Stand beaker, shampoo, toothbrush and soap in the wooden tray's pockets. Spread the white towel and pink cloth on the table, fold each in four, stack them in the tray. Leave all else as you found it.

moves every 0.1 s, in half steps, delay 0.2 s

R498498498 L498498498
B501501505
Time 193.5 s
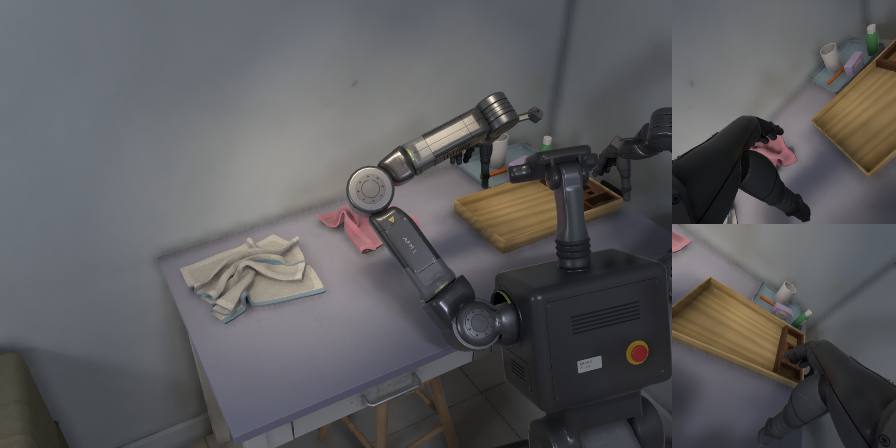C535 R653715584500600499473500596096t515488623i521606624m504606625r487607622l472604602e727707553 L568698576500600500527500404096t515512623i521394624m504394625r487393622l472396602e506676523

B503503518
B505506536
B507509552
R496496498 B509512564
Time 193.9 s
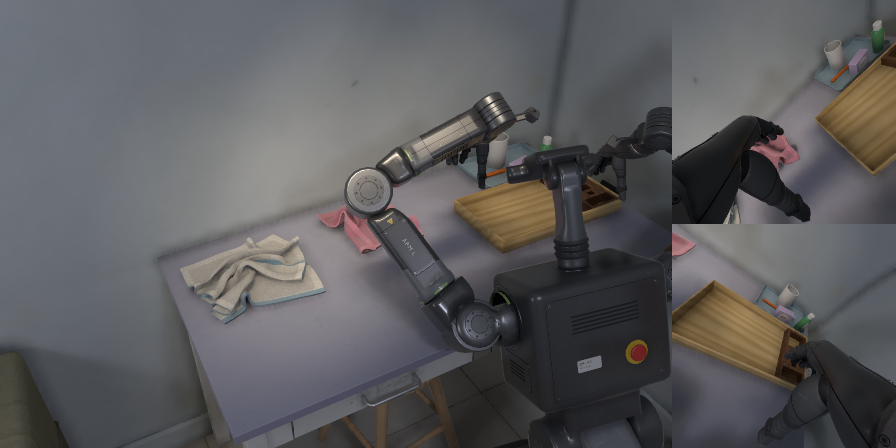C535 R644715587500600499467501594096t515488623i521606624m504606625r487607622l472604602e722707559 L559698574500600500534500406096t515512623i521394624m504394625r487393622l472396602e502676518

B510514570
B510514571
B509512565
B508509555
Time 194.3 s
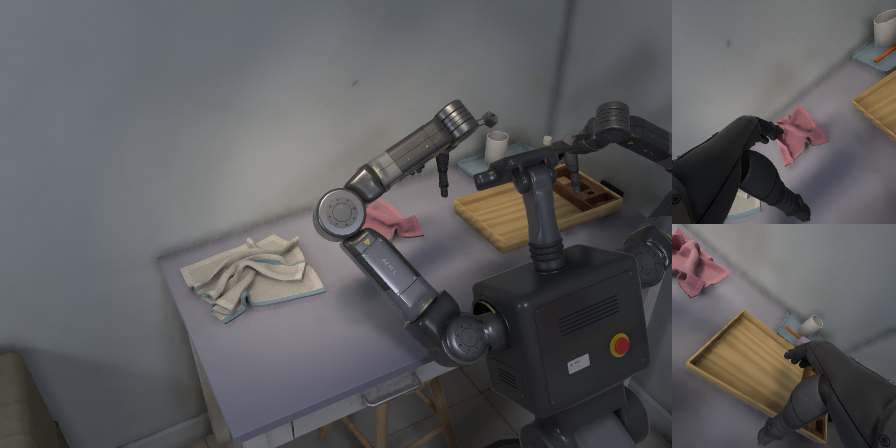C535 R616715592500600499451501587096t515488623i521606624m504606625r487607622l472604602e695707579 L535698564500600500549500413096t515512623i521394624m504394625r487393622l472396602e488677497

B506507541
B503504523
hold
hold
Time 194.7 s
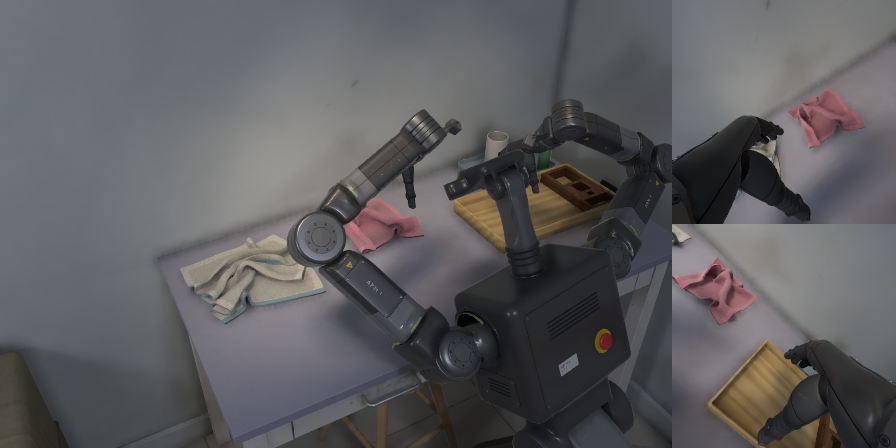C535 R596715592500600499440501580096t515488623i521606624m504606625r487607622l472604602e677707590 L519698555500600500560500420096t515512623i521394624m504394625r487393622l472396602e481676483

hold
hold
hold
hold
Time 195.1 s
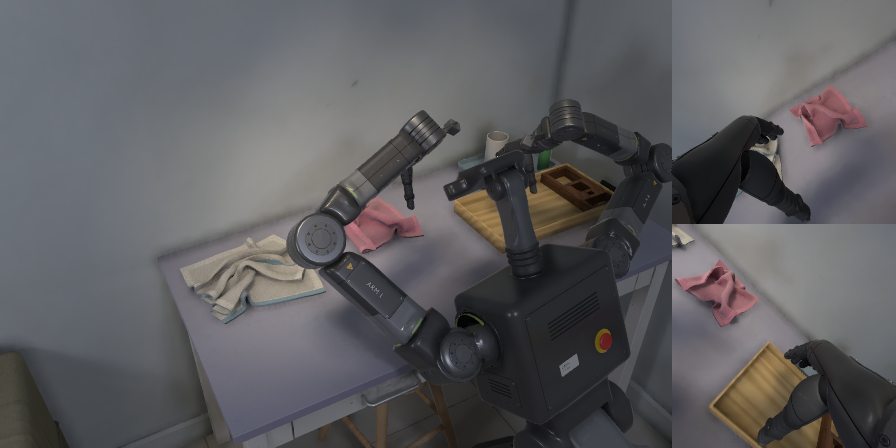C535 R597715592500600499441501580096t515488623i521606624m504606625r487607622l472604602e677707590 L520698555500600500560500420096t515512623i521394624m504394625r487393622l472396602e481676483

hold
hold
R500494496 L500494496
R502482494e494494506 L502482494e497500510
R502466494502500500500e492484505 L505466492502500502500e499492514
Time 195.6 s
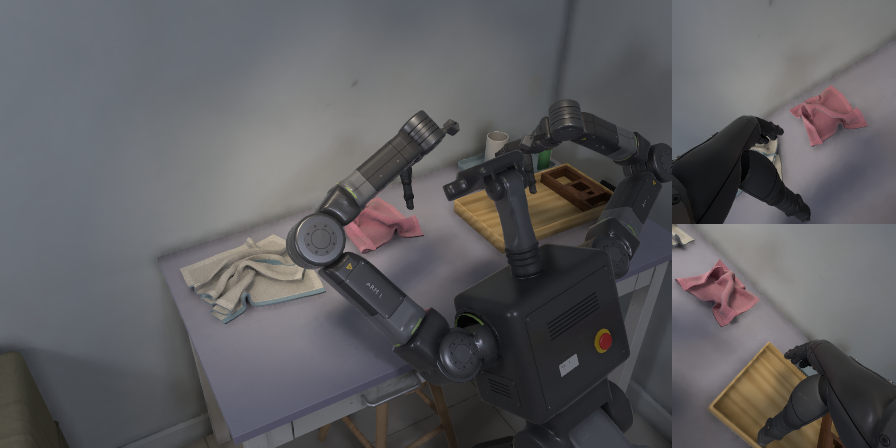C535 R597715592500600499441501580096t515488623i521606624m504606625r487607622l472604602e677707590 L520698555500600500560500420096t515512623i521394624m504394625r487393622l472396602e481676483

R502454494502500502500e494470502 L505454492e501480510
R503448492e494464500 L503448492e503472508
R500438494e492456497 L500438496502500500500e508466505
R498448496502500500500e494458496 L500450496e508468501
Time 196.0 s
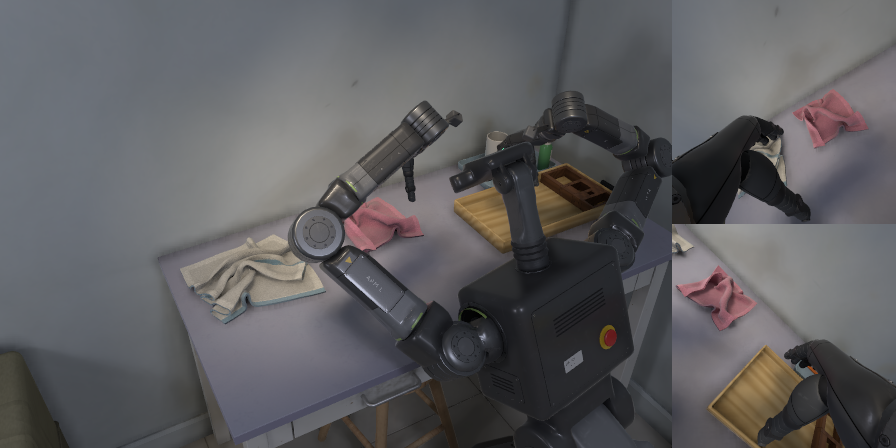C535 R597706591499600500441499580096t515488623i521606624m504606625r487607622l472604602e675701590 L521689554499600501560501420096t515512623i521394624m504394625r487393622l472396602e482672485

R498460498e498464494 L498462498e506472500
R498462500e503464492 L498462498e506470498
R500456498e503458490 L500456498e508464497
R500454496e503456490 L500456496e508464497
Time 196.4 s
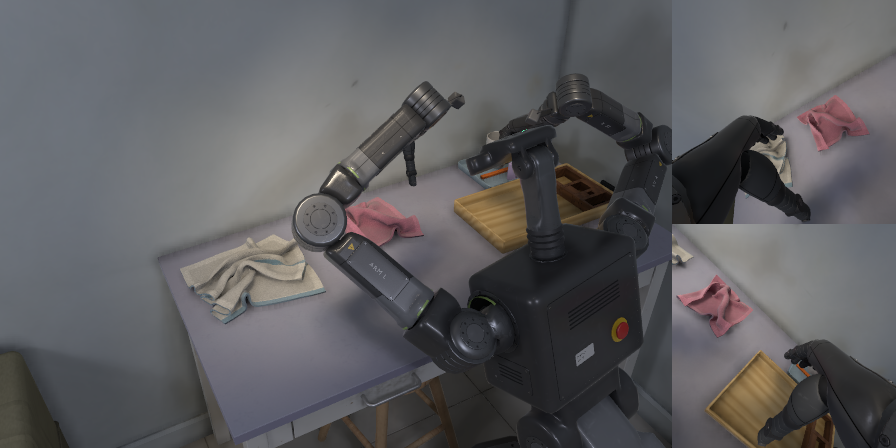C535 R597697591499600501441499580096t515488623i521606624m504606625r487607622l472604602e675693589 L520680554499600501560501420096t515512623i521394624m504394625r487393622l472396602e483665484

R500450496e501454490 L498452498e510462497
R498454498e503456490 L498456498e510464497
R498458500e501460492 L498458500e510466499
R498460500e501460490 L498460500e510468499
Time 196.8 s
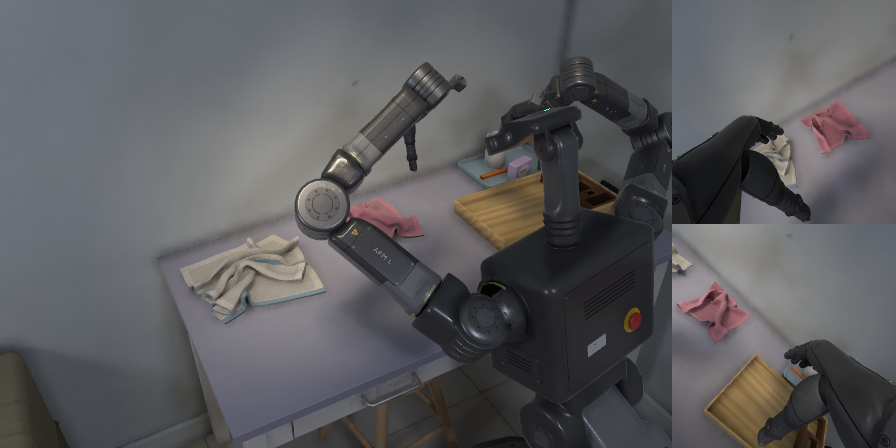C535 R597687591499600501441499580096t515488623i521606624m504606625r487607622l472604602e675684587 L521670554499600501560501420096t515512623i521394624m504394625r487393622l472396602e485658483

R498460498500500500500e501462492 L498462500500500500500e508470499
R498456498e499460492 L498458498e510468499
R498458498e499462492 L498458498e510470501
R498462500498500498500e499464492 L498462498e508474501
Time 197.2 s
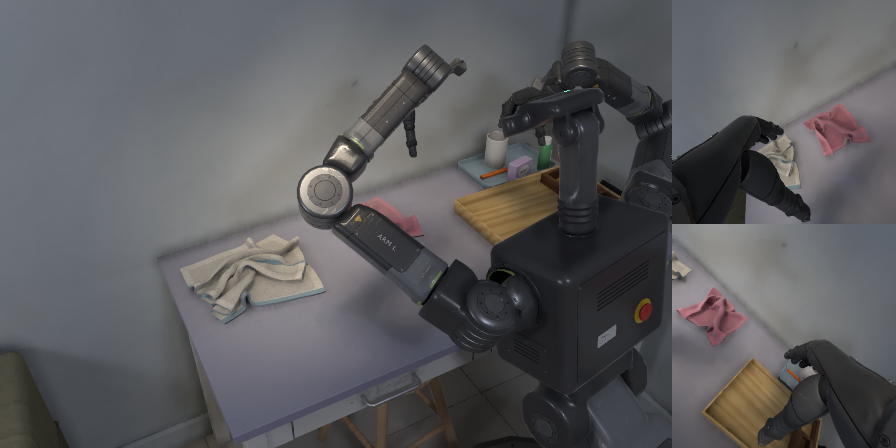C535 R597679591499600501440499580096t515488623i521606624m504606625r487607622l472604602e676676585 L520662554499600501560501420096t515512623i521394624m504394625r487393622l472396602e487651483

R498462500e499462492 L498462500498500498500e508474503
R498466500e503464492 L496466500e508476503
R498474500e500474494 L496476500e506488506
R498488500e496492500 L496490500e501504512
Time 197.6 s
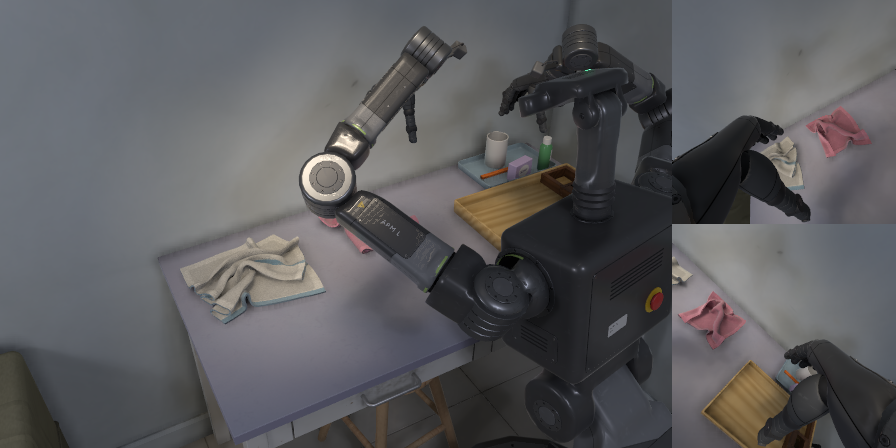C535 R597672592500600500440500580096t515488623i521606624m504606625r487607622l472604602e675668583 L520654554500600500560500420096t515512623i521394624m504394625r487393622l472396602e489646483

R498494500500500500500 L498496500e501510510
hold
hold
R500494494
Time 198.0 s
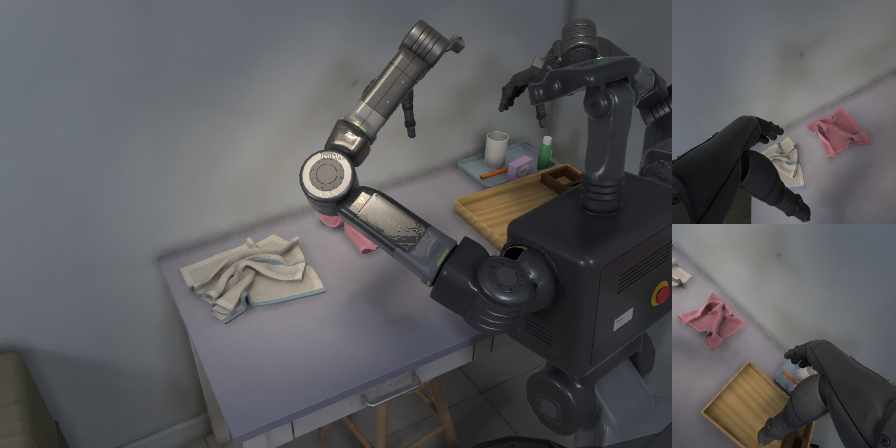C535 R597671592500600499440501580096t515488623i521606624m504606625r487607622l472604602e675667583 L519655555500600500560499420096t515512623i521394624m504394625r487393622l472396602e489647485

hold
R498496496
R494498494496502504500
R491502491492502507500
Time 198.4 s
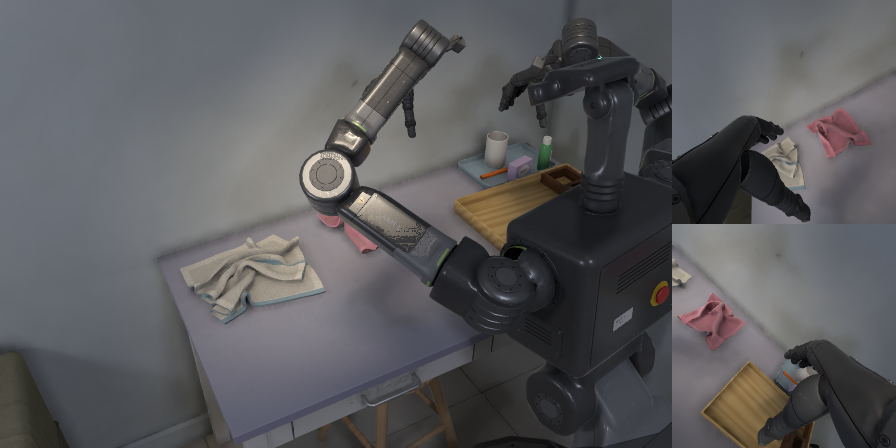C535 R597671592500600499440501580096t515488623i521606624m504606625r487607622l472604602e675667583 L520654555500600500560500420096t515512623i521394624m504394625r487393622l472396602e489647485

R485504485485504511500
R477504480479506515500e504500498
R470504474473510520500e508498497
R466504468466512524500e512498495
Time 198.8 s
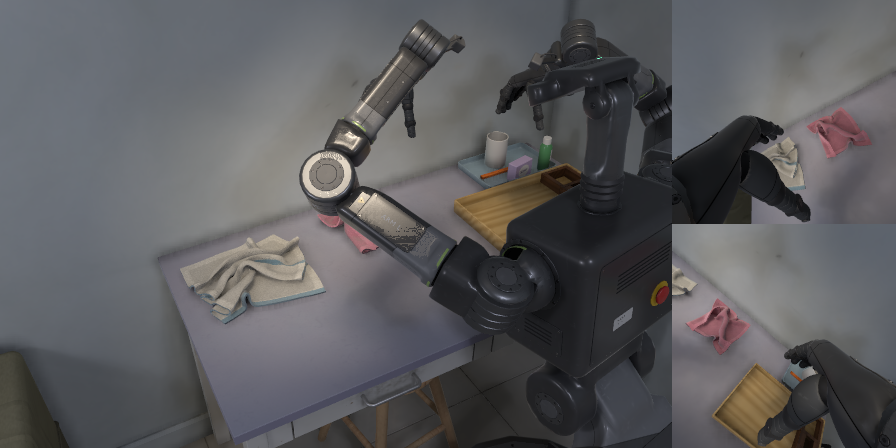C535 R593672590493599490443504582096t515488623i521606624m504606625r487607622l472604602e675668583 L520654555500600500560500420096t515512623i521394624m504394625r487393622l472396602e489646485

R462504463458516527500e514504495
R458500461448520531500e514508495
R457494459440524532500e516504493
R457486459432528534500e514506493
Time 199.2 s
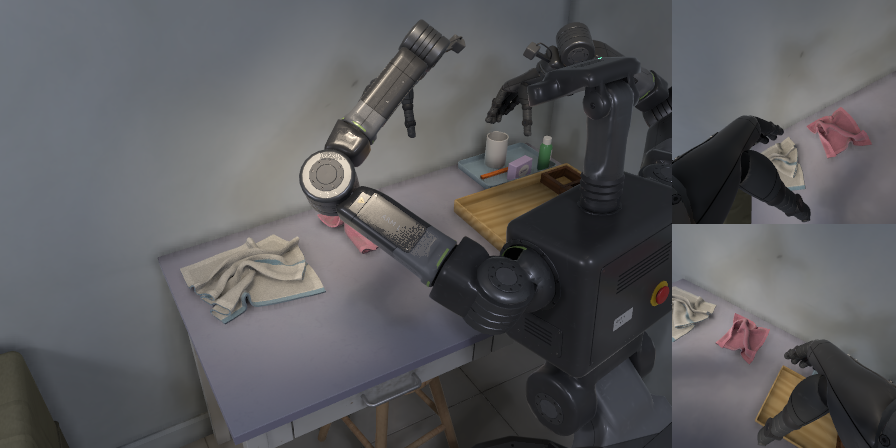C535 R584673581469586460451522584096t515488623i521606624m504606625r487607622l472604602e678668582 L520654555500600500560500420096t515512623i521394624m504394625r487393622l472396602e489646485

R454474461422532533500e516508493
R456466467412538532500e519506491
R457456477404542530500e523504489
R462448492394544529500e519504489
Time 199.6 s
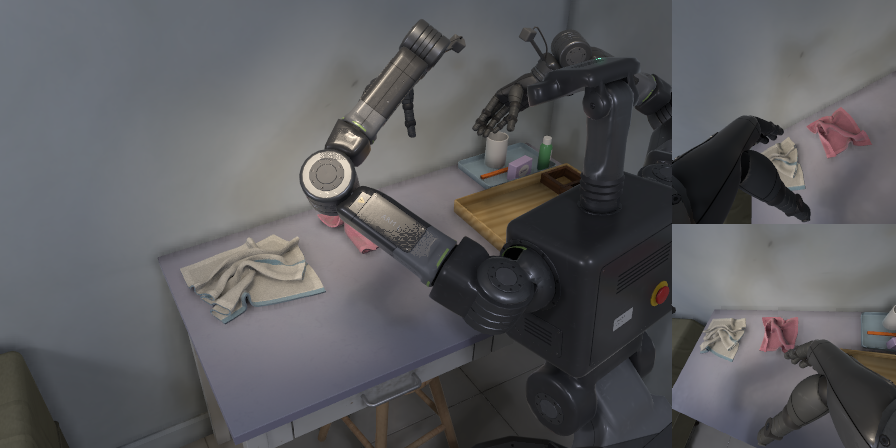C535 R574667574443551435460552575096t515488623i521606624m504606625r487607622l472604602e681669581 L520654555500600500560500420096t515512623i521394624m504394625r487393622l472396602e489646485

R467442512386548527500e523504487
R474442532380548522500e523504487
R480442555372550522500e521504487
R489448573368550522500e521508487
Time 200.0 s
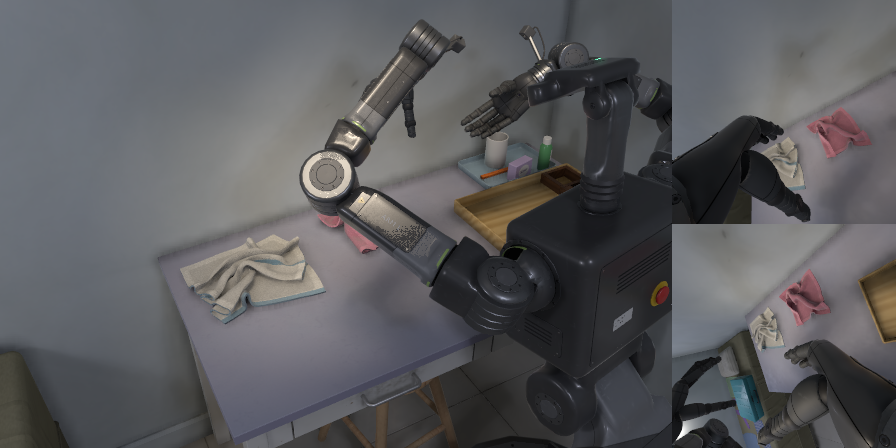C535 R566654576418486444465589530096t515488623i521606624m504606625r487607622l472604602e685670578 L520654555500600500560500420096t515512623i521394624m504394625r487393622l472396602e489647485

R500462594362548519500e521510487
R511478611360546521500e521510487
R522496622360546523500e523508485
R534514626360546527500e521506485
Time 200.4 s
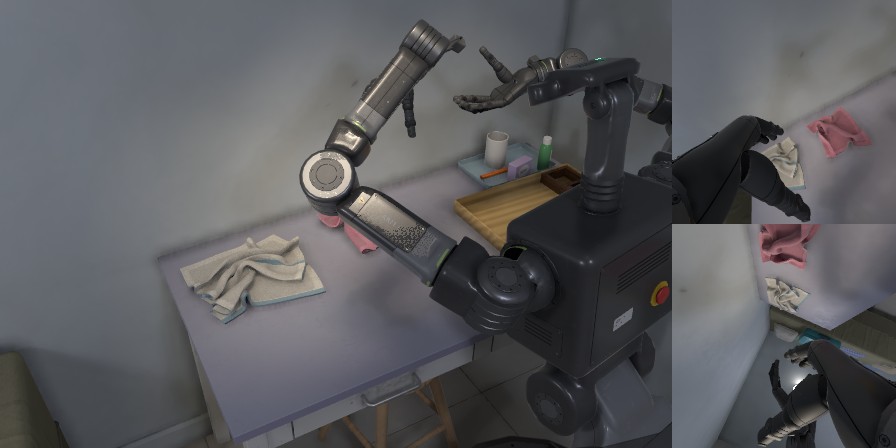C535 R566645598415449510450576459096t515488623i521606624m504606625r487607622l472604602e689671576 L520654555500600500560500420096t515512623i521394624m504394625r487393622l472396602e489647485

R544530627364544529500
R554550624370544534500
R563566614375544536500
R568576601381544538500
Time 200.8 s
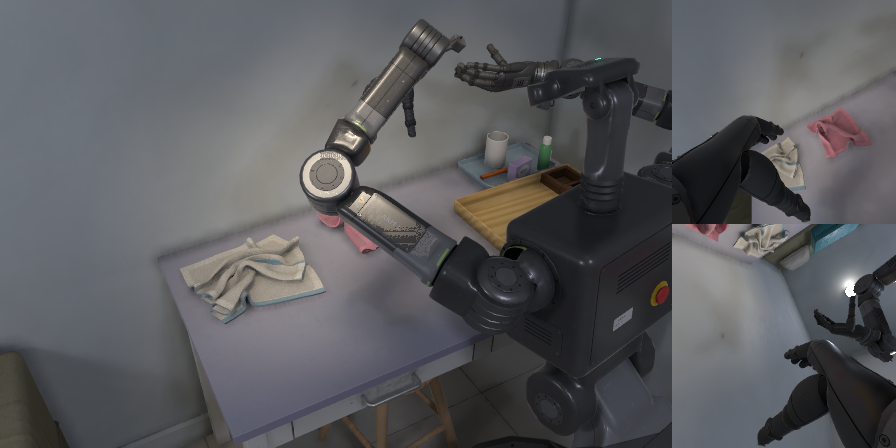C535 R576652627438477575422506437096t515488623i521606624m504606625r487607622l472604602e693672573 L520654555500600500560500420096t515512623i521394624m504394625r487393622l472396602e489647485

R572582589389544539500
R575588575397546539500e517502487
R574588561409546538500e517498487
R573584547417546539500
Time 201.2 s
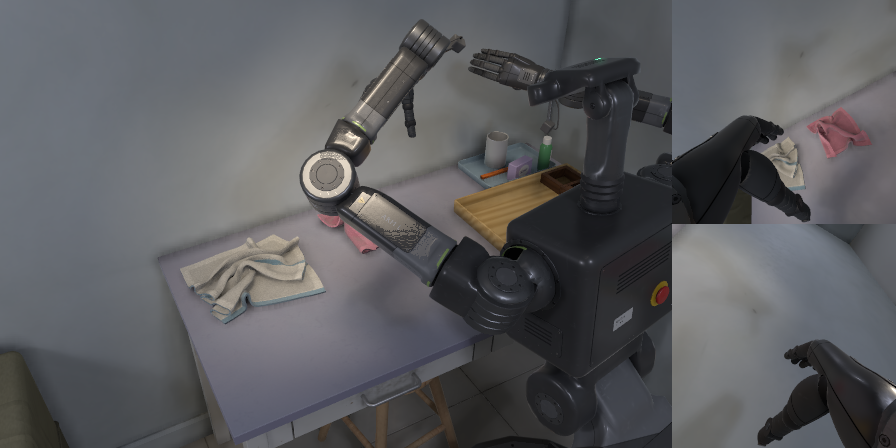C535 R591672647463532587416448484096t515488623i521606624m504606625r487607622l472604602e697673570 L520654555500600500560500420096t515512623i521394624m504394625r487393622l472396602e489647485

R568580534428544535500
R563574524438540532500
R555564516448536527500
R547554511457532521500
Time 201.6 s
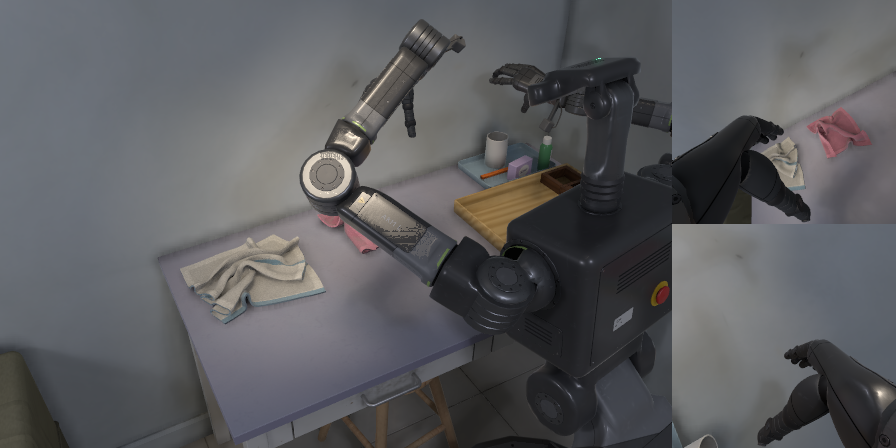C535 R606691654475567570436434540096t515488623i521606624m504606625r487607622l472604602e699674568 L520654555500600500560500420096t515512623i521394624m504394625r487393622l472396602e489647485

R538542504467528516500
R530532502475522512500
R520520497483514509500
R510508499492508505500
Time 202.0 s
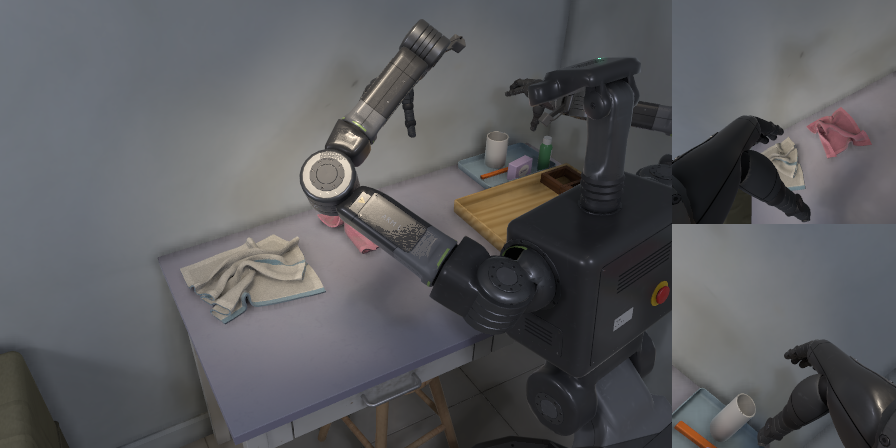C535 R616702656478581555457442569096t515488623i521606624m504606625r487607622l472604602e700674567 L520654555500600500560500420096t515512623i521394624m504394625r487393622l472396602e489647485

hold
hold
hold
hold
hold
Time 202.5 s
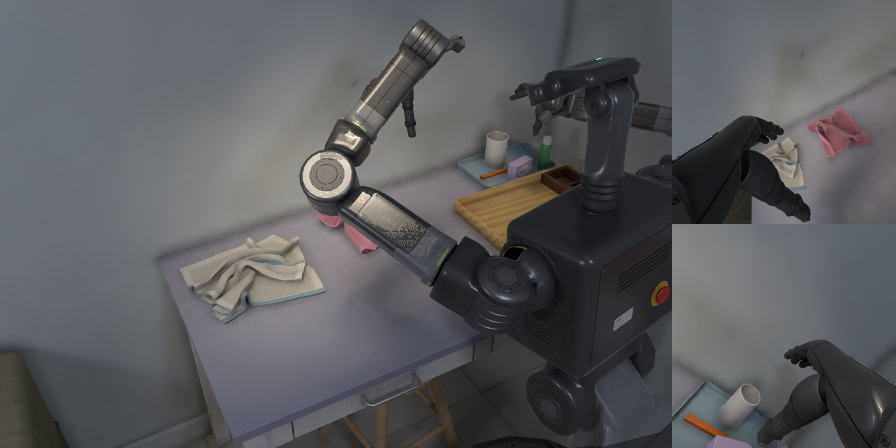C535 R616703656478582553459443571096t515488623i521606624m504606625r487607622l472604602e701674566 L520654555500600500560500420096t515512623i521394624m504394625r487393622l472396602e489647485

R498494494
hold
hold
R500496496
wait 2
R502516504492496495500t500505501i500495501m500494500r500494500l500496502
R503540510483494491500t500511501i500489501m500489500r500489500l500492504
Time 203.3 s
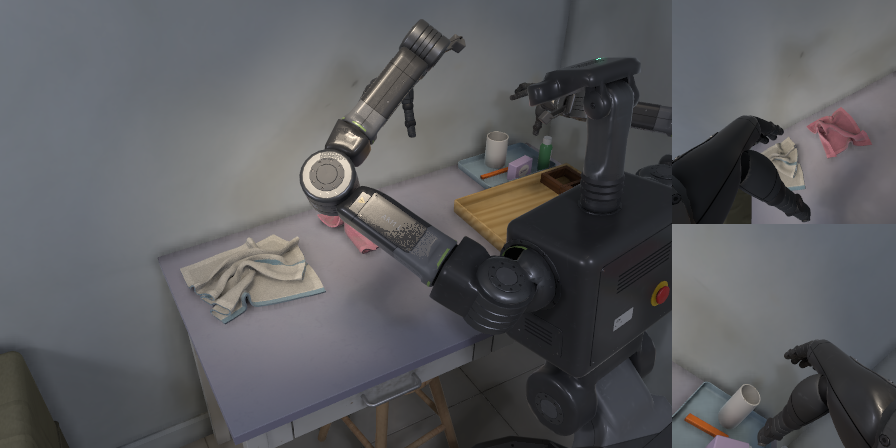C535 R616702655478582553459443571096t515488623i521606624m504606625r487607622l472604602e701674566 L520654555500600500560500420096t515512623i521394624m504394625r487393622l472396602e489647485

R505562518475490486500t500511501i500488501m500488500r500488500
R505574522471488484500t500513500i500488500m500488500r500488500l500495502e472494526
R504578524469488484500t500512500i500489500m500488500r500488500l501494503
R505578522467488484500t500512500i500489500m500488500r500488500l501490503
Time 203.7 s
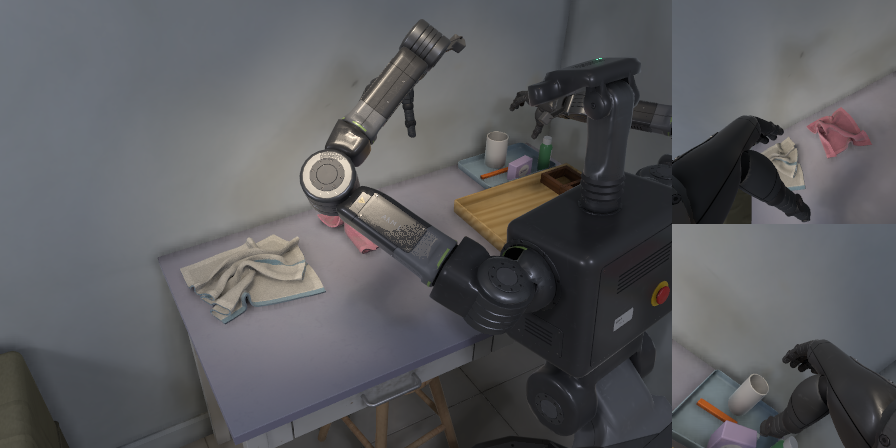C535 R617715658482591538450458576076t515501624i521592626m504593625r488593622l472596606e697674570 L520654555500600500560500420096t515512623i521394624m504394625r487393622l472396602e489647485

R507580520467488484500t500506500i500498500m500498500r500494500l500490502
R505574520471488486500t501521498i500491499m500495499r500496500l500492501
R503558514479490489500t500502500i500497500m500497500
R501536508486494493500t501512498i500491499m500493499
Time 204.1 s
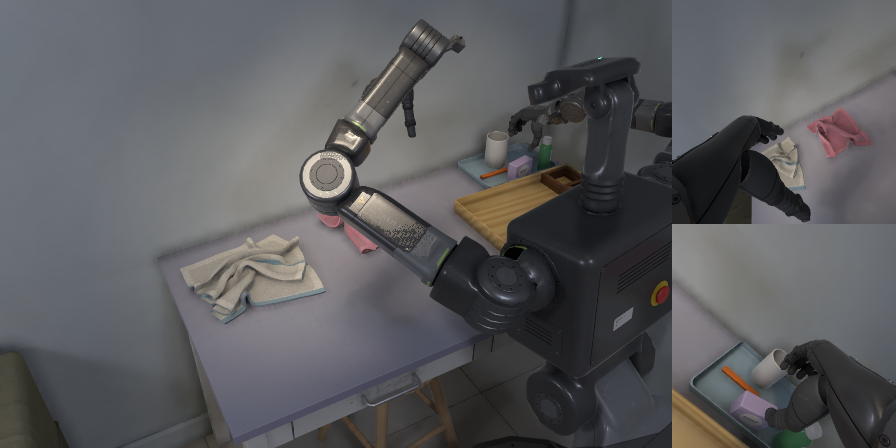C535 R619730662489598518442479579057t515512624i521583626m504584625r488582622l472585609e687675577 L520654555500600500560500420096t515512623i521394624m504394625r487393622l472396602e489647485

R502514502492498495500t499492500i500502500m500499500l500499500 L500498496
R498502498
Rt499492501
hold
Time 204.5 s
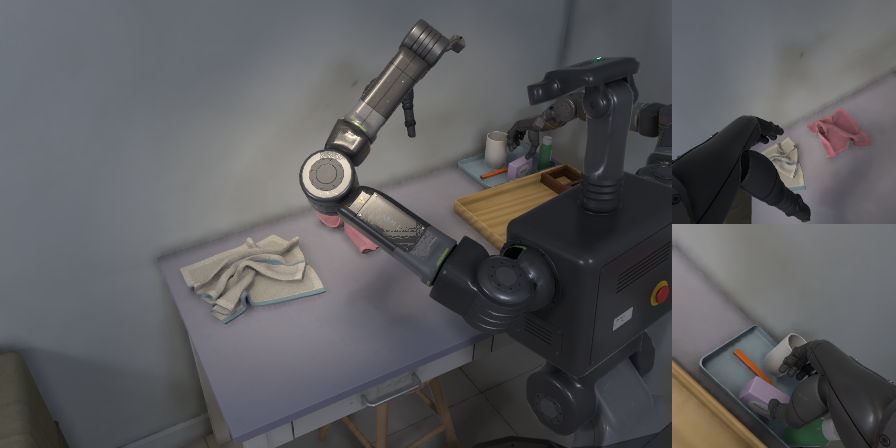C535 R619737664494599508438490578045t515519624i521578625m504579625r488581622l472583609e683676580 L520654555500600500560500420096t515512623i521394624m504394625r487393622l472396602e489647484

R500500498t500503500i500497500m500498500r500497500l500497500
R502514498t500506500i500495500m500496500r500495500l500495500
R504530500m500496500r500495500l500495500
R504534500t500504500i500495500m500496500r500495500l500495500
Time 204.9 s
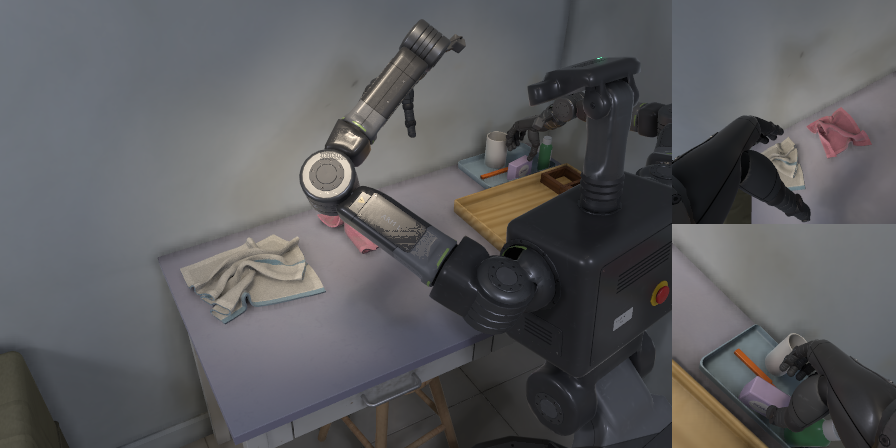C535 R619738664494599508438490578047t515516624i521577625m504578625r488578622l472580609e683677580 L520654555500600500560500420096t515512623i521394624m504394625r487393622l472396602e489647485

R502528500t500504500i500495500m500496500r500495500l500495500
R500514498m500496500r500495500l500495500
R500502498t500504500i500496500m500496500r500495500l500495500
Rt500504500i500496500m500496500r500495500l500495500
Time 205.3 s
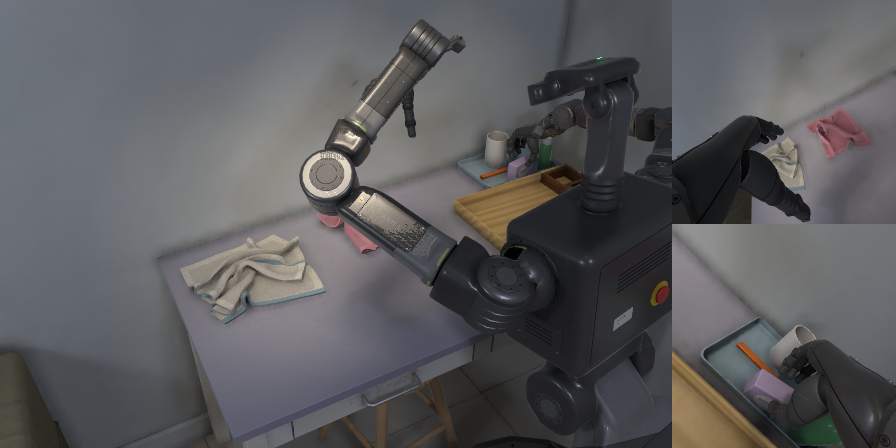C535 R620745664494599508438490578036t515521624i521572625m504573625r488572622l472573609e681679580 L520654555500600500560500420096t515512623i521394624m504394625r487393622l472396602e489647485

Rt500504500i500496500m500496500r500495500l500495500
Rt500504500i500496500m500496500r500495500l500495500
Rt500499500i500496500m500496500r500499500l500495500
Ri500501500m500496501l500495500
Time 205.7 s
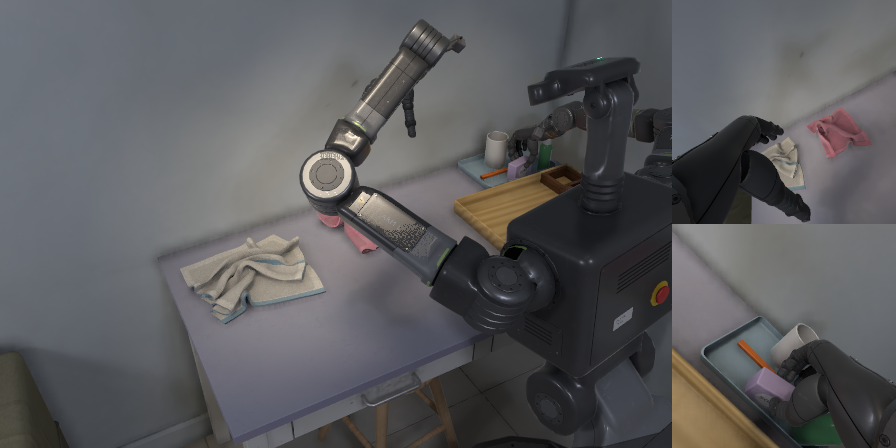C535 R620744664494599508438490578029t515524624i521568625m504569625r488567622l472568609e681679580 L520654555500600500560500420096t515512623i521394624m504394625r487393622l472396602e489647485

Ri500501500m500496501l500495500
Rt500504500i500498500m500501500r500499500l500499500
Rt501512498i500494499m500499499
Rt501518496i500491498m500497498r500498499
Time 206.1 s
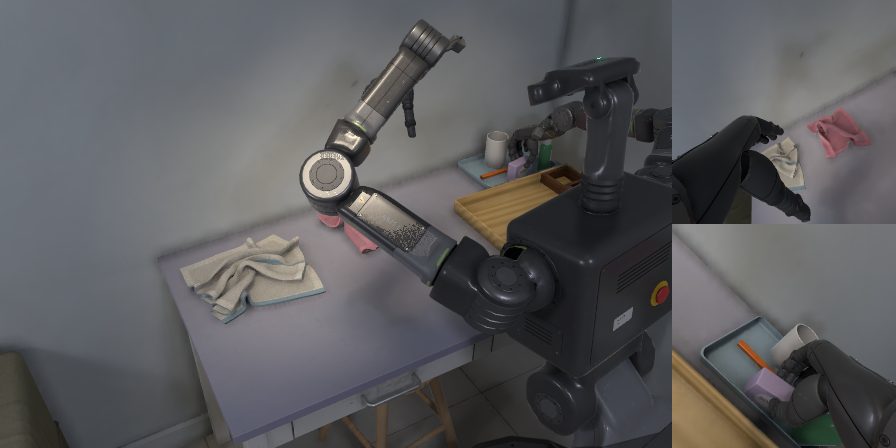C535 R620744665494599508438490578029t515522625i521568625m504565626r488566622l472562609e681679580 L520654555500600500560500420096t515512623i521394624m504394625r487393622l472396602e489647485

Rt501518495i500490497m500495498r500497499
R498494498t501518495i499489497m500494498l500499500
R498476498
R502452494500502500500
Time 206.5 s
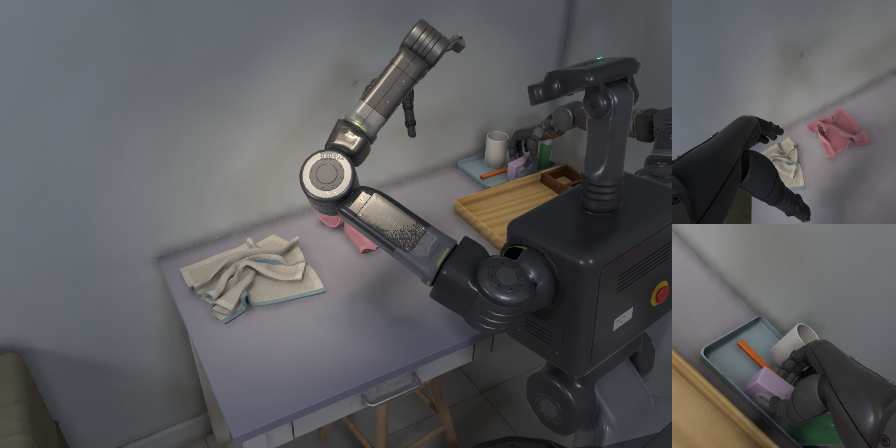C535 R620744665494599508438490578025t516526624i521566625m504566625r487565622l472563609e681679580 L520654555500600500560500420096t515512623i521394624m504394625r487393622l472396602e489647485

R519434479i500489497
R537432458500504500500
R560450438500508500500
R573472425500510500500
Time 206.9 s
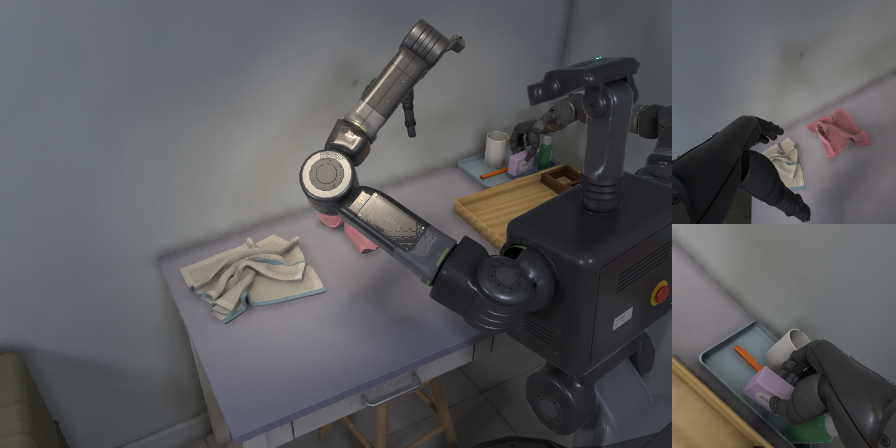C535 R622736662494599508439490578025t516526624i521566625m504565625r487565621l472562609e688676577 L519654555500600500560500420096t515512623i521394624m504394625r487393622l472396602e489647485

R579488419500510500500
R578492417500510500500
R578492417500510500500
R577492419500510500500e566504412
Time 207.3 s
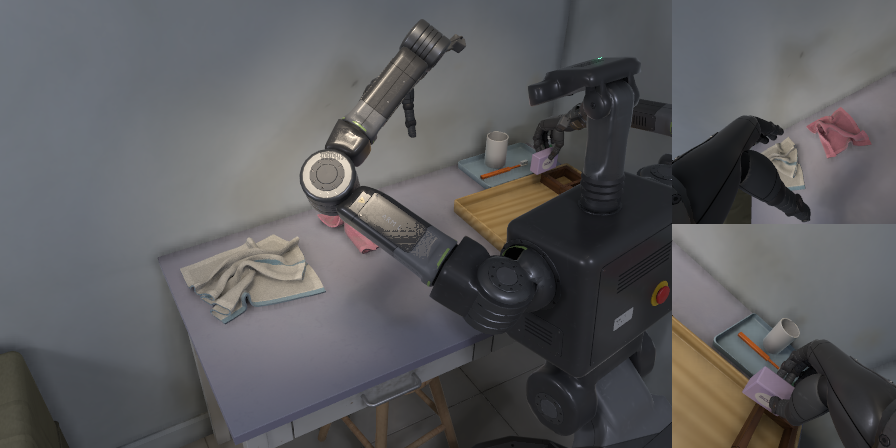C535 R639730645494599509445489583025t516526624i521566625m504565625r487565621l472562609e705674562 L520654555500600500560500420096t515512623i521394624m504394625r487393622l472396602e489647485

R579492419498510500500e560508406
R577496419498510500500e552510403
R571498426500508500500e540506410
R560508436498508500500t499518495e531506420
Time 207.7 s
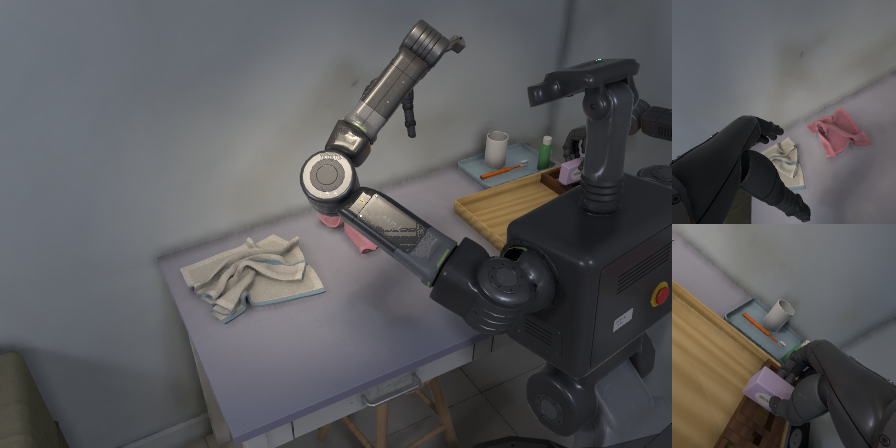C535 R655729629495599510452489587025t516526624i521566625m504565625r487565621l472562609e717675542 L520654555500600500560500420096t515512623i521394624m504394625r487393622l472396602e489646485

R539516460e517502451
R517520481
R504516494
hold
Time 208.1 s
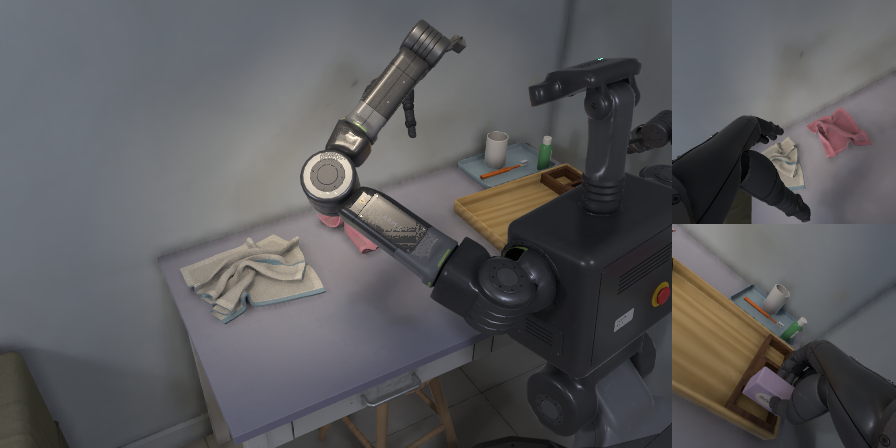C535 R664732620495599509455489589025t515526624i521566625m504565625r487565622l472562609e722676531 L520654555500600500560500420096t515512623i521394624m504394625r487393622l472396602e489646484

hold
R498496498
hold
hold
R498498500
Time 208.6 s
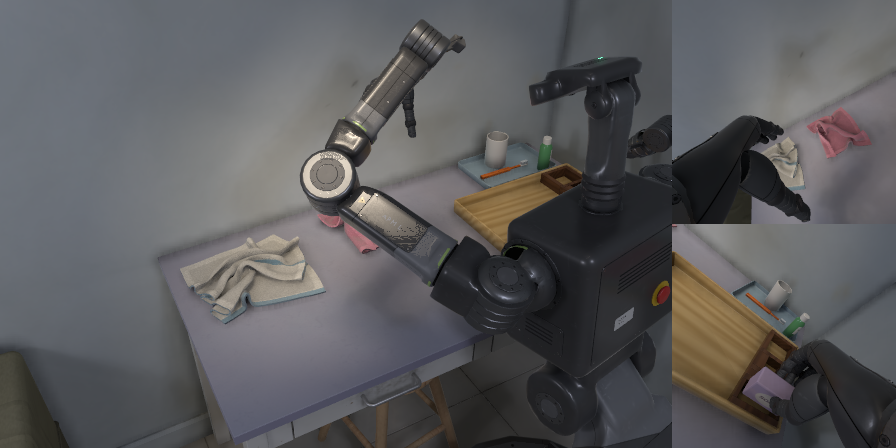C535 R664734620495599509455490589025t515526624i521566625m504565625r487565622l472562609e722676531 L520654555500600500560500420096t515512623i521394624m504394625r487393622l472396602e489647485

hold
R498498500
hold
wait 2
R498498498
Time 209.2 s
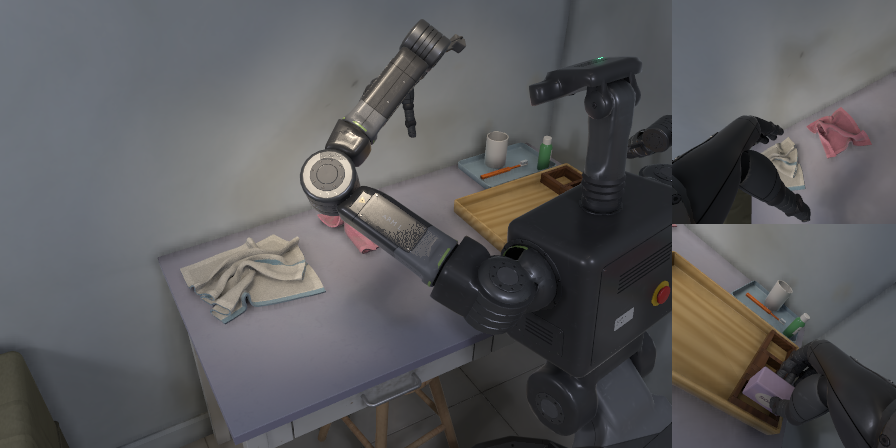C535 R664734620495599509455490589025t515526624i521566625m504565625r487565622l472562609e722676531 L520654555500600500560500420096t515512623i521394624m504394625r487393622l472396602e489647484

R500504498500498498500
R500508498500496498500m501494497
R500510500498496500500
R500508500498496500500
R500508498498496500500
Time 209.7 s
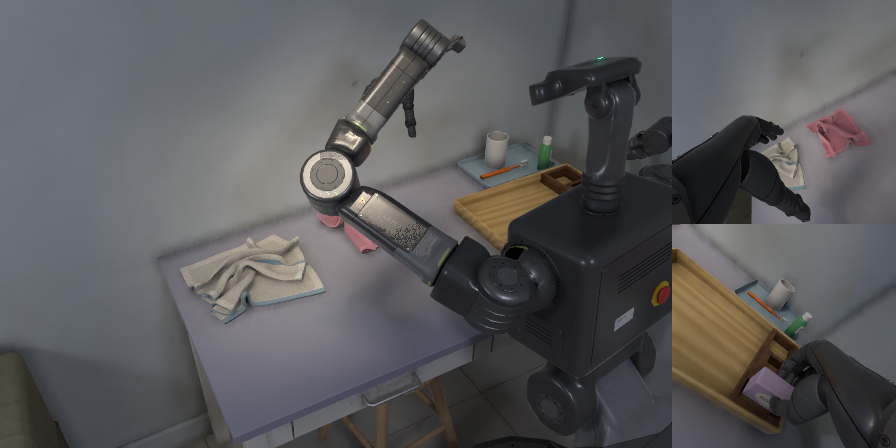C535 R664736620496600508453491588025t515526624i521566625m504565625r487565622l472562609e721676532 L520654555500600500560500420096t515512623i521394624m504394625r487393622l472396602e489647484

R498508498
R498510498
R498510498
R500510498
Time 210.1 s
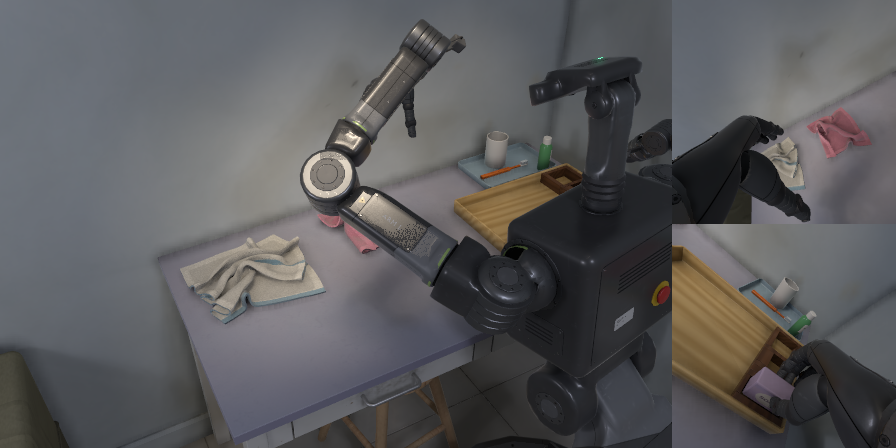C535 R664739620496600507451492587025t515526624i521566625m505565625r487565622l472562609e721675533 L520654555500600500560500420096t515512623i521394624m504394625r487393622l472396602e489647484

R500508498
R500508498
R498508498
R498510498
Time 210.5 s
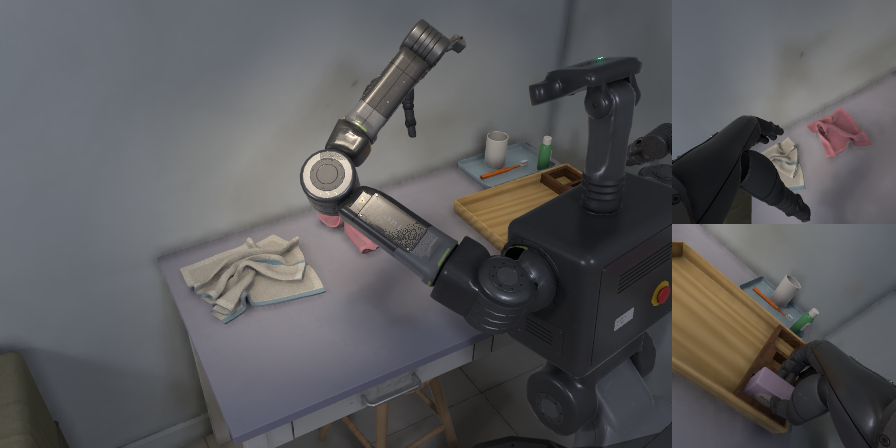C535 R664741620495600507451492587025t515526624i521566625m505565625r487565622l472562609e721675533 L520654555500600500560500420096t515512623i521394624m504394625r487393622l472396602e489647484

R498510498
R498510498
R498508500
R498508500
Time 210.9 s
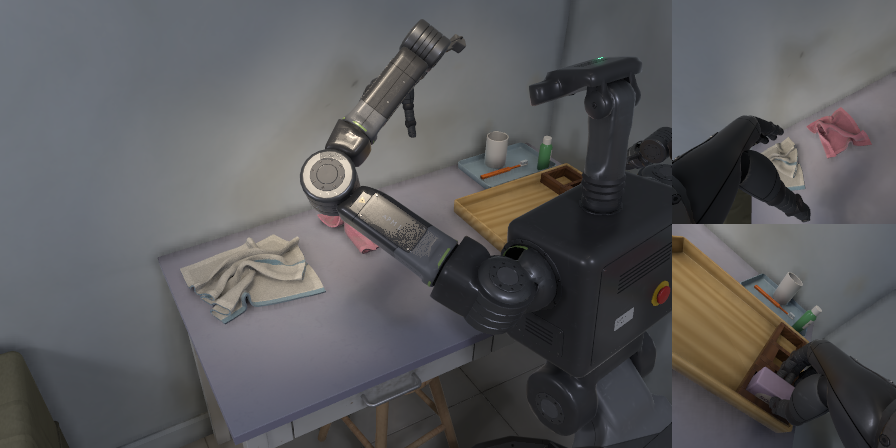C535 R664743620496600507451492587025t515526624i521566625m505565625r487565622l472562609e721675534 L520654555500600500560500420096t515512623i521394624m504394625r487393622l472396602e489647484

R500504498
R498496498
hold
hold
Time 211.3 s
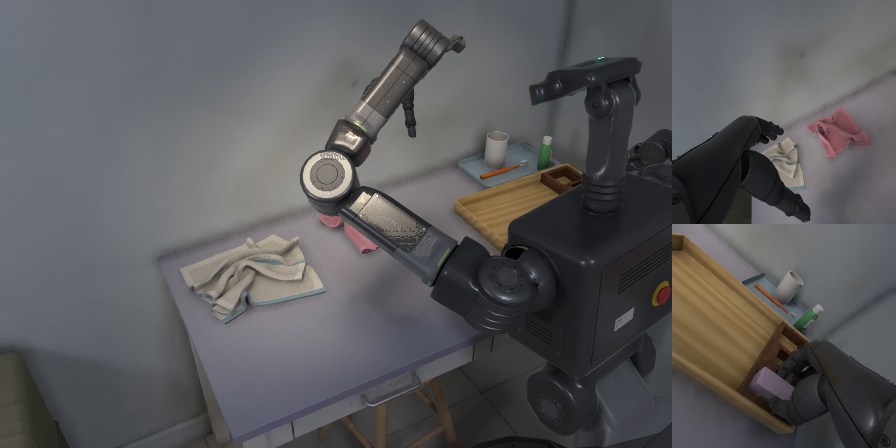C535 R664744620495600507452491587025t515525624i521565625m505565625r487565622l472562609e721675534 L520654555500600500560500420096t515512623i521394624m504394625r487393622l472396602e489647484

R500498498
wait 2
Rt501517495m500495498
Rt500508498i500495499m500497499r500499500
Rt500499500i500501500m500501500r500501500
Rl500501500
Rt500499500i500502500m500502500r500502500l500502500
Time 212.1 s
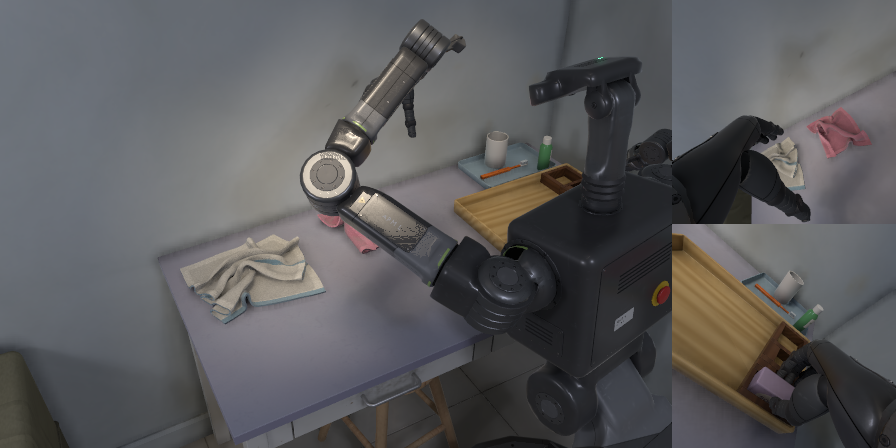C535 R664744620496600507451491587029t515523625i521567626m504567625r487567622l472563609e721675534 L520654555500600500560500420096t515512623i521394624m504394625r487393622l472396602e489647484

Rt500498500i500502500m500502500r500502500l500503500
Rt500497500i500503500m500503500r500504500l500504500
Rt500494500i500508500m500507500r500509500l500511500
Ri500507500m500507500l500512500
Rt500497500l501511500
Rl501505500
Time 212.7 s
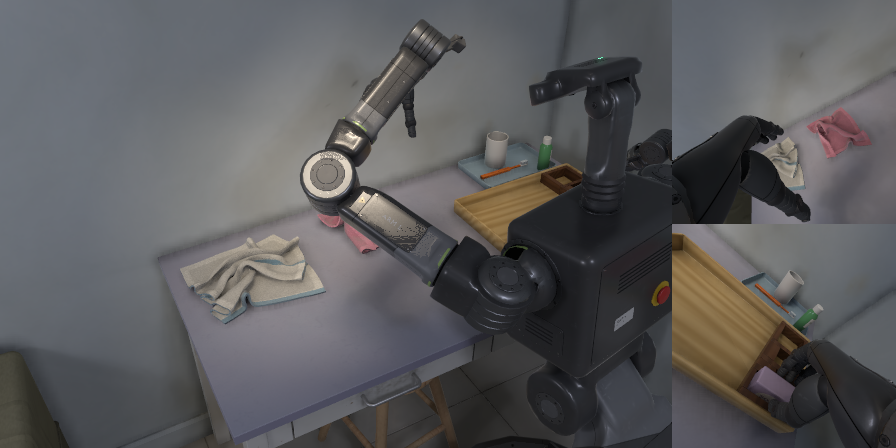C535 R664744620496600507451492587039t515519625i521573626m504572625r487573622l472571609e721675534 L520654555500600500560500420096t515512623i521394624m504394625r487393622l472396602e489647485

hold
hold
hold
R498478502t500497500i500503500m500503501r500503500l500503500
R493460508500504500500t500493500i500507500m500508501r500508500l500506500
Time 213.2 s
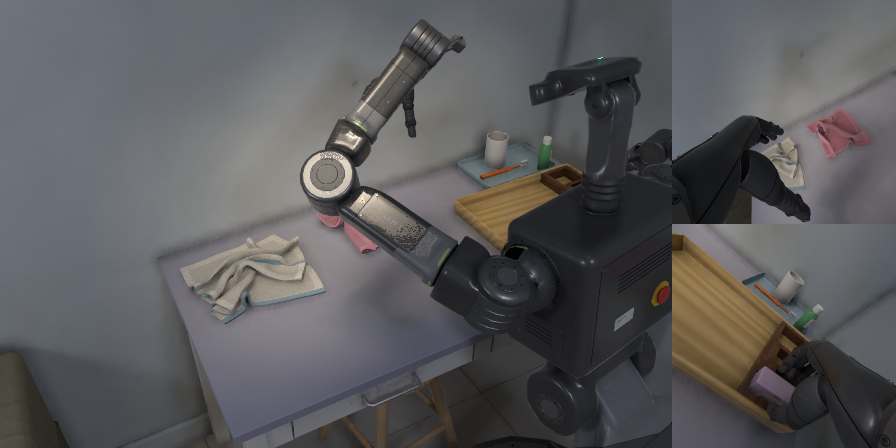C535 R664744620496600507451491587044t515517624i521576626m504576625r487576622l473578609e721675534 L520654555500600500560500420096t515512623i521394624m504394625r487393622l472396602e489647485

R482450533498514500500
R470454558498524500500m500504500l500505500
R461458582496532498500
R458464589496536498500i500501500
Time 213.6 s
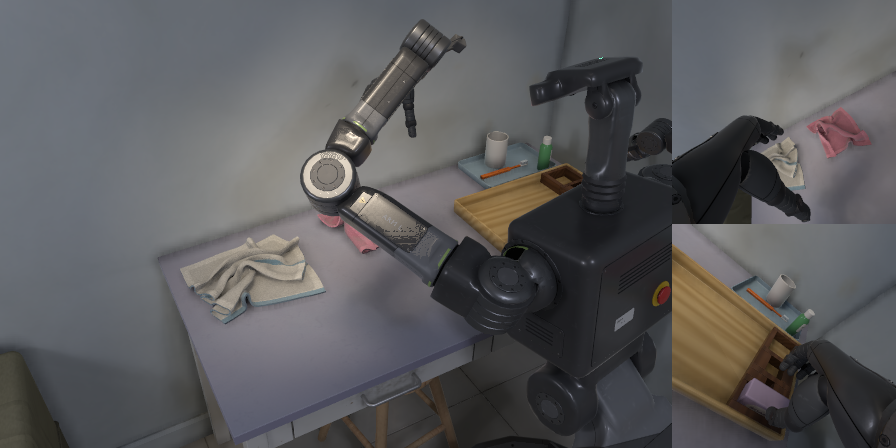C535 R661736626496600507459492591057t515511625i521582626m504583626r487584622l473585609e719675539 L520654555500600500560500420096t515512623i521394624m504394625r487393622l472396602e489647484

R456466591496536500500
R456466589498536500500
R456464591498536498500
R456464591496538498500
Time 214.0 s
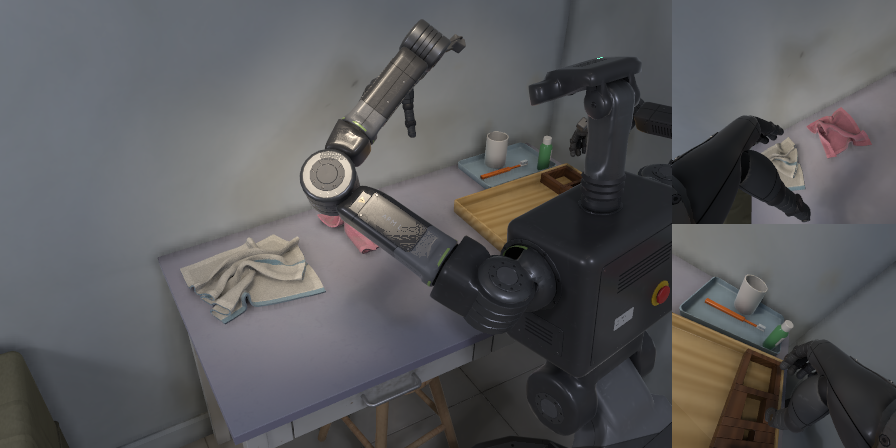C535 R652729647498600504486496599058t515510624i521583626m504583626r487584622l472586610e708674558 L520654555500600500560500420096t515512623i521394624m504394625r487393622l472396602e489647485

R456466591496538498500e408486584
R456470587498536498500e401482578
R461476582498532498500
R468488568498528498500
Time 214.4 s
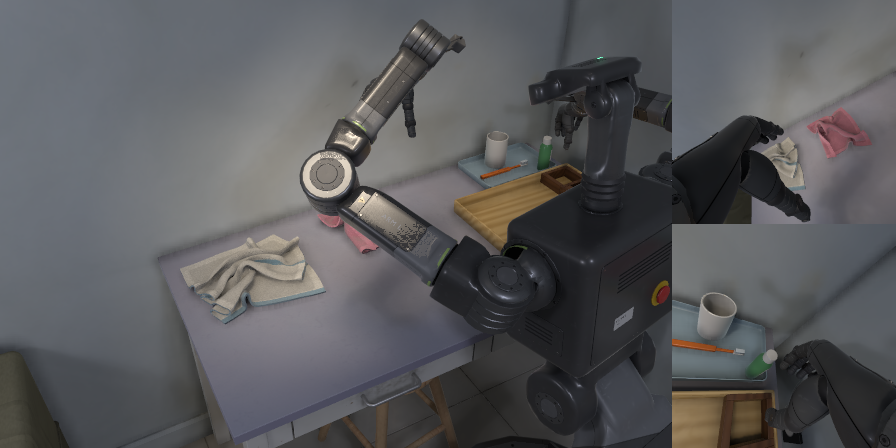C535 R644723664500600501509499600058t515510624i521583626m504583626r487584622l472586610e690672575 L520654555500600500560500420096t515512623i521394624m504394625r487393622l472396602e489646484

R481504543500518500500
R491514519500510500500
R500512504
R500502498
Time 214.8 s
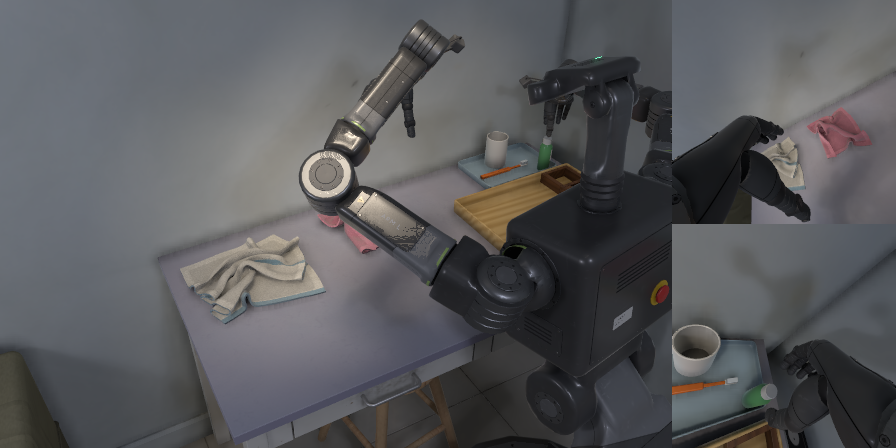C535 R639724675500600499524501597058t515510624i521583626m504583626r487584622l473586610e676671583 L520654555500600500560500420096t515512623i521394624m504394625r487393622l472396602e489646484

hold
hold
hold
hold
hold
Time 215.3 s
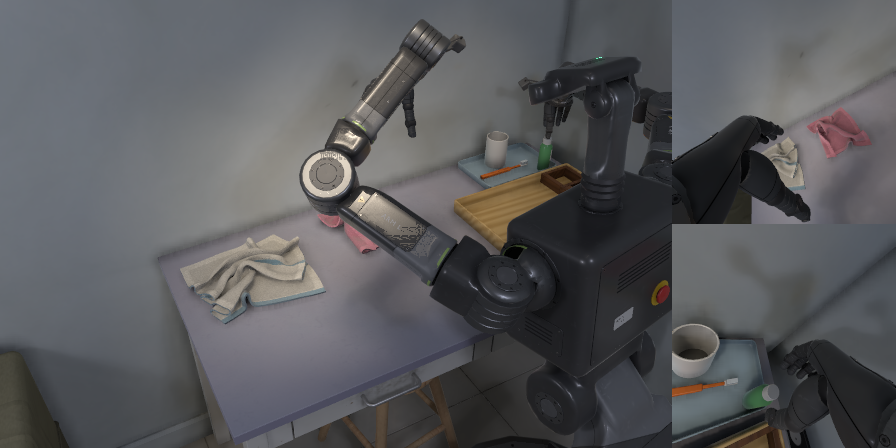C535 R640724674500600500524500597058t515510624i521583626m504583626r487584622l473586610e676672583 L520654555500600500560500420096t515512623i521394624m504394625r487393622l472396602e489646484

hold
R500496496
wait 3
R500518498t500505500i500495500m500495500r500495500l500496500
R502542498
R502564498t500505500i500495500m500494500r500495500l500497500
R502566498t500504500i500495500m500494500r500495500l500497500
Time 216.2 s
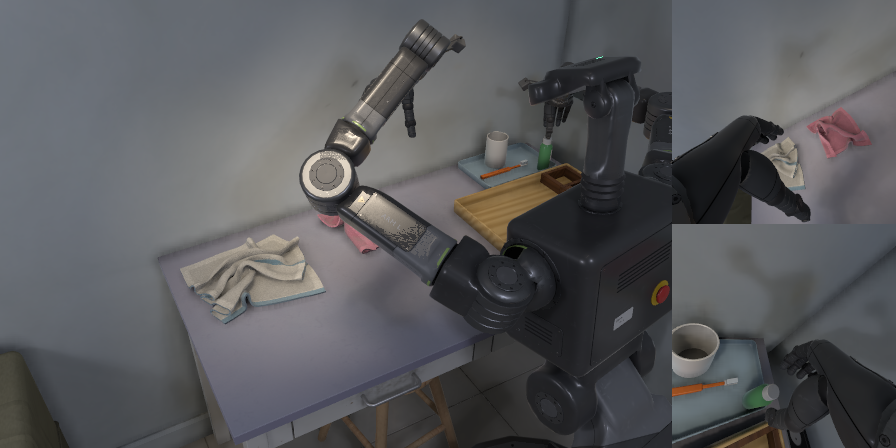C535 R640727674500600500524500597053t515513625i521581626m504580626r487581622l473584610e676673583 L520654555500600500560500420096t515512623i521394624m504394625r487393622l472396602e489646484

R500556498t500504500i500495500m500494500r500495500l500497500
R500538498t500504500i500495500m500494500r500495500l500497500
R500518498t500504500i500494500m500494500r500495500l500497500
Rt500504500i500494500m500494500r500495500l500497500
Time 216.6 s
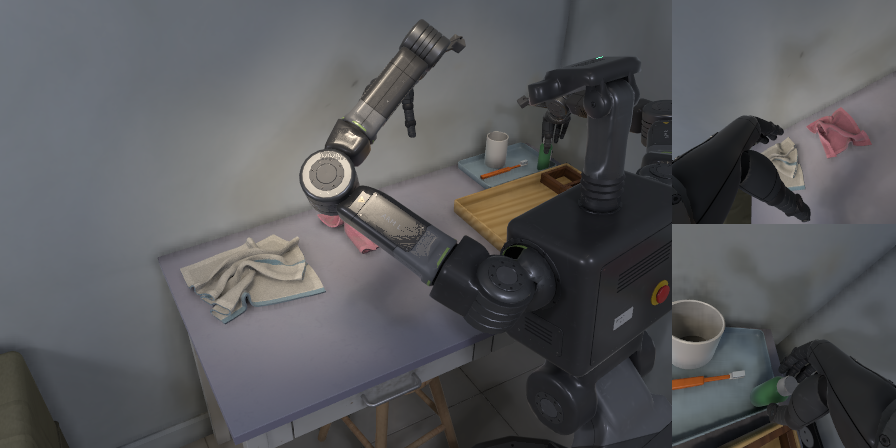C535 R640740675500600499524501597041t515518625i521574626m504573626r487575622l473580610e675677583 L520654555500600500560500420096t515512623i521394624m504394625r487393622l472396602e489646484

Rt500504500i500494500m500494500r500495500l500497500
Rt500505500i500494500m500494500r500495500l500497500
Rt500504499i500498499m500498499r500492500l500494500
Rt501511497i500496498m500498498l500489500
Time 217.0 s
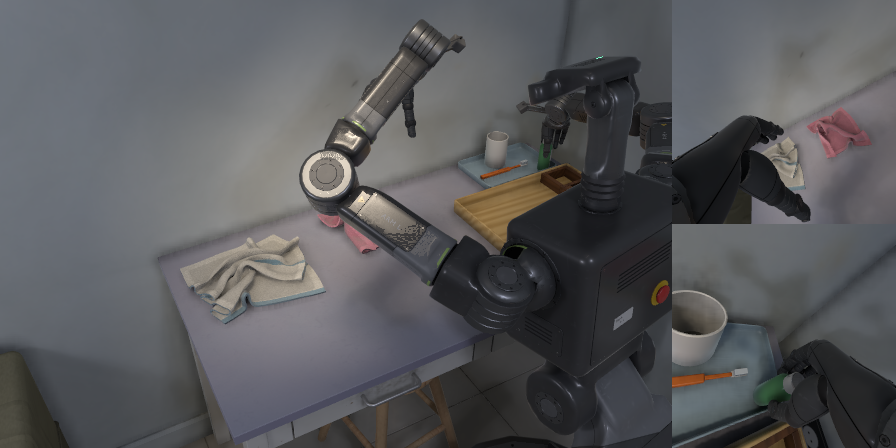C535 R640741675500600500524500597032t515521625i521568626m504567626r487569622l472576610e675678583 L520654555500600500560500420096t515512623i521394624m504394625r487393622l472396602e489646484

Rt501518496i499493498m500497498l500490500
Rt501518496i499491498m500495498
Ri499490498m500494498r500499500l500497500
Ri500488497m500493498r500499500
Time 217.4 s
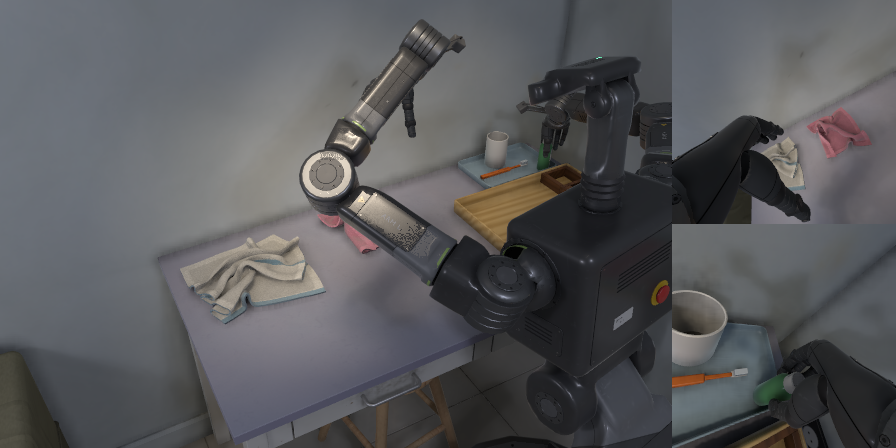C535 R640742675500600500524500597029t515524624i521569626m504567626r487562622l472564610e675678583 L520654555500600500560500420096t515512623i521394624m504394625r487393622l472396602e489646484

R500492496
R500474496i500489497e502486500
R501452492
R510434471502506500500
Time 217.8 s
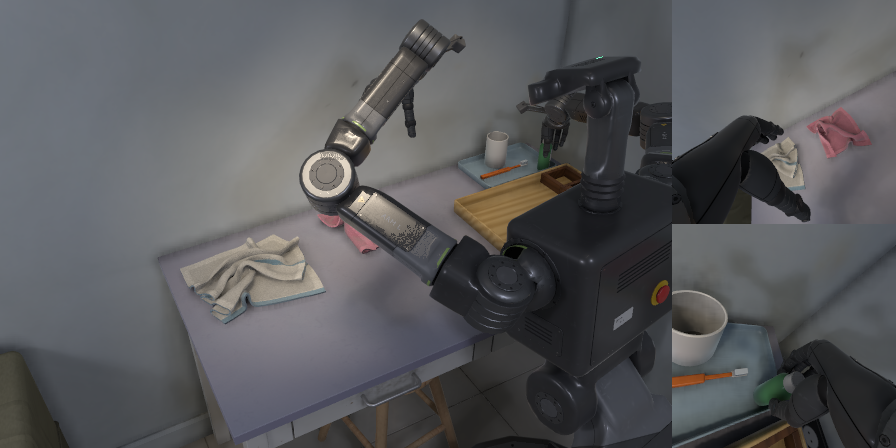C535 R640740675500600500524500597029t515523624i521568625m504566626r487561622l472563610e675677583 L520654555500600500560500420096t515512623i521394624m504394625r487393622l472396602e489646484

R522432443500514500500
R535450416500522500500
R541472398500526500500
R545488389500528500500
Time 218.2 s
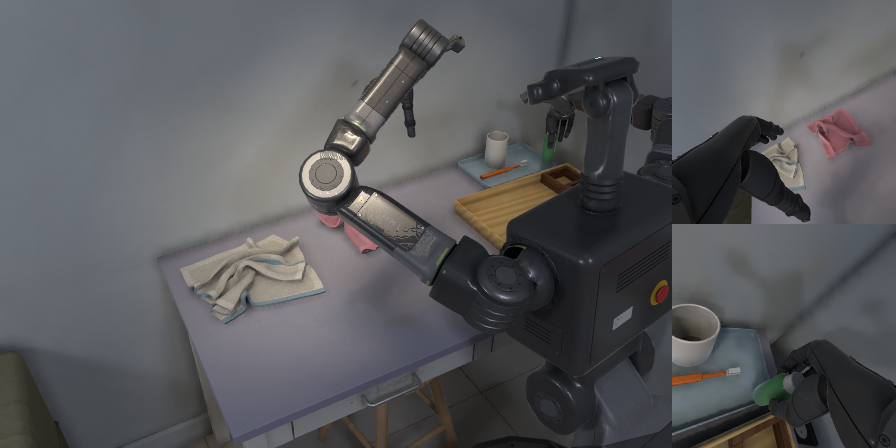C535 R644728665500600500532500595029t515523624i522568625m504566626r487561622l472563610e685673578 L520654555500600500560500420096t515512623i521394624m504394625r487393622l472396602e489646484

R545492391498528500500
R541500398498526500500
R534506414498522500500
R522516441498514500500
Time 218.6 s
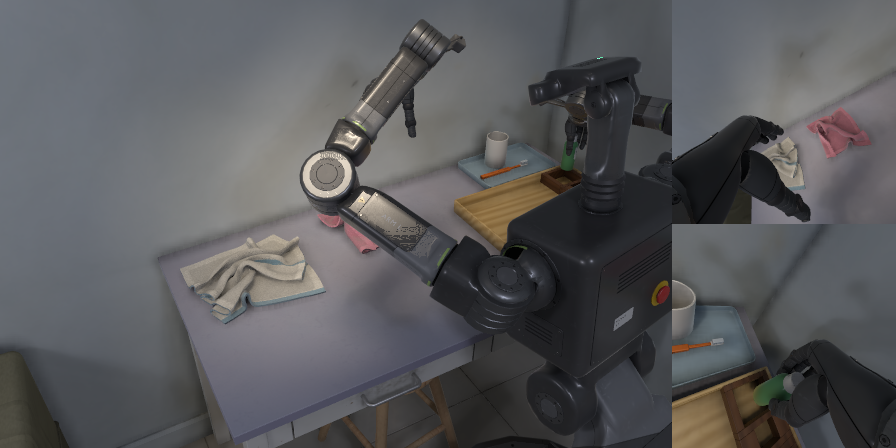C535 R653727644500600501549499587029t515523624i522568625m504566626r487561622l472563610e699673568 L520654555500600500560500420096t515512623i521394624m504394625r487393622l472396602e489647484

R512520469498508500500
R505516488
R500506496
hold
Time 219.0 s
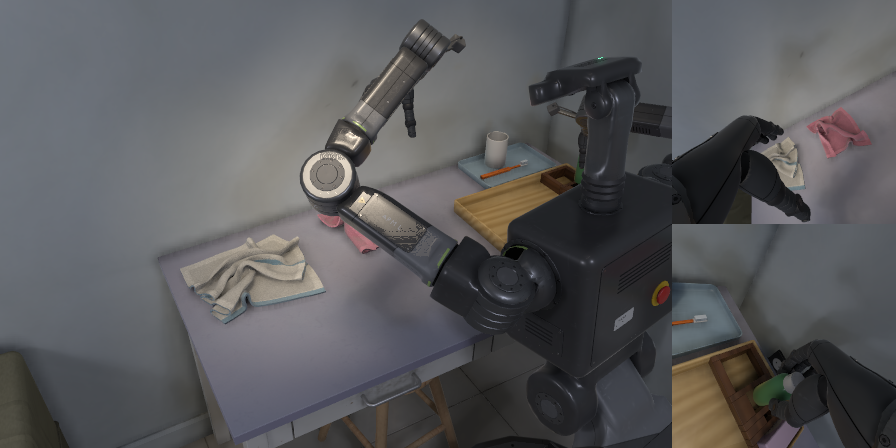C535 R656731636500600500555500583029t515523624i522568625m504566626r487561622l472563610e703674564 L520654555500600500560500420096t515512623i521394624m504394625r487393622l472396602e489647485

hold
hold
R500500498
R500506498
R500508498
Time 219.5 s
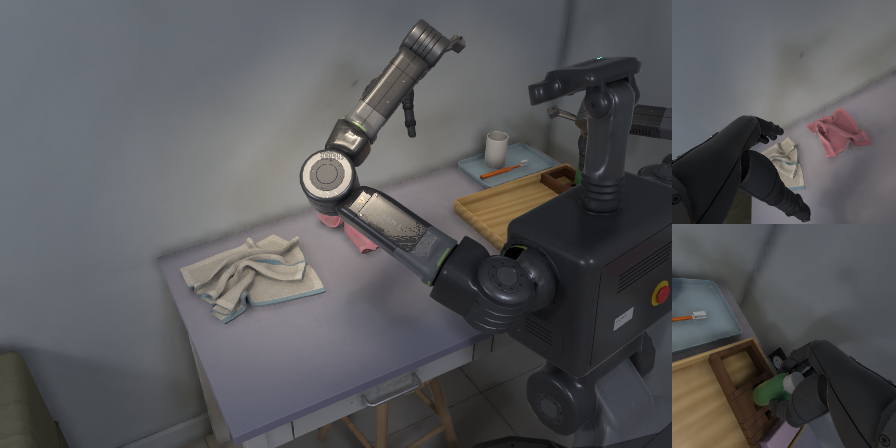C535 R656731636500600500555500583029t515523624i522568625m504566626r487561622l472563610e703674564 L520654555500600500560500420096t515512623i521394624m504394625r487393622l472396602e489647485

R500508498
R500508498
R500510498
R500510498
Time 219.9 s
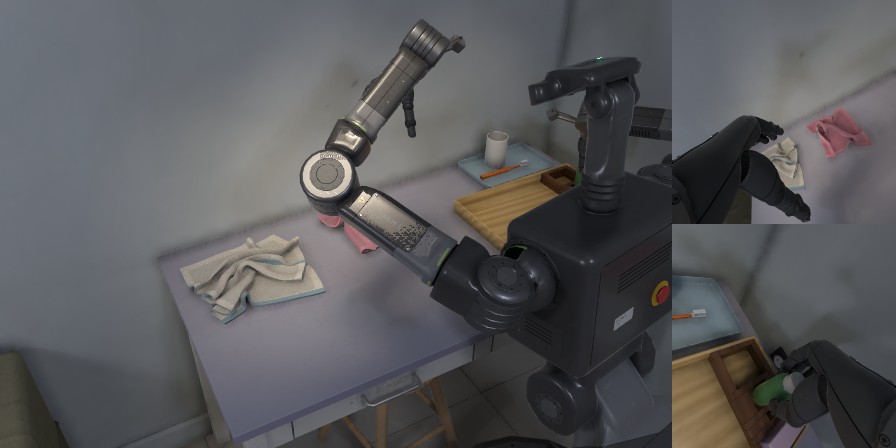C535 R656734636500600500555500583029t515523624i522568625m504566626r487561622l472563610e703674564 L520654555500600500560500420096t515512623i521394624m504394625r487393622l472396602e489647485

R500508498
R500508498
R500508498
R500508498
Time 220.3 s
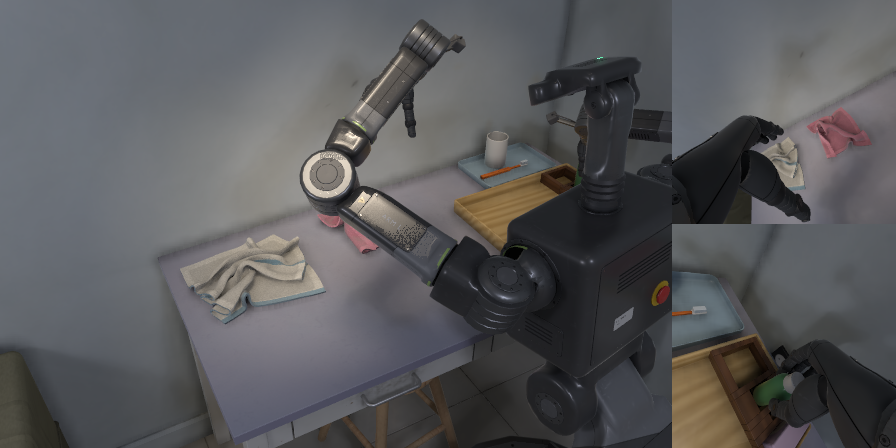C535 R656736636500600500555500583029t515523624i522568625m504566626r487561622l472563610e702675565 L520654555500600500560500420096t515512623i521394624m504394625r487393622l472396602e489647484

R500508498
R500508498
R500508498
R500508498
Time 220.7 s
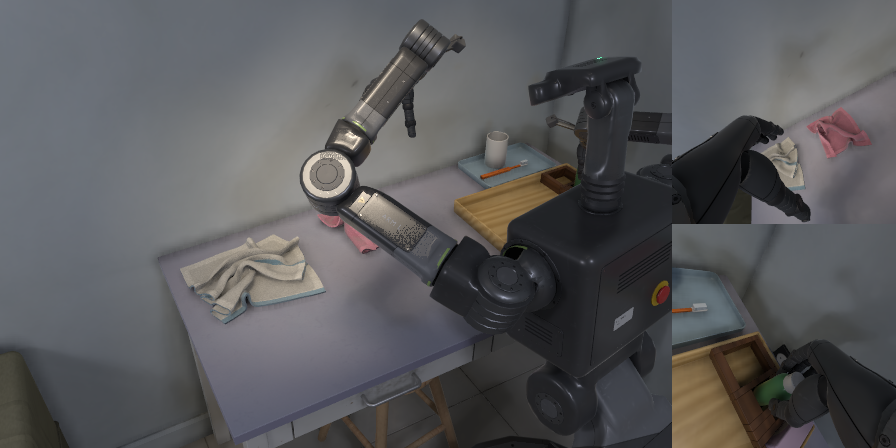C535 R656739636500600500555500583029t515523624i522568625m504566626r487561622l472563610e702675565 L520654555500600500560500420096t515512623i521394624m504394625r487393622l472396602e489647484

R498508496
R498508496
hold
hold
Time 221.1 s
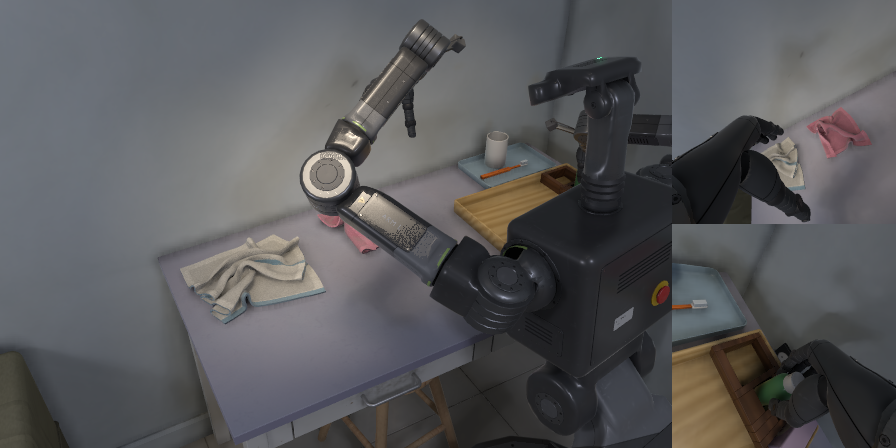C535 R656741636500600500555500583029t515523624i522568625m504566626r487561622l472563610e702675565 L520654555500600500560500420096t515512623i521394624m504394625r487393622l472396602e489647485

Rt500516496
hold
R500496498
hold
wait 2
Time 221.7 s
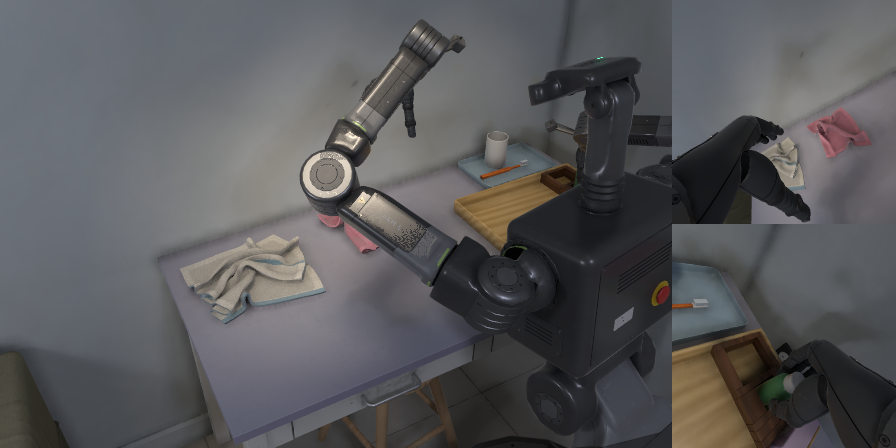C535 R656741636500600500555500583029t515523624i522567625m504566626r487561622l472563610e702675565 L520654555500600500560500420096t515512623i521394624m504394625r487393622l472396602e489647485

Rt500514497i499491498m501495498
R500500498t500506499i499496499m500498499
Rt500499500i500501500m500501500
Rt500499500r500501500l500501500
Rt500499500i501502500m500502500r500503500l500503500
Rt500498500i500502500m500502500r500504500l500504500
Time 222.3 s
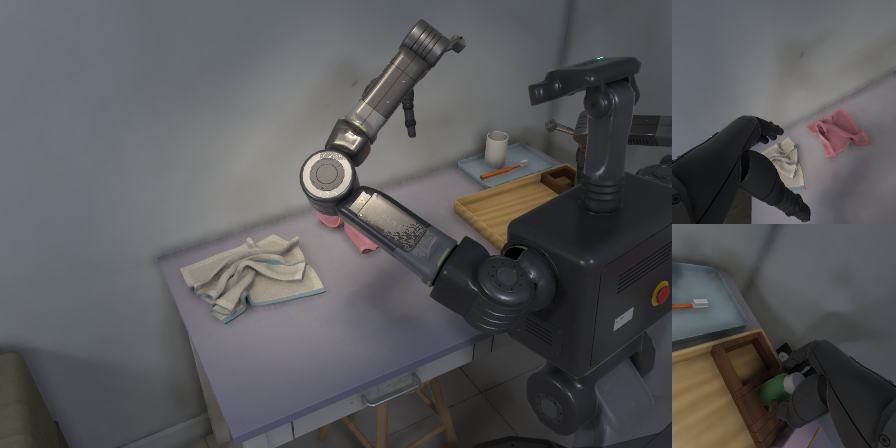C535 R656741636500600500555500583032t514521624i521569625m504567626r487561622l472563610e702675565 L520654555500600500560500420096t515512623i521394624m504394625r487393622l472396602e489647485

Rt500496500i500505500m500505500r500506500l500506500
Rt501492500i500509500m500511500r500511500l500512500
Rt501494500i500507500r500512500l500514500
Rt500498500r500511500
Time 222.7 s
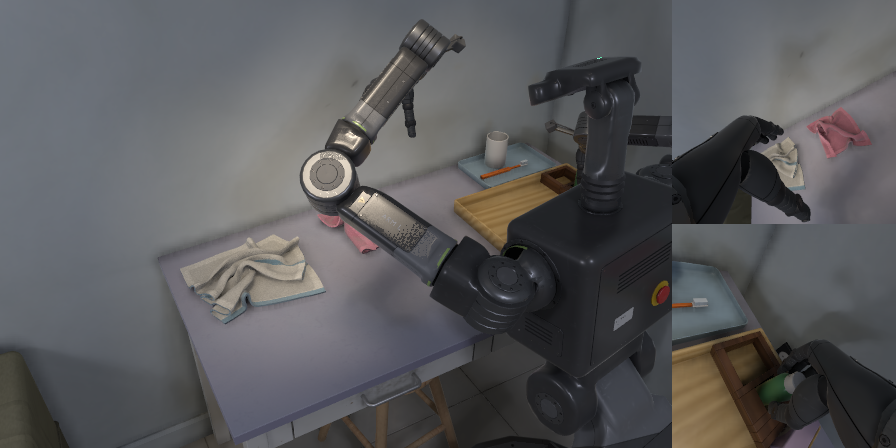C535 R656742636500600500555500583042t514517624i522574626m504573626r487569622l472571610e702675565 L520654555500600500560500420096t515512623i521394624m504394625r487393622l472396602e489647485

Ri499501500m500501500
Rt500501500
hold
hold
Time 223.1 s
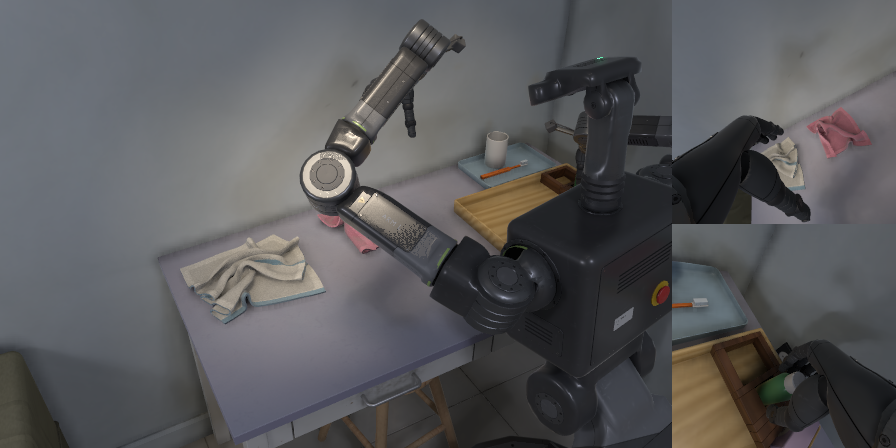C535 R656742636500600500555500583049t515515624i521578625m504579626r487579622l472581610e702675565 L520654555500600500560500420096t515512623i521394624m504394625r487393622l472396602e489647485

R485494511502498498500t500496500i500504500m500504500r500504500l500504499
R468490526502494498500t500491500i500510500m500509500r500509500l500509499
R447484545504490498500t500486500i500514500m500514500r500514500l500512498
R436480556504488498500t500485500i500514500m500515500r500514500l500512497
R426476563506486498500
R424474567506484498500
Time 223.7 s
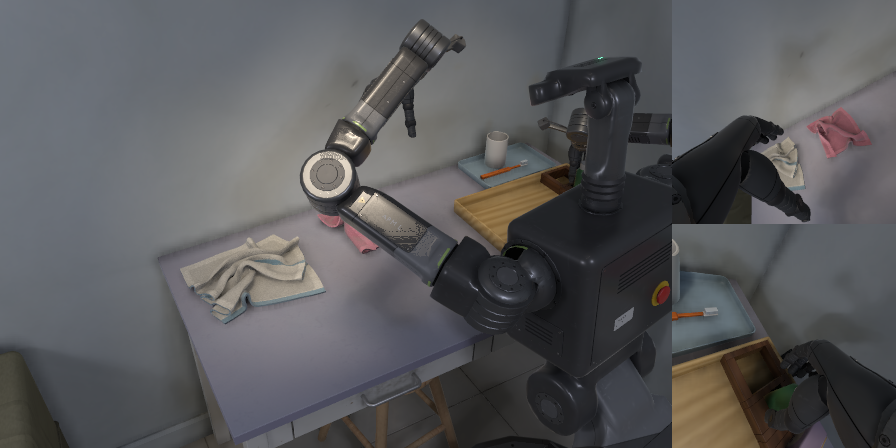C535 R649740643501600502551498586072t515504625i521591626m504590626r487591622l472593608e694676572 L520654555500600500560500420096t515512623i521394624m504394625r487393622l472396602e489647485

R421474571508484499500e427496545
R421474571508484497500i500501500l500502499
R421474569508486497500
R421476569506486498500
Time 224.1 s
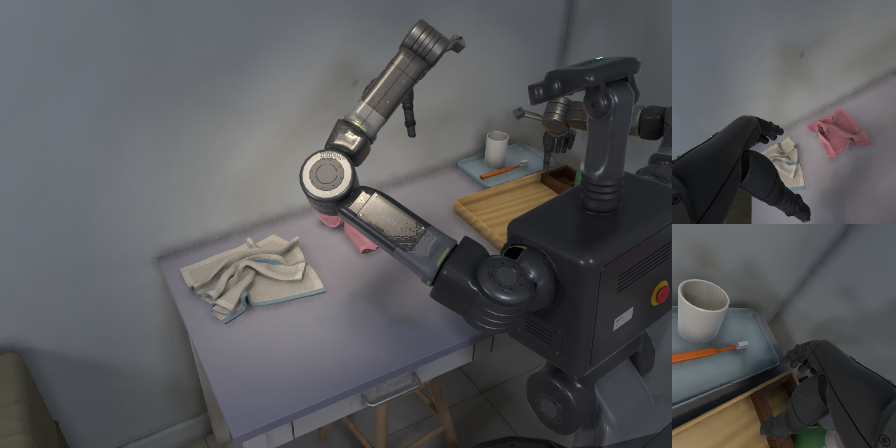C535 R634736658502600505542494591086t515496624i521597626m504598626r487597622l472596606e679676581 L520654555500600500560500420096t515512623i521394624m504394625r487393622l472396602e489647485

R423476569506484498500
R425476567508484499500
R430476562508486499500e407496520
R441480550506490498500
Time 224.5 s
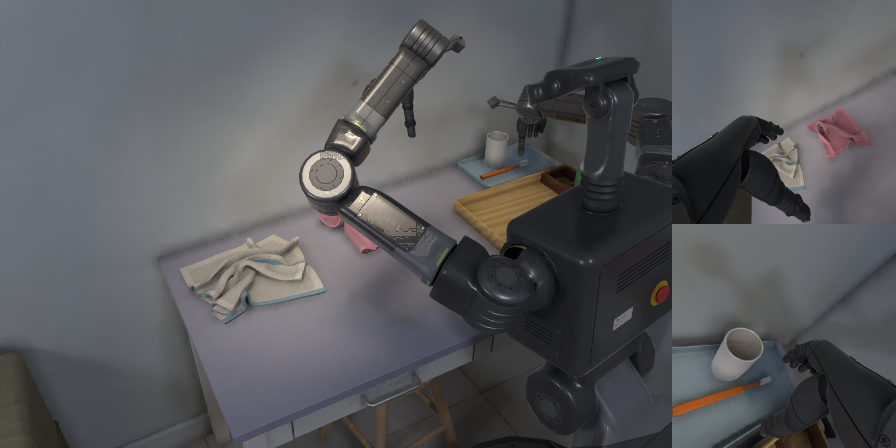C535 R616730675503599510530490595087t515496624i521598626m504598626r487597622l472597606e661676588 L520654555500600500560500420096t515512623i521394624m504394625r487393622l472396602e489646485

R456482537504492498500
R472490524504494498500
R487494511
hold
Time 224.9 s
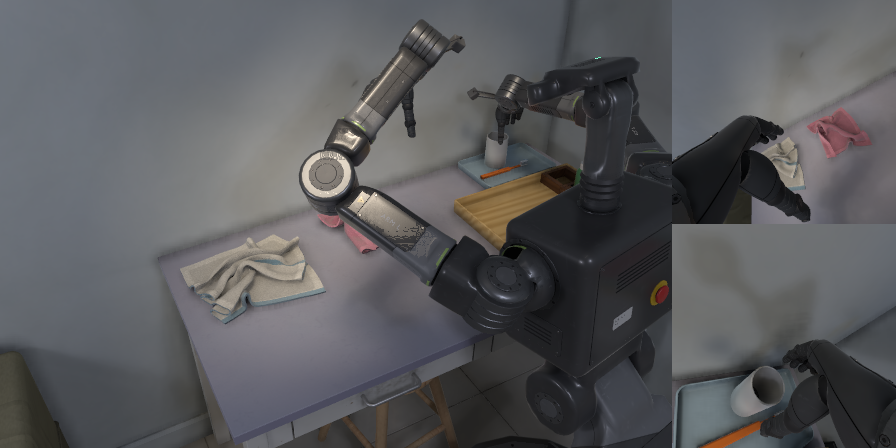C535 R607728683503599512524487596087t515496624i521598626m504598626r487597622l472597606e646676590 L519654555500600500560500420096t515512623i521394624m504394625r487393622l472396602e489646485

hold
R500496498
R500496498
hold
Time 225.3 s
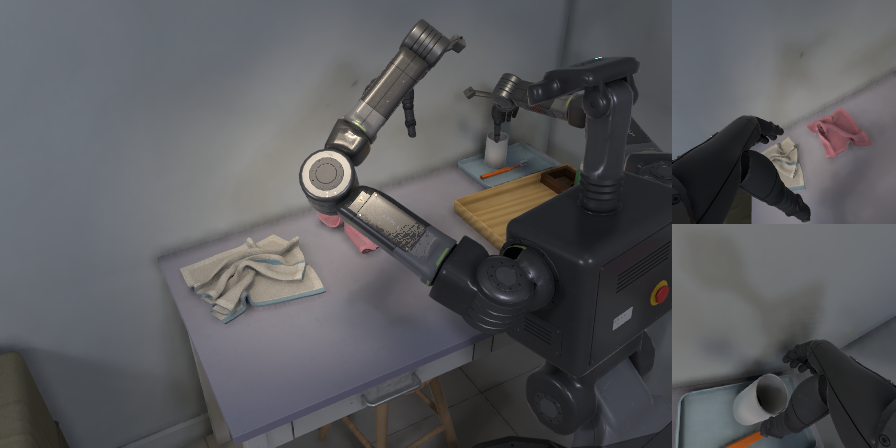C535 R606728685504599514523486596087t515496624i521598626m504598626r487597622l472597606e646676590 L520654555500600500560500420096t515512623i521394624m504394625r487393622l472396602e489646485

R500500496t500503500i500498500m500498500r500498500l500497501
R500514498t500505500i500496500m500496500r500496500l500495502
R502530498r500496500l500495502
R502544498t500504500i500496500m500496500r500496500l500494501
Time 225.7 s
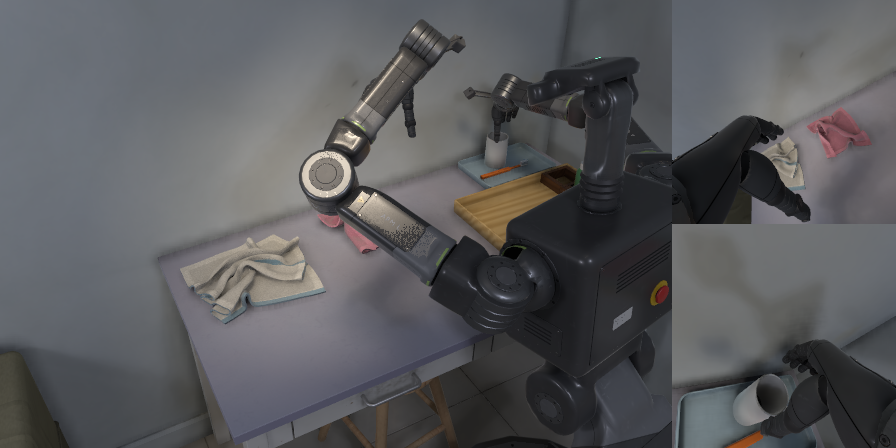C535 R606730685504599514523486596080t515500624i521594626m504595626r487595622l473591609e645677590 L520654555500600500560500420096t515512623i521394624m504394625r487393622l472396602e489646485

R502550498t500505500i500496500m500496500r500496500l500496500
R500542498m500495500r500496500l500498500
R500528498t500504500i500496500m500495500r500495500
R500512498t500504500i500496500m500495500r500495500l499503498
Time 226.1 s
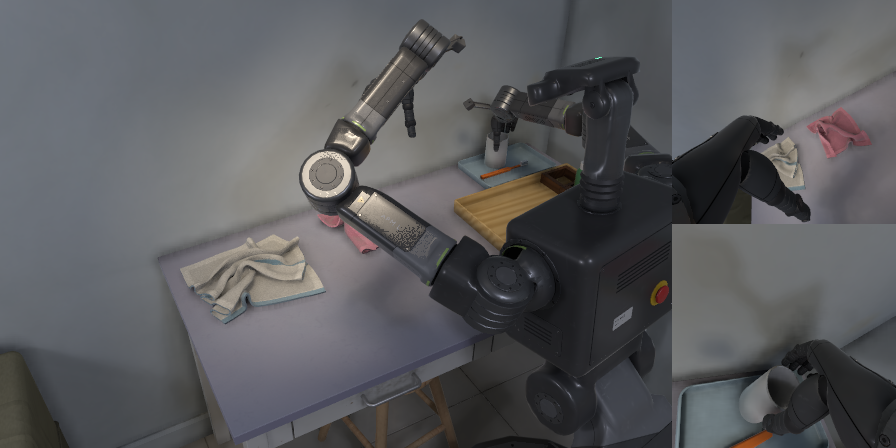C535 R606739685504599513523486596071t515504624i521590626m504590626r487590622l474583611e644681590 L520654555500600500560500420096t515512623i521394624m504394625r487393622l472396602e489646485

Rt500504500i500496500m500495500r500495500l499503498
Rt500504500i500496500m500495500r500495500l499508498
R500496496t500504500i500496500m500495500r500495500
Rt500504500i500496500m500494500r500495500
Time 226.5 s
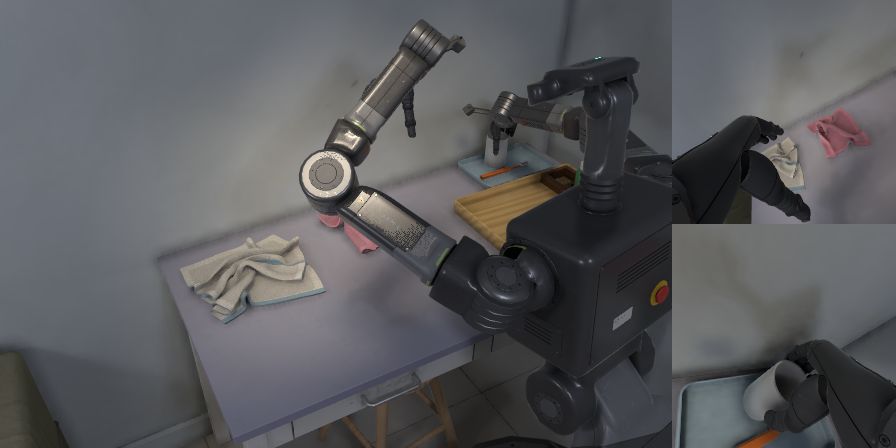C535 R606741685504599514523486596062t515508624i521586626m504584626r487584622l474584611e643682590 L520654555500600500560500420096t515512623i521394624m504394625r487393622l472396602e489646485

Rt500501500i500501500m500499500
Rt500507500i500498500m500499499
Rt501514499i500495500m500497499
Rt501519498i500491499m500495498l500499500
Rt501517498m500494499
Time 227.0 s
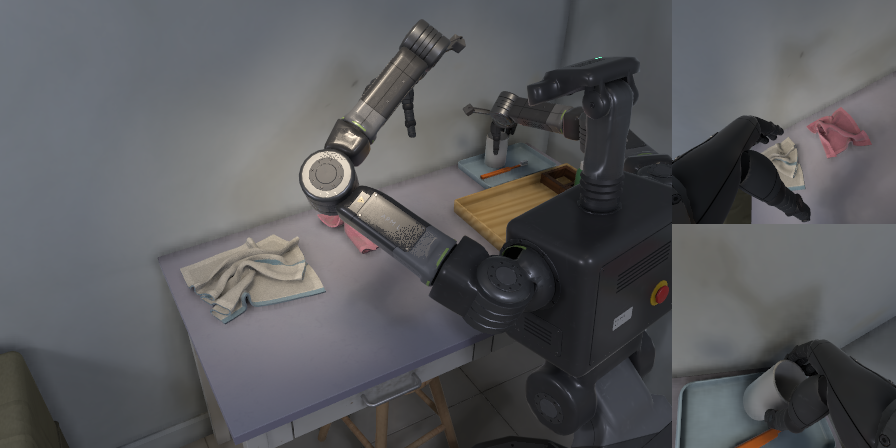C535 R606741685504599514523486596059t515510625i521584626m504584626r487579622l473591609e643682590 L520654555500600500560500420096t515512623i521394624m504394625r487393622l472396602e489646485

Rt500517498i500489499m500492499r500498500
Rl500498501
R500492496
R500474496
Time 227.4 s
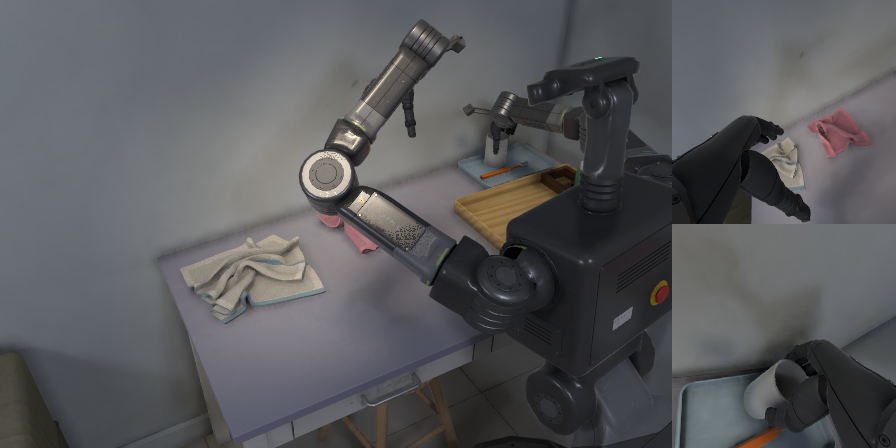C535 R606741685504599514523486596057t515511624i521584625m503583625r487578622l473589609e643682590 L520654555500600500560500420096t515512623i521394624m504394625r487393622l472396602e489646485

R504450494l500501500
R524434477500506500500e544462501
R549432459500512500500
R572452441500516500500
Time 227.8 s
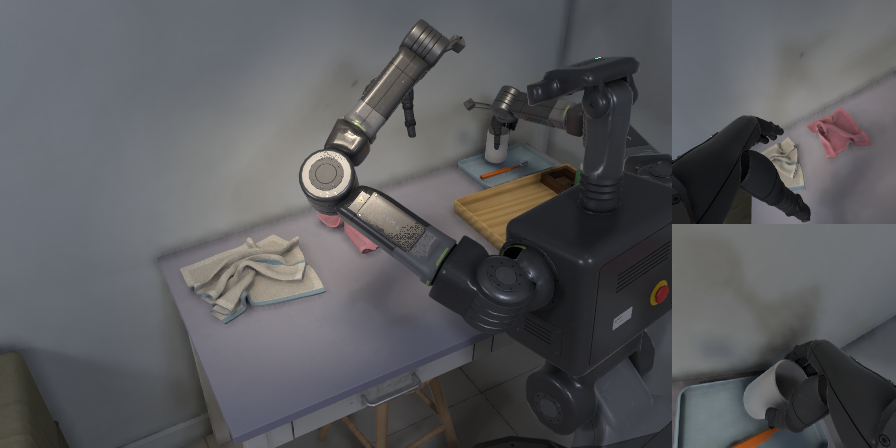C535 R608733684504599514525486596057t515511624i521584625m503583625r487577622l473588610e648678590 L519654555500600500560500420096t515512623i521394624m504394625r487393622l472396602e489646485

R587474429500520500500
R593490426498522500500
R593492424498522500500
R591494424498522500500e591492462
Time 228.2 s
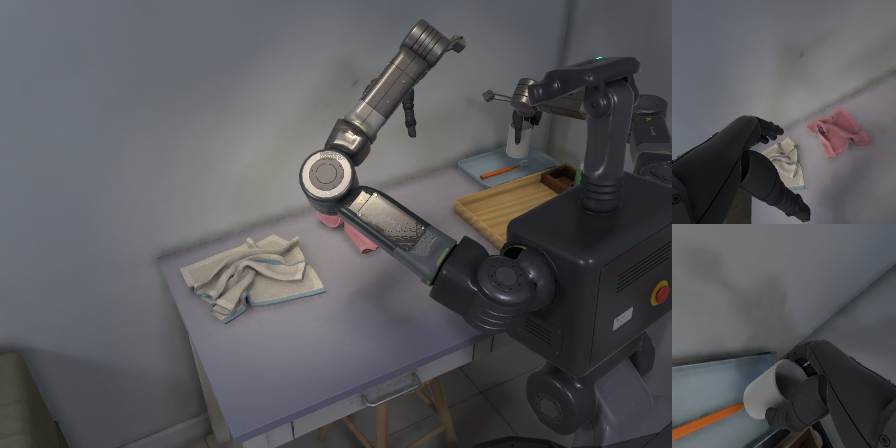C535 R624727671505599513537486592057t515511624i521584625m503583625r487577622l473588610e669674586 L520654555500600500560500420096t515512623i521394624m504394625r487393622l472396602e489646485

R589494424500520500500e587492458
R585500429500520500500
R574508439498518500500
R549516461498512500500
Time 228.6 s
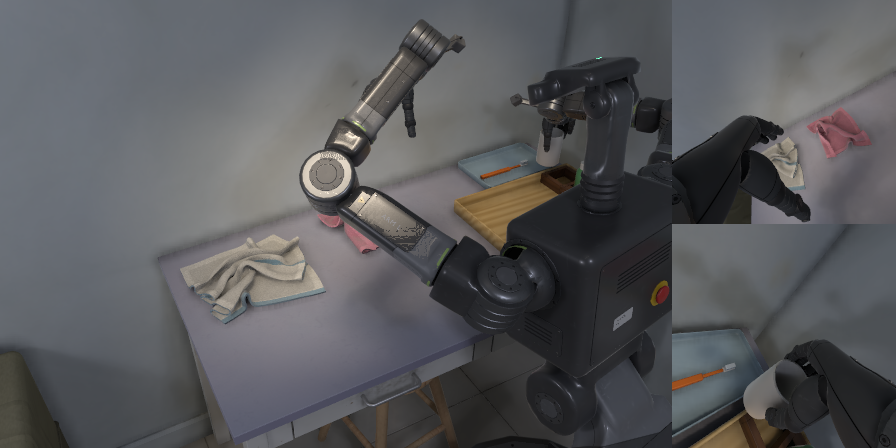C535 R642726656507599513550485585057t515511624i521584625m503583625r487577622l473588610e687673577 L520654555500600500560500420096t515512623i521394624m504394625r487393622l472396602e489647485

R525522478
R507516490
hold
hold
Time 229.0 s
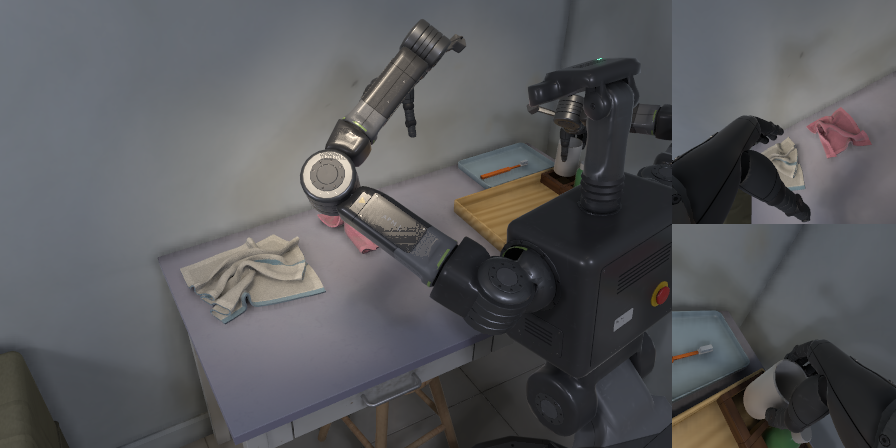C535 R649730651508599512554486583057t515511624i521584625m503583625r487577622l473588610e692675574 L520654555500600500560500420096t515512623i521394624m504394625r487393622l472396602e489647485

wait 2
R500500498
R498506496
R498508496
R498508496
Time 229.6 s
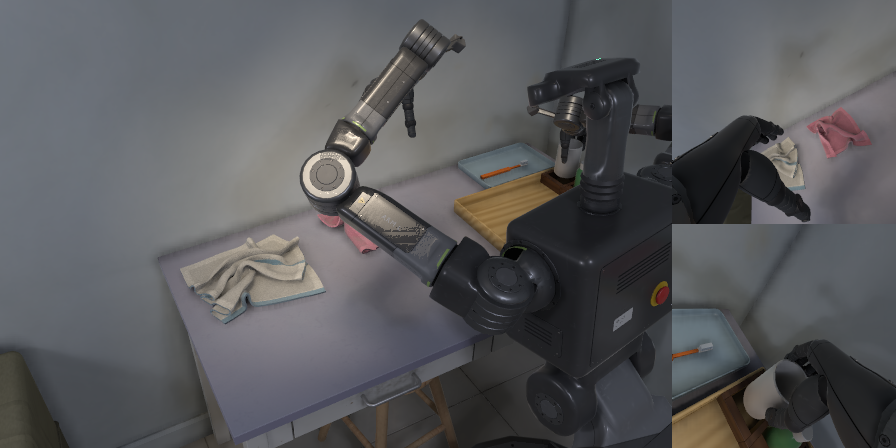C535 R649731651508599512554486583057t515511624i521584625m503583625r487577622l473588610e692675574 L520654555500600500560500420096t515512623i521394624m504394625r487393622l472396602e489647485

R498508496
R498510494
R498510494
R500508496
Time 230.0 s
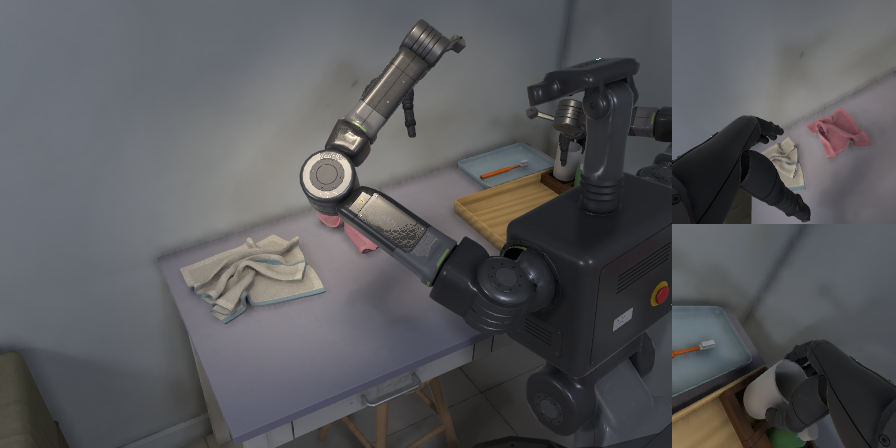C535 R649734650508599512554486583057t515511624i521584625m503583625r487577622l473588610e692675574 L520654555500600500560500420096t515512623i521394624m504394625r487393622l472396602e489647485

R500508498
R500508498
R500508498
R500508498
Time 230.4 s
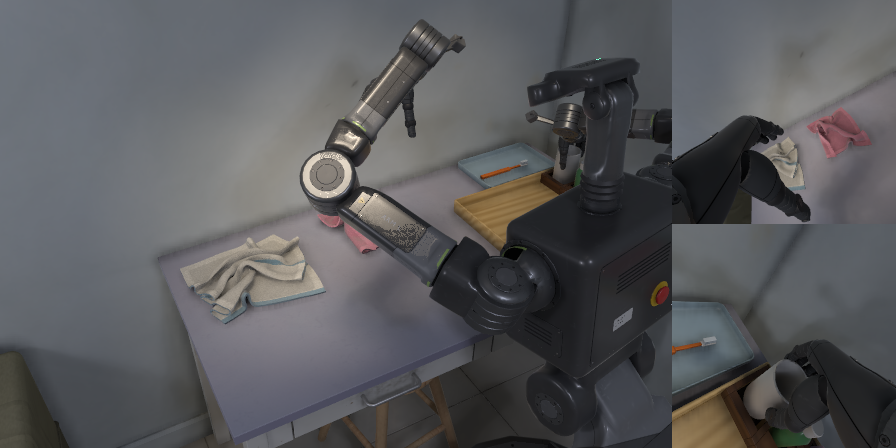C535 R649736650508599511554486583057t515511624i521584625m503583625r487577622l473588610e692676574 L520654555500600500560500420096t515512623i521394624m504394625r487393622l472396602e489647485

R500510498
R500510498
R500508498
R498506498
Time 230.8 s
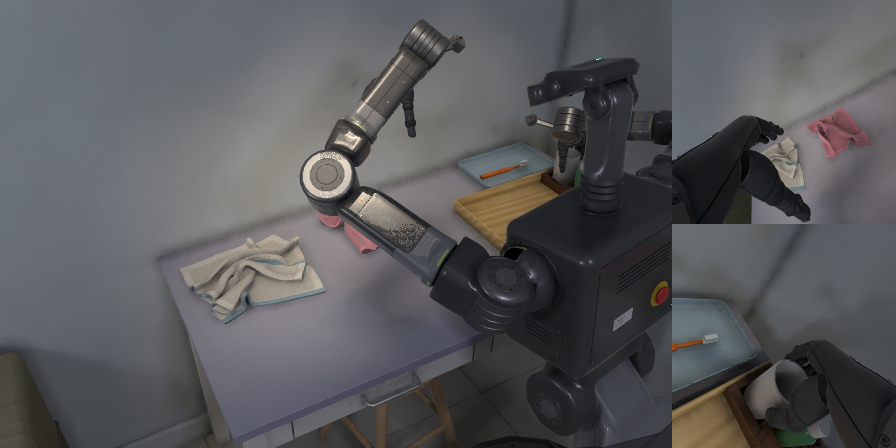C535 R649739650508599511554486583057t515511624i521584625m503583625r487577622l473588610e691676574 L520654555500600500560500420096t515512623i521394624m504394625r487393622l472396602e489647485

R498506496
R500504496
hold
hold
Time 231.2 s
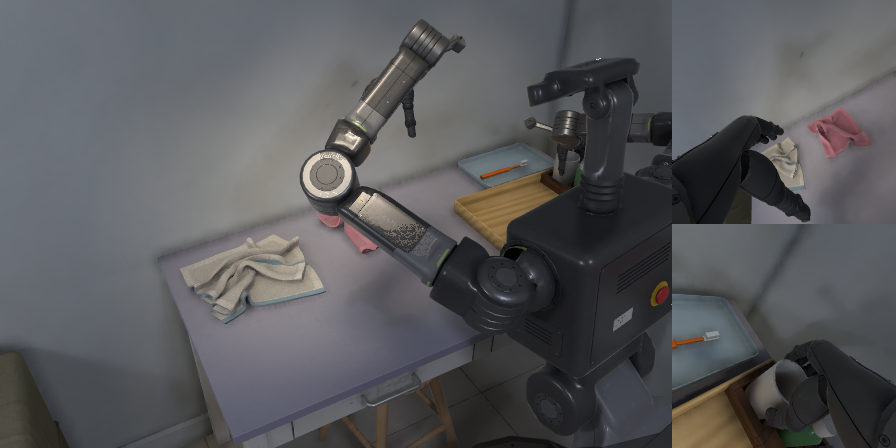C535 R649740650508599512554486583057t515511624i521584625m503583625r487577622l473588610e691677574 L520654555500600500560500420096t515512623i521394624m504394625r487393622l472396602e489647485

Rt500512499i499493500m501495500
Rt500503500i500498500m500498500l500501500
Rt500499500i500501500m500501500r500501500
Rt500499500i500501500m500501500r500502500l500501500
Rt500498500i500502500m500502500r500503500l500502499
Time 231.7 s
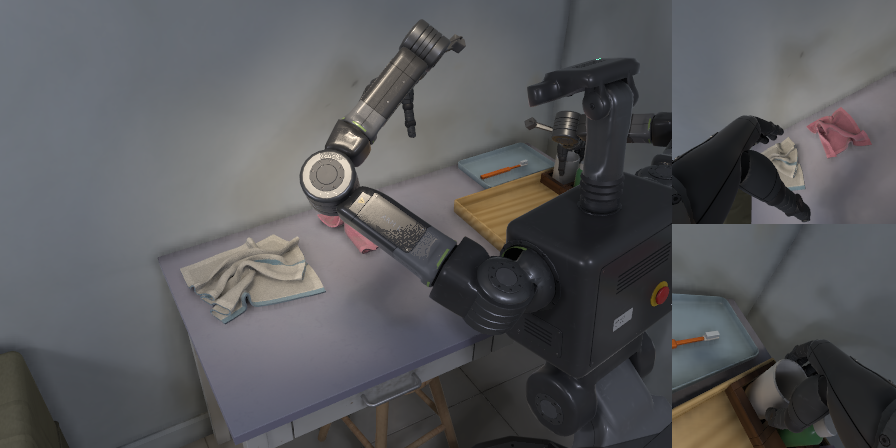C535 R649740650508599512554486583060t515510624i521585625m504584626r487578622l473589609e691677574 L520654555500600500560500420096t515512623i521394624m504394625r487393622l472396602e489647485

R498498498t500498500i500502500m500502500r500503500l500503499
R498496498t500493500i500506500m500506500r500508500l500506498
Rt500492500i500506500m500507500r500513500l500508497
Rl500506498
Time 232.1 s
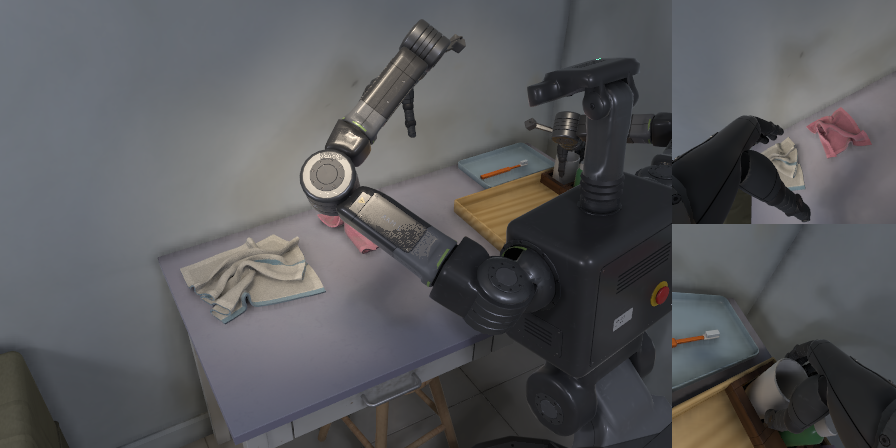C535 R649741650508599511554486583070t515505624i521590625m504589626r487585622l473593608e691677575 L520654555500600500560500420096t515512623i521394624m504394625r487393622l472396602e489647485

Rl500502499
Rl500499500
hold
hold
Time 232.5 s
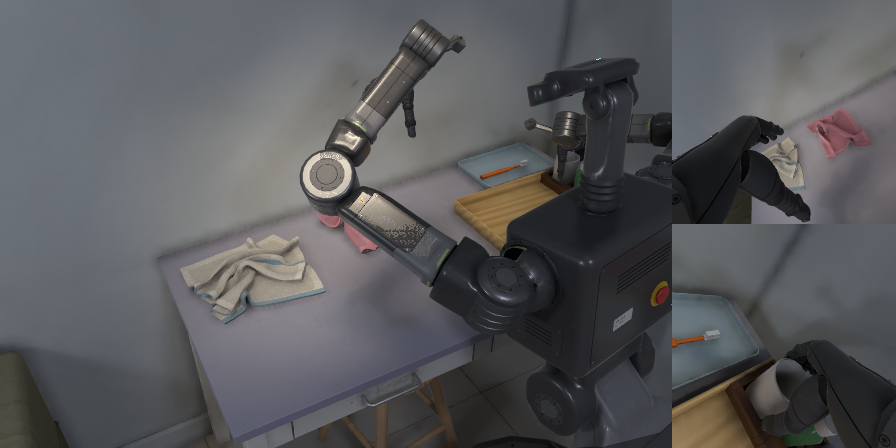C535 R649741650508599512554486583077t515501624i521593625m504593626r487593622l473594607e691677575 L520654555500600500560500420096t515512623i521394624m504394625r487393622l472396602e489647485

R500478498
R500458498l499503499
R500438498
R500432496
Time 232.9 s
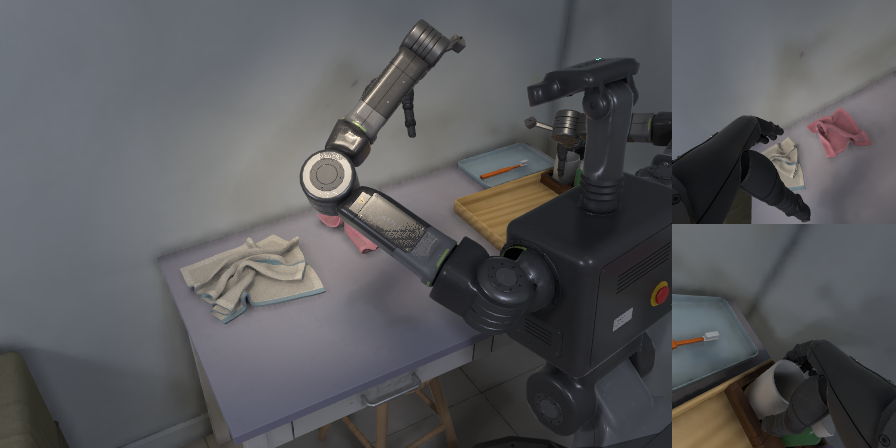C535 R649736650508599511554486583077t515501624i521593625m504593626r487593622l473592608e692676574 L520654555500600500560500420096t515512623i521394624m504394625r487393622l472396602e489647485

R500444496e502484498
R498462498
R500480498
R498492498
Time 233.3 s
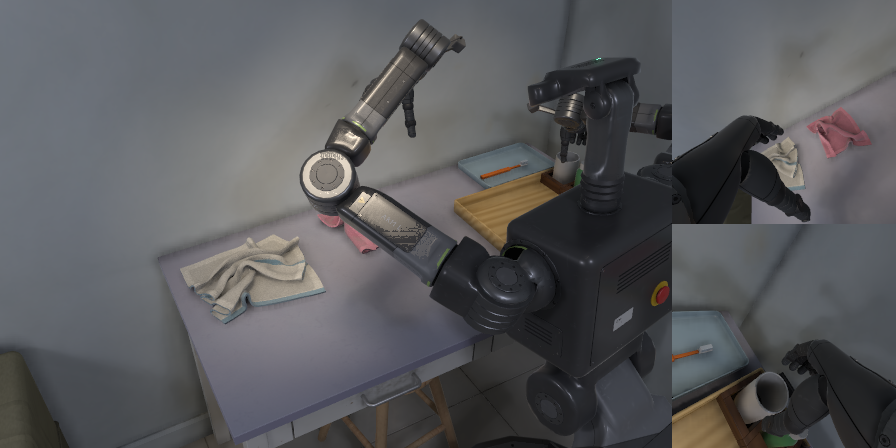C535 R649726650508599512554486583077t515501624i521593625m504593626r487593622l473594607e693673573 L520654555500600500560500420096t515512623i521394624m504394625r487393622l472396602e489646484

hold
hold
hold
Rt500499500i499502500m500495499r500499500
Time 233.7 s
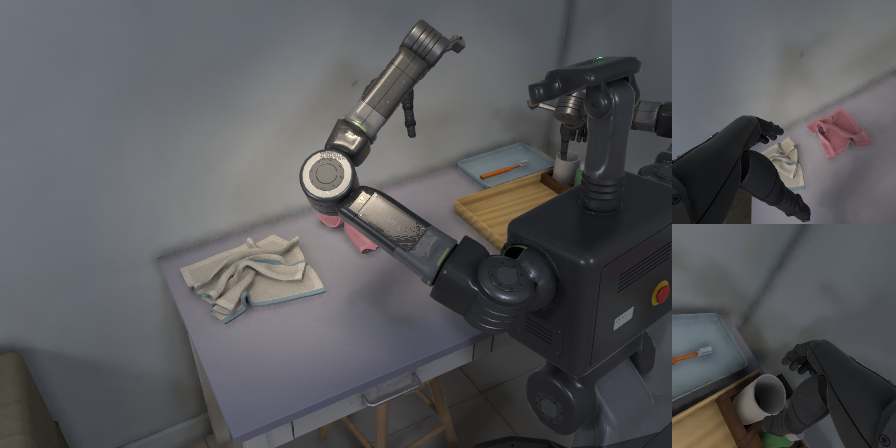C535 R648726650508599511554486583077t515501624i521593625m504593626r487593622l473594607e693673573 L520654555500600500560500420096t515512623i521394624m504394625r487393622l472396602e489646484

Rt500495500i497506500m501477491r500484497l500493502
Rt500490499i495510499m502456470r501461483l503468500
Rt500489499i495510499m502460456r502453459l507447479
Rm502478464r502467450l505457456
Rl502481457
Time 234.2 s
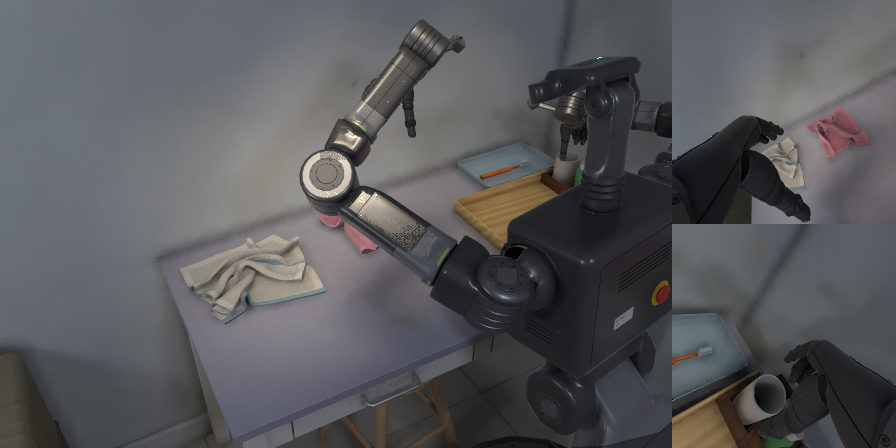C535 R649726650508599512554486583071t515489623i516605624m506546588r489545591l478546597e693673573 L520654555500600500560500420096t515512623i521394624m504394625r487393622l472396602e489646484

Rm500498493r501498486l499500475
Rm500500495r500500496l500500492
Rl501500498
Rl501500498
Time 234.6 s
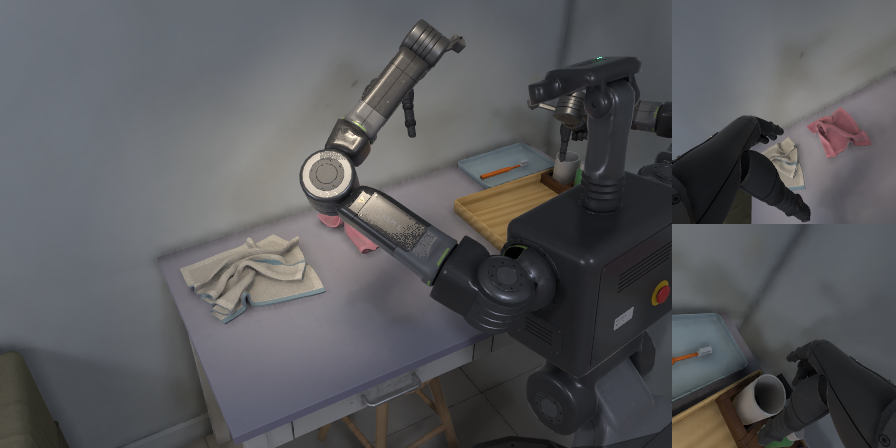C535 R649726650508599512554486583071t515488623i515604624m506543576r490540567l478539562e693673573 L520654555500600500560500420096t515512623i521394624m504394625r487393622l472396602e489646484

R498496502500498500500t500508501i500496501l501501497
R489496513498486500500t500514501i500491501
R480494525496472500500t500515501i500488501l500500499
R476494533496464500500t500513500
R474494536496462500500t500513500
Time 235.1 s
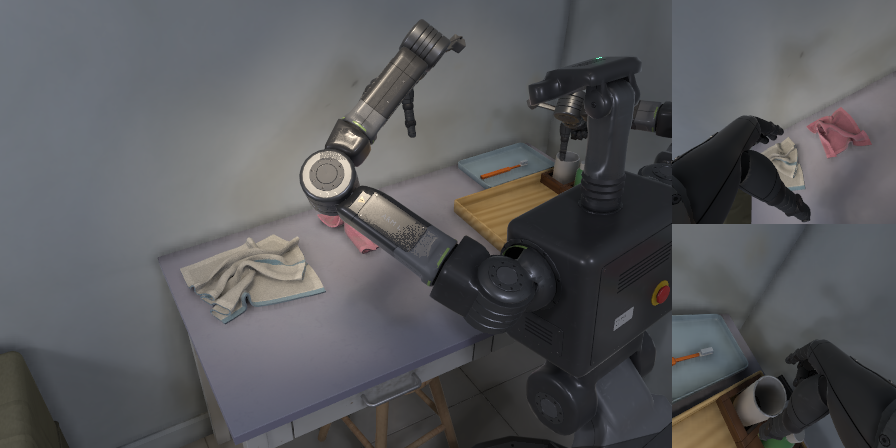C535 R646726653507599511546488588053t515501624i515593627m506544574r490540566l479539560e692673574 L520654555500600500560500420096t515512623i521394624m504394625r487393622l472396602e489646484

R474494536496462500500t500514500i500494499
R472494536496462500500t500512500i500491499
R472496536496462502500t500510500i500490500
R472496536494462502500t500507500i500489500
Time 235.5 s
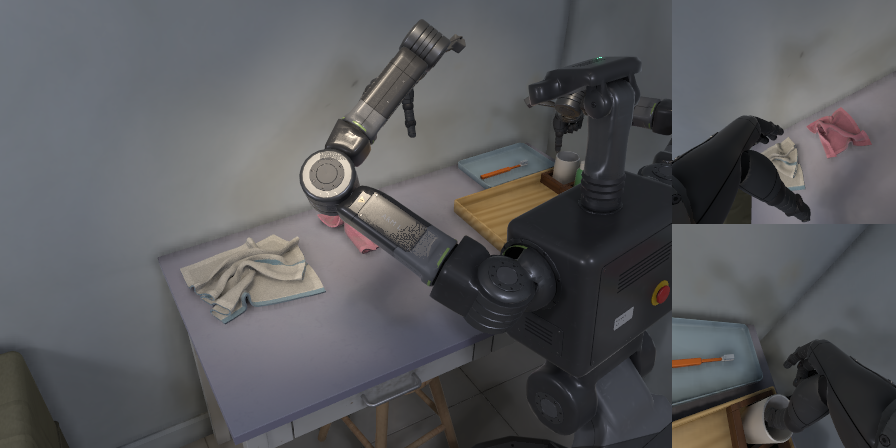C535 R641725661504600508521491597033t515517624i515585626m506544574r490540566l478539560e689673576 L520654555500600500560500420096t515512623i521394624m504394625r487393622l472396602e489646484

R474496536494462500500t500501500i500488500
R474498536496462500500t500502500i500495500
R474502536496462502500t500502500i500495500
R472508536496462502500t500504499i500496499r500500499e459500521
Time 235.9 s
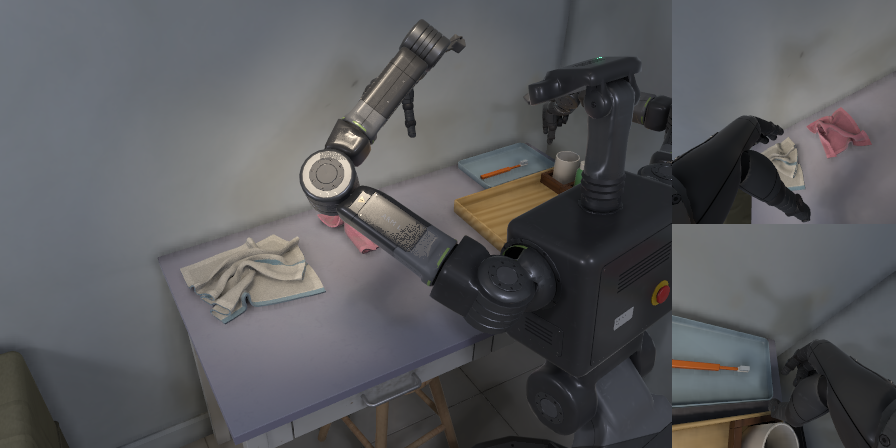C535 R635725669502600505494496600021t515522624i515572626m506544574r490540566l478539560e684674579 L520654555500600500560500420096t515512623i521394624m504394625r487393622l472396602e489646484

R474516536496462500500t500499500i500499500r501500500
R474528534498462500500t500503499i500496499
R476548533498464500500t500499500i499501500
R480566527498472500500t500503499i500496499
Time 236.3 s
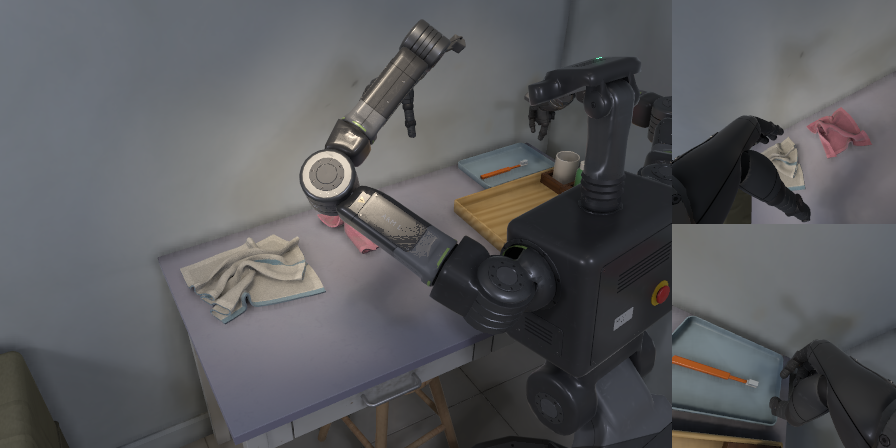C535 R630729677501600501468499595018t515524624i515570625m506544574r490540566l479539560e674675584 L520654555500600500560500420096t515512623i521394624m504394625r487393622l472396602e489646484

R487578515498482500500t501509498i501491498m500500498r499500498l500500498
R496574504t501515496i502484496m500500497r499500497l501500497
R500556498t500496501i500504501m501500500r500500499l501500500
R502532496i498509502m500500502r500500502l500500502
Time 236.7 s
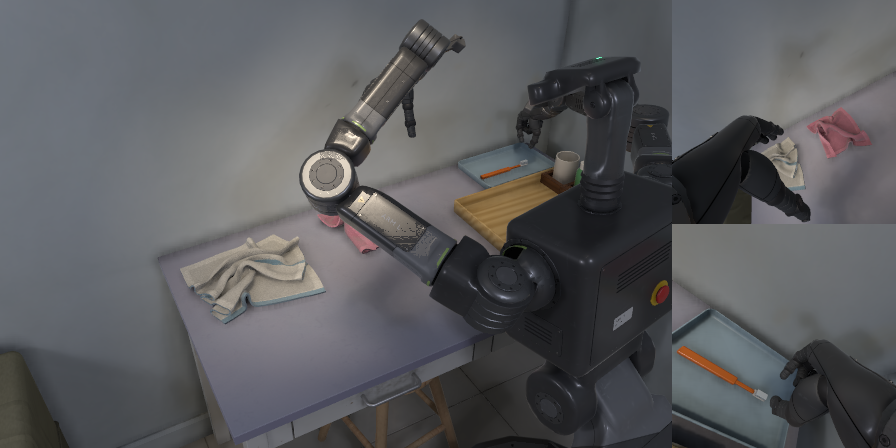C535 R627744681500600499455501589004t516533622i516560623m506543572r490540564l479539558e663683587 L519654555500600500560500420096t515512623i521394624m504394625r487393622l472396602e489646484

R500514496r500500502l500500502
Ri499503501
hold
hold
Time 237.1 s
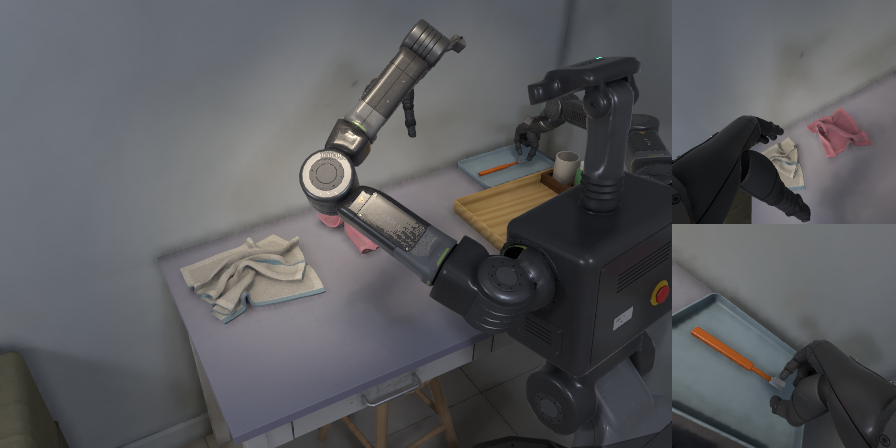C535 R627749681500600500455500589017t515525624i515569625m506544574r490540566l479539559e662686587 L520654555500600500560500420096t515512623i521394624m504394625r487393622l472396602e489646484

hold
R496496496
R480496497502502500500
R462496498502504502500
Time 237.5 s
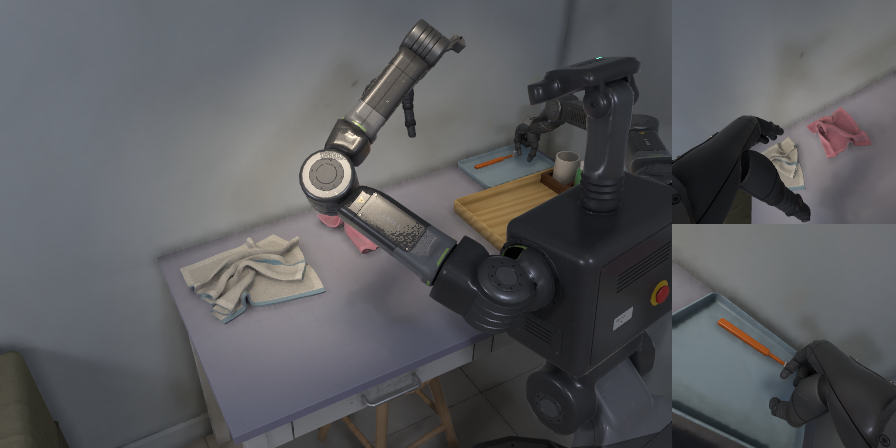C535 R627749681500600500455500589018t515524624i515570626m506543574r490540566l479539559e662686587 L520654555500600500560500420096t515512623i521394624m504394625r487393622l472396602e489646484

R444498496504506502500
R438500496506506502500
R436500496506506500500e468494506
R440500496504506502500
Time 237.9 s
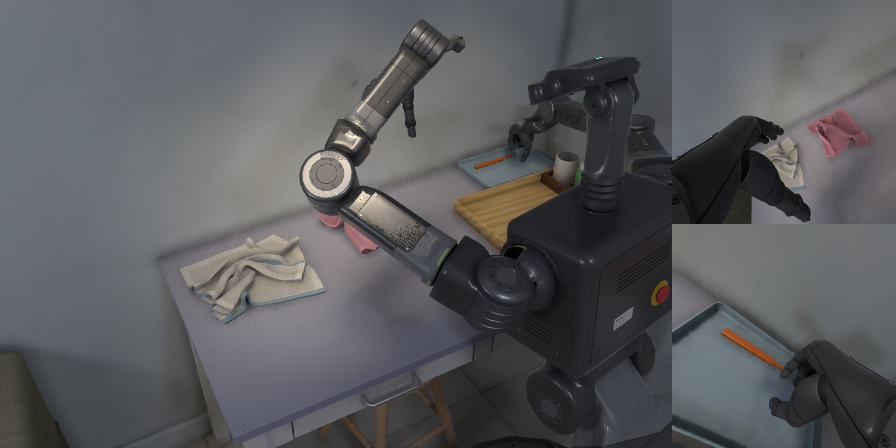C535 R619749681499600502458498591018t515524624i515570626m506543574r490540566l479539559e658686588 L520654555500600500560500420096t515512623i521394624m504394625r487393622l472396602e489646484

R454504497504506502500
R476514496
R492516497
R498512496
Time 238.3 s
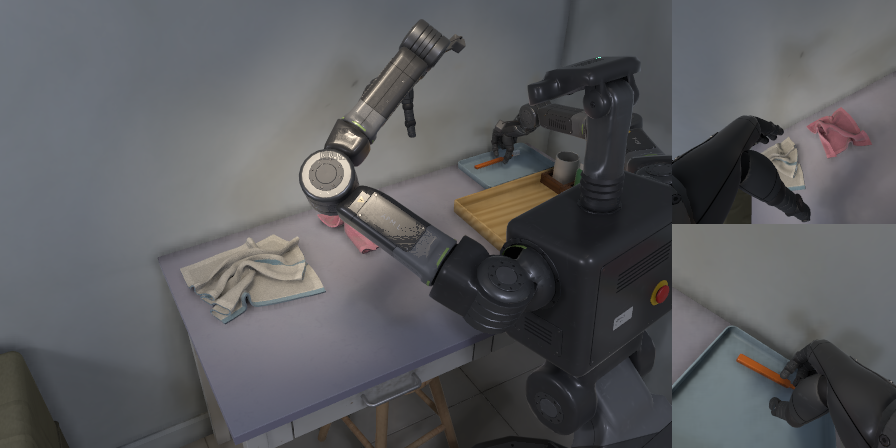C535 R608751681498600505462495592018t515524624i515570626m506543574r490540566l479539559e653686588 L519654555500600500560500420096t515512623i521394624m504394625r487393622l472396602e489646484

R501504492
R505502486
R512502477
R516502467
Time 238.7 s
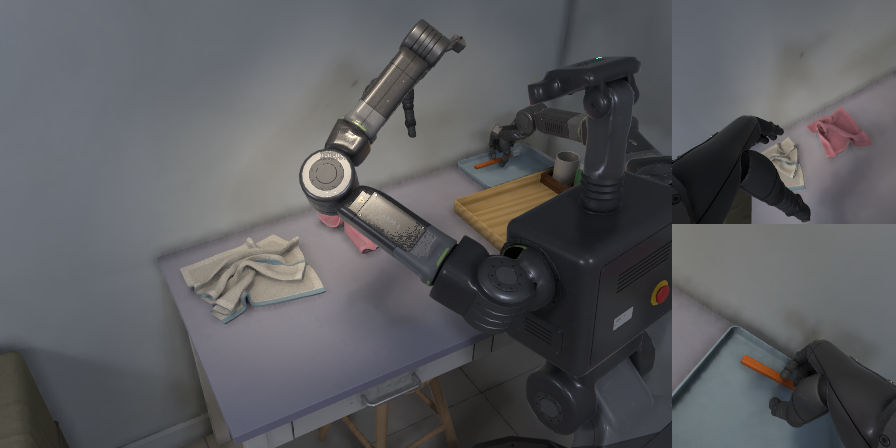C535 R608753681498600505462494592018t515524624i515570626m506543574r490540566l479539559e654687588 L520654555500600500560500420096t515512623i521394624m504394625r487393622l472396602e489646485

R521502461i501498499
R523502457i501497499
R523502457
R521500461
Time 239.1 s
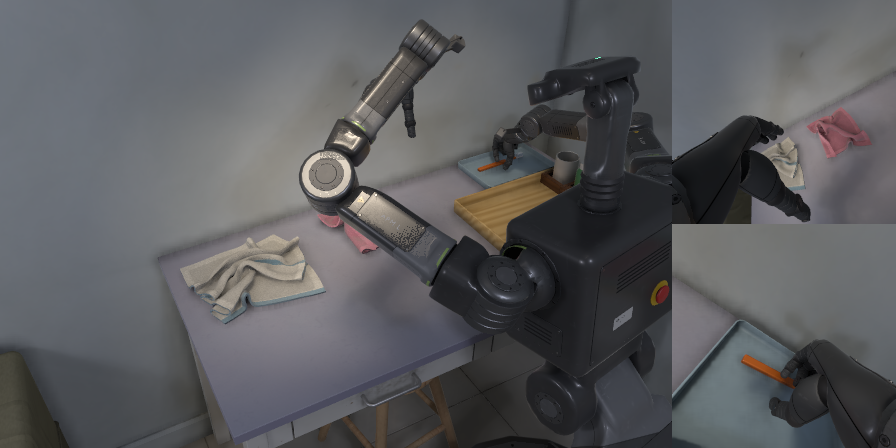C535 R611753674498600506462494592018t515524624i515570625m506544574r490540566l479539559e664684586 L520654555500600500560500420096t515512623i521394624m504394625r487393622l472396602e489646485

R514500471
R509500481e514490497
Ri499498500
hold
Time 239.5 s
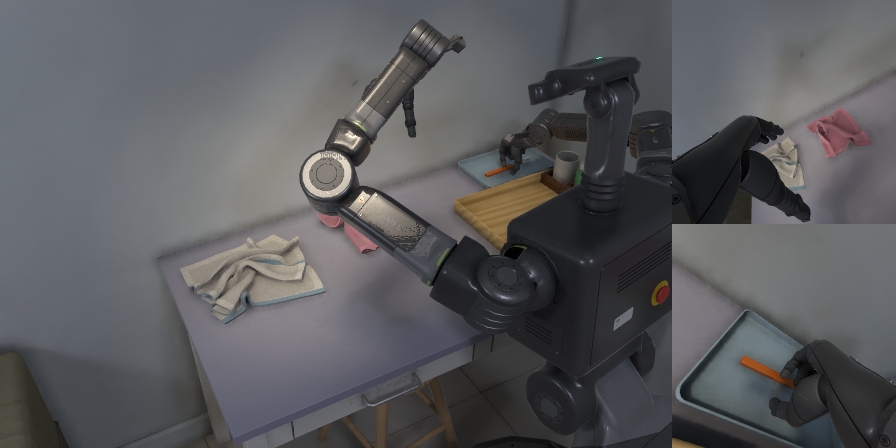C535 R614753669498600506462494592018t515524624i516569625m506544574r490540566l479539559e671682585 L520654555500600500560500420096t515512623i521394624m504394625r487393622l472396602e489646485

hold
hold
R499502492
R495502488
R489500483
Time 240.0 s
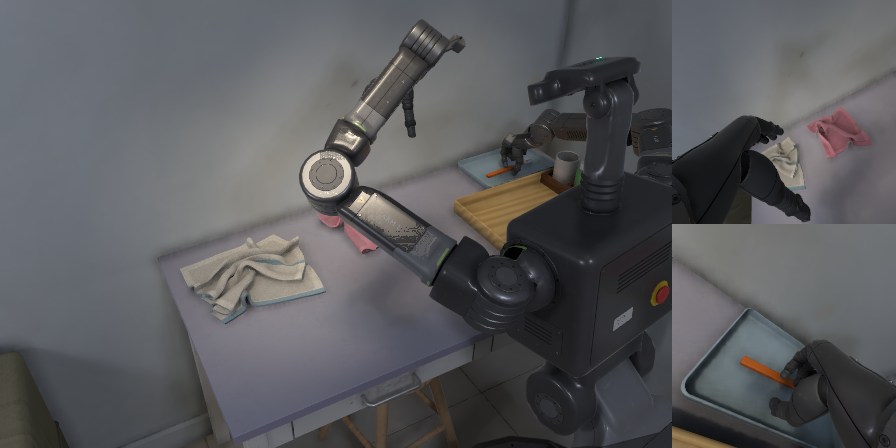C535 R614753668498600505462494592018t515524624i515569625m506543574r490540566l479539559e671682585 L520654555500600500560500420096t515512623i521394624m504394625r487393622l472396602e489646485

R483500479
R479500477
R479500477
R483500481
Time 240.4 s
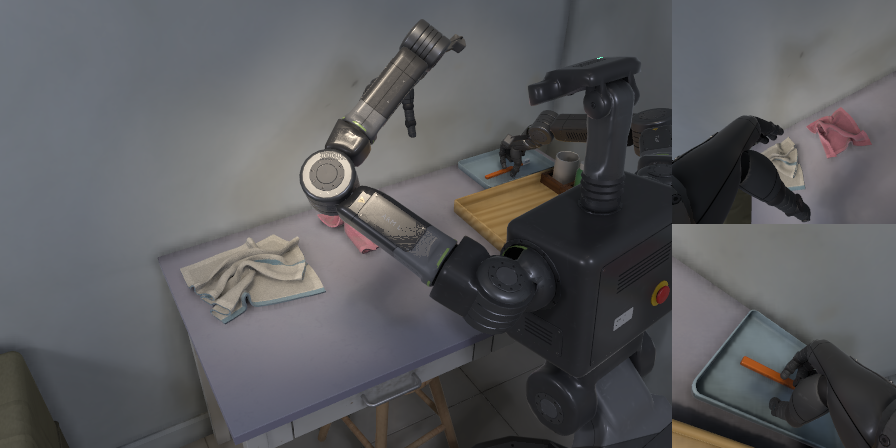C535 R612753666498600505462494592017t515524624i515569625m506543574r490540566l479539559e672682584 L520654555500600500560500420096t515512623i521394624m504394625r487393622l472396602e489646485

R489502485i501499500
hold
R498500494i501500501
hold
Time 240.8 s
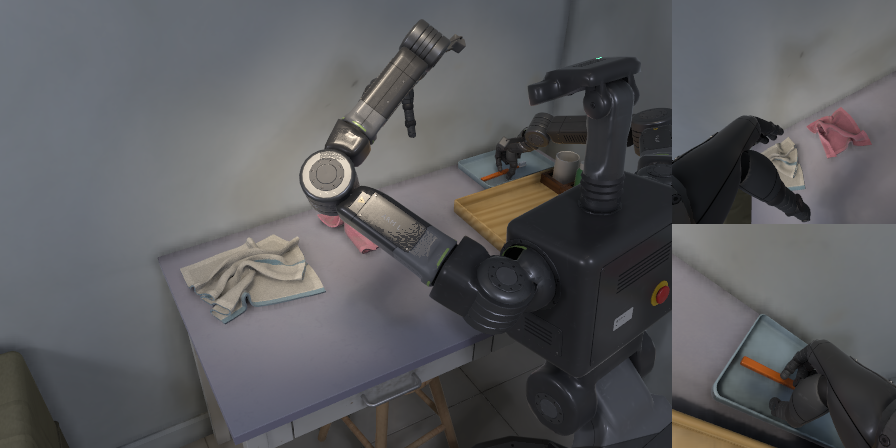C535 R609753663498600505462494592017t515524624i515569625m506543574r490540566l479539559e672682584 L520654555500600500560500420096t515512623i521394624m504394625r487393622l472396602e489646485

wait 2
R504488500
R513476509498496498500
R532474530496492498500
R551484547496488498500i499500499
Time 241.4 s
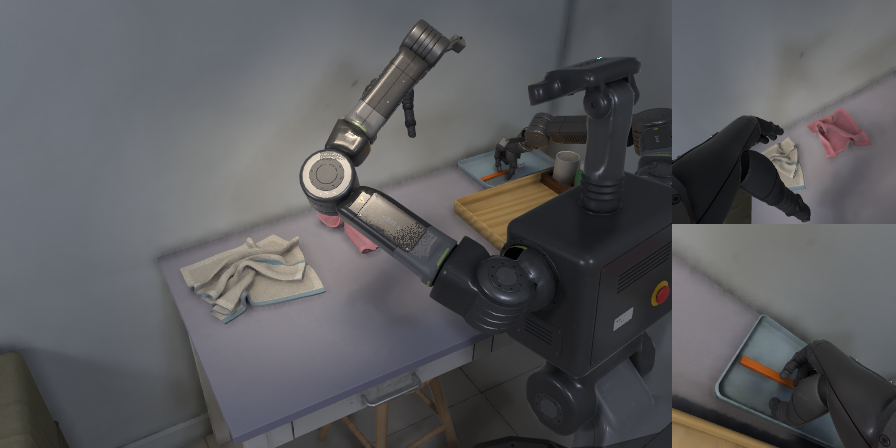C535 R609751664498600505461495592018t515524624i516569626m506543574r490540566l479539559e672681584 L520654555500600500560500420096t515512623i521394624m504394625r487393622l472396602e489647485

R560492558496486498500
R560496560496484498500
R543506545496488498500
R528516526498492498500
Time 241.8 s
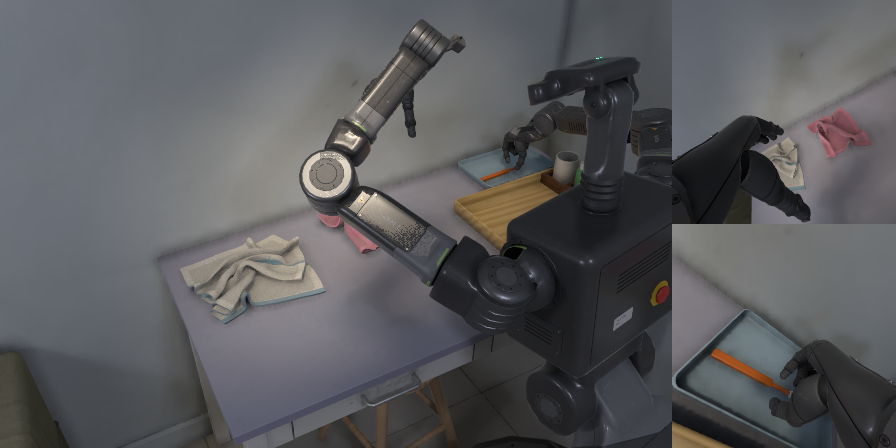C535 R619749674499600502454498589018t515524624i515569625m506543574r490540566l479539559e667683586 L520654555500600500560500420096t515512623i521394624m504394625r487393622l472396602e489646485

R513522511
R506520500
R502512496
hold
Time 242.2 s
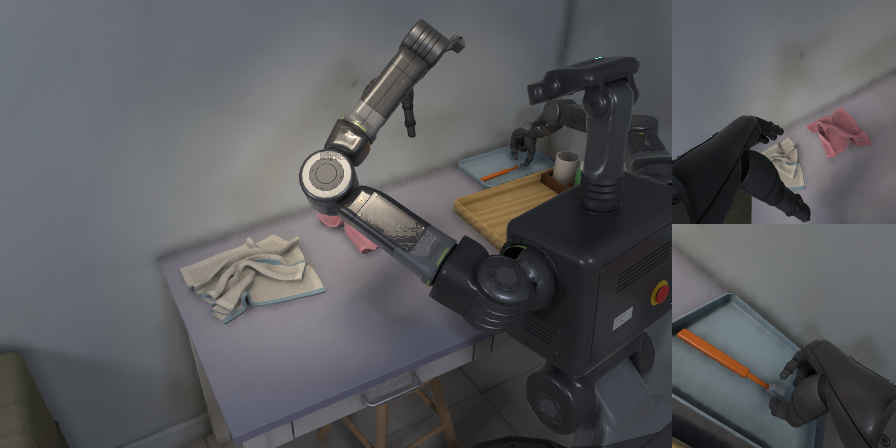C535 R625754679500600500450500586018t515524624i515569625m506544574r490540566l479539559e661687587 L520654555500600500560500420096t515512623i521394624m504394625r487393622l472396602e489646484

R500498498
hold
hold
hold
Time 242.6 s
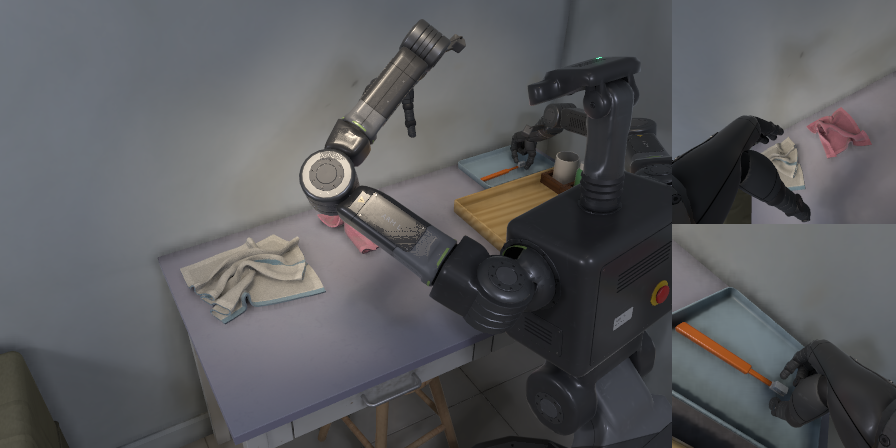C535 R625755679500600500450500587018t515524624i515569625m506544574r490540566l479539559e661688587 L520654555500600500560500420096t515512623i521394624m504394625r487393622l472396602e489646484

hold
Rt500504500i500496500
hold
Rt500504500i500496500
Rt500504500i500496500
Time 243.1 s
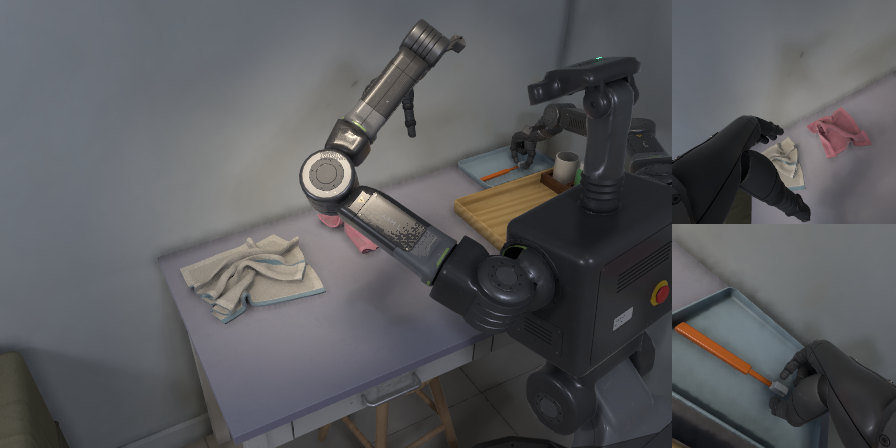C535 R625755679500600500450500587013t515527624i515566625m506543574r490540566l479539559e661688587 L520654555500600500560500420096t515512623i521394624m504394625r487393622l472396602e489646484

Ri500496500
Rt500503500i500496500
Rt500503500i501495500
Rt500503500i501495500
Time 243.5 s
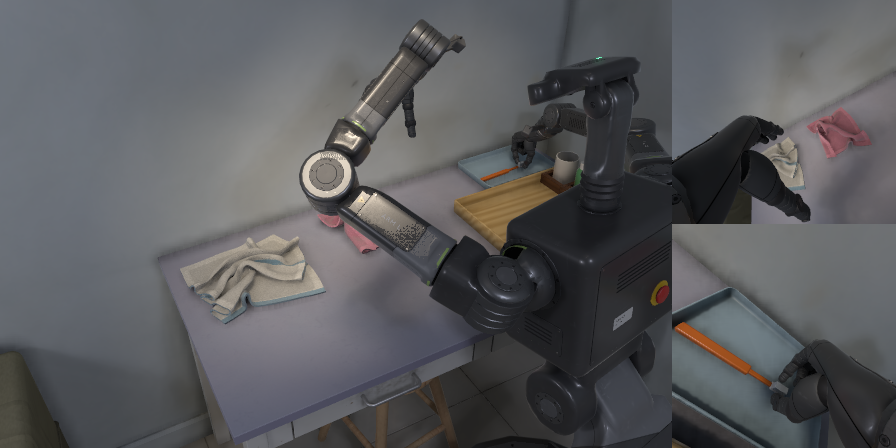C535 R625755679500600500450500587007t515530624i515562625m506543574r490540566l479539559e661688587 L520654555500600500560500420096t515512623i521394624m504394625r487393622l472396602e489646484

Rt499504500i500495500
Ri500495500
Rt500499500i500499500
Rt501502499i501497498m500500499r500500499l500500499
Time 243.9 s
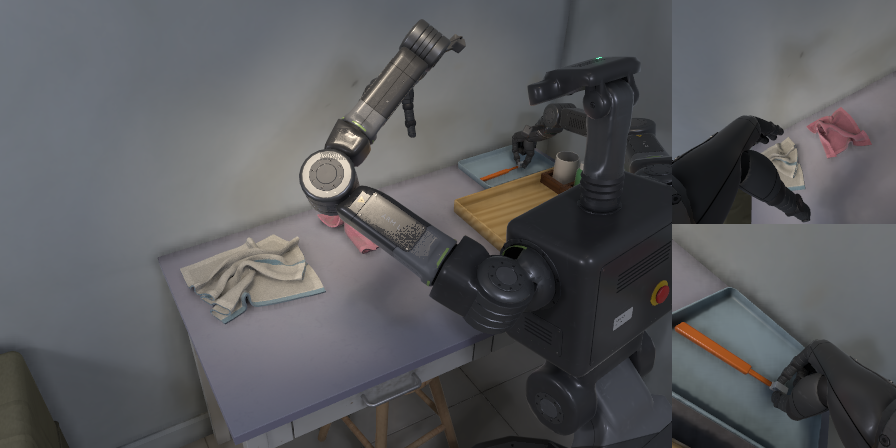C535 R625755679500600500450500587002t515533624i516557626m506543574r490540566l479539559e661688587 L520654555500600500560500420096t515512623i521394624m504394625r487393622l472396602e489646484

Rm500500498r500501498l500500498
Rt500505499i500497499
Rm500500498r500501498
Rl501501499
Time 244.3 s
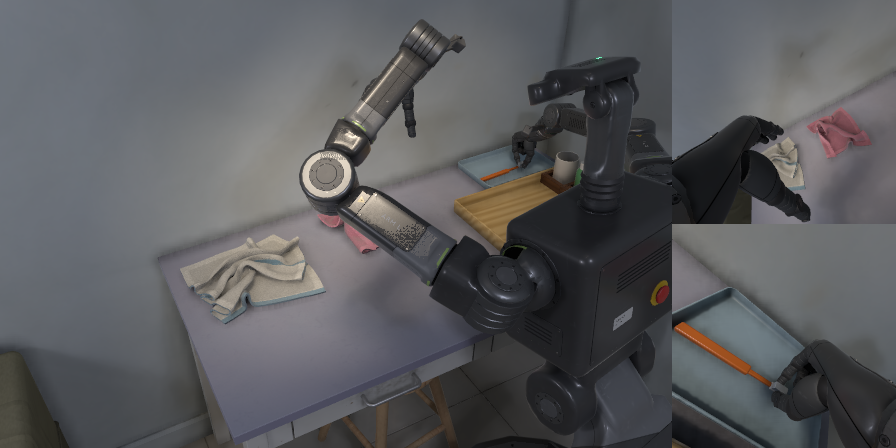C535 R625755679500600500450500587002t515533624i516556625m506544572r490541564l478539558e661688587 L520654555500600500560500420096t515512623i521394624m504394625r487393622l472396602e489646484

hold
R498484496m500500499r500500499
R498464496
R500440496
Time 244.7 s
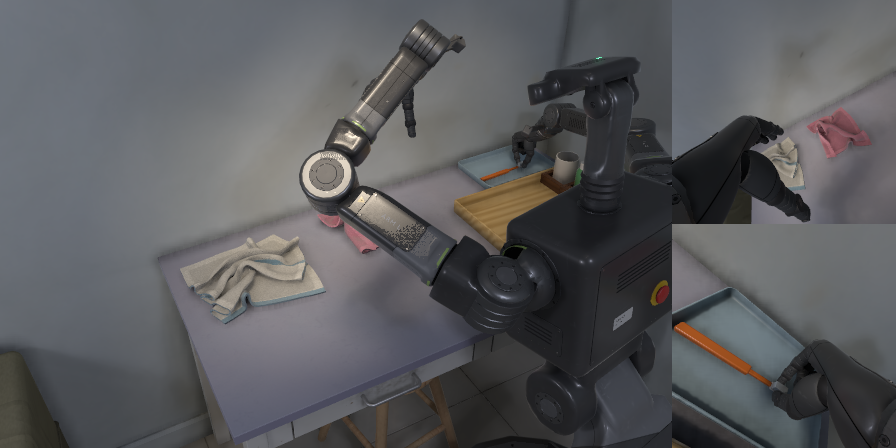C535 R625754679500600500450500586001t515534624i516557625m506544571r490541563l479540557e661688587 L520654555500600500560500420096t515512623i521394624m504394625r487393622l472396602e489646484

R500422496e516460503
R500410498e514454501
R500406498
R500408496
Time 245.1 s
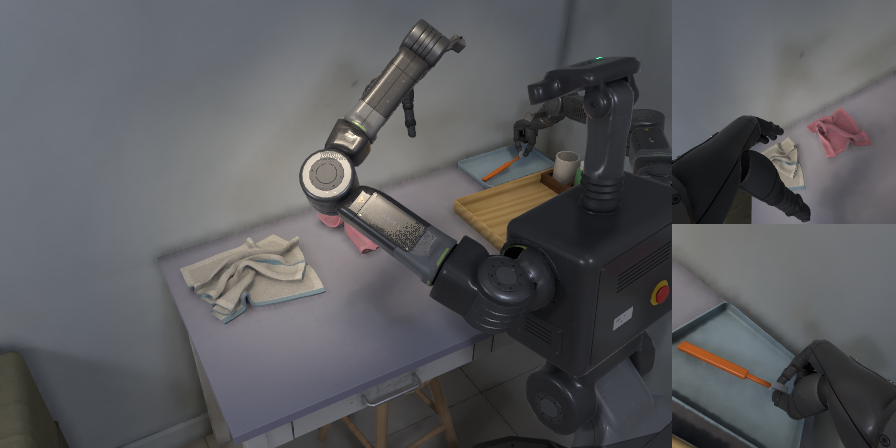C535 R625740679500600500450500587001t515534624i516556625m506544570r490541563l479540557e665680587 L520654555500600500560500420096t515512623i521394624m504394625r487393622l472396602e489646484

R498408496
R500410496
R498414496
R498426498
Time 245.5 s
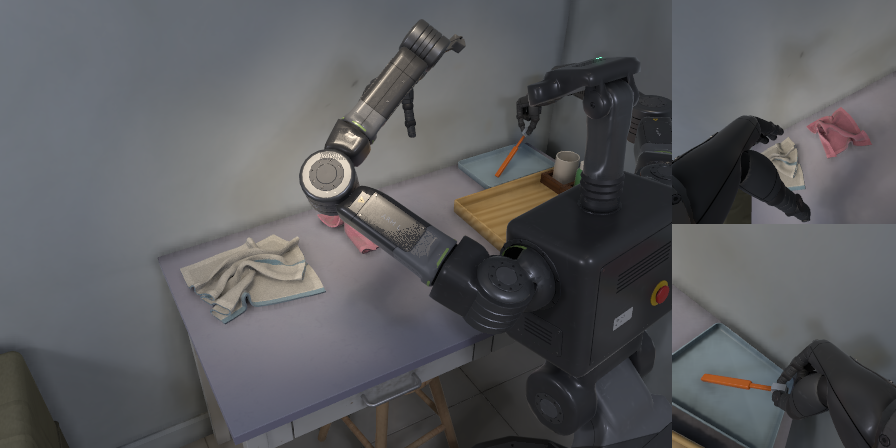C535 R625720679500600500450500587001t515534624i516556625m506544570r490541563l479540557e667673586 L520654555500600500560500420096t515512623i521394624m504394625r487393622l472396602e489647484

R498446498
R500468496
hold
hold
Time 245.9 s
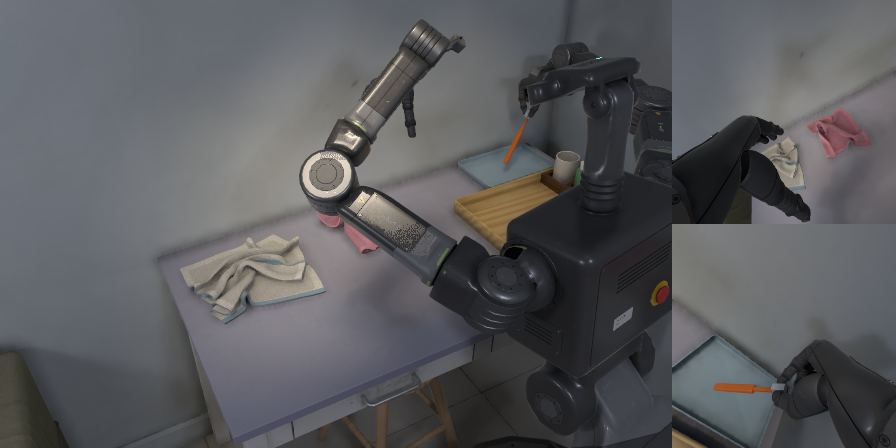C535 R625711679500600500450500587001t515534624i516556625m506544570r490541563l479540557e666669586 L520654555500600500560500420096t515512623i521394624m504394625r487393622l472396602e489647485

hold
R498496498t501505499i501495499
Rt501509497i501491497m500500498r500500498l500500498
Rt502511497i502488496m500500497r500500497e494514502
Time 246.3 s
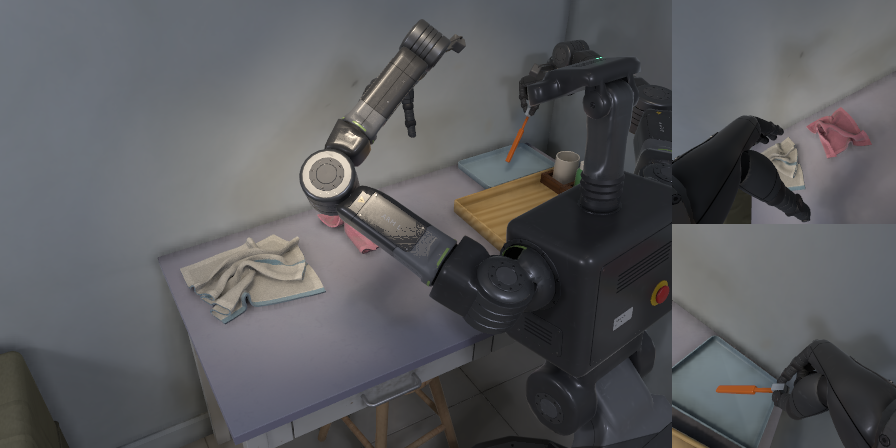C535 R625711679500600500450500587000t515534624i516556625m506544570r490541563l479540557e666669586 L520654555500600500560500420096t515512623i521394624m504394625r487393622l472396602e489647485

Rm500500497l500500498e492524505
Rm500500497r500500497l500501498e490530505
R500498496t501511496m500500497l500501498e490528505
Rm500500497r500501497l500501498e490526503
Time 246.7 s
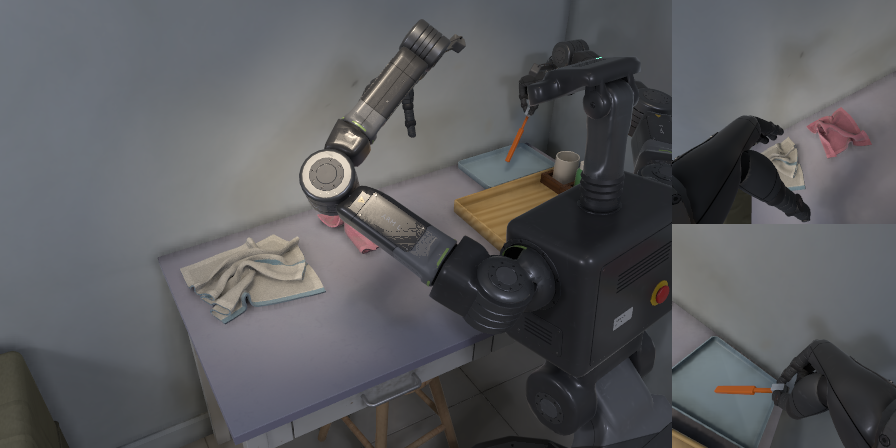C535 R625711679500600500450500587000t515535624i516555625m506544567r490541559l479541554e665673587 L520654555500600500560500420096t515512623i521394624m504394625r487393622l472396602e489646484

Re488526503
Rt501511497m500501498l500501498e484526505
Rr499501499e482526505
Re482524503
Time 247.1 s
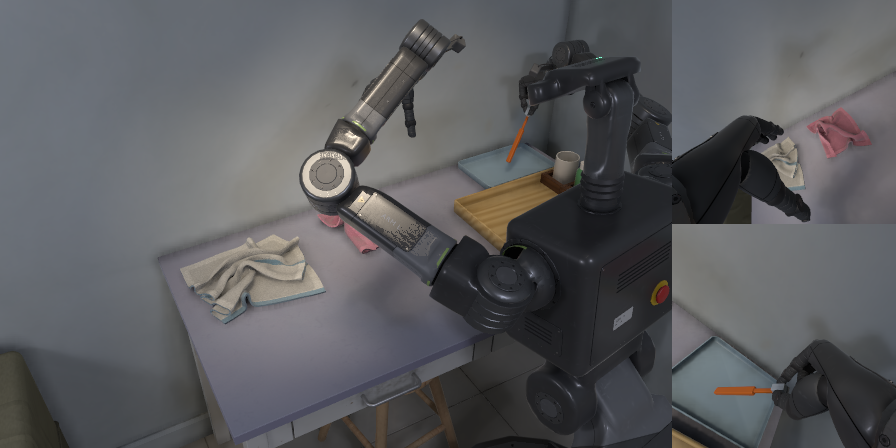C535 R625711679500600500450500587000t515535624i516555625m506544564r490542557l478542552e664678587 L520654555500600500560500420096t515512623i521394624m504394625r487393622l472396602e489646484

Re480524503
Re478524503
Re476522502
Re474520502
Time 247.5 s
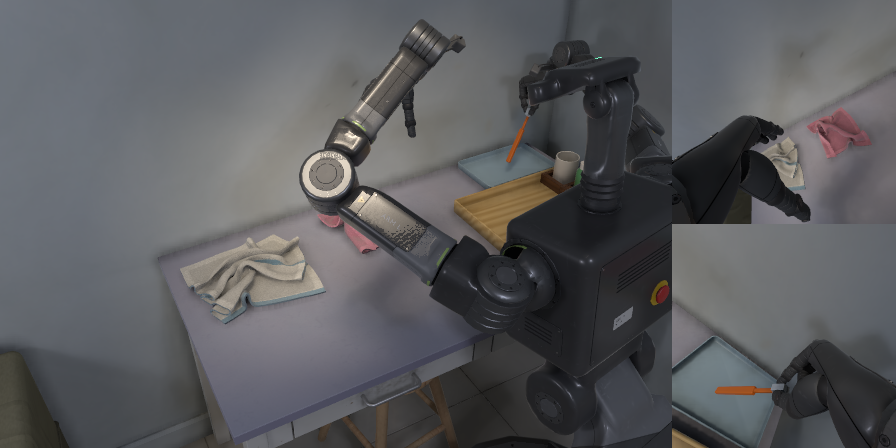C535 R625711679500600500450500586000t515535624i516555625m506545563r490543556l478542551e660683588 L520654555500600500560500420096t515512623i521394624m504394625r487393622l472396602e489646484

Re472520502
R500498496e472518504
Re470518502
Re466514502
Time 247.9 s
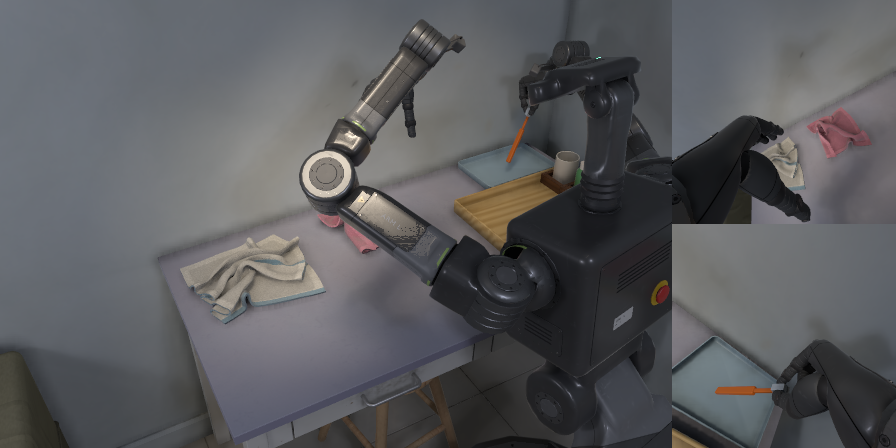C535 R625711679500600500450500586000t515535624i516555625m506545563r490543556l478542551e656688588 L520654555500600500560500420096t515512623i521394624m504394625r487393622l472396602e489647484

Re464512504
Re464510502
Re464508502
Re464502502
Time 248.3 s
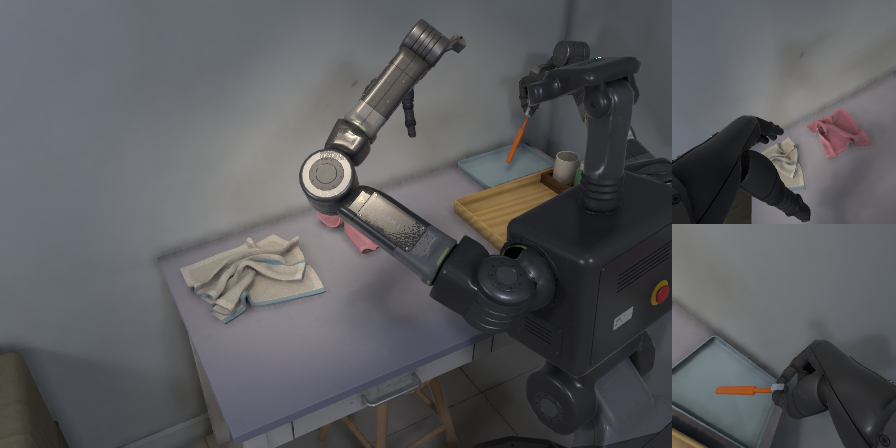C535 R625711679500600500450500586000t515535624i516555625m506545563r490543556l478542551e649691588 L520654555500600500560500420096t515512623i521394624m504394625r487393622l472396602e489647484

Re462500502
Re462498502
Re462496502
Re464494500
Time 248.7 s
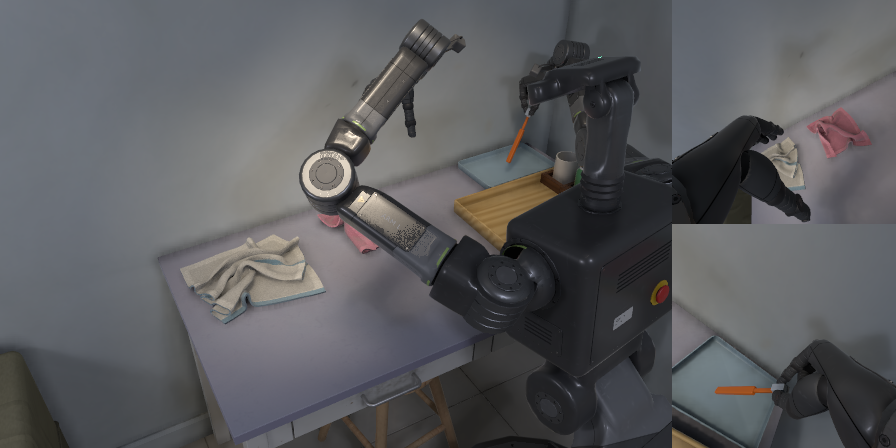C535 R625711679500600500450500586000t515535624i516555625m506545563r490543556l478542551e641692588 L520654555500600500560500420096t515512623i521394624m504394625r487393622l472396602e489646484

Re464490502
Re464486500
R500496496e466486500
R509488485498510496500e468500496
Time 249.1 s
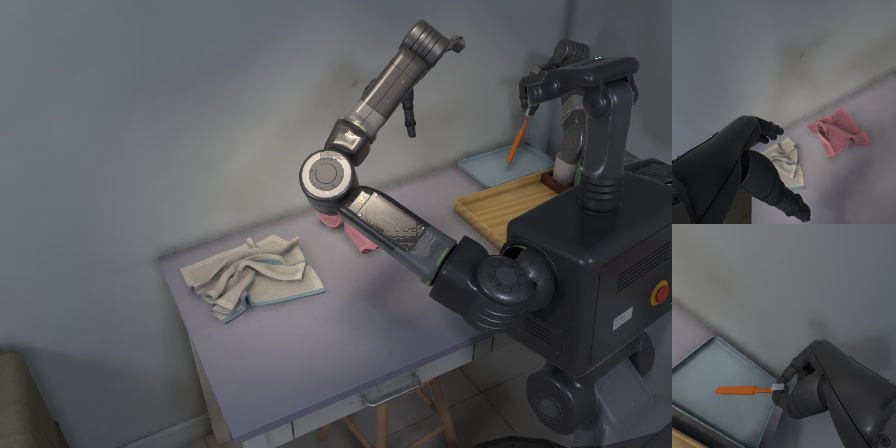C535 R625711679500600500450500586000t515535624i516555625m506545563r490543556l478542551e634691588 L520654555500600500560500420096t515512623i521394624m504394625r487393622l472396602e489646485

R518478471499524492500e473524490
R525468460499534490500
R525466456499536488500
R527466456497538488500
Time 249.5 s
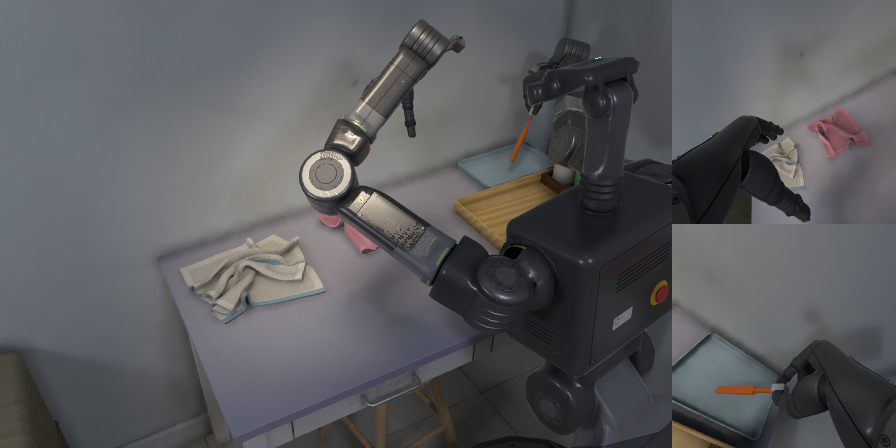C535 R628707674504600499462502593000t515535624i516555625m506545563r490543556l478542551e628694586 L520654555500600500560500420096t515512623i521394624m504394625r487393622l472396602e489646485

R527466458497538490500
R527466456497538490500
R527466456499538488500
R529466456497540488500
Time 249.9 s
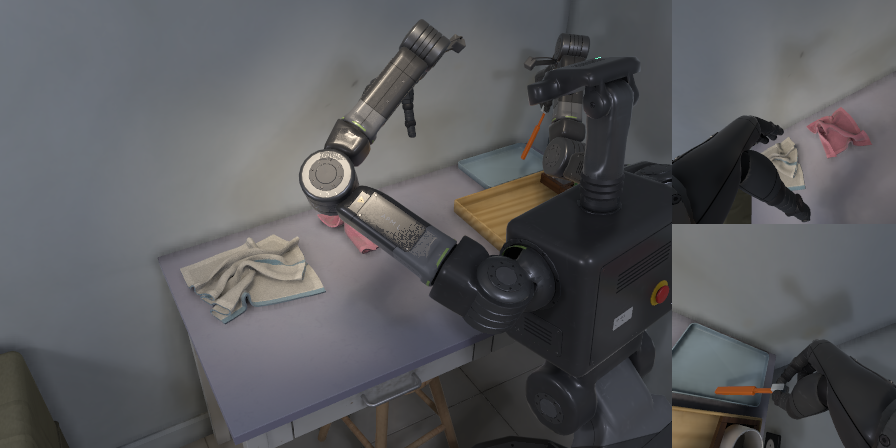C535 R634700665512599495492506599000t515535624i516555625m506545563r490543556l478542551e625699584 L520654555500600500560500420096t515512623i521394624m504394625r487393622l472396602e489646485

R529466456497538488500
R529464458497538490500
R527464458499538490500
R527464458499538488500e482488499
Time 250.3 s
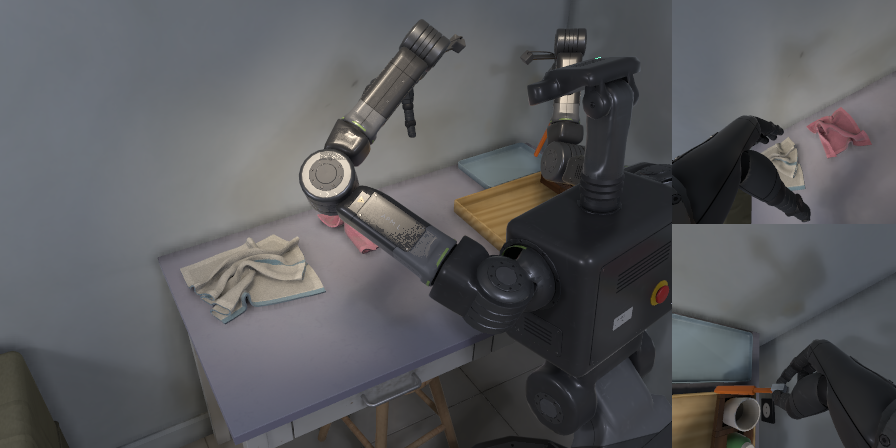C535 R641694656517598490520507598000t515535624i516555625m506545563r490543556l478542551e624700583 L520654555500600500560500420096t515512623i521394624m504394625r487393622l472396602e489646485

R529466456497538488500e468484498
R527466456497538490500e462478496
R529466458497538488500e464476496
R529464458497538488500e464474494
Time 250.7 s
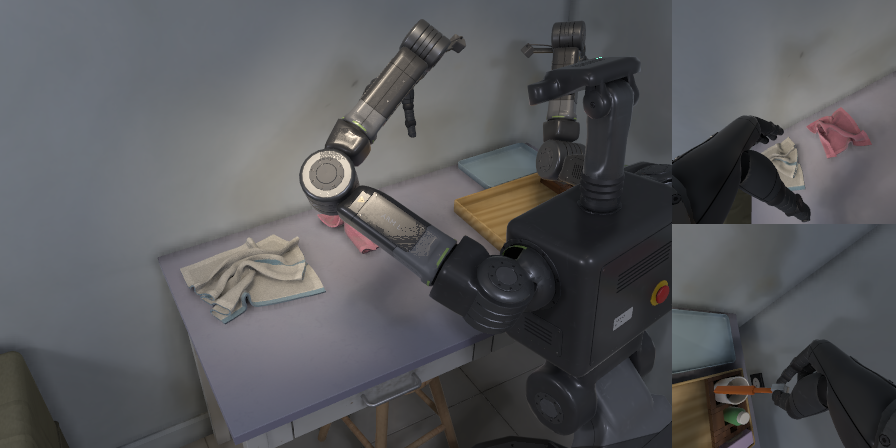C535 R646688648520597484543506590000t515535624i516555625m506545563r490543556l478542551e620697583 L520654555500600500560500420096t515512623i521394624m504394625r487393622l472396602e489647485

R529468456497538488500e466474496
R527470458497538488500e474478496
R529472458497538488500e488484499
R529480458497538488500e490490499
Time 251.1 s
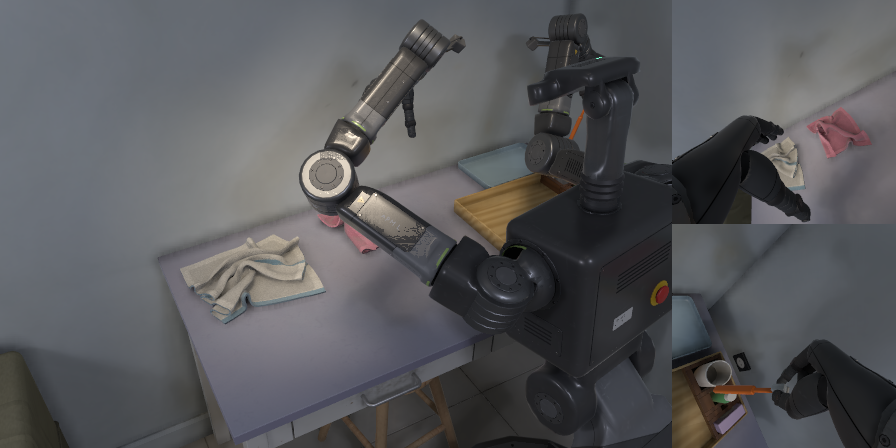C535 R652682640523595477566503575000t515535624i516555625m506545563r490543556l478542551e613692582 L520654555500600500560500420096t515512623i521394624m504394625r487393622l472396602e489646485

R531488458497538490500e494496498
R527508458497536490500
R527530460499534490500e501532490
R520564471499524492500e487550479
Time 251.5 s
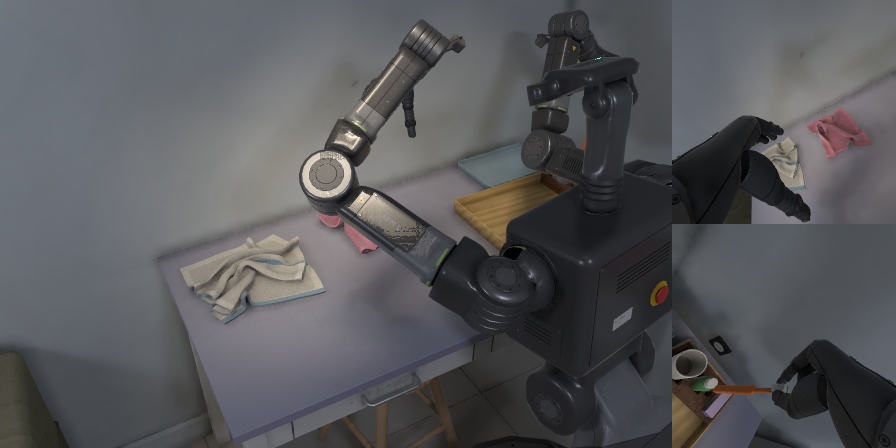C535 R658681630522592469585498553000t515535624i516555625m506545563r490543556l478542551e612692582 L520654555500600500560500420096t515512623i521394624m504394625r487393622l472396602e489646485

R513588483498514494500e486562473
R505596490498506498500
R502588494
R500566496
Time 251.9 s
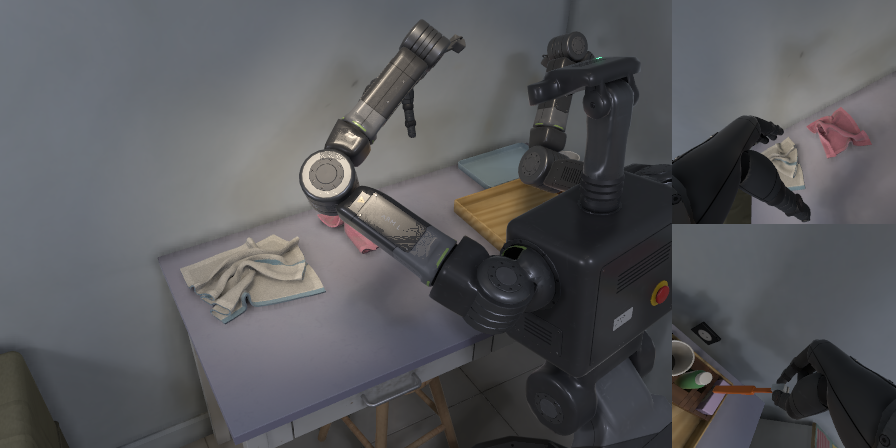C535 R661699627522591466590495544000t515535624i516555625m506545563r490543556l478542551e610704577 L519654555500600500560500420096t515512623i521394624m504394625r487393622l472396602e489646485

R500546496
R498520498
R498506498
hold
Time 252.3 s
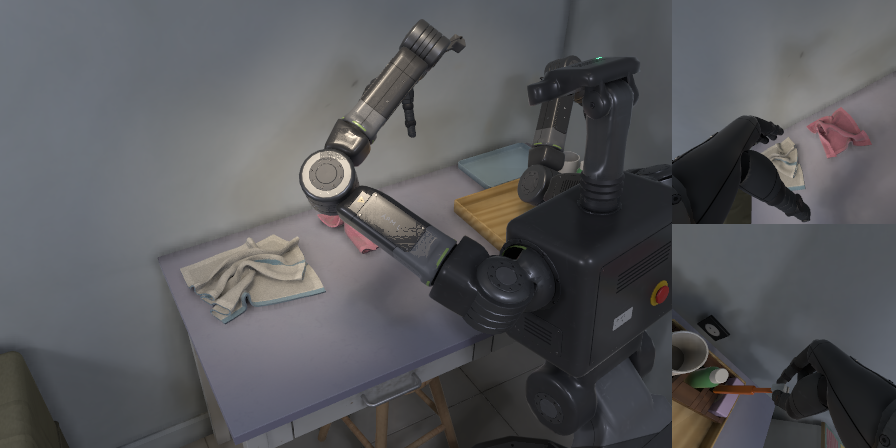C535 R661707627522591466589495544000t515535624i516555625m506545563r490543556l478542551e610711573 L520654555500600500560500420096t515512623i521394624m504394625r487393622l472396602e489646485

hold
R506498498
R510500499
hold
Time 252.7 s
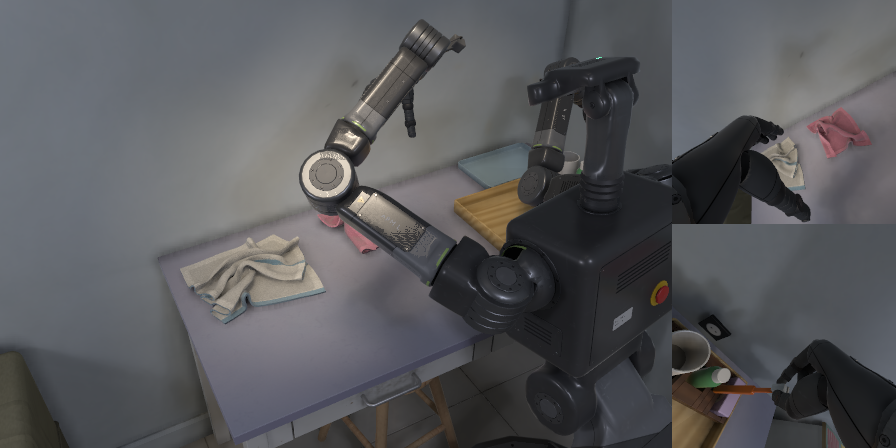C535 R661708627522591466589496544000t515535624i516555625m506545563r490543556l478542551e610711573 L520654555500600500560500420096t515512623i521394624m504394625r487393622l472396602e489646485

hold
hold
R500498496
R500502496
R500508498
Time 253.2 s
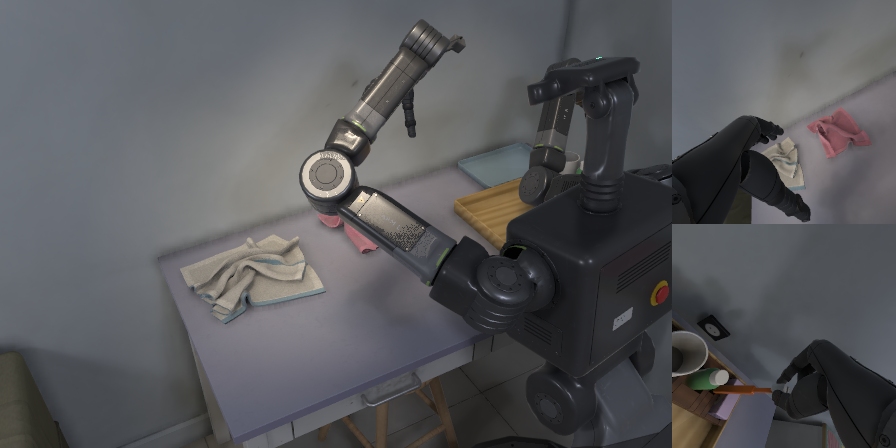C535 R662708627522591466589495544000t515535624i516555625m506545563r490543556l478542551e611711573 L520654555500600500560500420096t515512623i521394624m504394625r487393622l472396602e489646485

R500508498
R500510498
R500510496t502512496i502490496m500500499
R500510496
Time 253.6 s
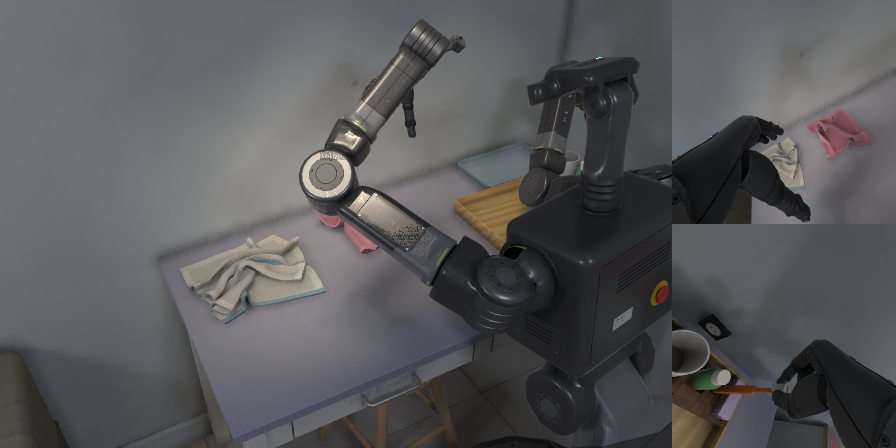C535 R662710627522591466589496545000t515535624i516555625m506545563r490543556l478542551e611712573 L520654555500600500560500420096t515512623i521394624m504394625r487393622l472396602e489646485

R500508498
R500508498
R498510498
R498510496
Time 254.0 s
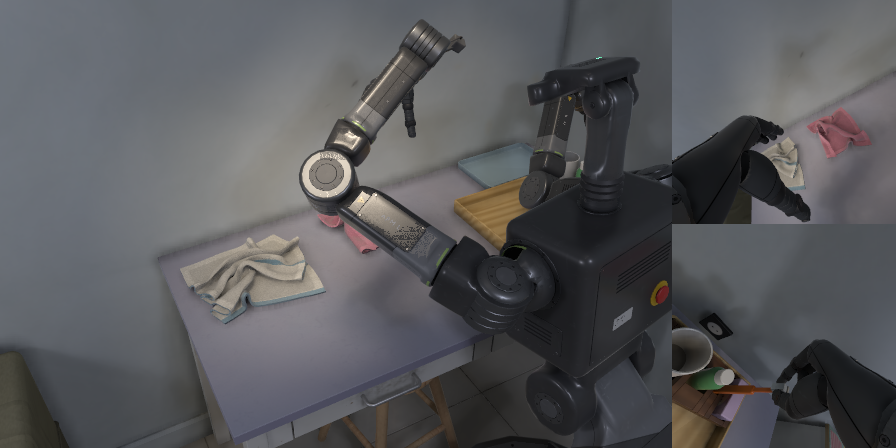C535 R662713627522591466589496545000t515536624i517555625m506545563r490543556l478542551e611714572 L520654555500600500560500420096t515512623i521394624m504394625r487393622l472396602e489646485

R500508496
R502508496
R500510498
R500510498
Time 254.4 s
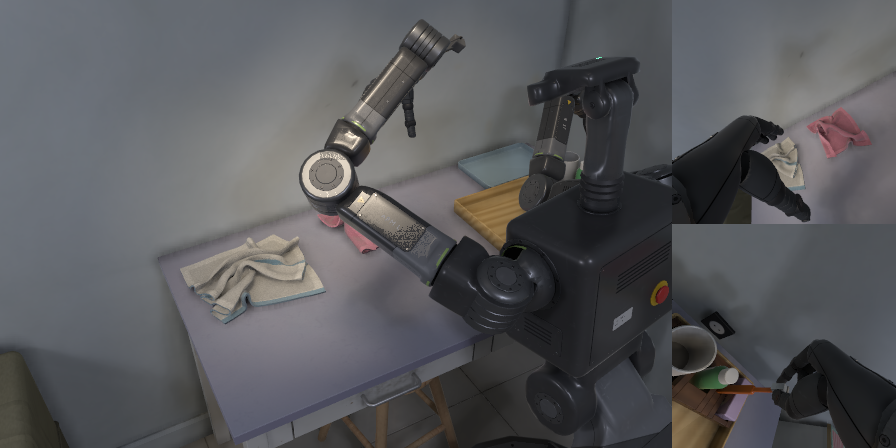C535 R662716627522591466589496545000t515536624i517555625m506545563r490543556l478542551e611715571 L520654555500600500560500420096t515512623i521394624m504394625r487393622l472396602e489646485

R500508498
R500506498
R500496498
R498496498500500500500
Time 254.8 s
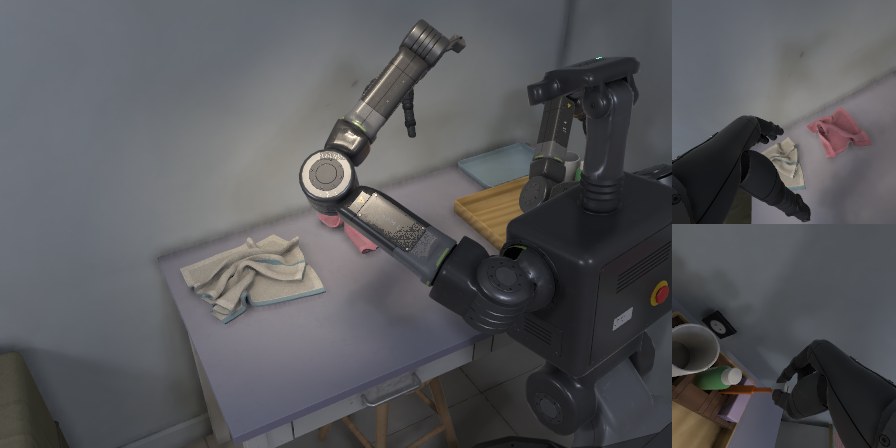C535 R662717627522591466589495544000t515536624i517556625m506545563r490543556l478542551e611716570 L520654555500600500560500420096t515512623i521394624m504394625r487393622l472396602e489646485

hold
R500498498
hold
hold
Rt502510497
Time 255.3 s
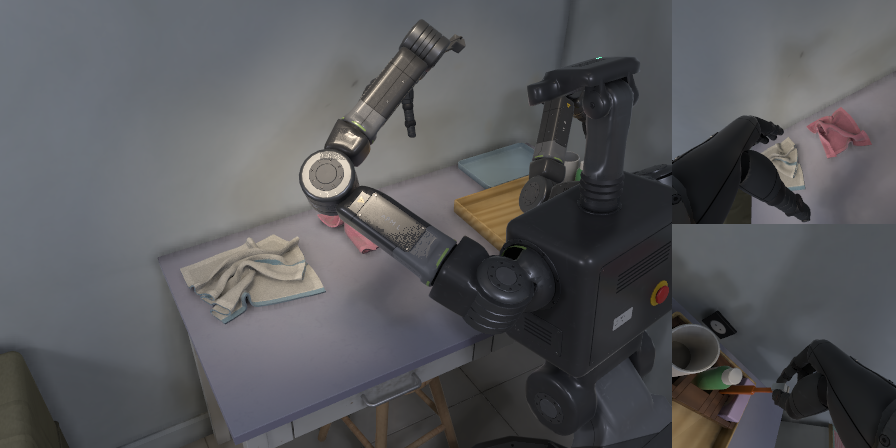C535 R662717627522591466589495544000t515536624i517556625m506545563r490543556l478542551e611716570 L520654555500600500560500420096t515512623i521394624m504394625r487393622l472396602e489646485

Rt501505499i500495499
Rt500499500i500501500
hold
Rt500498500i500501500
Rt500498500i500502500
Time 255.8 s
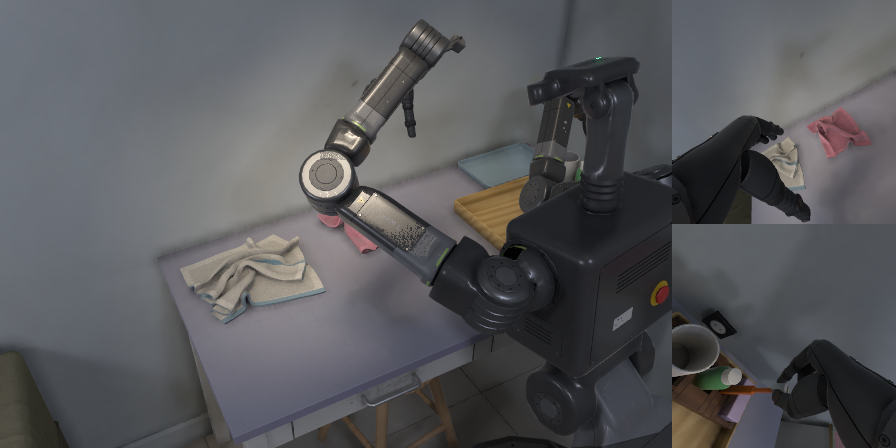C535 R662717627522591466589495544002t515534624i516557626m506545562r490543556l478542551e611716570 L520654555500600500560500420096t515512623i521394624m504394625r487393622l472396602e489646485

Rt500497500i499503500
Rt500491500i499510500m500500502r500499504l500500502
Rt500486500i499515500m500499507l501498505
Rt500489500i499513500m500499505r501497505l501497505
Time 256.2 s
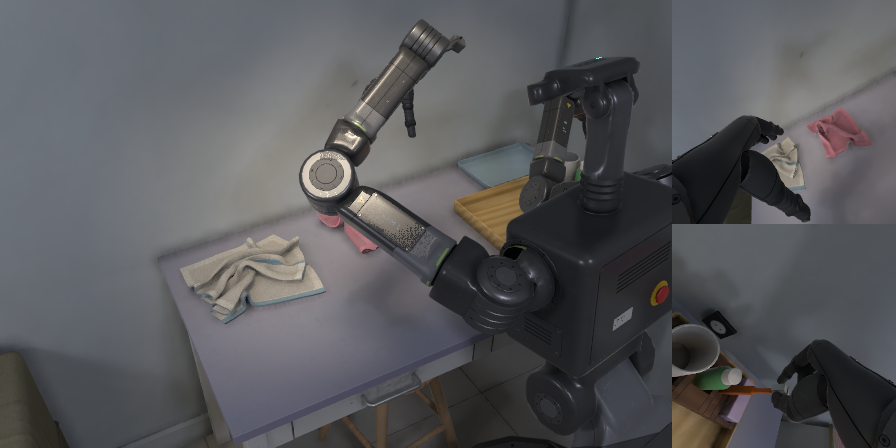C535 R662717627522591466589495544009t515530624i516561626m506545563r490542557l478542551e611716570 L520654555500600500560500420096t515512623i521394624m504394625r487393622l472396602e489646485

Rm500499507r500499505l501498504
Rm500500506r500499505l500500503
Rm500500505r500501503l500500502
Rr500500502l500500502
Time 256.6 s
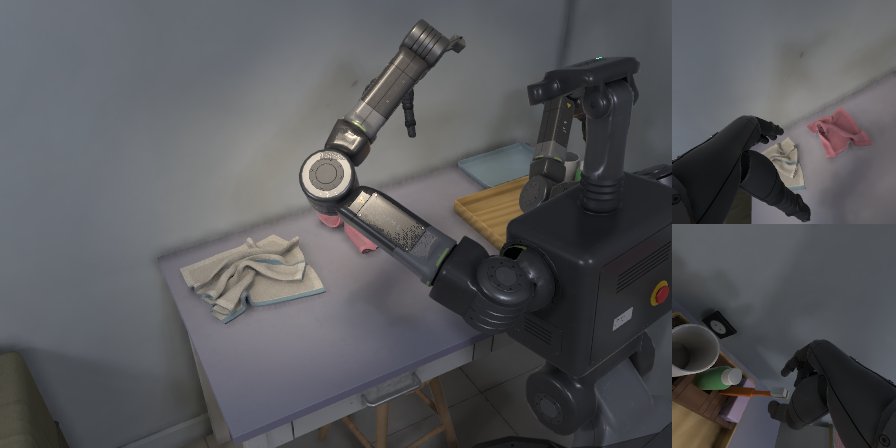C535 R662717627522591466589495544025t515519624i515574626m506544572r490540564l479539557e611716570 L520654555500600500560500420096t515512623i521394624m504394625r487393622l472396602e489646485

hold
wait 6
R498486498
R498468498
R500458496
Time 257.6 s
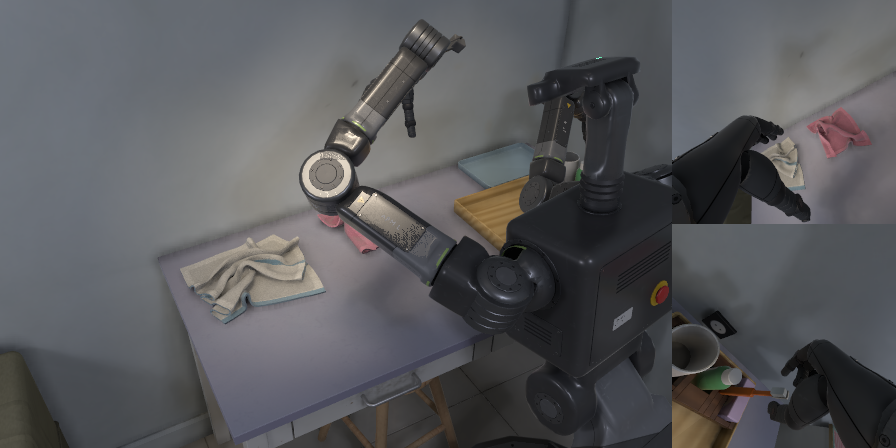C535 R662716627522591466589495544026t515519624i515574626m506544574r490540566l478539559e611716570 L520654555500600500560500420096t515512623i521394624m504394625r487393622l472396602e489646485

R500462496
R500476496
hold
R500496498
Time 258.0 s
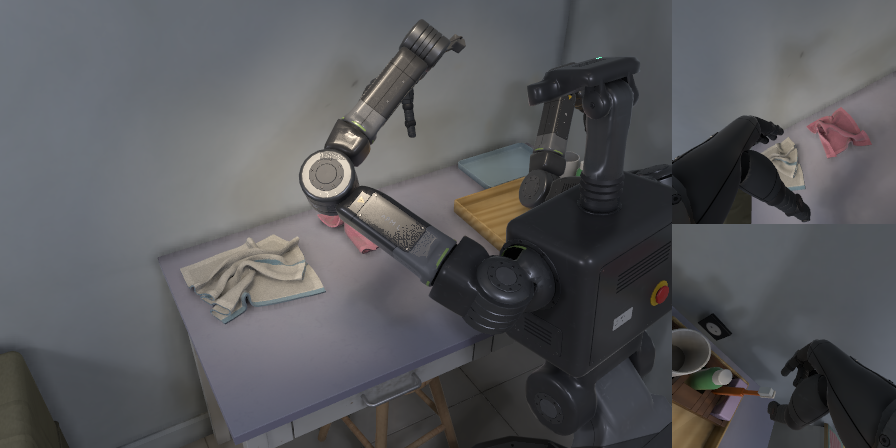C535 R662710627522591466590495544026t515519624i515574626m506544574r490540566l478539559e611712573 L520654555500600500560500420096t515512623i521394624m504394625r487393622l472396602e489646485

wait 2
Rt500499500i500502500m500500501
Rt500492501i501510501m499499512r500500504l501499502
Rt500481502i502519501m498513535r499503528l502497517
Rt500474500i504525499m497543547r497531552l499512540
Rt500478497i503517498m499554535r498556549l493544545
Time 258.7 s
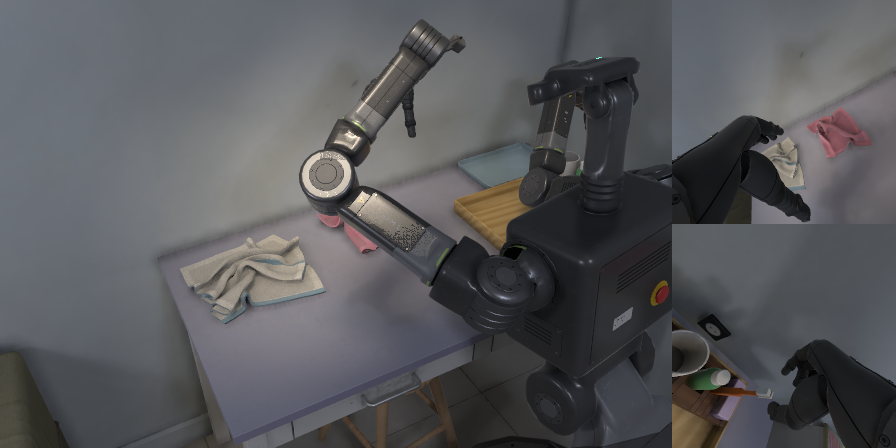C535 R662710627522591466590495544040t515510626i516585627m505544590r490539575l480537564e611712573 L520654555500600500560500420096t515512623i521394624m504394625r487393622l472396602e489646485

Ri504511497m500544514r499562524l492563524
Rm501525502r500536504l494551502
Rm500512500r500516498l499525493
Rl500508496
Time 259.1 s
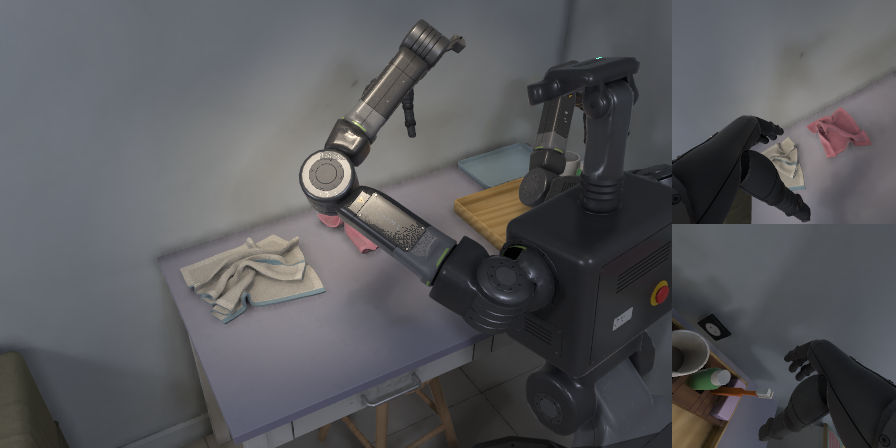C535 R662710627522591466589495544096t515489623i520604624m504600625r488602623l472596606e611712573 L520654555500600500560500420096t515512623i521394624m504394625r487393622l472396602e489646485

Rr500503499l500503498
R498496498
R494492504502498500500
R483486513506494500500
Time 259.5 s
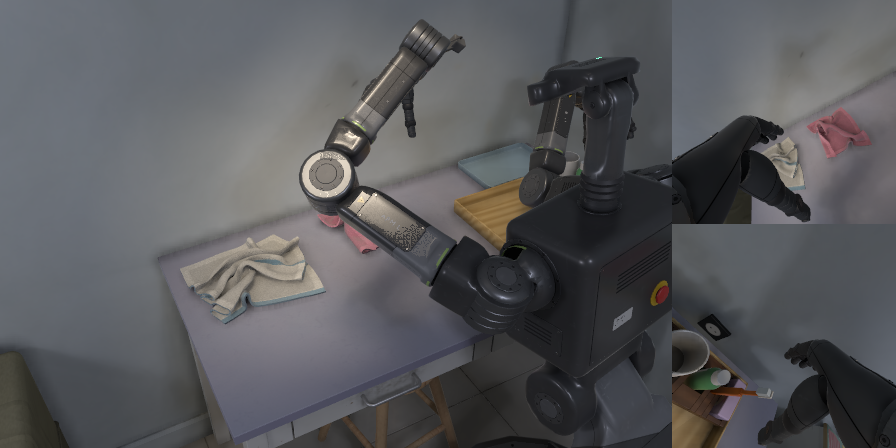C535 R662709627522591466589495544096t515488623i521605624m504606625r488607622l472604602e611712573 L520654555500600500560500420096t515512623i521394624m504394625r487393622l472396602e489646485

R472478524510488501500e498492504
R458470533514482501500e500492504
R447462543516478501500e498488506
R431456550520474501500e492482505
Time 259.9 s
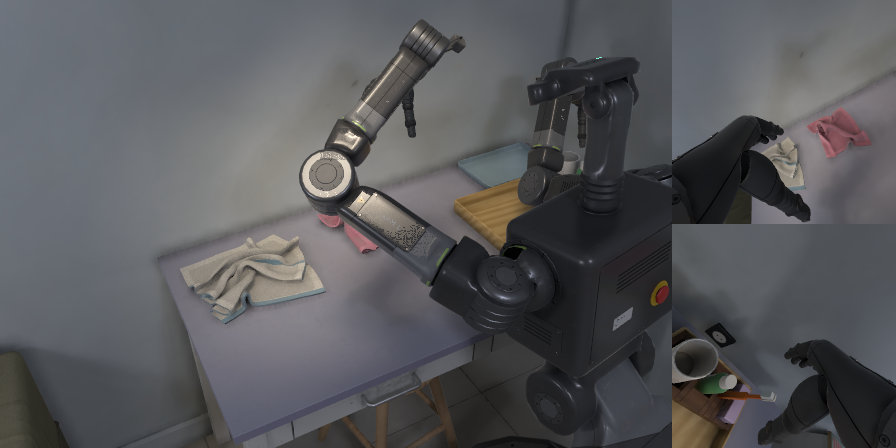C535 R656705634524594475585492552096t515488623i521605624m504606625r488607622l472604602e611711573 L520654555500600500560500420096t515512623i521394624m504394625r487393622l472396602e489646485

R418448553522470501500e492478507
R402440554524466504500e492476507
R386434551524462504500e491472509
R371432548524458504500e490470507
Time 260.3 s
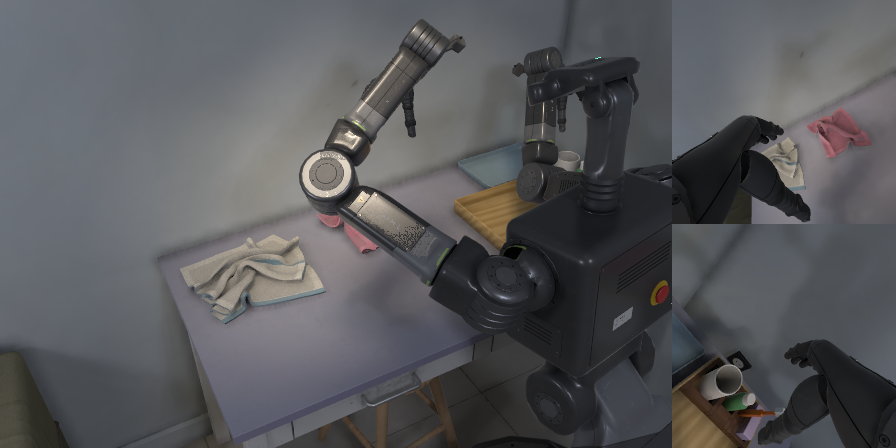C535 R641696644527596492574485566096t515488623i521605624m504606625r488607622l472604602e609707575 L520654555500600500560500420096t515512623i521394624m504394625r487393622l472396602e489646485

R357430541524454504500e488468507
R346432530522450503500e488468507
R337438515518450501500e488466507
R329444503516450501500e490464507
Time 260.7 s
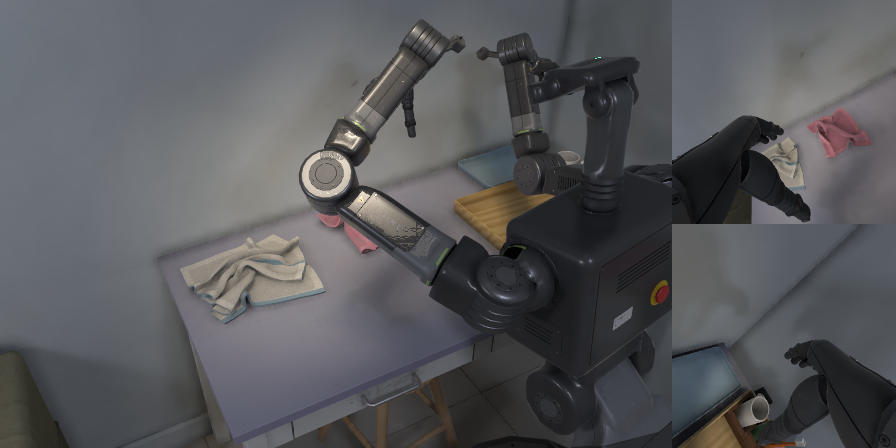C535 R608682655524596517547473584096t515488623i521605624m504606625r488607622l472604602e607700576 L520654555500600500560500420096t515512623i521394624m504394625r487393622l472396602e489646485

R322456489512448501500e488462505
R317474474506446500500e486462503
R318490460500448500500e482460501
R331508449494452500500e484460501
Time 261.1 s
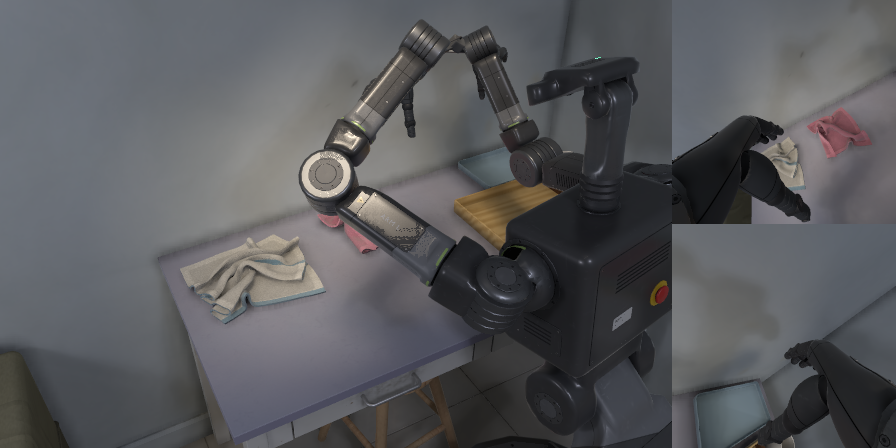C535 R576675654517594530518467593096t515488623i521606624m504606625r488607622l472604602e604692578 L520654555500600500560500420096t515512623i521394624m504394625r487393622l472396602e489646485

R344520440490456497500e486458499
R366534437486462497500e486460497
R388544437484468495500e486462497
R408552438480474493500e486462495
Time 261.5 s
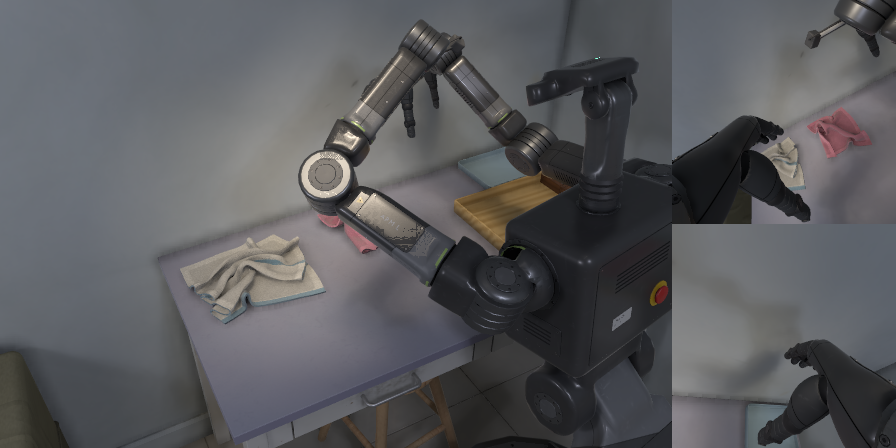C535 R545679643511595528489473596096t515488623i521606624m504606625r488607622l472604602e601684577 L519654555500600500560500420096t515512623i521394624m504394625r487393622l472396602e489646485

R430558443478482493500e488462497
R449558449478488493500e490464495
R469556458478496493500e492466495
R482550467478500495500e492466495
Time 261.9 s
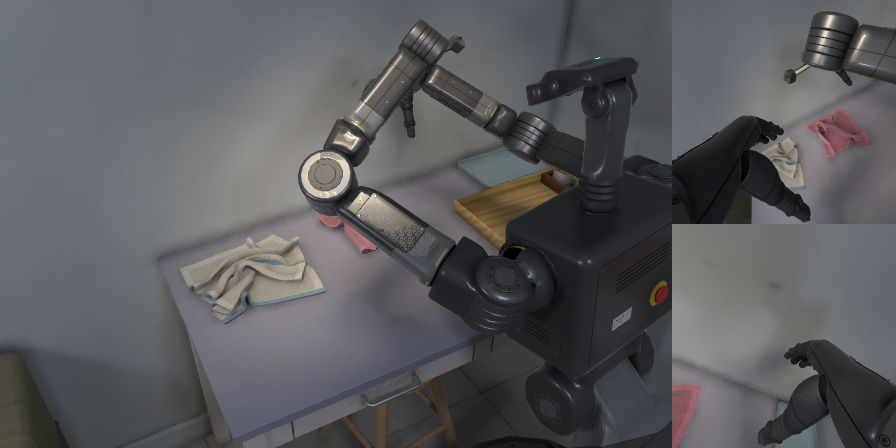C535 R528693630515598515474490596096t515488623i521605624m504606625r488607622l472604602e598677577 L519654555500600500560500420096t515512623i521394624m504394625r487393622l472396602e489646485

R494546476478506497500e492468495
R503536484482508497500e494470496
R509530489484512497500e494472494
R512524493486514499500e492474495
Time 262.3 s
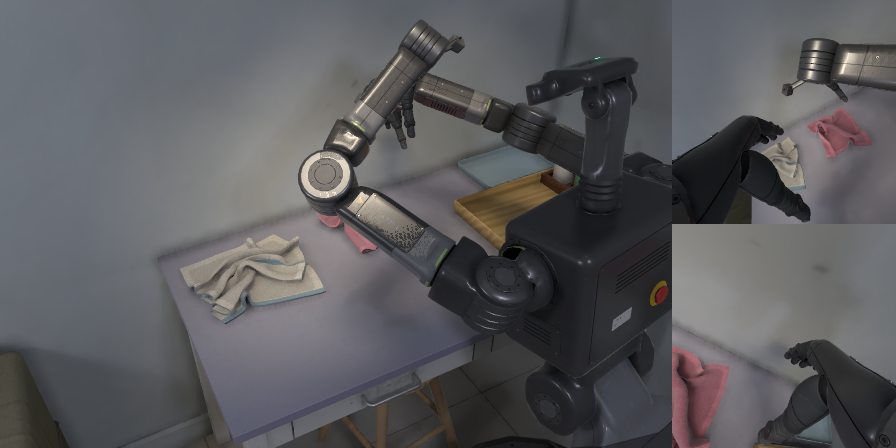C535 R527701626518598502477503597096t515488623i521605624m504606625r488607622l472604602e597670576 L519654555500600500560500420096t515512623i521394624m504394625r487393622l472396602e489646485

R514518497486514499500e497476492
R516512499488514499500e497480492
R514508501492514501500e494482494
R512504503494512502500e494486494
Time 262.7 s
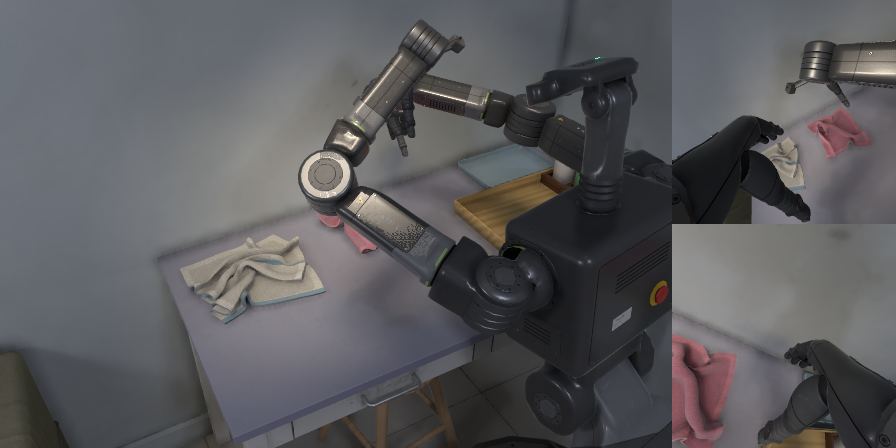C535 R529706625519598490487512598096t515488623i521605624m504606625r488607622l472604602e597665575 L519654555500600500560500420096t515512623i521394624m504394625r487393622l472396602e489646485

R512502503496510502500e494490498
R510500503496508502500e498494496
R508498503498506502500e494496498
R506496500e494496498
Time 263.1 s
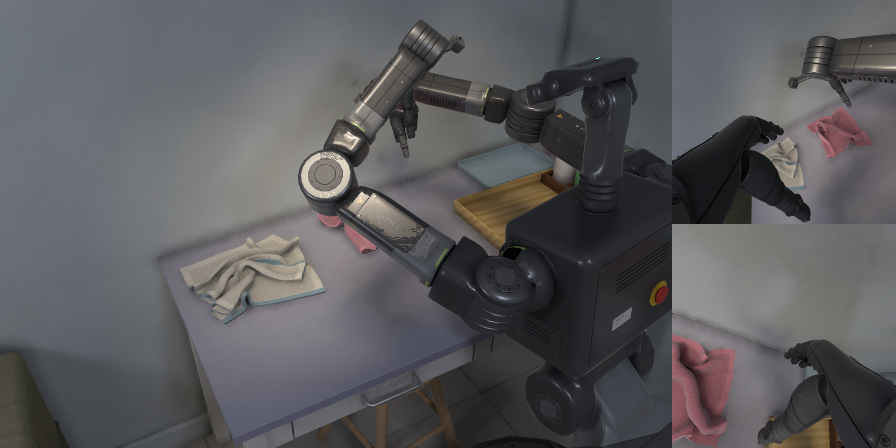C535 R531707626517597485495516599096t515488623i521605624m504606625r488607622l472604602e596663575 L519654555500600500560500420096t515512623i521394624m504394625r487393622l472396602e489646485

hold
R504496498500500500500
hold
hold
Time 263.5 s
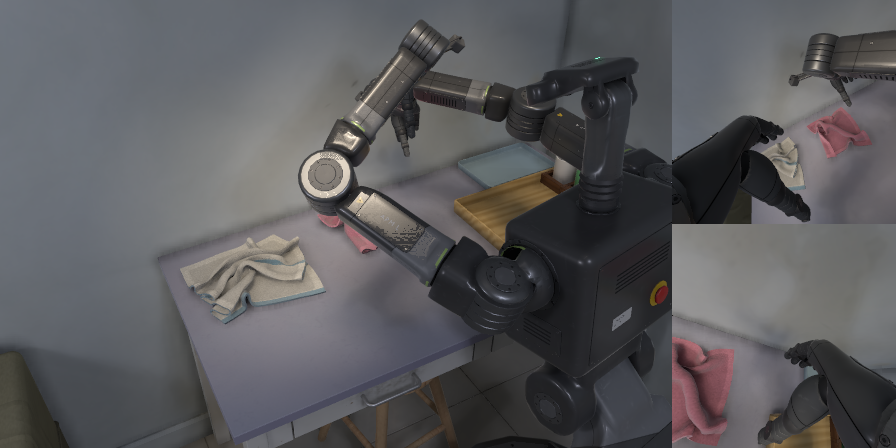C535 R531707626516597485496516599096t515488623i521605624m504606625r488607622l472604602e597662575 L519654555500600500560500420096t515512623i521394624m504394625r487393622l472396602e489646485

hold
hold
R502500498
R504500498
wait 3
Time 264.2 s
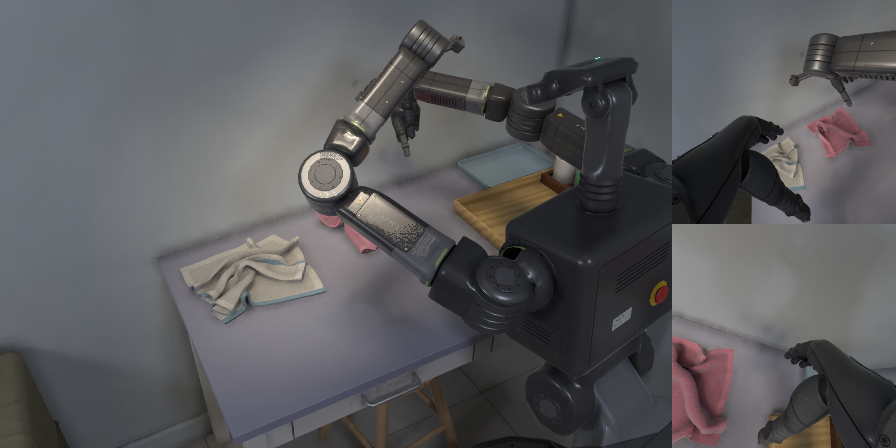C535 R532707626516597485496516599096t515488623i521605624m504606625r488607622l472604602e597662575 L519654555500600500560500420096t515512623i521394624m504394625r487393622l472396602e489646485

hold
R500508498e494522502 L500506500e499520510
R500526498e493556510 L500524502e498550526
R500548498498500498500e495584516 L500546504498500500500e494564528
R502556502e497598522 L498556504e489558517
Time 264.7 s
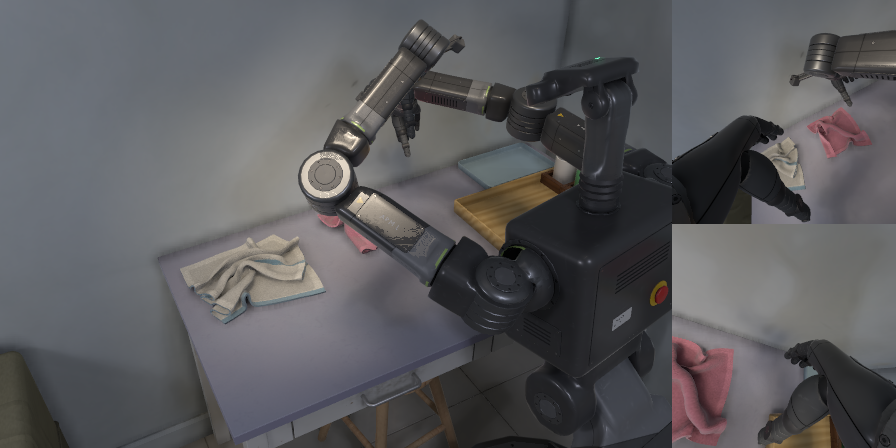C535 R532709626517597485496516599096t515488623i521606624m504606625r488607622l472604602e597667576 L519656555500600500559500420096t515512623i521394624m504394625r487393622l472396602e489651487

R502560500e496606524 L500556500e484550507
R504548498e497600522 L502546496e486542505
R504532496e493590516 L504536494e488534505
R504516496e487580513 L507520492e492526505
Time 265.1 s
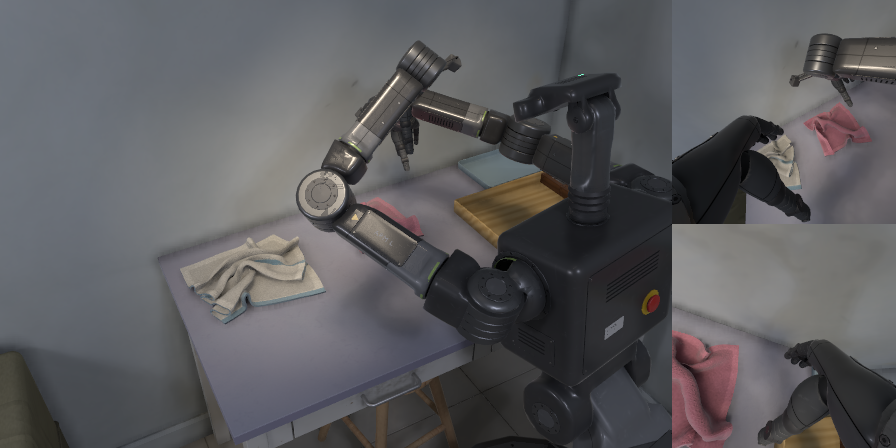C535 R531722626517597484496517598096t515488623i521606624m504606625r488607622l472604602e596687581 L519668556500600499560499420096t515512623i521394624m504394625r487393622l472396602e486661489

R502500496502500502500e484552505 L507502492502500500500
R502492496e488522497 L504494494
hold
hold
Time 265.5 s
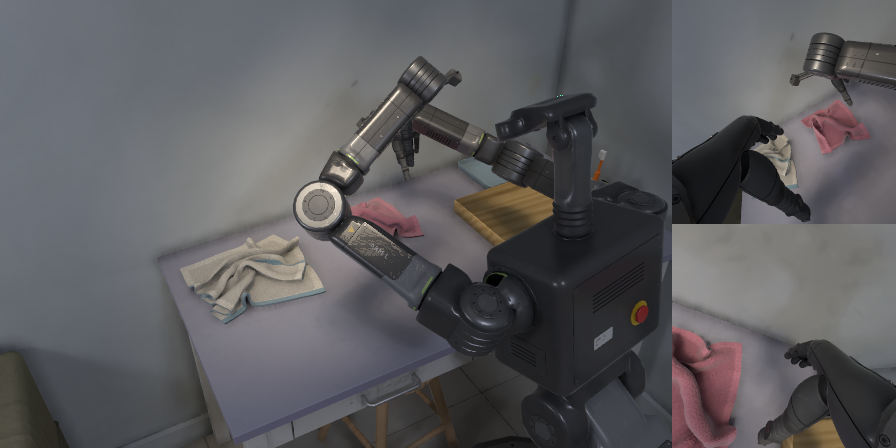C535 R532724626516597485496516599096t515488623i521606624m504606625r488607622l472604602e595699582 L519671555500600500560500420096t515512623i521394624m504394625r487393622l472396602e485664490

hold
hold
R496504500500496500500t500506502i500496502m500498500r500498500l500499501 L491516513500502500500t500499500i500501500m500502500r500502500l500501501e493504492
R492506499502490502500t500513502i500487502m500493500r500493500l501495503 L482532525500506500500t500493501i500507501m500507500r500507500l500505503e487508485
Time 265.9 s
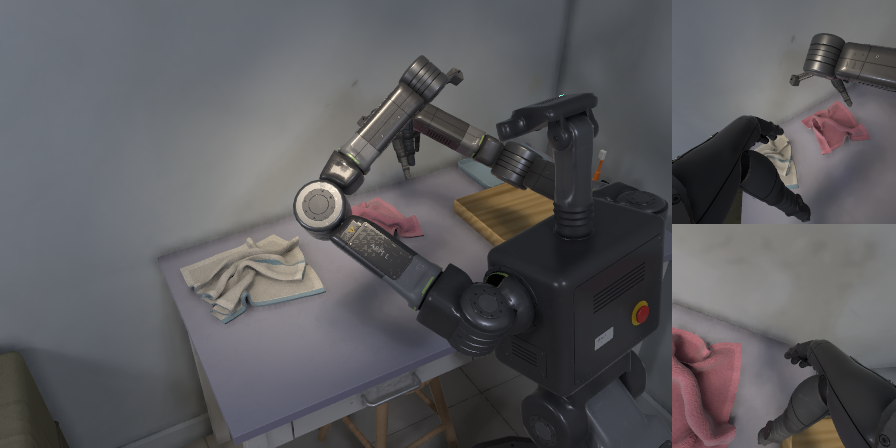C535 R532723626516597485496516599096t515488623i521606624m504606625r488607622l472604602e595699582 L519670555500600500560500420096t515512623i521394624m504394625r487393622l472396602e485664490

R488512501504482506500t500516501i500484501m500488500r500488500l501491505 L471552540500510500500t500488501i500512501m500512500r500512500l500508504e483508479
R484514503503478508500t500512500m500488500r500488500 L465564552502512500500t500485501i500514501m500512500r500512500l500508504e483506477
R482518505503476508500t500509499i500492499m500488500r500488500l500493503 L458574561502514502500t500487500i500512500m500512500r500512500l501508504e485520487
R480520505503476508500t500511500i500489500m500488500r500488500l500491503 L454578563502514502500t500488500i500511500m500512500r500512500l501508503e486542501
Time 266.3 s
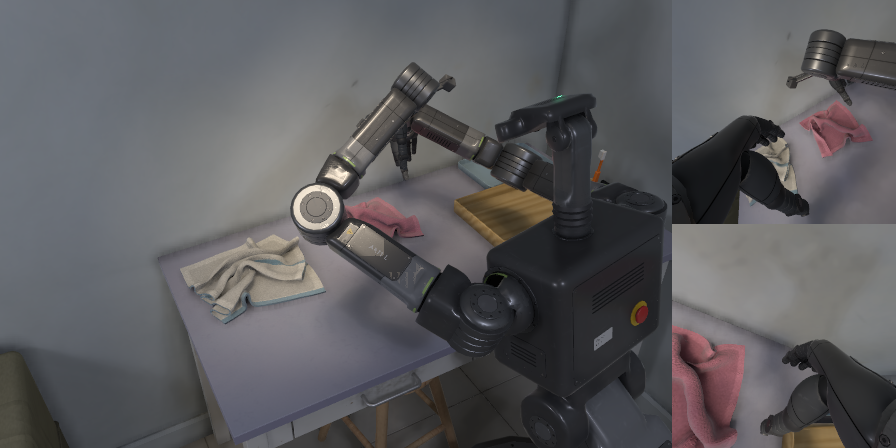C535 R529726627515598488485514598073t515504625i521590625m504594625r488595622l472597606e596702583 L514680563500600500555500416079t515500624i521407626m504405625r488405622l472403606e483665486

R480518505505474508500t500507500i500488500m500488500r500488500l500491502 L454580565504516500500t500487500i500511500m500512500r500512500l500509502e487564513
R480518505505474508500t500505500i500495500m500489500r500489500l500492501 L454582565504516500500t500494500i500510500m500511500r500511500l500512501
R480520505503474508500t500503500i500497500m500495500r500495500l500494500 L454584565502514500500t500497500i500505500m500505500r500505500l500505500
R480516505503474508500t500503500m500497500r500497500l500495500 L456580565502514502500t500498500i500503500m500503500r500503500l500504500
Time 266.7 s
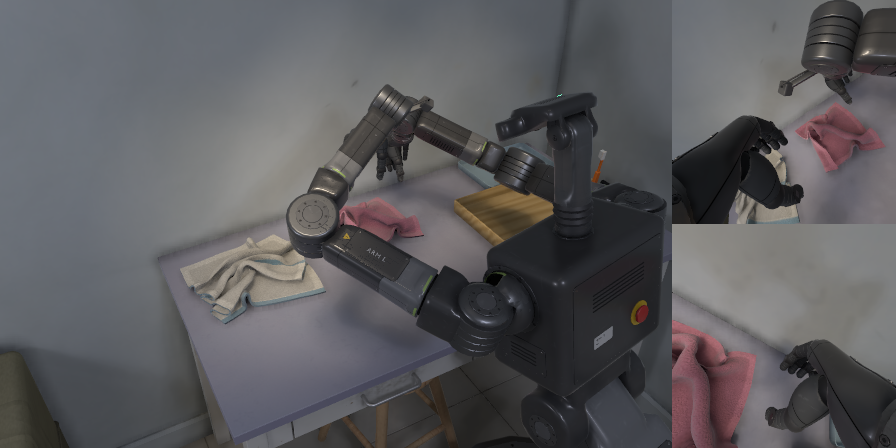C535 R524730628511599494467510594051t515513624i521578625m504580625r488580622l472586609e598706583 L504697576500600501545501411050t515486624i521421626m504420625r488420622l472416610e480675488

R482518503503474508500t500503500i500498500l500495500 L456580565504514502500t500502500i500501500m500501500l500503500
R482518503505474508500t500503500i500498500m500498500l500497500 L456580565504516500500t500492499i500505499m500503499
R480518505505474508500t500501500i500499500m500499500 L456580565504516500500t500498500i500500499m500501500l500501500
R480518505503474508500t500503500i500498500m500499500 L456582565502514500500t500493500i500503500m500502500
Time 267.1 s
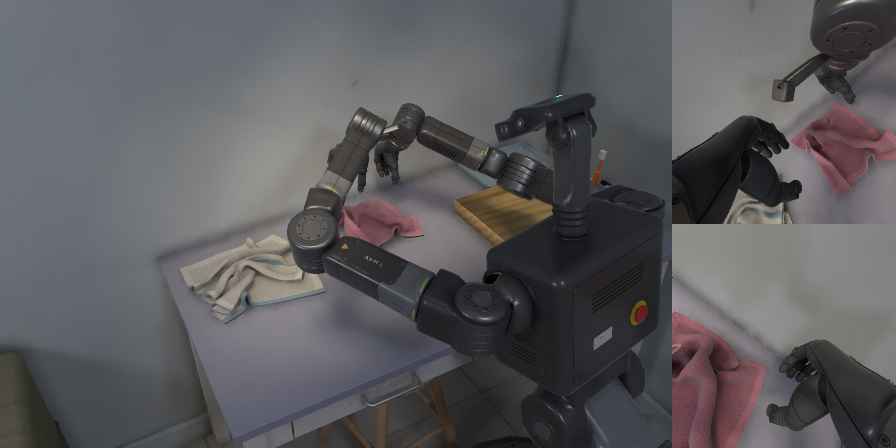C535 R520734629507600497452506587046t515516624i521577625m504577625r488577622l472580609e600709584 L496711588499600502537502407047t515486624i521424626m504423625r488423622l472420609e481686492

R480518505503474510500t500501500i500501500m500501500 L454580565502514502500t500501500i500498500m500499500
R482520505503476508500t500499500i500501500 L456578563504514502500e537534546
R484518505503478508500t500499500 L460572560504514502500i500498500m500499500
R484512503503480508500 L465562552504512500500
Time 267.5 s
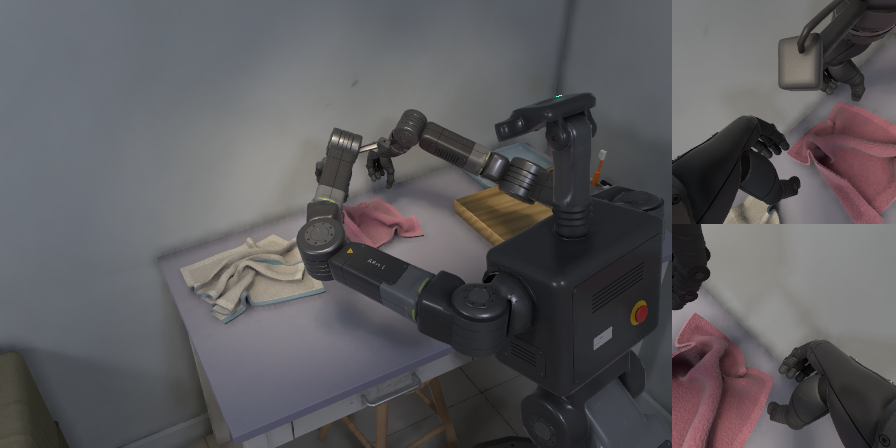C535 R516738631501600501436500577043t515518624i521576625m504576625r488577622l472579609e601712584 L486728602499600503527503404041t515481624i521426625m504424625r488423622l472421609e487694500

R490510501504484506500 L475546538502508500500
R494506500502490504500 L484530525502506500500
R498500498m500499500 L495512510
R500498498500498500500
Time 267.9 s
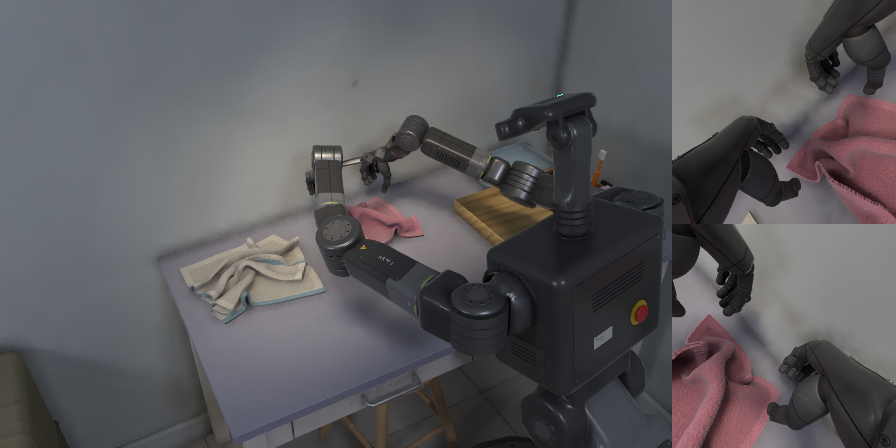C535 R512741632497600503426496568045t515517624i521576625m504577625r488577622l472579609e602714583 L479741612500600504519504402044t515482624i521424625m504423625r488423622l472421609e496698509

hold
hold
hold
hold
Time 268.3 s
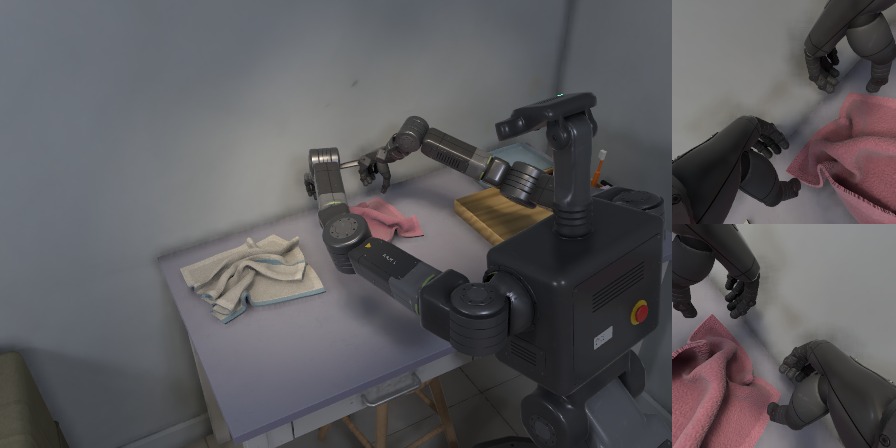C535 R512741632497600503426496567044t515517624i521576625m504576625r488577622l472579609e602714583 L479741612500600504519504402044t515482624i521424625m504423625r488423622l472421609e496698509

L502496496
L502494496
L502494496
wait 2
R500512500 L494512502500496502500
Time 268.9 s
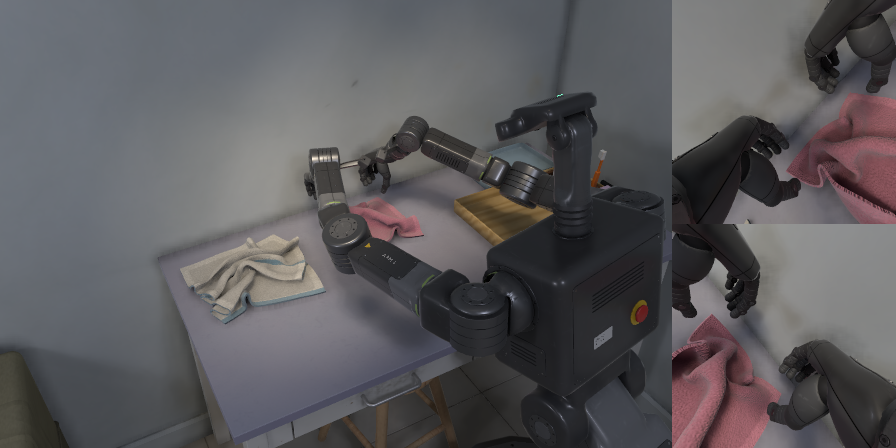C535 R512741632497600503426496567044t515517624i521576625m504576625r488577622l472579609e602714583 L479741612500600504519504402044t515482624i521424625m504423625r488423622l472421609e496698509

R500528500502502500500 L490528507500492502500
R502540502 L492542505500494500500
R502536502500504500500 L498538502
R502522500 L500524496
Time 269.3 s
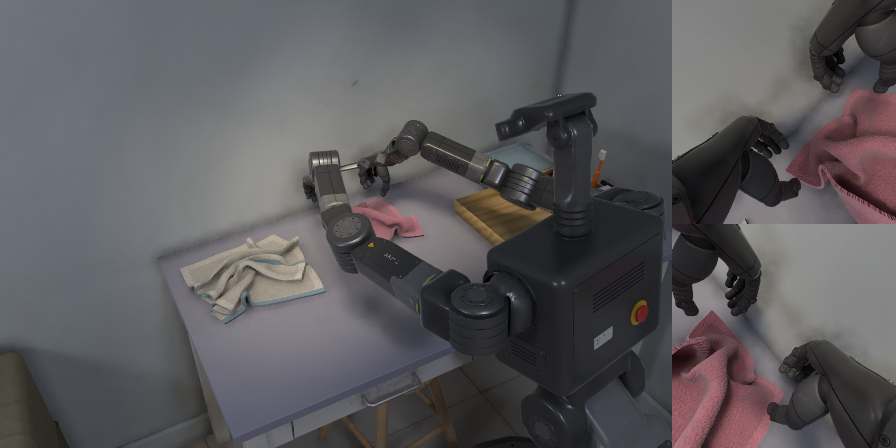C535 R512746632497600504426495568044t515517624i521576625m504576625r488577622l472579609e602716582 L478746614499600504522504403044t515482624i521424625m504423625r488423622l472421609e499700511

L502506496
R502498498
hold
hold
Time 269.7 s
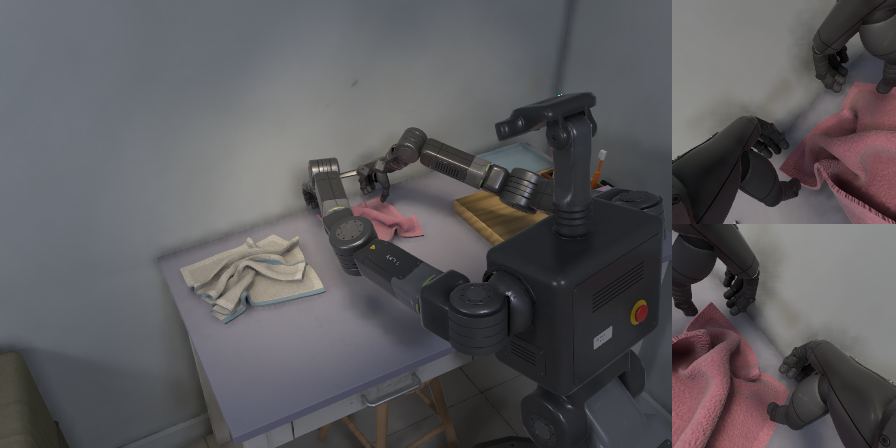C535 R512749633497600503427495569044t515517624i521576625m504576625r488577622l472579609e602717582 L477749614499600504522505403044t515482624i521424625m504423625r488423622l472421609e500701511

hold
hold
R500496498 L502498494
hold
hold
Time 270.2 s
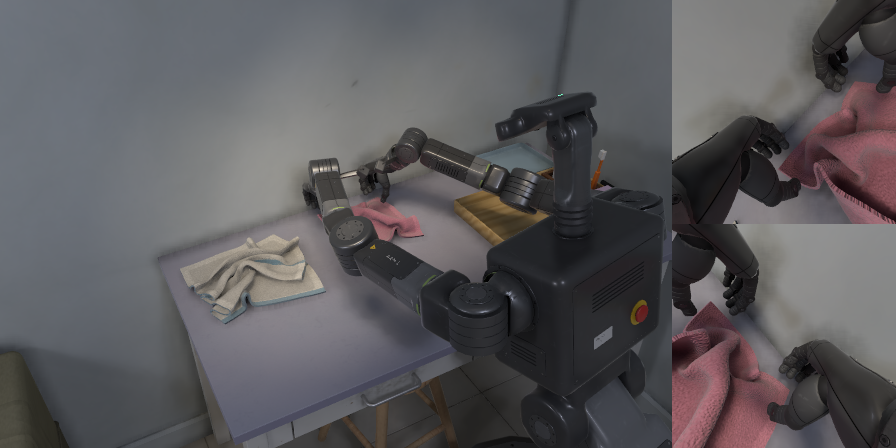C535 R512750633497600503427496569044t515517624i521576625m504576625r488577622l472579609e602717582 L478750614499600504522505403044t515482624i521424625m504423625r488423622l472421609e500701511

hold
R502514498t500505500i500495500m500495500r500495500l500495500 L500512496t500495500i500504500m500505500r500505500l500504500
R502530500502502502500 L500526496502498500500
R502536502t500505500i500495500m500495500r500495500l500495500 L500534496i500504500m500505500r500505500l500504500
R500526502t500504500i500495500m500495500r500495500l500495500 L500526498t500497500i500504500m500505500r500505500l500504500
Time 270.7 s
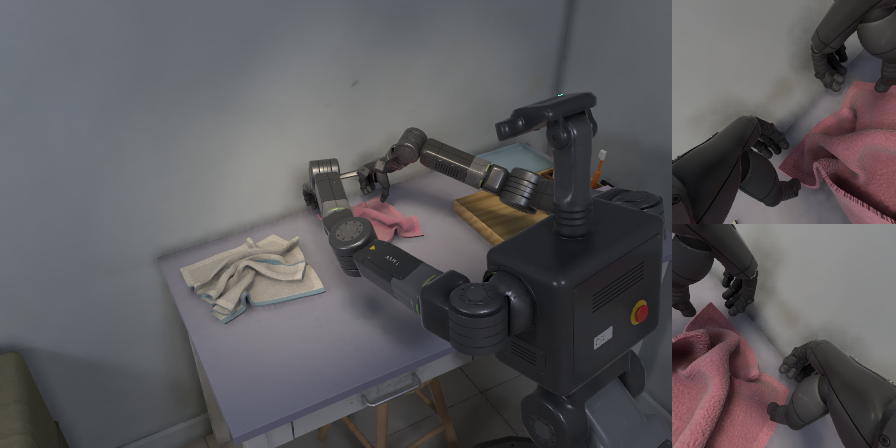C535 R512751633497600503427495569039t515520624i521574625m504573625r488575622l472576609e602719581 L477751614499600504522505403039t515480624i521426625m504426625r488425622l472423609e500703511

R500512500500502500500t500504500i500495500m500495500r500495500l500495500 L502514496t500497500i500504500r500505500l500504500
R502508498t500504500i500495500m500495500r500495500l500495500 Li500504500m500505500r500505500l500505500
Rt501504500i500495500m500495500r500495500l500495500 Lt500497500i500504500m500505500r500505500l500505500
Rt501505500i500495500m500495500r500495500l500495500 Lt500497500i500504500m500505500r500505500l500505500
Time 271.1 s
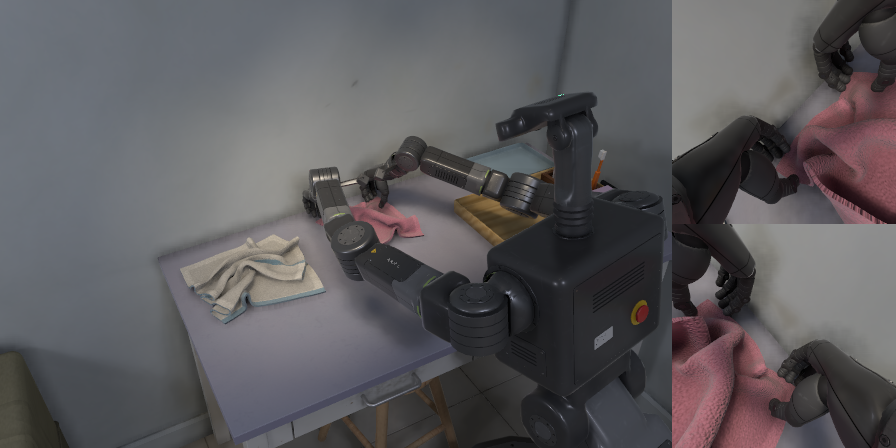C535 R512755633496600504428494570029t515524624i521567625m504567625r488568622l472570609e601720581 L477755614499600505523505403030t515476624i521431625m504432625r488432622l472428609e500705511

Ri500495500m500495500r500495500l500495500 Li500504500m500505500r500505500l500505500
Rt500505500i500495500m500495500r500495500l500495500 Lt500496500i500504500m500505500r500505500l500506500
Rt500505500i500495500m500495500r500495500l500495500 Li500504500m500505500r500505500l500506500
Rt500505500i500495500m500495500r500495500l501495500 Lt500496500i500504500m500505500r500505500l500506500
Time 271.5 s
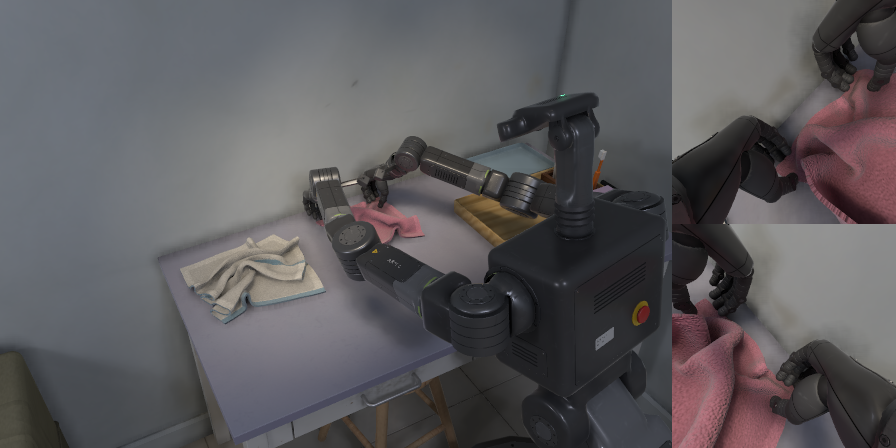C535 R512755633496600504428495570019t515527624i521561625m504561625r488562622l472564609e601720581 L477755613499600505523505403022t515474624i521436625m504438625r488438622l472435609e501705512

Rt500505500i500495500m500495500r500495500l501495500 Lt500496500i500504500m500505500r500505500l500506500
Rt500506500i500494500m500495500r500495500l500495500 Lt500495500i500504500m500505500r500505500l501506500
Rt500506500i500494500m500495500r500494500l500495500 Lt500495500i500504500m500505500r500505500l501506500
Rt500502499i500494499m500494499r500494500l500495500 Lt501495500i500504500m500506500r500506500l500506500
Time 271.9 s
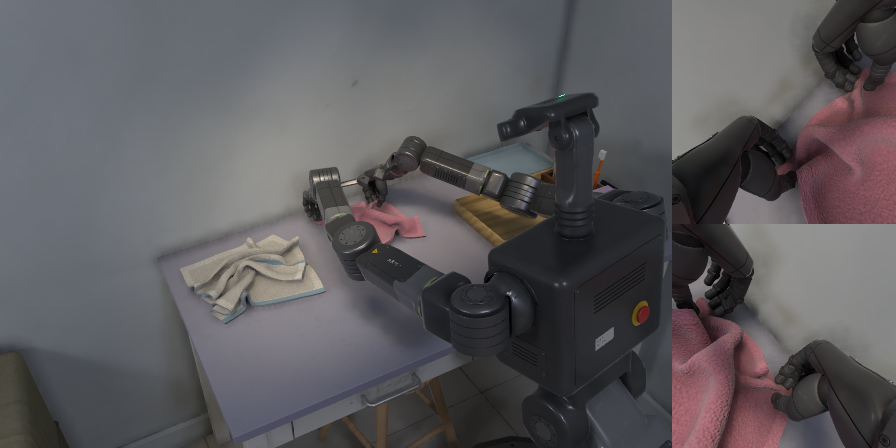C535 R512755633496600504428494570009t515532625i521555626m504555626r488556622l473557609e601720581 L477755613499600505523505403014t514471624i521441625m504444626r488444622l472442610e501705512

Ri500493498m500493499r500494500l500495500 Lt501495500i500504500m500506499r500506500l500506500
Rt501505499i500497499m500498499l500496500 Lt500495500i500505500m500506499
Rt501516496i499493497m500497498 Lt500495500i500504500
Rt503527491i499488495m500495496 Lt500494500i500505500m500503500
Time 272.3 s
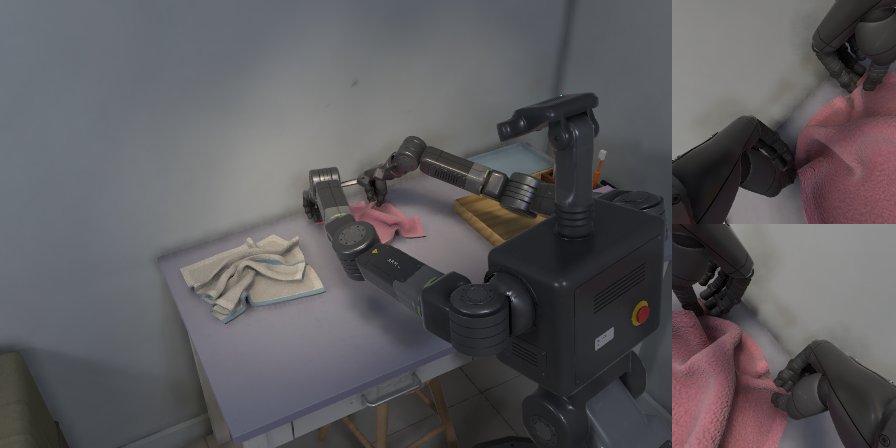C535 R511755634496600504428494570005t515531625i521550626m504551626r488549622l472551609e601720581 L477755614499600505523505403003t515467624i521447625m504450625r488451622l472450610e501705512

Rt504533487i498484493m501492496 Lt500499500i500505499
Rt503531487m501492496 Lt501491498i500503499m500503499
Rm501492496 Lt502480493i499508497m501507497
R502506498t502531486i494483492m500491496 L502508498t503470488i499512494m501509495
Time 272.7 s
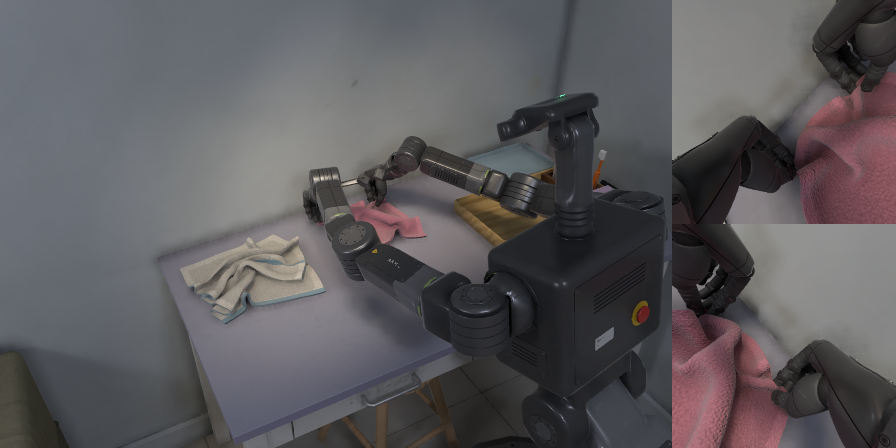C535 R512755633496600504429494570000t517536625i525550626m504551625r488547622l472549609e601720581 L477755614499600505523505403000t515465625i521452625m504452626r488453622l472451610e501705512

Ri494484493 Lt504469486i499511494m501510494
Rt503530487
R508496497i497482492 L502496494
R515476489i500481492 L507476484500502500500
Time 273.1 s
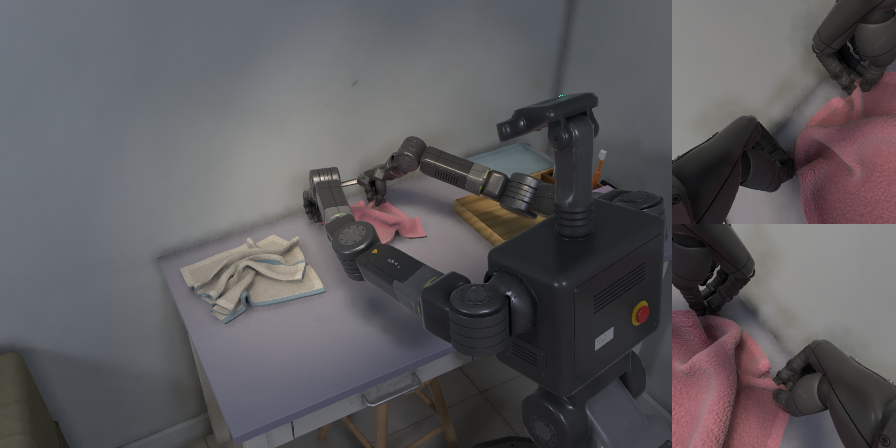C535 R511755633496600504428494570000t513537624i519551626m503550625r488547622l472549609e601720581 L477755614499600505523505403000t515462624i520454624m504451626r488453622l472451610e501705512

R524448477e531496518 L514448473502502500500e448484461
R532416468502502502500e536488524 L519418461i499513494e439470450
R539400460e537482522 L523402453504502500500e447462452
R541398459502502502500e529478520 L525396454
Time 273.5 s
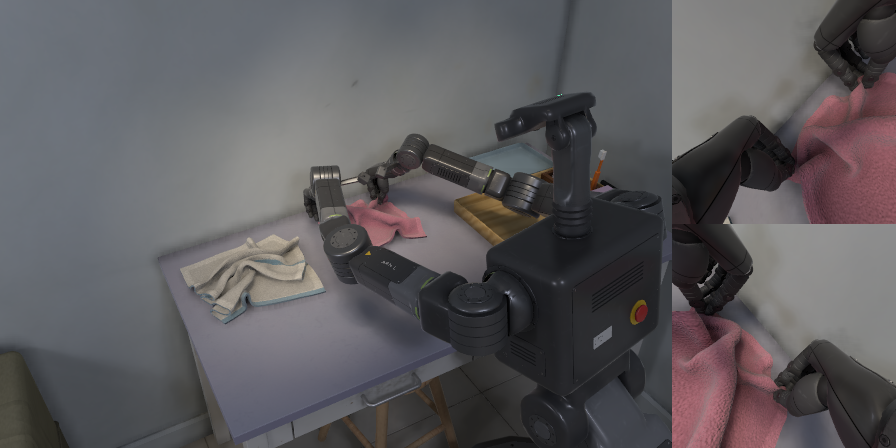C535 R515747630496600504429494570000t513537625i520551626m503550625r488547622l472549609e607720584 L479747610499600506522506403000t515460624i520453624m504451626r488453622l472451610e491702504

R541398459 L527398452502502500500
R545400455502502502500 L529402448
R550406447 L534410442502502500500
R556414437502504500500 L540416434
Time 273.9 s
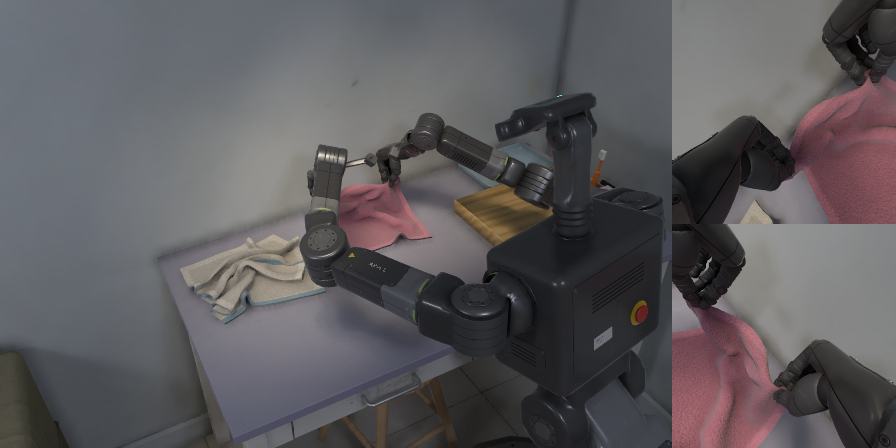C535 R523729623494600506430492571000t513537625i520551626m503550625r488547622l472549609e613715588 L484729601498600508521508403000t515460624i521453625m504451626r488453622l472451610e483694495

R561426430500504500500 L547426425502500500500e473468454
R563436424500504500500 L553434419502498500500e475468452
R565440420500504502500e525482512 L557442418e479472453
R565444418502504502500e535462516 L557444418500498498500e483476459
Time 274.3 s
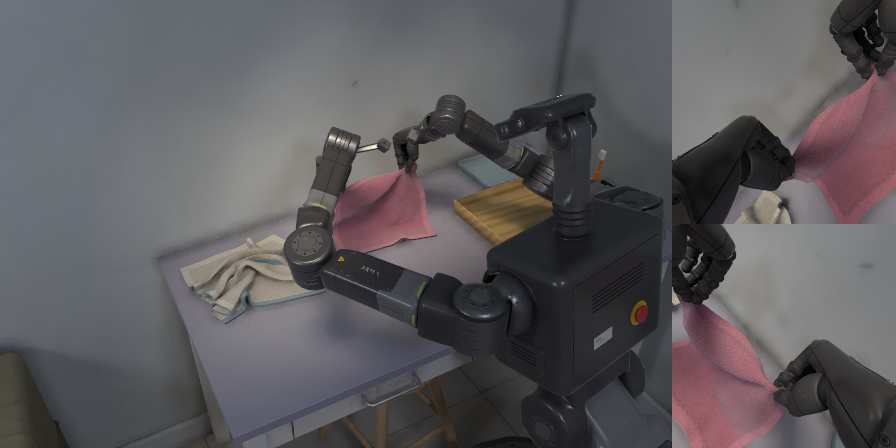C535 R535712608493599508432490573000t513537625i520551626m503550625r488547622l472549609e619712590 L493712585497599510521511403000t515460624i521453625m504451626r488453622l472451610e476687484

R567442418e545438521 L557444418502496498500e486474461
R567444420500504500500e547420521 L557444418e488472463
R567444418500504500500e547410517 L560444416500498500500
R567444418500504500500e546404509 L558444416500498500500
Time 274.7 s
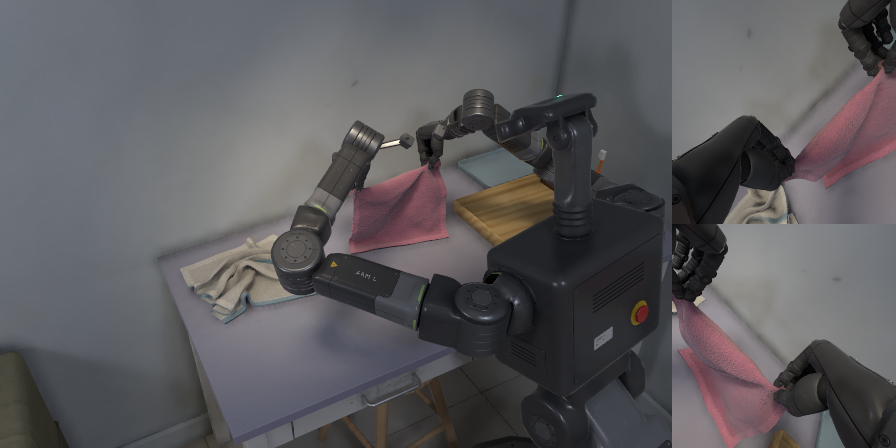C535 R547702594492599509434487574000t513537625i520551626m502550625r488547622l472549609e627702594 L503702571497599512523512403000t515460624i521453625m504451626r488453622l472451610e473682475

R567442418500504500500e542398501 L557442418502498500500
R567442418500504500500e542396495 L557444418502498500500t503473487
R554470437500504500500e543418491 L546470437
R532514470e551452491 L526514470500498500500
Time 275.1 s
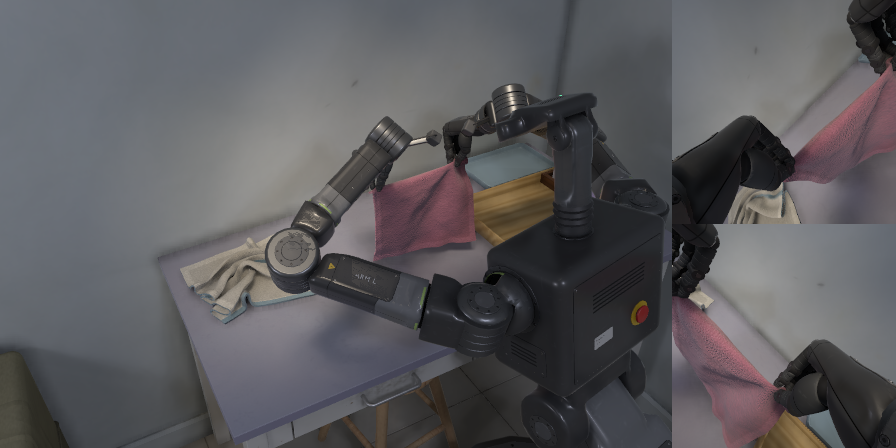C535 R560691578491599511436486576000t513537625i520551626m502550625r488547622l472549609e636682595 L515691554496599514525514404000t515460624i521453625m504451626r488453622l472451610e472675469

R505556512500502500500e554488496 L501556512
R483576547500502500500e546516501 L479576547500498500500
R467576570502504502500e528534504 L465576570502496500500
R461568582502506504500e514544505 L459568580504496500500
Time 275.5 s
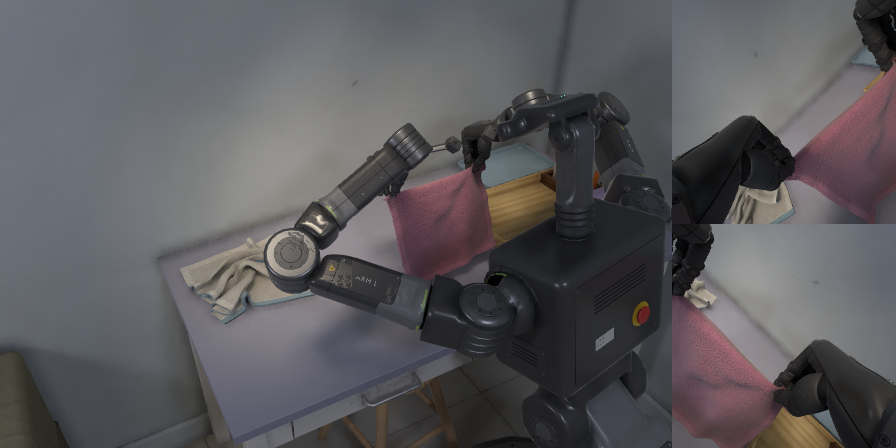C535 R565696574491599512438485577000t513537625i520551626m502550625r488547622l472549609e646677594 L518696550496599514526515404000t515460624i521452625m504451626r488453622l472451610e472678469

R459562583504506504500e504542504 L459564581506496502500
R459562583506504504500m502492496e498552504 L457562581508496503500
R459568583506504504500 L457568583508494503500
R459570581506504504500 L457568581
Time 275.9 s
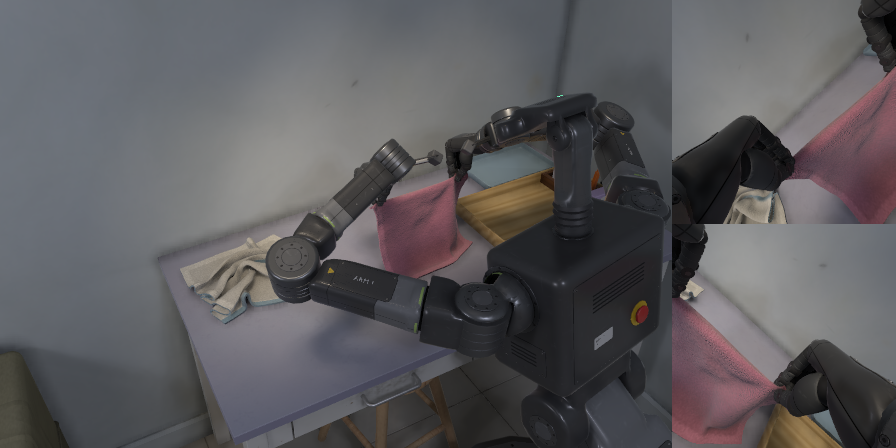C535 R557710590490599514441483579000t513537624i520551626m502550625r488547622l472549609e647686595 L510710566495599516528517406000t515460624i521452625m504451626r488453622l472451610e472687475

R461570582506504504500 L459570580506496502500
R461568578506504504500 L459568578506496502500
R463564574506504504500 L461566574506496502500
R465564570 L462562568506496502500
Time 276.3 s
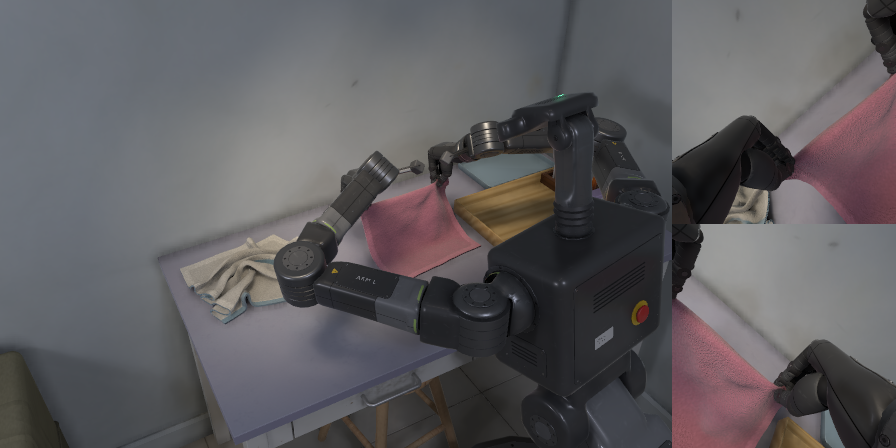C535 R549724607488598517443479580000t513537624i520551626m503550625r488547622l472549609e645696595 L502724583494598519531520407000t515460624i521452625m504451626r488453622l472451610e476696482

R466562568504504502500e474528498 L464562566506496502500e524530538
R468560564504504502500e470524498 L466560562
R470558562506504502500e468526498 L468558562504498502500
R470558562e466530496 L468558560504496502500
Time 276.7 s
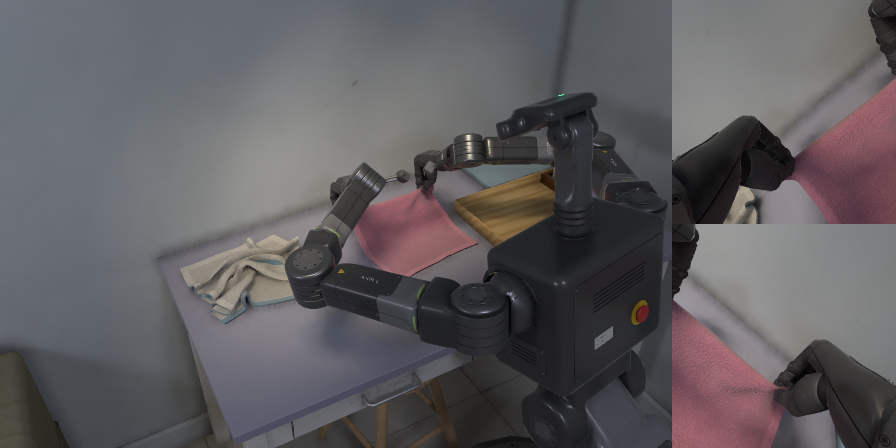C535 R541737621487597519445477581000t513537624i520551626m503550625r488547622l472549609e640701595 L495737597493597522533523408000t515460624i521452625m504451626r488453622l472451610e480702490

R475552550504502502500e468528496 L473552548504496502500
R484542535e478522495 L482542531504498502500
R495532512e488518495 L491532511
R502522496e498514498 L500520496
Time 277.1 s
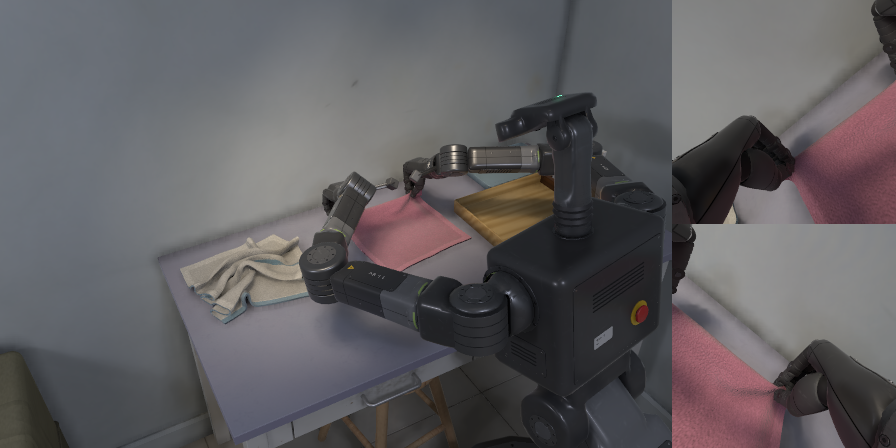C535 R536749632486597521447475581000t513537624i520551626m503550625r488547622l472549609e635706594 L489749608491597523534525409000t515460624i521452625m504451626r488453622l472451610e486707497

R505514490e500510498 L505514488
R504506494
hold
hold
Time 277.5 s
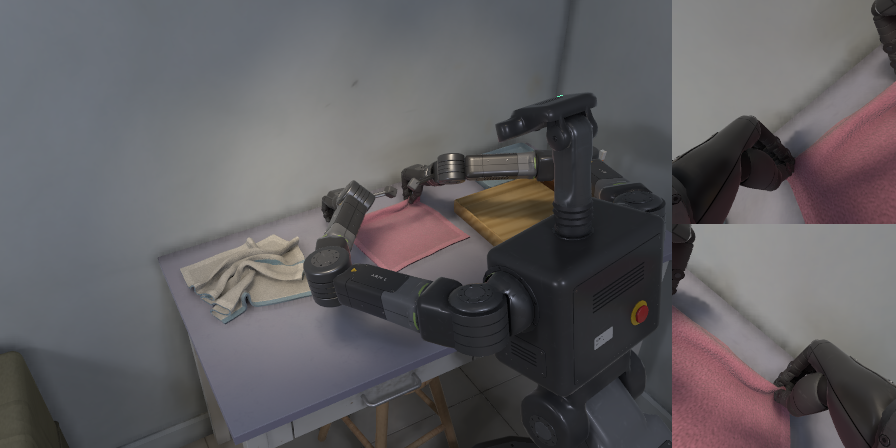C535 R536753632486597522447474581000t513537624i520551626m503550625r488547622l472549609e635708594 L489753608491597524534526410000t515460624i521452625m504451626r488453622l472451610e486709496

hold
Rt505526489i500485494m501495497r499502500l499502500 Lt503477490i499510496m501507496r500498500l499497500
Rt503509496i501501499m501507500r499508500l498509501 Lt501495497i500493501m500494499r500492500l497488501
Rt502488500i499519501m501517501r498527502l498522501 Lt500516500i501480501m500482500r499473502l498476501
R500498498t501481500i498524501m501520501r500526500l501526500 Lt500525501i500473500m500472501r499471501l501476500
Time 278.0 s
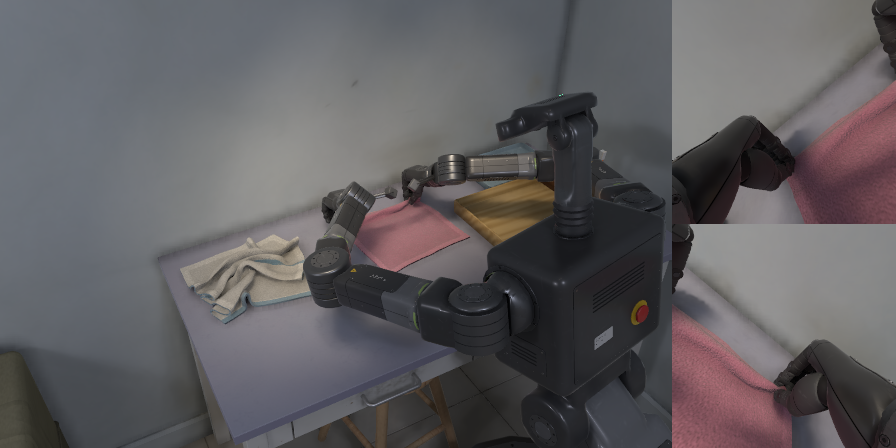C535 R536754632486597522447474581000t514537625i524550626m503551625r487548622l472550609e635708594 L489754608491597524534526410000t515459624i521451625m503450627r488452622l472449610e486709496

Rt501478500i498524498m501516499l502518499 Lt500523502m501480500r500481499
Rt500488500i499513498m500511499r501507498l502509499 Lt500512501l502492498
Rt500496500i499504499r501503499 Lt500505500
Lm500500499
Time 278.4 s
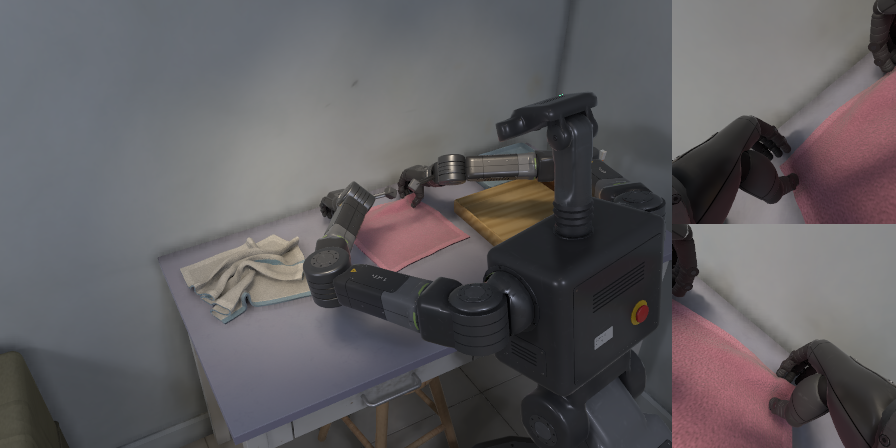C535 R536754632486597522447474581041t515518624i521575626m504572625r487575622l472577610e635708594 L489753608491597524534526410040t515480624i521426625m504424626r487423622l472424610e486709496

Lt500503500l500499500
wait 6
Rt500501500
hold
hold
R500496498 L500496498
R500492498 L500494498
R500484498t500499500 L500486498
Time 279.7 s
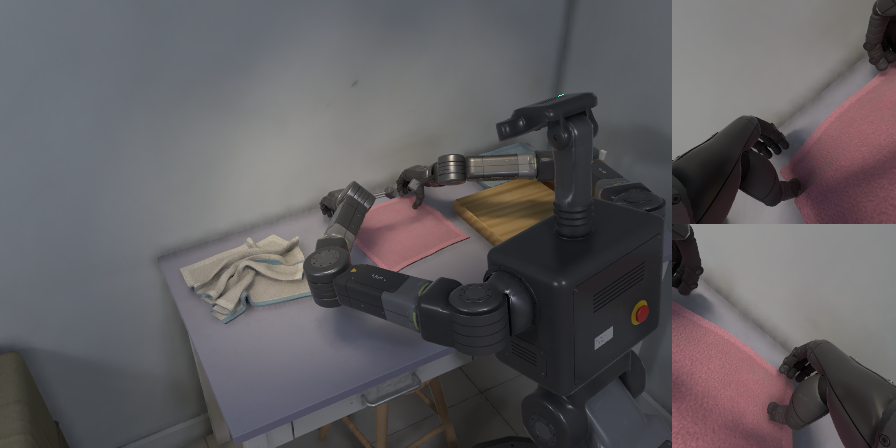C535 R536754632486597522447474581044t515518624i521576625m504576625r488577621l472578610e635708594 L489753608491597524534526410044t515483624i521424625m504424625r487423622l472421609e486709496

R500478498 L500478498t501502500
R500470498 L500470498t501500500
R502464498 L500464498t500499500
R502468498 L500468496
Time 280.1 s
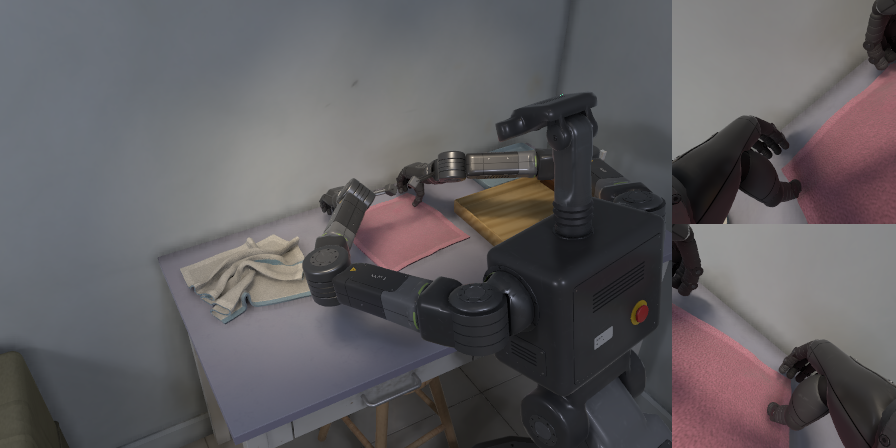C535 R536750632486597522447474581044t515517624i521576625m504576625r488577621l472578610e635707594 L489750608491597524534526410046t515484624i521424625m504424625r487423622l472421609e486707496

R500480498
L500492498t500499500
hold
hold
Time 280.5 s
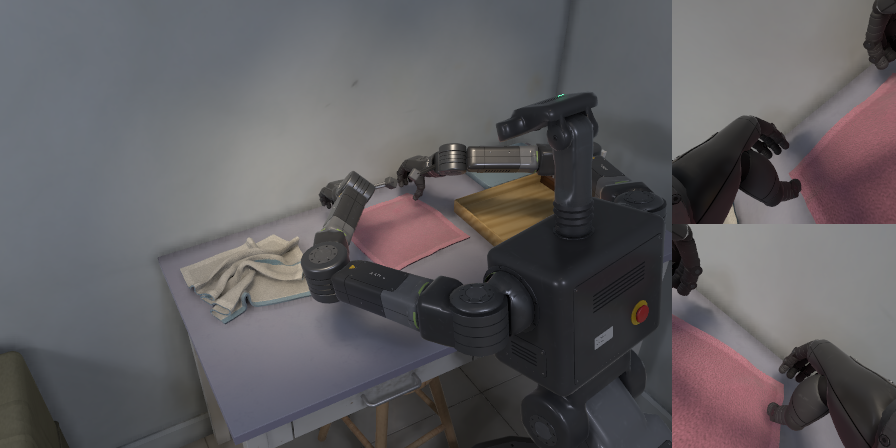C535 R536746632486597522447474581045t515517624i521576625m504576625r488577621l472578610e635705594 L489746608491597524534526410044t515483624i521424625m504424625r487423622l472421609e485705496

hold
hold
L500498498
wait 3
R499492486 L497490482498498500500
R498484470498498498500 L492484461496496498500
R493474451494494496500 L486474437494496498500
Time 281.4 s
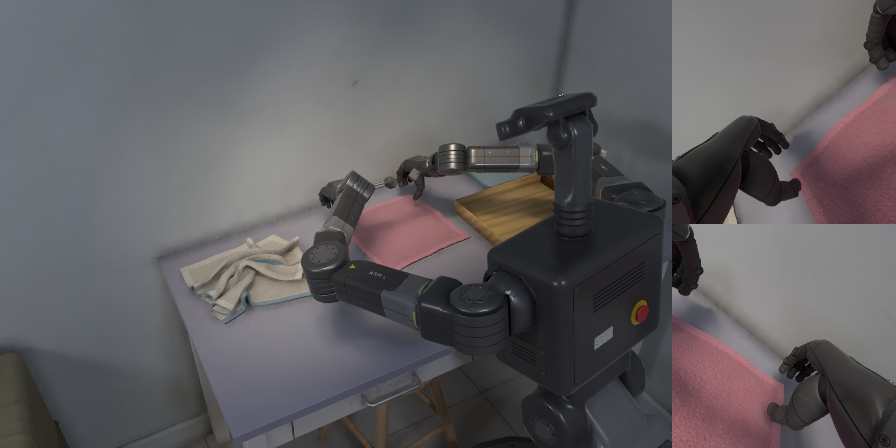C535 R536746632486597522447474581045t515517624i521576625m504576625r488577621l472578610e635705594 L489746608491597524534526410044t515483624i521424625m504424625r487423622l472421609e485705496

R490470441492492493500e490478503 L483472419492496495500
R490466433492490493500 L480466409490494495500e458476435
R491464429492490493500 L480466403490494495500e462472431
R491462427490490493500 L480464403490494495500
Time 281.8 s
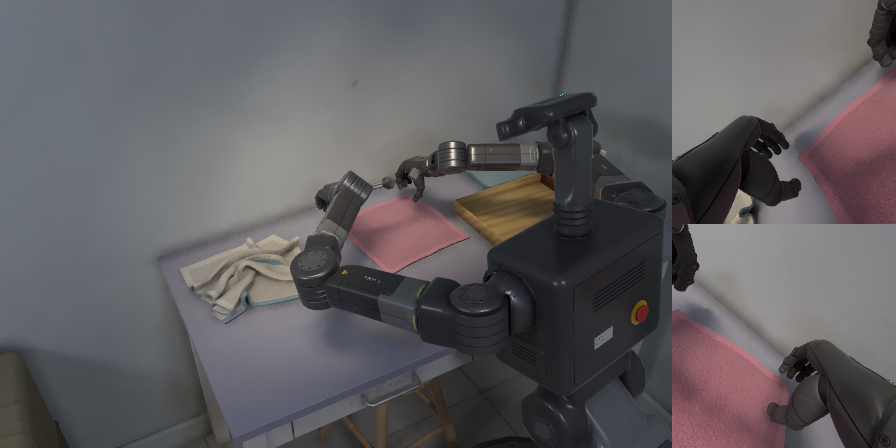C535 R535742622488598517443479580045t515517624i521576625m504576625r488577621l472578610e634701595 L486741595492598520538521410044t515483624i521424625m504424625r487423622l472421609e477702484

R489464427491490491500 L480464403488494495500
R491466427491490491500 L480466403488494495500
R490466431490490493500 L480464405488494495500
R492468437492490493500 L482468413490494495500
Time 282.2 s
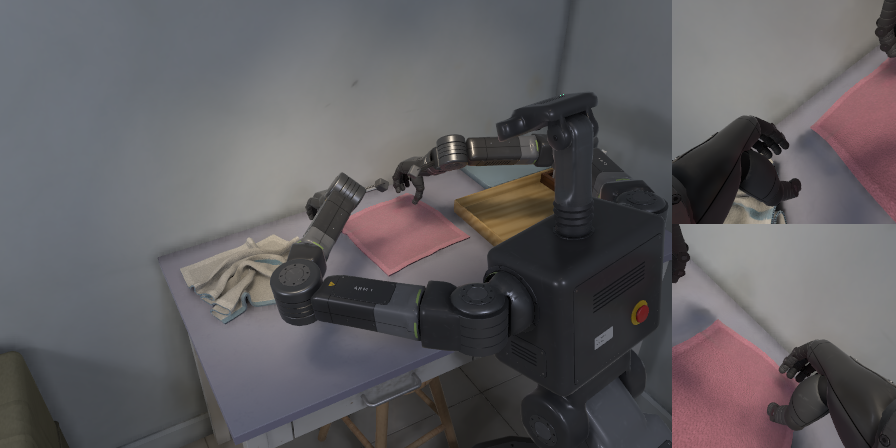C535 R532734606493599510436488576045t515517624i521576625m504576625r488577621l472578610e630697595 L482734573495599512543513411044t515483624i521424625m504424625r487423622l472421609e471698469

R494474445494492494500 L485472427490496495500
R497480460494494496500 L491480447492498495500
R498484476 L494486464494498498500
R501492488 L499492482
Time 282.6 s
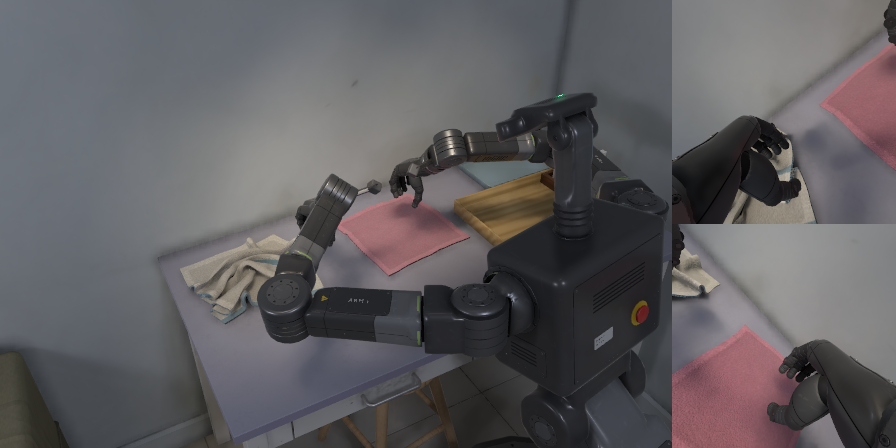C535 R531729594496600505432494573045t515517624i521576625m504576625r488577621l472578610e626694594 L478729557497600506546507411044t515483624i521424625m504424625r487423622l472421609e468695457

hold
hold
R502498500
hold
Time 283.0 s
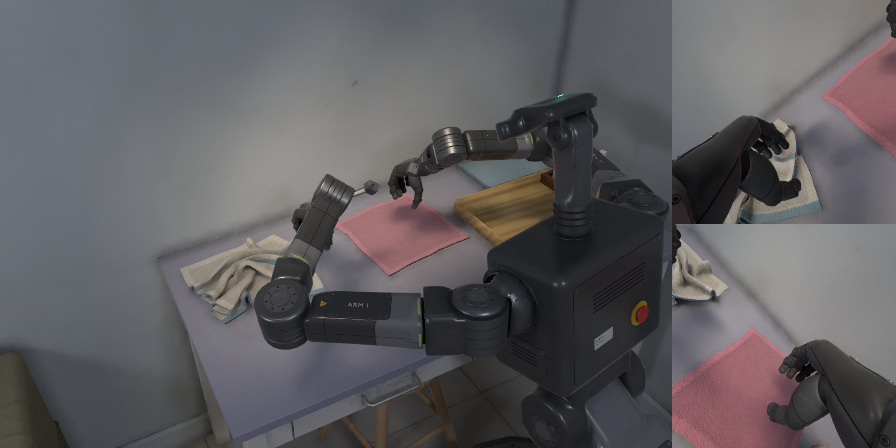C535 R530728593496600504431494572045t515517624i521576625m504576625r488577621l472578610e625694594 L478728555498600505547505412044t515483624i521424625m504424625r487423622l472421609e468694456

hold
hold
L502496500
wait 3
B500502499
B501509498
B502519496
B503530493
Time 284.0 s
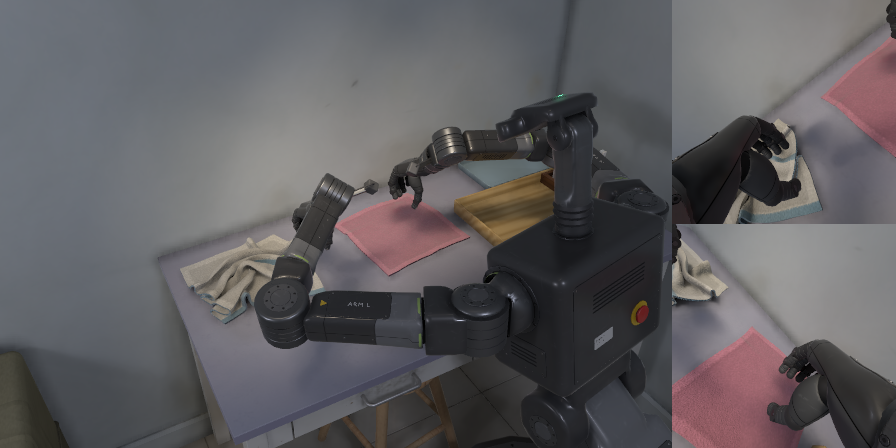C535 R530728593496600504431494572045t515517624i521576625m504576625r488577621l472578610e624694593 L478728555498600505546505412044t515483624i521424625m504424625r487423622l472421609e467694456

B503540490
B504549488
B505555487
B506560486
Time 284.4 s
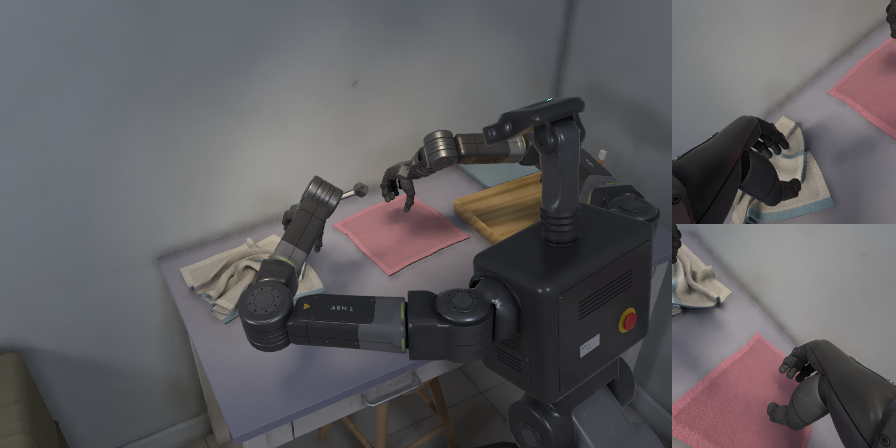C535 R522728588496600504433494574045t515517624i521576625m504576625r488577621l472578610e614694585 L468728551498600505544505411044t515483624i521424625m504424625r487423622l472421609e454694451

B506564485
L502498500 B506568484
B506568483
B506567484
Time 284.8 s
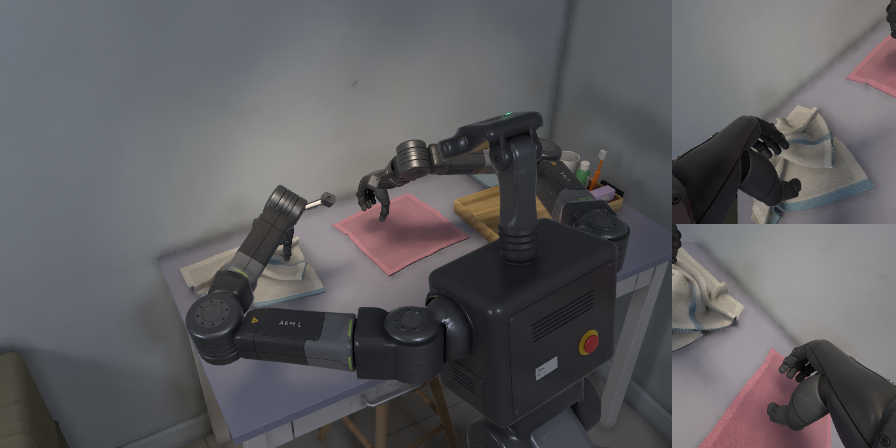C535 R505728578496600504436494577045t515517624i521576625m504576625r488577621l472578610e597694571 L450728544498600505541505409044t515483624i521424625m504424625r487423622l472421609e431694444

B506566484
B506561485
B505555486
B505549488
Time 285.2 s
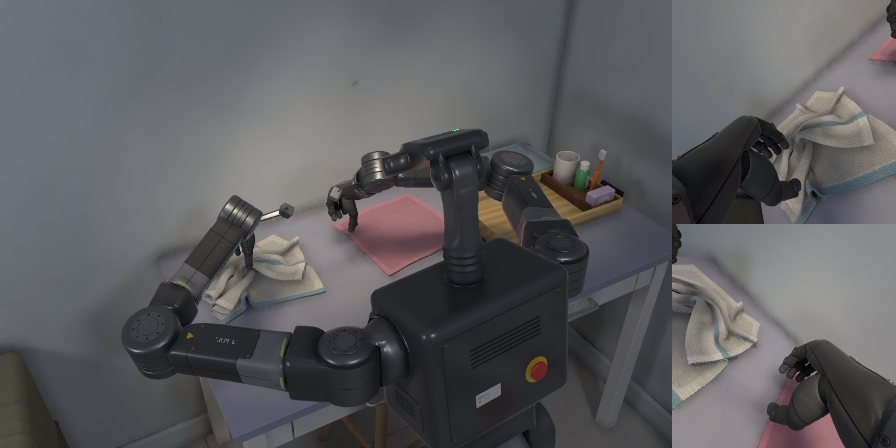C535 R486728568497600505440494580045t515517624i521576625m504576625r488577621l472578610e579694557 L430728536498600505536505407044t515483624i521424625m504424625r487423622l472421609e407694438

B504541491
B503532493
B501521495
B500510497
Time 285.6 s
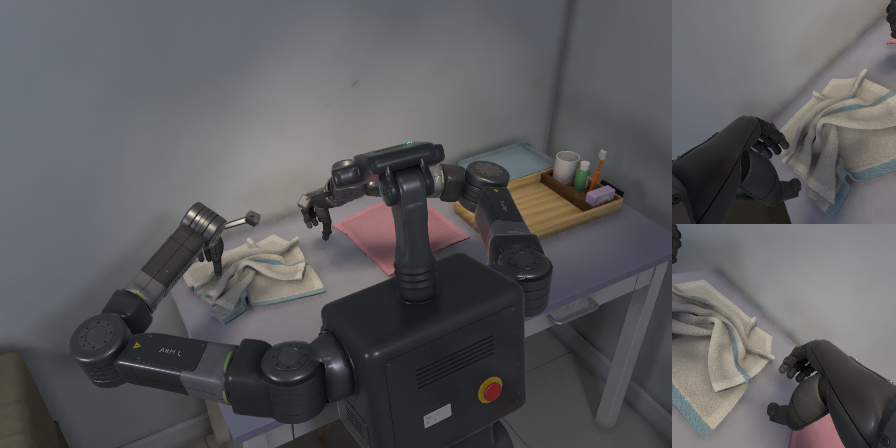C535 R473728562497600505442494581045t515517624i521576625m504576625r488577621l472578610e567694549 L416728532499600505533505406044t515483624i521424625m504424625r487423622l472421609e391694435

hold
hold
hold
hold
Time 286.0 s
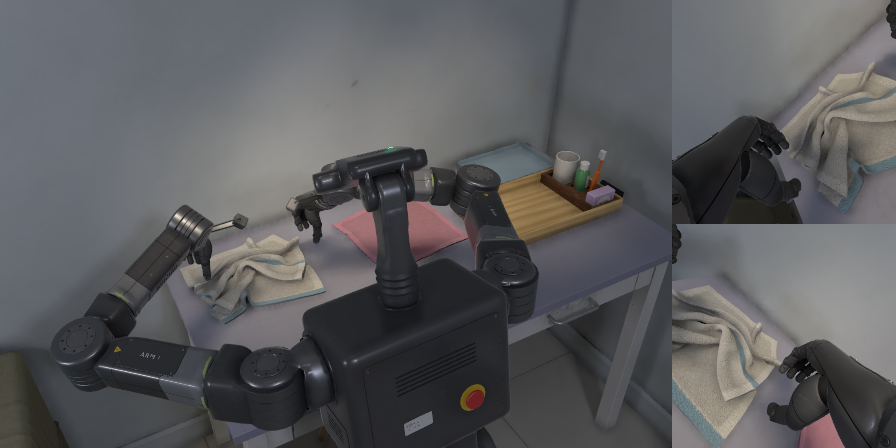C535 R472728561497600505443494582045t515517624i521576625m504576625r488577621l472578610e565694548 L414728531498600505533505406044t515483624i521424625m504424625r487423622l472421609e389694435

hold
hold
hold
R502498496 L502498496
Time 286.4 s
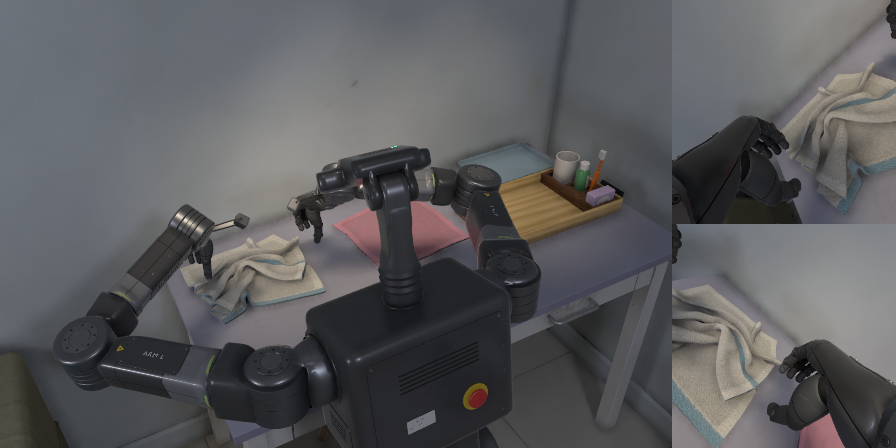C535 R471728561497600505443494582045t515517624i521576625m504576625r488577621l472578610e565694548 L413728531498600505533505406044t515483624i521424625m504424625r487423622l472421609e389694435

R503498492 L501498492
hold
L500496496
R502498498498500500500
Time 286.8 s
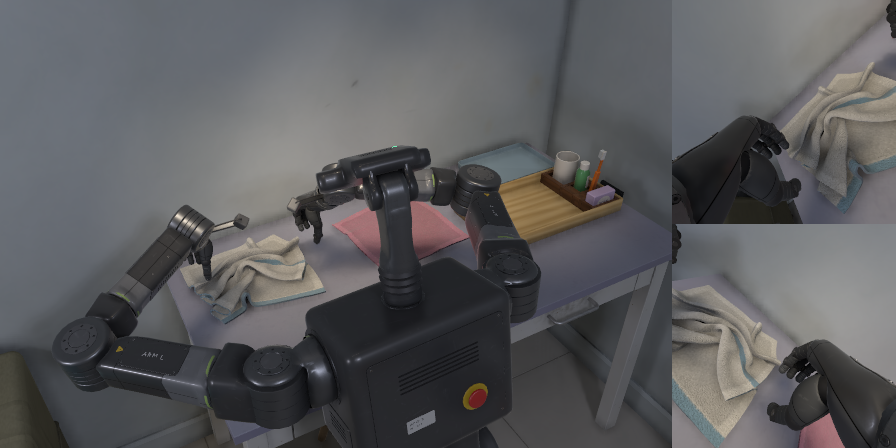C535 R471728560497600505443494582045t515517624i521576625m504576625r488577621l472578610e565694548 L413728530498600505533505406044t515483624i521424625m504424625r487423622l472421609e389694434

hold
hold
hold
hold
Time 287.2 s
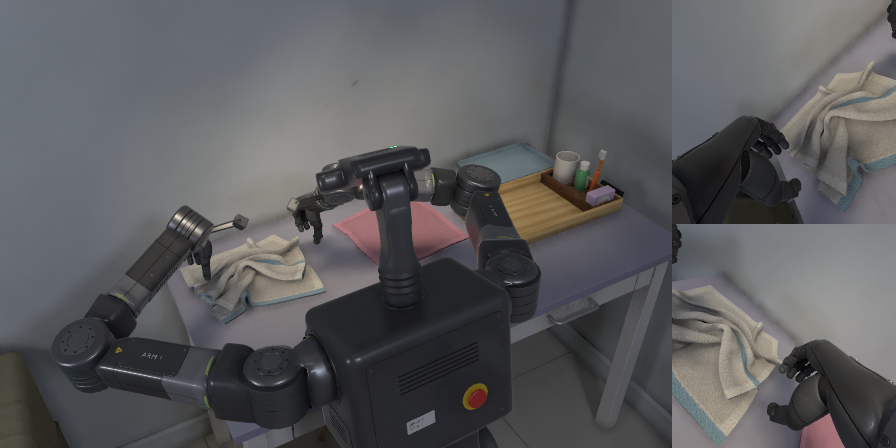C535 R471728560497600504443495582045t515517624i521576625m504576625r488577621l472578610e565694548 L413728530498600505533505406044t515483624i521424625m504424625r487423622l472421609e389694434

hold
R504498500
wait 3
R489504511 L493504512
R476512527 L484512527
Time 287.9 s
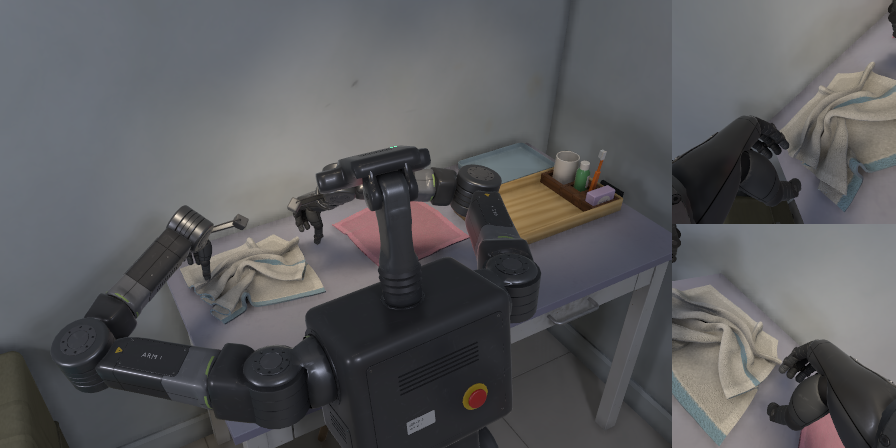C535 R471728560497600504443495582045t515517624i521576625m504576625r488577621l472578610e565694548 L413728530498600505533505406044t515483624i521424625m504424625r487423622l472421609e389694434

R459522545500498500500 L475524546500498500500
R450528557 L470528560500496500500
R444532566502498502500 L466530568500496500500
R439532570502498502500e439510490 L461532572500496502500
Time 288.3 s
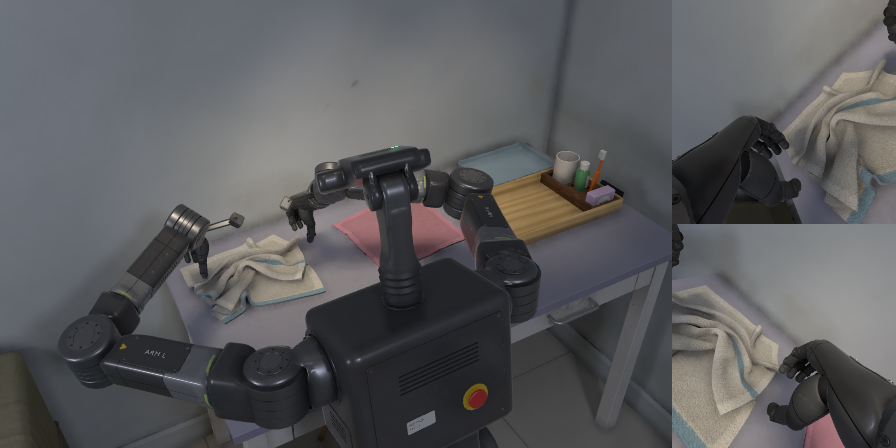C535 R464732568497600503442496581045t515517624i521576625m504576625r488577621l472578610e558696547 L408732539499600504534505406044t515483624i521424625m504424625r487423622l472421609e390697440

R437534570 L459534572502494502500
R437530570502498500500 L461534572e530510560
R444530563 L466530566502496500500e530506558
R452522553502498502500 L470522554
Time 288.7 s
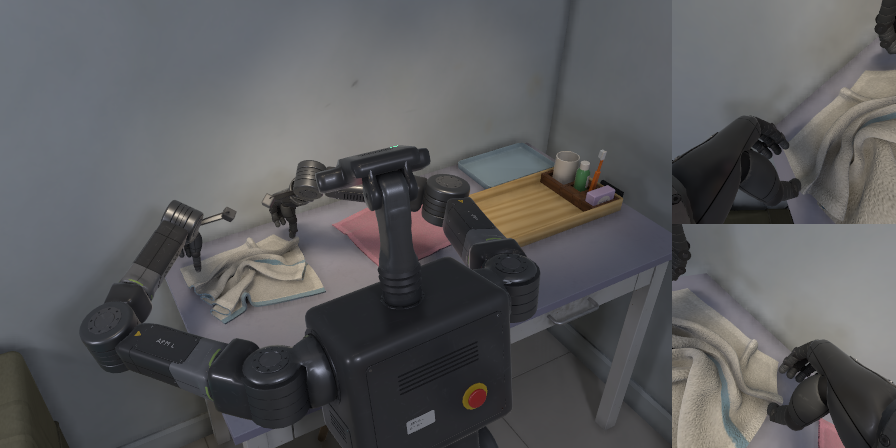C535 R451740583498600503441496581045t515517624i521576625m504576625r488577621l472578610e544699544 L400740554498600504537505407044t515483624i521424625m504424625r487423622l472421609e396699451

R465518538 L479516539502496502500
R478508525 L488508525
R491502511 L497502512
L500498502500500500500
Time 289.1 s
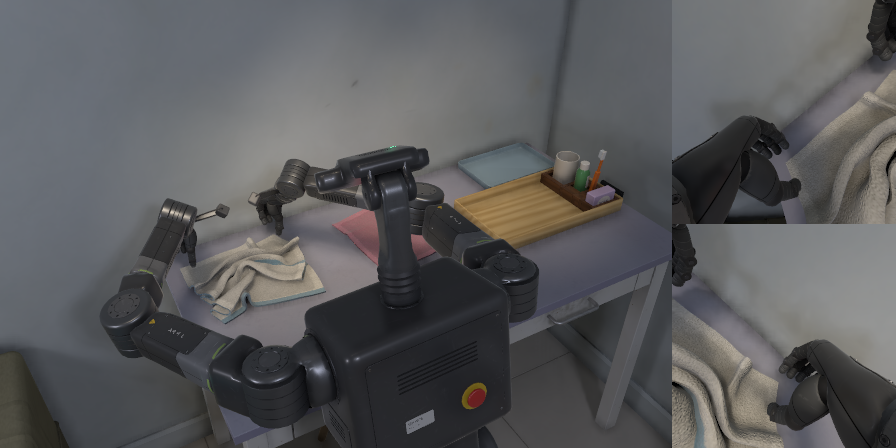C535 R442744592497600504440495580045t515517624i521576625m504576625r488577621l472578610e533700540 L395744563498600505539505408044t515483624i521424625m504424625r487423622l472421609e400700459

hold
hold
R504516498t500503500i500497500m500498500r500498500l500499500 L504514500t500497500i500503500m500502500r500503500l500503500
R502532498t500505500i500495500m500495500r500495500l500496500 L502530500t500495500i500505500m500505500r500505500l500506500
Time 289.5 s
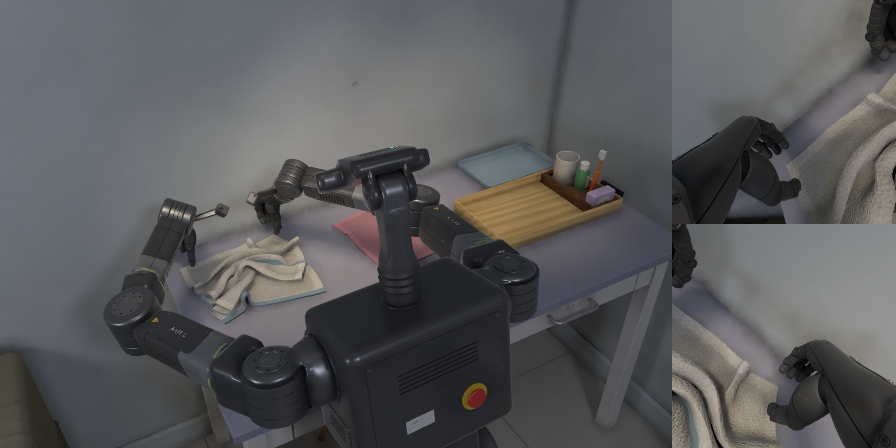C535 R442744592497600504440495580045t515517624i521576625m504576625r488577621l472578610e532700540 L394744563498600504539505408044t515483624i521424625m504424625r487423622l472421609e401700459

R502544498t500505500i500495500 L502544498i500505500r500505500
R502540498t500504500i500495500m500495500r500495500l500496500 L502542498t500496500i500505500m500505500r500505500l500506500
R504536498t500504500i500495500m500495500r500495500l500496500 L502536498t500496500i500505500m500505500r500505500l500506500
R504528498t500504500i500495500m500495500r500496500l500496500 L502530498t500496500i500505500m500505500r500505500l500505500
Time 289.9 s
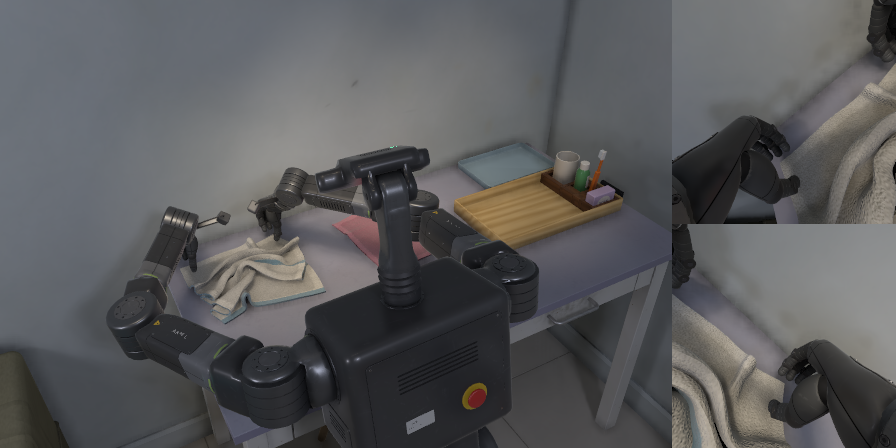C535 R442752592497600504440495580034t515522624i521571625m504571625r488572621l472574610e532704539 L394752563498600504539505408034t515478624i521429625m504429625r487429622l472428609e401704459

R502516498t500504500i500495500m500495500r500496500l501495500 Lt500496500i500505500m500505500r500505500l500505500
Rt500504500i500495500m500495500r500496500l501495500 L502506498t500495500i500505500m500505500r500505500l501505500
Rt500504500i500495500m500495500r500496500l500495500 Lt500495500i500505500m500505500r500506500l501505500
Rt500505500i500495500m500495500r500496500l500495500 Lt500495500i500505500m500505500r500506500l500505500
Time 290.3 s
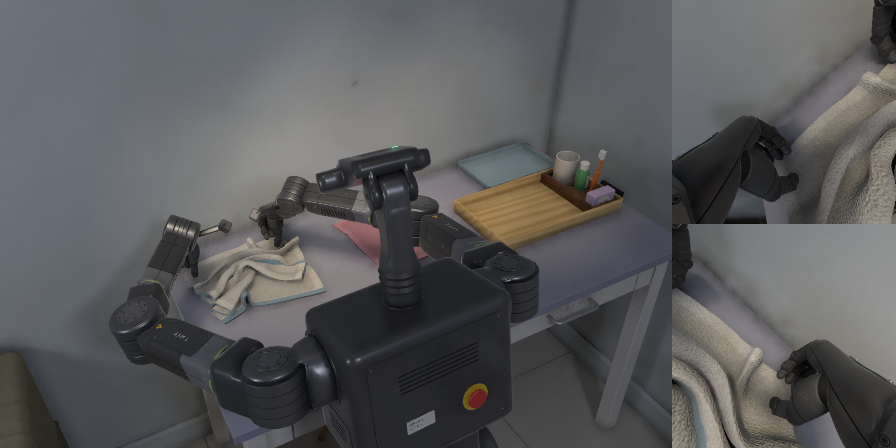C535 R443755592497600504440495580023t515526624i521563625m504564625r488566621l473568610e532706539 L395755563498600505539505408022t515473625i521437625m504436625r487436622l472435609e402706459

Rt500505500i500495500m500495500r500496500l500494500 Lt500495500i500505500m500505500r500506500l500505500
Rt500505500i500494500m500495500r500496500l500494500 Lt500495500i500505500m500505500r500506500l500505500
Rt500505500i500494500m500495500r500496500l500494500 Lt500494500i500506500m500505500r500506500l500505500
Rt500505500i500494500m500495500r500496500l500494500 Lt500494500i500506500m500505500r500506500l500505500
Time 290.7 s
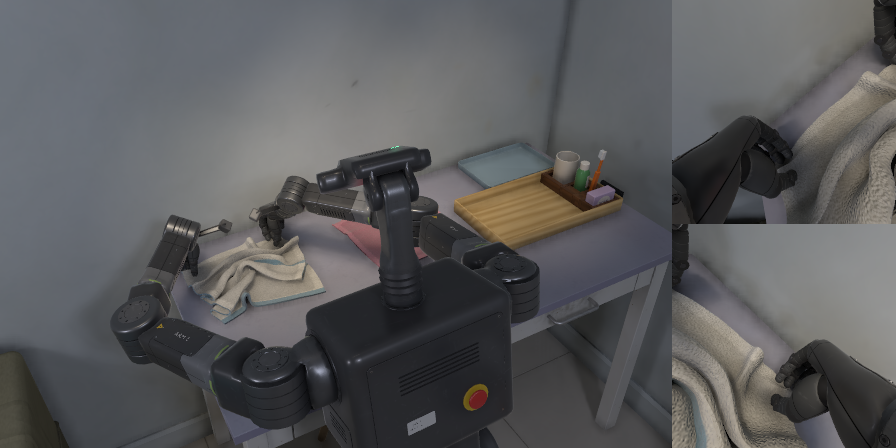C535 R442755592497600504440495580013t515530624i521558626m504558625r488561621l472561610e531706539 L395755564498600505539505408012t515469625i521442626m504442625r487443622l472441609e402706460

Rt500505500i500494500m500495500r500496500l500494500 Lt501494500i500506500m500505500r500506500l500505500
Rt501505500i500494499m500495500r500495500l500494499 Lt501494500i500506499m500505500r500506500l500505500
Rt501506500i500494498m500495500r500495500l500494499 Lt501493500i500507499m500505500l500505500
Rt501503500m500495500r500495500l500495500 Lt501497499m500506499
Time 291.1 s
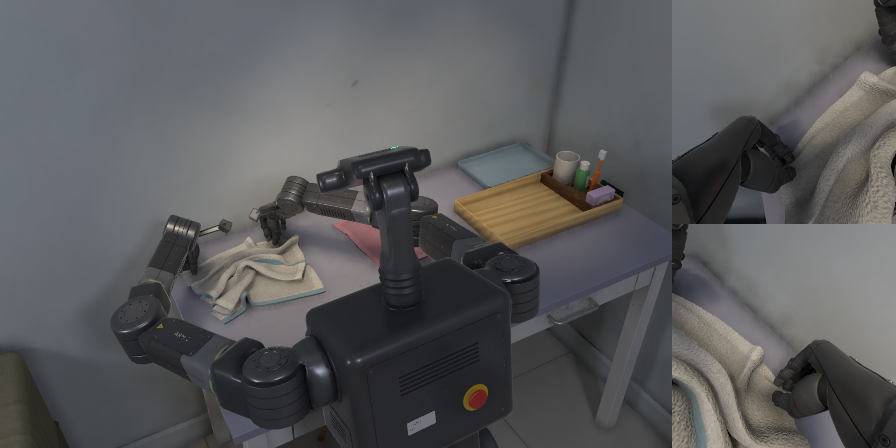C535 R442755592497600504440495580003t515535625i521552626m504552626r488555622l472553609e531706539 L395755564498600505539505408002t514465626i521448626m504448626r487451622l472448609e402706460

Rt501507498m500498499r500494500 Lt501489497m500503498
Rt502519493i499489496m500495497r500494500 Lt502477492i499511496m500506497
Rt503529488i498484493m501493495 Lt504467487i498516493m500508496
Rt504532486i498482492m501492496 Lt504466485i497517492m501508496
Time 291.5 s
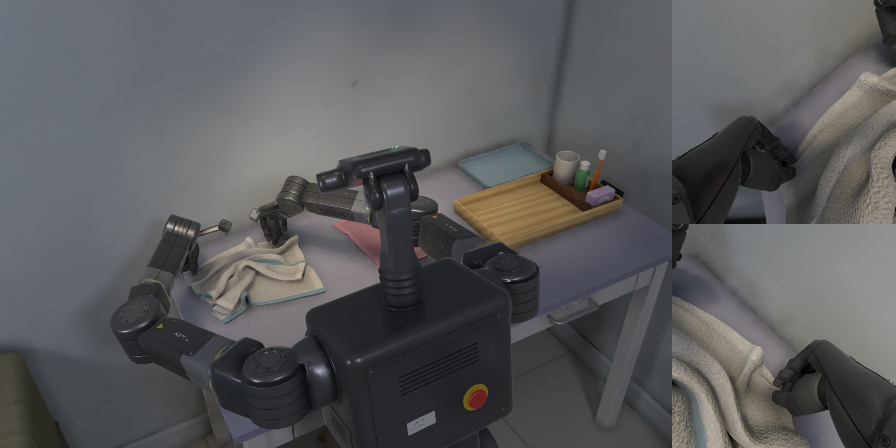C535 R442755592497600504440495580000t514535625i521551626m504550625r488549622l472549610e531706539 L395755564498600505539505408000t515464626i522450626m504450626r487453622l472451609e402706460

Lt504466485i497518492m501508495
Ri494485493
Ri496483493 Lm501509495
hold
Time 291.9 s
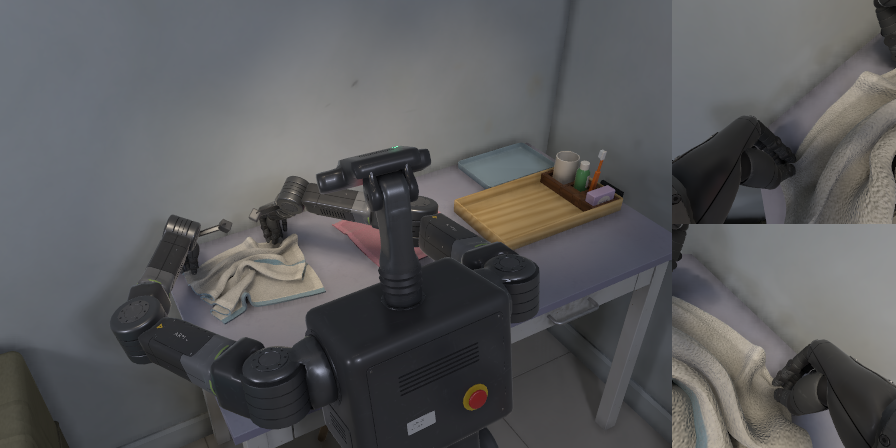C535 R442755592496600504440495580000t513538624i523550626m504551625r488547622l472549609e531706539 L395755564498600505539505408000t515462625i523450626m504450625r487453622l472451609e402706460

R504502498500498500500i496483492 L502504496
R508486493502496500500 L505488490502502500500
R513464485504494502500e531482516 L509464483504506502500
R520430475506492506500 L514432475508510503500
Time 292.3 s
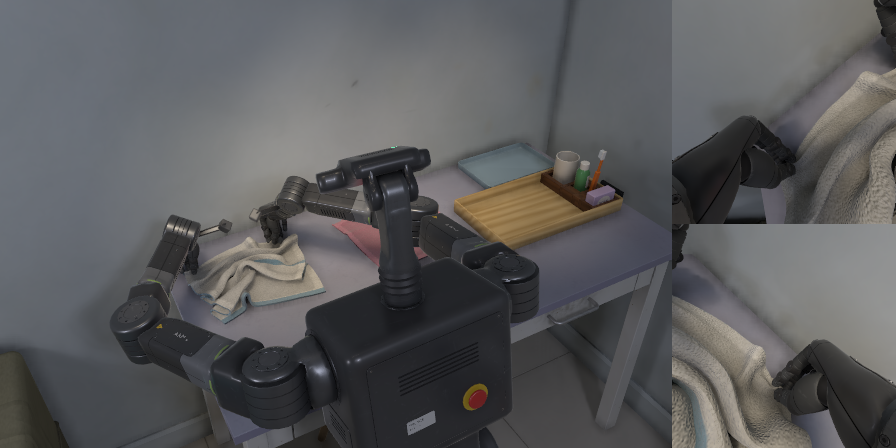C535 R443755592497600505439494579000t513539624i522550626m504551626r488547622l472549609e533706539 L395755563498600505538506408000t515462625i523450626m505450626r487453622l472451609e401706459

R526404466505490508500i498482492 L518402467510512503500e471464458
R531392462507488508500 L519392461512514503500e471460456
R530392464507488508500 L519392461512514503500e475462458
R528390464507488508500m501491495 L518392463512516503500e481466461
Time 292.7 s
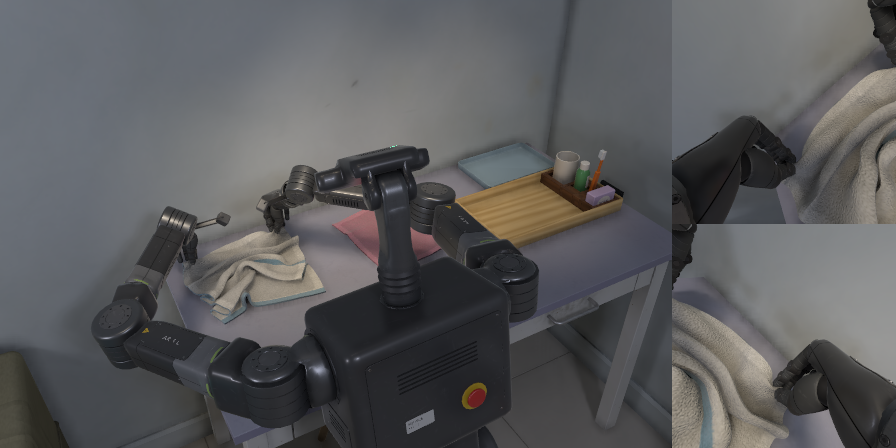C535 R447736585490599510434486574000t513538624i521550626m504551626r488547622l472549609e544699544 L398736557496599513529514405000t515462625i523450626m505450626r487453622l472451609e395700450

R530394464507488508500 L520394463510516503500e484468467
R530390464507486508500 L521390461512516503500e484466463
R531394462507486508500 L521394461512514501500
R533392458507488508500 L523394457512514501500
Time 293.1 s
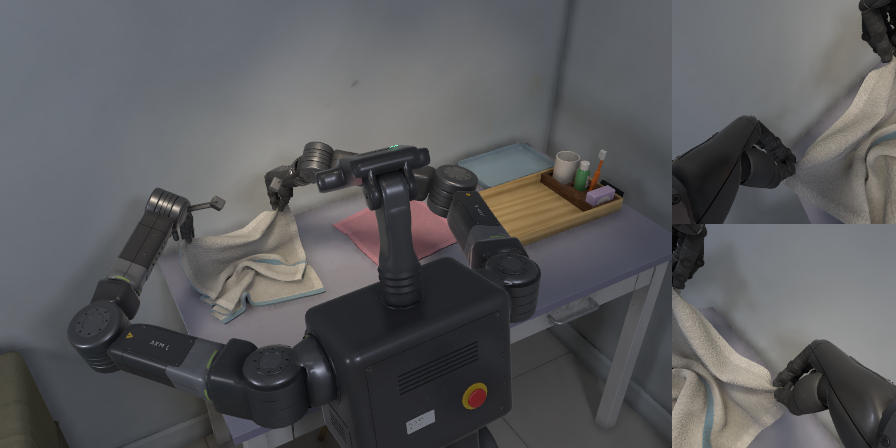C535 R452717579484598514430479568000t513539624i521550626m505551626r488547622l472549609e554691547 L401717550496598521520521404000t515462625i523450626m505450626r487453622l472451609e391693442

R535398454507488508500 L527398454510514503500
R539404448507488508500e540458499 L530402446510514503500
R542406443506488506500e542458497 L534406440508514501500
R546412435506490506500 L536414434508512501500
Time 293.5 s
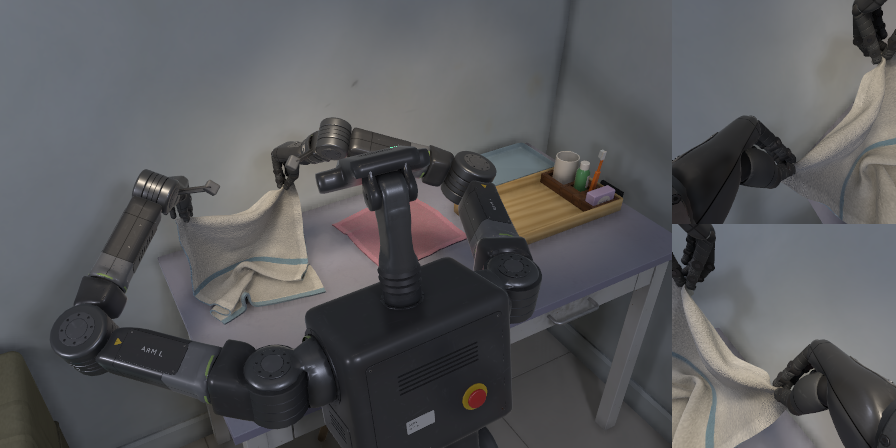C535 R458696570477596518425471560000t513539624i521550626m505551626r488547622l472549609e563684547 L406696541497596529510529405000t515461625i523450626m505450626r487453622l472451609e389687434

R549422431504490506500 L541420430508512501500
R551426427504492506500 L543424425508510501500
R555428423504492506500 L547428421506510498500
R555432419502492504500 L549432419506510498500e497480456
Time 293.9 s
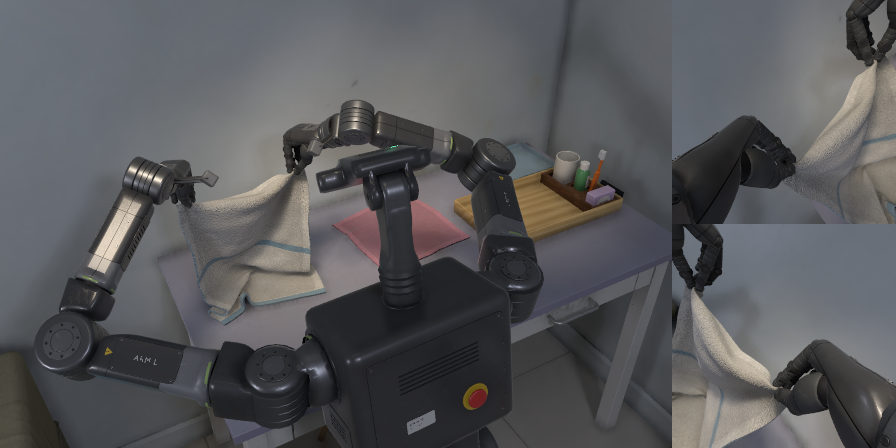C535 R469677554471593520423464553000t513539624i521550626m505551626r488547622l472549609e571677546 L415677525499593536502536407000t515461625i523450626m505450626r487453622l472451609e388682426

R555434417502492504500e533464488 L549434417504510498500e499476460
R555436419502492504500e531462486 L547436417504510500500e500478464
R555434419504492506500e529464486 L549434419506510498500e502478470
R555434419502492506500e525464486 L549434419506510498500e506480468
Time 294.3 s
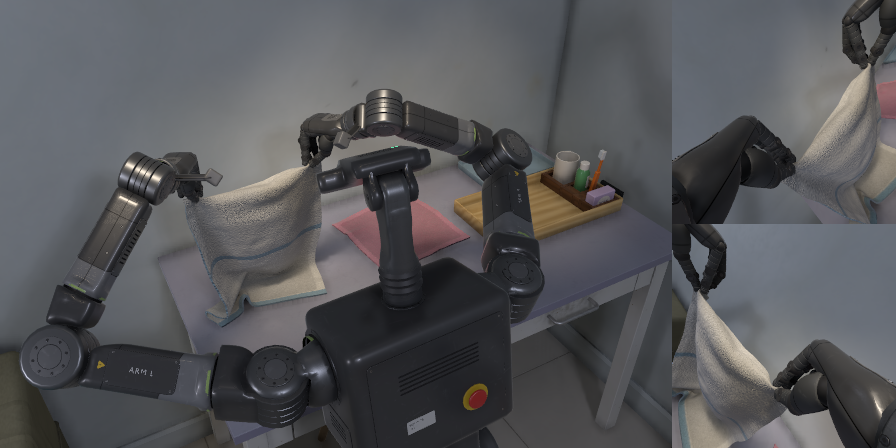C535 R478666540467592520422461549000t513539624i521550626m505551626r488547622l472549609e578670544 L423666511502592539496539408000t515461625i523450626m505450626r487453622l472451609e387678417

R555436419502492504500 L547434417506510498500
R555434421504492504500 L547434417506510500500
R555436419504492504500 L549434419506510500500
R555434419502492506500 L549434419504510500500
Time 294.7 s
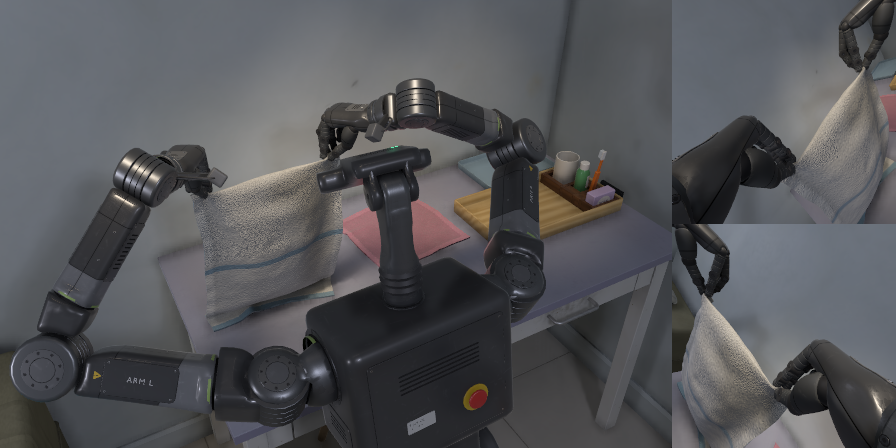C535 R489653524462590520421457544000t513539624i521550626m505551626r488547622l472549609e582662541 L433653494505590543491543410000t515461625i523450626m505450626r487453622l472451609e388674411

R555434419502492506500 L547434419504510498500
R555434419504490504500 L547434417506510498500
R555438421504492504500e514452469 L547438419506510498500e513466489
R546466435502492504500e518470477 L540466434506508500500
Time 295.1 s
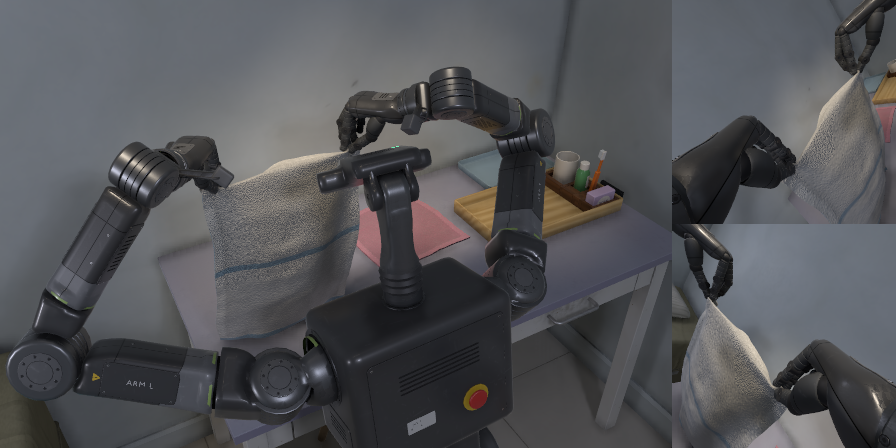C535 R500639507457588520421453538000t513539624i521551626m505551626r488547622l472549609e585653536 L442639478509588546485547413000t515461625i523450626m505450626r487453622l472451609e390668410

R535502454502494504500e523494489 L529502454504506500500
R510546497500498500500 L504546494500502500500
R486576537498504498500 L482574537496498500500
R466584568496510494500 L466584568492492501500
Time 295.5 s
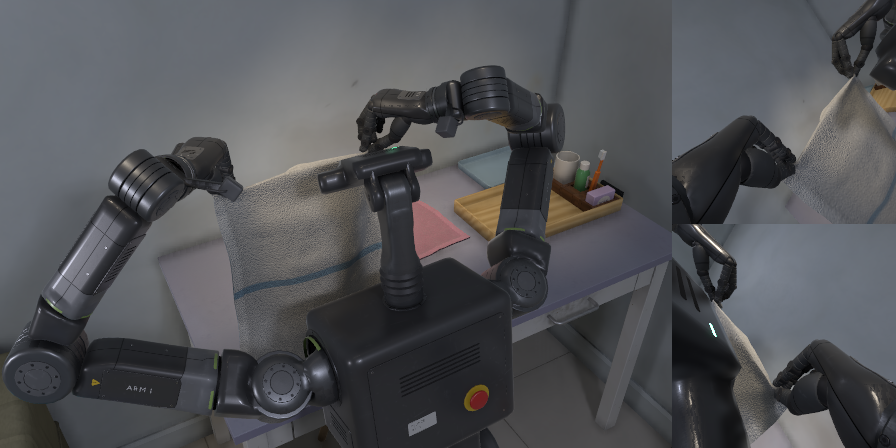C535 R506641498455587520420450535000t513539624i521551626m505551626r488547622l472549609e589651533 L448641469510587548481549415000t515461625i523450626m505449626r487453622l472451609e390668405

R459580581495512490500 L461580582490486501500
R459574583495514490500 L459574583490484501500
R459574581495514492500 L459574583490486501500
R459574580497514492500 L461574582490488501500
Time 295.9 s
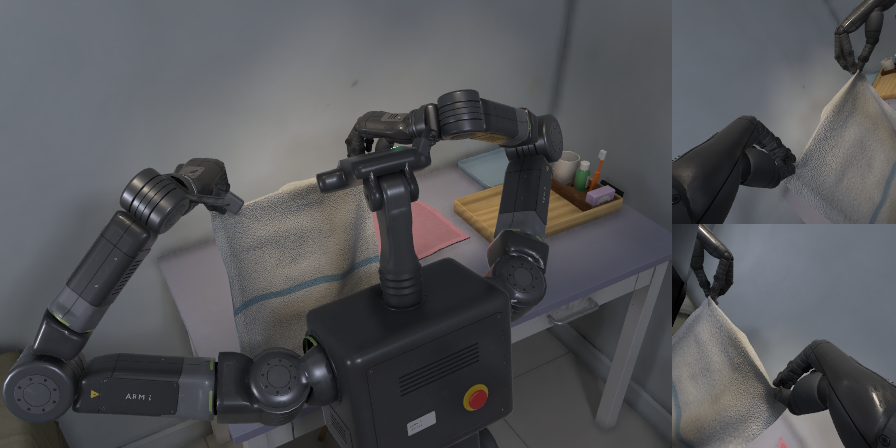C535 R498657514462590520421457543000t513539624i521551626m505551626r488547622l472549609e588661539 L440657485506590543489543411000t515461625i523450626m505449626r487453622l472451609e388675405

R459576581497512492500 L461576582490488501500e493518520
R461578580497512492500 L461578580492488501500
R461580580496510494500e493546514 L461578578494488502500
R461580578496510494500 L461580578492490501500
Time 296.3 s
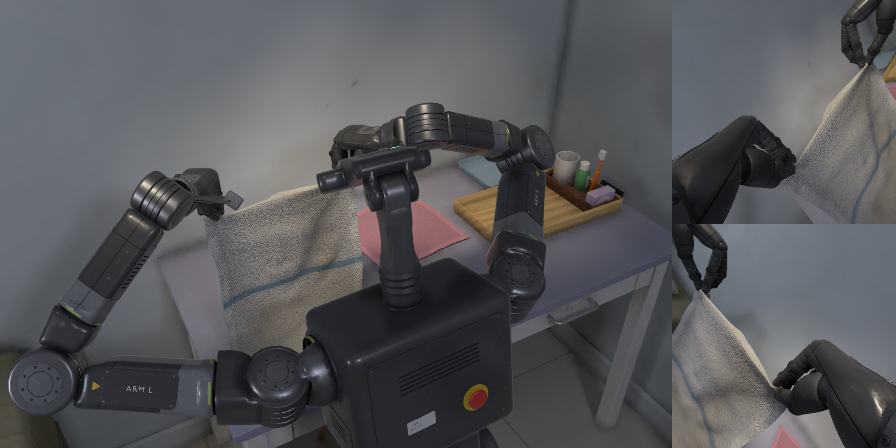C535 R490670528468592520422462550000t513539624i521551626m505551626r488547622l472549609e586670543 L433670499503593538495538408000t515461625i523450626m505449626r487453622l472451609e387679409

R461580580496510494500 L461580578492490501500
R461582578496510494500 L461582580494490502500
R461582578496510494500 L459582578494490502500
R463578576496510496500 L461578576494490502500
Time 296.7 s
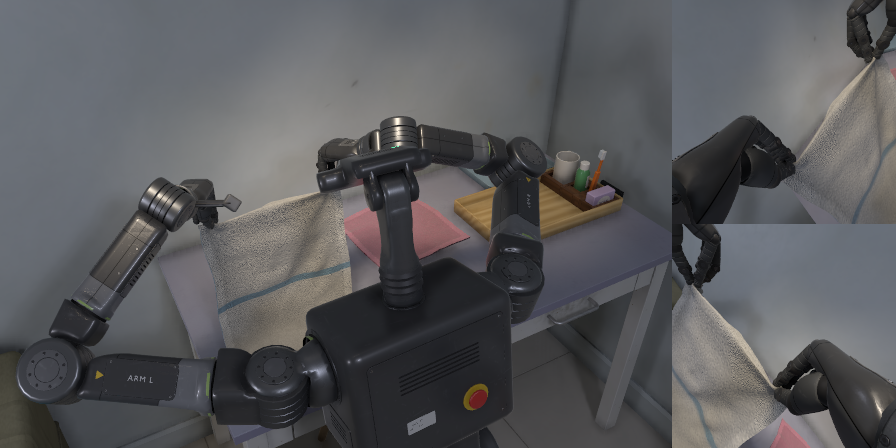C535 R482686544473594519424467557000t513539624i521551626m505551626r488547622l472549609e583679545 L425686514500594533501533406000t515461625i523450626m506449626r487453622l472451609e386684417

R463578574496510496500 L463578574494490502500
R465576570498510496500e476534506 L465576570496490502500
R466576568500508496500e476532504 L466574568496490500500e505522540
R468572566500508498500e474532504 L466572564496490500500
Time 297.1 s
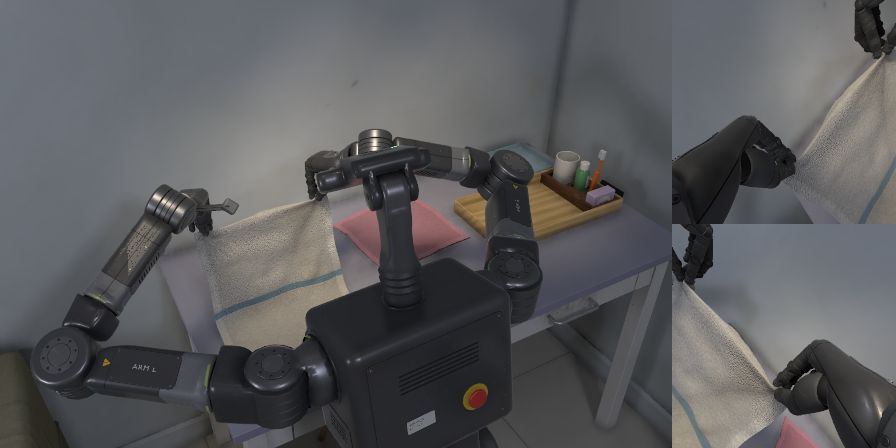C535 R474703560478596518428472563000t513539624i521551626m505551626r488547622l472549609e578687547 L416703531498596528508528404000t515461625i523450626m506449626r487453622l472451609e387689426

R470570564498508498500 L468570562498492502500
R470570562498510498500 L470572562498492502500
R470568560500510498500 L468566560500492502500
R470568558502508498500 L470566558500490502500m499510495
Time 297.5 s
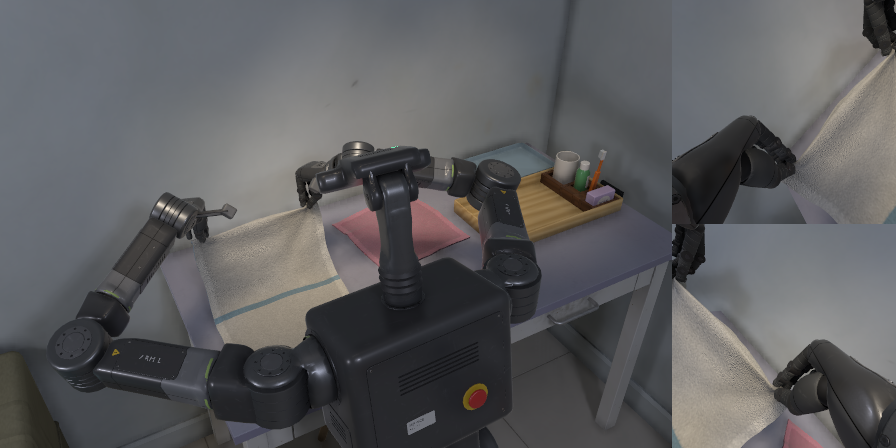C535 R468715572481597517431474567000t513539624i521551626m505551626r488547622l472549609e572693548 L411715542497596526513526404000t515461625i523450626m506449626r487453622l472451609e389694434

R470568558500508500500 L470566556500490502500
R472566558500508500500 L470564558500492500500
R472568558500508500500e458526495 L470564556498492500500e521520547
R472568558500508498500 L472564556498492502500
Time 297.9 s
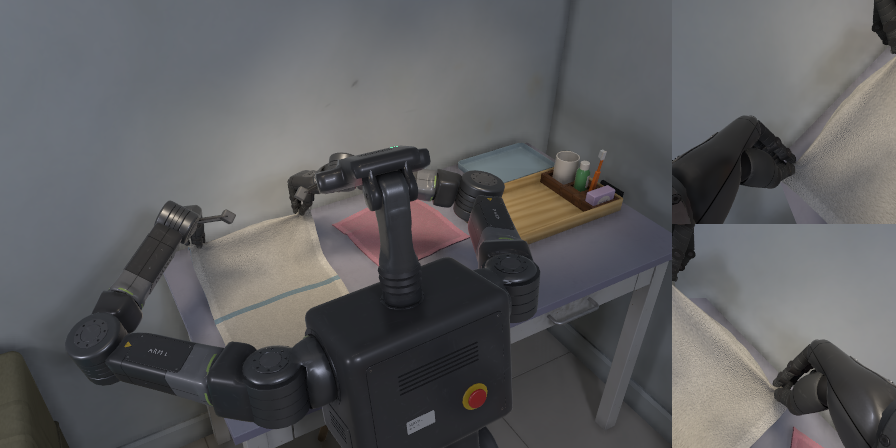C535 R462728583482597518434475571000t513539624i521551626m505551626r488547622l472549609e565699548 L404728554496597525519526405000t515461625i523450626m503450626r487453622l472451609e392700443

R472566558500508498500 L472562556500490502500
R472568558500508498500 L472564556500490500500
R472566556502510500500 L470562556500492500500
R477560547502508500500 L477554549500494502500
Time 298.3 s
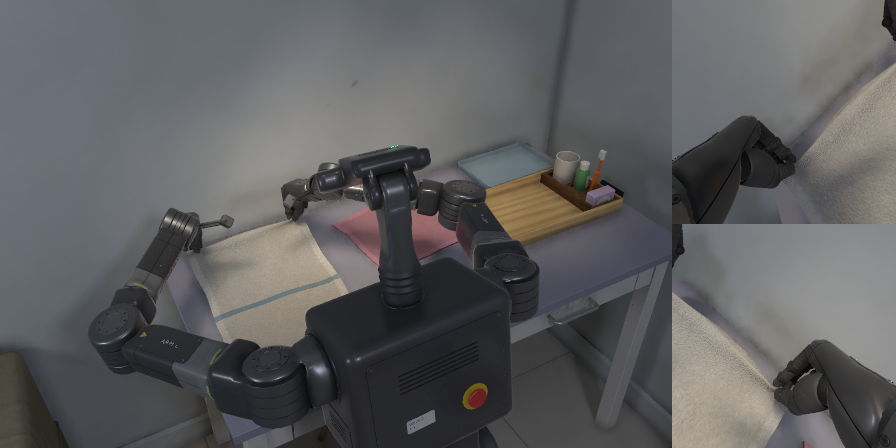C535 R456741596484597518438476575000t513539624i521551626m505551626r488547622l472549609e555704546 L398742566494597523525524406000t515461625i523450626m503450625r487453622l472451609e397704453

R484552535502506500500 L484546535500494502500
R493538516 L493532514
R502526498 L500522498
R505514492 L505512492
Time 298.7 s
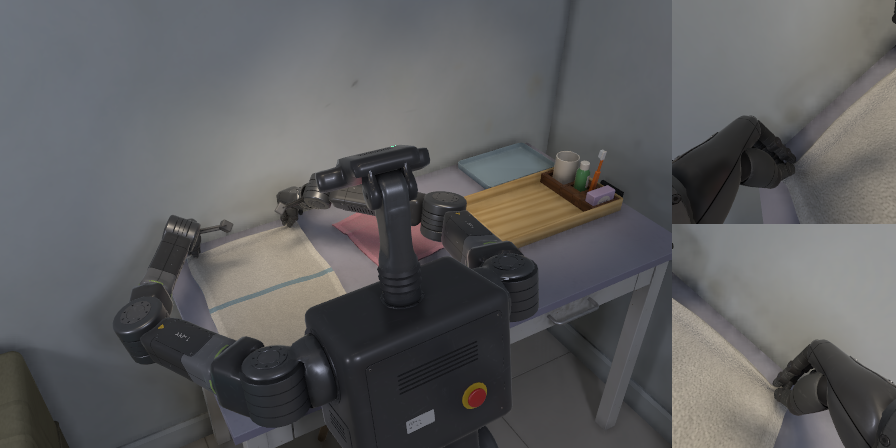C535 R452752603485597519442476577000t513539624i521550626m505551626r488547622l472549609e547708544 L394752574493597523528524407000t515461625i523450626m503450625r487453622l472451609e403708461

hold
hold
hold
hold
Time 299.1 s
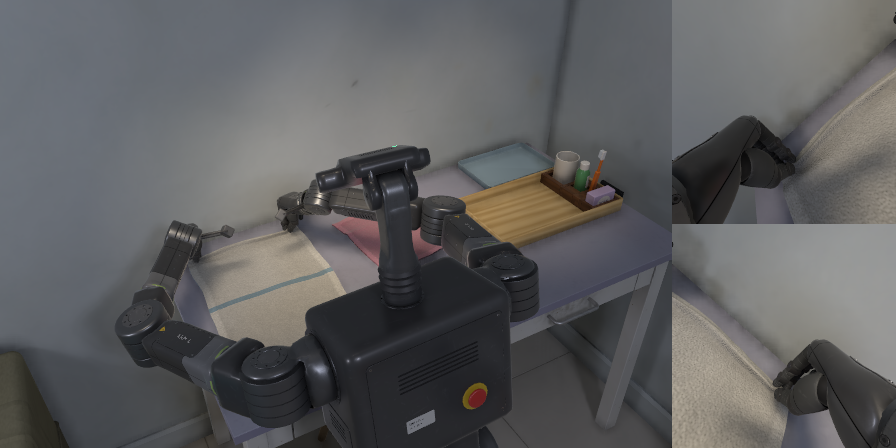C535 R452754603485597519442475577000t513539624i521550626m505551626r488547622l472549609e547710543 L395754573493597523528524407000t515461625i523450626m503450625r487453622l472451609e403709460

Rt505527488i498484493m500492496r500502500l500502500 Lt503470487i497516493m502507496r500499500l500499500
Rt503512495i499498499m499503499r499509501l498507501 Lt502487494i498502498m501496499r500491501l497491502
Rt502490500i500516501m499513500r499520502l499523501 Lt501510499i500484501m501483501r499481501l499478501
Rt502479500i500522500m499524499r499530501l500525500 Lt501523500i501478501m500480500r500474500l500476500
Rt502475500i500524498m500522499r501521499 Lt501526500i500479499m501483499r501481499
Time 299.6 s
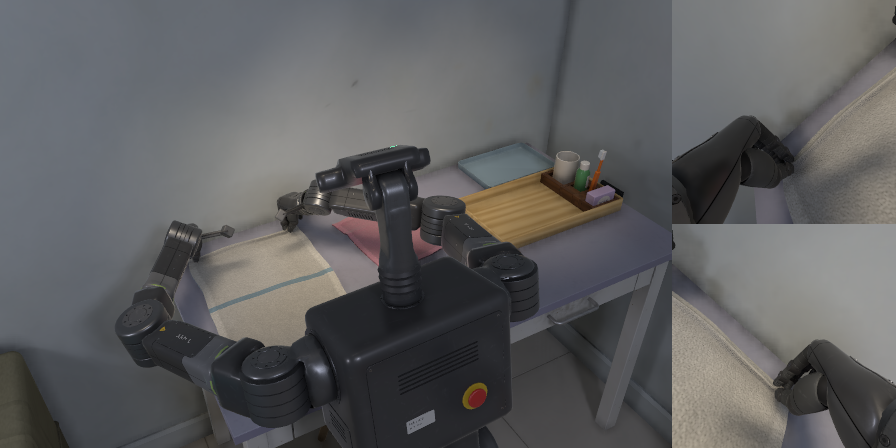C535 R452754602485597519442475577002t513539623i521555626m504556625r487556623l470558611e547710543 L395754573493597523528524407001t514460624i521444626m504443625r487443623l470441611e403709460

Rt501485501i500514499m500513500r501509498l501509499 Lt500515500i500487498m500488499r501489499l501491499
Rt500494500i500505499m500503500r501502499l501505499 Lt500506500i500495499l501495499
Lt500503500
Rt500498500i500499500
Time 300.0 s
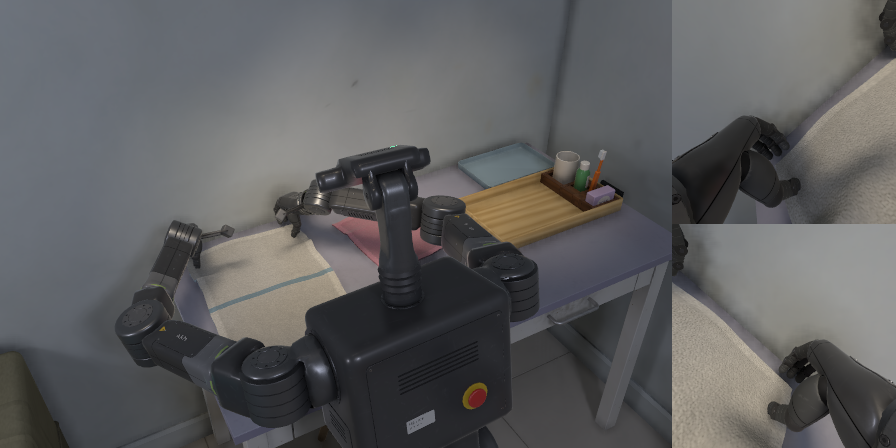C535 R452754603485597520442475577045t515518624i521577625m504577625r488576622l472577610e547710543 L395753573493597523528524407043t515483624i521424625m504424625r487424622l472423610e403709460

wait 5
Lt500501501
Rt500499501
R502490498 L502490498
R504474496e498484506 L502474496
R509456487498502498500e507474508 L507458484500498500500e489476491
R522450463496504498500e525474512 L521448461496496498500t500499500
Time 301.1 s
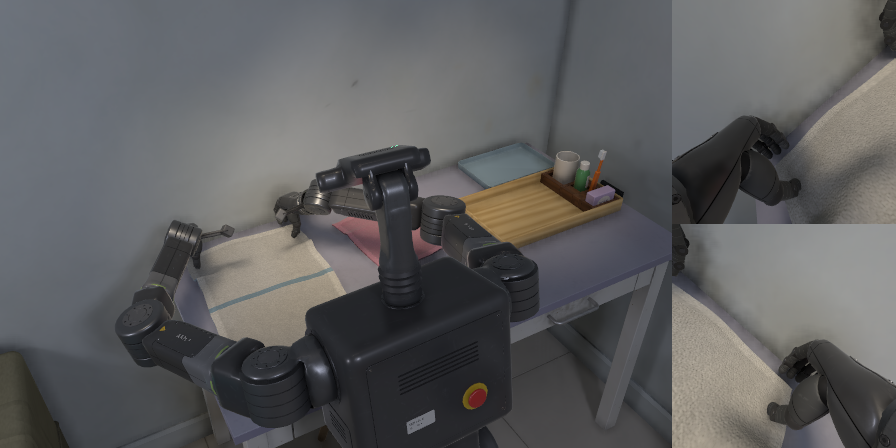C535 R452753602485597519441476577045t515517625i521576625m504576625r488577622l472579609e548709544 L395753573493597523528524407045t515483625i521423626m504423625r487424622l472421609e403709460

R532454436494506496500t500501499 L532454436492492497500
R543464419492510495500 L543464419490490495500
R546470411490510493500 L546472411490490495500
R550476409488510493500 L548476407488490495500
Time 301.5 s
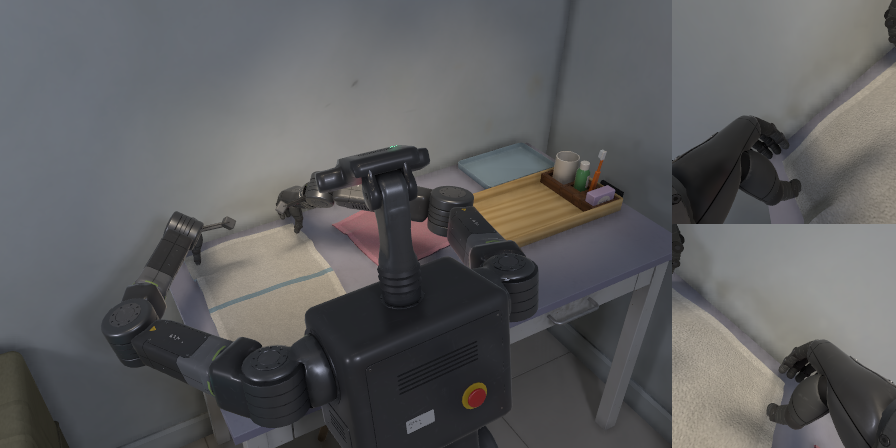C535 R457744594488598517444479580045t515517625i521576625m504576625r488577622l472579609e555704546 L399744564493598519532521408045t515483625i521423626m504423625r487423622l472421609e397704452

R548476409488510493500e534486504 L548476407488490495500e477484454
R548476407488510493500e528484504 L548476407488490495500e481482457
R548476411490510493500e522486503 L546476411488490495500e484482461
R543480421490508493500e516490501 L541480420488492495500
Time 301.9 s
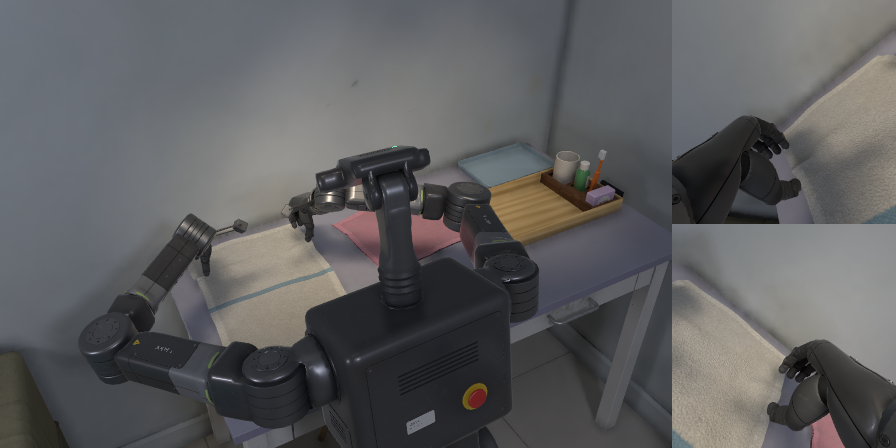C535 R467740575493599511449487585044t515517624i521576625m504576625r488577622l472579609e563702547 L409739546495599512539513409045t515483625i521423626m504423625r487424622l472421609e392701442

R534484436492508495500e508492501 L534484436490494497500
R523488453494506496500 L525488456494496498500
R516492471 L516492473496498498500
R507494486496500498500
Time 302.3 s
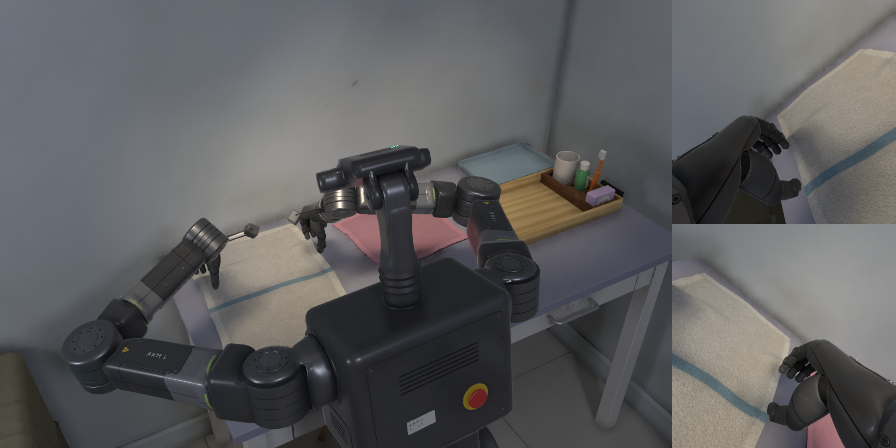C535 R475736559497600506455493589044t515517624i521576625m504576625r488577622l472579609e566701547 L416736529497600506545507411044t515483625i521423626m504423625r487424622l472421609e390699436

L504496496
L502498498
hold
R504504502 L500504502
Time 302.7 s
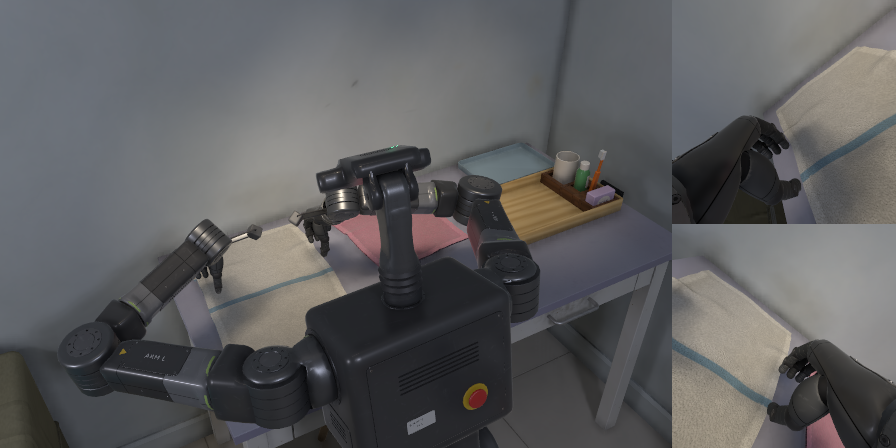C535 R476735558498600504455495589044t515517624i521576625m504576625r488577622l472579609e566700547 L417735528498600505545505411044t515483625i521423626m504423625r487423622l472421609e389698436

R505518510 L499518510
R507532516500502500500 L499532514
R505540510 L499540510
R504542504 L500542502
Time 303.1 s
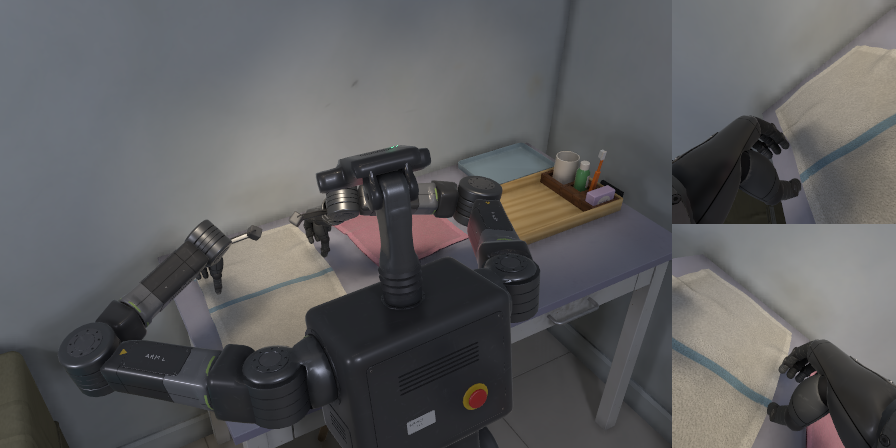C535 R476739559498600504455495589044t515517624i521576625m504576625r488577622l472579609e567702547 L417739530498600505545505411044t515483625i521423626m504423625r487423622l472421609e390700436

R502544498 L502542498
R502536498 L502536498
R502520498 L502518500
L502504498
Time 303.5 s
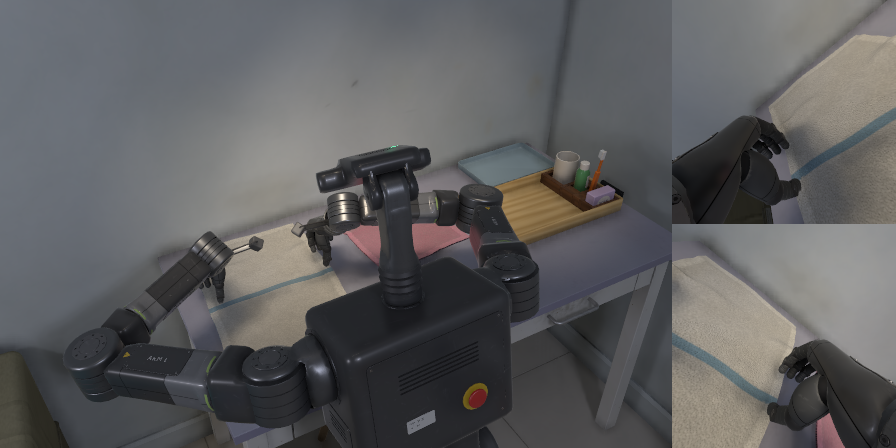C535 R477748560498600504455495589044t515517624i521576625m504576625r488577622l472579609e568707546 L417748530498600505545505411044t515483625i521423626m504423625r487423622l472421609e390704436

hold
hold
R500516498t500504500i500496500m500496500r500495500l500495500e500504500 L502516500t500494500i500505500m500504501r500505500l500505500
R500532500i500495500e500512498 L502532500i500506500
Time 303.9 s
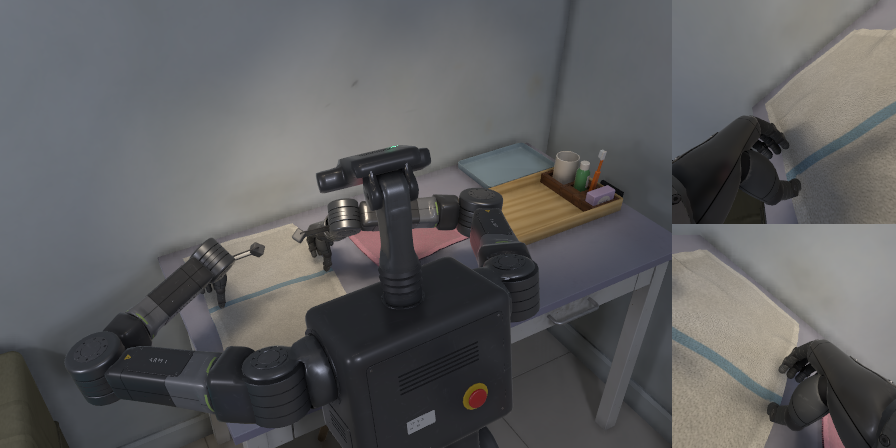C535 R477749560498600504455495589044t515517624i521576625m504576625r488577622l472579609e568707546 L417748530498600505545505411044t515483625i521423626m504423625r487423622l472421609e390705436

R502540500t500504500m500496500r500495500l500494500e502518498 L502540498t500494500i500506500m500505500r500506500l501506500
R502530500t500504500i500496500m500496500r500495500l500495500e502516496 L500530498t500494500i500506500m500506500r500506500l501506500
R502516498i500496500m500496500r500495500l500495500e500508498 L500516498t500495500i500506500m500506500r500506500l500505500
Rt500503500i500496500m500496500r500495500l501495500 Lt500499500i500506500m500506500r500506500l500505500
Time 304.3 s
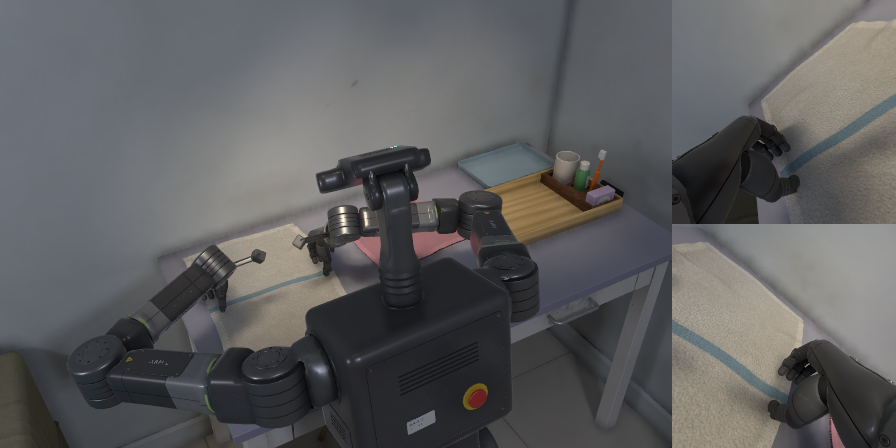C535 R476755560498600504455495589036t515521624i521571625m504572625r488572622l472573609e568710546 L417755530498600505545505411033t515477625i521430626m504428626r487430622l472427609e391708436

Rt500504500i500496500m500496500r500495500l501495500 Li500506500m500506500r500506500l500505500
Ri500495500m500496500r500495500l500495500 Li500506500m500506500r500506500l500505500
Rt500504500i500495500m500496500r500495500l500495500 Li500506500m500506500r500506500l500505500
Rt500504500i500495500m500496500r500495500l500495500 Li500506500m500506500r500506500l500505500
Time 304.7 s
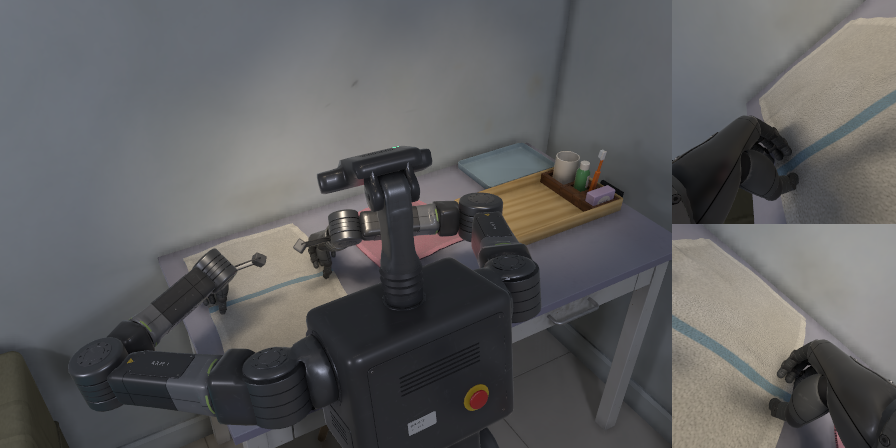C535 R476755560498600504455495589028t515524624i521566625m504567625r488565622l473567609e568710546 L417755530498600505545505411024t515475625i521437626m504436626r487437622l472434609e391708436

Rt500505500i500495500m500496500r500495500l500495500 Li500507500m500506500r500506500l500505500
Rt500505500i500495500m500496500r500495500l500495500 Li500507499m500506499r500506500l500505500
Rt500505500i500495500m500496500r500495500l500495500 Li500508499m500506499r500506499l500505500
Rt500505500i500494500m500496500r500495500l500495500 Li500507499m500506500r500506499l500505500
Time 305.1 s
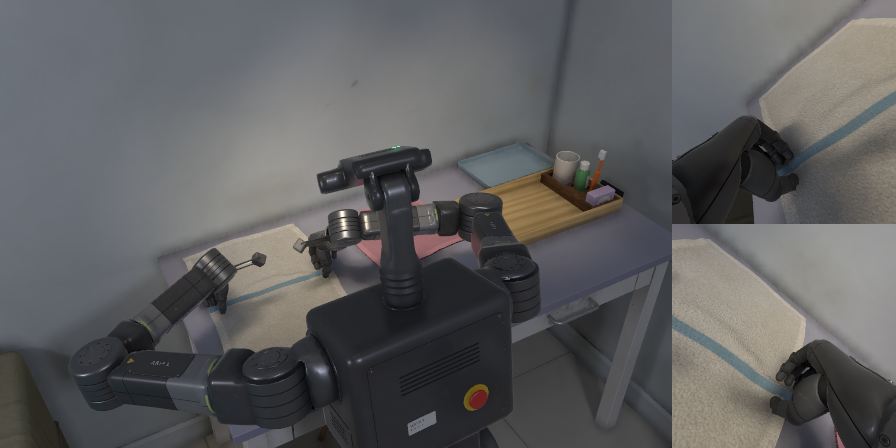C535 R476755560498600504455495589019t515527624i521560626m504562625r488559622l472560609e568710546 L417755530498600505545505411017t515476625i521444626m504443626r487445622l472440609e391708436

Rt500505500i500494500m500496500r500495500l500495500 Li500506498m500505500r500505500l500505500
Rt500505500i500494499m500496500r500494500l500495500 Lm500505500l500505500
Rt500506500i500493499m500496500r500494500l500495500 Lt501489498i499503499m500501499l501505500
Rt500506500i500494499m500496500l501496500 Lt502478495i499507498m500502498
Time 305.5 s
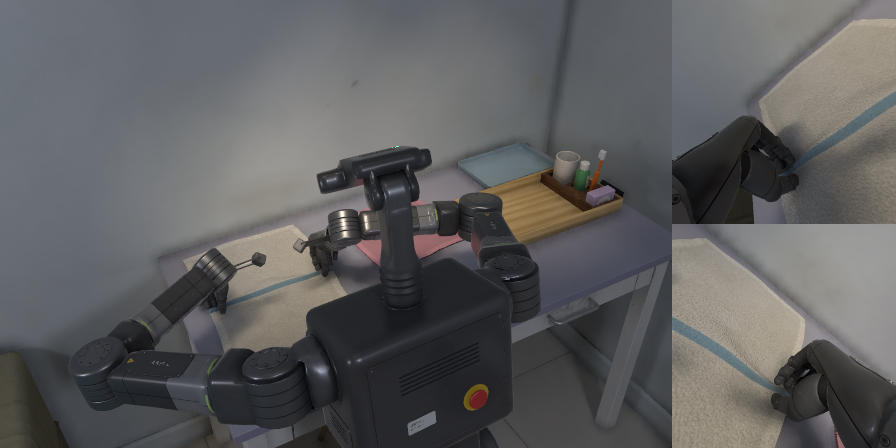C535 R476755560498600504455495589008t515532624i521553626m504556625r488552622l472553609e568710546 L417755530498600505545505411009t515476625i521453624m504451625r487452622l472448609e391708436

Rt500507500m500495501 Lt503469490i498512495m501505497
Rt501502499m500495500 Lt503471489i498514493m501506497l500501500
Rm500494500 Lt502471489m501508497
Rt501512497i499494498m500498499
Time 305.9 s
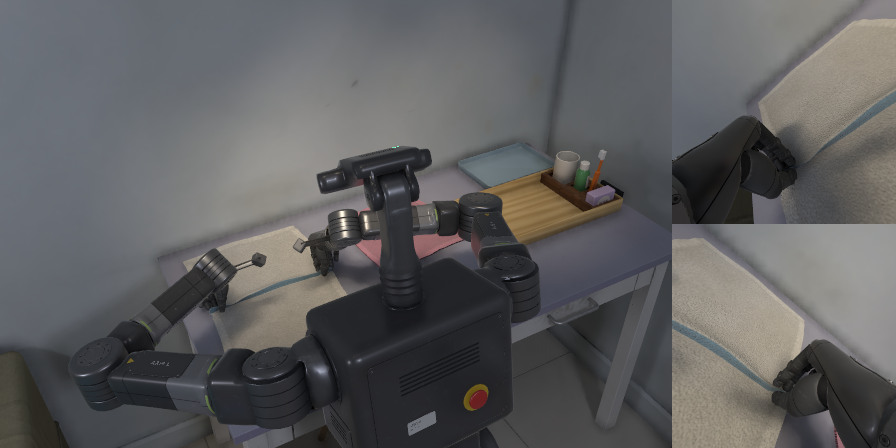C535 R476755560497600504455495589003t514534626i521551626m504552626r488547622l473549609e568710546 L417755530498600505545505411000t516468624i524454624m504452624r487453622l473451609e391708436

Rt502523493i499490496m501497497 Lt503472489
Rt504533488i498485494m501495496 Lt503472488m500509496
Rt504533486i498483492m501493496 Li496516493
Ri497482492
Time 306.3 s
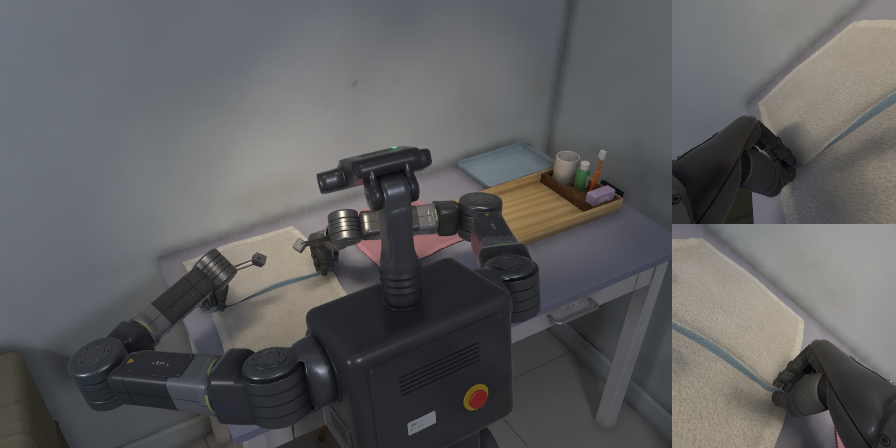C535 R476755560498600504455495589000t515536625i522551626m504551625r488547622l473549609e568710546 L417755530498600505545506411000t515466624i523452625m505452625r487453622l472451609e391708436

Lt503471488
L500504498
R504488502502502500500 L500488502500502502500
R504466504504504502500 L499468510502504502500
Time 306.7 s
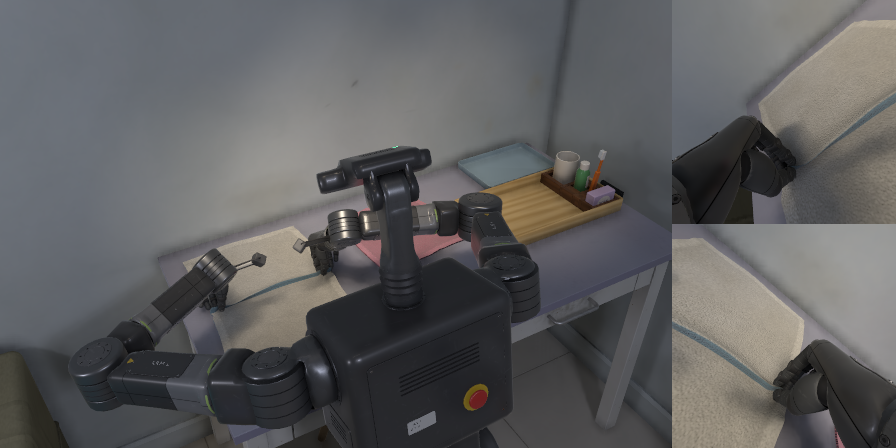C535 R476755560497600504455495589000t514537625i521551626m505551625r488547622l473549609e568710546 L417755530498600505545506411000t515467624i522453625m505452625r487453622l472451609e391708436

R504434506508506503500 L499436518506506502500e497470508
R506410506510508505500 L498410524510508505500
R506396506512510505500 L498394528512508505500
R505394510510510505500e492450507 L498394534510510505500
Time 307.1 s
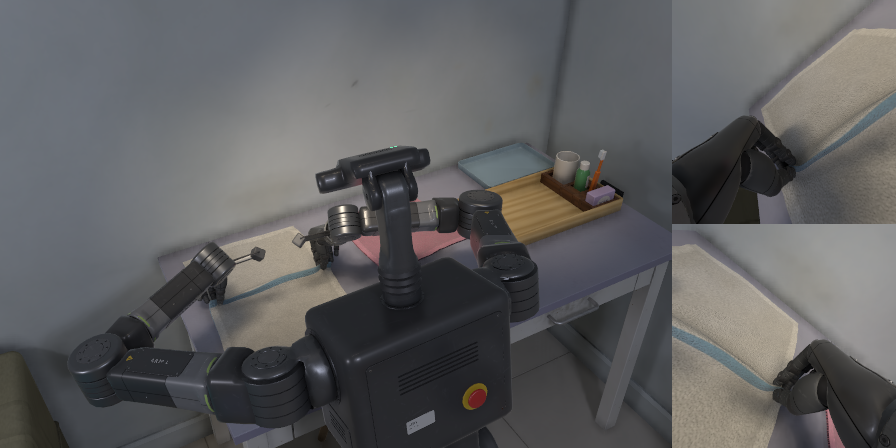C535 R477744562496600509459490591000t514537625i521551626m505551625r488547622l473549609e568705547 L416744534496600509541510409000t515466624i522453625m505453625r487453622l472451609e390703437

R503398520510510505500e490448505 L497398544510512505500
R504404530510512503500e490452503 L498404556512512505500
R504414538512512503500e488458501 L498412568512512503500
R503422546512512503500 L497420576510514503500
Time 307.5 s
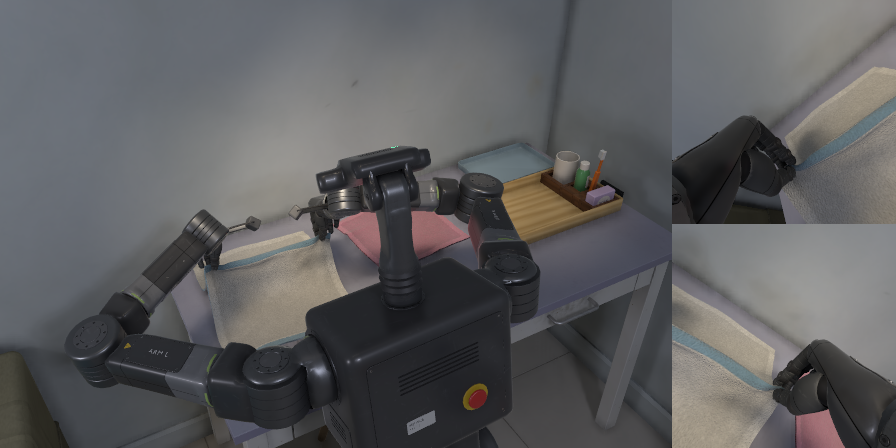C535 R477726565494599515465483592000t514537625i521551626m505551625r488547622l473549609e566695548 L415726542494599515535516408000t515466624i522453625m505453625r487453622l472451609e392696443

R503426552510514503500 L495424584510514503500
R504428554510514503500 L495428584512514503500
R502428554510514503500 L494428586512514503500e536468560
R502430554512514503500 L495430584512514503500
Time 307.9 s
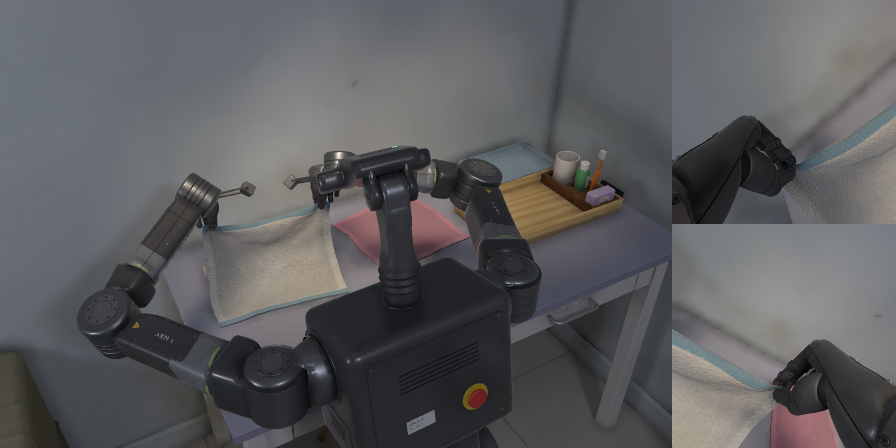C535 R477710575494597523474476594000t514537625i521551626m505551626r488547622l473549609e563688548 L415710558494597523525523406000t515466624i522453625m505453625r487453622l472451609e397690454

R503432548512514503500 L497430580512514503500
R508438537512514503500e484466495 L498440568512514503500
R508468499508512503500 L503468522510510503500
R511508451 L506508464506506502500
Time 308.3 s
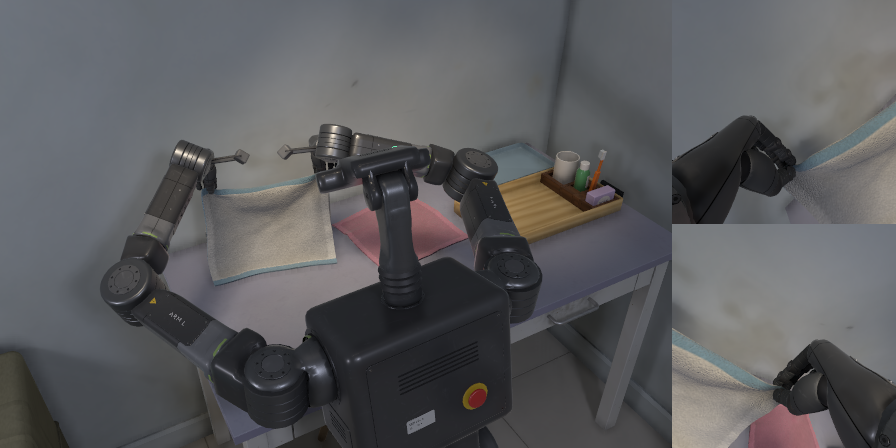C535 R478695587495595532485468594000t514537625i521551626m505551626r488547622l473549609e560681547 L413695577496595531514531406000t515465624i522453625m505452625r487453622l472451609e406684466

R511538421502502500500 L507538426
R509544416 L507546416
R509548418498500500500e500520502 L509550418498500500500
R511552421496500500500e500500500 L511552421496500500500e464524436
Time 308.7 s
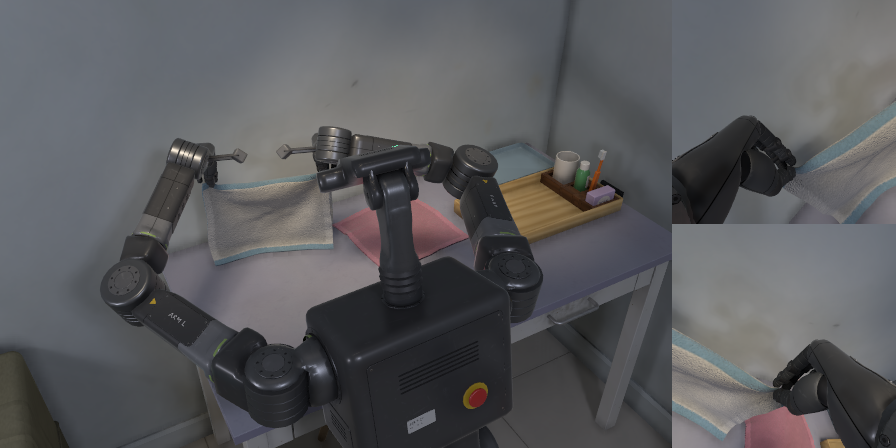C535 R480700575496594534488466593000t514537625i521551626m505551626r488547622l473549609e561684547 L415700567496594534511534407000t515465624i522453625m505452626r487453622l472451609e398689456

R511552425494500500500e502478498 L513552425494500498500
R511554427492500497500e498464496 L511554425492500497500
R511554427492500497500e494456494 L511554427492500497500
R511556427492500497500e487456491 L511556427492500499500
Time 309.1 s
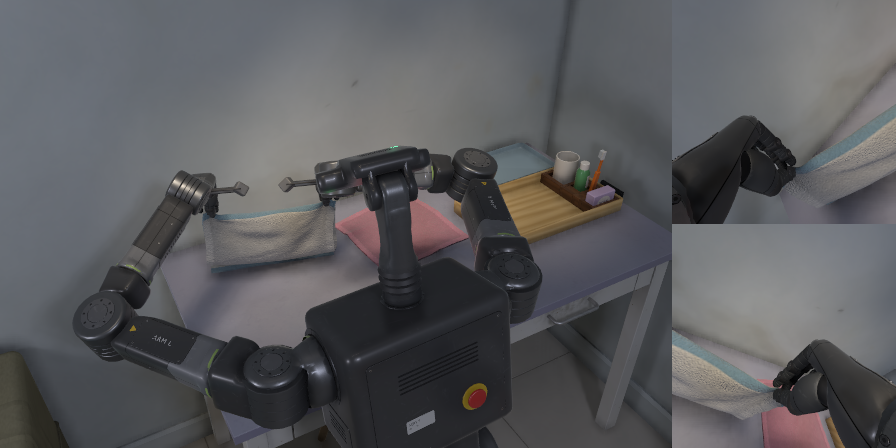C535 R482711559496595531488469594000t514537625i521551626m505551626r488547622l473549609e561681547 L417711551496595531512531406000t515465624i522453625m505452625r487453622l472451609e391694443

R511554429492500499500e481462491 L511556429492500499500
R510554433492500499500e477464490 L510554433492500499500
R510554437492500499500e471472490 L510556439492500499500
R508552440492500497500e465470488 L508552440492500499500
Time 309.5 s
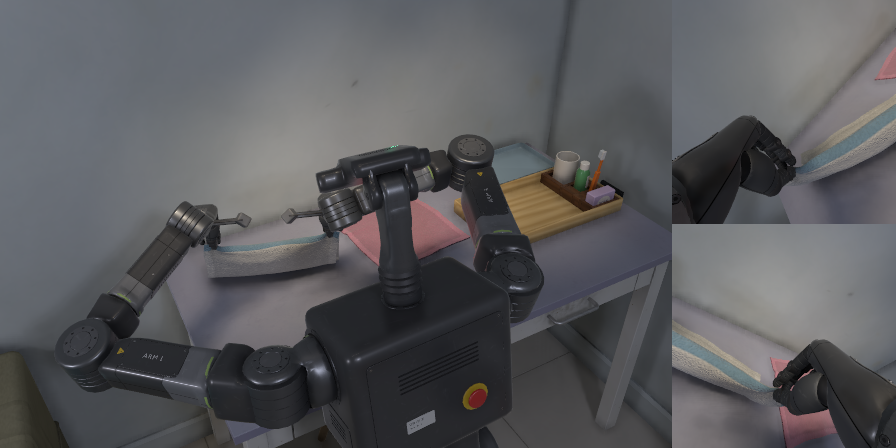C535 R484723545496596526488473596000t514537625i521551626m505551626r488547622l473549609e558673545 L418723537497596526512526404000t515465624i522453625m505452625r487453622l472451609e388698431

R508550442492500497500e461470485 L508550442492500499500
R509548447492500499500e461480485 L507548446494500500500
R509550448492500499500e459484485 L509550448494500498500
R509550452494500500500e455494485 L509548452494500500500
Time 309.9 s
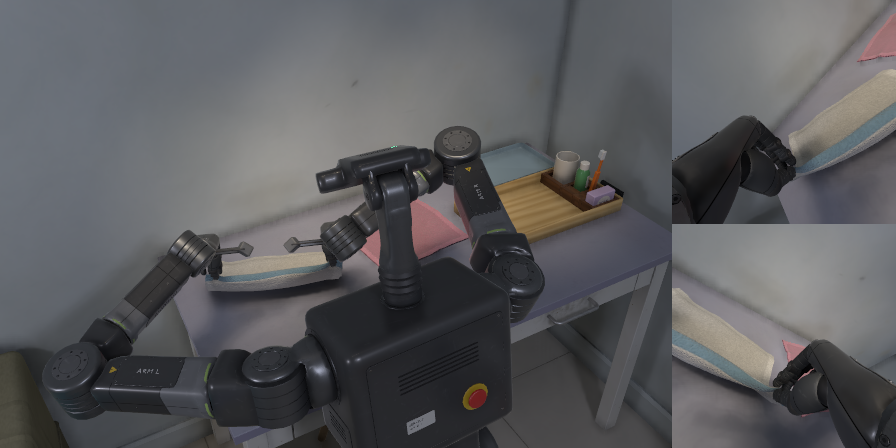C535 R485732534497597522488478597000t514537625i521551626m505551626r488547622l473549609e550667542 L419732526497597522512522403000t515466624i522453625m505452625r487453622l472451609e387701421

R507548450494500500500e456510491 L509548452492502499500
R509548450494500500500e458530495 L507548452492502499500
R509548452494500498500e460538497 L507550452494500500500
R509546454494500498500e460540495 L507546452494500500500
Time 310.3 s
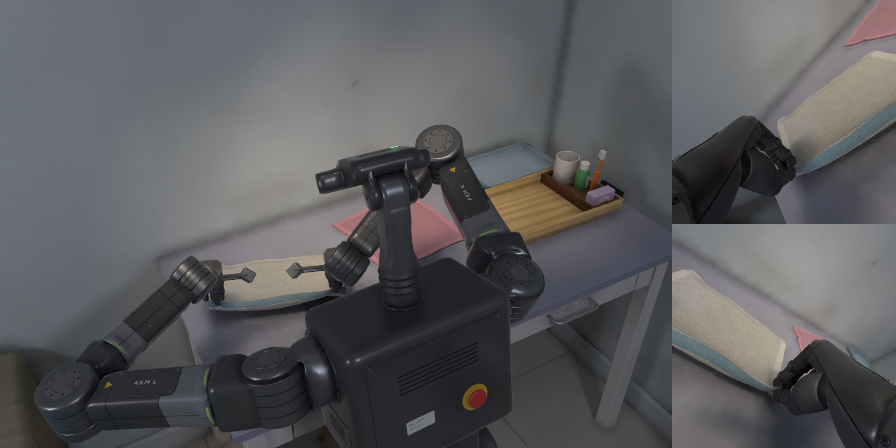C535 R486744523497598518488482598000t514537625i521551626m505551626r488547622l473549609e541669540 L421744515498599517512517402000t515466624i522453625m505453625r487453622l472451609e387703413

R507540458494500500500e466534496 L509538458
R506530468 L506530470496500500500
R503516482498500500500 L505516482
R503506492498500500500
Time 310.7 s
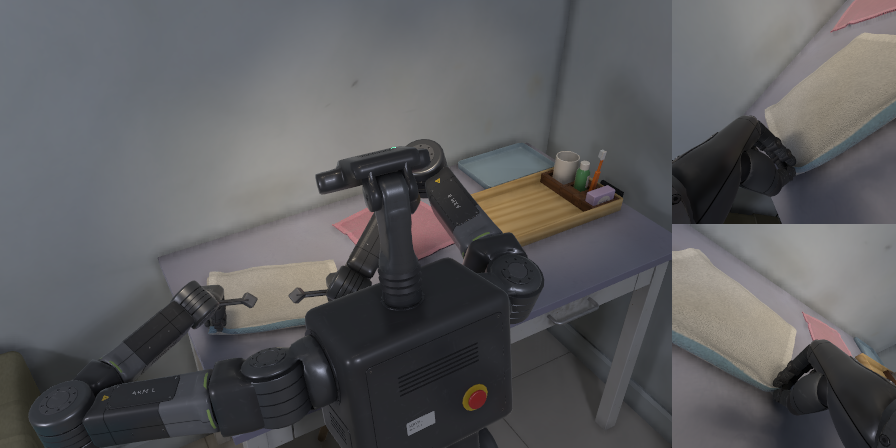C535 R487752515498599514488485598000t514537625i521551626m505551626r488547622l473549609e534676539 L422752507498599514512515402000t515466624i522453625m505453625r487453622l472451609e387704407

hold
hold
hold
Rt503521491i499491496m499500498r499507501l497506502 Lt503481493i498506497m499501498r499493501l498494502
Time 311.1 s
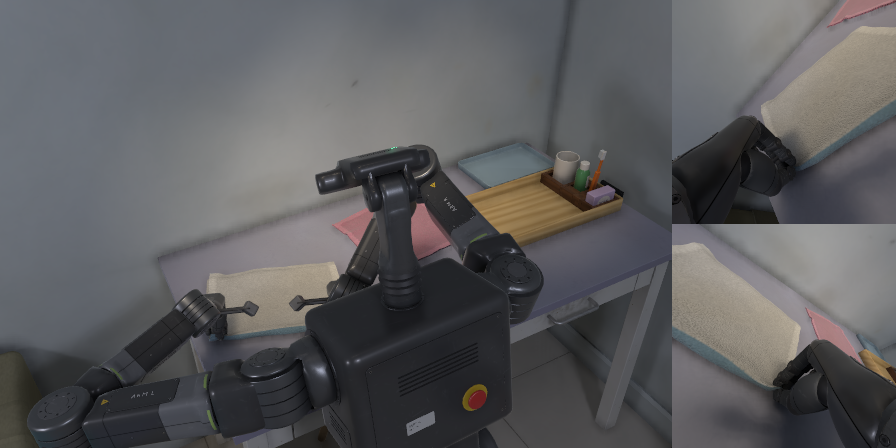C535 R488753514498599514488486598000t514537625i521551626m505551626r488547622l473549609e533677539 L422754506498599514512514402000t515466624i522453625m505453625r487453622l472451609e387704406

Rt501496499i500513501m499517501r499518502l496520503 Lt501503499i500482503m498480501r499482502l498482503
Rt501475500i499528501m499529501r499534501l498531501 Lt500523501i500465502m499470501r499466501l499466501
Rt501468500i499530500m500531500r500527499l501527499 Lt500530501i500466500m500469500r501469499
Ri499523498m500519499r501515498l502517498 Li499477498m501482499r501481498
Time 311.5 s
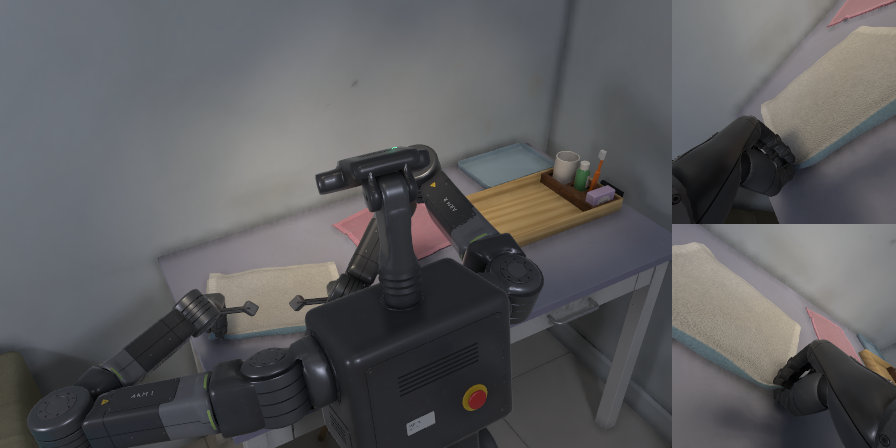C535 R487753514498599514488486598019t515532624i522563627m504567626r487566624l469568612e533677539 L422754506498599514512514402019t515470624i522436627m503435626r486434624l470432613e387704406

Rt500489499i500511498r501509498l502510498 Lt500510500i499491498m501489499r501492498l502491497
Rl502506498 Ll502495498
Rm500501500 Lm500497500l501495498
Lr500499500l500497499
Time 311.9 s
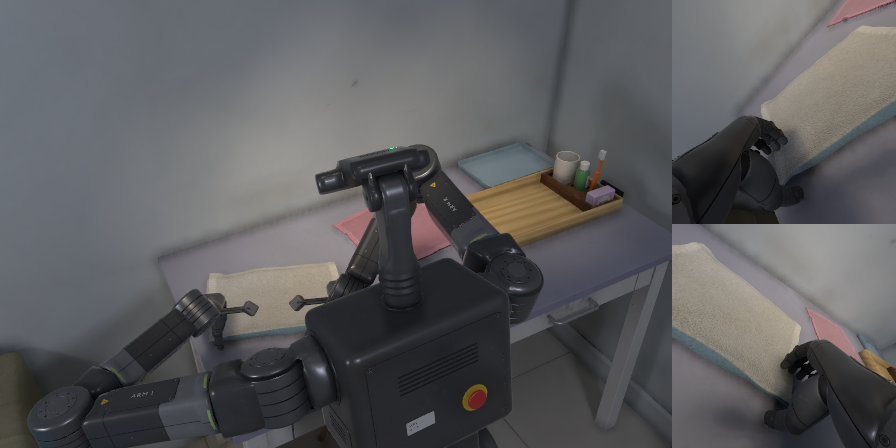C535 R487753514498599514488486598064t515507624i521586625m504586625r487585622l472588610e533677539 L422754506498599514512514402064t515493625i521414625m504415625r487414622l473415610e387704406

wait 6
L502496500
R502482502500498500500 L502480500500498500500
R502460506500494500500 L504460498500496500500
R497454520500482500500 L506454496500488500500
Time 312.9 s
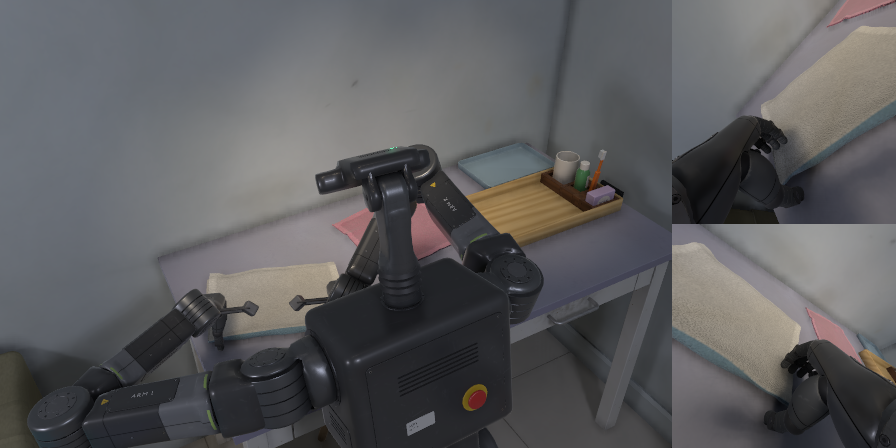C535 R487753514498599514488486598065t515507624i521586625m504586625r487586621l472589609e534676539 L422753506498599514512514402064t515493625i521414625m504414625r487413622l473415610e387704406

R492466534500470500500 L510464497500478498500
R489480543498462500500e573472515 L512480497498472498500
R489488545498460498500e573478513 L512490497498472498500
R489494545498460498500e577488515 L512494495498472498500
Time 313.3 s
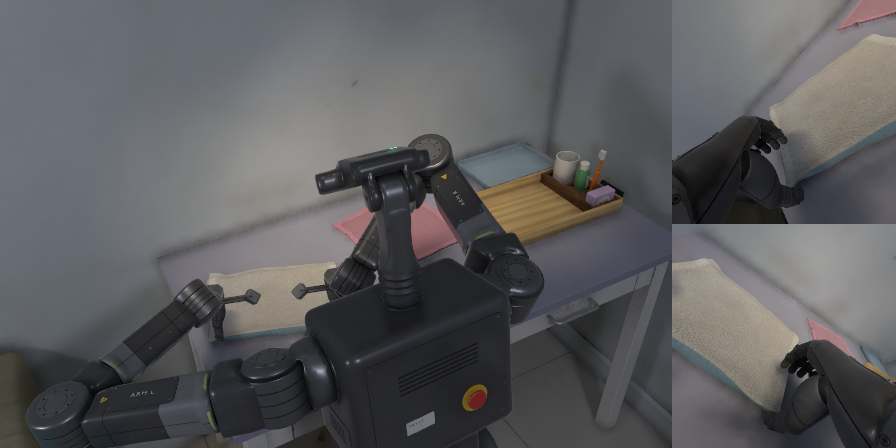C535 R486746520496599512470487594065t515507624i521586625m504586625r488586621l472589609e545669542 L423746505498599513525513404064t515493625i521414625m504414625r487413622l473415610e387703409

R487494545498460500500e573498511 L512494495500472498500
R487494545498460500500e574496509 L512494497500472500500
R485492543500460500500e562498504 L514492497498472500500
R483494541500460500500e556500504 L518496497498472498500
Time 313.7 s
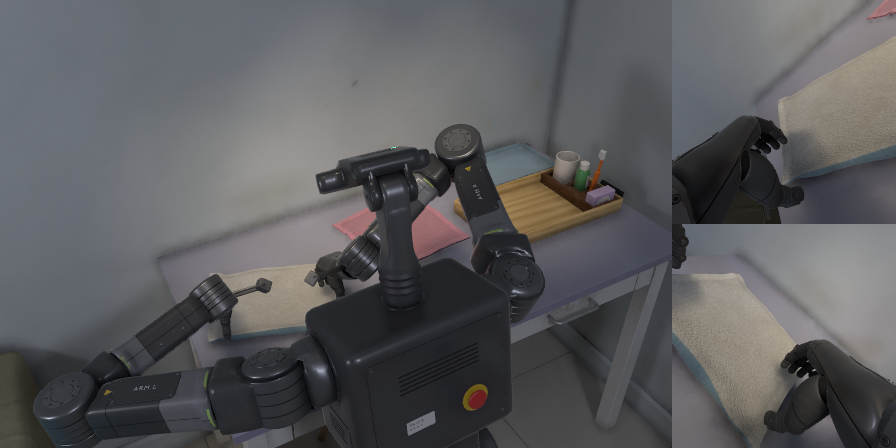C535 R483745528495599510447489584065t515507624i521586625m504586625r488586621l472589609e560667544 L425745505497599512542513410064t515493625i521414625m504414625r487413622l473415610e387705415

R481496539498460500500e544504501 L520496501498472498500
R480494537498460500500e534498498 L520494505498472498500
R476492535498460500500 L524492506498470500500
R474496532498458500500 L526494506498470500500
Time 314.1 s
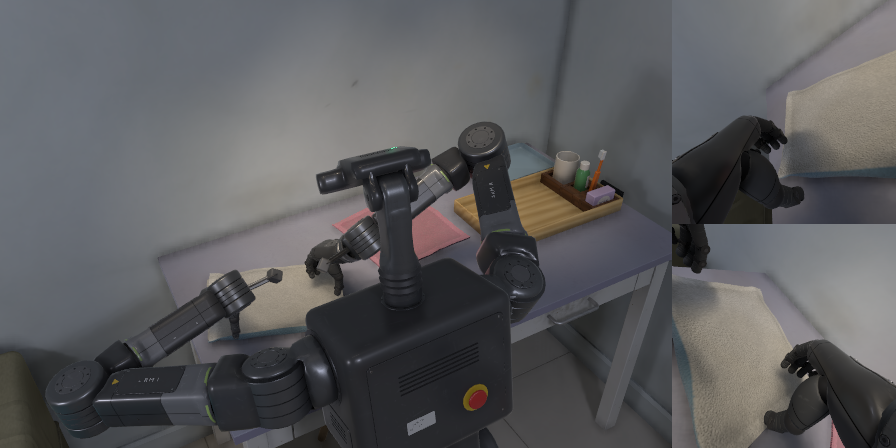C535 R478744537493600507423491563065t515507624i521586625m504586625r488586621l472589609e569667544 L429744505496599510561511422064t515493625i521414625m504414625r487413622l473415610e388707426

R472496530498460500500 L528496508500472500500
R470494530498460498500 L529496510500472498500e522500568
R466492528498460498500e476484494 L531496510498472498500e521486572
R464492526500460500500e478506503 L531492512498472498500e525476572
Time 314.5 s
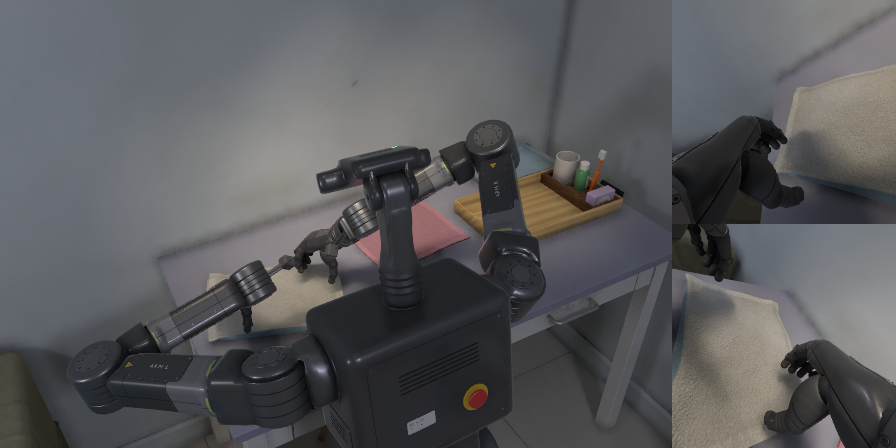C535 R472744544493600502408493539065t515507624i521586625m504586625r488586621l472589609e569665543 L434744506495599509576510436064t515493625i521414625m504414625r487413622l473415610e392709440

R464496526500460500500e479532511 L535494514498472498500e525456574
R462494526500460500500 L537494516498472498500e527430572
R460494523498458500500 L537494516498472498500e534424570
R459494519498458500500 L537494516500472498500e540432565
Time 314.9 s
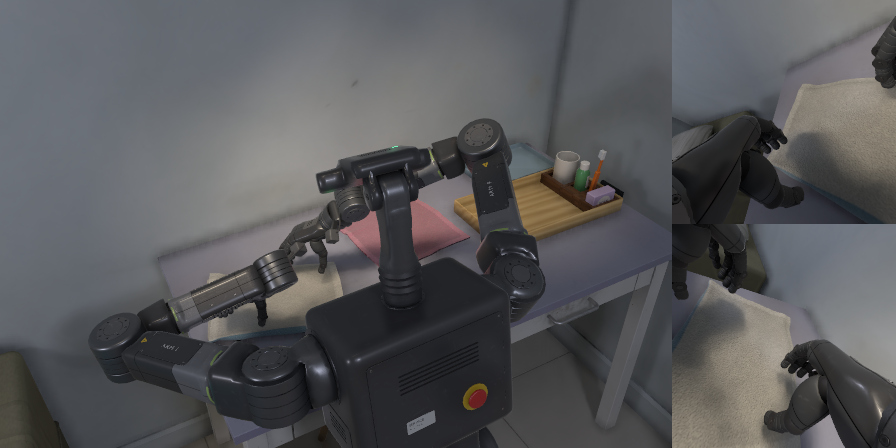C535 R465743550494600500401494512065t515507624i521586625m504586625r488586621l472589609e565669545 L441743509495600507588508453064t515493625i521414625m504414625r487413622l473415610e398700455

R459494519498458500500 L539494517500472498500e544444561
R459494519500458500500 L539494517500470498500e548452557
R459494517500460500500 L539494519498470498500e551460553
R463496516500464500500 L535494516498476498500e543468543
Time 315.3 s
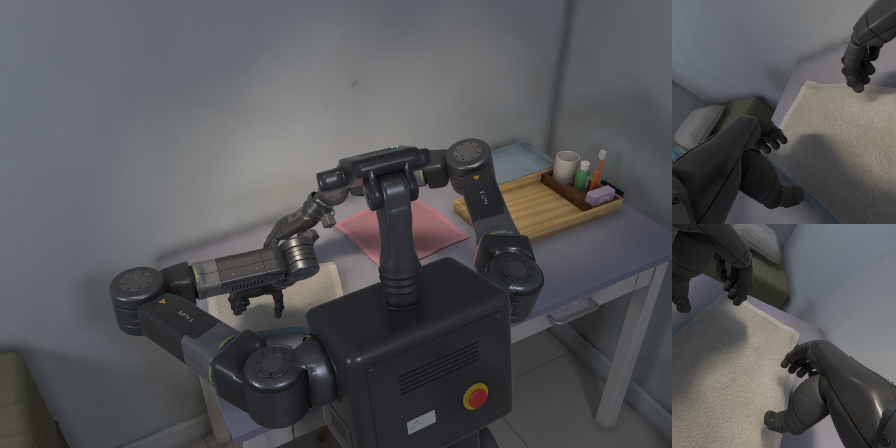C535 R457742554495600496401494487065t515507624i521586625m504586625r488586621l472589609e556683547 L447742512495600506595507469064t515493625i521414625m504414625r487413622l473415610e406688467

R469496512500470500500 L529494512500480498500e536478532
R482498507500482500500 L518496505500488498500e519488517
R492494501
L502498498500500500500
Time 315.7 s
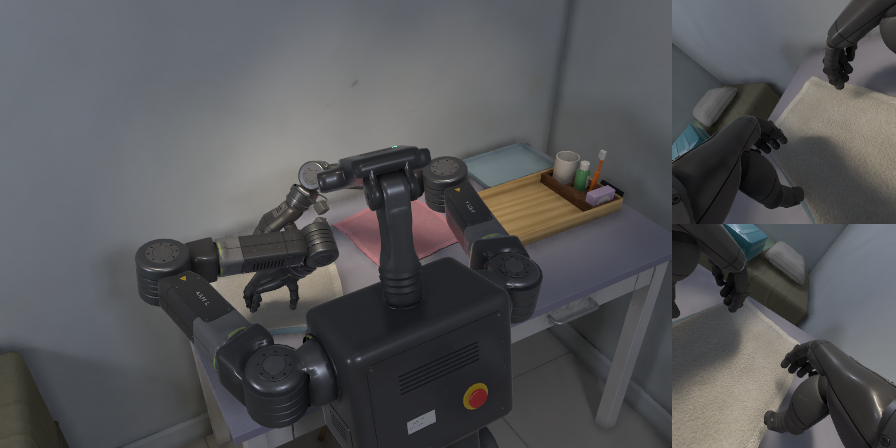C535 R450742557496600494407494464065t515507624i521586625m504586625r488586621l472589609e545689545 L454742516495600504599506486064t515493625i521414625m504414625r487413622l473415610e414683474

hold
R500498498
R495504486500494500500 L498510498e502496500
R486512471500486500500 L496524498e504488500
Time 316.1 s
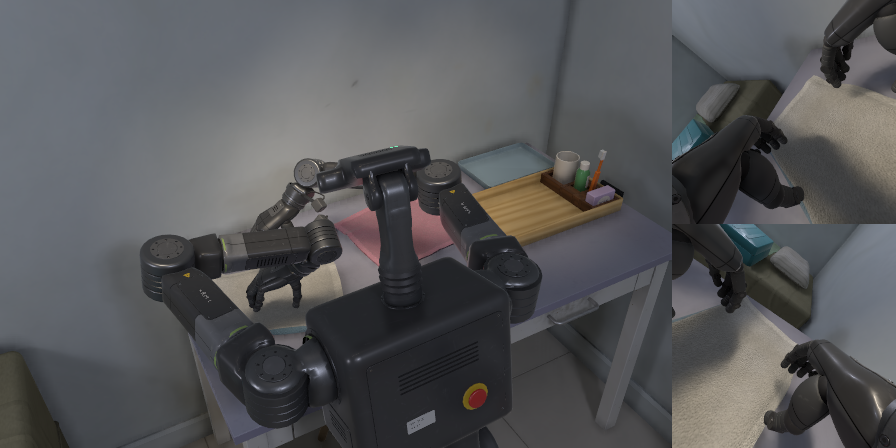C535 R449741557496600495407494463065t515507624i521586625m504586625r488586621l472589609e545689545 L454741516495600504599505486064t515493625i521414625m504414625r487413622l473415610e414683475

R484524469500486500500 L496534496e506484502
R489534479500492500500 L496534494500498500500e508484505
R497528490 L498524494e508488505
L500508498e504498502
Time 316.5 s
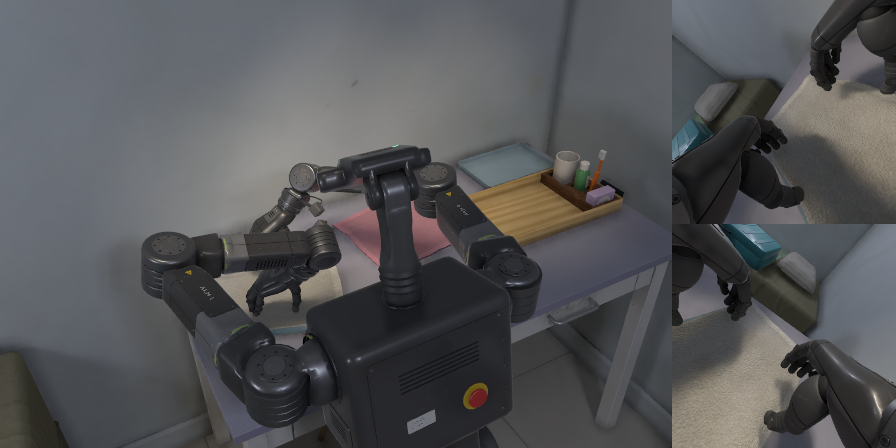C535 R447745553496600494410494456065t515507624i521586625m504586625r488586621l472589609e541692544 L453747515495600504599505486064t515493625i521414625m504414625r487413622l473415610e415680475

R502496500502500500500
R502498498
hold
hold
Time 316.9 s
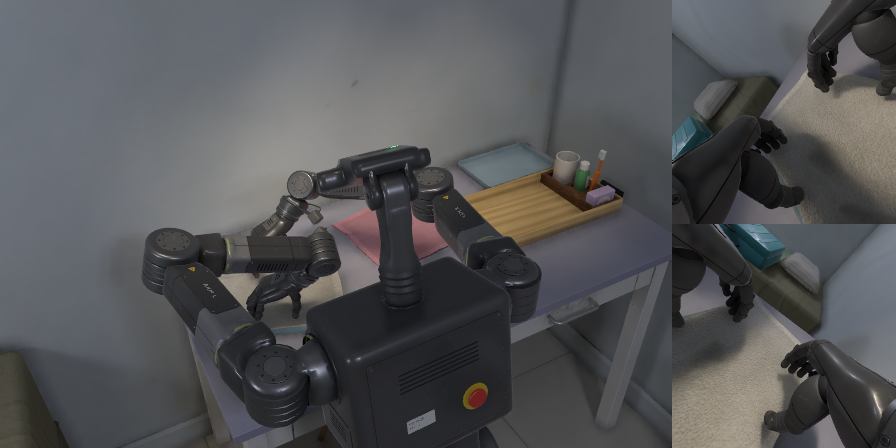C535 R446748552497600495411495455065t515507624i521586625m504586625r488586621l472589609e541693544 L453749515495600504599505487064t515493625i521414625m504414625r487413622l473415610e416679475

R500514498t500506500i500495500m500495500r500495500l500494500 L500512498t500497500i500505500m500505500r500505500l499499499e504492502
R500530498t500507500i500494500 L498526496t500496500l499499499e508488505
R502538498i500494500m500495500r500495500l500494500 L496530496i500506500m500505500r500505500l499499499e510498507
R502530498t500505500i500495500m500495500r500495500l500494500 L498524496t500497500i500505500m500505500r500505500l499497498e504506504
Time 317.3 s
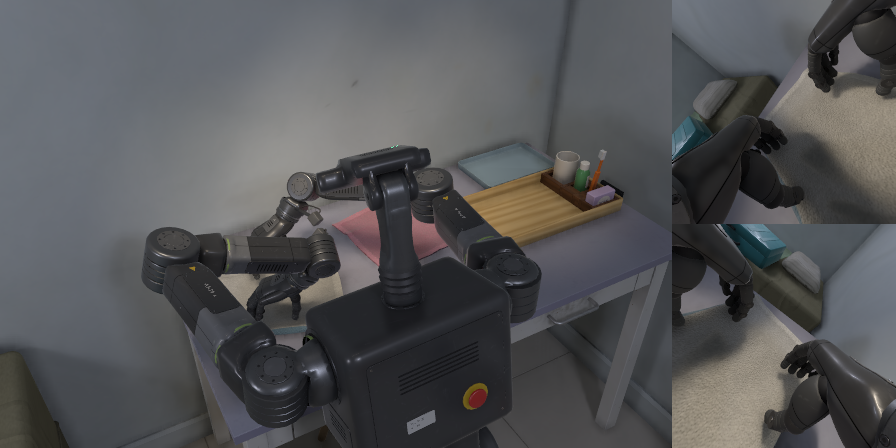C535 R446752552497600495411495455055t515512624i521581625m504582626r488582621l472583609e540694543 L453753515495600504599505487057t515490625i521418625m504418625r487418622l473417611e416678476

R502516498i500495500m500495500r500495500l500494500 L500512496t500497500i500505500m500505500r500505500l499497498
Rt500504500i500495500m500495499r500495500l500494500 L500506496i500505500m500505500r500505500l499497498
Rt500505500i500495500m500494499r500495500l500494500 Lt500496500i500505500m500505500r500505500l499492498
Ri500495500m500495500r500495500l500494500 Lt500496500i500505500m500505500r500505500
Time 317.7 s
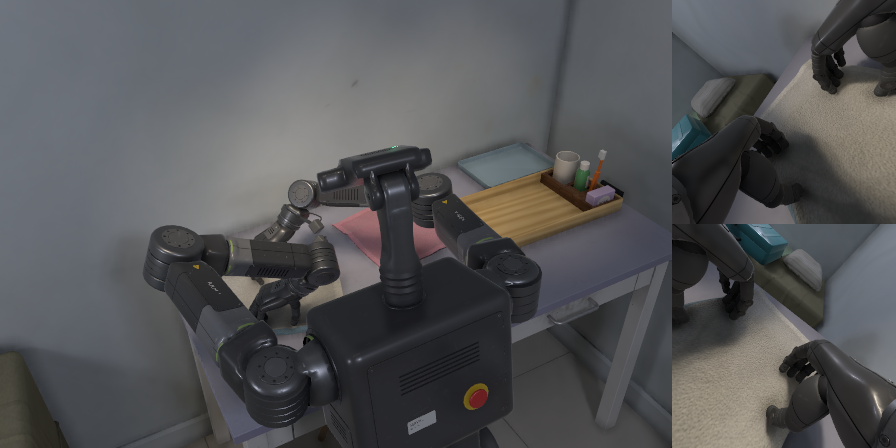C535 R447754552497600495411495455048t515514624i521575625m504577625r488576622l472576609e540696543 L453755515495600504599505487050t515489625i521424625m504424625r487423622l473417611e417679476

Ri500496500m500496500r500495500l500495500 Lt500495500i500505500m500505500r500505500
Rt500505500i500496500m500496500r500495500l500495500 Lt500495500i500505500m500505500r500505500
Ri500496500m500495500r500495500l500495500 Lt500494500i500505500m500505500r500505500
Rt500505500i500496500m500495500r500495500l500495500 Li500505500m500505500r500505500
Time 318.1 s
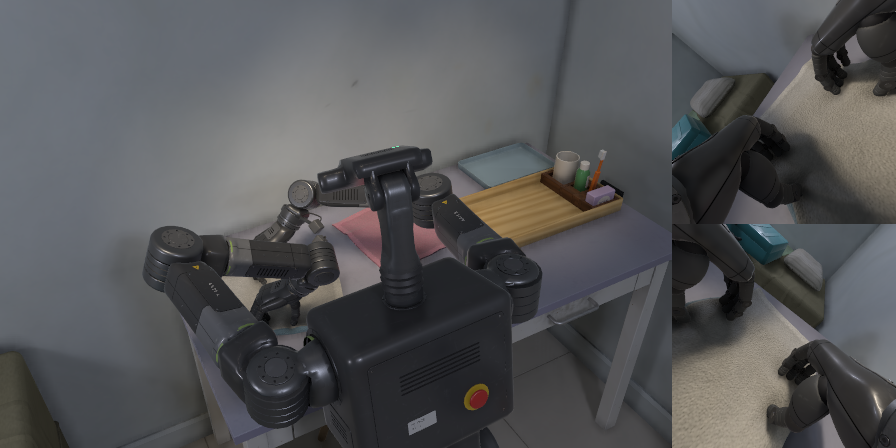C535 R447754552497600495411495455042t515515624i521571625m504573625r488571622l472570609e540696543 L453755515496600504599505487044t515488625i521429625m504429626r487429622l472410609e417679476

Rt500506500i500496500m500495500r500495500l500495500 Lt500494500i500505500m500505500r500505500
Ri500495500m500495500r500495500l500495500 Lt500494500i500505500m500506500r500505500
Rt501506500i500495500m500495500r500495500l500495500 Lt500494500i500506500m500506500r500506500
Rt501506500i500495500m500494500r500495500l500495500 Lt500494500i500506500m500506500r500506500
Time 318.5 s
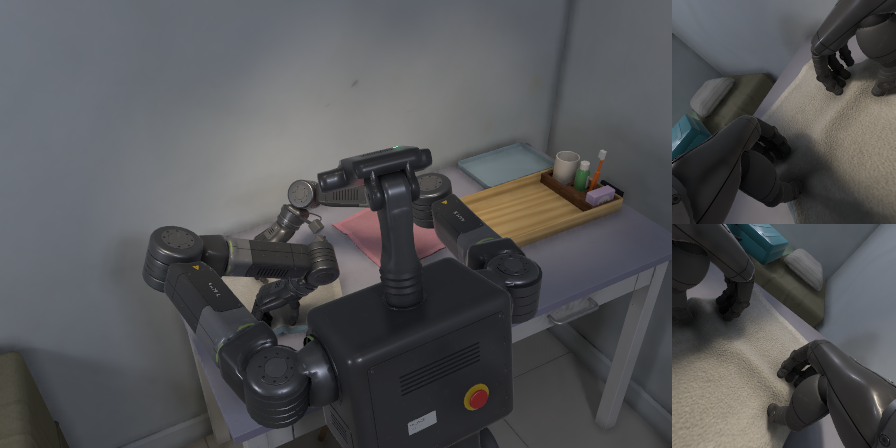C535 R447754552497600495411495455036t514517624i521566625m504568626r488565622l472563609e540696543 L453755515496600504599505487036t515485625i521434626m504434626r488434622l472410609e417679476

Rt501506500i500495500m500494499r500495500l500495500 Lt500493500i499506500m500506500r500506500
Rt500506500i500495500m500494499r500495500l501495500 Li499507500m499506500r500506500
Rt500507500i500494500m500494500r500495500l501495500 Lt501493499i500507499m499506499r500506500
Rt500507500i500494500m500495500r500495500l500495500 Lt501493499i500508499m500507499r500506499
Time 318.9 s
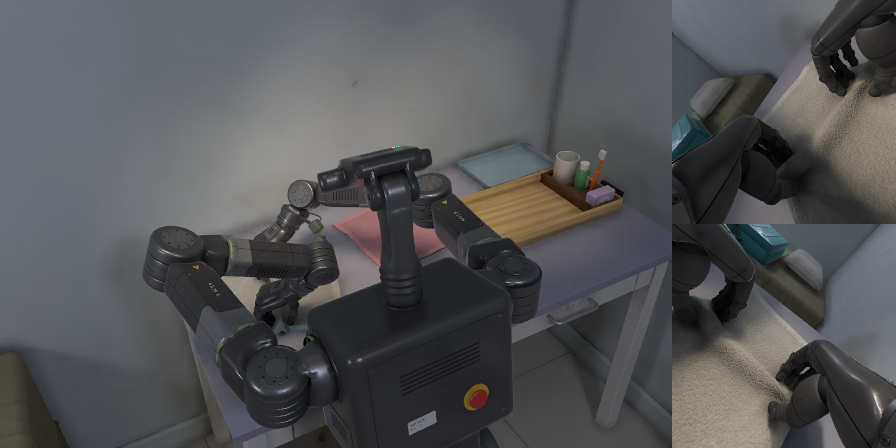C535 R446754552497600495411495455026t515521624i521560626m504562625r488558622l472556609e540696543 L453754515495600504599505487024t514480625i521441626m504441626r488442622l472410609e417679476

Rt501507500i500494500m500494500r500495500l500495500 Li500507499m500506499r500506499
Rt501508500i500493499m500494499r500494500l500495500 Lt500495500i500507499m500505500r500506500
Rt501503500i500492499m500493499r500494500 Lt500495500i500507499m500506500r500505500
Ri500492498m500493499r500494499 Lt500494500i500506499m500506500r500505500
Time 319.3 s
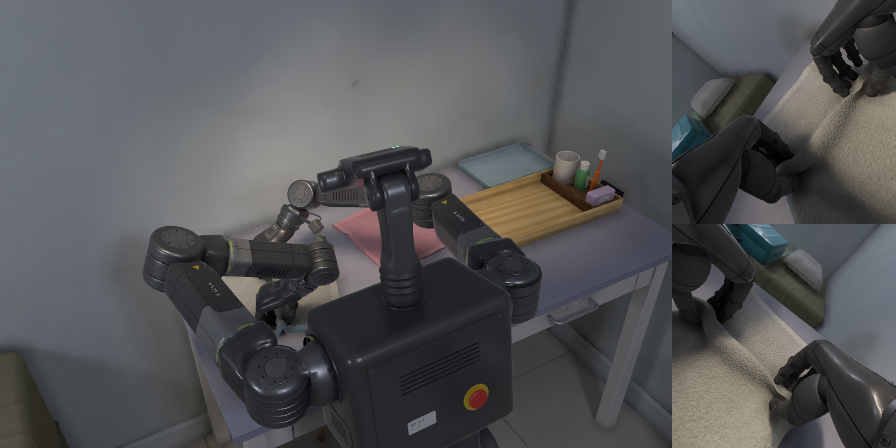C535 R446754552497600495411495455017t514524625i521554626m504558626r488552622l472550609e540696543 L453755515495600505599505487014t515476624i522447626m504447626r487449622l472410609e417679476

Rm500493499 Lt500497500i499503499m500502499
Rm499493499 Lt501485497i499508497m500505497
Rt502517497i498493498m500496498 Lt502474492i498513495m501508496l501501500
R504510502500500500500t503528492i498488495m500494496r500499500 Lt503467488i498515493m501510495
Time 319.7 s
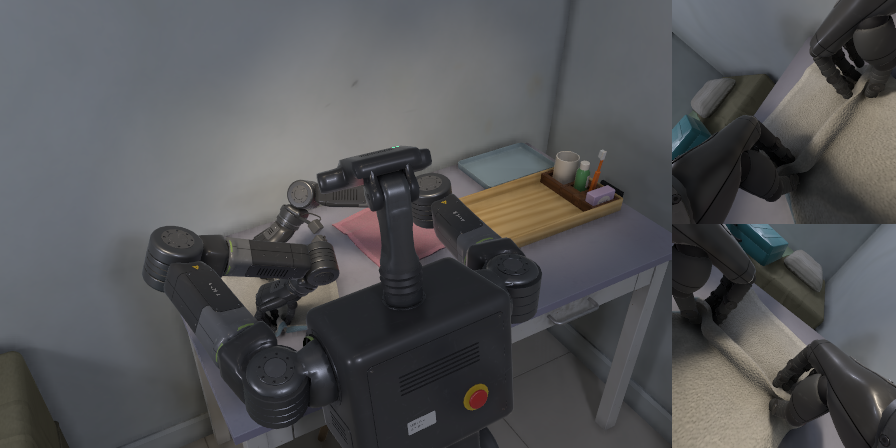C535 R446754552497600495411495455015t514522625i522550626m504553627r487548622l472548609e540696543 L453755515495600505599505487008t515475625i521453625m504450625r487453622l472410609e417679476

Rt504536488i497483493m501492495 Lm501509496l500501500
Rt503532488i498483492m501491495 Ll500502501
hold
Rt503532488m500490496 Lt503470489i498515493m500509496
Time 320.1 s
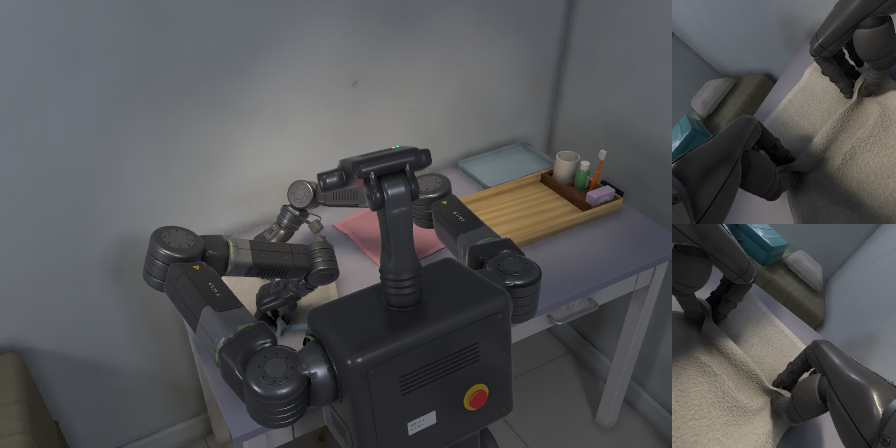C535 R446754552497600494411495455006t515529624i523549625m505553625r487548622l472548609e540696543 L453755515495600504599506487005t515472624i521453625m505451625r487453622l472411609e417679476

R502508502 Lt503469489l500499500
R502504504 L502500496m501510496
R504484506500502500500i498481491 L500482498498502500500i498516492
R507458510500506502500m501489495 L500456504500504500500t503468488m501510495e505454492
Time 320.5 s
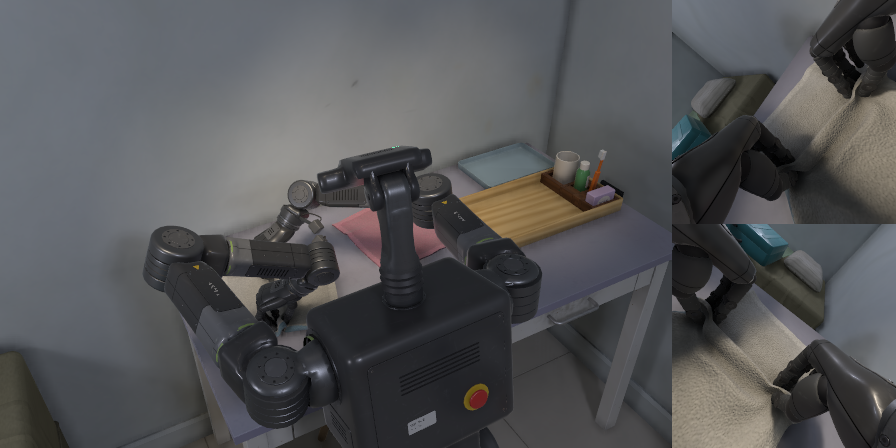C535 R446754552497600494411494455006t515531624i521551626m504553626r487548622l472548609e540696543 L453754515495600504599506487005t516472624i521452625m505451626r487453622l472412610e417679476

R511424513500510502500 L499424510500508502500e509424485
R515398513500512502500 L501400512500512504500e508416476
R515384513500512504500 L499386512500512504500
R517388517500512504500 L497390516500512502500e510418465
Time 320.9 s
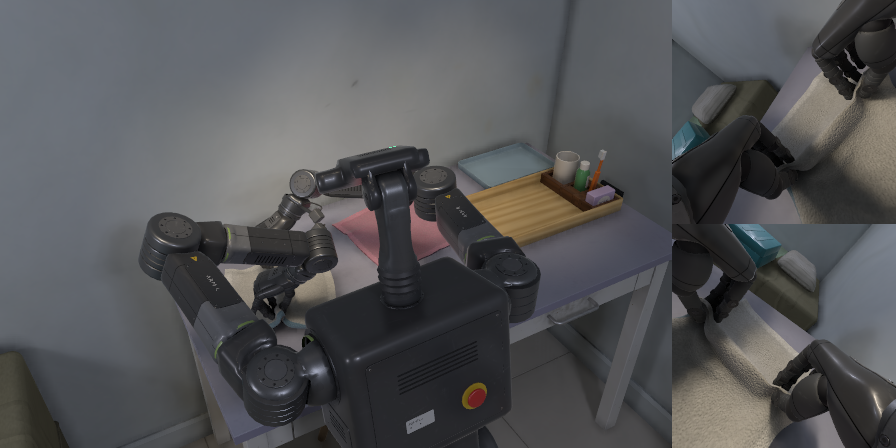C535 R448741554495600494408493460005t515532624i522551626m506552626r487548622l472548609e544689545 L452741517494600505598507482004t516470624i520451625m502452626r487453622l472412610e418666473

R520394529500516502500e522446499 L496394532502516502500e514424467
R527404544498522502500e526448500 L499404550502522504500e513446479
R538428567498530504500e532464500 L501428572502528504500e512480495
R547454585500534504500t504530488 L502454592502534502500e513496509
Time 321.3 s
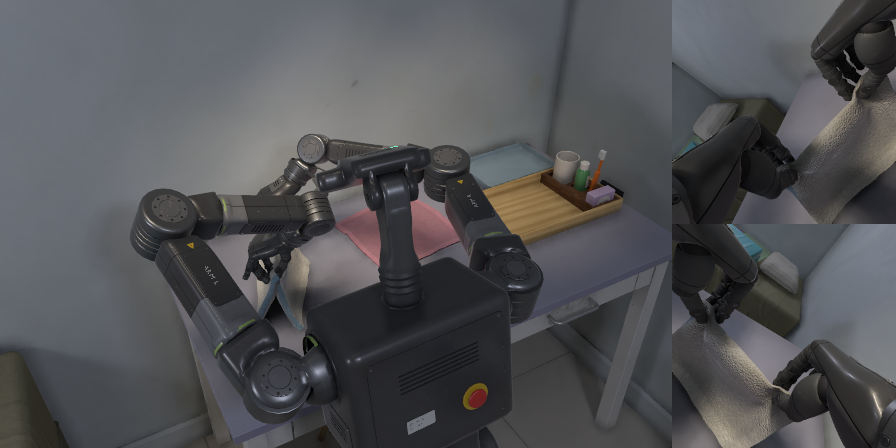C535 R452720560492600494405491471005t514532624i522550626m506552627r487548622l472548609e550678545 L452720524493600506595509471004t516470624i520451625m502452626r487453622l472412610e420652467

R550470597502538504500 L503470604504538502500e513514521
R550474597502538504500 L503478608504538504500e510526527
R550476597500538504500 L503480608504538504500
R548478593500538504500 L503478608504538502500
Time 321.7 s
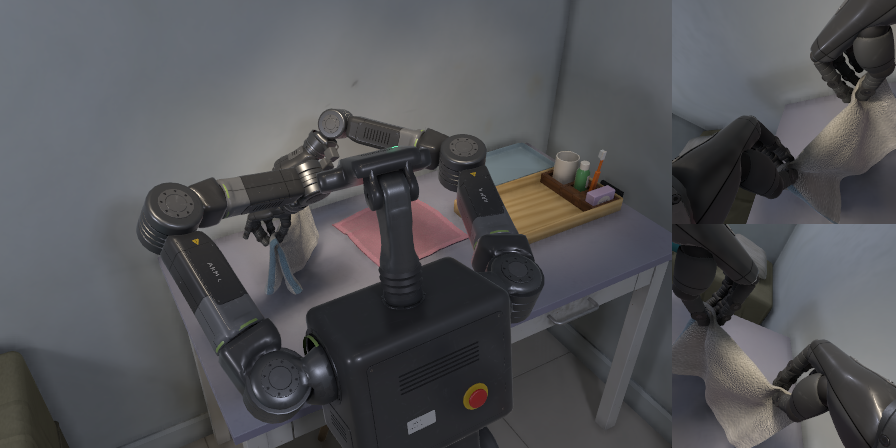C535 R461712579488599497401488497005t513532624i521550626m506553627r487548622l472548609e557674545 L452712544492599509585511448003t517470624i520450625m502452626r488453622l472412610e423653470

R548480589502538504500m499489494 L503480608506538502500
R544480587502536502500 L505482611506538502500
R545478585502536502500 L505482611506536502500e541528541
R541480581502536504500 L505480609506536502500
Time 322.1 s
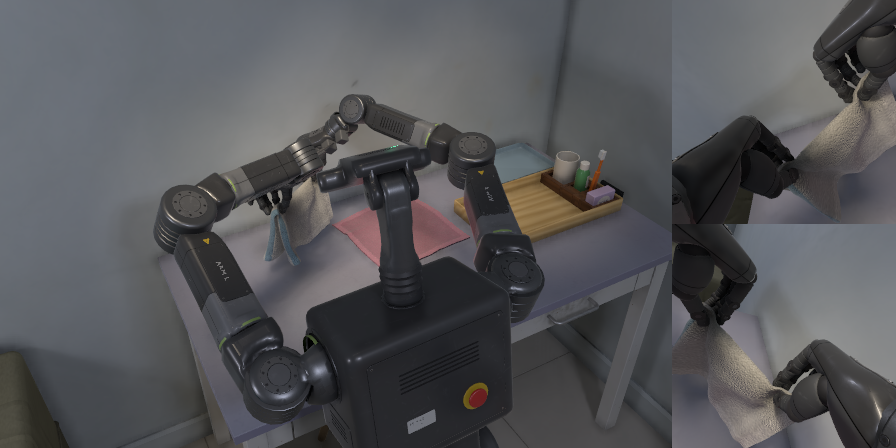C535 R471708599485599500404485522005t511532624i521550626m504553627r487549622l472548609e561674546 L453708567493599512568513428003t518469624i520450625m502453626r488453622l472412610e428659477

R539480575502534504500t507530488 L506482601506534502500
R534482564500528502500 L506486589504530502500
R523486546500520502500 L502490562504520502500e548546539
R514490527502514502500 L500492538504512502500e532542526
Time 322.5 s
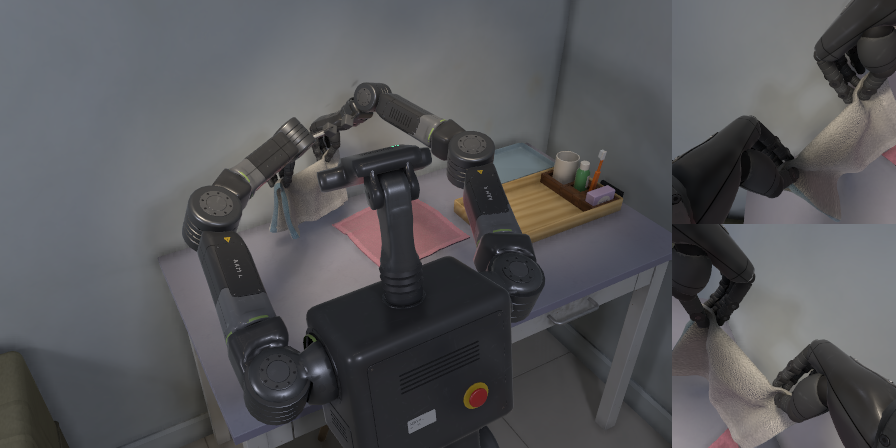C535 R479705615483599504412483544005t510532624i521550625m504553627r487549622l472548609e558673545 L454704588495599515549516414003t519469624i520450626m502453626r488453622l472412610e439665485

R507494510502508500500 L499498516502506500500
hold
hold
hold
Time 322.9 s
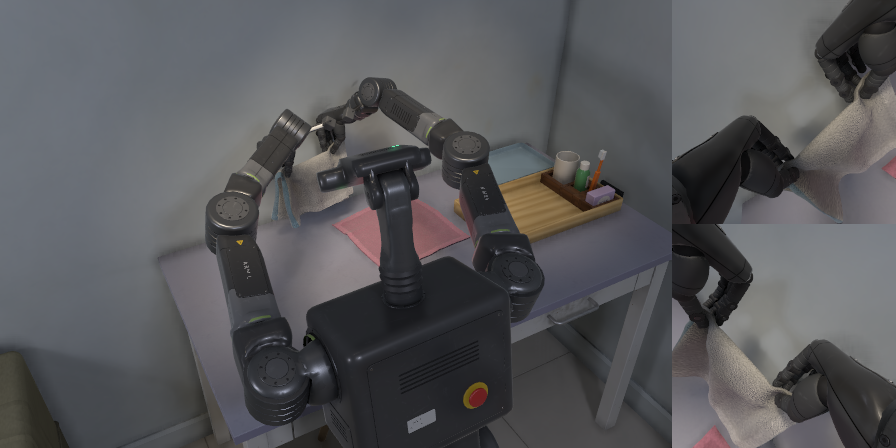C535 R481704619483598505415483549004t510532624i521550625m504553627r487549623l472548609e557673545 L455703594495599516544517412003t519469624i520450626m502453625r488453622l472412610e443670488

hold
hold
R498498494 L498500496
R498498494
hold
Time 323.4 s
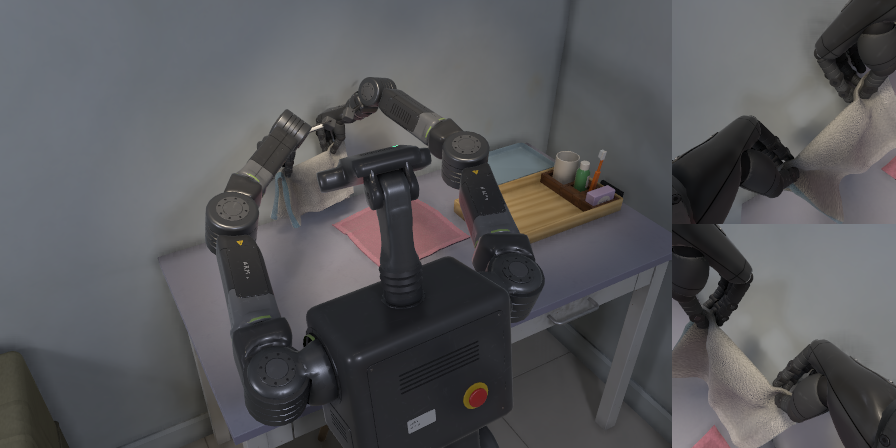C535 R481704619483598505415483549004t510532624i521550625m504553627r487549623l472548609e557673545 L455704594495598517544517412003t519469624i520450626m502453625r488453622l472412610e443670488

L498498494
hold
hold
hold
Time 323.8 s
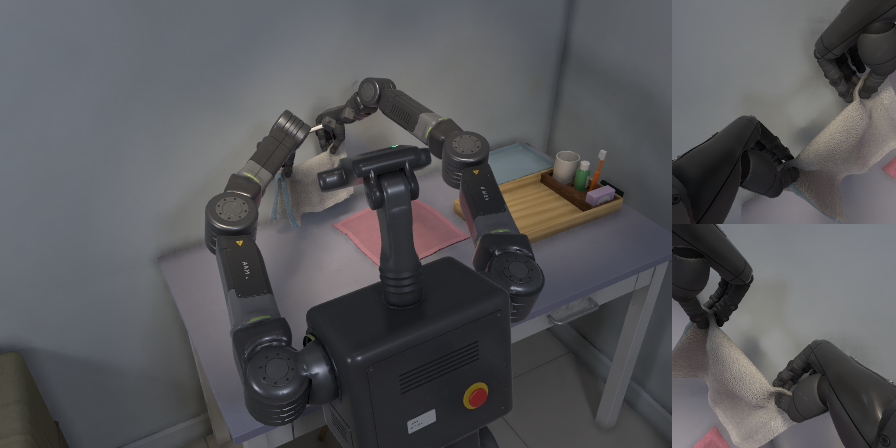C535 R481704619483598505415483549004t510532624i521550625m504553627r487549623l472548609e557673545 L454704594495598517544517412003t519469624i520450626m502453625r488453622l472412610e442670488

hold
hold
hold
hold
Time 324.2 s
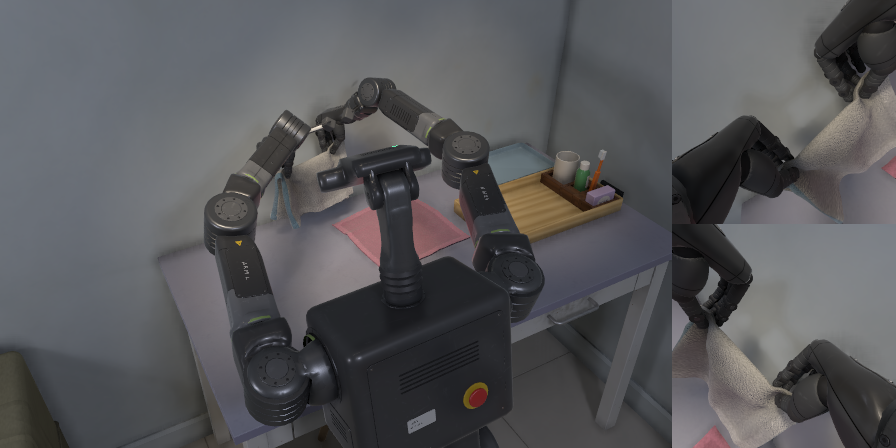C535 R481704619483598505415483549004t510532624i521550625m504553627r487549623l472548609e557673545 L454704594495598517544517412003t519469624i520450626m502453625r488453622l472412610e442670488

hold
hold
hold
hold
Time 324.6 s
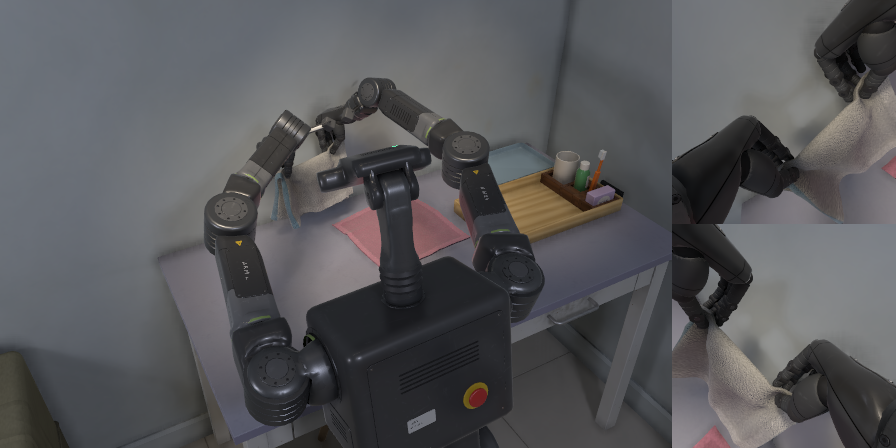C535 R481704619483598505415483549004t510532624i521550625m504553627r487549623l472548609e557673545 L454704594495598517544517412003t519469624i520450626m502453625r488453622l472412610e442670488

hold
B500497498
B501489495
B503478489
L506498500 B504468484
B504459479
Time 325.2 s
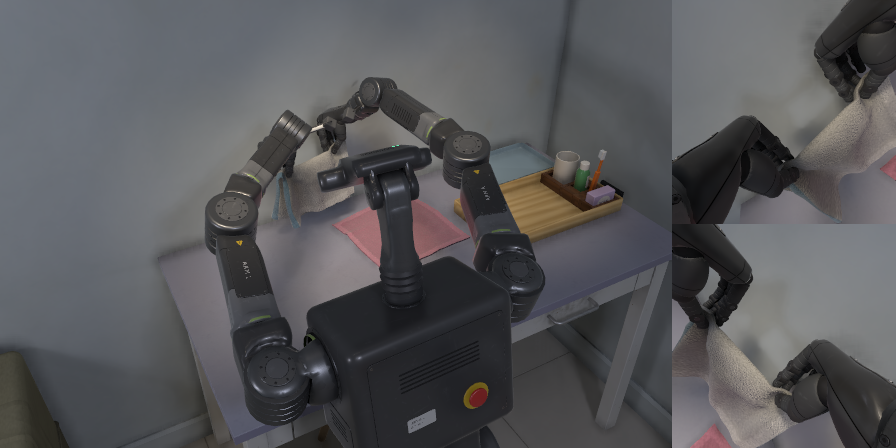C535 R484704620483598506415483550004t510532624i521550625m504553627r487549623l472548609e562673547 L457704595496598517544517412003t519469624i520450626m502453625r488453622l472412610e446670492

B504450475
B505443471
B506439469
R502498496 B506437467
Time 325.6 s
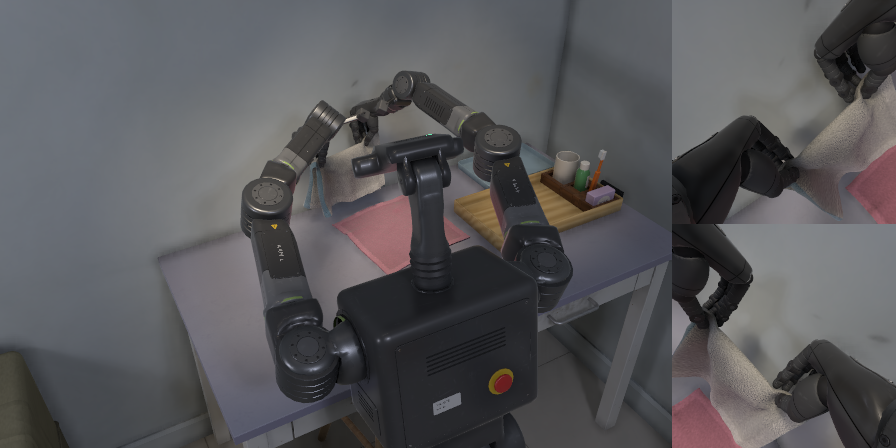C535 R512704633484598507418483555004t510532624i521549625m504553627r487549623l472548609e587673555 L483704609497598517538517409002t520469624i520449626m502453625r488453622l472412610e468670507

B506436467
B505436467
B505437468
B505443470
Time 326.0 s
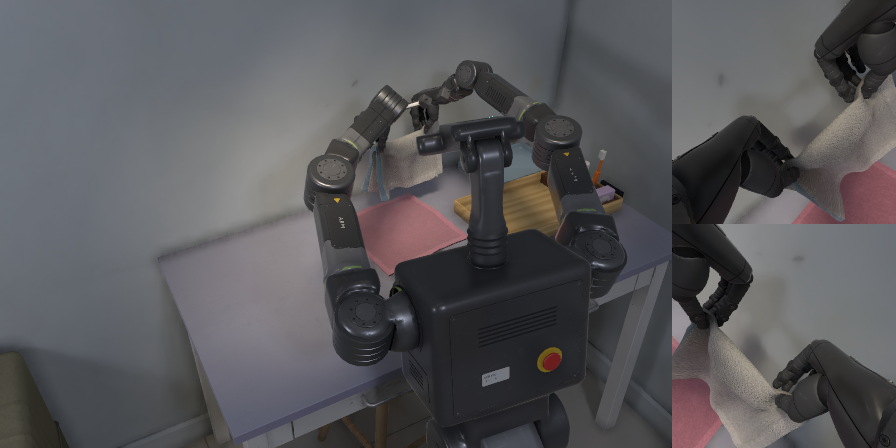C535 R559704649484598508425483564004t509532624i521549625m504553627r487549623l472548609e621673562 L528704628498599517528517406002t520469624i520449626m502453625r488453622l472412610e498670527

B505448473
B504456477
B504464482
B503474487
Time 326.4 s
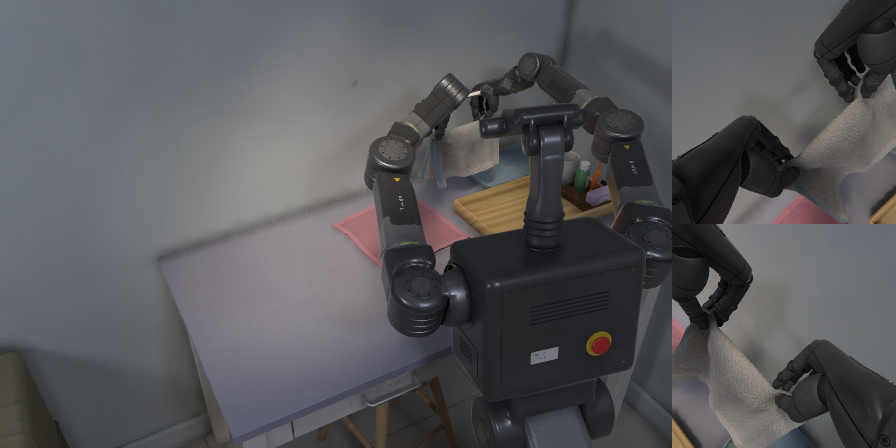C535 R592704656485598509430482569004t509532624i521549625m504553627r487549623l472548609e650673566 L560704638499598517521517404002t520469624i520449626m502453625r488453622l472412610e524670540

B502484492
hold
hold
hold
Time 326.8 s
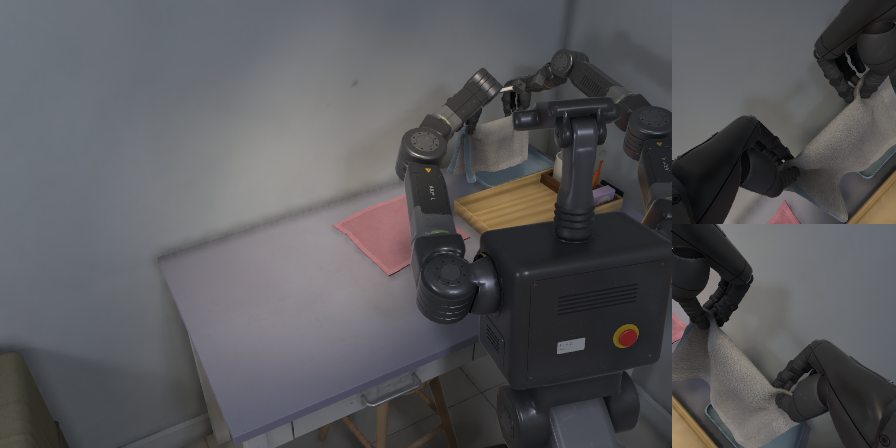C535 R608704659485598510432482571004t509532624i521549625m504553627r487550623l472548609e660673567 L576704643500598517518517403002t520469624i520449626m502453625r488453622l472412610e534670545

hold
hold
hold
hold
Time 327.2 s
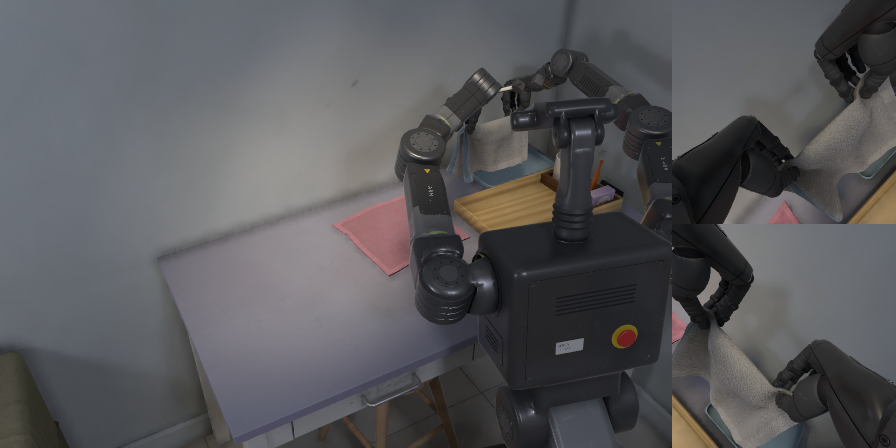C535 R607704659485598510432483571004t509532624i521549625m504553627r487550623l472548609e660673567 L575704642500598517518517403002t520469624i520449626m502453625r488453622l472412610e534670544

hold
hold
hold
R500498496
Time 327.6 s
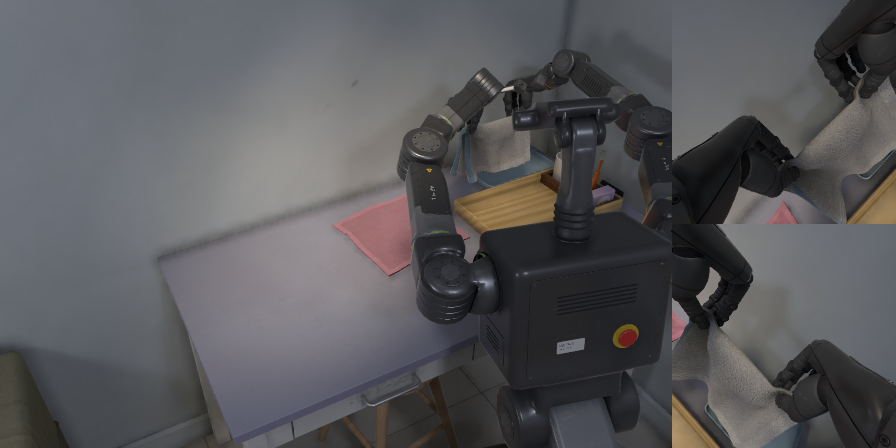C535 R608704659485598510432483571004t509532624i521549625m504553627r487550623l472548609e660673567 L575704642500598517518517403002t520469624i520449626m502453625r488453622l472412610e534670544

L500498496
hold
hold
hold
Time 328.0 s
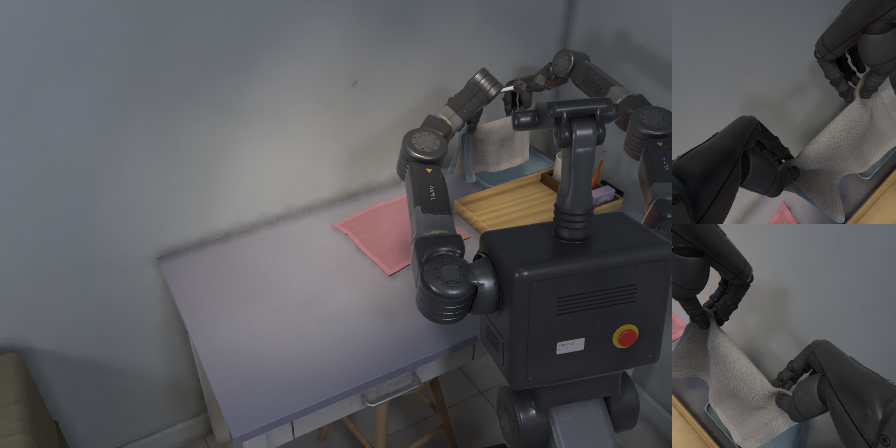C535 R608704659485598510432483571004t509532624i521549625m504553627r487550623l472548609e660673567 L575704642500598517518517403002t520469624i520449626m502453625r488453622l472412610e534670544

hold
hold
hold
hold
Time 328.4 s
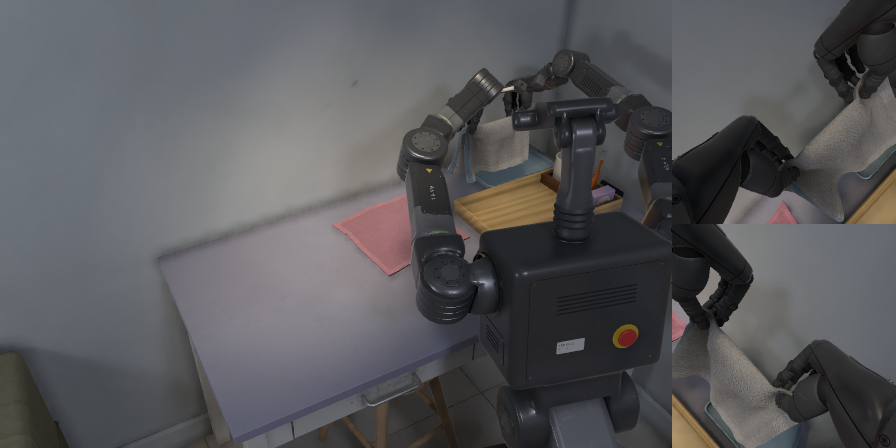C535 R608704659485598510432483571004t509532624i521549625m504553627r487550623l472548609e660673567 L575704642500598517518517403002t520469624i520449626m502453625r488453622l472412610e534670544

hold
hold
hold
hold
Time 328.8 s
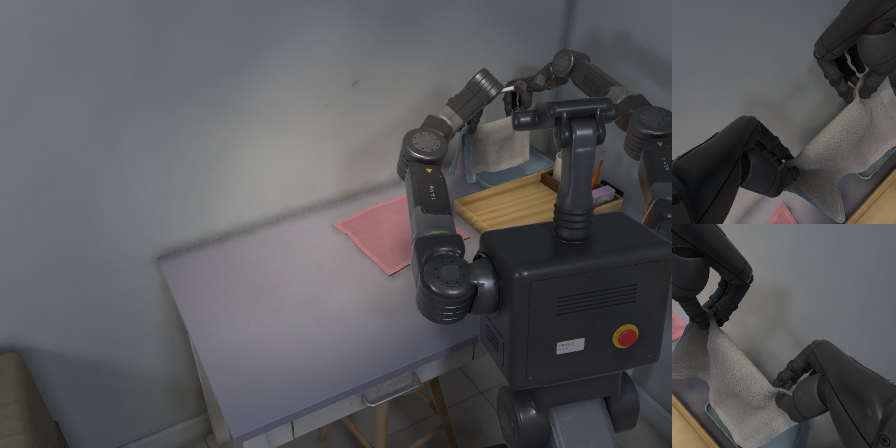C535 R608704659485598510432483571004t509532624i521549625m504553627r487550623l472548609e660673567 L575704642500598517518517403002t520469624i520449626m502453625r488453622l472412610e534670544

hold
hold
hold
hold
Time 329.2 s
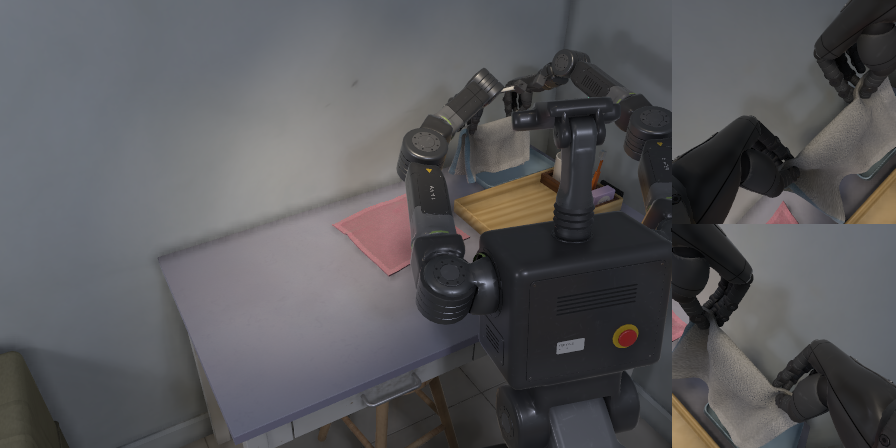C535 R608704659485598510432483571004t509532624i521549625m504553627r487550623l472548609e660673567 L575704642500598517518517403002t520469624i520449626m502453625r488453622l472412610e534670544

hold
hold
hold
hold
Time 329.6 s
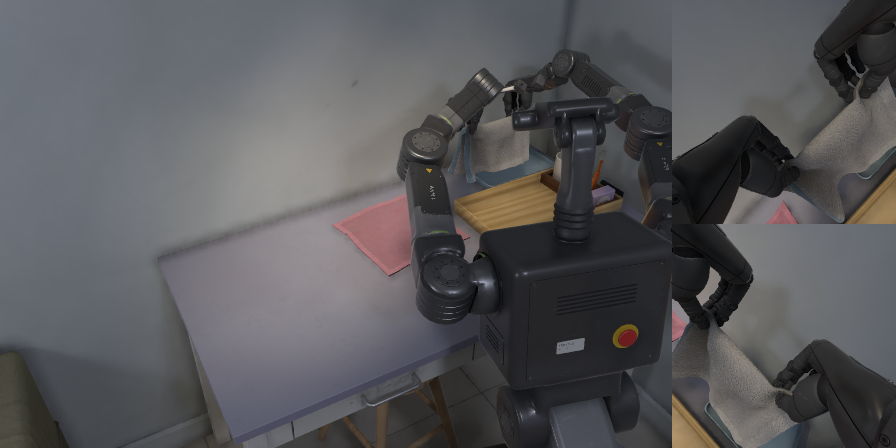C535 R608704659485598510432483571004t509532624i521549625m504553627r487550623l472548609e660673567 L575704642500598517518517403002t520469624i520449626m502453625r488453622l472412610e534670544

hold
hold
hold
R495512492 L494512496500502500500
R495530486500502498500 L493532490
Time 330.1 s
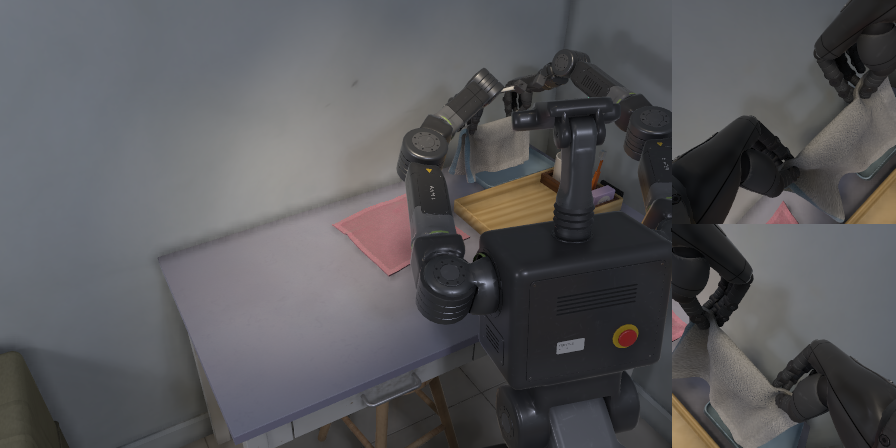C535 R608704659485598510432482571004t509532624i521549625m504553627r487550623l472548609e660673567 L575704642500598517518517403002t520469624i520449626m502453625r488453622l472412610e534670544

R504550470 L500552474e464532504
R517556455 L515558455e458534501
R530552438 L528552438e460524497
R537544426 L535542428e468514496
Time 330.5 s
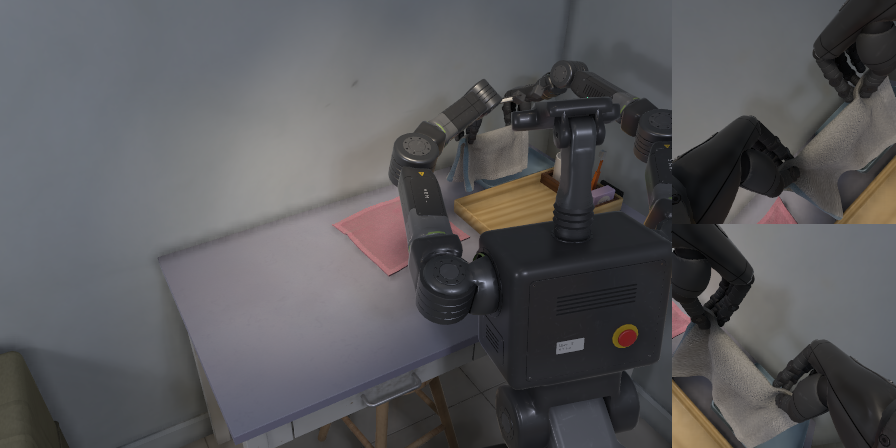C535 R609715653486599510432483572004t509532624i521549625m504553627r487550623l472548609e670675565 L577715637500598517517517403002t520469624i520449626m502453625r488453622l472412610e527675545

R537540422 L535542422e478510499
R535544424 L535546424e484512499
R533548430 L531550430e492516501
R532552432498500498500 L530552434496502500500e496518502
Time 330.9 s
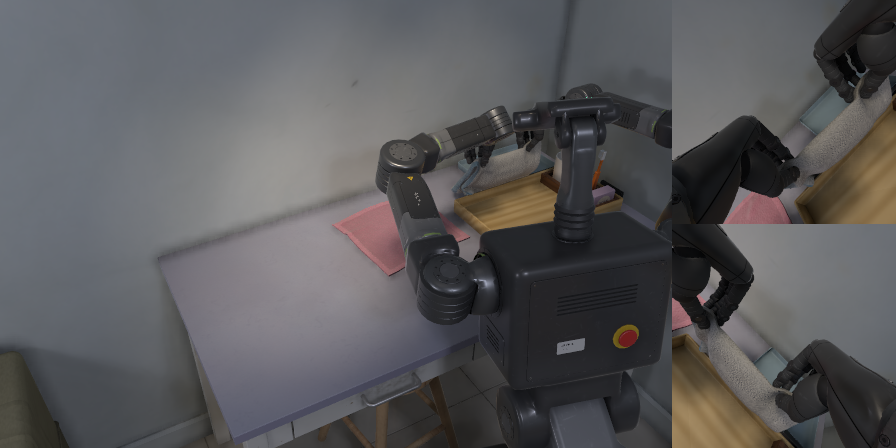C535 R616723640486598510432483572004t509532624i521549625m504553627r487550623l472548609e689676557 L583723623500598518517518403002t520469624i520449626m502453625r488453622l472412610e522677544

R530550436 L530550438e500516502
R528548442498500498500 L528548442e506518504
R525544448 L526546446498500498500e508520505
R521542453498500498500 L521542451
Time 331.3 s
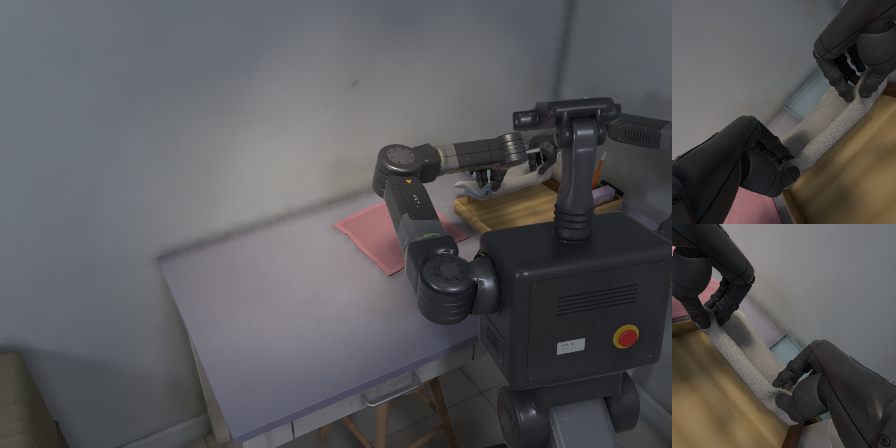C535 R623734627487599510432484572004t509532624i521549625m504553627r487550623l472548609e700678550 L590734611501599517517516403002t520469624i520449626m502453625r488453622l472412610e521680545

R519540457 L519540457498500500500
R517540459 L517538461
R519536461498500500500 L516536463498500500500
R516534465e517506483 L514534463
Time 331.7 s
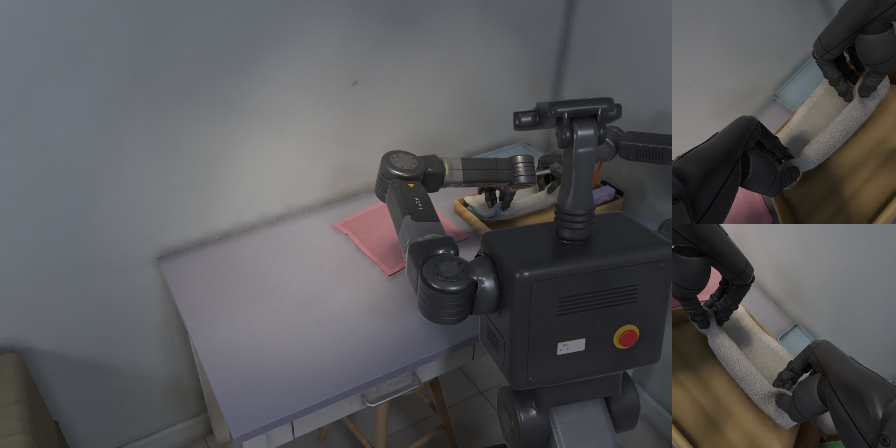C535 R627743618488599509432485572004t509532624i521549625m504553627r487550623l472548609e705681545 L594742602501599516517515403002t520469624i520449626m502453625r488453622l472412610e523684546

R514530469498500498500e513506487 L514530469498500500500
R510522475e511504489 L510524475
R505512484 L505512484
hold
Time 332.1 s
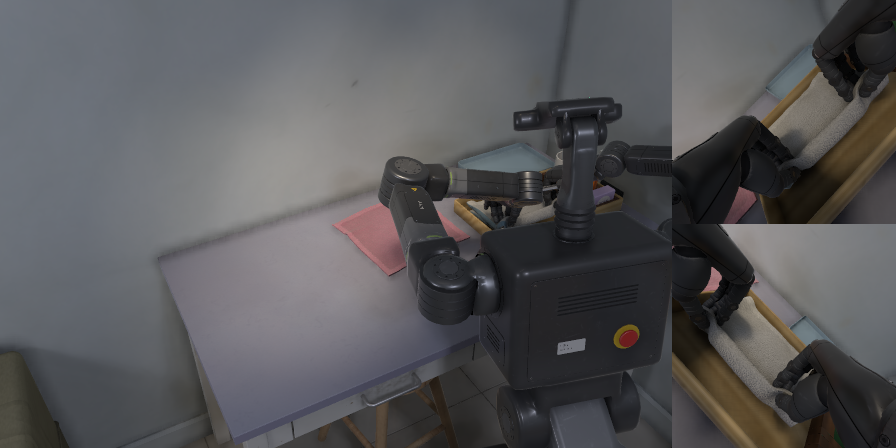C535 R630749612488599508432486572004t509532624i521549625m504553627r487550623l472548609e709683542 L597749596501599514517514402002t520469624i520449626m502454625r488453622l472412610e525688546

R500502496 L498500498
hold
Ri498483492l500501500 Lt498472489m502507496r500499500
Rt508520494i499493497m500497497r500505500l498507501 Lt497481493i500509496m501500498r499492501l500498499
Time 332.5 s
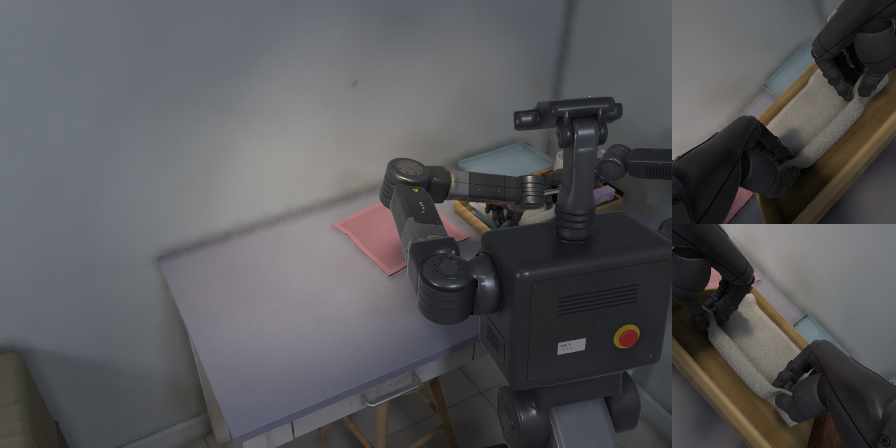C535 R630750612488599508432486572004t509532624i521549625m504553627r487550623l472548609e709683541 L597750595501599514517514402002t520469624i520449626m502454625r488453622l472412610e525688546

Rt507501499i500512501m500512499r500514500l498518502 Lt496499499i501489501m501484501r498484502l501506501
Rt506487501i500525500m500518499r500523501l499524501 Lt495512500i500479500m500474501r499471502l501510500
Rt506483501i499523500m500515499r500524500l502520499 Lt495516500i499478500m501478500r499479499l500506499
Rt502484501i500519499m500517499r502518498 Lt497515500i499482498m502483499r501490499l500502499
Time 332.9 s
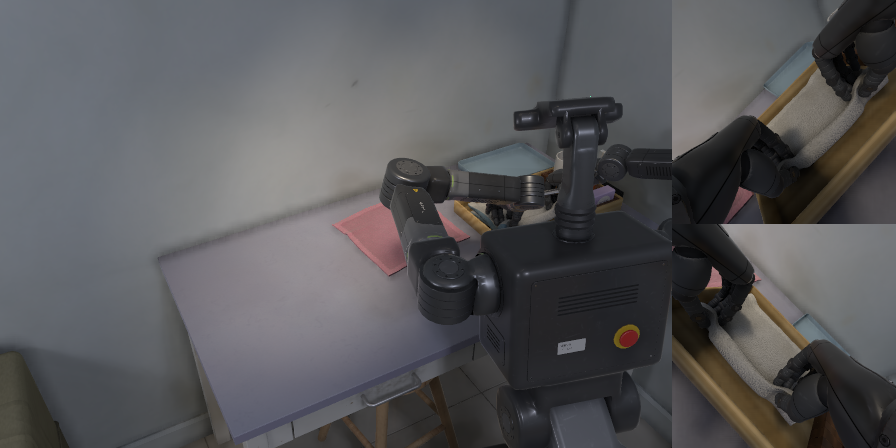C535 R630750612488599508432486572025t514526624i521566626m504567625r487567623l470569611e709683541 L597750595501599514517514402024t517474624i521435626m503434626r486431624l472421611e525688546

Rt500494500i500507499r502511497l501507499 Lt499506500i500492499m501493499r501495498l500499499
Rm500505500r501506498 Lt500501500i500498500
Rt500501500i500499500m500499501r499500500l500502500
Rt500501500r499496501
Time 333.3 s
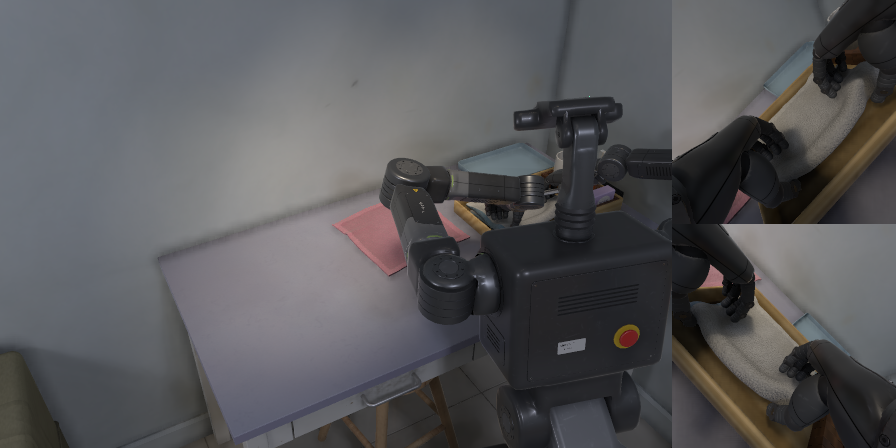C535 R630750612488599508432486572047t515516624i521577625m504579625r489581620l472578609e709683541 L597750595501599514517514402045t515484624i521423625m504424625r487424622l472421610e525688546

Rm500498500
hold
hold
hold
hold
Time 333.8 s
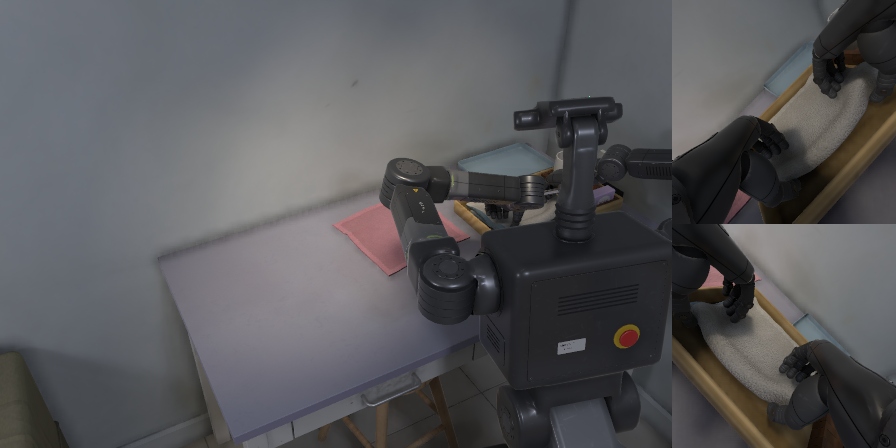C535 R630750612488599508432486572045t515517624i521576625m504576625r488577621l472579609e709683541 L597750595501599514517514402045t515483624i521423626m504424625r487423621l472421609e525688546

hold
R498494498 L498494498
R496478498 L496478498
R488460497 L488460495
R460456493 L459456487500496500500e464472492
R431466489 L425466479498492500500e439474484
R407482488498498498500 L401482476498488500500e419482477
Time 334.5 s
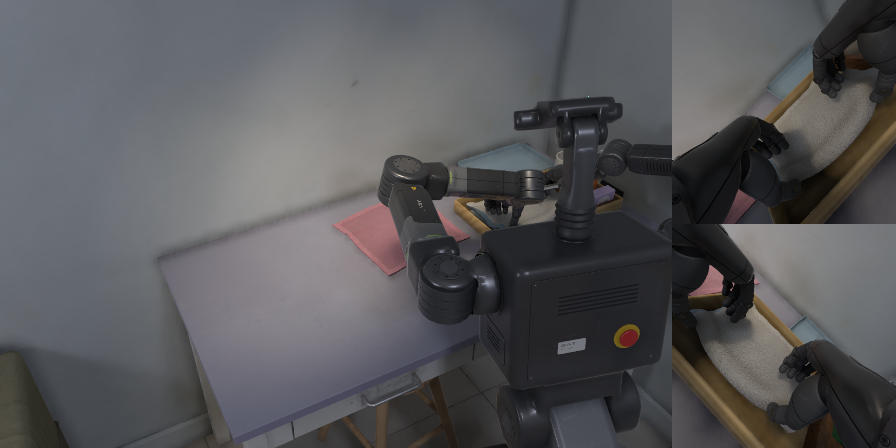C535 R627744611488599508432486572045t515517624i521576625m504576625r488577621l472579609e708681542 L594744594501599514518514403045t515483624i521423626m504424625r487423621l472421609e522684545

R396488489 L392492473498488498500e416492470
R397494487500500496500 L392496471496488500500e412494464
R399494487500500498500 L392494471496488500500e417496459
R399494485500498498500 L394494471498488500500e419496453
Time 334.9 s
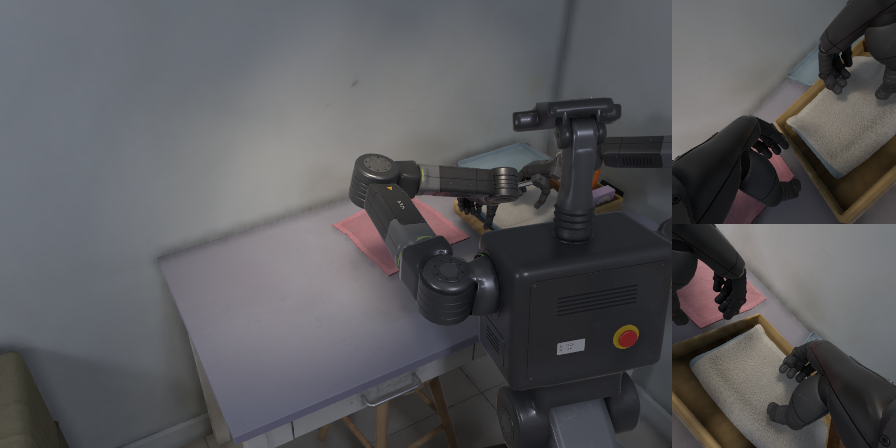C535 R608742610490599507432488572045t515517624i521576625m504576625r488577621l472579609e696677552 L573742589500599513526512404045t515483624i521423626m504424625r487423621l472421609e504682539

R397496487 L390496471498488500500e417496445
R395496487500500498500 L390496471498488502500e418494439
R397496487498500498500 L390496471496488502500e424498435
R397494487 L392494471496488500500e428500429
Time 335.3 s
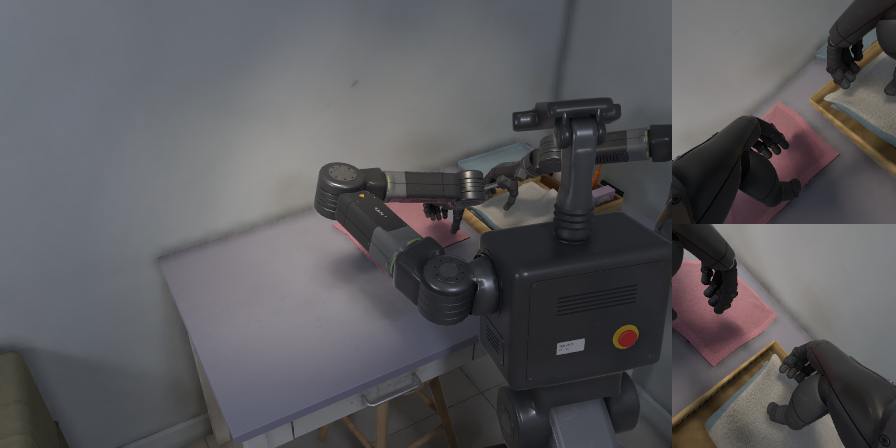C535 R587741608491599506431489571045t515517624i521576625m504576625r488577621l472579609e680675562 L551741584499599511534511407045t515483624i521423626m504424625r487423621l472421609e486681528

R399494487500500498500 L394494473496488500500e429504423
R399494487 L392494473498486500500e433504418
R399496485500498498500 L390496471498486502500e441506416
R401494488 L394494471498488502500e451506417
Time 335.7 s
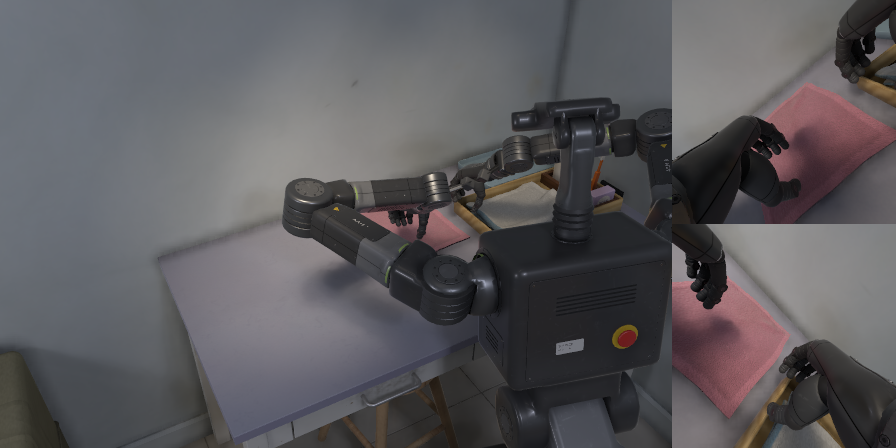C535 R566741605493600505431491571045t515517624i521576625m504576625r488577621l472579609e661674567 L529741578499600509542509410045t515483624i521423626m504424625r487423621l472421609e472681512

R401494488500500498500 L396496471498488500500e456506413
R401496488500500498500 L394496473498488500500
R399496487 L394494473498488500500
R400496490500498498500e399514485 L396494473496488500500
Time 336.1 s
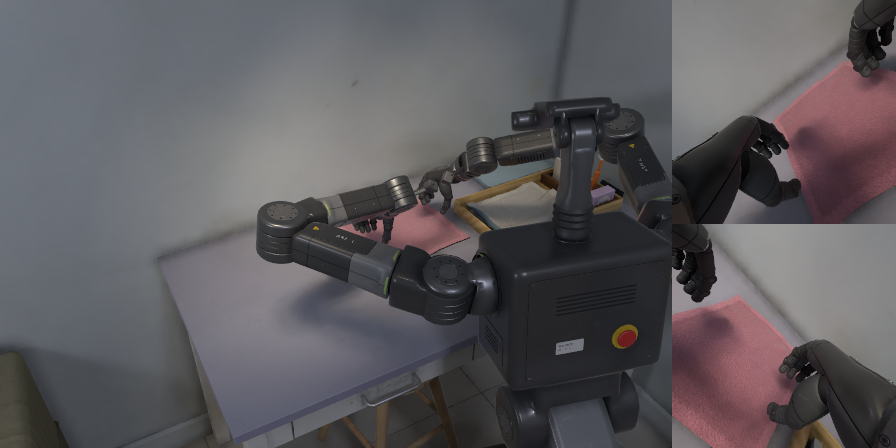C535 R542740603495600505430493571045t515517624i521576625m504576625r488577621l472579609e640675568 L503740572498600507551507414045t515483624i521423626m504424625r487423621l472421609e462682494

R402494490e399524481 L398494473496488502500
R413492488500500500500e409540482 L405494474498488502500
R427494489500500500500e425552481 L419494477498490502500
R446496495500500500500e441548482 L441494484500492500500
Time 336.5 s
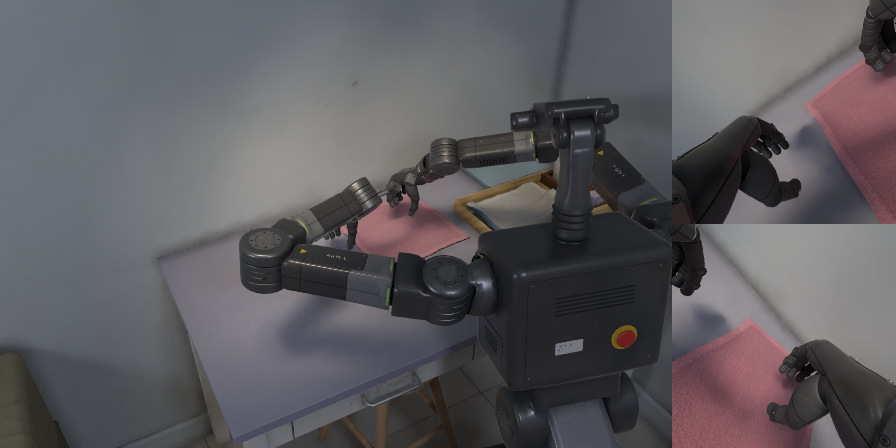C535 R524740601496600504429494571045t515517624i521576625m504576625r488577621l472579609e621680565 L485740568497600505557506418045t515483624i521423626m504424625r487423621l472421609e457686478

R464498496e457536485 L461496489500496500500
R484498497e476522492 L480498495
L496496498
hold
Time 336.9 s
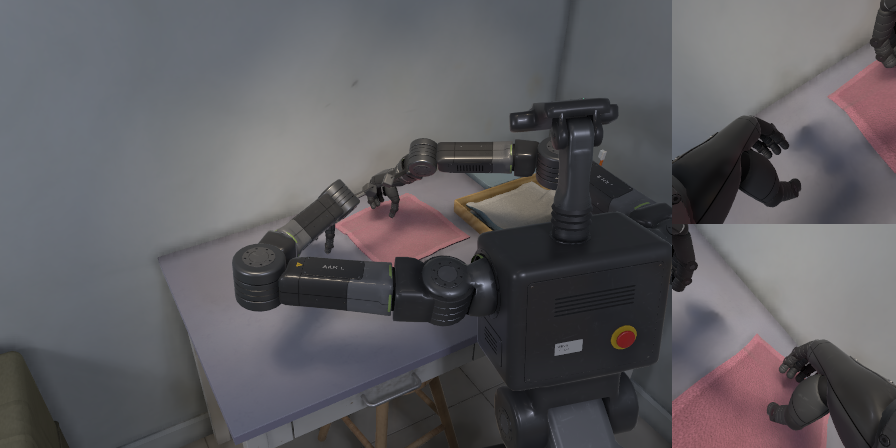C535 R516740600497600504429495570045t515517624i521576625m504576625r488577621l472579609e612687562 L475739565498600504560505420045t515483624i521423626m504424625r487423621l472421609e456687472

hold
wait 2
R504496500
L504496500
hold
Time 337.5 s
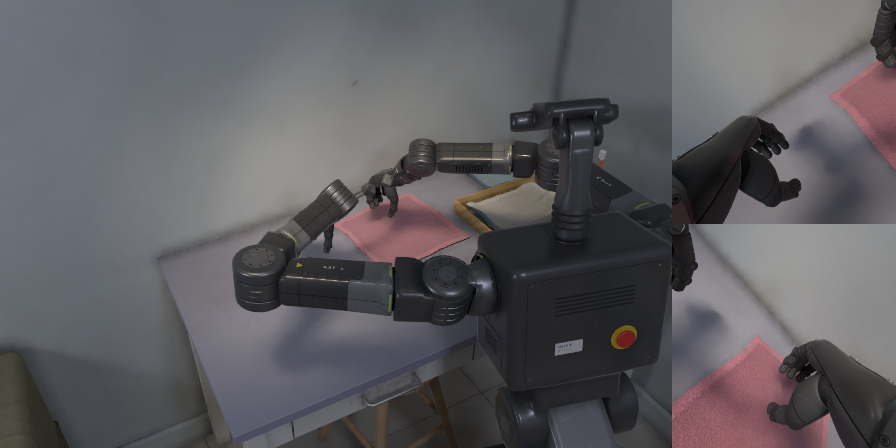C535 R516739600496600504429495570045t515517624i521576625m504576625r488577621l472579609e612687563 L475739565497600504560505420045t515483624i521423626m504424625r487423621l472421609e456687472

hold
hold
B502496495
B508485481
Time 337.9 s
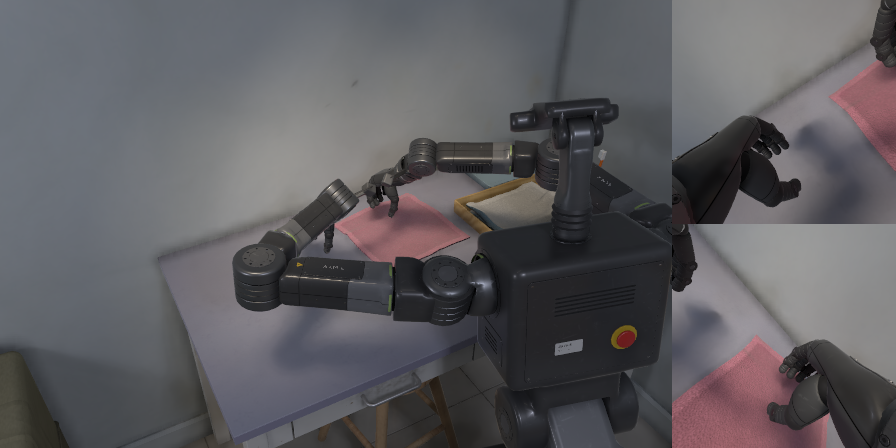C535 R516739601496600504429495570045t515517624i521576625m504576625r488577621l472579609e613687563 L476739565497600504560505420045t515483624i521423626m504424625r487423621l472421609e456687472

L506496500 B514472465
B518464456
B517466460
B511478475
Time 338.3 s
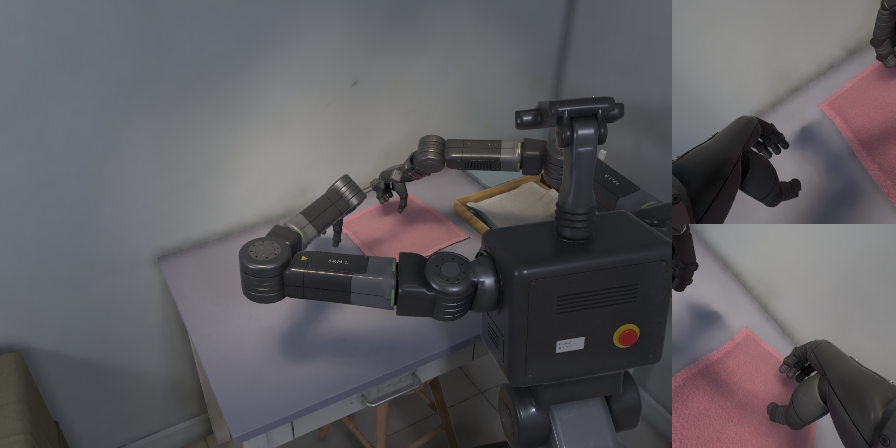C535 R536739613497600504435495576045t515517624i521576625m504576625r488577621l472579609e630687568 L493739581498600505553505415045t515483624i521423626m504424625r487423621l472421609e466687491

R491494487
hold
hold
hold
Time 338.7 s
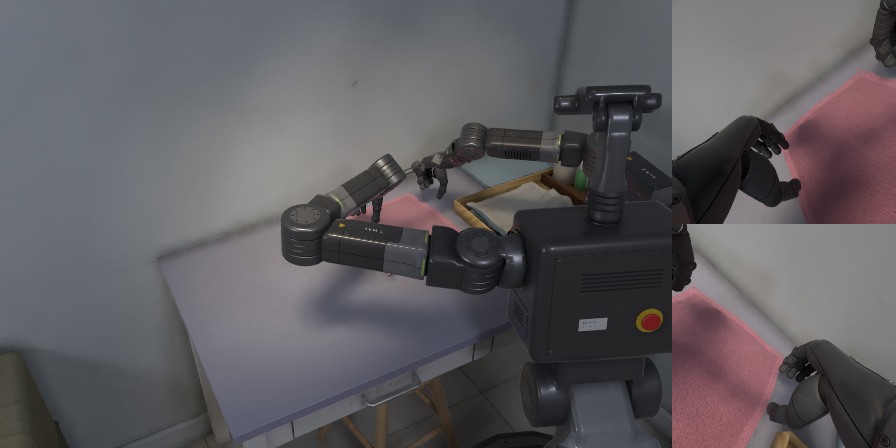C535 R548739619497600505439494579045t515517624i521576625m504576625r488577621l472579609e639687570 L503739589498600505549505413045t515483624i521423626m504424625r487423621l472421609e472687499

hold
hold
hold
hold
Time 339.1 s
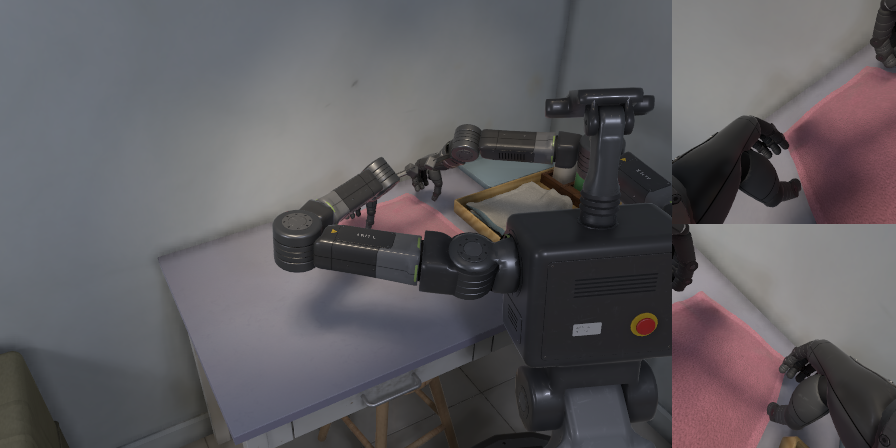C535 R548739619497600504439495579045t515517624i521576625m504576625r488577621l472579609e639687570 L503739590498600504549505413045t515483624i521423626m504424625r487423621l472421609e472687500

hold
hold
R502498500
Re498512498 L502498498500498502500
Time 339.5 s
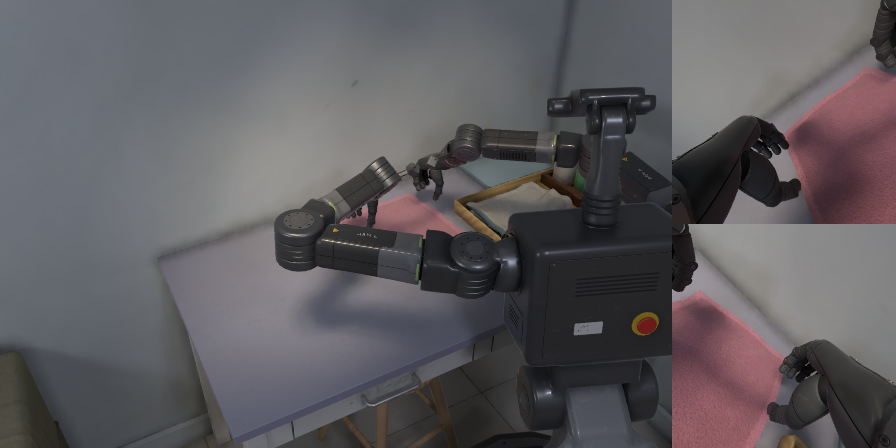C535 R547739619497600505439495579045t515517624i521576625m504576625r488577621l472579609e639687570 L503739589498600505549505413045t515483624i521423626m504424625r487423621l472421609e472687499

hold
hold
hold
R502516498 L502514498
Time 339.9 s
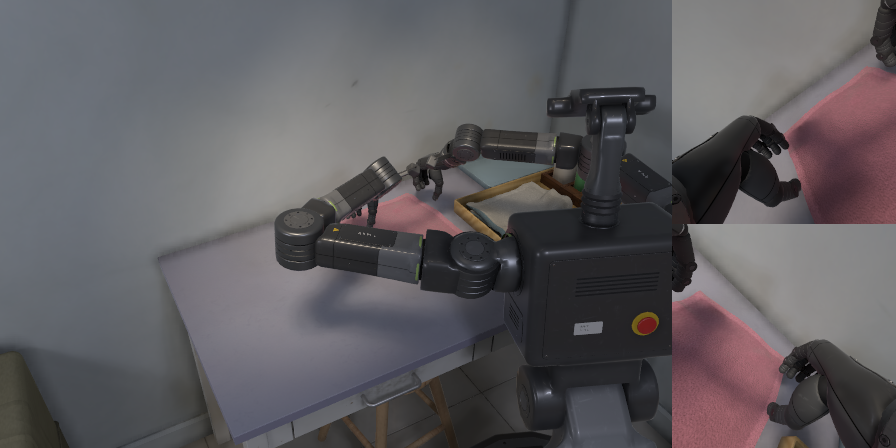C535 R547739619497600505439494579045t515517624i521576625m504576625r488577621l472579609e639689570 L503739589497600505550505414045t515483624i521423626m504424625r487423621l472421609e472687500

R504532498e498530500 L502532498
R506544498e500546500 L504544498
R506540500 L504540498
R504526498 L504524496
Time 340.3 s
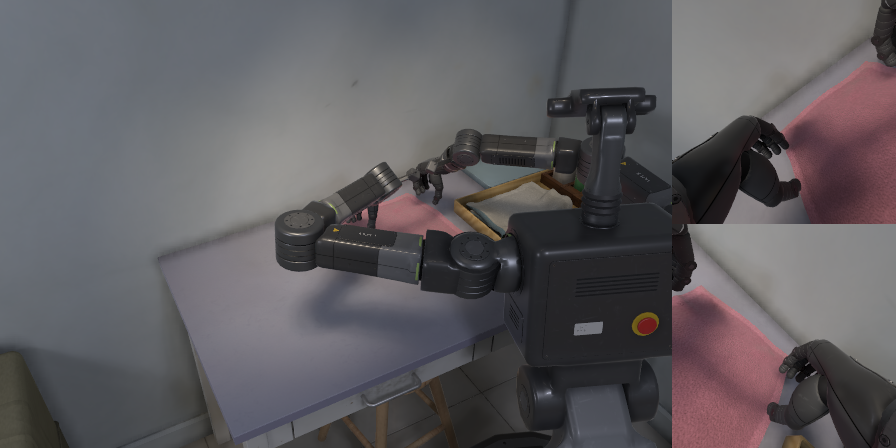C535 R548745619497600504439495579045t515517624i521576625m504576625r488577621l472579609e639694570 L503745589497600505550505414045t515483624i521423626m504424625r487423621l472421609e472688500

L502508496
hold
hold
R504516498t500503500i500498500m500498500r500498500l500498500 L504516500t500497500i500504499m500502500r500503500l500502500
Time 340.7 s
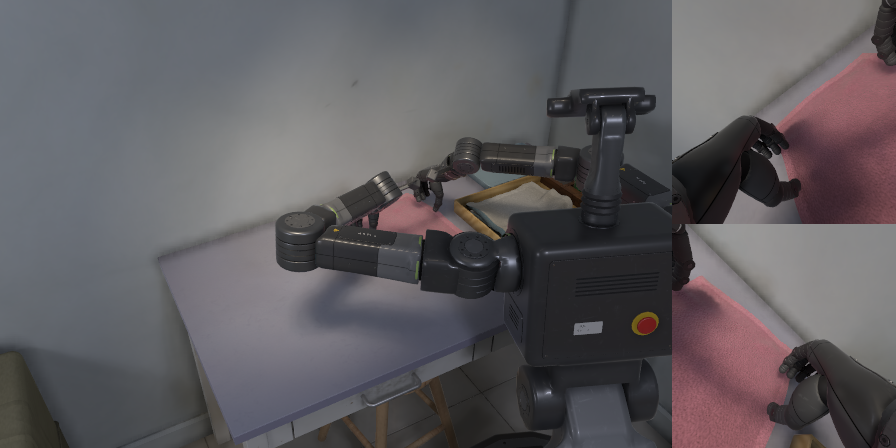C535 R548748619497600504439495579045t515517624i521576625m504576625r488577621l472579609e639696570 L503749589497600505550505414045t515483624i521423626m504424625r487423621l472421609e472689500

R504534498t500505500i500495500m500495500r500495500l500496500 L504534500t500495500i500506499m500504500r500505500l500504500
R506542498 L504540498t500495500i500505500l500504500
R504530498t500504500i500496500m500495500r500495500l500496500 L502530498t500496500i501504500m500504500r500505500l500504500
R504516498t500504500i500496500m500495500r500495500l500496500 L502516496t500496500i501504500m500504500r500505500l500504500
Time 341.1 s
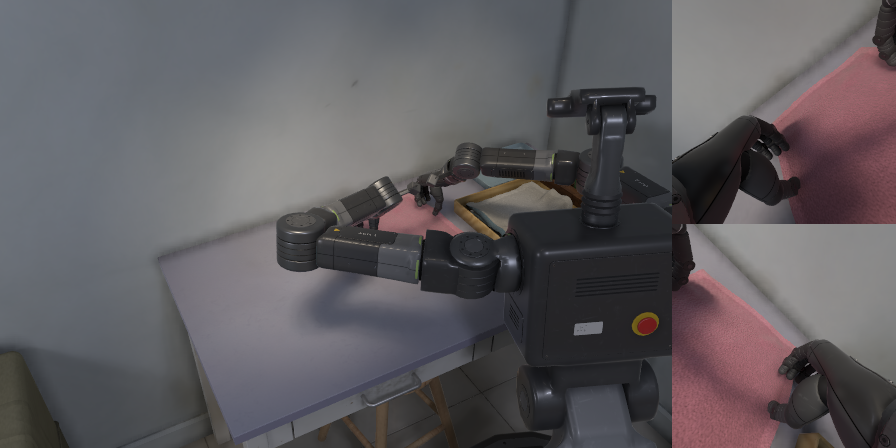C535 R548754619497600504439495579036t515521624i521572625m504572625r488573621l472575609e639700569 L504754589497600505550505414036t515479624i520429625m504427625r487427621l472424609e473690502

Ri500496500m500495500l500496500 Li500504500m500504500r500505500l500504500
Rt500504500i500496500m500495500r500496500l500495500 L500508500t500497500i500504500m500504500r500505500l500505500
Rt500504500i500496500m500495500r500496500l500495500 Lt500497500i500504500m500504500r500505500l500505500
Rt500505500i500496500m500495500r500496500l501494500 Lt500496500i500504500m500504500r500505500l500505500
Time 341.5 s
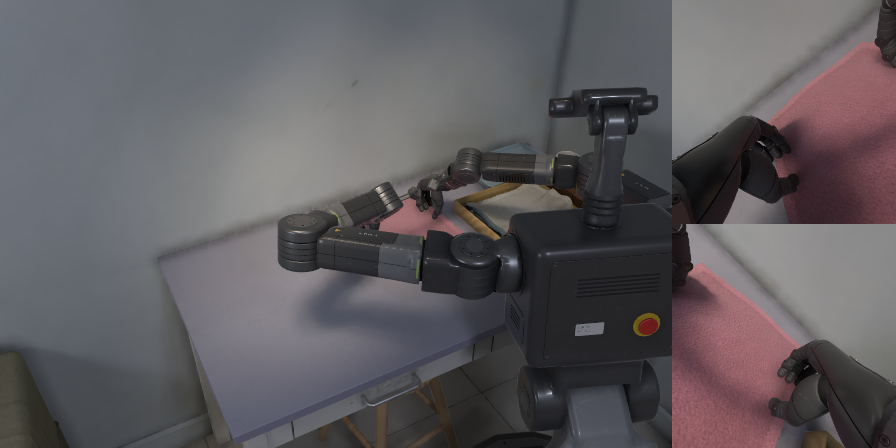C535 R549755619497600504439495579029t515524624i521568625m504566625r488568621l472570609e639701569 L504755589497600505550506414029t515476624i521433625m504432625r487433621l472429609e473690502

Rt500505500i500496500m500495500r500496500l501494500 Li500504500m500504500r500505500l500506500
Rt500505500i500496500m500495500r500496500l500494500 Lt501496500i500504500m500504500r500505500l500506500
Rt500505500i500495500m500495500r500496500l500494500 Lt501495500i500505500m500504500r500505500l500506500
Rt500505500i500495500m500495500r500496500l500494500 Li500505500m500504500r500505500l500506500
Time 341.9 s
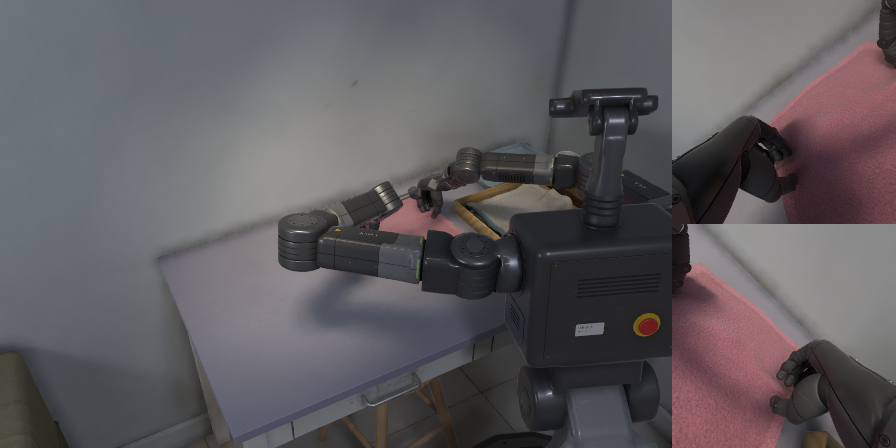C535 R549755619497600504439495579019t515528625i521563625m504560625r488563621l473563610e639701569 L504755589497600505550505414022t514475624i521438625m504437625r487440621l472437609e473690502

Rt500506500i500495500m500495500r500496500l500494500 Lt501495500i500505500m500504500r500505500l500506500
Rt500506500i500495500m500495500r500495500l500494500 Lt501495500i500505500m500504500r500505500l501506500
Rt500506500i500495500m500495500r500495500l500494500 Lt501495500i500505500m500504500r500505500l501506500
Rt500502500i500494500m500494500r500495500l500494500 Lt500495500i500506500m500504500r500505500l500506500
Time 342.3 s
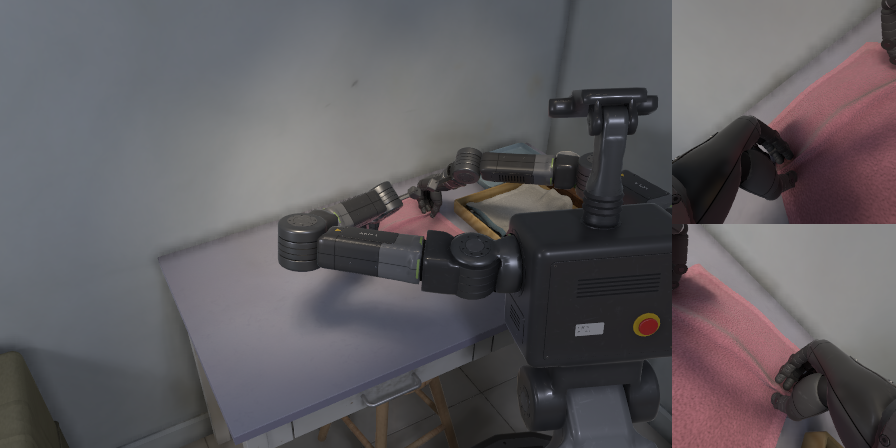C535 R548755619497600504439495579008t515533625i521557626m504554626r488556621l472554610e639701569 L504755589497600505550505414012t515470624i521444626m504442625r487447622l472445610e473691502

Ri500494499m500494499r500495500 Lt500495500i500506499m500504500r500505500l500505500
Ri500493499m500493499r500495500 Lt500494500i500507498m500505500
Rt500503499m500497499r500495500 Lt500499499m500505500
Rt501515496i499493497m501495497r500496500 Lt500499500m500505500
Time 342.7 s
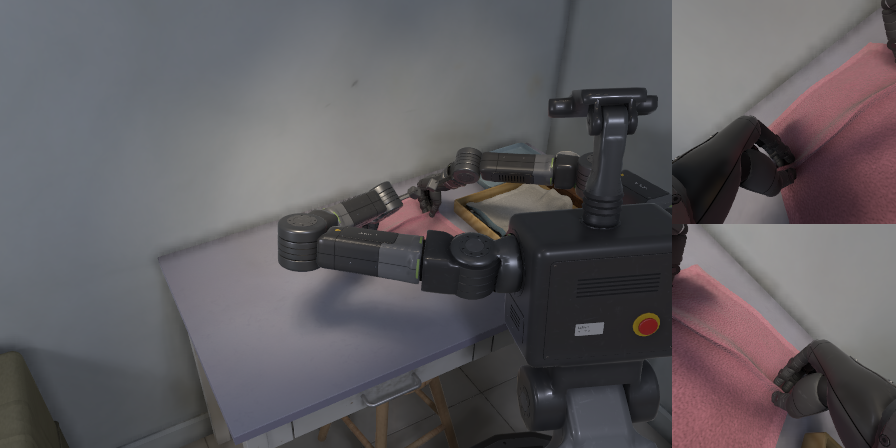C535 R548755619497600505438494579004t515533625i521553626m504551627r487551622l472549610e639701569 L504755589497600505550506414005t515468625i522449626m504446625r487452622l472451610e473691502

Rt503526491i499488495m501492496 Lm500505500
Rt504533486i498484492m501490494 Lt501492498i499502499m500501499
Lt502481494i498508497m501504497
Ri496484493 Lt503471489i498514494m501507496
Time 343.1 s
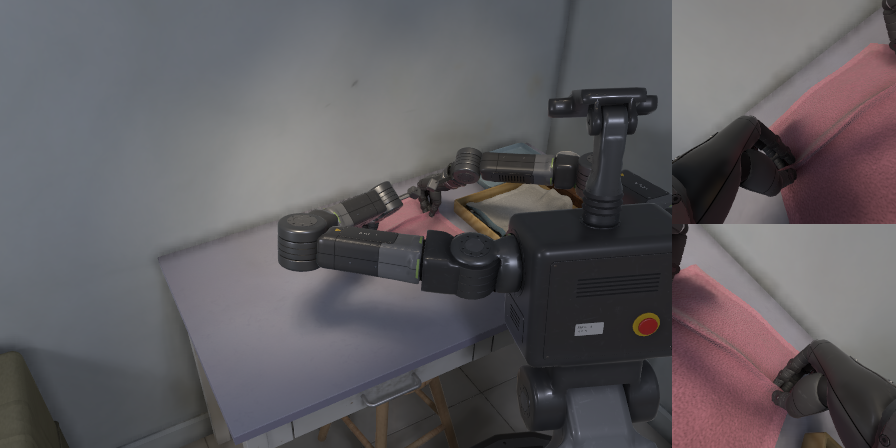C535 R548755619497600505439494579001t515535625i525550625m504551626r487547622l472549610e639701569 L504755589497600505550506414003t515467625i521450625m504449625r487453622l472451610e473691502

Ri493488495m501489495 Lt504470488i498516493m501508496
R504492500500502500500i493488494 L498492500500502500500
R504474500500506500500i495485493 L498474506500506500500
R506444502502510502500t506530487 L493444518500510502500t502471487i495516493m500508496
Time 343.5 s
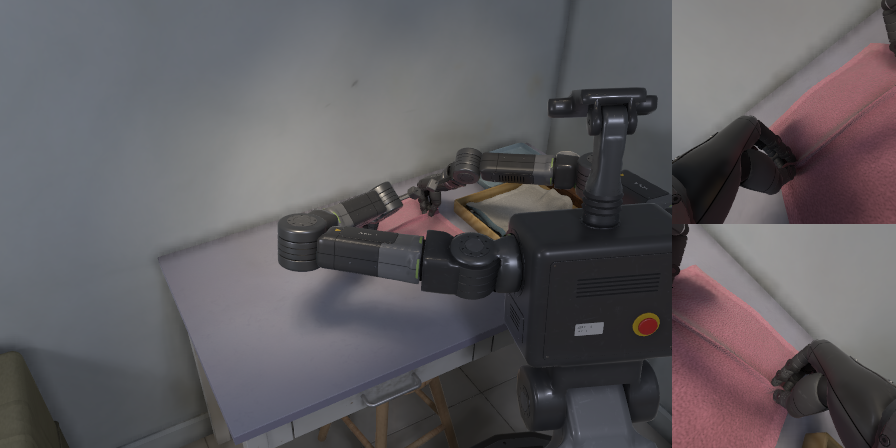C535 R548755619497600504439495579000t512536624i521551626m502551627r487547622l472549610e639700569 L504755590498600505549505413000t517464624i524450626m504451625r487453622l472451610e473691502

R504416502502514502500e498450502 L492416526502514502500
R502406506502518502500m502488494e486444497 L490404537504518502500e502474502
R499408516502520500500t505529487i493488494e475448490 L485408551504520500500t502470487i495517492m502508497
R496418526502522502500m503488494e465458486 L480416567504522500500
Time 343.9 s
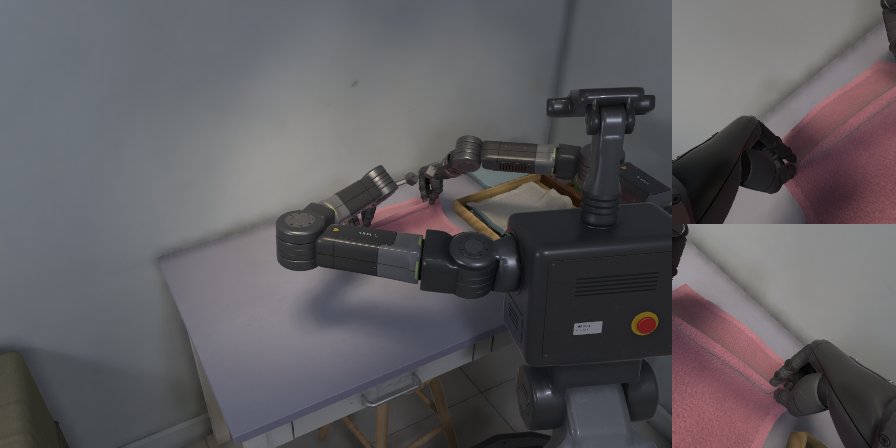C535 R548739621496600506448493585000t513538624i526548625m501551627r487547622l472549610e639692570 L501739596497600507540507408000t517464624i524450626m503452625r487453622l472451610e473688501

R494424532504524502500i494487494 L477424573504524502500m501508496
R494430530504522500500 L478430569504524502500t502470487i496518492
R499438522504522500500i498484493 L482438559504522502500
R506470494502516500500i502483493 L493470522504516502500t502470487m501508496
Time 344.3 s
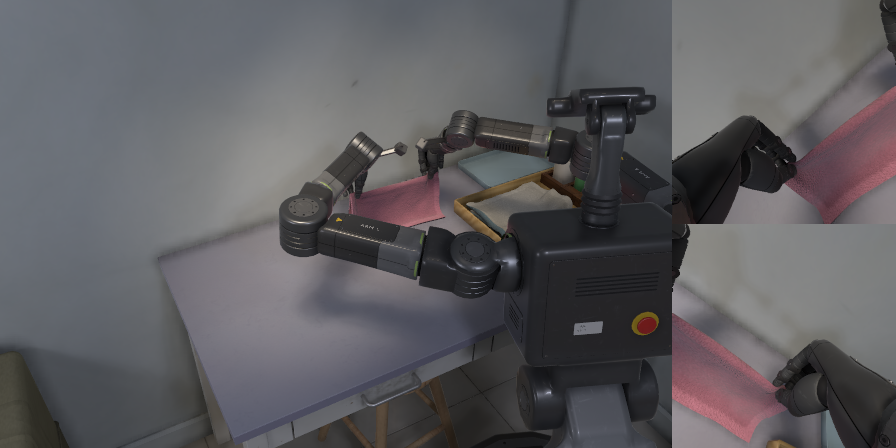C535 R547726627496600509461491591000t508539623i517551625m501553628r487547622l472549610e631684566 L497726609498600509526509404000t516464625i522449626m504452625r487453622l472451610e475682508

R515510461502510500500t510529488 L506508474502508502500i498519491
R522540437 L514540439
R525548427502500502500m504485492e549512521 L519552427502500500500
R523552427502500502500e543516517 L519556425
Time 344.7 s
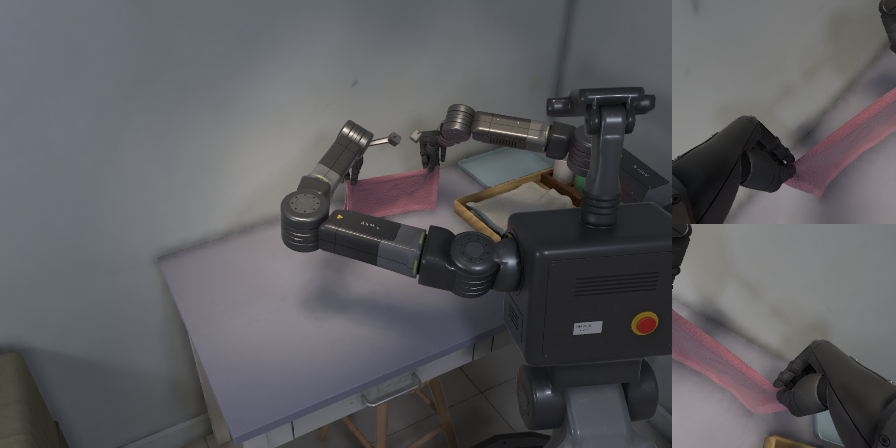C535 R549725621497599510468489594000t509539624i520550626m501553628r487547622l472549610e634683568 L497725608498599510518511402000t516463625i522449626m503452625r487453622l472451610e474683505

R523556427504500500500e533536514 L519558425504500500500
R520556431504500500500e525548510 L519556429
R518552435e522550507 L518554431504500500500
R518550441502498502500e516556503 L516552437
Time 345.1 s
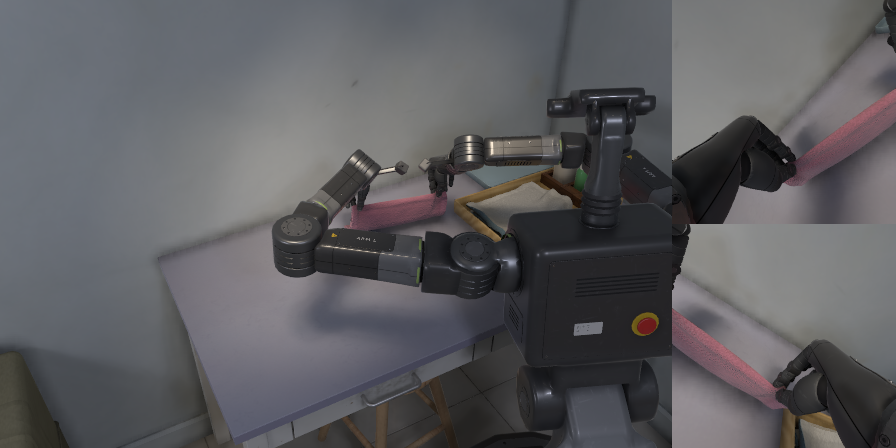C535 R553737607496599513469486594000t511538624i521549625m509554629r487547622l472549610e643689571 L501736594498599513518513403000t517463625i522448626m503452625r487453622l472451610e471689493

R517550447502500500500e512554501 L516552441502500502500
R515546451504500500500e508554499 L515548447504500502500
R515546451e506558496 L513550449
R513540459502500500500 L511542457502500500500
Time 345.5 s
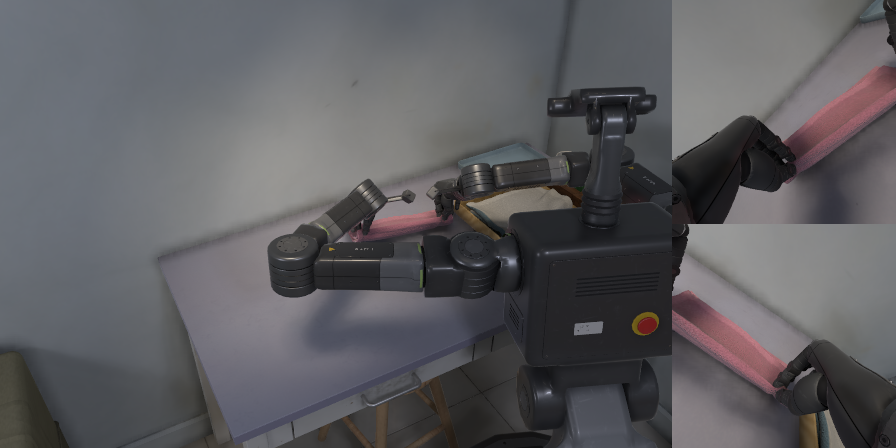C535 R555747596495599515469484594000t511538624i521549625m509554629r487547622l472549610e646699571 L504746583497599516518516403000t517463625i523448626m503452625r487453622l472451610e470692483

R510526471502500502500e504536494 L510528467
R507516482e502526496 L508516476
R505506490
L502502496
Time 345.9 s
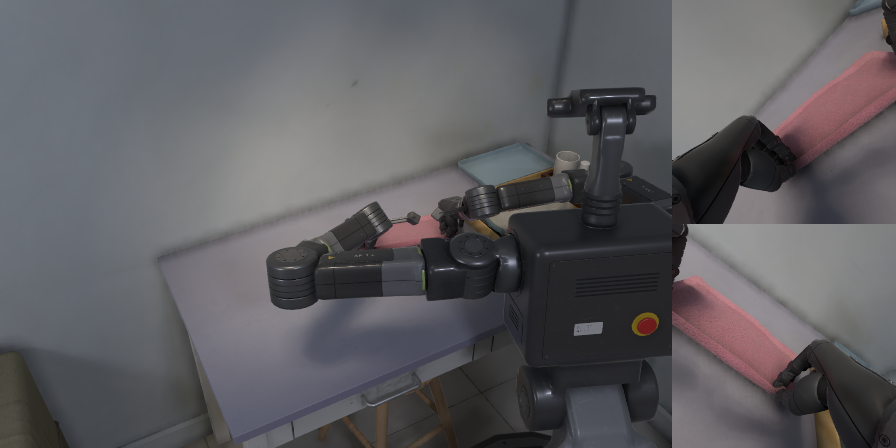C535 R557753589494598517469482593000t510538624i521549625m509554629r487547622l472549610e647708570 L506753576497599517518517403000t517463625i523448626m503452625r487453622l472451610e470693478

hold
hold
Rt507522491i499491496m496489493r499505501l499505501 Lt501478491i497513495m501502498r500495501l498495501
Rt505499498i500511501m496506497r499519502l497518502 Lt499500498i499492500m500487500r499481502l497484502
Rt505477501i500529501m497521498r499529502l499531500 Lt499522500i500476501m500469501r499473501l499470501
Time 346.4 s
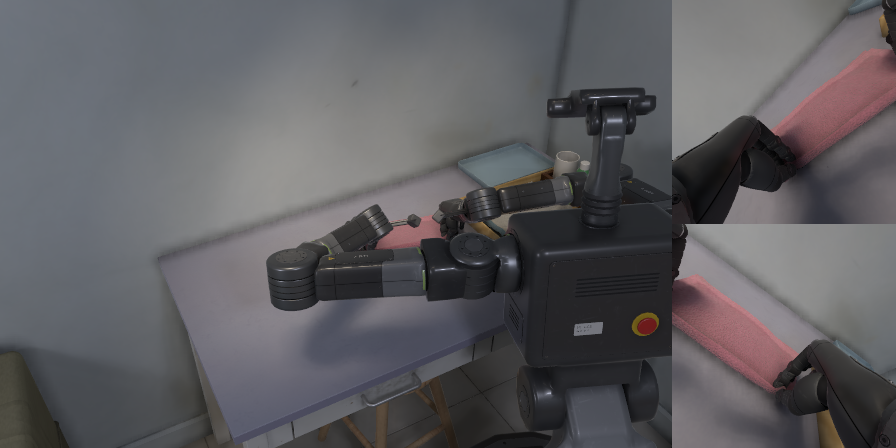C535 R557754589494598516469482593000t510538624i521549625m509554629r487547622l472549610e647708570 L506754576497599517518517403000t517463625i522448626m503452625r487452622l472451610e470694478

R502498500t505471501i500532500m498523498r500526500 Lt499528500i500473499m501473500r500475499l502471499
Rt502474501i500524499m499517499r502514498l502515499 Lt499525500i499479498r502486499
Rt500488500i500510499m499512499r501510498l502509498 L502496498502500500500t499511499i499488498m501490499r501489499l502491498
Rt500497499i500502499l502505499 Lt500503500
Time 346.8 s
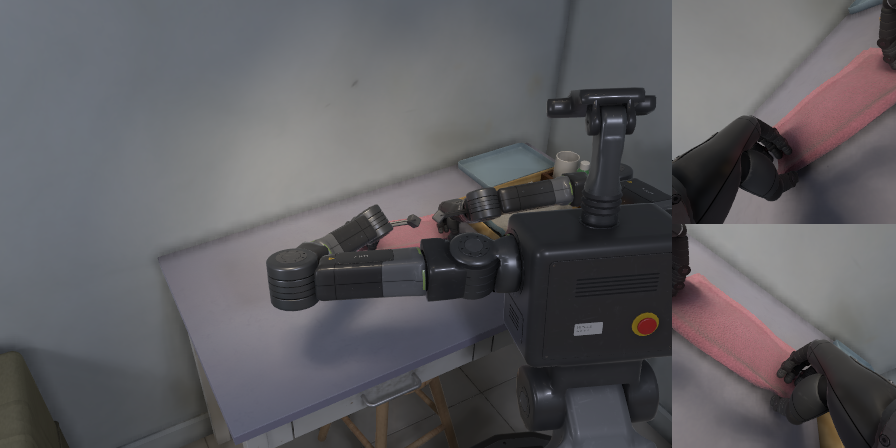C535 R557754589494598516469483593051t515513625i521581626m504577626r487578623l471581610e647708570 L505754576497599517518517403049t515487624i521422626m504423625r487423622l472418610e470694478

Rm500504500
Rt500501500
hold
hold
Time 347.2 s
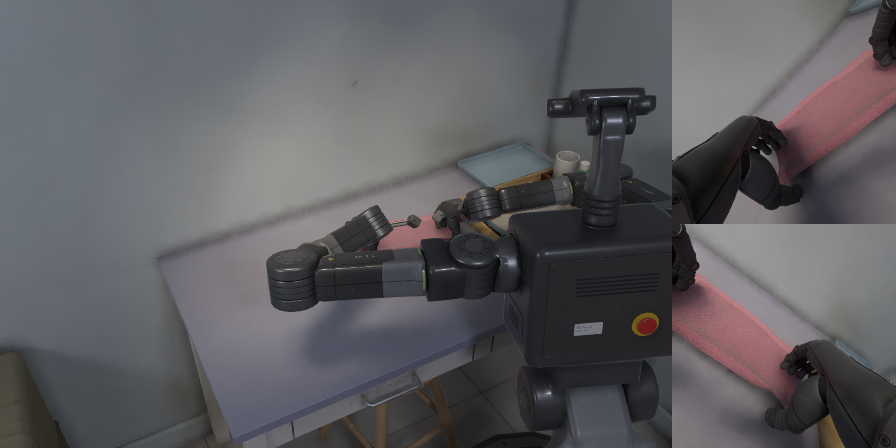C535 R557754589494598516469483593058t515511624i521583625m504583626r487584622l473586609e647708570 L505754576497598517518518403058t515490624i521416625m504416625r487416622l472414609e470694478

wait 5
R502484498500498500500 L502484500500502500500
R502464498500494500500 L502464500500504500500
R502454500502484498500 L500456506498514500500
R502462498502472496500 L497462512496528502500
R500476500502466496500 L497474516496536502500
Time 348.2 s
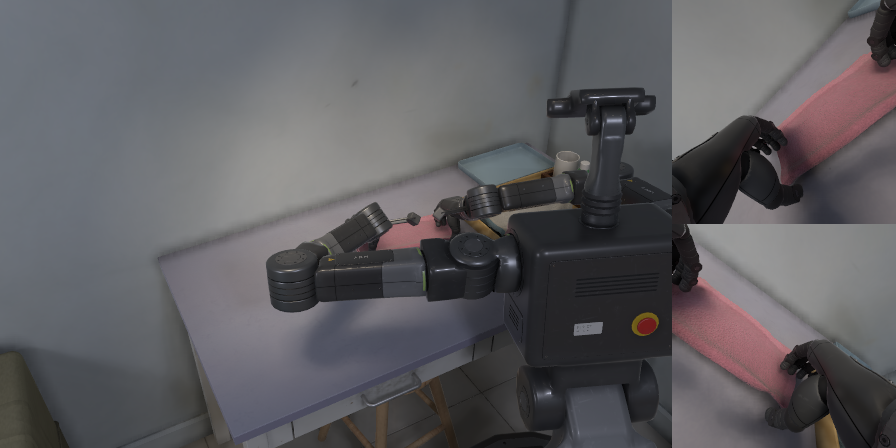C535 R557748589494598516464482591058t515511625i521583625m504583626r487584622l473586609e648705571 L505749576497599517514517402058t515490624i521416625m504416625r487416622l472414609e471693477

R500484500500462496500 L497484518498538502500
R500490500500462496500e528484506 L497490518498538500500
R500490500500462496500 L497490518498538500500
R500492500502462496500 L497490518498538502500
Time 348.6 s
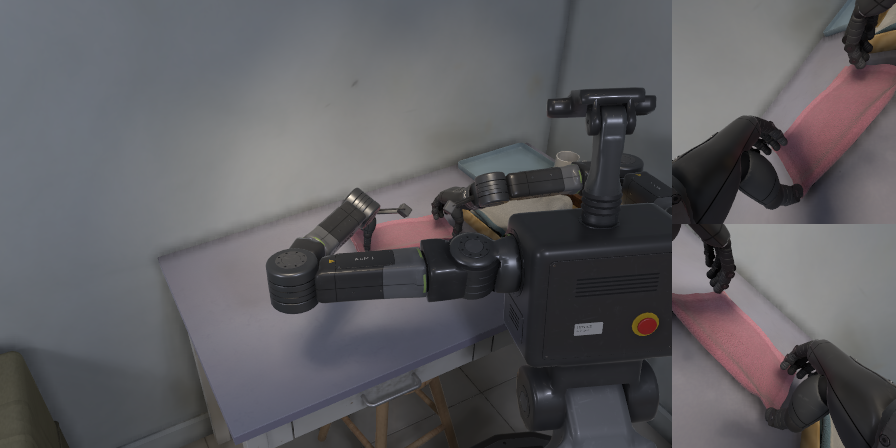C535 R557745589493599516444483581058t515511625i521583625m504583626r487584622l473586609e654702572 L505745580500599515491515401058t515490624i521416625m504416625r487416622l472414609e470693477

R500492500502460496500 L497492518496538502500
R500494500500462496500 L497494516496538502500
R500492500500462496500 L499492516498538502500
R500492498500462496500 L497492516498538502500
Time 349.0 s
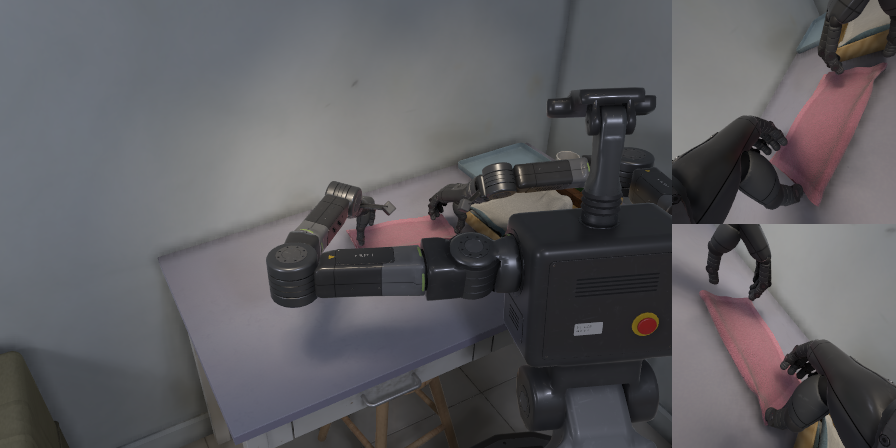C535 R556744590492599515423485562058t515511625i521583625m504583626r487584622l473586609e659700573 L504744583503599512466512407058t515490624i521416625m504416625r487416622l472414609e470692482

R500492498502462496500e510482501 L499492518496538502500
R500494498502462496500 L499492518496540502500
R498494500502462496500 L501492518498540502500
R496494500500462496500 L503494518498538500500e507488553
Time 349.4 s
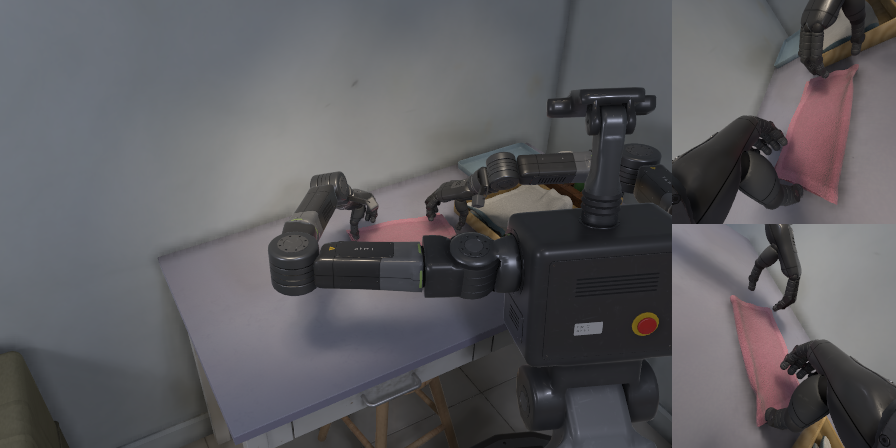C535 R556743590492599513409487540058t515511625i521583625m504583626r487584622l473586609e661697573 L503743587505600508442509419058t515490624i521416625m504416625r487416622l472414609e471691491

R492494497500462496500 L505494520496538500500
R488494495500462496500 L509492521496538502500
R486496495502460496500 L513496521496538502500
R480498493502460496500 L519498523498538502500
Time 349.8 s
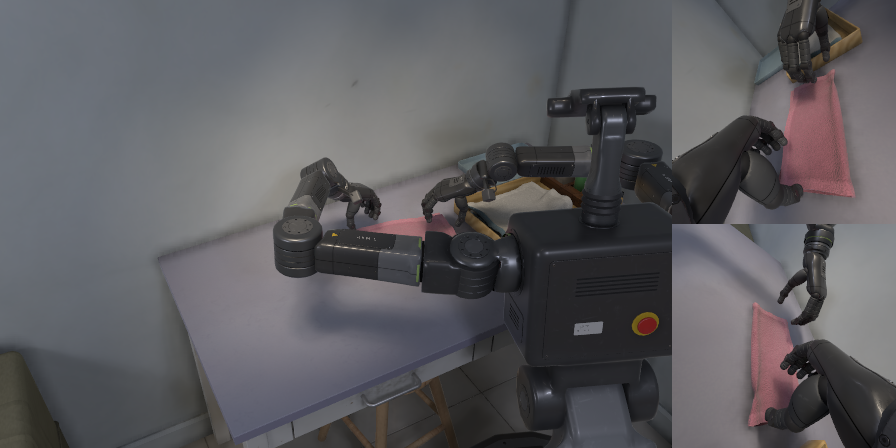C535 R554742589492599511401490511058t515511625i521583625m504583626r487584622l473586609e660696573 L504742592507600503420507440058t515490624i521416625m504416625r487416622l472414609e473689502

R472500492502462496500 L524498526498538502500
R459504487502464496500 L540504527498536502500
R445508482502468496500 L554508530498532502500
R433512478500476498500e413506480 L566512528498522502500e530498562
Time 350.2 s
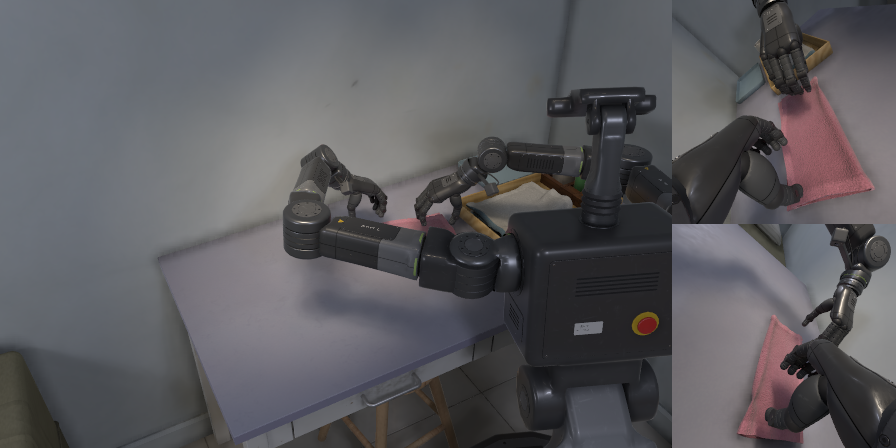C535 R549743589492599509401493487058t515511625i521583625m504583626r487584622l473586609e651699572 L507742596506600500408506461058t515490624i521416625m504416625r487416622l472414609e477689515

R427514475500488498500 L575514525498510500500e527498550
R439512480502496500500 L565512516500504500500
R457508485 L548508509
R478506493 L528504506
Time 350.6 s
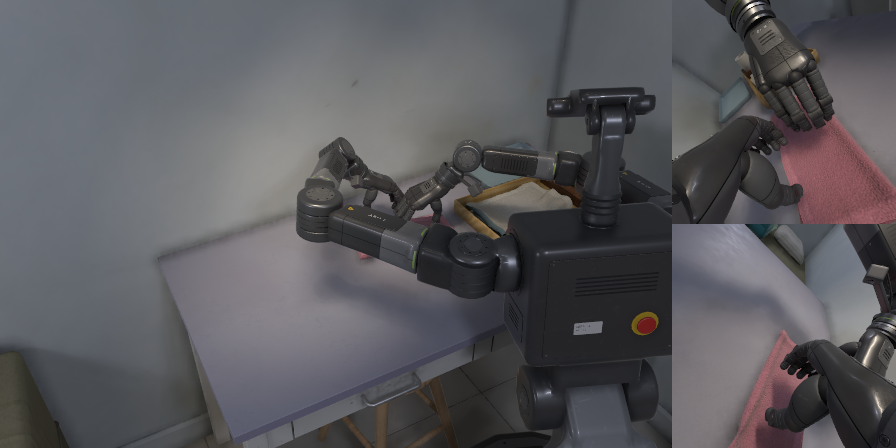C535 R534746584492599508404495473058t515511625i521583625m504583626r487584622l473586609e635700568 L522746602506600498404505474058t515490624i521416625m504416625r487416622l472414609e482688525

hold
hold
hold
R502510496t500504500i500496501m500496500r500496500l500497500 L500510496t500495500i500505500m500504500r500504500l500503500
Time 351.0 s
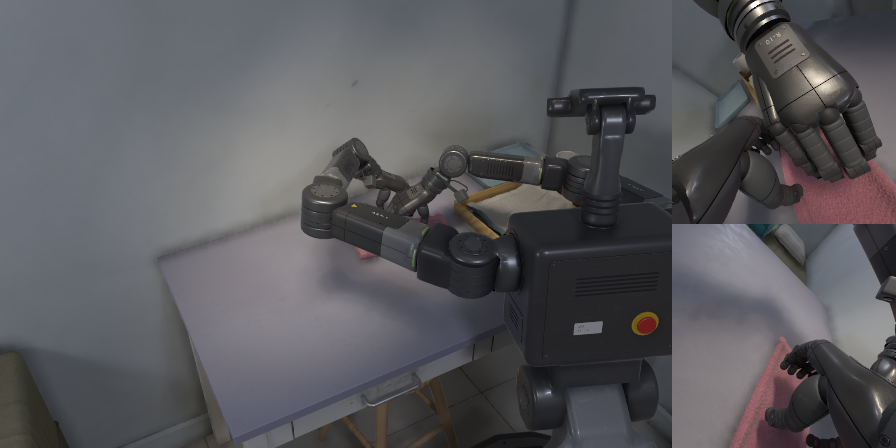C535 R531747583492599509404495473058t515511625i521583625m504583626r487584622l473586609e632701566 L525747603506600498404505474058t515490624i521416625m504416625r487416622l472414609e483689527

R500522496t500505500i500494501m500495500r500495500l500496500 L500522496t500493500i500506500m500505500r500505500l500504500
R500532494i500495500m500495500r500495500l500496500 L500532496m500505500r500505500l500504500
R500532496t500504500i500495500m500494500r500495500l500496500 L500532496t500496500i500504500m500505500r500505500l500504500
R502528496t500504500i500494500m500494500r500495500l500496500 L502528494t500496500i500504500m500505500r500505500l500504500
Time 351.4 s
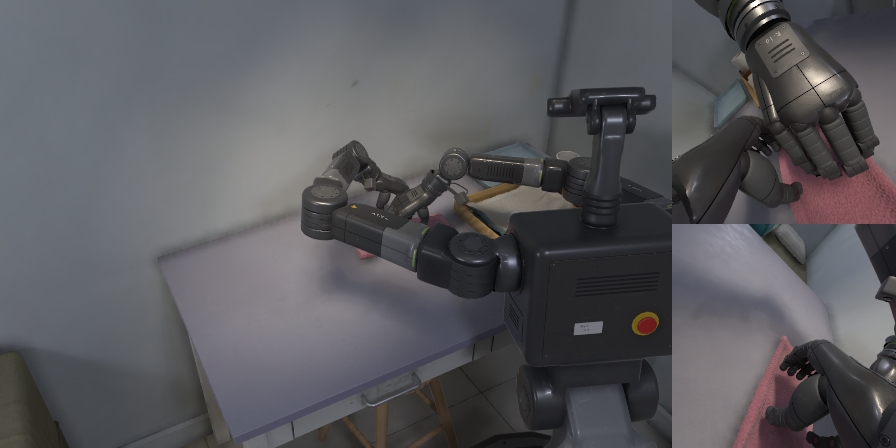C535 R530751583492599509404495473049t515515625i521578626m504579626r487579622l473582609e631703566 L525751603506600498404505474048t515484624i521422625m504421625r487421622l473418609e483691527

R502520496t500504500m500494500r500495500l500496500 L502520496i500504500m500505500r500505500l500504500
R500510496t500504500i500494500m500494500r500495500l500496500 L502510496t500496500i500504500m500505500r500506500l500504500
Rt500504500i500493500m500494500r500495500l500496500 Li500504500m500505500r500506500l500504500
Rt501505500i500493500m500494500r500495500l500496500 Lt500496500i500504500m500505500r500506500l500504500
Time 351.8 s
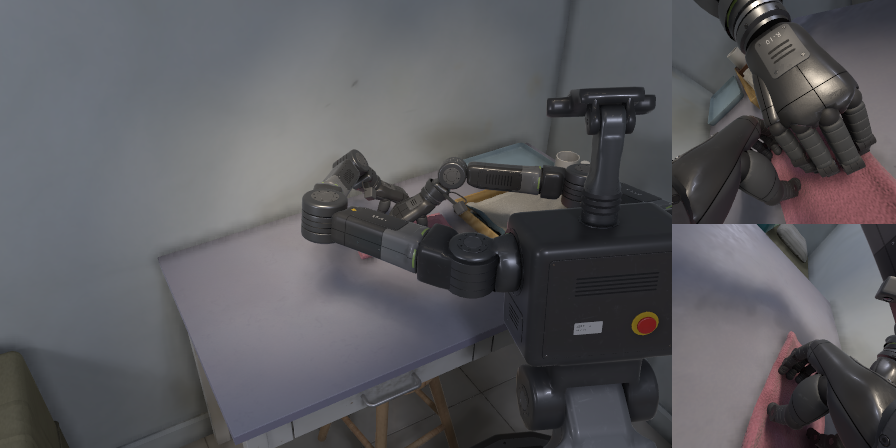C535 R530755583492599509404495473040t514517625i521572626m504571626r487573622l473577609e631706565 L525755602506600499404505474040t515482624i521426625m504427625r487427622l472423609e483693526

R502506500t501505500i500493500m500494500r500495500l500496500 Lt500495500i500503500m500505500r500506500l500504500
Rt501506500i500493500m500494500r500495500l500495500 Li500504500m500505500r500506500l500505500
Rt501506500i500493500m500494500r500495500l500495500 Lt500495500m500505500r500506500l500505500
Rt501506500i500492500m500494500r500495500l500495500 Lt500495500i500503501m500505500r500506500l500505500
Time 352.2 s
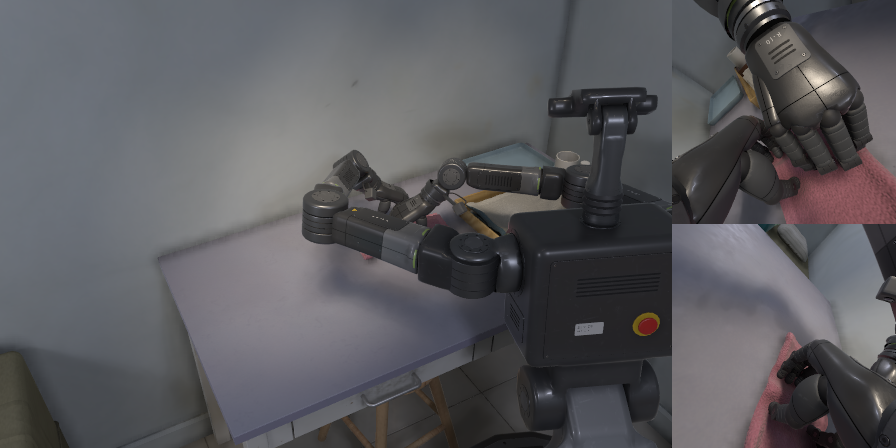C535 R530755583492599509404495473029t514520625i521564626m504564626r487567622l472571609e631706565 L525755602505600498404505474032t515479625i521431625m504433625r487435622l472429609e483693527

Rt502507499i500492499m500494499r500494500l500495500 Lt500494500i501503501m499505500r500506500l500505500
Rt502507500i501492499m500494499r500494500l500495500 Lt500494500i501504500m499505500r500506499l500505500
Rt502506500i501492499m500494500r500494500l500494500 Lt500494500i500506500m500505500r500506499l500506500
Rt501506500i500493499m500495500r500494500l500494500 Lt500494500i500506500m500505500r500506500l500506500
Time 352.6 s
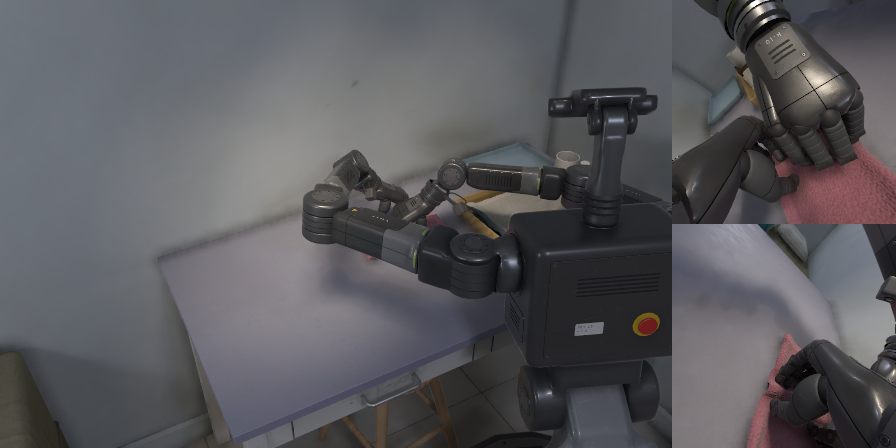C535 R530755583492599509404495473016t514525624i521556626m504557625r487560622l472565609e631706565 L525755603505600498404505474023t515475625i521435626m504438625r487442622l472435609e483693527

Rt501508500i500493499m500495500r500494500l500494500 Lt500493500i500506500m500505500r500505500l500506500
Rt501504499m500494499r500494500l500494500 Lt500493500i500507500m500505500r500505500l500506500
Rm500494499r500494500l500494500 Lt499498499i500507499m500506499r500506500l500506500
Rt502512498i499496499m500498499r500495499l500492500 Li500508499m500506499l501506500
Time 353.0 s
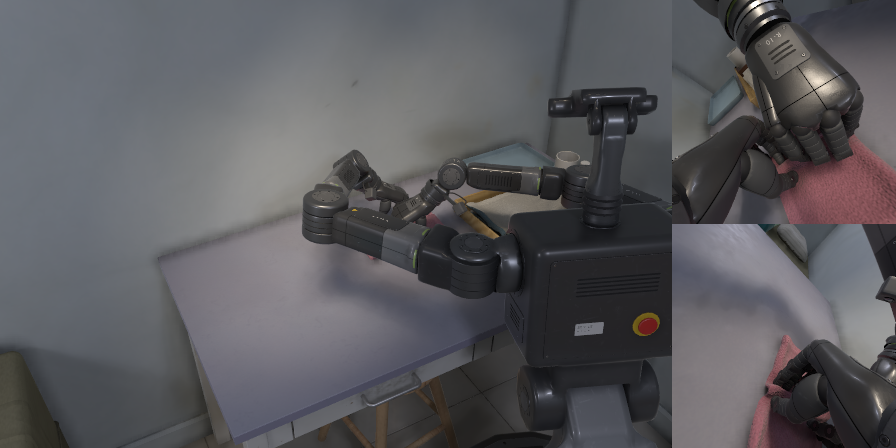C535 R530755583492599509404495473010t513527625i522551626m504552626r487553622l472558609e631706565 L525755603506600499404505474015t516471625i521441626m504443626r487447622l472442610e483693527

Rt503523494i498491496m500496497 Li500509499m500507499l501506500
Rt505533489i498486494m501494496 L498508498
Rt505533487i498483492 Li500508498m500506499
Rm501492496 Lt500492499i499506498m501503499
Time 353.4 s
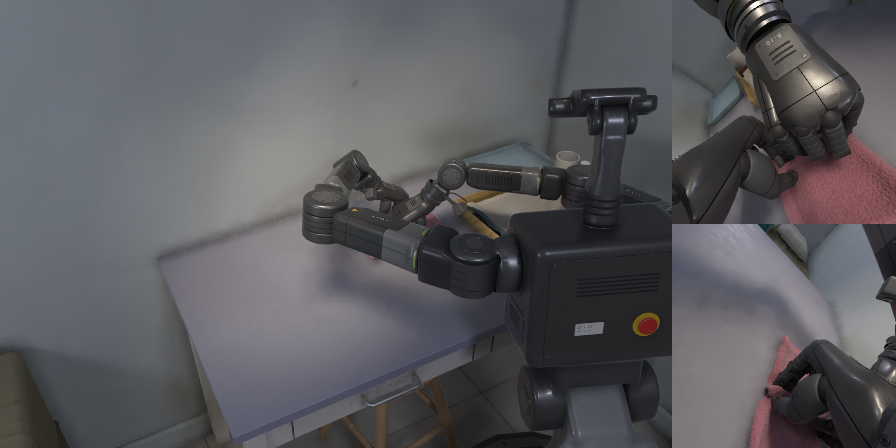C535 R530755583492599509404495473006t513530625i520550625m504550625r487549622l472550610e631706565 L525755603506600499404505474010t516472625i522447626m504447626r487452622l472449610e483693527

Lt501481495i498511496m501505497
Rt505532488m500491496 Lt502470490i498516493m501508496
Ri497483492 Lt502469488i498518492m501509495
Rm501490496 Lt503470488
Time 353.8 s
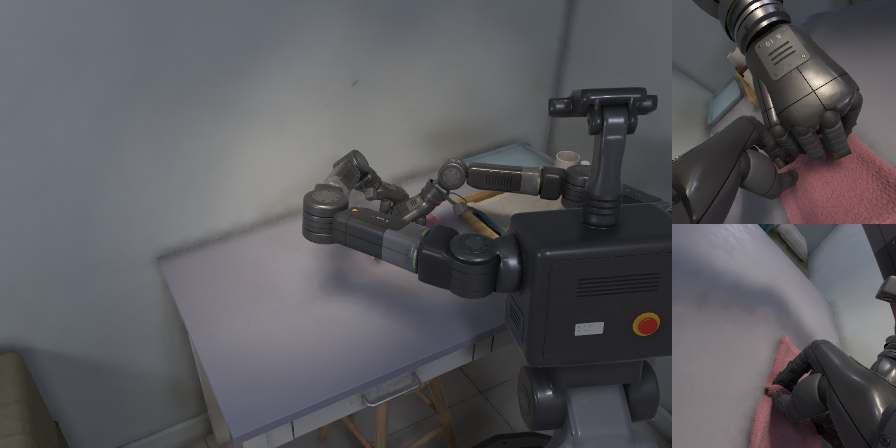C535 R530755583492599509404495473004t513531624i522549625m504551625r487549622l472549609e631706565 L525755603506600499404505474006t516470624i521449626m504449626r487453622l473451610e483693527

Rt505533487 Lm501510495
Lt502471488
R502504496m501490495 L500506498
R504490496 L502492496t502470488e500490500
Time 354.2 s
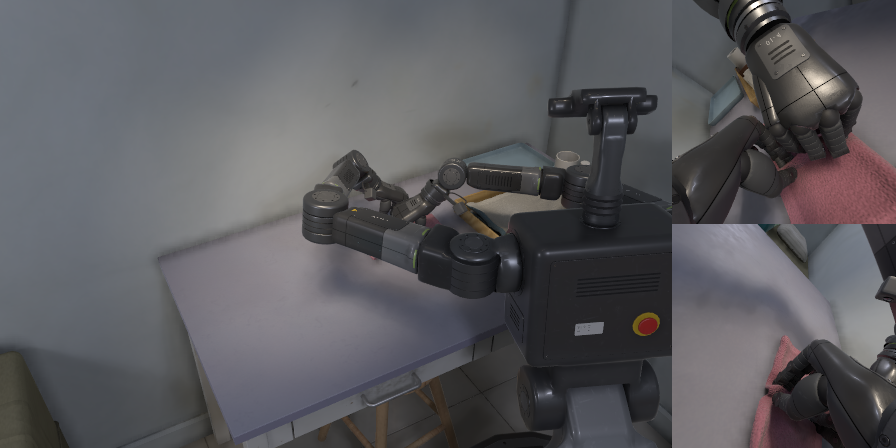C535 R530755583492599509404495473003t513532625i522549625m504550626r487549622l472549609e631706565 L525755603506600499404505474004t517468624i521449626m506449626r487453622l473451610e483693527

R506470496 L504470496
R510440499 L508440499i498519491m499510495
R514414499e511450511 L512414501
R516398497e511428511 L514400499i498520491
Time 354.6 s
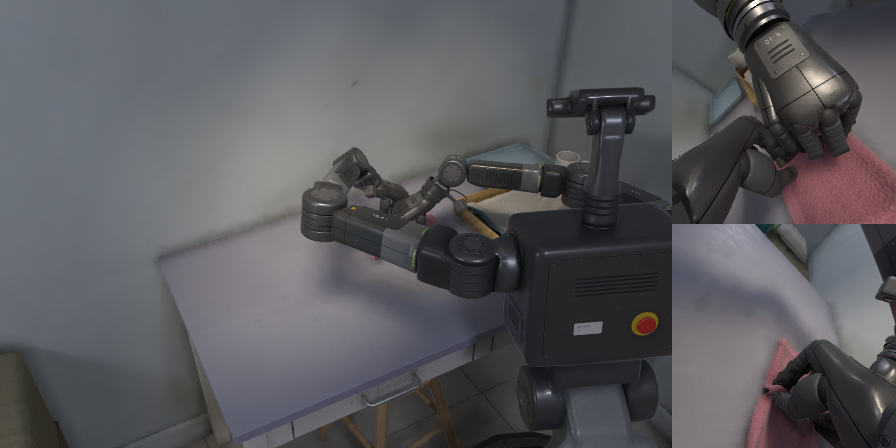C535 R531750583492599509404495473003t513532625i522550625m504550626r487549622l472549609e632703567 L525750603506600498404505474004t517467624i521448626m506449626r487453622l473451610e483690526

R516394497e508424507 L514394499
R516394499e506426500 L514392501
R514398499e504426496 L514396501
R514402499e500434494 L514402501
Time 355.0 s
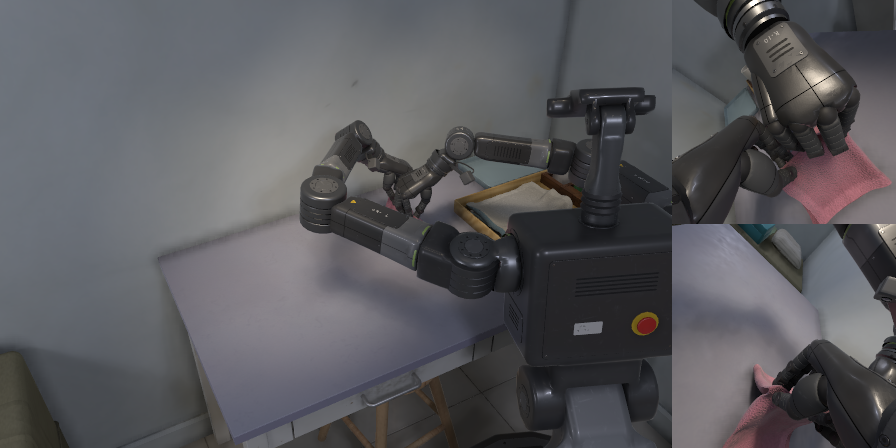C535 R534726583492599509404495473003t513532625i522550625m504550626r487549622l472549609e635688568 L528726603506600498404505474003t517467624i521448626m505449626r487453622l473451610e483682526

R512414499e499444492 L512414501
R510436499e499456492 L510436501
R508458499e494468494 L508458499
R506478498e496482496 L504476498
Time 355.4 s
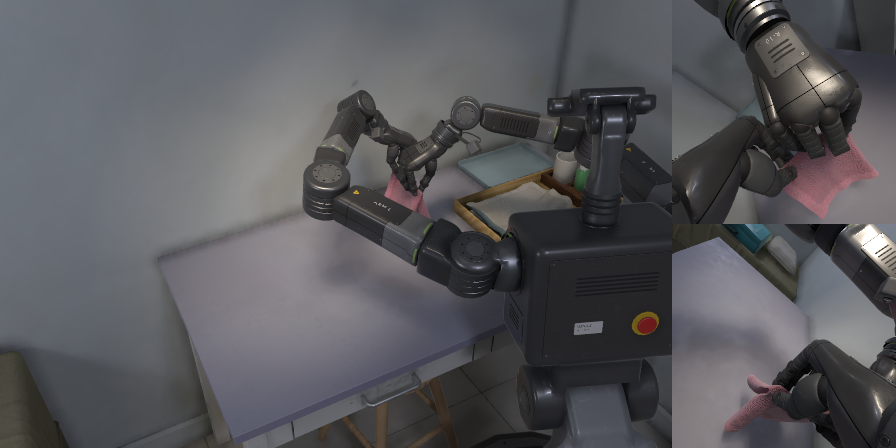C535 R536712583492599509404494473003t513532625i522550625m504551626r487549622l472549609e636676567 L530712603506600498404505474003t517467624i521448626m505449626r487453622l473451610e485676527

L502488500
hold
R502498498
L502498498
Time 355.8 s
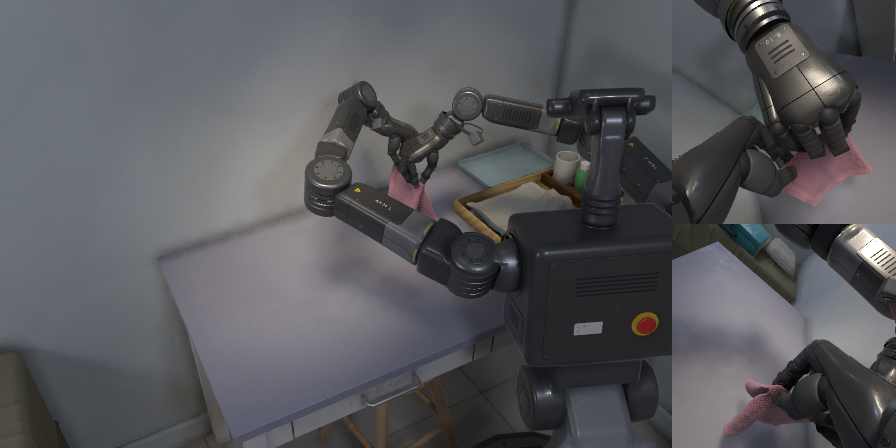C535 R536709583492599509404494473003t513532625i522550625m504551626r487549622l472549609e636673567 L531709603506600498404505474003t517467624i521448626m505449626r487453622l473451610e486675527

hold
hold
R526498500500498500500 L522498501500498500500
R550500505500496500500 L546500505500496500500
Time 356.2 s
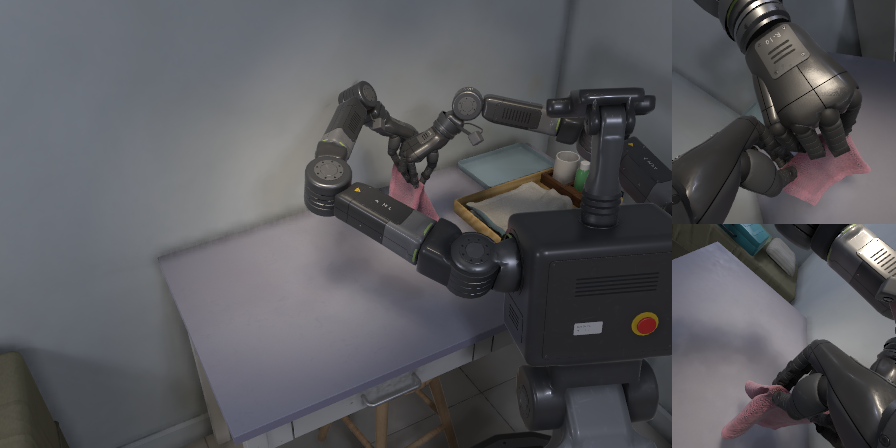C535 R536709583492599509404495473003t513532625i522550625m504551626r487549622l472549609e636673567 L531709603506600498404505474003t517467624i521448626m505449626r487453622l473451610e486675527

R580500509500492500500 L574500509500492502500e515486515
R597500512500490500500 L592500510500490502500
R611498513500488500500 L602498511500488500500
R613502513498488500500e595512512 L604502511500488500500
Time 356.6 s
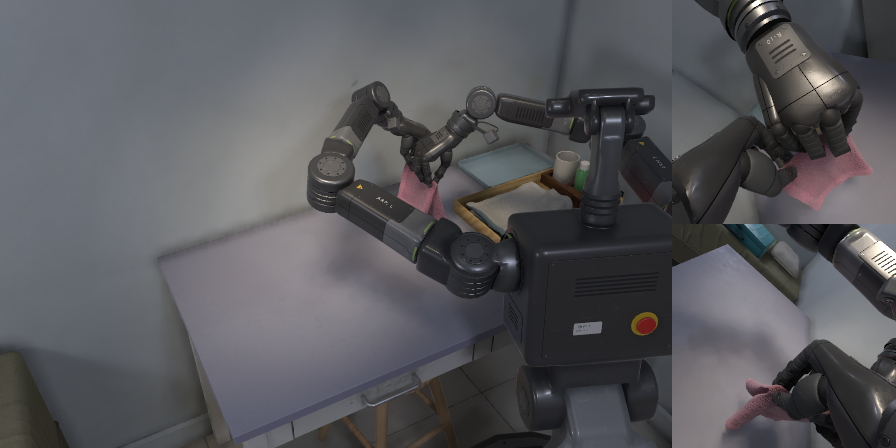C535 R550709585491599509405495468003t514532625i522550625m504550626r487549622l472549609e650675571 L543709605505600498405505469004t516467624i521448626m505449626r487453622l473451610e489672530

R611502515500488500500e592512506 L604502511502488500500
R613500513500488498500e588516502 L604500511502488500500
R613502513500488498500e584522497 L604500511500488498500m500511495e546478537
R611506517498488498500e581522493 L603506513500488500500e552478539
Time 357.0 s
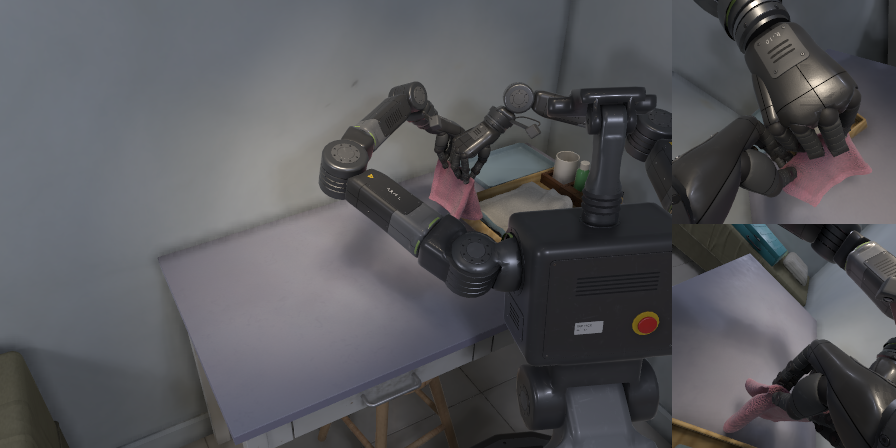C535 R572710589490599508408494460003t514532625i522550626m504550626r487549622l472549609e669678572 L564710607505600499408505461004t516467624i521448626m505449626r487453622l473451610e496669537

R599518522e569522490 L593518520502490500500e553488542
R589534526498496500500e561532490 L585536526i498521491e555504546
R576546531500498500500e553534489 L574546531t503470488e557516548
R570554533 L568554532e559526548
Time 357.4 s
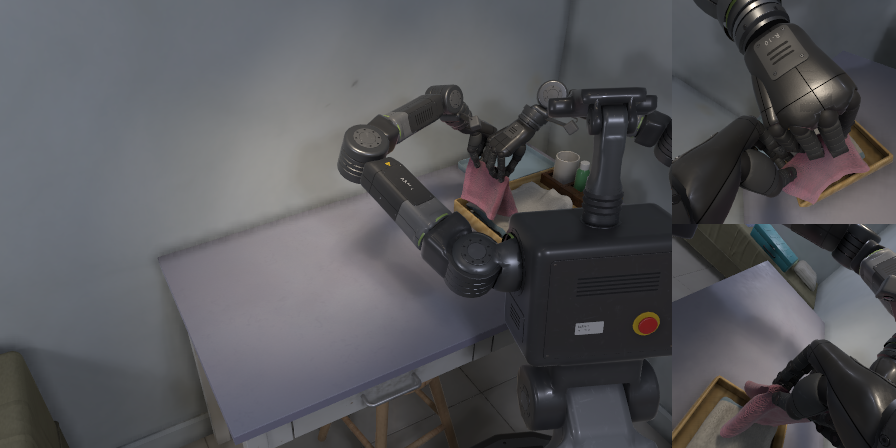C535 R593714593490599507411494455003t514532625i522550626m504550626r487549622l472549609e685683570 L584714611506600499411505455003t516467624i521448626m504450626r487453622l473451610e506666545

R568554532 L566556534e561526544
R568554532 L566554532m501511494
R564556530 L562554528t502469487
R560554530 L558554528
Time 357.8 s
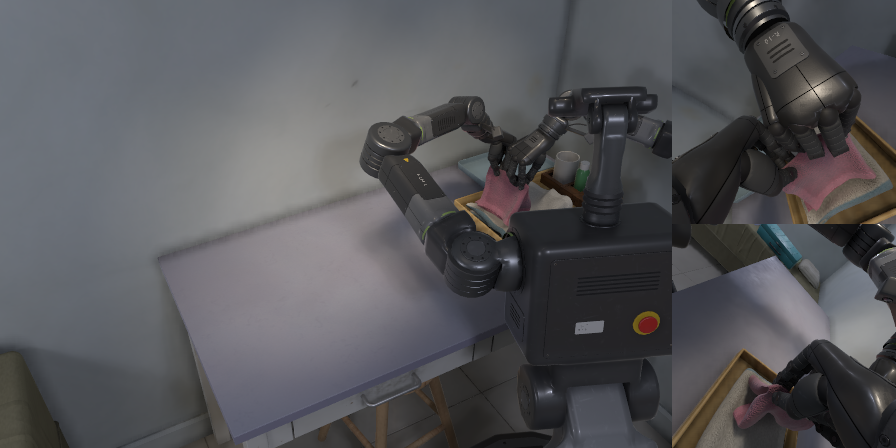C535 R609727601490599507411494454003t514532625i522550626m504550626r487549622l472549609e694690567 L599727619506600499411505456003t516468624i522449626m503450626r487453622l473451610e519671554

R554550526 L552550525
R549548523 L549548523
R547548521 L547548521
R543546519 L543546521
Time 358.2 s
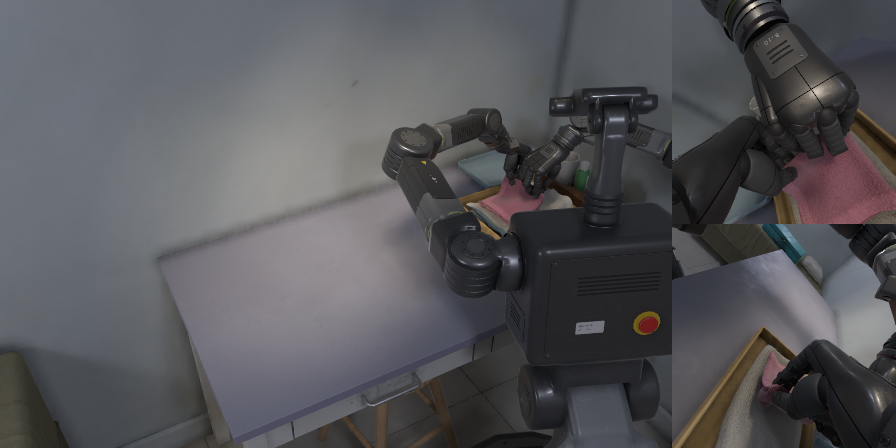C535 R619737606490599507411494454003t514532625i522550626m504550626r487549622l472549609e700696565 L609736624506600499411505455003t516468624i522449626m503451626r487453622l473451610e530678560

R533536516 L533536516e545528513
R523526512e504506498 L523526512e536520508
R512512505 L510512505
hold
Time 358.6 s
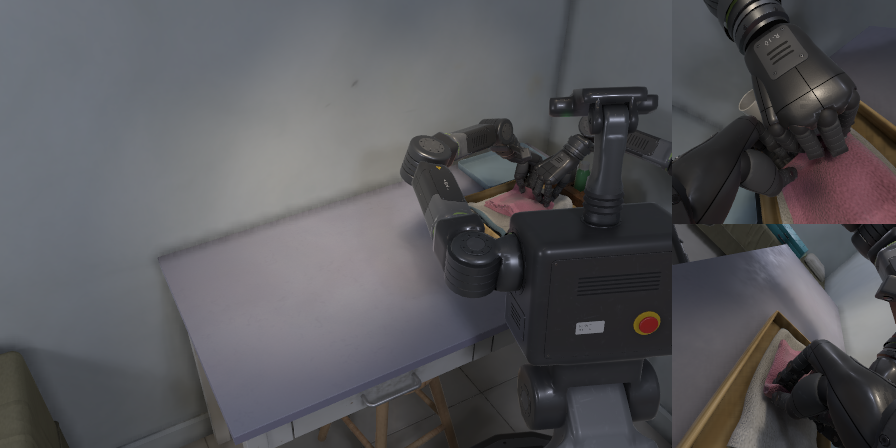C535 R626745610490599507411494454003t514532625i522550626m504550626r487548622l472549609e702700564 L617745628505600499411505456003t516468624i522449626m503451626r487453622l473451610e539684563

hold
hold
Rt504528489i497486494m500493496r500501500l500502500 Lt502473489i497516493m502507496r500498500l499498500
Rt502512496i499503500m500506499r500510501l498512501 Lt500489496i499500499m501494499r500492500l497489501
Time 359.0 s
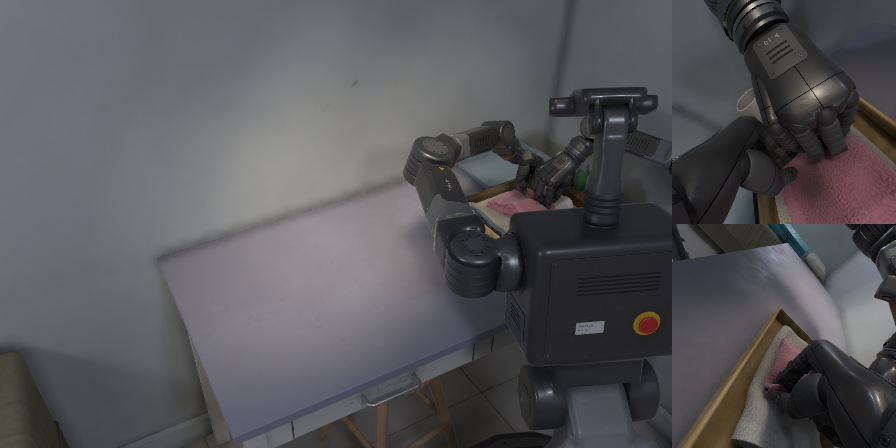C535 R627745610490599507411494454003t514532625i522550626m504550626r487549622l472549609e702700563 L617745628506600500411505455003t517468624i522449626m503451626r487453622l473451610e540685563

Rt502492499i502521501m500523501r499520501l499523501 Lt498508500i498481501m500482500r498473502l498476501
Rt503484500i504523500m501524499r500521500l501524500 Lt497515500i496480500m500479500r499474500l501475500
Rt501480500i502522498m501521498r501513499 Lt498519500i498478498m500483498r501482499
Rt500489500i501516497m500513498r501510499l502508499 Lt499516500i498488499m500488499r502493498l502492498
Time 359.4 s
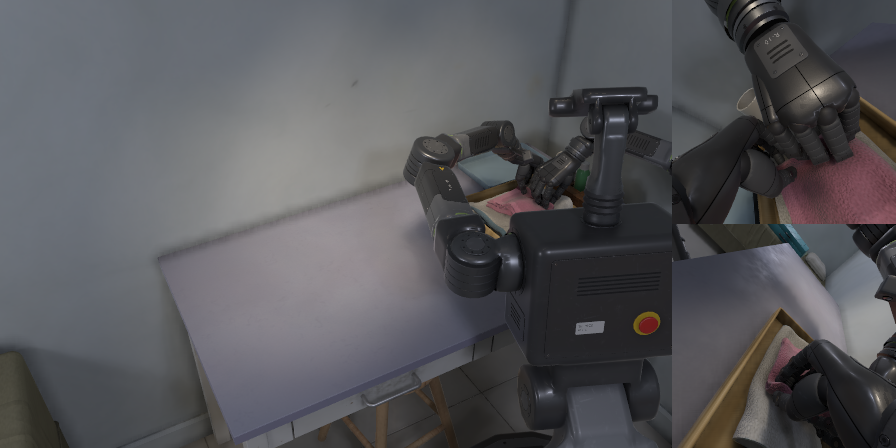C535 R627745610490599507411494455026t515527624i521567626m504568626r486566623l471570611e702700563 L617745628506600500411505455023t516473624i522434627m504434626r486430623l471429611e540685563

Rt500497500i501511498m500509499l501504499 Lt499510499i499495499m500494499
Lt500506500
Ri500498501m500502500r500502500 Ll500499500
Ri499494501m500500501 Lt500501500
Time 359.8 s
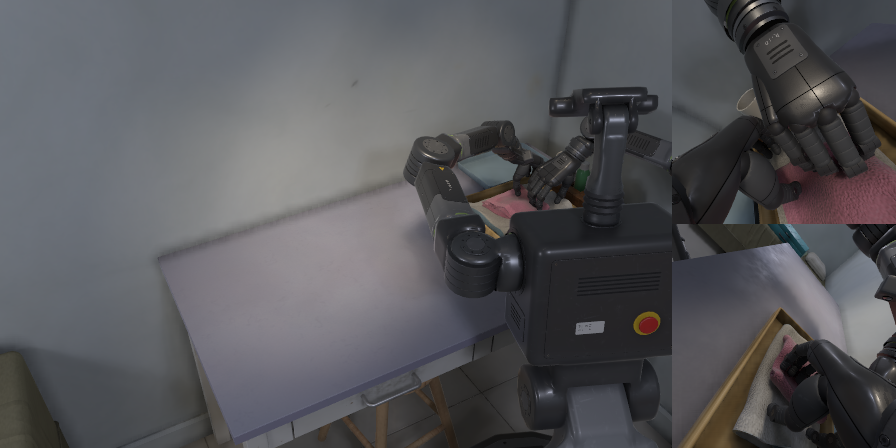C535 R627745610490599507411494455051t515517624i522583624m504582624r487576622l473578609e702700563 L617745628506600500411505455049t514488624i521424625m504423625r488424621l473422609e540685563

Ri499494501m500498501 Lt500499500
Rm500497501 Lt500498500
Rm500497501 Lt500497501
Lt500496501
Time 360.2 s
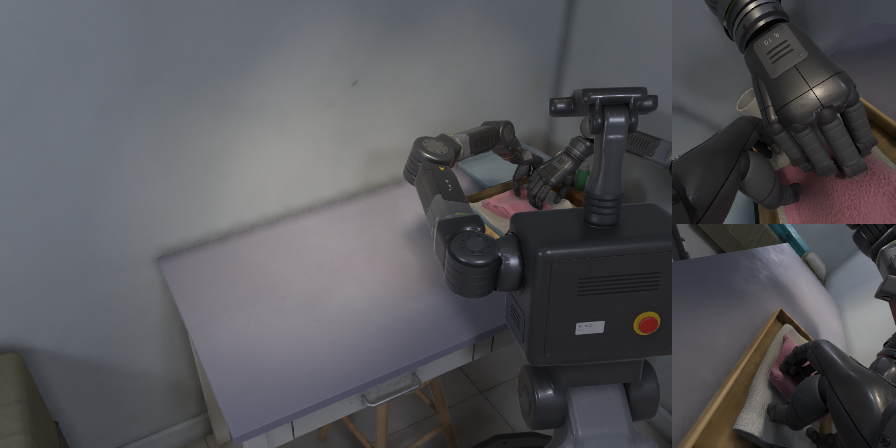C535 R627745610490599507411494455047t515517624i521577625m504580625r487577622l473579609e702700563 L617745628506600500411505455049t515488624i521424625m504423625r488423621l472421609e540685563

Rm500498500
Rm499498500 Lt500496500
L500498498
Rm500498500 Lt500497500
hold
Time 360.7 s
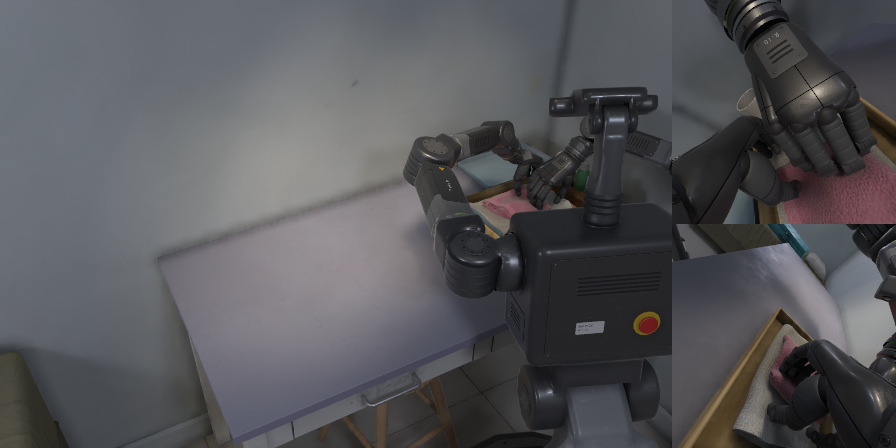C535 R627745610490599507411494455045t515517624i521577625m503577625r487577622l473579609e702700563 L617745628506600500411505455045t515483625i521424625m504423625r488423621l472421609e540685563

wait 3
R500488498 L498488498
R500470498 L498470496t500500499
R502446496 L498446494
R508428493m500501500 L495428488t500501500
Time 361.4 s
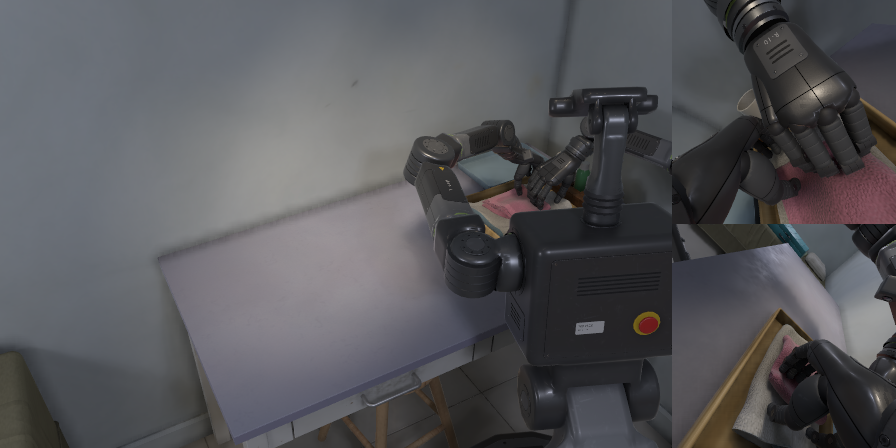C535 R627742610490599507411494455045t515517624i521577625m504576625r487577622l473579609e702699563 L617742628506600500411505455043t515482624i521424625m504423625r488423621l472421609e540684563

R517414491 L491412479e487448489
R523406489 L490404473e485442487
R525402490 L490402471e483444483
R525402490 L490402469e485448483
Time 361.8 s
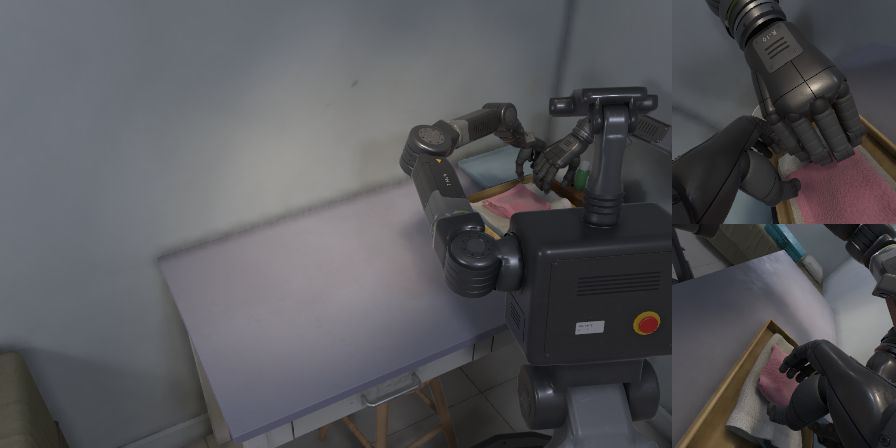C535 R631725608490599507411494455045t515517624i521577625m504577625r487577622l473579609e704692563 L616725624506600500411505455044t515483624i521424625m504423625r488423621l472421609e537673561

R523408489 L490408471
R521420489e502460494 L492420475
R516436493 L493438482
R510456495 L495454486
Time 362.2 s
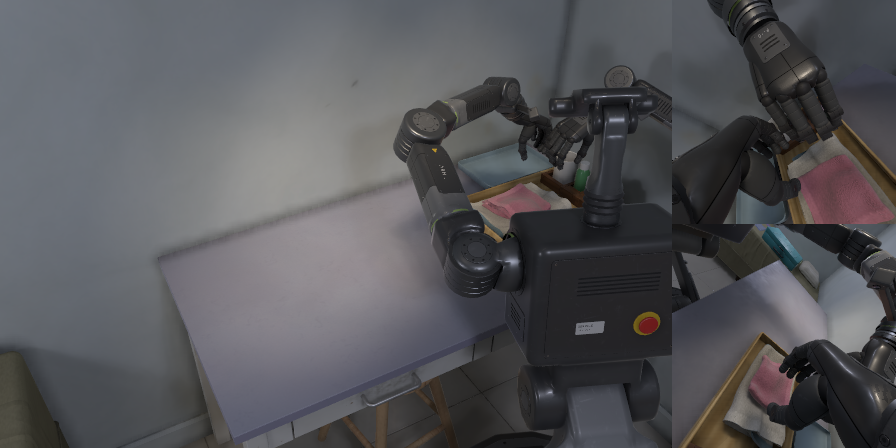C535 R635709607490599507411494454045t515517624i521577625m504577625r487577622l473579609e706684561 L615709620506600500411505455044t515483624i521424625m504423625r488423621l472421609e533663557

R504476496 L497476490498500500500
hold
L498496498
R498498496
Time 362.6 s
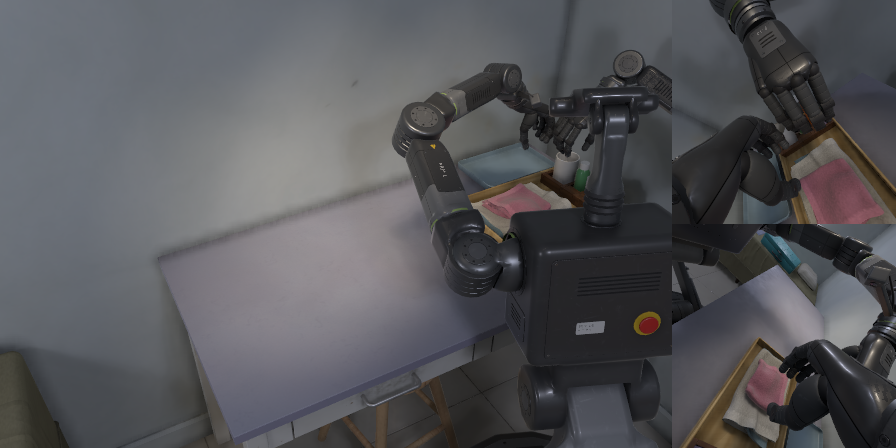C535 R637703607490599507411494455045t515517624i521577625m504577625r487577622l473579609e706681561 L614703618506600499411505455044t515483624i521424625m504423625r488423621l472421609e533661556

hold
hold
hold
hold
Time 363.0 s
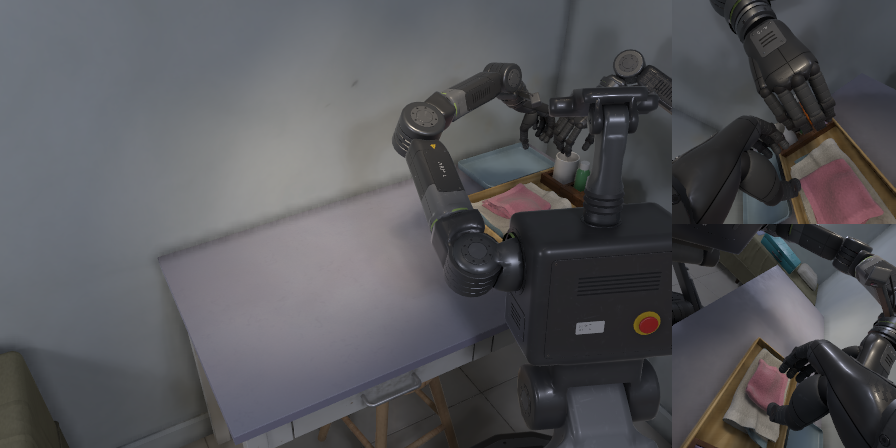C535 R637703606490599507411494455045t515517624i521577625m504577625r487577622l473579609e706681561 L614703618506600499411505455044t515483624i521424625m504423625r488423621l472421609e533661556

R496498500 L494498498
hold
R496498498
hold
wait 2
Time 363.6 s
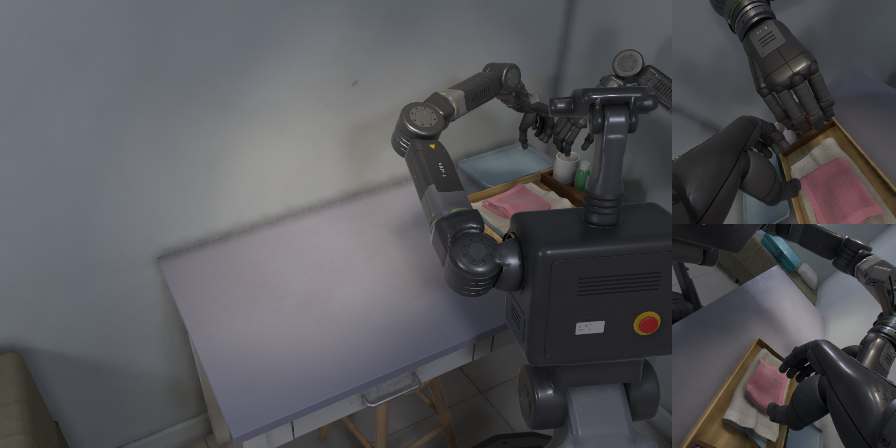C535 R636703607490599507411494455045t515517624i521577625m504577625r487577622l473579609e706681561 L614703618506600499411505455044t515483624i521424625m504423625r488423621l472421609e532661556

hold
hold
hold
hold
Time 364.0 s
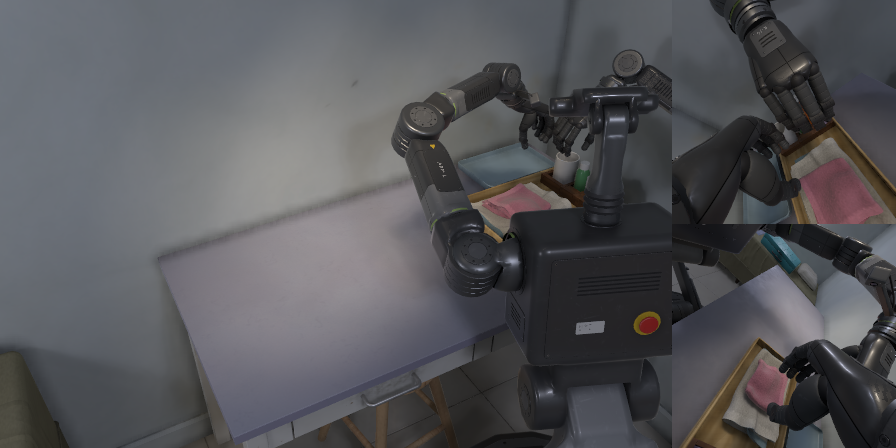C535 R637703607490599507411494455045t515517624i521577625m504577625r487577622l473579609e706681561 L614703618506600499411505455044t515483624i521424625m504423625r488423621l472421609e532661556

hold
hold
hold
hold
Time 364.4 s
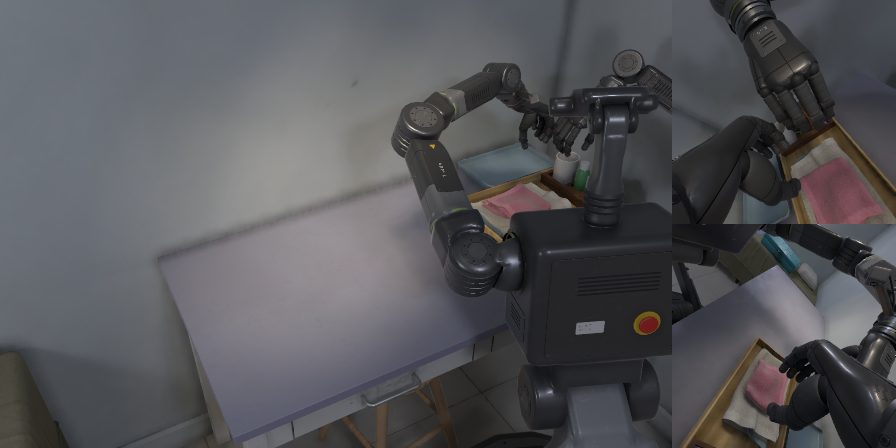C535 R637703607490599507411494455045t515517624i521577625m504577625r487577622l473579609e706681561 L614703618506600499411505455044t515483624i521424625m504423625r488423621l472421609e532661556

done
